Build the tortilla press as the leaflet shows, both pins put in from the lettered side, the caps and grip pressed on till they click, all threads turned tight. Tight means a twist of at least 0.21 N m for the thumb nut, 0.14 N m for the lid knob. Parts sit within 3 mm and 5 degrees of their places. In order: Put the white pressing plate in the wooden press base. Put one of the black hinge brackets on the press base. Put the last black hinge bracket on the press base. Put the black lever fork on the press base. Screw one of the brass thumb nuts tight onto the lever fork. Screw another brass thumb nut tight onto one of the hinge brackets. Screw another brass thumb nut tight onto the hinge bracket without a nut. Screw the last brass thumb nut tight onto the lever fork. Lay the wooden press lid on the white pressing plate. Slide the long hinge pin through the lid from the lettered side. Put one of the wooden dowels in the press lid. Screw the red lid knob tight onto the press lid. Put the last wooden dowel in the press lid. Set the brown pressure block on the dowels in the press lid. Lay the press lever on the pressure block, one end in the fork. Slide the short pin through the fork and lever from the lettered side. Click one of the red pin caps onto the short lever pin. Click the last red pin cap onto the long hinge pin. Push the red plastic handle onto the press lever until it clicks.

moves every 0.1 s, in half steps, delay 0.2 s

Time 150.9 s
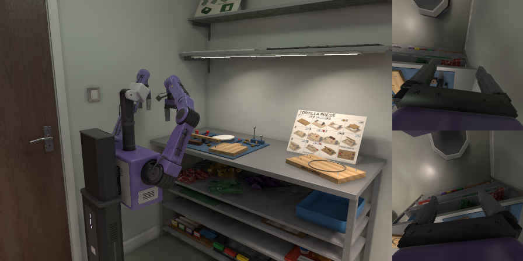C513 R467585657500600500432500573094e490566585 L411579740500600500432500573094e404562666

hold
R500496500 L500496500
R500490500e500490500 L500490500e500490500
R500478500e500478500 L500478500e500478500
R500464500e502464500 L500464500e502462498
R500452498e502452500 L500450498e500450500
R500438498e496442500 L500438498e496444502
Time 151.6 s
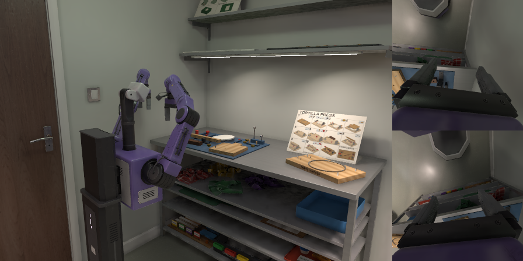C513 R467584657500600500432500573094e490565585 L411577740500600500432500573094e404561666

R500430500e490438500 L500430500e490440506
R500428500e490436502 L500430500e490440506
R500432500e492438500 L500432500e494440504
R500440500e500440500 L500440500e500440500
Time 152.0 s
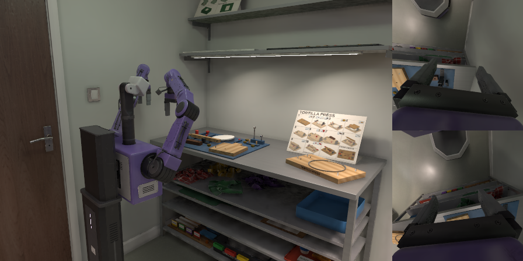C513 R467576657500600500432500573094e490557585 L411569740500600500432500573094e403553666

R500442500e502440500 L500442500e502440500
R500442500e502440500 L500440500e502440500
R500440500e500440500 L500438500e500440500
R500442500e500440500 L500440500e500440500
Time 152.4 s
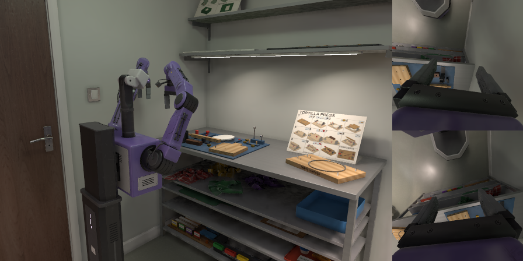C513 R467565657500600500432500573094e489545585 L411558740500600500432500573094e403542667

R500440500e500440500 L500440500e500440500
R500440500e500440500 L500440500e500440500
R500438500e500440500 L500438500e498440500
R500438500e500440500 L500438500e498440500
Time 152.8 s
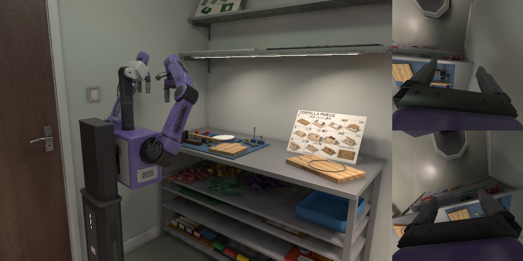C513 R467557657500600500432500573094e489538585 L411550740500600500432500573094e403535667

R500440500e500440500 L500440500e500440500
R500442500e502440500 L500442500e502440498
R500442498e502440500 L500442498e502440498
R500442498e502442500 L500442498e502440498
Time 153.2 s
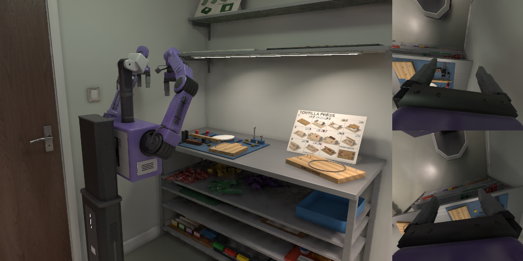C513 R467547657500600500432500573094e489529585 L411541740500600500432500573094e402525667

R500442498e500442500 L500442498e502442498
R500442500e500442500 L500442500e500442500
R500446500e502442500 L500446500e504442498
R500452500e510444500 L500452500e508442494
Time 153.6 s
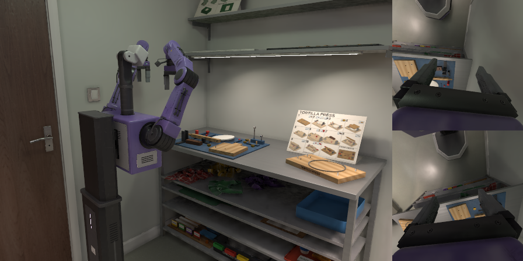C513 R467537657500600500432500573094e489518585 L411531740500600500432500573094e403514667

R500464500e510456500 L500464500e510452494
R500476500e508470500 L500476500e508468496
hold
hold
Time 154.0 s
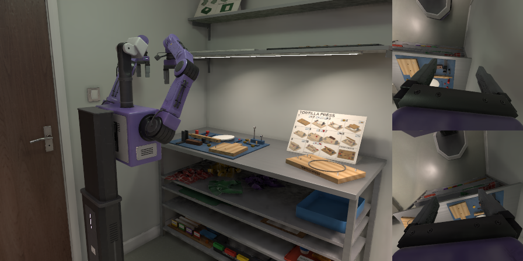C513 R467531657500600500432500573094e490512585 L411524740500600500432500573094e404508666

hold
hold
hold
hold
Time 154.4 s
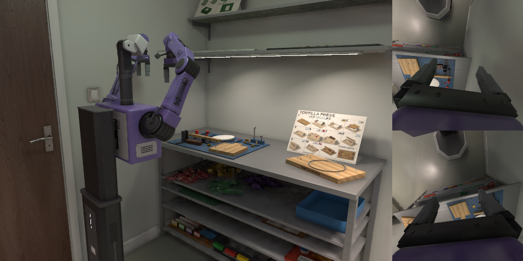C513 R467530657500600500432500573094e490510585 L411523740500600500432500573094e404506666

hold
L506504500498502500500
L516514501496508498500
L530528499490516496500
L548544496484526494500e498504512
L566560492478536489500e495504518
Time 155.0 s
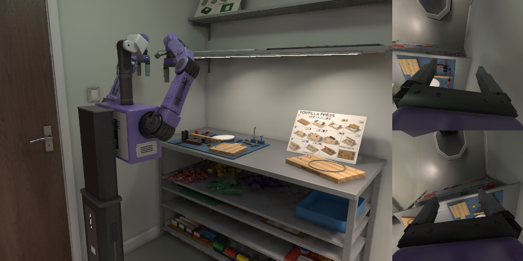C513 R467529657500600500432500573094e490510585 L411523740500600499432501574094e404506666

L585574485472544485500e493506520
L601584473469552483500e495506524
L615590456465560479500e495508526
L626592438461568475500e495510528
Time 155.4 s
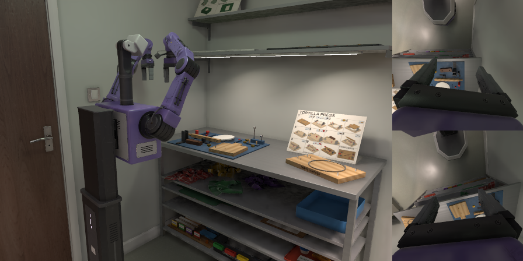C513 R467529657500600500432500573094e490510585 L420531740504599489445511583094e404507668

L627592418459578471500e493510532
L613590407459590471500e487510536
L583590405461608469500e477510543
L545588413467626465500e464512553
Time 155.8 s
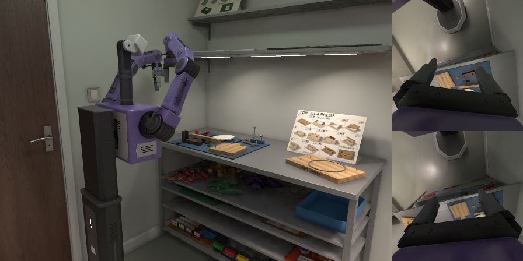C513 R467529657500600500432500573094e490510585 L438546732507594468478533592094e404508672

L514582424473640461500e452514557
L498570436479648455500e446516556
L494554446486650452500e442516554
L493540454490648448500e442518550
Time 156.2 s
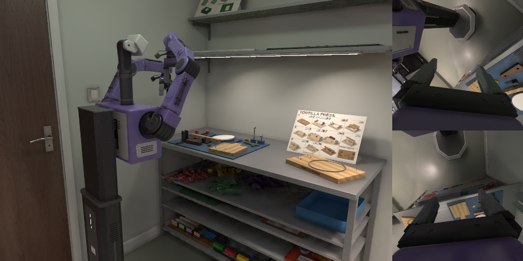C513 R467529657500600500432500573094e490510585 L448560718496586449539549578094e399510679

L497524462494644446500e443520546
L501512468498638446500e445520542
L505500476502630448500e447520536
L508490484506620452500e451520532
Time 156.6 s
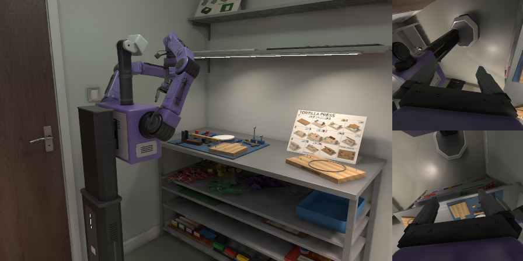C513 R467529657500600500432500573094e490510585 L447568710477586455594531512094e389513689

L510484490507606458500
L510480494509590464500
L510480498509574470500
L508482498509556476500
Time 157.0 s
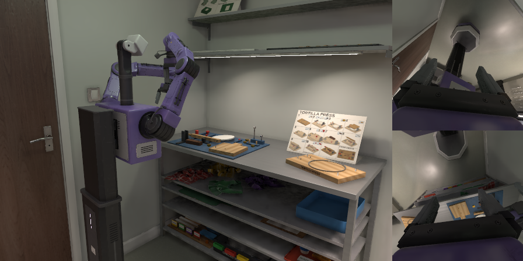C513 R467529657500600500432500573094e490510585 L448567708476592470591510459094e383516693

L506486500506540484500
hold
hold
L502500500500504498500
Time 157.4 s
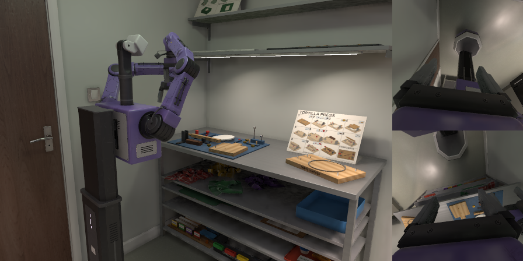C513 R467529657500600500432500573094e490510585 L449564707481597482571501429094e379518695

hold
L500500500
hold
hold
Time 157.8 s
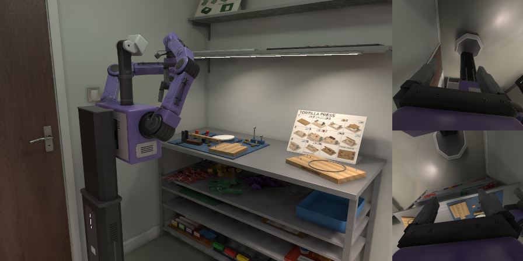C513 R467529657500600500432500573094e490510585 L449564707482597483568500427094e378518695

R516520504500502498500 L514510504502502496500
R540548515500504496460 L534526511502504490460
R565578524500508492460 L557546522505506482460
R585602535502510490460 L579562530507508478460
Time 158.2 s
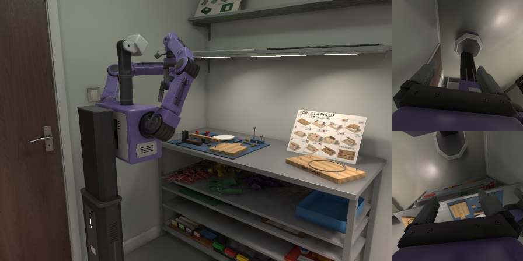C513 R468530657500600500432500573094e492511585 L450564707483597483568500427093e379519696

R595614539502512490460 L591574537509508474460
R597620539502512488461 L597578539511510472460
R597622539502512488500 L599578539513510470500
R597622539504512488500 L599578537513510468500
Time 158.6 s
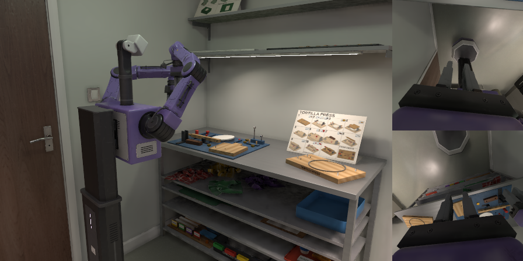C513 R478543662505600501435503576013e499516586 L459572711491599486565496424013e383522700

R597622539504512488500 L601578537513510468500
R599622539504512488500 L601580539513510470500
R599622539502512488500 L603580539515512470500
R599622539502512488500 L601580539515510470500
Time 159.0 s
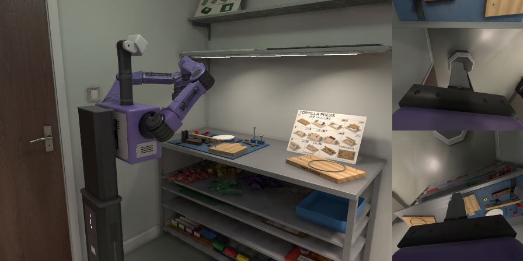C513 R493562668511599501440505580000e508524587 L474584717505600492560491421000e389529704

R599622539504512488500 L601578539515512470500
R599622539504512488500 L599576539515510470500
R599622539504512488500 L601576539517510471500
R599622539504512488500 L601576539517510471500e550558510
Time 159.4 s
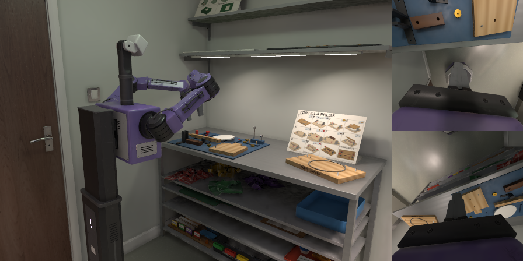C513 R508580674517599502446508584000e514532590 L489596723519598498554488417000e397536707

R599622539506510488500 L601578537517510471500e554562508
R599622539506510488500 L599578539517510471500e554566504
R599620539506510488500 L599576537519510473500e558568498
R599620539506512486500 L597574537519510473500e560568492
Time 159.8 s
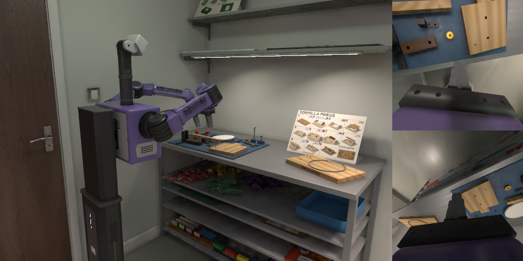C513 R525601680523597503453509588000e518545596 L506609729535594505547487413000e407547709

R593612537506512488500 L589568535517508475500
R585602535504510488500 L579560530515506476500
R561576526 L557542522513504482500
R538544515502504494500 L534524513
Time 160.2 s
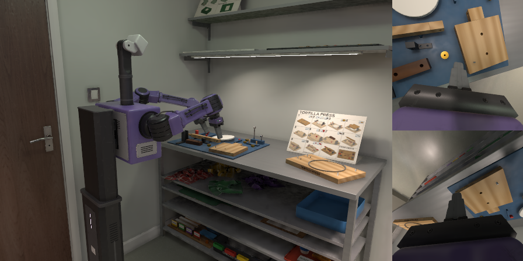C513 R538617686528596504458509590000e518554600 L519619734546588510542489410000e414554708

hold
hold
R500500500
L500500500500500500500
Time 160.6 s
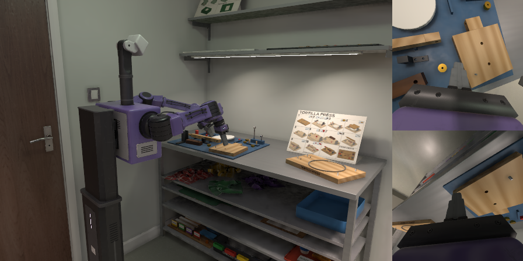C513 R546627689532595504461509592000e517561605 L526624737552584514539491409000e419560706

hold
B504500502
B512500506
B524500512
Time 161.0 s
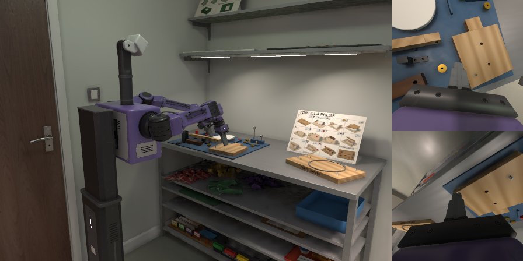C513 R546627689532595504461509592000e517561605 L526624737552584514539491408000e419560706

R504504504500500500500 B536501517
B547501522
R504506508 B555501525
B561501527
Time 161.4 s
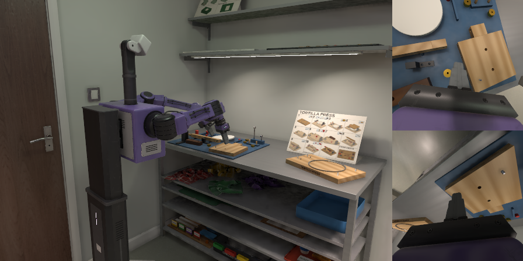C513 R549626698532595505458509590000e522561614 L528624746552584516542491410000e422560712

B564502531
L498500500 B566502532
B566502531
B563502528
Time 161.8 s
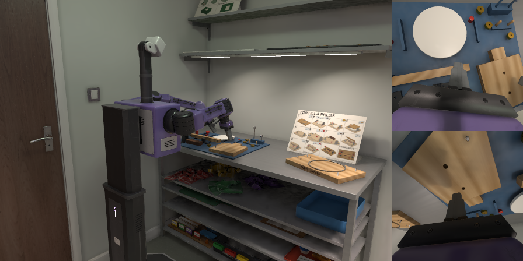C513 R557627727531595508451509587000e537561640 L533624773551584520549491413000e429560730

B558502527
B551501523
B542501519
B532501515
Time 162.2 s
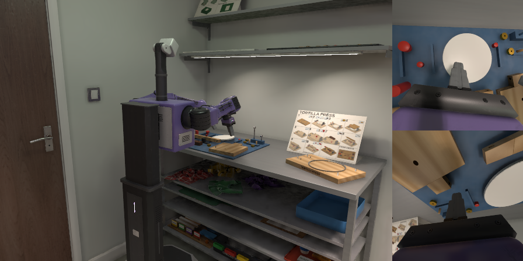C513 R563628759531595510444509582000e550561670 L534625802549584524556491418000e435560750

R498496494 L500496496 B521501510
hold
hold
hold
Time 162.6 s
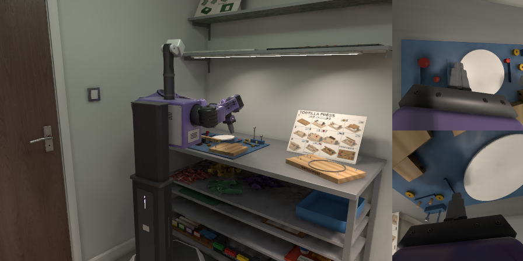C513 R565628776530595511440509580000e557561687 L535625818548584526560491421000e438560761

hold
hold
hold
hold
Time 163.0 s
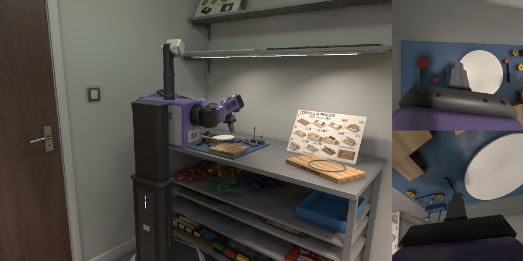C513 R566627775530595512440509580000e557561686 L535624817548584526560491420000e438560762

hold
hold
hold
hold
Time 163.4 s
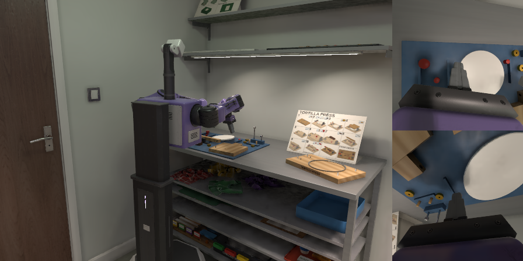C513 R566627775530595512440509580000e557561686 L535624817548584526560491420000e438560762

R504514502 L502520502 B500500500
R506524500 L502538502
R506526500 L504556502
L504558504
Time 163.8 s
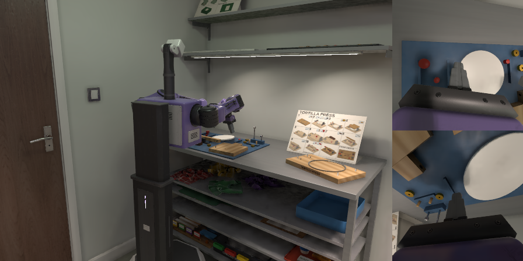C513 R566627775530595512440509580000e557561686 L535625818548584526560491421000e438560762

L504546502502502500500
hold
hold
L500502500500500500500
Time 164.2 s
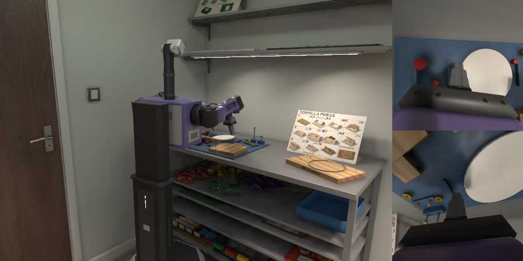C513 R566631776530595512440509580000e557563687 L536633818548584526560491420000e440565761

hold
hold
hold
hold
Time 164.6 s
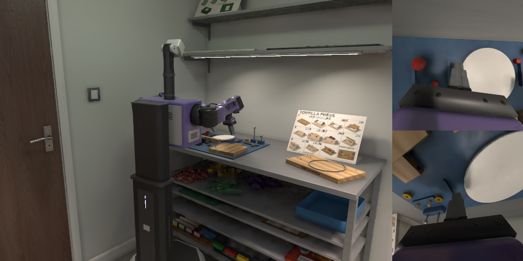C513 R566631775530595512440509580000e557563687 L536634818548584526559491420000e441566761

R498518502502500502500 L500518498
R498536504 L500538498
R496550506 L502550498
R496548508 L504548498
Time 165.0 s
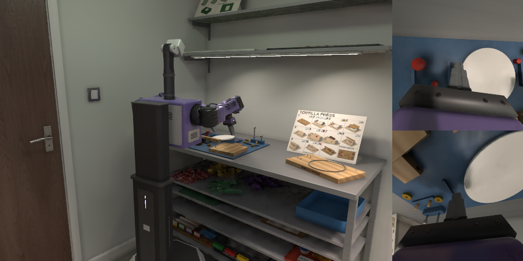C513 R566632776530595512440509580000e557563687 L536635818548584526560491420000e441566761

R492536512 L508534492
R488522514 L510520484
R485510518 L515506480
R485506520 L513502478
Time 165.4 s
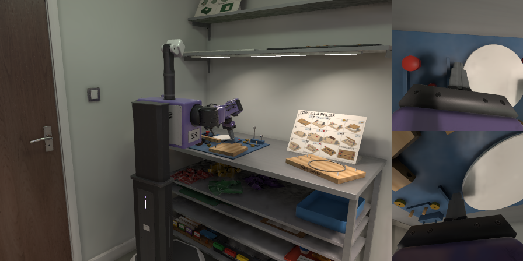C513 R565639777529595512440508580000e555568689 L537642817548584526559491420000e443570761

R485504518 L515500480
hold
hold
hold
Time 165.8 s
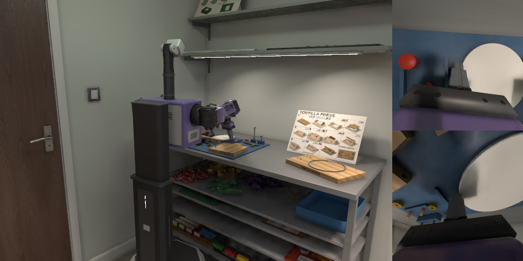C513 R565639779530595511441509580000e552569690 L537643817547584528560493421000e443569760

hold
R488502510
R486492512 L515490480
R484480511 L513478482
R482464515506496504500 L511460482496502498500
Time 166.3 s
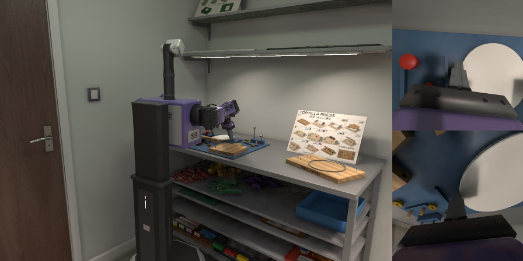C513 R565639779531594511441510580000e552569691 L537642817546584529561494421000e444569760

R478452515508496506500 L505444482498500500500
R473444517510494508500 L501432484500500500500
R469442521510494510500 L495430484500498502500
R469444525510492512500 L492430488500498504500
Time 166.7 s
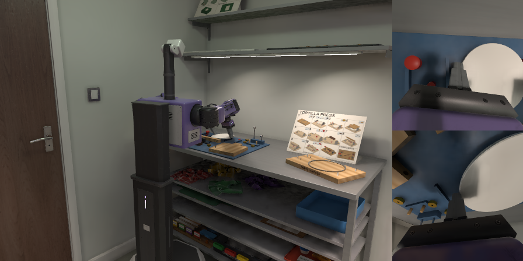C513 R564636779531595511441510580000e552567691 L536639817545584530561495421000e443566760

R467448525510492512500 L490434490500498504500
R467454523510492510500 L492442488500498502500
R469460521510494510500 L494452486500498502500
R475470517 L503466484
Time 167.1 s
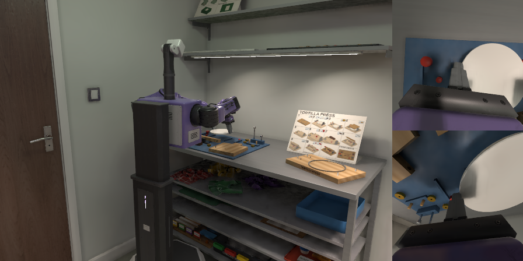C513 R562628781527595514438506579000e552564690 L533629818541585533563500423000e441558760

R480482513
L513490482
R484494511506496504500
hold
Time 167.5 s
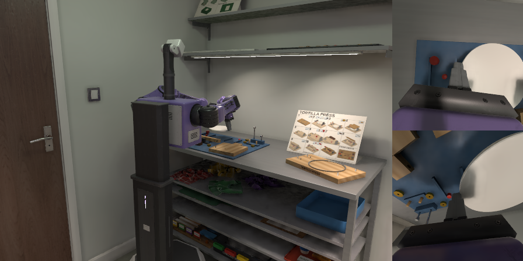C513 R561624782524596517437503578000e552562690 L531623819538585536565503424000e439553760

hold
hold
B499500499
L515500480 B493500494
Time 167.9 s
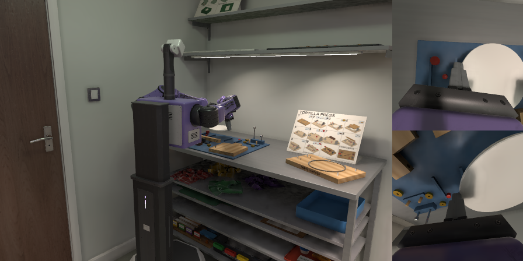C513 R560623783524596517437502577000e552562690 L531622819538585536565503424000e439553760

B481500483
B466501471
R484490497 L513492468 B454502460
L513488464 B445502452
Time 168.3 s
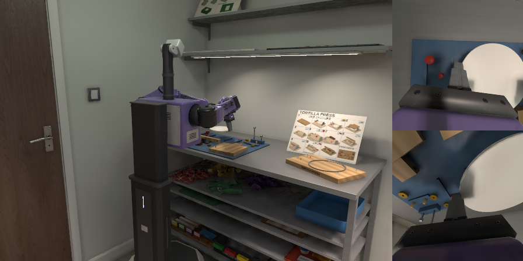C513 R562624776524596516439503579000e551562685 L534624814539586534562503422000e440553757

B438503448
R484492507 B435503445
B437503445
B442503450
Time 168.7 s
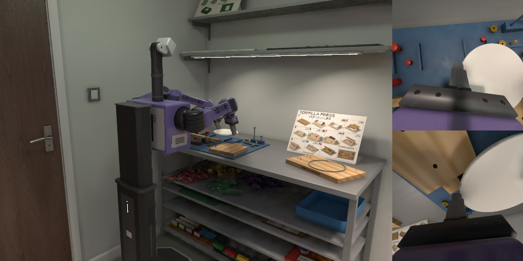C513 R565623739527596513451502587000e543562654 L543622781543585529551503414000e442553741

B450502456
B461501466
R487496518 B474501478
L508504484 B489500489
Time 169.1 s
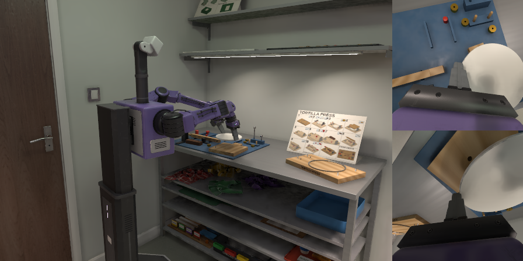C513 R563623701528595509465502594000e526562617 L547622746547585522537504407000e441553719

R491500524 L508506486 B502500492
B514500485
R493500518 L511504480 B525500470
L513502474 B536499456
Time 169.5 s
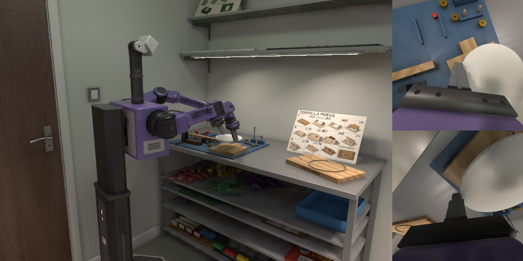C513 R564623698529595508467502594000e525562613 L549622743548585521535503406000e444553718

R498500510 L515502472 B544498444
L515504472 B552497436
B559496431
R494496514 L507500474 B564496426
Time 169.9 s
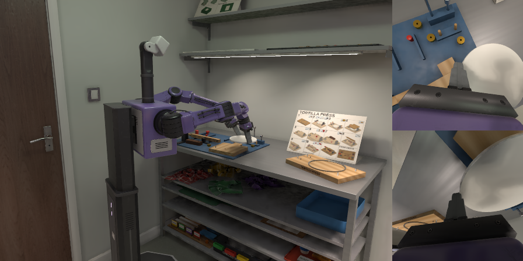C513 R591623685530595504481502598000e540562607 L583622732551585513521503402000e474553723

B567495423
B568495420
L501498470 B568494420
L499498470 B566495424
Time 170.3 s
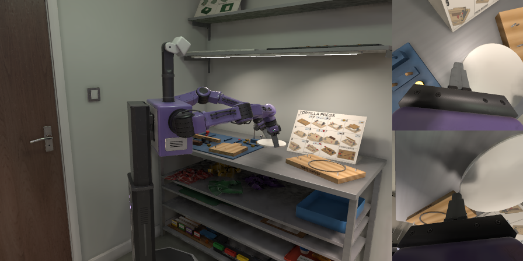C513 R623623663530595498500502600000e556562598 L624622711552585503502503400000e509553723

B563495429
L493496476492504500500 B557496436
B550497443
B542497455
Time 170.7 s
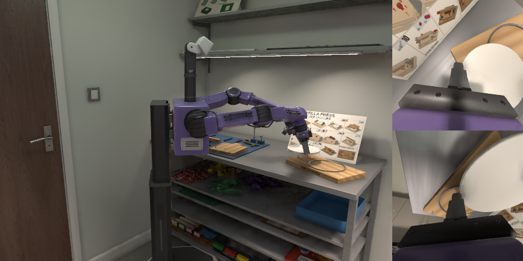C513 R655624630528596491522502597000e574562582 L666623676551586492480503402000e557553714

B532498464
R495492520 L487496480 B522499476
R495492522 B511499490
R495490526 L484494486
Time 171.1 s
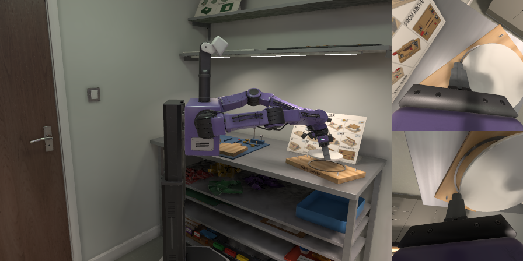C513 R670624608527596488535502594000e584562569 L686623653550586485467503406000e586553702

hold
hold
hold
R503498516
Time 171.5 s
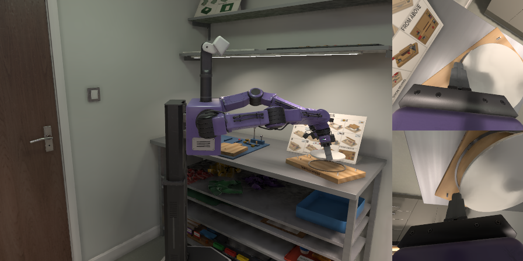C513 R670623608527595488535502594000e586562568 L687622652550585485466503406000e590553701

hold
hold
hold
hold
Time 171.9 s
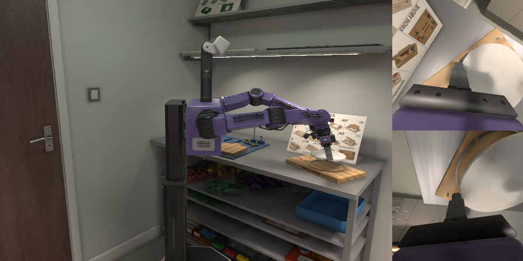C513 R671624607527596488535502593000e586562568 L688622651550585485466503406000e590553701

hold
hold
hold
hold
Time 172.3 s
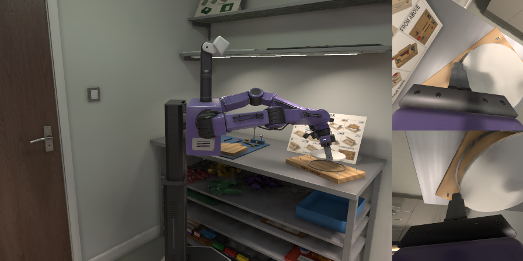C513 R671623607527596488535502593000e586562568 L688622651550585485466503406000e590553701

R499500518 L491506478
R501512518 L491516476
R501526518 L491530476
R501538518 L491540476
R499542518 L491544474
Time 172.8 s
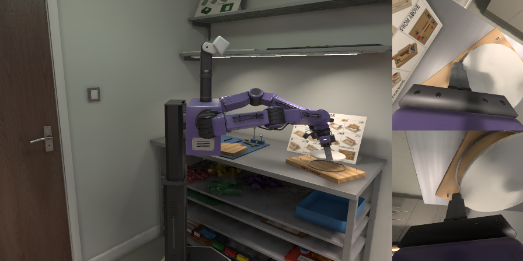C513 R670624607527596488535502593000e586562568 L688623652550585484466503406000e590554701

R499540518504498498500 L489544474
R499530518 L489534474
R499518518 L489522474
hold
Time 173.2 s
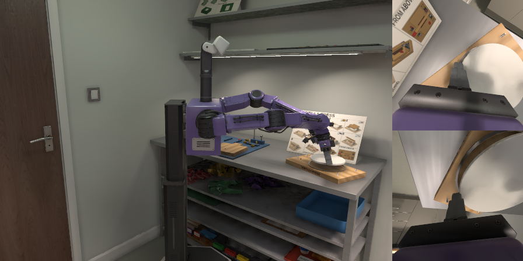C513 R671631607527596487535502593000e586566569 L688630651550585485466503406000e591557700

hold
hold
R501496520
hold
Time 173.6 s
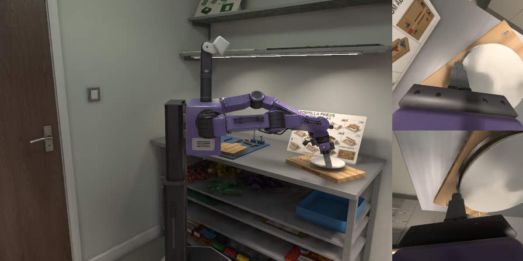C513 R670633607527595487536503593000e586567569 L688632651550585485466503406000e592558700

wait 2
L489500476
R501500520 L489504476
R501504520 L489508476492502504500
R501510520 L489512476
R501512520 L489514474
R501512520 L489516474
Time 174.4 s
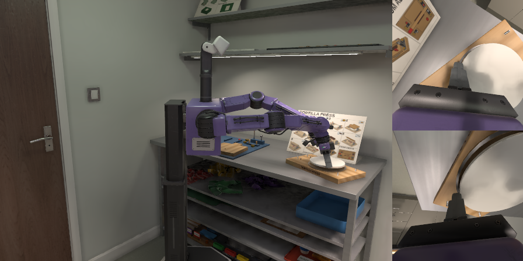C513 R671633607527595487536503593000e586567569 L688633651550585485466503406000e592558700

R499510520506498498500 L489516474
R499510520 L489516476
R499510520 L489514476
R499512520 L489514476
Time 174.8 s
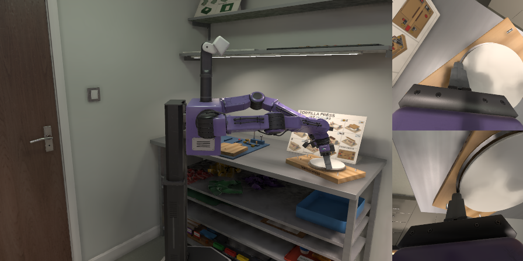C513 R671636607526596487536503593000e586568570 L688635651550585485467503406000e592559699

R501512520 L489514474
R501510520 L489512474
L489512474
R502502500500500500500 L502502500500500500500 B500500500
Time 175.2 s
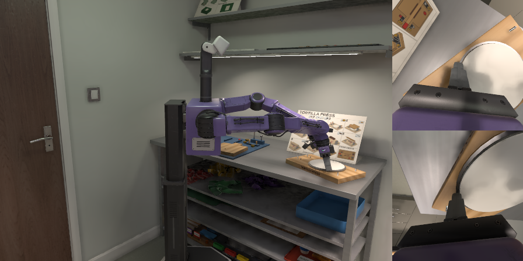C513 R671637607527595487536503593000e587569570 L688637651550585485467503406000e592560699

hold
R502502500
hold
hold
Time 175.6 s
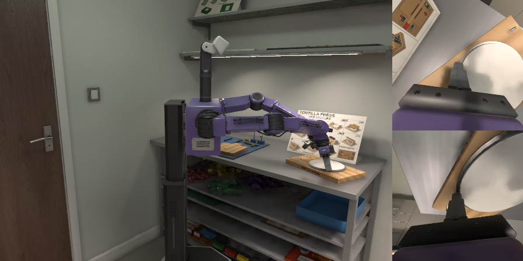C513 R671637607526595486536504593000e587569570 L688637652551585486467504406000e592560698

R498472494504504498500 L502484504
R494448486508512498500 L502466514
R492438490520534497500 L489442522
R488448500532554495500 L471424527
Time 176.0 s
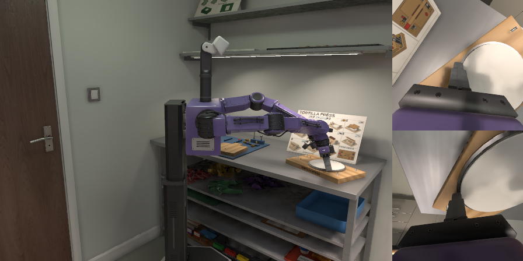C513 R670637607526595486536504593000e587569570 L688637652551585485467503406000e592560699

R488468512540570495500 L445418528
R491482518544578497500 L429422532
R493490520544580499500 L419430531
R491492522544582501534 L417438529e448428566
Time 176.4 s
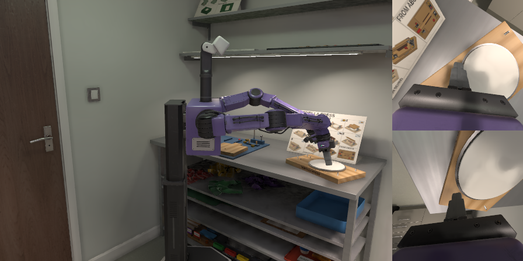C513 R669629606526596493556491582000e586565563 L685627655551585485467503406000e589552704

R491492520544582505500 L425446524
R491492522546582507500 L437456520
R493494520546582509500 L458470513
R493494522544582511500
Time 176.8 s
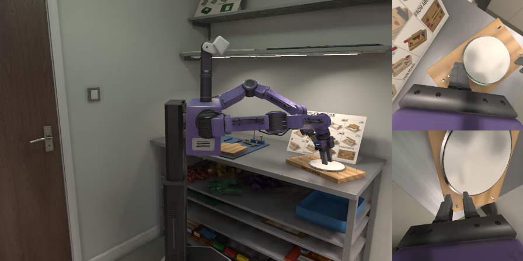C513 R668627609525597506587475543034e586566558 L672616660551585484467503406000e580538716

R493492520544582515500
R493492522543582517500
R491492520543582521500
R491492522543580523500
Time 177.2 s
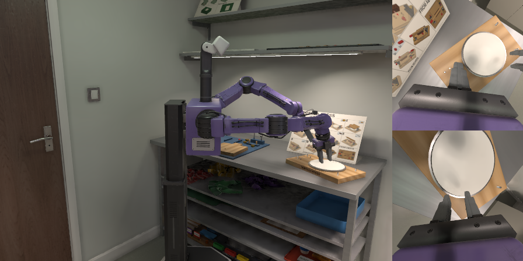C513 R667626612525596516597475502034e585568555 L668613661550585485467503406000e578536718

R491492520539572523500
R494494516533562521500
R496496510524542515500
R498498506514524508500
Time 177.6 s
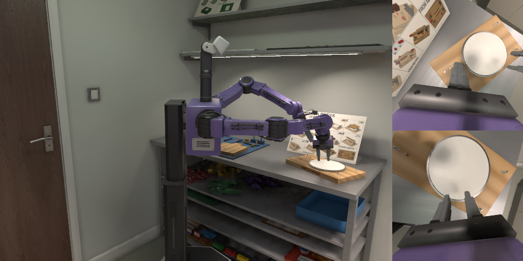C513 R666625616523593529588492454034e585571551 L668613661550585485467503406000e578536718

hold
hold
hold
hold
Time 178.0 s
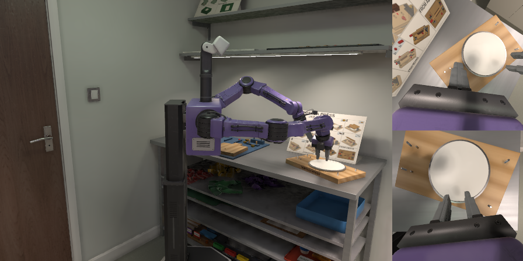C513 R665625617523592533581501442034e584572550 L668613661550585485467503406000e578536718

hold
B499500504
B498500511
B496500519
B494500527
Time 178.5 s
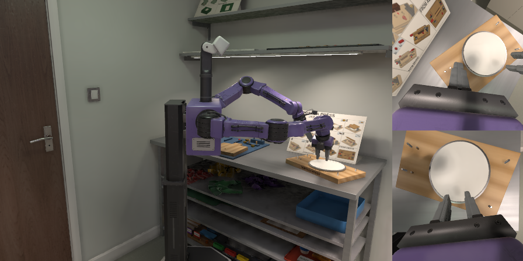C513 R665625618522592533581501442034e584572550 L668613662550585485467503406000e578536718

R498498504 L498500504 B493500534
R498498504 B492500541
L498500504 B490500547
B488499554
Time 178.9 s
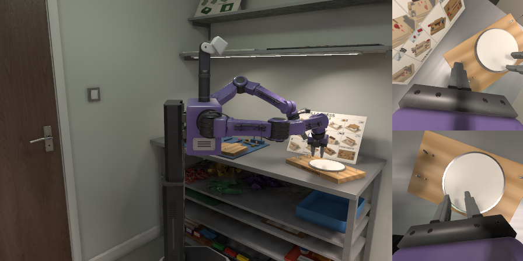C513 R663625635519592535587501450034e589572560 L660613679552585490477503403000e565536726

R498498504 B487499560
B487499566
L498498502 B486499571
B485499576
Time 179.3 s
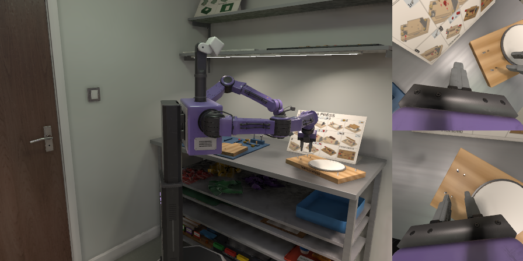C513 R656625659514592537593501464034e594572572 L647613703553585498492503400000e549536734

B484499579
B483499582
B483498585
R498498500 B483498587
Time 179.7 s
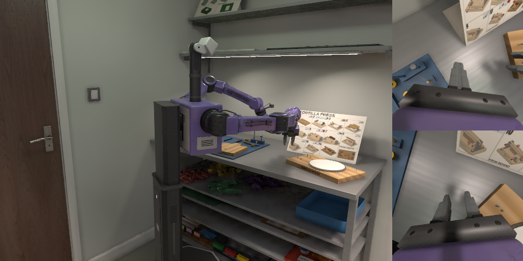C513 R639625693505592539599501485034e598572593 L621613734552585509514503401000e519536742

L498500500 B483498587
B482498586
B482498585
B483498584
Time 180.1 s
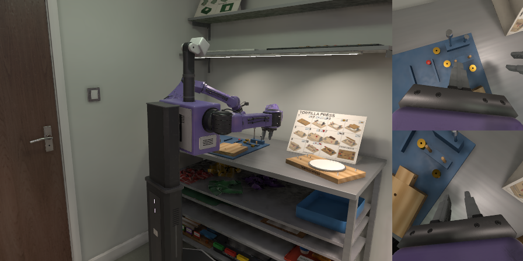C513 R611625726495592539599501511034e596572619 L583613760548585522538502408000e483536742

B484498582
B484498580
B485498576
B486498572
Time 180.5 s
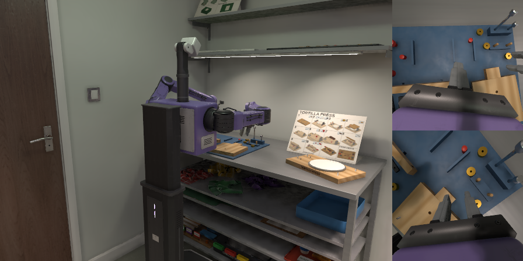C513 R577625749486592537594501535034e589572642 L542613776541585533560502420000e449536734

L502498498 B487498567
R502500498 B488498562
B489498556
B490499550
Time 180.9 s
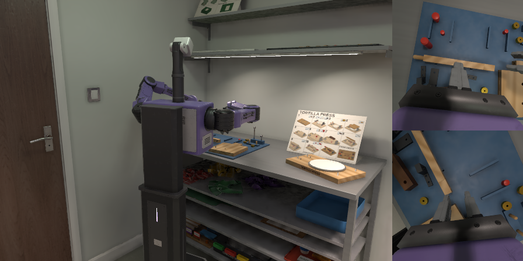C513 R545625762478592533585501553034e578572660 L505613781533585541575502434000e422536721

B492499543
L502500498 B493499535
R504500500 L504500500 B495499529
L504500500 B496499522
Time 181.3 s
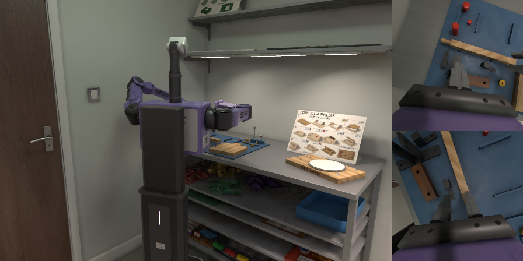C513 R521625767474592530576501565034e567572673 L478613780527585545584502445000e403536706

R504500500 B498499514
R504500500 L504500500
hold
hold
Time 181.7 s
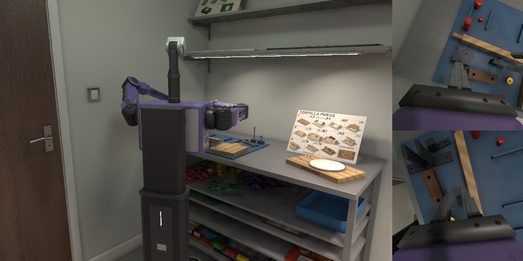C513 R515625768473592529573501568034e564572675 L472613779525585546586502449000e399536703

hold
hold
hold
hold
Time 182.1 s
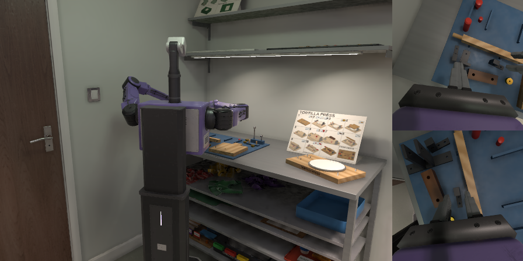C513 R515625768472592529573501568034e564572676 L472613779525585546586503449000e399536703

hold
R494526500500500498500 B500500500
R490546502
R488548500500498498500
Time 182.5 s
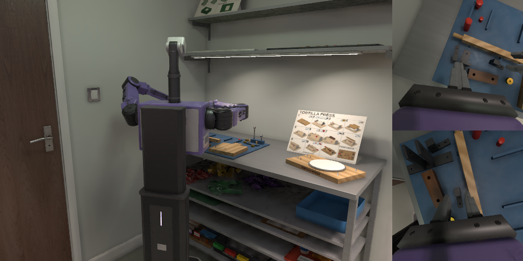C513 R515625768472592529573501568034e564572676 L472613779525585546586503449000e399536702

R492532500
hold
hold
hold
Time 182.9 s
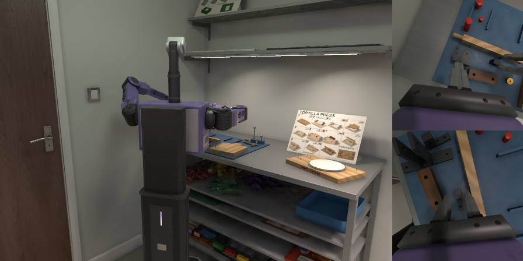C513 R513631768473592529573500569034e563575676 L471613780525585546586503449000e399536702

hold
hold
R498520504
R496540506500502498500
R494556508
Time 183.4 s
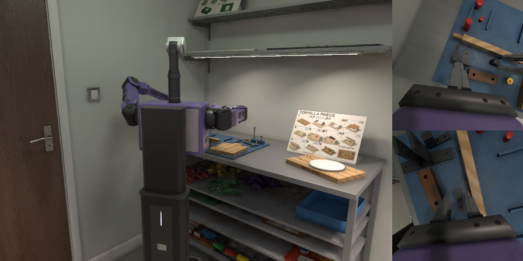C513 R513632768473592529573500569034e563575676 L472613779525585546586503449000e399536702

R492560510
R494544508
hold
hold
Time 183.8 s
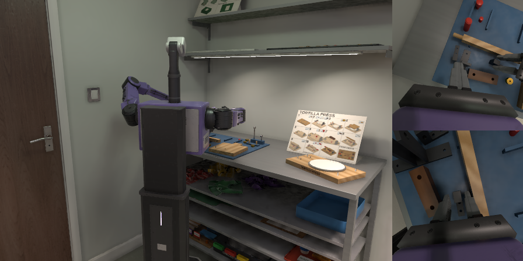C513 R512639770474592529573500568034e560578677 L472613779525585546586503449000e399536702

hold
hold
R498500500500500500466
hold
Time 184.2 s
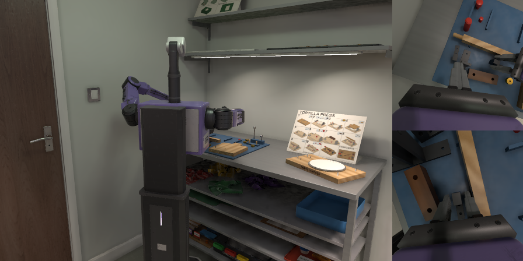C513 R512641770474592529573499568034e559580677 L472613779525585546586503449000e399536702

hold
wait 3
R508470494498504502500
R522444485494512502500
R555432466486530504500
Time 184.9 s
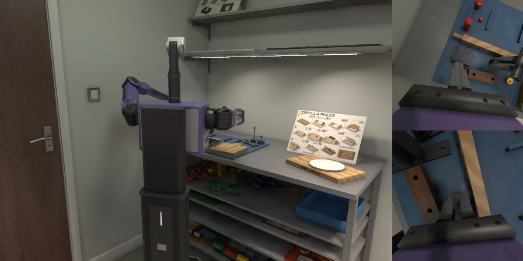C513 R512641770474592529573499568018e559580677 L472613779525585546586503449000e399536702

R588440443478548507500
R617458422470566509500
R635472410466576509500
R643480404464582507500
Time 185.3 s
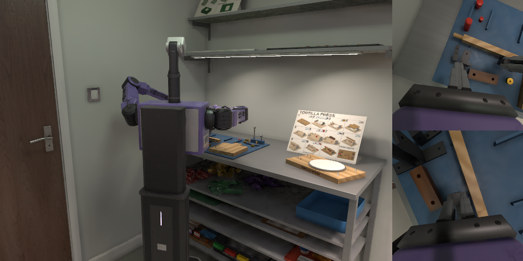C513 R520632765476593526583505555018e570574673 L471613779525585546586502449000e399536702

R647484401464586505500
R647486399464588503500
R647488399466588503500
R647488399468590501500
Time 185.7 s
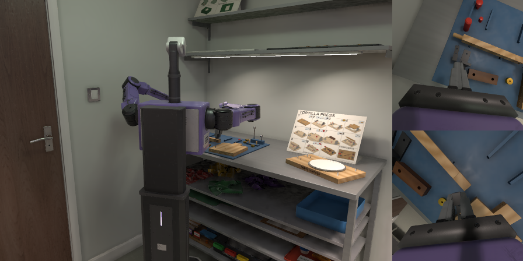C513 R538629753481596520597515520018e581571665 L472613779525585546586503449000e399536702

R649490399468590499500e563494416
R649490401470590495500e555492416
R649492399470590493500
R649492401472590491500
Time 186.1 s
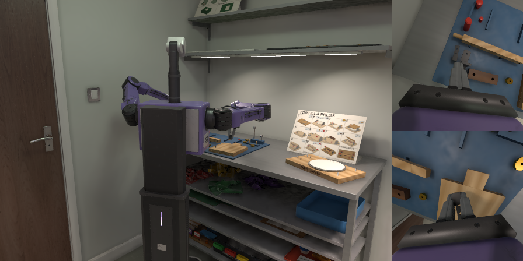C513 R561627738487599511595516472018e593568652 L472613779525585546586503449000e399536702

R647492399474590489500
R647494399476590487500
R649494399478592485500
R649496401479592483500
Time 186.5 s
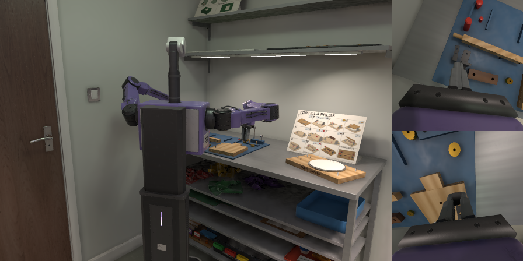C513 R583626723493600501572506431018e600567639 L472613779525585546586503449000e399536702

R649496401481592481500
R649496401481590479500
R649496399483590475500
R649498399485590474500
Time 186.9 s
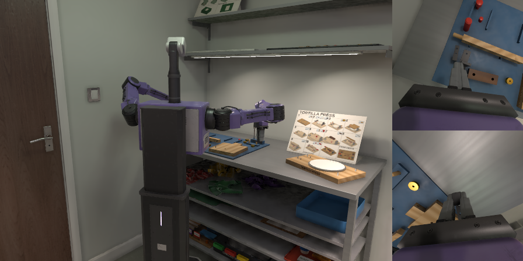C513 R605625708499600492532493406018e603566628 L472613779525585546586503449000e399536702

R649498399487590472500
R649498399489590470500
R649500399489588468500
R649500399491588466500
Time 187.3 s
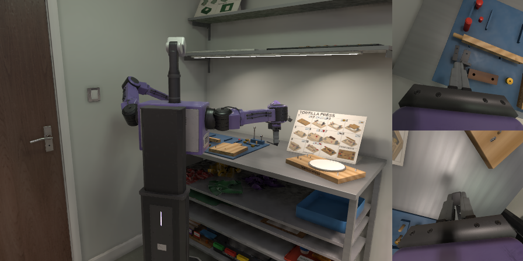C513 R627625693505598483485484402018e605566620 L472613779525585546586503449000e399536702

R649504401491586466500
R643506404493584464500
R633512410495576464500
R612520423497564468500
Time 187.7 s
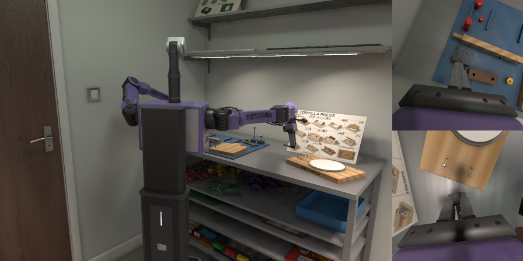C513 R650625678512596475441486421018e605567617 L472613779525585546586503449000e399536702

R588526439497550474500
R555522460
R531514479498516490500
hold
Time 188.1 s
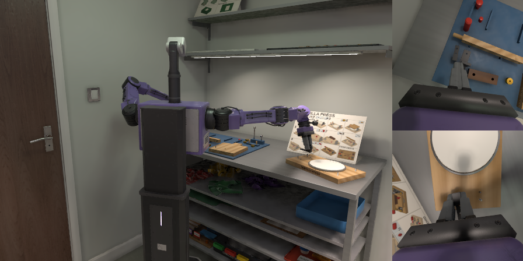C513 R668628666516593468415496448018e605568619 L472613779525585546586503449000e399536702

hold
hold
hold
hold
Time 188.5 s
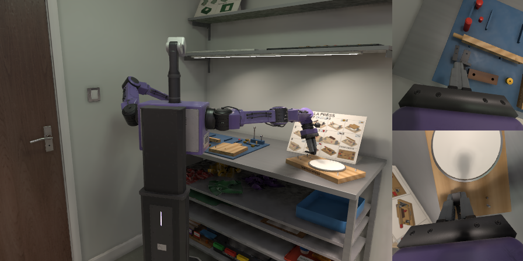C513 R671629663518592466411500454018e605569621 L472613779525585546586503449000e399536702

R500502500
R498506496500502500500
R498510494
R500512494502502500500
R500514496
R500514498
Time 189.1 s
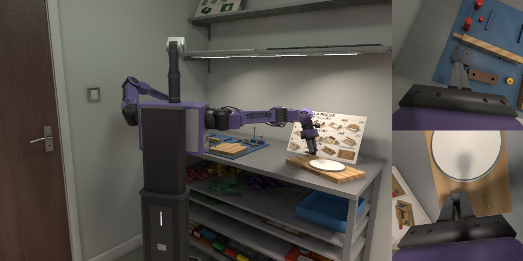C513 R671630663518592465411500454018e605569621 L472613779525585546586503449000e399536702

R500514498
R500516500
R500518500
R500516500
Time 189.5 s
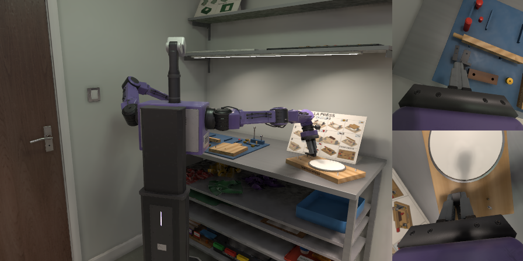C513 R671632662517593466411500454018e605570620 L472613779525585546586503449000e399536702

R500516500
R500516500e500512502 Le500500500
R500514500
hold
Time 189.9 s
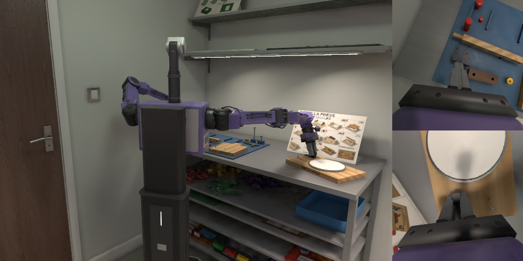C513 R671635662517593466411500455018e605571620 L472613779525585546586503449000e399536702

R500500500500500500500
hold
hold
hold
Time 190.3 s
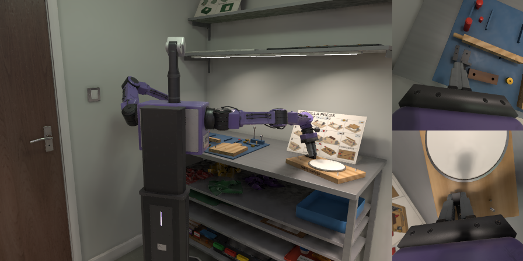C513 R671636662518592466411500454018e605572621 L471613779525585546586503449000e399536702

hold
hold
R500500500500500500510
hold
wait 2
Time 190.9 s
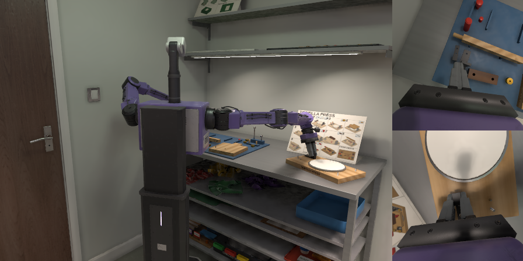C513 R671636662517592466411500455019e605572621 L472613779525585546586503449000e399536702

hold
R494480504 L498500494492500506500
R486452514 L496502486480500511534
R459436523 L497502476467502519500
R423438528 L497502468457504523500
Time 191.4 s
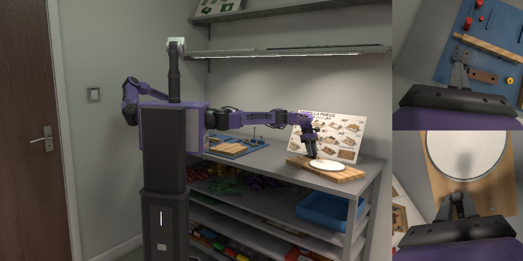C513 R671635663517592466411500455028e605572621 L471613779524586545586503449000e399536702

R391454529 L497502464453504525500
R369470528 L497500462453504525500
R367484524 L497498462453504525500
R375490520 L497498464453504525500
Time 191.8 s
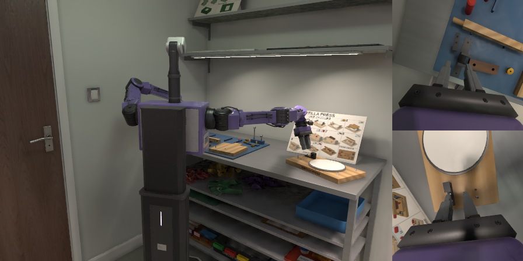C513 R660626667518592466411501454028e606569616 L471614775514596526585502448034e404538704

R403494515 L497498472463504521500
R440498510 L499500482476502513500
R470500505
hold
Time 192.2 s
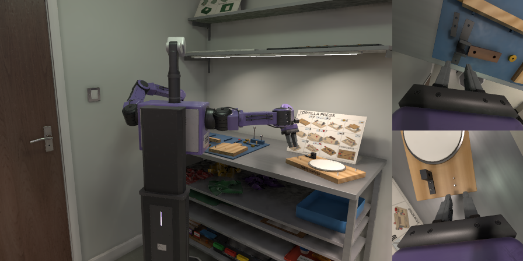C513 R642624670518592466411501454028e606569609 L470614770501600502584500445034e414542707

hold
hold
hold
B505500500
B518500500
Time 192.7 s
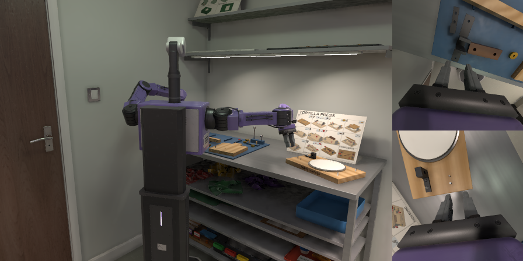C513 R640624670518592466411500455028e606569609 L470613769500600500584500446034e415543707

R500500502 L500500502 B534500501
B545500502
B546500502
B538500501
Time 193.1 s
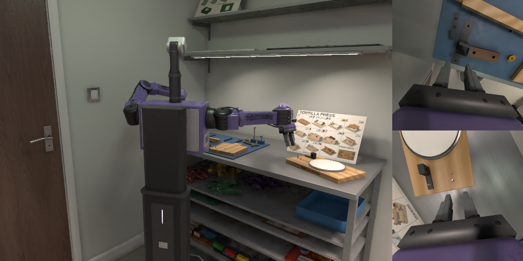C513 R642624675518593467411501455028e608569615 L472612774500600501584500445034e417543714

B522500501
hold
hold
hold
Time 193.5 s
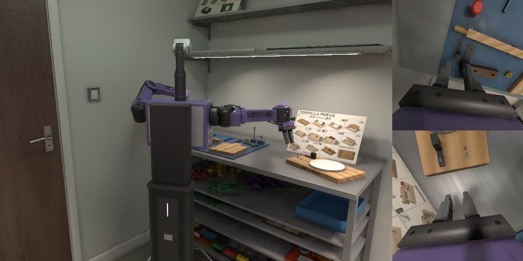C513 R646625694517592465411499454028e611569631 L476615793500600499584500446034e421543729

hold
hold
hold
hold
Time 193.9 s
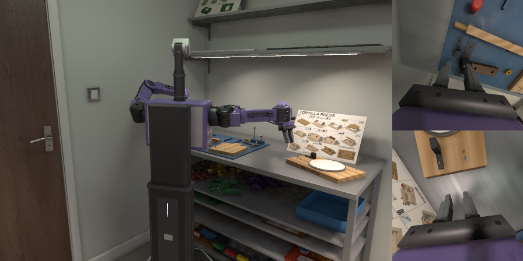C513 R645624691518592466411500454028e611569631 L475613789500600500584500446034e420543728

hold
hold
hold
L500508502
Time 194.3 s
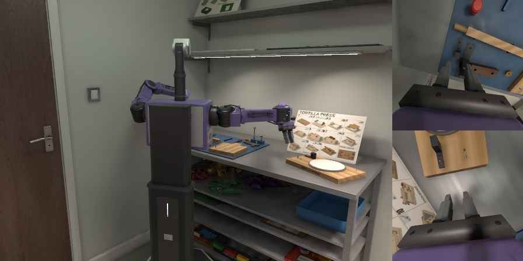C513 R646624692518592466411500454028e611569631 L475613790500600500584500446034e421543729

L500538500
L500572498
L500602498
L502610502
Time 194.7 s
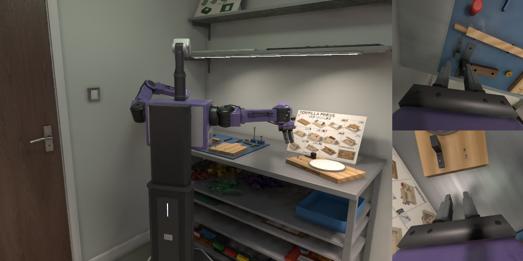C513 R646624692518592466411500454028e611569631 L476614791500600500584500446034e421543729

L502584502
hold
L500518500
L498506498
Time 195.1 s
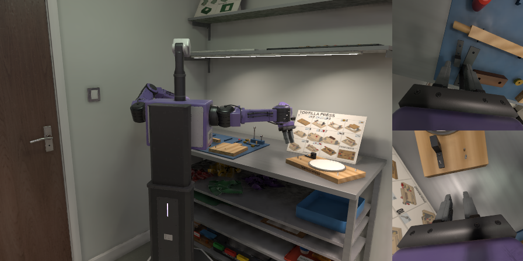C513 R646624692518592466411500454028e611569631 L476631791500600500584500446034e422550731

hold
hold
hold
hold
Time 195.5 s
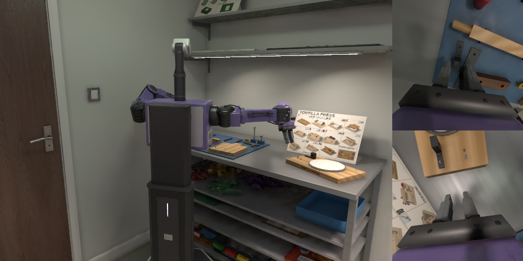C513 R646624692518592466411500454028e611569631 L476632790500600500584500446034e422550731

hold
L500520500
L500540500
L500558500
L500560502
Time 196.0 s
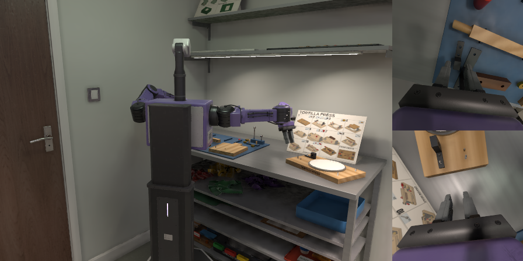C513 R646624692518592466411500454028e611569631 L476632790500600500584500446034e422550731

L500546500
hold
hold
hold
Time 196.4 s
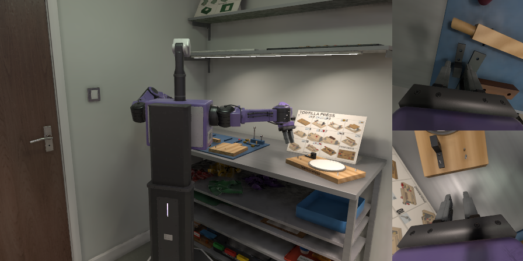C513 R646624692518592466411500454028e611569631 L476641791500600500584500446034e424555733

hold
L500500500500500500466
hold
hold
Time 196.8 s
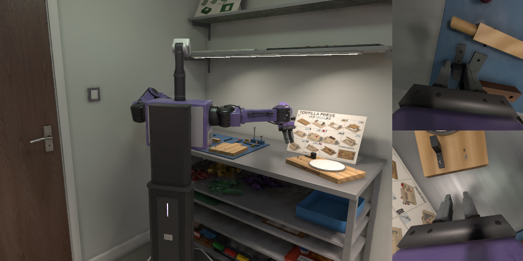C513 R646624692518592466411500454028e611569631 L476642790500600500584500446033e424555733

hold
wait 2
R478500511500488506500 L500472500
R451498524500474514534 L498442500
R417498539501454522500 L496402500
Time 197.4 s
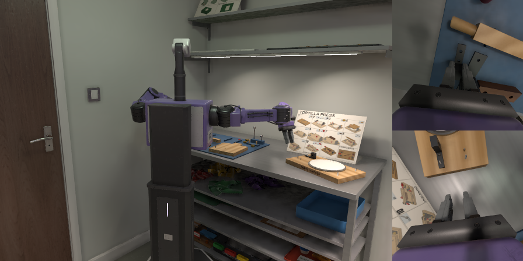C513 R645624692517592466411500454028e611569631 L476642790500600500584500446017e424555733

R392496551501440528500 L484384497
R372496562503428532500 L448402494e445448482
R360496568505420536500 L408438491
R352496571505416536500 L376480488
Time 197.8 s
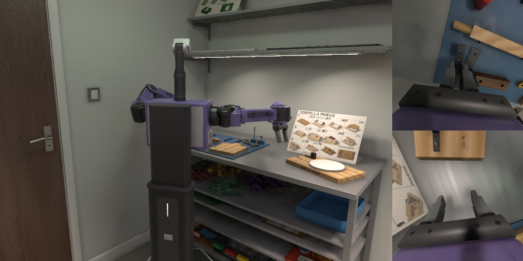C513 R634624698515594470424491435062e611568631 L475629790500600500584500446017e422549731

R348496573507414534500 L364506486
R348496573509414532500 L374518486498502500500
R350498573509414532500 L396518487
R350498573511412530500 L432514490
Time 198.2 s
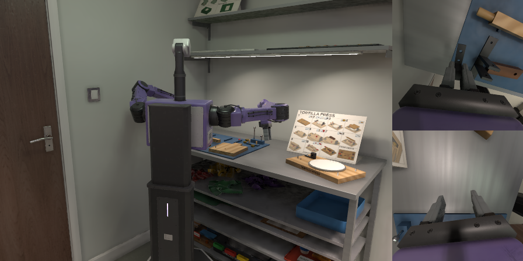C513 R612624709509597478461483409062e611567637 L457624789500600500584500446017e408544728

R350498573513412528500
R350498573515412526500
R350496573515412524500e480500575
R350496573517410523500
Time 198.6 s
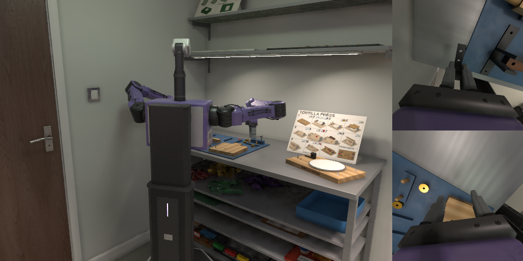C513 R589623720503599485508485401062e610565646 L447627788500600500584500445017e398544725

R350496573519410521500
R348496573521410521500
R348496575521410519500
R348496575523412517500
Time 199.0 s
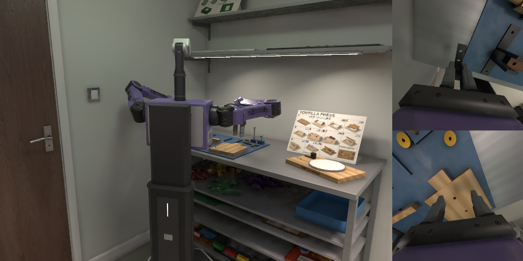C513 R567623731496600494553496415062e606564658 L447627788500600500584500445017e398543725

R350496575526412513500
R348496575528412511500
R348494575530412509500
R348494575530412507500
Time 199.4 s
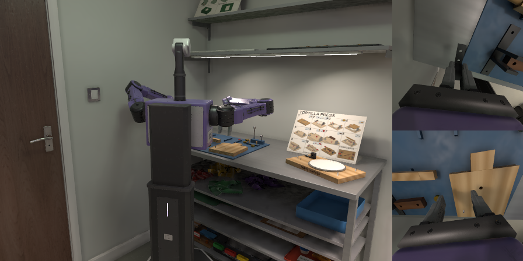C513 R544622743490599502585510449062e599564671 L447627788500600500584500445017e398543725

R350494575532412507500
R350494575532412505500
R350494575534412503500e408512571
R350494575536412499500e400512567
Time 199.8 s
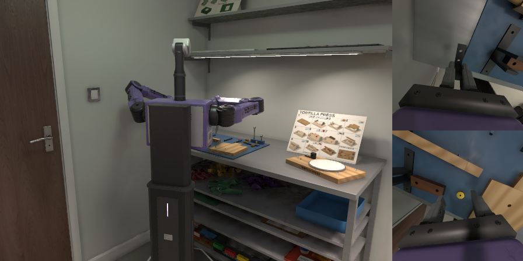C513 R522621754483598510598517494062e588564684 L447627788500600500584500445017e398543725

R350494575538414499500e396512561
R354494573538418497500e394512553
R362494568538424495500e392510547
R382494558534434495500
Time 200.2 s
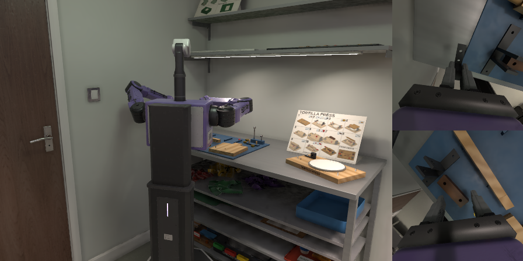C513 R496620766476595519588513546062e569566697 L446627788500600500584500445017e398544725

R404496547528448495500
R439496532518466497500 L500498500
R467498519
R488498510506492500500
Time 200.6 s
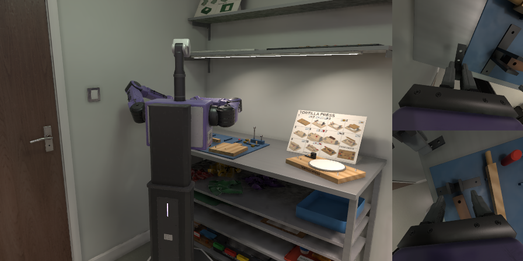C513 R480620774472593525569502572062e556567702 L446627788500600500584500445017e398544725

hold
hold
hold
hold
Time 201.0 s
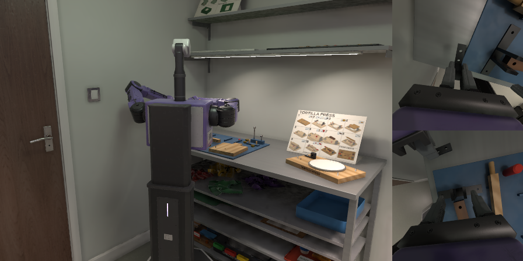C513 R479620775471592526567500575062e555567702 L446627788500600500584500445017e398544725

R498516506
R494532512
R492546514
R490552512
R490552512502500502500
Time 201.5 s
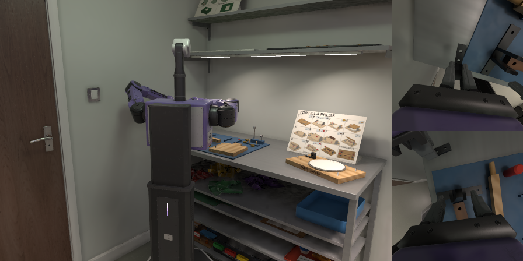C513 R478622776471592526567500574062e554568703 L446627788500600500584500445017e398544725

R490550508
R494536506
hold
R498508502
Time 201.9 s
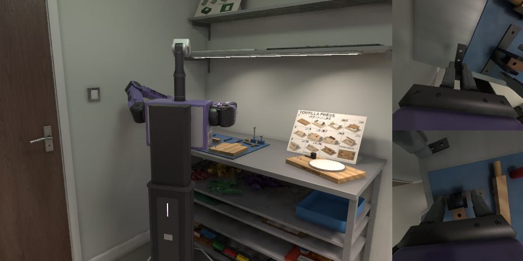C513 R477630778470592526567500574062e551573703 L446627788500600500584500445017e398544725

hold
hold
R500500500500500500460
R500500500500500500460
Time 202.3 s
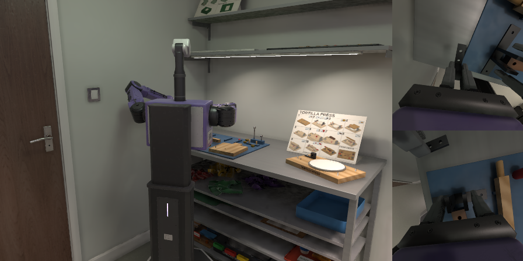C513 R476632778470592527567500575062e550574703 L446627788500600500584500445017e398544725

R500500500500500500460
R502500500500500500490
R502500500500500500490
R502500500500500500490
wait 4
R506468500498506500500 L508498494500484500500
R514438500494514498500 L518496489500466500500
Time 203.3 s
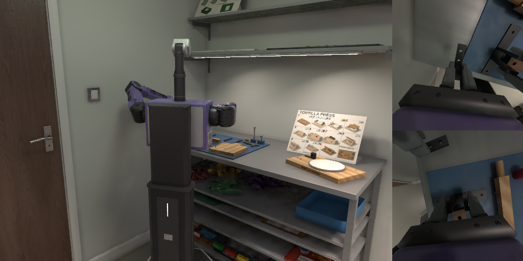C513 R476632778470592527567500575046e550574703 L446627788500600500584500445017e398544725

R534416501488534498500 L529494481500446500500
R556414500480554497500 L535492477500432500500
R574428502476572495500 L539490473500424500500
R584442503476582495500 L541490473500420500500e532468493
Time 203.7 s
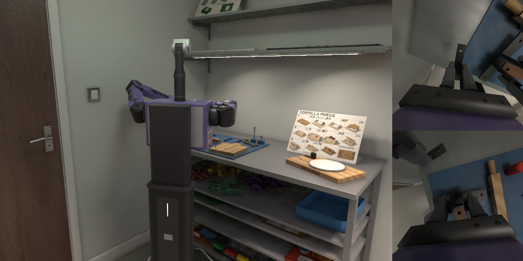C513 R480622779475593526576503565046e551568703 L450626786500600500594500465017e400541725

R588454505476588493500 L543492473500418500500e534468493
R590462503480590493500 L541492473500418500500
R590466503482592491500 L541490471500418500500
R590470503486592490500 L541490471500418500500
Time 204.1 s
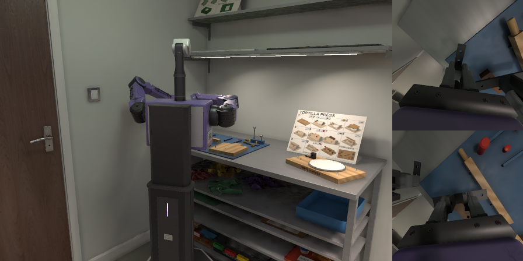C513 R493615779488597522597507525046e553561702 L456625782500600500600500507017e405536724

R590472503488592490500 L543490471498418500500
R590476503490592488500 L543492473498418500500
R590478505494592488500 L541492473498418500500
R590480503498592486500 L541492473500418502500
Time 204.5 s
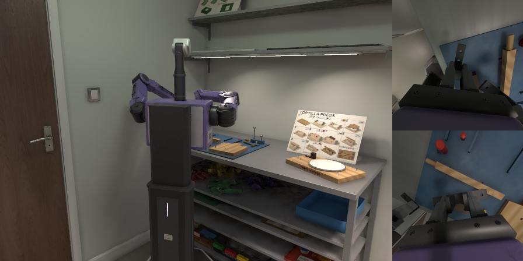C513 R507610780502598517597502477046e553557701 L462624777500600500588500548017e412531722

R590482503503592484500 L541490471500418502500
R590484503504592484500 L543490471500418500500
R590488503507590482500 L541490471500416500500
R590490503511590482500 L541492473500418500500
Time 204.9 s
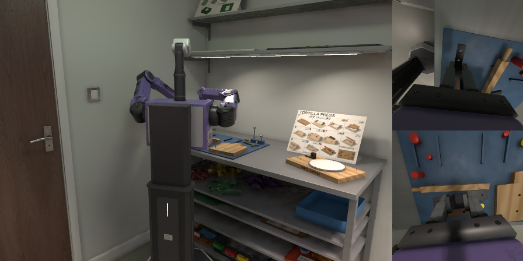C513 R519608780515598513579496439046e553555701 L468623774500600500564500577017e418527719

R590496503515588480500 L541492473500418500500
R588502503517586481500 L541492473500420500500
R578510500517576481500 L537492475500428500500
R564512500514564484500 L531492479500440500500
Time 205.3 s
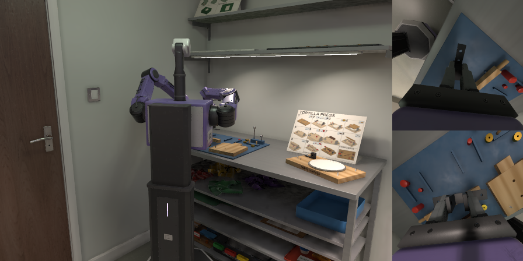C513 R532607781529595508541495409046e553553701 L474621770500600500525500597017e427523716

R542510499510542488500 L520494487500460500500
hold
R508502500502510496500 L504498496500490500500
hold
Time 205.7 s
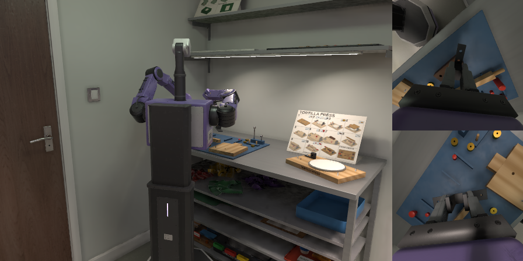C513 R542609781538592503510500400046e552555701 L479620767500600500495500600017e433521712

hold
hold
hold
B494500495
B484500486
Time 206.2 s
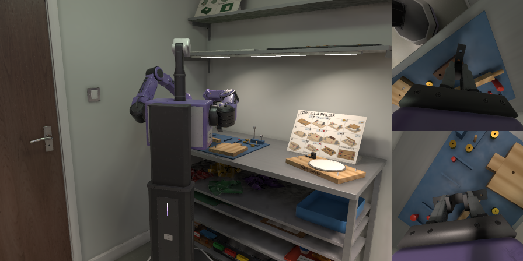C513 R543609781539592503507500400046e552555701 L479620767500600500492500600017e434520711

L498498496 B472501475
R500492488 L500494490 B461501465
R502492488 B452502458
R502494492 B444502451
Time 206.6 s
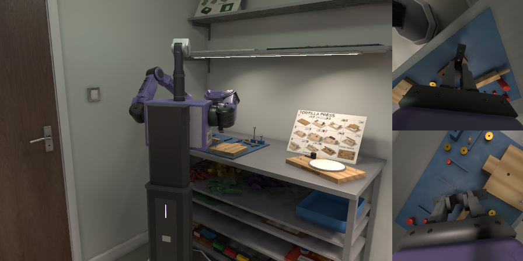C513 R548610771539592500502499400046e553555687 L484621760500600499497501600017e437520704

L500498498 B437503445
B433504442
B431504439
L500496496 B431504441
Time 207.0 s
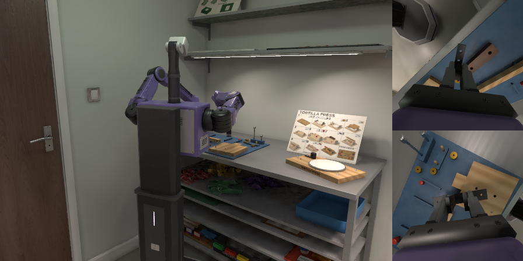C513 R560610736539592495488500401046e553555650 L495621734500600500512500599017e441521685

B432504443
B437503446
B443503452
B451502458
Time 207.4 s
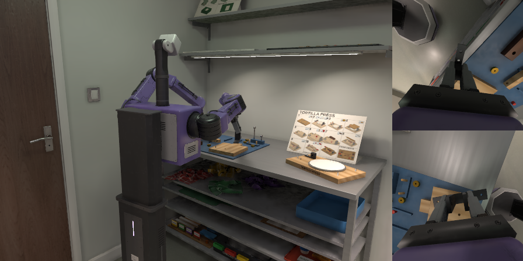C513 R568609691538592489471500404046e546555610 L504620701500600500529500596017e442521664

L500502504 B460502465
R500500504 L500502504 B471501476
B483501486
R498502508 L498502506 B494501494
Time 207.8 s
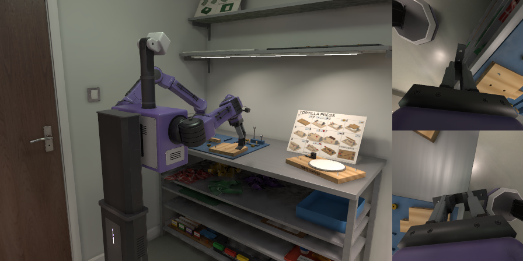C513 R568609664536592485461500408046e540555589 L505620680500600500539500592017e441520652

B505501493
B516500485
B527500473
R508502498 L508502500 B536499463
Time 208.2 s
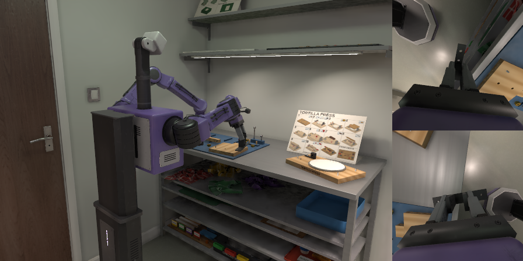C513 R568609658536592484459500409046e538555584 L505620676500600500541500591017e440520650

B544499456
B551498448
R502500500 B558497443
B563496437
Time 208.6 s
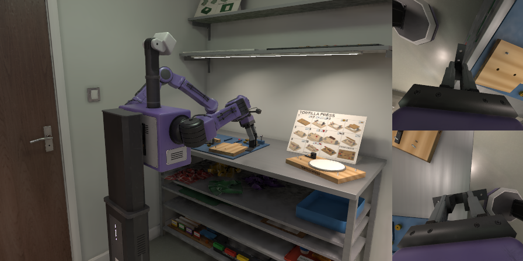C513 R586609656534592481451500413046e550555585 L525620680500600500549500587017e458520659

R504500498 L504500498 B568496435
R504500496 B571495433
L502500496 B572495432
B571495433
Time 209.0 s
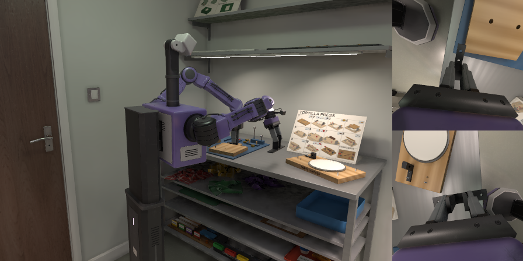C513 R619609647531592475437500423046e571555582 L564620680500600500563500578017e493520671

B570495436
B567496438
B562496443
L498498500 B556497449
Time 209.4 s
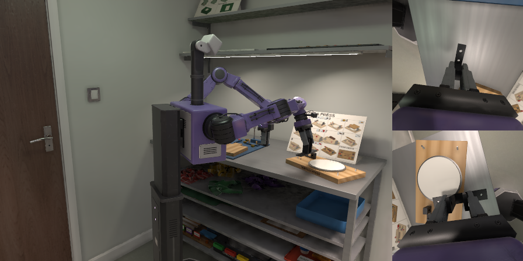C513 R656609629525592470423500436046e596555575 L607621673500600500577500564017e536521677

R496496500 B550497455
B542498463
B532498471
R494496502 B523499481
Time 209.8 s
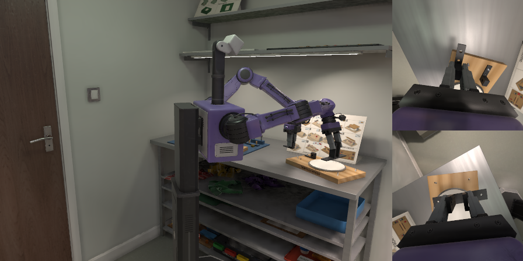C513 R682610610520592466414500449046e614555566 L641621661499600500586500551017e571521676

L492496502 B513499489
R494494504 L492496504
hold
hold
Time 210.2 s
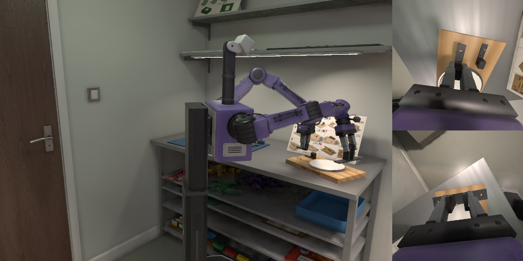C513 R692610601517592465411500455046e622555562 L655621654499600500589500546017e586520675

hold
hold
hold
hold
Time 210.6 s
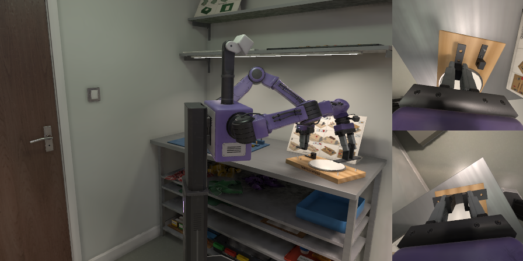C513 R692609602518592465411500455046e622555562 L654620655500600500589500546017e586520675

L498498500
hold
hold
hold
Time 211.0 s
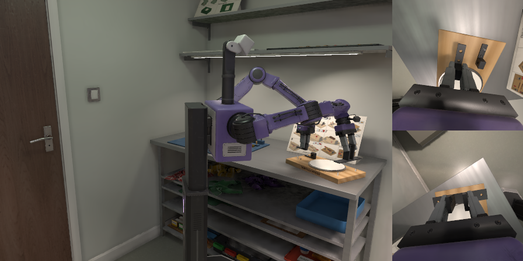C513 R692609601518592465411500455046e622555562 L654620655500600500589500545017e586520675

R500520500 L498518500
R498540500 L496536502
R498558500 L496552504
R500562500 L496556502
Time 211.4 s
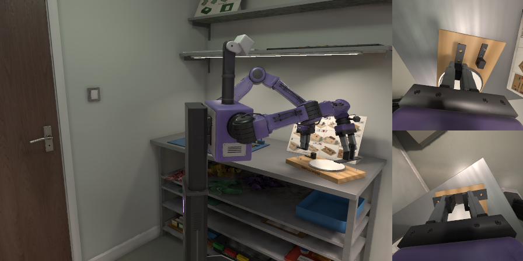C513 R692610601518592465411500455046e622556562 L654621654500600500589500545017e587521675

R500546500 L498544502
R500528500
hold
hold
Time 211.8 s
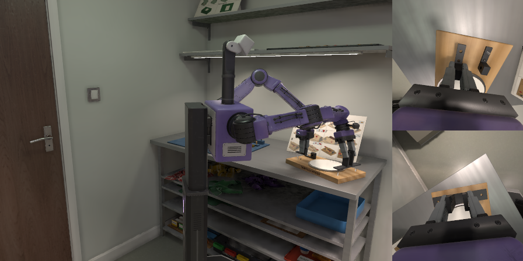C513 R692619601518592465411500455046e623560562 L654629655500600500589500545017e589523674

hold
hold
hold
R498500500 L500500500
R498504498500498500500 L500504500
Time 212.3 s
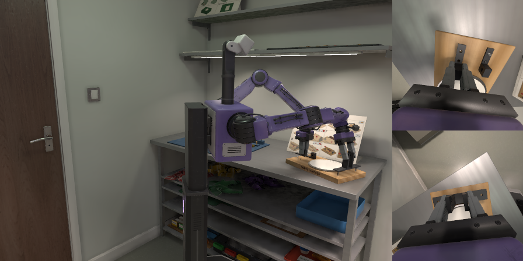C513 R692620601518592465411500455046e623561562 L653630655500600500589500545017e589524674

R498510498 L500508500
R500512498 L500512500
R500514498 L500514500
R500514498 L498516500502498500500
R500514498 L498516500
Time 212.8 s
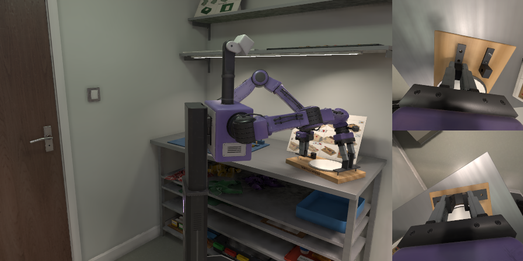C513 R692621601518592465411500454046e623561561 L653631655500600500589500545017e590525674

R498516500 L498516500
R498516500 L500516500500500498500
R498516500498500500500 L500516500
R498514500 L498516500
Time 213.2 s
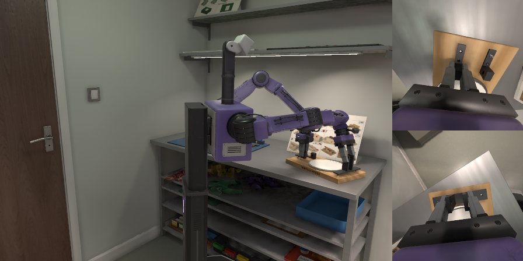C513 R692624601518592465411500454046e623562561 L653633655500600501589500546017e591526673

R498514500 L498516500
R498512500 L500514500
hold
hold
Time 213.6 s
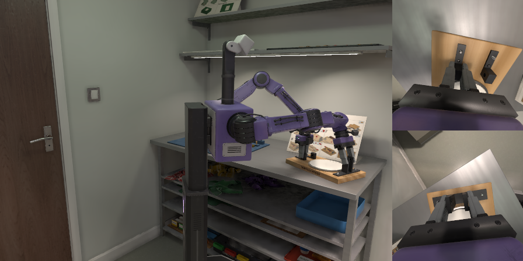C513 R692626601519592465411500454046e623564561 L653636655501600500589499546017e592527673

hold
R500498500 L500500500
hold
hold
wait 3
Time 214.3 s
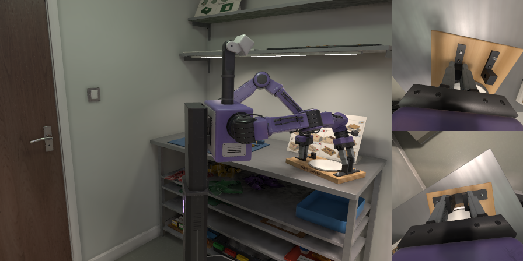C513 R692626601518592465411500454046e623564562 L653637655500600500589499546017e592527673

R498500498500500500510 L500500500500500500510
R498500498500500500509
hold
R500500500
R498482506 L500486500
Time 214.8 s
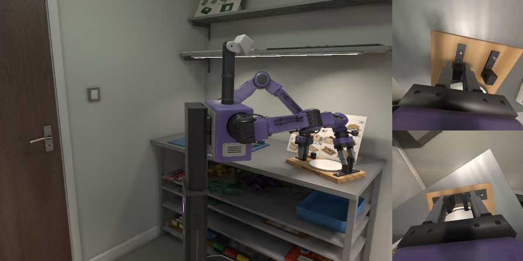C513 R692626601518592465411500454055e623564561 L653637655500600500589499546027e592527673

R494450516500498502500 L500462500500502500500
R483428529502488506500 L506440506500512500500
R473428545501468516500 L513428518500528502500
R462448559503446524500 L523434531500544502500
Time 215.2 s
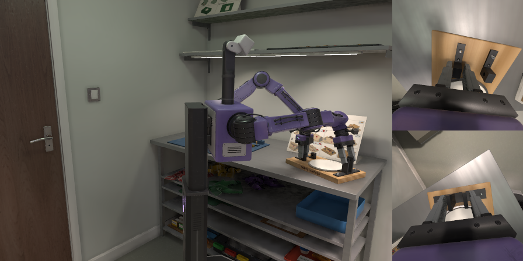C513 R691621602518592465412499453055e623561562 L654633655500600500589499545027e590525674

R460476565505430532500 L533450541500558502500
R460496565507420534500 L539464545500566500500
R460510565509416534500 L541474547500570500500
R458512565511414532490 L537478543500566500516
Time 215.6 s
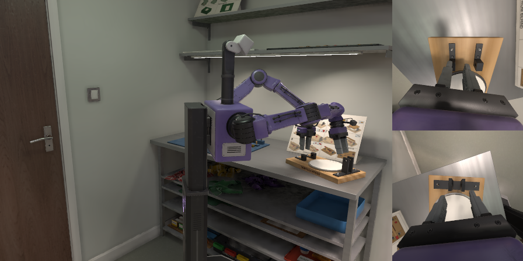C513 R686615610516594471427491432055e622558564 L657624659500600500597500524027e589524678

R458514565511412530500 L531482539500558500500
R456514565513412528500 L523488531500542500500
R458514565515410526500 L515492518500526500500
R458514563515410522500
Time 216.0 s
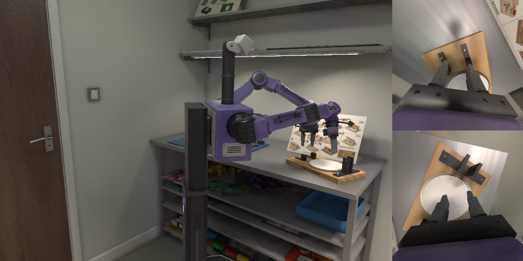C513 R680617620510598482467486407045e621558565 L662621666500600500600500491043e590528685

R458512563517410521500
R460512559517416517500
R464510553518426515500
R475508541514444510500
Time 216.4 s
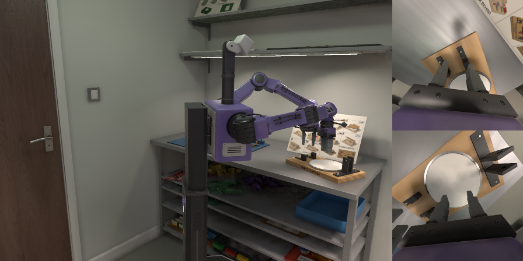C513 R674619630504600492515492401045e621560567 L664620667500600500598501483043e591529687

R485504526
R494502512504482502500
hold
hold
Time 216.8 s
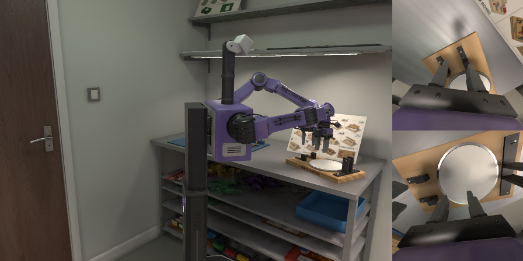C513 R670620636499600500543500410045e621561568 L664620667500600500598500483043e591529687

hold
hold
B498500502
B490500507
B478500513
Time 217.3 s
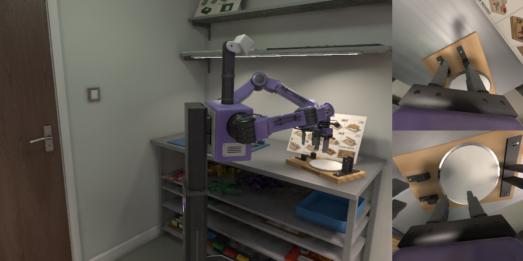C513 R670620636499600500545500411045e621562568 L664620667500600500598500483043e590529688

B466500515
R488494502 B455500516
B446500522
R496498498 L496496498 B439500528
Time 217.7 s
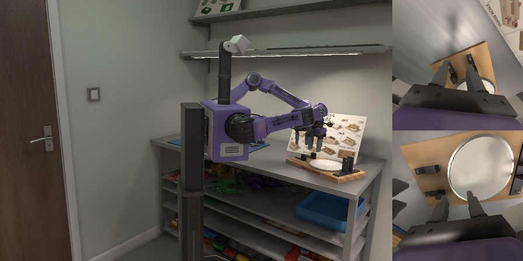C513 R661621643499600500550500413045e615562572 L653621674499600500599501488043e578530689

B435500532
B432500537
B431499539
R498498500 B433499540
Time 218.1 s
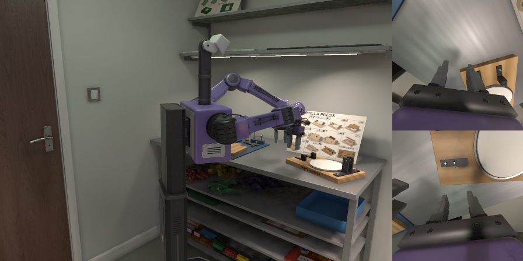C513 R632621650499600500557500418045e594562575 L622620680499600500600501497043e547529689

B437500538
B442500535
B450500533
B460500529
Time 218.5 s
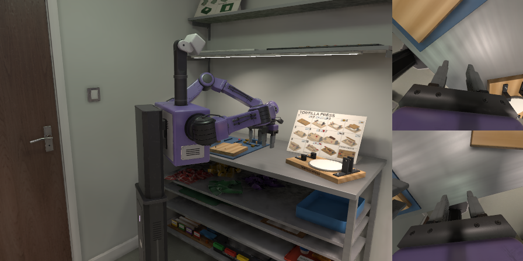C513 R599620656500600500566500425045e570562577 L585620684500600500600500509043e510529685

B471501520
R506504500 B482501512
L508504498 B494501507
R508504498 B507501509
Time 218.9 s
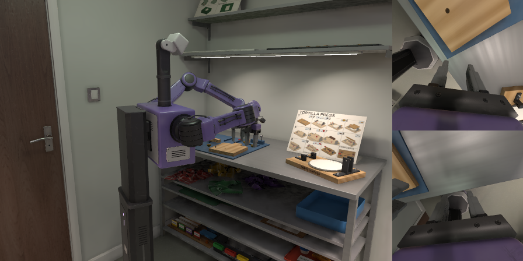C513 R577620658500600500572500430045e554562578 L561620685500600500599500516043e486529680

B520501515
L504504504 B533502524
R502504506 L502504508 B544502530
B553503535
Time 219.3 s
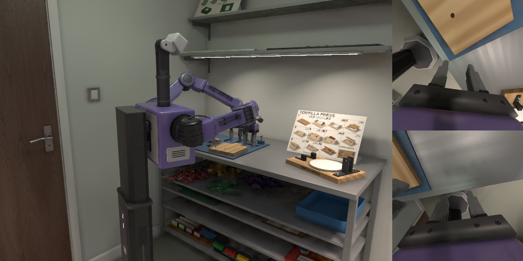C513 R577620661500600500574500432045e556562581 L560620688500600501598500519043e485529682

B560503539
B565503543
B567503544
B566504546
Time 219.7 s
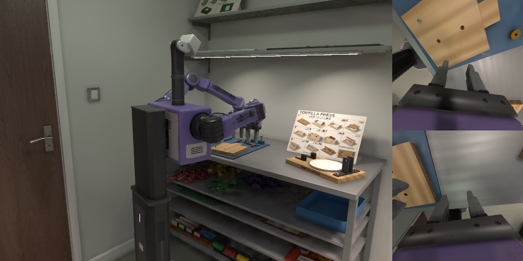C513 R585620686499600500580500441045e573562603 L566620711500600500596500529043e492529696

R498500502 B564503545
B559503539
B551502533
B541502528
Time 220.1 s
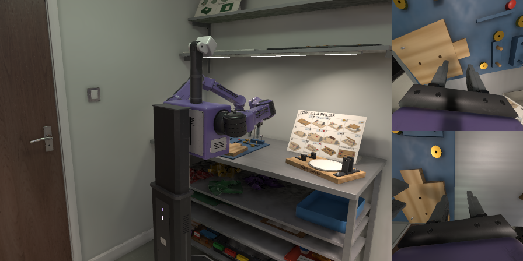C513 R594621718499600499588500452045e592562634 L571621740499600500591501542043e499529715

B530501519
L496496494 B518501511
R500496494 L498496494
hold
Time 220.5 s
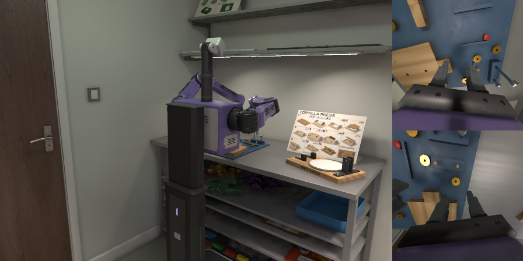C513 R597621741499600499592500460045e603562657 L572621761499600500587501550043e504529729

hold
hold
hold
hold
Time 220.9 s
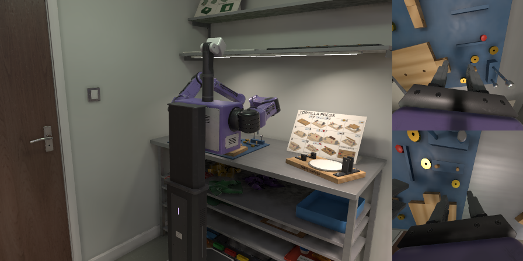C513 R598620740499600500592500460045e604562657 L573620760500600500587500550043e504529729

hold
hold
R498530500 L518516509 B500500500
R496562504 L535536521
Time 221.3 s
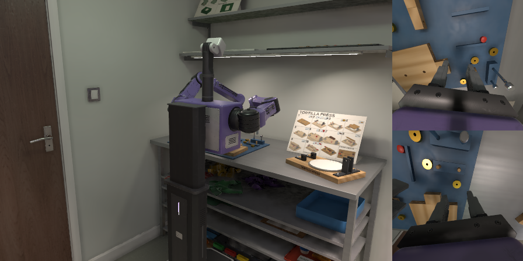C513 R597621741499600499592500460045e604562657 L572621761500600500587500550043e504529729

R496590506 L557560536
R498594508502500498500 L569572542
R498570504 L567574538
R496540502 L555568530
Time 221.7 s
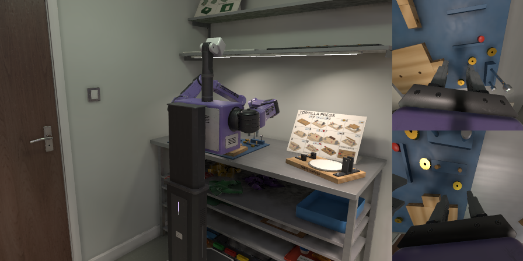C513 R597629741500600499592500460045e603567658 L578626764499600500587501550043e511538731

L535548519502498498500
R498504500500500500500 L520528511
hold
hold
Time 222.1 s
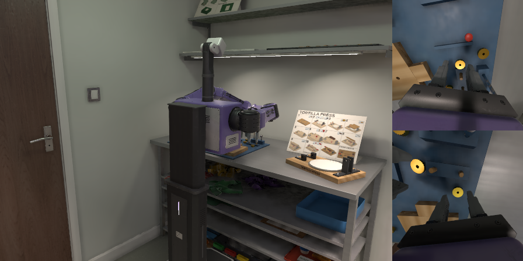C513 R596636742500600500592500460045e603570658 L586635769499600500586501550043e518550731

hold
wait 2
R500514496 L502514500
R500528494 L502530500500502500500
R502540494 L502544500
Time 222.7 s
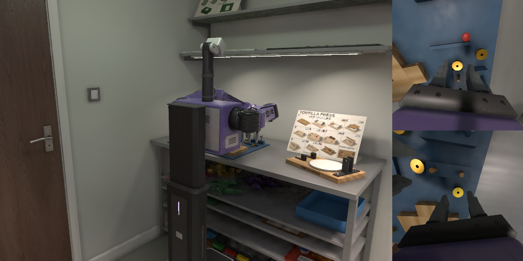C513 R596636742500600500592500460045e603570659 L586636769500600500586500551043e518550731

R502544496 L502544500
R500532498 L502534500
hold
hold
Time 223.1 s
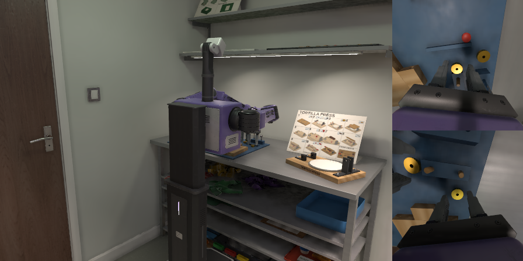C513 R597642741500600500592500460045e603573658 L587642769500600500587500550043e520555731

hold
hold
R500500500500500500460 L500500500500500500460
R500500500500500500460 L500500500500500500460
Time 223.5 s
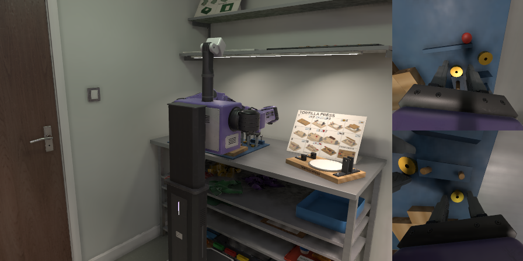C513 R596643741500600500592500460045e603574658 L587644769500600500587500550043e520555731

R500500500500500500473 L500500500500500500460
L500500500500500500490
L500500500500500500490
L500500500500500500490
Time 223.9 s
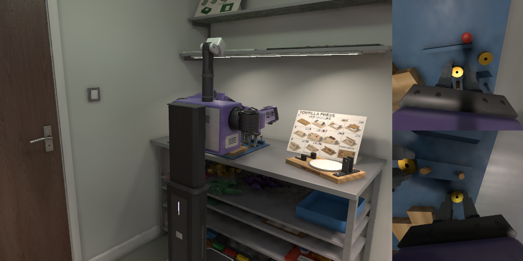C513 R597643741500600500592500460027e603574658 L587644769500600500587500550027e520555731

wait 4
R502468490 L496466496
R507438474 L490434492500498500500
R516418440 L469412471500490500500
R521416409500502502500 L444414446500484500500
R523428391 L428430432500480500500
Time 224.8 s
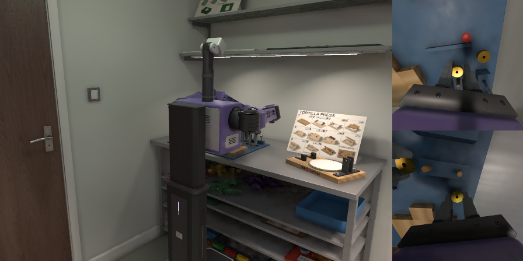C513 R597639739500600500592500460027e605572657 L586639769500600500586500550027e519553731

R523440395 L428448432498480500500
R516462422 L446470450
R509480456 L467486471
hold
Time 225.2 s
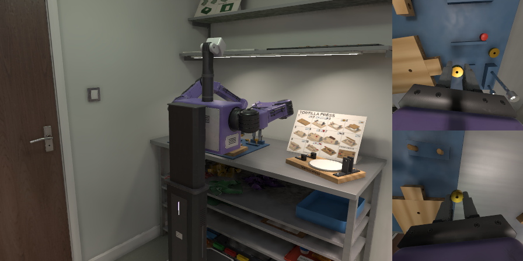C513 R601628724500600501591501459027e618563644 L577628760501600501581499558027e510535729

hold
hold
hold
hold
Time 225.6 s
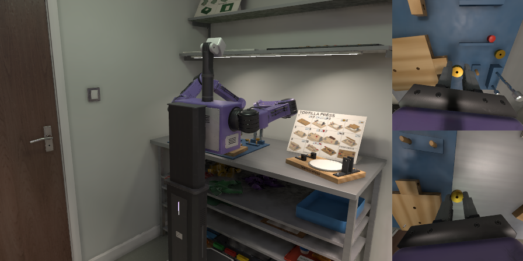C513 R601626721499600500591501459027e622561640 L574627757500600500580500560027e507531728

hold
B498500496
B493500484
B486500466
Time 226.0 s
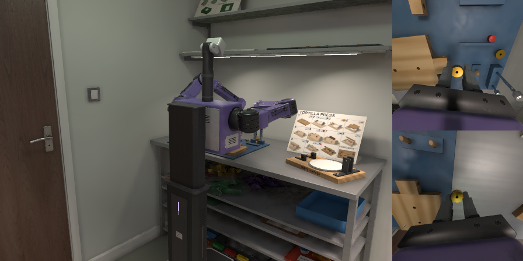C513 R601626721499600500591501459027e622561640 L574627757500600500580500560027e507531728

R500496492 L500496494 B480501449
L502494492 B475501438
R502496492 B472502433
B472502433
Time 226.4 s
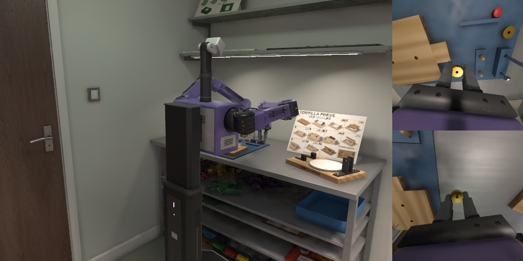C513 R608626701499600500585500447027e617561618 L586627741500600500587500549027e516531721

L498500500 B474501438
R498500502 B479501451
B485501464
L500500504 B493500480
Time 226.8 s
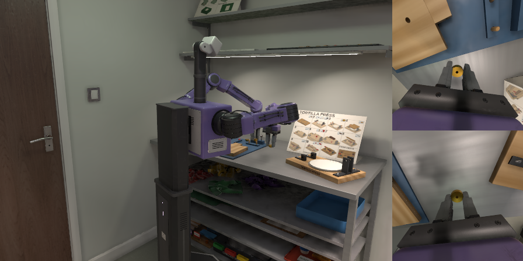C513 R612626676499600500575501434027e609561596 L597627720500600500594500534027e524531712

R502502504 L500502506 B501500488
R500502506 B510500480
R502502504 B518500461
L506502498 B526499444
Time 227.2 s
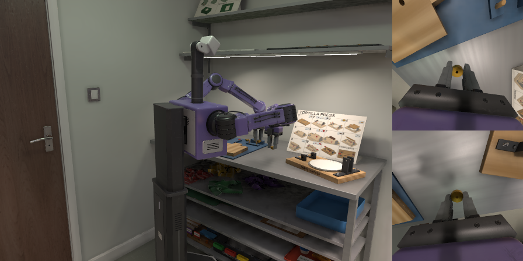C513 R613626669500600500571500430027e604561586 L600627713500600500596500529027e527531708

R508502494 B531498432
B533498427
R502500496 L502500496 B532498430
B529498438
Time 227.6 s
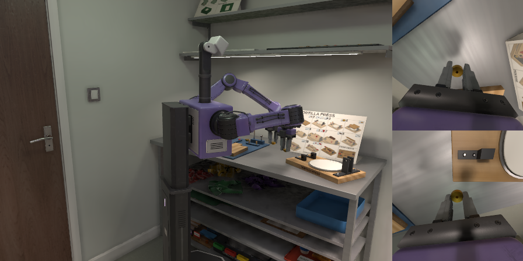C513 R631626653499600500559500420027e608561575 L625627699500600500599500513027e548531707

R494496502500500498500 B524499449
B516499465
L496498502 B508499483
R496498504
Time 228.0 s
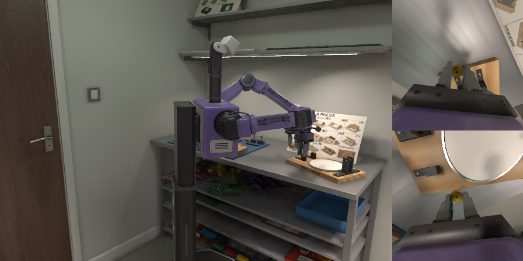C513 R647626633499600501545501410027e611561557 L649628678500600500600500496027e579531698

R494496506 L494496506
hold
hold
hold
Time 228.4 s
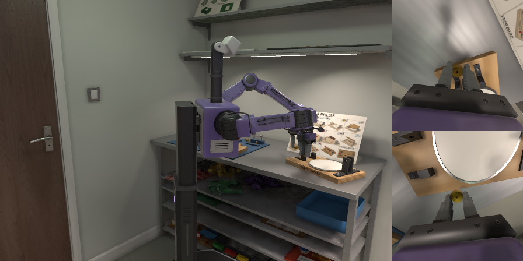C513 R647626632500600500544500410027e611561557 L650627678500600500600500495027e580531698

hold
hold
hold
R517500477500490500500 L534504491
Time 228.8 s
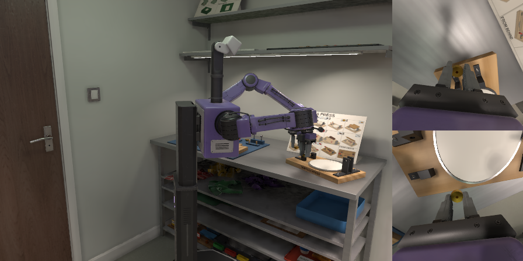C513 R647626632500600500544500410027e611561557 L650627678500600500600500495027e580531698

R538504449500480500500 L571510480
R563506418500468500500 L597522473
R577508396500460500500 L599530471
R586508385500454500500 L573528478
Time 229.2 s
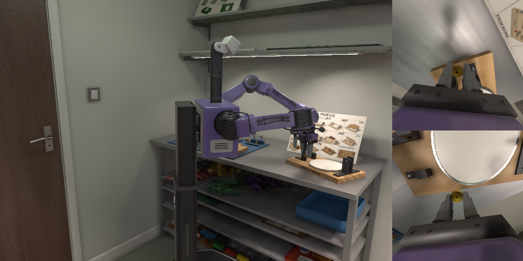C513 R650626629500600500549500413027e611561556 L655628677500600500600500495027e582534697

R586506381500452500500
R586506379498452500500 L516506495
R584506381498454498500
R575514394498458498500
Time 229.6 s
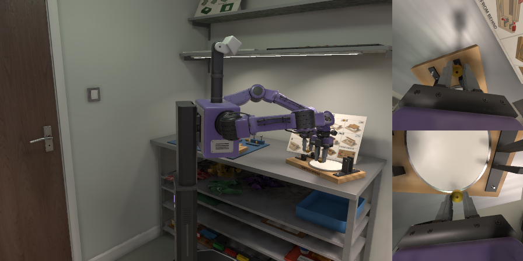C513 R664628609500600500570501429027e610561547 L666632674500600500600500495027e589547690

R565522412500464500500
R542520441500476500500
R523512469
hold
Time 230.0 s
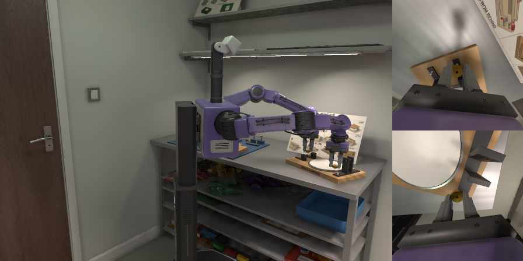C513 R674630596500600500582500443027e609562544 L667632673500600500600500495027e589548690

hold
hold
hold
hold
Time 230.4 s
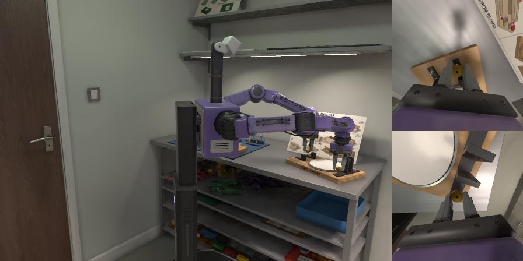C513 R676631593500600500584500446027e609563544 L666632674500600500600500495027e589548690

R500502500 L498502502
R498506500 L498506502
R496510500 L498510504
R496514500 L498512502
R496514500 L498514502
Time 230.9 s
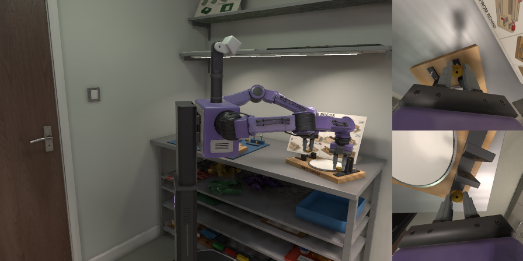C513 R676632593500600500584500446027e609563544 L666632674500600500600500495027e590548690

R498516500 L498514500
R498514500 L498516500
R500516500 L500516500
R500512500 L500514500502500500500
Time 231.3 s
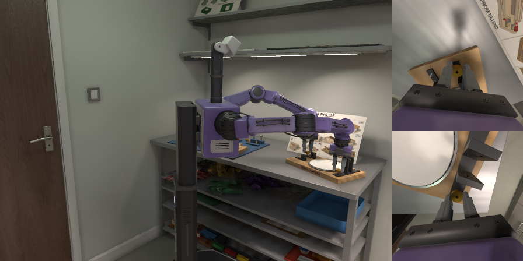C513 R675634593500600500584500446027e609564543 L666634674500600500600500495027e590548691

hold
hold
hold
R498502502500542500500 L502502500500534500500
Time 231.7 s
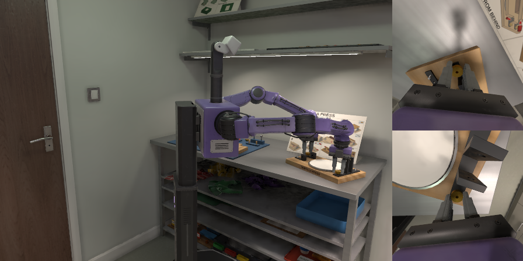C513 R675635593500600500584500446027e610565544 L666636674500600500600500495027e590550690

R496500504500586500500 L504500500500568500500
R496500506500622500500 L506500498500598500500
R496500508500638500500 L506500498500610500500
R498500508500644500500 L506500496500614500500
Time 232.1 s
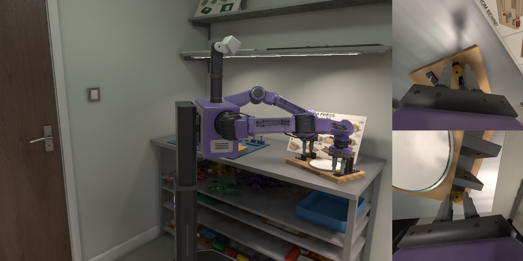C513 R675635594500600500575500434027e610565543 L667636674500600500599500483027e590550691

R498500508500646500500 L504500496500604500510
R500500508500646500500 L500500498500540500505
R502500508500646500500 L498500502500466500500
R504500508500646500500 L496498504500404500500
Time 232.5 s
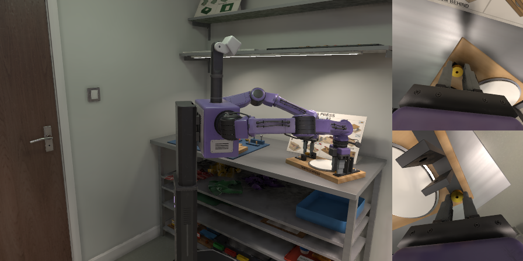C513 R675635595500600500511500401027e610566543 L668636673500600500573500432027e591553693

R506500508500646500500e502520506 L494498504500372500500
R506500506500646500500e502518506 L492500504500358500500
R508500506500646500500 L490500502500354500500
R508500504500646500500 L492500502500354500500
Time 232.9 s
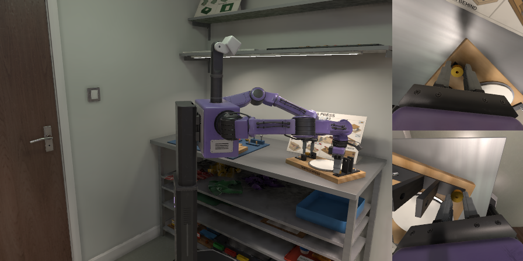C513 R675635596500600500439500420027e610568544 L667636674500600500589500455032e591551692

R508500502500646500500 L492498500500354500500
R508500500500646500500 L492500498500354500500
R508500500500646500500 L492500496500354500500
R508500498500646500500 L494500494500354500500
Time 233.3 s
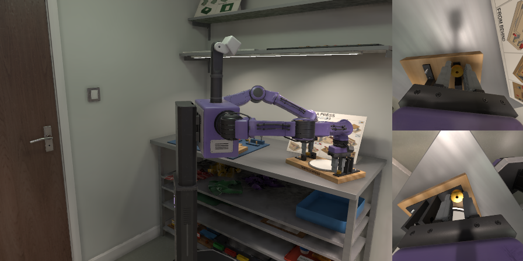C513 R676635596500600500401500484027e610570545 L666636674500600500596500530032e590548688

R508500498500632500510 L494500494500354500500
R504500500500558500505 L496498492500354500500
R498500502500472500500 L498498492500360500500
R494502502500400500500 L498500494500396500500
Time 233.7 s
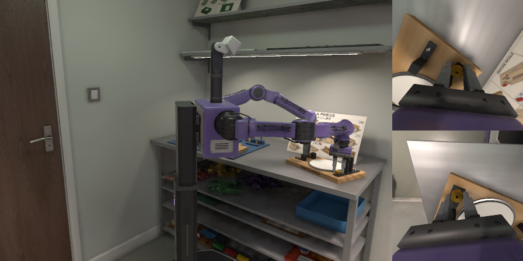C513 R677635596500600500417500556038e610572546 L665636673500600500548500588032e589546683

R492500502500362500500 L500500496500446500468
R492500500500348500500 L500500500500516500500
R490500500500344500500 L500500506500574500500
R490500500500342500500 L502500508500616500500
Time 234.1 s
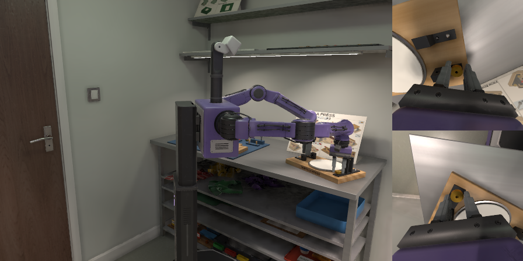C513 R677636596500600500405500532032e610571546 L664636672500600500490500600027e589545678

R490500498500342500500 L504500510500636500500
R494498496500340500500 L504500508500642500500
R494500494500340500500 L506500508500644500500
R496500492500340500500 L506500506500646500500
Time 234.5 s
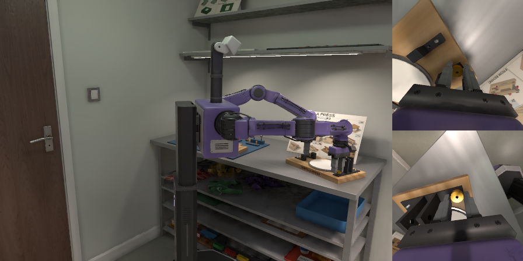C513 R675636596500600500417500444032e610568544 L664636673500600500544500590027e589546683

R496500490500342500500 L508500504500646500500
R498500490500342500500 L508500502500646500500
R498500490500342500500 L508500502500646500500
R502498492500342500500 L508500500500646500500
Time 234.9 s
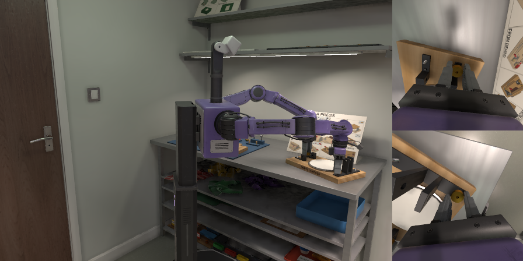C513 R675636595500600500486500401032e610567543 L666636674500600500594500535027e590548688

R504498492500340500500 L508500498500646500500
R506498494500340500500 L506500496500646500500
R506500494500340500500 L506500496500632500510
R506500496500342500500 L502500498500562500505
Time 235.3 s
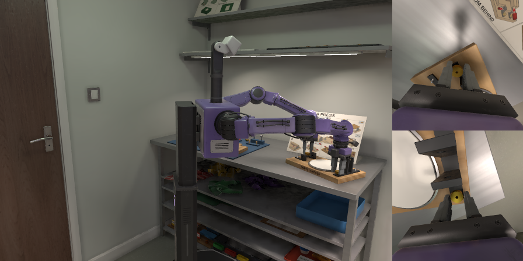C513 R675636594500600500555500417032e609565543 L667636674500600500595500469027e590550691

R508498498500342500500 L498500502500478500500
R510498500500342500500 L494500504500410500500
R510500502500340500500 L492500504500374500500e496482488
R508500504500340500500 L492500502500360500500
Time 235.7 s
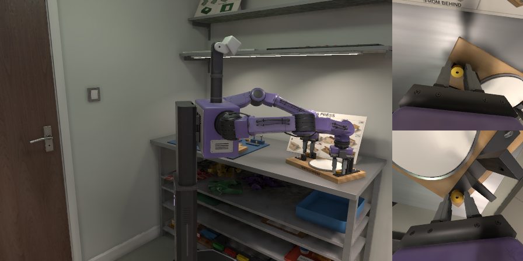C513 R676636593500600500600500495032e610564545 L667636674500600500576500435032e591552692

R506500504500340500500 L492498502500356500500
R506500506500342500500 L492498500500354500500
R504500506500350500500 L490498498500354500500
R504500506500388500500 L492500496500354500500
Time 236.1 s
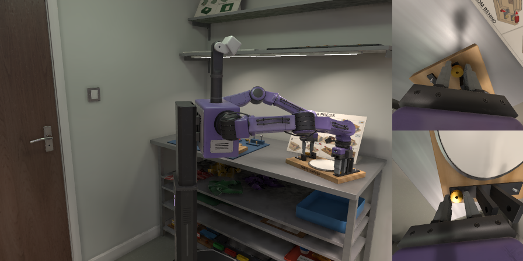C513 R677636594500600500578500563032e610564546 L666636674500600500600500492032e590550690

R502500504500440500468 L492500496500354500500
R500500498500516500500 L494500496500354500500
R498500496500580500500 L494500494500354500500
R496500494500624500500 L496500492500354500500
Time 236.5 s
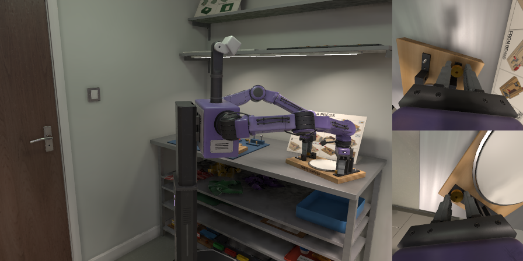C513 R678636594500600500523500597028e610563548 L665636673500600500578500563032e589547686

R494500494500646500500e498508486 L498498492500360500500
R492500496500654500500 L500500494500396500500
R492500496500650500500 L500500496500438500500
R494500498500614500500
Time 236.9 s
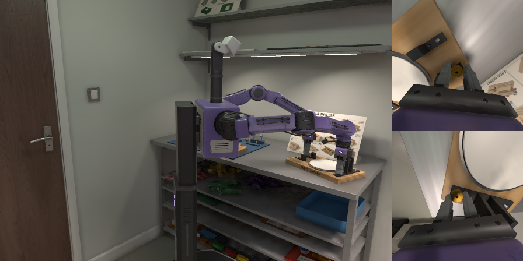C513 R678636594500600500566500575027e610564547 L664636672500600500513500599032e589545680

R496500500
hold
hold
hold
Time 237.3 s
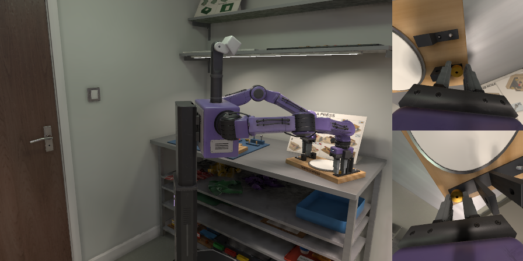C513 R677636593500600500599500517027e610565545 L664636672500600500486499599032e589545678

hold
R498500502500546500500 L500500504500542500468
R494500502500594500500 L500500506500584500500
R492500504500632500500 L502500508500622500500
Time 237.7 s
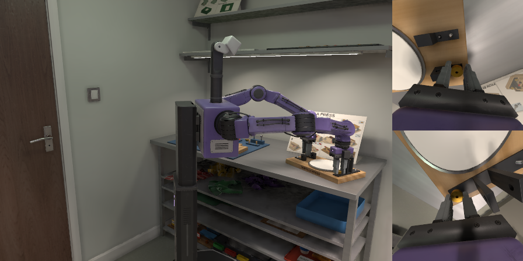C513 R677636593500600500599500514027e610565545 L664636672500600500486499599032e589545678

R492500504500650500500 L502500508500638500500
R492500506500656500500 L504500510500644500500
R494500508500658500500 L506500508500646500500
R496500508500658500500 L508500506500646500500
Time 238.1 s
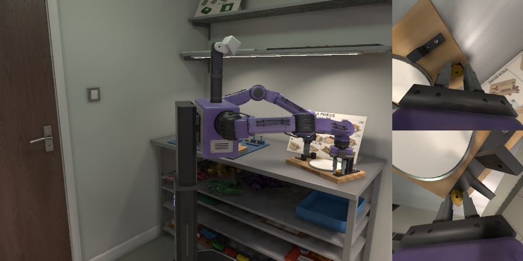C513 R676636593500600500592500461027e610565544 L664636673500600500535500594030e589545682

R498500510500658500500 L508500504500646500500
R500500510500660500500 L508500504500646500500
R502500510500660500500 L508500502500646500500
R504500510500660500500e502520504 L508500500500646500500
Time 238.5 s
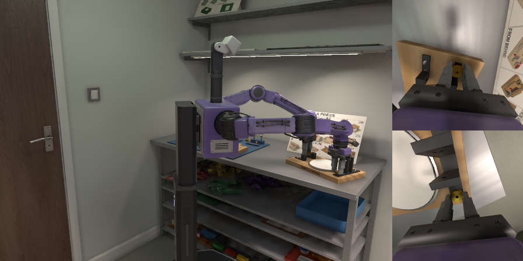C513 R675636594500600500533500406027e609566543 L665636674500600500590500543027e590547687

R506500508500658498500e502516504 L508500498500646500500
R508500508500658498500e502516506 L506500496500646500500
R508500506500660500500e502514508 L504500496500632500510
R510500504500660500500e502516508 L500500498500562500505
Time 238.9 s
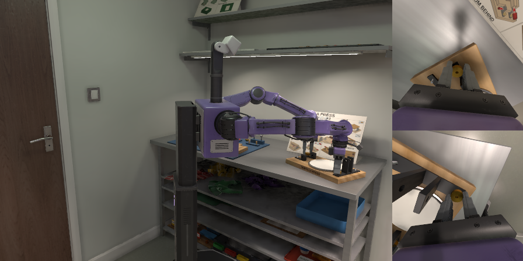C513 R675636596500600500444500417027e610568544 L667636674500600500592500460027e590551692

R510500502500660500500 L498500502500478500500
R510500500500658500500 L496500504500410500500
R510500498500658500500 L494500504500374500500
R508500496500660500500 L492500502500360500500
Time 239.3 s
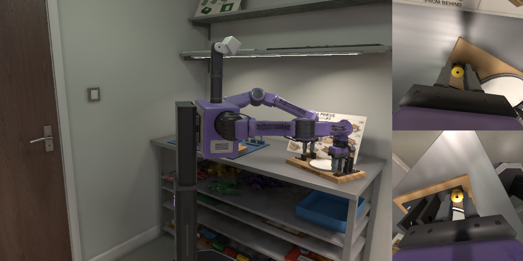C513 R676636597500600500403500476027e610570545 L667636674500600500572500431032e591553693

R508500496500644500510 L492498502500356500500
R504500498500568500505 L492500500500354500500
R498500500500476500500 L492498498500354500500
R494500504500402500500 L492500496500354500500
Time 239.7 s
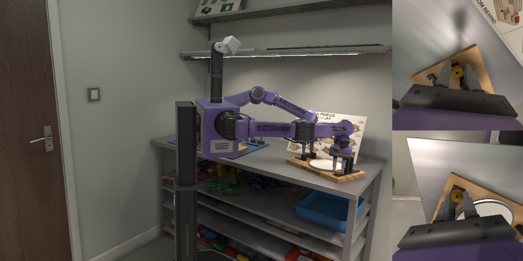C513 R678636596500600500421500561037e610572546 L666636674500600500600500501032e590549689

R492500504500362500500 L492498496500354500500
R492500502500348500500 L492500494500354500500
R490500500500344500500 L494500494500354500500
R490500498500342500500 L496498492498354500500
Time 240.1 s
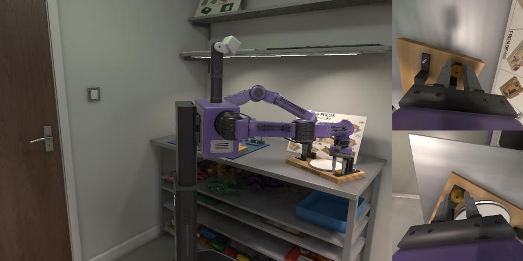C513 R677636597500600500403500523032e610571546 L665636673500600500571500570032e589546684

R490500496500342500500 L498498492498360500500
R492498494500342498500 L498498494500396500500
R492500494500342500500 L500500498500444500468
R494500492500340500500 L500500502500514500500
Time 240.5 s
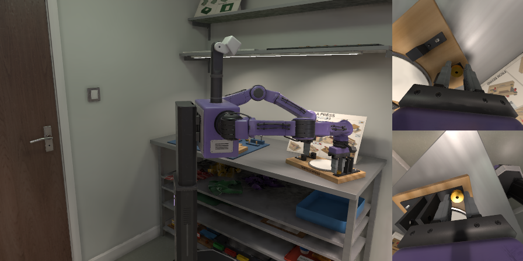C513 R676636596500600500412500453032e610569545 L664636672500600500513500599032e589545680

R498500492500340500500 L500500506500574500500
R500498492500340500500 L502500510500616500500
R500500492500342500500 L504500510500636500500
R502500492500342500500 L504500510500644500500
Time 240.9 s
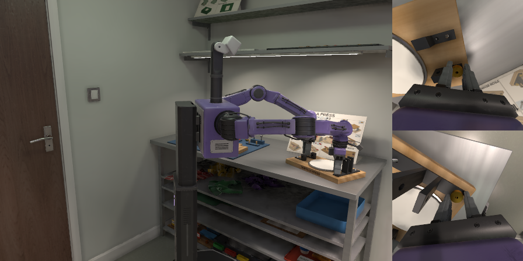C513 R675636595500600500476500403032e610567544 L664636672500600500501500600026e589545679

R504500492500342500500 L506500508500646500500
R506500494500340500500 L506500506500646500500
R506500496500340500500 L508500506500646500500
R508500496500340500500 L508500504500646500500
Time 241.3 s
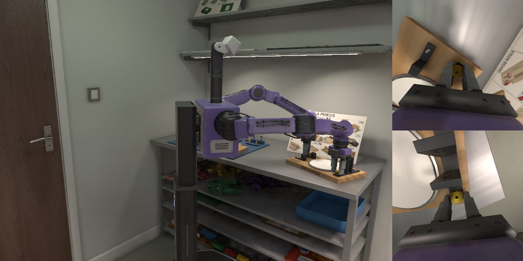C513 R675636594500600500555500417032e609566544 L665636673500600500567500574026e589546684

R508498498500342500500 L508500502500646498500
R510498498500342500500 L508500500500646500500
R508498502500342500500 L508500498500646500500
R508498504500340500500 L506500496500646500500
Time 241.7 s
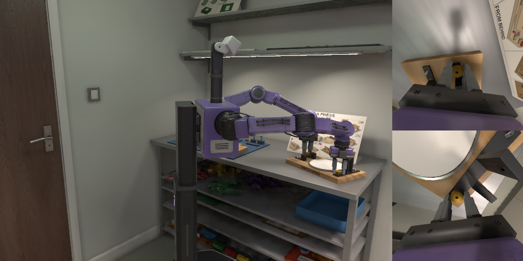C513 R676636593500600500599500485032e610564545 L666636674500600500600500506026e590549689

R506498506500340500500 L504500496500632500510
R504500506500340500500 L500500498500562500506
R504500506500348500500 L496500502500478498500e500496506
R502500506500388500500 L494500504500410498500
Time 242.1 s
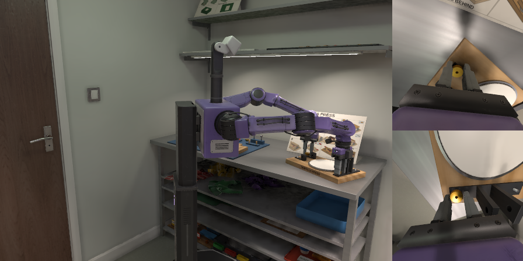C513 R678636594500600500571500571032e610564547 L667636674500600500572500431037e591553693

R502500504500440500468 L494500504500374500500
R500500500500516500500 L492500502498360500500
R498500496500580500500 L492500502500356500500
R496500494500626500500 L492500500500354500500
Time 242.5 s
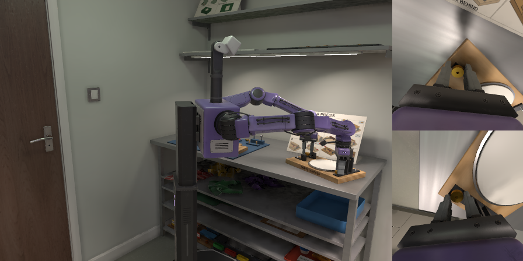C513 R678636594500600500523500597027e610563548 L667637674500600500590500455032e590551692

R494500494500648500500 L492500500500354500500
R492500494500656500500e497510482 L492498498500354500500
R492500496500658500500 L492498496500354500500
R490500498500658500500 L494498494500352500500
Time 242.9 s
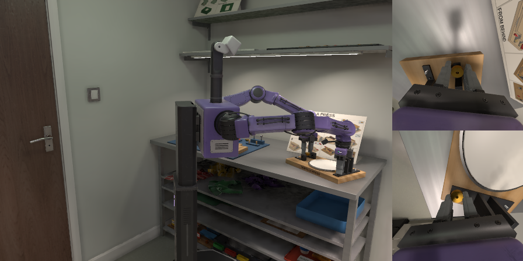C513 R678636594500600500567500575027e610564547 L665637674500600500596500529032e590548688

R490500500500658500500 L494500494500354500500
R490500502500658500500 L496500492500354500500
R492500504500660500500 L498500492500360500500
R492500506500660500500 L500500494498396500500
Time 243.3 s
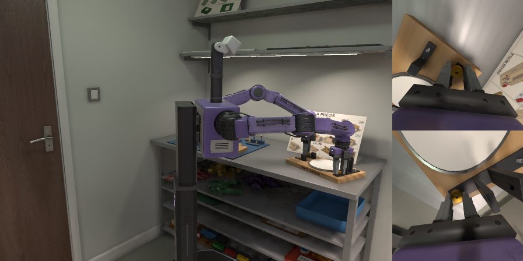C513 R676636593500600500600500502027e610565545 L664636673500600500548500588032e589546683

R494500506500652500500 L500500496500438498500
R496500506500614500500
L500500500500490500500
hold
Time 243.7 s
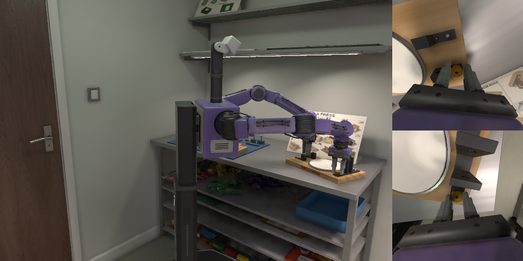C513 R675636594500600500569500427027e610566544 L664636672500600500489500599032e589545679

hold
R500500500
hold
R500500500500508500500 L500500502500508500468
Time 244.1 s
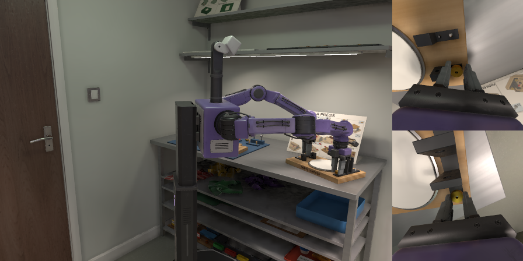C513 R675636594500600500545500411027e609566543 L664636672500600500485500599032e589545678

R500500502500546500500 L500500504500544500500
R500500506500592500500 L500500508500584500500
R500500508500630500500 L500500510500618500500
R500500508500648500500 L502500510500636500500
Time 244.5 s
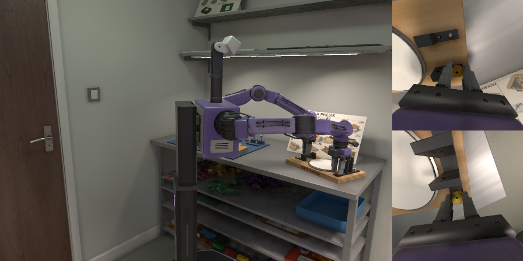C513 R675636594500600500535500406027e610566543 L664636672500600500495500600027e589545680

R502500508500654500500 L504500510502644500500
R504500508500658500500 L506500508502646500500
R506500506500658500500 L506500508500646500500
R508500506500660500500 L506500506500646500500
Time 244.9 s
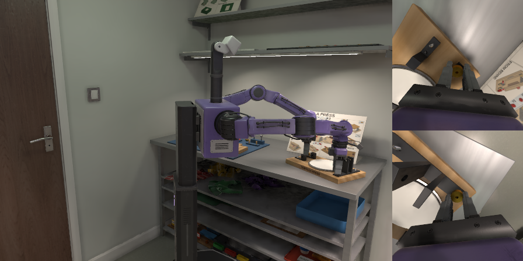C513 R675636595500600500472500404027e610567544 L665636673500600500552500586027e589546684

R508500504500660500500 L508500504500646500500
R510500502500660500500 L508500502502648500500
R510500500500658500500 L508500500500648500500
R510500498500658500500e504518506 L508500500500646500500
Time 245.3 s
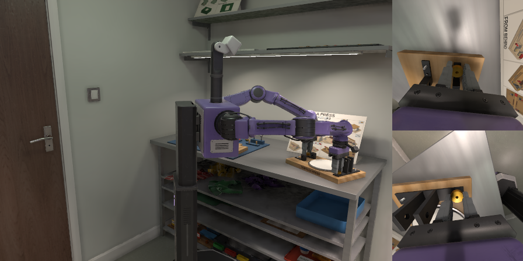C513 R676636596500600500406501466027e610569545 L666636674500600500599500516027e590549689

R508500496500658502500e502520504 L506500498500646500500
R508500496500644500510 L504500496500632498510
R504500498500568500506 L502500500500562500505
R498500502500478500500 L498500500500478500500
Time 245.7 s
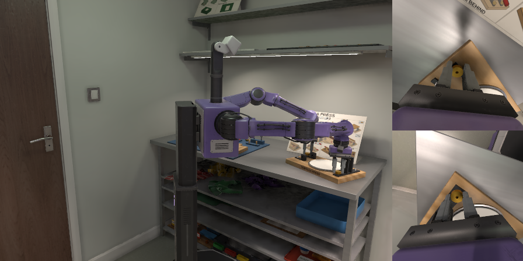C513 R677636596501600500407501537027e610571546 L667637674500600500587500451027e591552692

R494500504500402500500 L496500504500410500500
R492500502500362500500 L492500502500374500500
R492500500500348500500 L492500502500360500500
R490500500500344500500 L490498502500356500500
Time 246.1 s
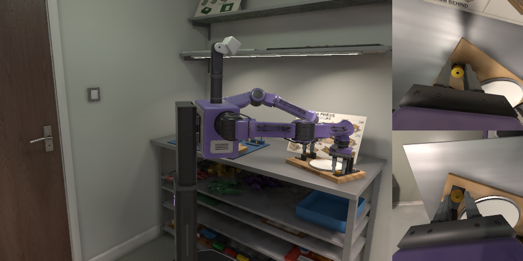C513 R677636596500600500413500550033e610572546 L667637674500600500581500441032e591553692

R490500500500342500500 L492498500500354500500
R490498498500340500500 L492498500500354500500
R492498494500340500500 L492500498500354500500
R492500492500342500500 L492500496500354500500
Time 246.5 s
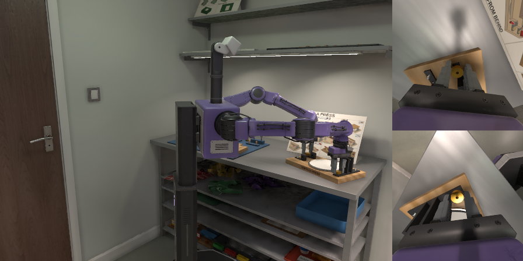C513 R676636596500600500404500472033e610570545 L666637674500600500599500511032e590549689

R496500492500342500500 L492500494500354500500
R498500492500342500500 L494500492500354500500
R498500492500340500500 L496498492500354500500
R500500492500340500500 L498498492500360500500
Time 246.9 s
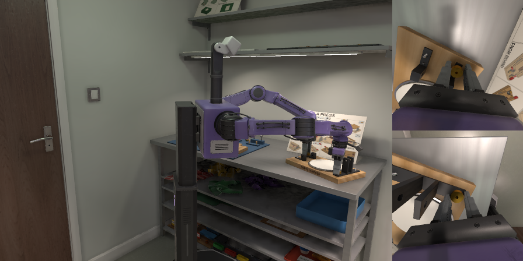C513 R675636595500600500456500410033e610568544 L665637674500600500564500577032e589547684

R502498490500340500500 L498500494500396500500
R504500492500342500500 L500500496500444500468
R506500494500342500500 L500500502500516500500
R506500494500342500500 L500500508500574500500
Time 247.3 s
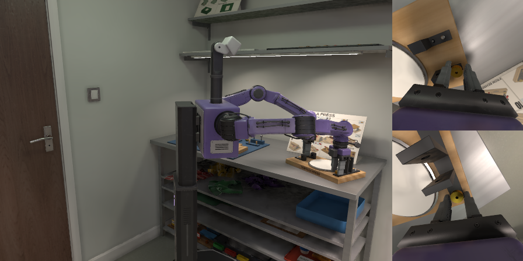C513 R675636594500600500547500412033e609566544 L664637672500600500493500600031e589546678

R508498496500342500500 L502500510500616500500
R508498498500340500500 L502500510500636500500
R508500500500340500500 L504500510500644500500
R508500502500340500500 L506500508500646500500
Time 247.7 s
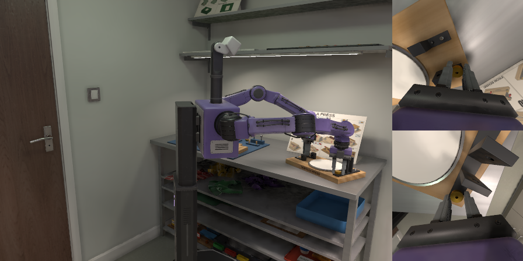C513 R676636593500600500597500475033e610565545 L664637673500600500526500597026e589546682

R508500504500342500500 L506500506500646500500
R508500506500342500500 L508500506500646500500
R506500506500342500500 L508500504500646500500
R504498508500348500500 L508500502500646500500
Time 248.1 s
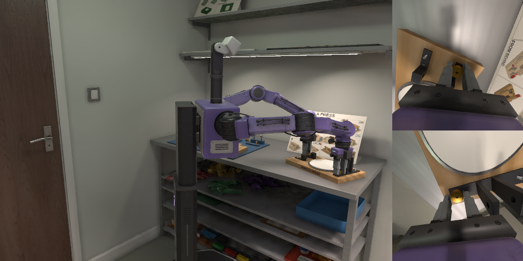C513 R677636593500600500589500546033e610564546 L665637674500600500580500560026e589547686

R502498506500386500500 L508500500500646500500
R500498504500440500468 L506500498500646500500
R500500500500516500500 L506500496500646500500
R498500496500580500500 L504500496500632500510
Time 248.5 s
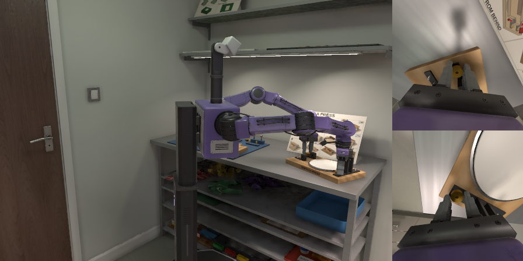C513 R678636594500600500526500597033e610564548 L667637674500600500598500478026e590551691

R496500494500626500500 L500500498500562500506
R494500494500648500500 L498500502500478498500e500496508
R492500494500656500500e497506482 L496500504500410500500
R492500496500658500500 L494500504500374500500
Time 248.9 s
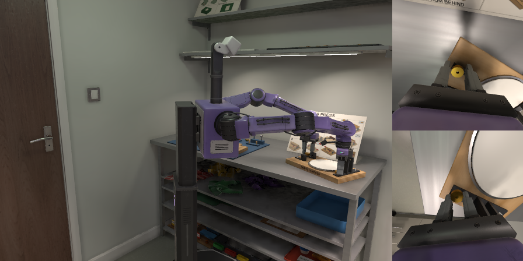C513 R678636594500600500559500581027e610564547 L667637674500600500570500428036e591553693

R490500498500658500500 L492500504500360500500
R490500500500658500500 L492500502500356500500
R490500502500658500500 L492498500500354500500
R492500504500658500500 L492500500500354500500
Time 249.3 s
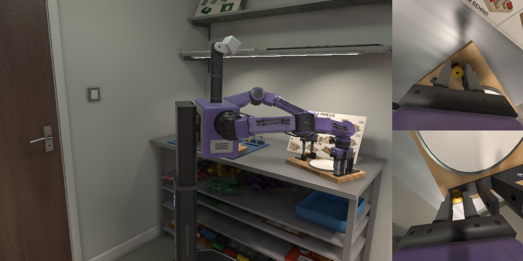C513 R677636593500600500598500522027e610565545 L666637674500600500596500473032e590551692

R492500506500660500500 L492500498500354500500
R494500508500660500500 L492500496500354500500
R496500508500660500500 L494500494500354500500
R498500508500660500500 L494500492500354500500
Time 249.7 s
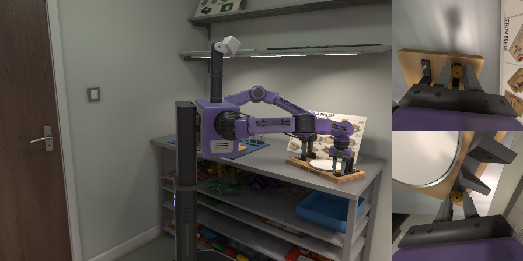C513 R675636593500600500582500443027e610565544 L665637674500600500588500547032e590548688

R500500510500658500500 L496500494500354500500
R502500510500658500500 L498500494500360498500
R504500508500658500500 L500498494500396498500
R506500508500652500500 L500500496500438500500
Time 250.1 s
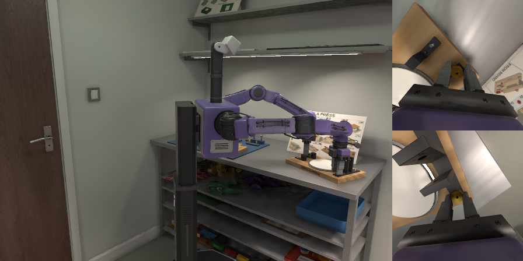C513 R674636595500600500513500401027e610566543 L664637673500600500531500595032e589546682

R504500506500614500500
hold
R502500500500532500500
hold
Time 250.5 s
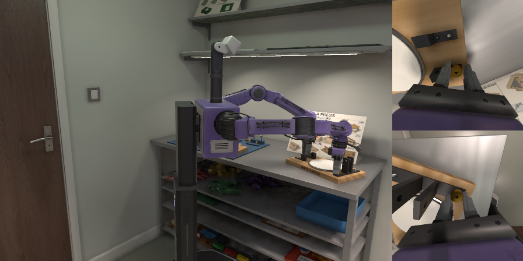C513 R675636596500600500435500424027e610568544 L664637672500600500486500599032e589545679

R502500500500504500500
hold
hold
R504500500500546500500e500510500 L502500502500542500468
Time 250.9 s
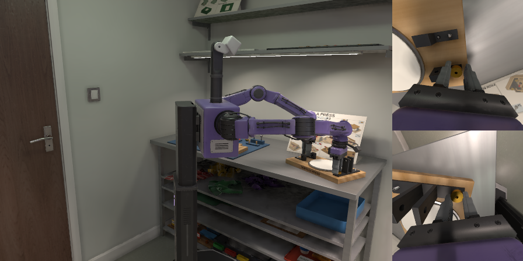C513 R675636596500600500429500429027e610568545 L664637672500600500486500599032e589545679

R506500502500592500500 L502500506500584500500
R508500502500632500500 L502500508500622500500
R510500500500650500500 L504500512500638500500
R510500500500656500500 L504500510500644500500
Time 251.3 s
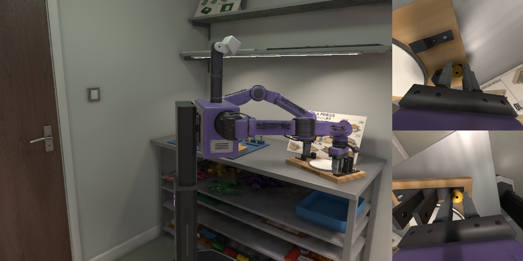C513 R675636596500600500414500449027e610569545 L664637672500600500509500600027e589545680

R510500498500658500500 L506500510500646500500
R510500496500660500500 L506500508500646500500
R508500494500644500510 L508500506500646500500
R504500496500568500505 L508500504500646500500
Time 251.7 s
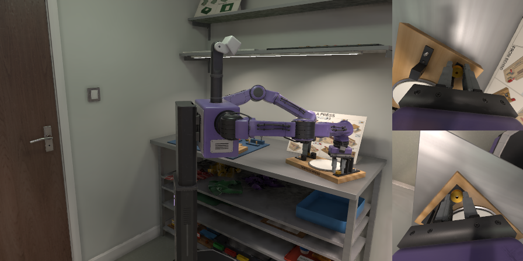C513 R677636597500600500404500527027e610571546 L665637674500600500574500567027e589546685

R498500500500476500500 L508500502500646500500
R494500504500402500500 L508500500500646500500
R490500504500364500500 L506500498500646500500
R490500502500348500500 L506500496500646500500
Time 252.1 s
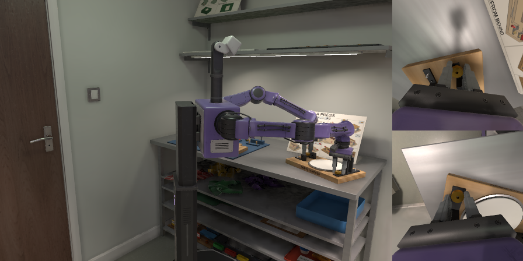C513 R678637596500600500417500556032e610572546 L666637674500600500600500497027e590549690

R490498500500344500500 L504500496500632500510
R488498500500342500500 L500500498500562500505
R490498498500342500500 L496500502500478500500
R490498496500342500500 L496498504500410500500
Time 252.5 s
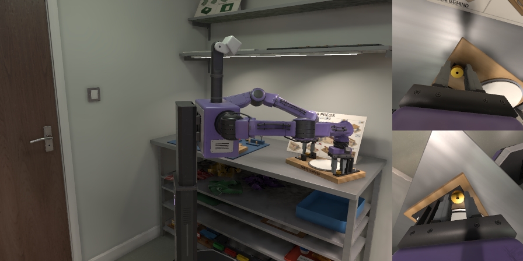C513 R676637596500600500402500482032e610570546 L667637674500600500572500431036e591553693

R494500492500340500500 L494500504500374500500
R494500492500340500500 L492500504500360500500
R498500490500340500500 L490500502500356500500
R498500490500342500500 L492498500500354498500
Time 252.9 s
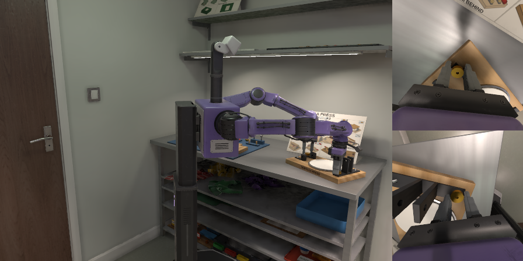C513 R675637596500600500456500410032e610567544 L666637674500600500596500473032e590551691

R500500490500342500500 L492500498500354500500
R502500492500342500500 L492498498500354500500
R504498492500340500500 L492500496500354500500
R506500494500340500500 L494498494500354500500
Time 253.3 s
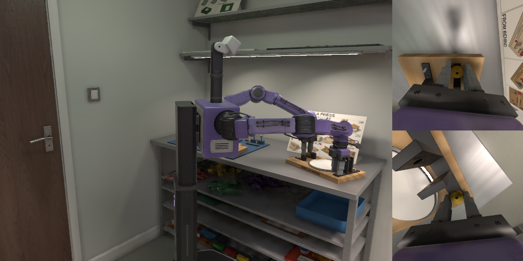C513 R675637594500600500527500404032e610566544 L665637674500600500592500538032e590548688

R506500494500340500500 L494500494500354500500
R508500496500342500500 L496500492500354500500
R510500498500342500500 L498500492500360500500
R510498500500342500500 L498500494500396500500
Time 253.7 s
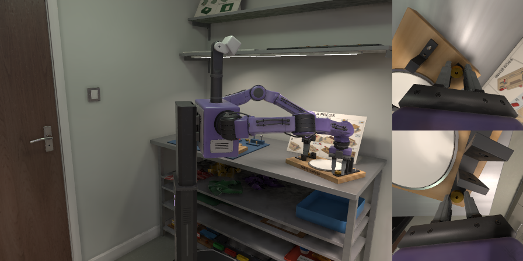C513 R676637593500600500594500465032e610565544 L664637673500600500531500595032e589546681

R508498502500340500500 L500498496500444500468
R508498504500340500500 L500498500500514500500
R506500506500340500500 L500500506500574500500
R506500508500342500500 L502500510500616500500
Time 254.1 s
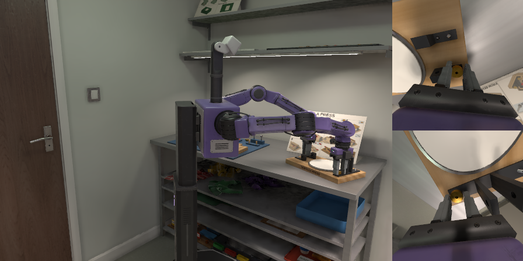C513 R677637593500600500589500546032e610564546 L664637672500600500491500600027e589546678

R504500508500350500500 L502500510500636500500
R504500506500388500500 L504500510500644500500
R502500502500440500468 L506500510500646500500
R500500500500516500500 L506500508500646500500
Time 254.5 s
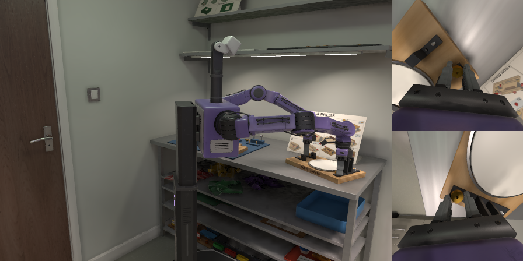C513 R678637594500600500538500593032e610564547 L664637673500600500543500590027e589546682

R496500496500580500500 L506500506500646500500
R496500494500624500500e496508486 L508500504500646500500
R494500494500646500500 L508500502500646500500
R492500494500654500500 L508500500500646500500
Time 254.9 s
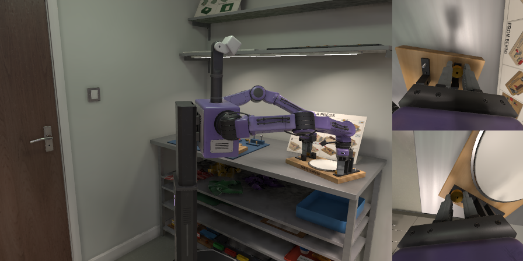C513 R678637594500600500551500586027e610564547 L666637674500600500597500526027e590548688

R492500496500658500500 L506500500500646500500
R490500498500660500500 L506500498500646500500
R490500500500660500500 L504500496500634500510e503524524
R492500502500660500500 L500500500500562500505
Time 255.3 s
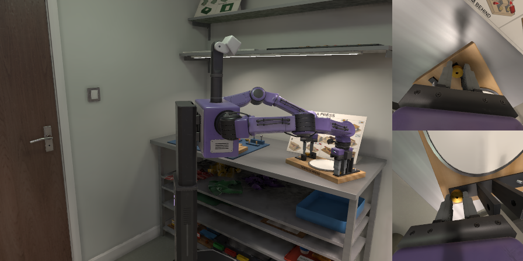C513 R677637593500600500595500532027e610565545 L667637674500600500592500460027e590551691

R492500504500658500500 L498500502500478500500
R494500506500658500500 L496500504500408500500
R494500508500658500500 L494500504500374500500
R496500508500660500500 L492500504500360500500
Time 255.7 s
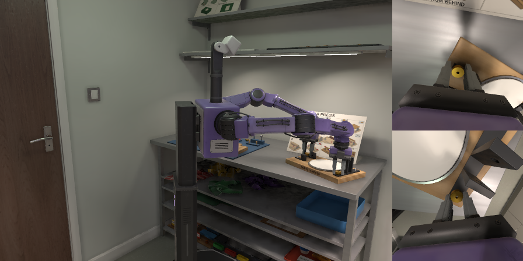C513 R675637593500600500582500443027e610565544 L667637674500600500581500441032e591553693

R498500510500660500500 L492500502500356500500
R500500510500660500500 L492500502500354500500
R502500510500660500500 L492500498500354500500
R504500508500660500500 L494500496500354500500
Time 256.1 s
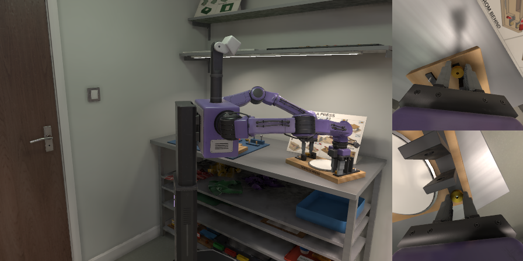C513 R674637594500600500523500403027e610566544 L666637674500600500600500501032e590550691

R506500508500660500500 L494500494500354500500
R508500506500658500500 L494500494500354500500
R510500504500658500500 L494500494500354500500
R510500502500658500500 L496500492500354500500
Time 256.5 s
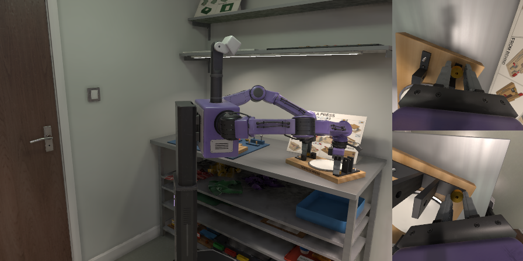C513 R675637596500600500444500417027e610568544 L665637674500600500571500570032e590547686

R510500500500660500500e502520504 L498498492500360500500
R510500498500660500500 L500498494500396500500
R510500498500652500500
R508500496500614500500 L500500498
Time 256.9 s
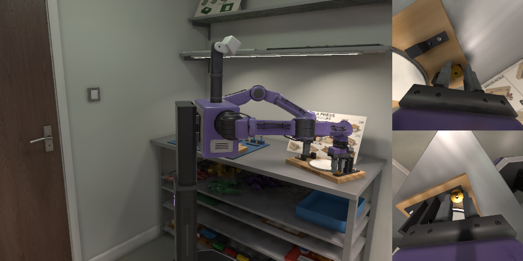C513 R676637597500600500400500496027e610570546 L664637673500600500497500600032e589545679

hold
hold
R500500498500512500500
R500500498
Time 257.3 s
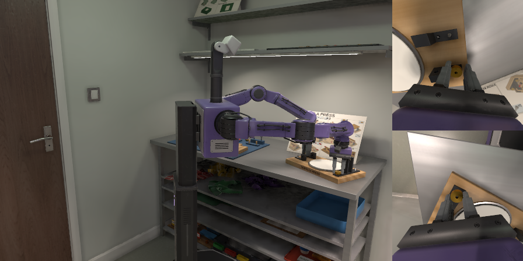C513 R677637597500600500409500542027e610572546 L664637672500600500486500599032e589545679

hold
hold
R502500496500546500500 L500500502500542500468
R504500496500576500510 L500500506500584500500
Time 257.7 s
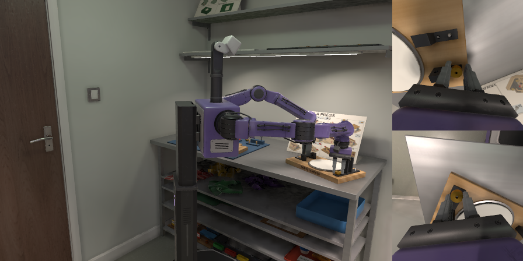C513 R677637597500600500411500545027e610572546 L664637672500600500486500599032e589546679

R502500496500540500505 L502500508500620500500
R498500500500470500500 L502498512500638500500
R494500504500404500500 L504498510500644500500
R492500506500368500500 L506500510500646500500
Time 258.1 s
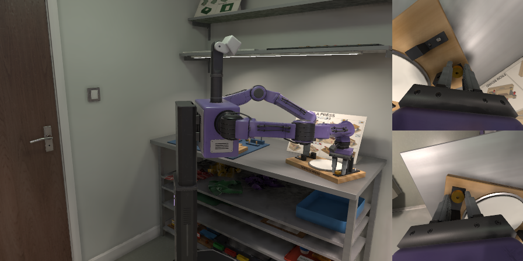C513 R678637596500600500424500565032e610572546 L664637673500600500526500597026e589546681

R490500502500354500500 L506500508500646500500
R490498500500350500500 L506500506500646500500
R492498500500348500500 L508500504500646500500
R492500498500348500500 L508500502500646500500
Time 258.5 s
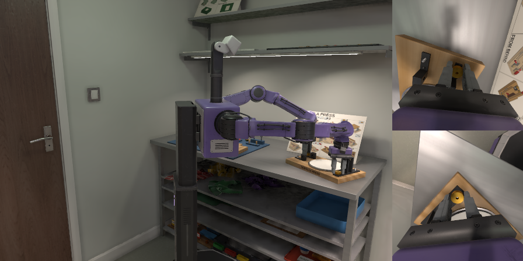C513 R676637596500600500400500506032e610571546 L665637674500600500585500552026e590547686

R492498496500348498500 L508500502500646500500
R492498494500348498500 L506500500500646500500
R494498494500346498500 L506500498500646500500
R494500492500346500500 L504500498500632500510
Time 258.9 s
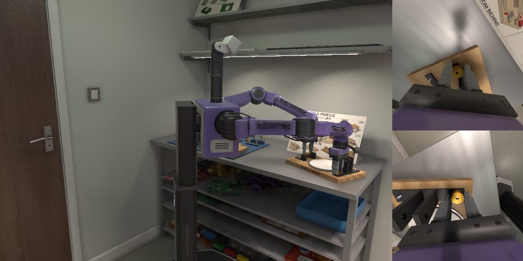C513 R675637596500600500433500426032e610568544 L667637674500600500595500469026e591551691

R496498492500348500500 L500500500500562500505
R498498492500348500500 L496500504500480500500
R500498492500348500500 L494498504500410498500e498486494
R502500492500354500500 L494498504500374500500
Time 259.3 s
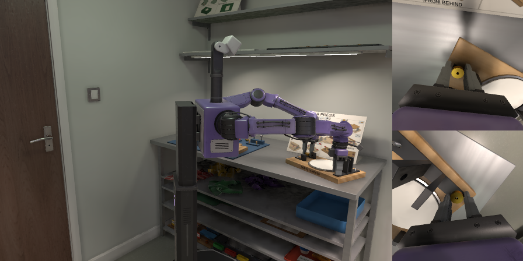C513 R675637595500600500497500400032e610567544 L667638674500600500570500428032e591553693

R502500494500392500500 L492498502500358500500
R502500498500434500500 L492500502500354500500
L490498500500354500500
L490500498500354500500
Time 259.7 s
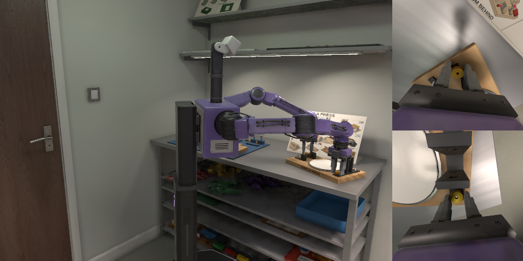C513 R675637594500600500565500424032e610566544 L666637674500600500600500492031e590550691

L492498496500354500500
L492500496500354500500
L494500496500354500500
L494500494500354500500
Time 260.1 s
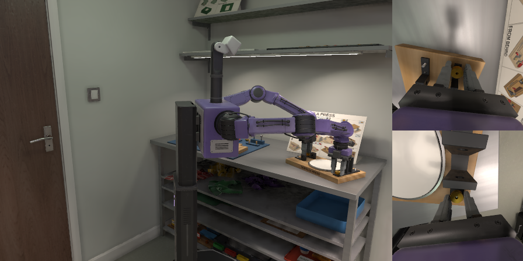C513 R675637594500600500568500427032e610566544 L665637674500600500583500555031e590548687

L496500492500354500500
L498498492500360500500
L498498494500396500500
L500498496500444498468
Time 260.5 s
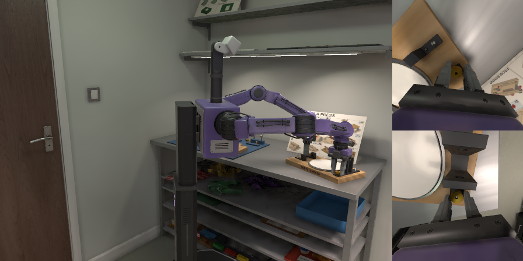C513 R675637594500600500568500427032e610566544 L664637673500600500522500598031e589546682

L500500502500516498500
L500500508500574500500
L502500510500616500500
L502500512500636500500
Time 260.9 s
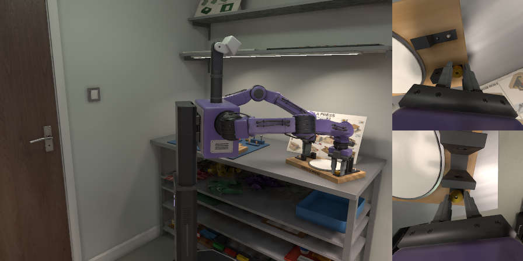C513 R675637593500600500568500427032e610566544 L664637672500600500495500600026e589545679

L504500510500644500500
L506500510500646500500
L506500508500648500500
L508500506500646500500
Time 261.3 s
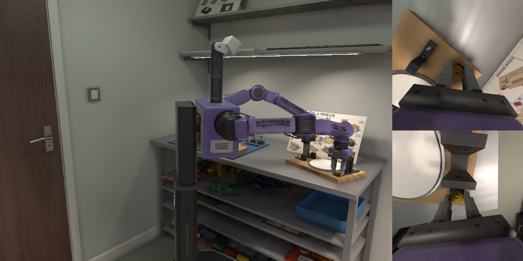C513 R675637593500600500568500427032e610566544 L665637673500600500560500580026e589546684

L508500504502646500500
L508500504502646500500
L508500502500646500500
L506500500500646500500
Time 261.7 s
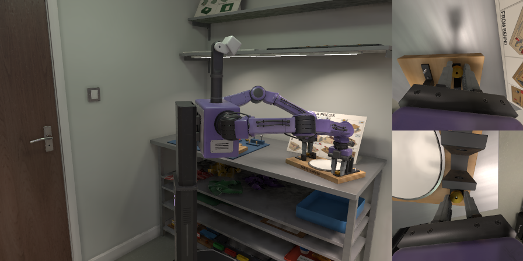C513 R675637594500600500568500427032e610566544 L666637674500600500600500507026e590550690

L506500498500646500500
L504500498500632500510
L500500500500562500505
L496500502500476500500
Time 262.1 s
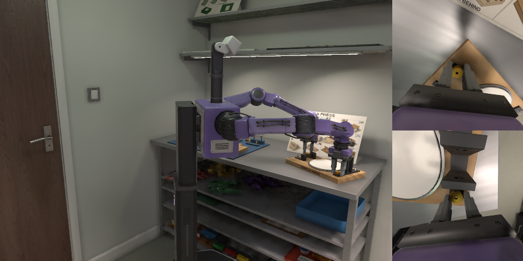C513 R675637593500600500568500427032e610566544 L667637674500600500583500444027e591552692

L494500502500406500500
L494500504500370500500
L492498502500356500500
L492498502500352500500
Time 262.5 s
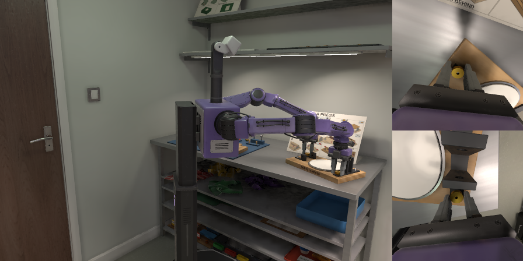C513 R675637594500600500568500427032e610566544 L667638674500600500590500457031e591552692

L492498500500350500500e495478480
L490500498500350500500
L492500498500350500500
L492500496500350500500
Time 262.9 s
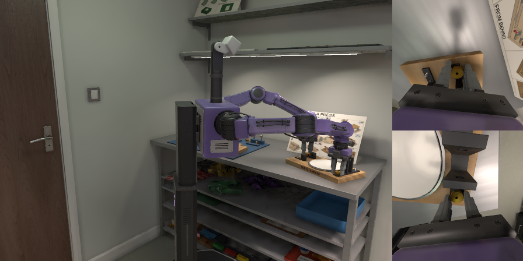C513 R675637594500600500568500427032e610566544 L666637674500600500597500523031e590549689

L494500494500350500500
L494498492500350500500
L496500492500350500500
L498498492500356500500
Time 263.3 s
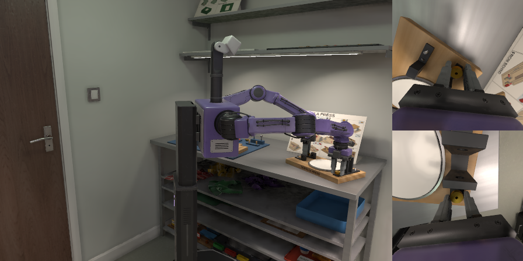C513 R675637594500600500568500427032e610566544 L664638674500600500552500585031e589547685

R500498500 L500500494500392500500
hold
hold
hold
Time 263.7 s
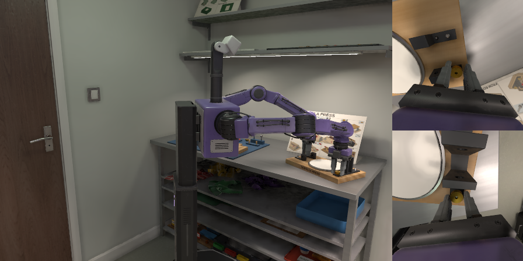C513 R675637594500600500568500427032e610566544 L664638672500600500485500599032e589546679

hold
hold
hold
R498500502500540500468 L500500504500538500468
R496500504500582500500 L500500506500578500500
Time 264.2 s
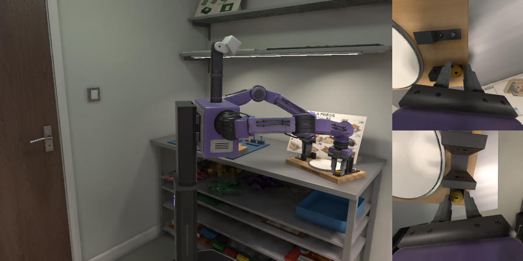C513 R675637594500600500568500427032e610566544 L664638672500600500478500598031e589546679

R498500504500616500500 L500500512500612500500
R498500506500632500500 L500500512500626500500
R500500506500638500500 L502500512502632500500
R502500506500640500500 L504500512502634500500
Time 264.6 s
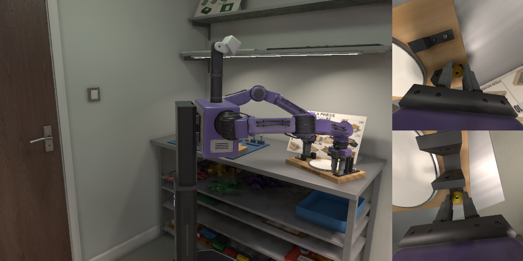C513 R675637594500600501544501410027e610566544 L664638672500600500507500600027e589546681

R502500506500640500500e502516502 L504498510502636500500
R504500506500640500500 L506498508502636500500
R506500506500640500500 L506498508500636500500
R506500504500642500500 L506498506500636500500
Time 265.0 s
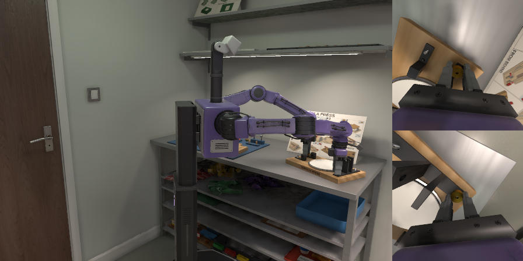C513 R675637595500600501474501403027e610567544 L665638673500600500569500573027e590547685

R508500504500642500500 L506498504500636500500
R508500502500642500500 L506498504500628500500
R508500500500640500500 L504498502500596500500
R508500500500634500500 L502498502500558498500
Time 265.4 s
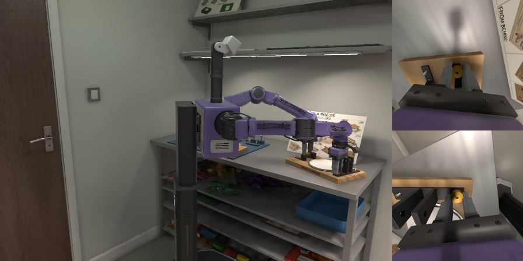C513 R675637596500600500416501445027e610569545 L666638674500600500599500511027e590550690

R506500500500600500500
R504500500500560500500
R498498502500472500500 L498500500500494500500 B500500500
hold
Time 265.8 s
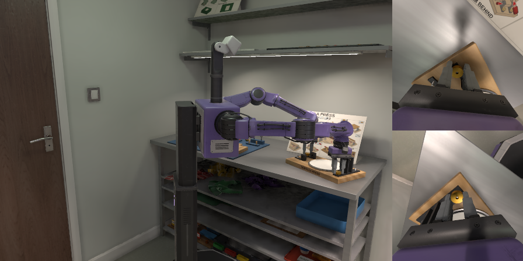C513 R676637596500600500401500511027e610571546 L667638674500600500596500471027e591552692

hold
hold
R498498500
R500498500500514500500 L500498500500520500500
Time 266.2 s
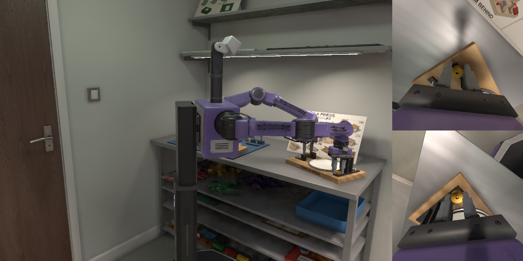C513 R676637596500600500400500502027e610570546 L667638674500600500596500473027e590552691

R502496500500550500500 L502494498500554500500
R504494500500586500500 L504494498500588500500
R506494500500612500500 L504492496500610500500
R504494498500602500500 L504492496500600500500
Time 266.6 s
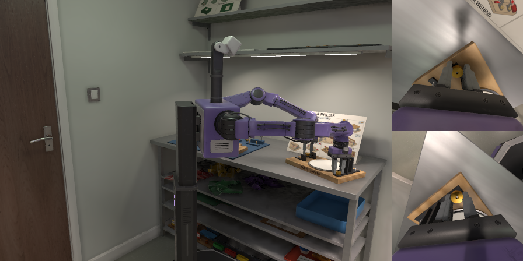C513 R676637596500600500401500511027e610571546 L667638674500600500592500460027e591552692

R504494498500572498500 L502492498500568500500
R500496498500540498500
hold
hold
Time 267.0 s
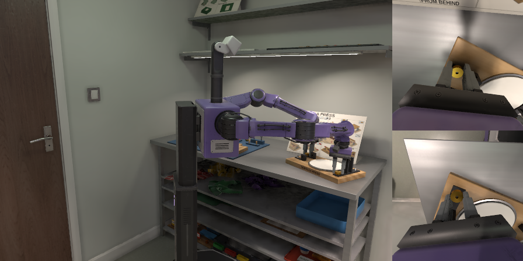C513 R677637597500600500415500553028e610571546 L668638673500600500565500424027e591554693

L498492500
hold
hold
L496492502500460500510
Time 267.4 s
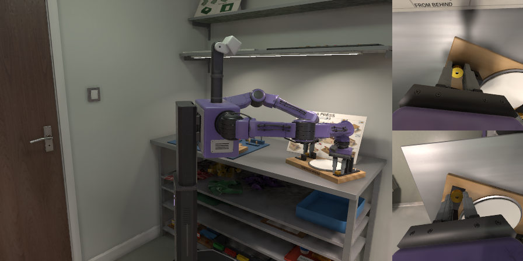C513 R677637596501600500419500559027e610571546 L668638673500600500560500420027e591554694

L494492502500420500505
L492496504500386500500
L490502504500372500500
R498496500 L490502502500366500500
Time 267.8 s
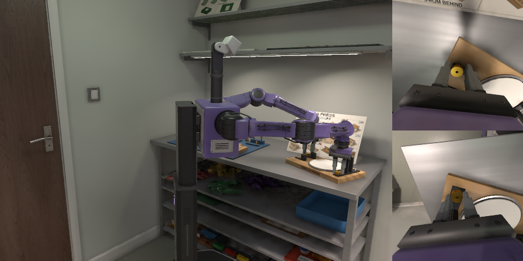C513 R677637596501600500419500559027e610571546 L667637674500600500576500435032e591553693

L490500502500364500500
L490498500500362500500
L490498500500364500500
L490498498498364500500
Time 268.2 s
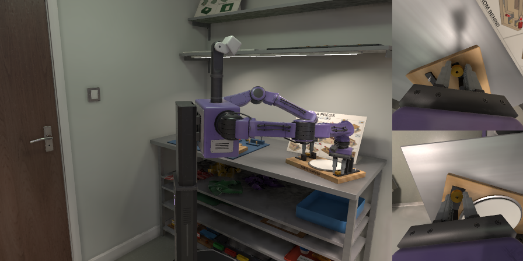C513 R677637596501600500419500559027e610571546 L666637674500600500600500508032e590549689

L492500496498364500500
L492498496500362500500
L494500494500370502500
L496498496500402500500
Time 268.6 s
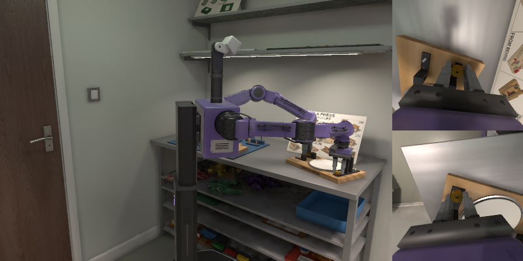C513 R677637596501600500419500559027e610571546 L665637673500600500570500572032e589546685

L498498498500442500500
hold
hold
hold
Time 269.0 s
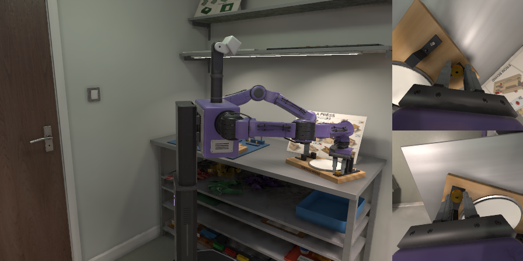C513 R677637596501600500419500559027e610571546 L665637673500600500535500594032e589546682

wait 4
L496498500
hold
hold
hold
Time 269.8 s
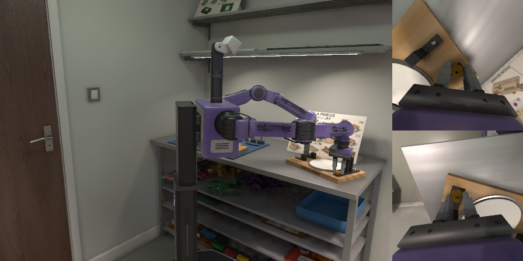C513 R677637596501600500420500559027e610571546 L665637673500600500533500594032e589546682

L500498502500542500468
L500498504500582500500
L502498506500618500500
L504498506500634500500
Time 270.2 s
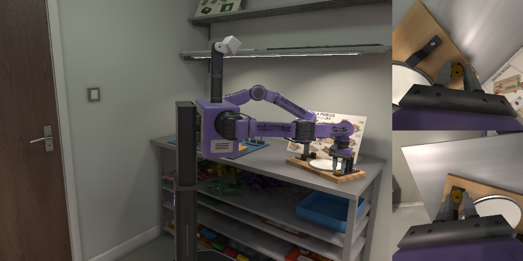C513 R677637596501600500420500559027e610571546 L664637673500600500541500591027e589545682

L504498504500640500500
L506498502500642500500
L506498500500644500500
L506498500500636500500
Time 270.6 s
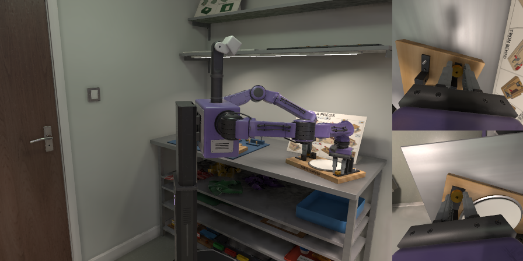C513 R677637596501600500420500559027e610571546 L665637674500600500589500545027e589547686

L504498498500602500500
L500498498
hold
L496498498498510500500
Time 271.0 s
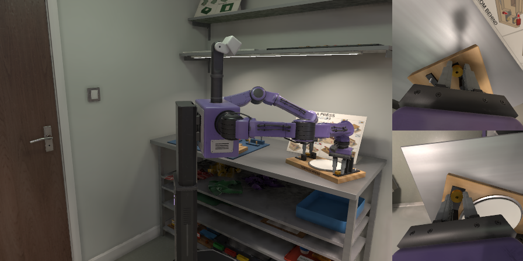C513 R677637596501600500420500559027e610571546 L667637674500600500598500481027e590550690

hold
hold
hold
L498498498500536500500
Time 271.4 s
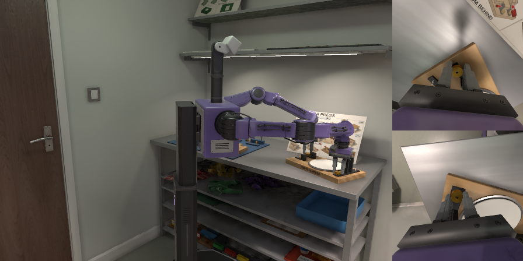C513 R677637596501600500420500559027e610571546 L667637674500600500596500473027e590550691

L500498496500572500500
L502498496500602500500
L502498494500610500500
L500498496500586500500
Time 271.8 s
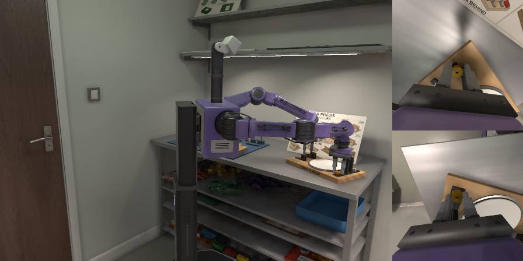C513 R677637596500600500420500559027e610571546 L667637674500600500589500455027e590551691

hold
hold
hold
hold
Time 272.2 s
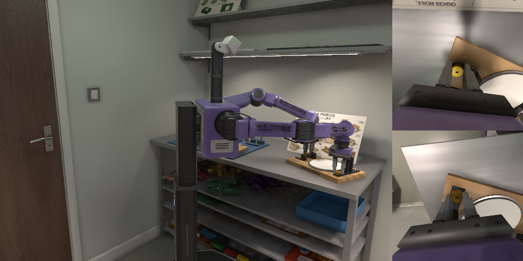C513 R677637596501600500420500559027e610571546 L668637673500600500562500422027e591553693

hold
L496498502500462500510
L494498504500422500505
L492498504500386500500e496484492
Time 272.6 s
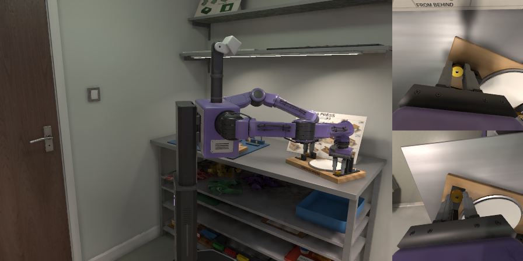C513 R677637596501600500420500559027e610571546 L668637673500600500561500421027e591553693

L492498504500370500500
L490500502500366500500
L490498502500364500500
L490498500500364500500
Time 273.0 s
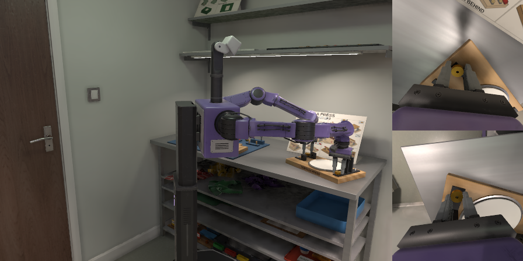C513 R677637596501600500420500559027e610571546 L667637674500600500596500474032e590551691

L490498500498364500500
L492498498498364500500
L492500498500364500500
L492498496500364500500
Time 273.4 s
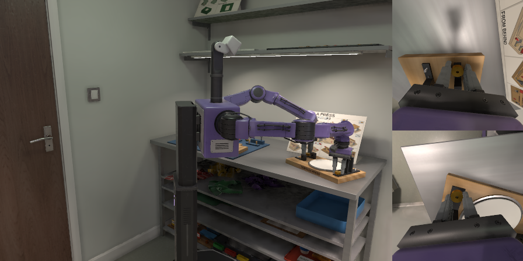C513 R677637596501600500420500559027e610571546 L665637674500600500594500535032e590548689

L494498494500370500500
L496498496500402500500
hold
hold
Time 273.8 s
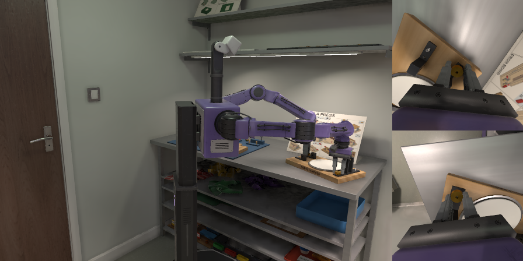C513 R677637596501600500420500559027e610571546 L665637673500600500543500590032e589545683

hold
hold
hold
hold
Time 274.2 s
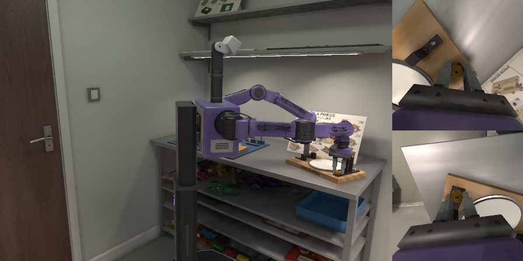C513 R677637596501600500420500559027e610571546 L664637673500600500533500594032e589545682

L500498502500542500468
L500498504500584500500
L502498506500618500500
L504498506500630500500
R498498500500500500500 L498498498500478500500
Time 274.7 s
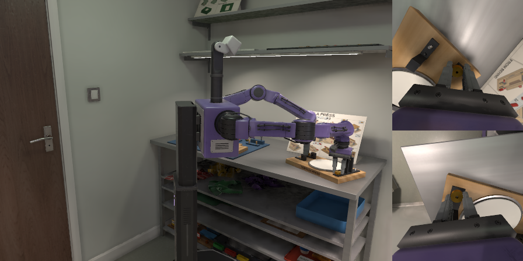C513 R677637596501600500420500559027e610571546 L664637673500600500554500584027e589546683

hold
hold
hold
hold
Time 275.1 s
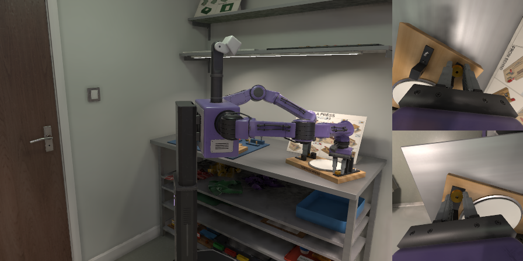C513 R677637596501600500420500559027e610571546 L665637673500600500562500579027e589546685

L500500502500528500500
L502500502500566500500
L504500502500602500500
L504500502500614500500
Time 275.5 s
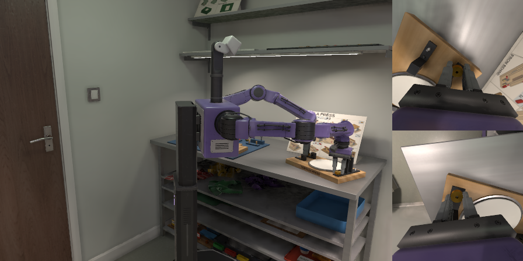C513 R677637596501600500420500559027e610571546 L665637673500600500558500581027e589546684

L502500502500590500500
hold
hold
hold
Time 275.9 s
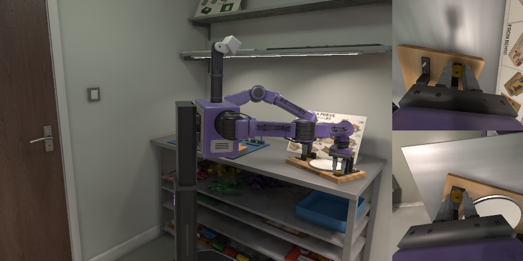C513 R677637596501600500420500560027e610571546 L665637674500600500591500542027e590548687

hold
hold
R498498500500500500510 L498500498498502500510
R498498500500500500506 L498500498498502500506
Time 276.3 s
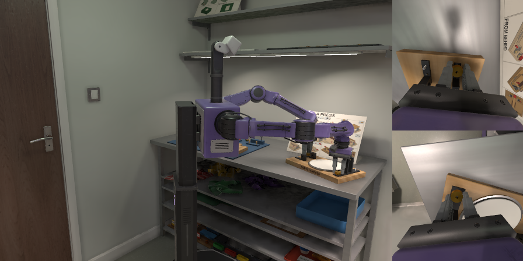C513 R677637596501600500420500560027e610571546 L666637674500600500593500537026e590548688

hold
R500500500
R500498500 L500498500
R500484500 L500484500
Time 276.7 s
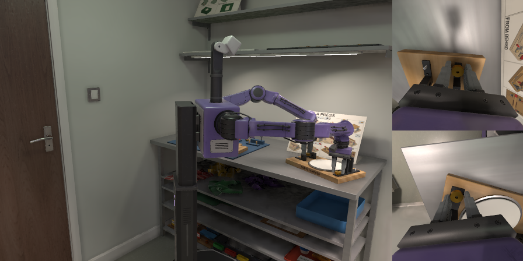C513 R677636596501600500420500560033e610571546 L665637674500600499593500536032e590548688

R500468500 L500468500
R500456500 L500454500
R498452500 L498452500
R498464500 L498464500
hold
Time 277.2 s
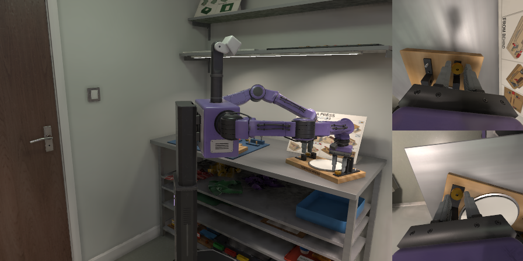C513 R677633596501600500420500560033e610570546 L665633674500600499593500536032e589546688

hold
hold
hold
hold
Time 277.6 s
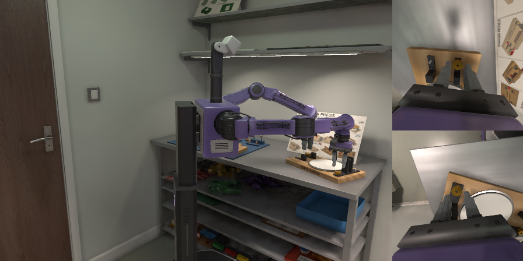C513 R677629596501600500420500560033e610567545 L665629674500600499593500536032e588544688

hold
Le500504510
Le501512528
Le503522546
Le502530558
Le502536558
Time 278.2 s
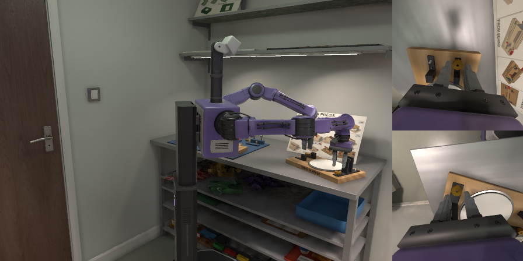C513 R677629596501600500420500560033e610567545 L665629674500600499593500536032e588545691

Le502542556
R500500500 Le502546552
Le502552548
Le503554542
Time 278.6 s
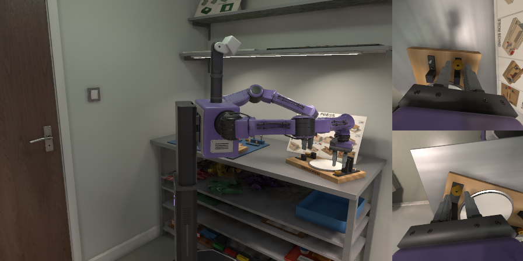C513 R677628596501600500420500560033e610567545 L665629674500600499593500536032e589549698

Le501562540
Le501564534
Le499562528
hold
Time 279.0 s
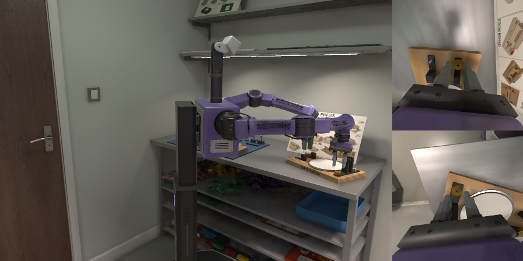C513 R677628596501600500420500560033e610567545 L665629673500600499593500536032e589560706

hold
hold
hold
L500498500
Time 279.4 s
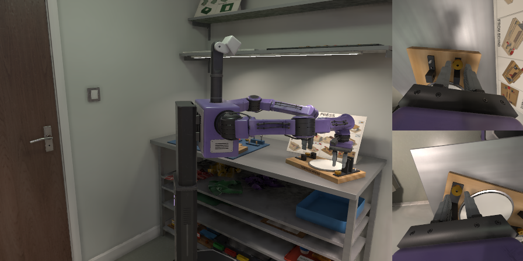C513 R677629596501600500420500560033e610567545 L665629674500600500593500536032e589565708

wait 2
R490470490500498500500 L477494475500508500500e496498512
R479446473500494500512 L452490448500516500512e493492520
R458442441500488500500 L425488418502528500500e487482524
R435458410500482500500 L405488399502534500500e489476518
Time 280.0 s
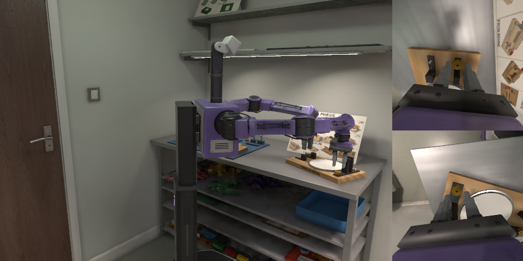C513 R677627596501600500419500559035e610566544 L664629672500600499594500535032e589565710

R417480387500478500500 L396492387502538500500e492482512
R410492377500476500500 L390498380500538500500
R406500375500474502500 L390504380500540502500
R406502377500474502500 L390508384500540502500
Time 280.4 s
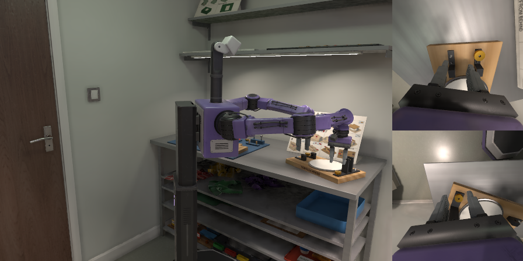C513 R669621586501600500415501553045e605563531 L653627660501600500598499521044e587562712

R412502385500476502500 L399512395500536502500e511498472
R425502402500480502500 L413514409500530502500
R448502430500486502500 L440512438500522502500
R471502463
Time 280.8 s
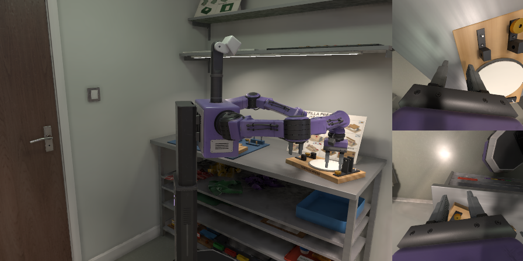C513 R656620567502600501409501541045e591563512 L636628642500600501600500500044e588560710

L486504488
hold
R498500498
R498500498
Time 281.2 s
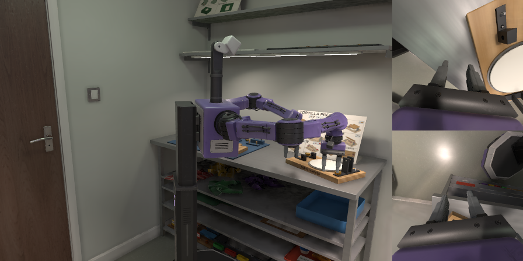C513 R649621558501600501407501536045e584564505 L629629635500600501600500491044e589560707

hold
hold
L502500500
hold
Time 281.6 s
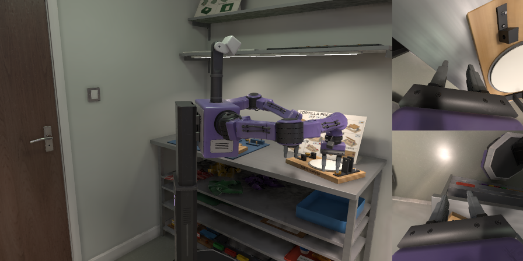C513 R649621558501600501407500536045e584564505 L629629634500600501600500491044e589560707

L502500500
hold
hold
B500500502
B500500506
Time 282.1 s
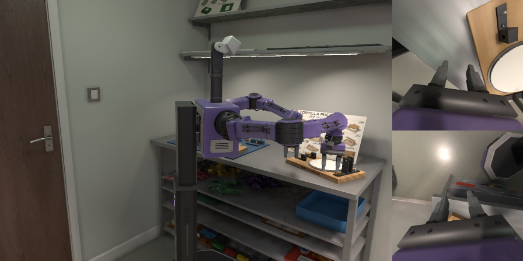C513 R649621558501600501407500536045e584564505 L629630634500600501600500491044e589560707

B500500513
B500500521
L500500502 B500500529
B500500535
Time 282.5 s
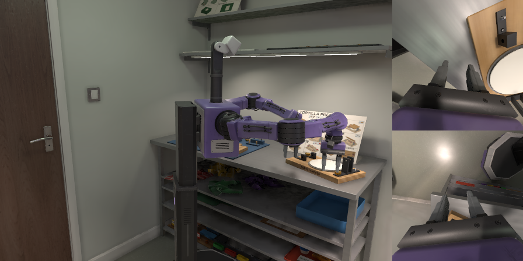C513 R650621561501600501406500534045e586564506 L629630637500600501600500493044e588560708

R500500504 B500500542
L500500502 B500500548
B500500554
R500498502 B500500559
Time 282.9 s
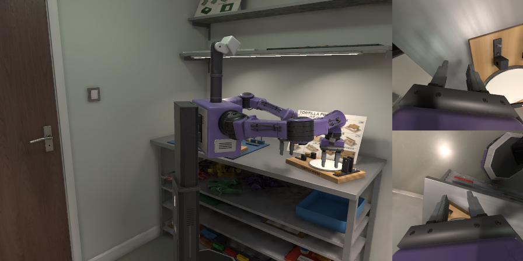C513 R656621576501600501403500523045e596564513 L626630649500600501600500504044e579560715

R500498502 L498500502500498498500 B500500564
L498500502 B500500569
B500500574
R500500502 B500500578
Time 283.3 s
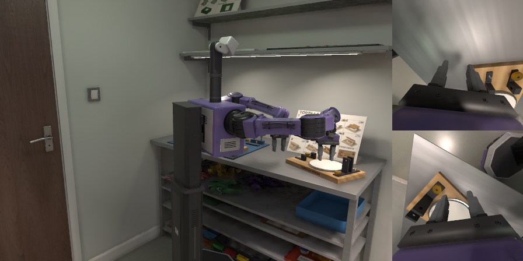C513 R661621602500600501400500506045e613564529 L619630669500600501598500522044e562560724

B500500581
B500500584
B500500586
B500500588
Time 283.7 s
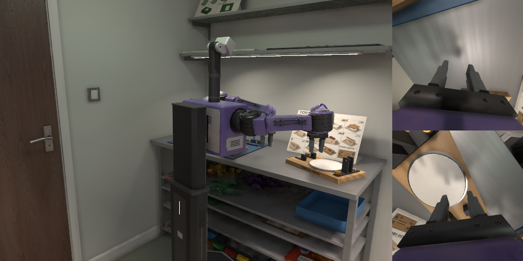C513 R661621641500600501402500481045e635564561 L603630695500600501589500546044e531560734

R498498500 B500500589
L498500500 B500500589
B500500589
B500500588
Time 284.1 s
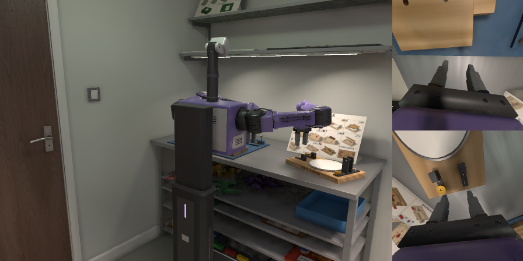C513 R652621673500600501409500459045e644564585 L584630713500600501576500565044e509560735

B500500587
B500500585
B500500583
B500500579
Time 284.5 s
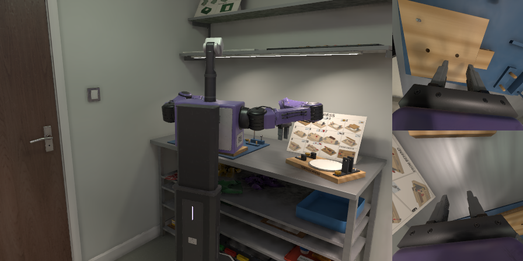C513 R635621707500600501422500438045e648563619 L559630728500600501558500582044e479560731

B500500575
B500500571
B500500567
B500500562
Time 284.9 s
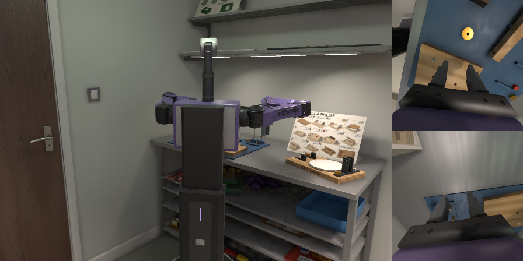C513 R612621732500600501438500422045e645563650 L533630735500600500538500593044e455560720

B500500556
R502500498 B500500550
L502498500 B500500544
B500500537
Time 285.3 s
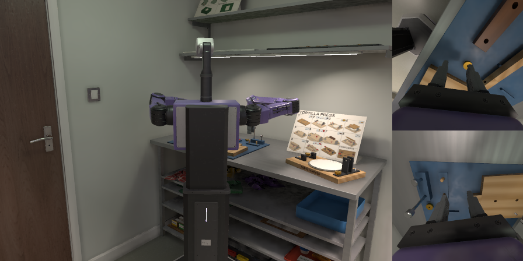C513 R589621748500600501454500411045e635563678 L511630737500600500519500598044e435560705

B500500530
L502500500 B500500523
B500500517
R504500498 L504500500500502500500 B500500510
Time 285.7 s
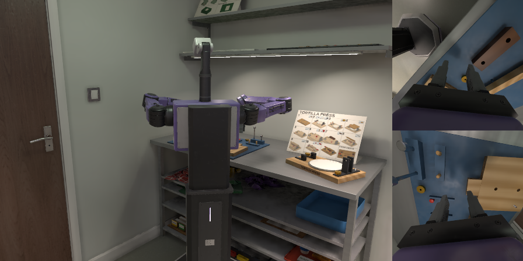C513 R578621754499600501462500408045e630564687 L501630736500600500511500599044e428560699

hold
hold
hold
hold
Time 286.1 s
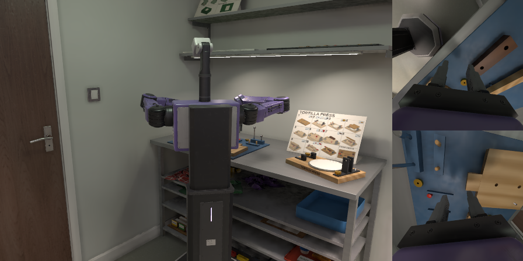C513 R575621756499600501464500407045e628564691 L498630736500600500509500600044e426560696

hold
R515512522 L516506506
R535526547500502500500 L534510513
R554542574500504500500 L555518524
R565552592500504500500 L571522530500502500500
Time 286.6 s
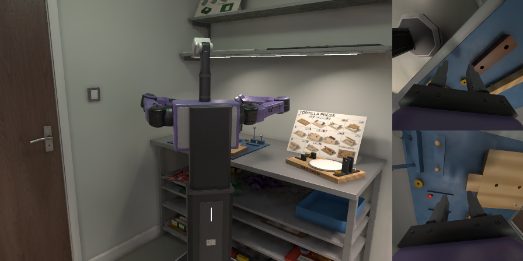C513 R575621756499600501464500407045e628564690 L499630736500600500509500600044e427560696

R571556600500506500500 L579524534e585528521
R573556602 L579524532e586532517
R569552596500504498500 L571522530
R559544582500504498500 L559520524
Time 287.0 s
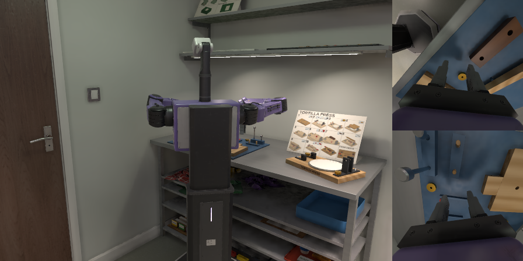C513 R584628768499600500462500408045e625565695 L508633740499600500510500599044e437562699

R542532557 L541512517
hold
hold
R502500504
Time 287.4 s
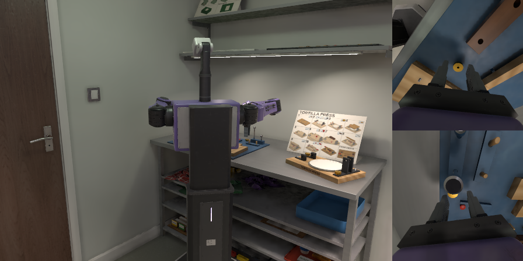C513 R593635781500600499460499408045e617568702 L518636744499600500510500599044e448566701

hold
L500500500
hold
hold
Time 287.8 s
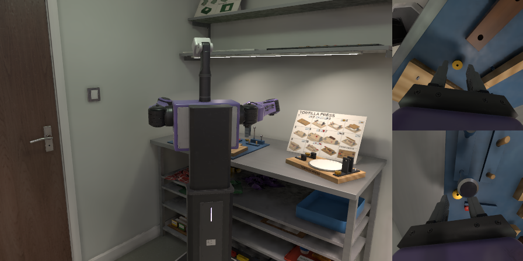C513 R595636783500600500460500409045e616568703 L519636745500600500510500599044e449567701

hold
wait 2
R498514500 L498516500
R496530502502500500500 L498532500
R496542502 L498544500
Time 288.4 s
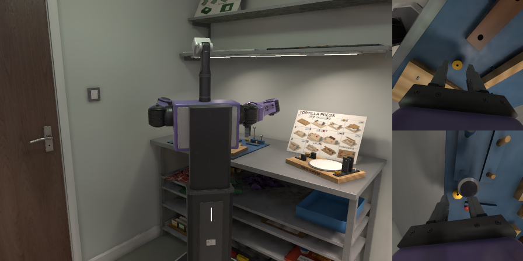C513 R595636783500600500460500408045e616568703 L519636745500600500510500599044e449567701

R498544502 L498544500
R500532500 L500534500
hold
hold
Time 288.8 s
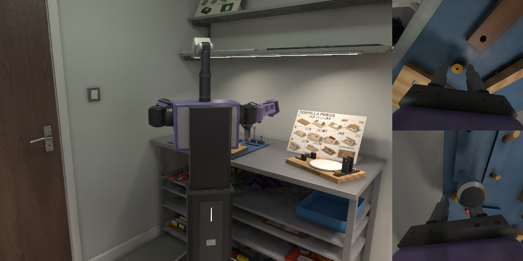C513 R594641783500600500460500408045e616571703 L519641745500600500510500599044e450569701

hold
hold
R500502500500500500460 L500500500498500500460
R500502500500500500460 L500500500498500500460
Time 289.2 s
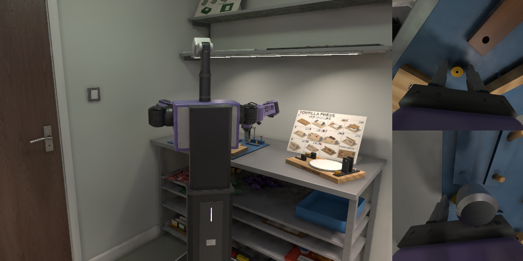C513 R594643783500600501460500409045e616571704 L519644745500600500510500599044e450570701

R500500500500500500463 L500498500498500500467
hold
hold
L500500500
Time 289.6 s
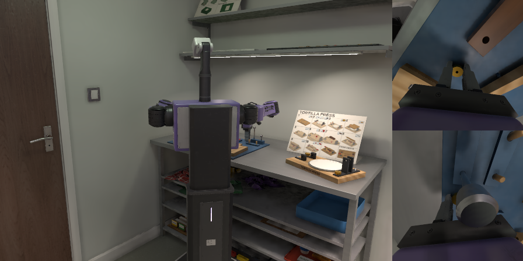C513 R594643783500600501460500409027e616572704 L519644745500600500510500599026e450570701

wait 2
R498470496500496500500 L500474500502498500500e494492500
R498438492500490500500 L498446500502490500500e492474500
R501406476500470500500 L496426502502474500500e490458498
R501390458500450500500 L494422502500454500500e492452496
R502384442498432500500 L494426504500438498500
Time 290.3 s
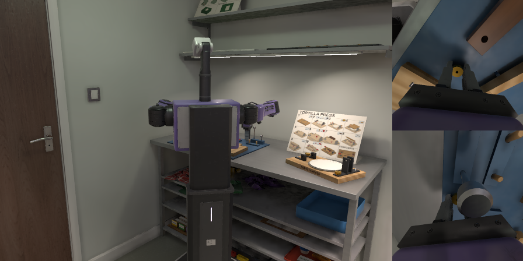C513 R594640783500600501461500408027e616570703 L519641745500600500509500600026e450569701

R502384434498420500500 L494434506500428498500
R502388432498416500500 L496440508500424500500
R502394432498418500500 L494444508500426500500e504454492
R502406440498428500500 L496452506500432500500
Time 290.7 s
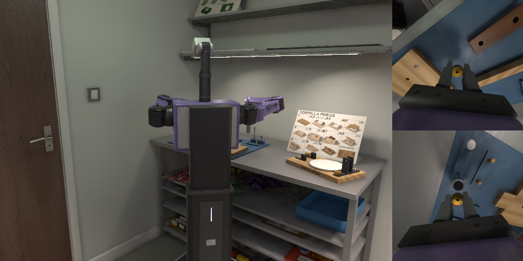C513 R595621775500600501495501400027e624561695 L518629746500600500477500597026e449560700

R502424450498442500500 L496458506500444500500
R501450468498462500500 L496472504500462500500
hold
hold
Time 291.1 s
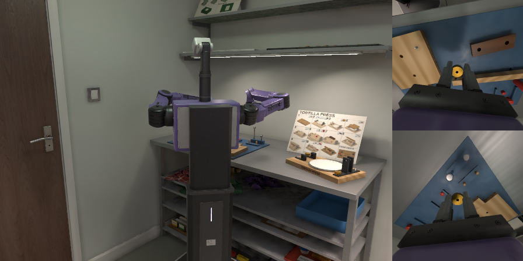C513 R595608766500600500532500405027e628557689 L518621747500600500445499584026e450554699

R500496498
L500500500
hold
hold
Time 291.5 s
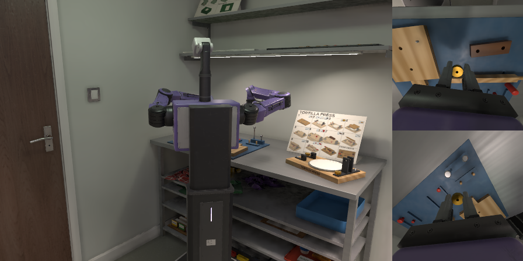C513 R595606765500600500537500407027e629557688 L517620747500600500440499580026e450553699

hold
B497500498
B490500491
B479500481
B467501470
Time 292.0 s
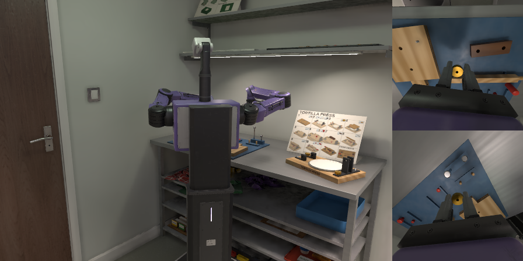C513 R595606764500600499537500407027e629557688 L518621747500600500440500580026e450553698

R504494488 L504494490502500500500 B456502460
B447502452
R502496492 B439503448
L500498498 B434503443
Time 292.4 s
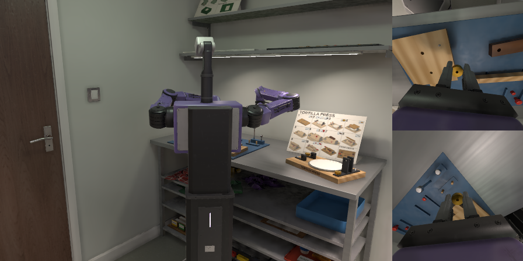C513 R610606741500600499528499404027e635557666 L531621731500600500448500586026e458553691

B431504439
B431504439
R500498498 B431504440
B434504444
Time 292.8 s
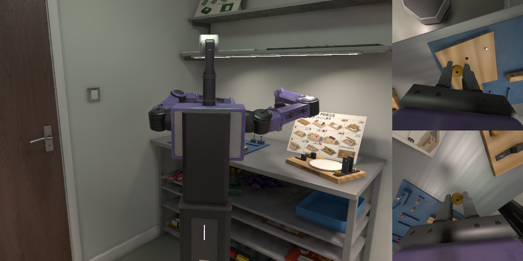C513 R631606695500600500512500401027e643557619 L552620699500600500463500593026e472553672

B439503447
B447503454
B455502462
R498502506 B465501470
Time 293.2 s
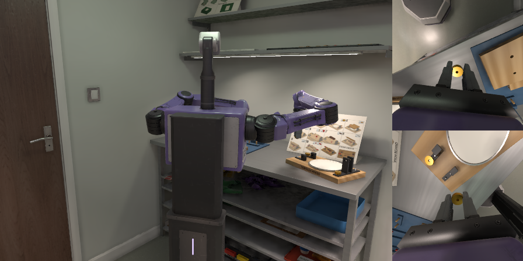C513 R644605643500600500494500400027e642557560 L567620661500600501480499598026e485553647

L498502506 B476501481
R498502508 B489501489
R498502510 B502500493
B515500486
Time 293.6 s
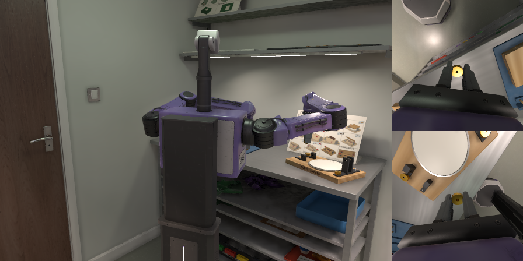C513 R646605624500600500487500401027e639557541 L570620646500600501487499599026e487553638

B528500471
R504504502 B540499457
B551498445
R506504498 L506502500 B559497437
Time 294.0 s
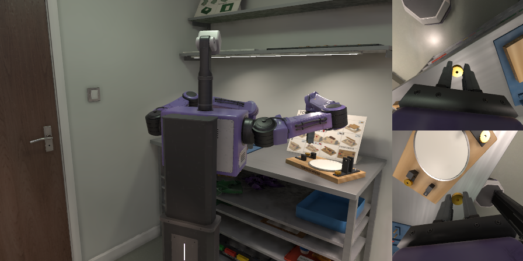C513 R652605626500600500483500401027e641557543 L577620651501600501491499600026e492553644

R504502500 B564496433
R502500500 B566496432
B566496433
B563496437
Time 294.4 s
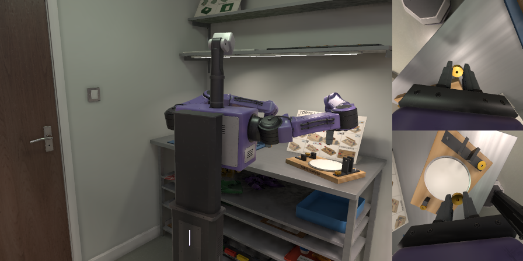C513 R676606620500600500466500406027e649557541 L607620659500600500509500600026e520553665

B557496442
B548497452
B537498464
R494496498 B525499477
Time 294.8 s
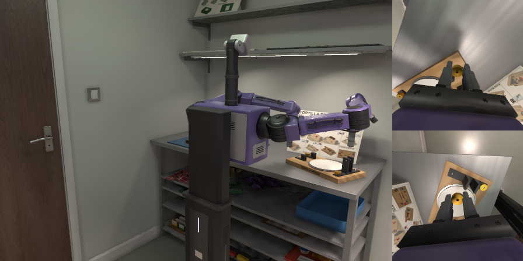C513 R699606611499600500450500414027e658557538 L638621662500600500526500596026e554553683

R492494500 B511499490
R494494502 L492496500
hold
R496496500 L494496500
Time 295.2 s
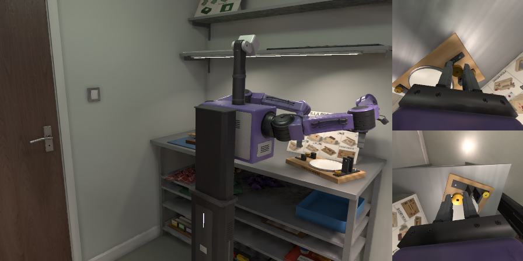C513 R707606608499600500445499417027e662557536 L649621662500600500532500595026e570553689

hold
hold
hold
hold
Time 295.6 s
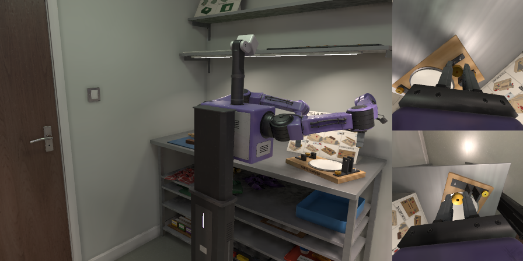C513 R706606608500600500445500417027e662557536 L648621662500600500532499595026e569553690

hold
hold
hold
R502530504 L500522506 B500500500
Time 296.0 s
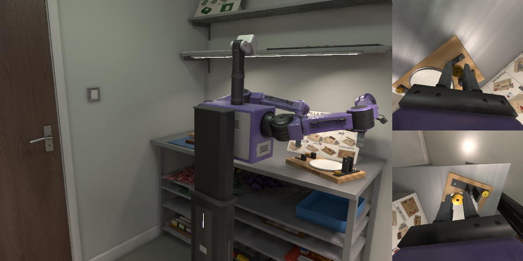C513 R706605608500600500445500417027e662557536 L647620661500600501532499595026e569553690

R500562506 L498544510500498500500
R500596510500498500500 L498562514
R502616512 L500566514500498500500
R502618512 L500550510
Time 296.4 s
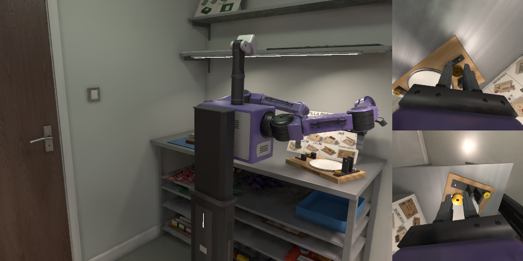C513 R706612608500600500445500417027e663559537 L647625662500600501531499595026e569555690

R502606510
R500572508 L498512502
hold
R498514502500498498500
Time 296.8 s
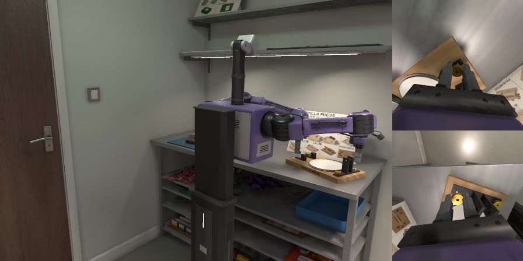C513 R707628610499600500446499416027e664563538 L647631664500600500531500595026e570558690

hold
R500500500
hold
hold
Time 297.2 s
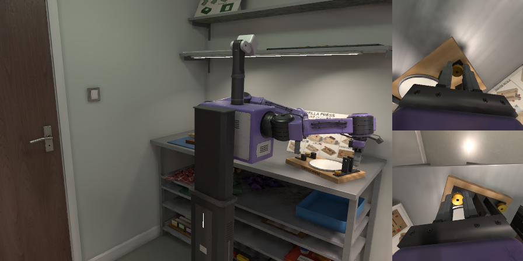C513 R707631610500600500446500416027e664564539 L647632664500600500531500595026e570558691

R500502500 L500500500
R500506500 L500504498
R502512500 L500508496500498502500
R502514500 L500512494e504516498
R502516500 L500514496e504514498
R500516500 L500514498
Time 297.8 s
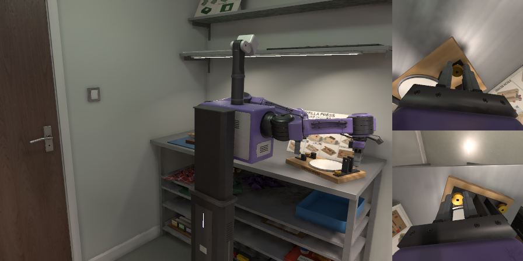C513 R707632610500600500446500416027e664565539 L647633663500600500530500595026e570559690

R500516500 L500516500
R498514500 L500516500
R500514500 L500516500
R502500500 L502500500
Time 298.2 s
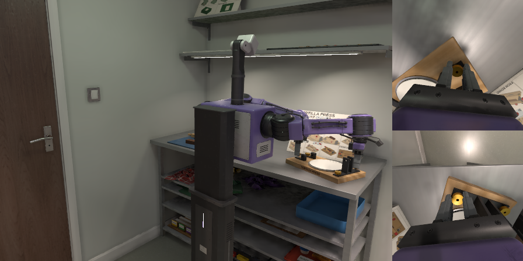C513 R707635610500600500446500416027e665565540 L647634663500600500530500595026e570560690

R502498500 L500500500
hold
hold
hold
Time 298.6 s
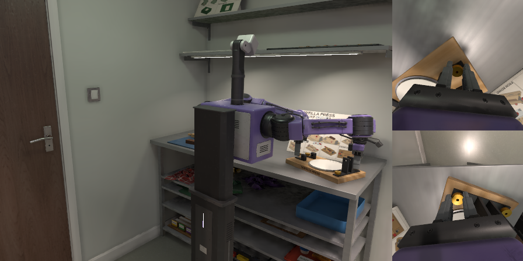C513 R707635610500600500446500416027e665565539 L647634663499600500530500595026e571560690

hold
hold
L500496500
L500492500
L500490500
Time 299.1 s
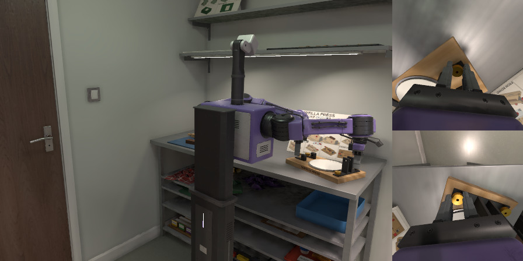C513 R707635610500600500446500416027e665565539 L647634663499600500530500595026e571560690

hold
hold
hold
hold
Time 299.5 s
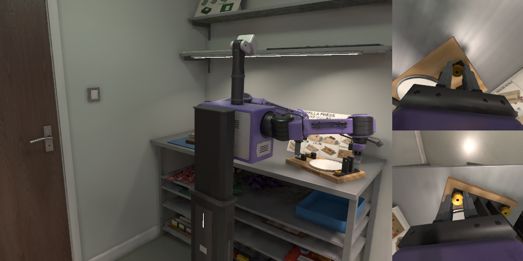C513 R707635610500600500446500416027e665565539 L647633663499600500530500595026e570559690

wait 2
L498502500
L498504500500502498500
L498506500
L498510500
L500512500
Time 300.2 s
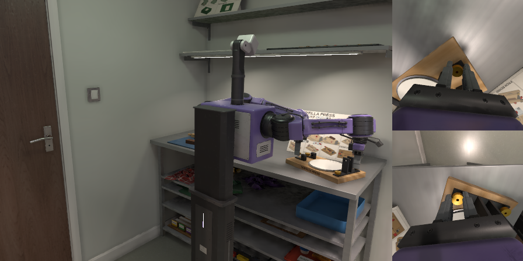C513 R707635610500600500446500416027e665565539 L647633663500600500531500595026e570559690

L500516500
L500516500
L500518500
L500500500
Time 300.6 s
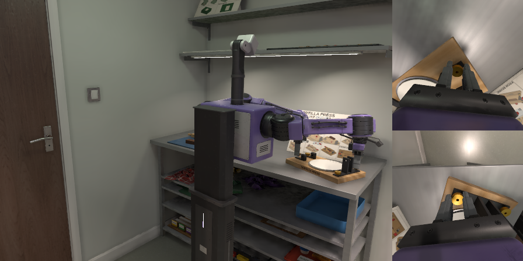C513 R707635610500600500446500416027e665565539 L647634663501600500531499595026e570559690

hold
hold
hold
hold
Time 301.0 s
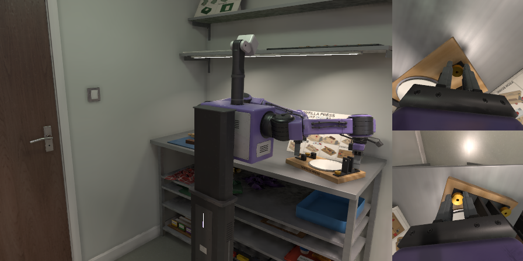C513 R707635610500600500446500416027e665565539 L647634663500600500531500595026e570559690

hold
L500502500
hold
L500504500
L500506500
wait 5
L500506502
hold
L502506500
L502506498
L500506498
L498508498
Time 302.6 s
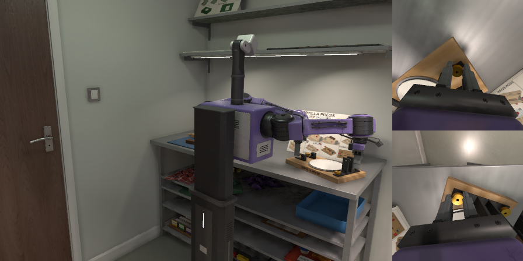C513 R707635610500600500446500416027e665565539 L647634663500600500531499595026e570559690

hold
L498506500
hold
L496506500
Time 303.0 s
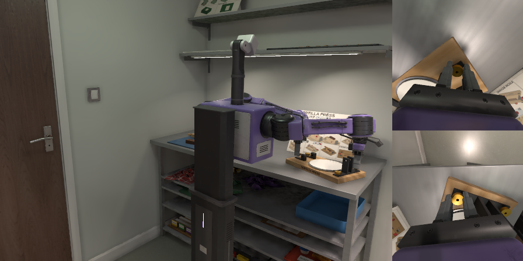C513 R707635610500600500446500416027e665565539 L647634663501600501531499595026e570559690

L496506502
L498506504
hold
L500506504
L502506504
hold
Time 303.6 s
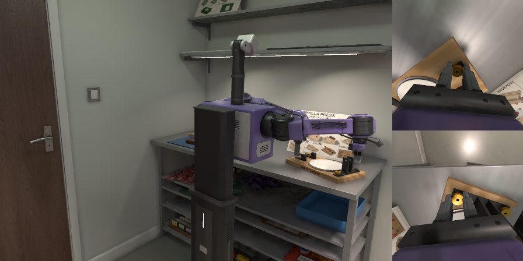C513 R707635610500600500446500416027e665565539 L647634663501600500531500595026e570559690

hold
L504506504
L506508502
L504506500
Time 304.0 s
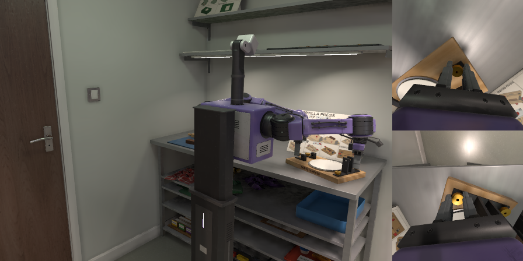C513 R707635610500600500446500416027e665565539 L647634663500600500531500595026e570559690

L502508498
L502506496
L500506494
hold
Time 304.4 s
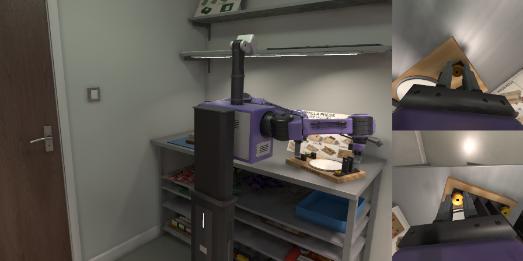C513 R707635610500600500446500416027e665565539 L647634663500600501531499595026e570559690

L498508494
L496506492
L494506494
L492506494
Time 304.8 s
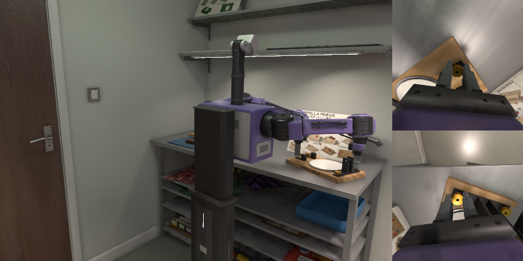C513 R707635610500600500446500416027e665565540 L648634663501600501531499595026e570559690

L492506498
L494506502
L494506506
L494506508
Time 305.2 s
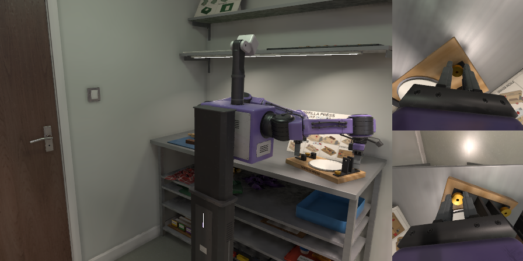C513 R707635610500600500446500416027e665565539 L647634662501600501531499595026e570558690

hold
L496508510
L500506512
hold
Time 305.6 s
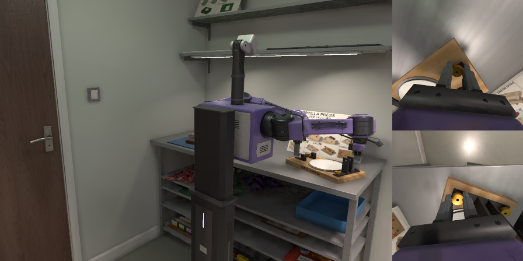C513 R707635610500600500446500416027e665565539 L646634663501600500531500595026e570558691

L502508512
L504508508
L506506508
hold
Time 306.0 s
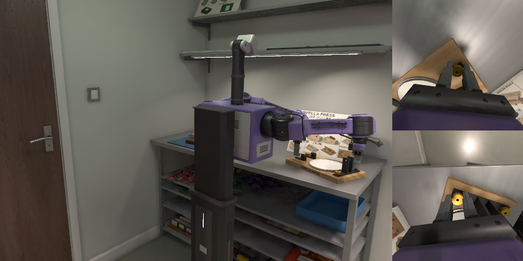C513 R707635610500600500446500416027e665565539 L646634664501600500531500595026e570559691

L508508506
L508506502
hold
hold
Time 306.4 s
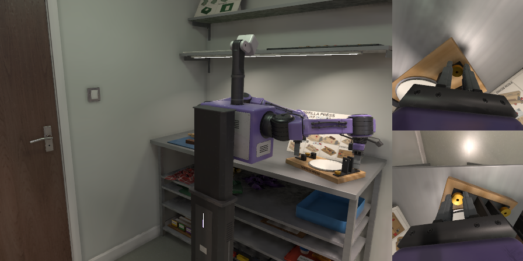C513 R707635610500600500446500416027e665565539 L647634664500600500531500595026e570559690

L500502502
L500504502
L500506502500500500500
L500508502
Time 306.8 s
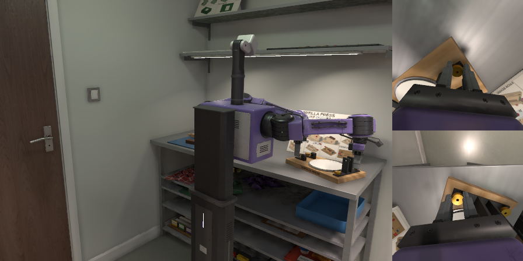C513 R707635610500600500446500416027e665565539 L647635664500600500531500595026e570559690

L500508502
L500508500
L500510502
L498510500498500502500
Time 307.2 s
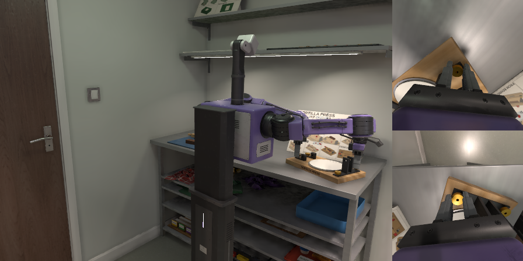C513 R707635610500600500446500416027e665565539 L647636664500600500531500595026e570560690

L498512500
hold
hold
hold
L498510500
L498510500500500500500
L502500502
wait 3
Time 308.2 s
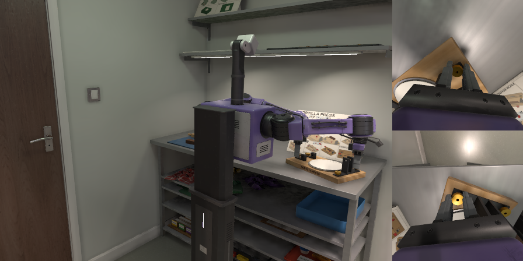C513 R707635610500600500446500416027e665565539 L647636664500600500531500595026e570560690

hold
R500500500500544500500 L502500504500542500500
R500500500500590500500 L504500506500586500500e498522508
R500502500500628500500 L506500506500622500500
R500500502500644500500 L506500506500638500500e500544510
R500502500500650500500 L508502506500644500500
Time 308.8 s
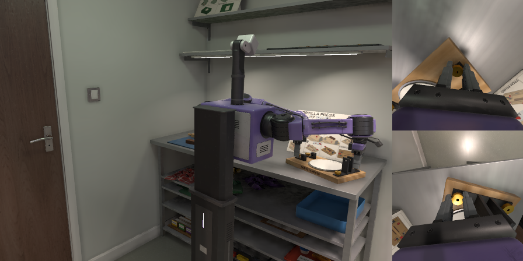C513 R707635610500600500433500425027e665565539 L648636664500600500545500589026e570561690

R500500500500652500500 L508502504500646500500
R500500502500652498500 L510502502498646498500e502538502
R500500502500638498510 L510502500498646500500e502538500
R502500502500566500506 L508502498498646500500e504538496
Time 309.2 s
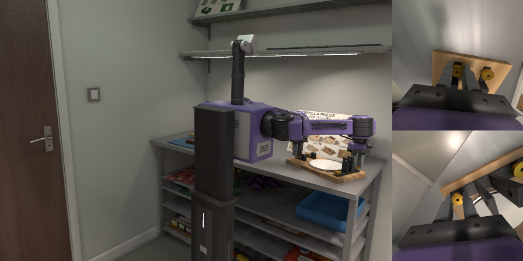C513 R707635610500600500400500492027e665566539 L649636665500600500593500536026e570566691

R502500500500480500500 L508502498500646498500e502536498
R500502500500408500500 L508502496500646498500e502532496
R500500500500370500500 L506502496500632498510e502528496
R500500500500356500500 L502502498500558498506
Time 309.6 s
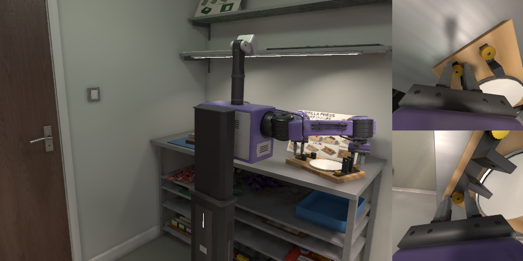C513 R707635610500600500406500533033e665567539 L650636665499600500588500453026e571573691

R500500500500352500500 L498502502500472500500e498498502
R500500500500350500500 L494500504500402500500
R500498500500350500500 L492498504500366500500
R498500500500350500500 L492498502500352500500e496470506
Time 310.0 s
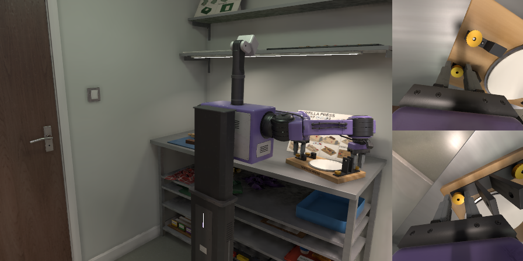C513 R707635610500600500405500470033e665566539 L651636665500600500568500426032e571574691

R500498500500350500500e500496502 L492498502500346500500e496468506
R500500500500350500500 L490500500500344500500e498466502
R500500500500350500500 L490500500500344500500e496464502
R500500500500350500500 L490500496500346502500e500458494
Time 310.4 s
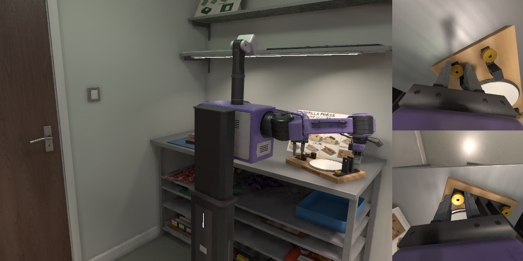C513 R707635610500600500454500411033e665564540 L649636665500600500599500489032e570570691

R500500500500350502500 L492500496498346502500e500458492
R500500500500348500500 L494500494498346502500e502460488
R500498500500348500500 L496500494500344500500
R498500500500350500500 L496500492500344500500e504462484
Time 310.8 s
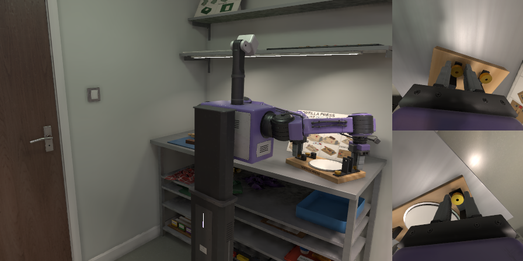C513 R707635610500600500530500405033e665564540 L648636665500600500576500565032e570564691

R498500500500350500500 L498498492500352500500e505460480
R500498502500350500500 L498498494500390500500e504472484
R500500502500350500500 L500498498500442500468
R500500502500350500500 L500500500500516500500
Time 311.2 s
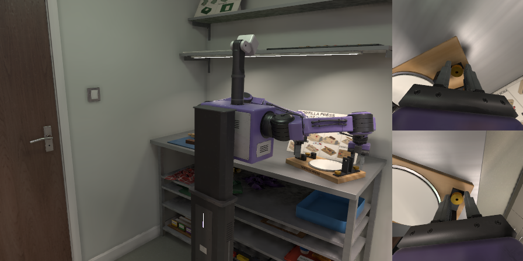C513 R707635610500600500589500454033e664563540 L648636664500600500505500600032e571558689

R500500500500350502500 L500500504500578500500e498526514
R498500500500350502500 L500500508500622500500
R500500500500348500500 L502500510500644500500
R498500500500348500500 L504502510500652500500e493544518
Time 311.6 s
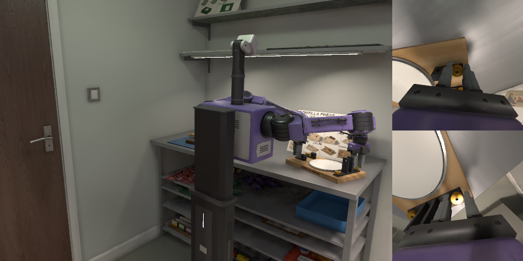C513 R707635611500600500592500540033e664561541 L648636663500600500502500600027e571558689

R498498500500348500500 L506502508500654500500e496548514
R498498500500350500500 L506502508500654500500e498544510
R500500500500358500500 L508502506500654498500e502542506
R500500500500394500500 L508502504500656498500e500538504
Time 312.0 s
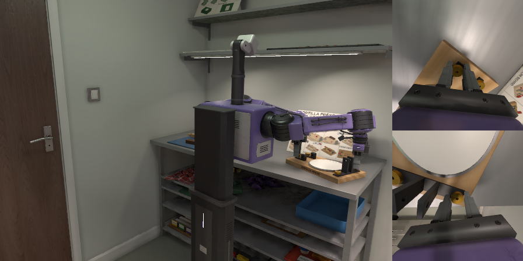C513 R707635610500600500536500593033e664560541 L648636665500600500572501569027e570565691

R500500500500444500468e500502500 L510502502500656498500e502540500
R500500500498514500500e500504500 L510502500500656498500e502538498
R500500500498576500500e502502504 L508502498500656498500e502538496
R500500500500618500500 L508502496498654498500e504538494
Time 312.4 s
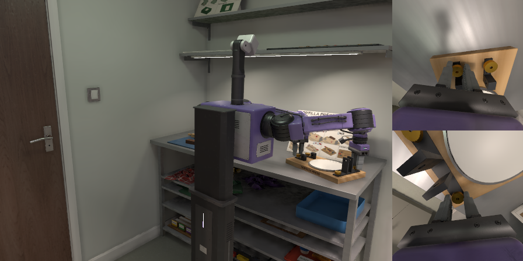C513 R707635611500600500485500599027e664560541 L649636665500600500600500505027e570569691

R500500500500640500500 L506502496498640498510e502534496
R500500500500648500500 L502502498498564500505
R500500502500650500500 L500500502500478500500
R500500502500650500500 L496500504500404500500e500478504
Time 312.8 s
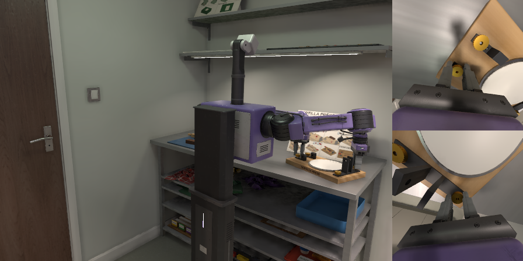C513 R707635610500600500531500595027e664560541 L650636665499600500573500432037e571575691

R502500502500650500500 L494500504500366500500
R502500502500650500500 L492500504500352500500e496472508
R502500502500650500500 L492500504500346500500e496468506
R502500502500650500500 L492500502500346500500e496466504
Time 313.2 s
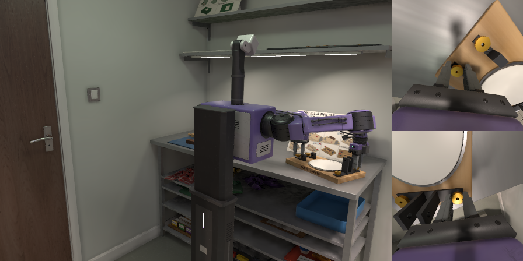C513 R707635610500600500589500545027e664561540 L650636665500600500588500452032e571573691

R504500502500650500500 L492500500500344502500e500462498
R504500502500650498500 L492500496500344502500e498460496
R504500502500650498500 L494500496500344502500e500460492
R504500502500652498500 L494500494500344502500
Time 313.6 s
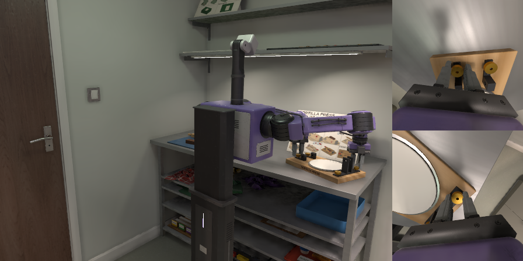C513 R706635610500600500595500469027e664562540 L649636665500600500596500529032e570568692

R506500502500652498500 L496500494500346500500e502460488
R506500500500652498500 L498500492500346500500
R506500500498650498500 L500502492500352500500
R506500500498650498500 L500502494500390502500
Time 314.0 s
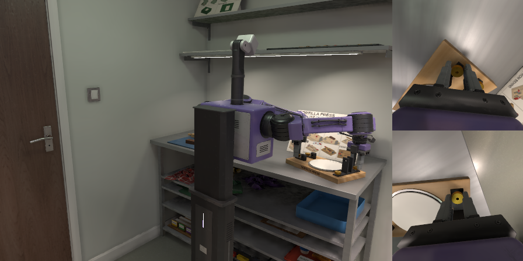C513 R706635610500600500536500407027e665564540 L647636664500600500535500594032e571560690

R506500500498644498500 L502500498500434502500
R506500500498608498500
hold
L500500500
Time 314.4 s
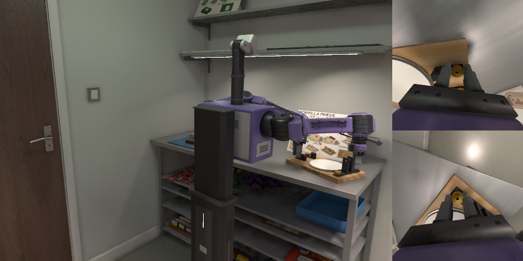C513 R706635611500600500469500405027e665564540 L647636663500600500481500598032e571556687

hold
hold
hold
R506500498500544500500e500510498 L502500502500544498468e496518514
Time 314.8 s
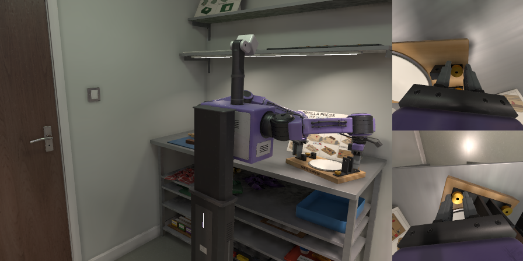C513 R706635611500600500444500417027e665564540 L647636663499600500477500597032e572556687

R504500498500588500500 L502500506498590498500
R504500498500626498500 L502502508500628500500
R504500498498642498500 L504502510500646500500e495544520
R504500498498646500500 L506502508500652500500e496542516
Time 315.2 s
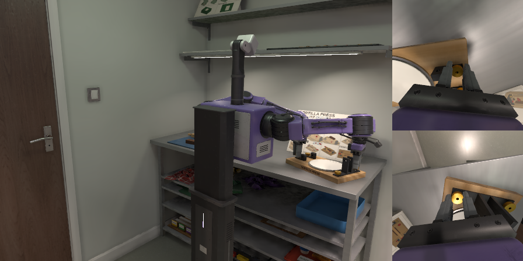C513 R706635611500600500431500427027e665565539 L647636663500600500493500600027e571557688

R504500498498648500500 L506502508500654500500e498546514
R502500498500650500500 L508502506500656498500e500542510
R502500498500636498510 L510502504500656498500e498542508
R502500498500564498506 L510502502498656498500e500542504
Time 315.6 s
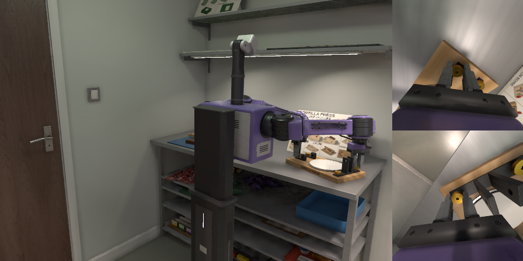C513 R706635611500600500400500493027e665567539 L648636665500600500565501576027e570563691

R502500498500478500500 L510502500498654500500e502540500
R500500498500408500500 L510502498498654500500e502540496
R500500500500370500500 L508502496500656498500e504536496
R500500500500356500500 L508502494500656498500e504534494
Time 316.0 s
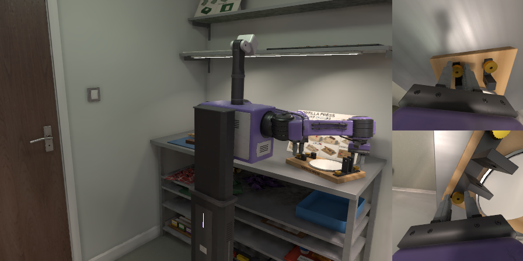C513 R707635610500600500406500533033e665567539 L649636665499600500600501495027e571571691

R500500500498352500500 L506502494500640498510e504530494
R500500500498350500500 L502502496500566500505
R500498502500350500500 L498502500498476500500e498500502
R500500500500350500500 L496500504500404500500
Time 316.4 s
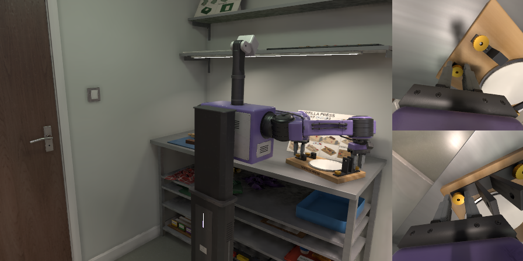C513 R707635610500600500404500470033e665566539 L651636665500600500573500432037e571574691

R500500500500350500500 L494500504500366500500
R500500500500350500500e500492502 L492498504500352500500e496468508
R498498500500350500500e500496500 L490498502500346500500e496468506
R498500500500350502500 L490498500500346500500e496466504
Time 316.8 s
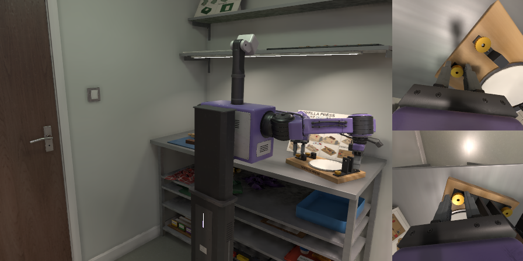C513 R707635610500600500453500411033e665565540 L650637665500600500588500452032e571573691

R498500500500348500500 L490500500500344502500e498466500
R500500500500348500500 L490500496500344502500e500464496
R500498500500348500500 L492500494500344502500
R500500500500350500500 L494500494500346500500
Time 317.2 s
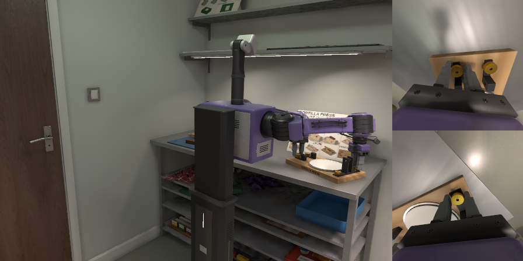C513 R707635610500600500530500405033e665564540 L649637665500600500596500530032e570568692

R500498500500350502500 L494500492500346500500e504458486
R500498500500350500500 L496498492500344500500e507460482
R500500500500350500500 L498498492500352500500e507464480
R498500500500350500500 L498498494500390500500
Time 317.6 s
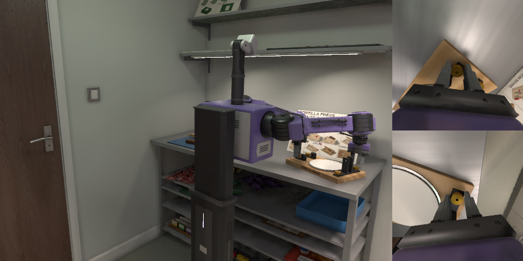C513 R707635610500600500589500454033e665563540 L648637664500600500544500590032e571561690

R498500500500350502500 L500500498500442500468
R498498502500350502500 L500500502498516500500
R500500502500350500500 L500500506498578500500e496522514
R500500500500350500500 L500500508500622500500
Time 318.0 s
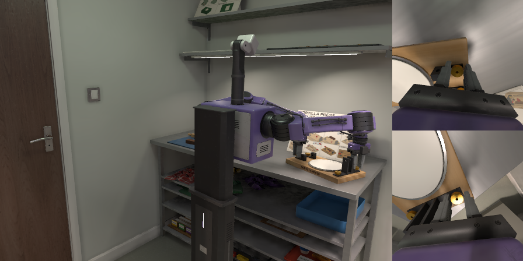C513 R707635610500600500592500540033e664561541 L648637663500600500481500598026e571557688

R500500500500350500500 L502500508500644500500e493542520
R500500498500348500500 L504500508500652500500e496544516
R500498500500356500500 L506500508500654500500e496548514
R500498500500392500500 L506500506500654498500e500544510
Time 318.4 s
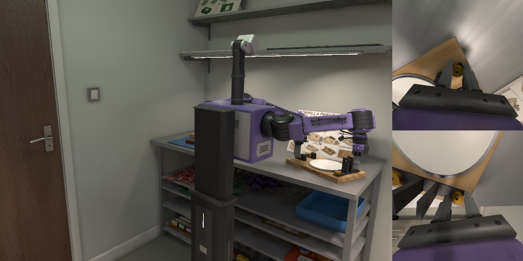C513 R707635611500600500545500589033e664560541 L648637664500600500530500596026e571560690

R500500500500444500468 L508500504498654498500
R500500500500516500500 L508500504498656498500
R500500500500576500500 L510500502500656498500e504536500
R500500500500618500500e500502500 L510500500500656498500e502538496
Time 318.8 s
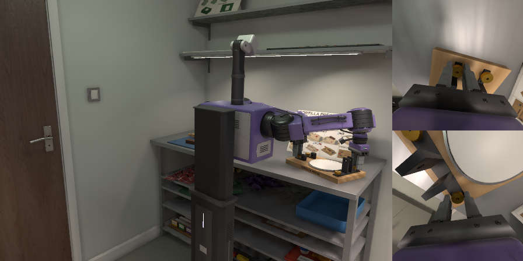C513 R707635611500600500484500599027e664560541 L649637665500600500593500535026e570568692

R500500500500638500500 L508500498500656498500e506536494
R500500500500646500500e502510498 L508500496500654498500e506536494
R500500502500650500500 L506500496500640498510e504534494
R500500502500650500500 L504500498500566498506
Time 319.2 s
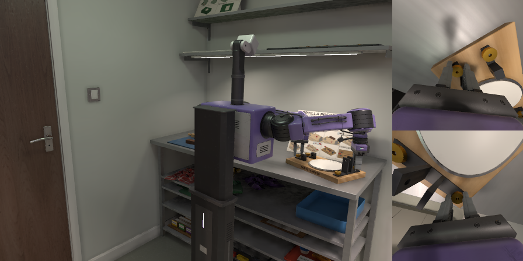C513 R707635610500600500540500592027e664560541 L650637665499600500590500456026e571574691

R500500502500652500500 L500500502500478500500
R502500502500650500500 L496502504500404500500e496482506
R502500502500650500500 L494502506500366500500
R502500502500650500500 L492502504500350500500
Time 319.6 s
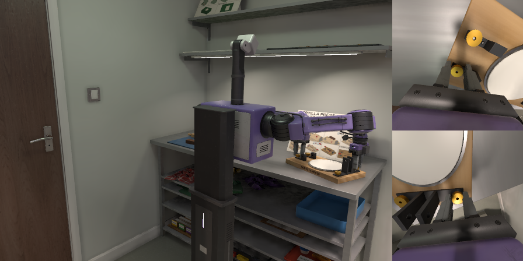C513 R707635610500600500589500545027e664561540 L651637664500600500567500426032e571575690

R504500502500652498500 L492500504500346502500e496464504
R504500502500652498500 L492500502498344502500e496466504
R504500502500650498500 L492500500500344502500e498468500
R506500502500650498500 L492502496500346500500e500464498
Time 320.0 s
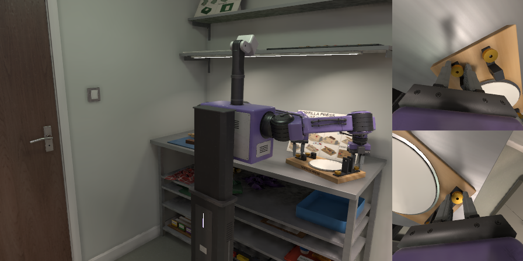C513 R706635610500600500595500469027e664563540 L649637665500600500599500490032e571571691

R506500502500650498500 L494500496500346500500e502460494
R506500502500652498500 L494500494500346500500
R506500500498652498500 L496500494498344502500e502456486
R506500500498650498500 L498500492498344502500e505458482
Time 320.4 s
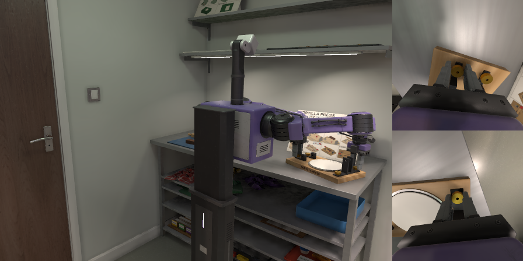C513 R706635610499600500545500411027e665563540 L648637665500600500576500565032e570565691

R506500500498650498500 L500500492500352502500e505464480
R506500500498650498500 L500500494500390502500
R506500498498644498500 L502500496500434500500
R506500498498608498500 L502500500500470500500
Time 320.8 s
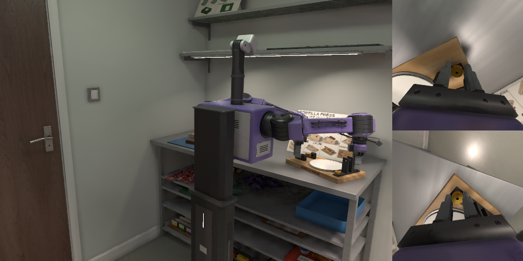C513 R706635611499600500468500405027e665564540 L647637663500600499505501600032e571559689

L502500500
hold
hold
R504500498500504500500
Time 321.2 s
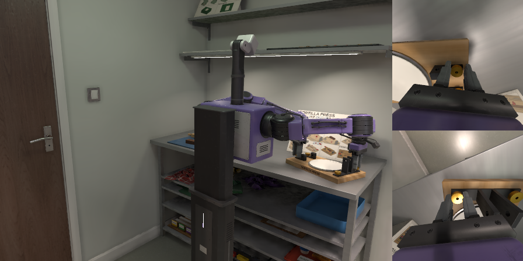C513 R706635611500600500418500443027e665565540 L647637663500600499476501597032e571557688

hold
hold
R504500496500544500500 L500500502500546500468
R504500496500586498500 L500500504500590500500e494524516
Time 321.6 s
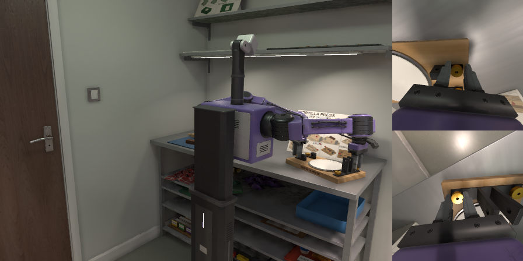C513 R706635611500600500416500446027e665565540 L647637663500600500476500597032e571557688

R504500496498624498500 L502500508500630500500
R504500496498640500500 L502500508500646500500e493542520
R502500496498648500500e500514498 L504500508500652500500e496544516
R502502496498636500510 L506500508500654498500e496546516
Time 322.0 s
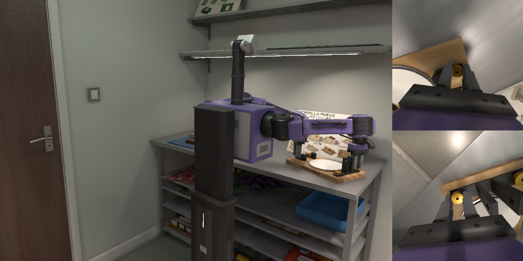C513 R706635611500600500403500475027e665566539 L648637664500600499510501599026e571559689

R502500496500564500506 L508500506500654498500e498542510
R500500498500478500500 L508500504500654498500e500542506
R500500500500406500500 L510500502500656498500e502536500
R500500500500370500500 L510500500498656498500e500538500
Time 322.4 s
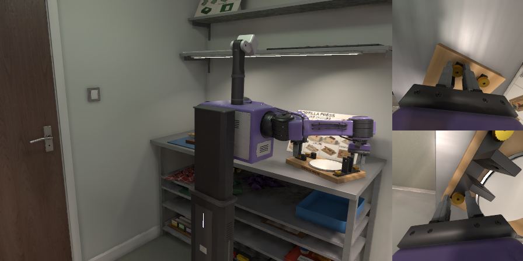C513 R707636610500600500409500542035e665567539 L648637665499600500579501562026e570566691

R500500500500356500500 L510500498498656498500e504536496
R500498500500352500500 L510500496498654498500e502536496
R500500500500350500500 L508500494500654498500e502536494
R500500500500350500500 L506500494500640498510
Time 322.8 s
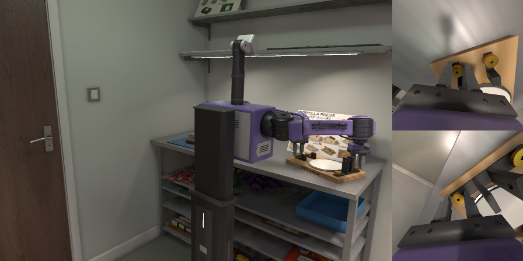C513 R707636610500600500401500489033e665567539 L650637665499600500599501485026e571571691

R500498502500350500500 L504500496500566498505
R498500500500350500500 L498502502500478500500
R498500500500350500500 L496502504500404500500e496482506
R500500500500350500500 L492500504500366500500
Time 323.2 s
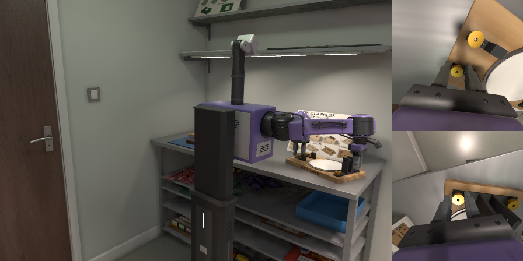C513 R707636610500600500437500422033e665565540 L651637664499600500565500424035e571576690

R500500500500350500500 L492500504500352500500e496474510
R500498500500350500500e500490502 L490498502500346500500e496468506
R500498500500348502500 L490500500500344500500e496466504
R498500500500348502500 L490500498500344500500e496462502
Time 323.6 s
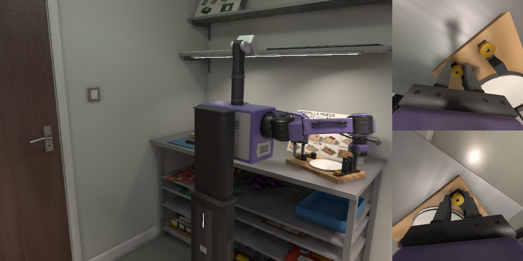C513 R707636610500600499511499401033e665564540 L650637665500600500595500470031e571572691

R500500500500350502500 L492500496500344500500e498462498
R500500500500350500500 L492498496500346502500e498458494
R500500500500350500500 L494498494498346502500e502460490
R498500500500350500500 L494500492498346502500
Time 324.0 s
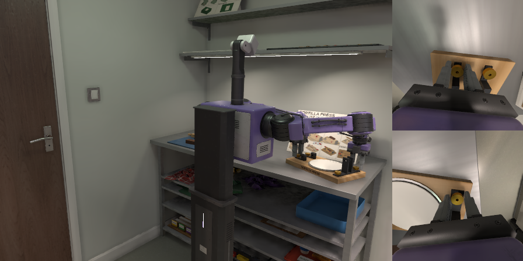C513 R707636610500600499578500438033e665563540 L648637665500600500587500549031e570567692

R498498500500350502500 L496500492500344500500e503458484
R500498502500350502500 L498500492500352500500e505462482
R500500500500348502500 L498498494500390500500e504474486
R500500500500348500500 L500498498500440500468
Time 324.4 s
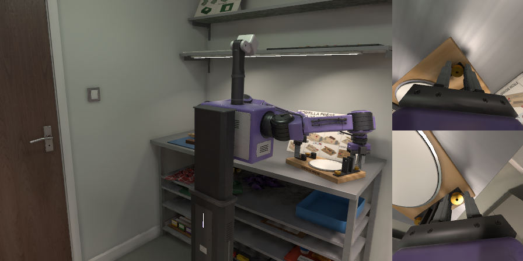C513 R707636610500600499599500511033e665562541 L648637664500600499525501597031e571561690

R500500500502350500500 L500500502500516500500
R498498500500350500500 L500500504500578500500
R500500500500350502500 L500500506500624500500e495534518
R500498500500356500500 L502500508500644500500
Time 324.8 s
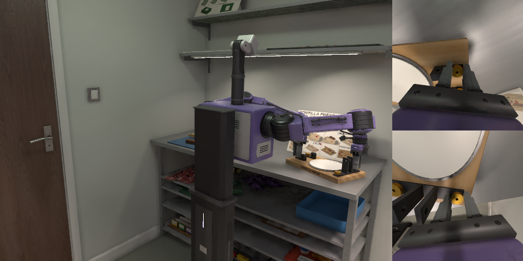C513 R707636611500600500562500579033e664561541 L648637663500600500483500598027e571557688

R500500500500394500500 L504500508500652500500e497546516
R500500500500444500468 L506500506500654500500e496544512
R498500498500516500500 L508500506500654500500
R500500500500576500500 L508500504500654500500e500542504
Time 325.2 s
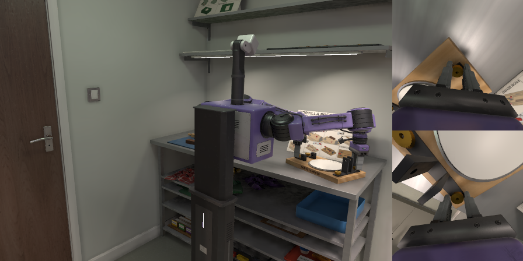C513 R707636611500600500488500599033e664559541 L648637664500600500557500582027e570564691

R500500500500618500500 L508500502498656500500e502542502
R500500500500638500500e502512498 L510500500498656500500e502540500
R500500500500646500500e502512498 L510500498498656500500e502538496
R500500500500650500500 L510500496498654500500e500538494
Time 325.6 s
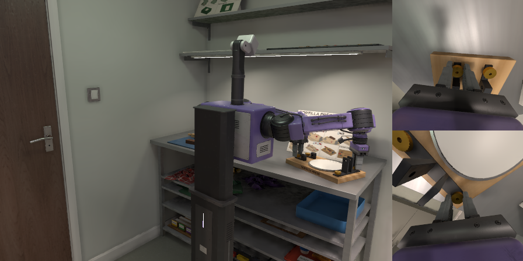C513 R707636610500600500522500598027e664560541 L649637665500600500599500516027e571570691

R500500502500650500500 L508500494498654498500e504536494
R500500502500652500500 L506500494498640498510e502528496
R502500502500650500500 L504500496498566500505
R502500502500650500500 L500500500500478500500e500494500
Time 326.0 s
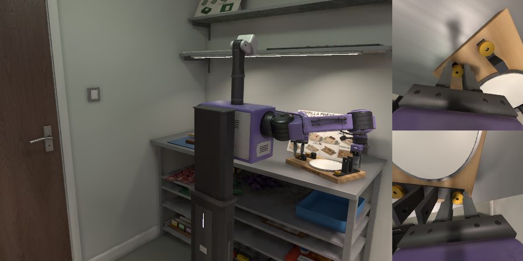C513 R707636610500600500579500562027e664561540 L650637665499600500585500447027e571574691

R502500502500650500500 L496500504500404500500
R504500502500650500500 L494502506500366500500e496474508
R504500502500652498500 L492502506500352500500
R504500502500652498500 L492502504500346500500e498472506
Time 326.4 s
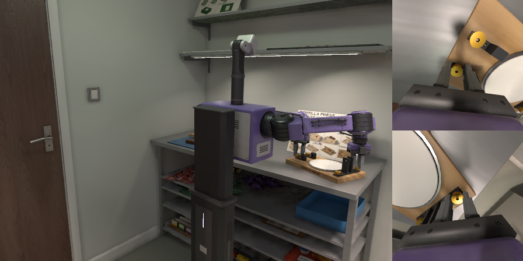C513 R706636610500600500599500488027e664562540 L650637664500600500577500436032e571575690

R504500502500652498500 L492500502500346502500e498466502
R506500502500650498500 L492500500500344502500e498466500
R506500500500650498500 L492500496500344502500e500462496
R506500500498650498500 L494500496500344500500e502460494
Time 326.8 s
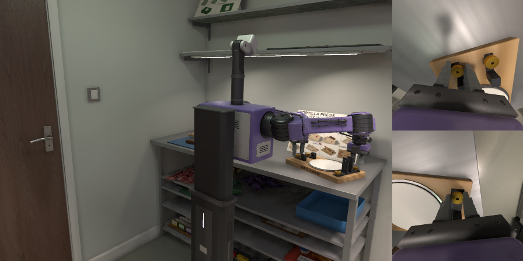C513 R706636610500600500553500415027e665564540 L649637665500600500598500520032e570569692

R506500500498650498500 L494500494500344500500
R506500500498652498500 L496500492500344500500e502458488
R506500498498652498500 L498500492500346502500e505460482
R506500498498652498500 L500500492500352502500e505468482
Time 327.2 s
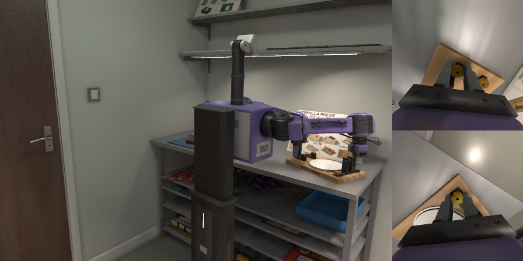C513 R706636611500600500478500402027e665565540 L648637664500600500553500585032e571562690

R504500498498650500500 L502500494500390500500e502474486
R504500498498644500500 L502500496500434500500
R504500498498606500500
R504500498498564500500
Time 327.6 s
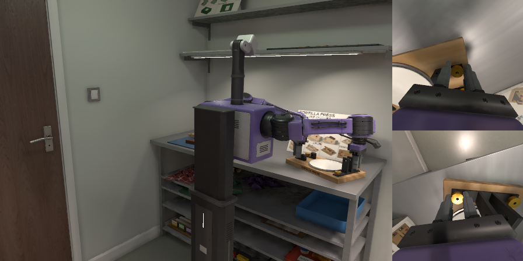C513 R706636611500600500421500439027e665566539 L647637663500600500489500599032e571559688

L500500500
hold
hold
hold
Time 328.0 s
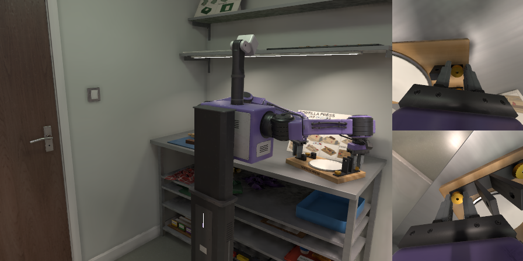C513 R706636611500600500402500480027e665566539 L648637663500600500477500597032e571558688

R502500496500544500500 L500500502500544500468
R502500496500588500500 L500500504500590500500
R502502496500626500500 L502500506500630500500e493534518
R502502496500626500510 L504500508500646500500
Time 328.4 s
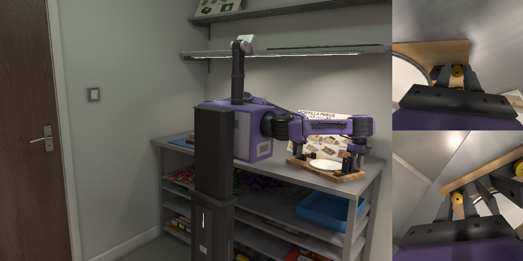C513 R706636611500600500401500485027e665566539 L647637663500600500480500598027e571558688

R502502496500560500505 L504500508498652500500
R502500498500476500500 L506500506498654500500e494544514
R500500500500406500500 L508500504498656498500
R500498502500370500500 L510500502498656498500e500546506
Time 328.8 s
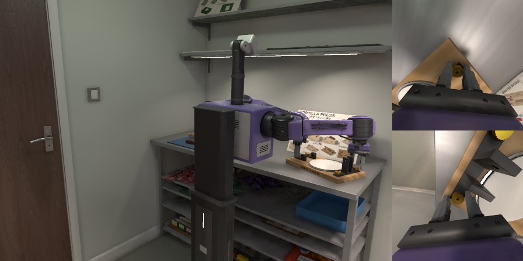C513 R707636610500600500409500542036e665567539 L648637664499600500548500588027e571563690

R498500500500356500500 L510500502498656498500e502542502
R500498498500352500500 L510500500500654498500e502542500
R500500498500350500500 L510500498500654498500e504538496
R500500500500350500500e500498502 L510500496500654498500e502536494
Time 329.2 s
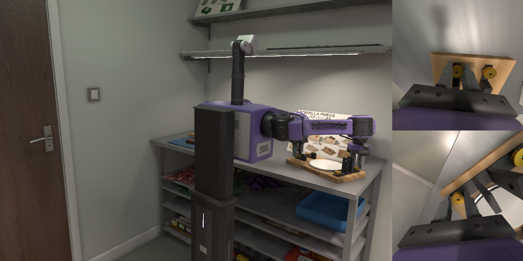C513 R707636611500600500401500489032e665566539 L649637665500600500597500525027e570569692

R500500500500350500500 L508500494500656498500e506534492
R500500500500350500500 L506502494498642498510e504530494
R500500500500350500500 L504500496498566498505
R500498500500350500500 L500500500500478500500e496494502
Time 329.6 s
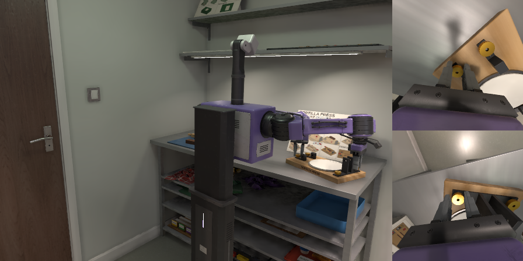C513 R707636610500600500437500422032e665565540 L650637665499600500585500447027e571574691

R500498500500350500500 L496500504500404500500
R500500500500350500500 L492500504500366500500e496476508
R500500500500350500500e500492502 L490500504500350500500e496470508
R500500500500350500500e500498500 L490500502500346500500e496468506
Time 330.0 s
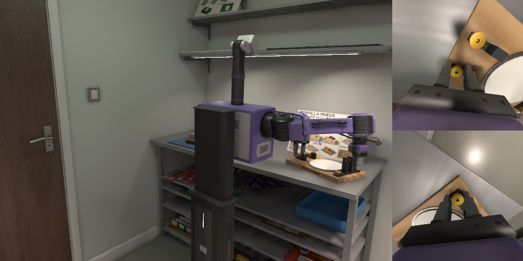C513 R707636610500600500511500401032e665564540 L651637665500600500577500436032e571575690

R498500500500348500500 L490500500500344502500e498466502
R498498500500348502500 L492498498500344502500e496462500
R500498500500348502500 L492498496500344502500e500462496
R500500500500350502500 L492500494500346500500e500464496
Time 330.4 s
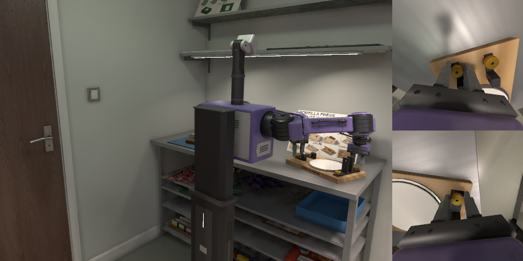C513 R707636610500600500578499438032e665564540 L649637665500600500600500510032e570570692

R500500500500350500500 L492500494500346500500e502460492
R498500500500350500500 L494500494500346500500e504460488
R498500500500350500500 L496500492500344502500
R498500500500350500500 L498498492500352502500e507460478
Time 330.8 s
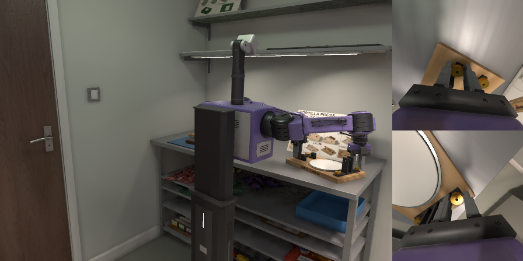C513 R707636610500600500598500521032e665562540 L648637664500600500553500585032e571563691

R500498500500350500500 L500498494500390500500e504472484
R500500500500350502500 L500498498500440500468
R500500500500350502500 L500500502500516500500
R500498502500356502500 L500500504498578500500e496520512
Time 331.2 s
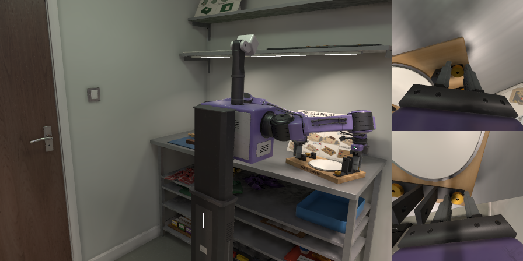C513 R707636610500600500562500579032e664561540 L648637663500600500489500599032e571559688

R500498500500392500500 L500500506498624500500
R500500500500442500468 L502500508498644500500e493542520
R500500500500516500500 L504500508498652500500e493546518
R500500500500576500500 L506500506498654500500e496550514
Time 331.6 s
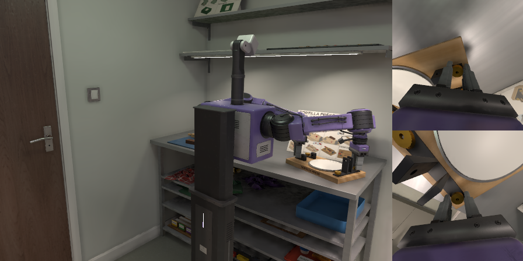C513 R707636611500600500492500600032e664560541 L648637664500600500511500599026e571560689

R500500500500620500500 L506500506498654500500
R500500500500640500500 L508502504498654500500
R500500500500646500500 L508502502498656500500e502538502
R500500500500648500500e500504498 L510502500498656500500e502540498
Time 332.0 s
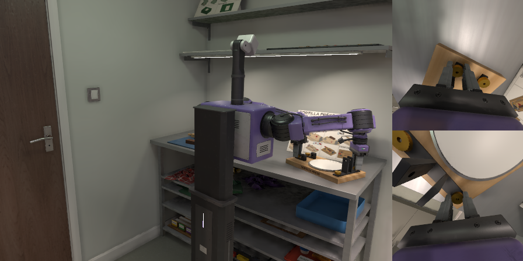C513 R707636610500600500522500597027e664561541 L648637665500600500584500554026e570568691

R500500500500650498500e500502498 L510502498498656500500e502540496
R500500502500650498500 L510502496498656500500e500540494
R502500502500650500500 L508502494498654500500e500534494
R502500502500650500500 L508502494498640498510e502532494
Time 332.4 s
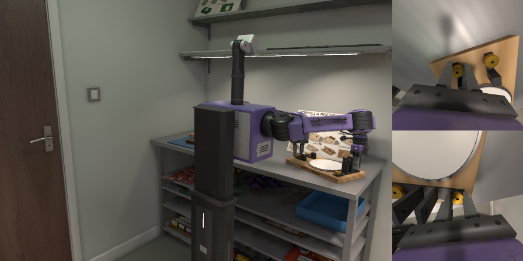C513 R707636610500600500584500554027e664561541 L650637665499600500597500475026e571573691

R502500502500652500500 L504502496498564500506e498512498
R502500502500652498500 L500502502500478500500
R504500502500652498500 L496500504500404500500e498480506
R504500502500650498500e500512496 L494500506500366500500
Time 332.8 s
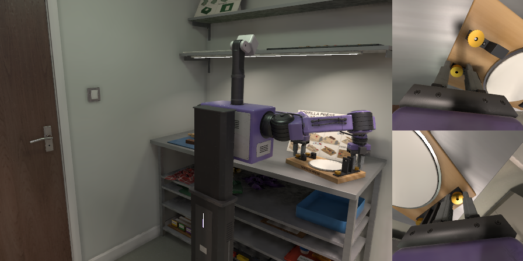C513 R706636610500600500599500488027e664562540 L651637664500600500565500424036e571577690

R504500502500650498500 L492500504500352500500
R504500500500650498500 L492500504500346502500e496468506
R506500500498650498500 L492500502500346502500e498462502
R506500500498650498500 L492500500500344502500e498462500
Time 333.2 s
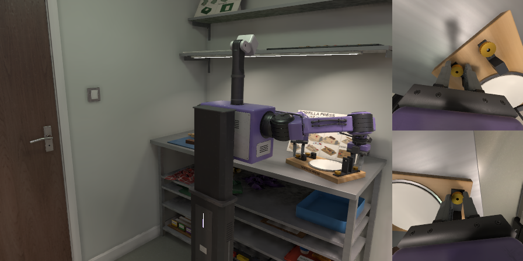C513 R706636610500600500561500421027e665563540 L650637665500600500595500470032e571573691

R506502500498652498500 L492500496500344500500e502464498
R506502500498652498500 L494500494500344500500e500462496
R506502498498652498500 L496500494500344500500
R504502498498650498500 L496500494500346502500e504458486
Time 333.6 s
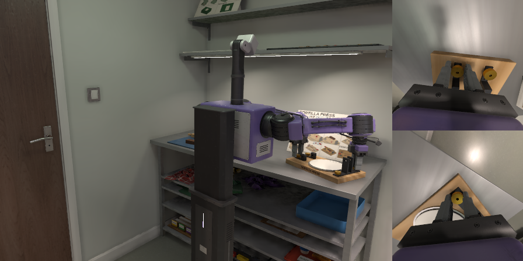C513 R706636610500600500488500401027e665565540 L648637665500600500588500548032e570568692

R504502498498650500500 L498500492500346502500
R504502498498650500500 L500500490498352502500e507466482
R504502498500650500500 L500500492500390500500e502476488
R504502498500644500500 L500500496500434500500e502490494
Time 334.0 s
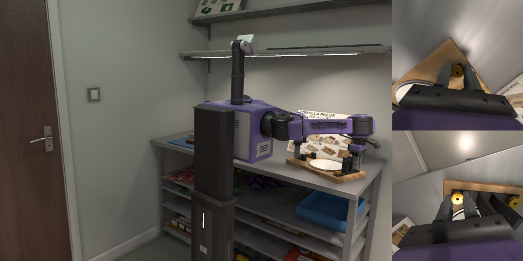C513 R706636611500600500421500439027e665566539 L647637664500600500525500597032e571561690

R502502496498608500500 L500500498500470500500
hold
hold
hold
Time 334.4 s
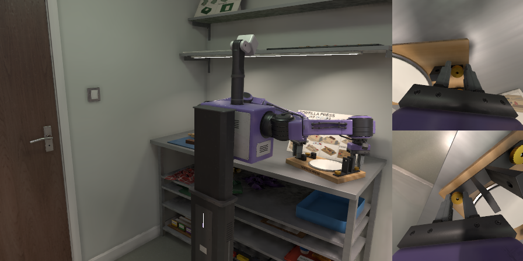C513 R706636611500600500401500513027e665567539 L647637663500600500477500597032e571558688

R502502496500504500500 L500500500
hold
hold
hold
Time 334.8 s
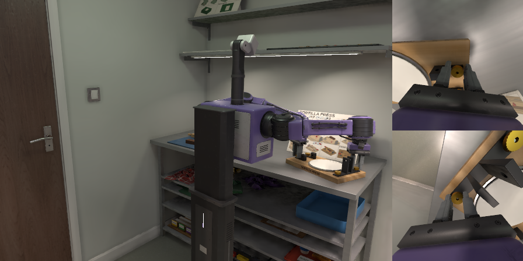C513 R707636611500600500402500521027e665567539 L648637663500600500476500597032e571558688

R502502496500544500500 L500500502500546500468
R502502496500572500510 L502500504500592500500
R502502496498538500505 L502500506500630500500e496534516
R500500498500470500500 L504500506500646500500
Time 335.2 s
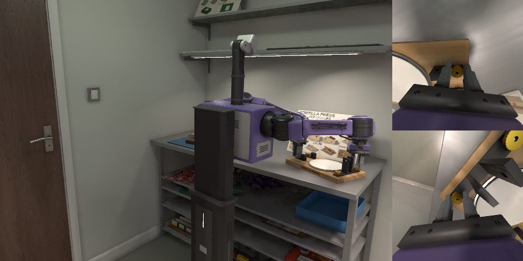C513 R707636611500600500403500525027e665567539 L647637663500600500480500598027e571559688

R500500500500406500500 L506500506500652498500e496544516
R500498500500372500500 L508500506500654498500
R500500500500360500500 L508500504498656498500e498546510
R500500500500356500500 L510500502498656498500e502544504
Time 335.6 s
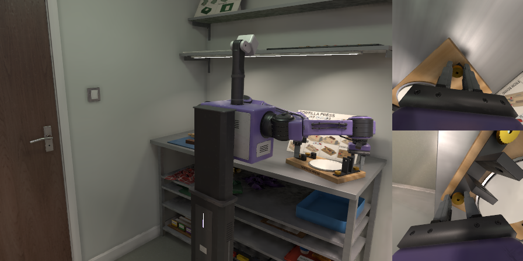C513 R707636610500600500402500519032e665567539 L648637664499600500556500583027e571565691

R500500500500354500500 L510500500498656498500e502540502
R500500500500354500500 L510500498498656498500e502536498
R500500500500354500500e500498502 L510500496500656498500e504536494
R500500500500354500500 L510500494500656498500e506536492
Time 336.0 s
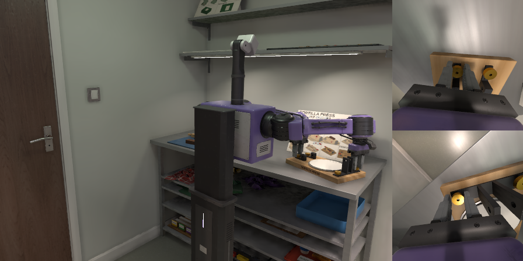C513 R707636610500600500411500455032e665566539 L649637665500600500597501526027e570570692

R500500500500354500500 L508500492500656498500e502536494
R500498498500354500500 L508500492498642498510e504532492
R500498498500354500500 L504500494498570498505e500518498
R498500498500352500500 L500500500500484500500
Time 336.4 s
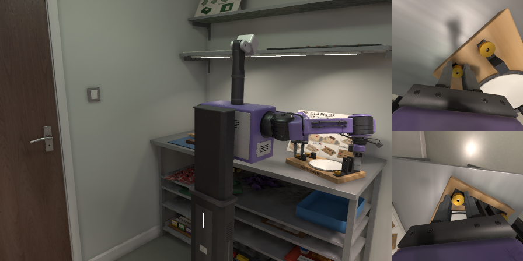C513 R707636611500600500467500406032e665565540 L650638665499600500585501448027e571575691

R500500500500352500500 L496500504500414500500
R500500502500352500500 L494500506500378500500e496474508
R500500502500354500500e500496502 L492500504500364500500
R498498500500354500500 L490500502500360500500
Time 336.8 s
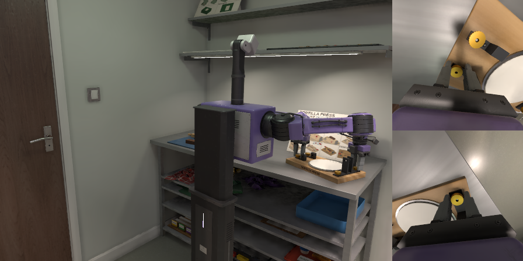C513 R707636610500600500542500409032e665564540 L651638664500600500576500435032e571576690

R498500500500354500500 L490500502500358502500
R500498500500354500500 L490498500500358502500e498464502
R500500500500354500500 L492498498500358502500e500466498
R500500500498354500500 L492498496500358500500e498468500
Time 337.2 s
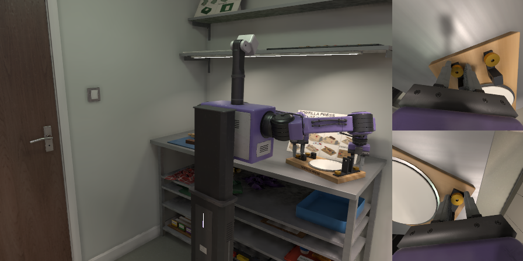C513 R707636610500600500593500464032e665563540 L649638665500600500600500500032e570572692

R500500500498354500500 L494500496500358500500e500466496
R500498500500360500500 L494500494500358500500
R498500500500396502500 L494500494500358502500e502462488
R498500500500438502500 L496500492500356502500
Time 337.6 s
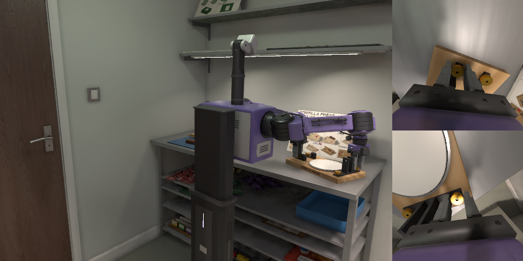C513 R707636610501600500592500539032e665562541 L648638664500600500573500568032e570566691

L498500492500356502500e505466482
R500498500500490500500 L500498492500364500500e507468482
L500498494500400500500
L500498496500440500500
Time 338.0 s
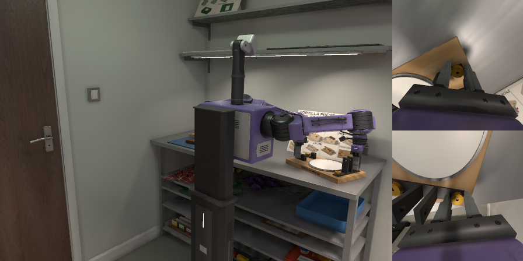C513 R707636610500600500566500575032e665561541 L648638663500600500507500600032e571560689

hold
hold
hold
hold
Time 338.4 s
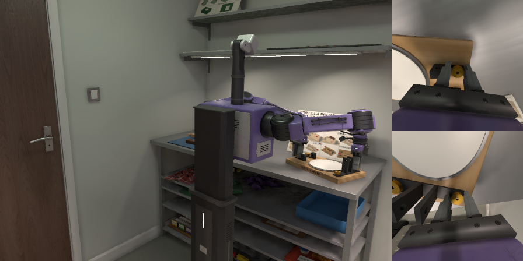C513 R707636610500600500565500576032e665561541 L648638662500600500465500593032e572558687

hold
R500500500500544500468 L498500502500544500468
R500500500500588500500 L498500506500586500500e494524516
R500500500500626500500 L500500506498624500500
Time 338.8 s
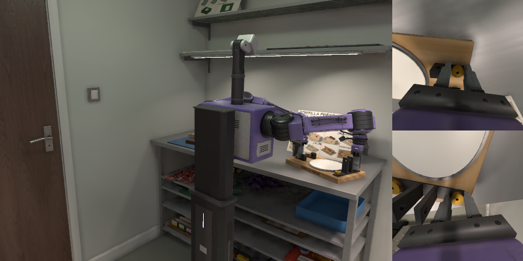C513 R707636610500600500568500574028e665561541 L648638663500600500466500594027e572558687

R502500500500642498500 L500500506498640500500
R502500500500648498500 L502500506498648500500e493542518
R502500500500650498500 L504500506498650500500
R502500500500650498500 L506500506498650500500
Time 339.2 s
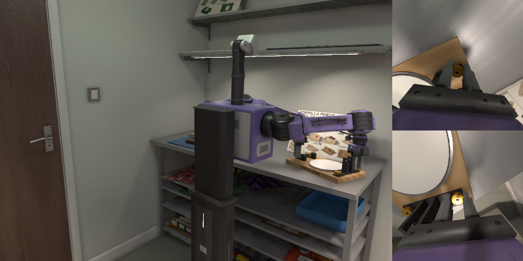C513 R707636610500600500597500524027e665562541 L648638664499600500522500597027e571561689

R502500500500652498500 L506500504498650500500e498542508
R502500500500652498500 L508500504498648500500
R502500500498652498500 L508500502498648500500
R502500500498650498500e502502504 L508500500498648500500e500538500
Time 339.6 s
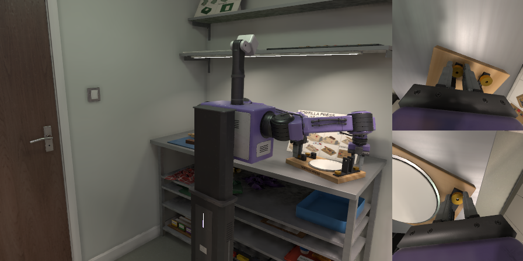C513 R706636610500600500586500448027e665563540 L648638665500600500585500553027e571567691

R502500498498650498500e500512498 L508500498498642500500e500536496
R502500498498650498500 L506500498498606500500
R502500498498652498500
R502500498498652498500 L502500500500528498500
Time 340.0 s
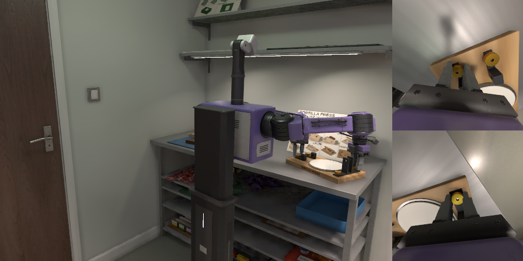C513 R706636610500600500514500401027e665564540 L650638665499600500596500473027e571573691

R502500498498652500500
R502500498498652500500
R502500498498652500500
R502500498498652500500
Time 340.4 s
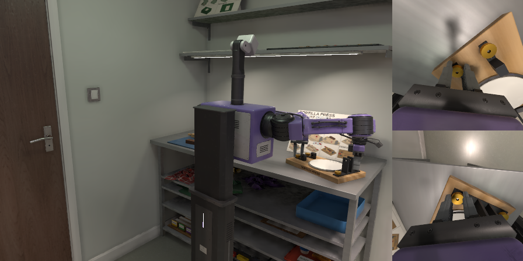C513 R706636611500600500439500421027e665565540 L650638665499600500592500462027e571574691

R502500498498644500500
R502500498498608500500
hold
hold
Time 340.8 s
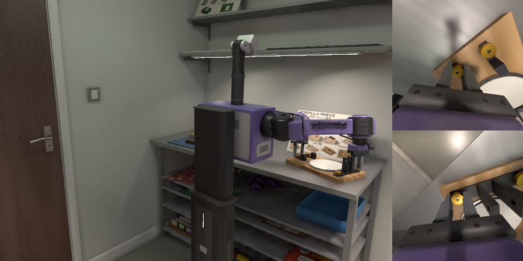C513 R707636611500600500403500476027e665566539 L650638665500600500592500462027e571574691

R502500498500510500500
hold
hold
hold
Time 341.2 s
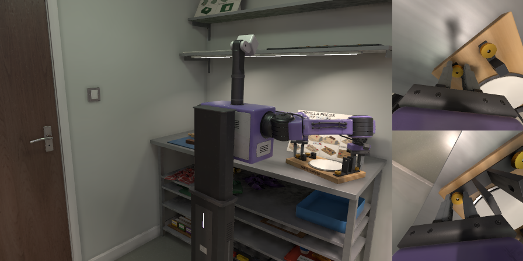C513 R707636611500600500400500495027e665566539 L650638665500600500592500462027e571574691

R500500498500536500500 L502500498500536500500
R500500498500572500500 L504500496500572500500e500514496
R500500498500602500500 L506500496500604500500
R500500498500610500500e500512498 L506500494500612498500e502526494
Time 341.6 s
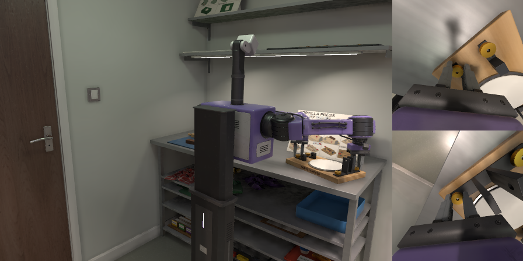C513 R707636611500600500400500509027e665566539 L650638665500600500587500450027e571575691

R500500498500586500500 L504500496500586498500
hold
hold
hold
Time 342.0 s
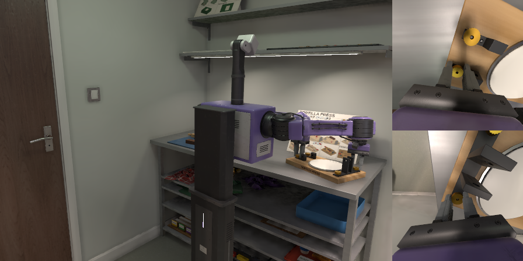C513 R707636611500600500414500552027e665568539 L651638664499600500555500417027e571577690

R500500498
hold
R500500498498494500510 L500500500498494500510
R500500498498460500505 L500500502500460500505
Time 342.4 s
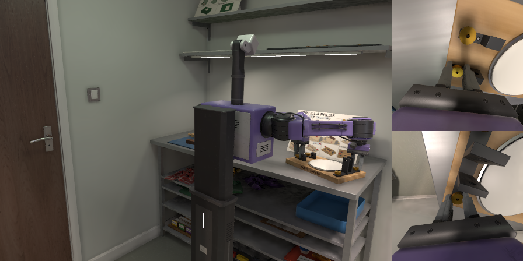C513 R707636611500600500418500557027e665568539 L651638664500600500551500414027e571578690

R500500498500420500500 L498500502500420500500e498488504
R500498500500386500500 L496498504500388500500
R500500500500370500500 L492500504500370500500
R500500500500364500500 L492498504500364500500e496470508
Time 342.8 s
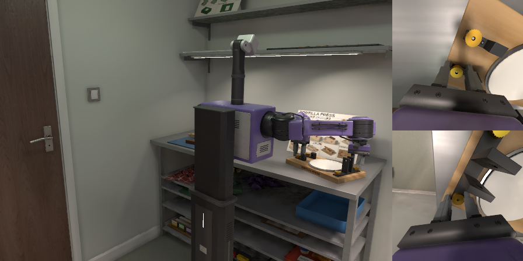C513 R707636610500600500404500529032e665567539 L651638664500600500574500433037e571576690

R500500500500362500500 L490500502500362502500e498470506
R500500500500360500500 L492500502500360502500e496474506
R500500500500360500500e498494500 L492500500500360502500e498470504
R500498500500360500500 L492498498500360500500e498470502
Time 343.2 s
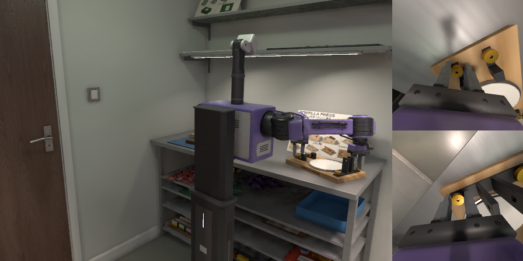C513 R707636610500600500405500468032e665566539 L649638665500600500599500489032e571573691

R500498502500360500500 L492500496500360500500
R498500500500360500500 L492500496500360500500
R500500500500368500500 L494498496500366500500e502466494
R500500500500402500500 L496498496500400500500
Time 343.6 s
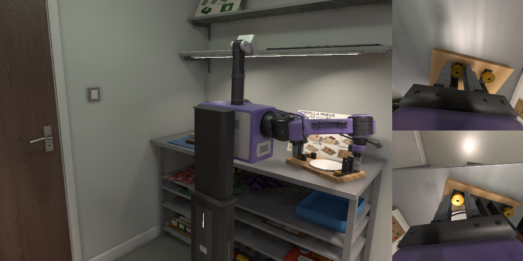C513 R707637610500600500451500413032e665565539 L648638664500600500581500559032e570568692

R500500500500440500500
hold
hold
hold
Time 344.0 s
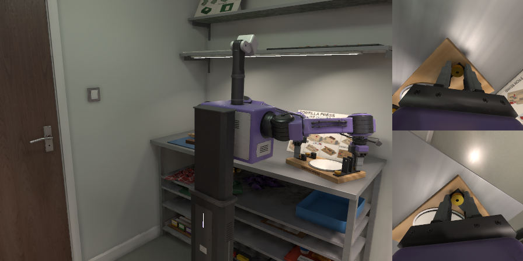C513 R707637610500600500501500400032e665564540 L648638664500600500541500591032e570564691

hold
hold
R500500500500542500468 L500500502500542500468
R500500500500584500500 L502500504500584500500
R500500498500620500500 L504500504500620500500e500534506
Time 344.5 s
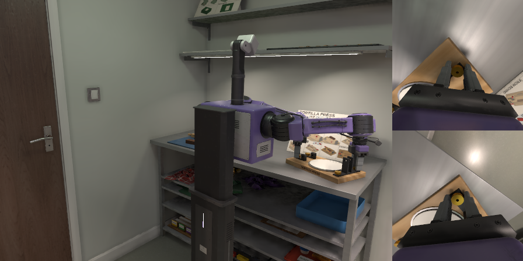C513 R707637610500600500502500400032e665564540 L648638664500600500541500591032e570564691

R500500500500494500500 L500500500500494500500
L498500498
hold
hold
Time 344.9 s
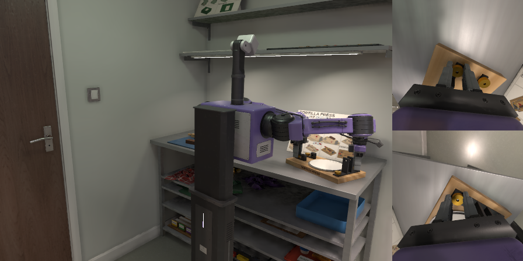C513 R707637610500600500464500407028e665565540 L648638664500600500573500569026e570566691

hold
R498496500500530500500 L500498502500532500500
R498494500500570500500 L500496504500570500500e498516506
R498494500500604500500 L502494506500602500500
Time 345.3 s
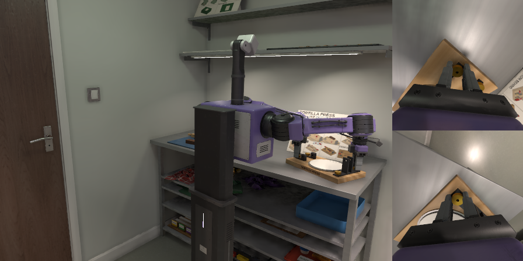C513 R707637610500600500489500401027e665564540 L648638664500600500552500585026e570564691

R500494500500614500500 L502494506500610500500e500530506
R498494500500588500500 L502494504500586500500
R498494500
L498494502500526500500
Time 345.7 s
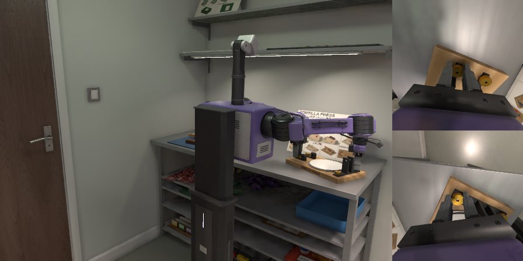C513 R707636610500600500451500413028e665565539 L648638665500600500582500558026e570567692

hold
hold
hold
R498498500500500500500 L498498500500500500500
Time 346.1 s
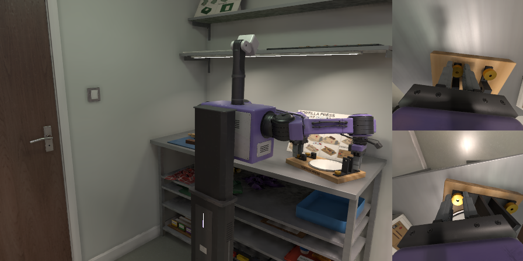C513 R707636610500600500434500425027e665565539 L649638665500600500592500539026e570569692

hold
hold
hold
hold
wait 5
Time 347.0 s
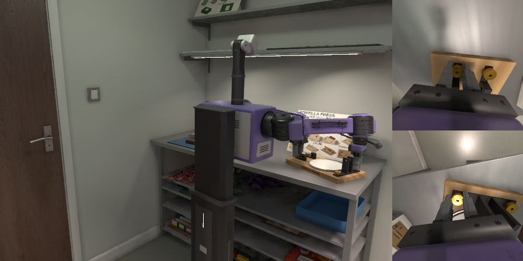C513 R707636610500600500434500425027e665565540 L649637665500600500592500539026e570569692

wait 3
R498498500500500500510 L498500500500500500510
R498498500500500500506 L498500500500500500505
hold
L500500500
R500484500500504500500 L498488502500502500500
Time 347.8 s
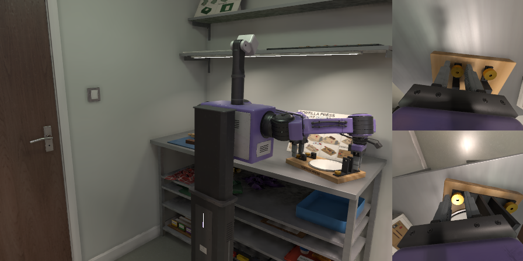C513 R707636610500600500434500425033e665565539 L648637665500600500592500539031e570569692

R500448500 L492462508
R492410508500506498500 L475444525500500500500
R473378523 L448444552500496500500e450464556
R443382546500506500500 L423458580500494500500e426468578
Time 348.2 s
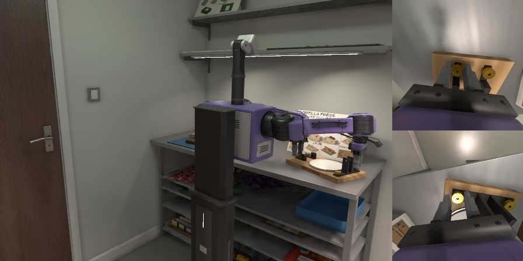C513 R707631610500600500433500426033e664563539 L648634666500600500592500538031e569566693

R408414575498508500500 L407476599500490500500e405480589
R381456598498510500518 L397488609500490500500e393484589
R364488612498512500500 L392494613500490502500e385490582
R356508616500512502500 L392496615500490502518e384492572
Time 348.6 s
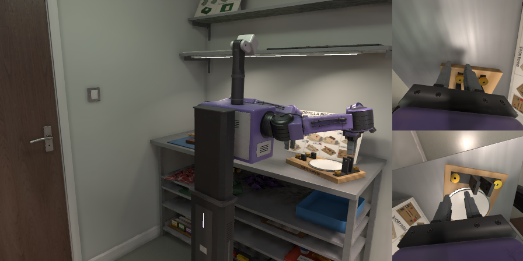C513 R698616617501600500430500428033e664559540 L638629677500600500591499541031e561562702

R354518617502512502500 L390496613500488502500e378498564
R352524617502512502500 L390496613500488502500
R352530617502512502500 L388496613500488502500
R352534617500512500500 L390498615500488502500e375504536
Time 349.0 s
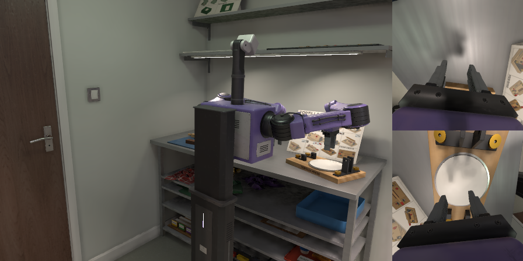C513 R677617635501600499426500433051e666556550 L622628694500600500589499546049e543561714

R352538617500512500500 L390498615500490500500e375510528
R354544617502512500500 L392498615500490500500e379514520
R356550616502512502500 L394498613500490502500e390508511
R367552608502510502500 L403496603500490502500e404508505
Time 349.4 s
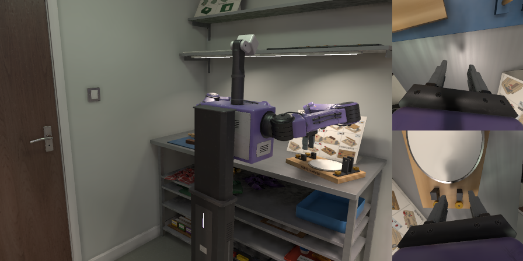C513 R655622653501600499422500438051e666557568 L605627711501600500586499551049e525562721

R385552592502508502500 L415496587500490502500e416506499
R414544571502506502500 L436496566e438506498
R447532542 L459498539e464508499
Le484506499
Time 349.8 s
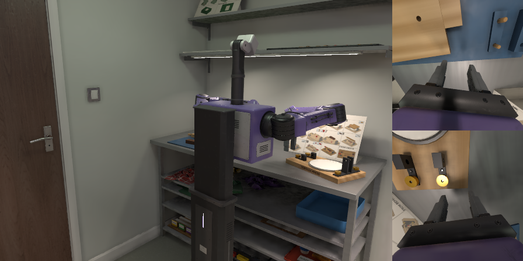C513 R636629669500600499419500442051e661561588 L591627727500600500583500556049e509563722

R492506508502502500500 L494500506
hold
hold
hold
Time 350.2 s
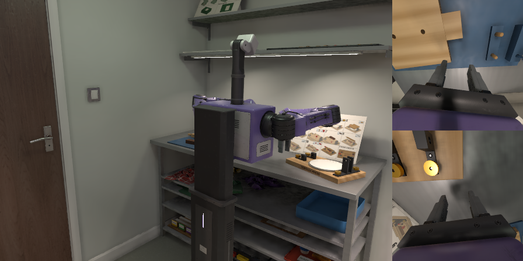C513 R631632672500600500418500443051e658564595 L587627730500600500582500557049e504564722

B499500503
B495500515
B490500532
R496498500 L494498500 B485499550
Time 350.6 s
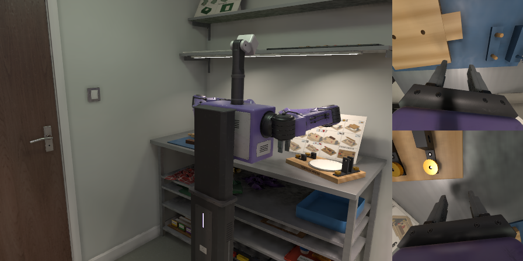C513 R630633674500600500418500442051e658564596 L585627731500600500582500558049e502564721

B481499562
R492498502 B479499569
L496498498 B478499569
B480499565
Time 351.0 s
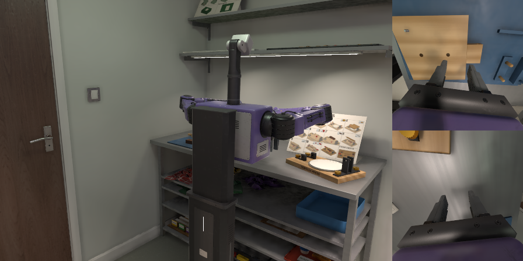C513 R613633681500600500427500431051e653564606 L561627731500600500573500568049e484564712

B483499554
L502500500 B488499540
R504502500 B493500522
R506502500 L506502502
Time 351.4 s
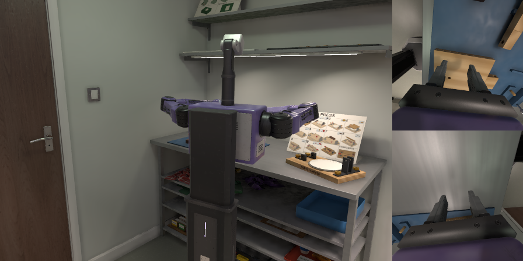C513 R590632686500600500440500420051e643564620 L530626726500600500560500580049e457564693

R508502500
L506500500
hold
hold
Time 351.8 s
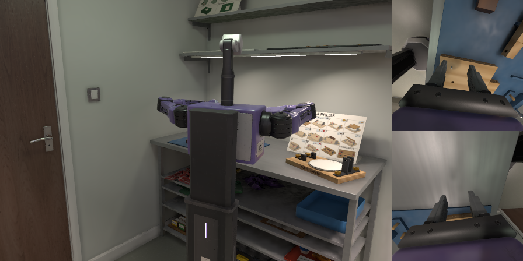C513 R588633687500600500442500418051e641564623 L527627726500600500558500582049e452564689

hold
hold
hold
R487504520 L505520526500502500500
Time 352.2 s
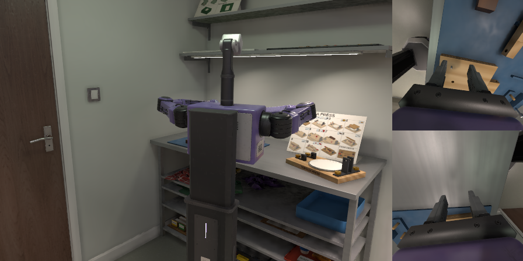C513 R588633687500600500442500418051e641564623 L527627726500600500558500581049e452564689

R471508541500502500500 L510538550
R454514565 L514556572500504500500
R447516580500504500500 L516558579
R447516580 L512546558
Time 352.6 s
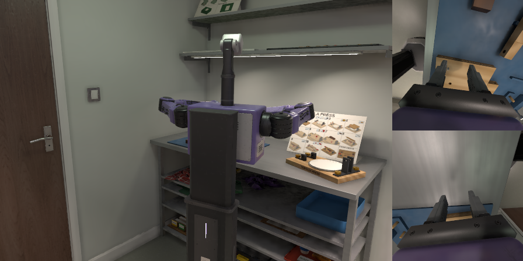C513 R586633690500600500442500419051e639564625 L528629729500600500559500581049e454565690

R452514569 L507526534502502500500
R465508547502502500500
hold
hold
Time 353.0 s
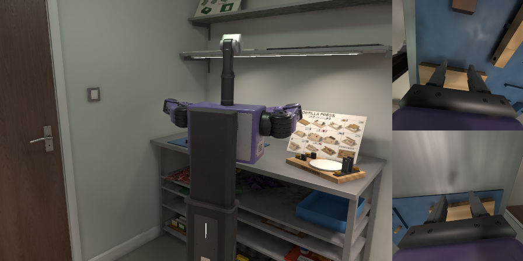C513 R579636701500600499441499419051e627567633 L530636738500600500560501580049e461567693

hold
hold
hold
hold
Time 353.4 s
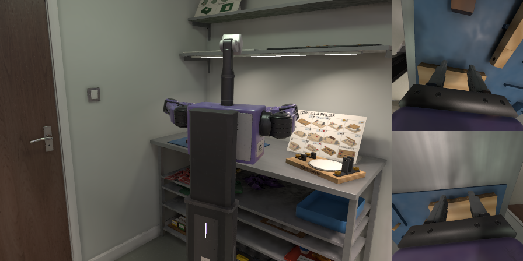C513 R577636704500600500441500420051e623568635 L530636738500600500560500580049e461568693

R500518502 L502518498
R502536504 L504534498
R500548504 L506546496e508522504
R498546504 L508544496e506522504
R494534506 L508534494500500498500
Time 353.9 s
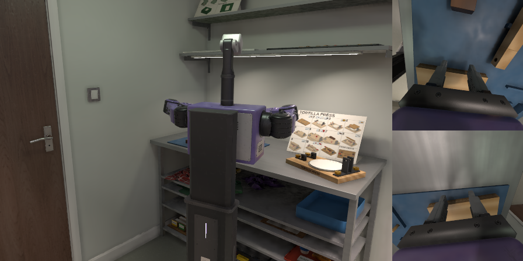C513 R577639704500600500440500420051e622569635 L530639738499600500560500580049e461568693

R490524508 L512524490
R486512512 L514512488
R484506511 L516506487
R486504512502500502500 L516502489
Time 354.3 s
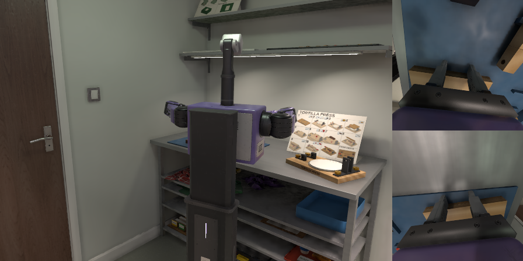C513 R576644705500600500440500420051e621572636 L532644737500600500560500580049e462571693

R484504509502500502500
hold
hold
hold
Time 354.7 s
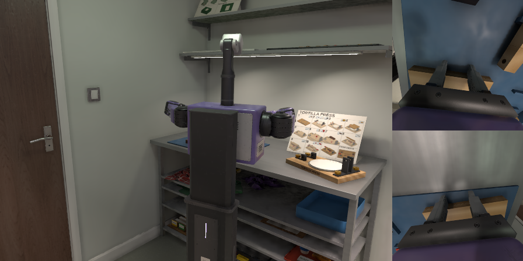C513 R576644705501600499440500420050e619573636 L532644737499600502560499580049e463571693

R486496510 L518496489
R490484510502498502500 L516482487496498498500
R494472508502494502500 L519472481496494496500
R502460508502488502500 L521462471496488496500
R508458502504484504500 L523460461498484496500
R514464502504480504500 L525464455498480496500
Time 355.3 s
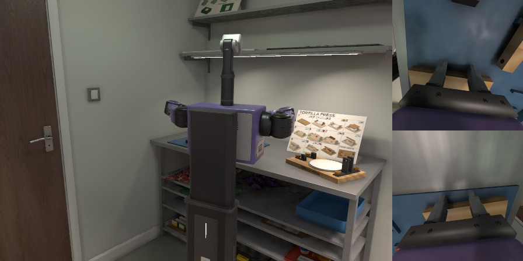C513 R576643706501600499441500419051e619572636 L532643737498600501558500581049e463570693

R516472504502478504500 L525474455498480496500
R516480504502478504500 L525480455498478496500
R516482504500478504500 L523484457498478496500
R516482503502478504500 L523482457498478496500
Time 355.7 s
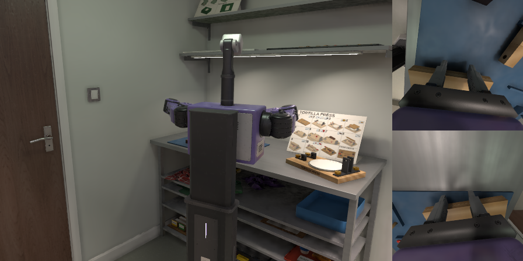C513 R581639706501600500450500413051e622569635 L533639732498600501550500587049e461567693

R516482501502478504500 L523482455498478496500
R514482500502478502500 L523484457498478496500
R514482500500478502500 L523484457498478496500
R514484502500478502500 L523484459498478496500
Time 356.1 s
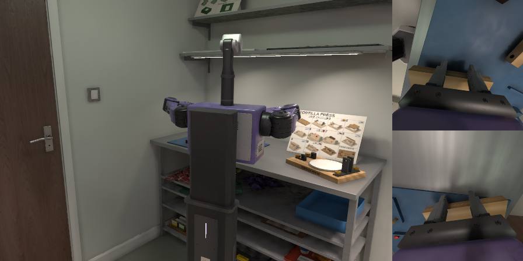C513 R585637706501600500460500408051e625568634 L535637727498600501539500592050e461565692

R512484500500478504500 L523484459498478496500
R512484500500478504500 L525484459500478496500
R512484502500476504500 L525484459500478496500
R512484502500476502500 L525484457500476496500
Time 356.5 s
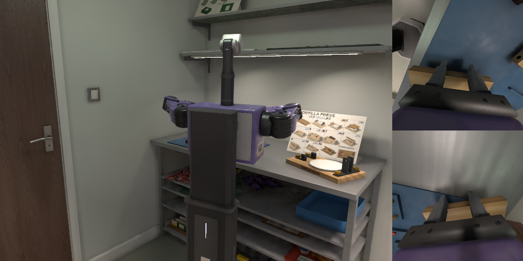C513 R589635706501600500471500404051e626566633 L536635722499600500529500596050e460564692

R510484502500476502500 L525482459500476498500
R508484500500476502500 L527482459500476498500
R508486498500478504500 L527482461500478498500
R506486498500478504500 L527484461500478496500
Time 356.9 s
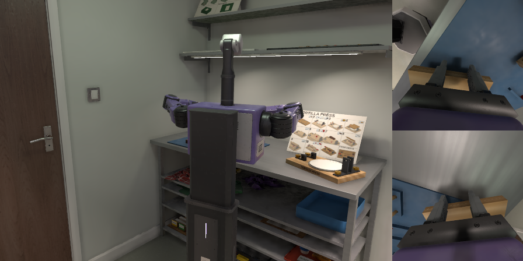C513 R593633707501600500484500401051e628565632 L539634715498600501516500599050e461561692

R506486500500476504500 L527484459500476496500
R504486500500476504500 L529484461500476496500
R502482500500476502500 L529484461500476496500
R502484498500476502500 L529484461500476496500
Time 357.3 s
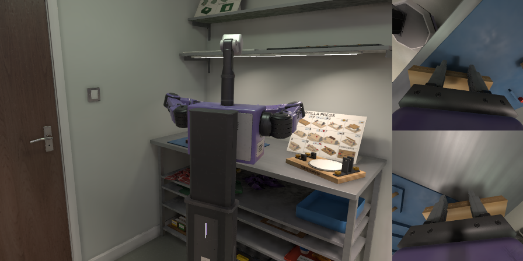C513 R596632707501600500495500400051e629564631 L542632710498600501505499600050e462558692

R502484498500476504500 L531484461500476496500
R500484496500476504500 L531482461500476496500
R498486496498476504500 L533482463500476496500
R498486496498476504500 L533482465500476498500
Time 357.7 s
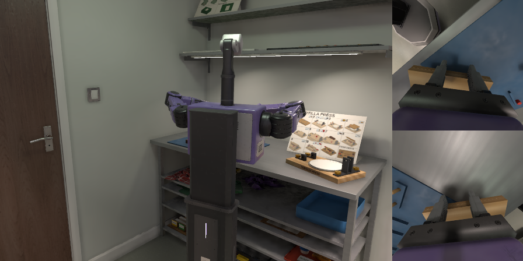C513 R599630708501600500505500400051e630563631 L544631705498600500495500600050e464557692

R496486496498476504500 L533482465500476498500
R494484498498474504500 L533484463502474496500
R492484496498474504500 L535482465502474496500
R492484496498474504500 L537482465502474496500
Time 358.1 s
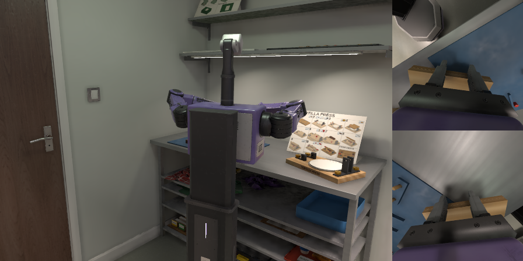C513 R602629708501600500516500401051e630562630 L547629699498600500484500599050e467554692

R490486492498476506500 L537482467502476496500
R490488492498476506500 L537482469502476496500
R490488492496476506500 L537482469502476496500
R488488492496474506500 L537482469502476496500
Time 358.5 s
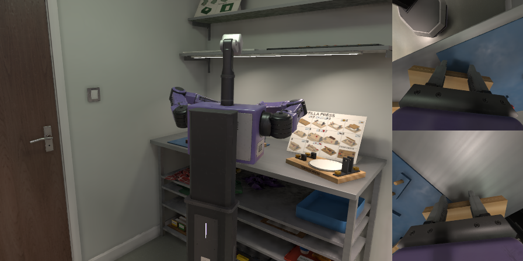C513 R604627708502600501529500404051e631561630 L551628692498600500471500596050e472550692

R488484492496474504500 L539480469502474496500
R486484492496474504500 L539482469504474496500
R486486492496474504500 L539482473504476496500
R488488488496476506500 L539482473504476496500
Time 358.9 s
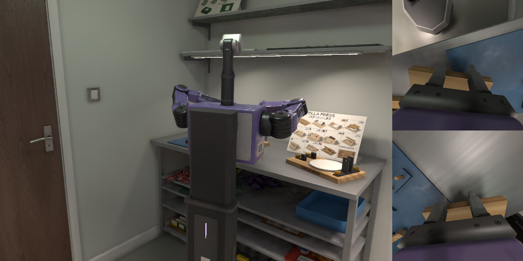C513 R605625709502600501539500408051e631560629 L555626687498600499461500592050e475547692

R486488488496476506500 L539482473504476496500
R486488486496476506500 L539482473504476496500
R486486488496474504500 L539482475504476496500
R484486486496474504500 L541482475504474496500
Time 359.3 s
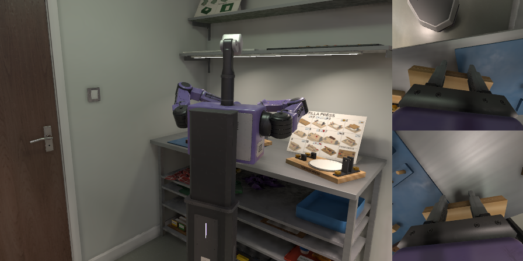C513 R607624709502600501549500413051e632559629 L559625682498600499450500587050e480543691

R484488486494474504500 L541482475504474496500
R486488486494474504500 L541482477504474496500
R487488484494476506500 L541482479504476496500
R487488484494476504500 L541482481504476496500
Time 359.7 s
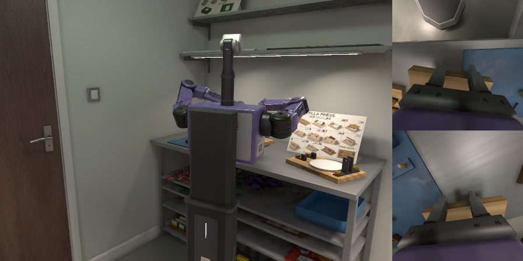C513 R607622709502600501559500420051e632558628 L563623676498600499440500580050e486540689

R487488482494476504500 L541482481504476496500
R487488482494474504500 L543482481504474496500
R487488482494474504500 L543482481504474498500
R487488480494474504500 L543482481504474498500
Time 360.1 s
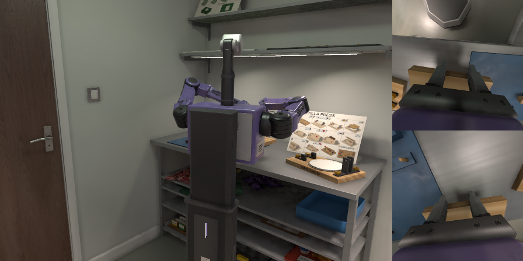C513 R608620708502600501569500428051e633557628 L569621670498600498431500572050e493536687

R487488480494474504500 L543482481506474498500
R487488480494474504500 L543484483506474496500
R485488478494474504500 L540484485506476498500
R487488478494476504500 L540484487504476498500
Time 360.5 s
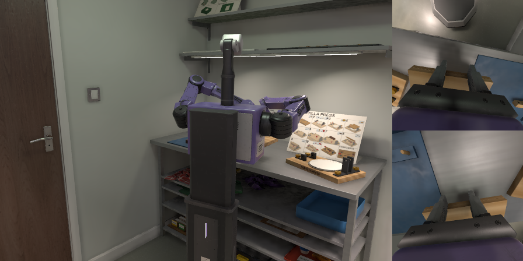C513 R608619707501600501576500435052e633556627 L573620666498600498424499564050e498533684

R487490478494480504500 L534484493504480498500
hold
R485496482494490504500
R485498484
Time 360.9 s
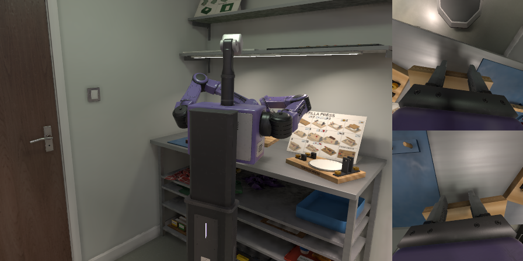C513 R609617707501600501583500444052e634555626 L578619661498600498417499556050e504531681

hold
hold
hold
L507494516
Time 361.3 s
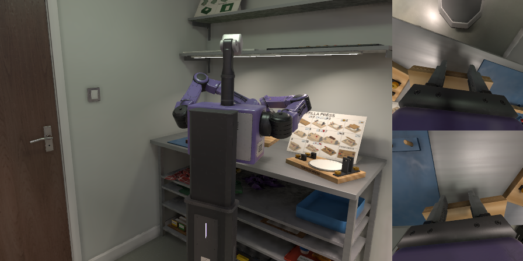C513 R608617706501600501584500445052e634555626 L578618661498600498416499555050e505530680

B499500499
B497500497
B495500495
L507494516 B493500494
B492500493
B491500493
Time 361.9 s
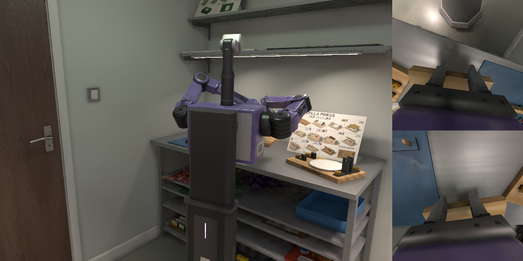C513 R609617705501600501583500445052e634555624 L579618659498600498417499555050e505530679

B490500492
B489500492
B489500491
B490500491
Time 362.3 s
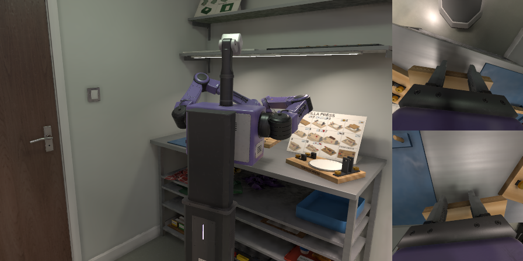C513 R610617700501600501582500443052e633555619 L579618655498600498418499557050e506530677

B490500491
B490500491
B491500492
B492500493
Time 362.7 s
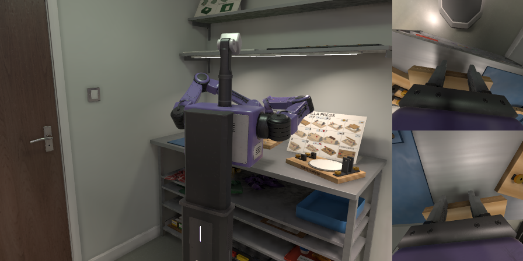C513 R611617693501600501580500441052e632555611 L579618649498600498420499559050e506530672

B493500494
B495500495
B497500497
hold
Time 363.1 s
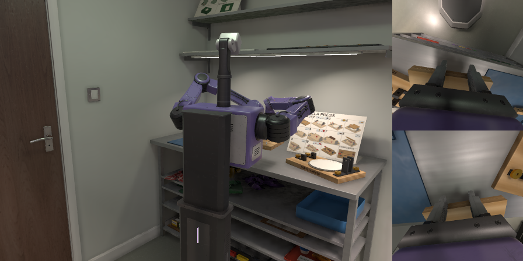C513 R612617689501600501579500439052e631555607 L578618646498600498421499561050e506530671

B499500499
B498500498
B497500497
B496500496
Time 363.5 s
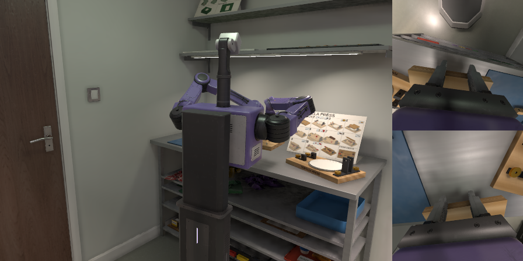C513 R612617688501600501579500439052e631555606 L578618645498600498421499561050e507530670

B494500495
B492500494
B492500493
B491500492
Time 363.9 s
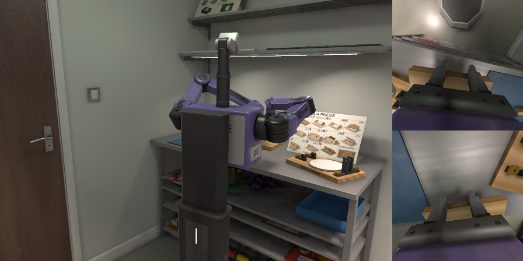C513 R612617686501600501578500438052e631555603 L578618643498600498422499562050e507530669

B490500491
B489500491
B489500491
B489500491
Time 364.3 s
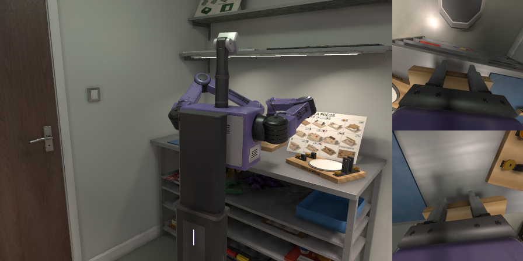C513 R613617680501600501577500436052e629555598 L578618638497600498423499564050e507530666

B489500490
B490500491
B490500491
B491500492
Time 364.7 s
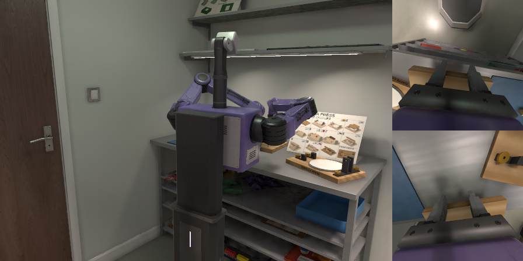C513 R613617674502600501575500434052e628555591 L577618633497600498425499566050e507530663

B492500492
B493500494
B494500495
B495500496
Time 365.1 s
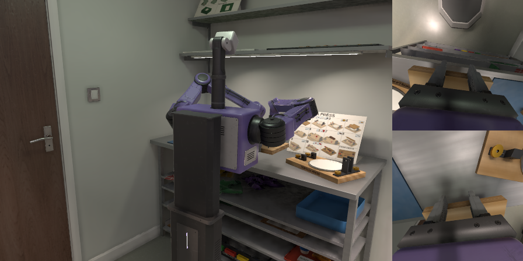C513 R614617669502600501574500432052e626555585 L577618628497600498426499568050e508530660

hold
B498500498
hold
B498500499
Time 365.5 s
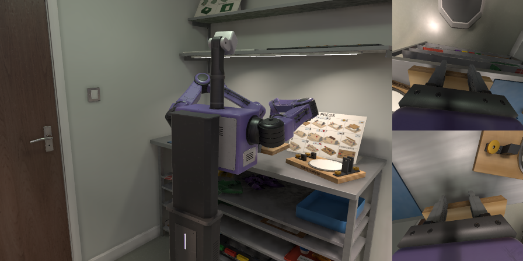C513 R614617666502600501573500431052e625555582 L576618626497600499427499569050e508530658

B498500498
B496500496
B494500495
B493500494
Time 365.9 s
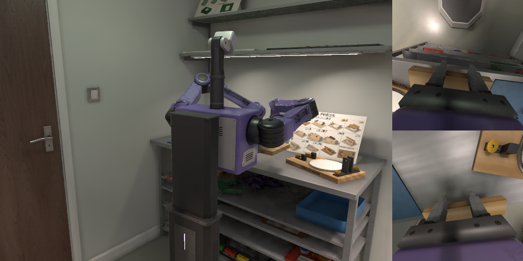C513 R614617665502600501572500431052e625555581 L576618625497600498428499569050e507530658

B492500493
B491500492
B490500491
B490500491
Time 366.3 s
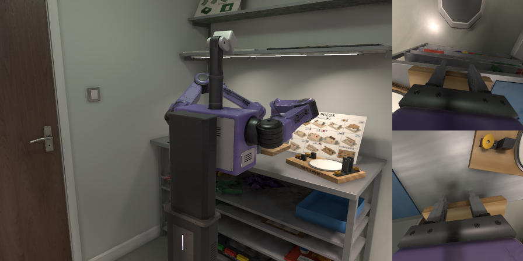C513 R614617661502600501571500430052e624555577 L576618622497600498429499570050e508530656

B489500490
B489500490
B489500490
B489500491
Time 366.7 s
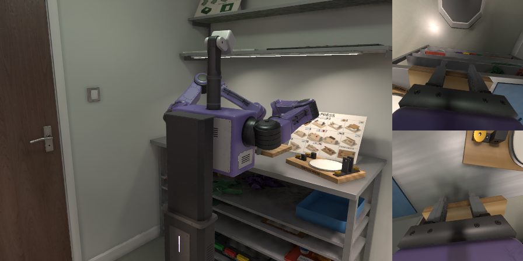C513 R614617655502600501569500428052e622555571 L575618617497600499431499572050e508530652

B490500492
B491500492
B492500493
B492500493
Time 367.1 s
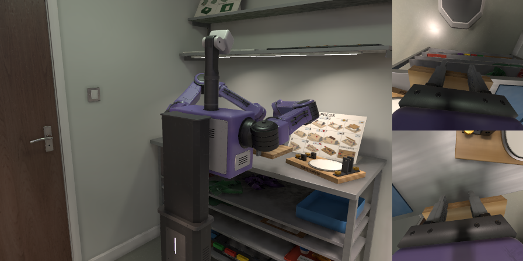C513 R614617649502600501567500426052e619555565 L574618612497600499432499574050e507530649

B493500494
B495500495
B497500497
hold
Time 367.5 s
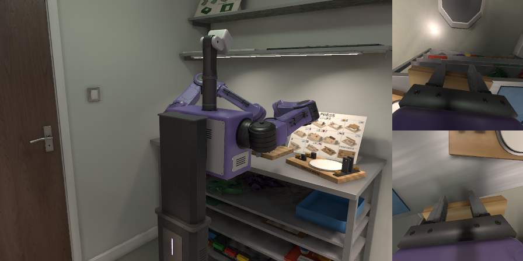C513 R614617644502600501566500425052e617555560 L573618608497600499434499575050e507530647

B499500499
B498500499
B497500498
B496500497
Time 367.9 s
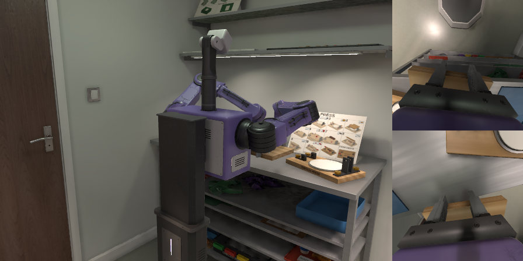C513 R614617643502600501566500424052e617555559 L573618607497600499434499576050e507530646

B494500495
B492500493
B491500492
B491500491
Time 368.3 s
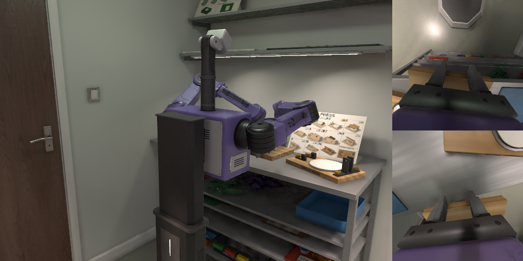C513 R614617640502600501565500424052e615555555 L572618605497600499435499576050e507530644

B490500491
B489500491
B489500491
B490500491
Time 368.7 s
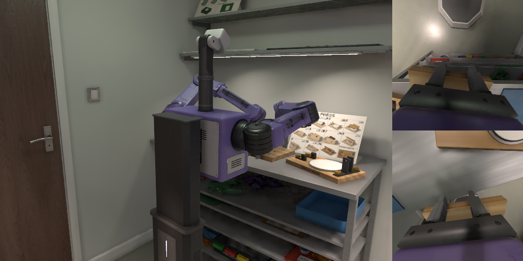C513 R614617635502600501563500422052e614555551 L571618601497600499437499578050e507530642

B490500491
B490500492
B491500492
B493500494
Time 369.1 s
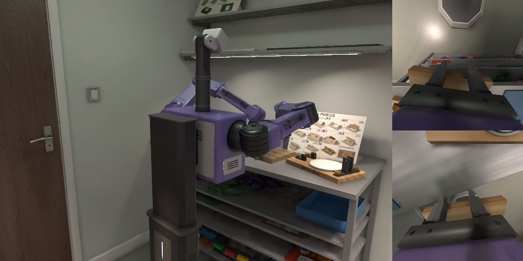C513 R613617629502600501561500421052e611555545 L570618596497600499439499579050e506530639

B495500495
B496500497
B498500498
hold
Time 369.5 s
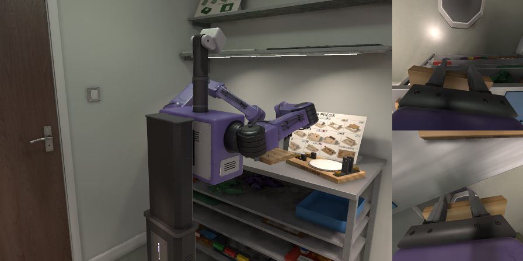C513 R612617625502600501559500420052e608555540 L568618592497600499441499580050e506530636

B501500499
B503500499
B505500499
B506500499
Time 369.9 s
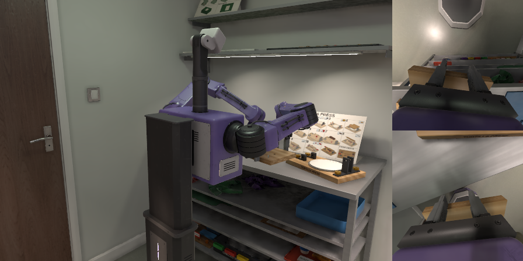C513 R612617624502600501559500419052e608555540 L568618592497600499441499581050e506530636

B507500498
B508500497
B509500497
B510500497
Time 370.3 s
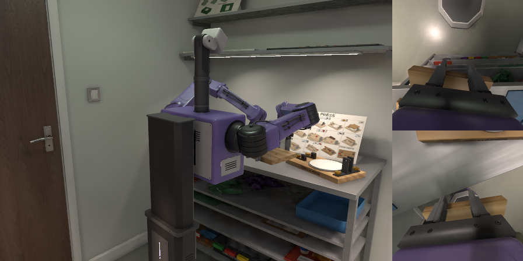C513 R615617625502600501559500419052e610555541 L570618593497600499441499581050e508530637

B511500496
B511500496
B511500496
B510500497
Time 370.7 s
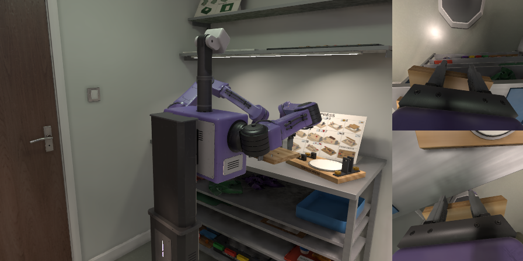C513 R618617627502600501558500419052e613555543 L574618595497600499442499581050e512530640

B510500497
B509500497
B508500497
B507500498
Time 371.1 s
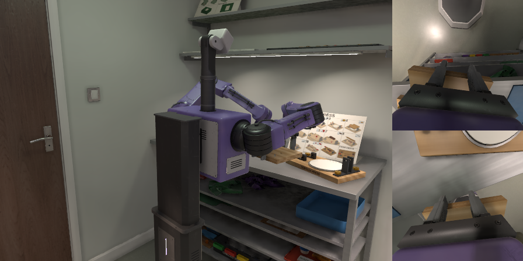C513 R623617629502600501557500418052e616555544 L578618597497600499443499582050e517530643

B505500499
B504500499
hold
hold
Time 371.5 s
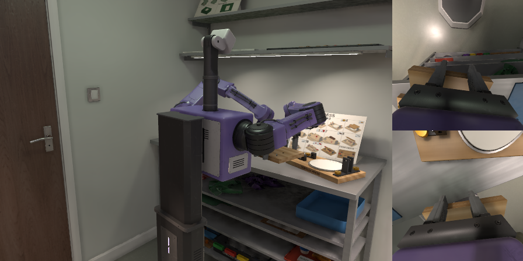C513 R626617630502600501557500418052e619555546 L581618599497600499443499582050e520530645

B501500500
B503500499
B505500498
B506500498
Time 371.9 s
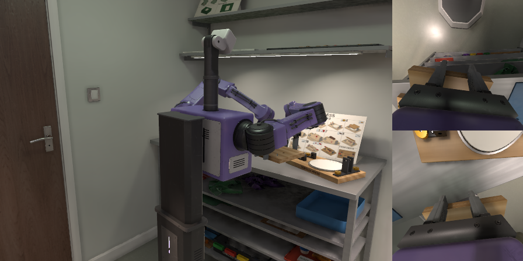C513 R626617630502600501557500418052e619555546 L581618599497600499443499582050e520530645

B508500498
B509500497
B510500497
B510500496
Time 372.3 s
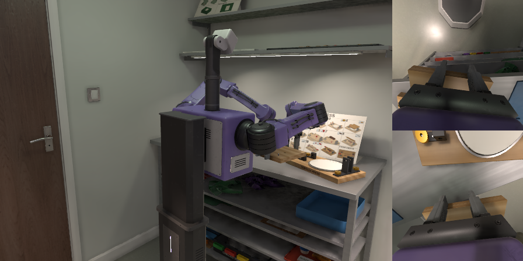C513 R628617631502600501556500417052e621555547 L583618600497600499444499583050e523530647

B510500496
B510500496
B511500497
R480498491 B510500497
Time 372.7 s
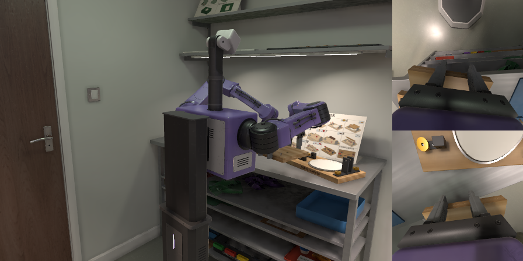C513 R632617632502600501555500417052e624555548 L587618602497600499445499583050e527530649

B509500497
B508500497
B507500498
B506500498
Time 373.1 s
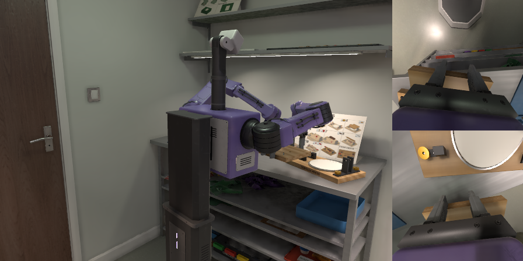C513 R636617634502600501555500416052e627555550 L590618604497600499445499584050e531530652

hold
B502500500
hold
B502500500
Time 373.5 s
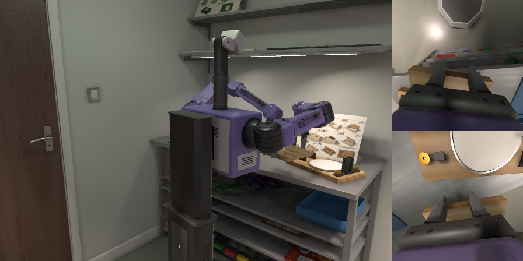C513 R639617635502600501554500416052e629555551 L593618605497600499446499584050e533530653

B503500499
B505500498
B506500498
B508500497
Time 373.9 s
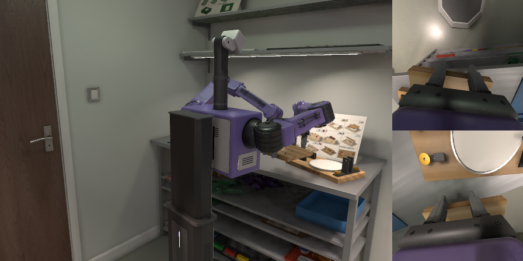C513 R639617635502600501554500416052e630555551 L593618605497600499446499584050e534530653

B509500497
B510500497
B510500497
B511500496
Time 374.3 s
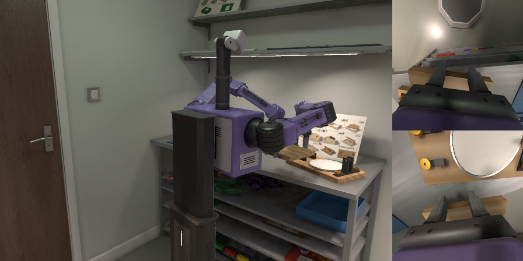C513 R642617636502600501553500415052e632555553 L596618607497600499447499585050e537530655

B511500496
B511500496
B510500497
B509500497
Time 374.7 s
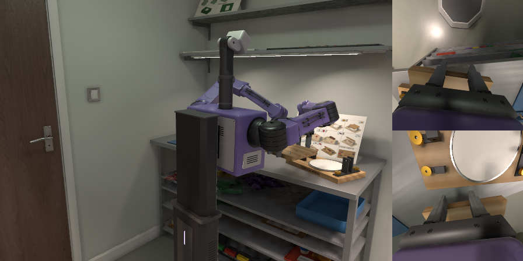C513 R647617638502600501553500415052e636555554 L600618609497600499447499585050e541530658

B508500498
B506500498
B505500498
B504500499
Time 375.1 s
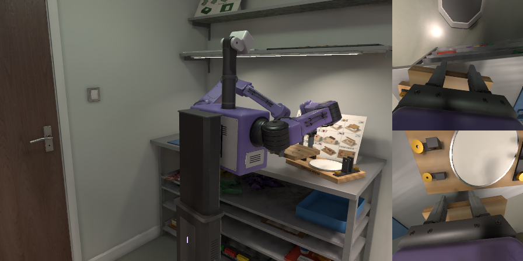C513 R650617639502600501552500414052e639555556 L603618611497600499448499585050e545530660

hold
hold
B501500500
B503500499
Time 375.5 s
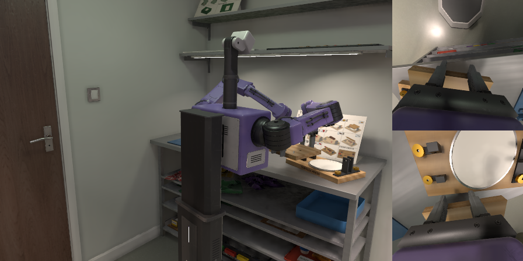C513 R652617640502600501552500414052e640555556 L605618611497600499448499586050e547530661

B505500498
B507500498
B508500497
B509500497
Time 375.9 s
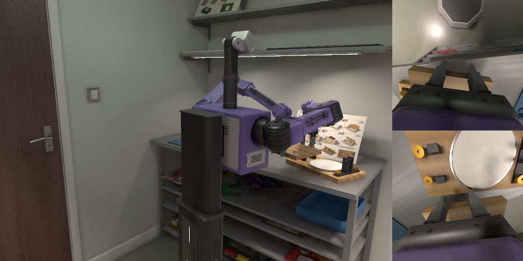C513 R653617640502600501551500414052e641555557 L606618612497600499449499586050e548530662

B510500496
B510500497
B511500496
B511500497
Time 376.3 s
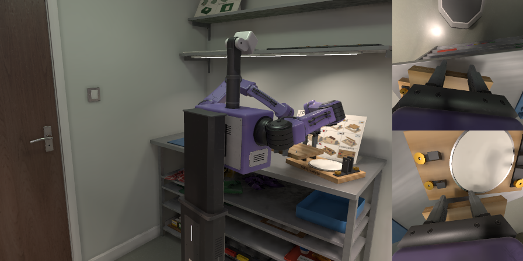C513 R656617641502600501551500414052e644555558 L609618613497600499449499586050e552530664

B511500496
B509500497
B509500497
B508500498
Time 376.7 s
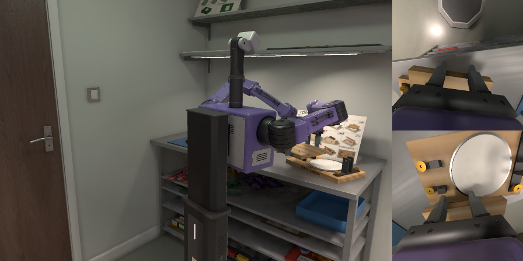C513 R661617643502600501550500413052e647555559 L613618615497600499450499587050e556530666

B507500498
B505500498
hold
B501500499
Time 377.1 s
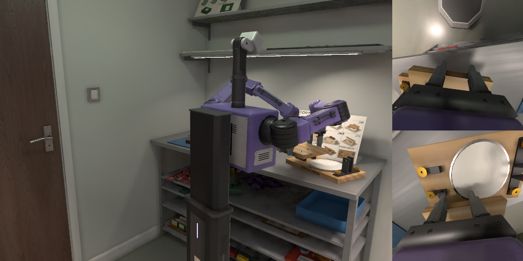C513 R664617644502600501549500413052e650555561 L616618617497600499451499587050e560530668

B501500500
B502500500
B504500499
B505500499
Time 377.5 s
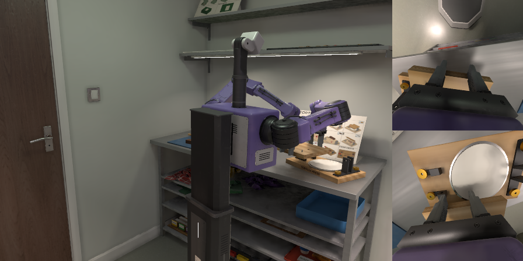C513 R665617644502600501549500413052e651555561 L617618617497600499451499587050e561530668

B507500498
B508500497
B509500497
B510500497
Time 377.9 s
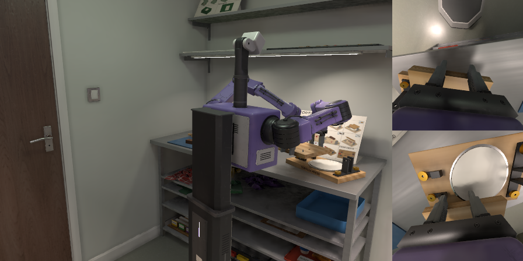C513 R667617645502600501549500413052e652555562 L619618618497600499451499587050e563530669

B511500497
B511500496
B510500496
B510500496
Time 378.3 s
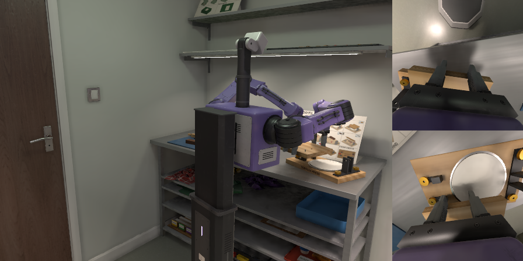C513 R671617646502600501548500412052e655555563 L623618619497600499452499588050e567530671

B510500497
B509500497
B507500498
B506500498
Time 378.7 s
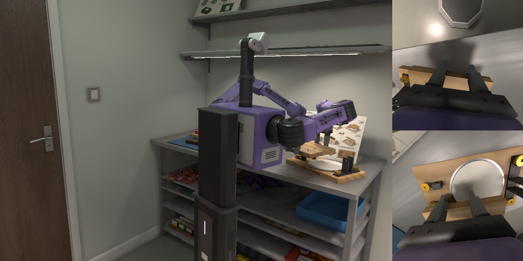C513 R675617647502600501547500412052e659555564 L627618621497600499453499588050e572530674

B505500499
hold
B501500499
B501500499
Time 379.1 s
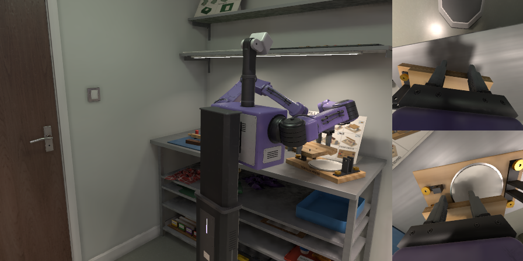C513 R678617648502600501546500411052e661555565 L629618622497600499454499589050e575530675

B503500499
B505500499
B507500498
B509500497
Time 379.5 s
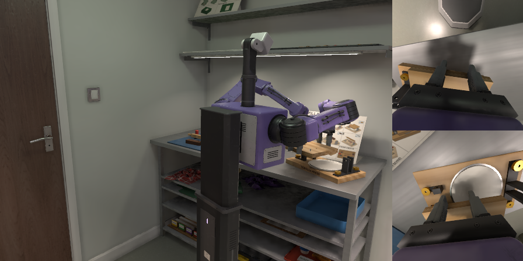C513 R678617647502600501546500411052e662555565 L630618622497600499454499589050e575530675

B510500497
B510500497
B510500497
B510500496
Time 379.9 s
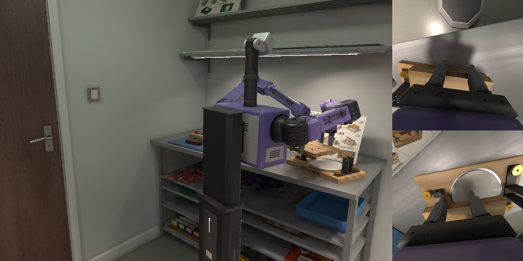C513 R682617649502600501546500411052e664555566 L633618624497600499454499589050e579530677

B509500497
B508500497
B506500498
B504500499
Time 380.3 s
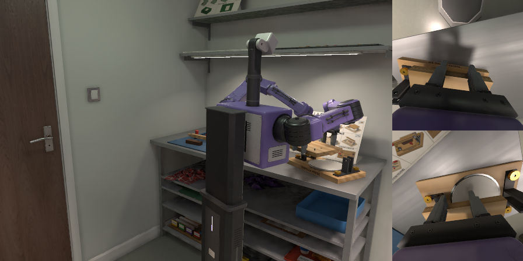C513 R686617650502600501545500411052e668555567 L637618625497600499455499589050e583530679

hold
hold
hold
hold
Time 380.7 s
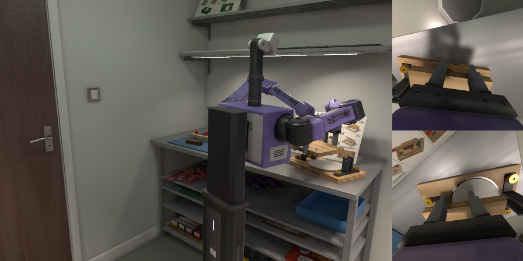C513 R688617650502600501544500410052e669555568 L639618626497600499456499590050e585530680

hold
R488498492 L522492509
R498496486 L532490503502496496500
R515494478 L546488495
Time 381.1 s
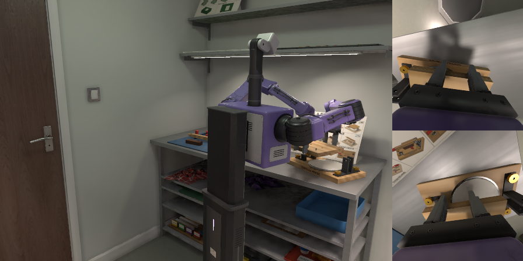C513 R688617650502600501545500410052e669555568 L639618626497600499455499590050e585530680

R529496473496496508500 L560488488
R541500469 L569492482502496496500
R547508471494494508500 L571500480
R541522475 L563514482502494496500
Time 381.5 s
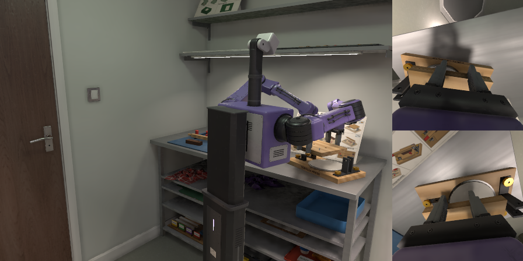C513 R693617648501600500545500411051e670555567 L644617623497600499455499589050e589531676

R529538481 L544532487
R512548488 L528544495
R500548492 L518548503
R492538492 L514536506500498498500
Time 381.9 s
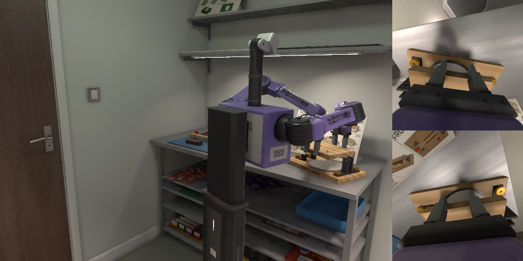C513 R700622645500600499546499411051e670558568 L651621620497600500454499589050e594534671

R488522494 L512520508
R486510494 L512506510
R484504494
L514496512
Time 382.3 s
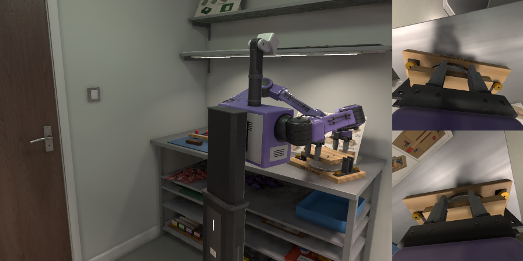C513 R701626645500600498546499411051e670560568 L652626619496600499454499589050e596537670

L514496512
hold
hold
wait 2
R484496494500498502500 L514500510504496492500
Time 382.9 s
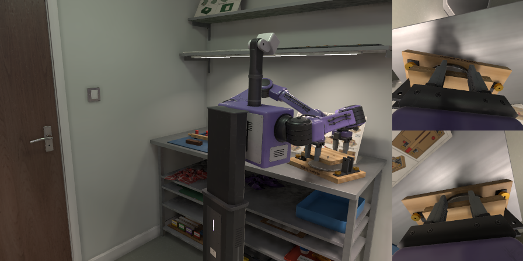C513 R701627644500600498546498411051e670560567 L652627619496600499454499589050e596537670

R486494494502498498500 L516504512506498488500
R486494494502498496500 L516508512506498486500
R486496494502498496500 L516508512506498486500
R484496496502496496500 L518508511506496486500
R484498496502496496500 L518510513506496486500
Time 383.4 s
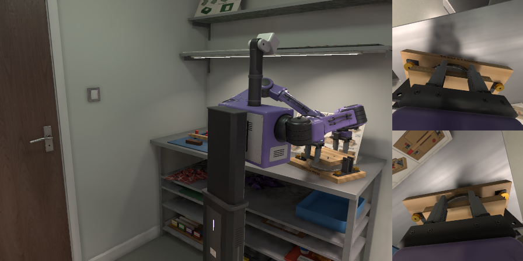C513 R701626644504600500545499411051e671560566 L652628619499600500455499589050e596537669

R484502496 L518510513
R484508494 L516508512
R480510493 L514504510
R478508491 L510500510
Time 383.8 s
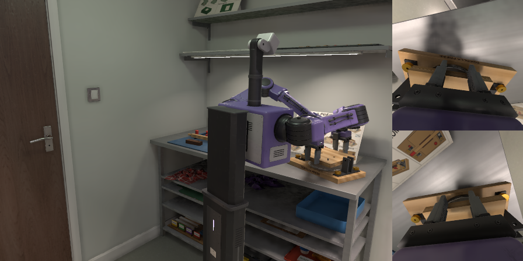C513 R701626644508600502546498411051e672559564 L653631619503600502454499589050e596536668

R478510491498498508500 L510498510502498496500
R480512491496498510500 L510496510500498498500
R482514491496498512500 L512496512500498500500
R482516495494496512500 L516494510498496502500
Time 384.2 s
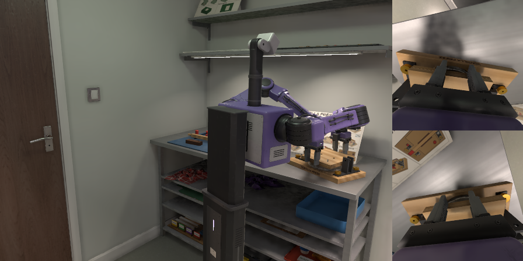C513 R701627644508600502545499411051e672559563 L652632619503600503454499589050e597536668

R484518496494496514500 L516494512498496502500
R482518495494496514500 L516494512498496504500
R484518494494498514500 L514494514498498502500
R484516496 L516496514498498502500
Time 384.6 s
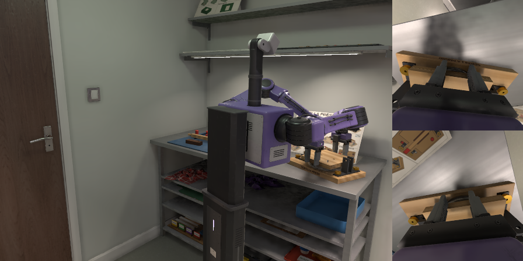C513 R701630644504600501546499411051e672561565 L652633619500600501454499589050e597538668

R484516496 L516502514
R484516496 L516506514
R482516495498496506500 L516508512
R484516496 L516510512502496494500
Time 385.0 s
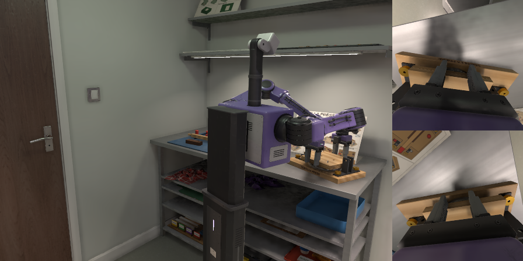C513 R701633644501600499545499411051e671563567 L652633619497600499455499589050e598540669

R484516496 L516510512
R482516495 L516510512
R482516495 L516510512
R482516495 L514510512
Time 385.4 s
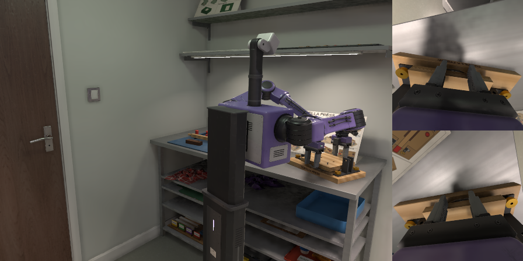C513 R701635644501600499545499411051e671564567 L652636619497600499454499589050e598540668

R482512495 L514508512
R482512495
R500500500500500500500 L500500500500500500500
hold
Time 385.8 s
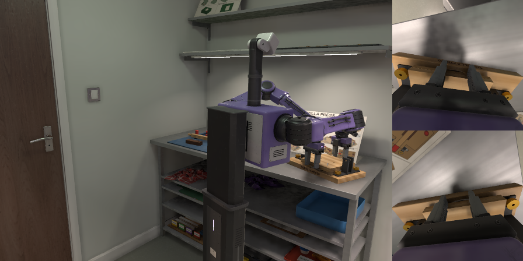C513 R701636644502600499546499411051e671565568 L652636619498600499454500589050e599541668

hold
hold
hold
R504470498 L494472496
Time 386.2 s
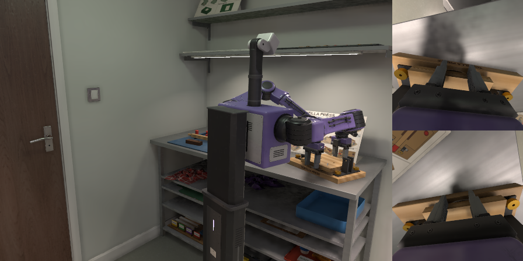C513 R701636644502600499546498411051e671565568 L652637619498600499454500589049e599541668

R506444492 L488444494
R493426468 L486420494e474458507
R474426439 L488416494
R460438421 L492436496
R460452421
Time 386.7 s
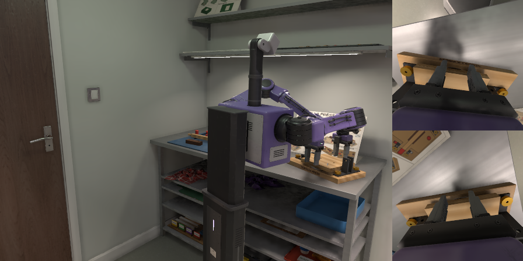C513 R702630643502600499546499411051e671562566 L651631619498600499454500589049e597537668

R470470441
L500494500
R490494486
hold
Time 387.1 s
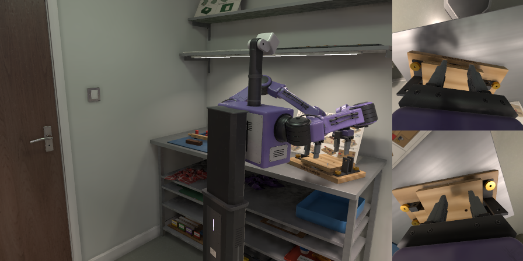C513 R696622632502600500546499411051e674555552 L650623618498600499454500589049e594533669

hold
hold
B499500501
B493500506
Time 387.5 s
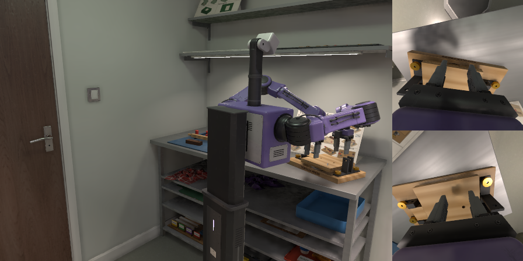C513 R695621630502600499546499411051e675554550 L650622618498600499454500589049e594533669

B481500517
B466499530
R490494500 L490496498 B454498542
B444497550
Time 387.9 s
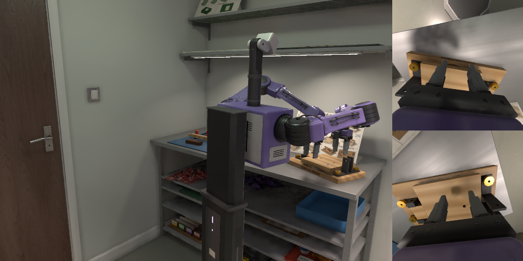C513 R691622632501600499548499412051e670554551 L647623618497600499452500588049e584533666

B438497554
L500500500 B435497556
R502500498 L502500500 B437497555
B441497552
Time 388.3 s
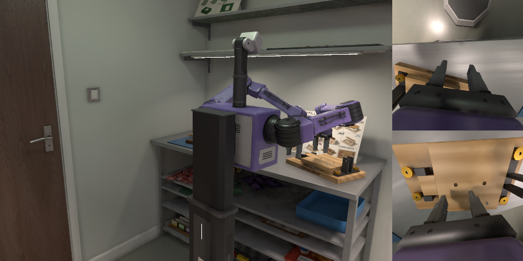C513 R661621637502600499561498420051e653554554 L620622617498600499439500580049e551533655

B449498545
B459498535
L504502500 B473499524
R508504502 B487499511
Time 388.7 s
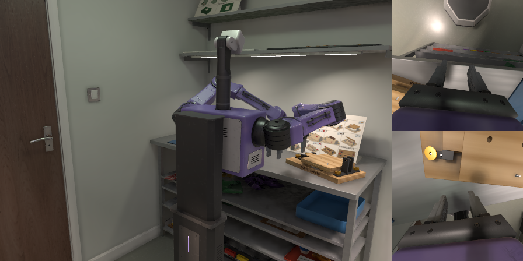C513 R636621637502600500570498429051e641554554 L597622612499600499430500571049e528533644

R510504502 L508504502 B502500506
B517500513
B531500526
R500504508 B544501538
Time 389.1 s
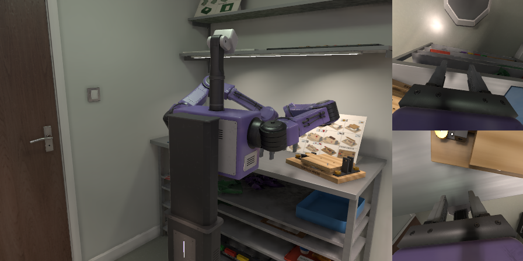C513 R628620636502600500574498432051e637554555 L590622609499600499426500568049e520533638

B554502549
R498504508 L498502508 B561503555
B564503556
R498500502 B565503555
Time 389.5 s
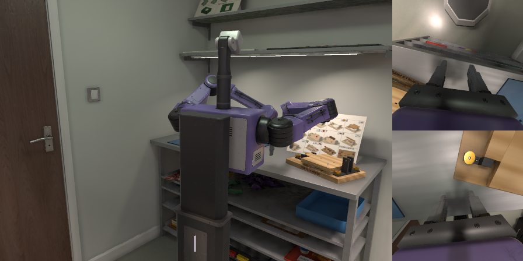C513 R628620660502600500580499440051e644554579 L593622630498600499420500560049e520533652

B562503552
B556503548
L498498498 B547502540
B535501529
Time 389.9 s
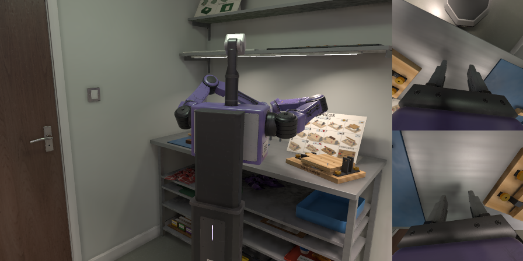C513 R622621704502600500589499454051e652554631 L592623668499600498411500546049e516533678

R500496492 B522501518
L502496490
R502494490
hold
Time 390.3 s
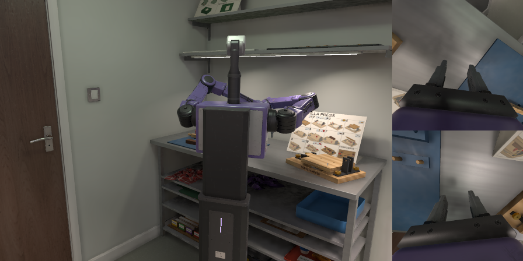C513 R616621723502600500592498461051e652554647 L590623685499600497408500539049e514533686

hold
hold
hold
hold
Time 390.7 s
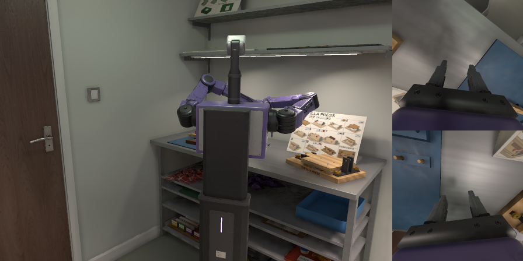C513 R616621721502600501592499461051e652554647 L590622683499600498408500539049e514533686

hold
R495496518512490506500 L501502524504506494500
R491492542524478511484 L502508556508514488477
R486488570537464517500 L503514598513524480500e459526533
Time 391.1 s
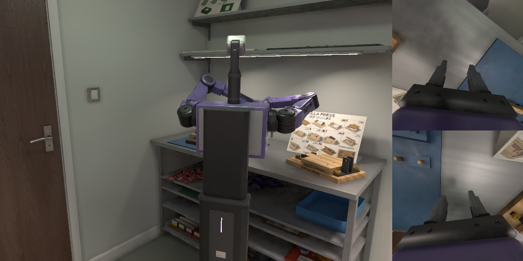C513 R616621722502600500592499461051e652554647 L590622684499600498408500539049e514533686

R481484587549454520500 L502516628519530475500e447538540
R481480599559450522500 L503518650523536469500e439550546
R479476605565446520500 L503518664527538467500e437556544
R479474607570448516500 L505520670531540467500e439562542
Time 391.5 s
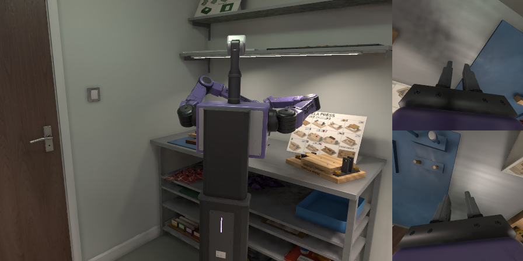C513 R614619731492598518597512480035e655558646 L591624698509600504413506549026e507538692

R479472607572448512500 L503520674535540469500e443568538
R479470607576452508500 L502520676537540469500e449574534
R481468607578454504500 L502518676539538471500e455582531
R481468605580458503500 L503516670539536473500
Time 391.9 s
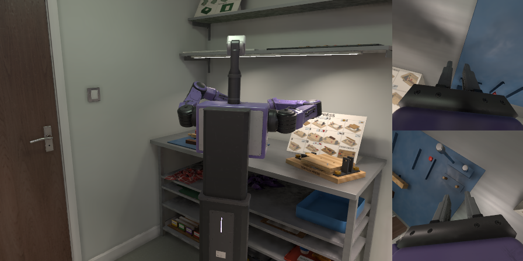C513 R611616747475585546597522513035e657566645 L592627723528595515427511568026e499548698

R481468599578462500500 L501516660539534475500
R485472588572470498500 L500514638535528479500
R490476572560476498500 L500510612529522483500
R494484548542486497500 L500506574520514489500
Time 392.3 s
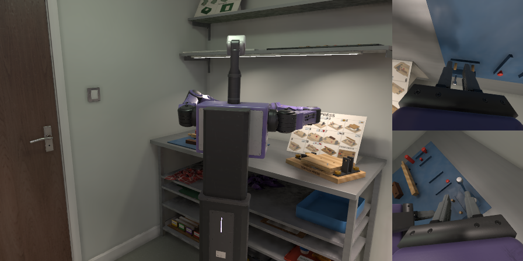C513 R608611761462565566591514539035e656573646 L592630745542587524441507580026e495557701

R497490526 L501502540512508492500
hold
hold
hold
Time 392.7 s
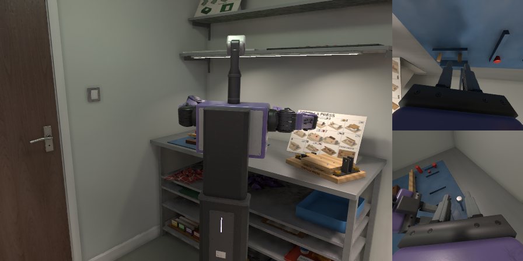C513 R607609771455547576586501550035e654581648 L592631760551581530449500586026e494564702

hold
hold
R494514510502500500500 L506516502
R489526518 L512534506
R485538526 L518548509
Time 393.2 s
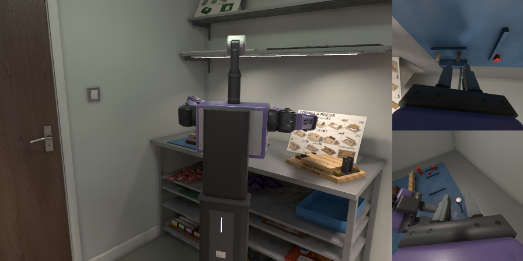C513 R607608771455546577586500550035e653581648 L592631760552580530450500587026e494565702

R483542527 L518552513e528540499
R487530522 L514540508e524530499
L508522506502498500500e512518500
hold
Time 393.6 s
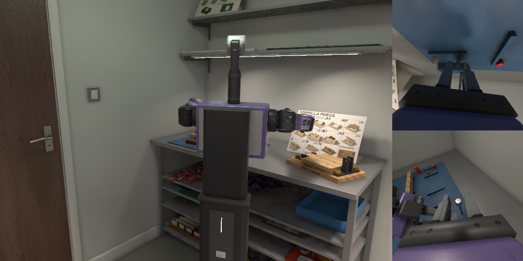C513 R605614775455545577586500550035e648585651 L595638762552580530450500587026e499570702

R500500500
L500500498
R500502500500500500466 L500502500500500500473
hold
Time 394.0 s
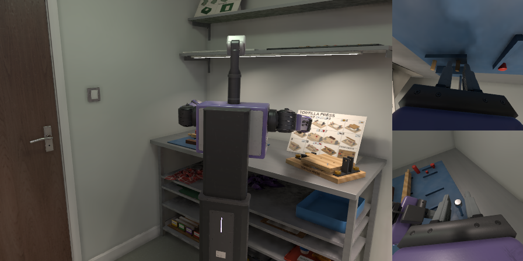C513 R604615775455545577586500550035e648585651 L595640762552580531449499586026e499571702

L500500500
hold
hold
hold
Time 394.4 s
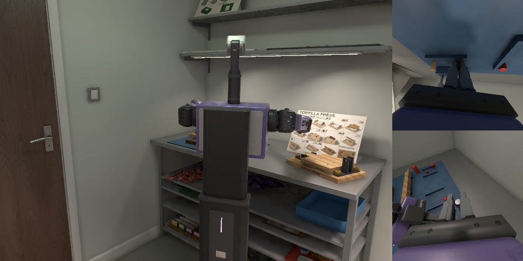C513 R604615776455545577586500550017e648586651 L595640762552580531449499586008e499571702

R500466500 L498478500
R498432496500500498500 L494456500
R493402480504494484500 L476434499
R485398458507488466500 L454424497
R476422433512478446500 L424432496e414462501
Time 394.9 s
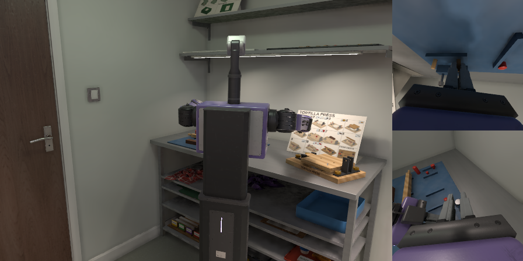C513 R604612776455545577586500550017e648584651 L595638762552580531449499586008e499570702

R469454417514472432500 L402446495e396466497
R465486407514466424500 L390460495498502500500e388478492
R463504403514462422500 L390466497
R463514401513458420500 L402474495
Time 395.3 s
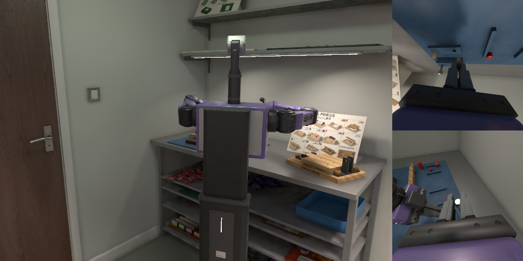C513 R601599768459550576579478557017e654572648 L586628762552580531449499586008e488563702

R463518399511456420500 L420478495
R463522399506454422500 L446486496
R465526399504454422500
R465528399502450424500
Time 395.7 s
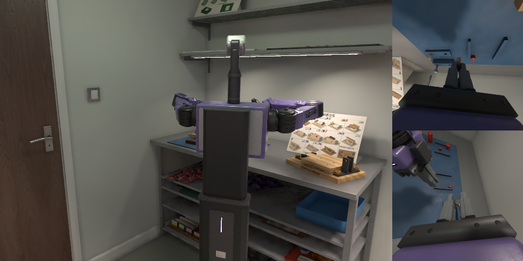C513 R595600751468561572546443568017e659560642 L570623761552580531450500587008e471560699

R465530399502448424500
R463530397500446426500
R463532397498444426500e482446495
R463534397496444428500
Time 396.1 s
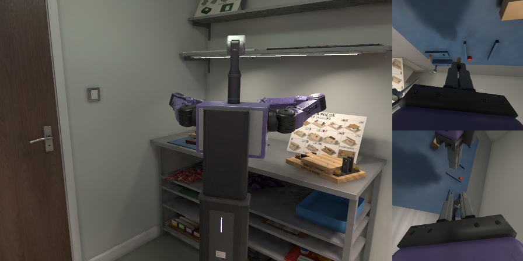C513 R590603738476570567508432573017e660554640 L567622761552580530450500587008e470560699

R463538399494442428500
R463542399492440430500
R463544399490438432500
R465550399488438436500
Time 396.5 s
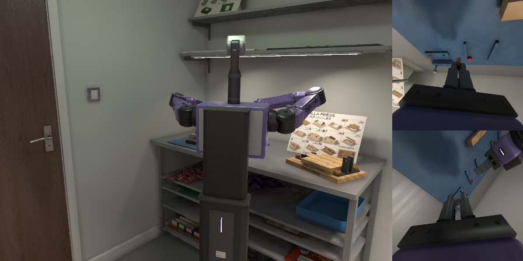C513 R584608723486578561462438569017e657545639 L567622761552580530450500587008e470560699

R467552403486440440500
R473552415486448448500
R478546433487458458500
R485532456491472474500
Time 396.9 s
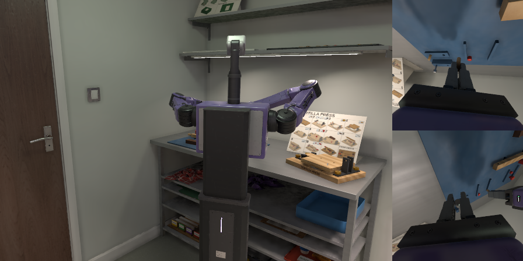C513 R578616706496585553421465550017e647536642 L567622761552580530450500587008e470560699

hold
hold
R500502496500498498500
hold
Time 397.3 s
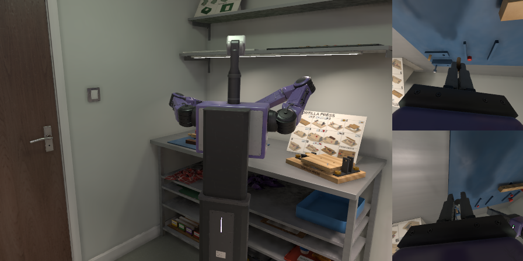C513 R576621699501587549410479539017e643534643 L567622761552580530450500587008e470560699

hold
hold
B499500494
B497500483
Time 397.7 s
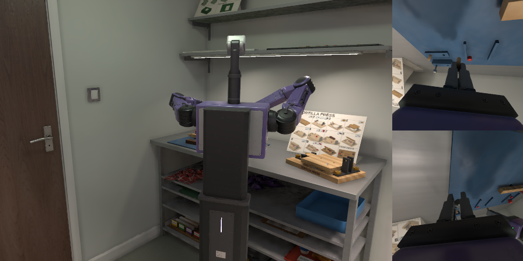C513 R576622699501587549410480538017e643534644 L567622761552580530450500587008e470560699

B494500469
L504498496 B492500457
R504498496 B490500448
L504498496 B488501439
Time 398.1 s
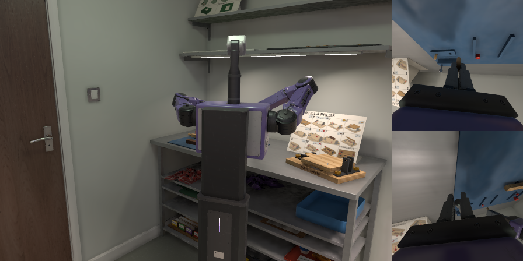C513 R582622695505587548412480544017e645534638 L577622758554580527456500590008e475560701

B487501432
B486501427
L502498498 B486501424
B486501421
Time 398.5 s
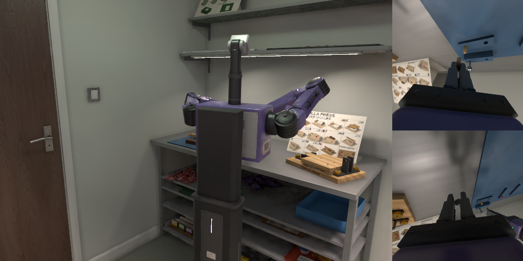C513 R598622681514587547422480560017e649534614 L606622743558580516473500596008e493560707

R500498498 B486501422
L500500500 B486501425
B487501430
B489501438
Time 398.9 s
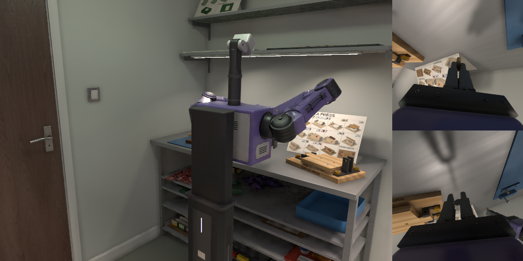C513 R614622660524587543438480576017e648534584 L635622719560580503496500600008e518560709

B491501447
B493501457
R500500504 L498500504 B495501468
B498501481
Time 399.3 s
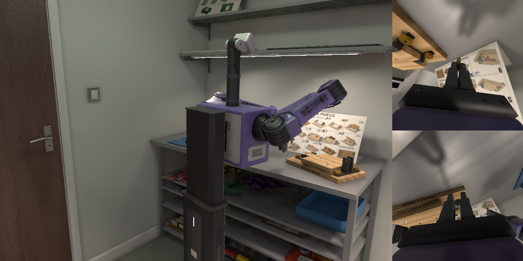C513 R622621641531587538452480586017e641533556 L654622695560580492514500599008e540560706

R498500504 L496500504
hold
L498502504
hold
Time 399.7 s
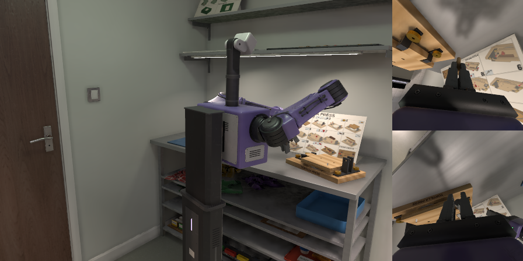C513 R623621638532587537455480587017e640534553 L657622691559580490517500599008e543559706

hold
hold
hold
hold
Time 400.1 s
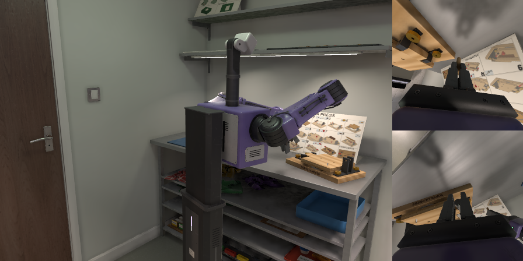C513 R624621638532587536455480587017e640534553 L657622691559580490517500599008e543560706

R498530500 B500500500
R498562500
R498588498
R498592500
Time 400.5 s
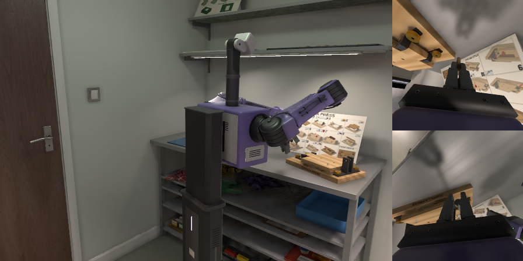C513 R624623638532587536455480587017e640534553 L657622691559580490517500598008e543560706

R498568500
hold
R496516498
hold
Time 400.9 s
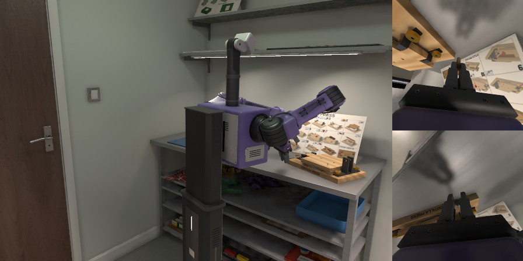C513 R624636638532587536455480587017e642540559 L657622691559580490517500599008e543560706

R498502498
hold
hold
R502500502
R506500504
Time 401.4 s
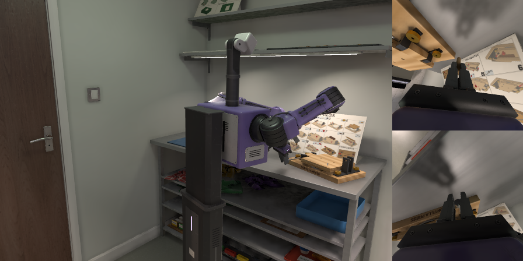C513 R623637638532587536455480587017e642541560 L657622691559580490517500599008e543560706

R510500506
R512502508498498502500
R514500508
R516500508
R514500506500500500500
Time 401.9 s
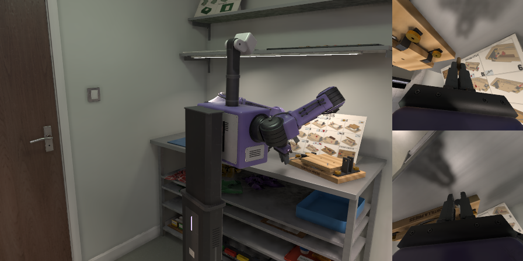C513 R624637639532587536455480587017e642541560 L657622691559580490517500599008e543560706

R514500506
R518498509
R502500500500500500500
hold
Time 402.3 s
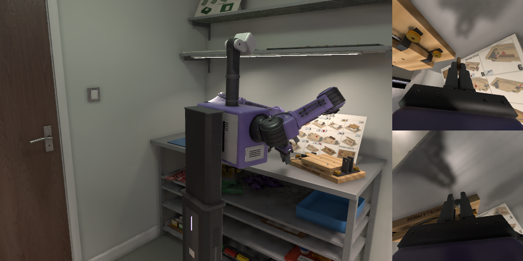C513 R625637640531588536455481587017e642542560 L657622691560580490517500599008e543560706

hold
hold
hold
hold
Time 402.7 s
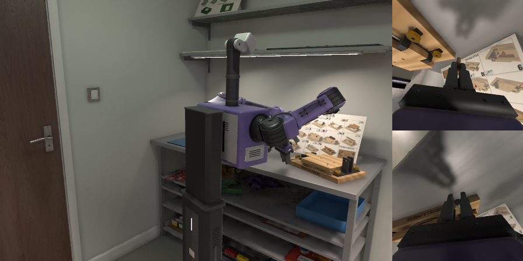C513 R625638640531588536455481587017e642541559 L657622691559580490517500599008e543560706

R502500500502502498500
R498498498
R494498496
hold
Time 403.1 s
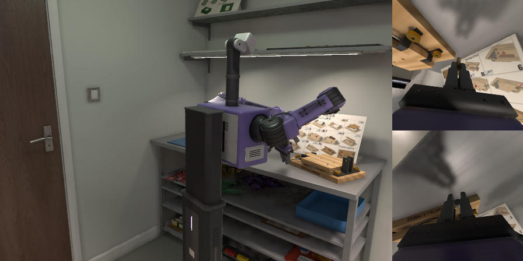C513 R625638640531588536455480587017e642542559 L657622691559580490517500599008e543560706

hold
hold
R498500500
hold
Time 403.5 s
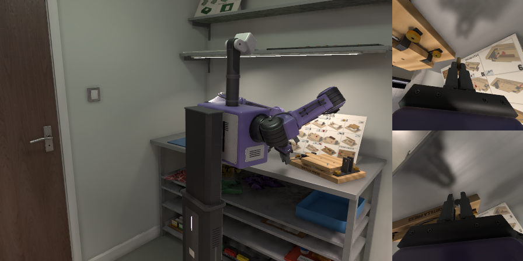C513 R625637639532588536455480587017e642541560 L657622691559580490517500598008e543560706

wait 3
R500498502
R502498502
R508498504
R512498506
R514498506500500498500
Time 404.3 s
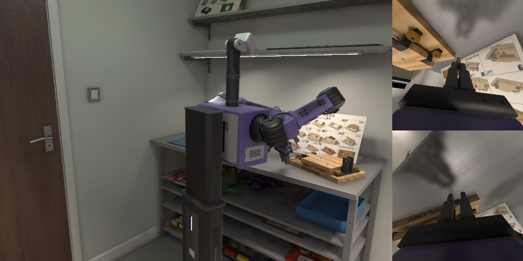C513 R625637639532588536455480587017e642541560 L657622691559580490517500599008e543560706

R514498506
R514500506
R516500508
R516500508
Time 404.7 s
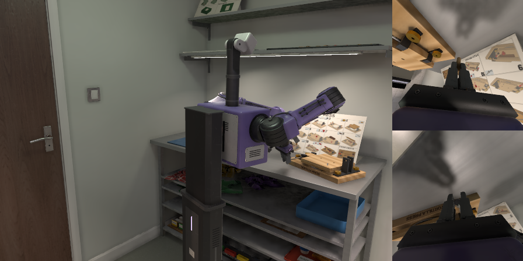C513 R627637640532588536455480587017e642541560 L657622691559580490517500599008e543560706

R514498508
R514498506
R514498506
R514500506
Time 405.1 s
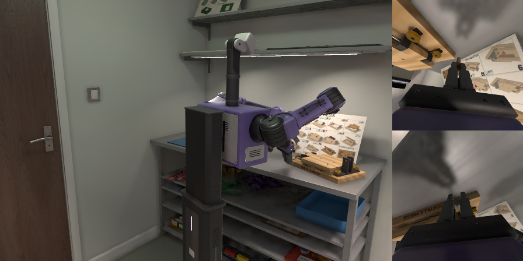C513 R629637642532588536455481587017e642542560 L657622691559580490517500599008e543560706

R514500506
R514500508
R516500508
R514500508
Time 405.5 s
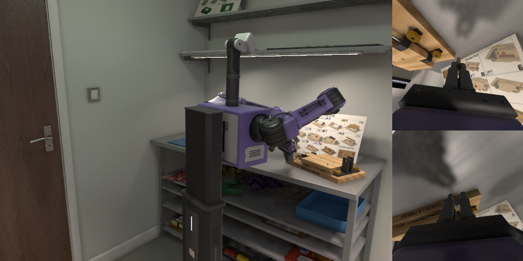C513 R631637643532588536455481587017e642542560 L657622691559580490517500599008e543560706

R514500506
R514498506
R514498506
R516498506
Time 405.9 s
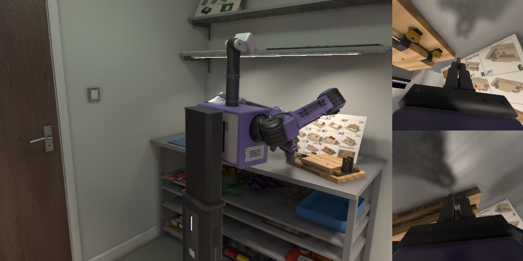C513 R633637644532587536455481587017e642542560 L657622691559580490517500599008e543560706

R514500506
R514500508
R514500508
R514500508
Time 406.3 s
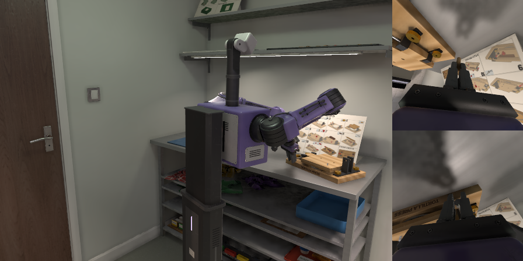C513 R636637645532588536455481587017e643543560 L657622691559580490517500599008e543560706

R514498506
R514498506
R516498506
R516500508
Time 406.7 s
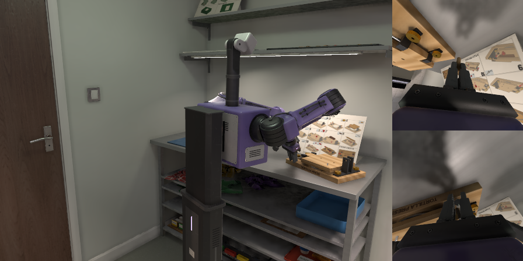C513 R638637646532588536455481587017e643543560 L657622691559580490517500599008e543560706

R516500508
R514500508
R514500506
R514500506
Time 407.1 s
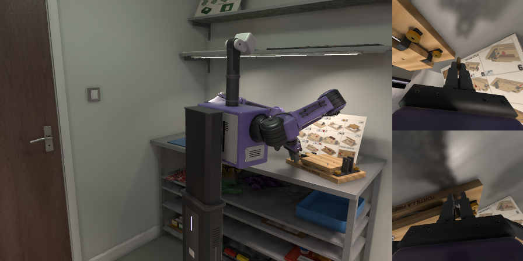C513 R640637647532587536455481587017e643544560 L657622691559580490517500599008e543560706

R514500506
R516500506
R516500508
R514500508
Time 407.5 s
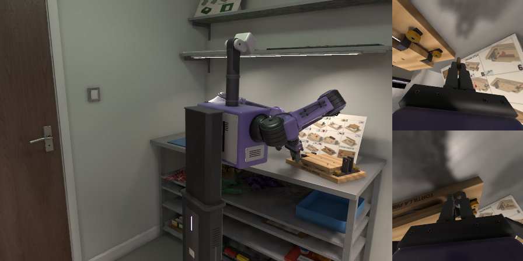C513 R642637648532587536455481587017e643544560 L657622691559580490517500599008e543560706

R514500508
R514500506
R516500506
R516500506
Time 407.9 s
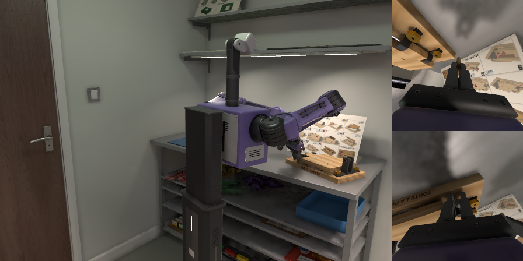C513 R645637650532587536455481587017e643545560 L657622691559580490517500599008e543560706

R516500508
R516500508
R514500508
R514500508
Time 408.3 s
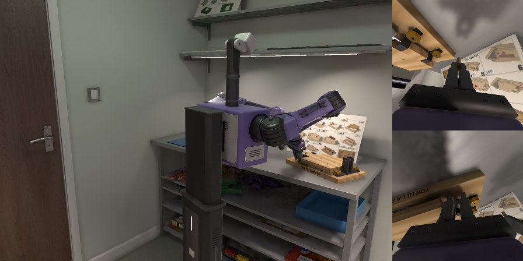C513 R647637651532588536455481587017e643545560 L657622691559580490517500599008e543560706

R512500506
hold
hold
hold
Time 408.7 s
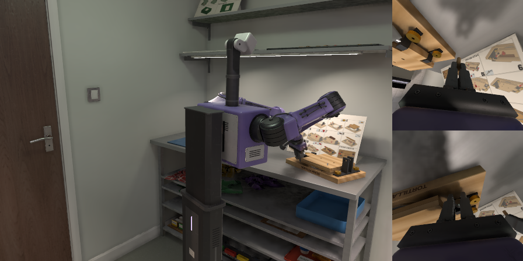C513 R649637652532587536455481587017e644546561 L657622691559580490517500599008e543560706

R500500500500500500510
R500500500
hold
hold
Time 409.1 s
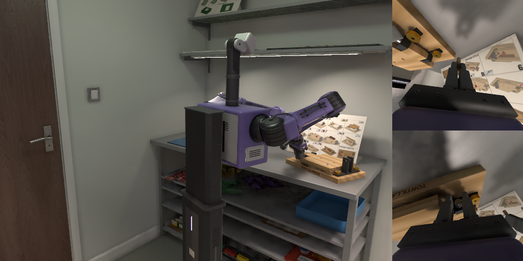C513 R649637652532587536455480587027e644546561 L657622691559580490517500599008e543560706

hold
R496486494 L507500480500504500500
R489464484 L515500452500508500500
R487442466 L527500419500512500500
R492430444 L535500393500516500500e551496472
R502438422 L540502377500518500500e557500466
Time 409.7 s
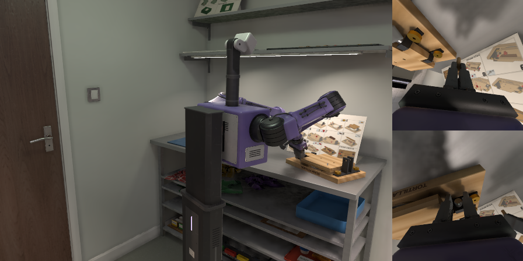C513 R648634651532587536455481587027e643543558 L658622688559580488519500598008e545559705

R515452404 L542502369500520500500e563504460
R521468393 L544502367500522500500e565504454
R525476389 L544502367500522500500e568504448
R523482395 L542502367500522500500e566510446
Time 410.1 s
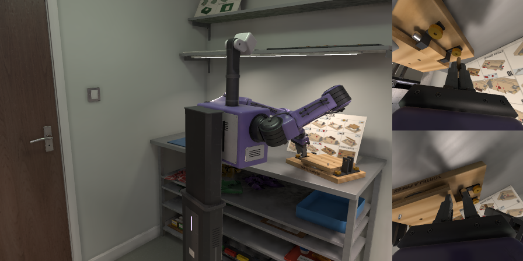C513 R648626641532587536455480587027e643538549 L663622672558580484527500596008e552559701

R519486407 L542502369500520500500
R514490430 L538504379498520498500
L533510395498516498500
L524510425498512498500
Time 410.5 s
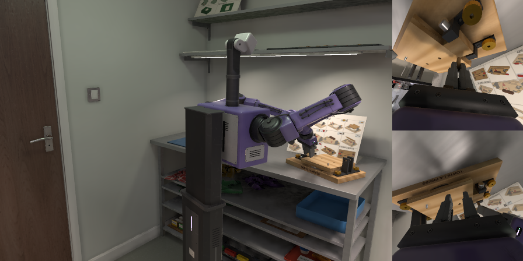C513 R652623625532587537455480587027e643537531 L670623652555580477538500592008e562560693

L513506454
hold
hold
L500500498
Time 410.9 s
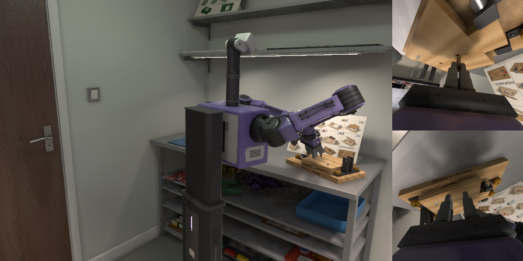C513 R653622620532587536455480587027e642537525 L674624639554580473545500589008e569562686

hold
hold
hold
hold
L500506500
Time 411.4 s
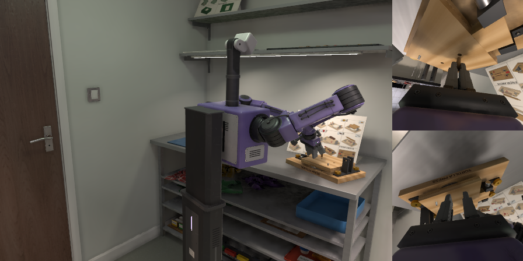C513 R653622620532587536455481587027e642537525 L675624638554579472545500589008e570562685

L500510502502500500500
L500514502
L500516502
L500516500
L500516500
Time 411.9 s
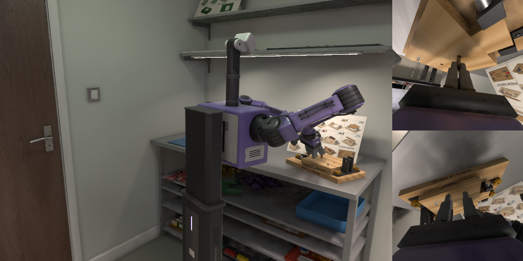C513 R653622620532587536455481587027e642537525 L675626638554580473545500589008e570562685

L500516500
L500518500
L500516500
L500516500
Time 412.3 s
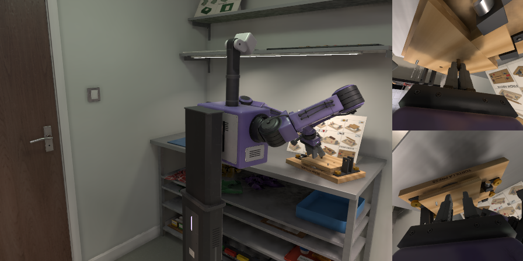C513 R653622620532587536455481587027e642537525 L675628638554580473545500589008e570563685

hold
hold
hold
hold
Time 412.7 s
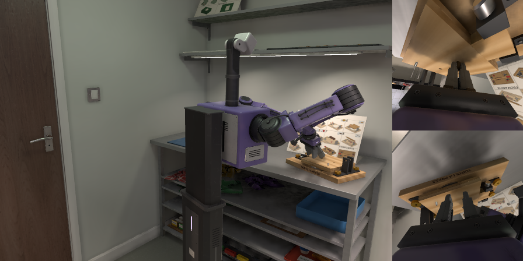C513 R653622620532587536455481587027e642537526 L675629638555579473545499589008e570564684

L502502500500500500500
hold
R500500500
hold
L500500500
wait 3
L500500500500500500511
hold
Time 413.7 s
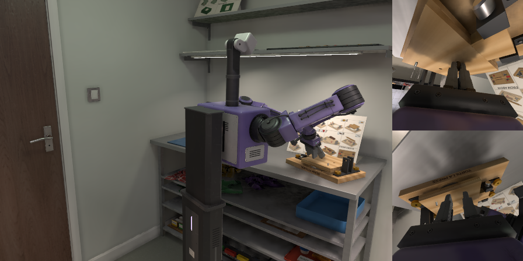C513 R653622620532587536455481587027e642537525 L675629638555579473545499589008e570564685

hold
L500500500
R500498500 L498494502
R500492500 L486474506500500502500
R500486500500500500519 L476450511
L472426513
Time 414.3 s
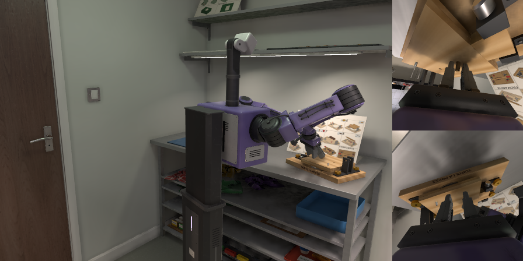C513 R653622620532588536455481587027e642537525 L675629638555579473545499589019e570563685

L476420511
L484438507
L492464502
Le496498504
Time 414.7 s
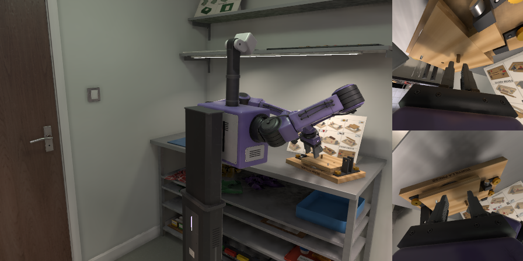C513 R653620620532587536455481587046e642536525 L671621640554580473545500589019e567557688

hold
hold
hold
B499500501
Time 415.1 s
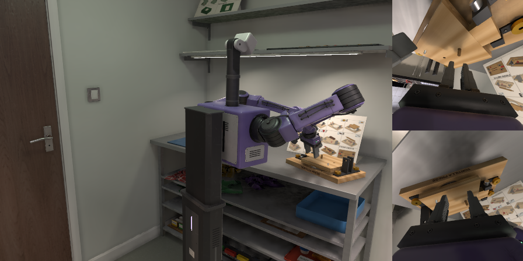C513 R653620620532588536455481587046e642536525 L670616640554580473545500589019e565555688

B493500509
B483500522
R496498500 L496498502 B471499538
R490494500500498498500 B461498552
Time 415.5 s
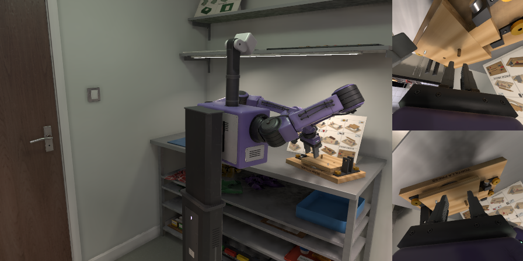C513 R652620621532588536455481587046e641536525 L670616640554580473544500590019e564556688

R490494502 L490494502 B452497564
B446496570
L498498500 B442496574
B441496575
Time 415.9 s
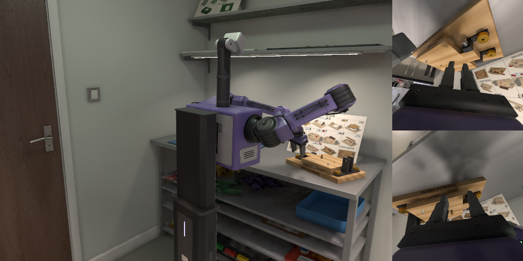C513 R633620628527588540443481580046e636536532 L648616651557580481532500595019e537556683

L500498498 B443496573
B447496569
B453497560
B461498548
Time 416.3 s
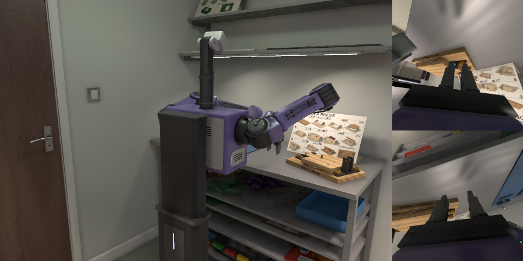C513 R601620634517587545427481565046e625536541 L610616659560580494510500599019e495556667

R504502500 B472499534
L506502500 B484499521
R506504502 L508504500 B495499509
R506504502 B505499508
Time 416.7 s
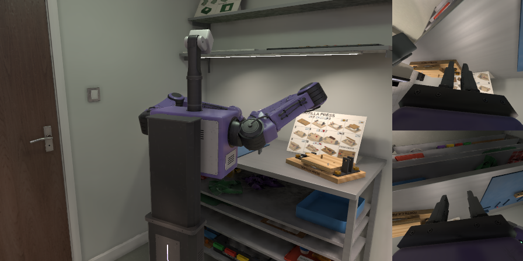C513 R579620633511587548418481553046e616536545 L584616659561580503496500600019e470556650

B513500516
R502502502 B520500529
B526500539
R496500506 L496500506 B533501548
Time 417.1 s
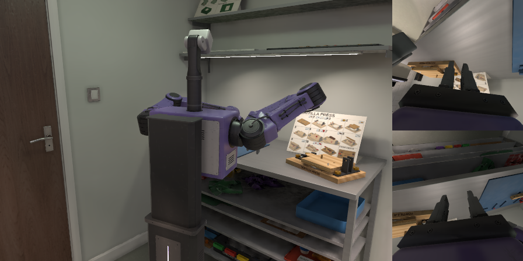C513 R577620638508587548416481550046e618536553 L581616664560580505492500600019e466556651

B539502557
L498502506 B544502564
B549503569
R498500502 B554504576
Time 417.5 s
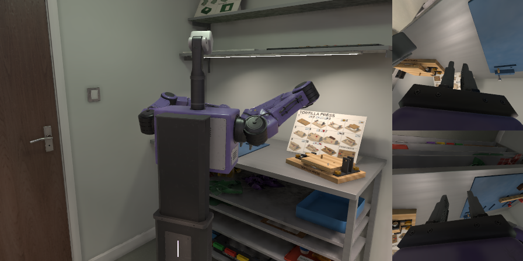C513 R569620658503587549410481540046e620536576 L571616684559580512480500598019e458556658

L496500502 B557504581
B560505583
B562505586
R496500500 B563506587
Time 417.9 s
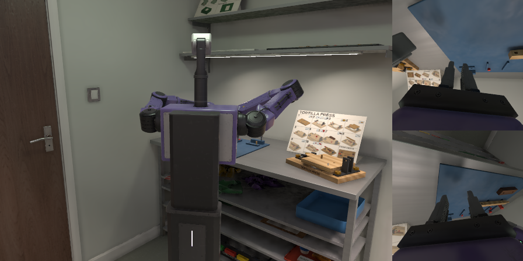C513 R551620691493587548404481521046e617536622 L547616718555580524461500592019e442556668

B562506586
B561506584
B560505580
B558505576
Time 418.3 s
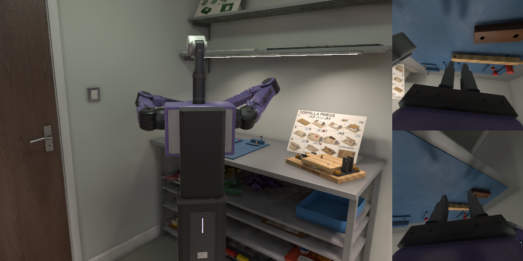C513 R520620726481587545402481496046e601536674 L509616750547580537439500579019e420556676

B554505572
B550504567
L500498496 B545504559
R502498496 B539503551
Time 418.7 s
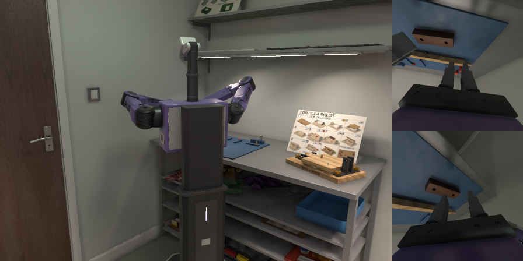C513 R484620749471588539405481474046e575536718 L468616771538580547422500563019e399556678

B533503543
B527502534
R504496498 L504498498 B520502525
R504498498 L504498498 B513501515
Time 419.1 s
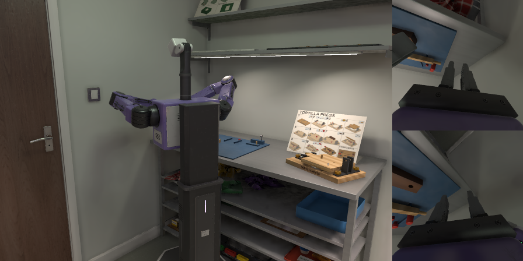C513 R456621761466588534411481459046e551536744 L437616779530580552413500550019e384556677

R506498498 L506498498
hold
hold
hold
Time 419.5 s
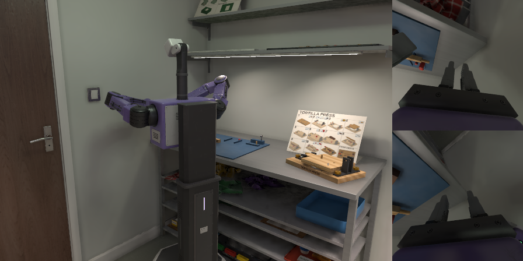C513 R447620764464588532413481455046e543536753 L427616782528580554411500545019e379556677

hold
R498500502
hold
L502498500
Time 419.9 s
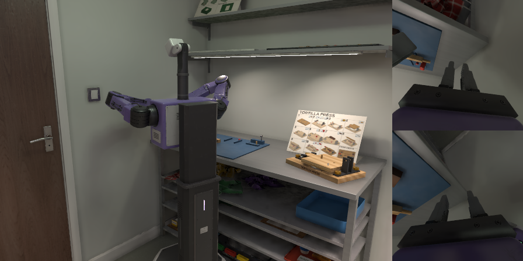C513 R448620764464587532413481455046e543536752 L428616781527580554411500545019e379556677

hold
hold
hold
R515500516492514502500 B500500500
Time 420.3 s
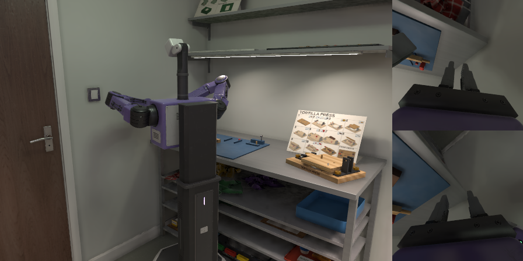C513 R448620764464587532413481455046e543536752 L428616781527580554411500545019e379556676

R535500533484528505500
R558502556474548507500
R576506572468562509500
R585510585464574511500
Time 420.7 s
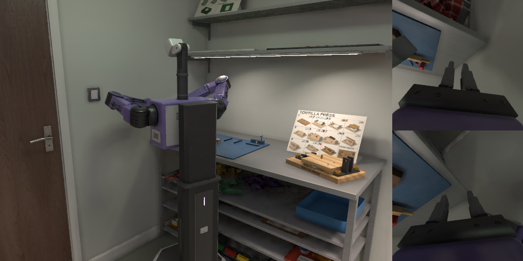C513 R449620765465588532411479460046e545537752 L428616781527580554411500545019e379556676

R591512591462580511500
R595514593462584509500
R597514593464586507500
R597514593464586505500
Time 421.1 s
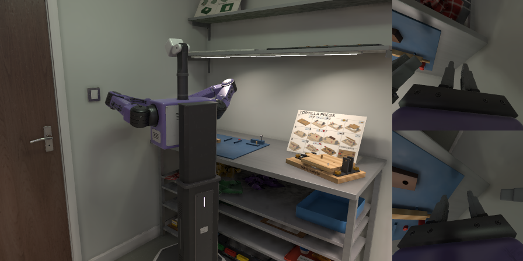C513 R461621777470592527405470497046e556542752 L428616781527580554411500545019e379556676

R597514593466588505500
R597516593468588503500
R597518593470590501500
R597518595472590499500
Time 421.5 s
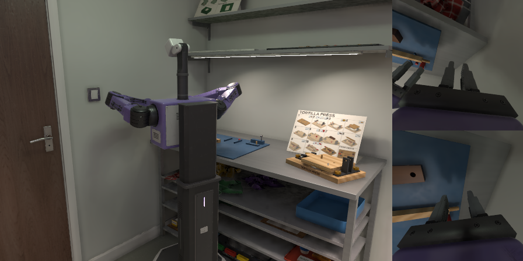C513 R478624793478596519418471550046e564549750 L428616781527580554411500545019e379556676

R597518595474590499500
R597518595476590497500
R597518595476590495500
R597518593478590493500
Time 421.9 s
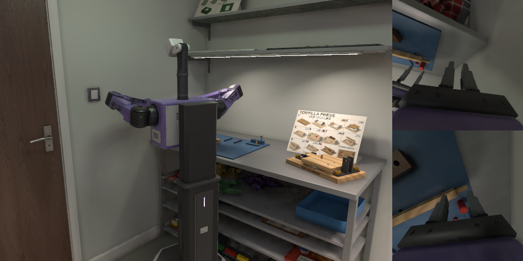C513 R491626806485598514446480582046e565550750 L428616781527580554411500545019e379556676

R595520593480590493500
R593522591482590491500
R589522589486586490500
R580520577488574490500
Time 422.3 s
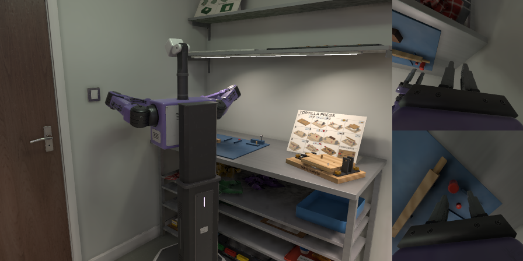C513 R506629820492599507490493599046e560552753 L428616781527580554411500545019e379556676

R564518564492560492500
R541512541496540494500
R523506523498522496500
hold
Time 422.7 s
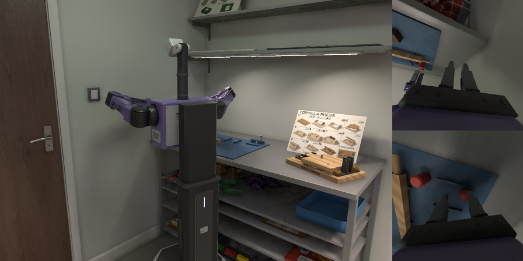C513 R518632833498600501531500595046e552556758 L428616781527580554411500545019e379556676

R504500502
hold
hold
hold
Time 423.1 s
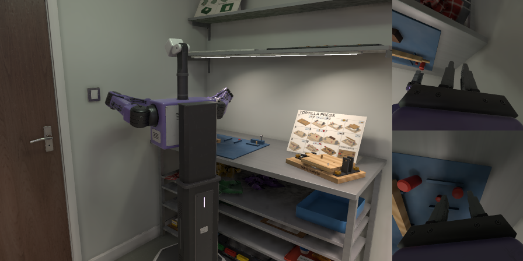C513 R521633835500600500540500591046e549557759 L428616781527580554411500545019e379556676

R498518500
R498536502502500500500
R498550502
R500552502
R500538500
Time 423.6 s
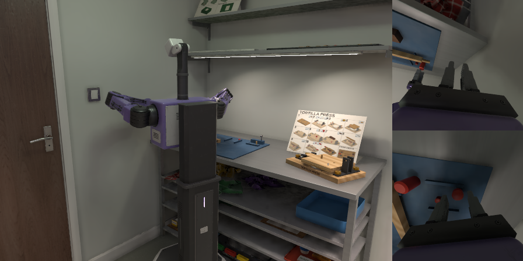C513 R521636835500600500540500591046e548558759 L428616781527580554411500545019e379556676

R500524500
R500510498
hold
hold
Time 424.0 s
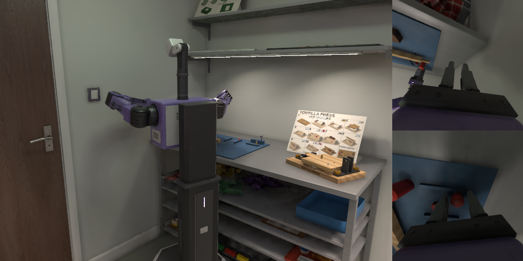C513 R521642836500600501540499591046e547562760 L428616781527580554411500545019e379556676

R500500500500500500460
R500500500500500500460
R500500500500500500465
hold
hold
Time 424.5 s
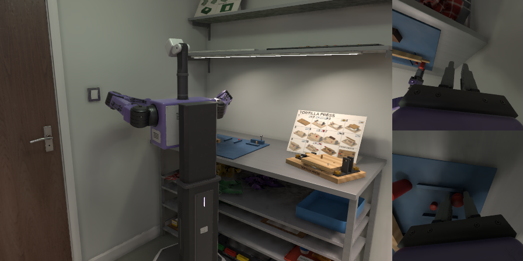C513 R521642836500600501541499591029e548562760 L428616781527580554411500545019e379556676

hold
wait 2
R498470492498494500500
R498444486498486500500
R501428468500466500500
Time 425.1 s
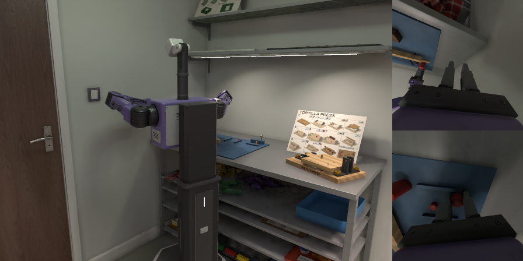C513 R521642836500600501541499591029e548562760 L428616781527580554411500545019e379556676

R506432448500446500500
R510444434498428500500
R510456426498420500500
R510462424498414500500
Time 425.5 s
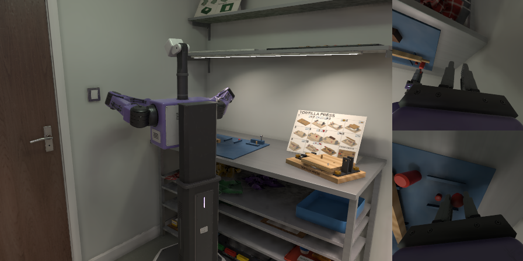C513 R521634833500600501528499596029e553556757 L428616781527580554411500545019e379556676

R510464422498412500500
R511462420498412500500
R511462420498412500500
R508464422498414500500
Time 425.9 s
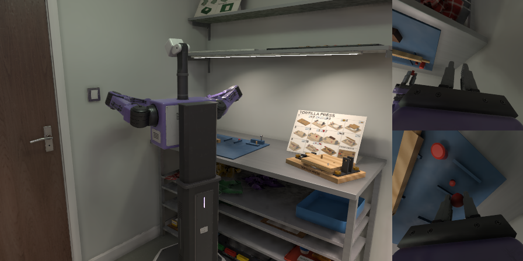C513 R523627820500600501479499598029e568552749 L428616781527580554411500545019e379556676

R508466424498416500500
R508470434498424500500
R506474444498436500500
R503482462498456500500
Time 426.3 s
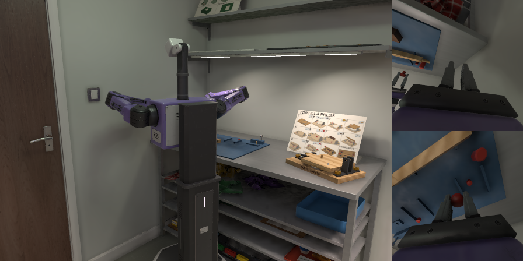C513 R525622810499600501443499582029e575553744 L428616781527580554411500545019e379556676

hold
hold
hold
hold
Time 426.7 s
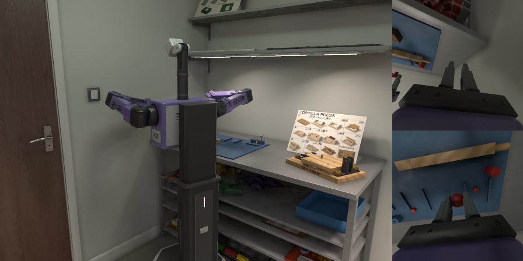C513 R525618803499600500423499564029e581556740 L428616781527580554411500545019e379556676

hold
hold
B499500496
B496500488
B493500478
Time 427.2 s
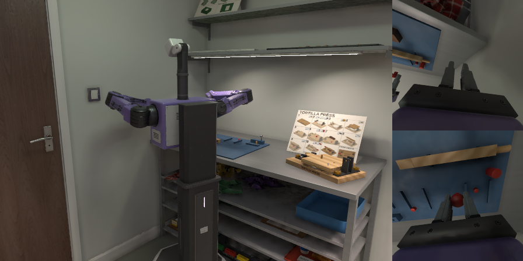C513 R525618803499600500422500562029e581556740 L428616781527580554411500545019e379556676

R504500498 L504498498 B491500470
R506500496 B489500462
R504500498 B486501454
L502500500 B484501446
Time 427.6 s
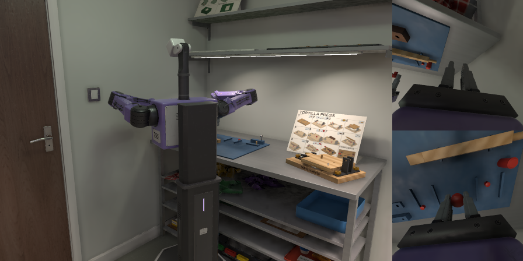C513 R540618796499600500427500569029e590556729 L441616783532580551415500552019e384556682

B482501440
B480501435
R502498498 B478501429
L502498498 B476502424
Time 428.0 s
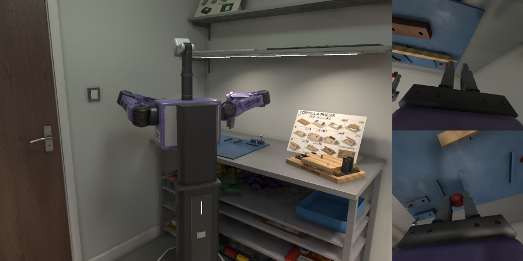C513 R565618781499600500438500579029e603556711 L466616783539580546423500564019e393556690

R502498496 B475502419
R502500496500502498500 B475502417
B475502416
B474502415
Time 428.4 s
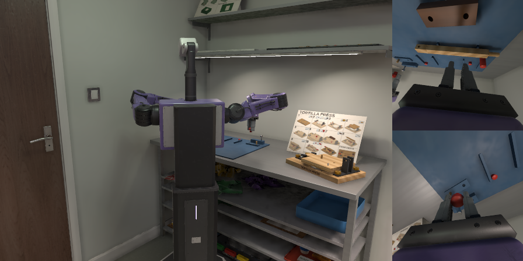C513 R599618751499600500457500590029e620556675 L503616775548580536440500580019e410556701

R498498500500500500500 B474502414
B474502415
B475502416
B476502420
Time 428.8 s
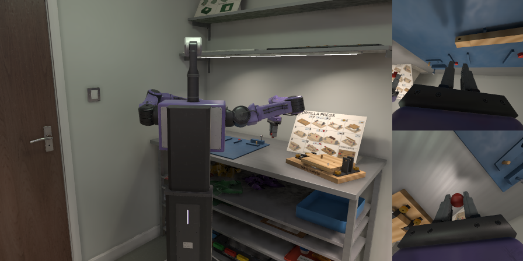C513 R630618705500600500485500599029e629556621 L544616755556580522464500593019e437555710

B477502423
B478502428
B479502433
B481502440
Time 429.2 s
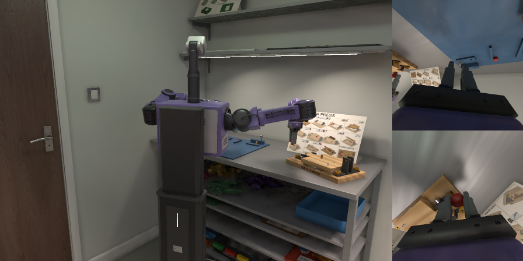C513 R644618667499600500505500600029e627557590 L569616733559580510483500599019e453555711

R498500502 L498500502 B484501446
B486501454
R498500506 B489501461
L498502504 B491501468
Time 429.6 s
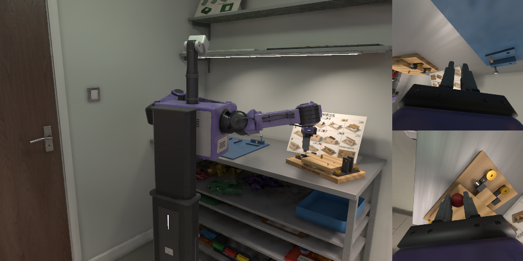C513 R650618630500600501523500597029e617556554 L588616709560580499502500600019e473555708

B494501477
L498500502 B496501486
R498500504 L498500504
R498500506
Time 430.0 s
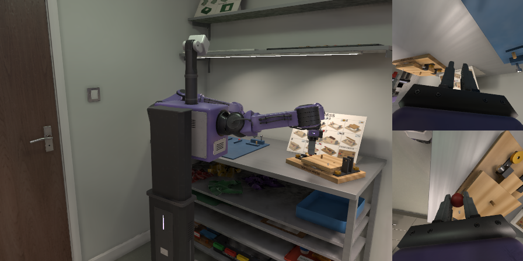C513 R650618617500600501530500596029e612556543 L594616700560580495509500600019e479556706

hold
hold
hold
R524504491 B500500500
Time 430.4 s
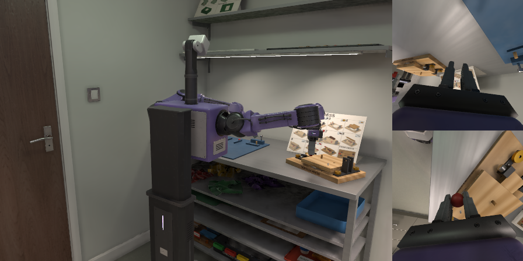C513 R650618618500600500530500595029e612556543 L594616700560580495509500600019e479556706

R549508482
R577514474
R593518469
R595522467
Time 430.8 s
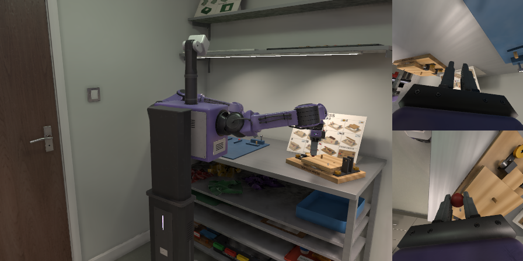C513 R654619616499600500530500595029e612556543 L594616700560580495509500600019e479556706

R583524471500500498500
R557518480
hold
hold
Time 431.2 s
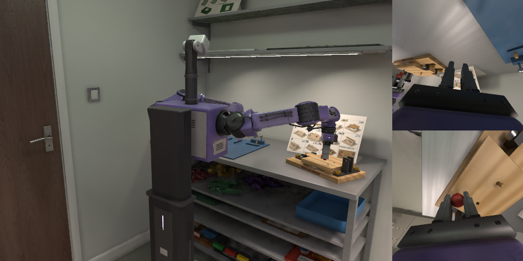C513 R667623611499600500530500595029e614554548 L594616700560580495509500600019e479556706

hold
hold
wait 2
R500502500
R500506498
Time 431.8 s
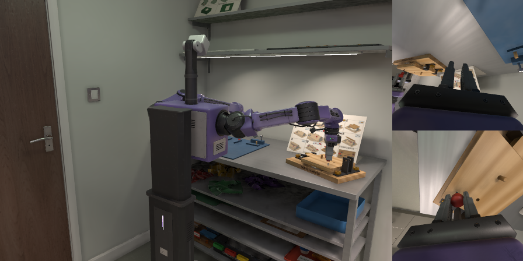C513 R670623611500600500530500595029e614554549 L594616700560580495509500600019e479556706

R502510496
R502514496
R500516496
R500516498
R498516500
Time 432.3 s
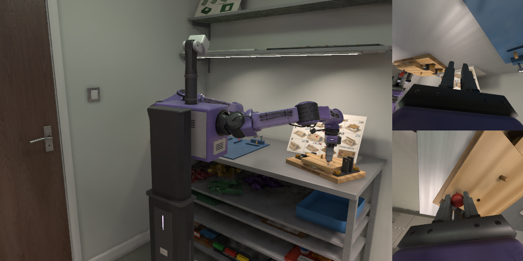C513 R670625610500600500530500595029e614555549 L594616700560580495509500600019e479556706

R500514500
R500512500
hold
hold
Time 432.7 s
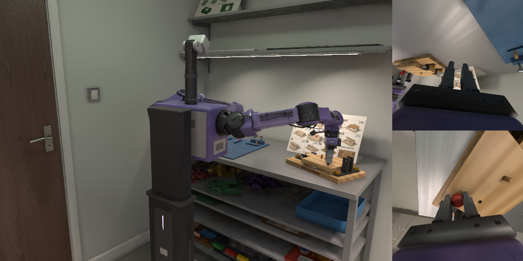C513 R670627610500600500530500596029e615555549 L594616700560580495509500600019e479556706

hold
R500500500498546500500
R500500500500590500500
R500500498500630502500
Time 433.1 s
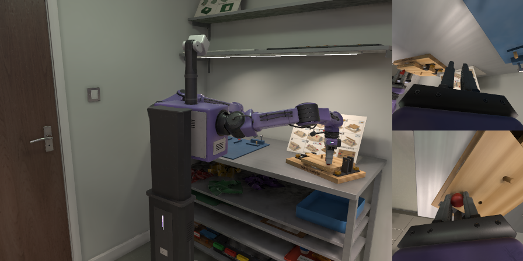C513 R670628610500600501530499595029e615556549 L594616700560580495509500600019e479556706

R498500498500646502500
R498500498500652502500
R498500500500654502500
R498500500500654502500
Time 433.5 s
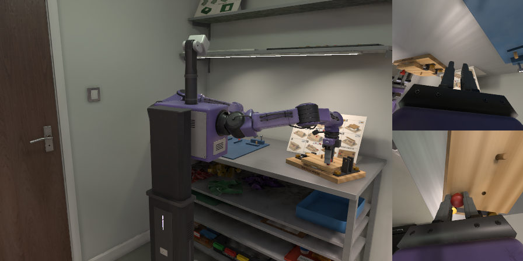C513 R670628610500600501574499567029e615556549 L594616700560580495509500600019e479556706

R498500500500656502500
R498500500500656502500
R498500500500656502500
R498500500500656502500
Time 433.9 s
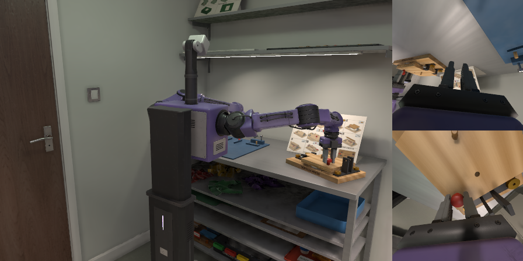C513 R670628610501600500600499493029e615557548 L594616700560580495509500600019e479556706

R498500500502656502500
R498500500502656502500
R498500500502654502500
R498500502502654502500
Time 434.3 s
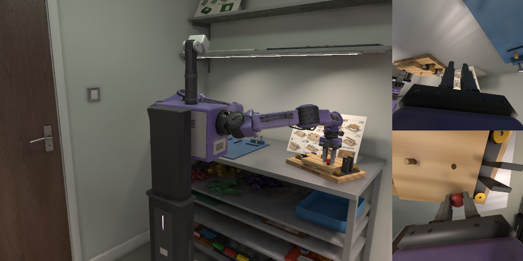C513 R670628610501600500563499422029e615557548 L594616700560580495509500600019e479556706

R498500502502656502500
R498500502502656502500
R498500502502656502500
R498500502502656500500
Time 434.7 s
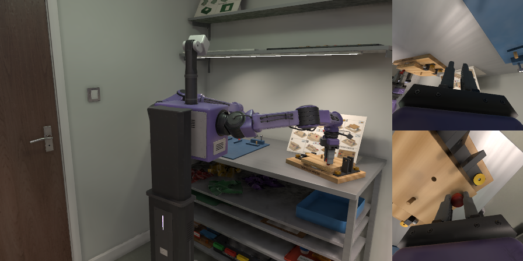C513 R670628610500600500477500403029e615558549 L594616700560580495509500600019e479556706

R498500502502656500500
R498500502502656500500
R500500502502654500500
R500500502500654500500
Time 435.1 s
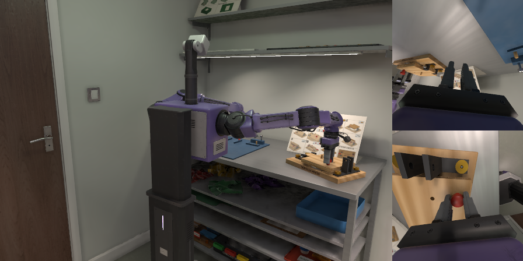C513 R670628610500600500413500450029e615559548 L594616700560580495509500600019e479556706

R500500502500654500500
R500500500500656500500
R500502500500642500510
R500502500500566500506
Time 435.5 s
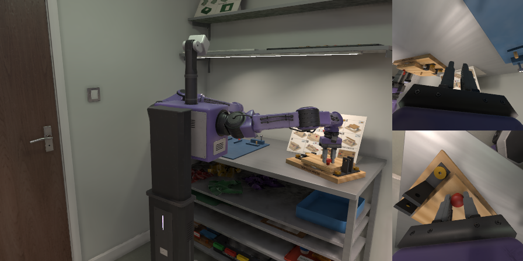C513 R670628610500600500404500528029e615560548 L594616700560580495509500600019e479556706

R498500502500476500500
R498500500500402500500
R498498500500364500500
R498500500500350498500
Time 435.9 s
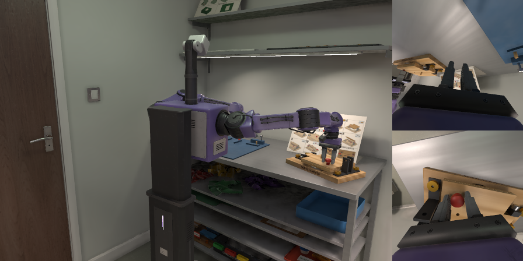C513 R670628610500600500421500561035e615560548 L594616700560580495509500600019e479556706

R500500500502346498500
R500500500502344500500
R498500500500344500500
R498498500500344500500
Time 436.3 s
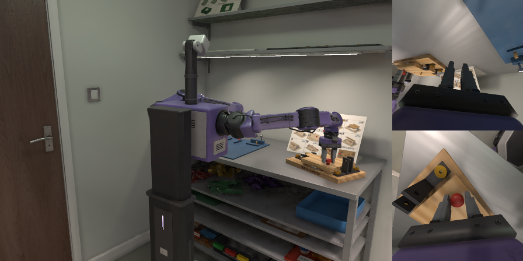C513 R670628610500600500400500493035e615560548 L594616700560580495509500600019e479556706

R498498500500344498500
R500500498500344498500
R500500498500342498500
R500500498500342500500
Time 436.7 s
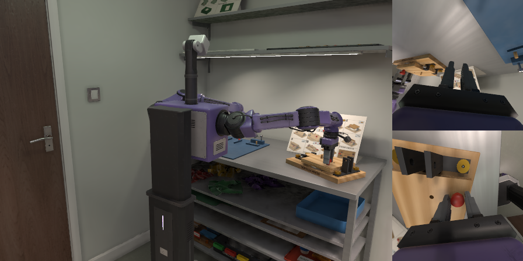C513 R670628610500600500437500423035e615559548 L594616700560580495509500600019e479556706

R500500500500342500500
R500500500500344500500
R500498500502344500500
R500498500500344500500
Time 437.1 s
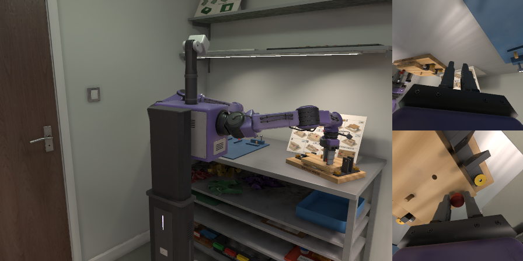C513 R670628610500600500514500401035e615558548 L594616700560580495509500600019e479556706

R500498498500344500500
R500500500500344500500
R500500500502342500500
R500500500502342500500
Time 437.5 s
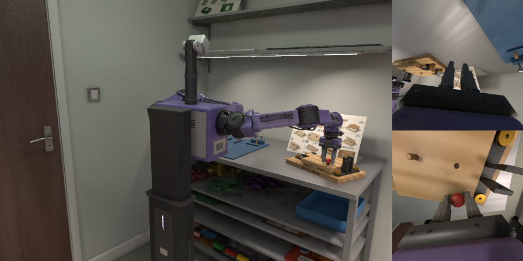C513 R670628610500600500582500442035e615557549 L594616700560580495509500600019e479556706

R502500500502342498500
R502500500500344498500
R500500500500344498500
R500500500500344500500
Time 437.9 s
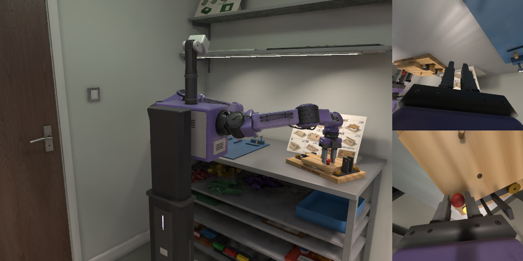C513 R670628610500600501598500521035e615557549 L594616700560580495509500600019e479556706

R500500500500344500500
R500498502500344500500
R500498502500350500500
R500498502500388500500
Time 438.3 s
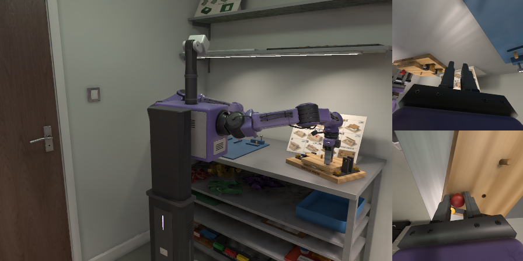C513 R670628610500600501543499590035e615556549 L594616700560580495509500600019e479556706

R500500500500432500500
hold
hold
hold
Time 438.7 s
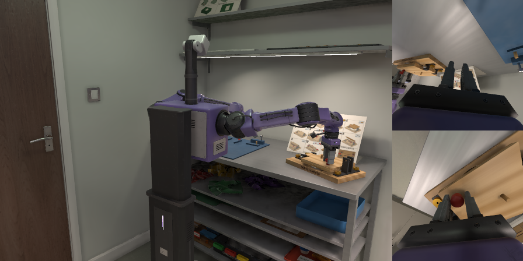C513 R670628610500600500489500599035e615555550 L594616700560580495509500600019e479556706

hold
hold
R498498500500546500465
R498500500500592500500
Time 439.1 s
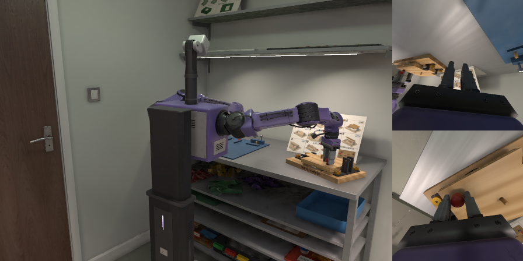C513 R670628610500600500484499599035e615555550 L594616700560580495509500600019e479556706

R498500500500632500500
R498500500500648500500
R498500500500654500500
R498500500500656502500
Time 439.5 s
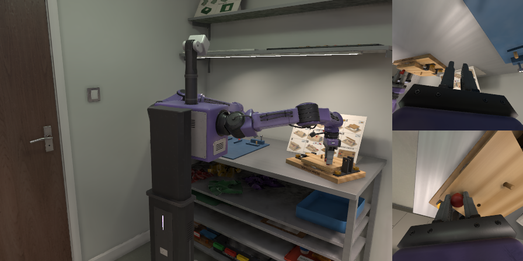C513 R670628610500600501528499596029e615556549 L594616700560580495509500600019e479556706

R498500500500656502500
R496500500500656502500
R496500500500656502500
R496500500500656502500
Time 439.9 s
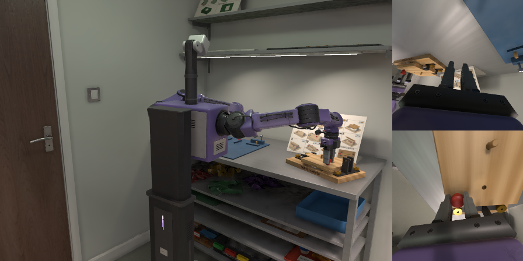C513 R670628610500600501589499546029e615556549 L594616700560580495509500600019e479556706

R496500500500658502500
R496500502500658502500
R496500502500658502500
R496500502500656502500
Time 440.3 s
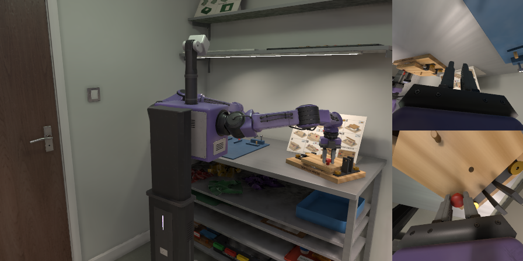C513 R670628610501600500590500457029e615558548 L594616700560580495509500600019e479556706

R498500502502656502500
R498500502502656502500
R498500502502658502500
R498500502502658502500
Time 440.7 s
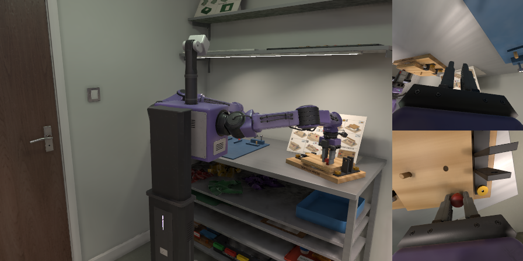C513 R669628610501600500540500408029e615558548 L594616700560580495509500600019e479556706

R498500502502658502500
R498500502502656502500
R498500502502656500500
R498500502502656500500
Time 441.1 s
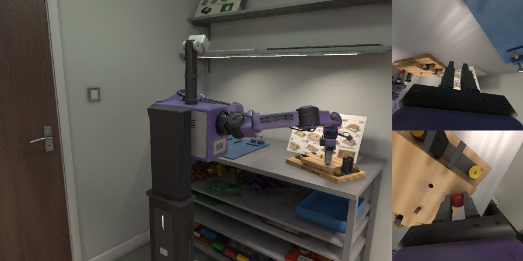C513 R669628610500600500459500409029e615559548 L594616700560580495509500600019e479556706

R500500502502658500500
R500500502502658500500
R500500502500658500500
R500500502500656500500
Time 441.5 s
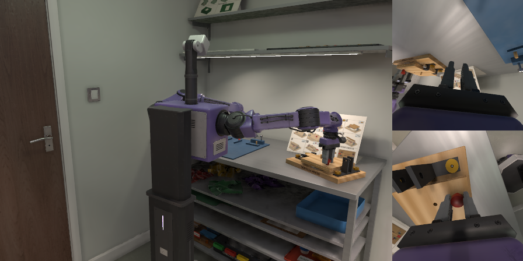C513 R669628610500600500406500467029e615559548 L594616700560580495509500600019e479556706

R500500500500656500500
R500500500500642500510
R500500500500566500507
R500500500500478500500
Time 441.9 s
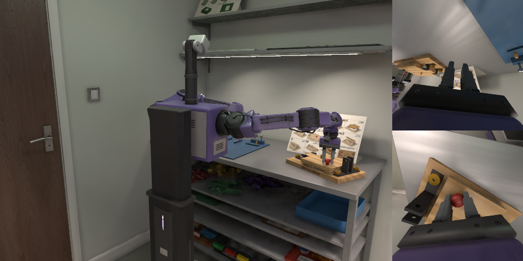C513 R669628610500600500412500547029e615560548 L594616700560580495509500600019e479556706

R500500500500404500500
R500500500502364500500
R498500500502350500500
R498500500502346500500
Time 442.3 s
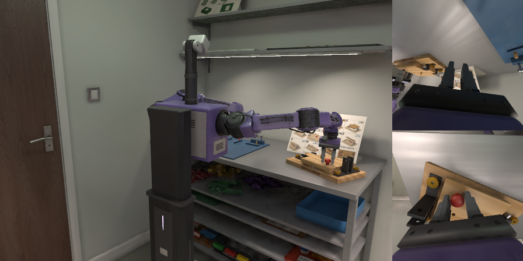C513 R669629610500600500406500533036e615560548 L594616700560580495509500600019e479556706

R498498500500344498500
R498498500500344498500
R498498500500342498500
R500500500500342500500
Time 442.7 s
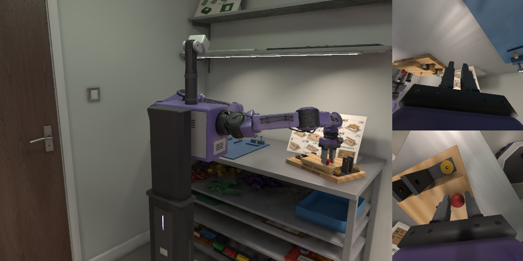C513 R669629610500600501407500464036e615560548 L594616700560580495509500600019e479556706

R500500500500342500500
R500500498500344500500
R500500500502344498500
R500500498502344498500
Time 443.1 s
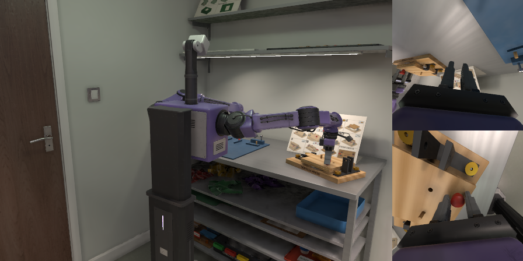C513 R669629610500600500464500407036e615559548 L594616700560580495509500600019e479556706

R500500498500344500500
R500498498500344500500
R500498500500344500500
R500500500500342500500
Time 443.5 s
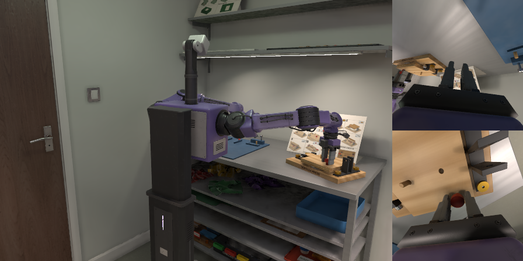C513 R669629610500600500552500415036e615558548 L594616700560580495509500600019e479556706

R500500500500342498500
R500500500502342498500
R500500500502344500500
R500500500500344500500
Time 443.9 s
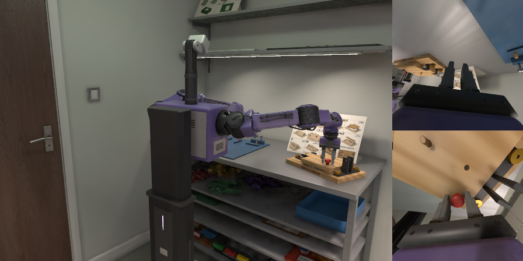C513 R669629610500600500595500470036e615557548 L594616700560580495509500600019e479556706

R502498500500344500500
R502498500500344500500
R500500500500344500500
R500500500500342500500
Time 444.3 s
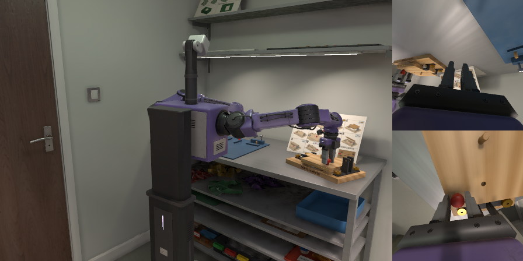C513 R669629610500600500587500549036e615557548 L594616700560580495509500600019e479556706

R500500502500342500500
R500498502500350500500
R500500502500388500500
hold
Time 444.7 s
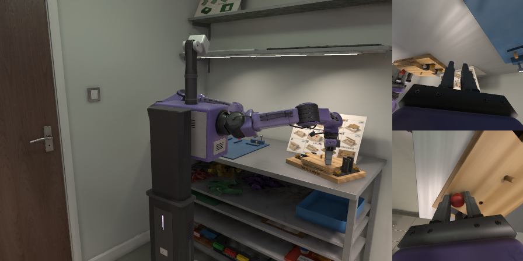C513 R669629610500600500513500599036e615555549 L594616700560580495509500600019e479556706

hold
hold
hold
hold
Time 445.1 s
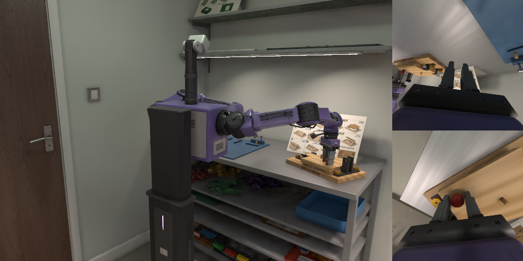C513 R669629610500600500485500599036e615555550 L594616700560580495509500600019e479556706

hold
R498498500500546500465
R498498498500590500500
R498498498500630500500
R498500498500646500500
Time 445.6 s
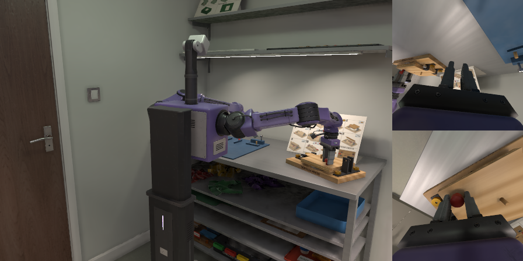C513 R669629610500600500488500599029e615555550 L594616700560580495509500600019e479556706

R498500500500654500500
R498500500500656500500
R498500500500656500500
R498500500500656500500
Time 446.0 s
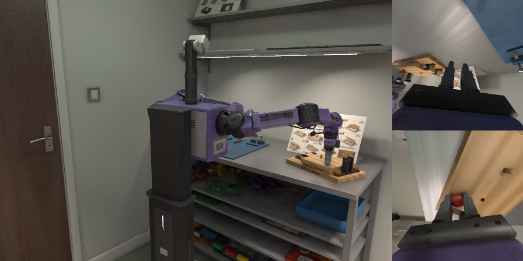C513 R669629610500600500563500578029e615556549 L594616700560580495509500600019e479556706

R498500500500658500500
R498500500500658502500
R500500500500658502500
R500500502500656502500
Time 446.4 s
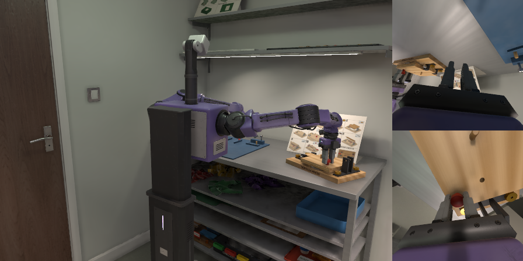C513 R669629610500600501600500507029e615557548 L594616700560580495509500600019e479556706

R500500502500656502500
R500500502500656502500
R500500502500658502500
R498500502500658502500
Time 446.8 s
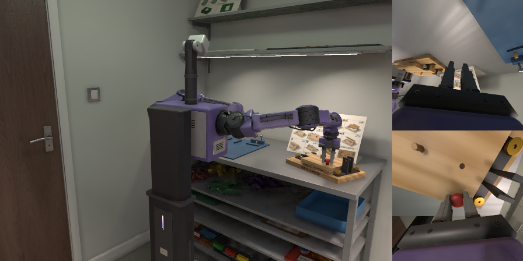C513 R669629610500600500580500439029e615558548 L594616700560580495509500600019e479556706

R498500502500658502500
R500500500502658502500
R500500500502656502500
R500500500502656502500
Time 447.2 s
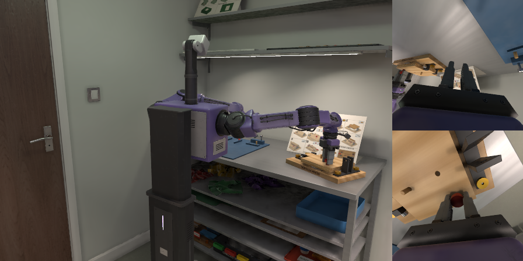C513 R669629610501600500510500400029e615558548 L594616700560580495509500600019e479556706

R500500500502656500500
R500500500502658500500
R500500500500658500500
R500500500500658500500
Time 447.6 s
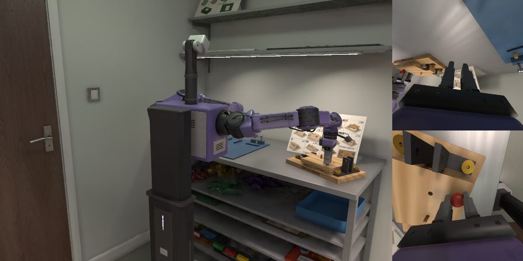C513 R669629611500600500434500425029e615559548 L594616700560580495509500600019e479556706

R500500500500656500500
R500500500500656500500
R500500500500656500500
R500500498500642500510
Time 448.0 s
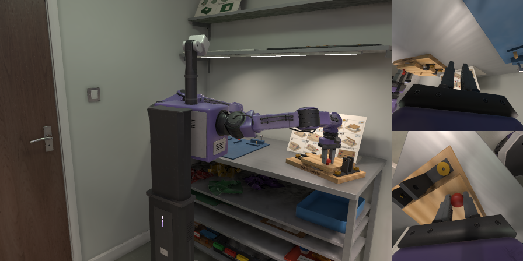C513 R669629611500600500400500498029e615560548 L594616700560580495509500600019e479556706

R498500498500566500507
R498500500500478500500
R498498500500404500500
R500500502500366500500
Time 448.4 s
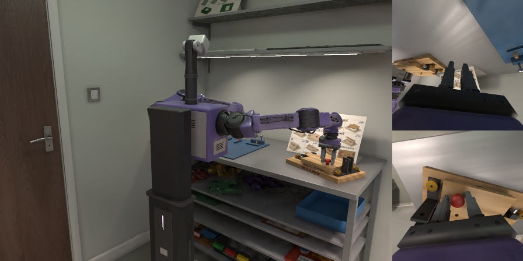C513 R669629610500600500423500564035e615560548 L594616700560580495509500600019e479556706

R500500500502350500500
R500500500502346500500
R498498500502344500500
R498498500500344498500
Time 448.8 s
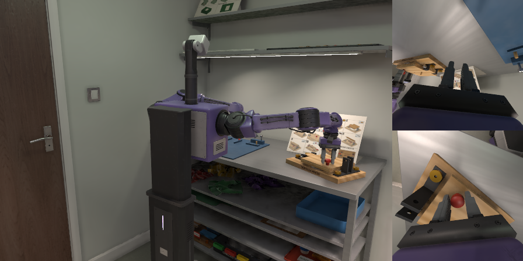C513 R669629610500600500401500514036e615560548 L594616700560580495509500600019e479556706

R498498500500342498500
R498500500500342498500
R500500498500342500500
R500500498500344500500
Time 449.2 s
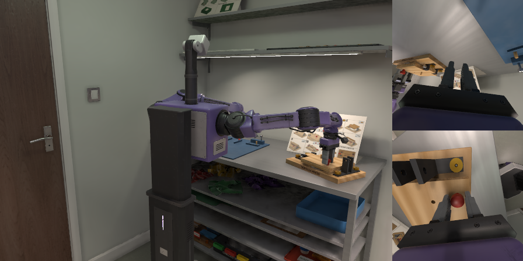C513 R669629610500600501422500437036e615559548 L594616700560580495509500600019e479556706

R500498498500344500500
R500500500502344500500
R500500500502342500500
R500500500502342500500
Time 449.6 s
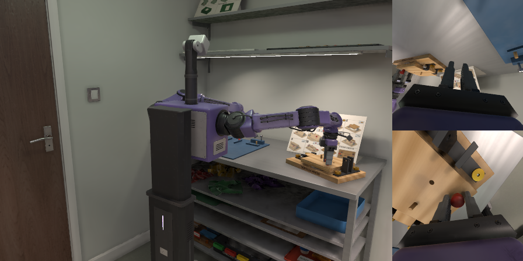C513 R669629610500600500493500400036e615559548 L594616700560580495509500600019e479556706

R500500500500342498500
R500500500500344498500
R500500500500344498500
R500498500500344500500
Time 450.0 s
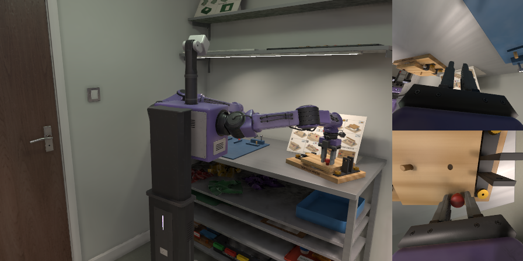C513 R669629610500600500569501427036e615558548 L594616700560580495509500600019e479556706

R500498500500344500500
R500498500500344500500
R502500500502344500500
R500500500502342500500
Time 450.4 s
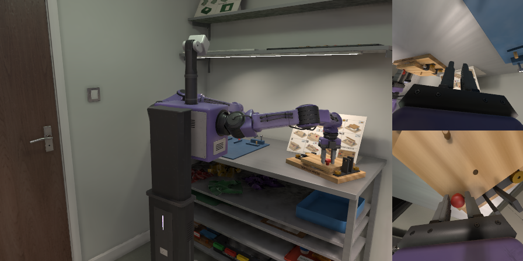C513 R669629610500600500600500500036e615557549 L594616700560580495509500600019e479556706

R500500500500342500500
R500500500500342500500
R500500500500344500500
R500500500500352500500
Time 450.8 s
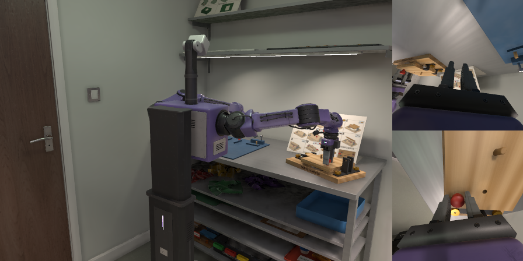C513 R669629610500600501568500574036e615556549 L594616700560580495509500600019e479556706

R500498500500388498500
hold
R500500500500470500500
R500500500
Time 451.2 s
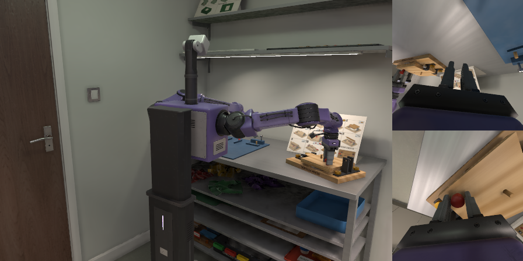C513 R669629610500600500497500600036e615556549 L594616700560580495509500600019e479556706

hold
hold
hold
R498500500500546500465
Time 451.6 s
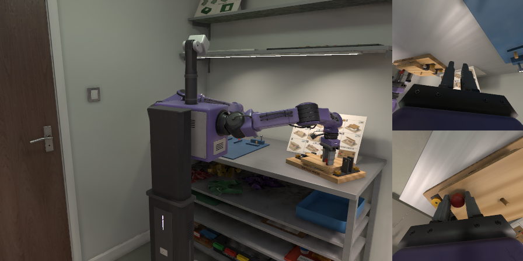C513 R669629610500600500484500599036e615555549 L594616700560580495509500600019e479556706

R498500500500592500500
R498500500500630500500
R498500500500646500500
R498500500500652500500
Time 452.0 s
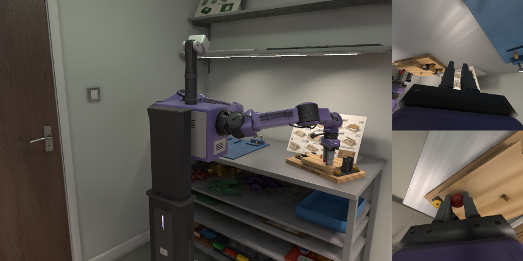C513 R669629610500600500501500600029e615556549 L594616700560580495509500600019e479556706

R498500500500656500500
R498500500500658500500
R498500500500658502500
R498500500500658502500
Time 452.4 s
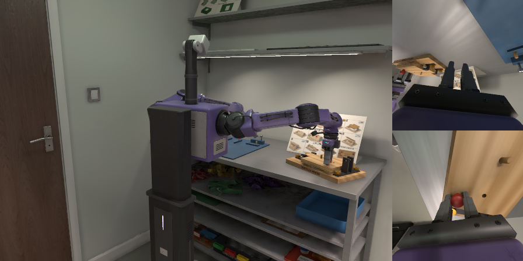C513 R669629610500600500571500571029e615556549 L594616700560580495509500600019e479556706

R498500500500656502500
R498500500500656502500
R498500500500656502500
R498500502500658502500
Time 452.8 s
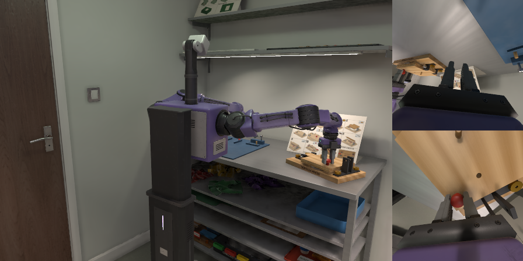C513 R669629610500600500600500496029e615557548 L594616700560580495509500600019e479556706

R498500502500658502500
R498500502500658502500
R500500502500656502500
R500500502500656502500
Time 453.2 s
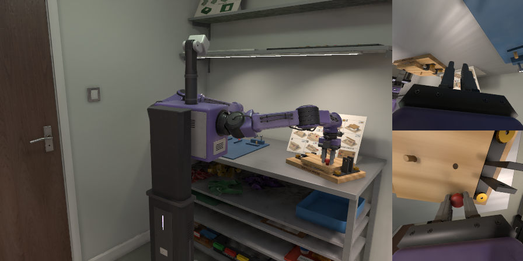C513 R669629610500600500565500424029e615558548 L594616700560580495509500600019e479556706

R500500502502656502500
R500500502502658500500
R500500502502658500500
R500500502502658500500
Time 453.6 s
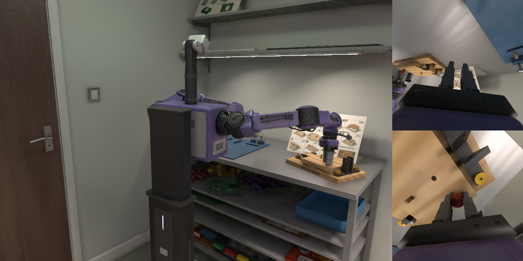C513 R669629610500600500479500402029e615559548 L594616700560580495509500600019e479556706

R500500502502656500500
R500500502502656500500
R500500500502656500500
R500500500500658500500
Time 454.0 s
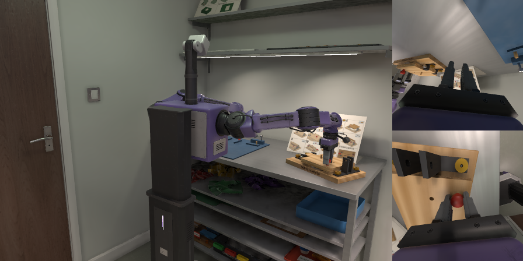C513 R669629610500600500420500440029e615559548 L594616700560580495509500600019e479556706

R500500500500658500500
R500500500500658500500
R500500500500642500510
R500500500500568500506
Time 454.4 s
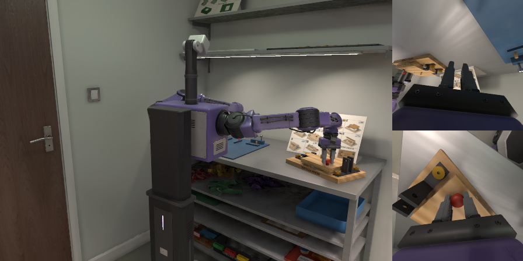C513 R669629611500600500402500518029e615560548 L594616700560580495509500600019e479556706

R500500500500480500500
R500500500502406500500
R500500500502370500500
R498500500500356500500
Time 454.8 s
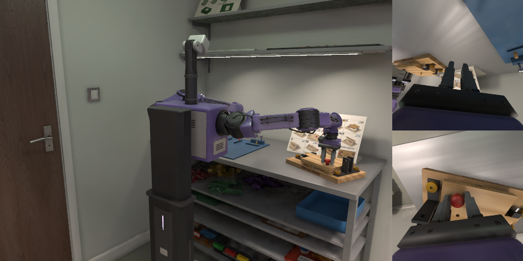C513 R669629610500600500422500562035e615561548 L594616700560580495509500600019e479556706

R498500500500352500500
R498500502500348498500
R498500500500348498500
R498500500500348498500
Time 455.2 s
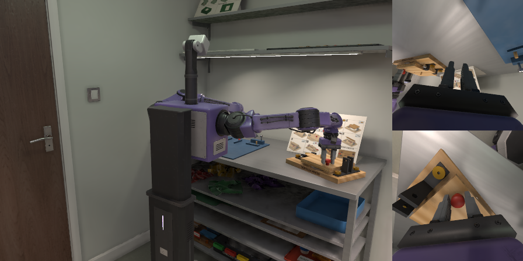C513 R669629610500600500401500487035e615560548 L594616700560580495509500600019e479556706

R500498498500348500500
R500500498500348500500
R500500498500348500500
R500500500500348500500
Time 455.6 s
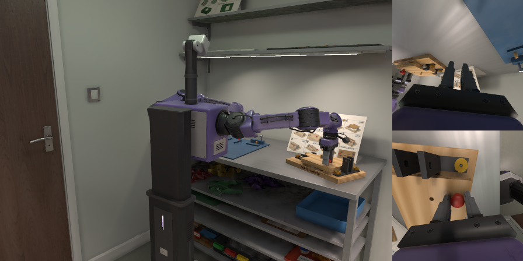C513 R669629610500600500432500426035e615559548 L594616700560580495509500600019e479556706

R498498500502348500500
R500498500500348500500
R500500498500350500500
R500500500500350498500
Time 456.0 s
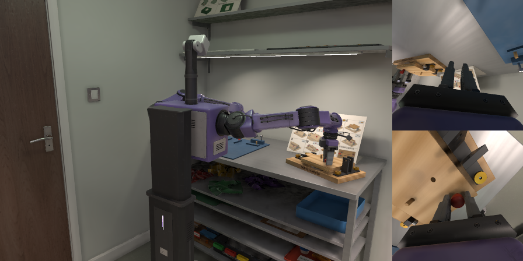C513 R669629610500600500506500400035e615559548 L594616700560580495509500600019e479556706

R500500500502350500500
R500500500502348500500
R500498500500348500500
R500498500500348498500
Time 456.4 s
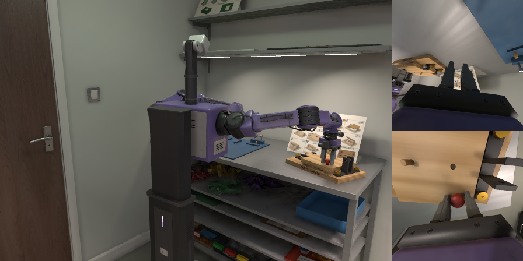C513 R669629610500600500575500434035e615558548 L594616700560580495509500600019e479556706

R500498500500348498500
R500500500500348500500
R502500500500348500500
R502500500500348500500
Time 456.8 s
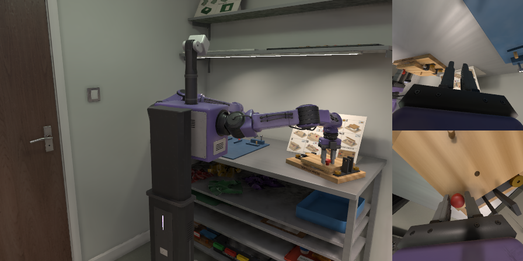C513 R669629610500600500600500507035e615557548 L594616700560580495509500600019e479556706

R500500500500348500500
R500500500500348500500
R500500502500356500500
R500500502500392500500
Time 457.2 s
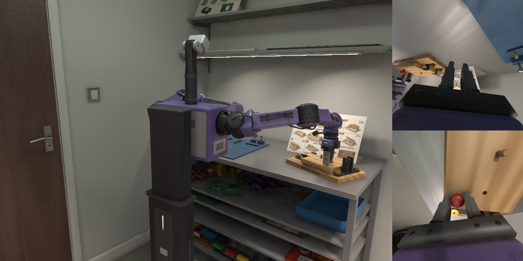C513 R669629610500600500565500576035e615556549 L594616700560580495509500600019e479556706

hold
hold
hold
hold
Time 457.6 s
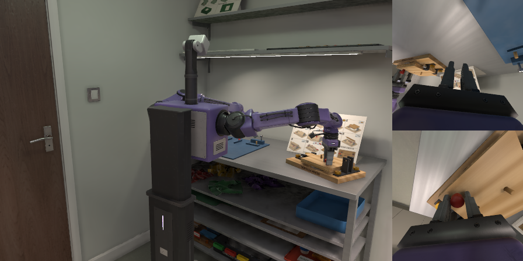C513 R669629611500600500506500600035e615556550 L594616700560580495509500600019e479556706

hold
hold
R500498498500546500466
R500498498500590500500
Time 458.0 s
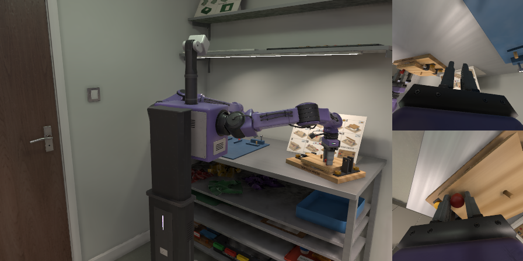C513 R669629610500600500503500600035e615556550 L594616700560580495509500600019e479556706

R498500498500630500500
R498500498500646500500
R498500500500652500500
R498500500500656500500
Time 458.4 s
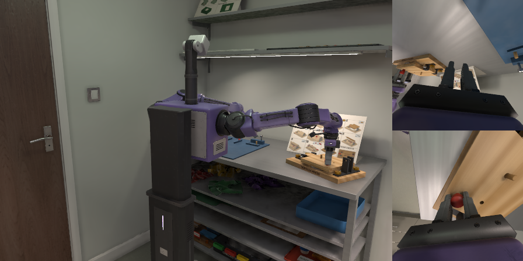C513 R669629610500600500554500584029e615556549 L594616700560580495509500600019e479556706

R498500500500656502500
R498500500500656502500
R498500500500656502500
R498500500500656502500
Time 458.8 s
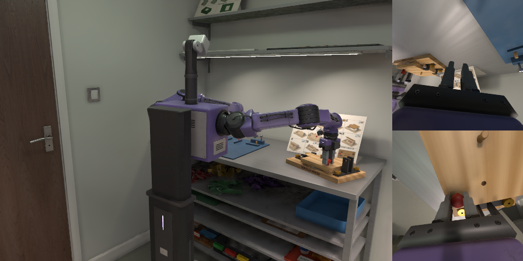C513 R669629610500600500596500529029e615557549 L594616700560580495509500600019e479556706

R498500500500656502500
R498500500500656502500
R498500502500658502500
R500500502500658502500
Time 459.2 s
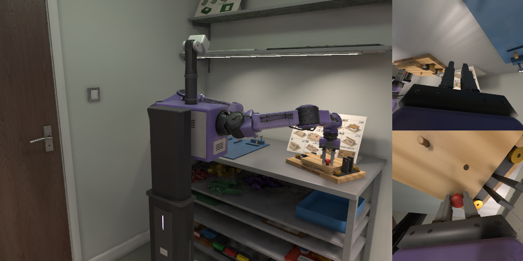C513 R669629610500600500581500441029e615558548 L594616700560580495509500600019e479556706

R500500502500656502500
R500500502500656502500
R500500502500656502500
R500500500502656500500
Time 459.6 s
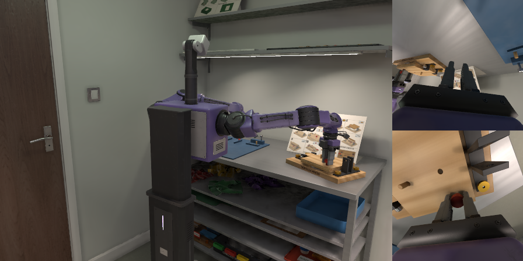C513 R669629610500600500522500403029e615558548 L594616700560580495509500600019e479556706

R500500500502656500500
R500500500502656500500
R500500500502658500500
R500500500502652500500
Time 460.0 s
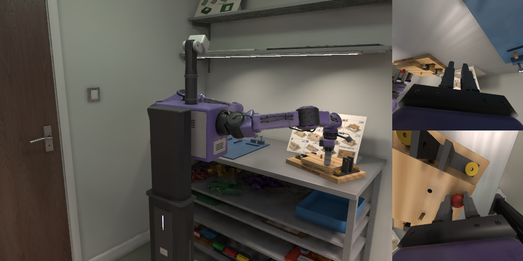C513 R669630611500600500444500417029e615559548 L594616700560580495509500600019e479556706

R500500500500482500500
hold
hold
hold
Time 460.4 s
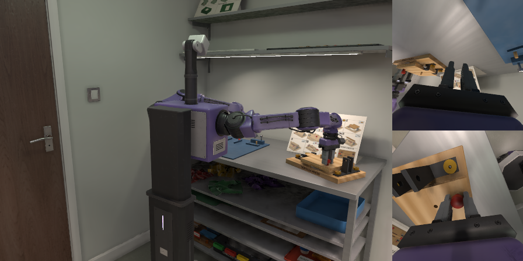C513 R669630610500600500410500457029e615560548 L594616700560580495509500600019e479556706

R498500500
hold
R498498500500504500500
R496496500500538500500
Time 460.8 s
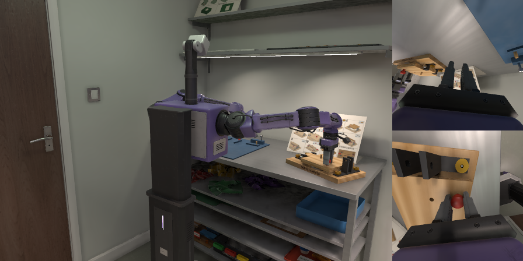C513 R669630610500600500427500432029e615559548 L594616700560580495509500600019e479556706

R496494502500574500500
R498494502500604500500
R500494502500608500500
R500496502502582500500
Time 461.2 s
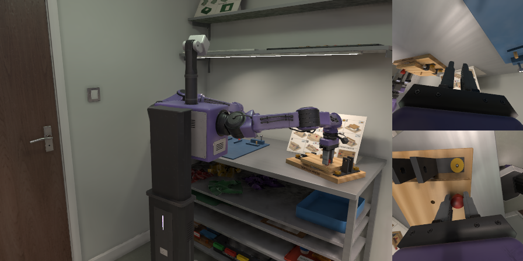C513 R669629610500600500415500448029e615560548 L594616700560580495509500600019e479556706

R500496502502550500500
hold
hold
hold
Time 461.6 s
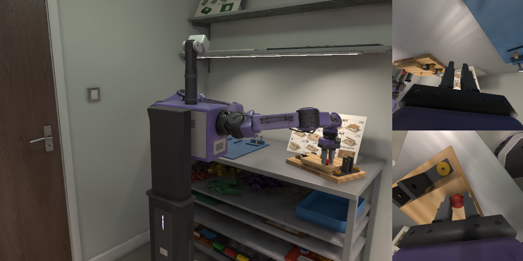C513 R669629610500600500401500485029e615560548 L594616700560580495509500600019e479556706

hold
R502498502500504500510
R502498502500504500507
R500498500
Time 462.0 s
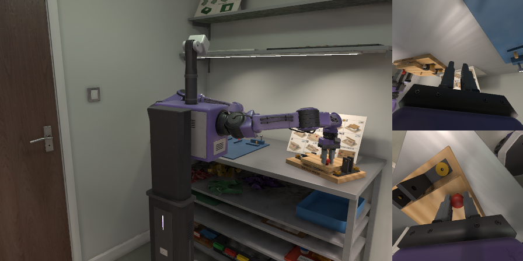C513 R669629611500600501401500488039e615560547 L594616700560580495509500600019e479556706

hold
R498492500 L494500502
R498466504500498500500 L476504507504506504500
R490440514500492500500 L452506514508510510537
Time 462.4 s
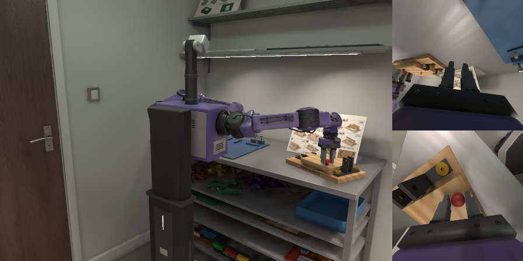C513 R669629611500600501401500489036e615560548 L594616700560580495509500600019e479556706

R471436545500476500500 L421512524513518516500
R445450580500460498500 L395516531517522523500e435488522
R424474612500444500500 L375518536519528525500e421490526
R412492631498434500500 L363520542519530529500e413490523
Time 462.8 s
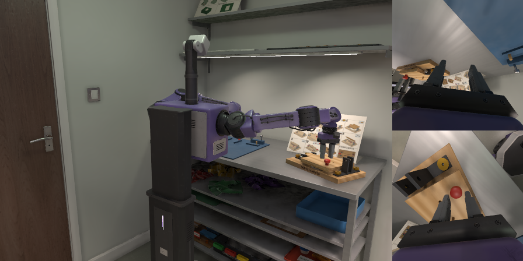C513 R667621614500600501401500483036e615558548 L587617702556583495515496599056e475554708

R406504641500428500500 L355522543519534531500e409494521
R401508645500426500491 L351522543517534533500
R401510647502426500500 L349522543517536533500
R399510647500426500500 L349522543515536532500
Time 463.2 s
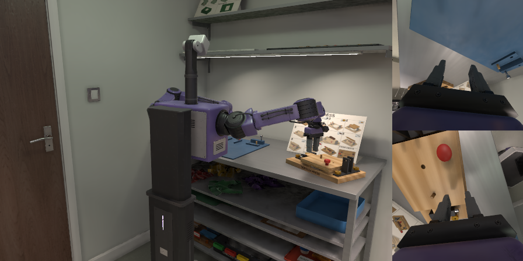C513 R654620633500600500413500451036e616552558 L566620709543590496531489595056e463553711

R399510647502426500500 L349520543515538532500e414498503
R399512649502426500500 L349522543513538534500e414504501
R401512649502424502500 L349520543511538534500e416506497
R401510647502426502500 L351520543509536534500e420510495
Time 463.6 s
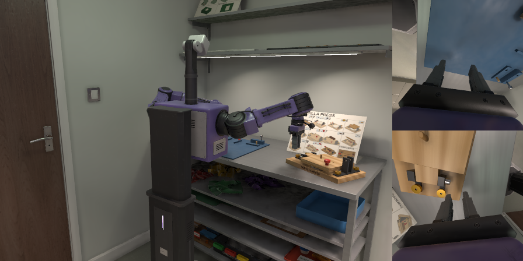C513 R640621655500600500437500422027e616548575 L544623715527596498550488586056e449552713

R406510641502428500500 L359518542507536532500
R412508629502434500500 L371516538505534528500
R425508610502444500500 L389514533503528524500
R441506588502456500500 L413510525503522520500
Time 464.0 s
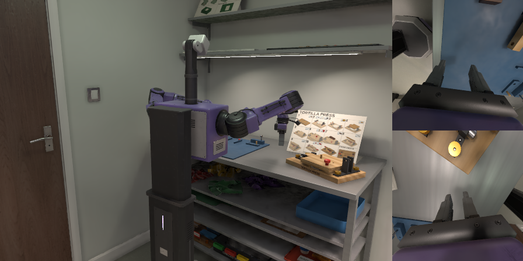C513 R625623677500600499471500404027e612548595 L522626722511599499567494574056e436553713

R462504557502472500500 L443508516502514514500
hold
hold
L496500500
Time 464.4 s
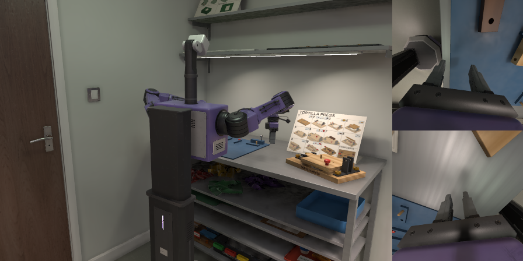C513 R616623691500600500494500400027e605550609 L508628726501600500575500566056e428554711

hold
hold
B501500501
B510500509
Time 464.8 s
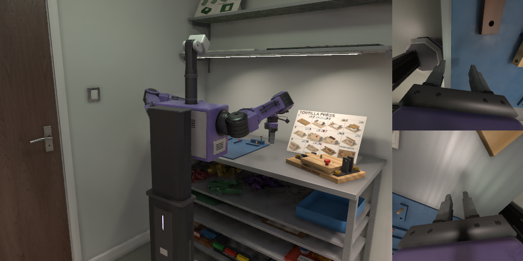C513 R616624691500600500495500400027e605550610 L508628726500600500576500565056e428554711

B524500522
R502502506 L502502504 B540501536
B552502546
L500506510 B558503552
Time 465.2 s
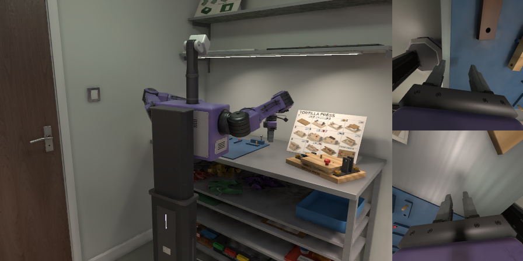C513 R615623704500600501500501400027e609550623 L505627733500600501572500569056e426554715

R498504506 B558503551
R496498500 B552502545
B541501534
R500496494 L500496494 B526501523
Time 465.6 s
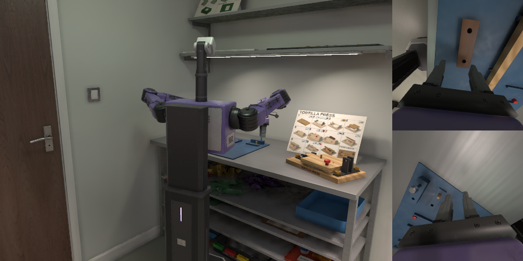C513 R611624739500600500513500401027e614550652 L498629754500600499562500578056e422554722

hold
R500494490
R500494490 L500494492
hold
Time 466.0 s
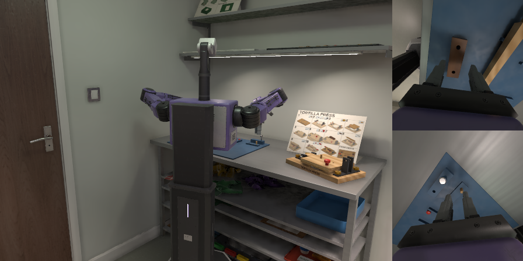C513 R607624753500600500519500402027e616550671 L494629761500600499558500582056e420554727

hold
hold
hold
hold
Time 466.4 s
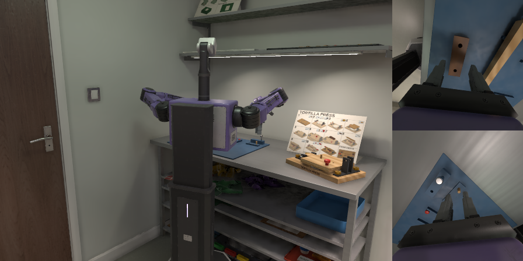C513 R608624752500600500519500402027e617550671 L495628761500600500558500581056e420554727

R496516496500498500500 L496522496
R492536496500496500500 L496544500
R490552496 L496546500
R488552496500496500500 L498530502
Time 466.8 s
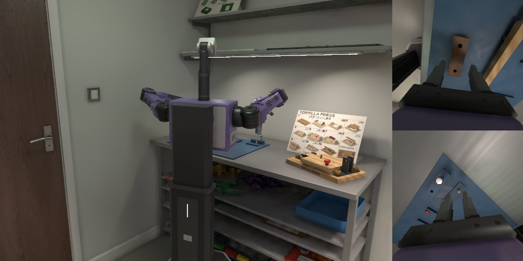C513 R608624752500600500519500402027e617550671 L494629760500600500558500581056e420554728

R490538494500496500500
R494522494
hold
R500504500
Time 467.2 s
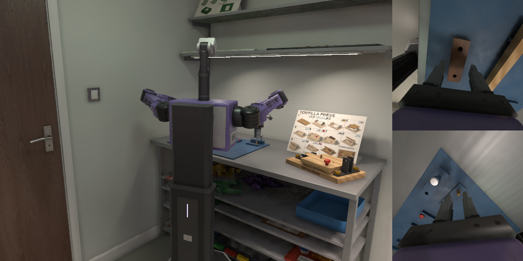C513 R606632752500600500521500402027e617554672 L494634761500600500558500581056e420556728

hold
hold
hold
R500518498 L498520500502500500500
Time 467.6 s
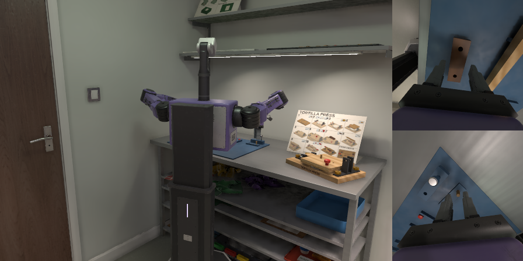C513 R606633752500600500522500402027e617554672 L494634761500600500558500581056e420556728

R498538498 L498540500
R498554498 L498558500
R500556500 L500560500
R500542500 L500544500
L500526500
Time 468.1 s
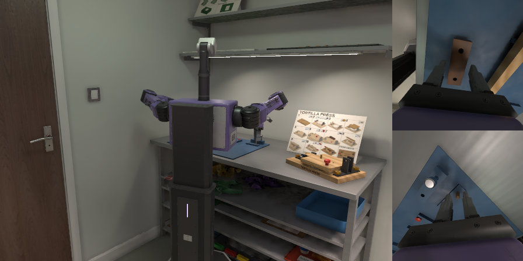C513 R606637751500600500522500402027e617556672 L494639761500600500558500581056e421557729

hold
hold
hold
R500500500500500500474 L500500500500500500460
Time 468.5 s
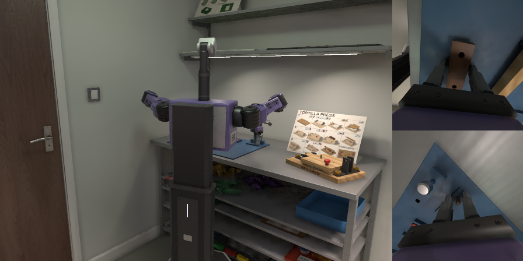C513 R606642751500600500522500402027e617559673 L494644761500600500558500581056e422559730

L500500500500500500460
L500500500500500500460
L500500500500500500490
L500500500500500500490
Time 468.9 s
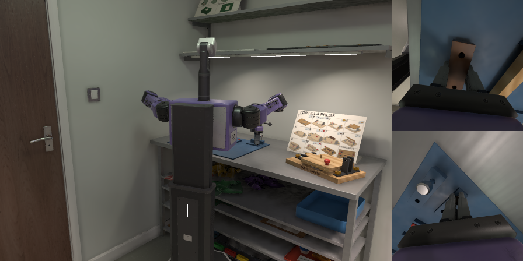C513 R606642751500600500522500402009e617559673 L494644761500600501558500581039e422559730

L500500500500500500490
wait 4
R496466500500502500500 L500466494e490494494
R490434502500508500500 L498434486e484482488
R470414507500520500500 L497410474e475472479
R448416512500534500500 L495408462e473470477
R429430516500544500500 L495434466
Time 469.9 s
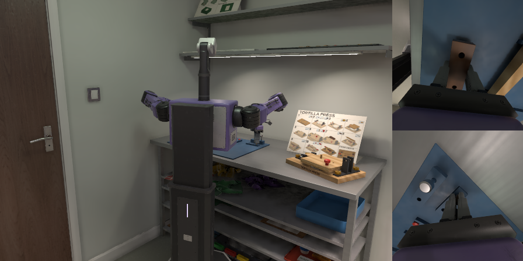C513 R605639752500600500521500402009e617557673 L494641760500600501558500581039e421558729

R421444520498550500500 L497462478
R417452521498552502500
R417456521500552502500
R415456521500554500500
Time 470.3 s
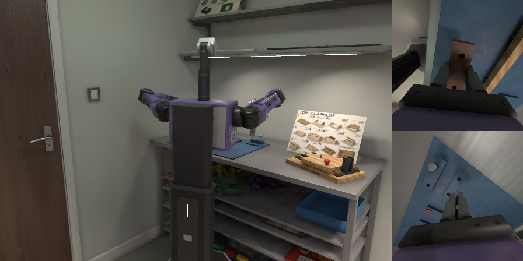C513 R595626754500600500498500400009e612550675 L493629755500600501558499581039e417555726

R415458519500552500500
R419460517500550500500
R427464518500544500500
R450474512500532500500
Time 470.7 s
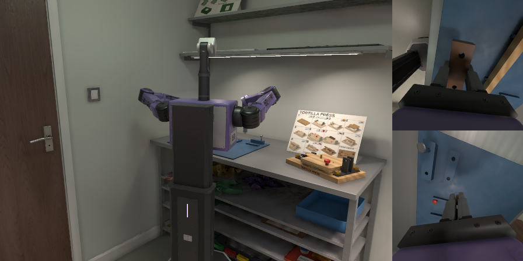C513 R584620757500600500473500404009e607548678 L493629755500600500558500581039e417554726

R472486507
hold
hold
hold
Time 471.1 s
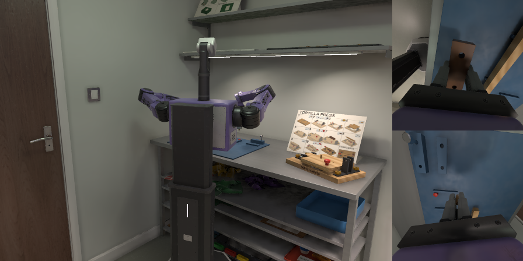C513 R575616759500600500455500411009e601547681 L493629755500600501558500581039e417554726

hold
hold
B494500495
B484500486
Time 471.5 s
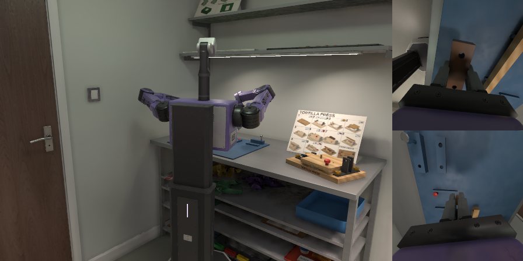C513 R574616759500600500454500411009e601547681 L493629755500600501558500581039e417554726

B472501477
R502494490 B461501473
B451501467
L498496496 B443501459
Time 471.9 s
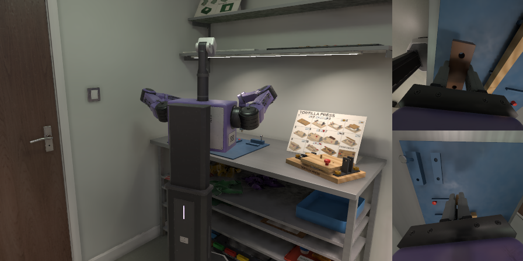C513 R580616748500600499448499414009e601547670 L499630749500600500563500578039e420554725

B437502451
R500498498 B433502445
R502498496500502500500 B431502442
B431502442
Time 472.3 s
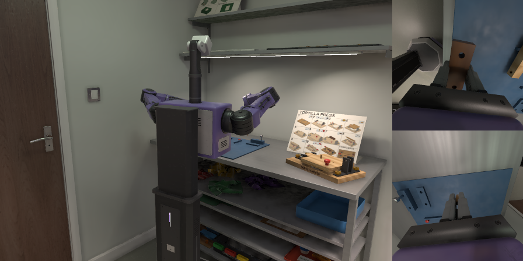C513 R584616715500600500437500422009e596547638 L504629727500600500573500568039e423554715

B433502443
B438502445
B445502450
B453501457
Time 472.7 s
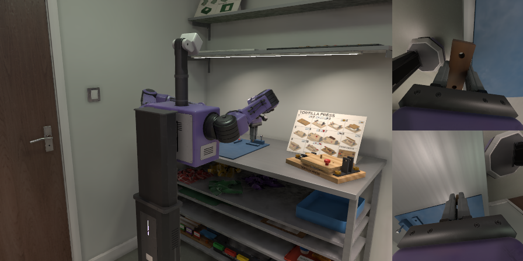C513 R585615675500600500425500434009e583547597 L507629700500600501583500556039e426554702

B462501466
R500502504 B473500475
L500502504 B485500485
R500504506 L500502504 B497500494
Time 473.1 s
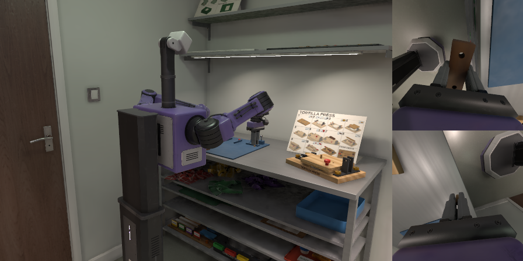C513 R582615648500600500418500443009e570547569 L508629682500600501589499545039e427554692

R502504508 B509500491
B521500483
L504502502500500502500 B532499473
R508504498 L508502500 B542498465
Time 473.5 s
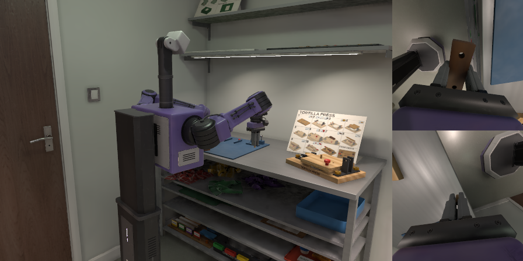C513 R583615646500600500417500445009e568547564 L510629681501600501590499544039e428554691

B551498460
B558497457
B564497453
B568496449
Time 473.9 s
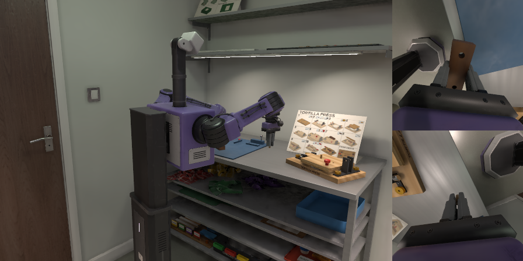C513 R606615644500600500412500453009e581547564 L537629686500600501594500535039e453554703

B570496449
B570496449
B568497452
B565497455
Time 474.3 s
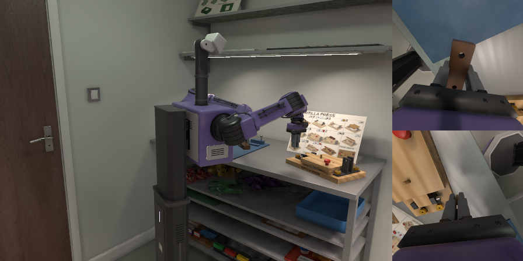C513 R640616637500600500406500467009e603547562 L578629690500600501598500520039e496554719

B559497458
B551498463
B541498470
B532499478
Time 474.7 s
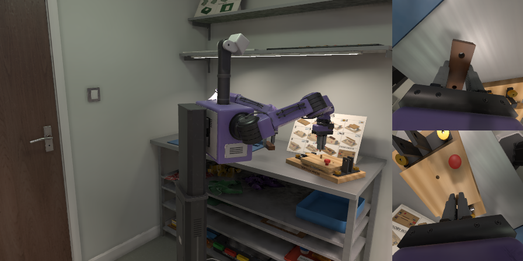C513 R670616628499600500402499480009e623547558 L615629688500600501600500507039e540554728

B521499485
R494496502 L494496502
hold
hold
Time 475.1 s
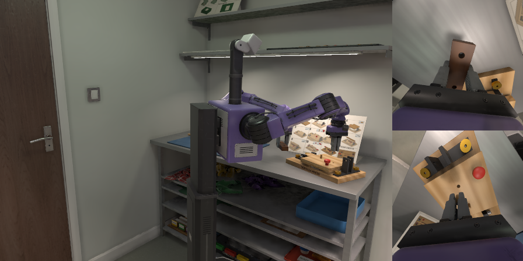C513 R683616622499600500401499486009e634547555 L632629686500600501600500501039e562554730

R496496500
hold
hold
hold
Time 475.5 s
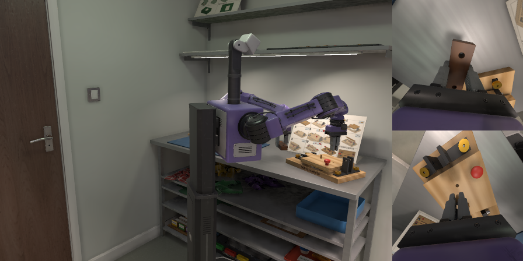C513 R682615623500600500401500485009e634547555 L630629686500600501600500501039e562554730

hold
hold
hold
hold
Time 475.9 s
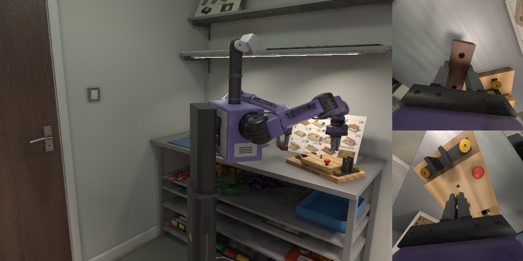C513 R682615622500600500401500486009e634547555 L631629686500600501600500501039e563554730

R500520496
R496540494
R494558490
R494562490
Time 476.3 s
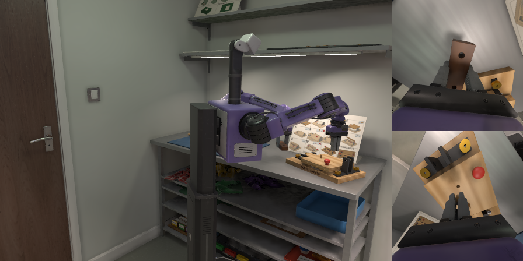C513 R682616622500600500401500486009e634547555 L631629686500600501600500501039e563554730

R496546492500500498500
hold
hold
hold
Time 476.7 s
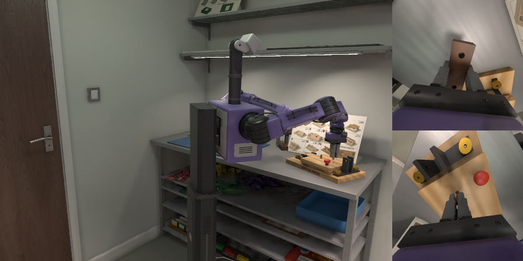C513 R681625621500600500401500486009e635550554 L631629686500600501600500501039e563554730

hold
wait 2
R500502500
R502506500
R502512498498500502500
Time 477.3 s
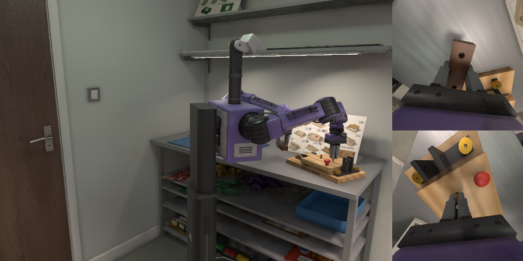C513 R681626621500600500401500486009e636551553 L631629686500600501600500501039e563554730

R502514498
R502516498
R500516500
R500516500
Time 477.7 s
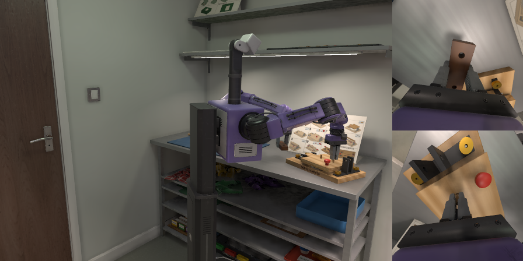C513 R682627621500600499401500486009e636552554 L631629686500600501600500501039e563554730

R500516500
R500516500
R500520500
R500522500
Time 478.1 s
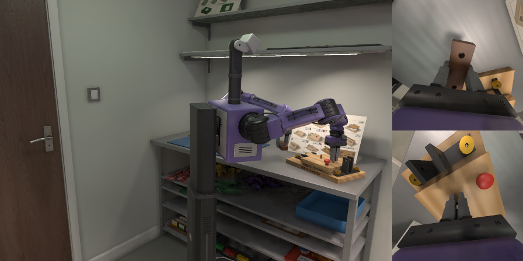C513 R682629621500600499401500486009e636553554 L631629686500600501600500501039e563554730

R500522500
hold
R502502500
hold
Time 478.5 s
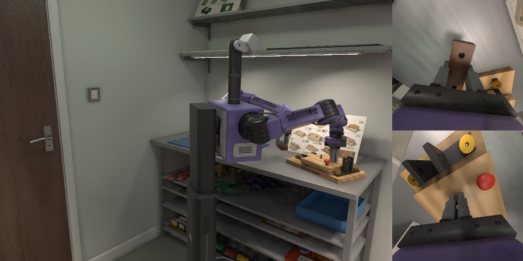C513 R682630621500600499401500486009e636553555 L631629686500600501600500501039e563554730

hold
hold
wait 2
R500502500500500500510
R500502498500500500507
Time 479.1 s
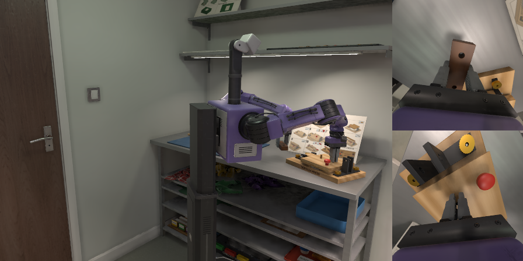C513 R682630621499600499401499486009e636554555 L631629686500600501600500501039e563554730

hold
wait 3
R500496500
R500482500
R500470502
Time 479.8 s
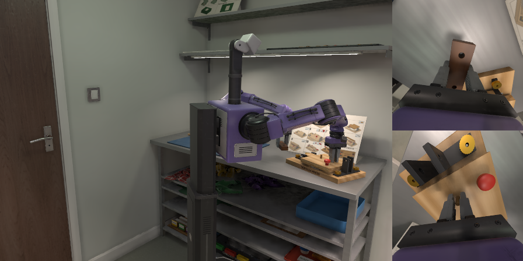C513 R682630621499600499401499486016e636554554 L631629686500600501600500501039e563554730

R500462502
R498462502
R498472500
hold
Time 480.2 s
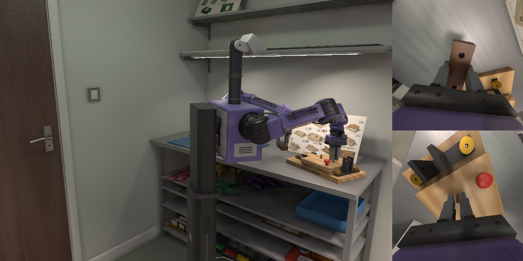C513 R682626621499600499401499486016e636551554 L631629686500600501600500501039e563554730

hold
hold
R500500500500500502484
hold
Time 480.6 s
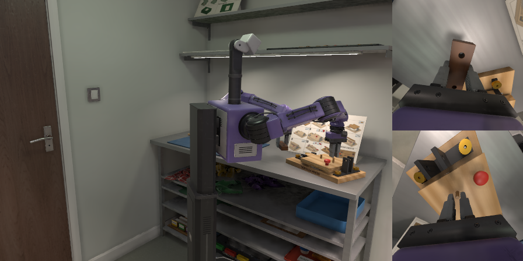C513 R682624621499600499401499486016e635550554 L631629686500600501600500501039e563554730

hold
hold
hold
hold
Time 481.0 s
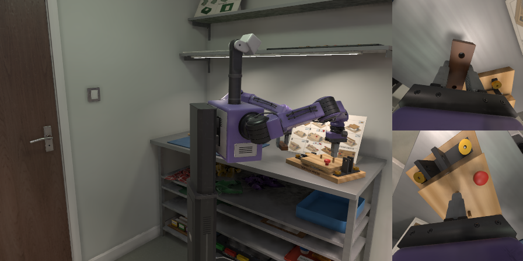C513 R682624621499600499401498486000e635550554 L631629686500600501600500501039e563554730

R500508500
R500516500
R500522498
R500522498
R500528498
R500534498
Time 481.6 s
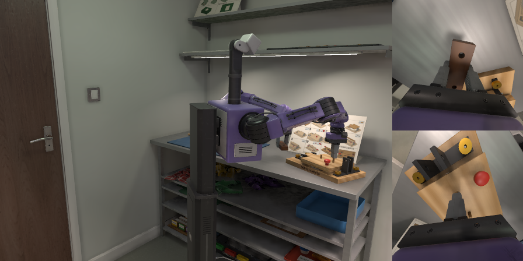C513 R682625621499600499401499486000e636551555 L631629686500600501600500501039e563554730

hold
hold
hold
hold
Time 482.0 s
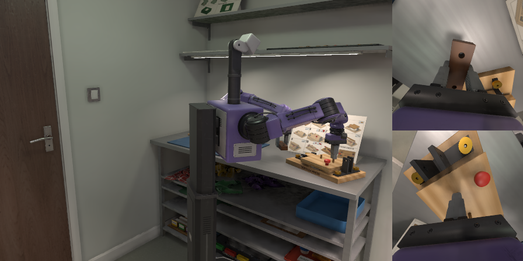C513 R681626621499600499401499486000e636552554 L630629686500600501600500501039e563554730

hold
R502502496 L525494475500494500500
R500480492 L548486449500488500500
R499458474 L573478420500482500500
R496438452500500500500 L585472399500478500500e602470429
R490438426 L590472387500476500500
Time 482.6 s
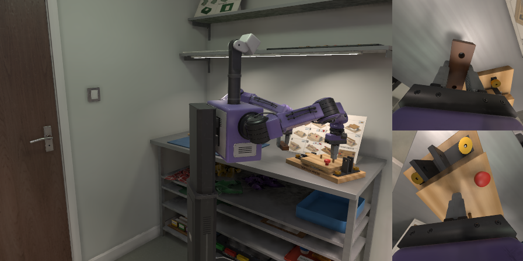C513 R681626621499600499401499486000e636552554 L633628684500600501600500503039e566553728

R487452410500498498500 L592474381498474498500
R487466400 L596478381498474498500
R489476400 L598480381498472498500
R489480408 L600482381498472500500e588500383
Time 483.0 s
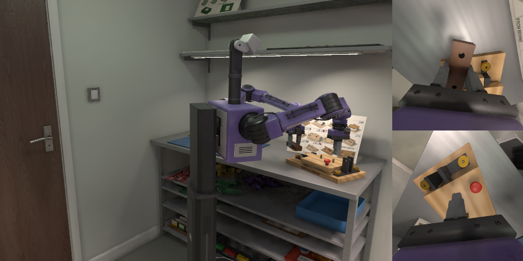C513 R681618612500600499401499486000e634545545 L646624668499600501599500515039e582548716

R489484420 L598484381498472500500e582512377
R492488444500500500500 L596486381498474498500e576522368
L594490385498474498500e566528362
L585504397498476498500e554540370
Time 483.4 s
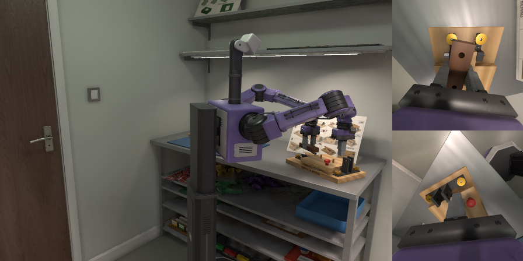C513 R679614597500600499401500485000e632542531 L661622650499600500596501529039e596547699

L571518414498480498500
L548520441
hold
L510506488500496498500
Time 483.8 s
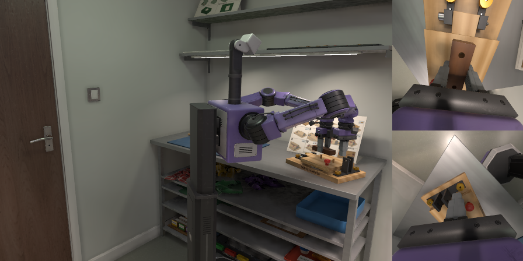C513 R679613594500600499401500485000e630541528 L675622633499600500591501542039e606554675

hold
hold
hold
hold
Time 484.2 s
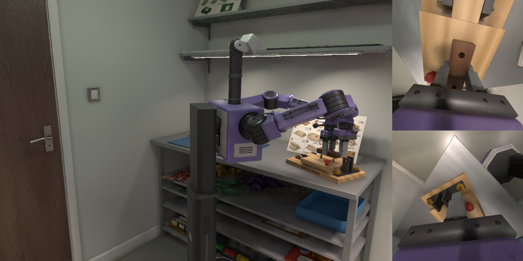C513 R679613594500600499401500485000e630541528 L678623630500600500590500544039e606555673

L498502500
L496506502
L494510504
L494514504
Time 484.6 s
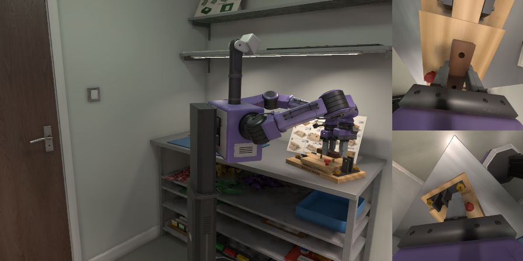C513 R679613594500600499401500485000e630541528 L678623630500600500590500544039e606555673

L496514502
L498516502
L500516500
L500516500
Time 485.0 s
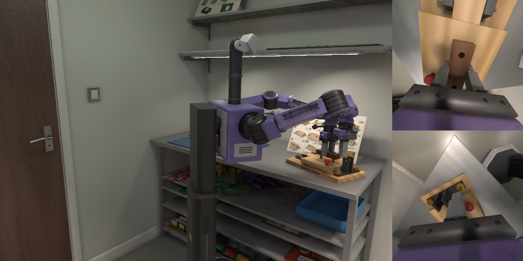C513 R679613594500600499401500485000e630541528 L677625631500600500590500544039e606555674

L500516500
L500514500
L500514500
L500514500
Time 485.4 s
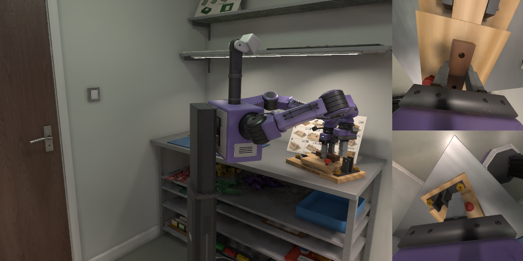C513 R679613594500600499401500485000e630541528 L677628631500600500590500544039e607556674

L498516500
L498516500
L498512500
hold
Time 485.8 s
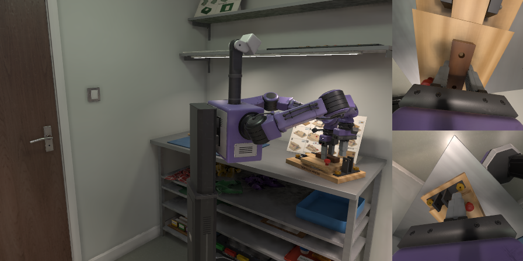C513 R679613594500600499401500485000e630541528 L677630631500600500590500544039e607558674

L500506500
hold
hold
hold
L500500500500500500500
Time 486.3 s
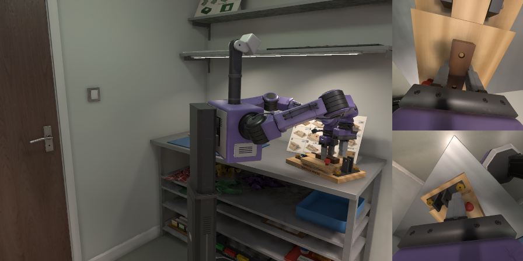C513 R678613594500600499401500485000e630541528 L677631631500600500590500544039e607558673

hold
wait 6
L500500500500500500510
hold
hold
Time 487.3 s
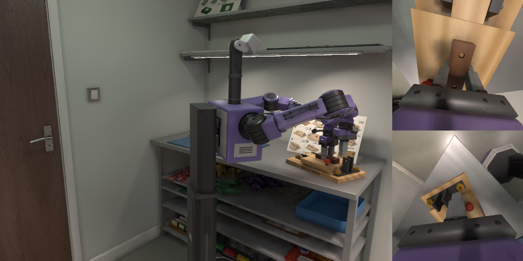C513 R679613594500600499401500485000e630541528 L677631631500600500590500544039e607558673

hold
R500498500 L500496500
R500480500 L500472500
R500462500500500500534 L500444500
R500460500 L500418500
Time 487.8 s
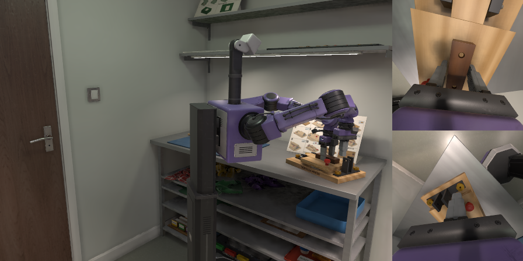C513 R679613594500600499401500485000e630541528 L677631631500600500590500544049e607558673

L498408500
L498426500
hold
hold
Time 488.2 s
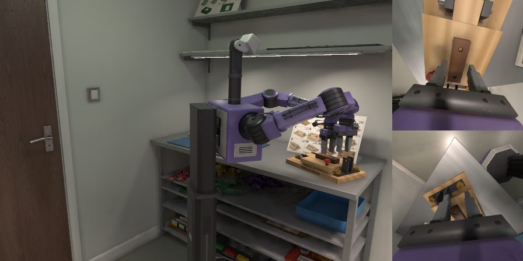C513 R679608594500600499401500485034e629539528 L677618631500600500590499544049e605551673

L502494500
hold
L500498500
hold
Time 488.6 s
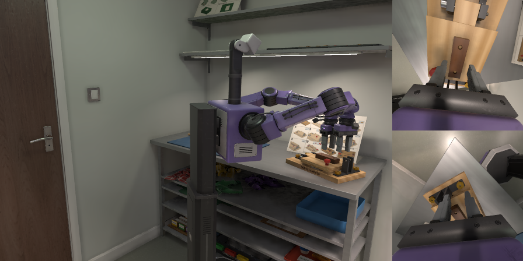C513 R679608594500600499401500485034e629539528 L677616631500600500590500544049e605550673

B500500505
B500500514
B500500526
R498500504 L498500504 B500500537
R498500506 L498500506 B500500547
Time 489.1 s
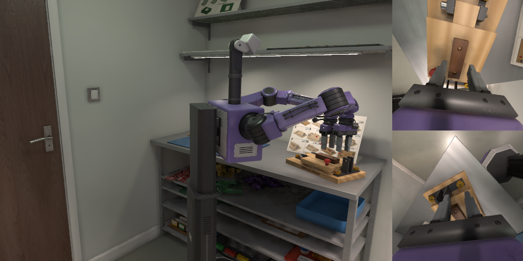C513 R679608595500600499401500484034e630539529 L676616632500600501589500546049e604550674

B500500556
B501500564
R500498502 B501500571
R500498502500498500500 L500500502 B501500576
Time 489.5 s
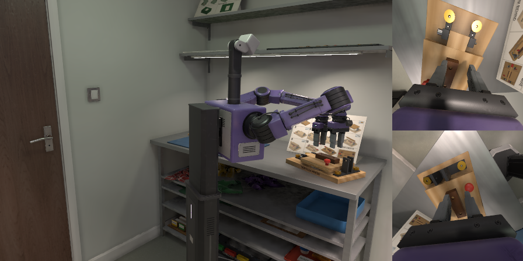C513 R678608614500600499404500471034e639539542 L671616651500600501582500557049e594550682

B500500580
B501500582
L496498502 B501500584
R498500500 L498498500 B501500583
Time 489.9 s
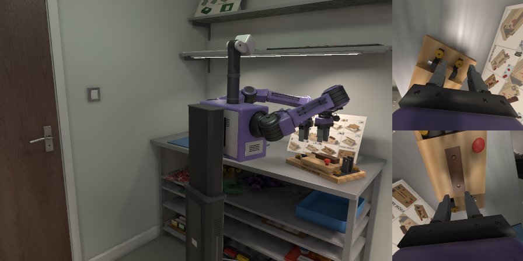C513 R672608645500600499413500451034e648539566 L657616679500600500568500573049e575550693

B501500581
B501500576
B501500572
B501500565
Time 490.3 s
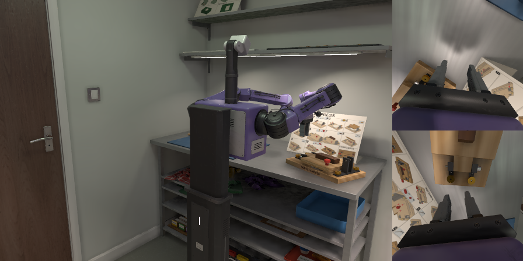C513 R657608676500600499427500431034e653539594 L635616706500600500549500587049e551550701

B501499557
L502500498 B501499547
R502500498 B501499537
B501499527
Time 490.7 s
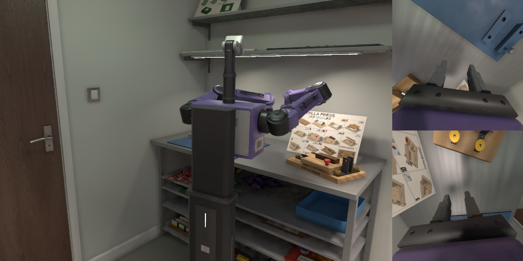C513 R640608699501600499442500419034e652539617 L612615723500600500532500595049e532550702

R504500496 B501499516
R504498496500502500500 L504500496
hold
hold
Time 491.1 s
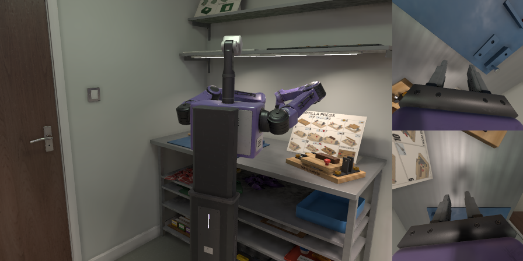C513 R631608707501600499449500414034e651539627 L602616730500600500523500597049e524550702

hold
hold
hold
R496504514506484500500 L480504509500504500500 B500500500
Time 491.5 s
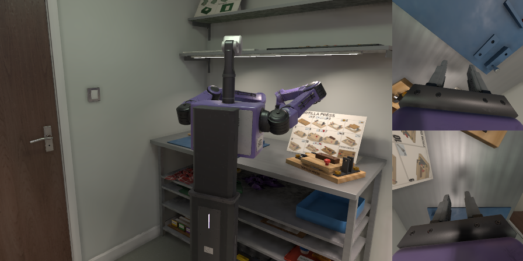C513 R632608707501600499448500415034e651539627 L603616729500600500523500597049e524550702

R493508528514464502500 L457508523500508500491
R487514546524444501500 L429514538500514500500
R482518559530428501500 L408520551500518500500
R480520565534420497500 L392524559500520500500e405500541
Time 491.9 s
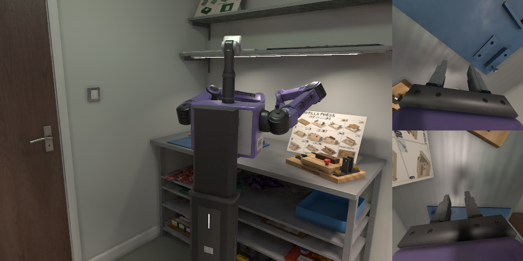C513 R632609709500600503457502410034e651540627 L599616731500600501526500597040e520549704

R480520567536418495500 L384524562500522500500e399504539
R480518569538416491500 L380526562500522500500e397512537
R480518569538416487500 L378526564500524500500e397512529
R480518569541418483500 L378526564500524502500e401518523
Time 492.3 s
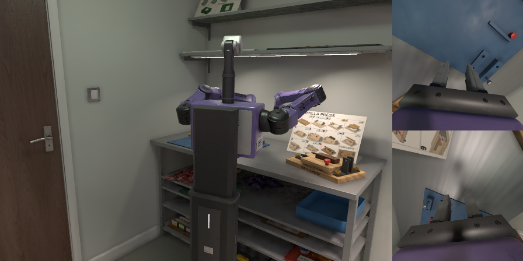C513 R629611718497599517490517402034e652544628 L586619739500600501534499594040e509549709

R480518569541420479500 L376526566498524502500
R480518569543420475500 L376526564498524502500
R480518569543422473500 L376526566500524500500
R480516569543424469500 L378526564500524500500
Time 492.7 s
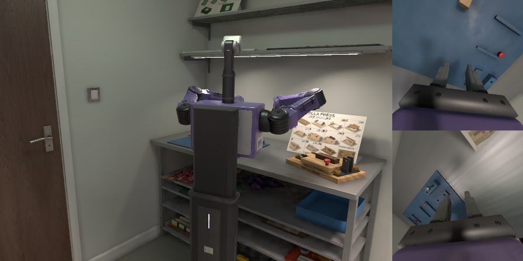C513 R626614728493594534534534412034e653548630 L567623749500600501546499589040e493551713

R480516569543426465500 L378526564500522500500e420528501
R480516569545428461500 L382526562500522500500e428530500
R480516567545428459500 L388524561500520502500e436530496
R482514567547432455500 L402522551500518502500
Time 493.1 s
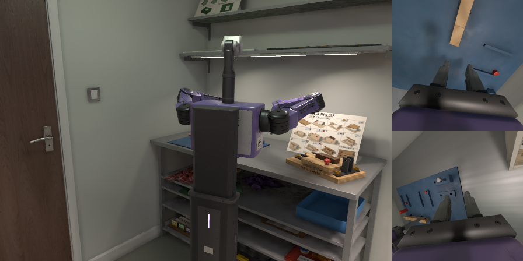C513 R623617739490586550570542442034e653553632 L549627759500600500557500582040e480554714

R482514567547434453500 L421516542500516502500
R482514567548438449500 L449510526
R482514565548442447500 L472506515
R482514557544448451500
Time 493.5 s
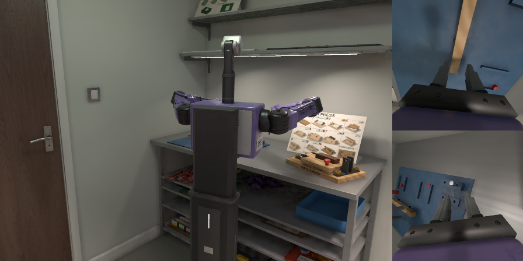C513 R620619750486573567594530487034e652560636 L532631768500600500566500576040e470559713

R485512548537458457500
R491506532527472471500
R493504518
hold
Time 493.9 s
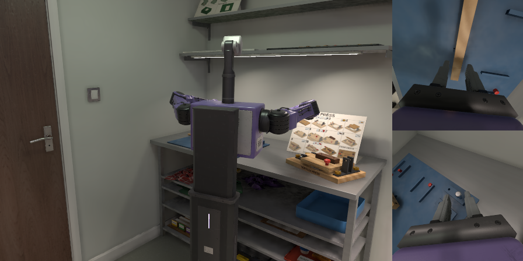C513 R618621758484562577599508514034e650564639 L530631769500600500567500575040e470559713

R500500502502498498500
hold
hold
hold
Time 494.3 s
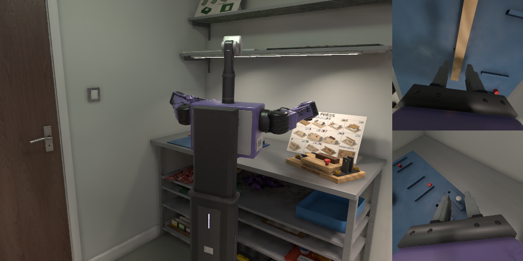C513 R617622761483558580598500521034e649565640 L530631769499600500567500575040e470559713

hold
R498514512 L500518500
R495528522 L502538500502500498500
R491540530 L500556500
R493542530 L500562502
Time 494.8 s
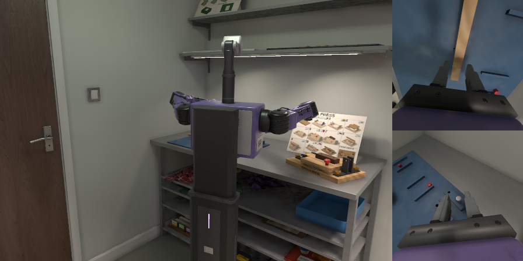C513 R617622761483558579598500521034e649565640 L530632769500600500567500575040e470559713

R495532522 L500546500
L500526500
hold
hold
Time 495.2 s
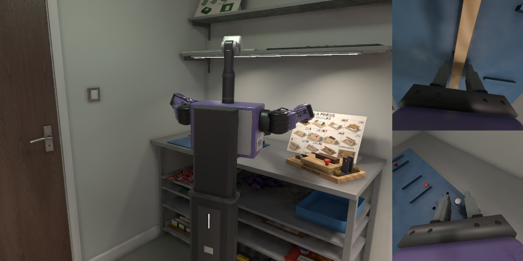C513 R616628765483558579598500521034e645569644 L530640769500600500567500575040e471562714

hold
R500500500500500500466 L500500500500500500460
hold
hold
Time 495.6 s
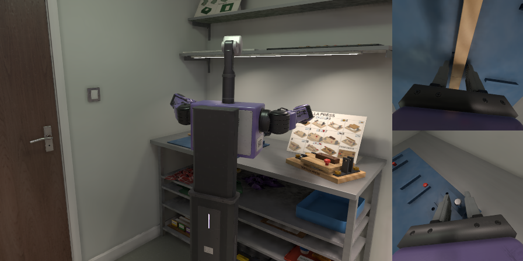C513 R616629766483558579598500521034e645570645 L530641769500600501567499575040e471563714

hold
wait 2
R500478500 L506470496500498500500
R500454500 L516442491500494500500e496480496
R500426500 L541422475500486500500
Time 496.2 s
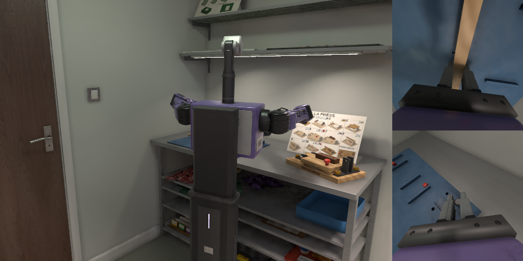C513 R616629766483558579598500521017e645570645 L530641769500600501567499575023e471563714

R500408498 L565418460500476500500
R498398498 L588424447500470500500
R500394498 L600430441500466502500
R498394498 L606436437500464502500e562456498
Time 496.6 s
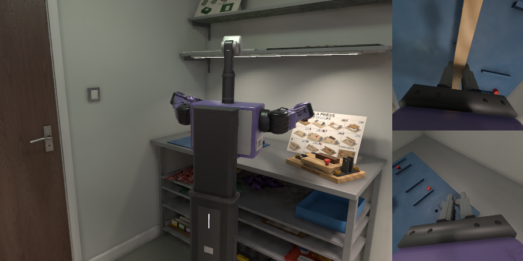C513 R616619766483558579598500521017e646564643 L536631765501600501560499580023e473557713

R500394500 L608438435500462500500
R500404500502498500500 L608438435500462500500
R500418500 L608438435500462500500
R500446500 L606438435498464500500
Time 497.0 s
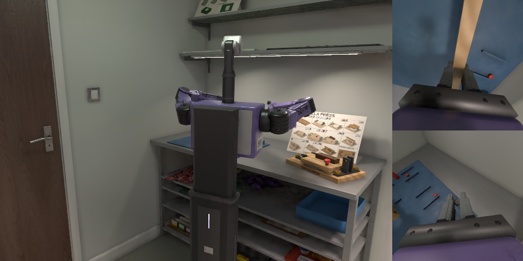C513 R616605766483558579598500521017e646559642 L550622757500600501546500589023e480551713

R500468500 L606440437498464500500e581462481
L594446445500468500500e575470480
L580454452500472500500
L553468468
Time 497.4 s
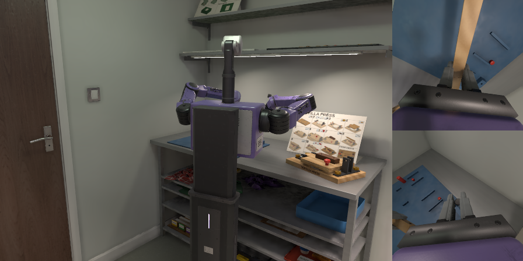C513 R616594766482558580598500522017e646555641 L566613748500600500528500596023e492544711

L531480481500490500500
L512492492
hold
hold
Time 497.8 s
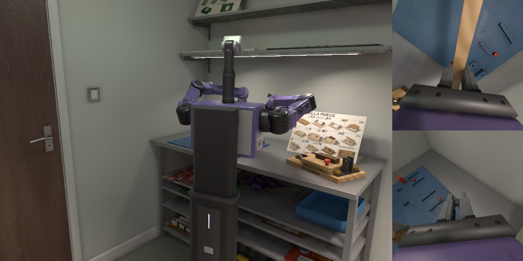C513 R616594766482558580598500522017e646555641 L576607742500600500516500599023e500541708

hold
hold
B494500495
B484500487
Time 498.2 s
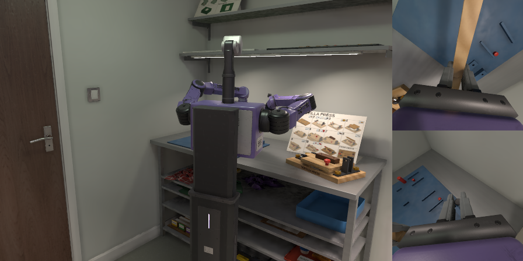C513 R616594766482558580598500522017e646555641 L577607742500600500515500599023e501541708

B472501475
R498492488 L498492490 B462501464
L500492488 B452502456
R502494490 B444503450
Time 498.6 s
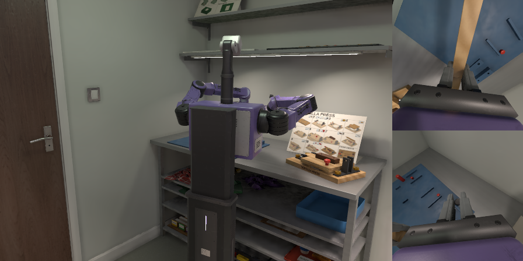C513 R619595756486558580598500518017e645555632 L579608734500600499519501598023e501541704

R500496496500502500500 L500498496 B437504444
B433504442
B430504442
B430504442
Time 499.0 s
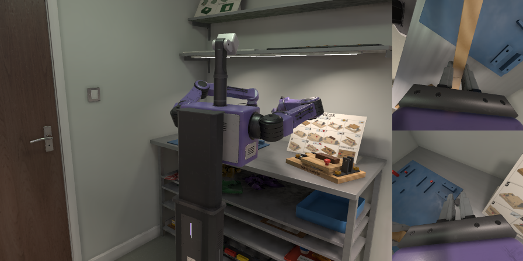C513 R631594715499558582600500500017e634555586 L588607700500600500536500593023e506541683

B432504443
R500500500 B436504446
B442503451
B449503458
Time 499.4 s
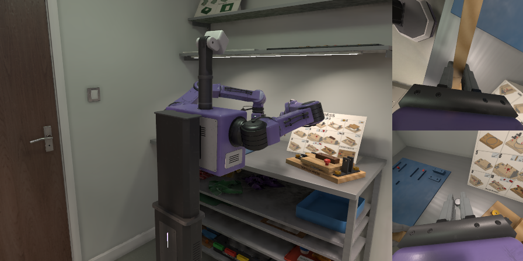C513 R634594672514558581599500483017e616555545 L589607664500600500551500586023e506541662

R500502506 B458502466
R500502506 B469501475
L500502506 B481501486
R502504510 B492501493
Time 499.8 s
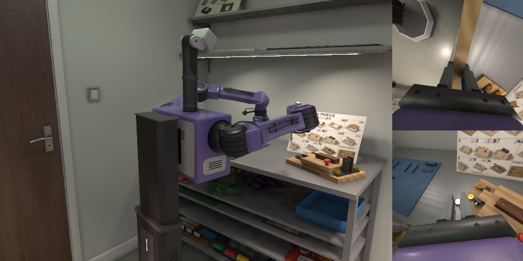C513 R632593647522558579596500474017e603555524 L587606643500600500559500581023e504541651

L502504508 B504501493
R502504506 B517501485
B530500471
R508504498 L506502500 B541499457
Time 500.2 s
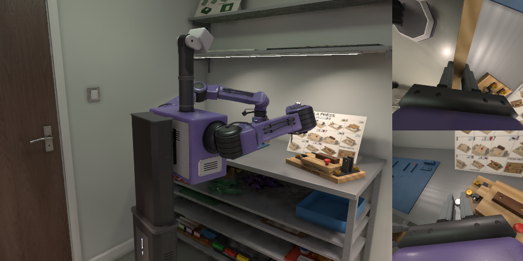C513 R634593644524558578596500471017e601555520 L588606641501600500561500579023e506541649

B551498448
R510504494 L508502496 B558497444
B563497440
B566496438
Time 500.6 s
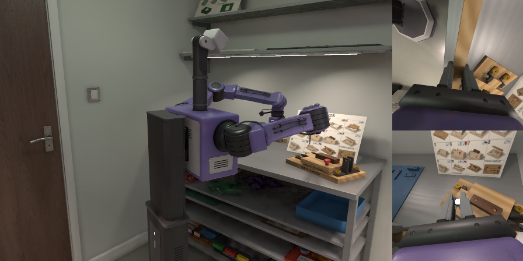C513 R659594635532558575592500461017e610555516 L613607638500600500569500572023e527541654

B567496437
B565496439
B560497445
B553497451
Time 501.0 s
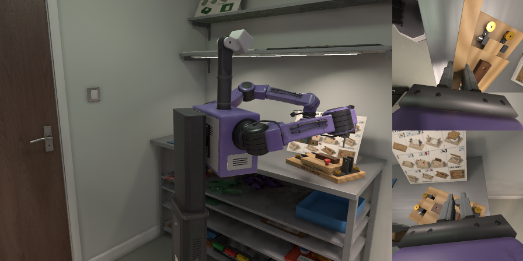C513 R701594614546558567583500444017e631555506 L657607626500600500582500557023e580541658

B544498459
B533498469
R492494502 B521499481
B510499492
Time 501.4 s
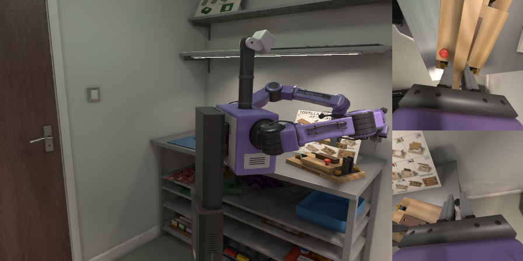C513 R726594596553558561575500434017e642555498 L683607614500600500588500547023e610541655

R492494506 L492494504
hold
hold
hold
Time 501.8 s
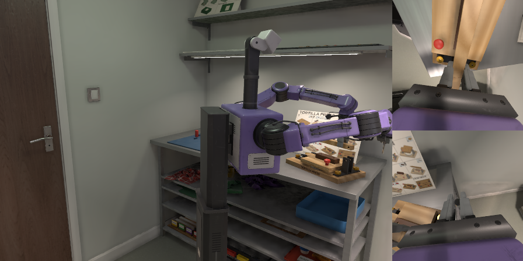C513 R728594594555558561574500433017e644555497 L686607612500600500589500545023e614541654

hold
hold
hold
hold
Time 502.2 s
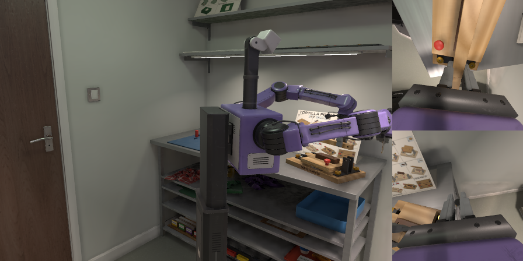C513 R728594595555558561574500433017e644555498 L685607612500600500589500545023e613541655

L500516500
L504534500
L504548500
L504550502502500500500
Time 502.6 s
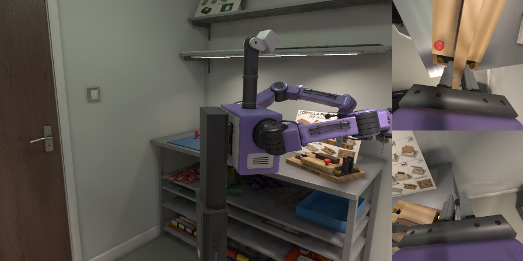C513 R728594595555558561574500433017e644555498 L685608613500600500589500545023e613541655

L502536500
hold
hold
hold
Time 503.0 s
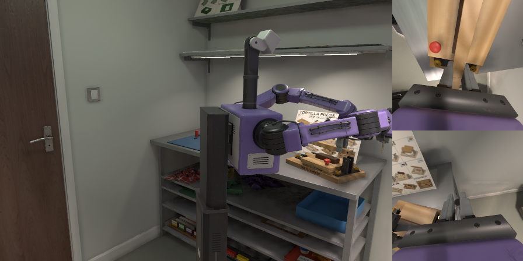C513 R728594595555558561574500433017e644555498 L686615613500600500589500545023e615544655

L500500500
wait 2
L498500500
L498506500
L498510500
L500514502
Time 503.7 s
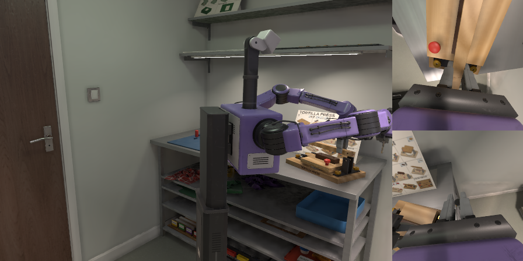C513 R728594595555558561574500433017e644555498 L686616613500600500589500545023e615545654

L500514502
L500516500
L498516500
L498516500
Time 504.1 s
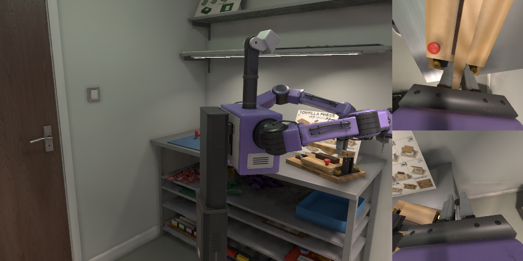C513 R728594595555558561574500433017e644555498 L686617613500600500589500545023e615545654

L498522500
L500500500502500502500
hold
hold
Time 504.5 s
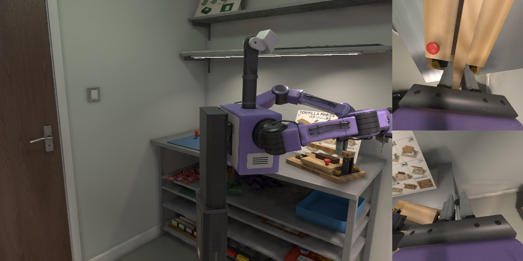C513 R727594595555558561574500433017e644555498 L686618613502600500589498546023e615545655

hold
hold
hold
L498494500502502502500
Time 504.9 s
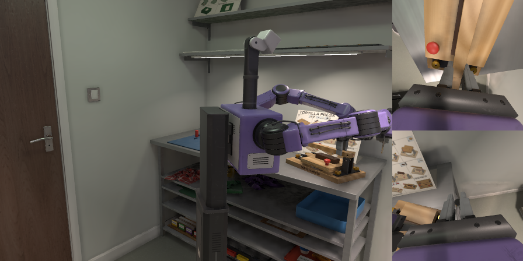C513 R728594595555558561574500433017e644555498 L686618613501600500589499546023e615545654

L498490500
L498490500
hold
hold
hold
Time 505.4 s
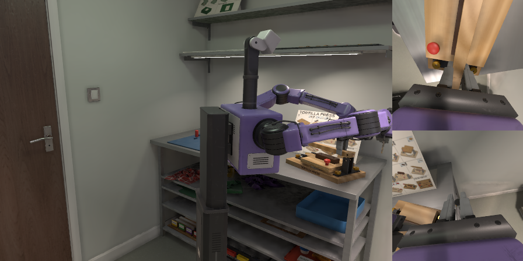C513 R728594595555558561574500433017e644555498 L686617613500600501589499545023e615545654

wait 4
L498500500500498502500
L498504500
L498508500
L500512500
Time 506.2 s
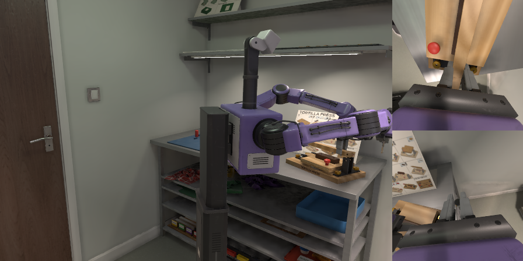C513 R728594595555558561574500433017e644555498 L686617613500600501589500545023e615544654

L500514500
L500516500
L498516500
L498516500
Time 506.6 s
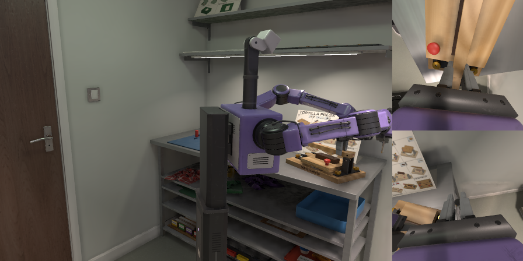C513 R728594595555558561574500433017e644555498 L686618613499600501589500546023e615545654

L498514500
L500514500
L500514500
L500516500
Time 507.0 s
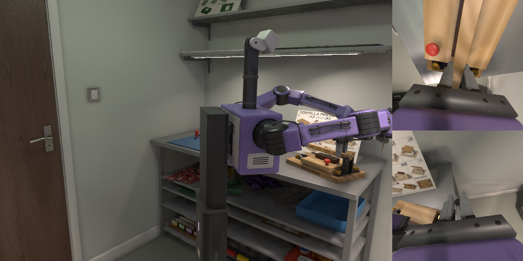C513 R728594595555558561574500433017e644555498 L686621613499600501589500546023e616546654

L500516500
L498516500
hold
L498506500
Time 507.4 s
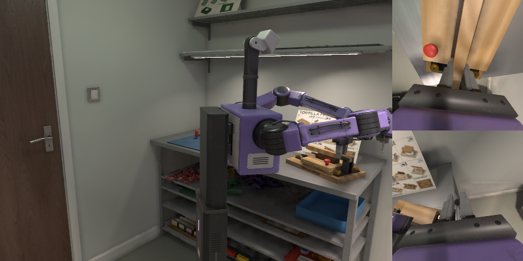C513 R728594595555558561574500433017e644555498 L686623613499600501589500546023e616547654

hold
hold
L500504502500500500510
hold
hold
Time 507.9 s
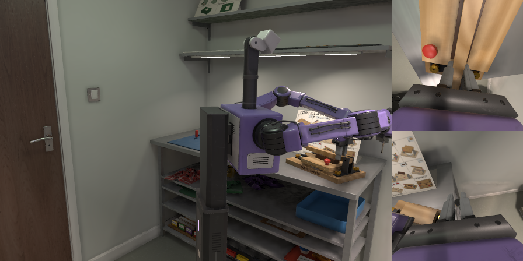C513 R728594595555558561574500433017e644555498 L686624612499600501589500546025e616548654

hold
R496500500496496498500 L498492500
R482502499488486488500 L498472500
R468504499477474477500 L494450506e488480512
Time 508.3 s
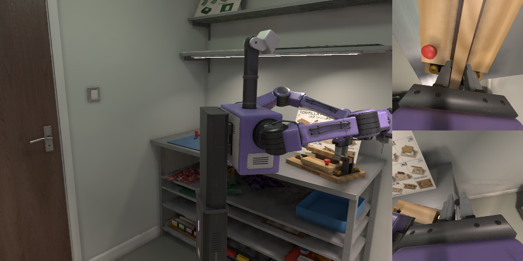C513 R728594595555558561574500433017e644555498 L686625613499600501589500546033e616548654

R450508498465462467500 L483432523e475470527
R438512498455452461500 L471426547e463464547
R432518498449446456500 L456436573e448464568
R430520498447444454500 L445450590
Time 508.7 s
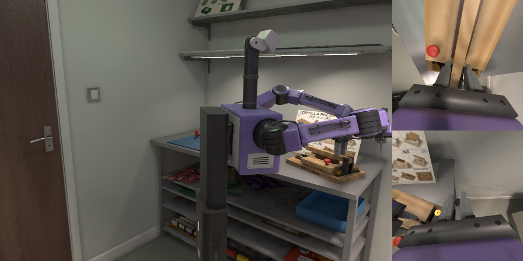C513 R722595595553559560583479448017e643552495 L684617615500600501589500546033e614544657

R428524498449442452500 L439462598
R430524498449440452500 L441470596500502500500
R428526498449438452500 L447474582
R428526496451438454500 L458480565
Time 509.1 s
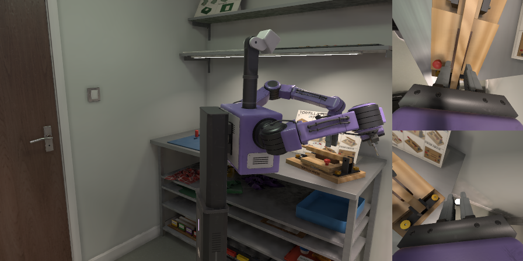C513 R713598595551563559585452478017e641549492 L677610627500600500589500546033e606540666

R428526496451438454500 L473488541
R430528496453438455500
R430528498453438455500 L494498510
R430530496453436455500
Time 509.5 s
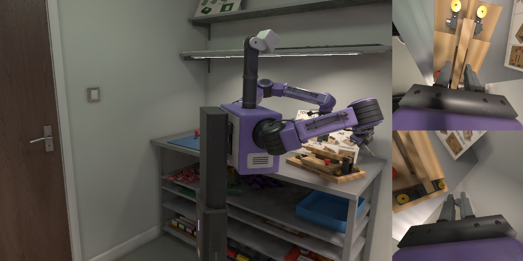C513 R702602594547566559570432519017e639545490 L671607637500600500589500545033e598538675

R428530498453436455500
R428530498453434455500
R428532498455434455500
R430532496455434457500
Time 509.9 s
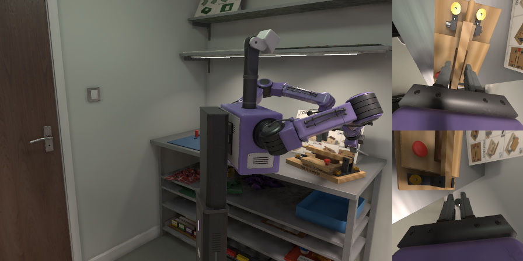C513 R691606594545569557540427556017e637540489 L670607638500600501589500545033e597538676

R428534496457432457500
R430536496457432457500
R430542496459432457500
R436550498463438461500
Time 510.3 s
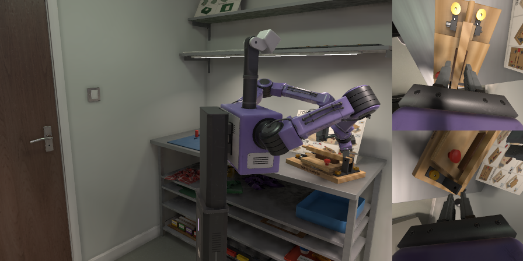C513 R680611593541572556499439579017e635535491 L670607638500600501589500545033e597538676

R450564498471452471500
R466570499481468481500
R482554499490482490500
hold
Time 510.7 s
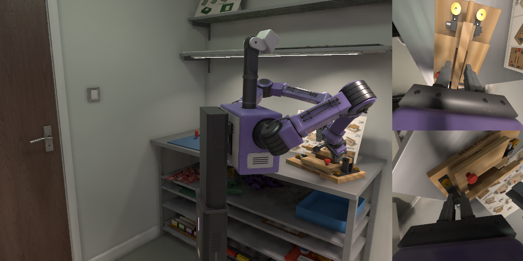C513 R671619593538574555463458583017e634532494 L670607638500600501589500545033e597538676

R496512498
hold
hold
hold
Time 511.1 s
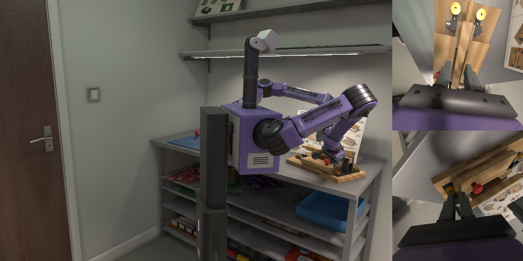C513 R670624593538575555458461582017e636534496 L671607638500600501589500545033e597538676

hold
R502500502
R504502502
R508502504
R512502506
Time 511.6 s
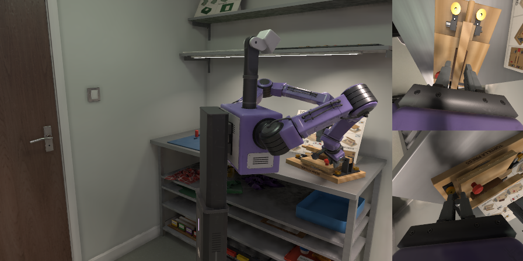C513 R670625593538575555458461582017e636535496 L670607638500600501589500545033e597538676

R514500508
R516500508
R514500506
R516498506
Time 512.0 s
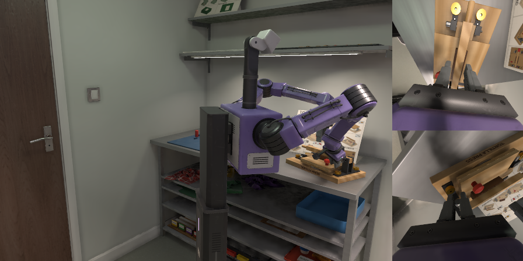C513 R671625594538575555458461582017e636535497 L670607638500600501589500545033e597538676

R520498509
R502500500500500500500 B500500500
R502500500
hold
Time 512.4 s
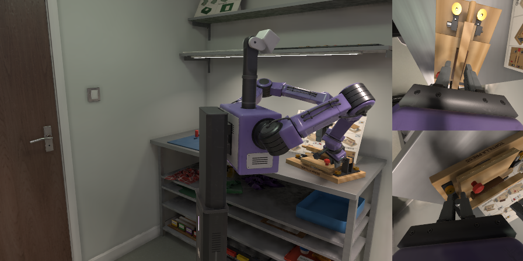C513 R672625594537575554458461582017e636534499 L670607637500600501589500545033e597538676

hold
hold
hold
R496498498500502498500
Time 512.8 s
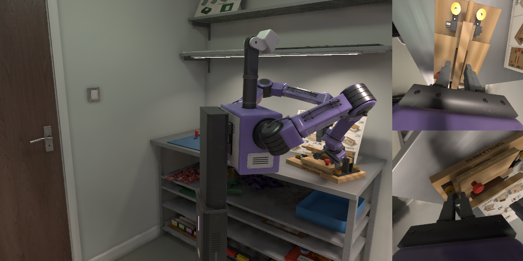C513 R672625594537575555458461582017e636534498 L670607638500600501589500545033e597538676

R492498496
hold
hold
hold
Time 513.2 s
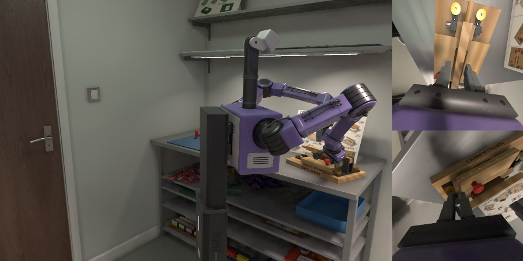C513 R671625594538575554458462582017e636534498 L670607638500600501589500545033e597538676

hold
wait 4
R500500498500498500500
R504498500
R508498502
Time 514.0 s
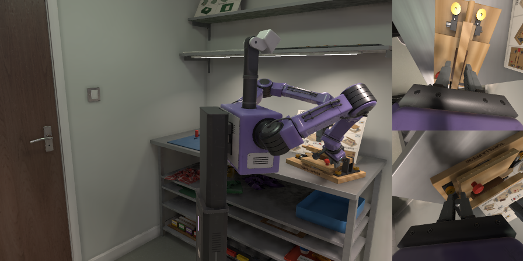C513 R671625594538575554458462582017e636535497 L670607638500600501589500545033e597538676

R512498504
R514500506
R514500508
R514500508
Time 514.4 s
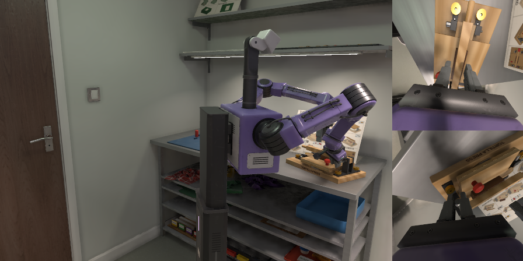C513 R672625594537575555457462582017e636534498 L670607638500600501589500545033e597538676

R514500508
R514500506
R516500506
R516500506
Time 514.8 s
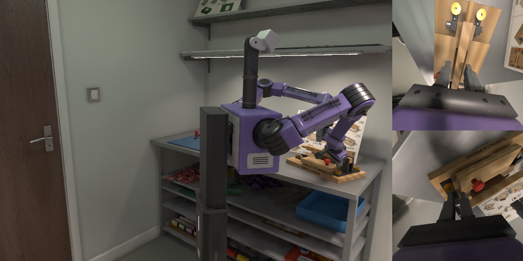C513 R674625595538575555457462582017e636534499 L670607638500600501589500545033e597538676

R514500508
R514500508
R514500508
R514500506
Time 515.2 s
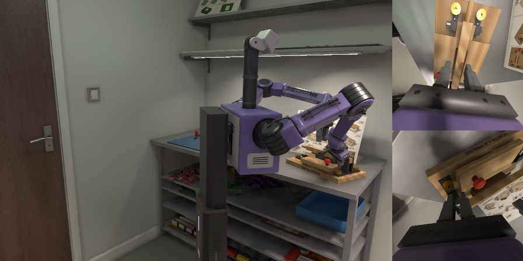C513 R676625596538575555457462582017e636534501 L670607638500600501589500545033e597538676

R516500506
R516500508
R514500508
R516500508
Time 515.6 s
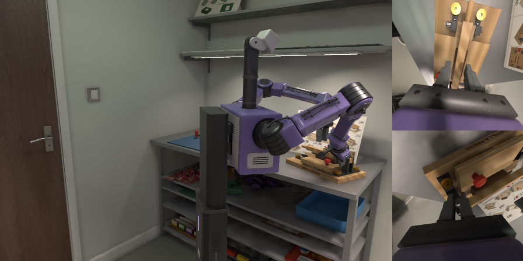C513 R679625598538575555457462582017e636534504 L670607638500600501589500545033e597538676

R514500506
R514500506
R514500506
R516500508
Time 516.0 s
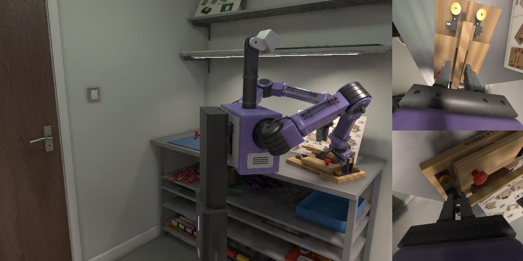C513 R681625599537575555457462582017e636534505 L670607638500600501589500545033e597538676

R516500508
hold
R508500504
hold
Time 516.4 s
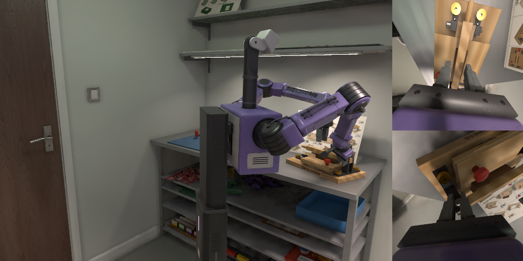C513 R683625600537575555457462582017e636534507 L670607638500600501589500545033e597538676

hold
hold
hold
R502500500500500500510
hold
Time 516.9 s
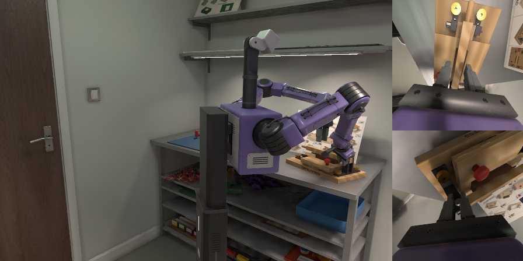C513 R684625600537575555457462582017e636534508 L670607638500600501589500545033e597538676

hold
hold
R496496498 L494502508
R490486490 L479506533506500502500
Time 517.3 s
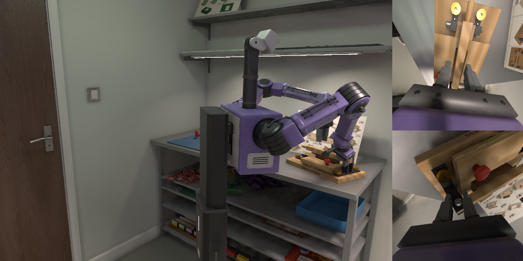C513 R684625600537575555457462582027e636534508 L670607638500600501589500545033e597538676

R485474480 L458514567510500506500
R481464473 L435520602516498508500
R481464473 L418526629518498511500e428514560
R485474482 L407528645522498513500e418524565
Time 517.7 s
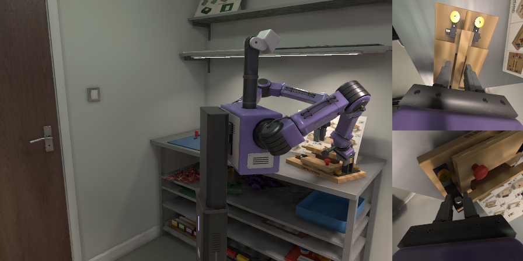C513 R683622598537575555457462582027e636533506 L667608643498600503589500545033e595538677

R492486490 L401530653522498515500e412532565
L401532657524498515500e410536561
L401532659524498515500e408542557
L399532657526498515500e406548551
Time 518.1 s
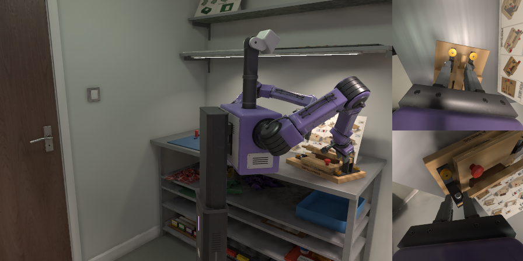C513 R681618596538575555457462582027e633529503 L654612665493599514589500546033e583541687

L399532657526498515500e404558547
R498500500 L399532657526498515500
L399530659526498515500
L399530657524498515500
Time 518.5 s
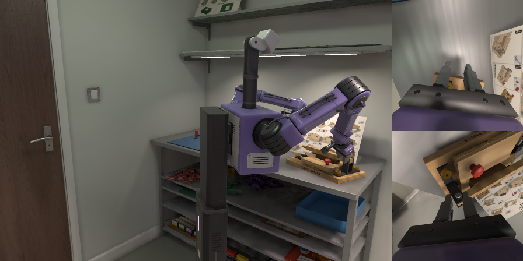C513 R681618596537575555457462582027e633529502 L639617689486596525588501547033e569548695

L399530657526498515500
L399532657526498515500
L399532657526498515500
L399532657526498515500e424622490
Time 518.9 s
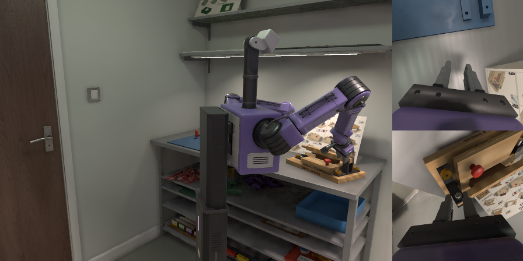C513 R680618596537575555457462582027e633529503 L624622713479591536588501548033e554560701

L399530657526498515500e436600484
L397528659526498515500
L395528661526496515500
L395526661526496515500
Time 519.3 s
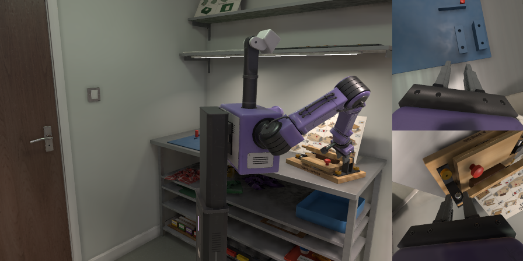C513 R680619596537575555457462582027e633529503 L610627736473584547587501549033e542579700

L397526659528498515500e469540483
L399526657528498513500e476528487
L403524649526500513500e484514492
L414520631522500511500e494502498
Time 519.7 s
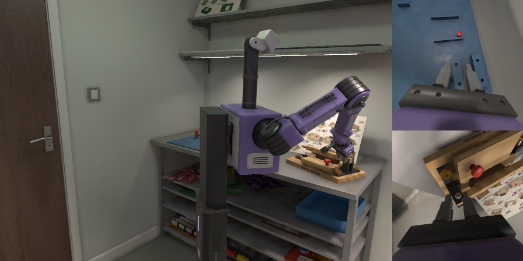C513 R680618596537575555457462582027e633529503 L593631763466575557586501550033e535589697

L431514606518500511500e502494502
L456508569e502494502
L477502537e502494502
hold
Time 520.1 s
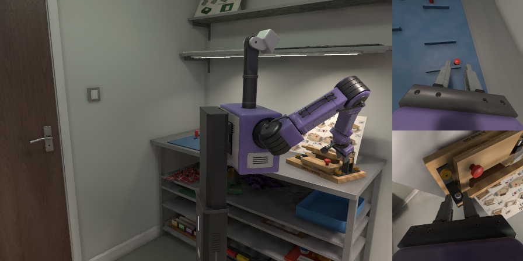C513 R680618596537575555457462582027e633529503 L581635781462567563586500551033e535588697

hold
hold
L500500502502500500500
L500500500
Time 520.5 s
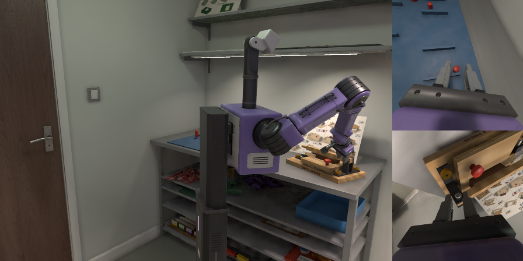C513 R680618596537575555457462582027e633529503 L580635783462566565586500551033e535588697

hold
hold
L496514506
L492530514500502500500
L487542520
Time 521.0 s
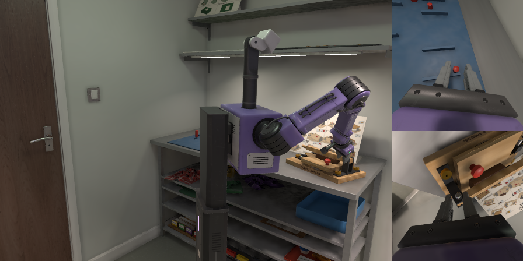C513 R680618596537575555457462582027e633529503 L580635783462566565586500551033e535588697

L487544522
L490532516
hold
hold
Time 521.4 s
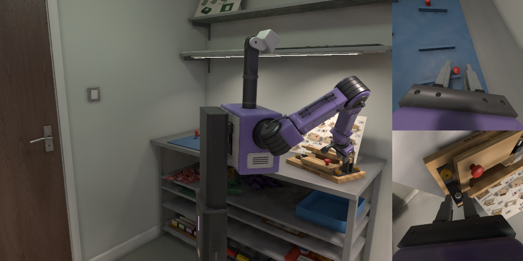C513 R680618596537575555457462582027e633529503 L579640785462566565586500550033e536587697

L500502500
hold
L500500500500500498467
L500500500
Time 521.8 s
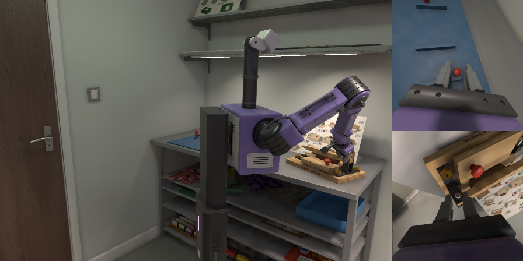C513 R680618596537575555457462582027e633529503 L578642786462566565587500550033e536586698

hold
hold
hold
hold
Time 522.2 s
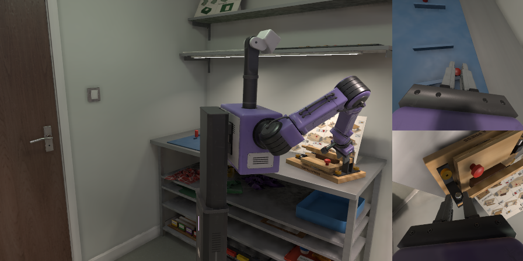C513 R681619596537575555457462582027e633529503 L579642786463566566587499550017e536586698

R490496504502510504500 L502472486496500504500
R480492507506522512473 L511444468490504508500e490510496
R466488511509534518500 L530434427475508517500e492508496
R456484513511544524500 L554438386463514523500e502500500
R452484514513552528500 L569452350451520530500e518484509
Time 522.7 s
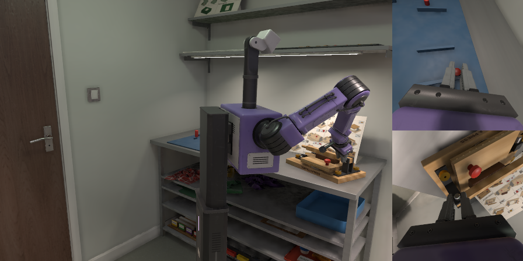C513 R679618597538576553463459584004e633528503 L578638785462567564587502549017e535587697

R447484518515556530500 L577462332443524534500e532464515
R443484522517560531500 L579470328439526534500
R441484522517560529500 L578472324437528532500
R441482520517562527500 L578470322435530528500
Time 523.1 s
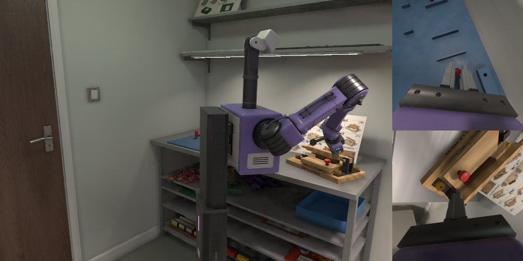C513 R672616599541578548493450586000e632527504 L589631763457575551589525537017e536586698

R443482518517562527500 L580468318433530526500
R443482520519562527500 L582468316433530522500
R443482522519562525500 L582470314431530520500
R445482520519560523500 L582470314431532516500
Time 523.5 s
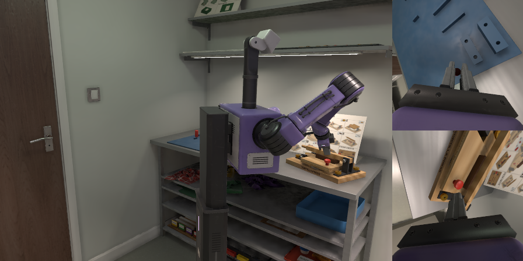C513 R663613602544580542528444578000e630525508 L601627737452582533588547511017e544575701

R447484518517558521500 L582468312430532512500
R454486515515550518500 L582468312430532508500
R462488513514542514500 L584468311430532504500
R474492509510528510500 L586468313430534502500e593458471
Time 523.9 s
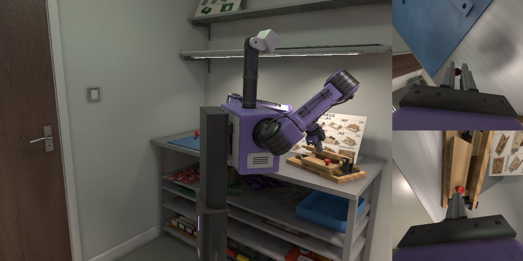C513 R655610605546581535557442559000e629524513 L613622709449585512583552479017e557560700

L586466313430534498500
L586466313430532494500
L586466311430532490500
L586466313430532486500
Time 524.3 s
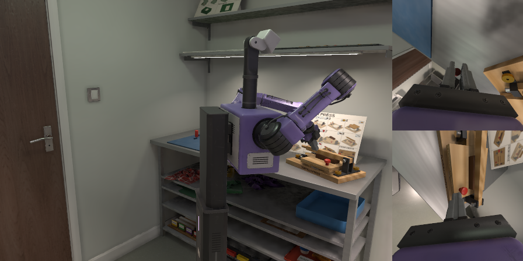C513 R651609607547582532568443546000e628523516 L626618682448585491575541448017e572552696

L586466313430530484500
L584466319433528482500e581516459
L581466326437526480500
L571470350445522480500
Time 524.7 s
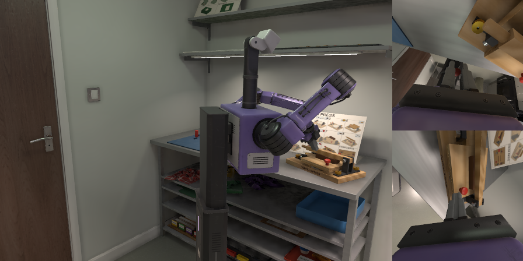C513 R650609607547582532568443546000e628523516 L639613654450581470566514426017e585550690

L556474378455518483500
L537482419468510487500
hold
hold
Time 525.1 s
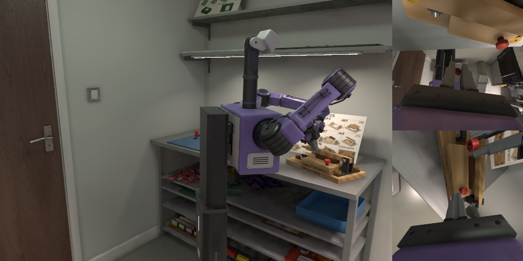C513 R651609607547582532568443546000e628523516 L649608632452575454557487419017e596553684

hold
hold
hold
L500500498 B501500499
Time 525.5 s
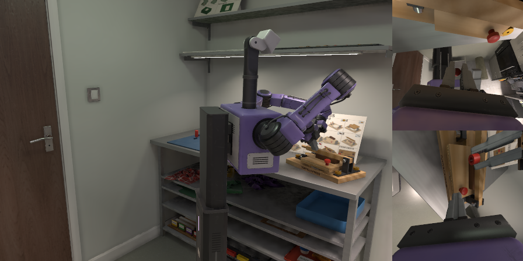C513 R650609607547582532568443546000e628523516 L651607628453573450556480419017e598554682

B510500494
B525500483
B540499473
R514506498 L514506498 B549499467
B549499467
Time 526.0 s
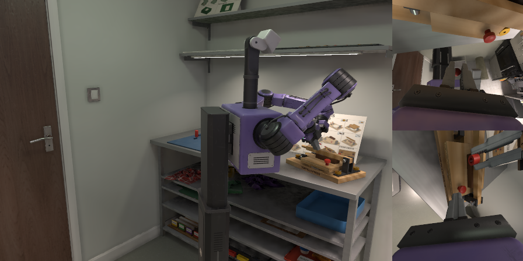C513 R654608605548582531569443545000e631523515 L655607627453574451554480418017e605554682

B541499473
B525499482
hold
R486494502 L486494502500500498500
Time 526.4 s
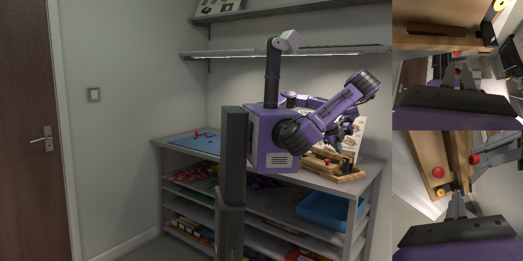C513 R679610598550583527573444538000e645523510 L682608619447573456546481413017e634554678

hold
hold
hold
hold
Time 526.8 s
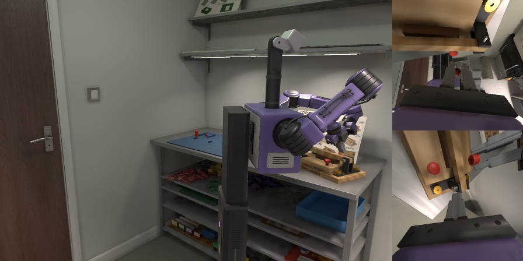C513 R679609597551582526573443538000e647523509 L682607618448573456545480413017e637554678

hold
hold
hold
L502500500
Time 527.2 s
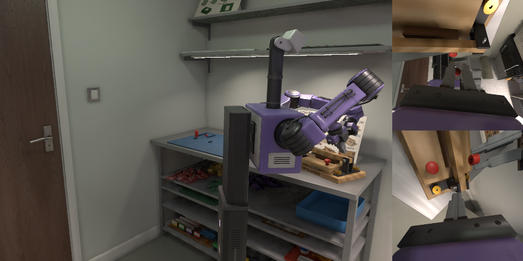C513 R681609597550582526573443537000e647523509 L684608618447573457545481413017e638554678

hold
hold
hold
hold
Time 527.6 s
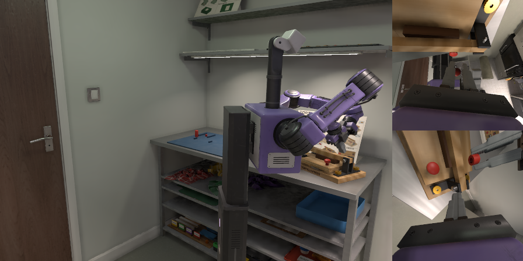C513 R680609597550582526573443537000e647523509 L684608618447573457545481413017e638554678

R498526502 L528516487
R500554502 L561534474
R498576502 L593554459
R500580502 L610568453500500498500
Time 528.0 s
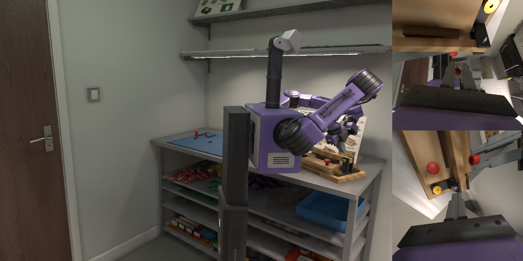C513 R680609597551582526573443537000e647523509 L684608618448573456545481413017e638554677

R500560502 L597580457
R498534502 L573584464
L543566477
hold
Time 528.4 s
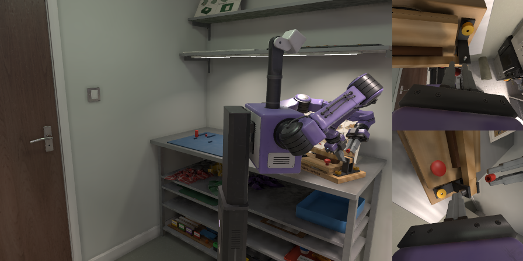C513 R680621597550582526573443538000e650527514 L699617612447573457545481413017e650560663

hold
hold
hold
hold
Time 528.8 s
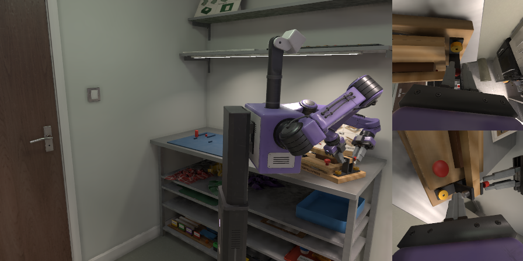C513 R680622597550582526573443537000e651528515 L704625609448573457545480413017e654566655

L500500500
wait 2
R502500500 L498500498
R504504502498500502500 L494500496502500500500
R508506504 L488500496
R508506506 L486500494
R508504506 L484500494
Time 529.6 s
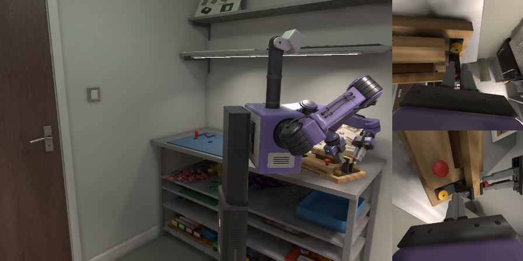C513 R680622597550582526573443538000e651528515 L704625609448574457545480413017e654566655

L484500494
L486500492
R502500500 L486500492
R502500500 L490500494
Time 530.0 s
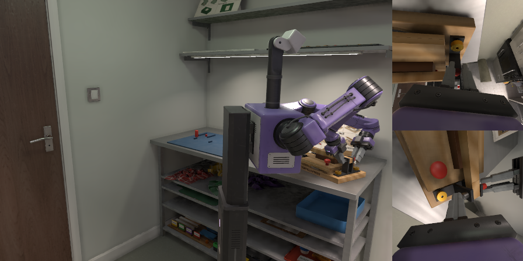C513 R681623598550583525574444538000e651529516 L701625608448574457545481413017e652564658

hold
hold
hold
hold
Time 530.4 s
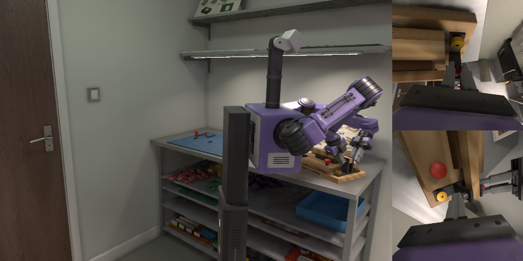C513 R681623598550583525574444538000e651529516 L700625607448574457545481413017e652564658

R506500502 L492502496
R510500504 L488502494
L488502494
R510500504 L490502494
R508500504 L490502494500500500500
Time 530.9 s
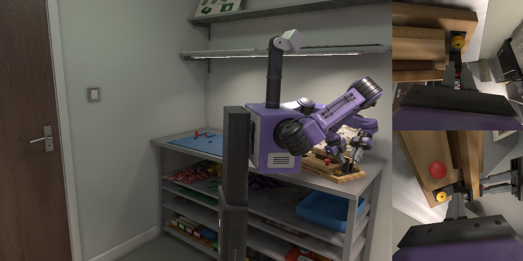C513 R682623598549583525574444538000e651529516 L699625607448574457545481413017e652563659

hold
hold
hold
hold
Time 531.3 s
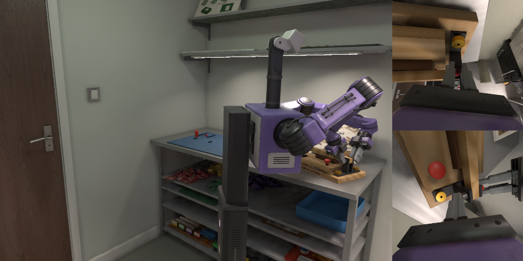C513 R682623599549583525574445538000e651530516 L699625607449575457546481413017e651563660

R510500504 L488502492
hold
R510500506 L486502492
R510500504
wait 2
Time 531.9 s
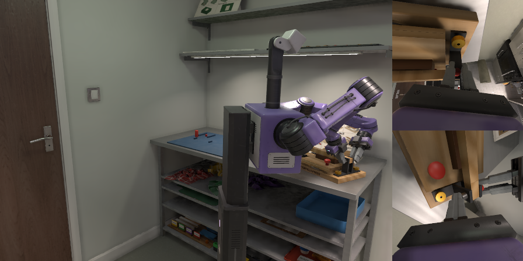C513 R682623599549584525574445538000e651530516 L699625607449575457546481413017e651563660

hold
R502500502 L494504494
R496500498 L500504498498502502510
hold
L502502500
hold
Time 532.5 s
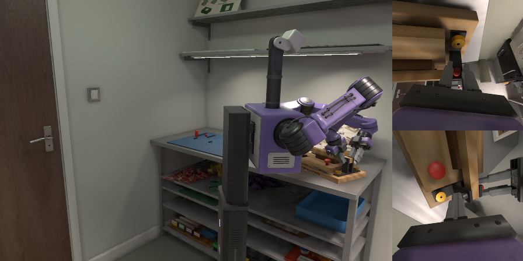C513 R682623599549583525574445538000e651530516 L699625606449574457545481413027e651563660

hold
hold
hold
R486478492 L512482508
R474456487 L521462517
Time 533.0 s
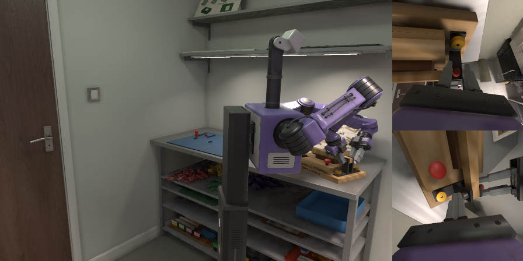C513 R682623598550583526574444538000e651530516 L699625607449574457545481413027e652563659

R470436485 L527434523
R474430487 L525418521
R484446492 L518412515
R492468496 L510420508
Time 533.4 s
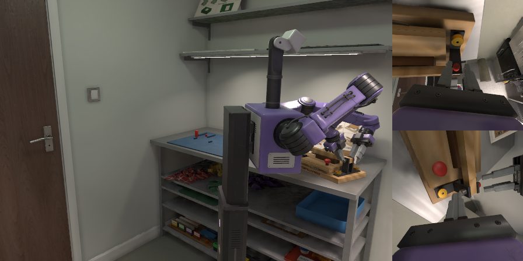C513 R679617597550583526574444538000e649526513 L702619609448574457545481413027e652562658

L504444504
hold
hold
hold
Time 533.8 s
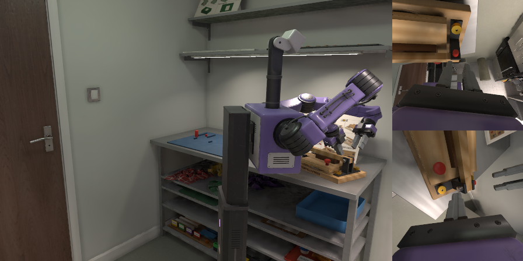C513 R677612596550583526574444538000e647523510 L704608610449574457545481413027e652557656

hold
hold
B497500502
B490500510
B478500520
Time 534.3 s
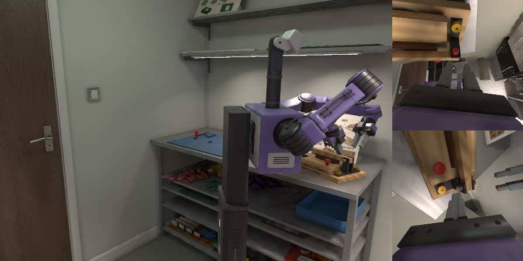C513 R677612596550583526574444538000e647523510 L704607610449574457545481413027e652557656

B466499527
B455499532
R490494500 L490494500 B447499540
B440499547
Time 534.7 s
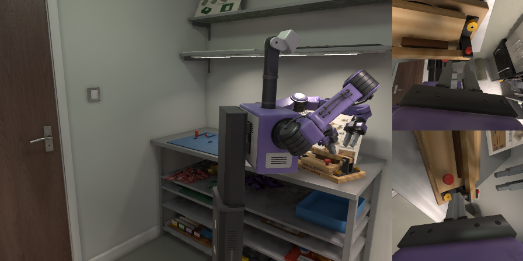C513 R668612603547583529571445543000e643523515 L694608619451574453552481416027e637557661

R498498500500498500500 B435498554
L498500502 B432498559
B432498562
B434498561
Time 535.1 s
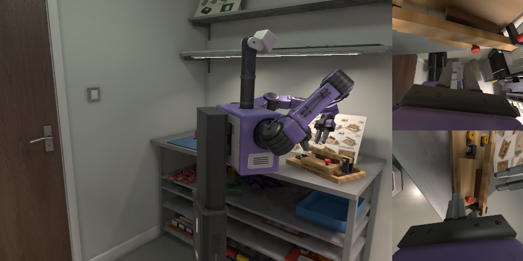C513 R637612613543583536564444553000e626523522 L660607633459574447563481425027e599557666

B437498559
B443499554
L504500498 B451499547
B460499540
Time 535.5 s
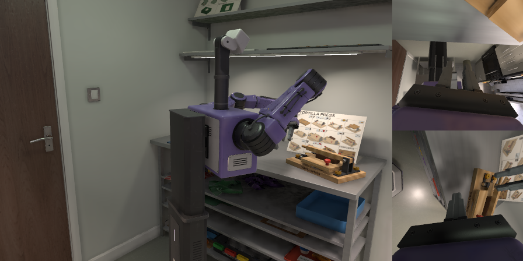C513 R600611620536583543553444564000e606523529 L619607644469574440575481437027e553557666

L506502500 B471500530
R506502500 B482500518
B494501509
L510504498 B502501509
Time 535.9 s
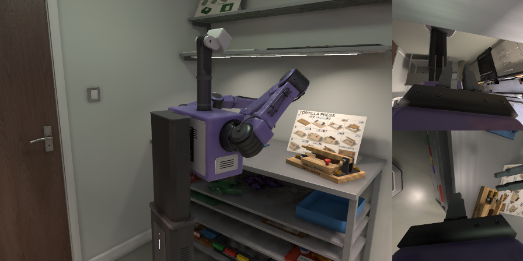C513 R576611621531583547545444570000e592523531 L592607647477574437582480446027e525557661

B507501515
R502502502 B510501524
L496500504 B513501533
B516501541
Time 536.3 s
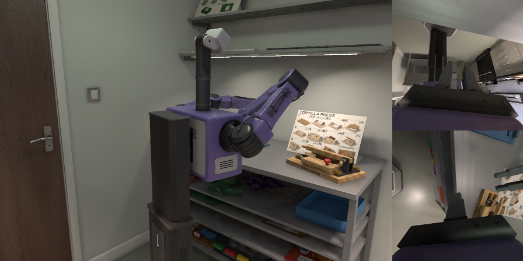C513 R574612622529583548543444571000e592523533 L590607648478574437584481448027e521557661

B520502548
R500502502 L500500502 B523502554
B526502559
B528502564
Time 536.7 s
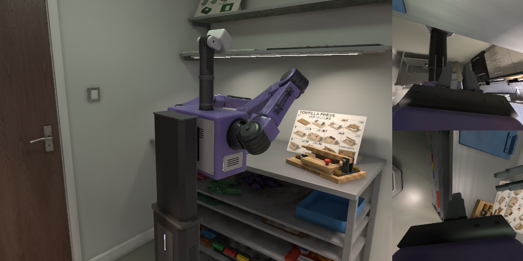C513 R569611634524583551535444575000e598523548 L582607662485574435589481458027e513557667

B531503570
L498500502 B533503575
B534503578
B535503580
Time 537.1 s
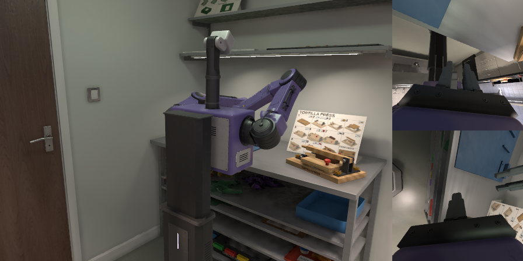C513 R560612654514583554520444581000e604523574 L567607683498574433595481476027e498557675

L498500500 B536503584
B537504586
B537504586
B536504584
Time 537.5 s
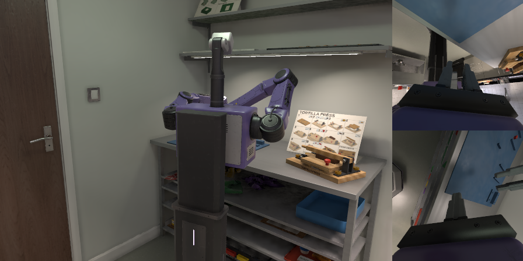C513 R541612678499583556498444583000e604523617 L540607708516574435598481502027e473557682

B535503581
B535503580
B534503578
B532503575
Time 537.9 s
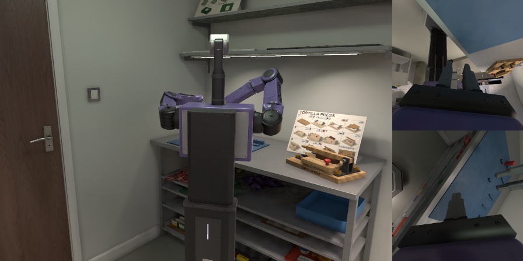C513 R518612694485583554478444580000e595523650 L510607724531574440595481526027e451557682

B529503569
B527503562
B524502556
L504498498 B522502548
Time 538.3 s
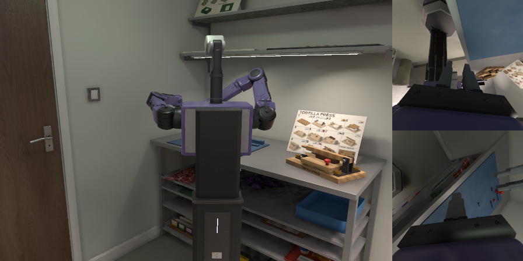C513 R495612704474583549461444573000e580523677 L480607731544574449587481546027e433557677

B519502541
B515502534
B511501526
R502498498 B508501519
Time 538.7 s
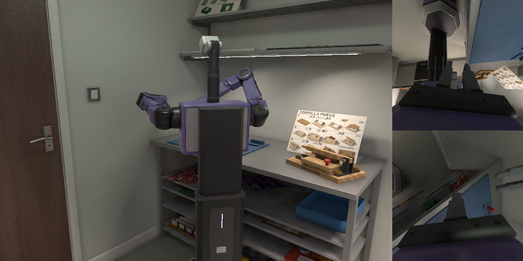C513 R479612707467583545451444567000e568523692 L461607732550574455579481558027e423557673

L504498498 B505501511
R504498500
hold
hold
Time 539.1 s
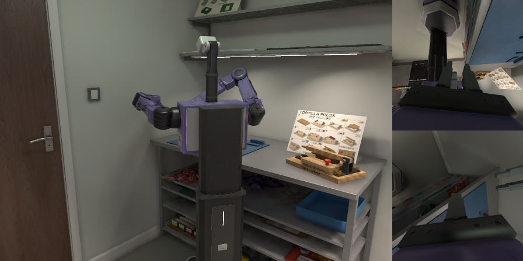C513 R474612708465583544448444565000e565523695 L455607732552574458577481561027e420557672

hold
hold
L500500500
hold
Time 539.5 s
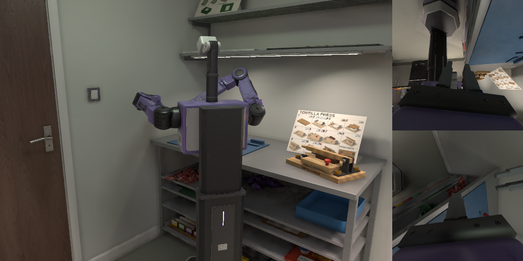C513 R475612708465583544448444565000e565523695 L455607732552574458577481561027e420557672

hold
R511506526500512506500 B500500500
R522512557500526514534
R539522599497546524500
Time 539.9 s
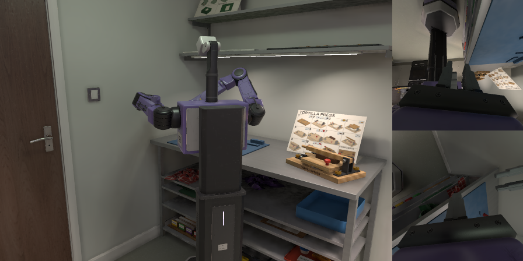C513 R474612708465583543448444565000e565523695 L455607732552574458577481561027e420557672

R552528630497560532500
R563534656497572540500
R569538670496578548500
R572538678498580552500
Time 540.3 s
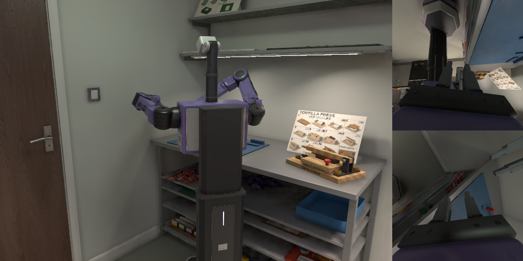C513 R480615723466580550471440575034e571528700 L455607732552574458577481561027e420557672

R574540682498580556500
R576540684500578558500
R576540684500576562500
R576540684502574564500
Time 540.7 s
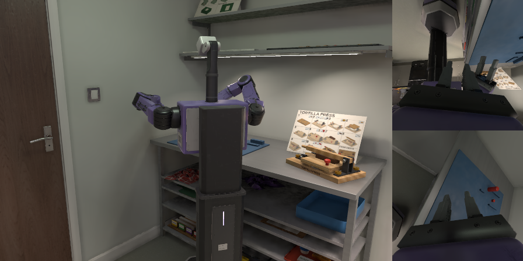C513 R489620746469573561513440579034e577535705 L455607732552574458577481561027e420557672

R576540684504572568500
R576540684504570570500
R576538684506566572500
R577536676506562572500
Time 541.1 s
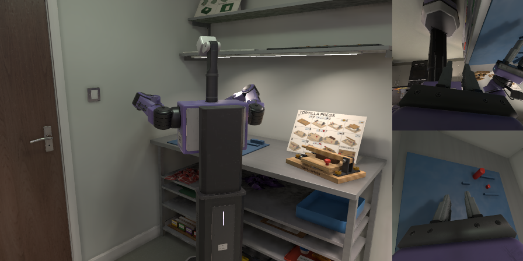C513 R500626774473563572560453564034e585550711 L455607732552574458577481561027e420557672

R573534664508556568500
R564530640506546560500
R551524610506536548500
R534516571505524532500
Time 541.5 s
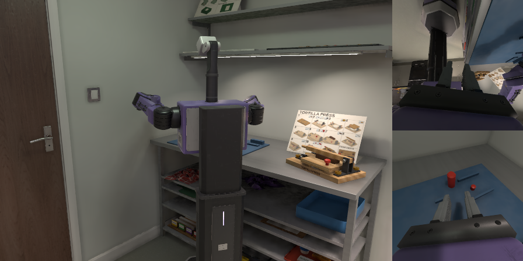C513 R511632801477552582590480538034e587567714 L455607732552574458577481561027e420557672

hold
hold
hold
hold
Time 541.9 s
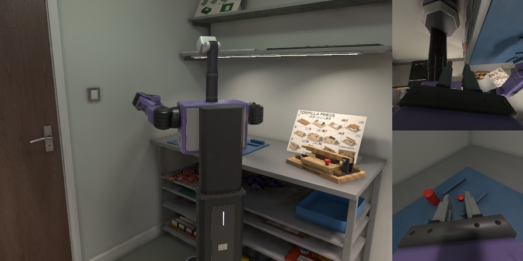C513 R518635815481546587597499522034e584577714 L455607732552574458577481561027e420557672

hold
hold
R500510514
R501522526
R499534536
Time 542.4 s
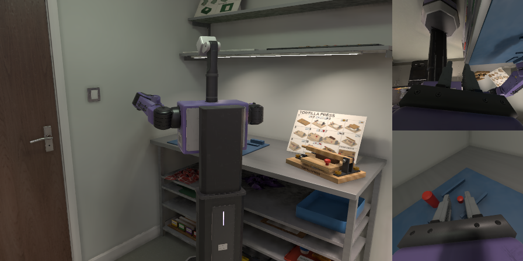C513 R518635815481545587598500521034e584578714 L455607732552574458577481561027e420557672

R497538534
R497528524
hold
R498506504
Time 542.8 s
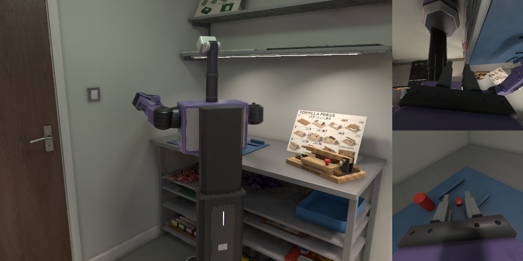C513 R518640820481545587598500522034e579581714 L455607732552574458577481561027e420557672

hold
hold
R500500500500502500466
hold
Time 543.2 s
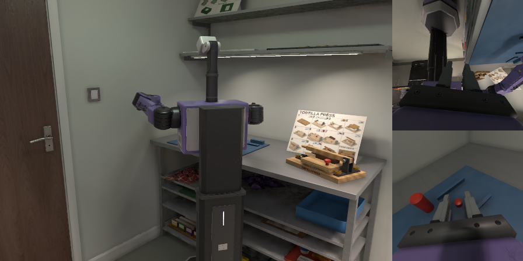C513 R517641821481545587598500521034e577584713 L455607732552574458577481561027e420557672

hold
hold
hold
hold
R502468492494498502500 L522504497508504498500
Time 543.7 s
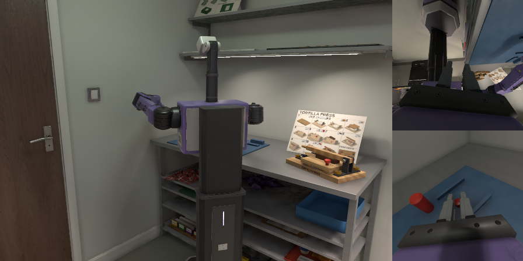C513 R517641821482545587598500521017e576584713 L455607732552574458577481561027e420557672

R509440478486498504500 L550510494518506497473
R522428447470498509500 L584516489532512493500
R537436411452498512500 L613520484542514491500
R548450381433498516500 L633524482550518492500
R552456360421498518500 L647526481556522492500
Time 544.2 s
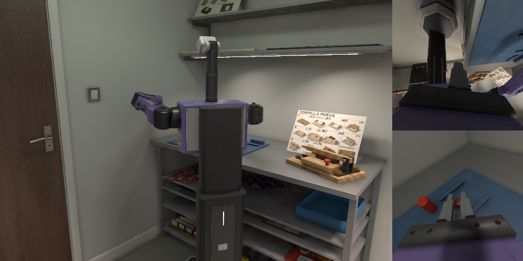C513 R519634818480551583598504521017e586574714 L463609731552577463578474556000e417555669

R555458344411498519500 L655528481558524494500e492494492
R557454332405500517500 L659526481560524496500e502496500
R558450322401500515500 L659526479560526498500
R560444318400502511500 L661526479560526500500
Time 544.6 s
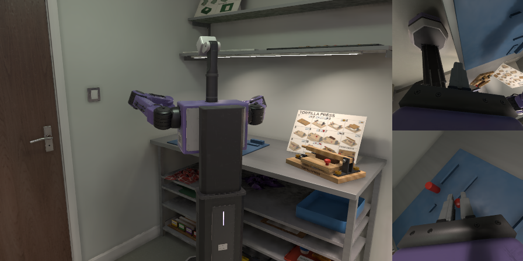C513 R526627801475574563597518517017e599564711 L481613728552582477582460541000e415554667

R562442316398504507500 L661526479560526502500
R564438318398506503500 L659526479560526504500
R564438322400506499500 L651524481556526506500
R561438332406506495500 L641522480552524506500e587466533
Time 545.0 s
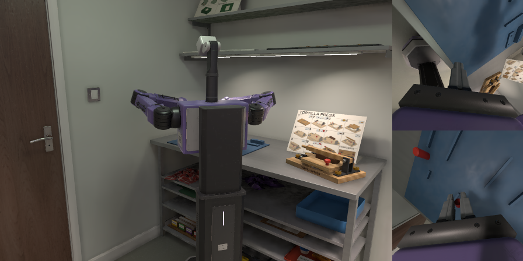C513 R535620775470593521595530503017e611557705 L505617726550587496586451515000e419552670

R553444356418504491500 L621520482544522507500e585468527
R542454385434502492500 L597516485536516507500
R528468425456502493500 L562510490524510505500
hold
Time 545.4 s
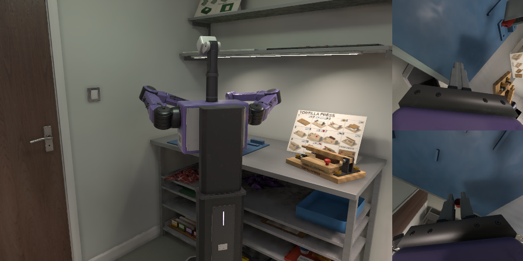C513 R545611749471593477595526485017e617553701 L527621723548587514588453490000e432547675

hold
hold
hold
hold
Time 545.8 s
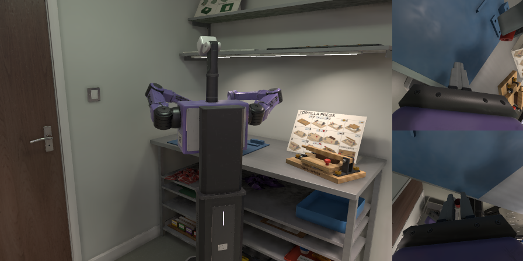C513 R548607740474588460596520480017e618552699 L535622722546586521588457482000e439544676

hold
B494500494
L500500500 B484500484
B471501472
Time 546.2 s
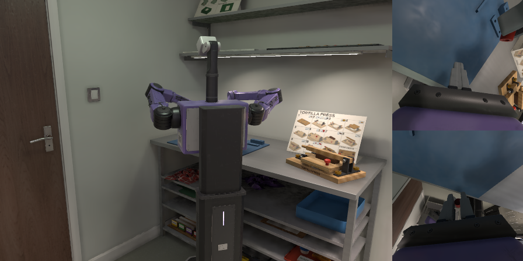C513 R548607740474588460596520480017e618552699 L535622721547586521588457482000e439544676

R506496490 L506496490 B460501462
L506496490 B450502453
B442503445
R500498496 L500498498500502500500 B436503437
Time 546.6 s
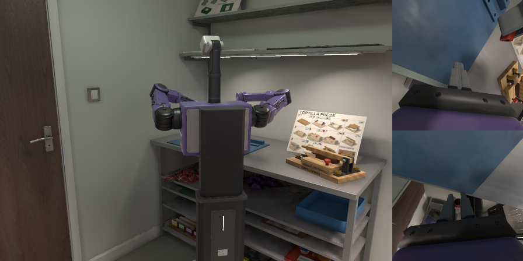C513 R563608725470588462594519471017e627552682 L548622708548586516586457474000e446544672

L500498498 B433504435
B432504432
R500498498 B433504433
B435504437
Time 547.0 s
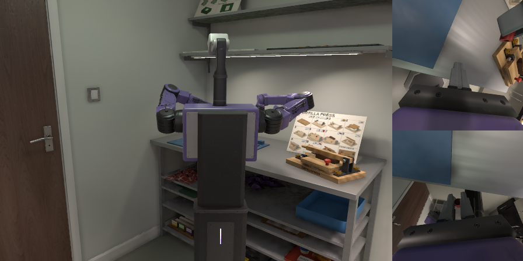C513 R588607689464588468587520455017e642552637 L570622675550586507580457458000e462545659

B440503441
B448503448
B458502458
R498502506 B468501468
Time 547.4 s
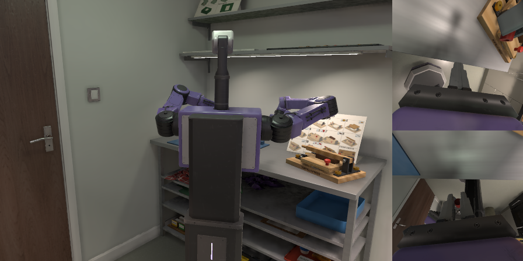C513 R606607645458588477576520438017e650552578 L586622635551586497570457443000e479545640

B479501481
R496502508 B492501490
L498502506 B506501492
B520500483
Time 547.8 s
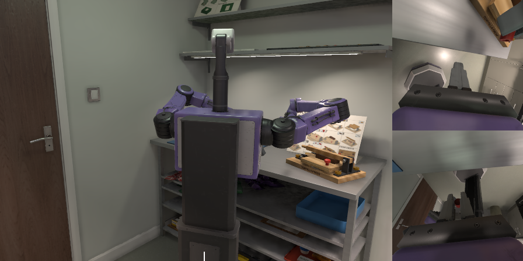C513 R610607630457588479572520434017e649552560 L589622621550586494566457438000e483545633

B533500468
B545498455
R508504502 B555498448
B562497444
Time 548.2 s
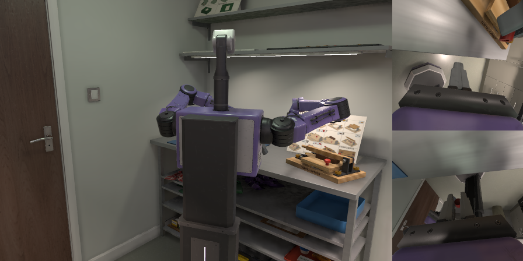C513 R616607636456588481569519431017e652552563 L595622628550586491563457436000e488545641

L502502502 B565497443
B565496442
B562496446
B556497452
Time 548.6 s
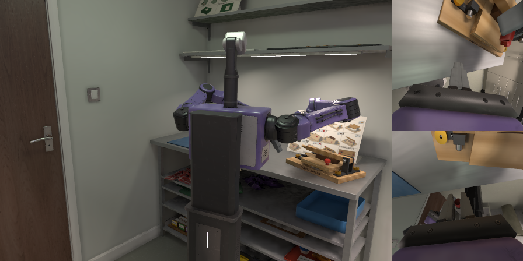C513 R644607645453588489556519419017e667552567 L622622641548586482551456426000e521545674

B546498461
R496496496500500500500 B534498471
B520499482
R492494498
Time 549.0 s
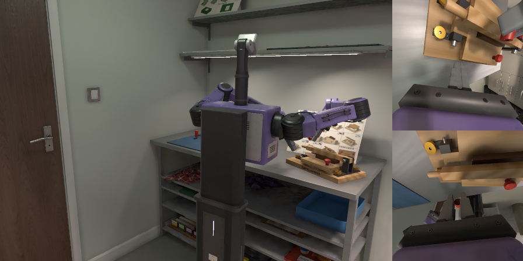C513 R664608648452587494546519413017e676552568 L641623647545586477542457420000e544545692

L494496496
L494496498
R498500500
L502502504500498500500
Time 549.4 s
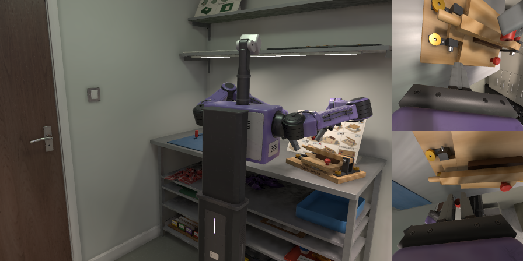C513 R665607648452588495545520413017e677552568 L642622646545586476541457420000e547545693

hold
hold
hold
hold
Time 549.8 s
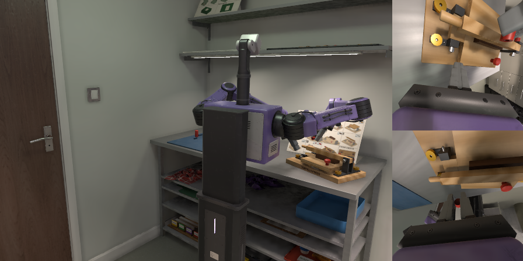C513 R665607648452588495545519413017e677552568 L642622647545586477541457420000e546544693

hold
hold
R519520523 L504526500
R537542545 L506550502
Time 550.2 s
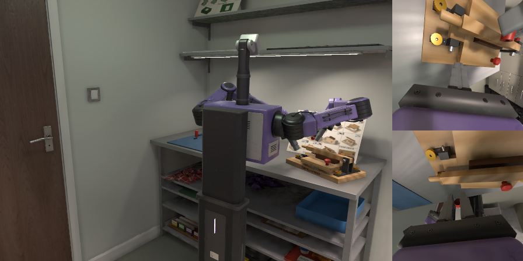C513 R664607648452588495545519413017e677552568 L642622647545586477541457420000e546544693

R556568568 L508572502
R569584584 L510574506
R573598588 L508556504
R569604584 L504532502
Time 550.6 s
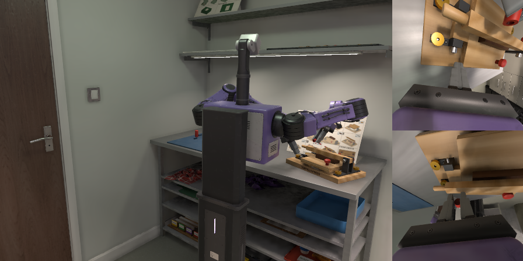C513 R670613654452587494545519413017e677554575 L643629647545586477542457420000e548547693

R552608564
R535604543
R519578523
R510548510
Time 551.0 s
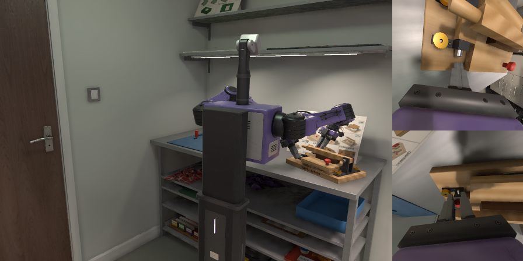C513 R680629666451587494545519413017e673562593 L644635648545586477541457420000e551550692

L500500498
hold
hold
hold
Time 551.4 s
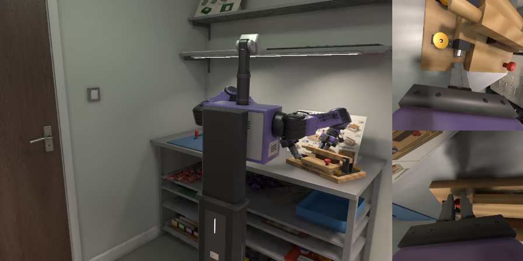C513 R682637668452588495545519413017e671568599 L644635647545586477541457420000e551550692

hold
R498500498 L502500502
R496500496 L506502504
R494500496 L510504506
R492500494 L512504506
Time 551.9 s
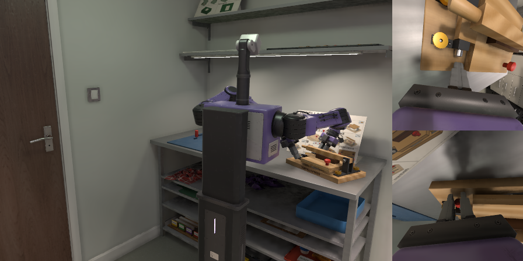C513 R681637668452588495545519413017e671568599 L644635648545586477541457420000e551550692

R492502494 L514504506
R490502494500500498500 L514504506500500498500
R490500494 L510504504
R488500494
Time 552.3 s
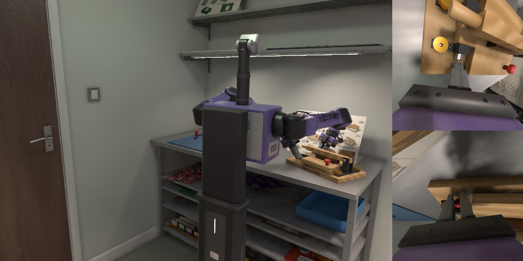C513 R680637667452588495545519413017e671568597 L646635649545586477542457420000e551551692

R486500494 L504500502
R486500494
R488500494
L502500502
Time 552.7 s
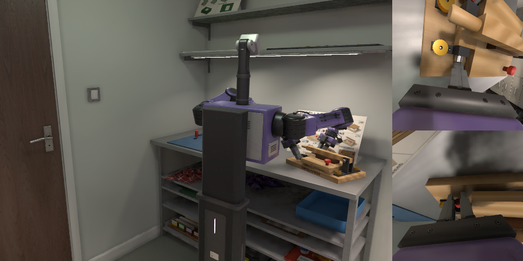C513 R679637667453588495545519413017e672567595 L646636649546586477541456420000e552552692

hold
hold
hold
R492500496 L506500504
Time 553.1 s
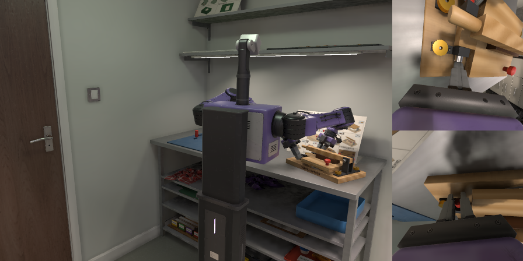C513 R678637666453588495545519413017e673567594 L647636649546586477541456420000e552552692

R486500494 L510500506500500500500
hold
hold
R486502494 L512496506
R486502494498498504500
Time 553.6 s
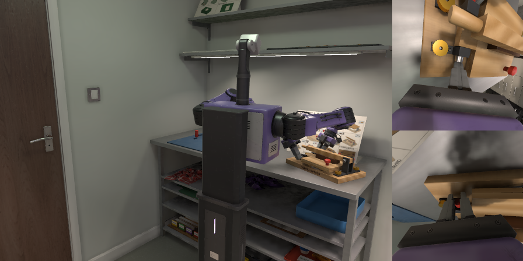C513 R678637666454589496545519413017e674566592 L647636649545586476541456420000e552553692

hold
hold
R484504494
L514498510
hold
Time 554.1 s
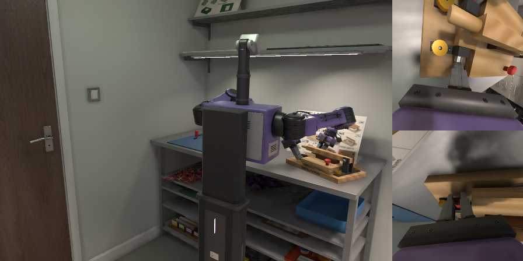C513 R678637666454589496545519413017e674566592 L647636649544586475541456420000e552554692

hold
L514496510
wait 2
R492504496 L506496506
R496504500498498504510 L502496504
R498504500 L500496504
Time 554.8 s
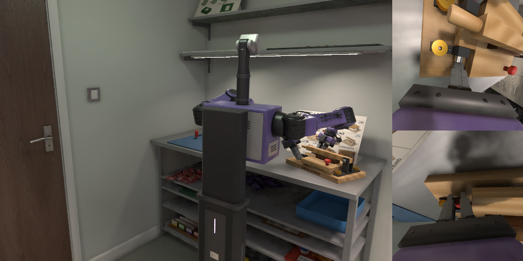C513 R677636666454589496545519413017e674566592 L647636649544586475541456420000e552554692

hold
hold
hold
L500500500
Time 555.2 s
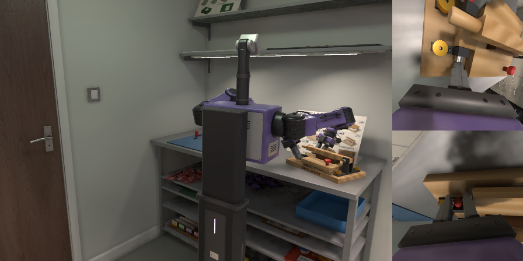C513 R677637666453588495545519413027e673566593 L647636649546586477541456420000e552553692

hold
hold
R510484502 L476480501502498502500e482480507
R518468503 L452462508502494504500
R524454503 L421458544506484512500
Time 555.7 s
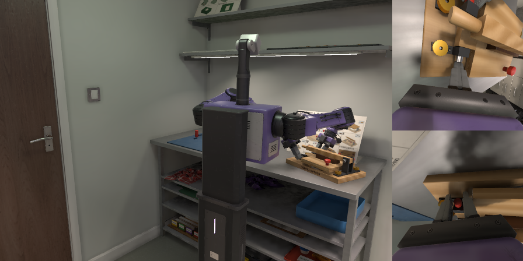C513 R677637666453588495545519413027e673566593 L647636649546586477541456420000e552552692

R522452503 L397472581509474518500
R516464501 L382488616513466524500
L376498638515462526540e407444519
R506492500 L373502648515458526540e405452517
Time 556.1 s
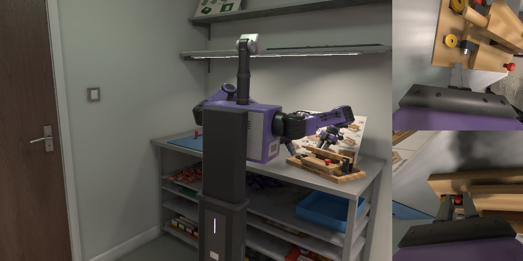C513 R680632666453588495545520413027e673564594 L638631654544588482548460422000e545545694

L371504650517458527534e408458513
L369504652519456527500e414460505
L369504652519456525500e418464499
L369504652521456523500e422468496
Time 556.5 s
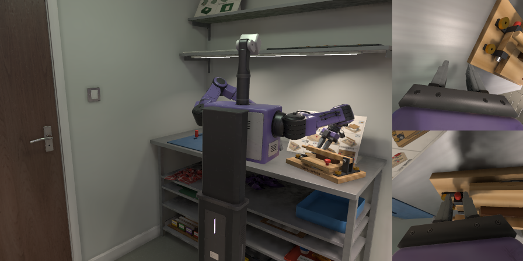C513 R682629666453588495545519413027e672563595 L619630675534594497567473431043e531536697

L369504652521456523500e428472494
L369502652523454521500e434476494
L367502652525454519500e440480492
L367500652527454517500e444482492
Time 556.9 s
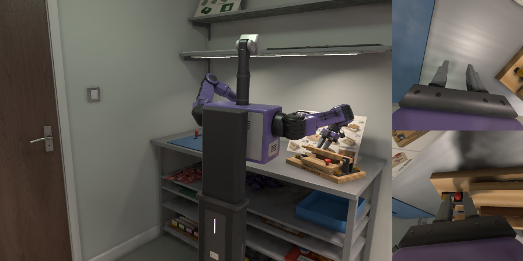C513 R682629666453588495545519413027e672564595 L600631698522597513583488446043e518531697

L367500652528456515500e452486490
L369500652530456515500e458490493
L367500652530456513500e464496495
L367498652532458513500e470500499
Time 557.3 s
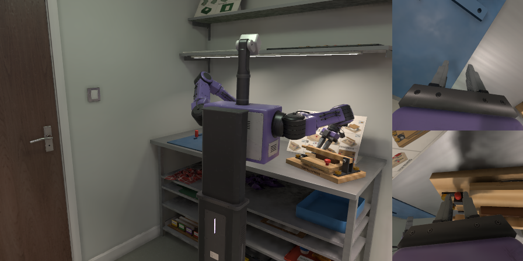C513 R682629666453588495545519413027e672564595 L578631724507595531595503469043e507528696

L367498652532458511500e476504501
L367498652534458509500e482508505
L367496652536458507500e486514508
L367496652538460507500e490520512
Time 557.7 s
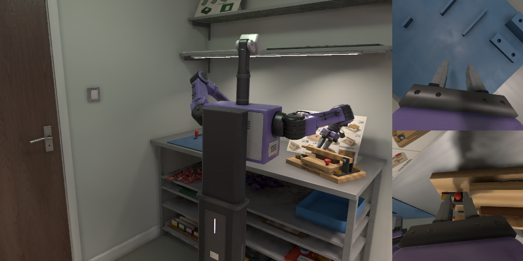C513 R682629666453588495545519413027e672563595 L559631746494589545599511491043e502529696

L367496650538460505500e494526516
L367496650540462505500e497534520
L367494650540464503500e501540524
L367494650542464503500e503550528
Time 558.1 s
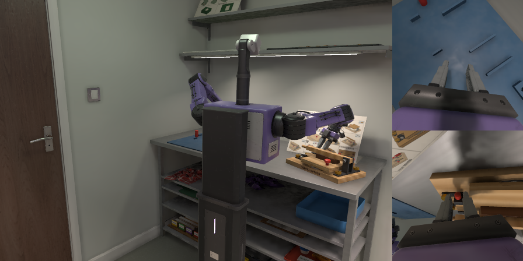C513 R682629666453588495545519413027e672564595 L542631766482580557598514512043e501531697

L369494648542466501500e507556530
L371494644542468501500e509566532
L376492638542470499500e513572532
L392492621538474499500e517570529
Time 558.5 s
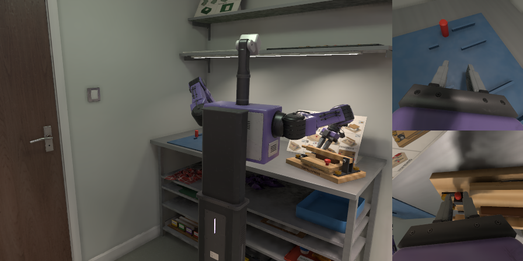C513 R682629666453588495545519413027e672564595 L522630789469568567594510533043e501538701

L411492599532480501500e515566524
L442494566522488501500
hold
L486498516
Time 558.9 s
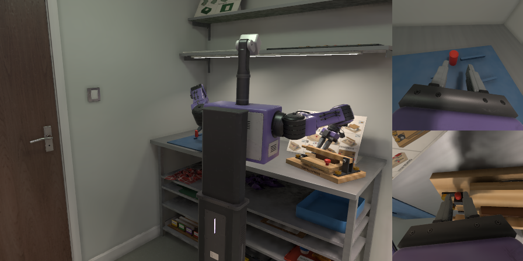C513 R682629666453588495545519413027e672563595 L505629808459554574588502548043e503548706

hold
hold
hold
L500500500
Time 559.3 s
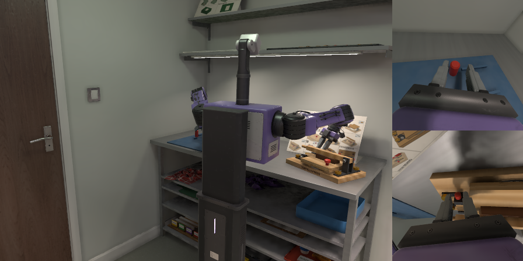C513 R682629666453588495545519413027e672563595 L502629813457550575587499550043e504552707

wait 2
L490514508500498500500
L479530517500498502500
L473546527
L475550529
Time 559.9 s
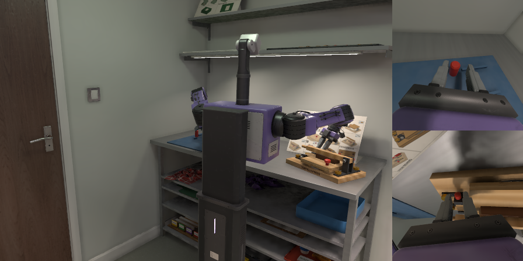C513 R682629666453588495545519413027e672563595 L501629813457550575587499550043e504552707

L483538523
hold
hold
hold
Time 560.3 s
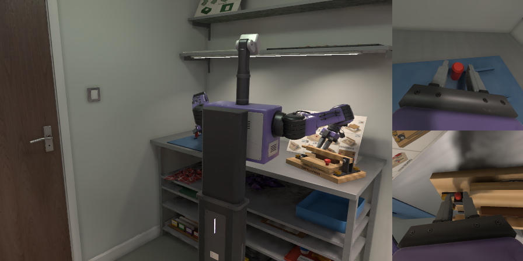C513 R682629666453588495545519413027e672563595 L497637817456549575586500551043e506561709

hold
L498500500500500500460
L498500500500500500460
L498500500500500500465
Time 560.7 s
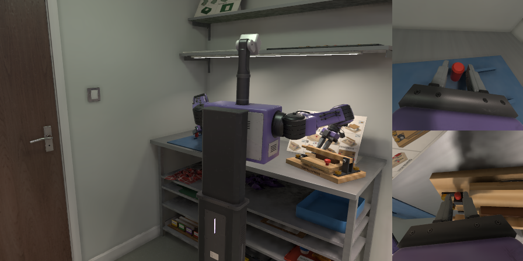C513 R682629666453588495545519413027e672563595 L497637818456549575586500550043e507562709

hold
L500500500
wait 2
R498484494504492498500 L512470490496500498500
R496470488508484496511 L529446477492500496500
R493458478516470491500 L564440444484502490500e473414481
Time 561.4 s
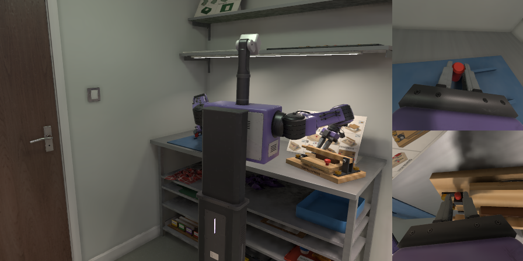C513 R682629666453588495545519413027e672563595 L497637818456549575586500550026e506562709

R491456468520460487500 L599454411477504483500e473408475
R489462460524450485500 L628472386469504477500e477414471
R489468458527444483500 L644484372465506475500e487422472
R489474458527440483500 L650492369463506475500e495436474
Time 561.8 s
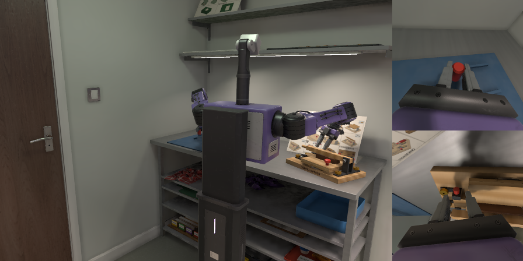C513 R681623663458591495559523423038e675558587 L506630809460558571587499550026e503548706

R489476458525438483500 L652494365463506475500e501446476
R487478456523438483500 L652494363463506475500e507456480
R487478456521438481500 L654492361463506475500e513464482
R487480456521436481500 L654492361461506475500e518470487
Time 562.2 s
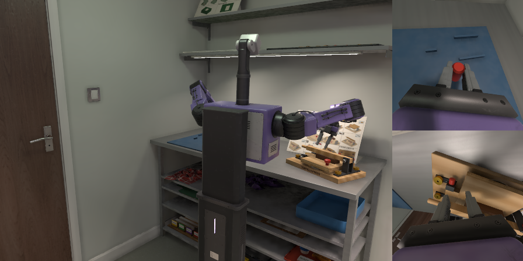C513 R679619657468595496582526448038e677554577 L529628790470574560588496547026e502539702

R489482456519436481500 L654492361461506475500e524476489
R489484456517436483500 L654492363461506473500e528482493
R489486456513436482500 L654492361461506473500e532488495
R487488456511436480500 L654490361463506473500e538494497
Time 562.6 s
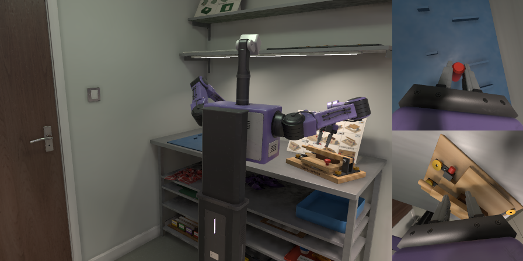C513 R677617651478597498595521477038e677552570 L549627772481586547589494546026e504535700

R489488456511436480500 L654490361461506475500e542498497
R489492458509436480500 L656488361463506473500e548504500
R489496458507438480500 L654488361461506473500e552508502
R489500464505444482500 L657488359461506473500e556514502
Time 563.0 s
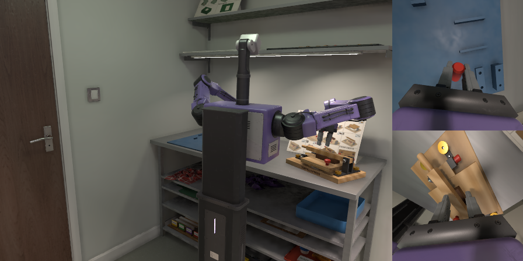C513 R675614643490599499598510515038e677550559 L575625749496596528589491545026e512534699

R491502470502454486500 L655488359461506473500e562518502
R495502480500470490500 L655488359461506473500e566524502
R496502490500484496500 L654486361463506473500e570528500
R500500496 L656486361463506473500e574532498
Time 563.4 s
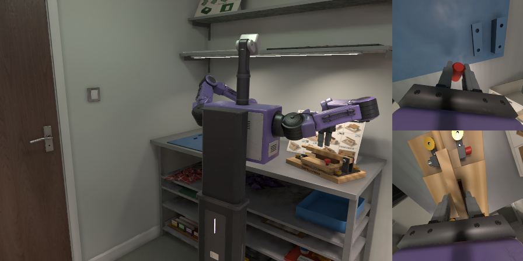C513 R674614638499600500591501540038e676550555 L595624731508599511589488544026e518535699

L656484361463506473500e578538494
L655484359461504473500e582544493
L655482359461504473500e584548487
L652482361461504473500e587554483
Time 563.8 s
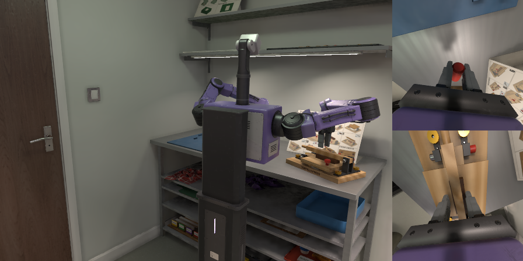C513 R674614637501600500588499547038e676550553 L618622710521598492589485544026e529539699

L644488368463504475500e587560479
L619512392471504479500
L589536419479502483500
L552538452486502490500
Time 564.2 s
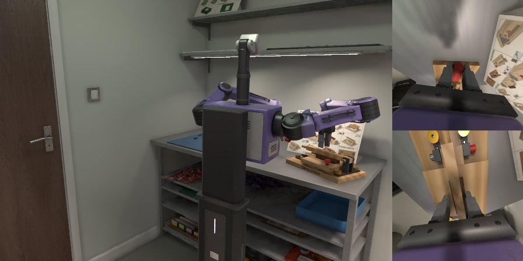C513 R674614637500600500588500547038e676550553 L640619689532591473588482545026e542546696

L527526475
L510512490496500496500
hold
hold
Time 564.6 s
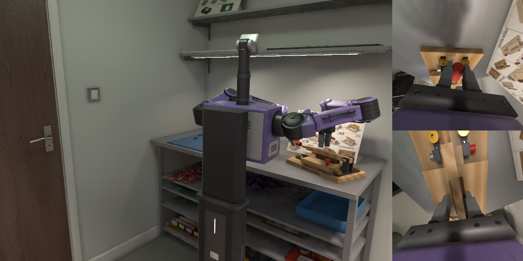C513 R674614637500600500588500547038e676550553 L652624679538585464587480545026e550554694

hold
hold
hold
R498518500
R498538500
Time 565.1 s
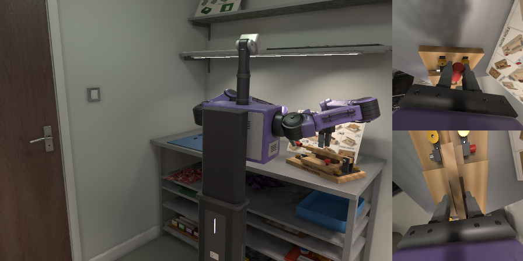C513 R674614637500600500588500547038e676550553 L652624679539585464587480545026e550554694

R498556500
R498558500
R498544500
hold
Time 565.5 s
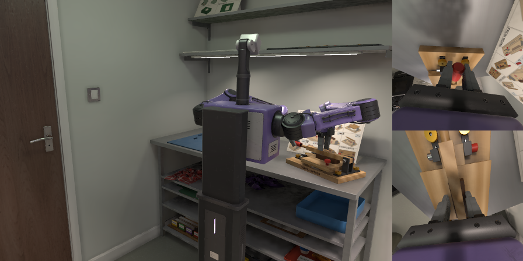C513 R674620637500600500588500547038e677552554 L652624679539585464587480545026e550554694

R500510500
hold
hold
R500500500500500500462
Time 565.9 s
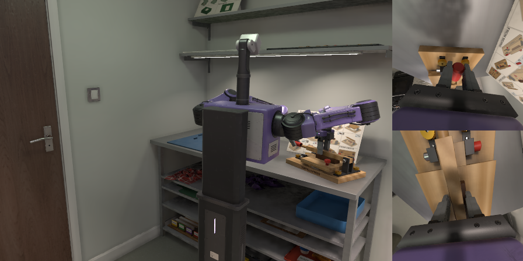C513 R674624637500600500588500547038e677553554 L652624679539585464587480545026e550554694

hold
hold
hold
hold
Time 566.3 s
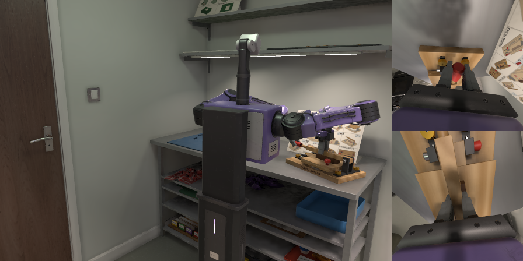C513 R674624637500600500588500547023e677553554 L652624679539585464587480545026e550554694

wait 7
L500500498
L502502494
L504504490500498500500
L506504488
L506504486
L506502486502500500500
L506500486
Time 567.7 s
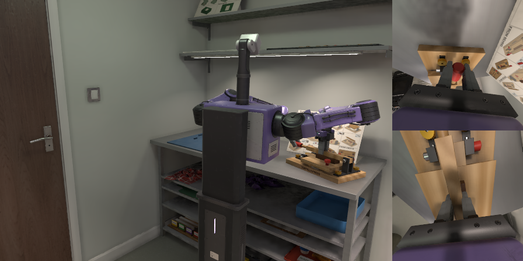C513 R674624637500600500588500547023e677553554 L653625677539585464586480546026e551554694

L506500486
L508500486500500500500
L508500486
L508500484
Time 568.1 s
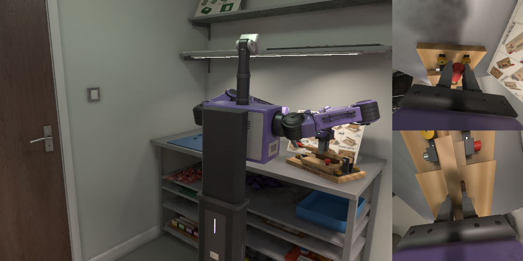C513 R674624637500600500588500547023e677553554 L654625675539585465587480546026e552554693

L506500484
L506500484
L506500486
L508500486
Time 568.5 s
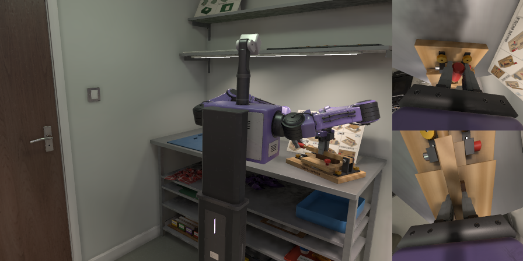C513 R674624637500600500588500547023e677553554 L655625673539585465587480546026e553554692

L508500486
L508500484
L506500484
L506500486
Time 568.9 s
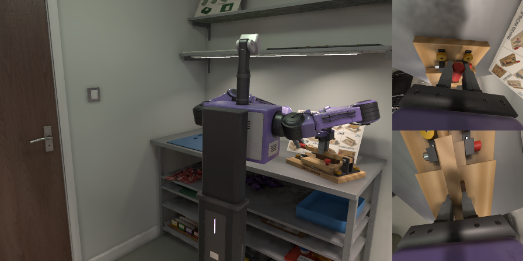C513 R674624637500600500588500547023e677553554 L656625671539585465587480546026e554554691

hold
L502500494
hold
hold
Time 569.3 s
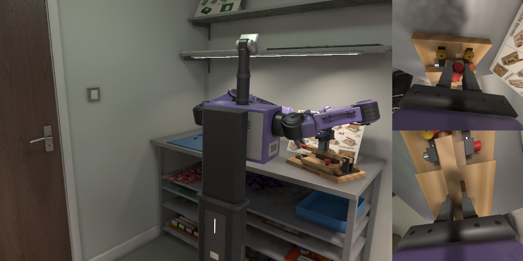C513 R674624637500600500588500547023e677553554 L657625669539585465586480546026e555554690

hold
R498500502 L502500496
R498500504 L504500492
R496500506 L506500488
R496500506 L506500488
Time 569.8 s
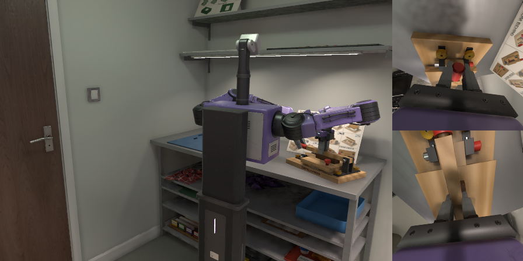C513 R674624637500600500588500547023e677553554 L657625668539585465587480546026e556554689

L506498486
hold
hold
hold
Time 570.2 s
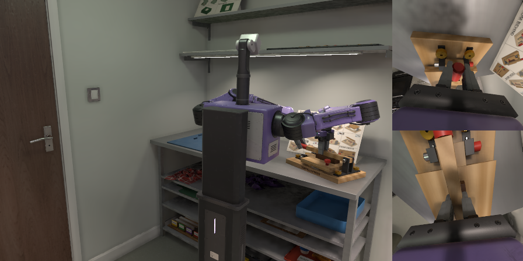C513 R674624637500600500589500547023e677553555 L657625668538586466587480546026e556553689

hold
R496500508 L506500484
R494500510 L509500482
hold
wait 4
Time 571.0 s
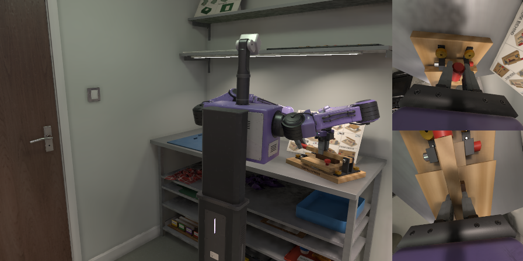C513 R674624637501600500589500546024e677553555 L658625668538586466587480546026e556553689

R498500504 L504500490
R500500498 L500500496498500500510
L500500498
hold
hold
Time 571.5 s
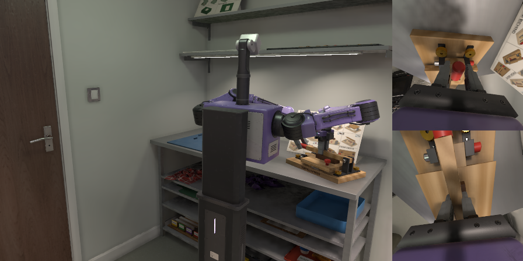C513 R674624637500600500588500547023e677553555 L658625667538586465587480546036e557553689

hold
hold
hold
L494480506
L486460512
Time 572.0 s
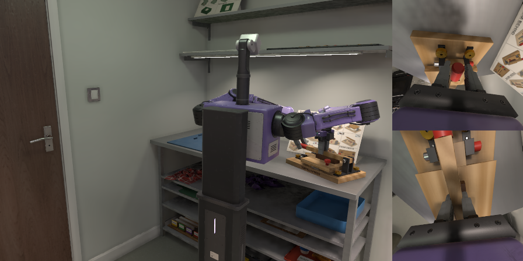C513 R674624637500600500588500547023e677553555 L658625668538586465587480546036e556553689

L481444517
L480442515
L486458512
hold
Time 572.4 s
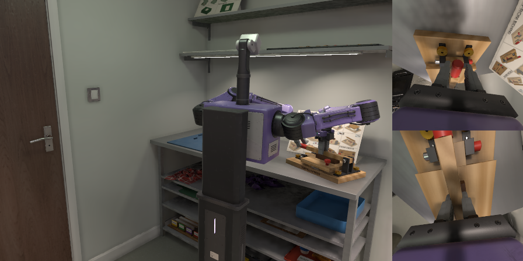C513 R674624637500600500588500547023e677553555 L656621669538585465586480546036e554551690

hold
hold
hold
R502500500
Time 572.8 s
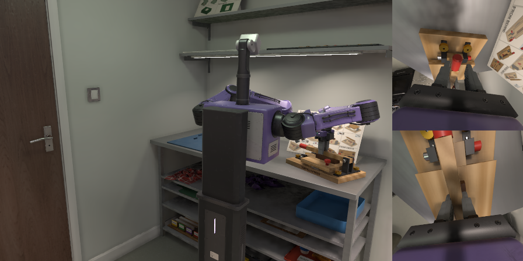C513 R674624637500600500588500547023e677553555 L655616671538585465587480546036e552548690

R504500500502502500500
hold
hold
hold
hold
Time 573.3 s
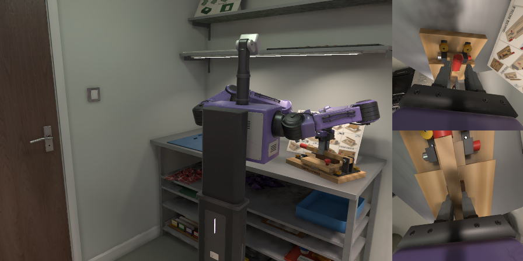C513 R674624637500600500589500546023e677553554 L654615671538585465587480546036e552548690

hold
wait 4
R500500500500500500515
hold
hold
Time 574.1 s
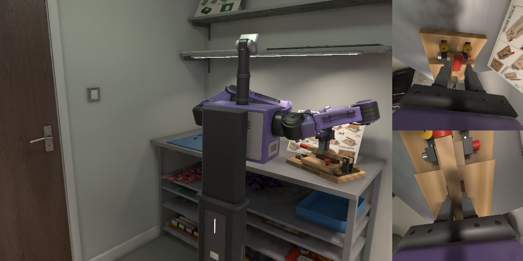C513 R674624637501600500589499546025e677553554 L655616671538585465587480546036e552548690

hold
R498486500 L492492496
R496462500 L482482487
R486434496 L471466475
R470416489 L459454465
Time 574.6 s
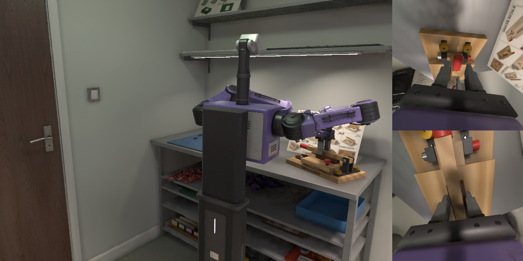C513 R674624637500600500589500546038e677553554 L654615671538586465587480546036e552548690

R449410478 L451446458e454454509
R431414472 L447442456e450452506
R425426468 L449446458e452454502
R427438470 L455450463
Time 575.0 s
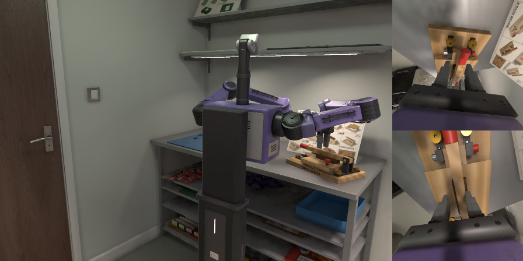C513 R671613636501600501589499546038e676550552 L649610666538585465586480546036e547541691

R443454476 L465464471
R464472485 L479478481
hold
R494496498
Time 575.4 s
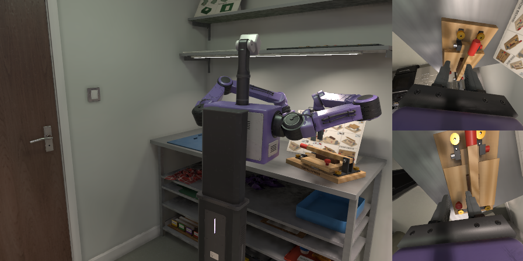C513 R660603631501600501589499546038e675548548 L642602661539585465586480546036e540535691

hold
hold
hold
hold
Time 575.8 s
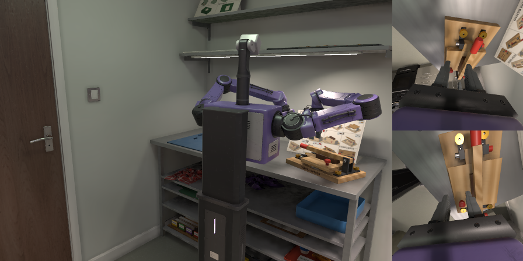C513 R658601630501600500589499546038e674547548 L641601660538585465587480546036e539534691

hold
R500500500
hold
hold
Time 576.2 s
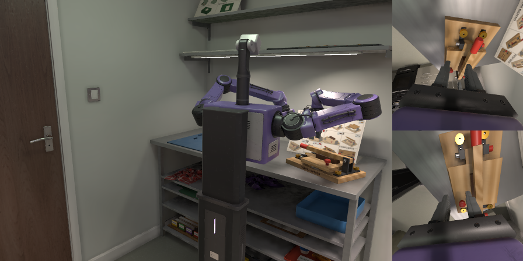C513 R658601630500600500589499546038e674547548 L641601659538585465587480546036e539534691

hold
hold
hold
hold
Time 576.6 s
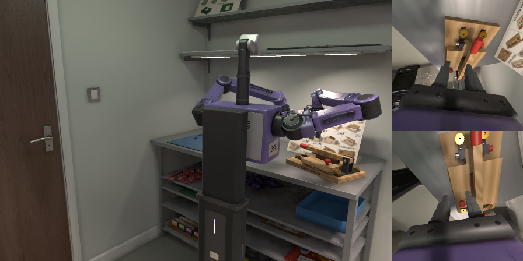C513 R658601630500600500589500546038e674547548 L641601659538585465587480546036e539534691

hold
hold
hold
hold
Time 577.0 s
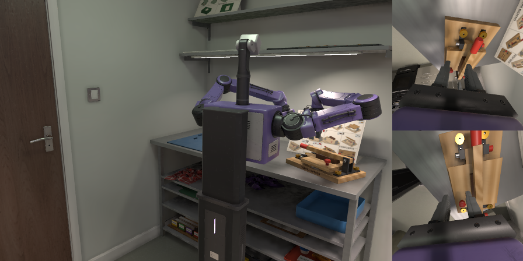C513 R658601630500600500589500546038e674547548 L641601659538585465587480546036e539534691

done
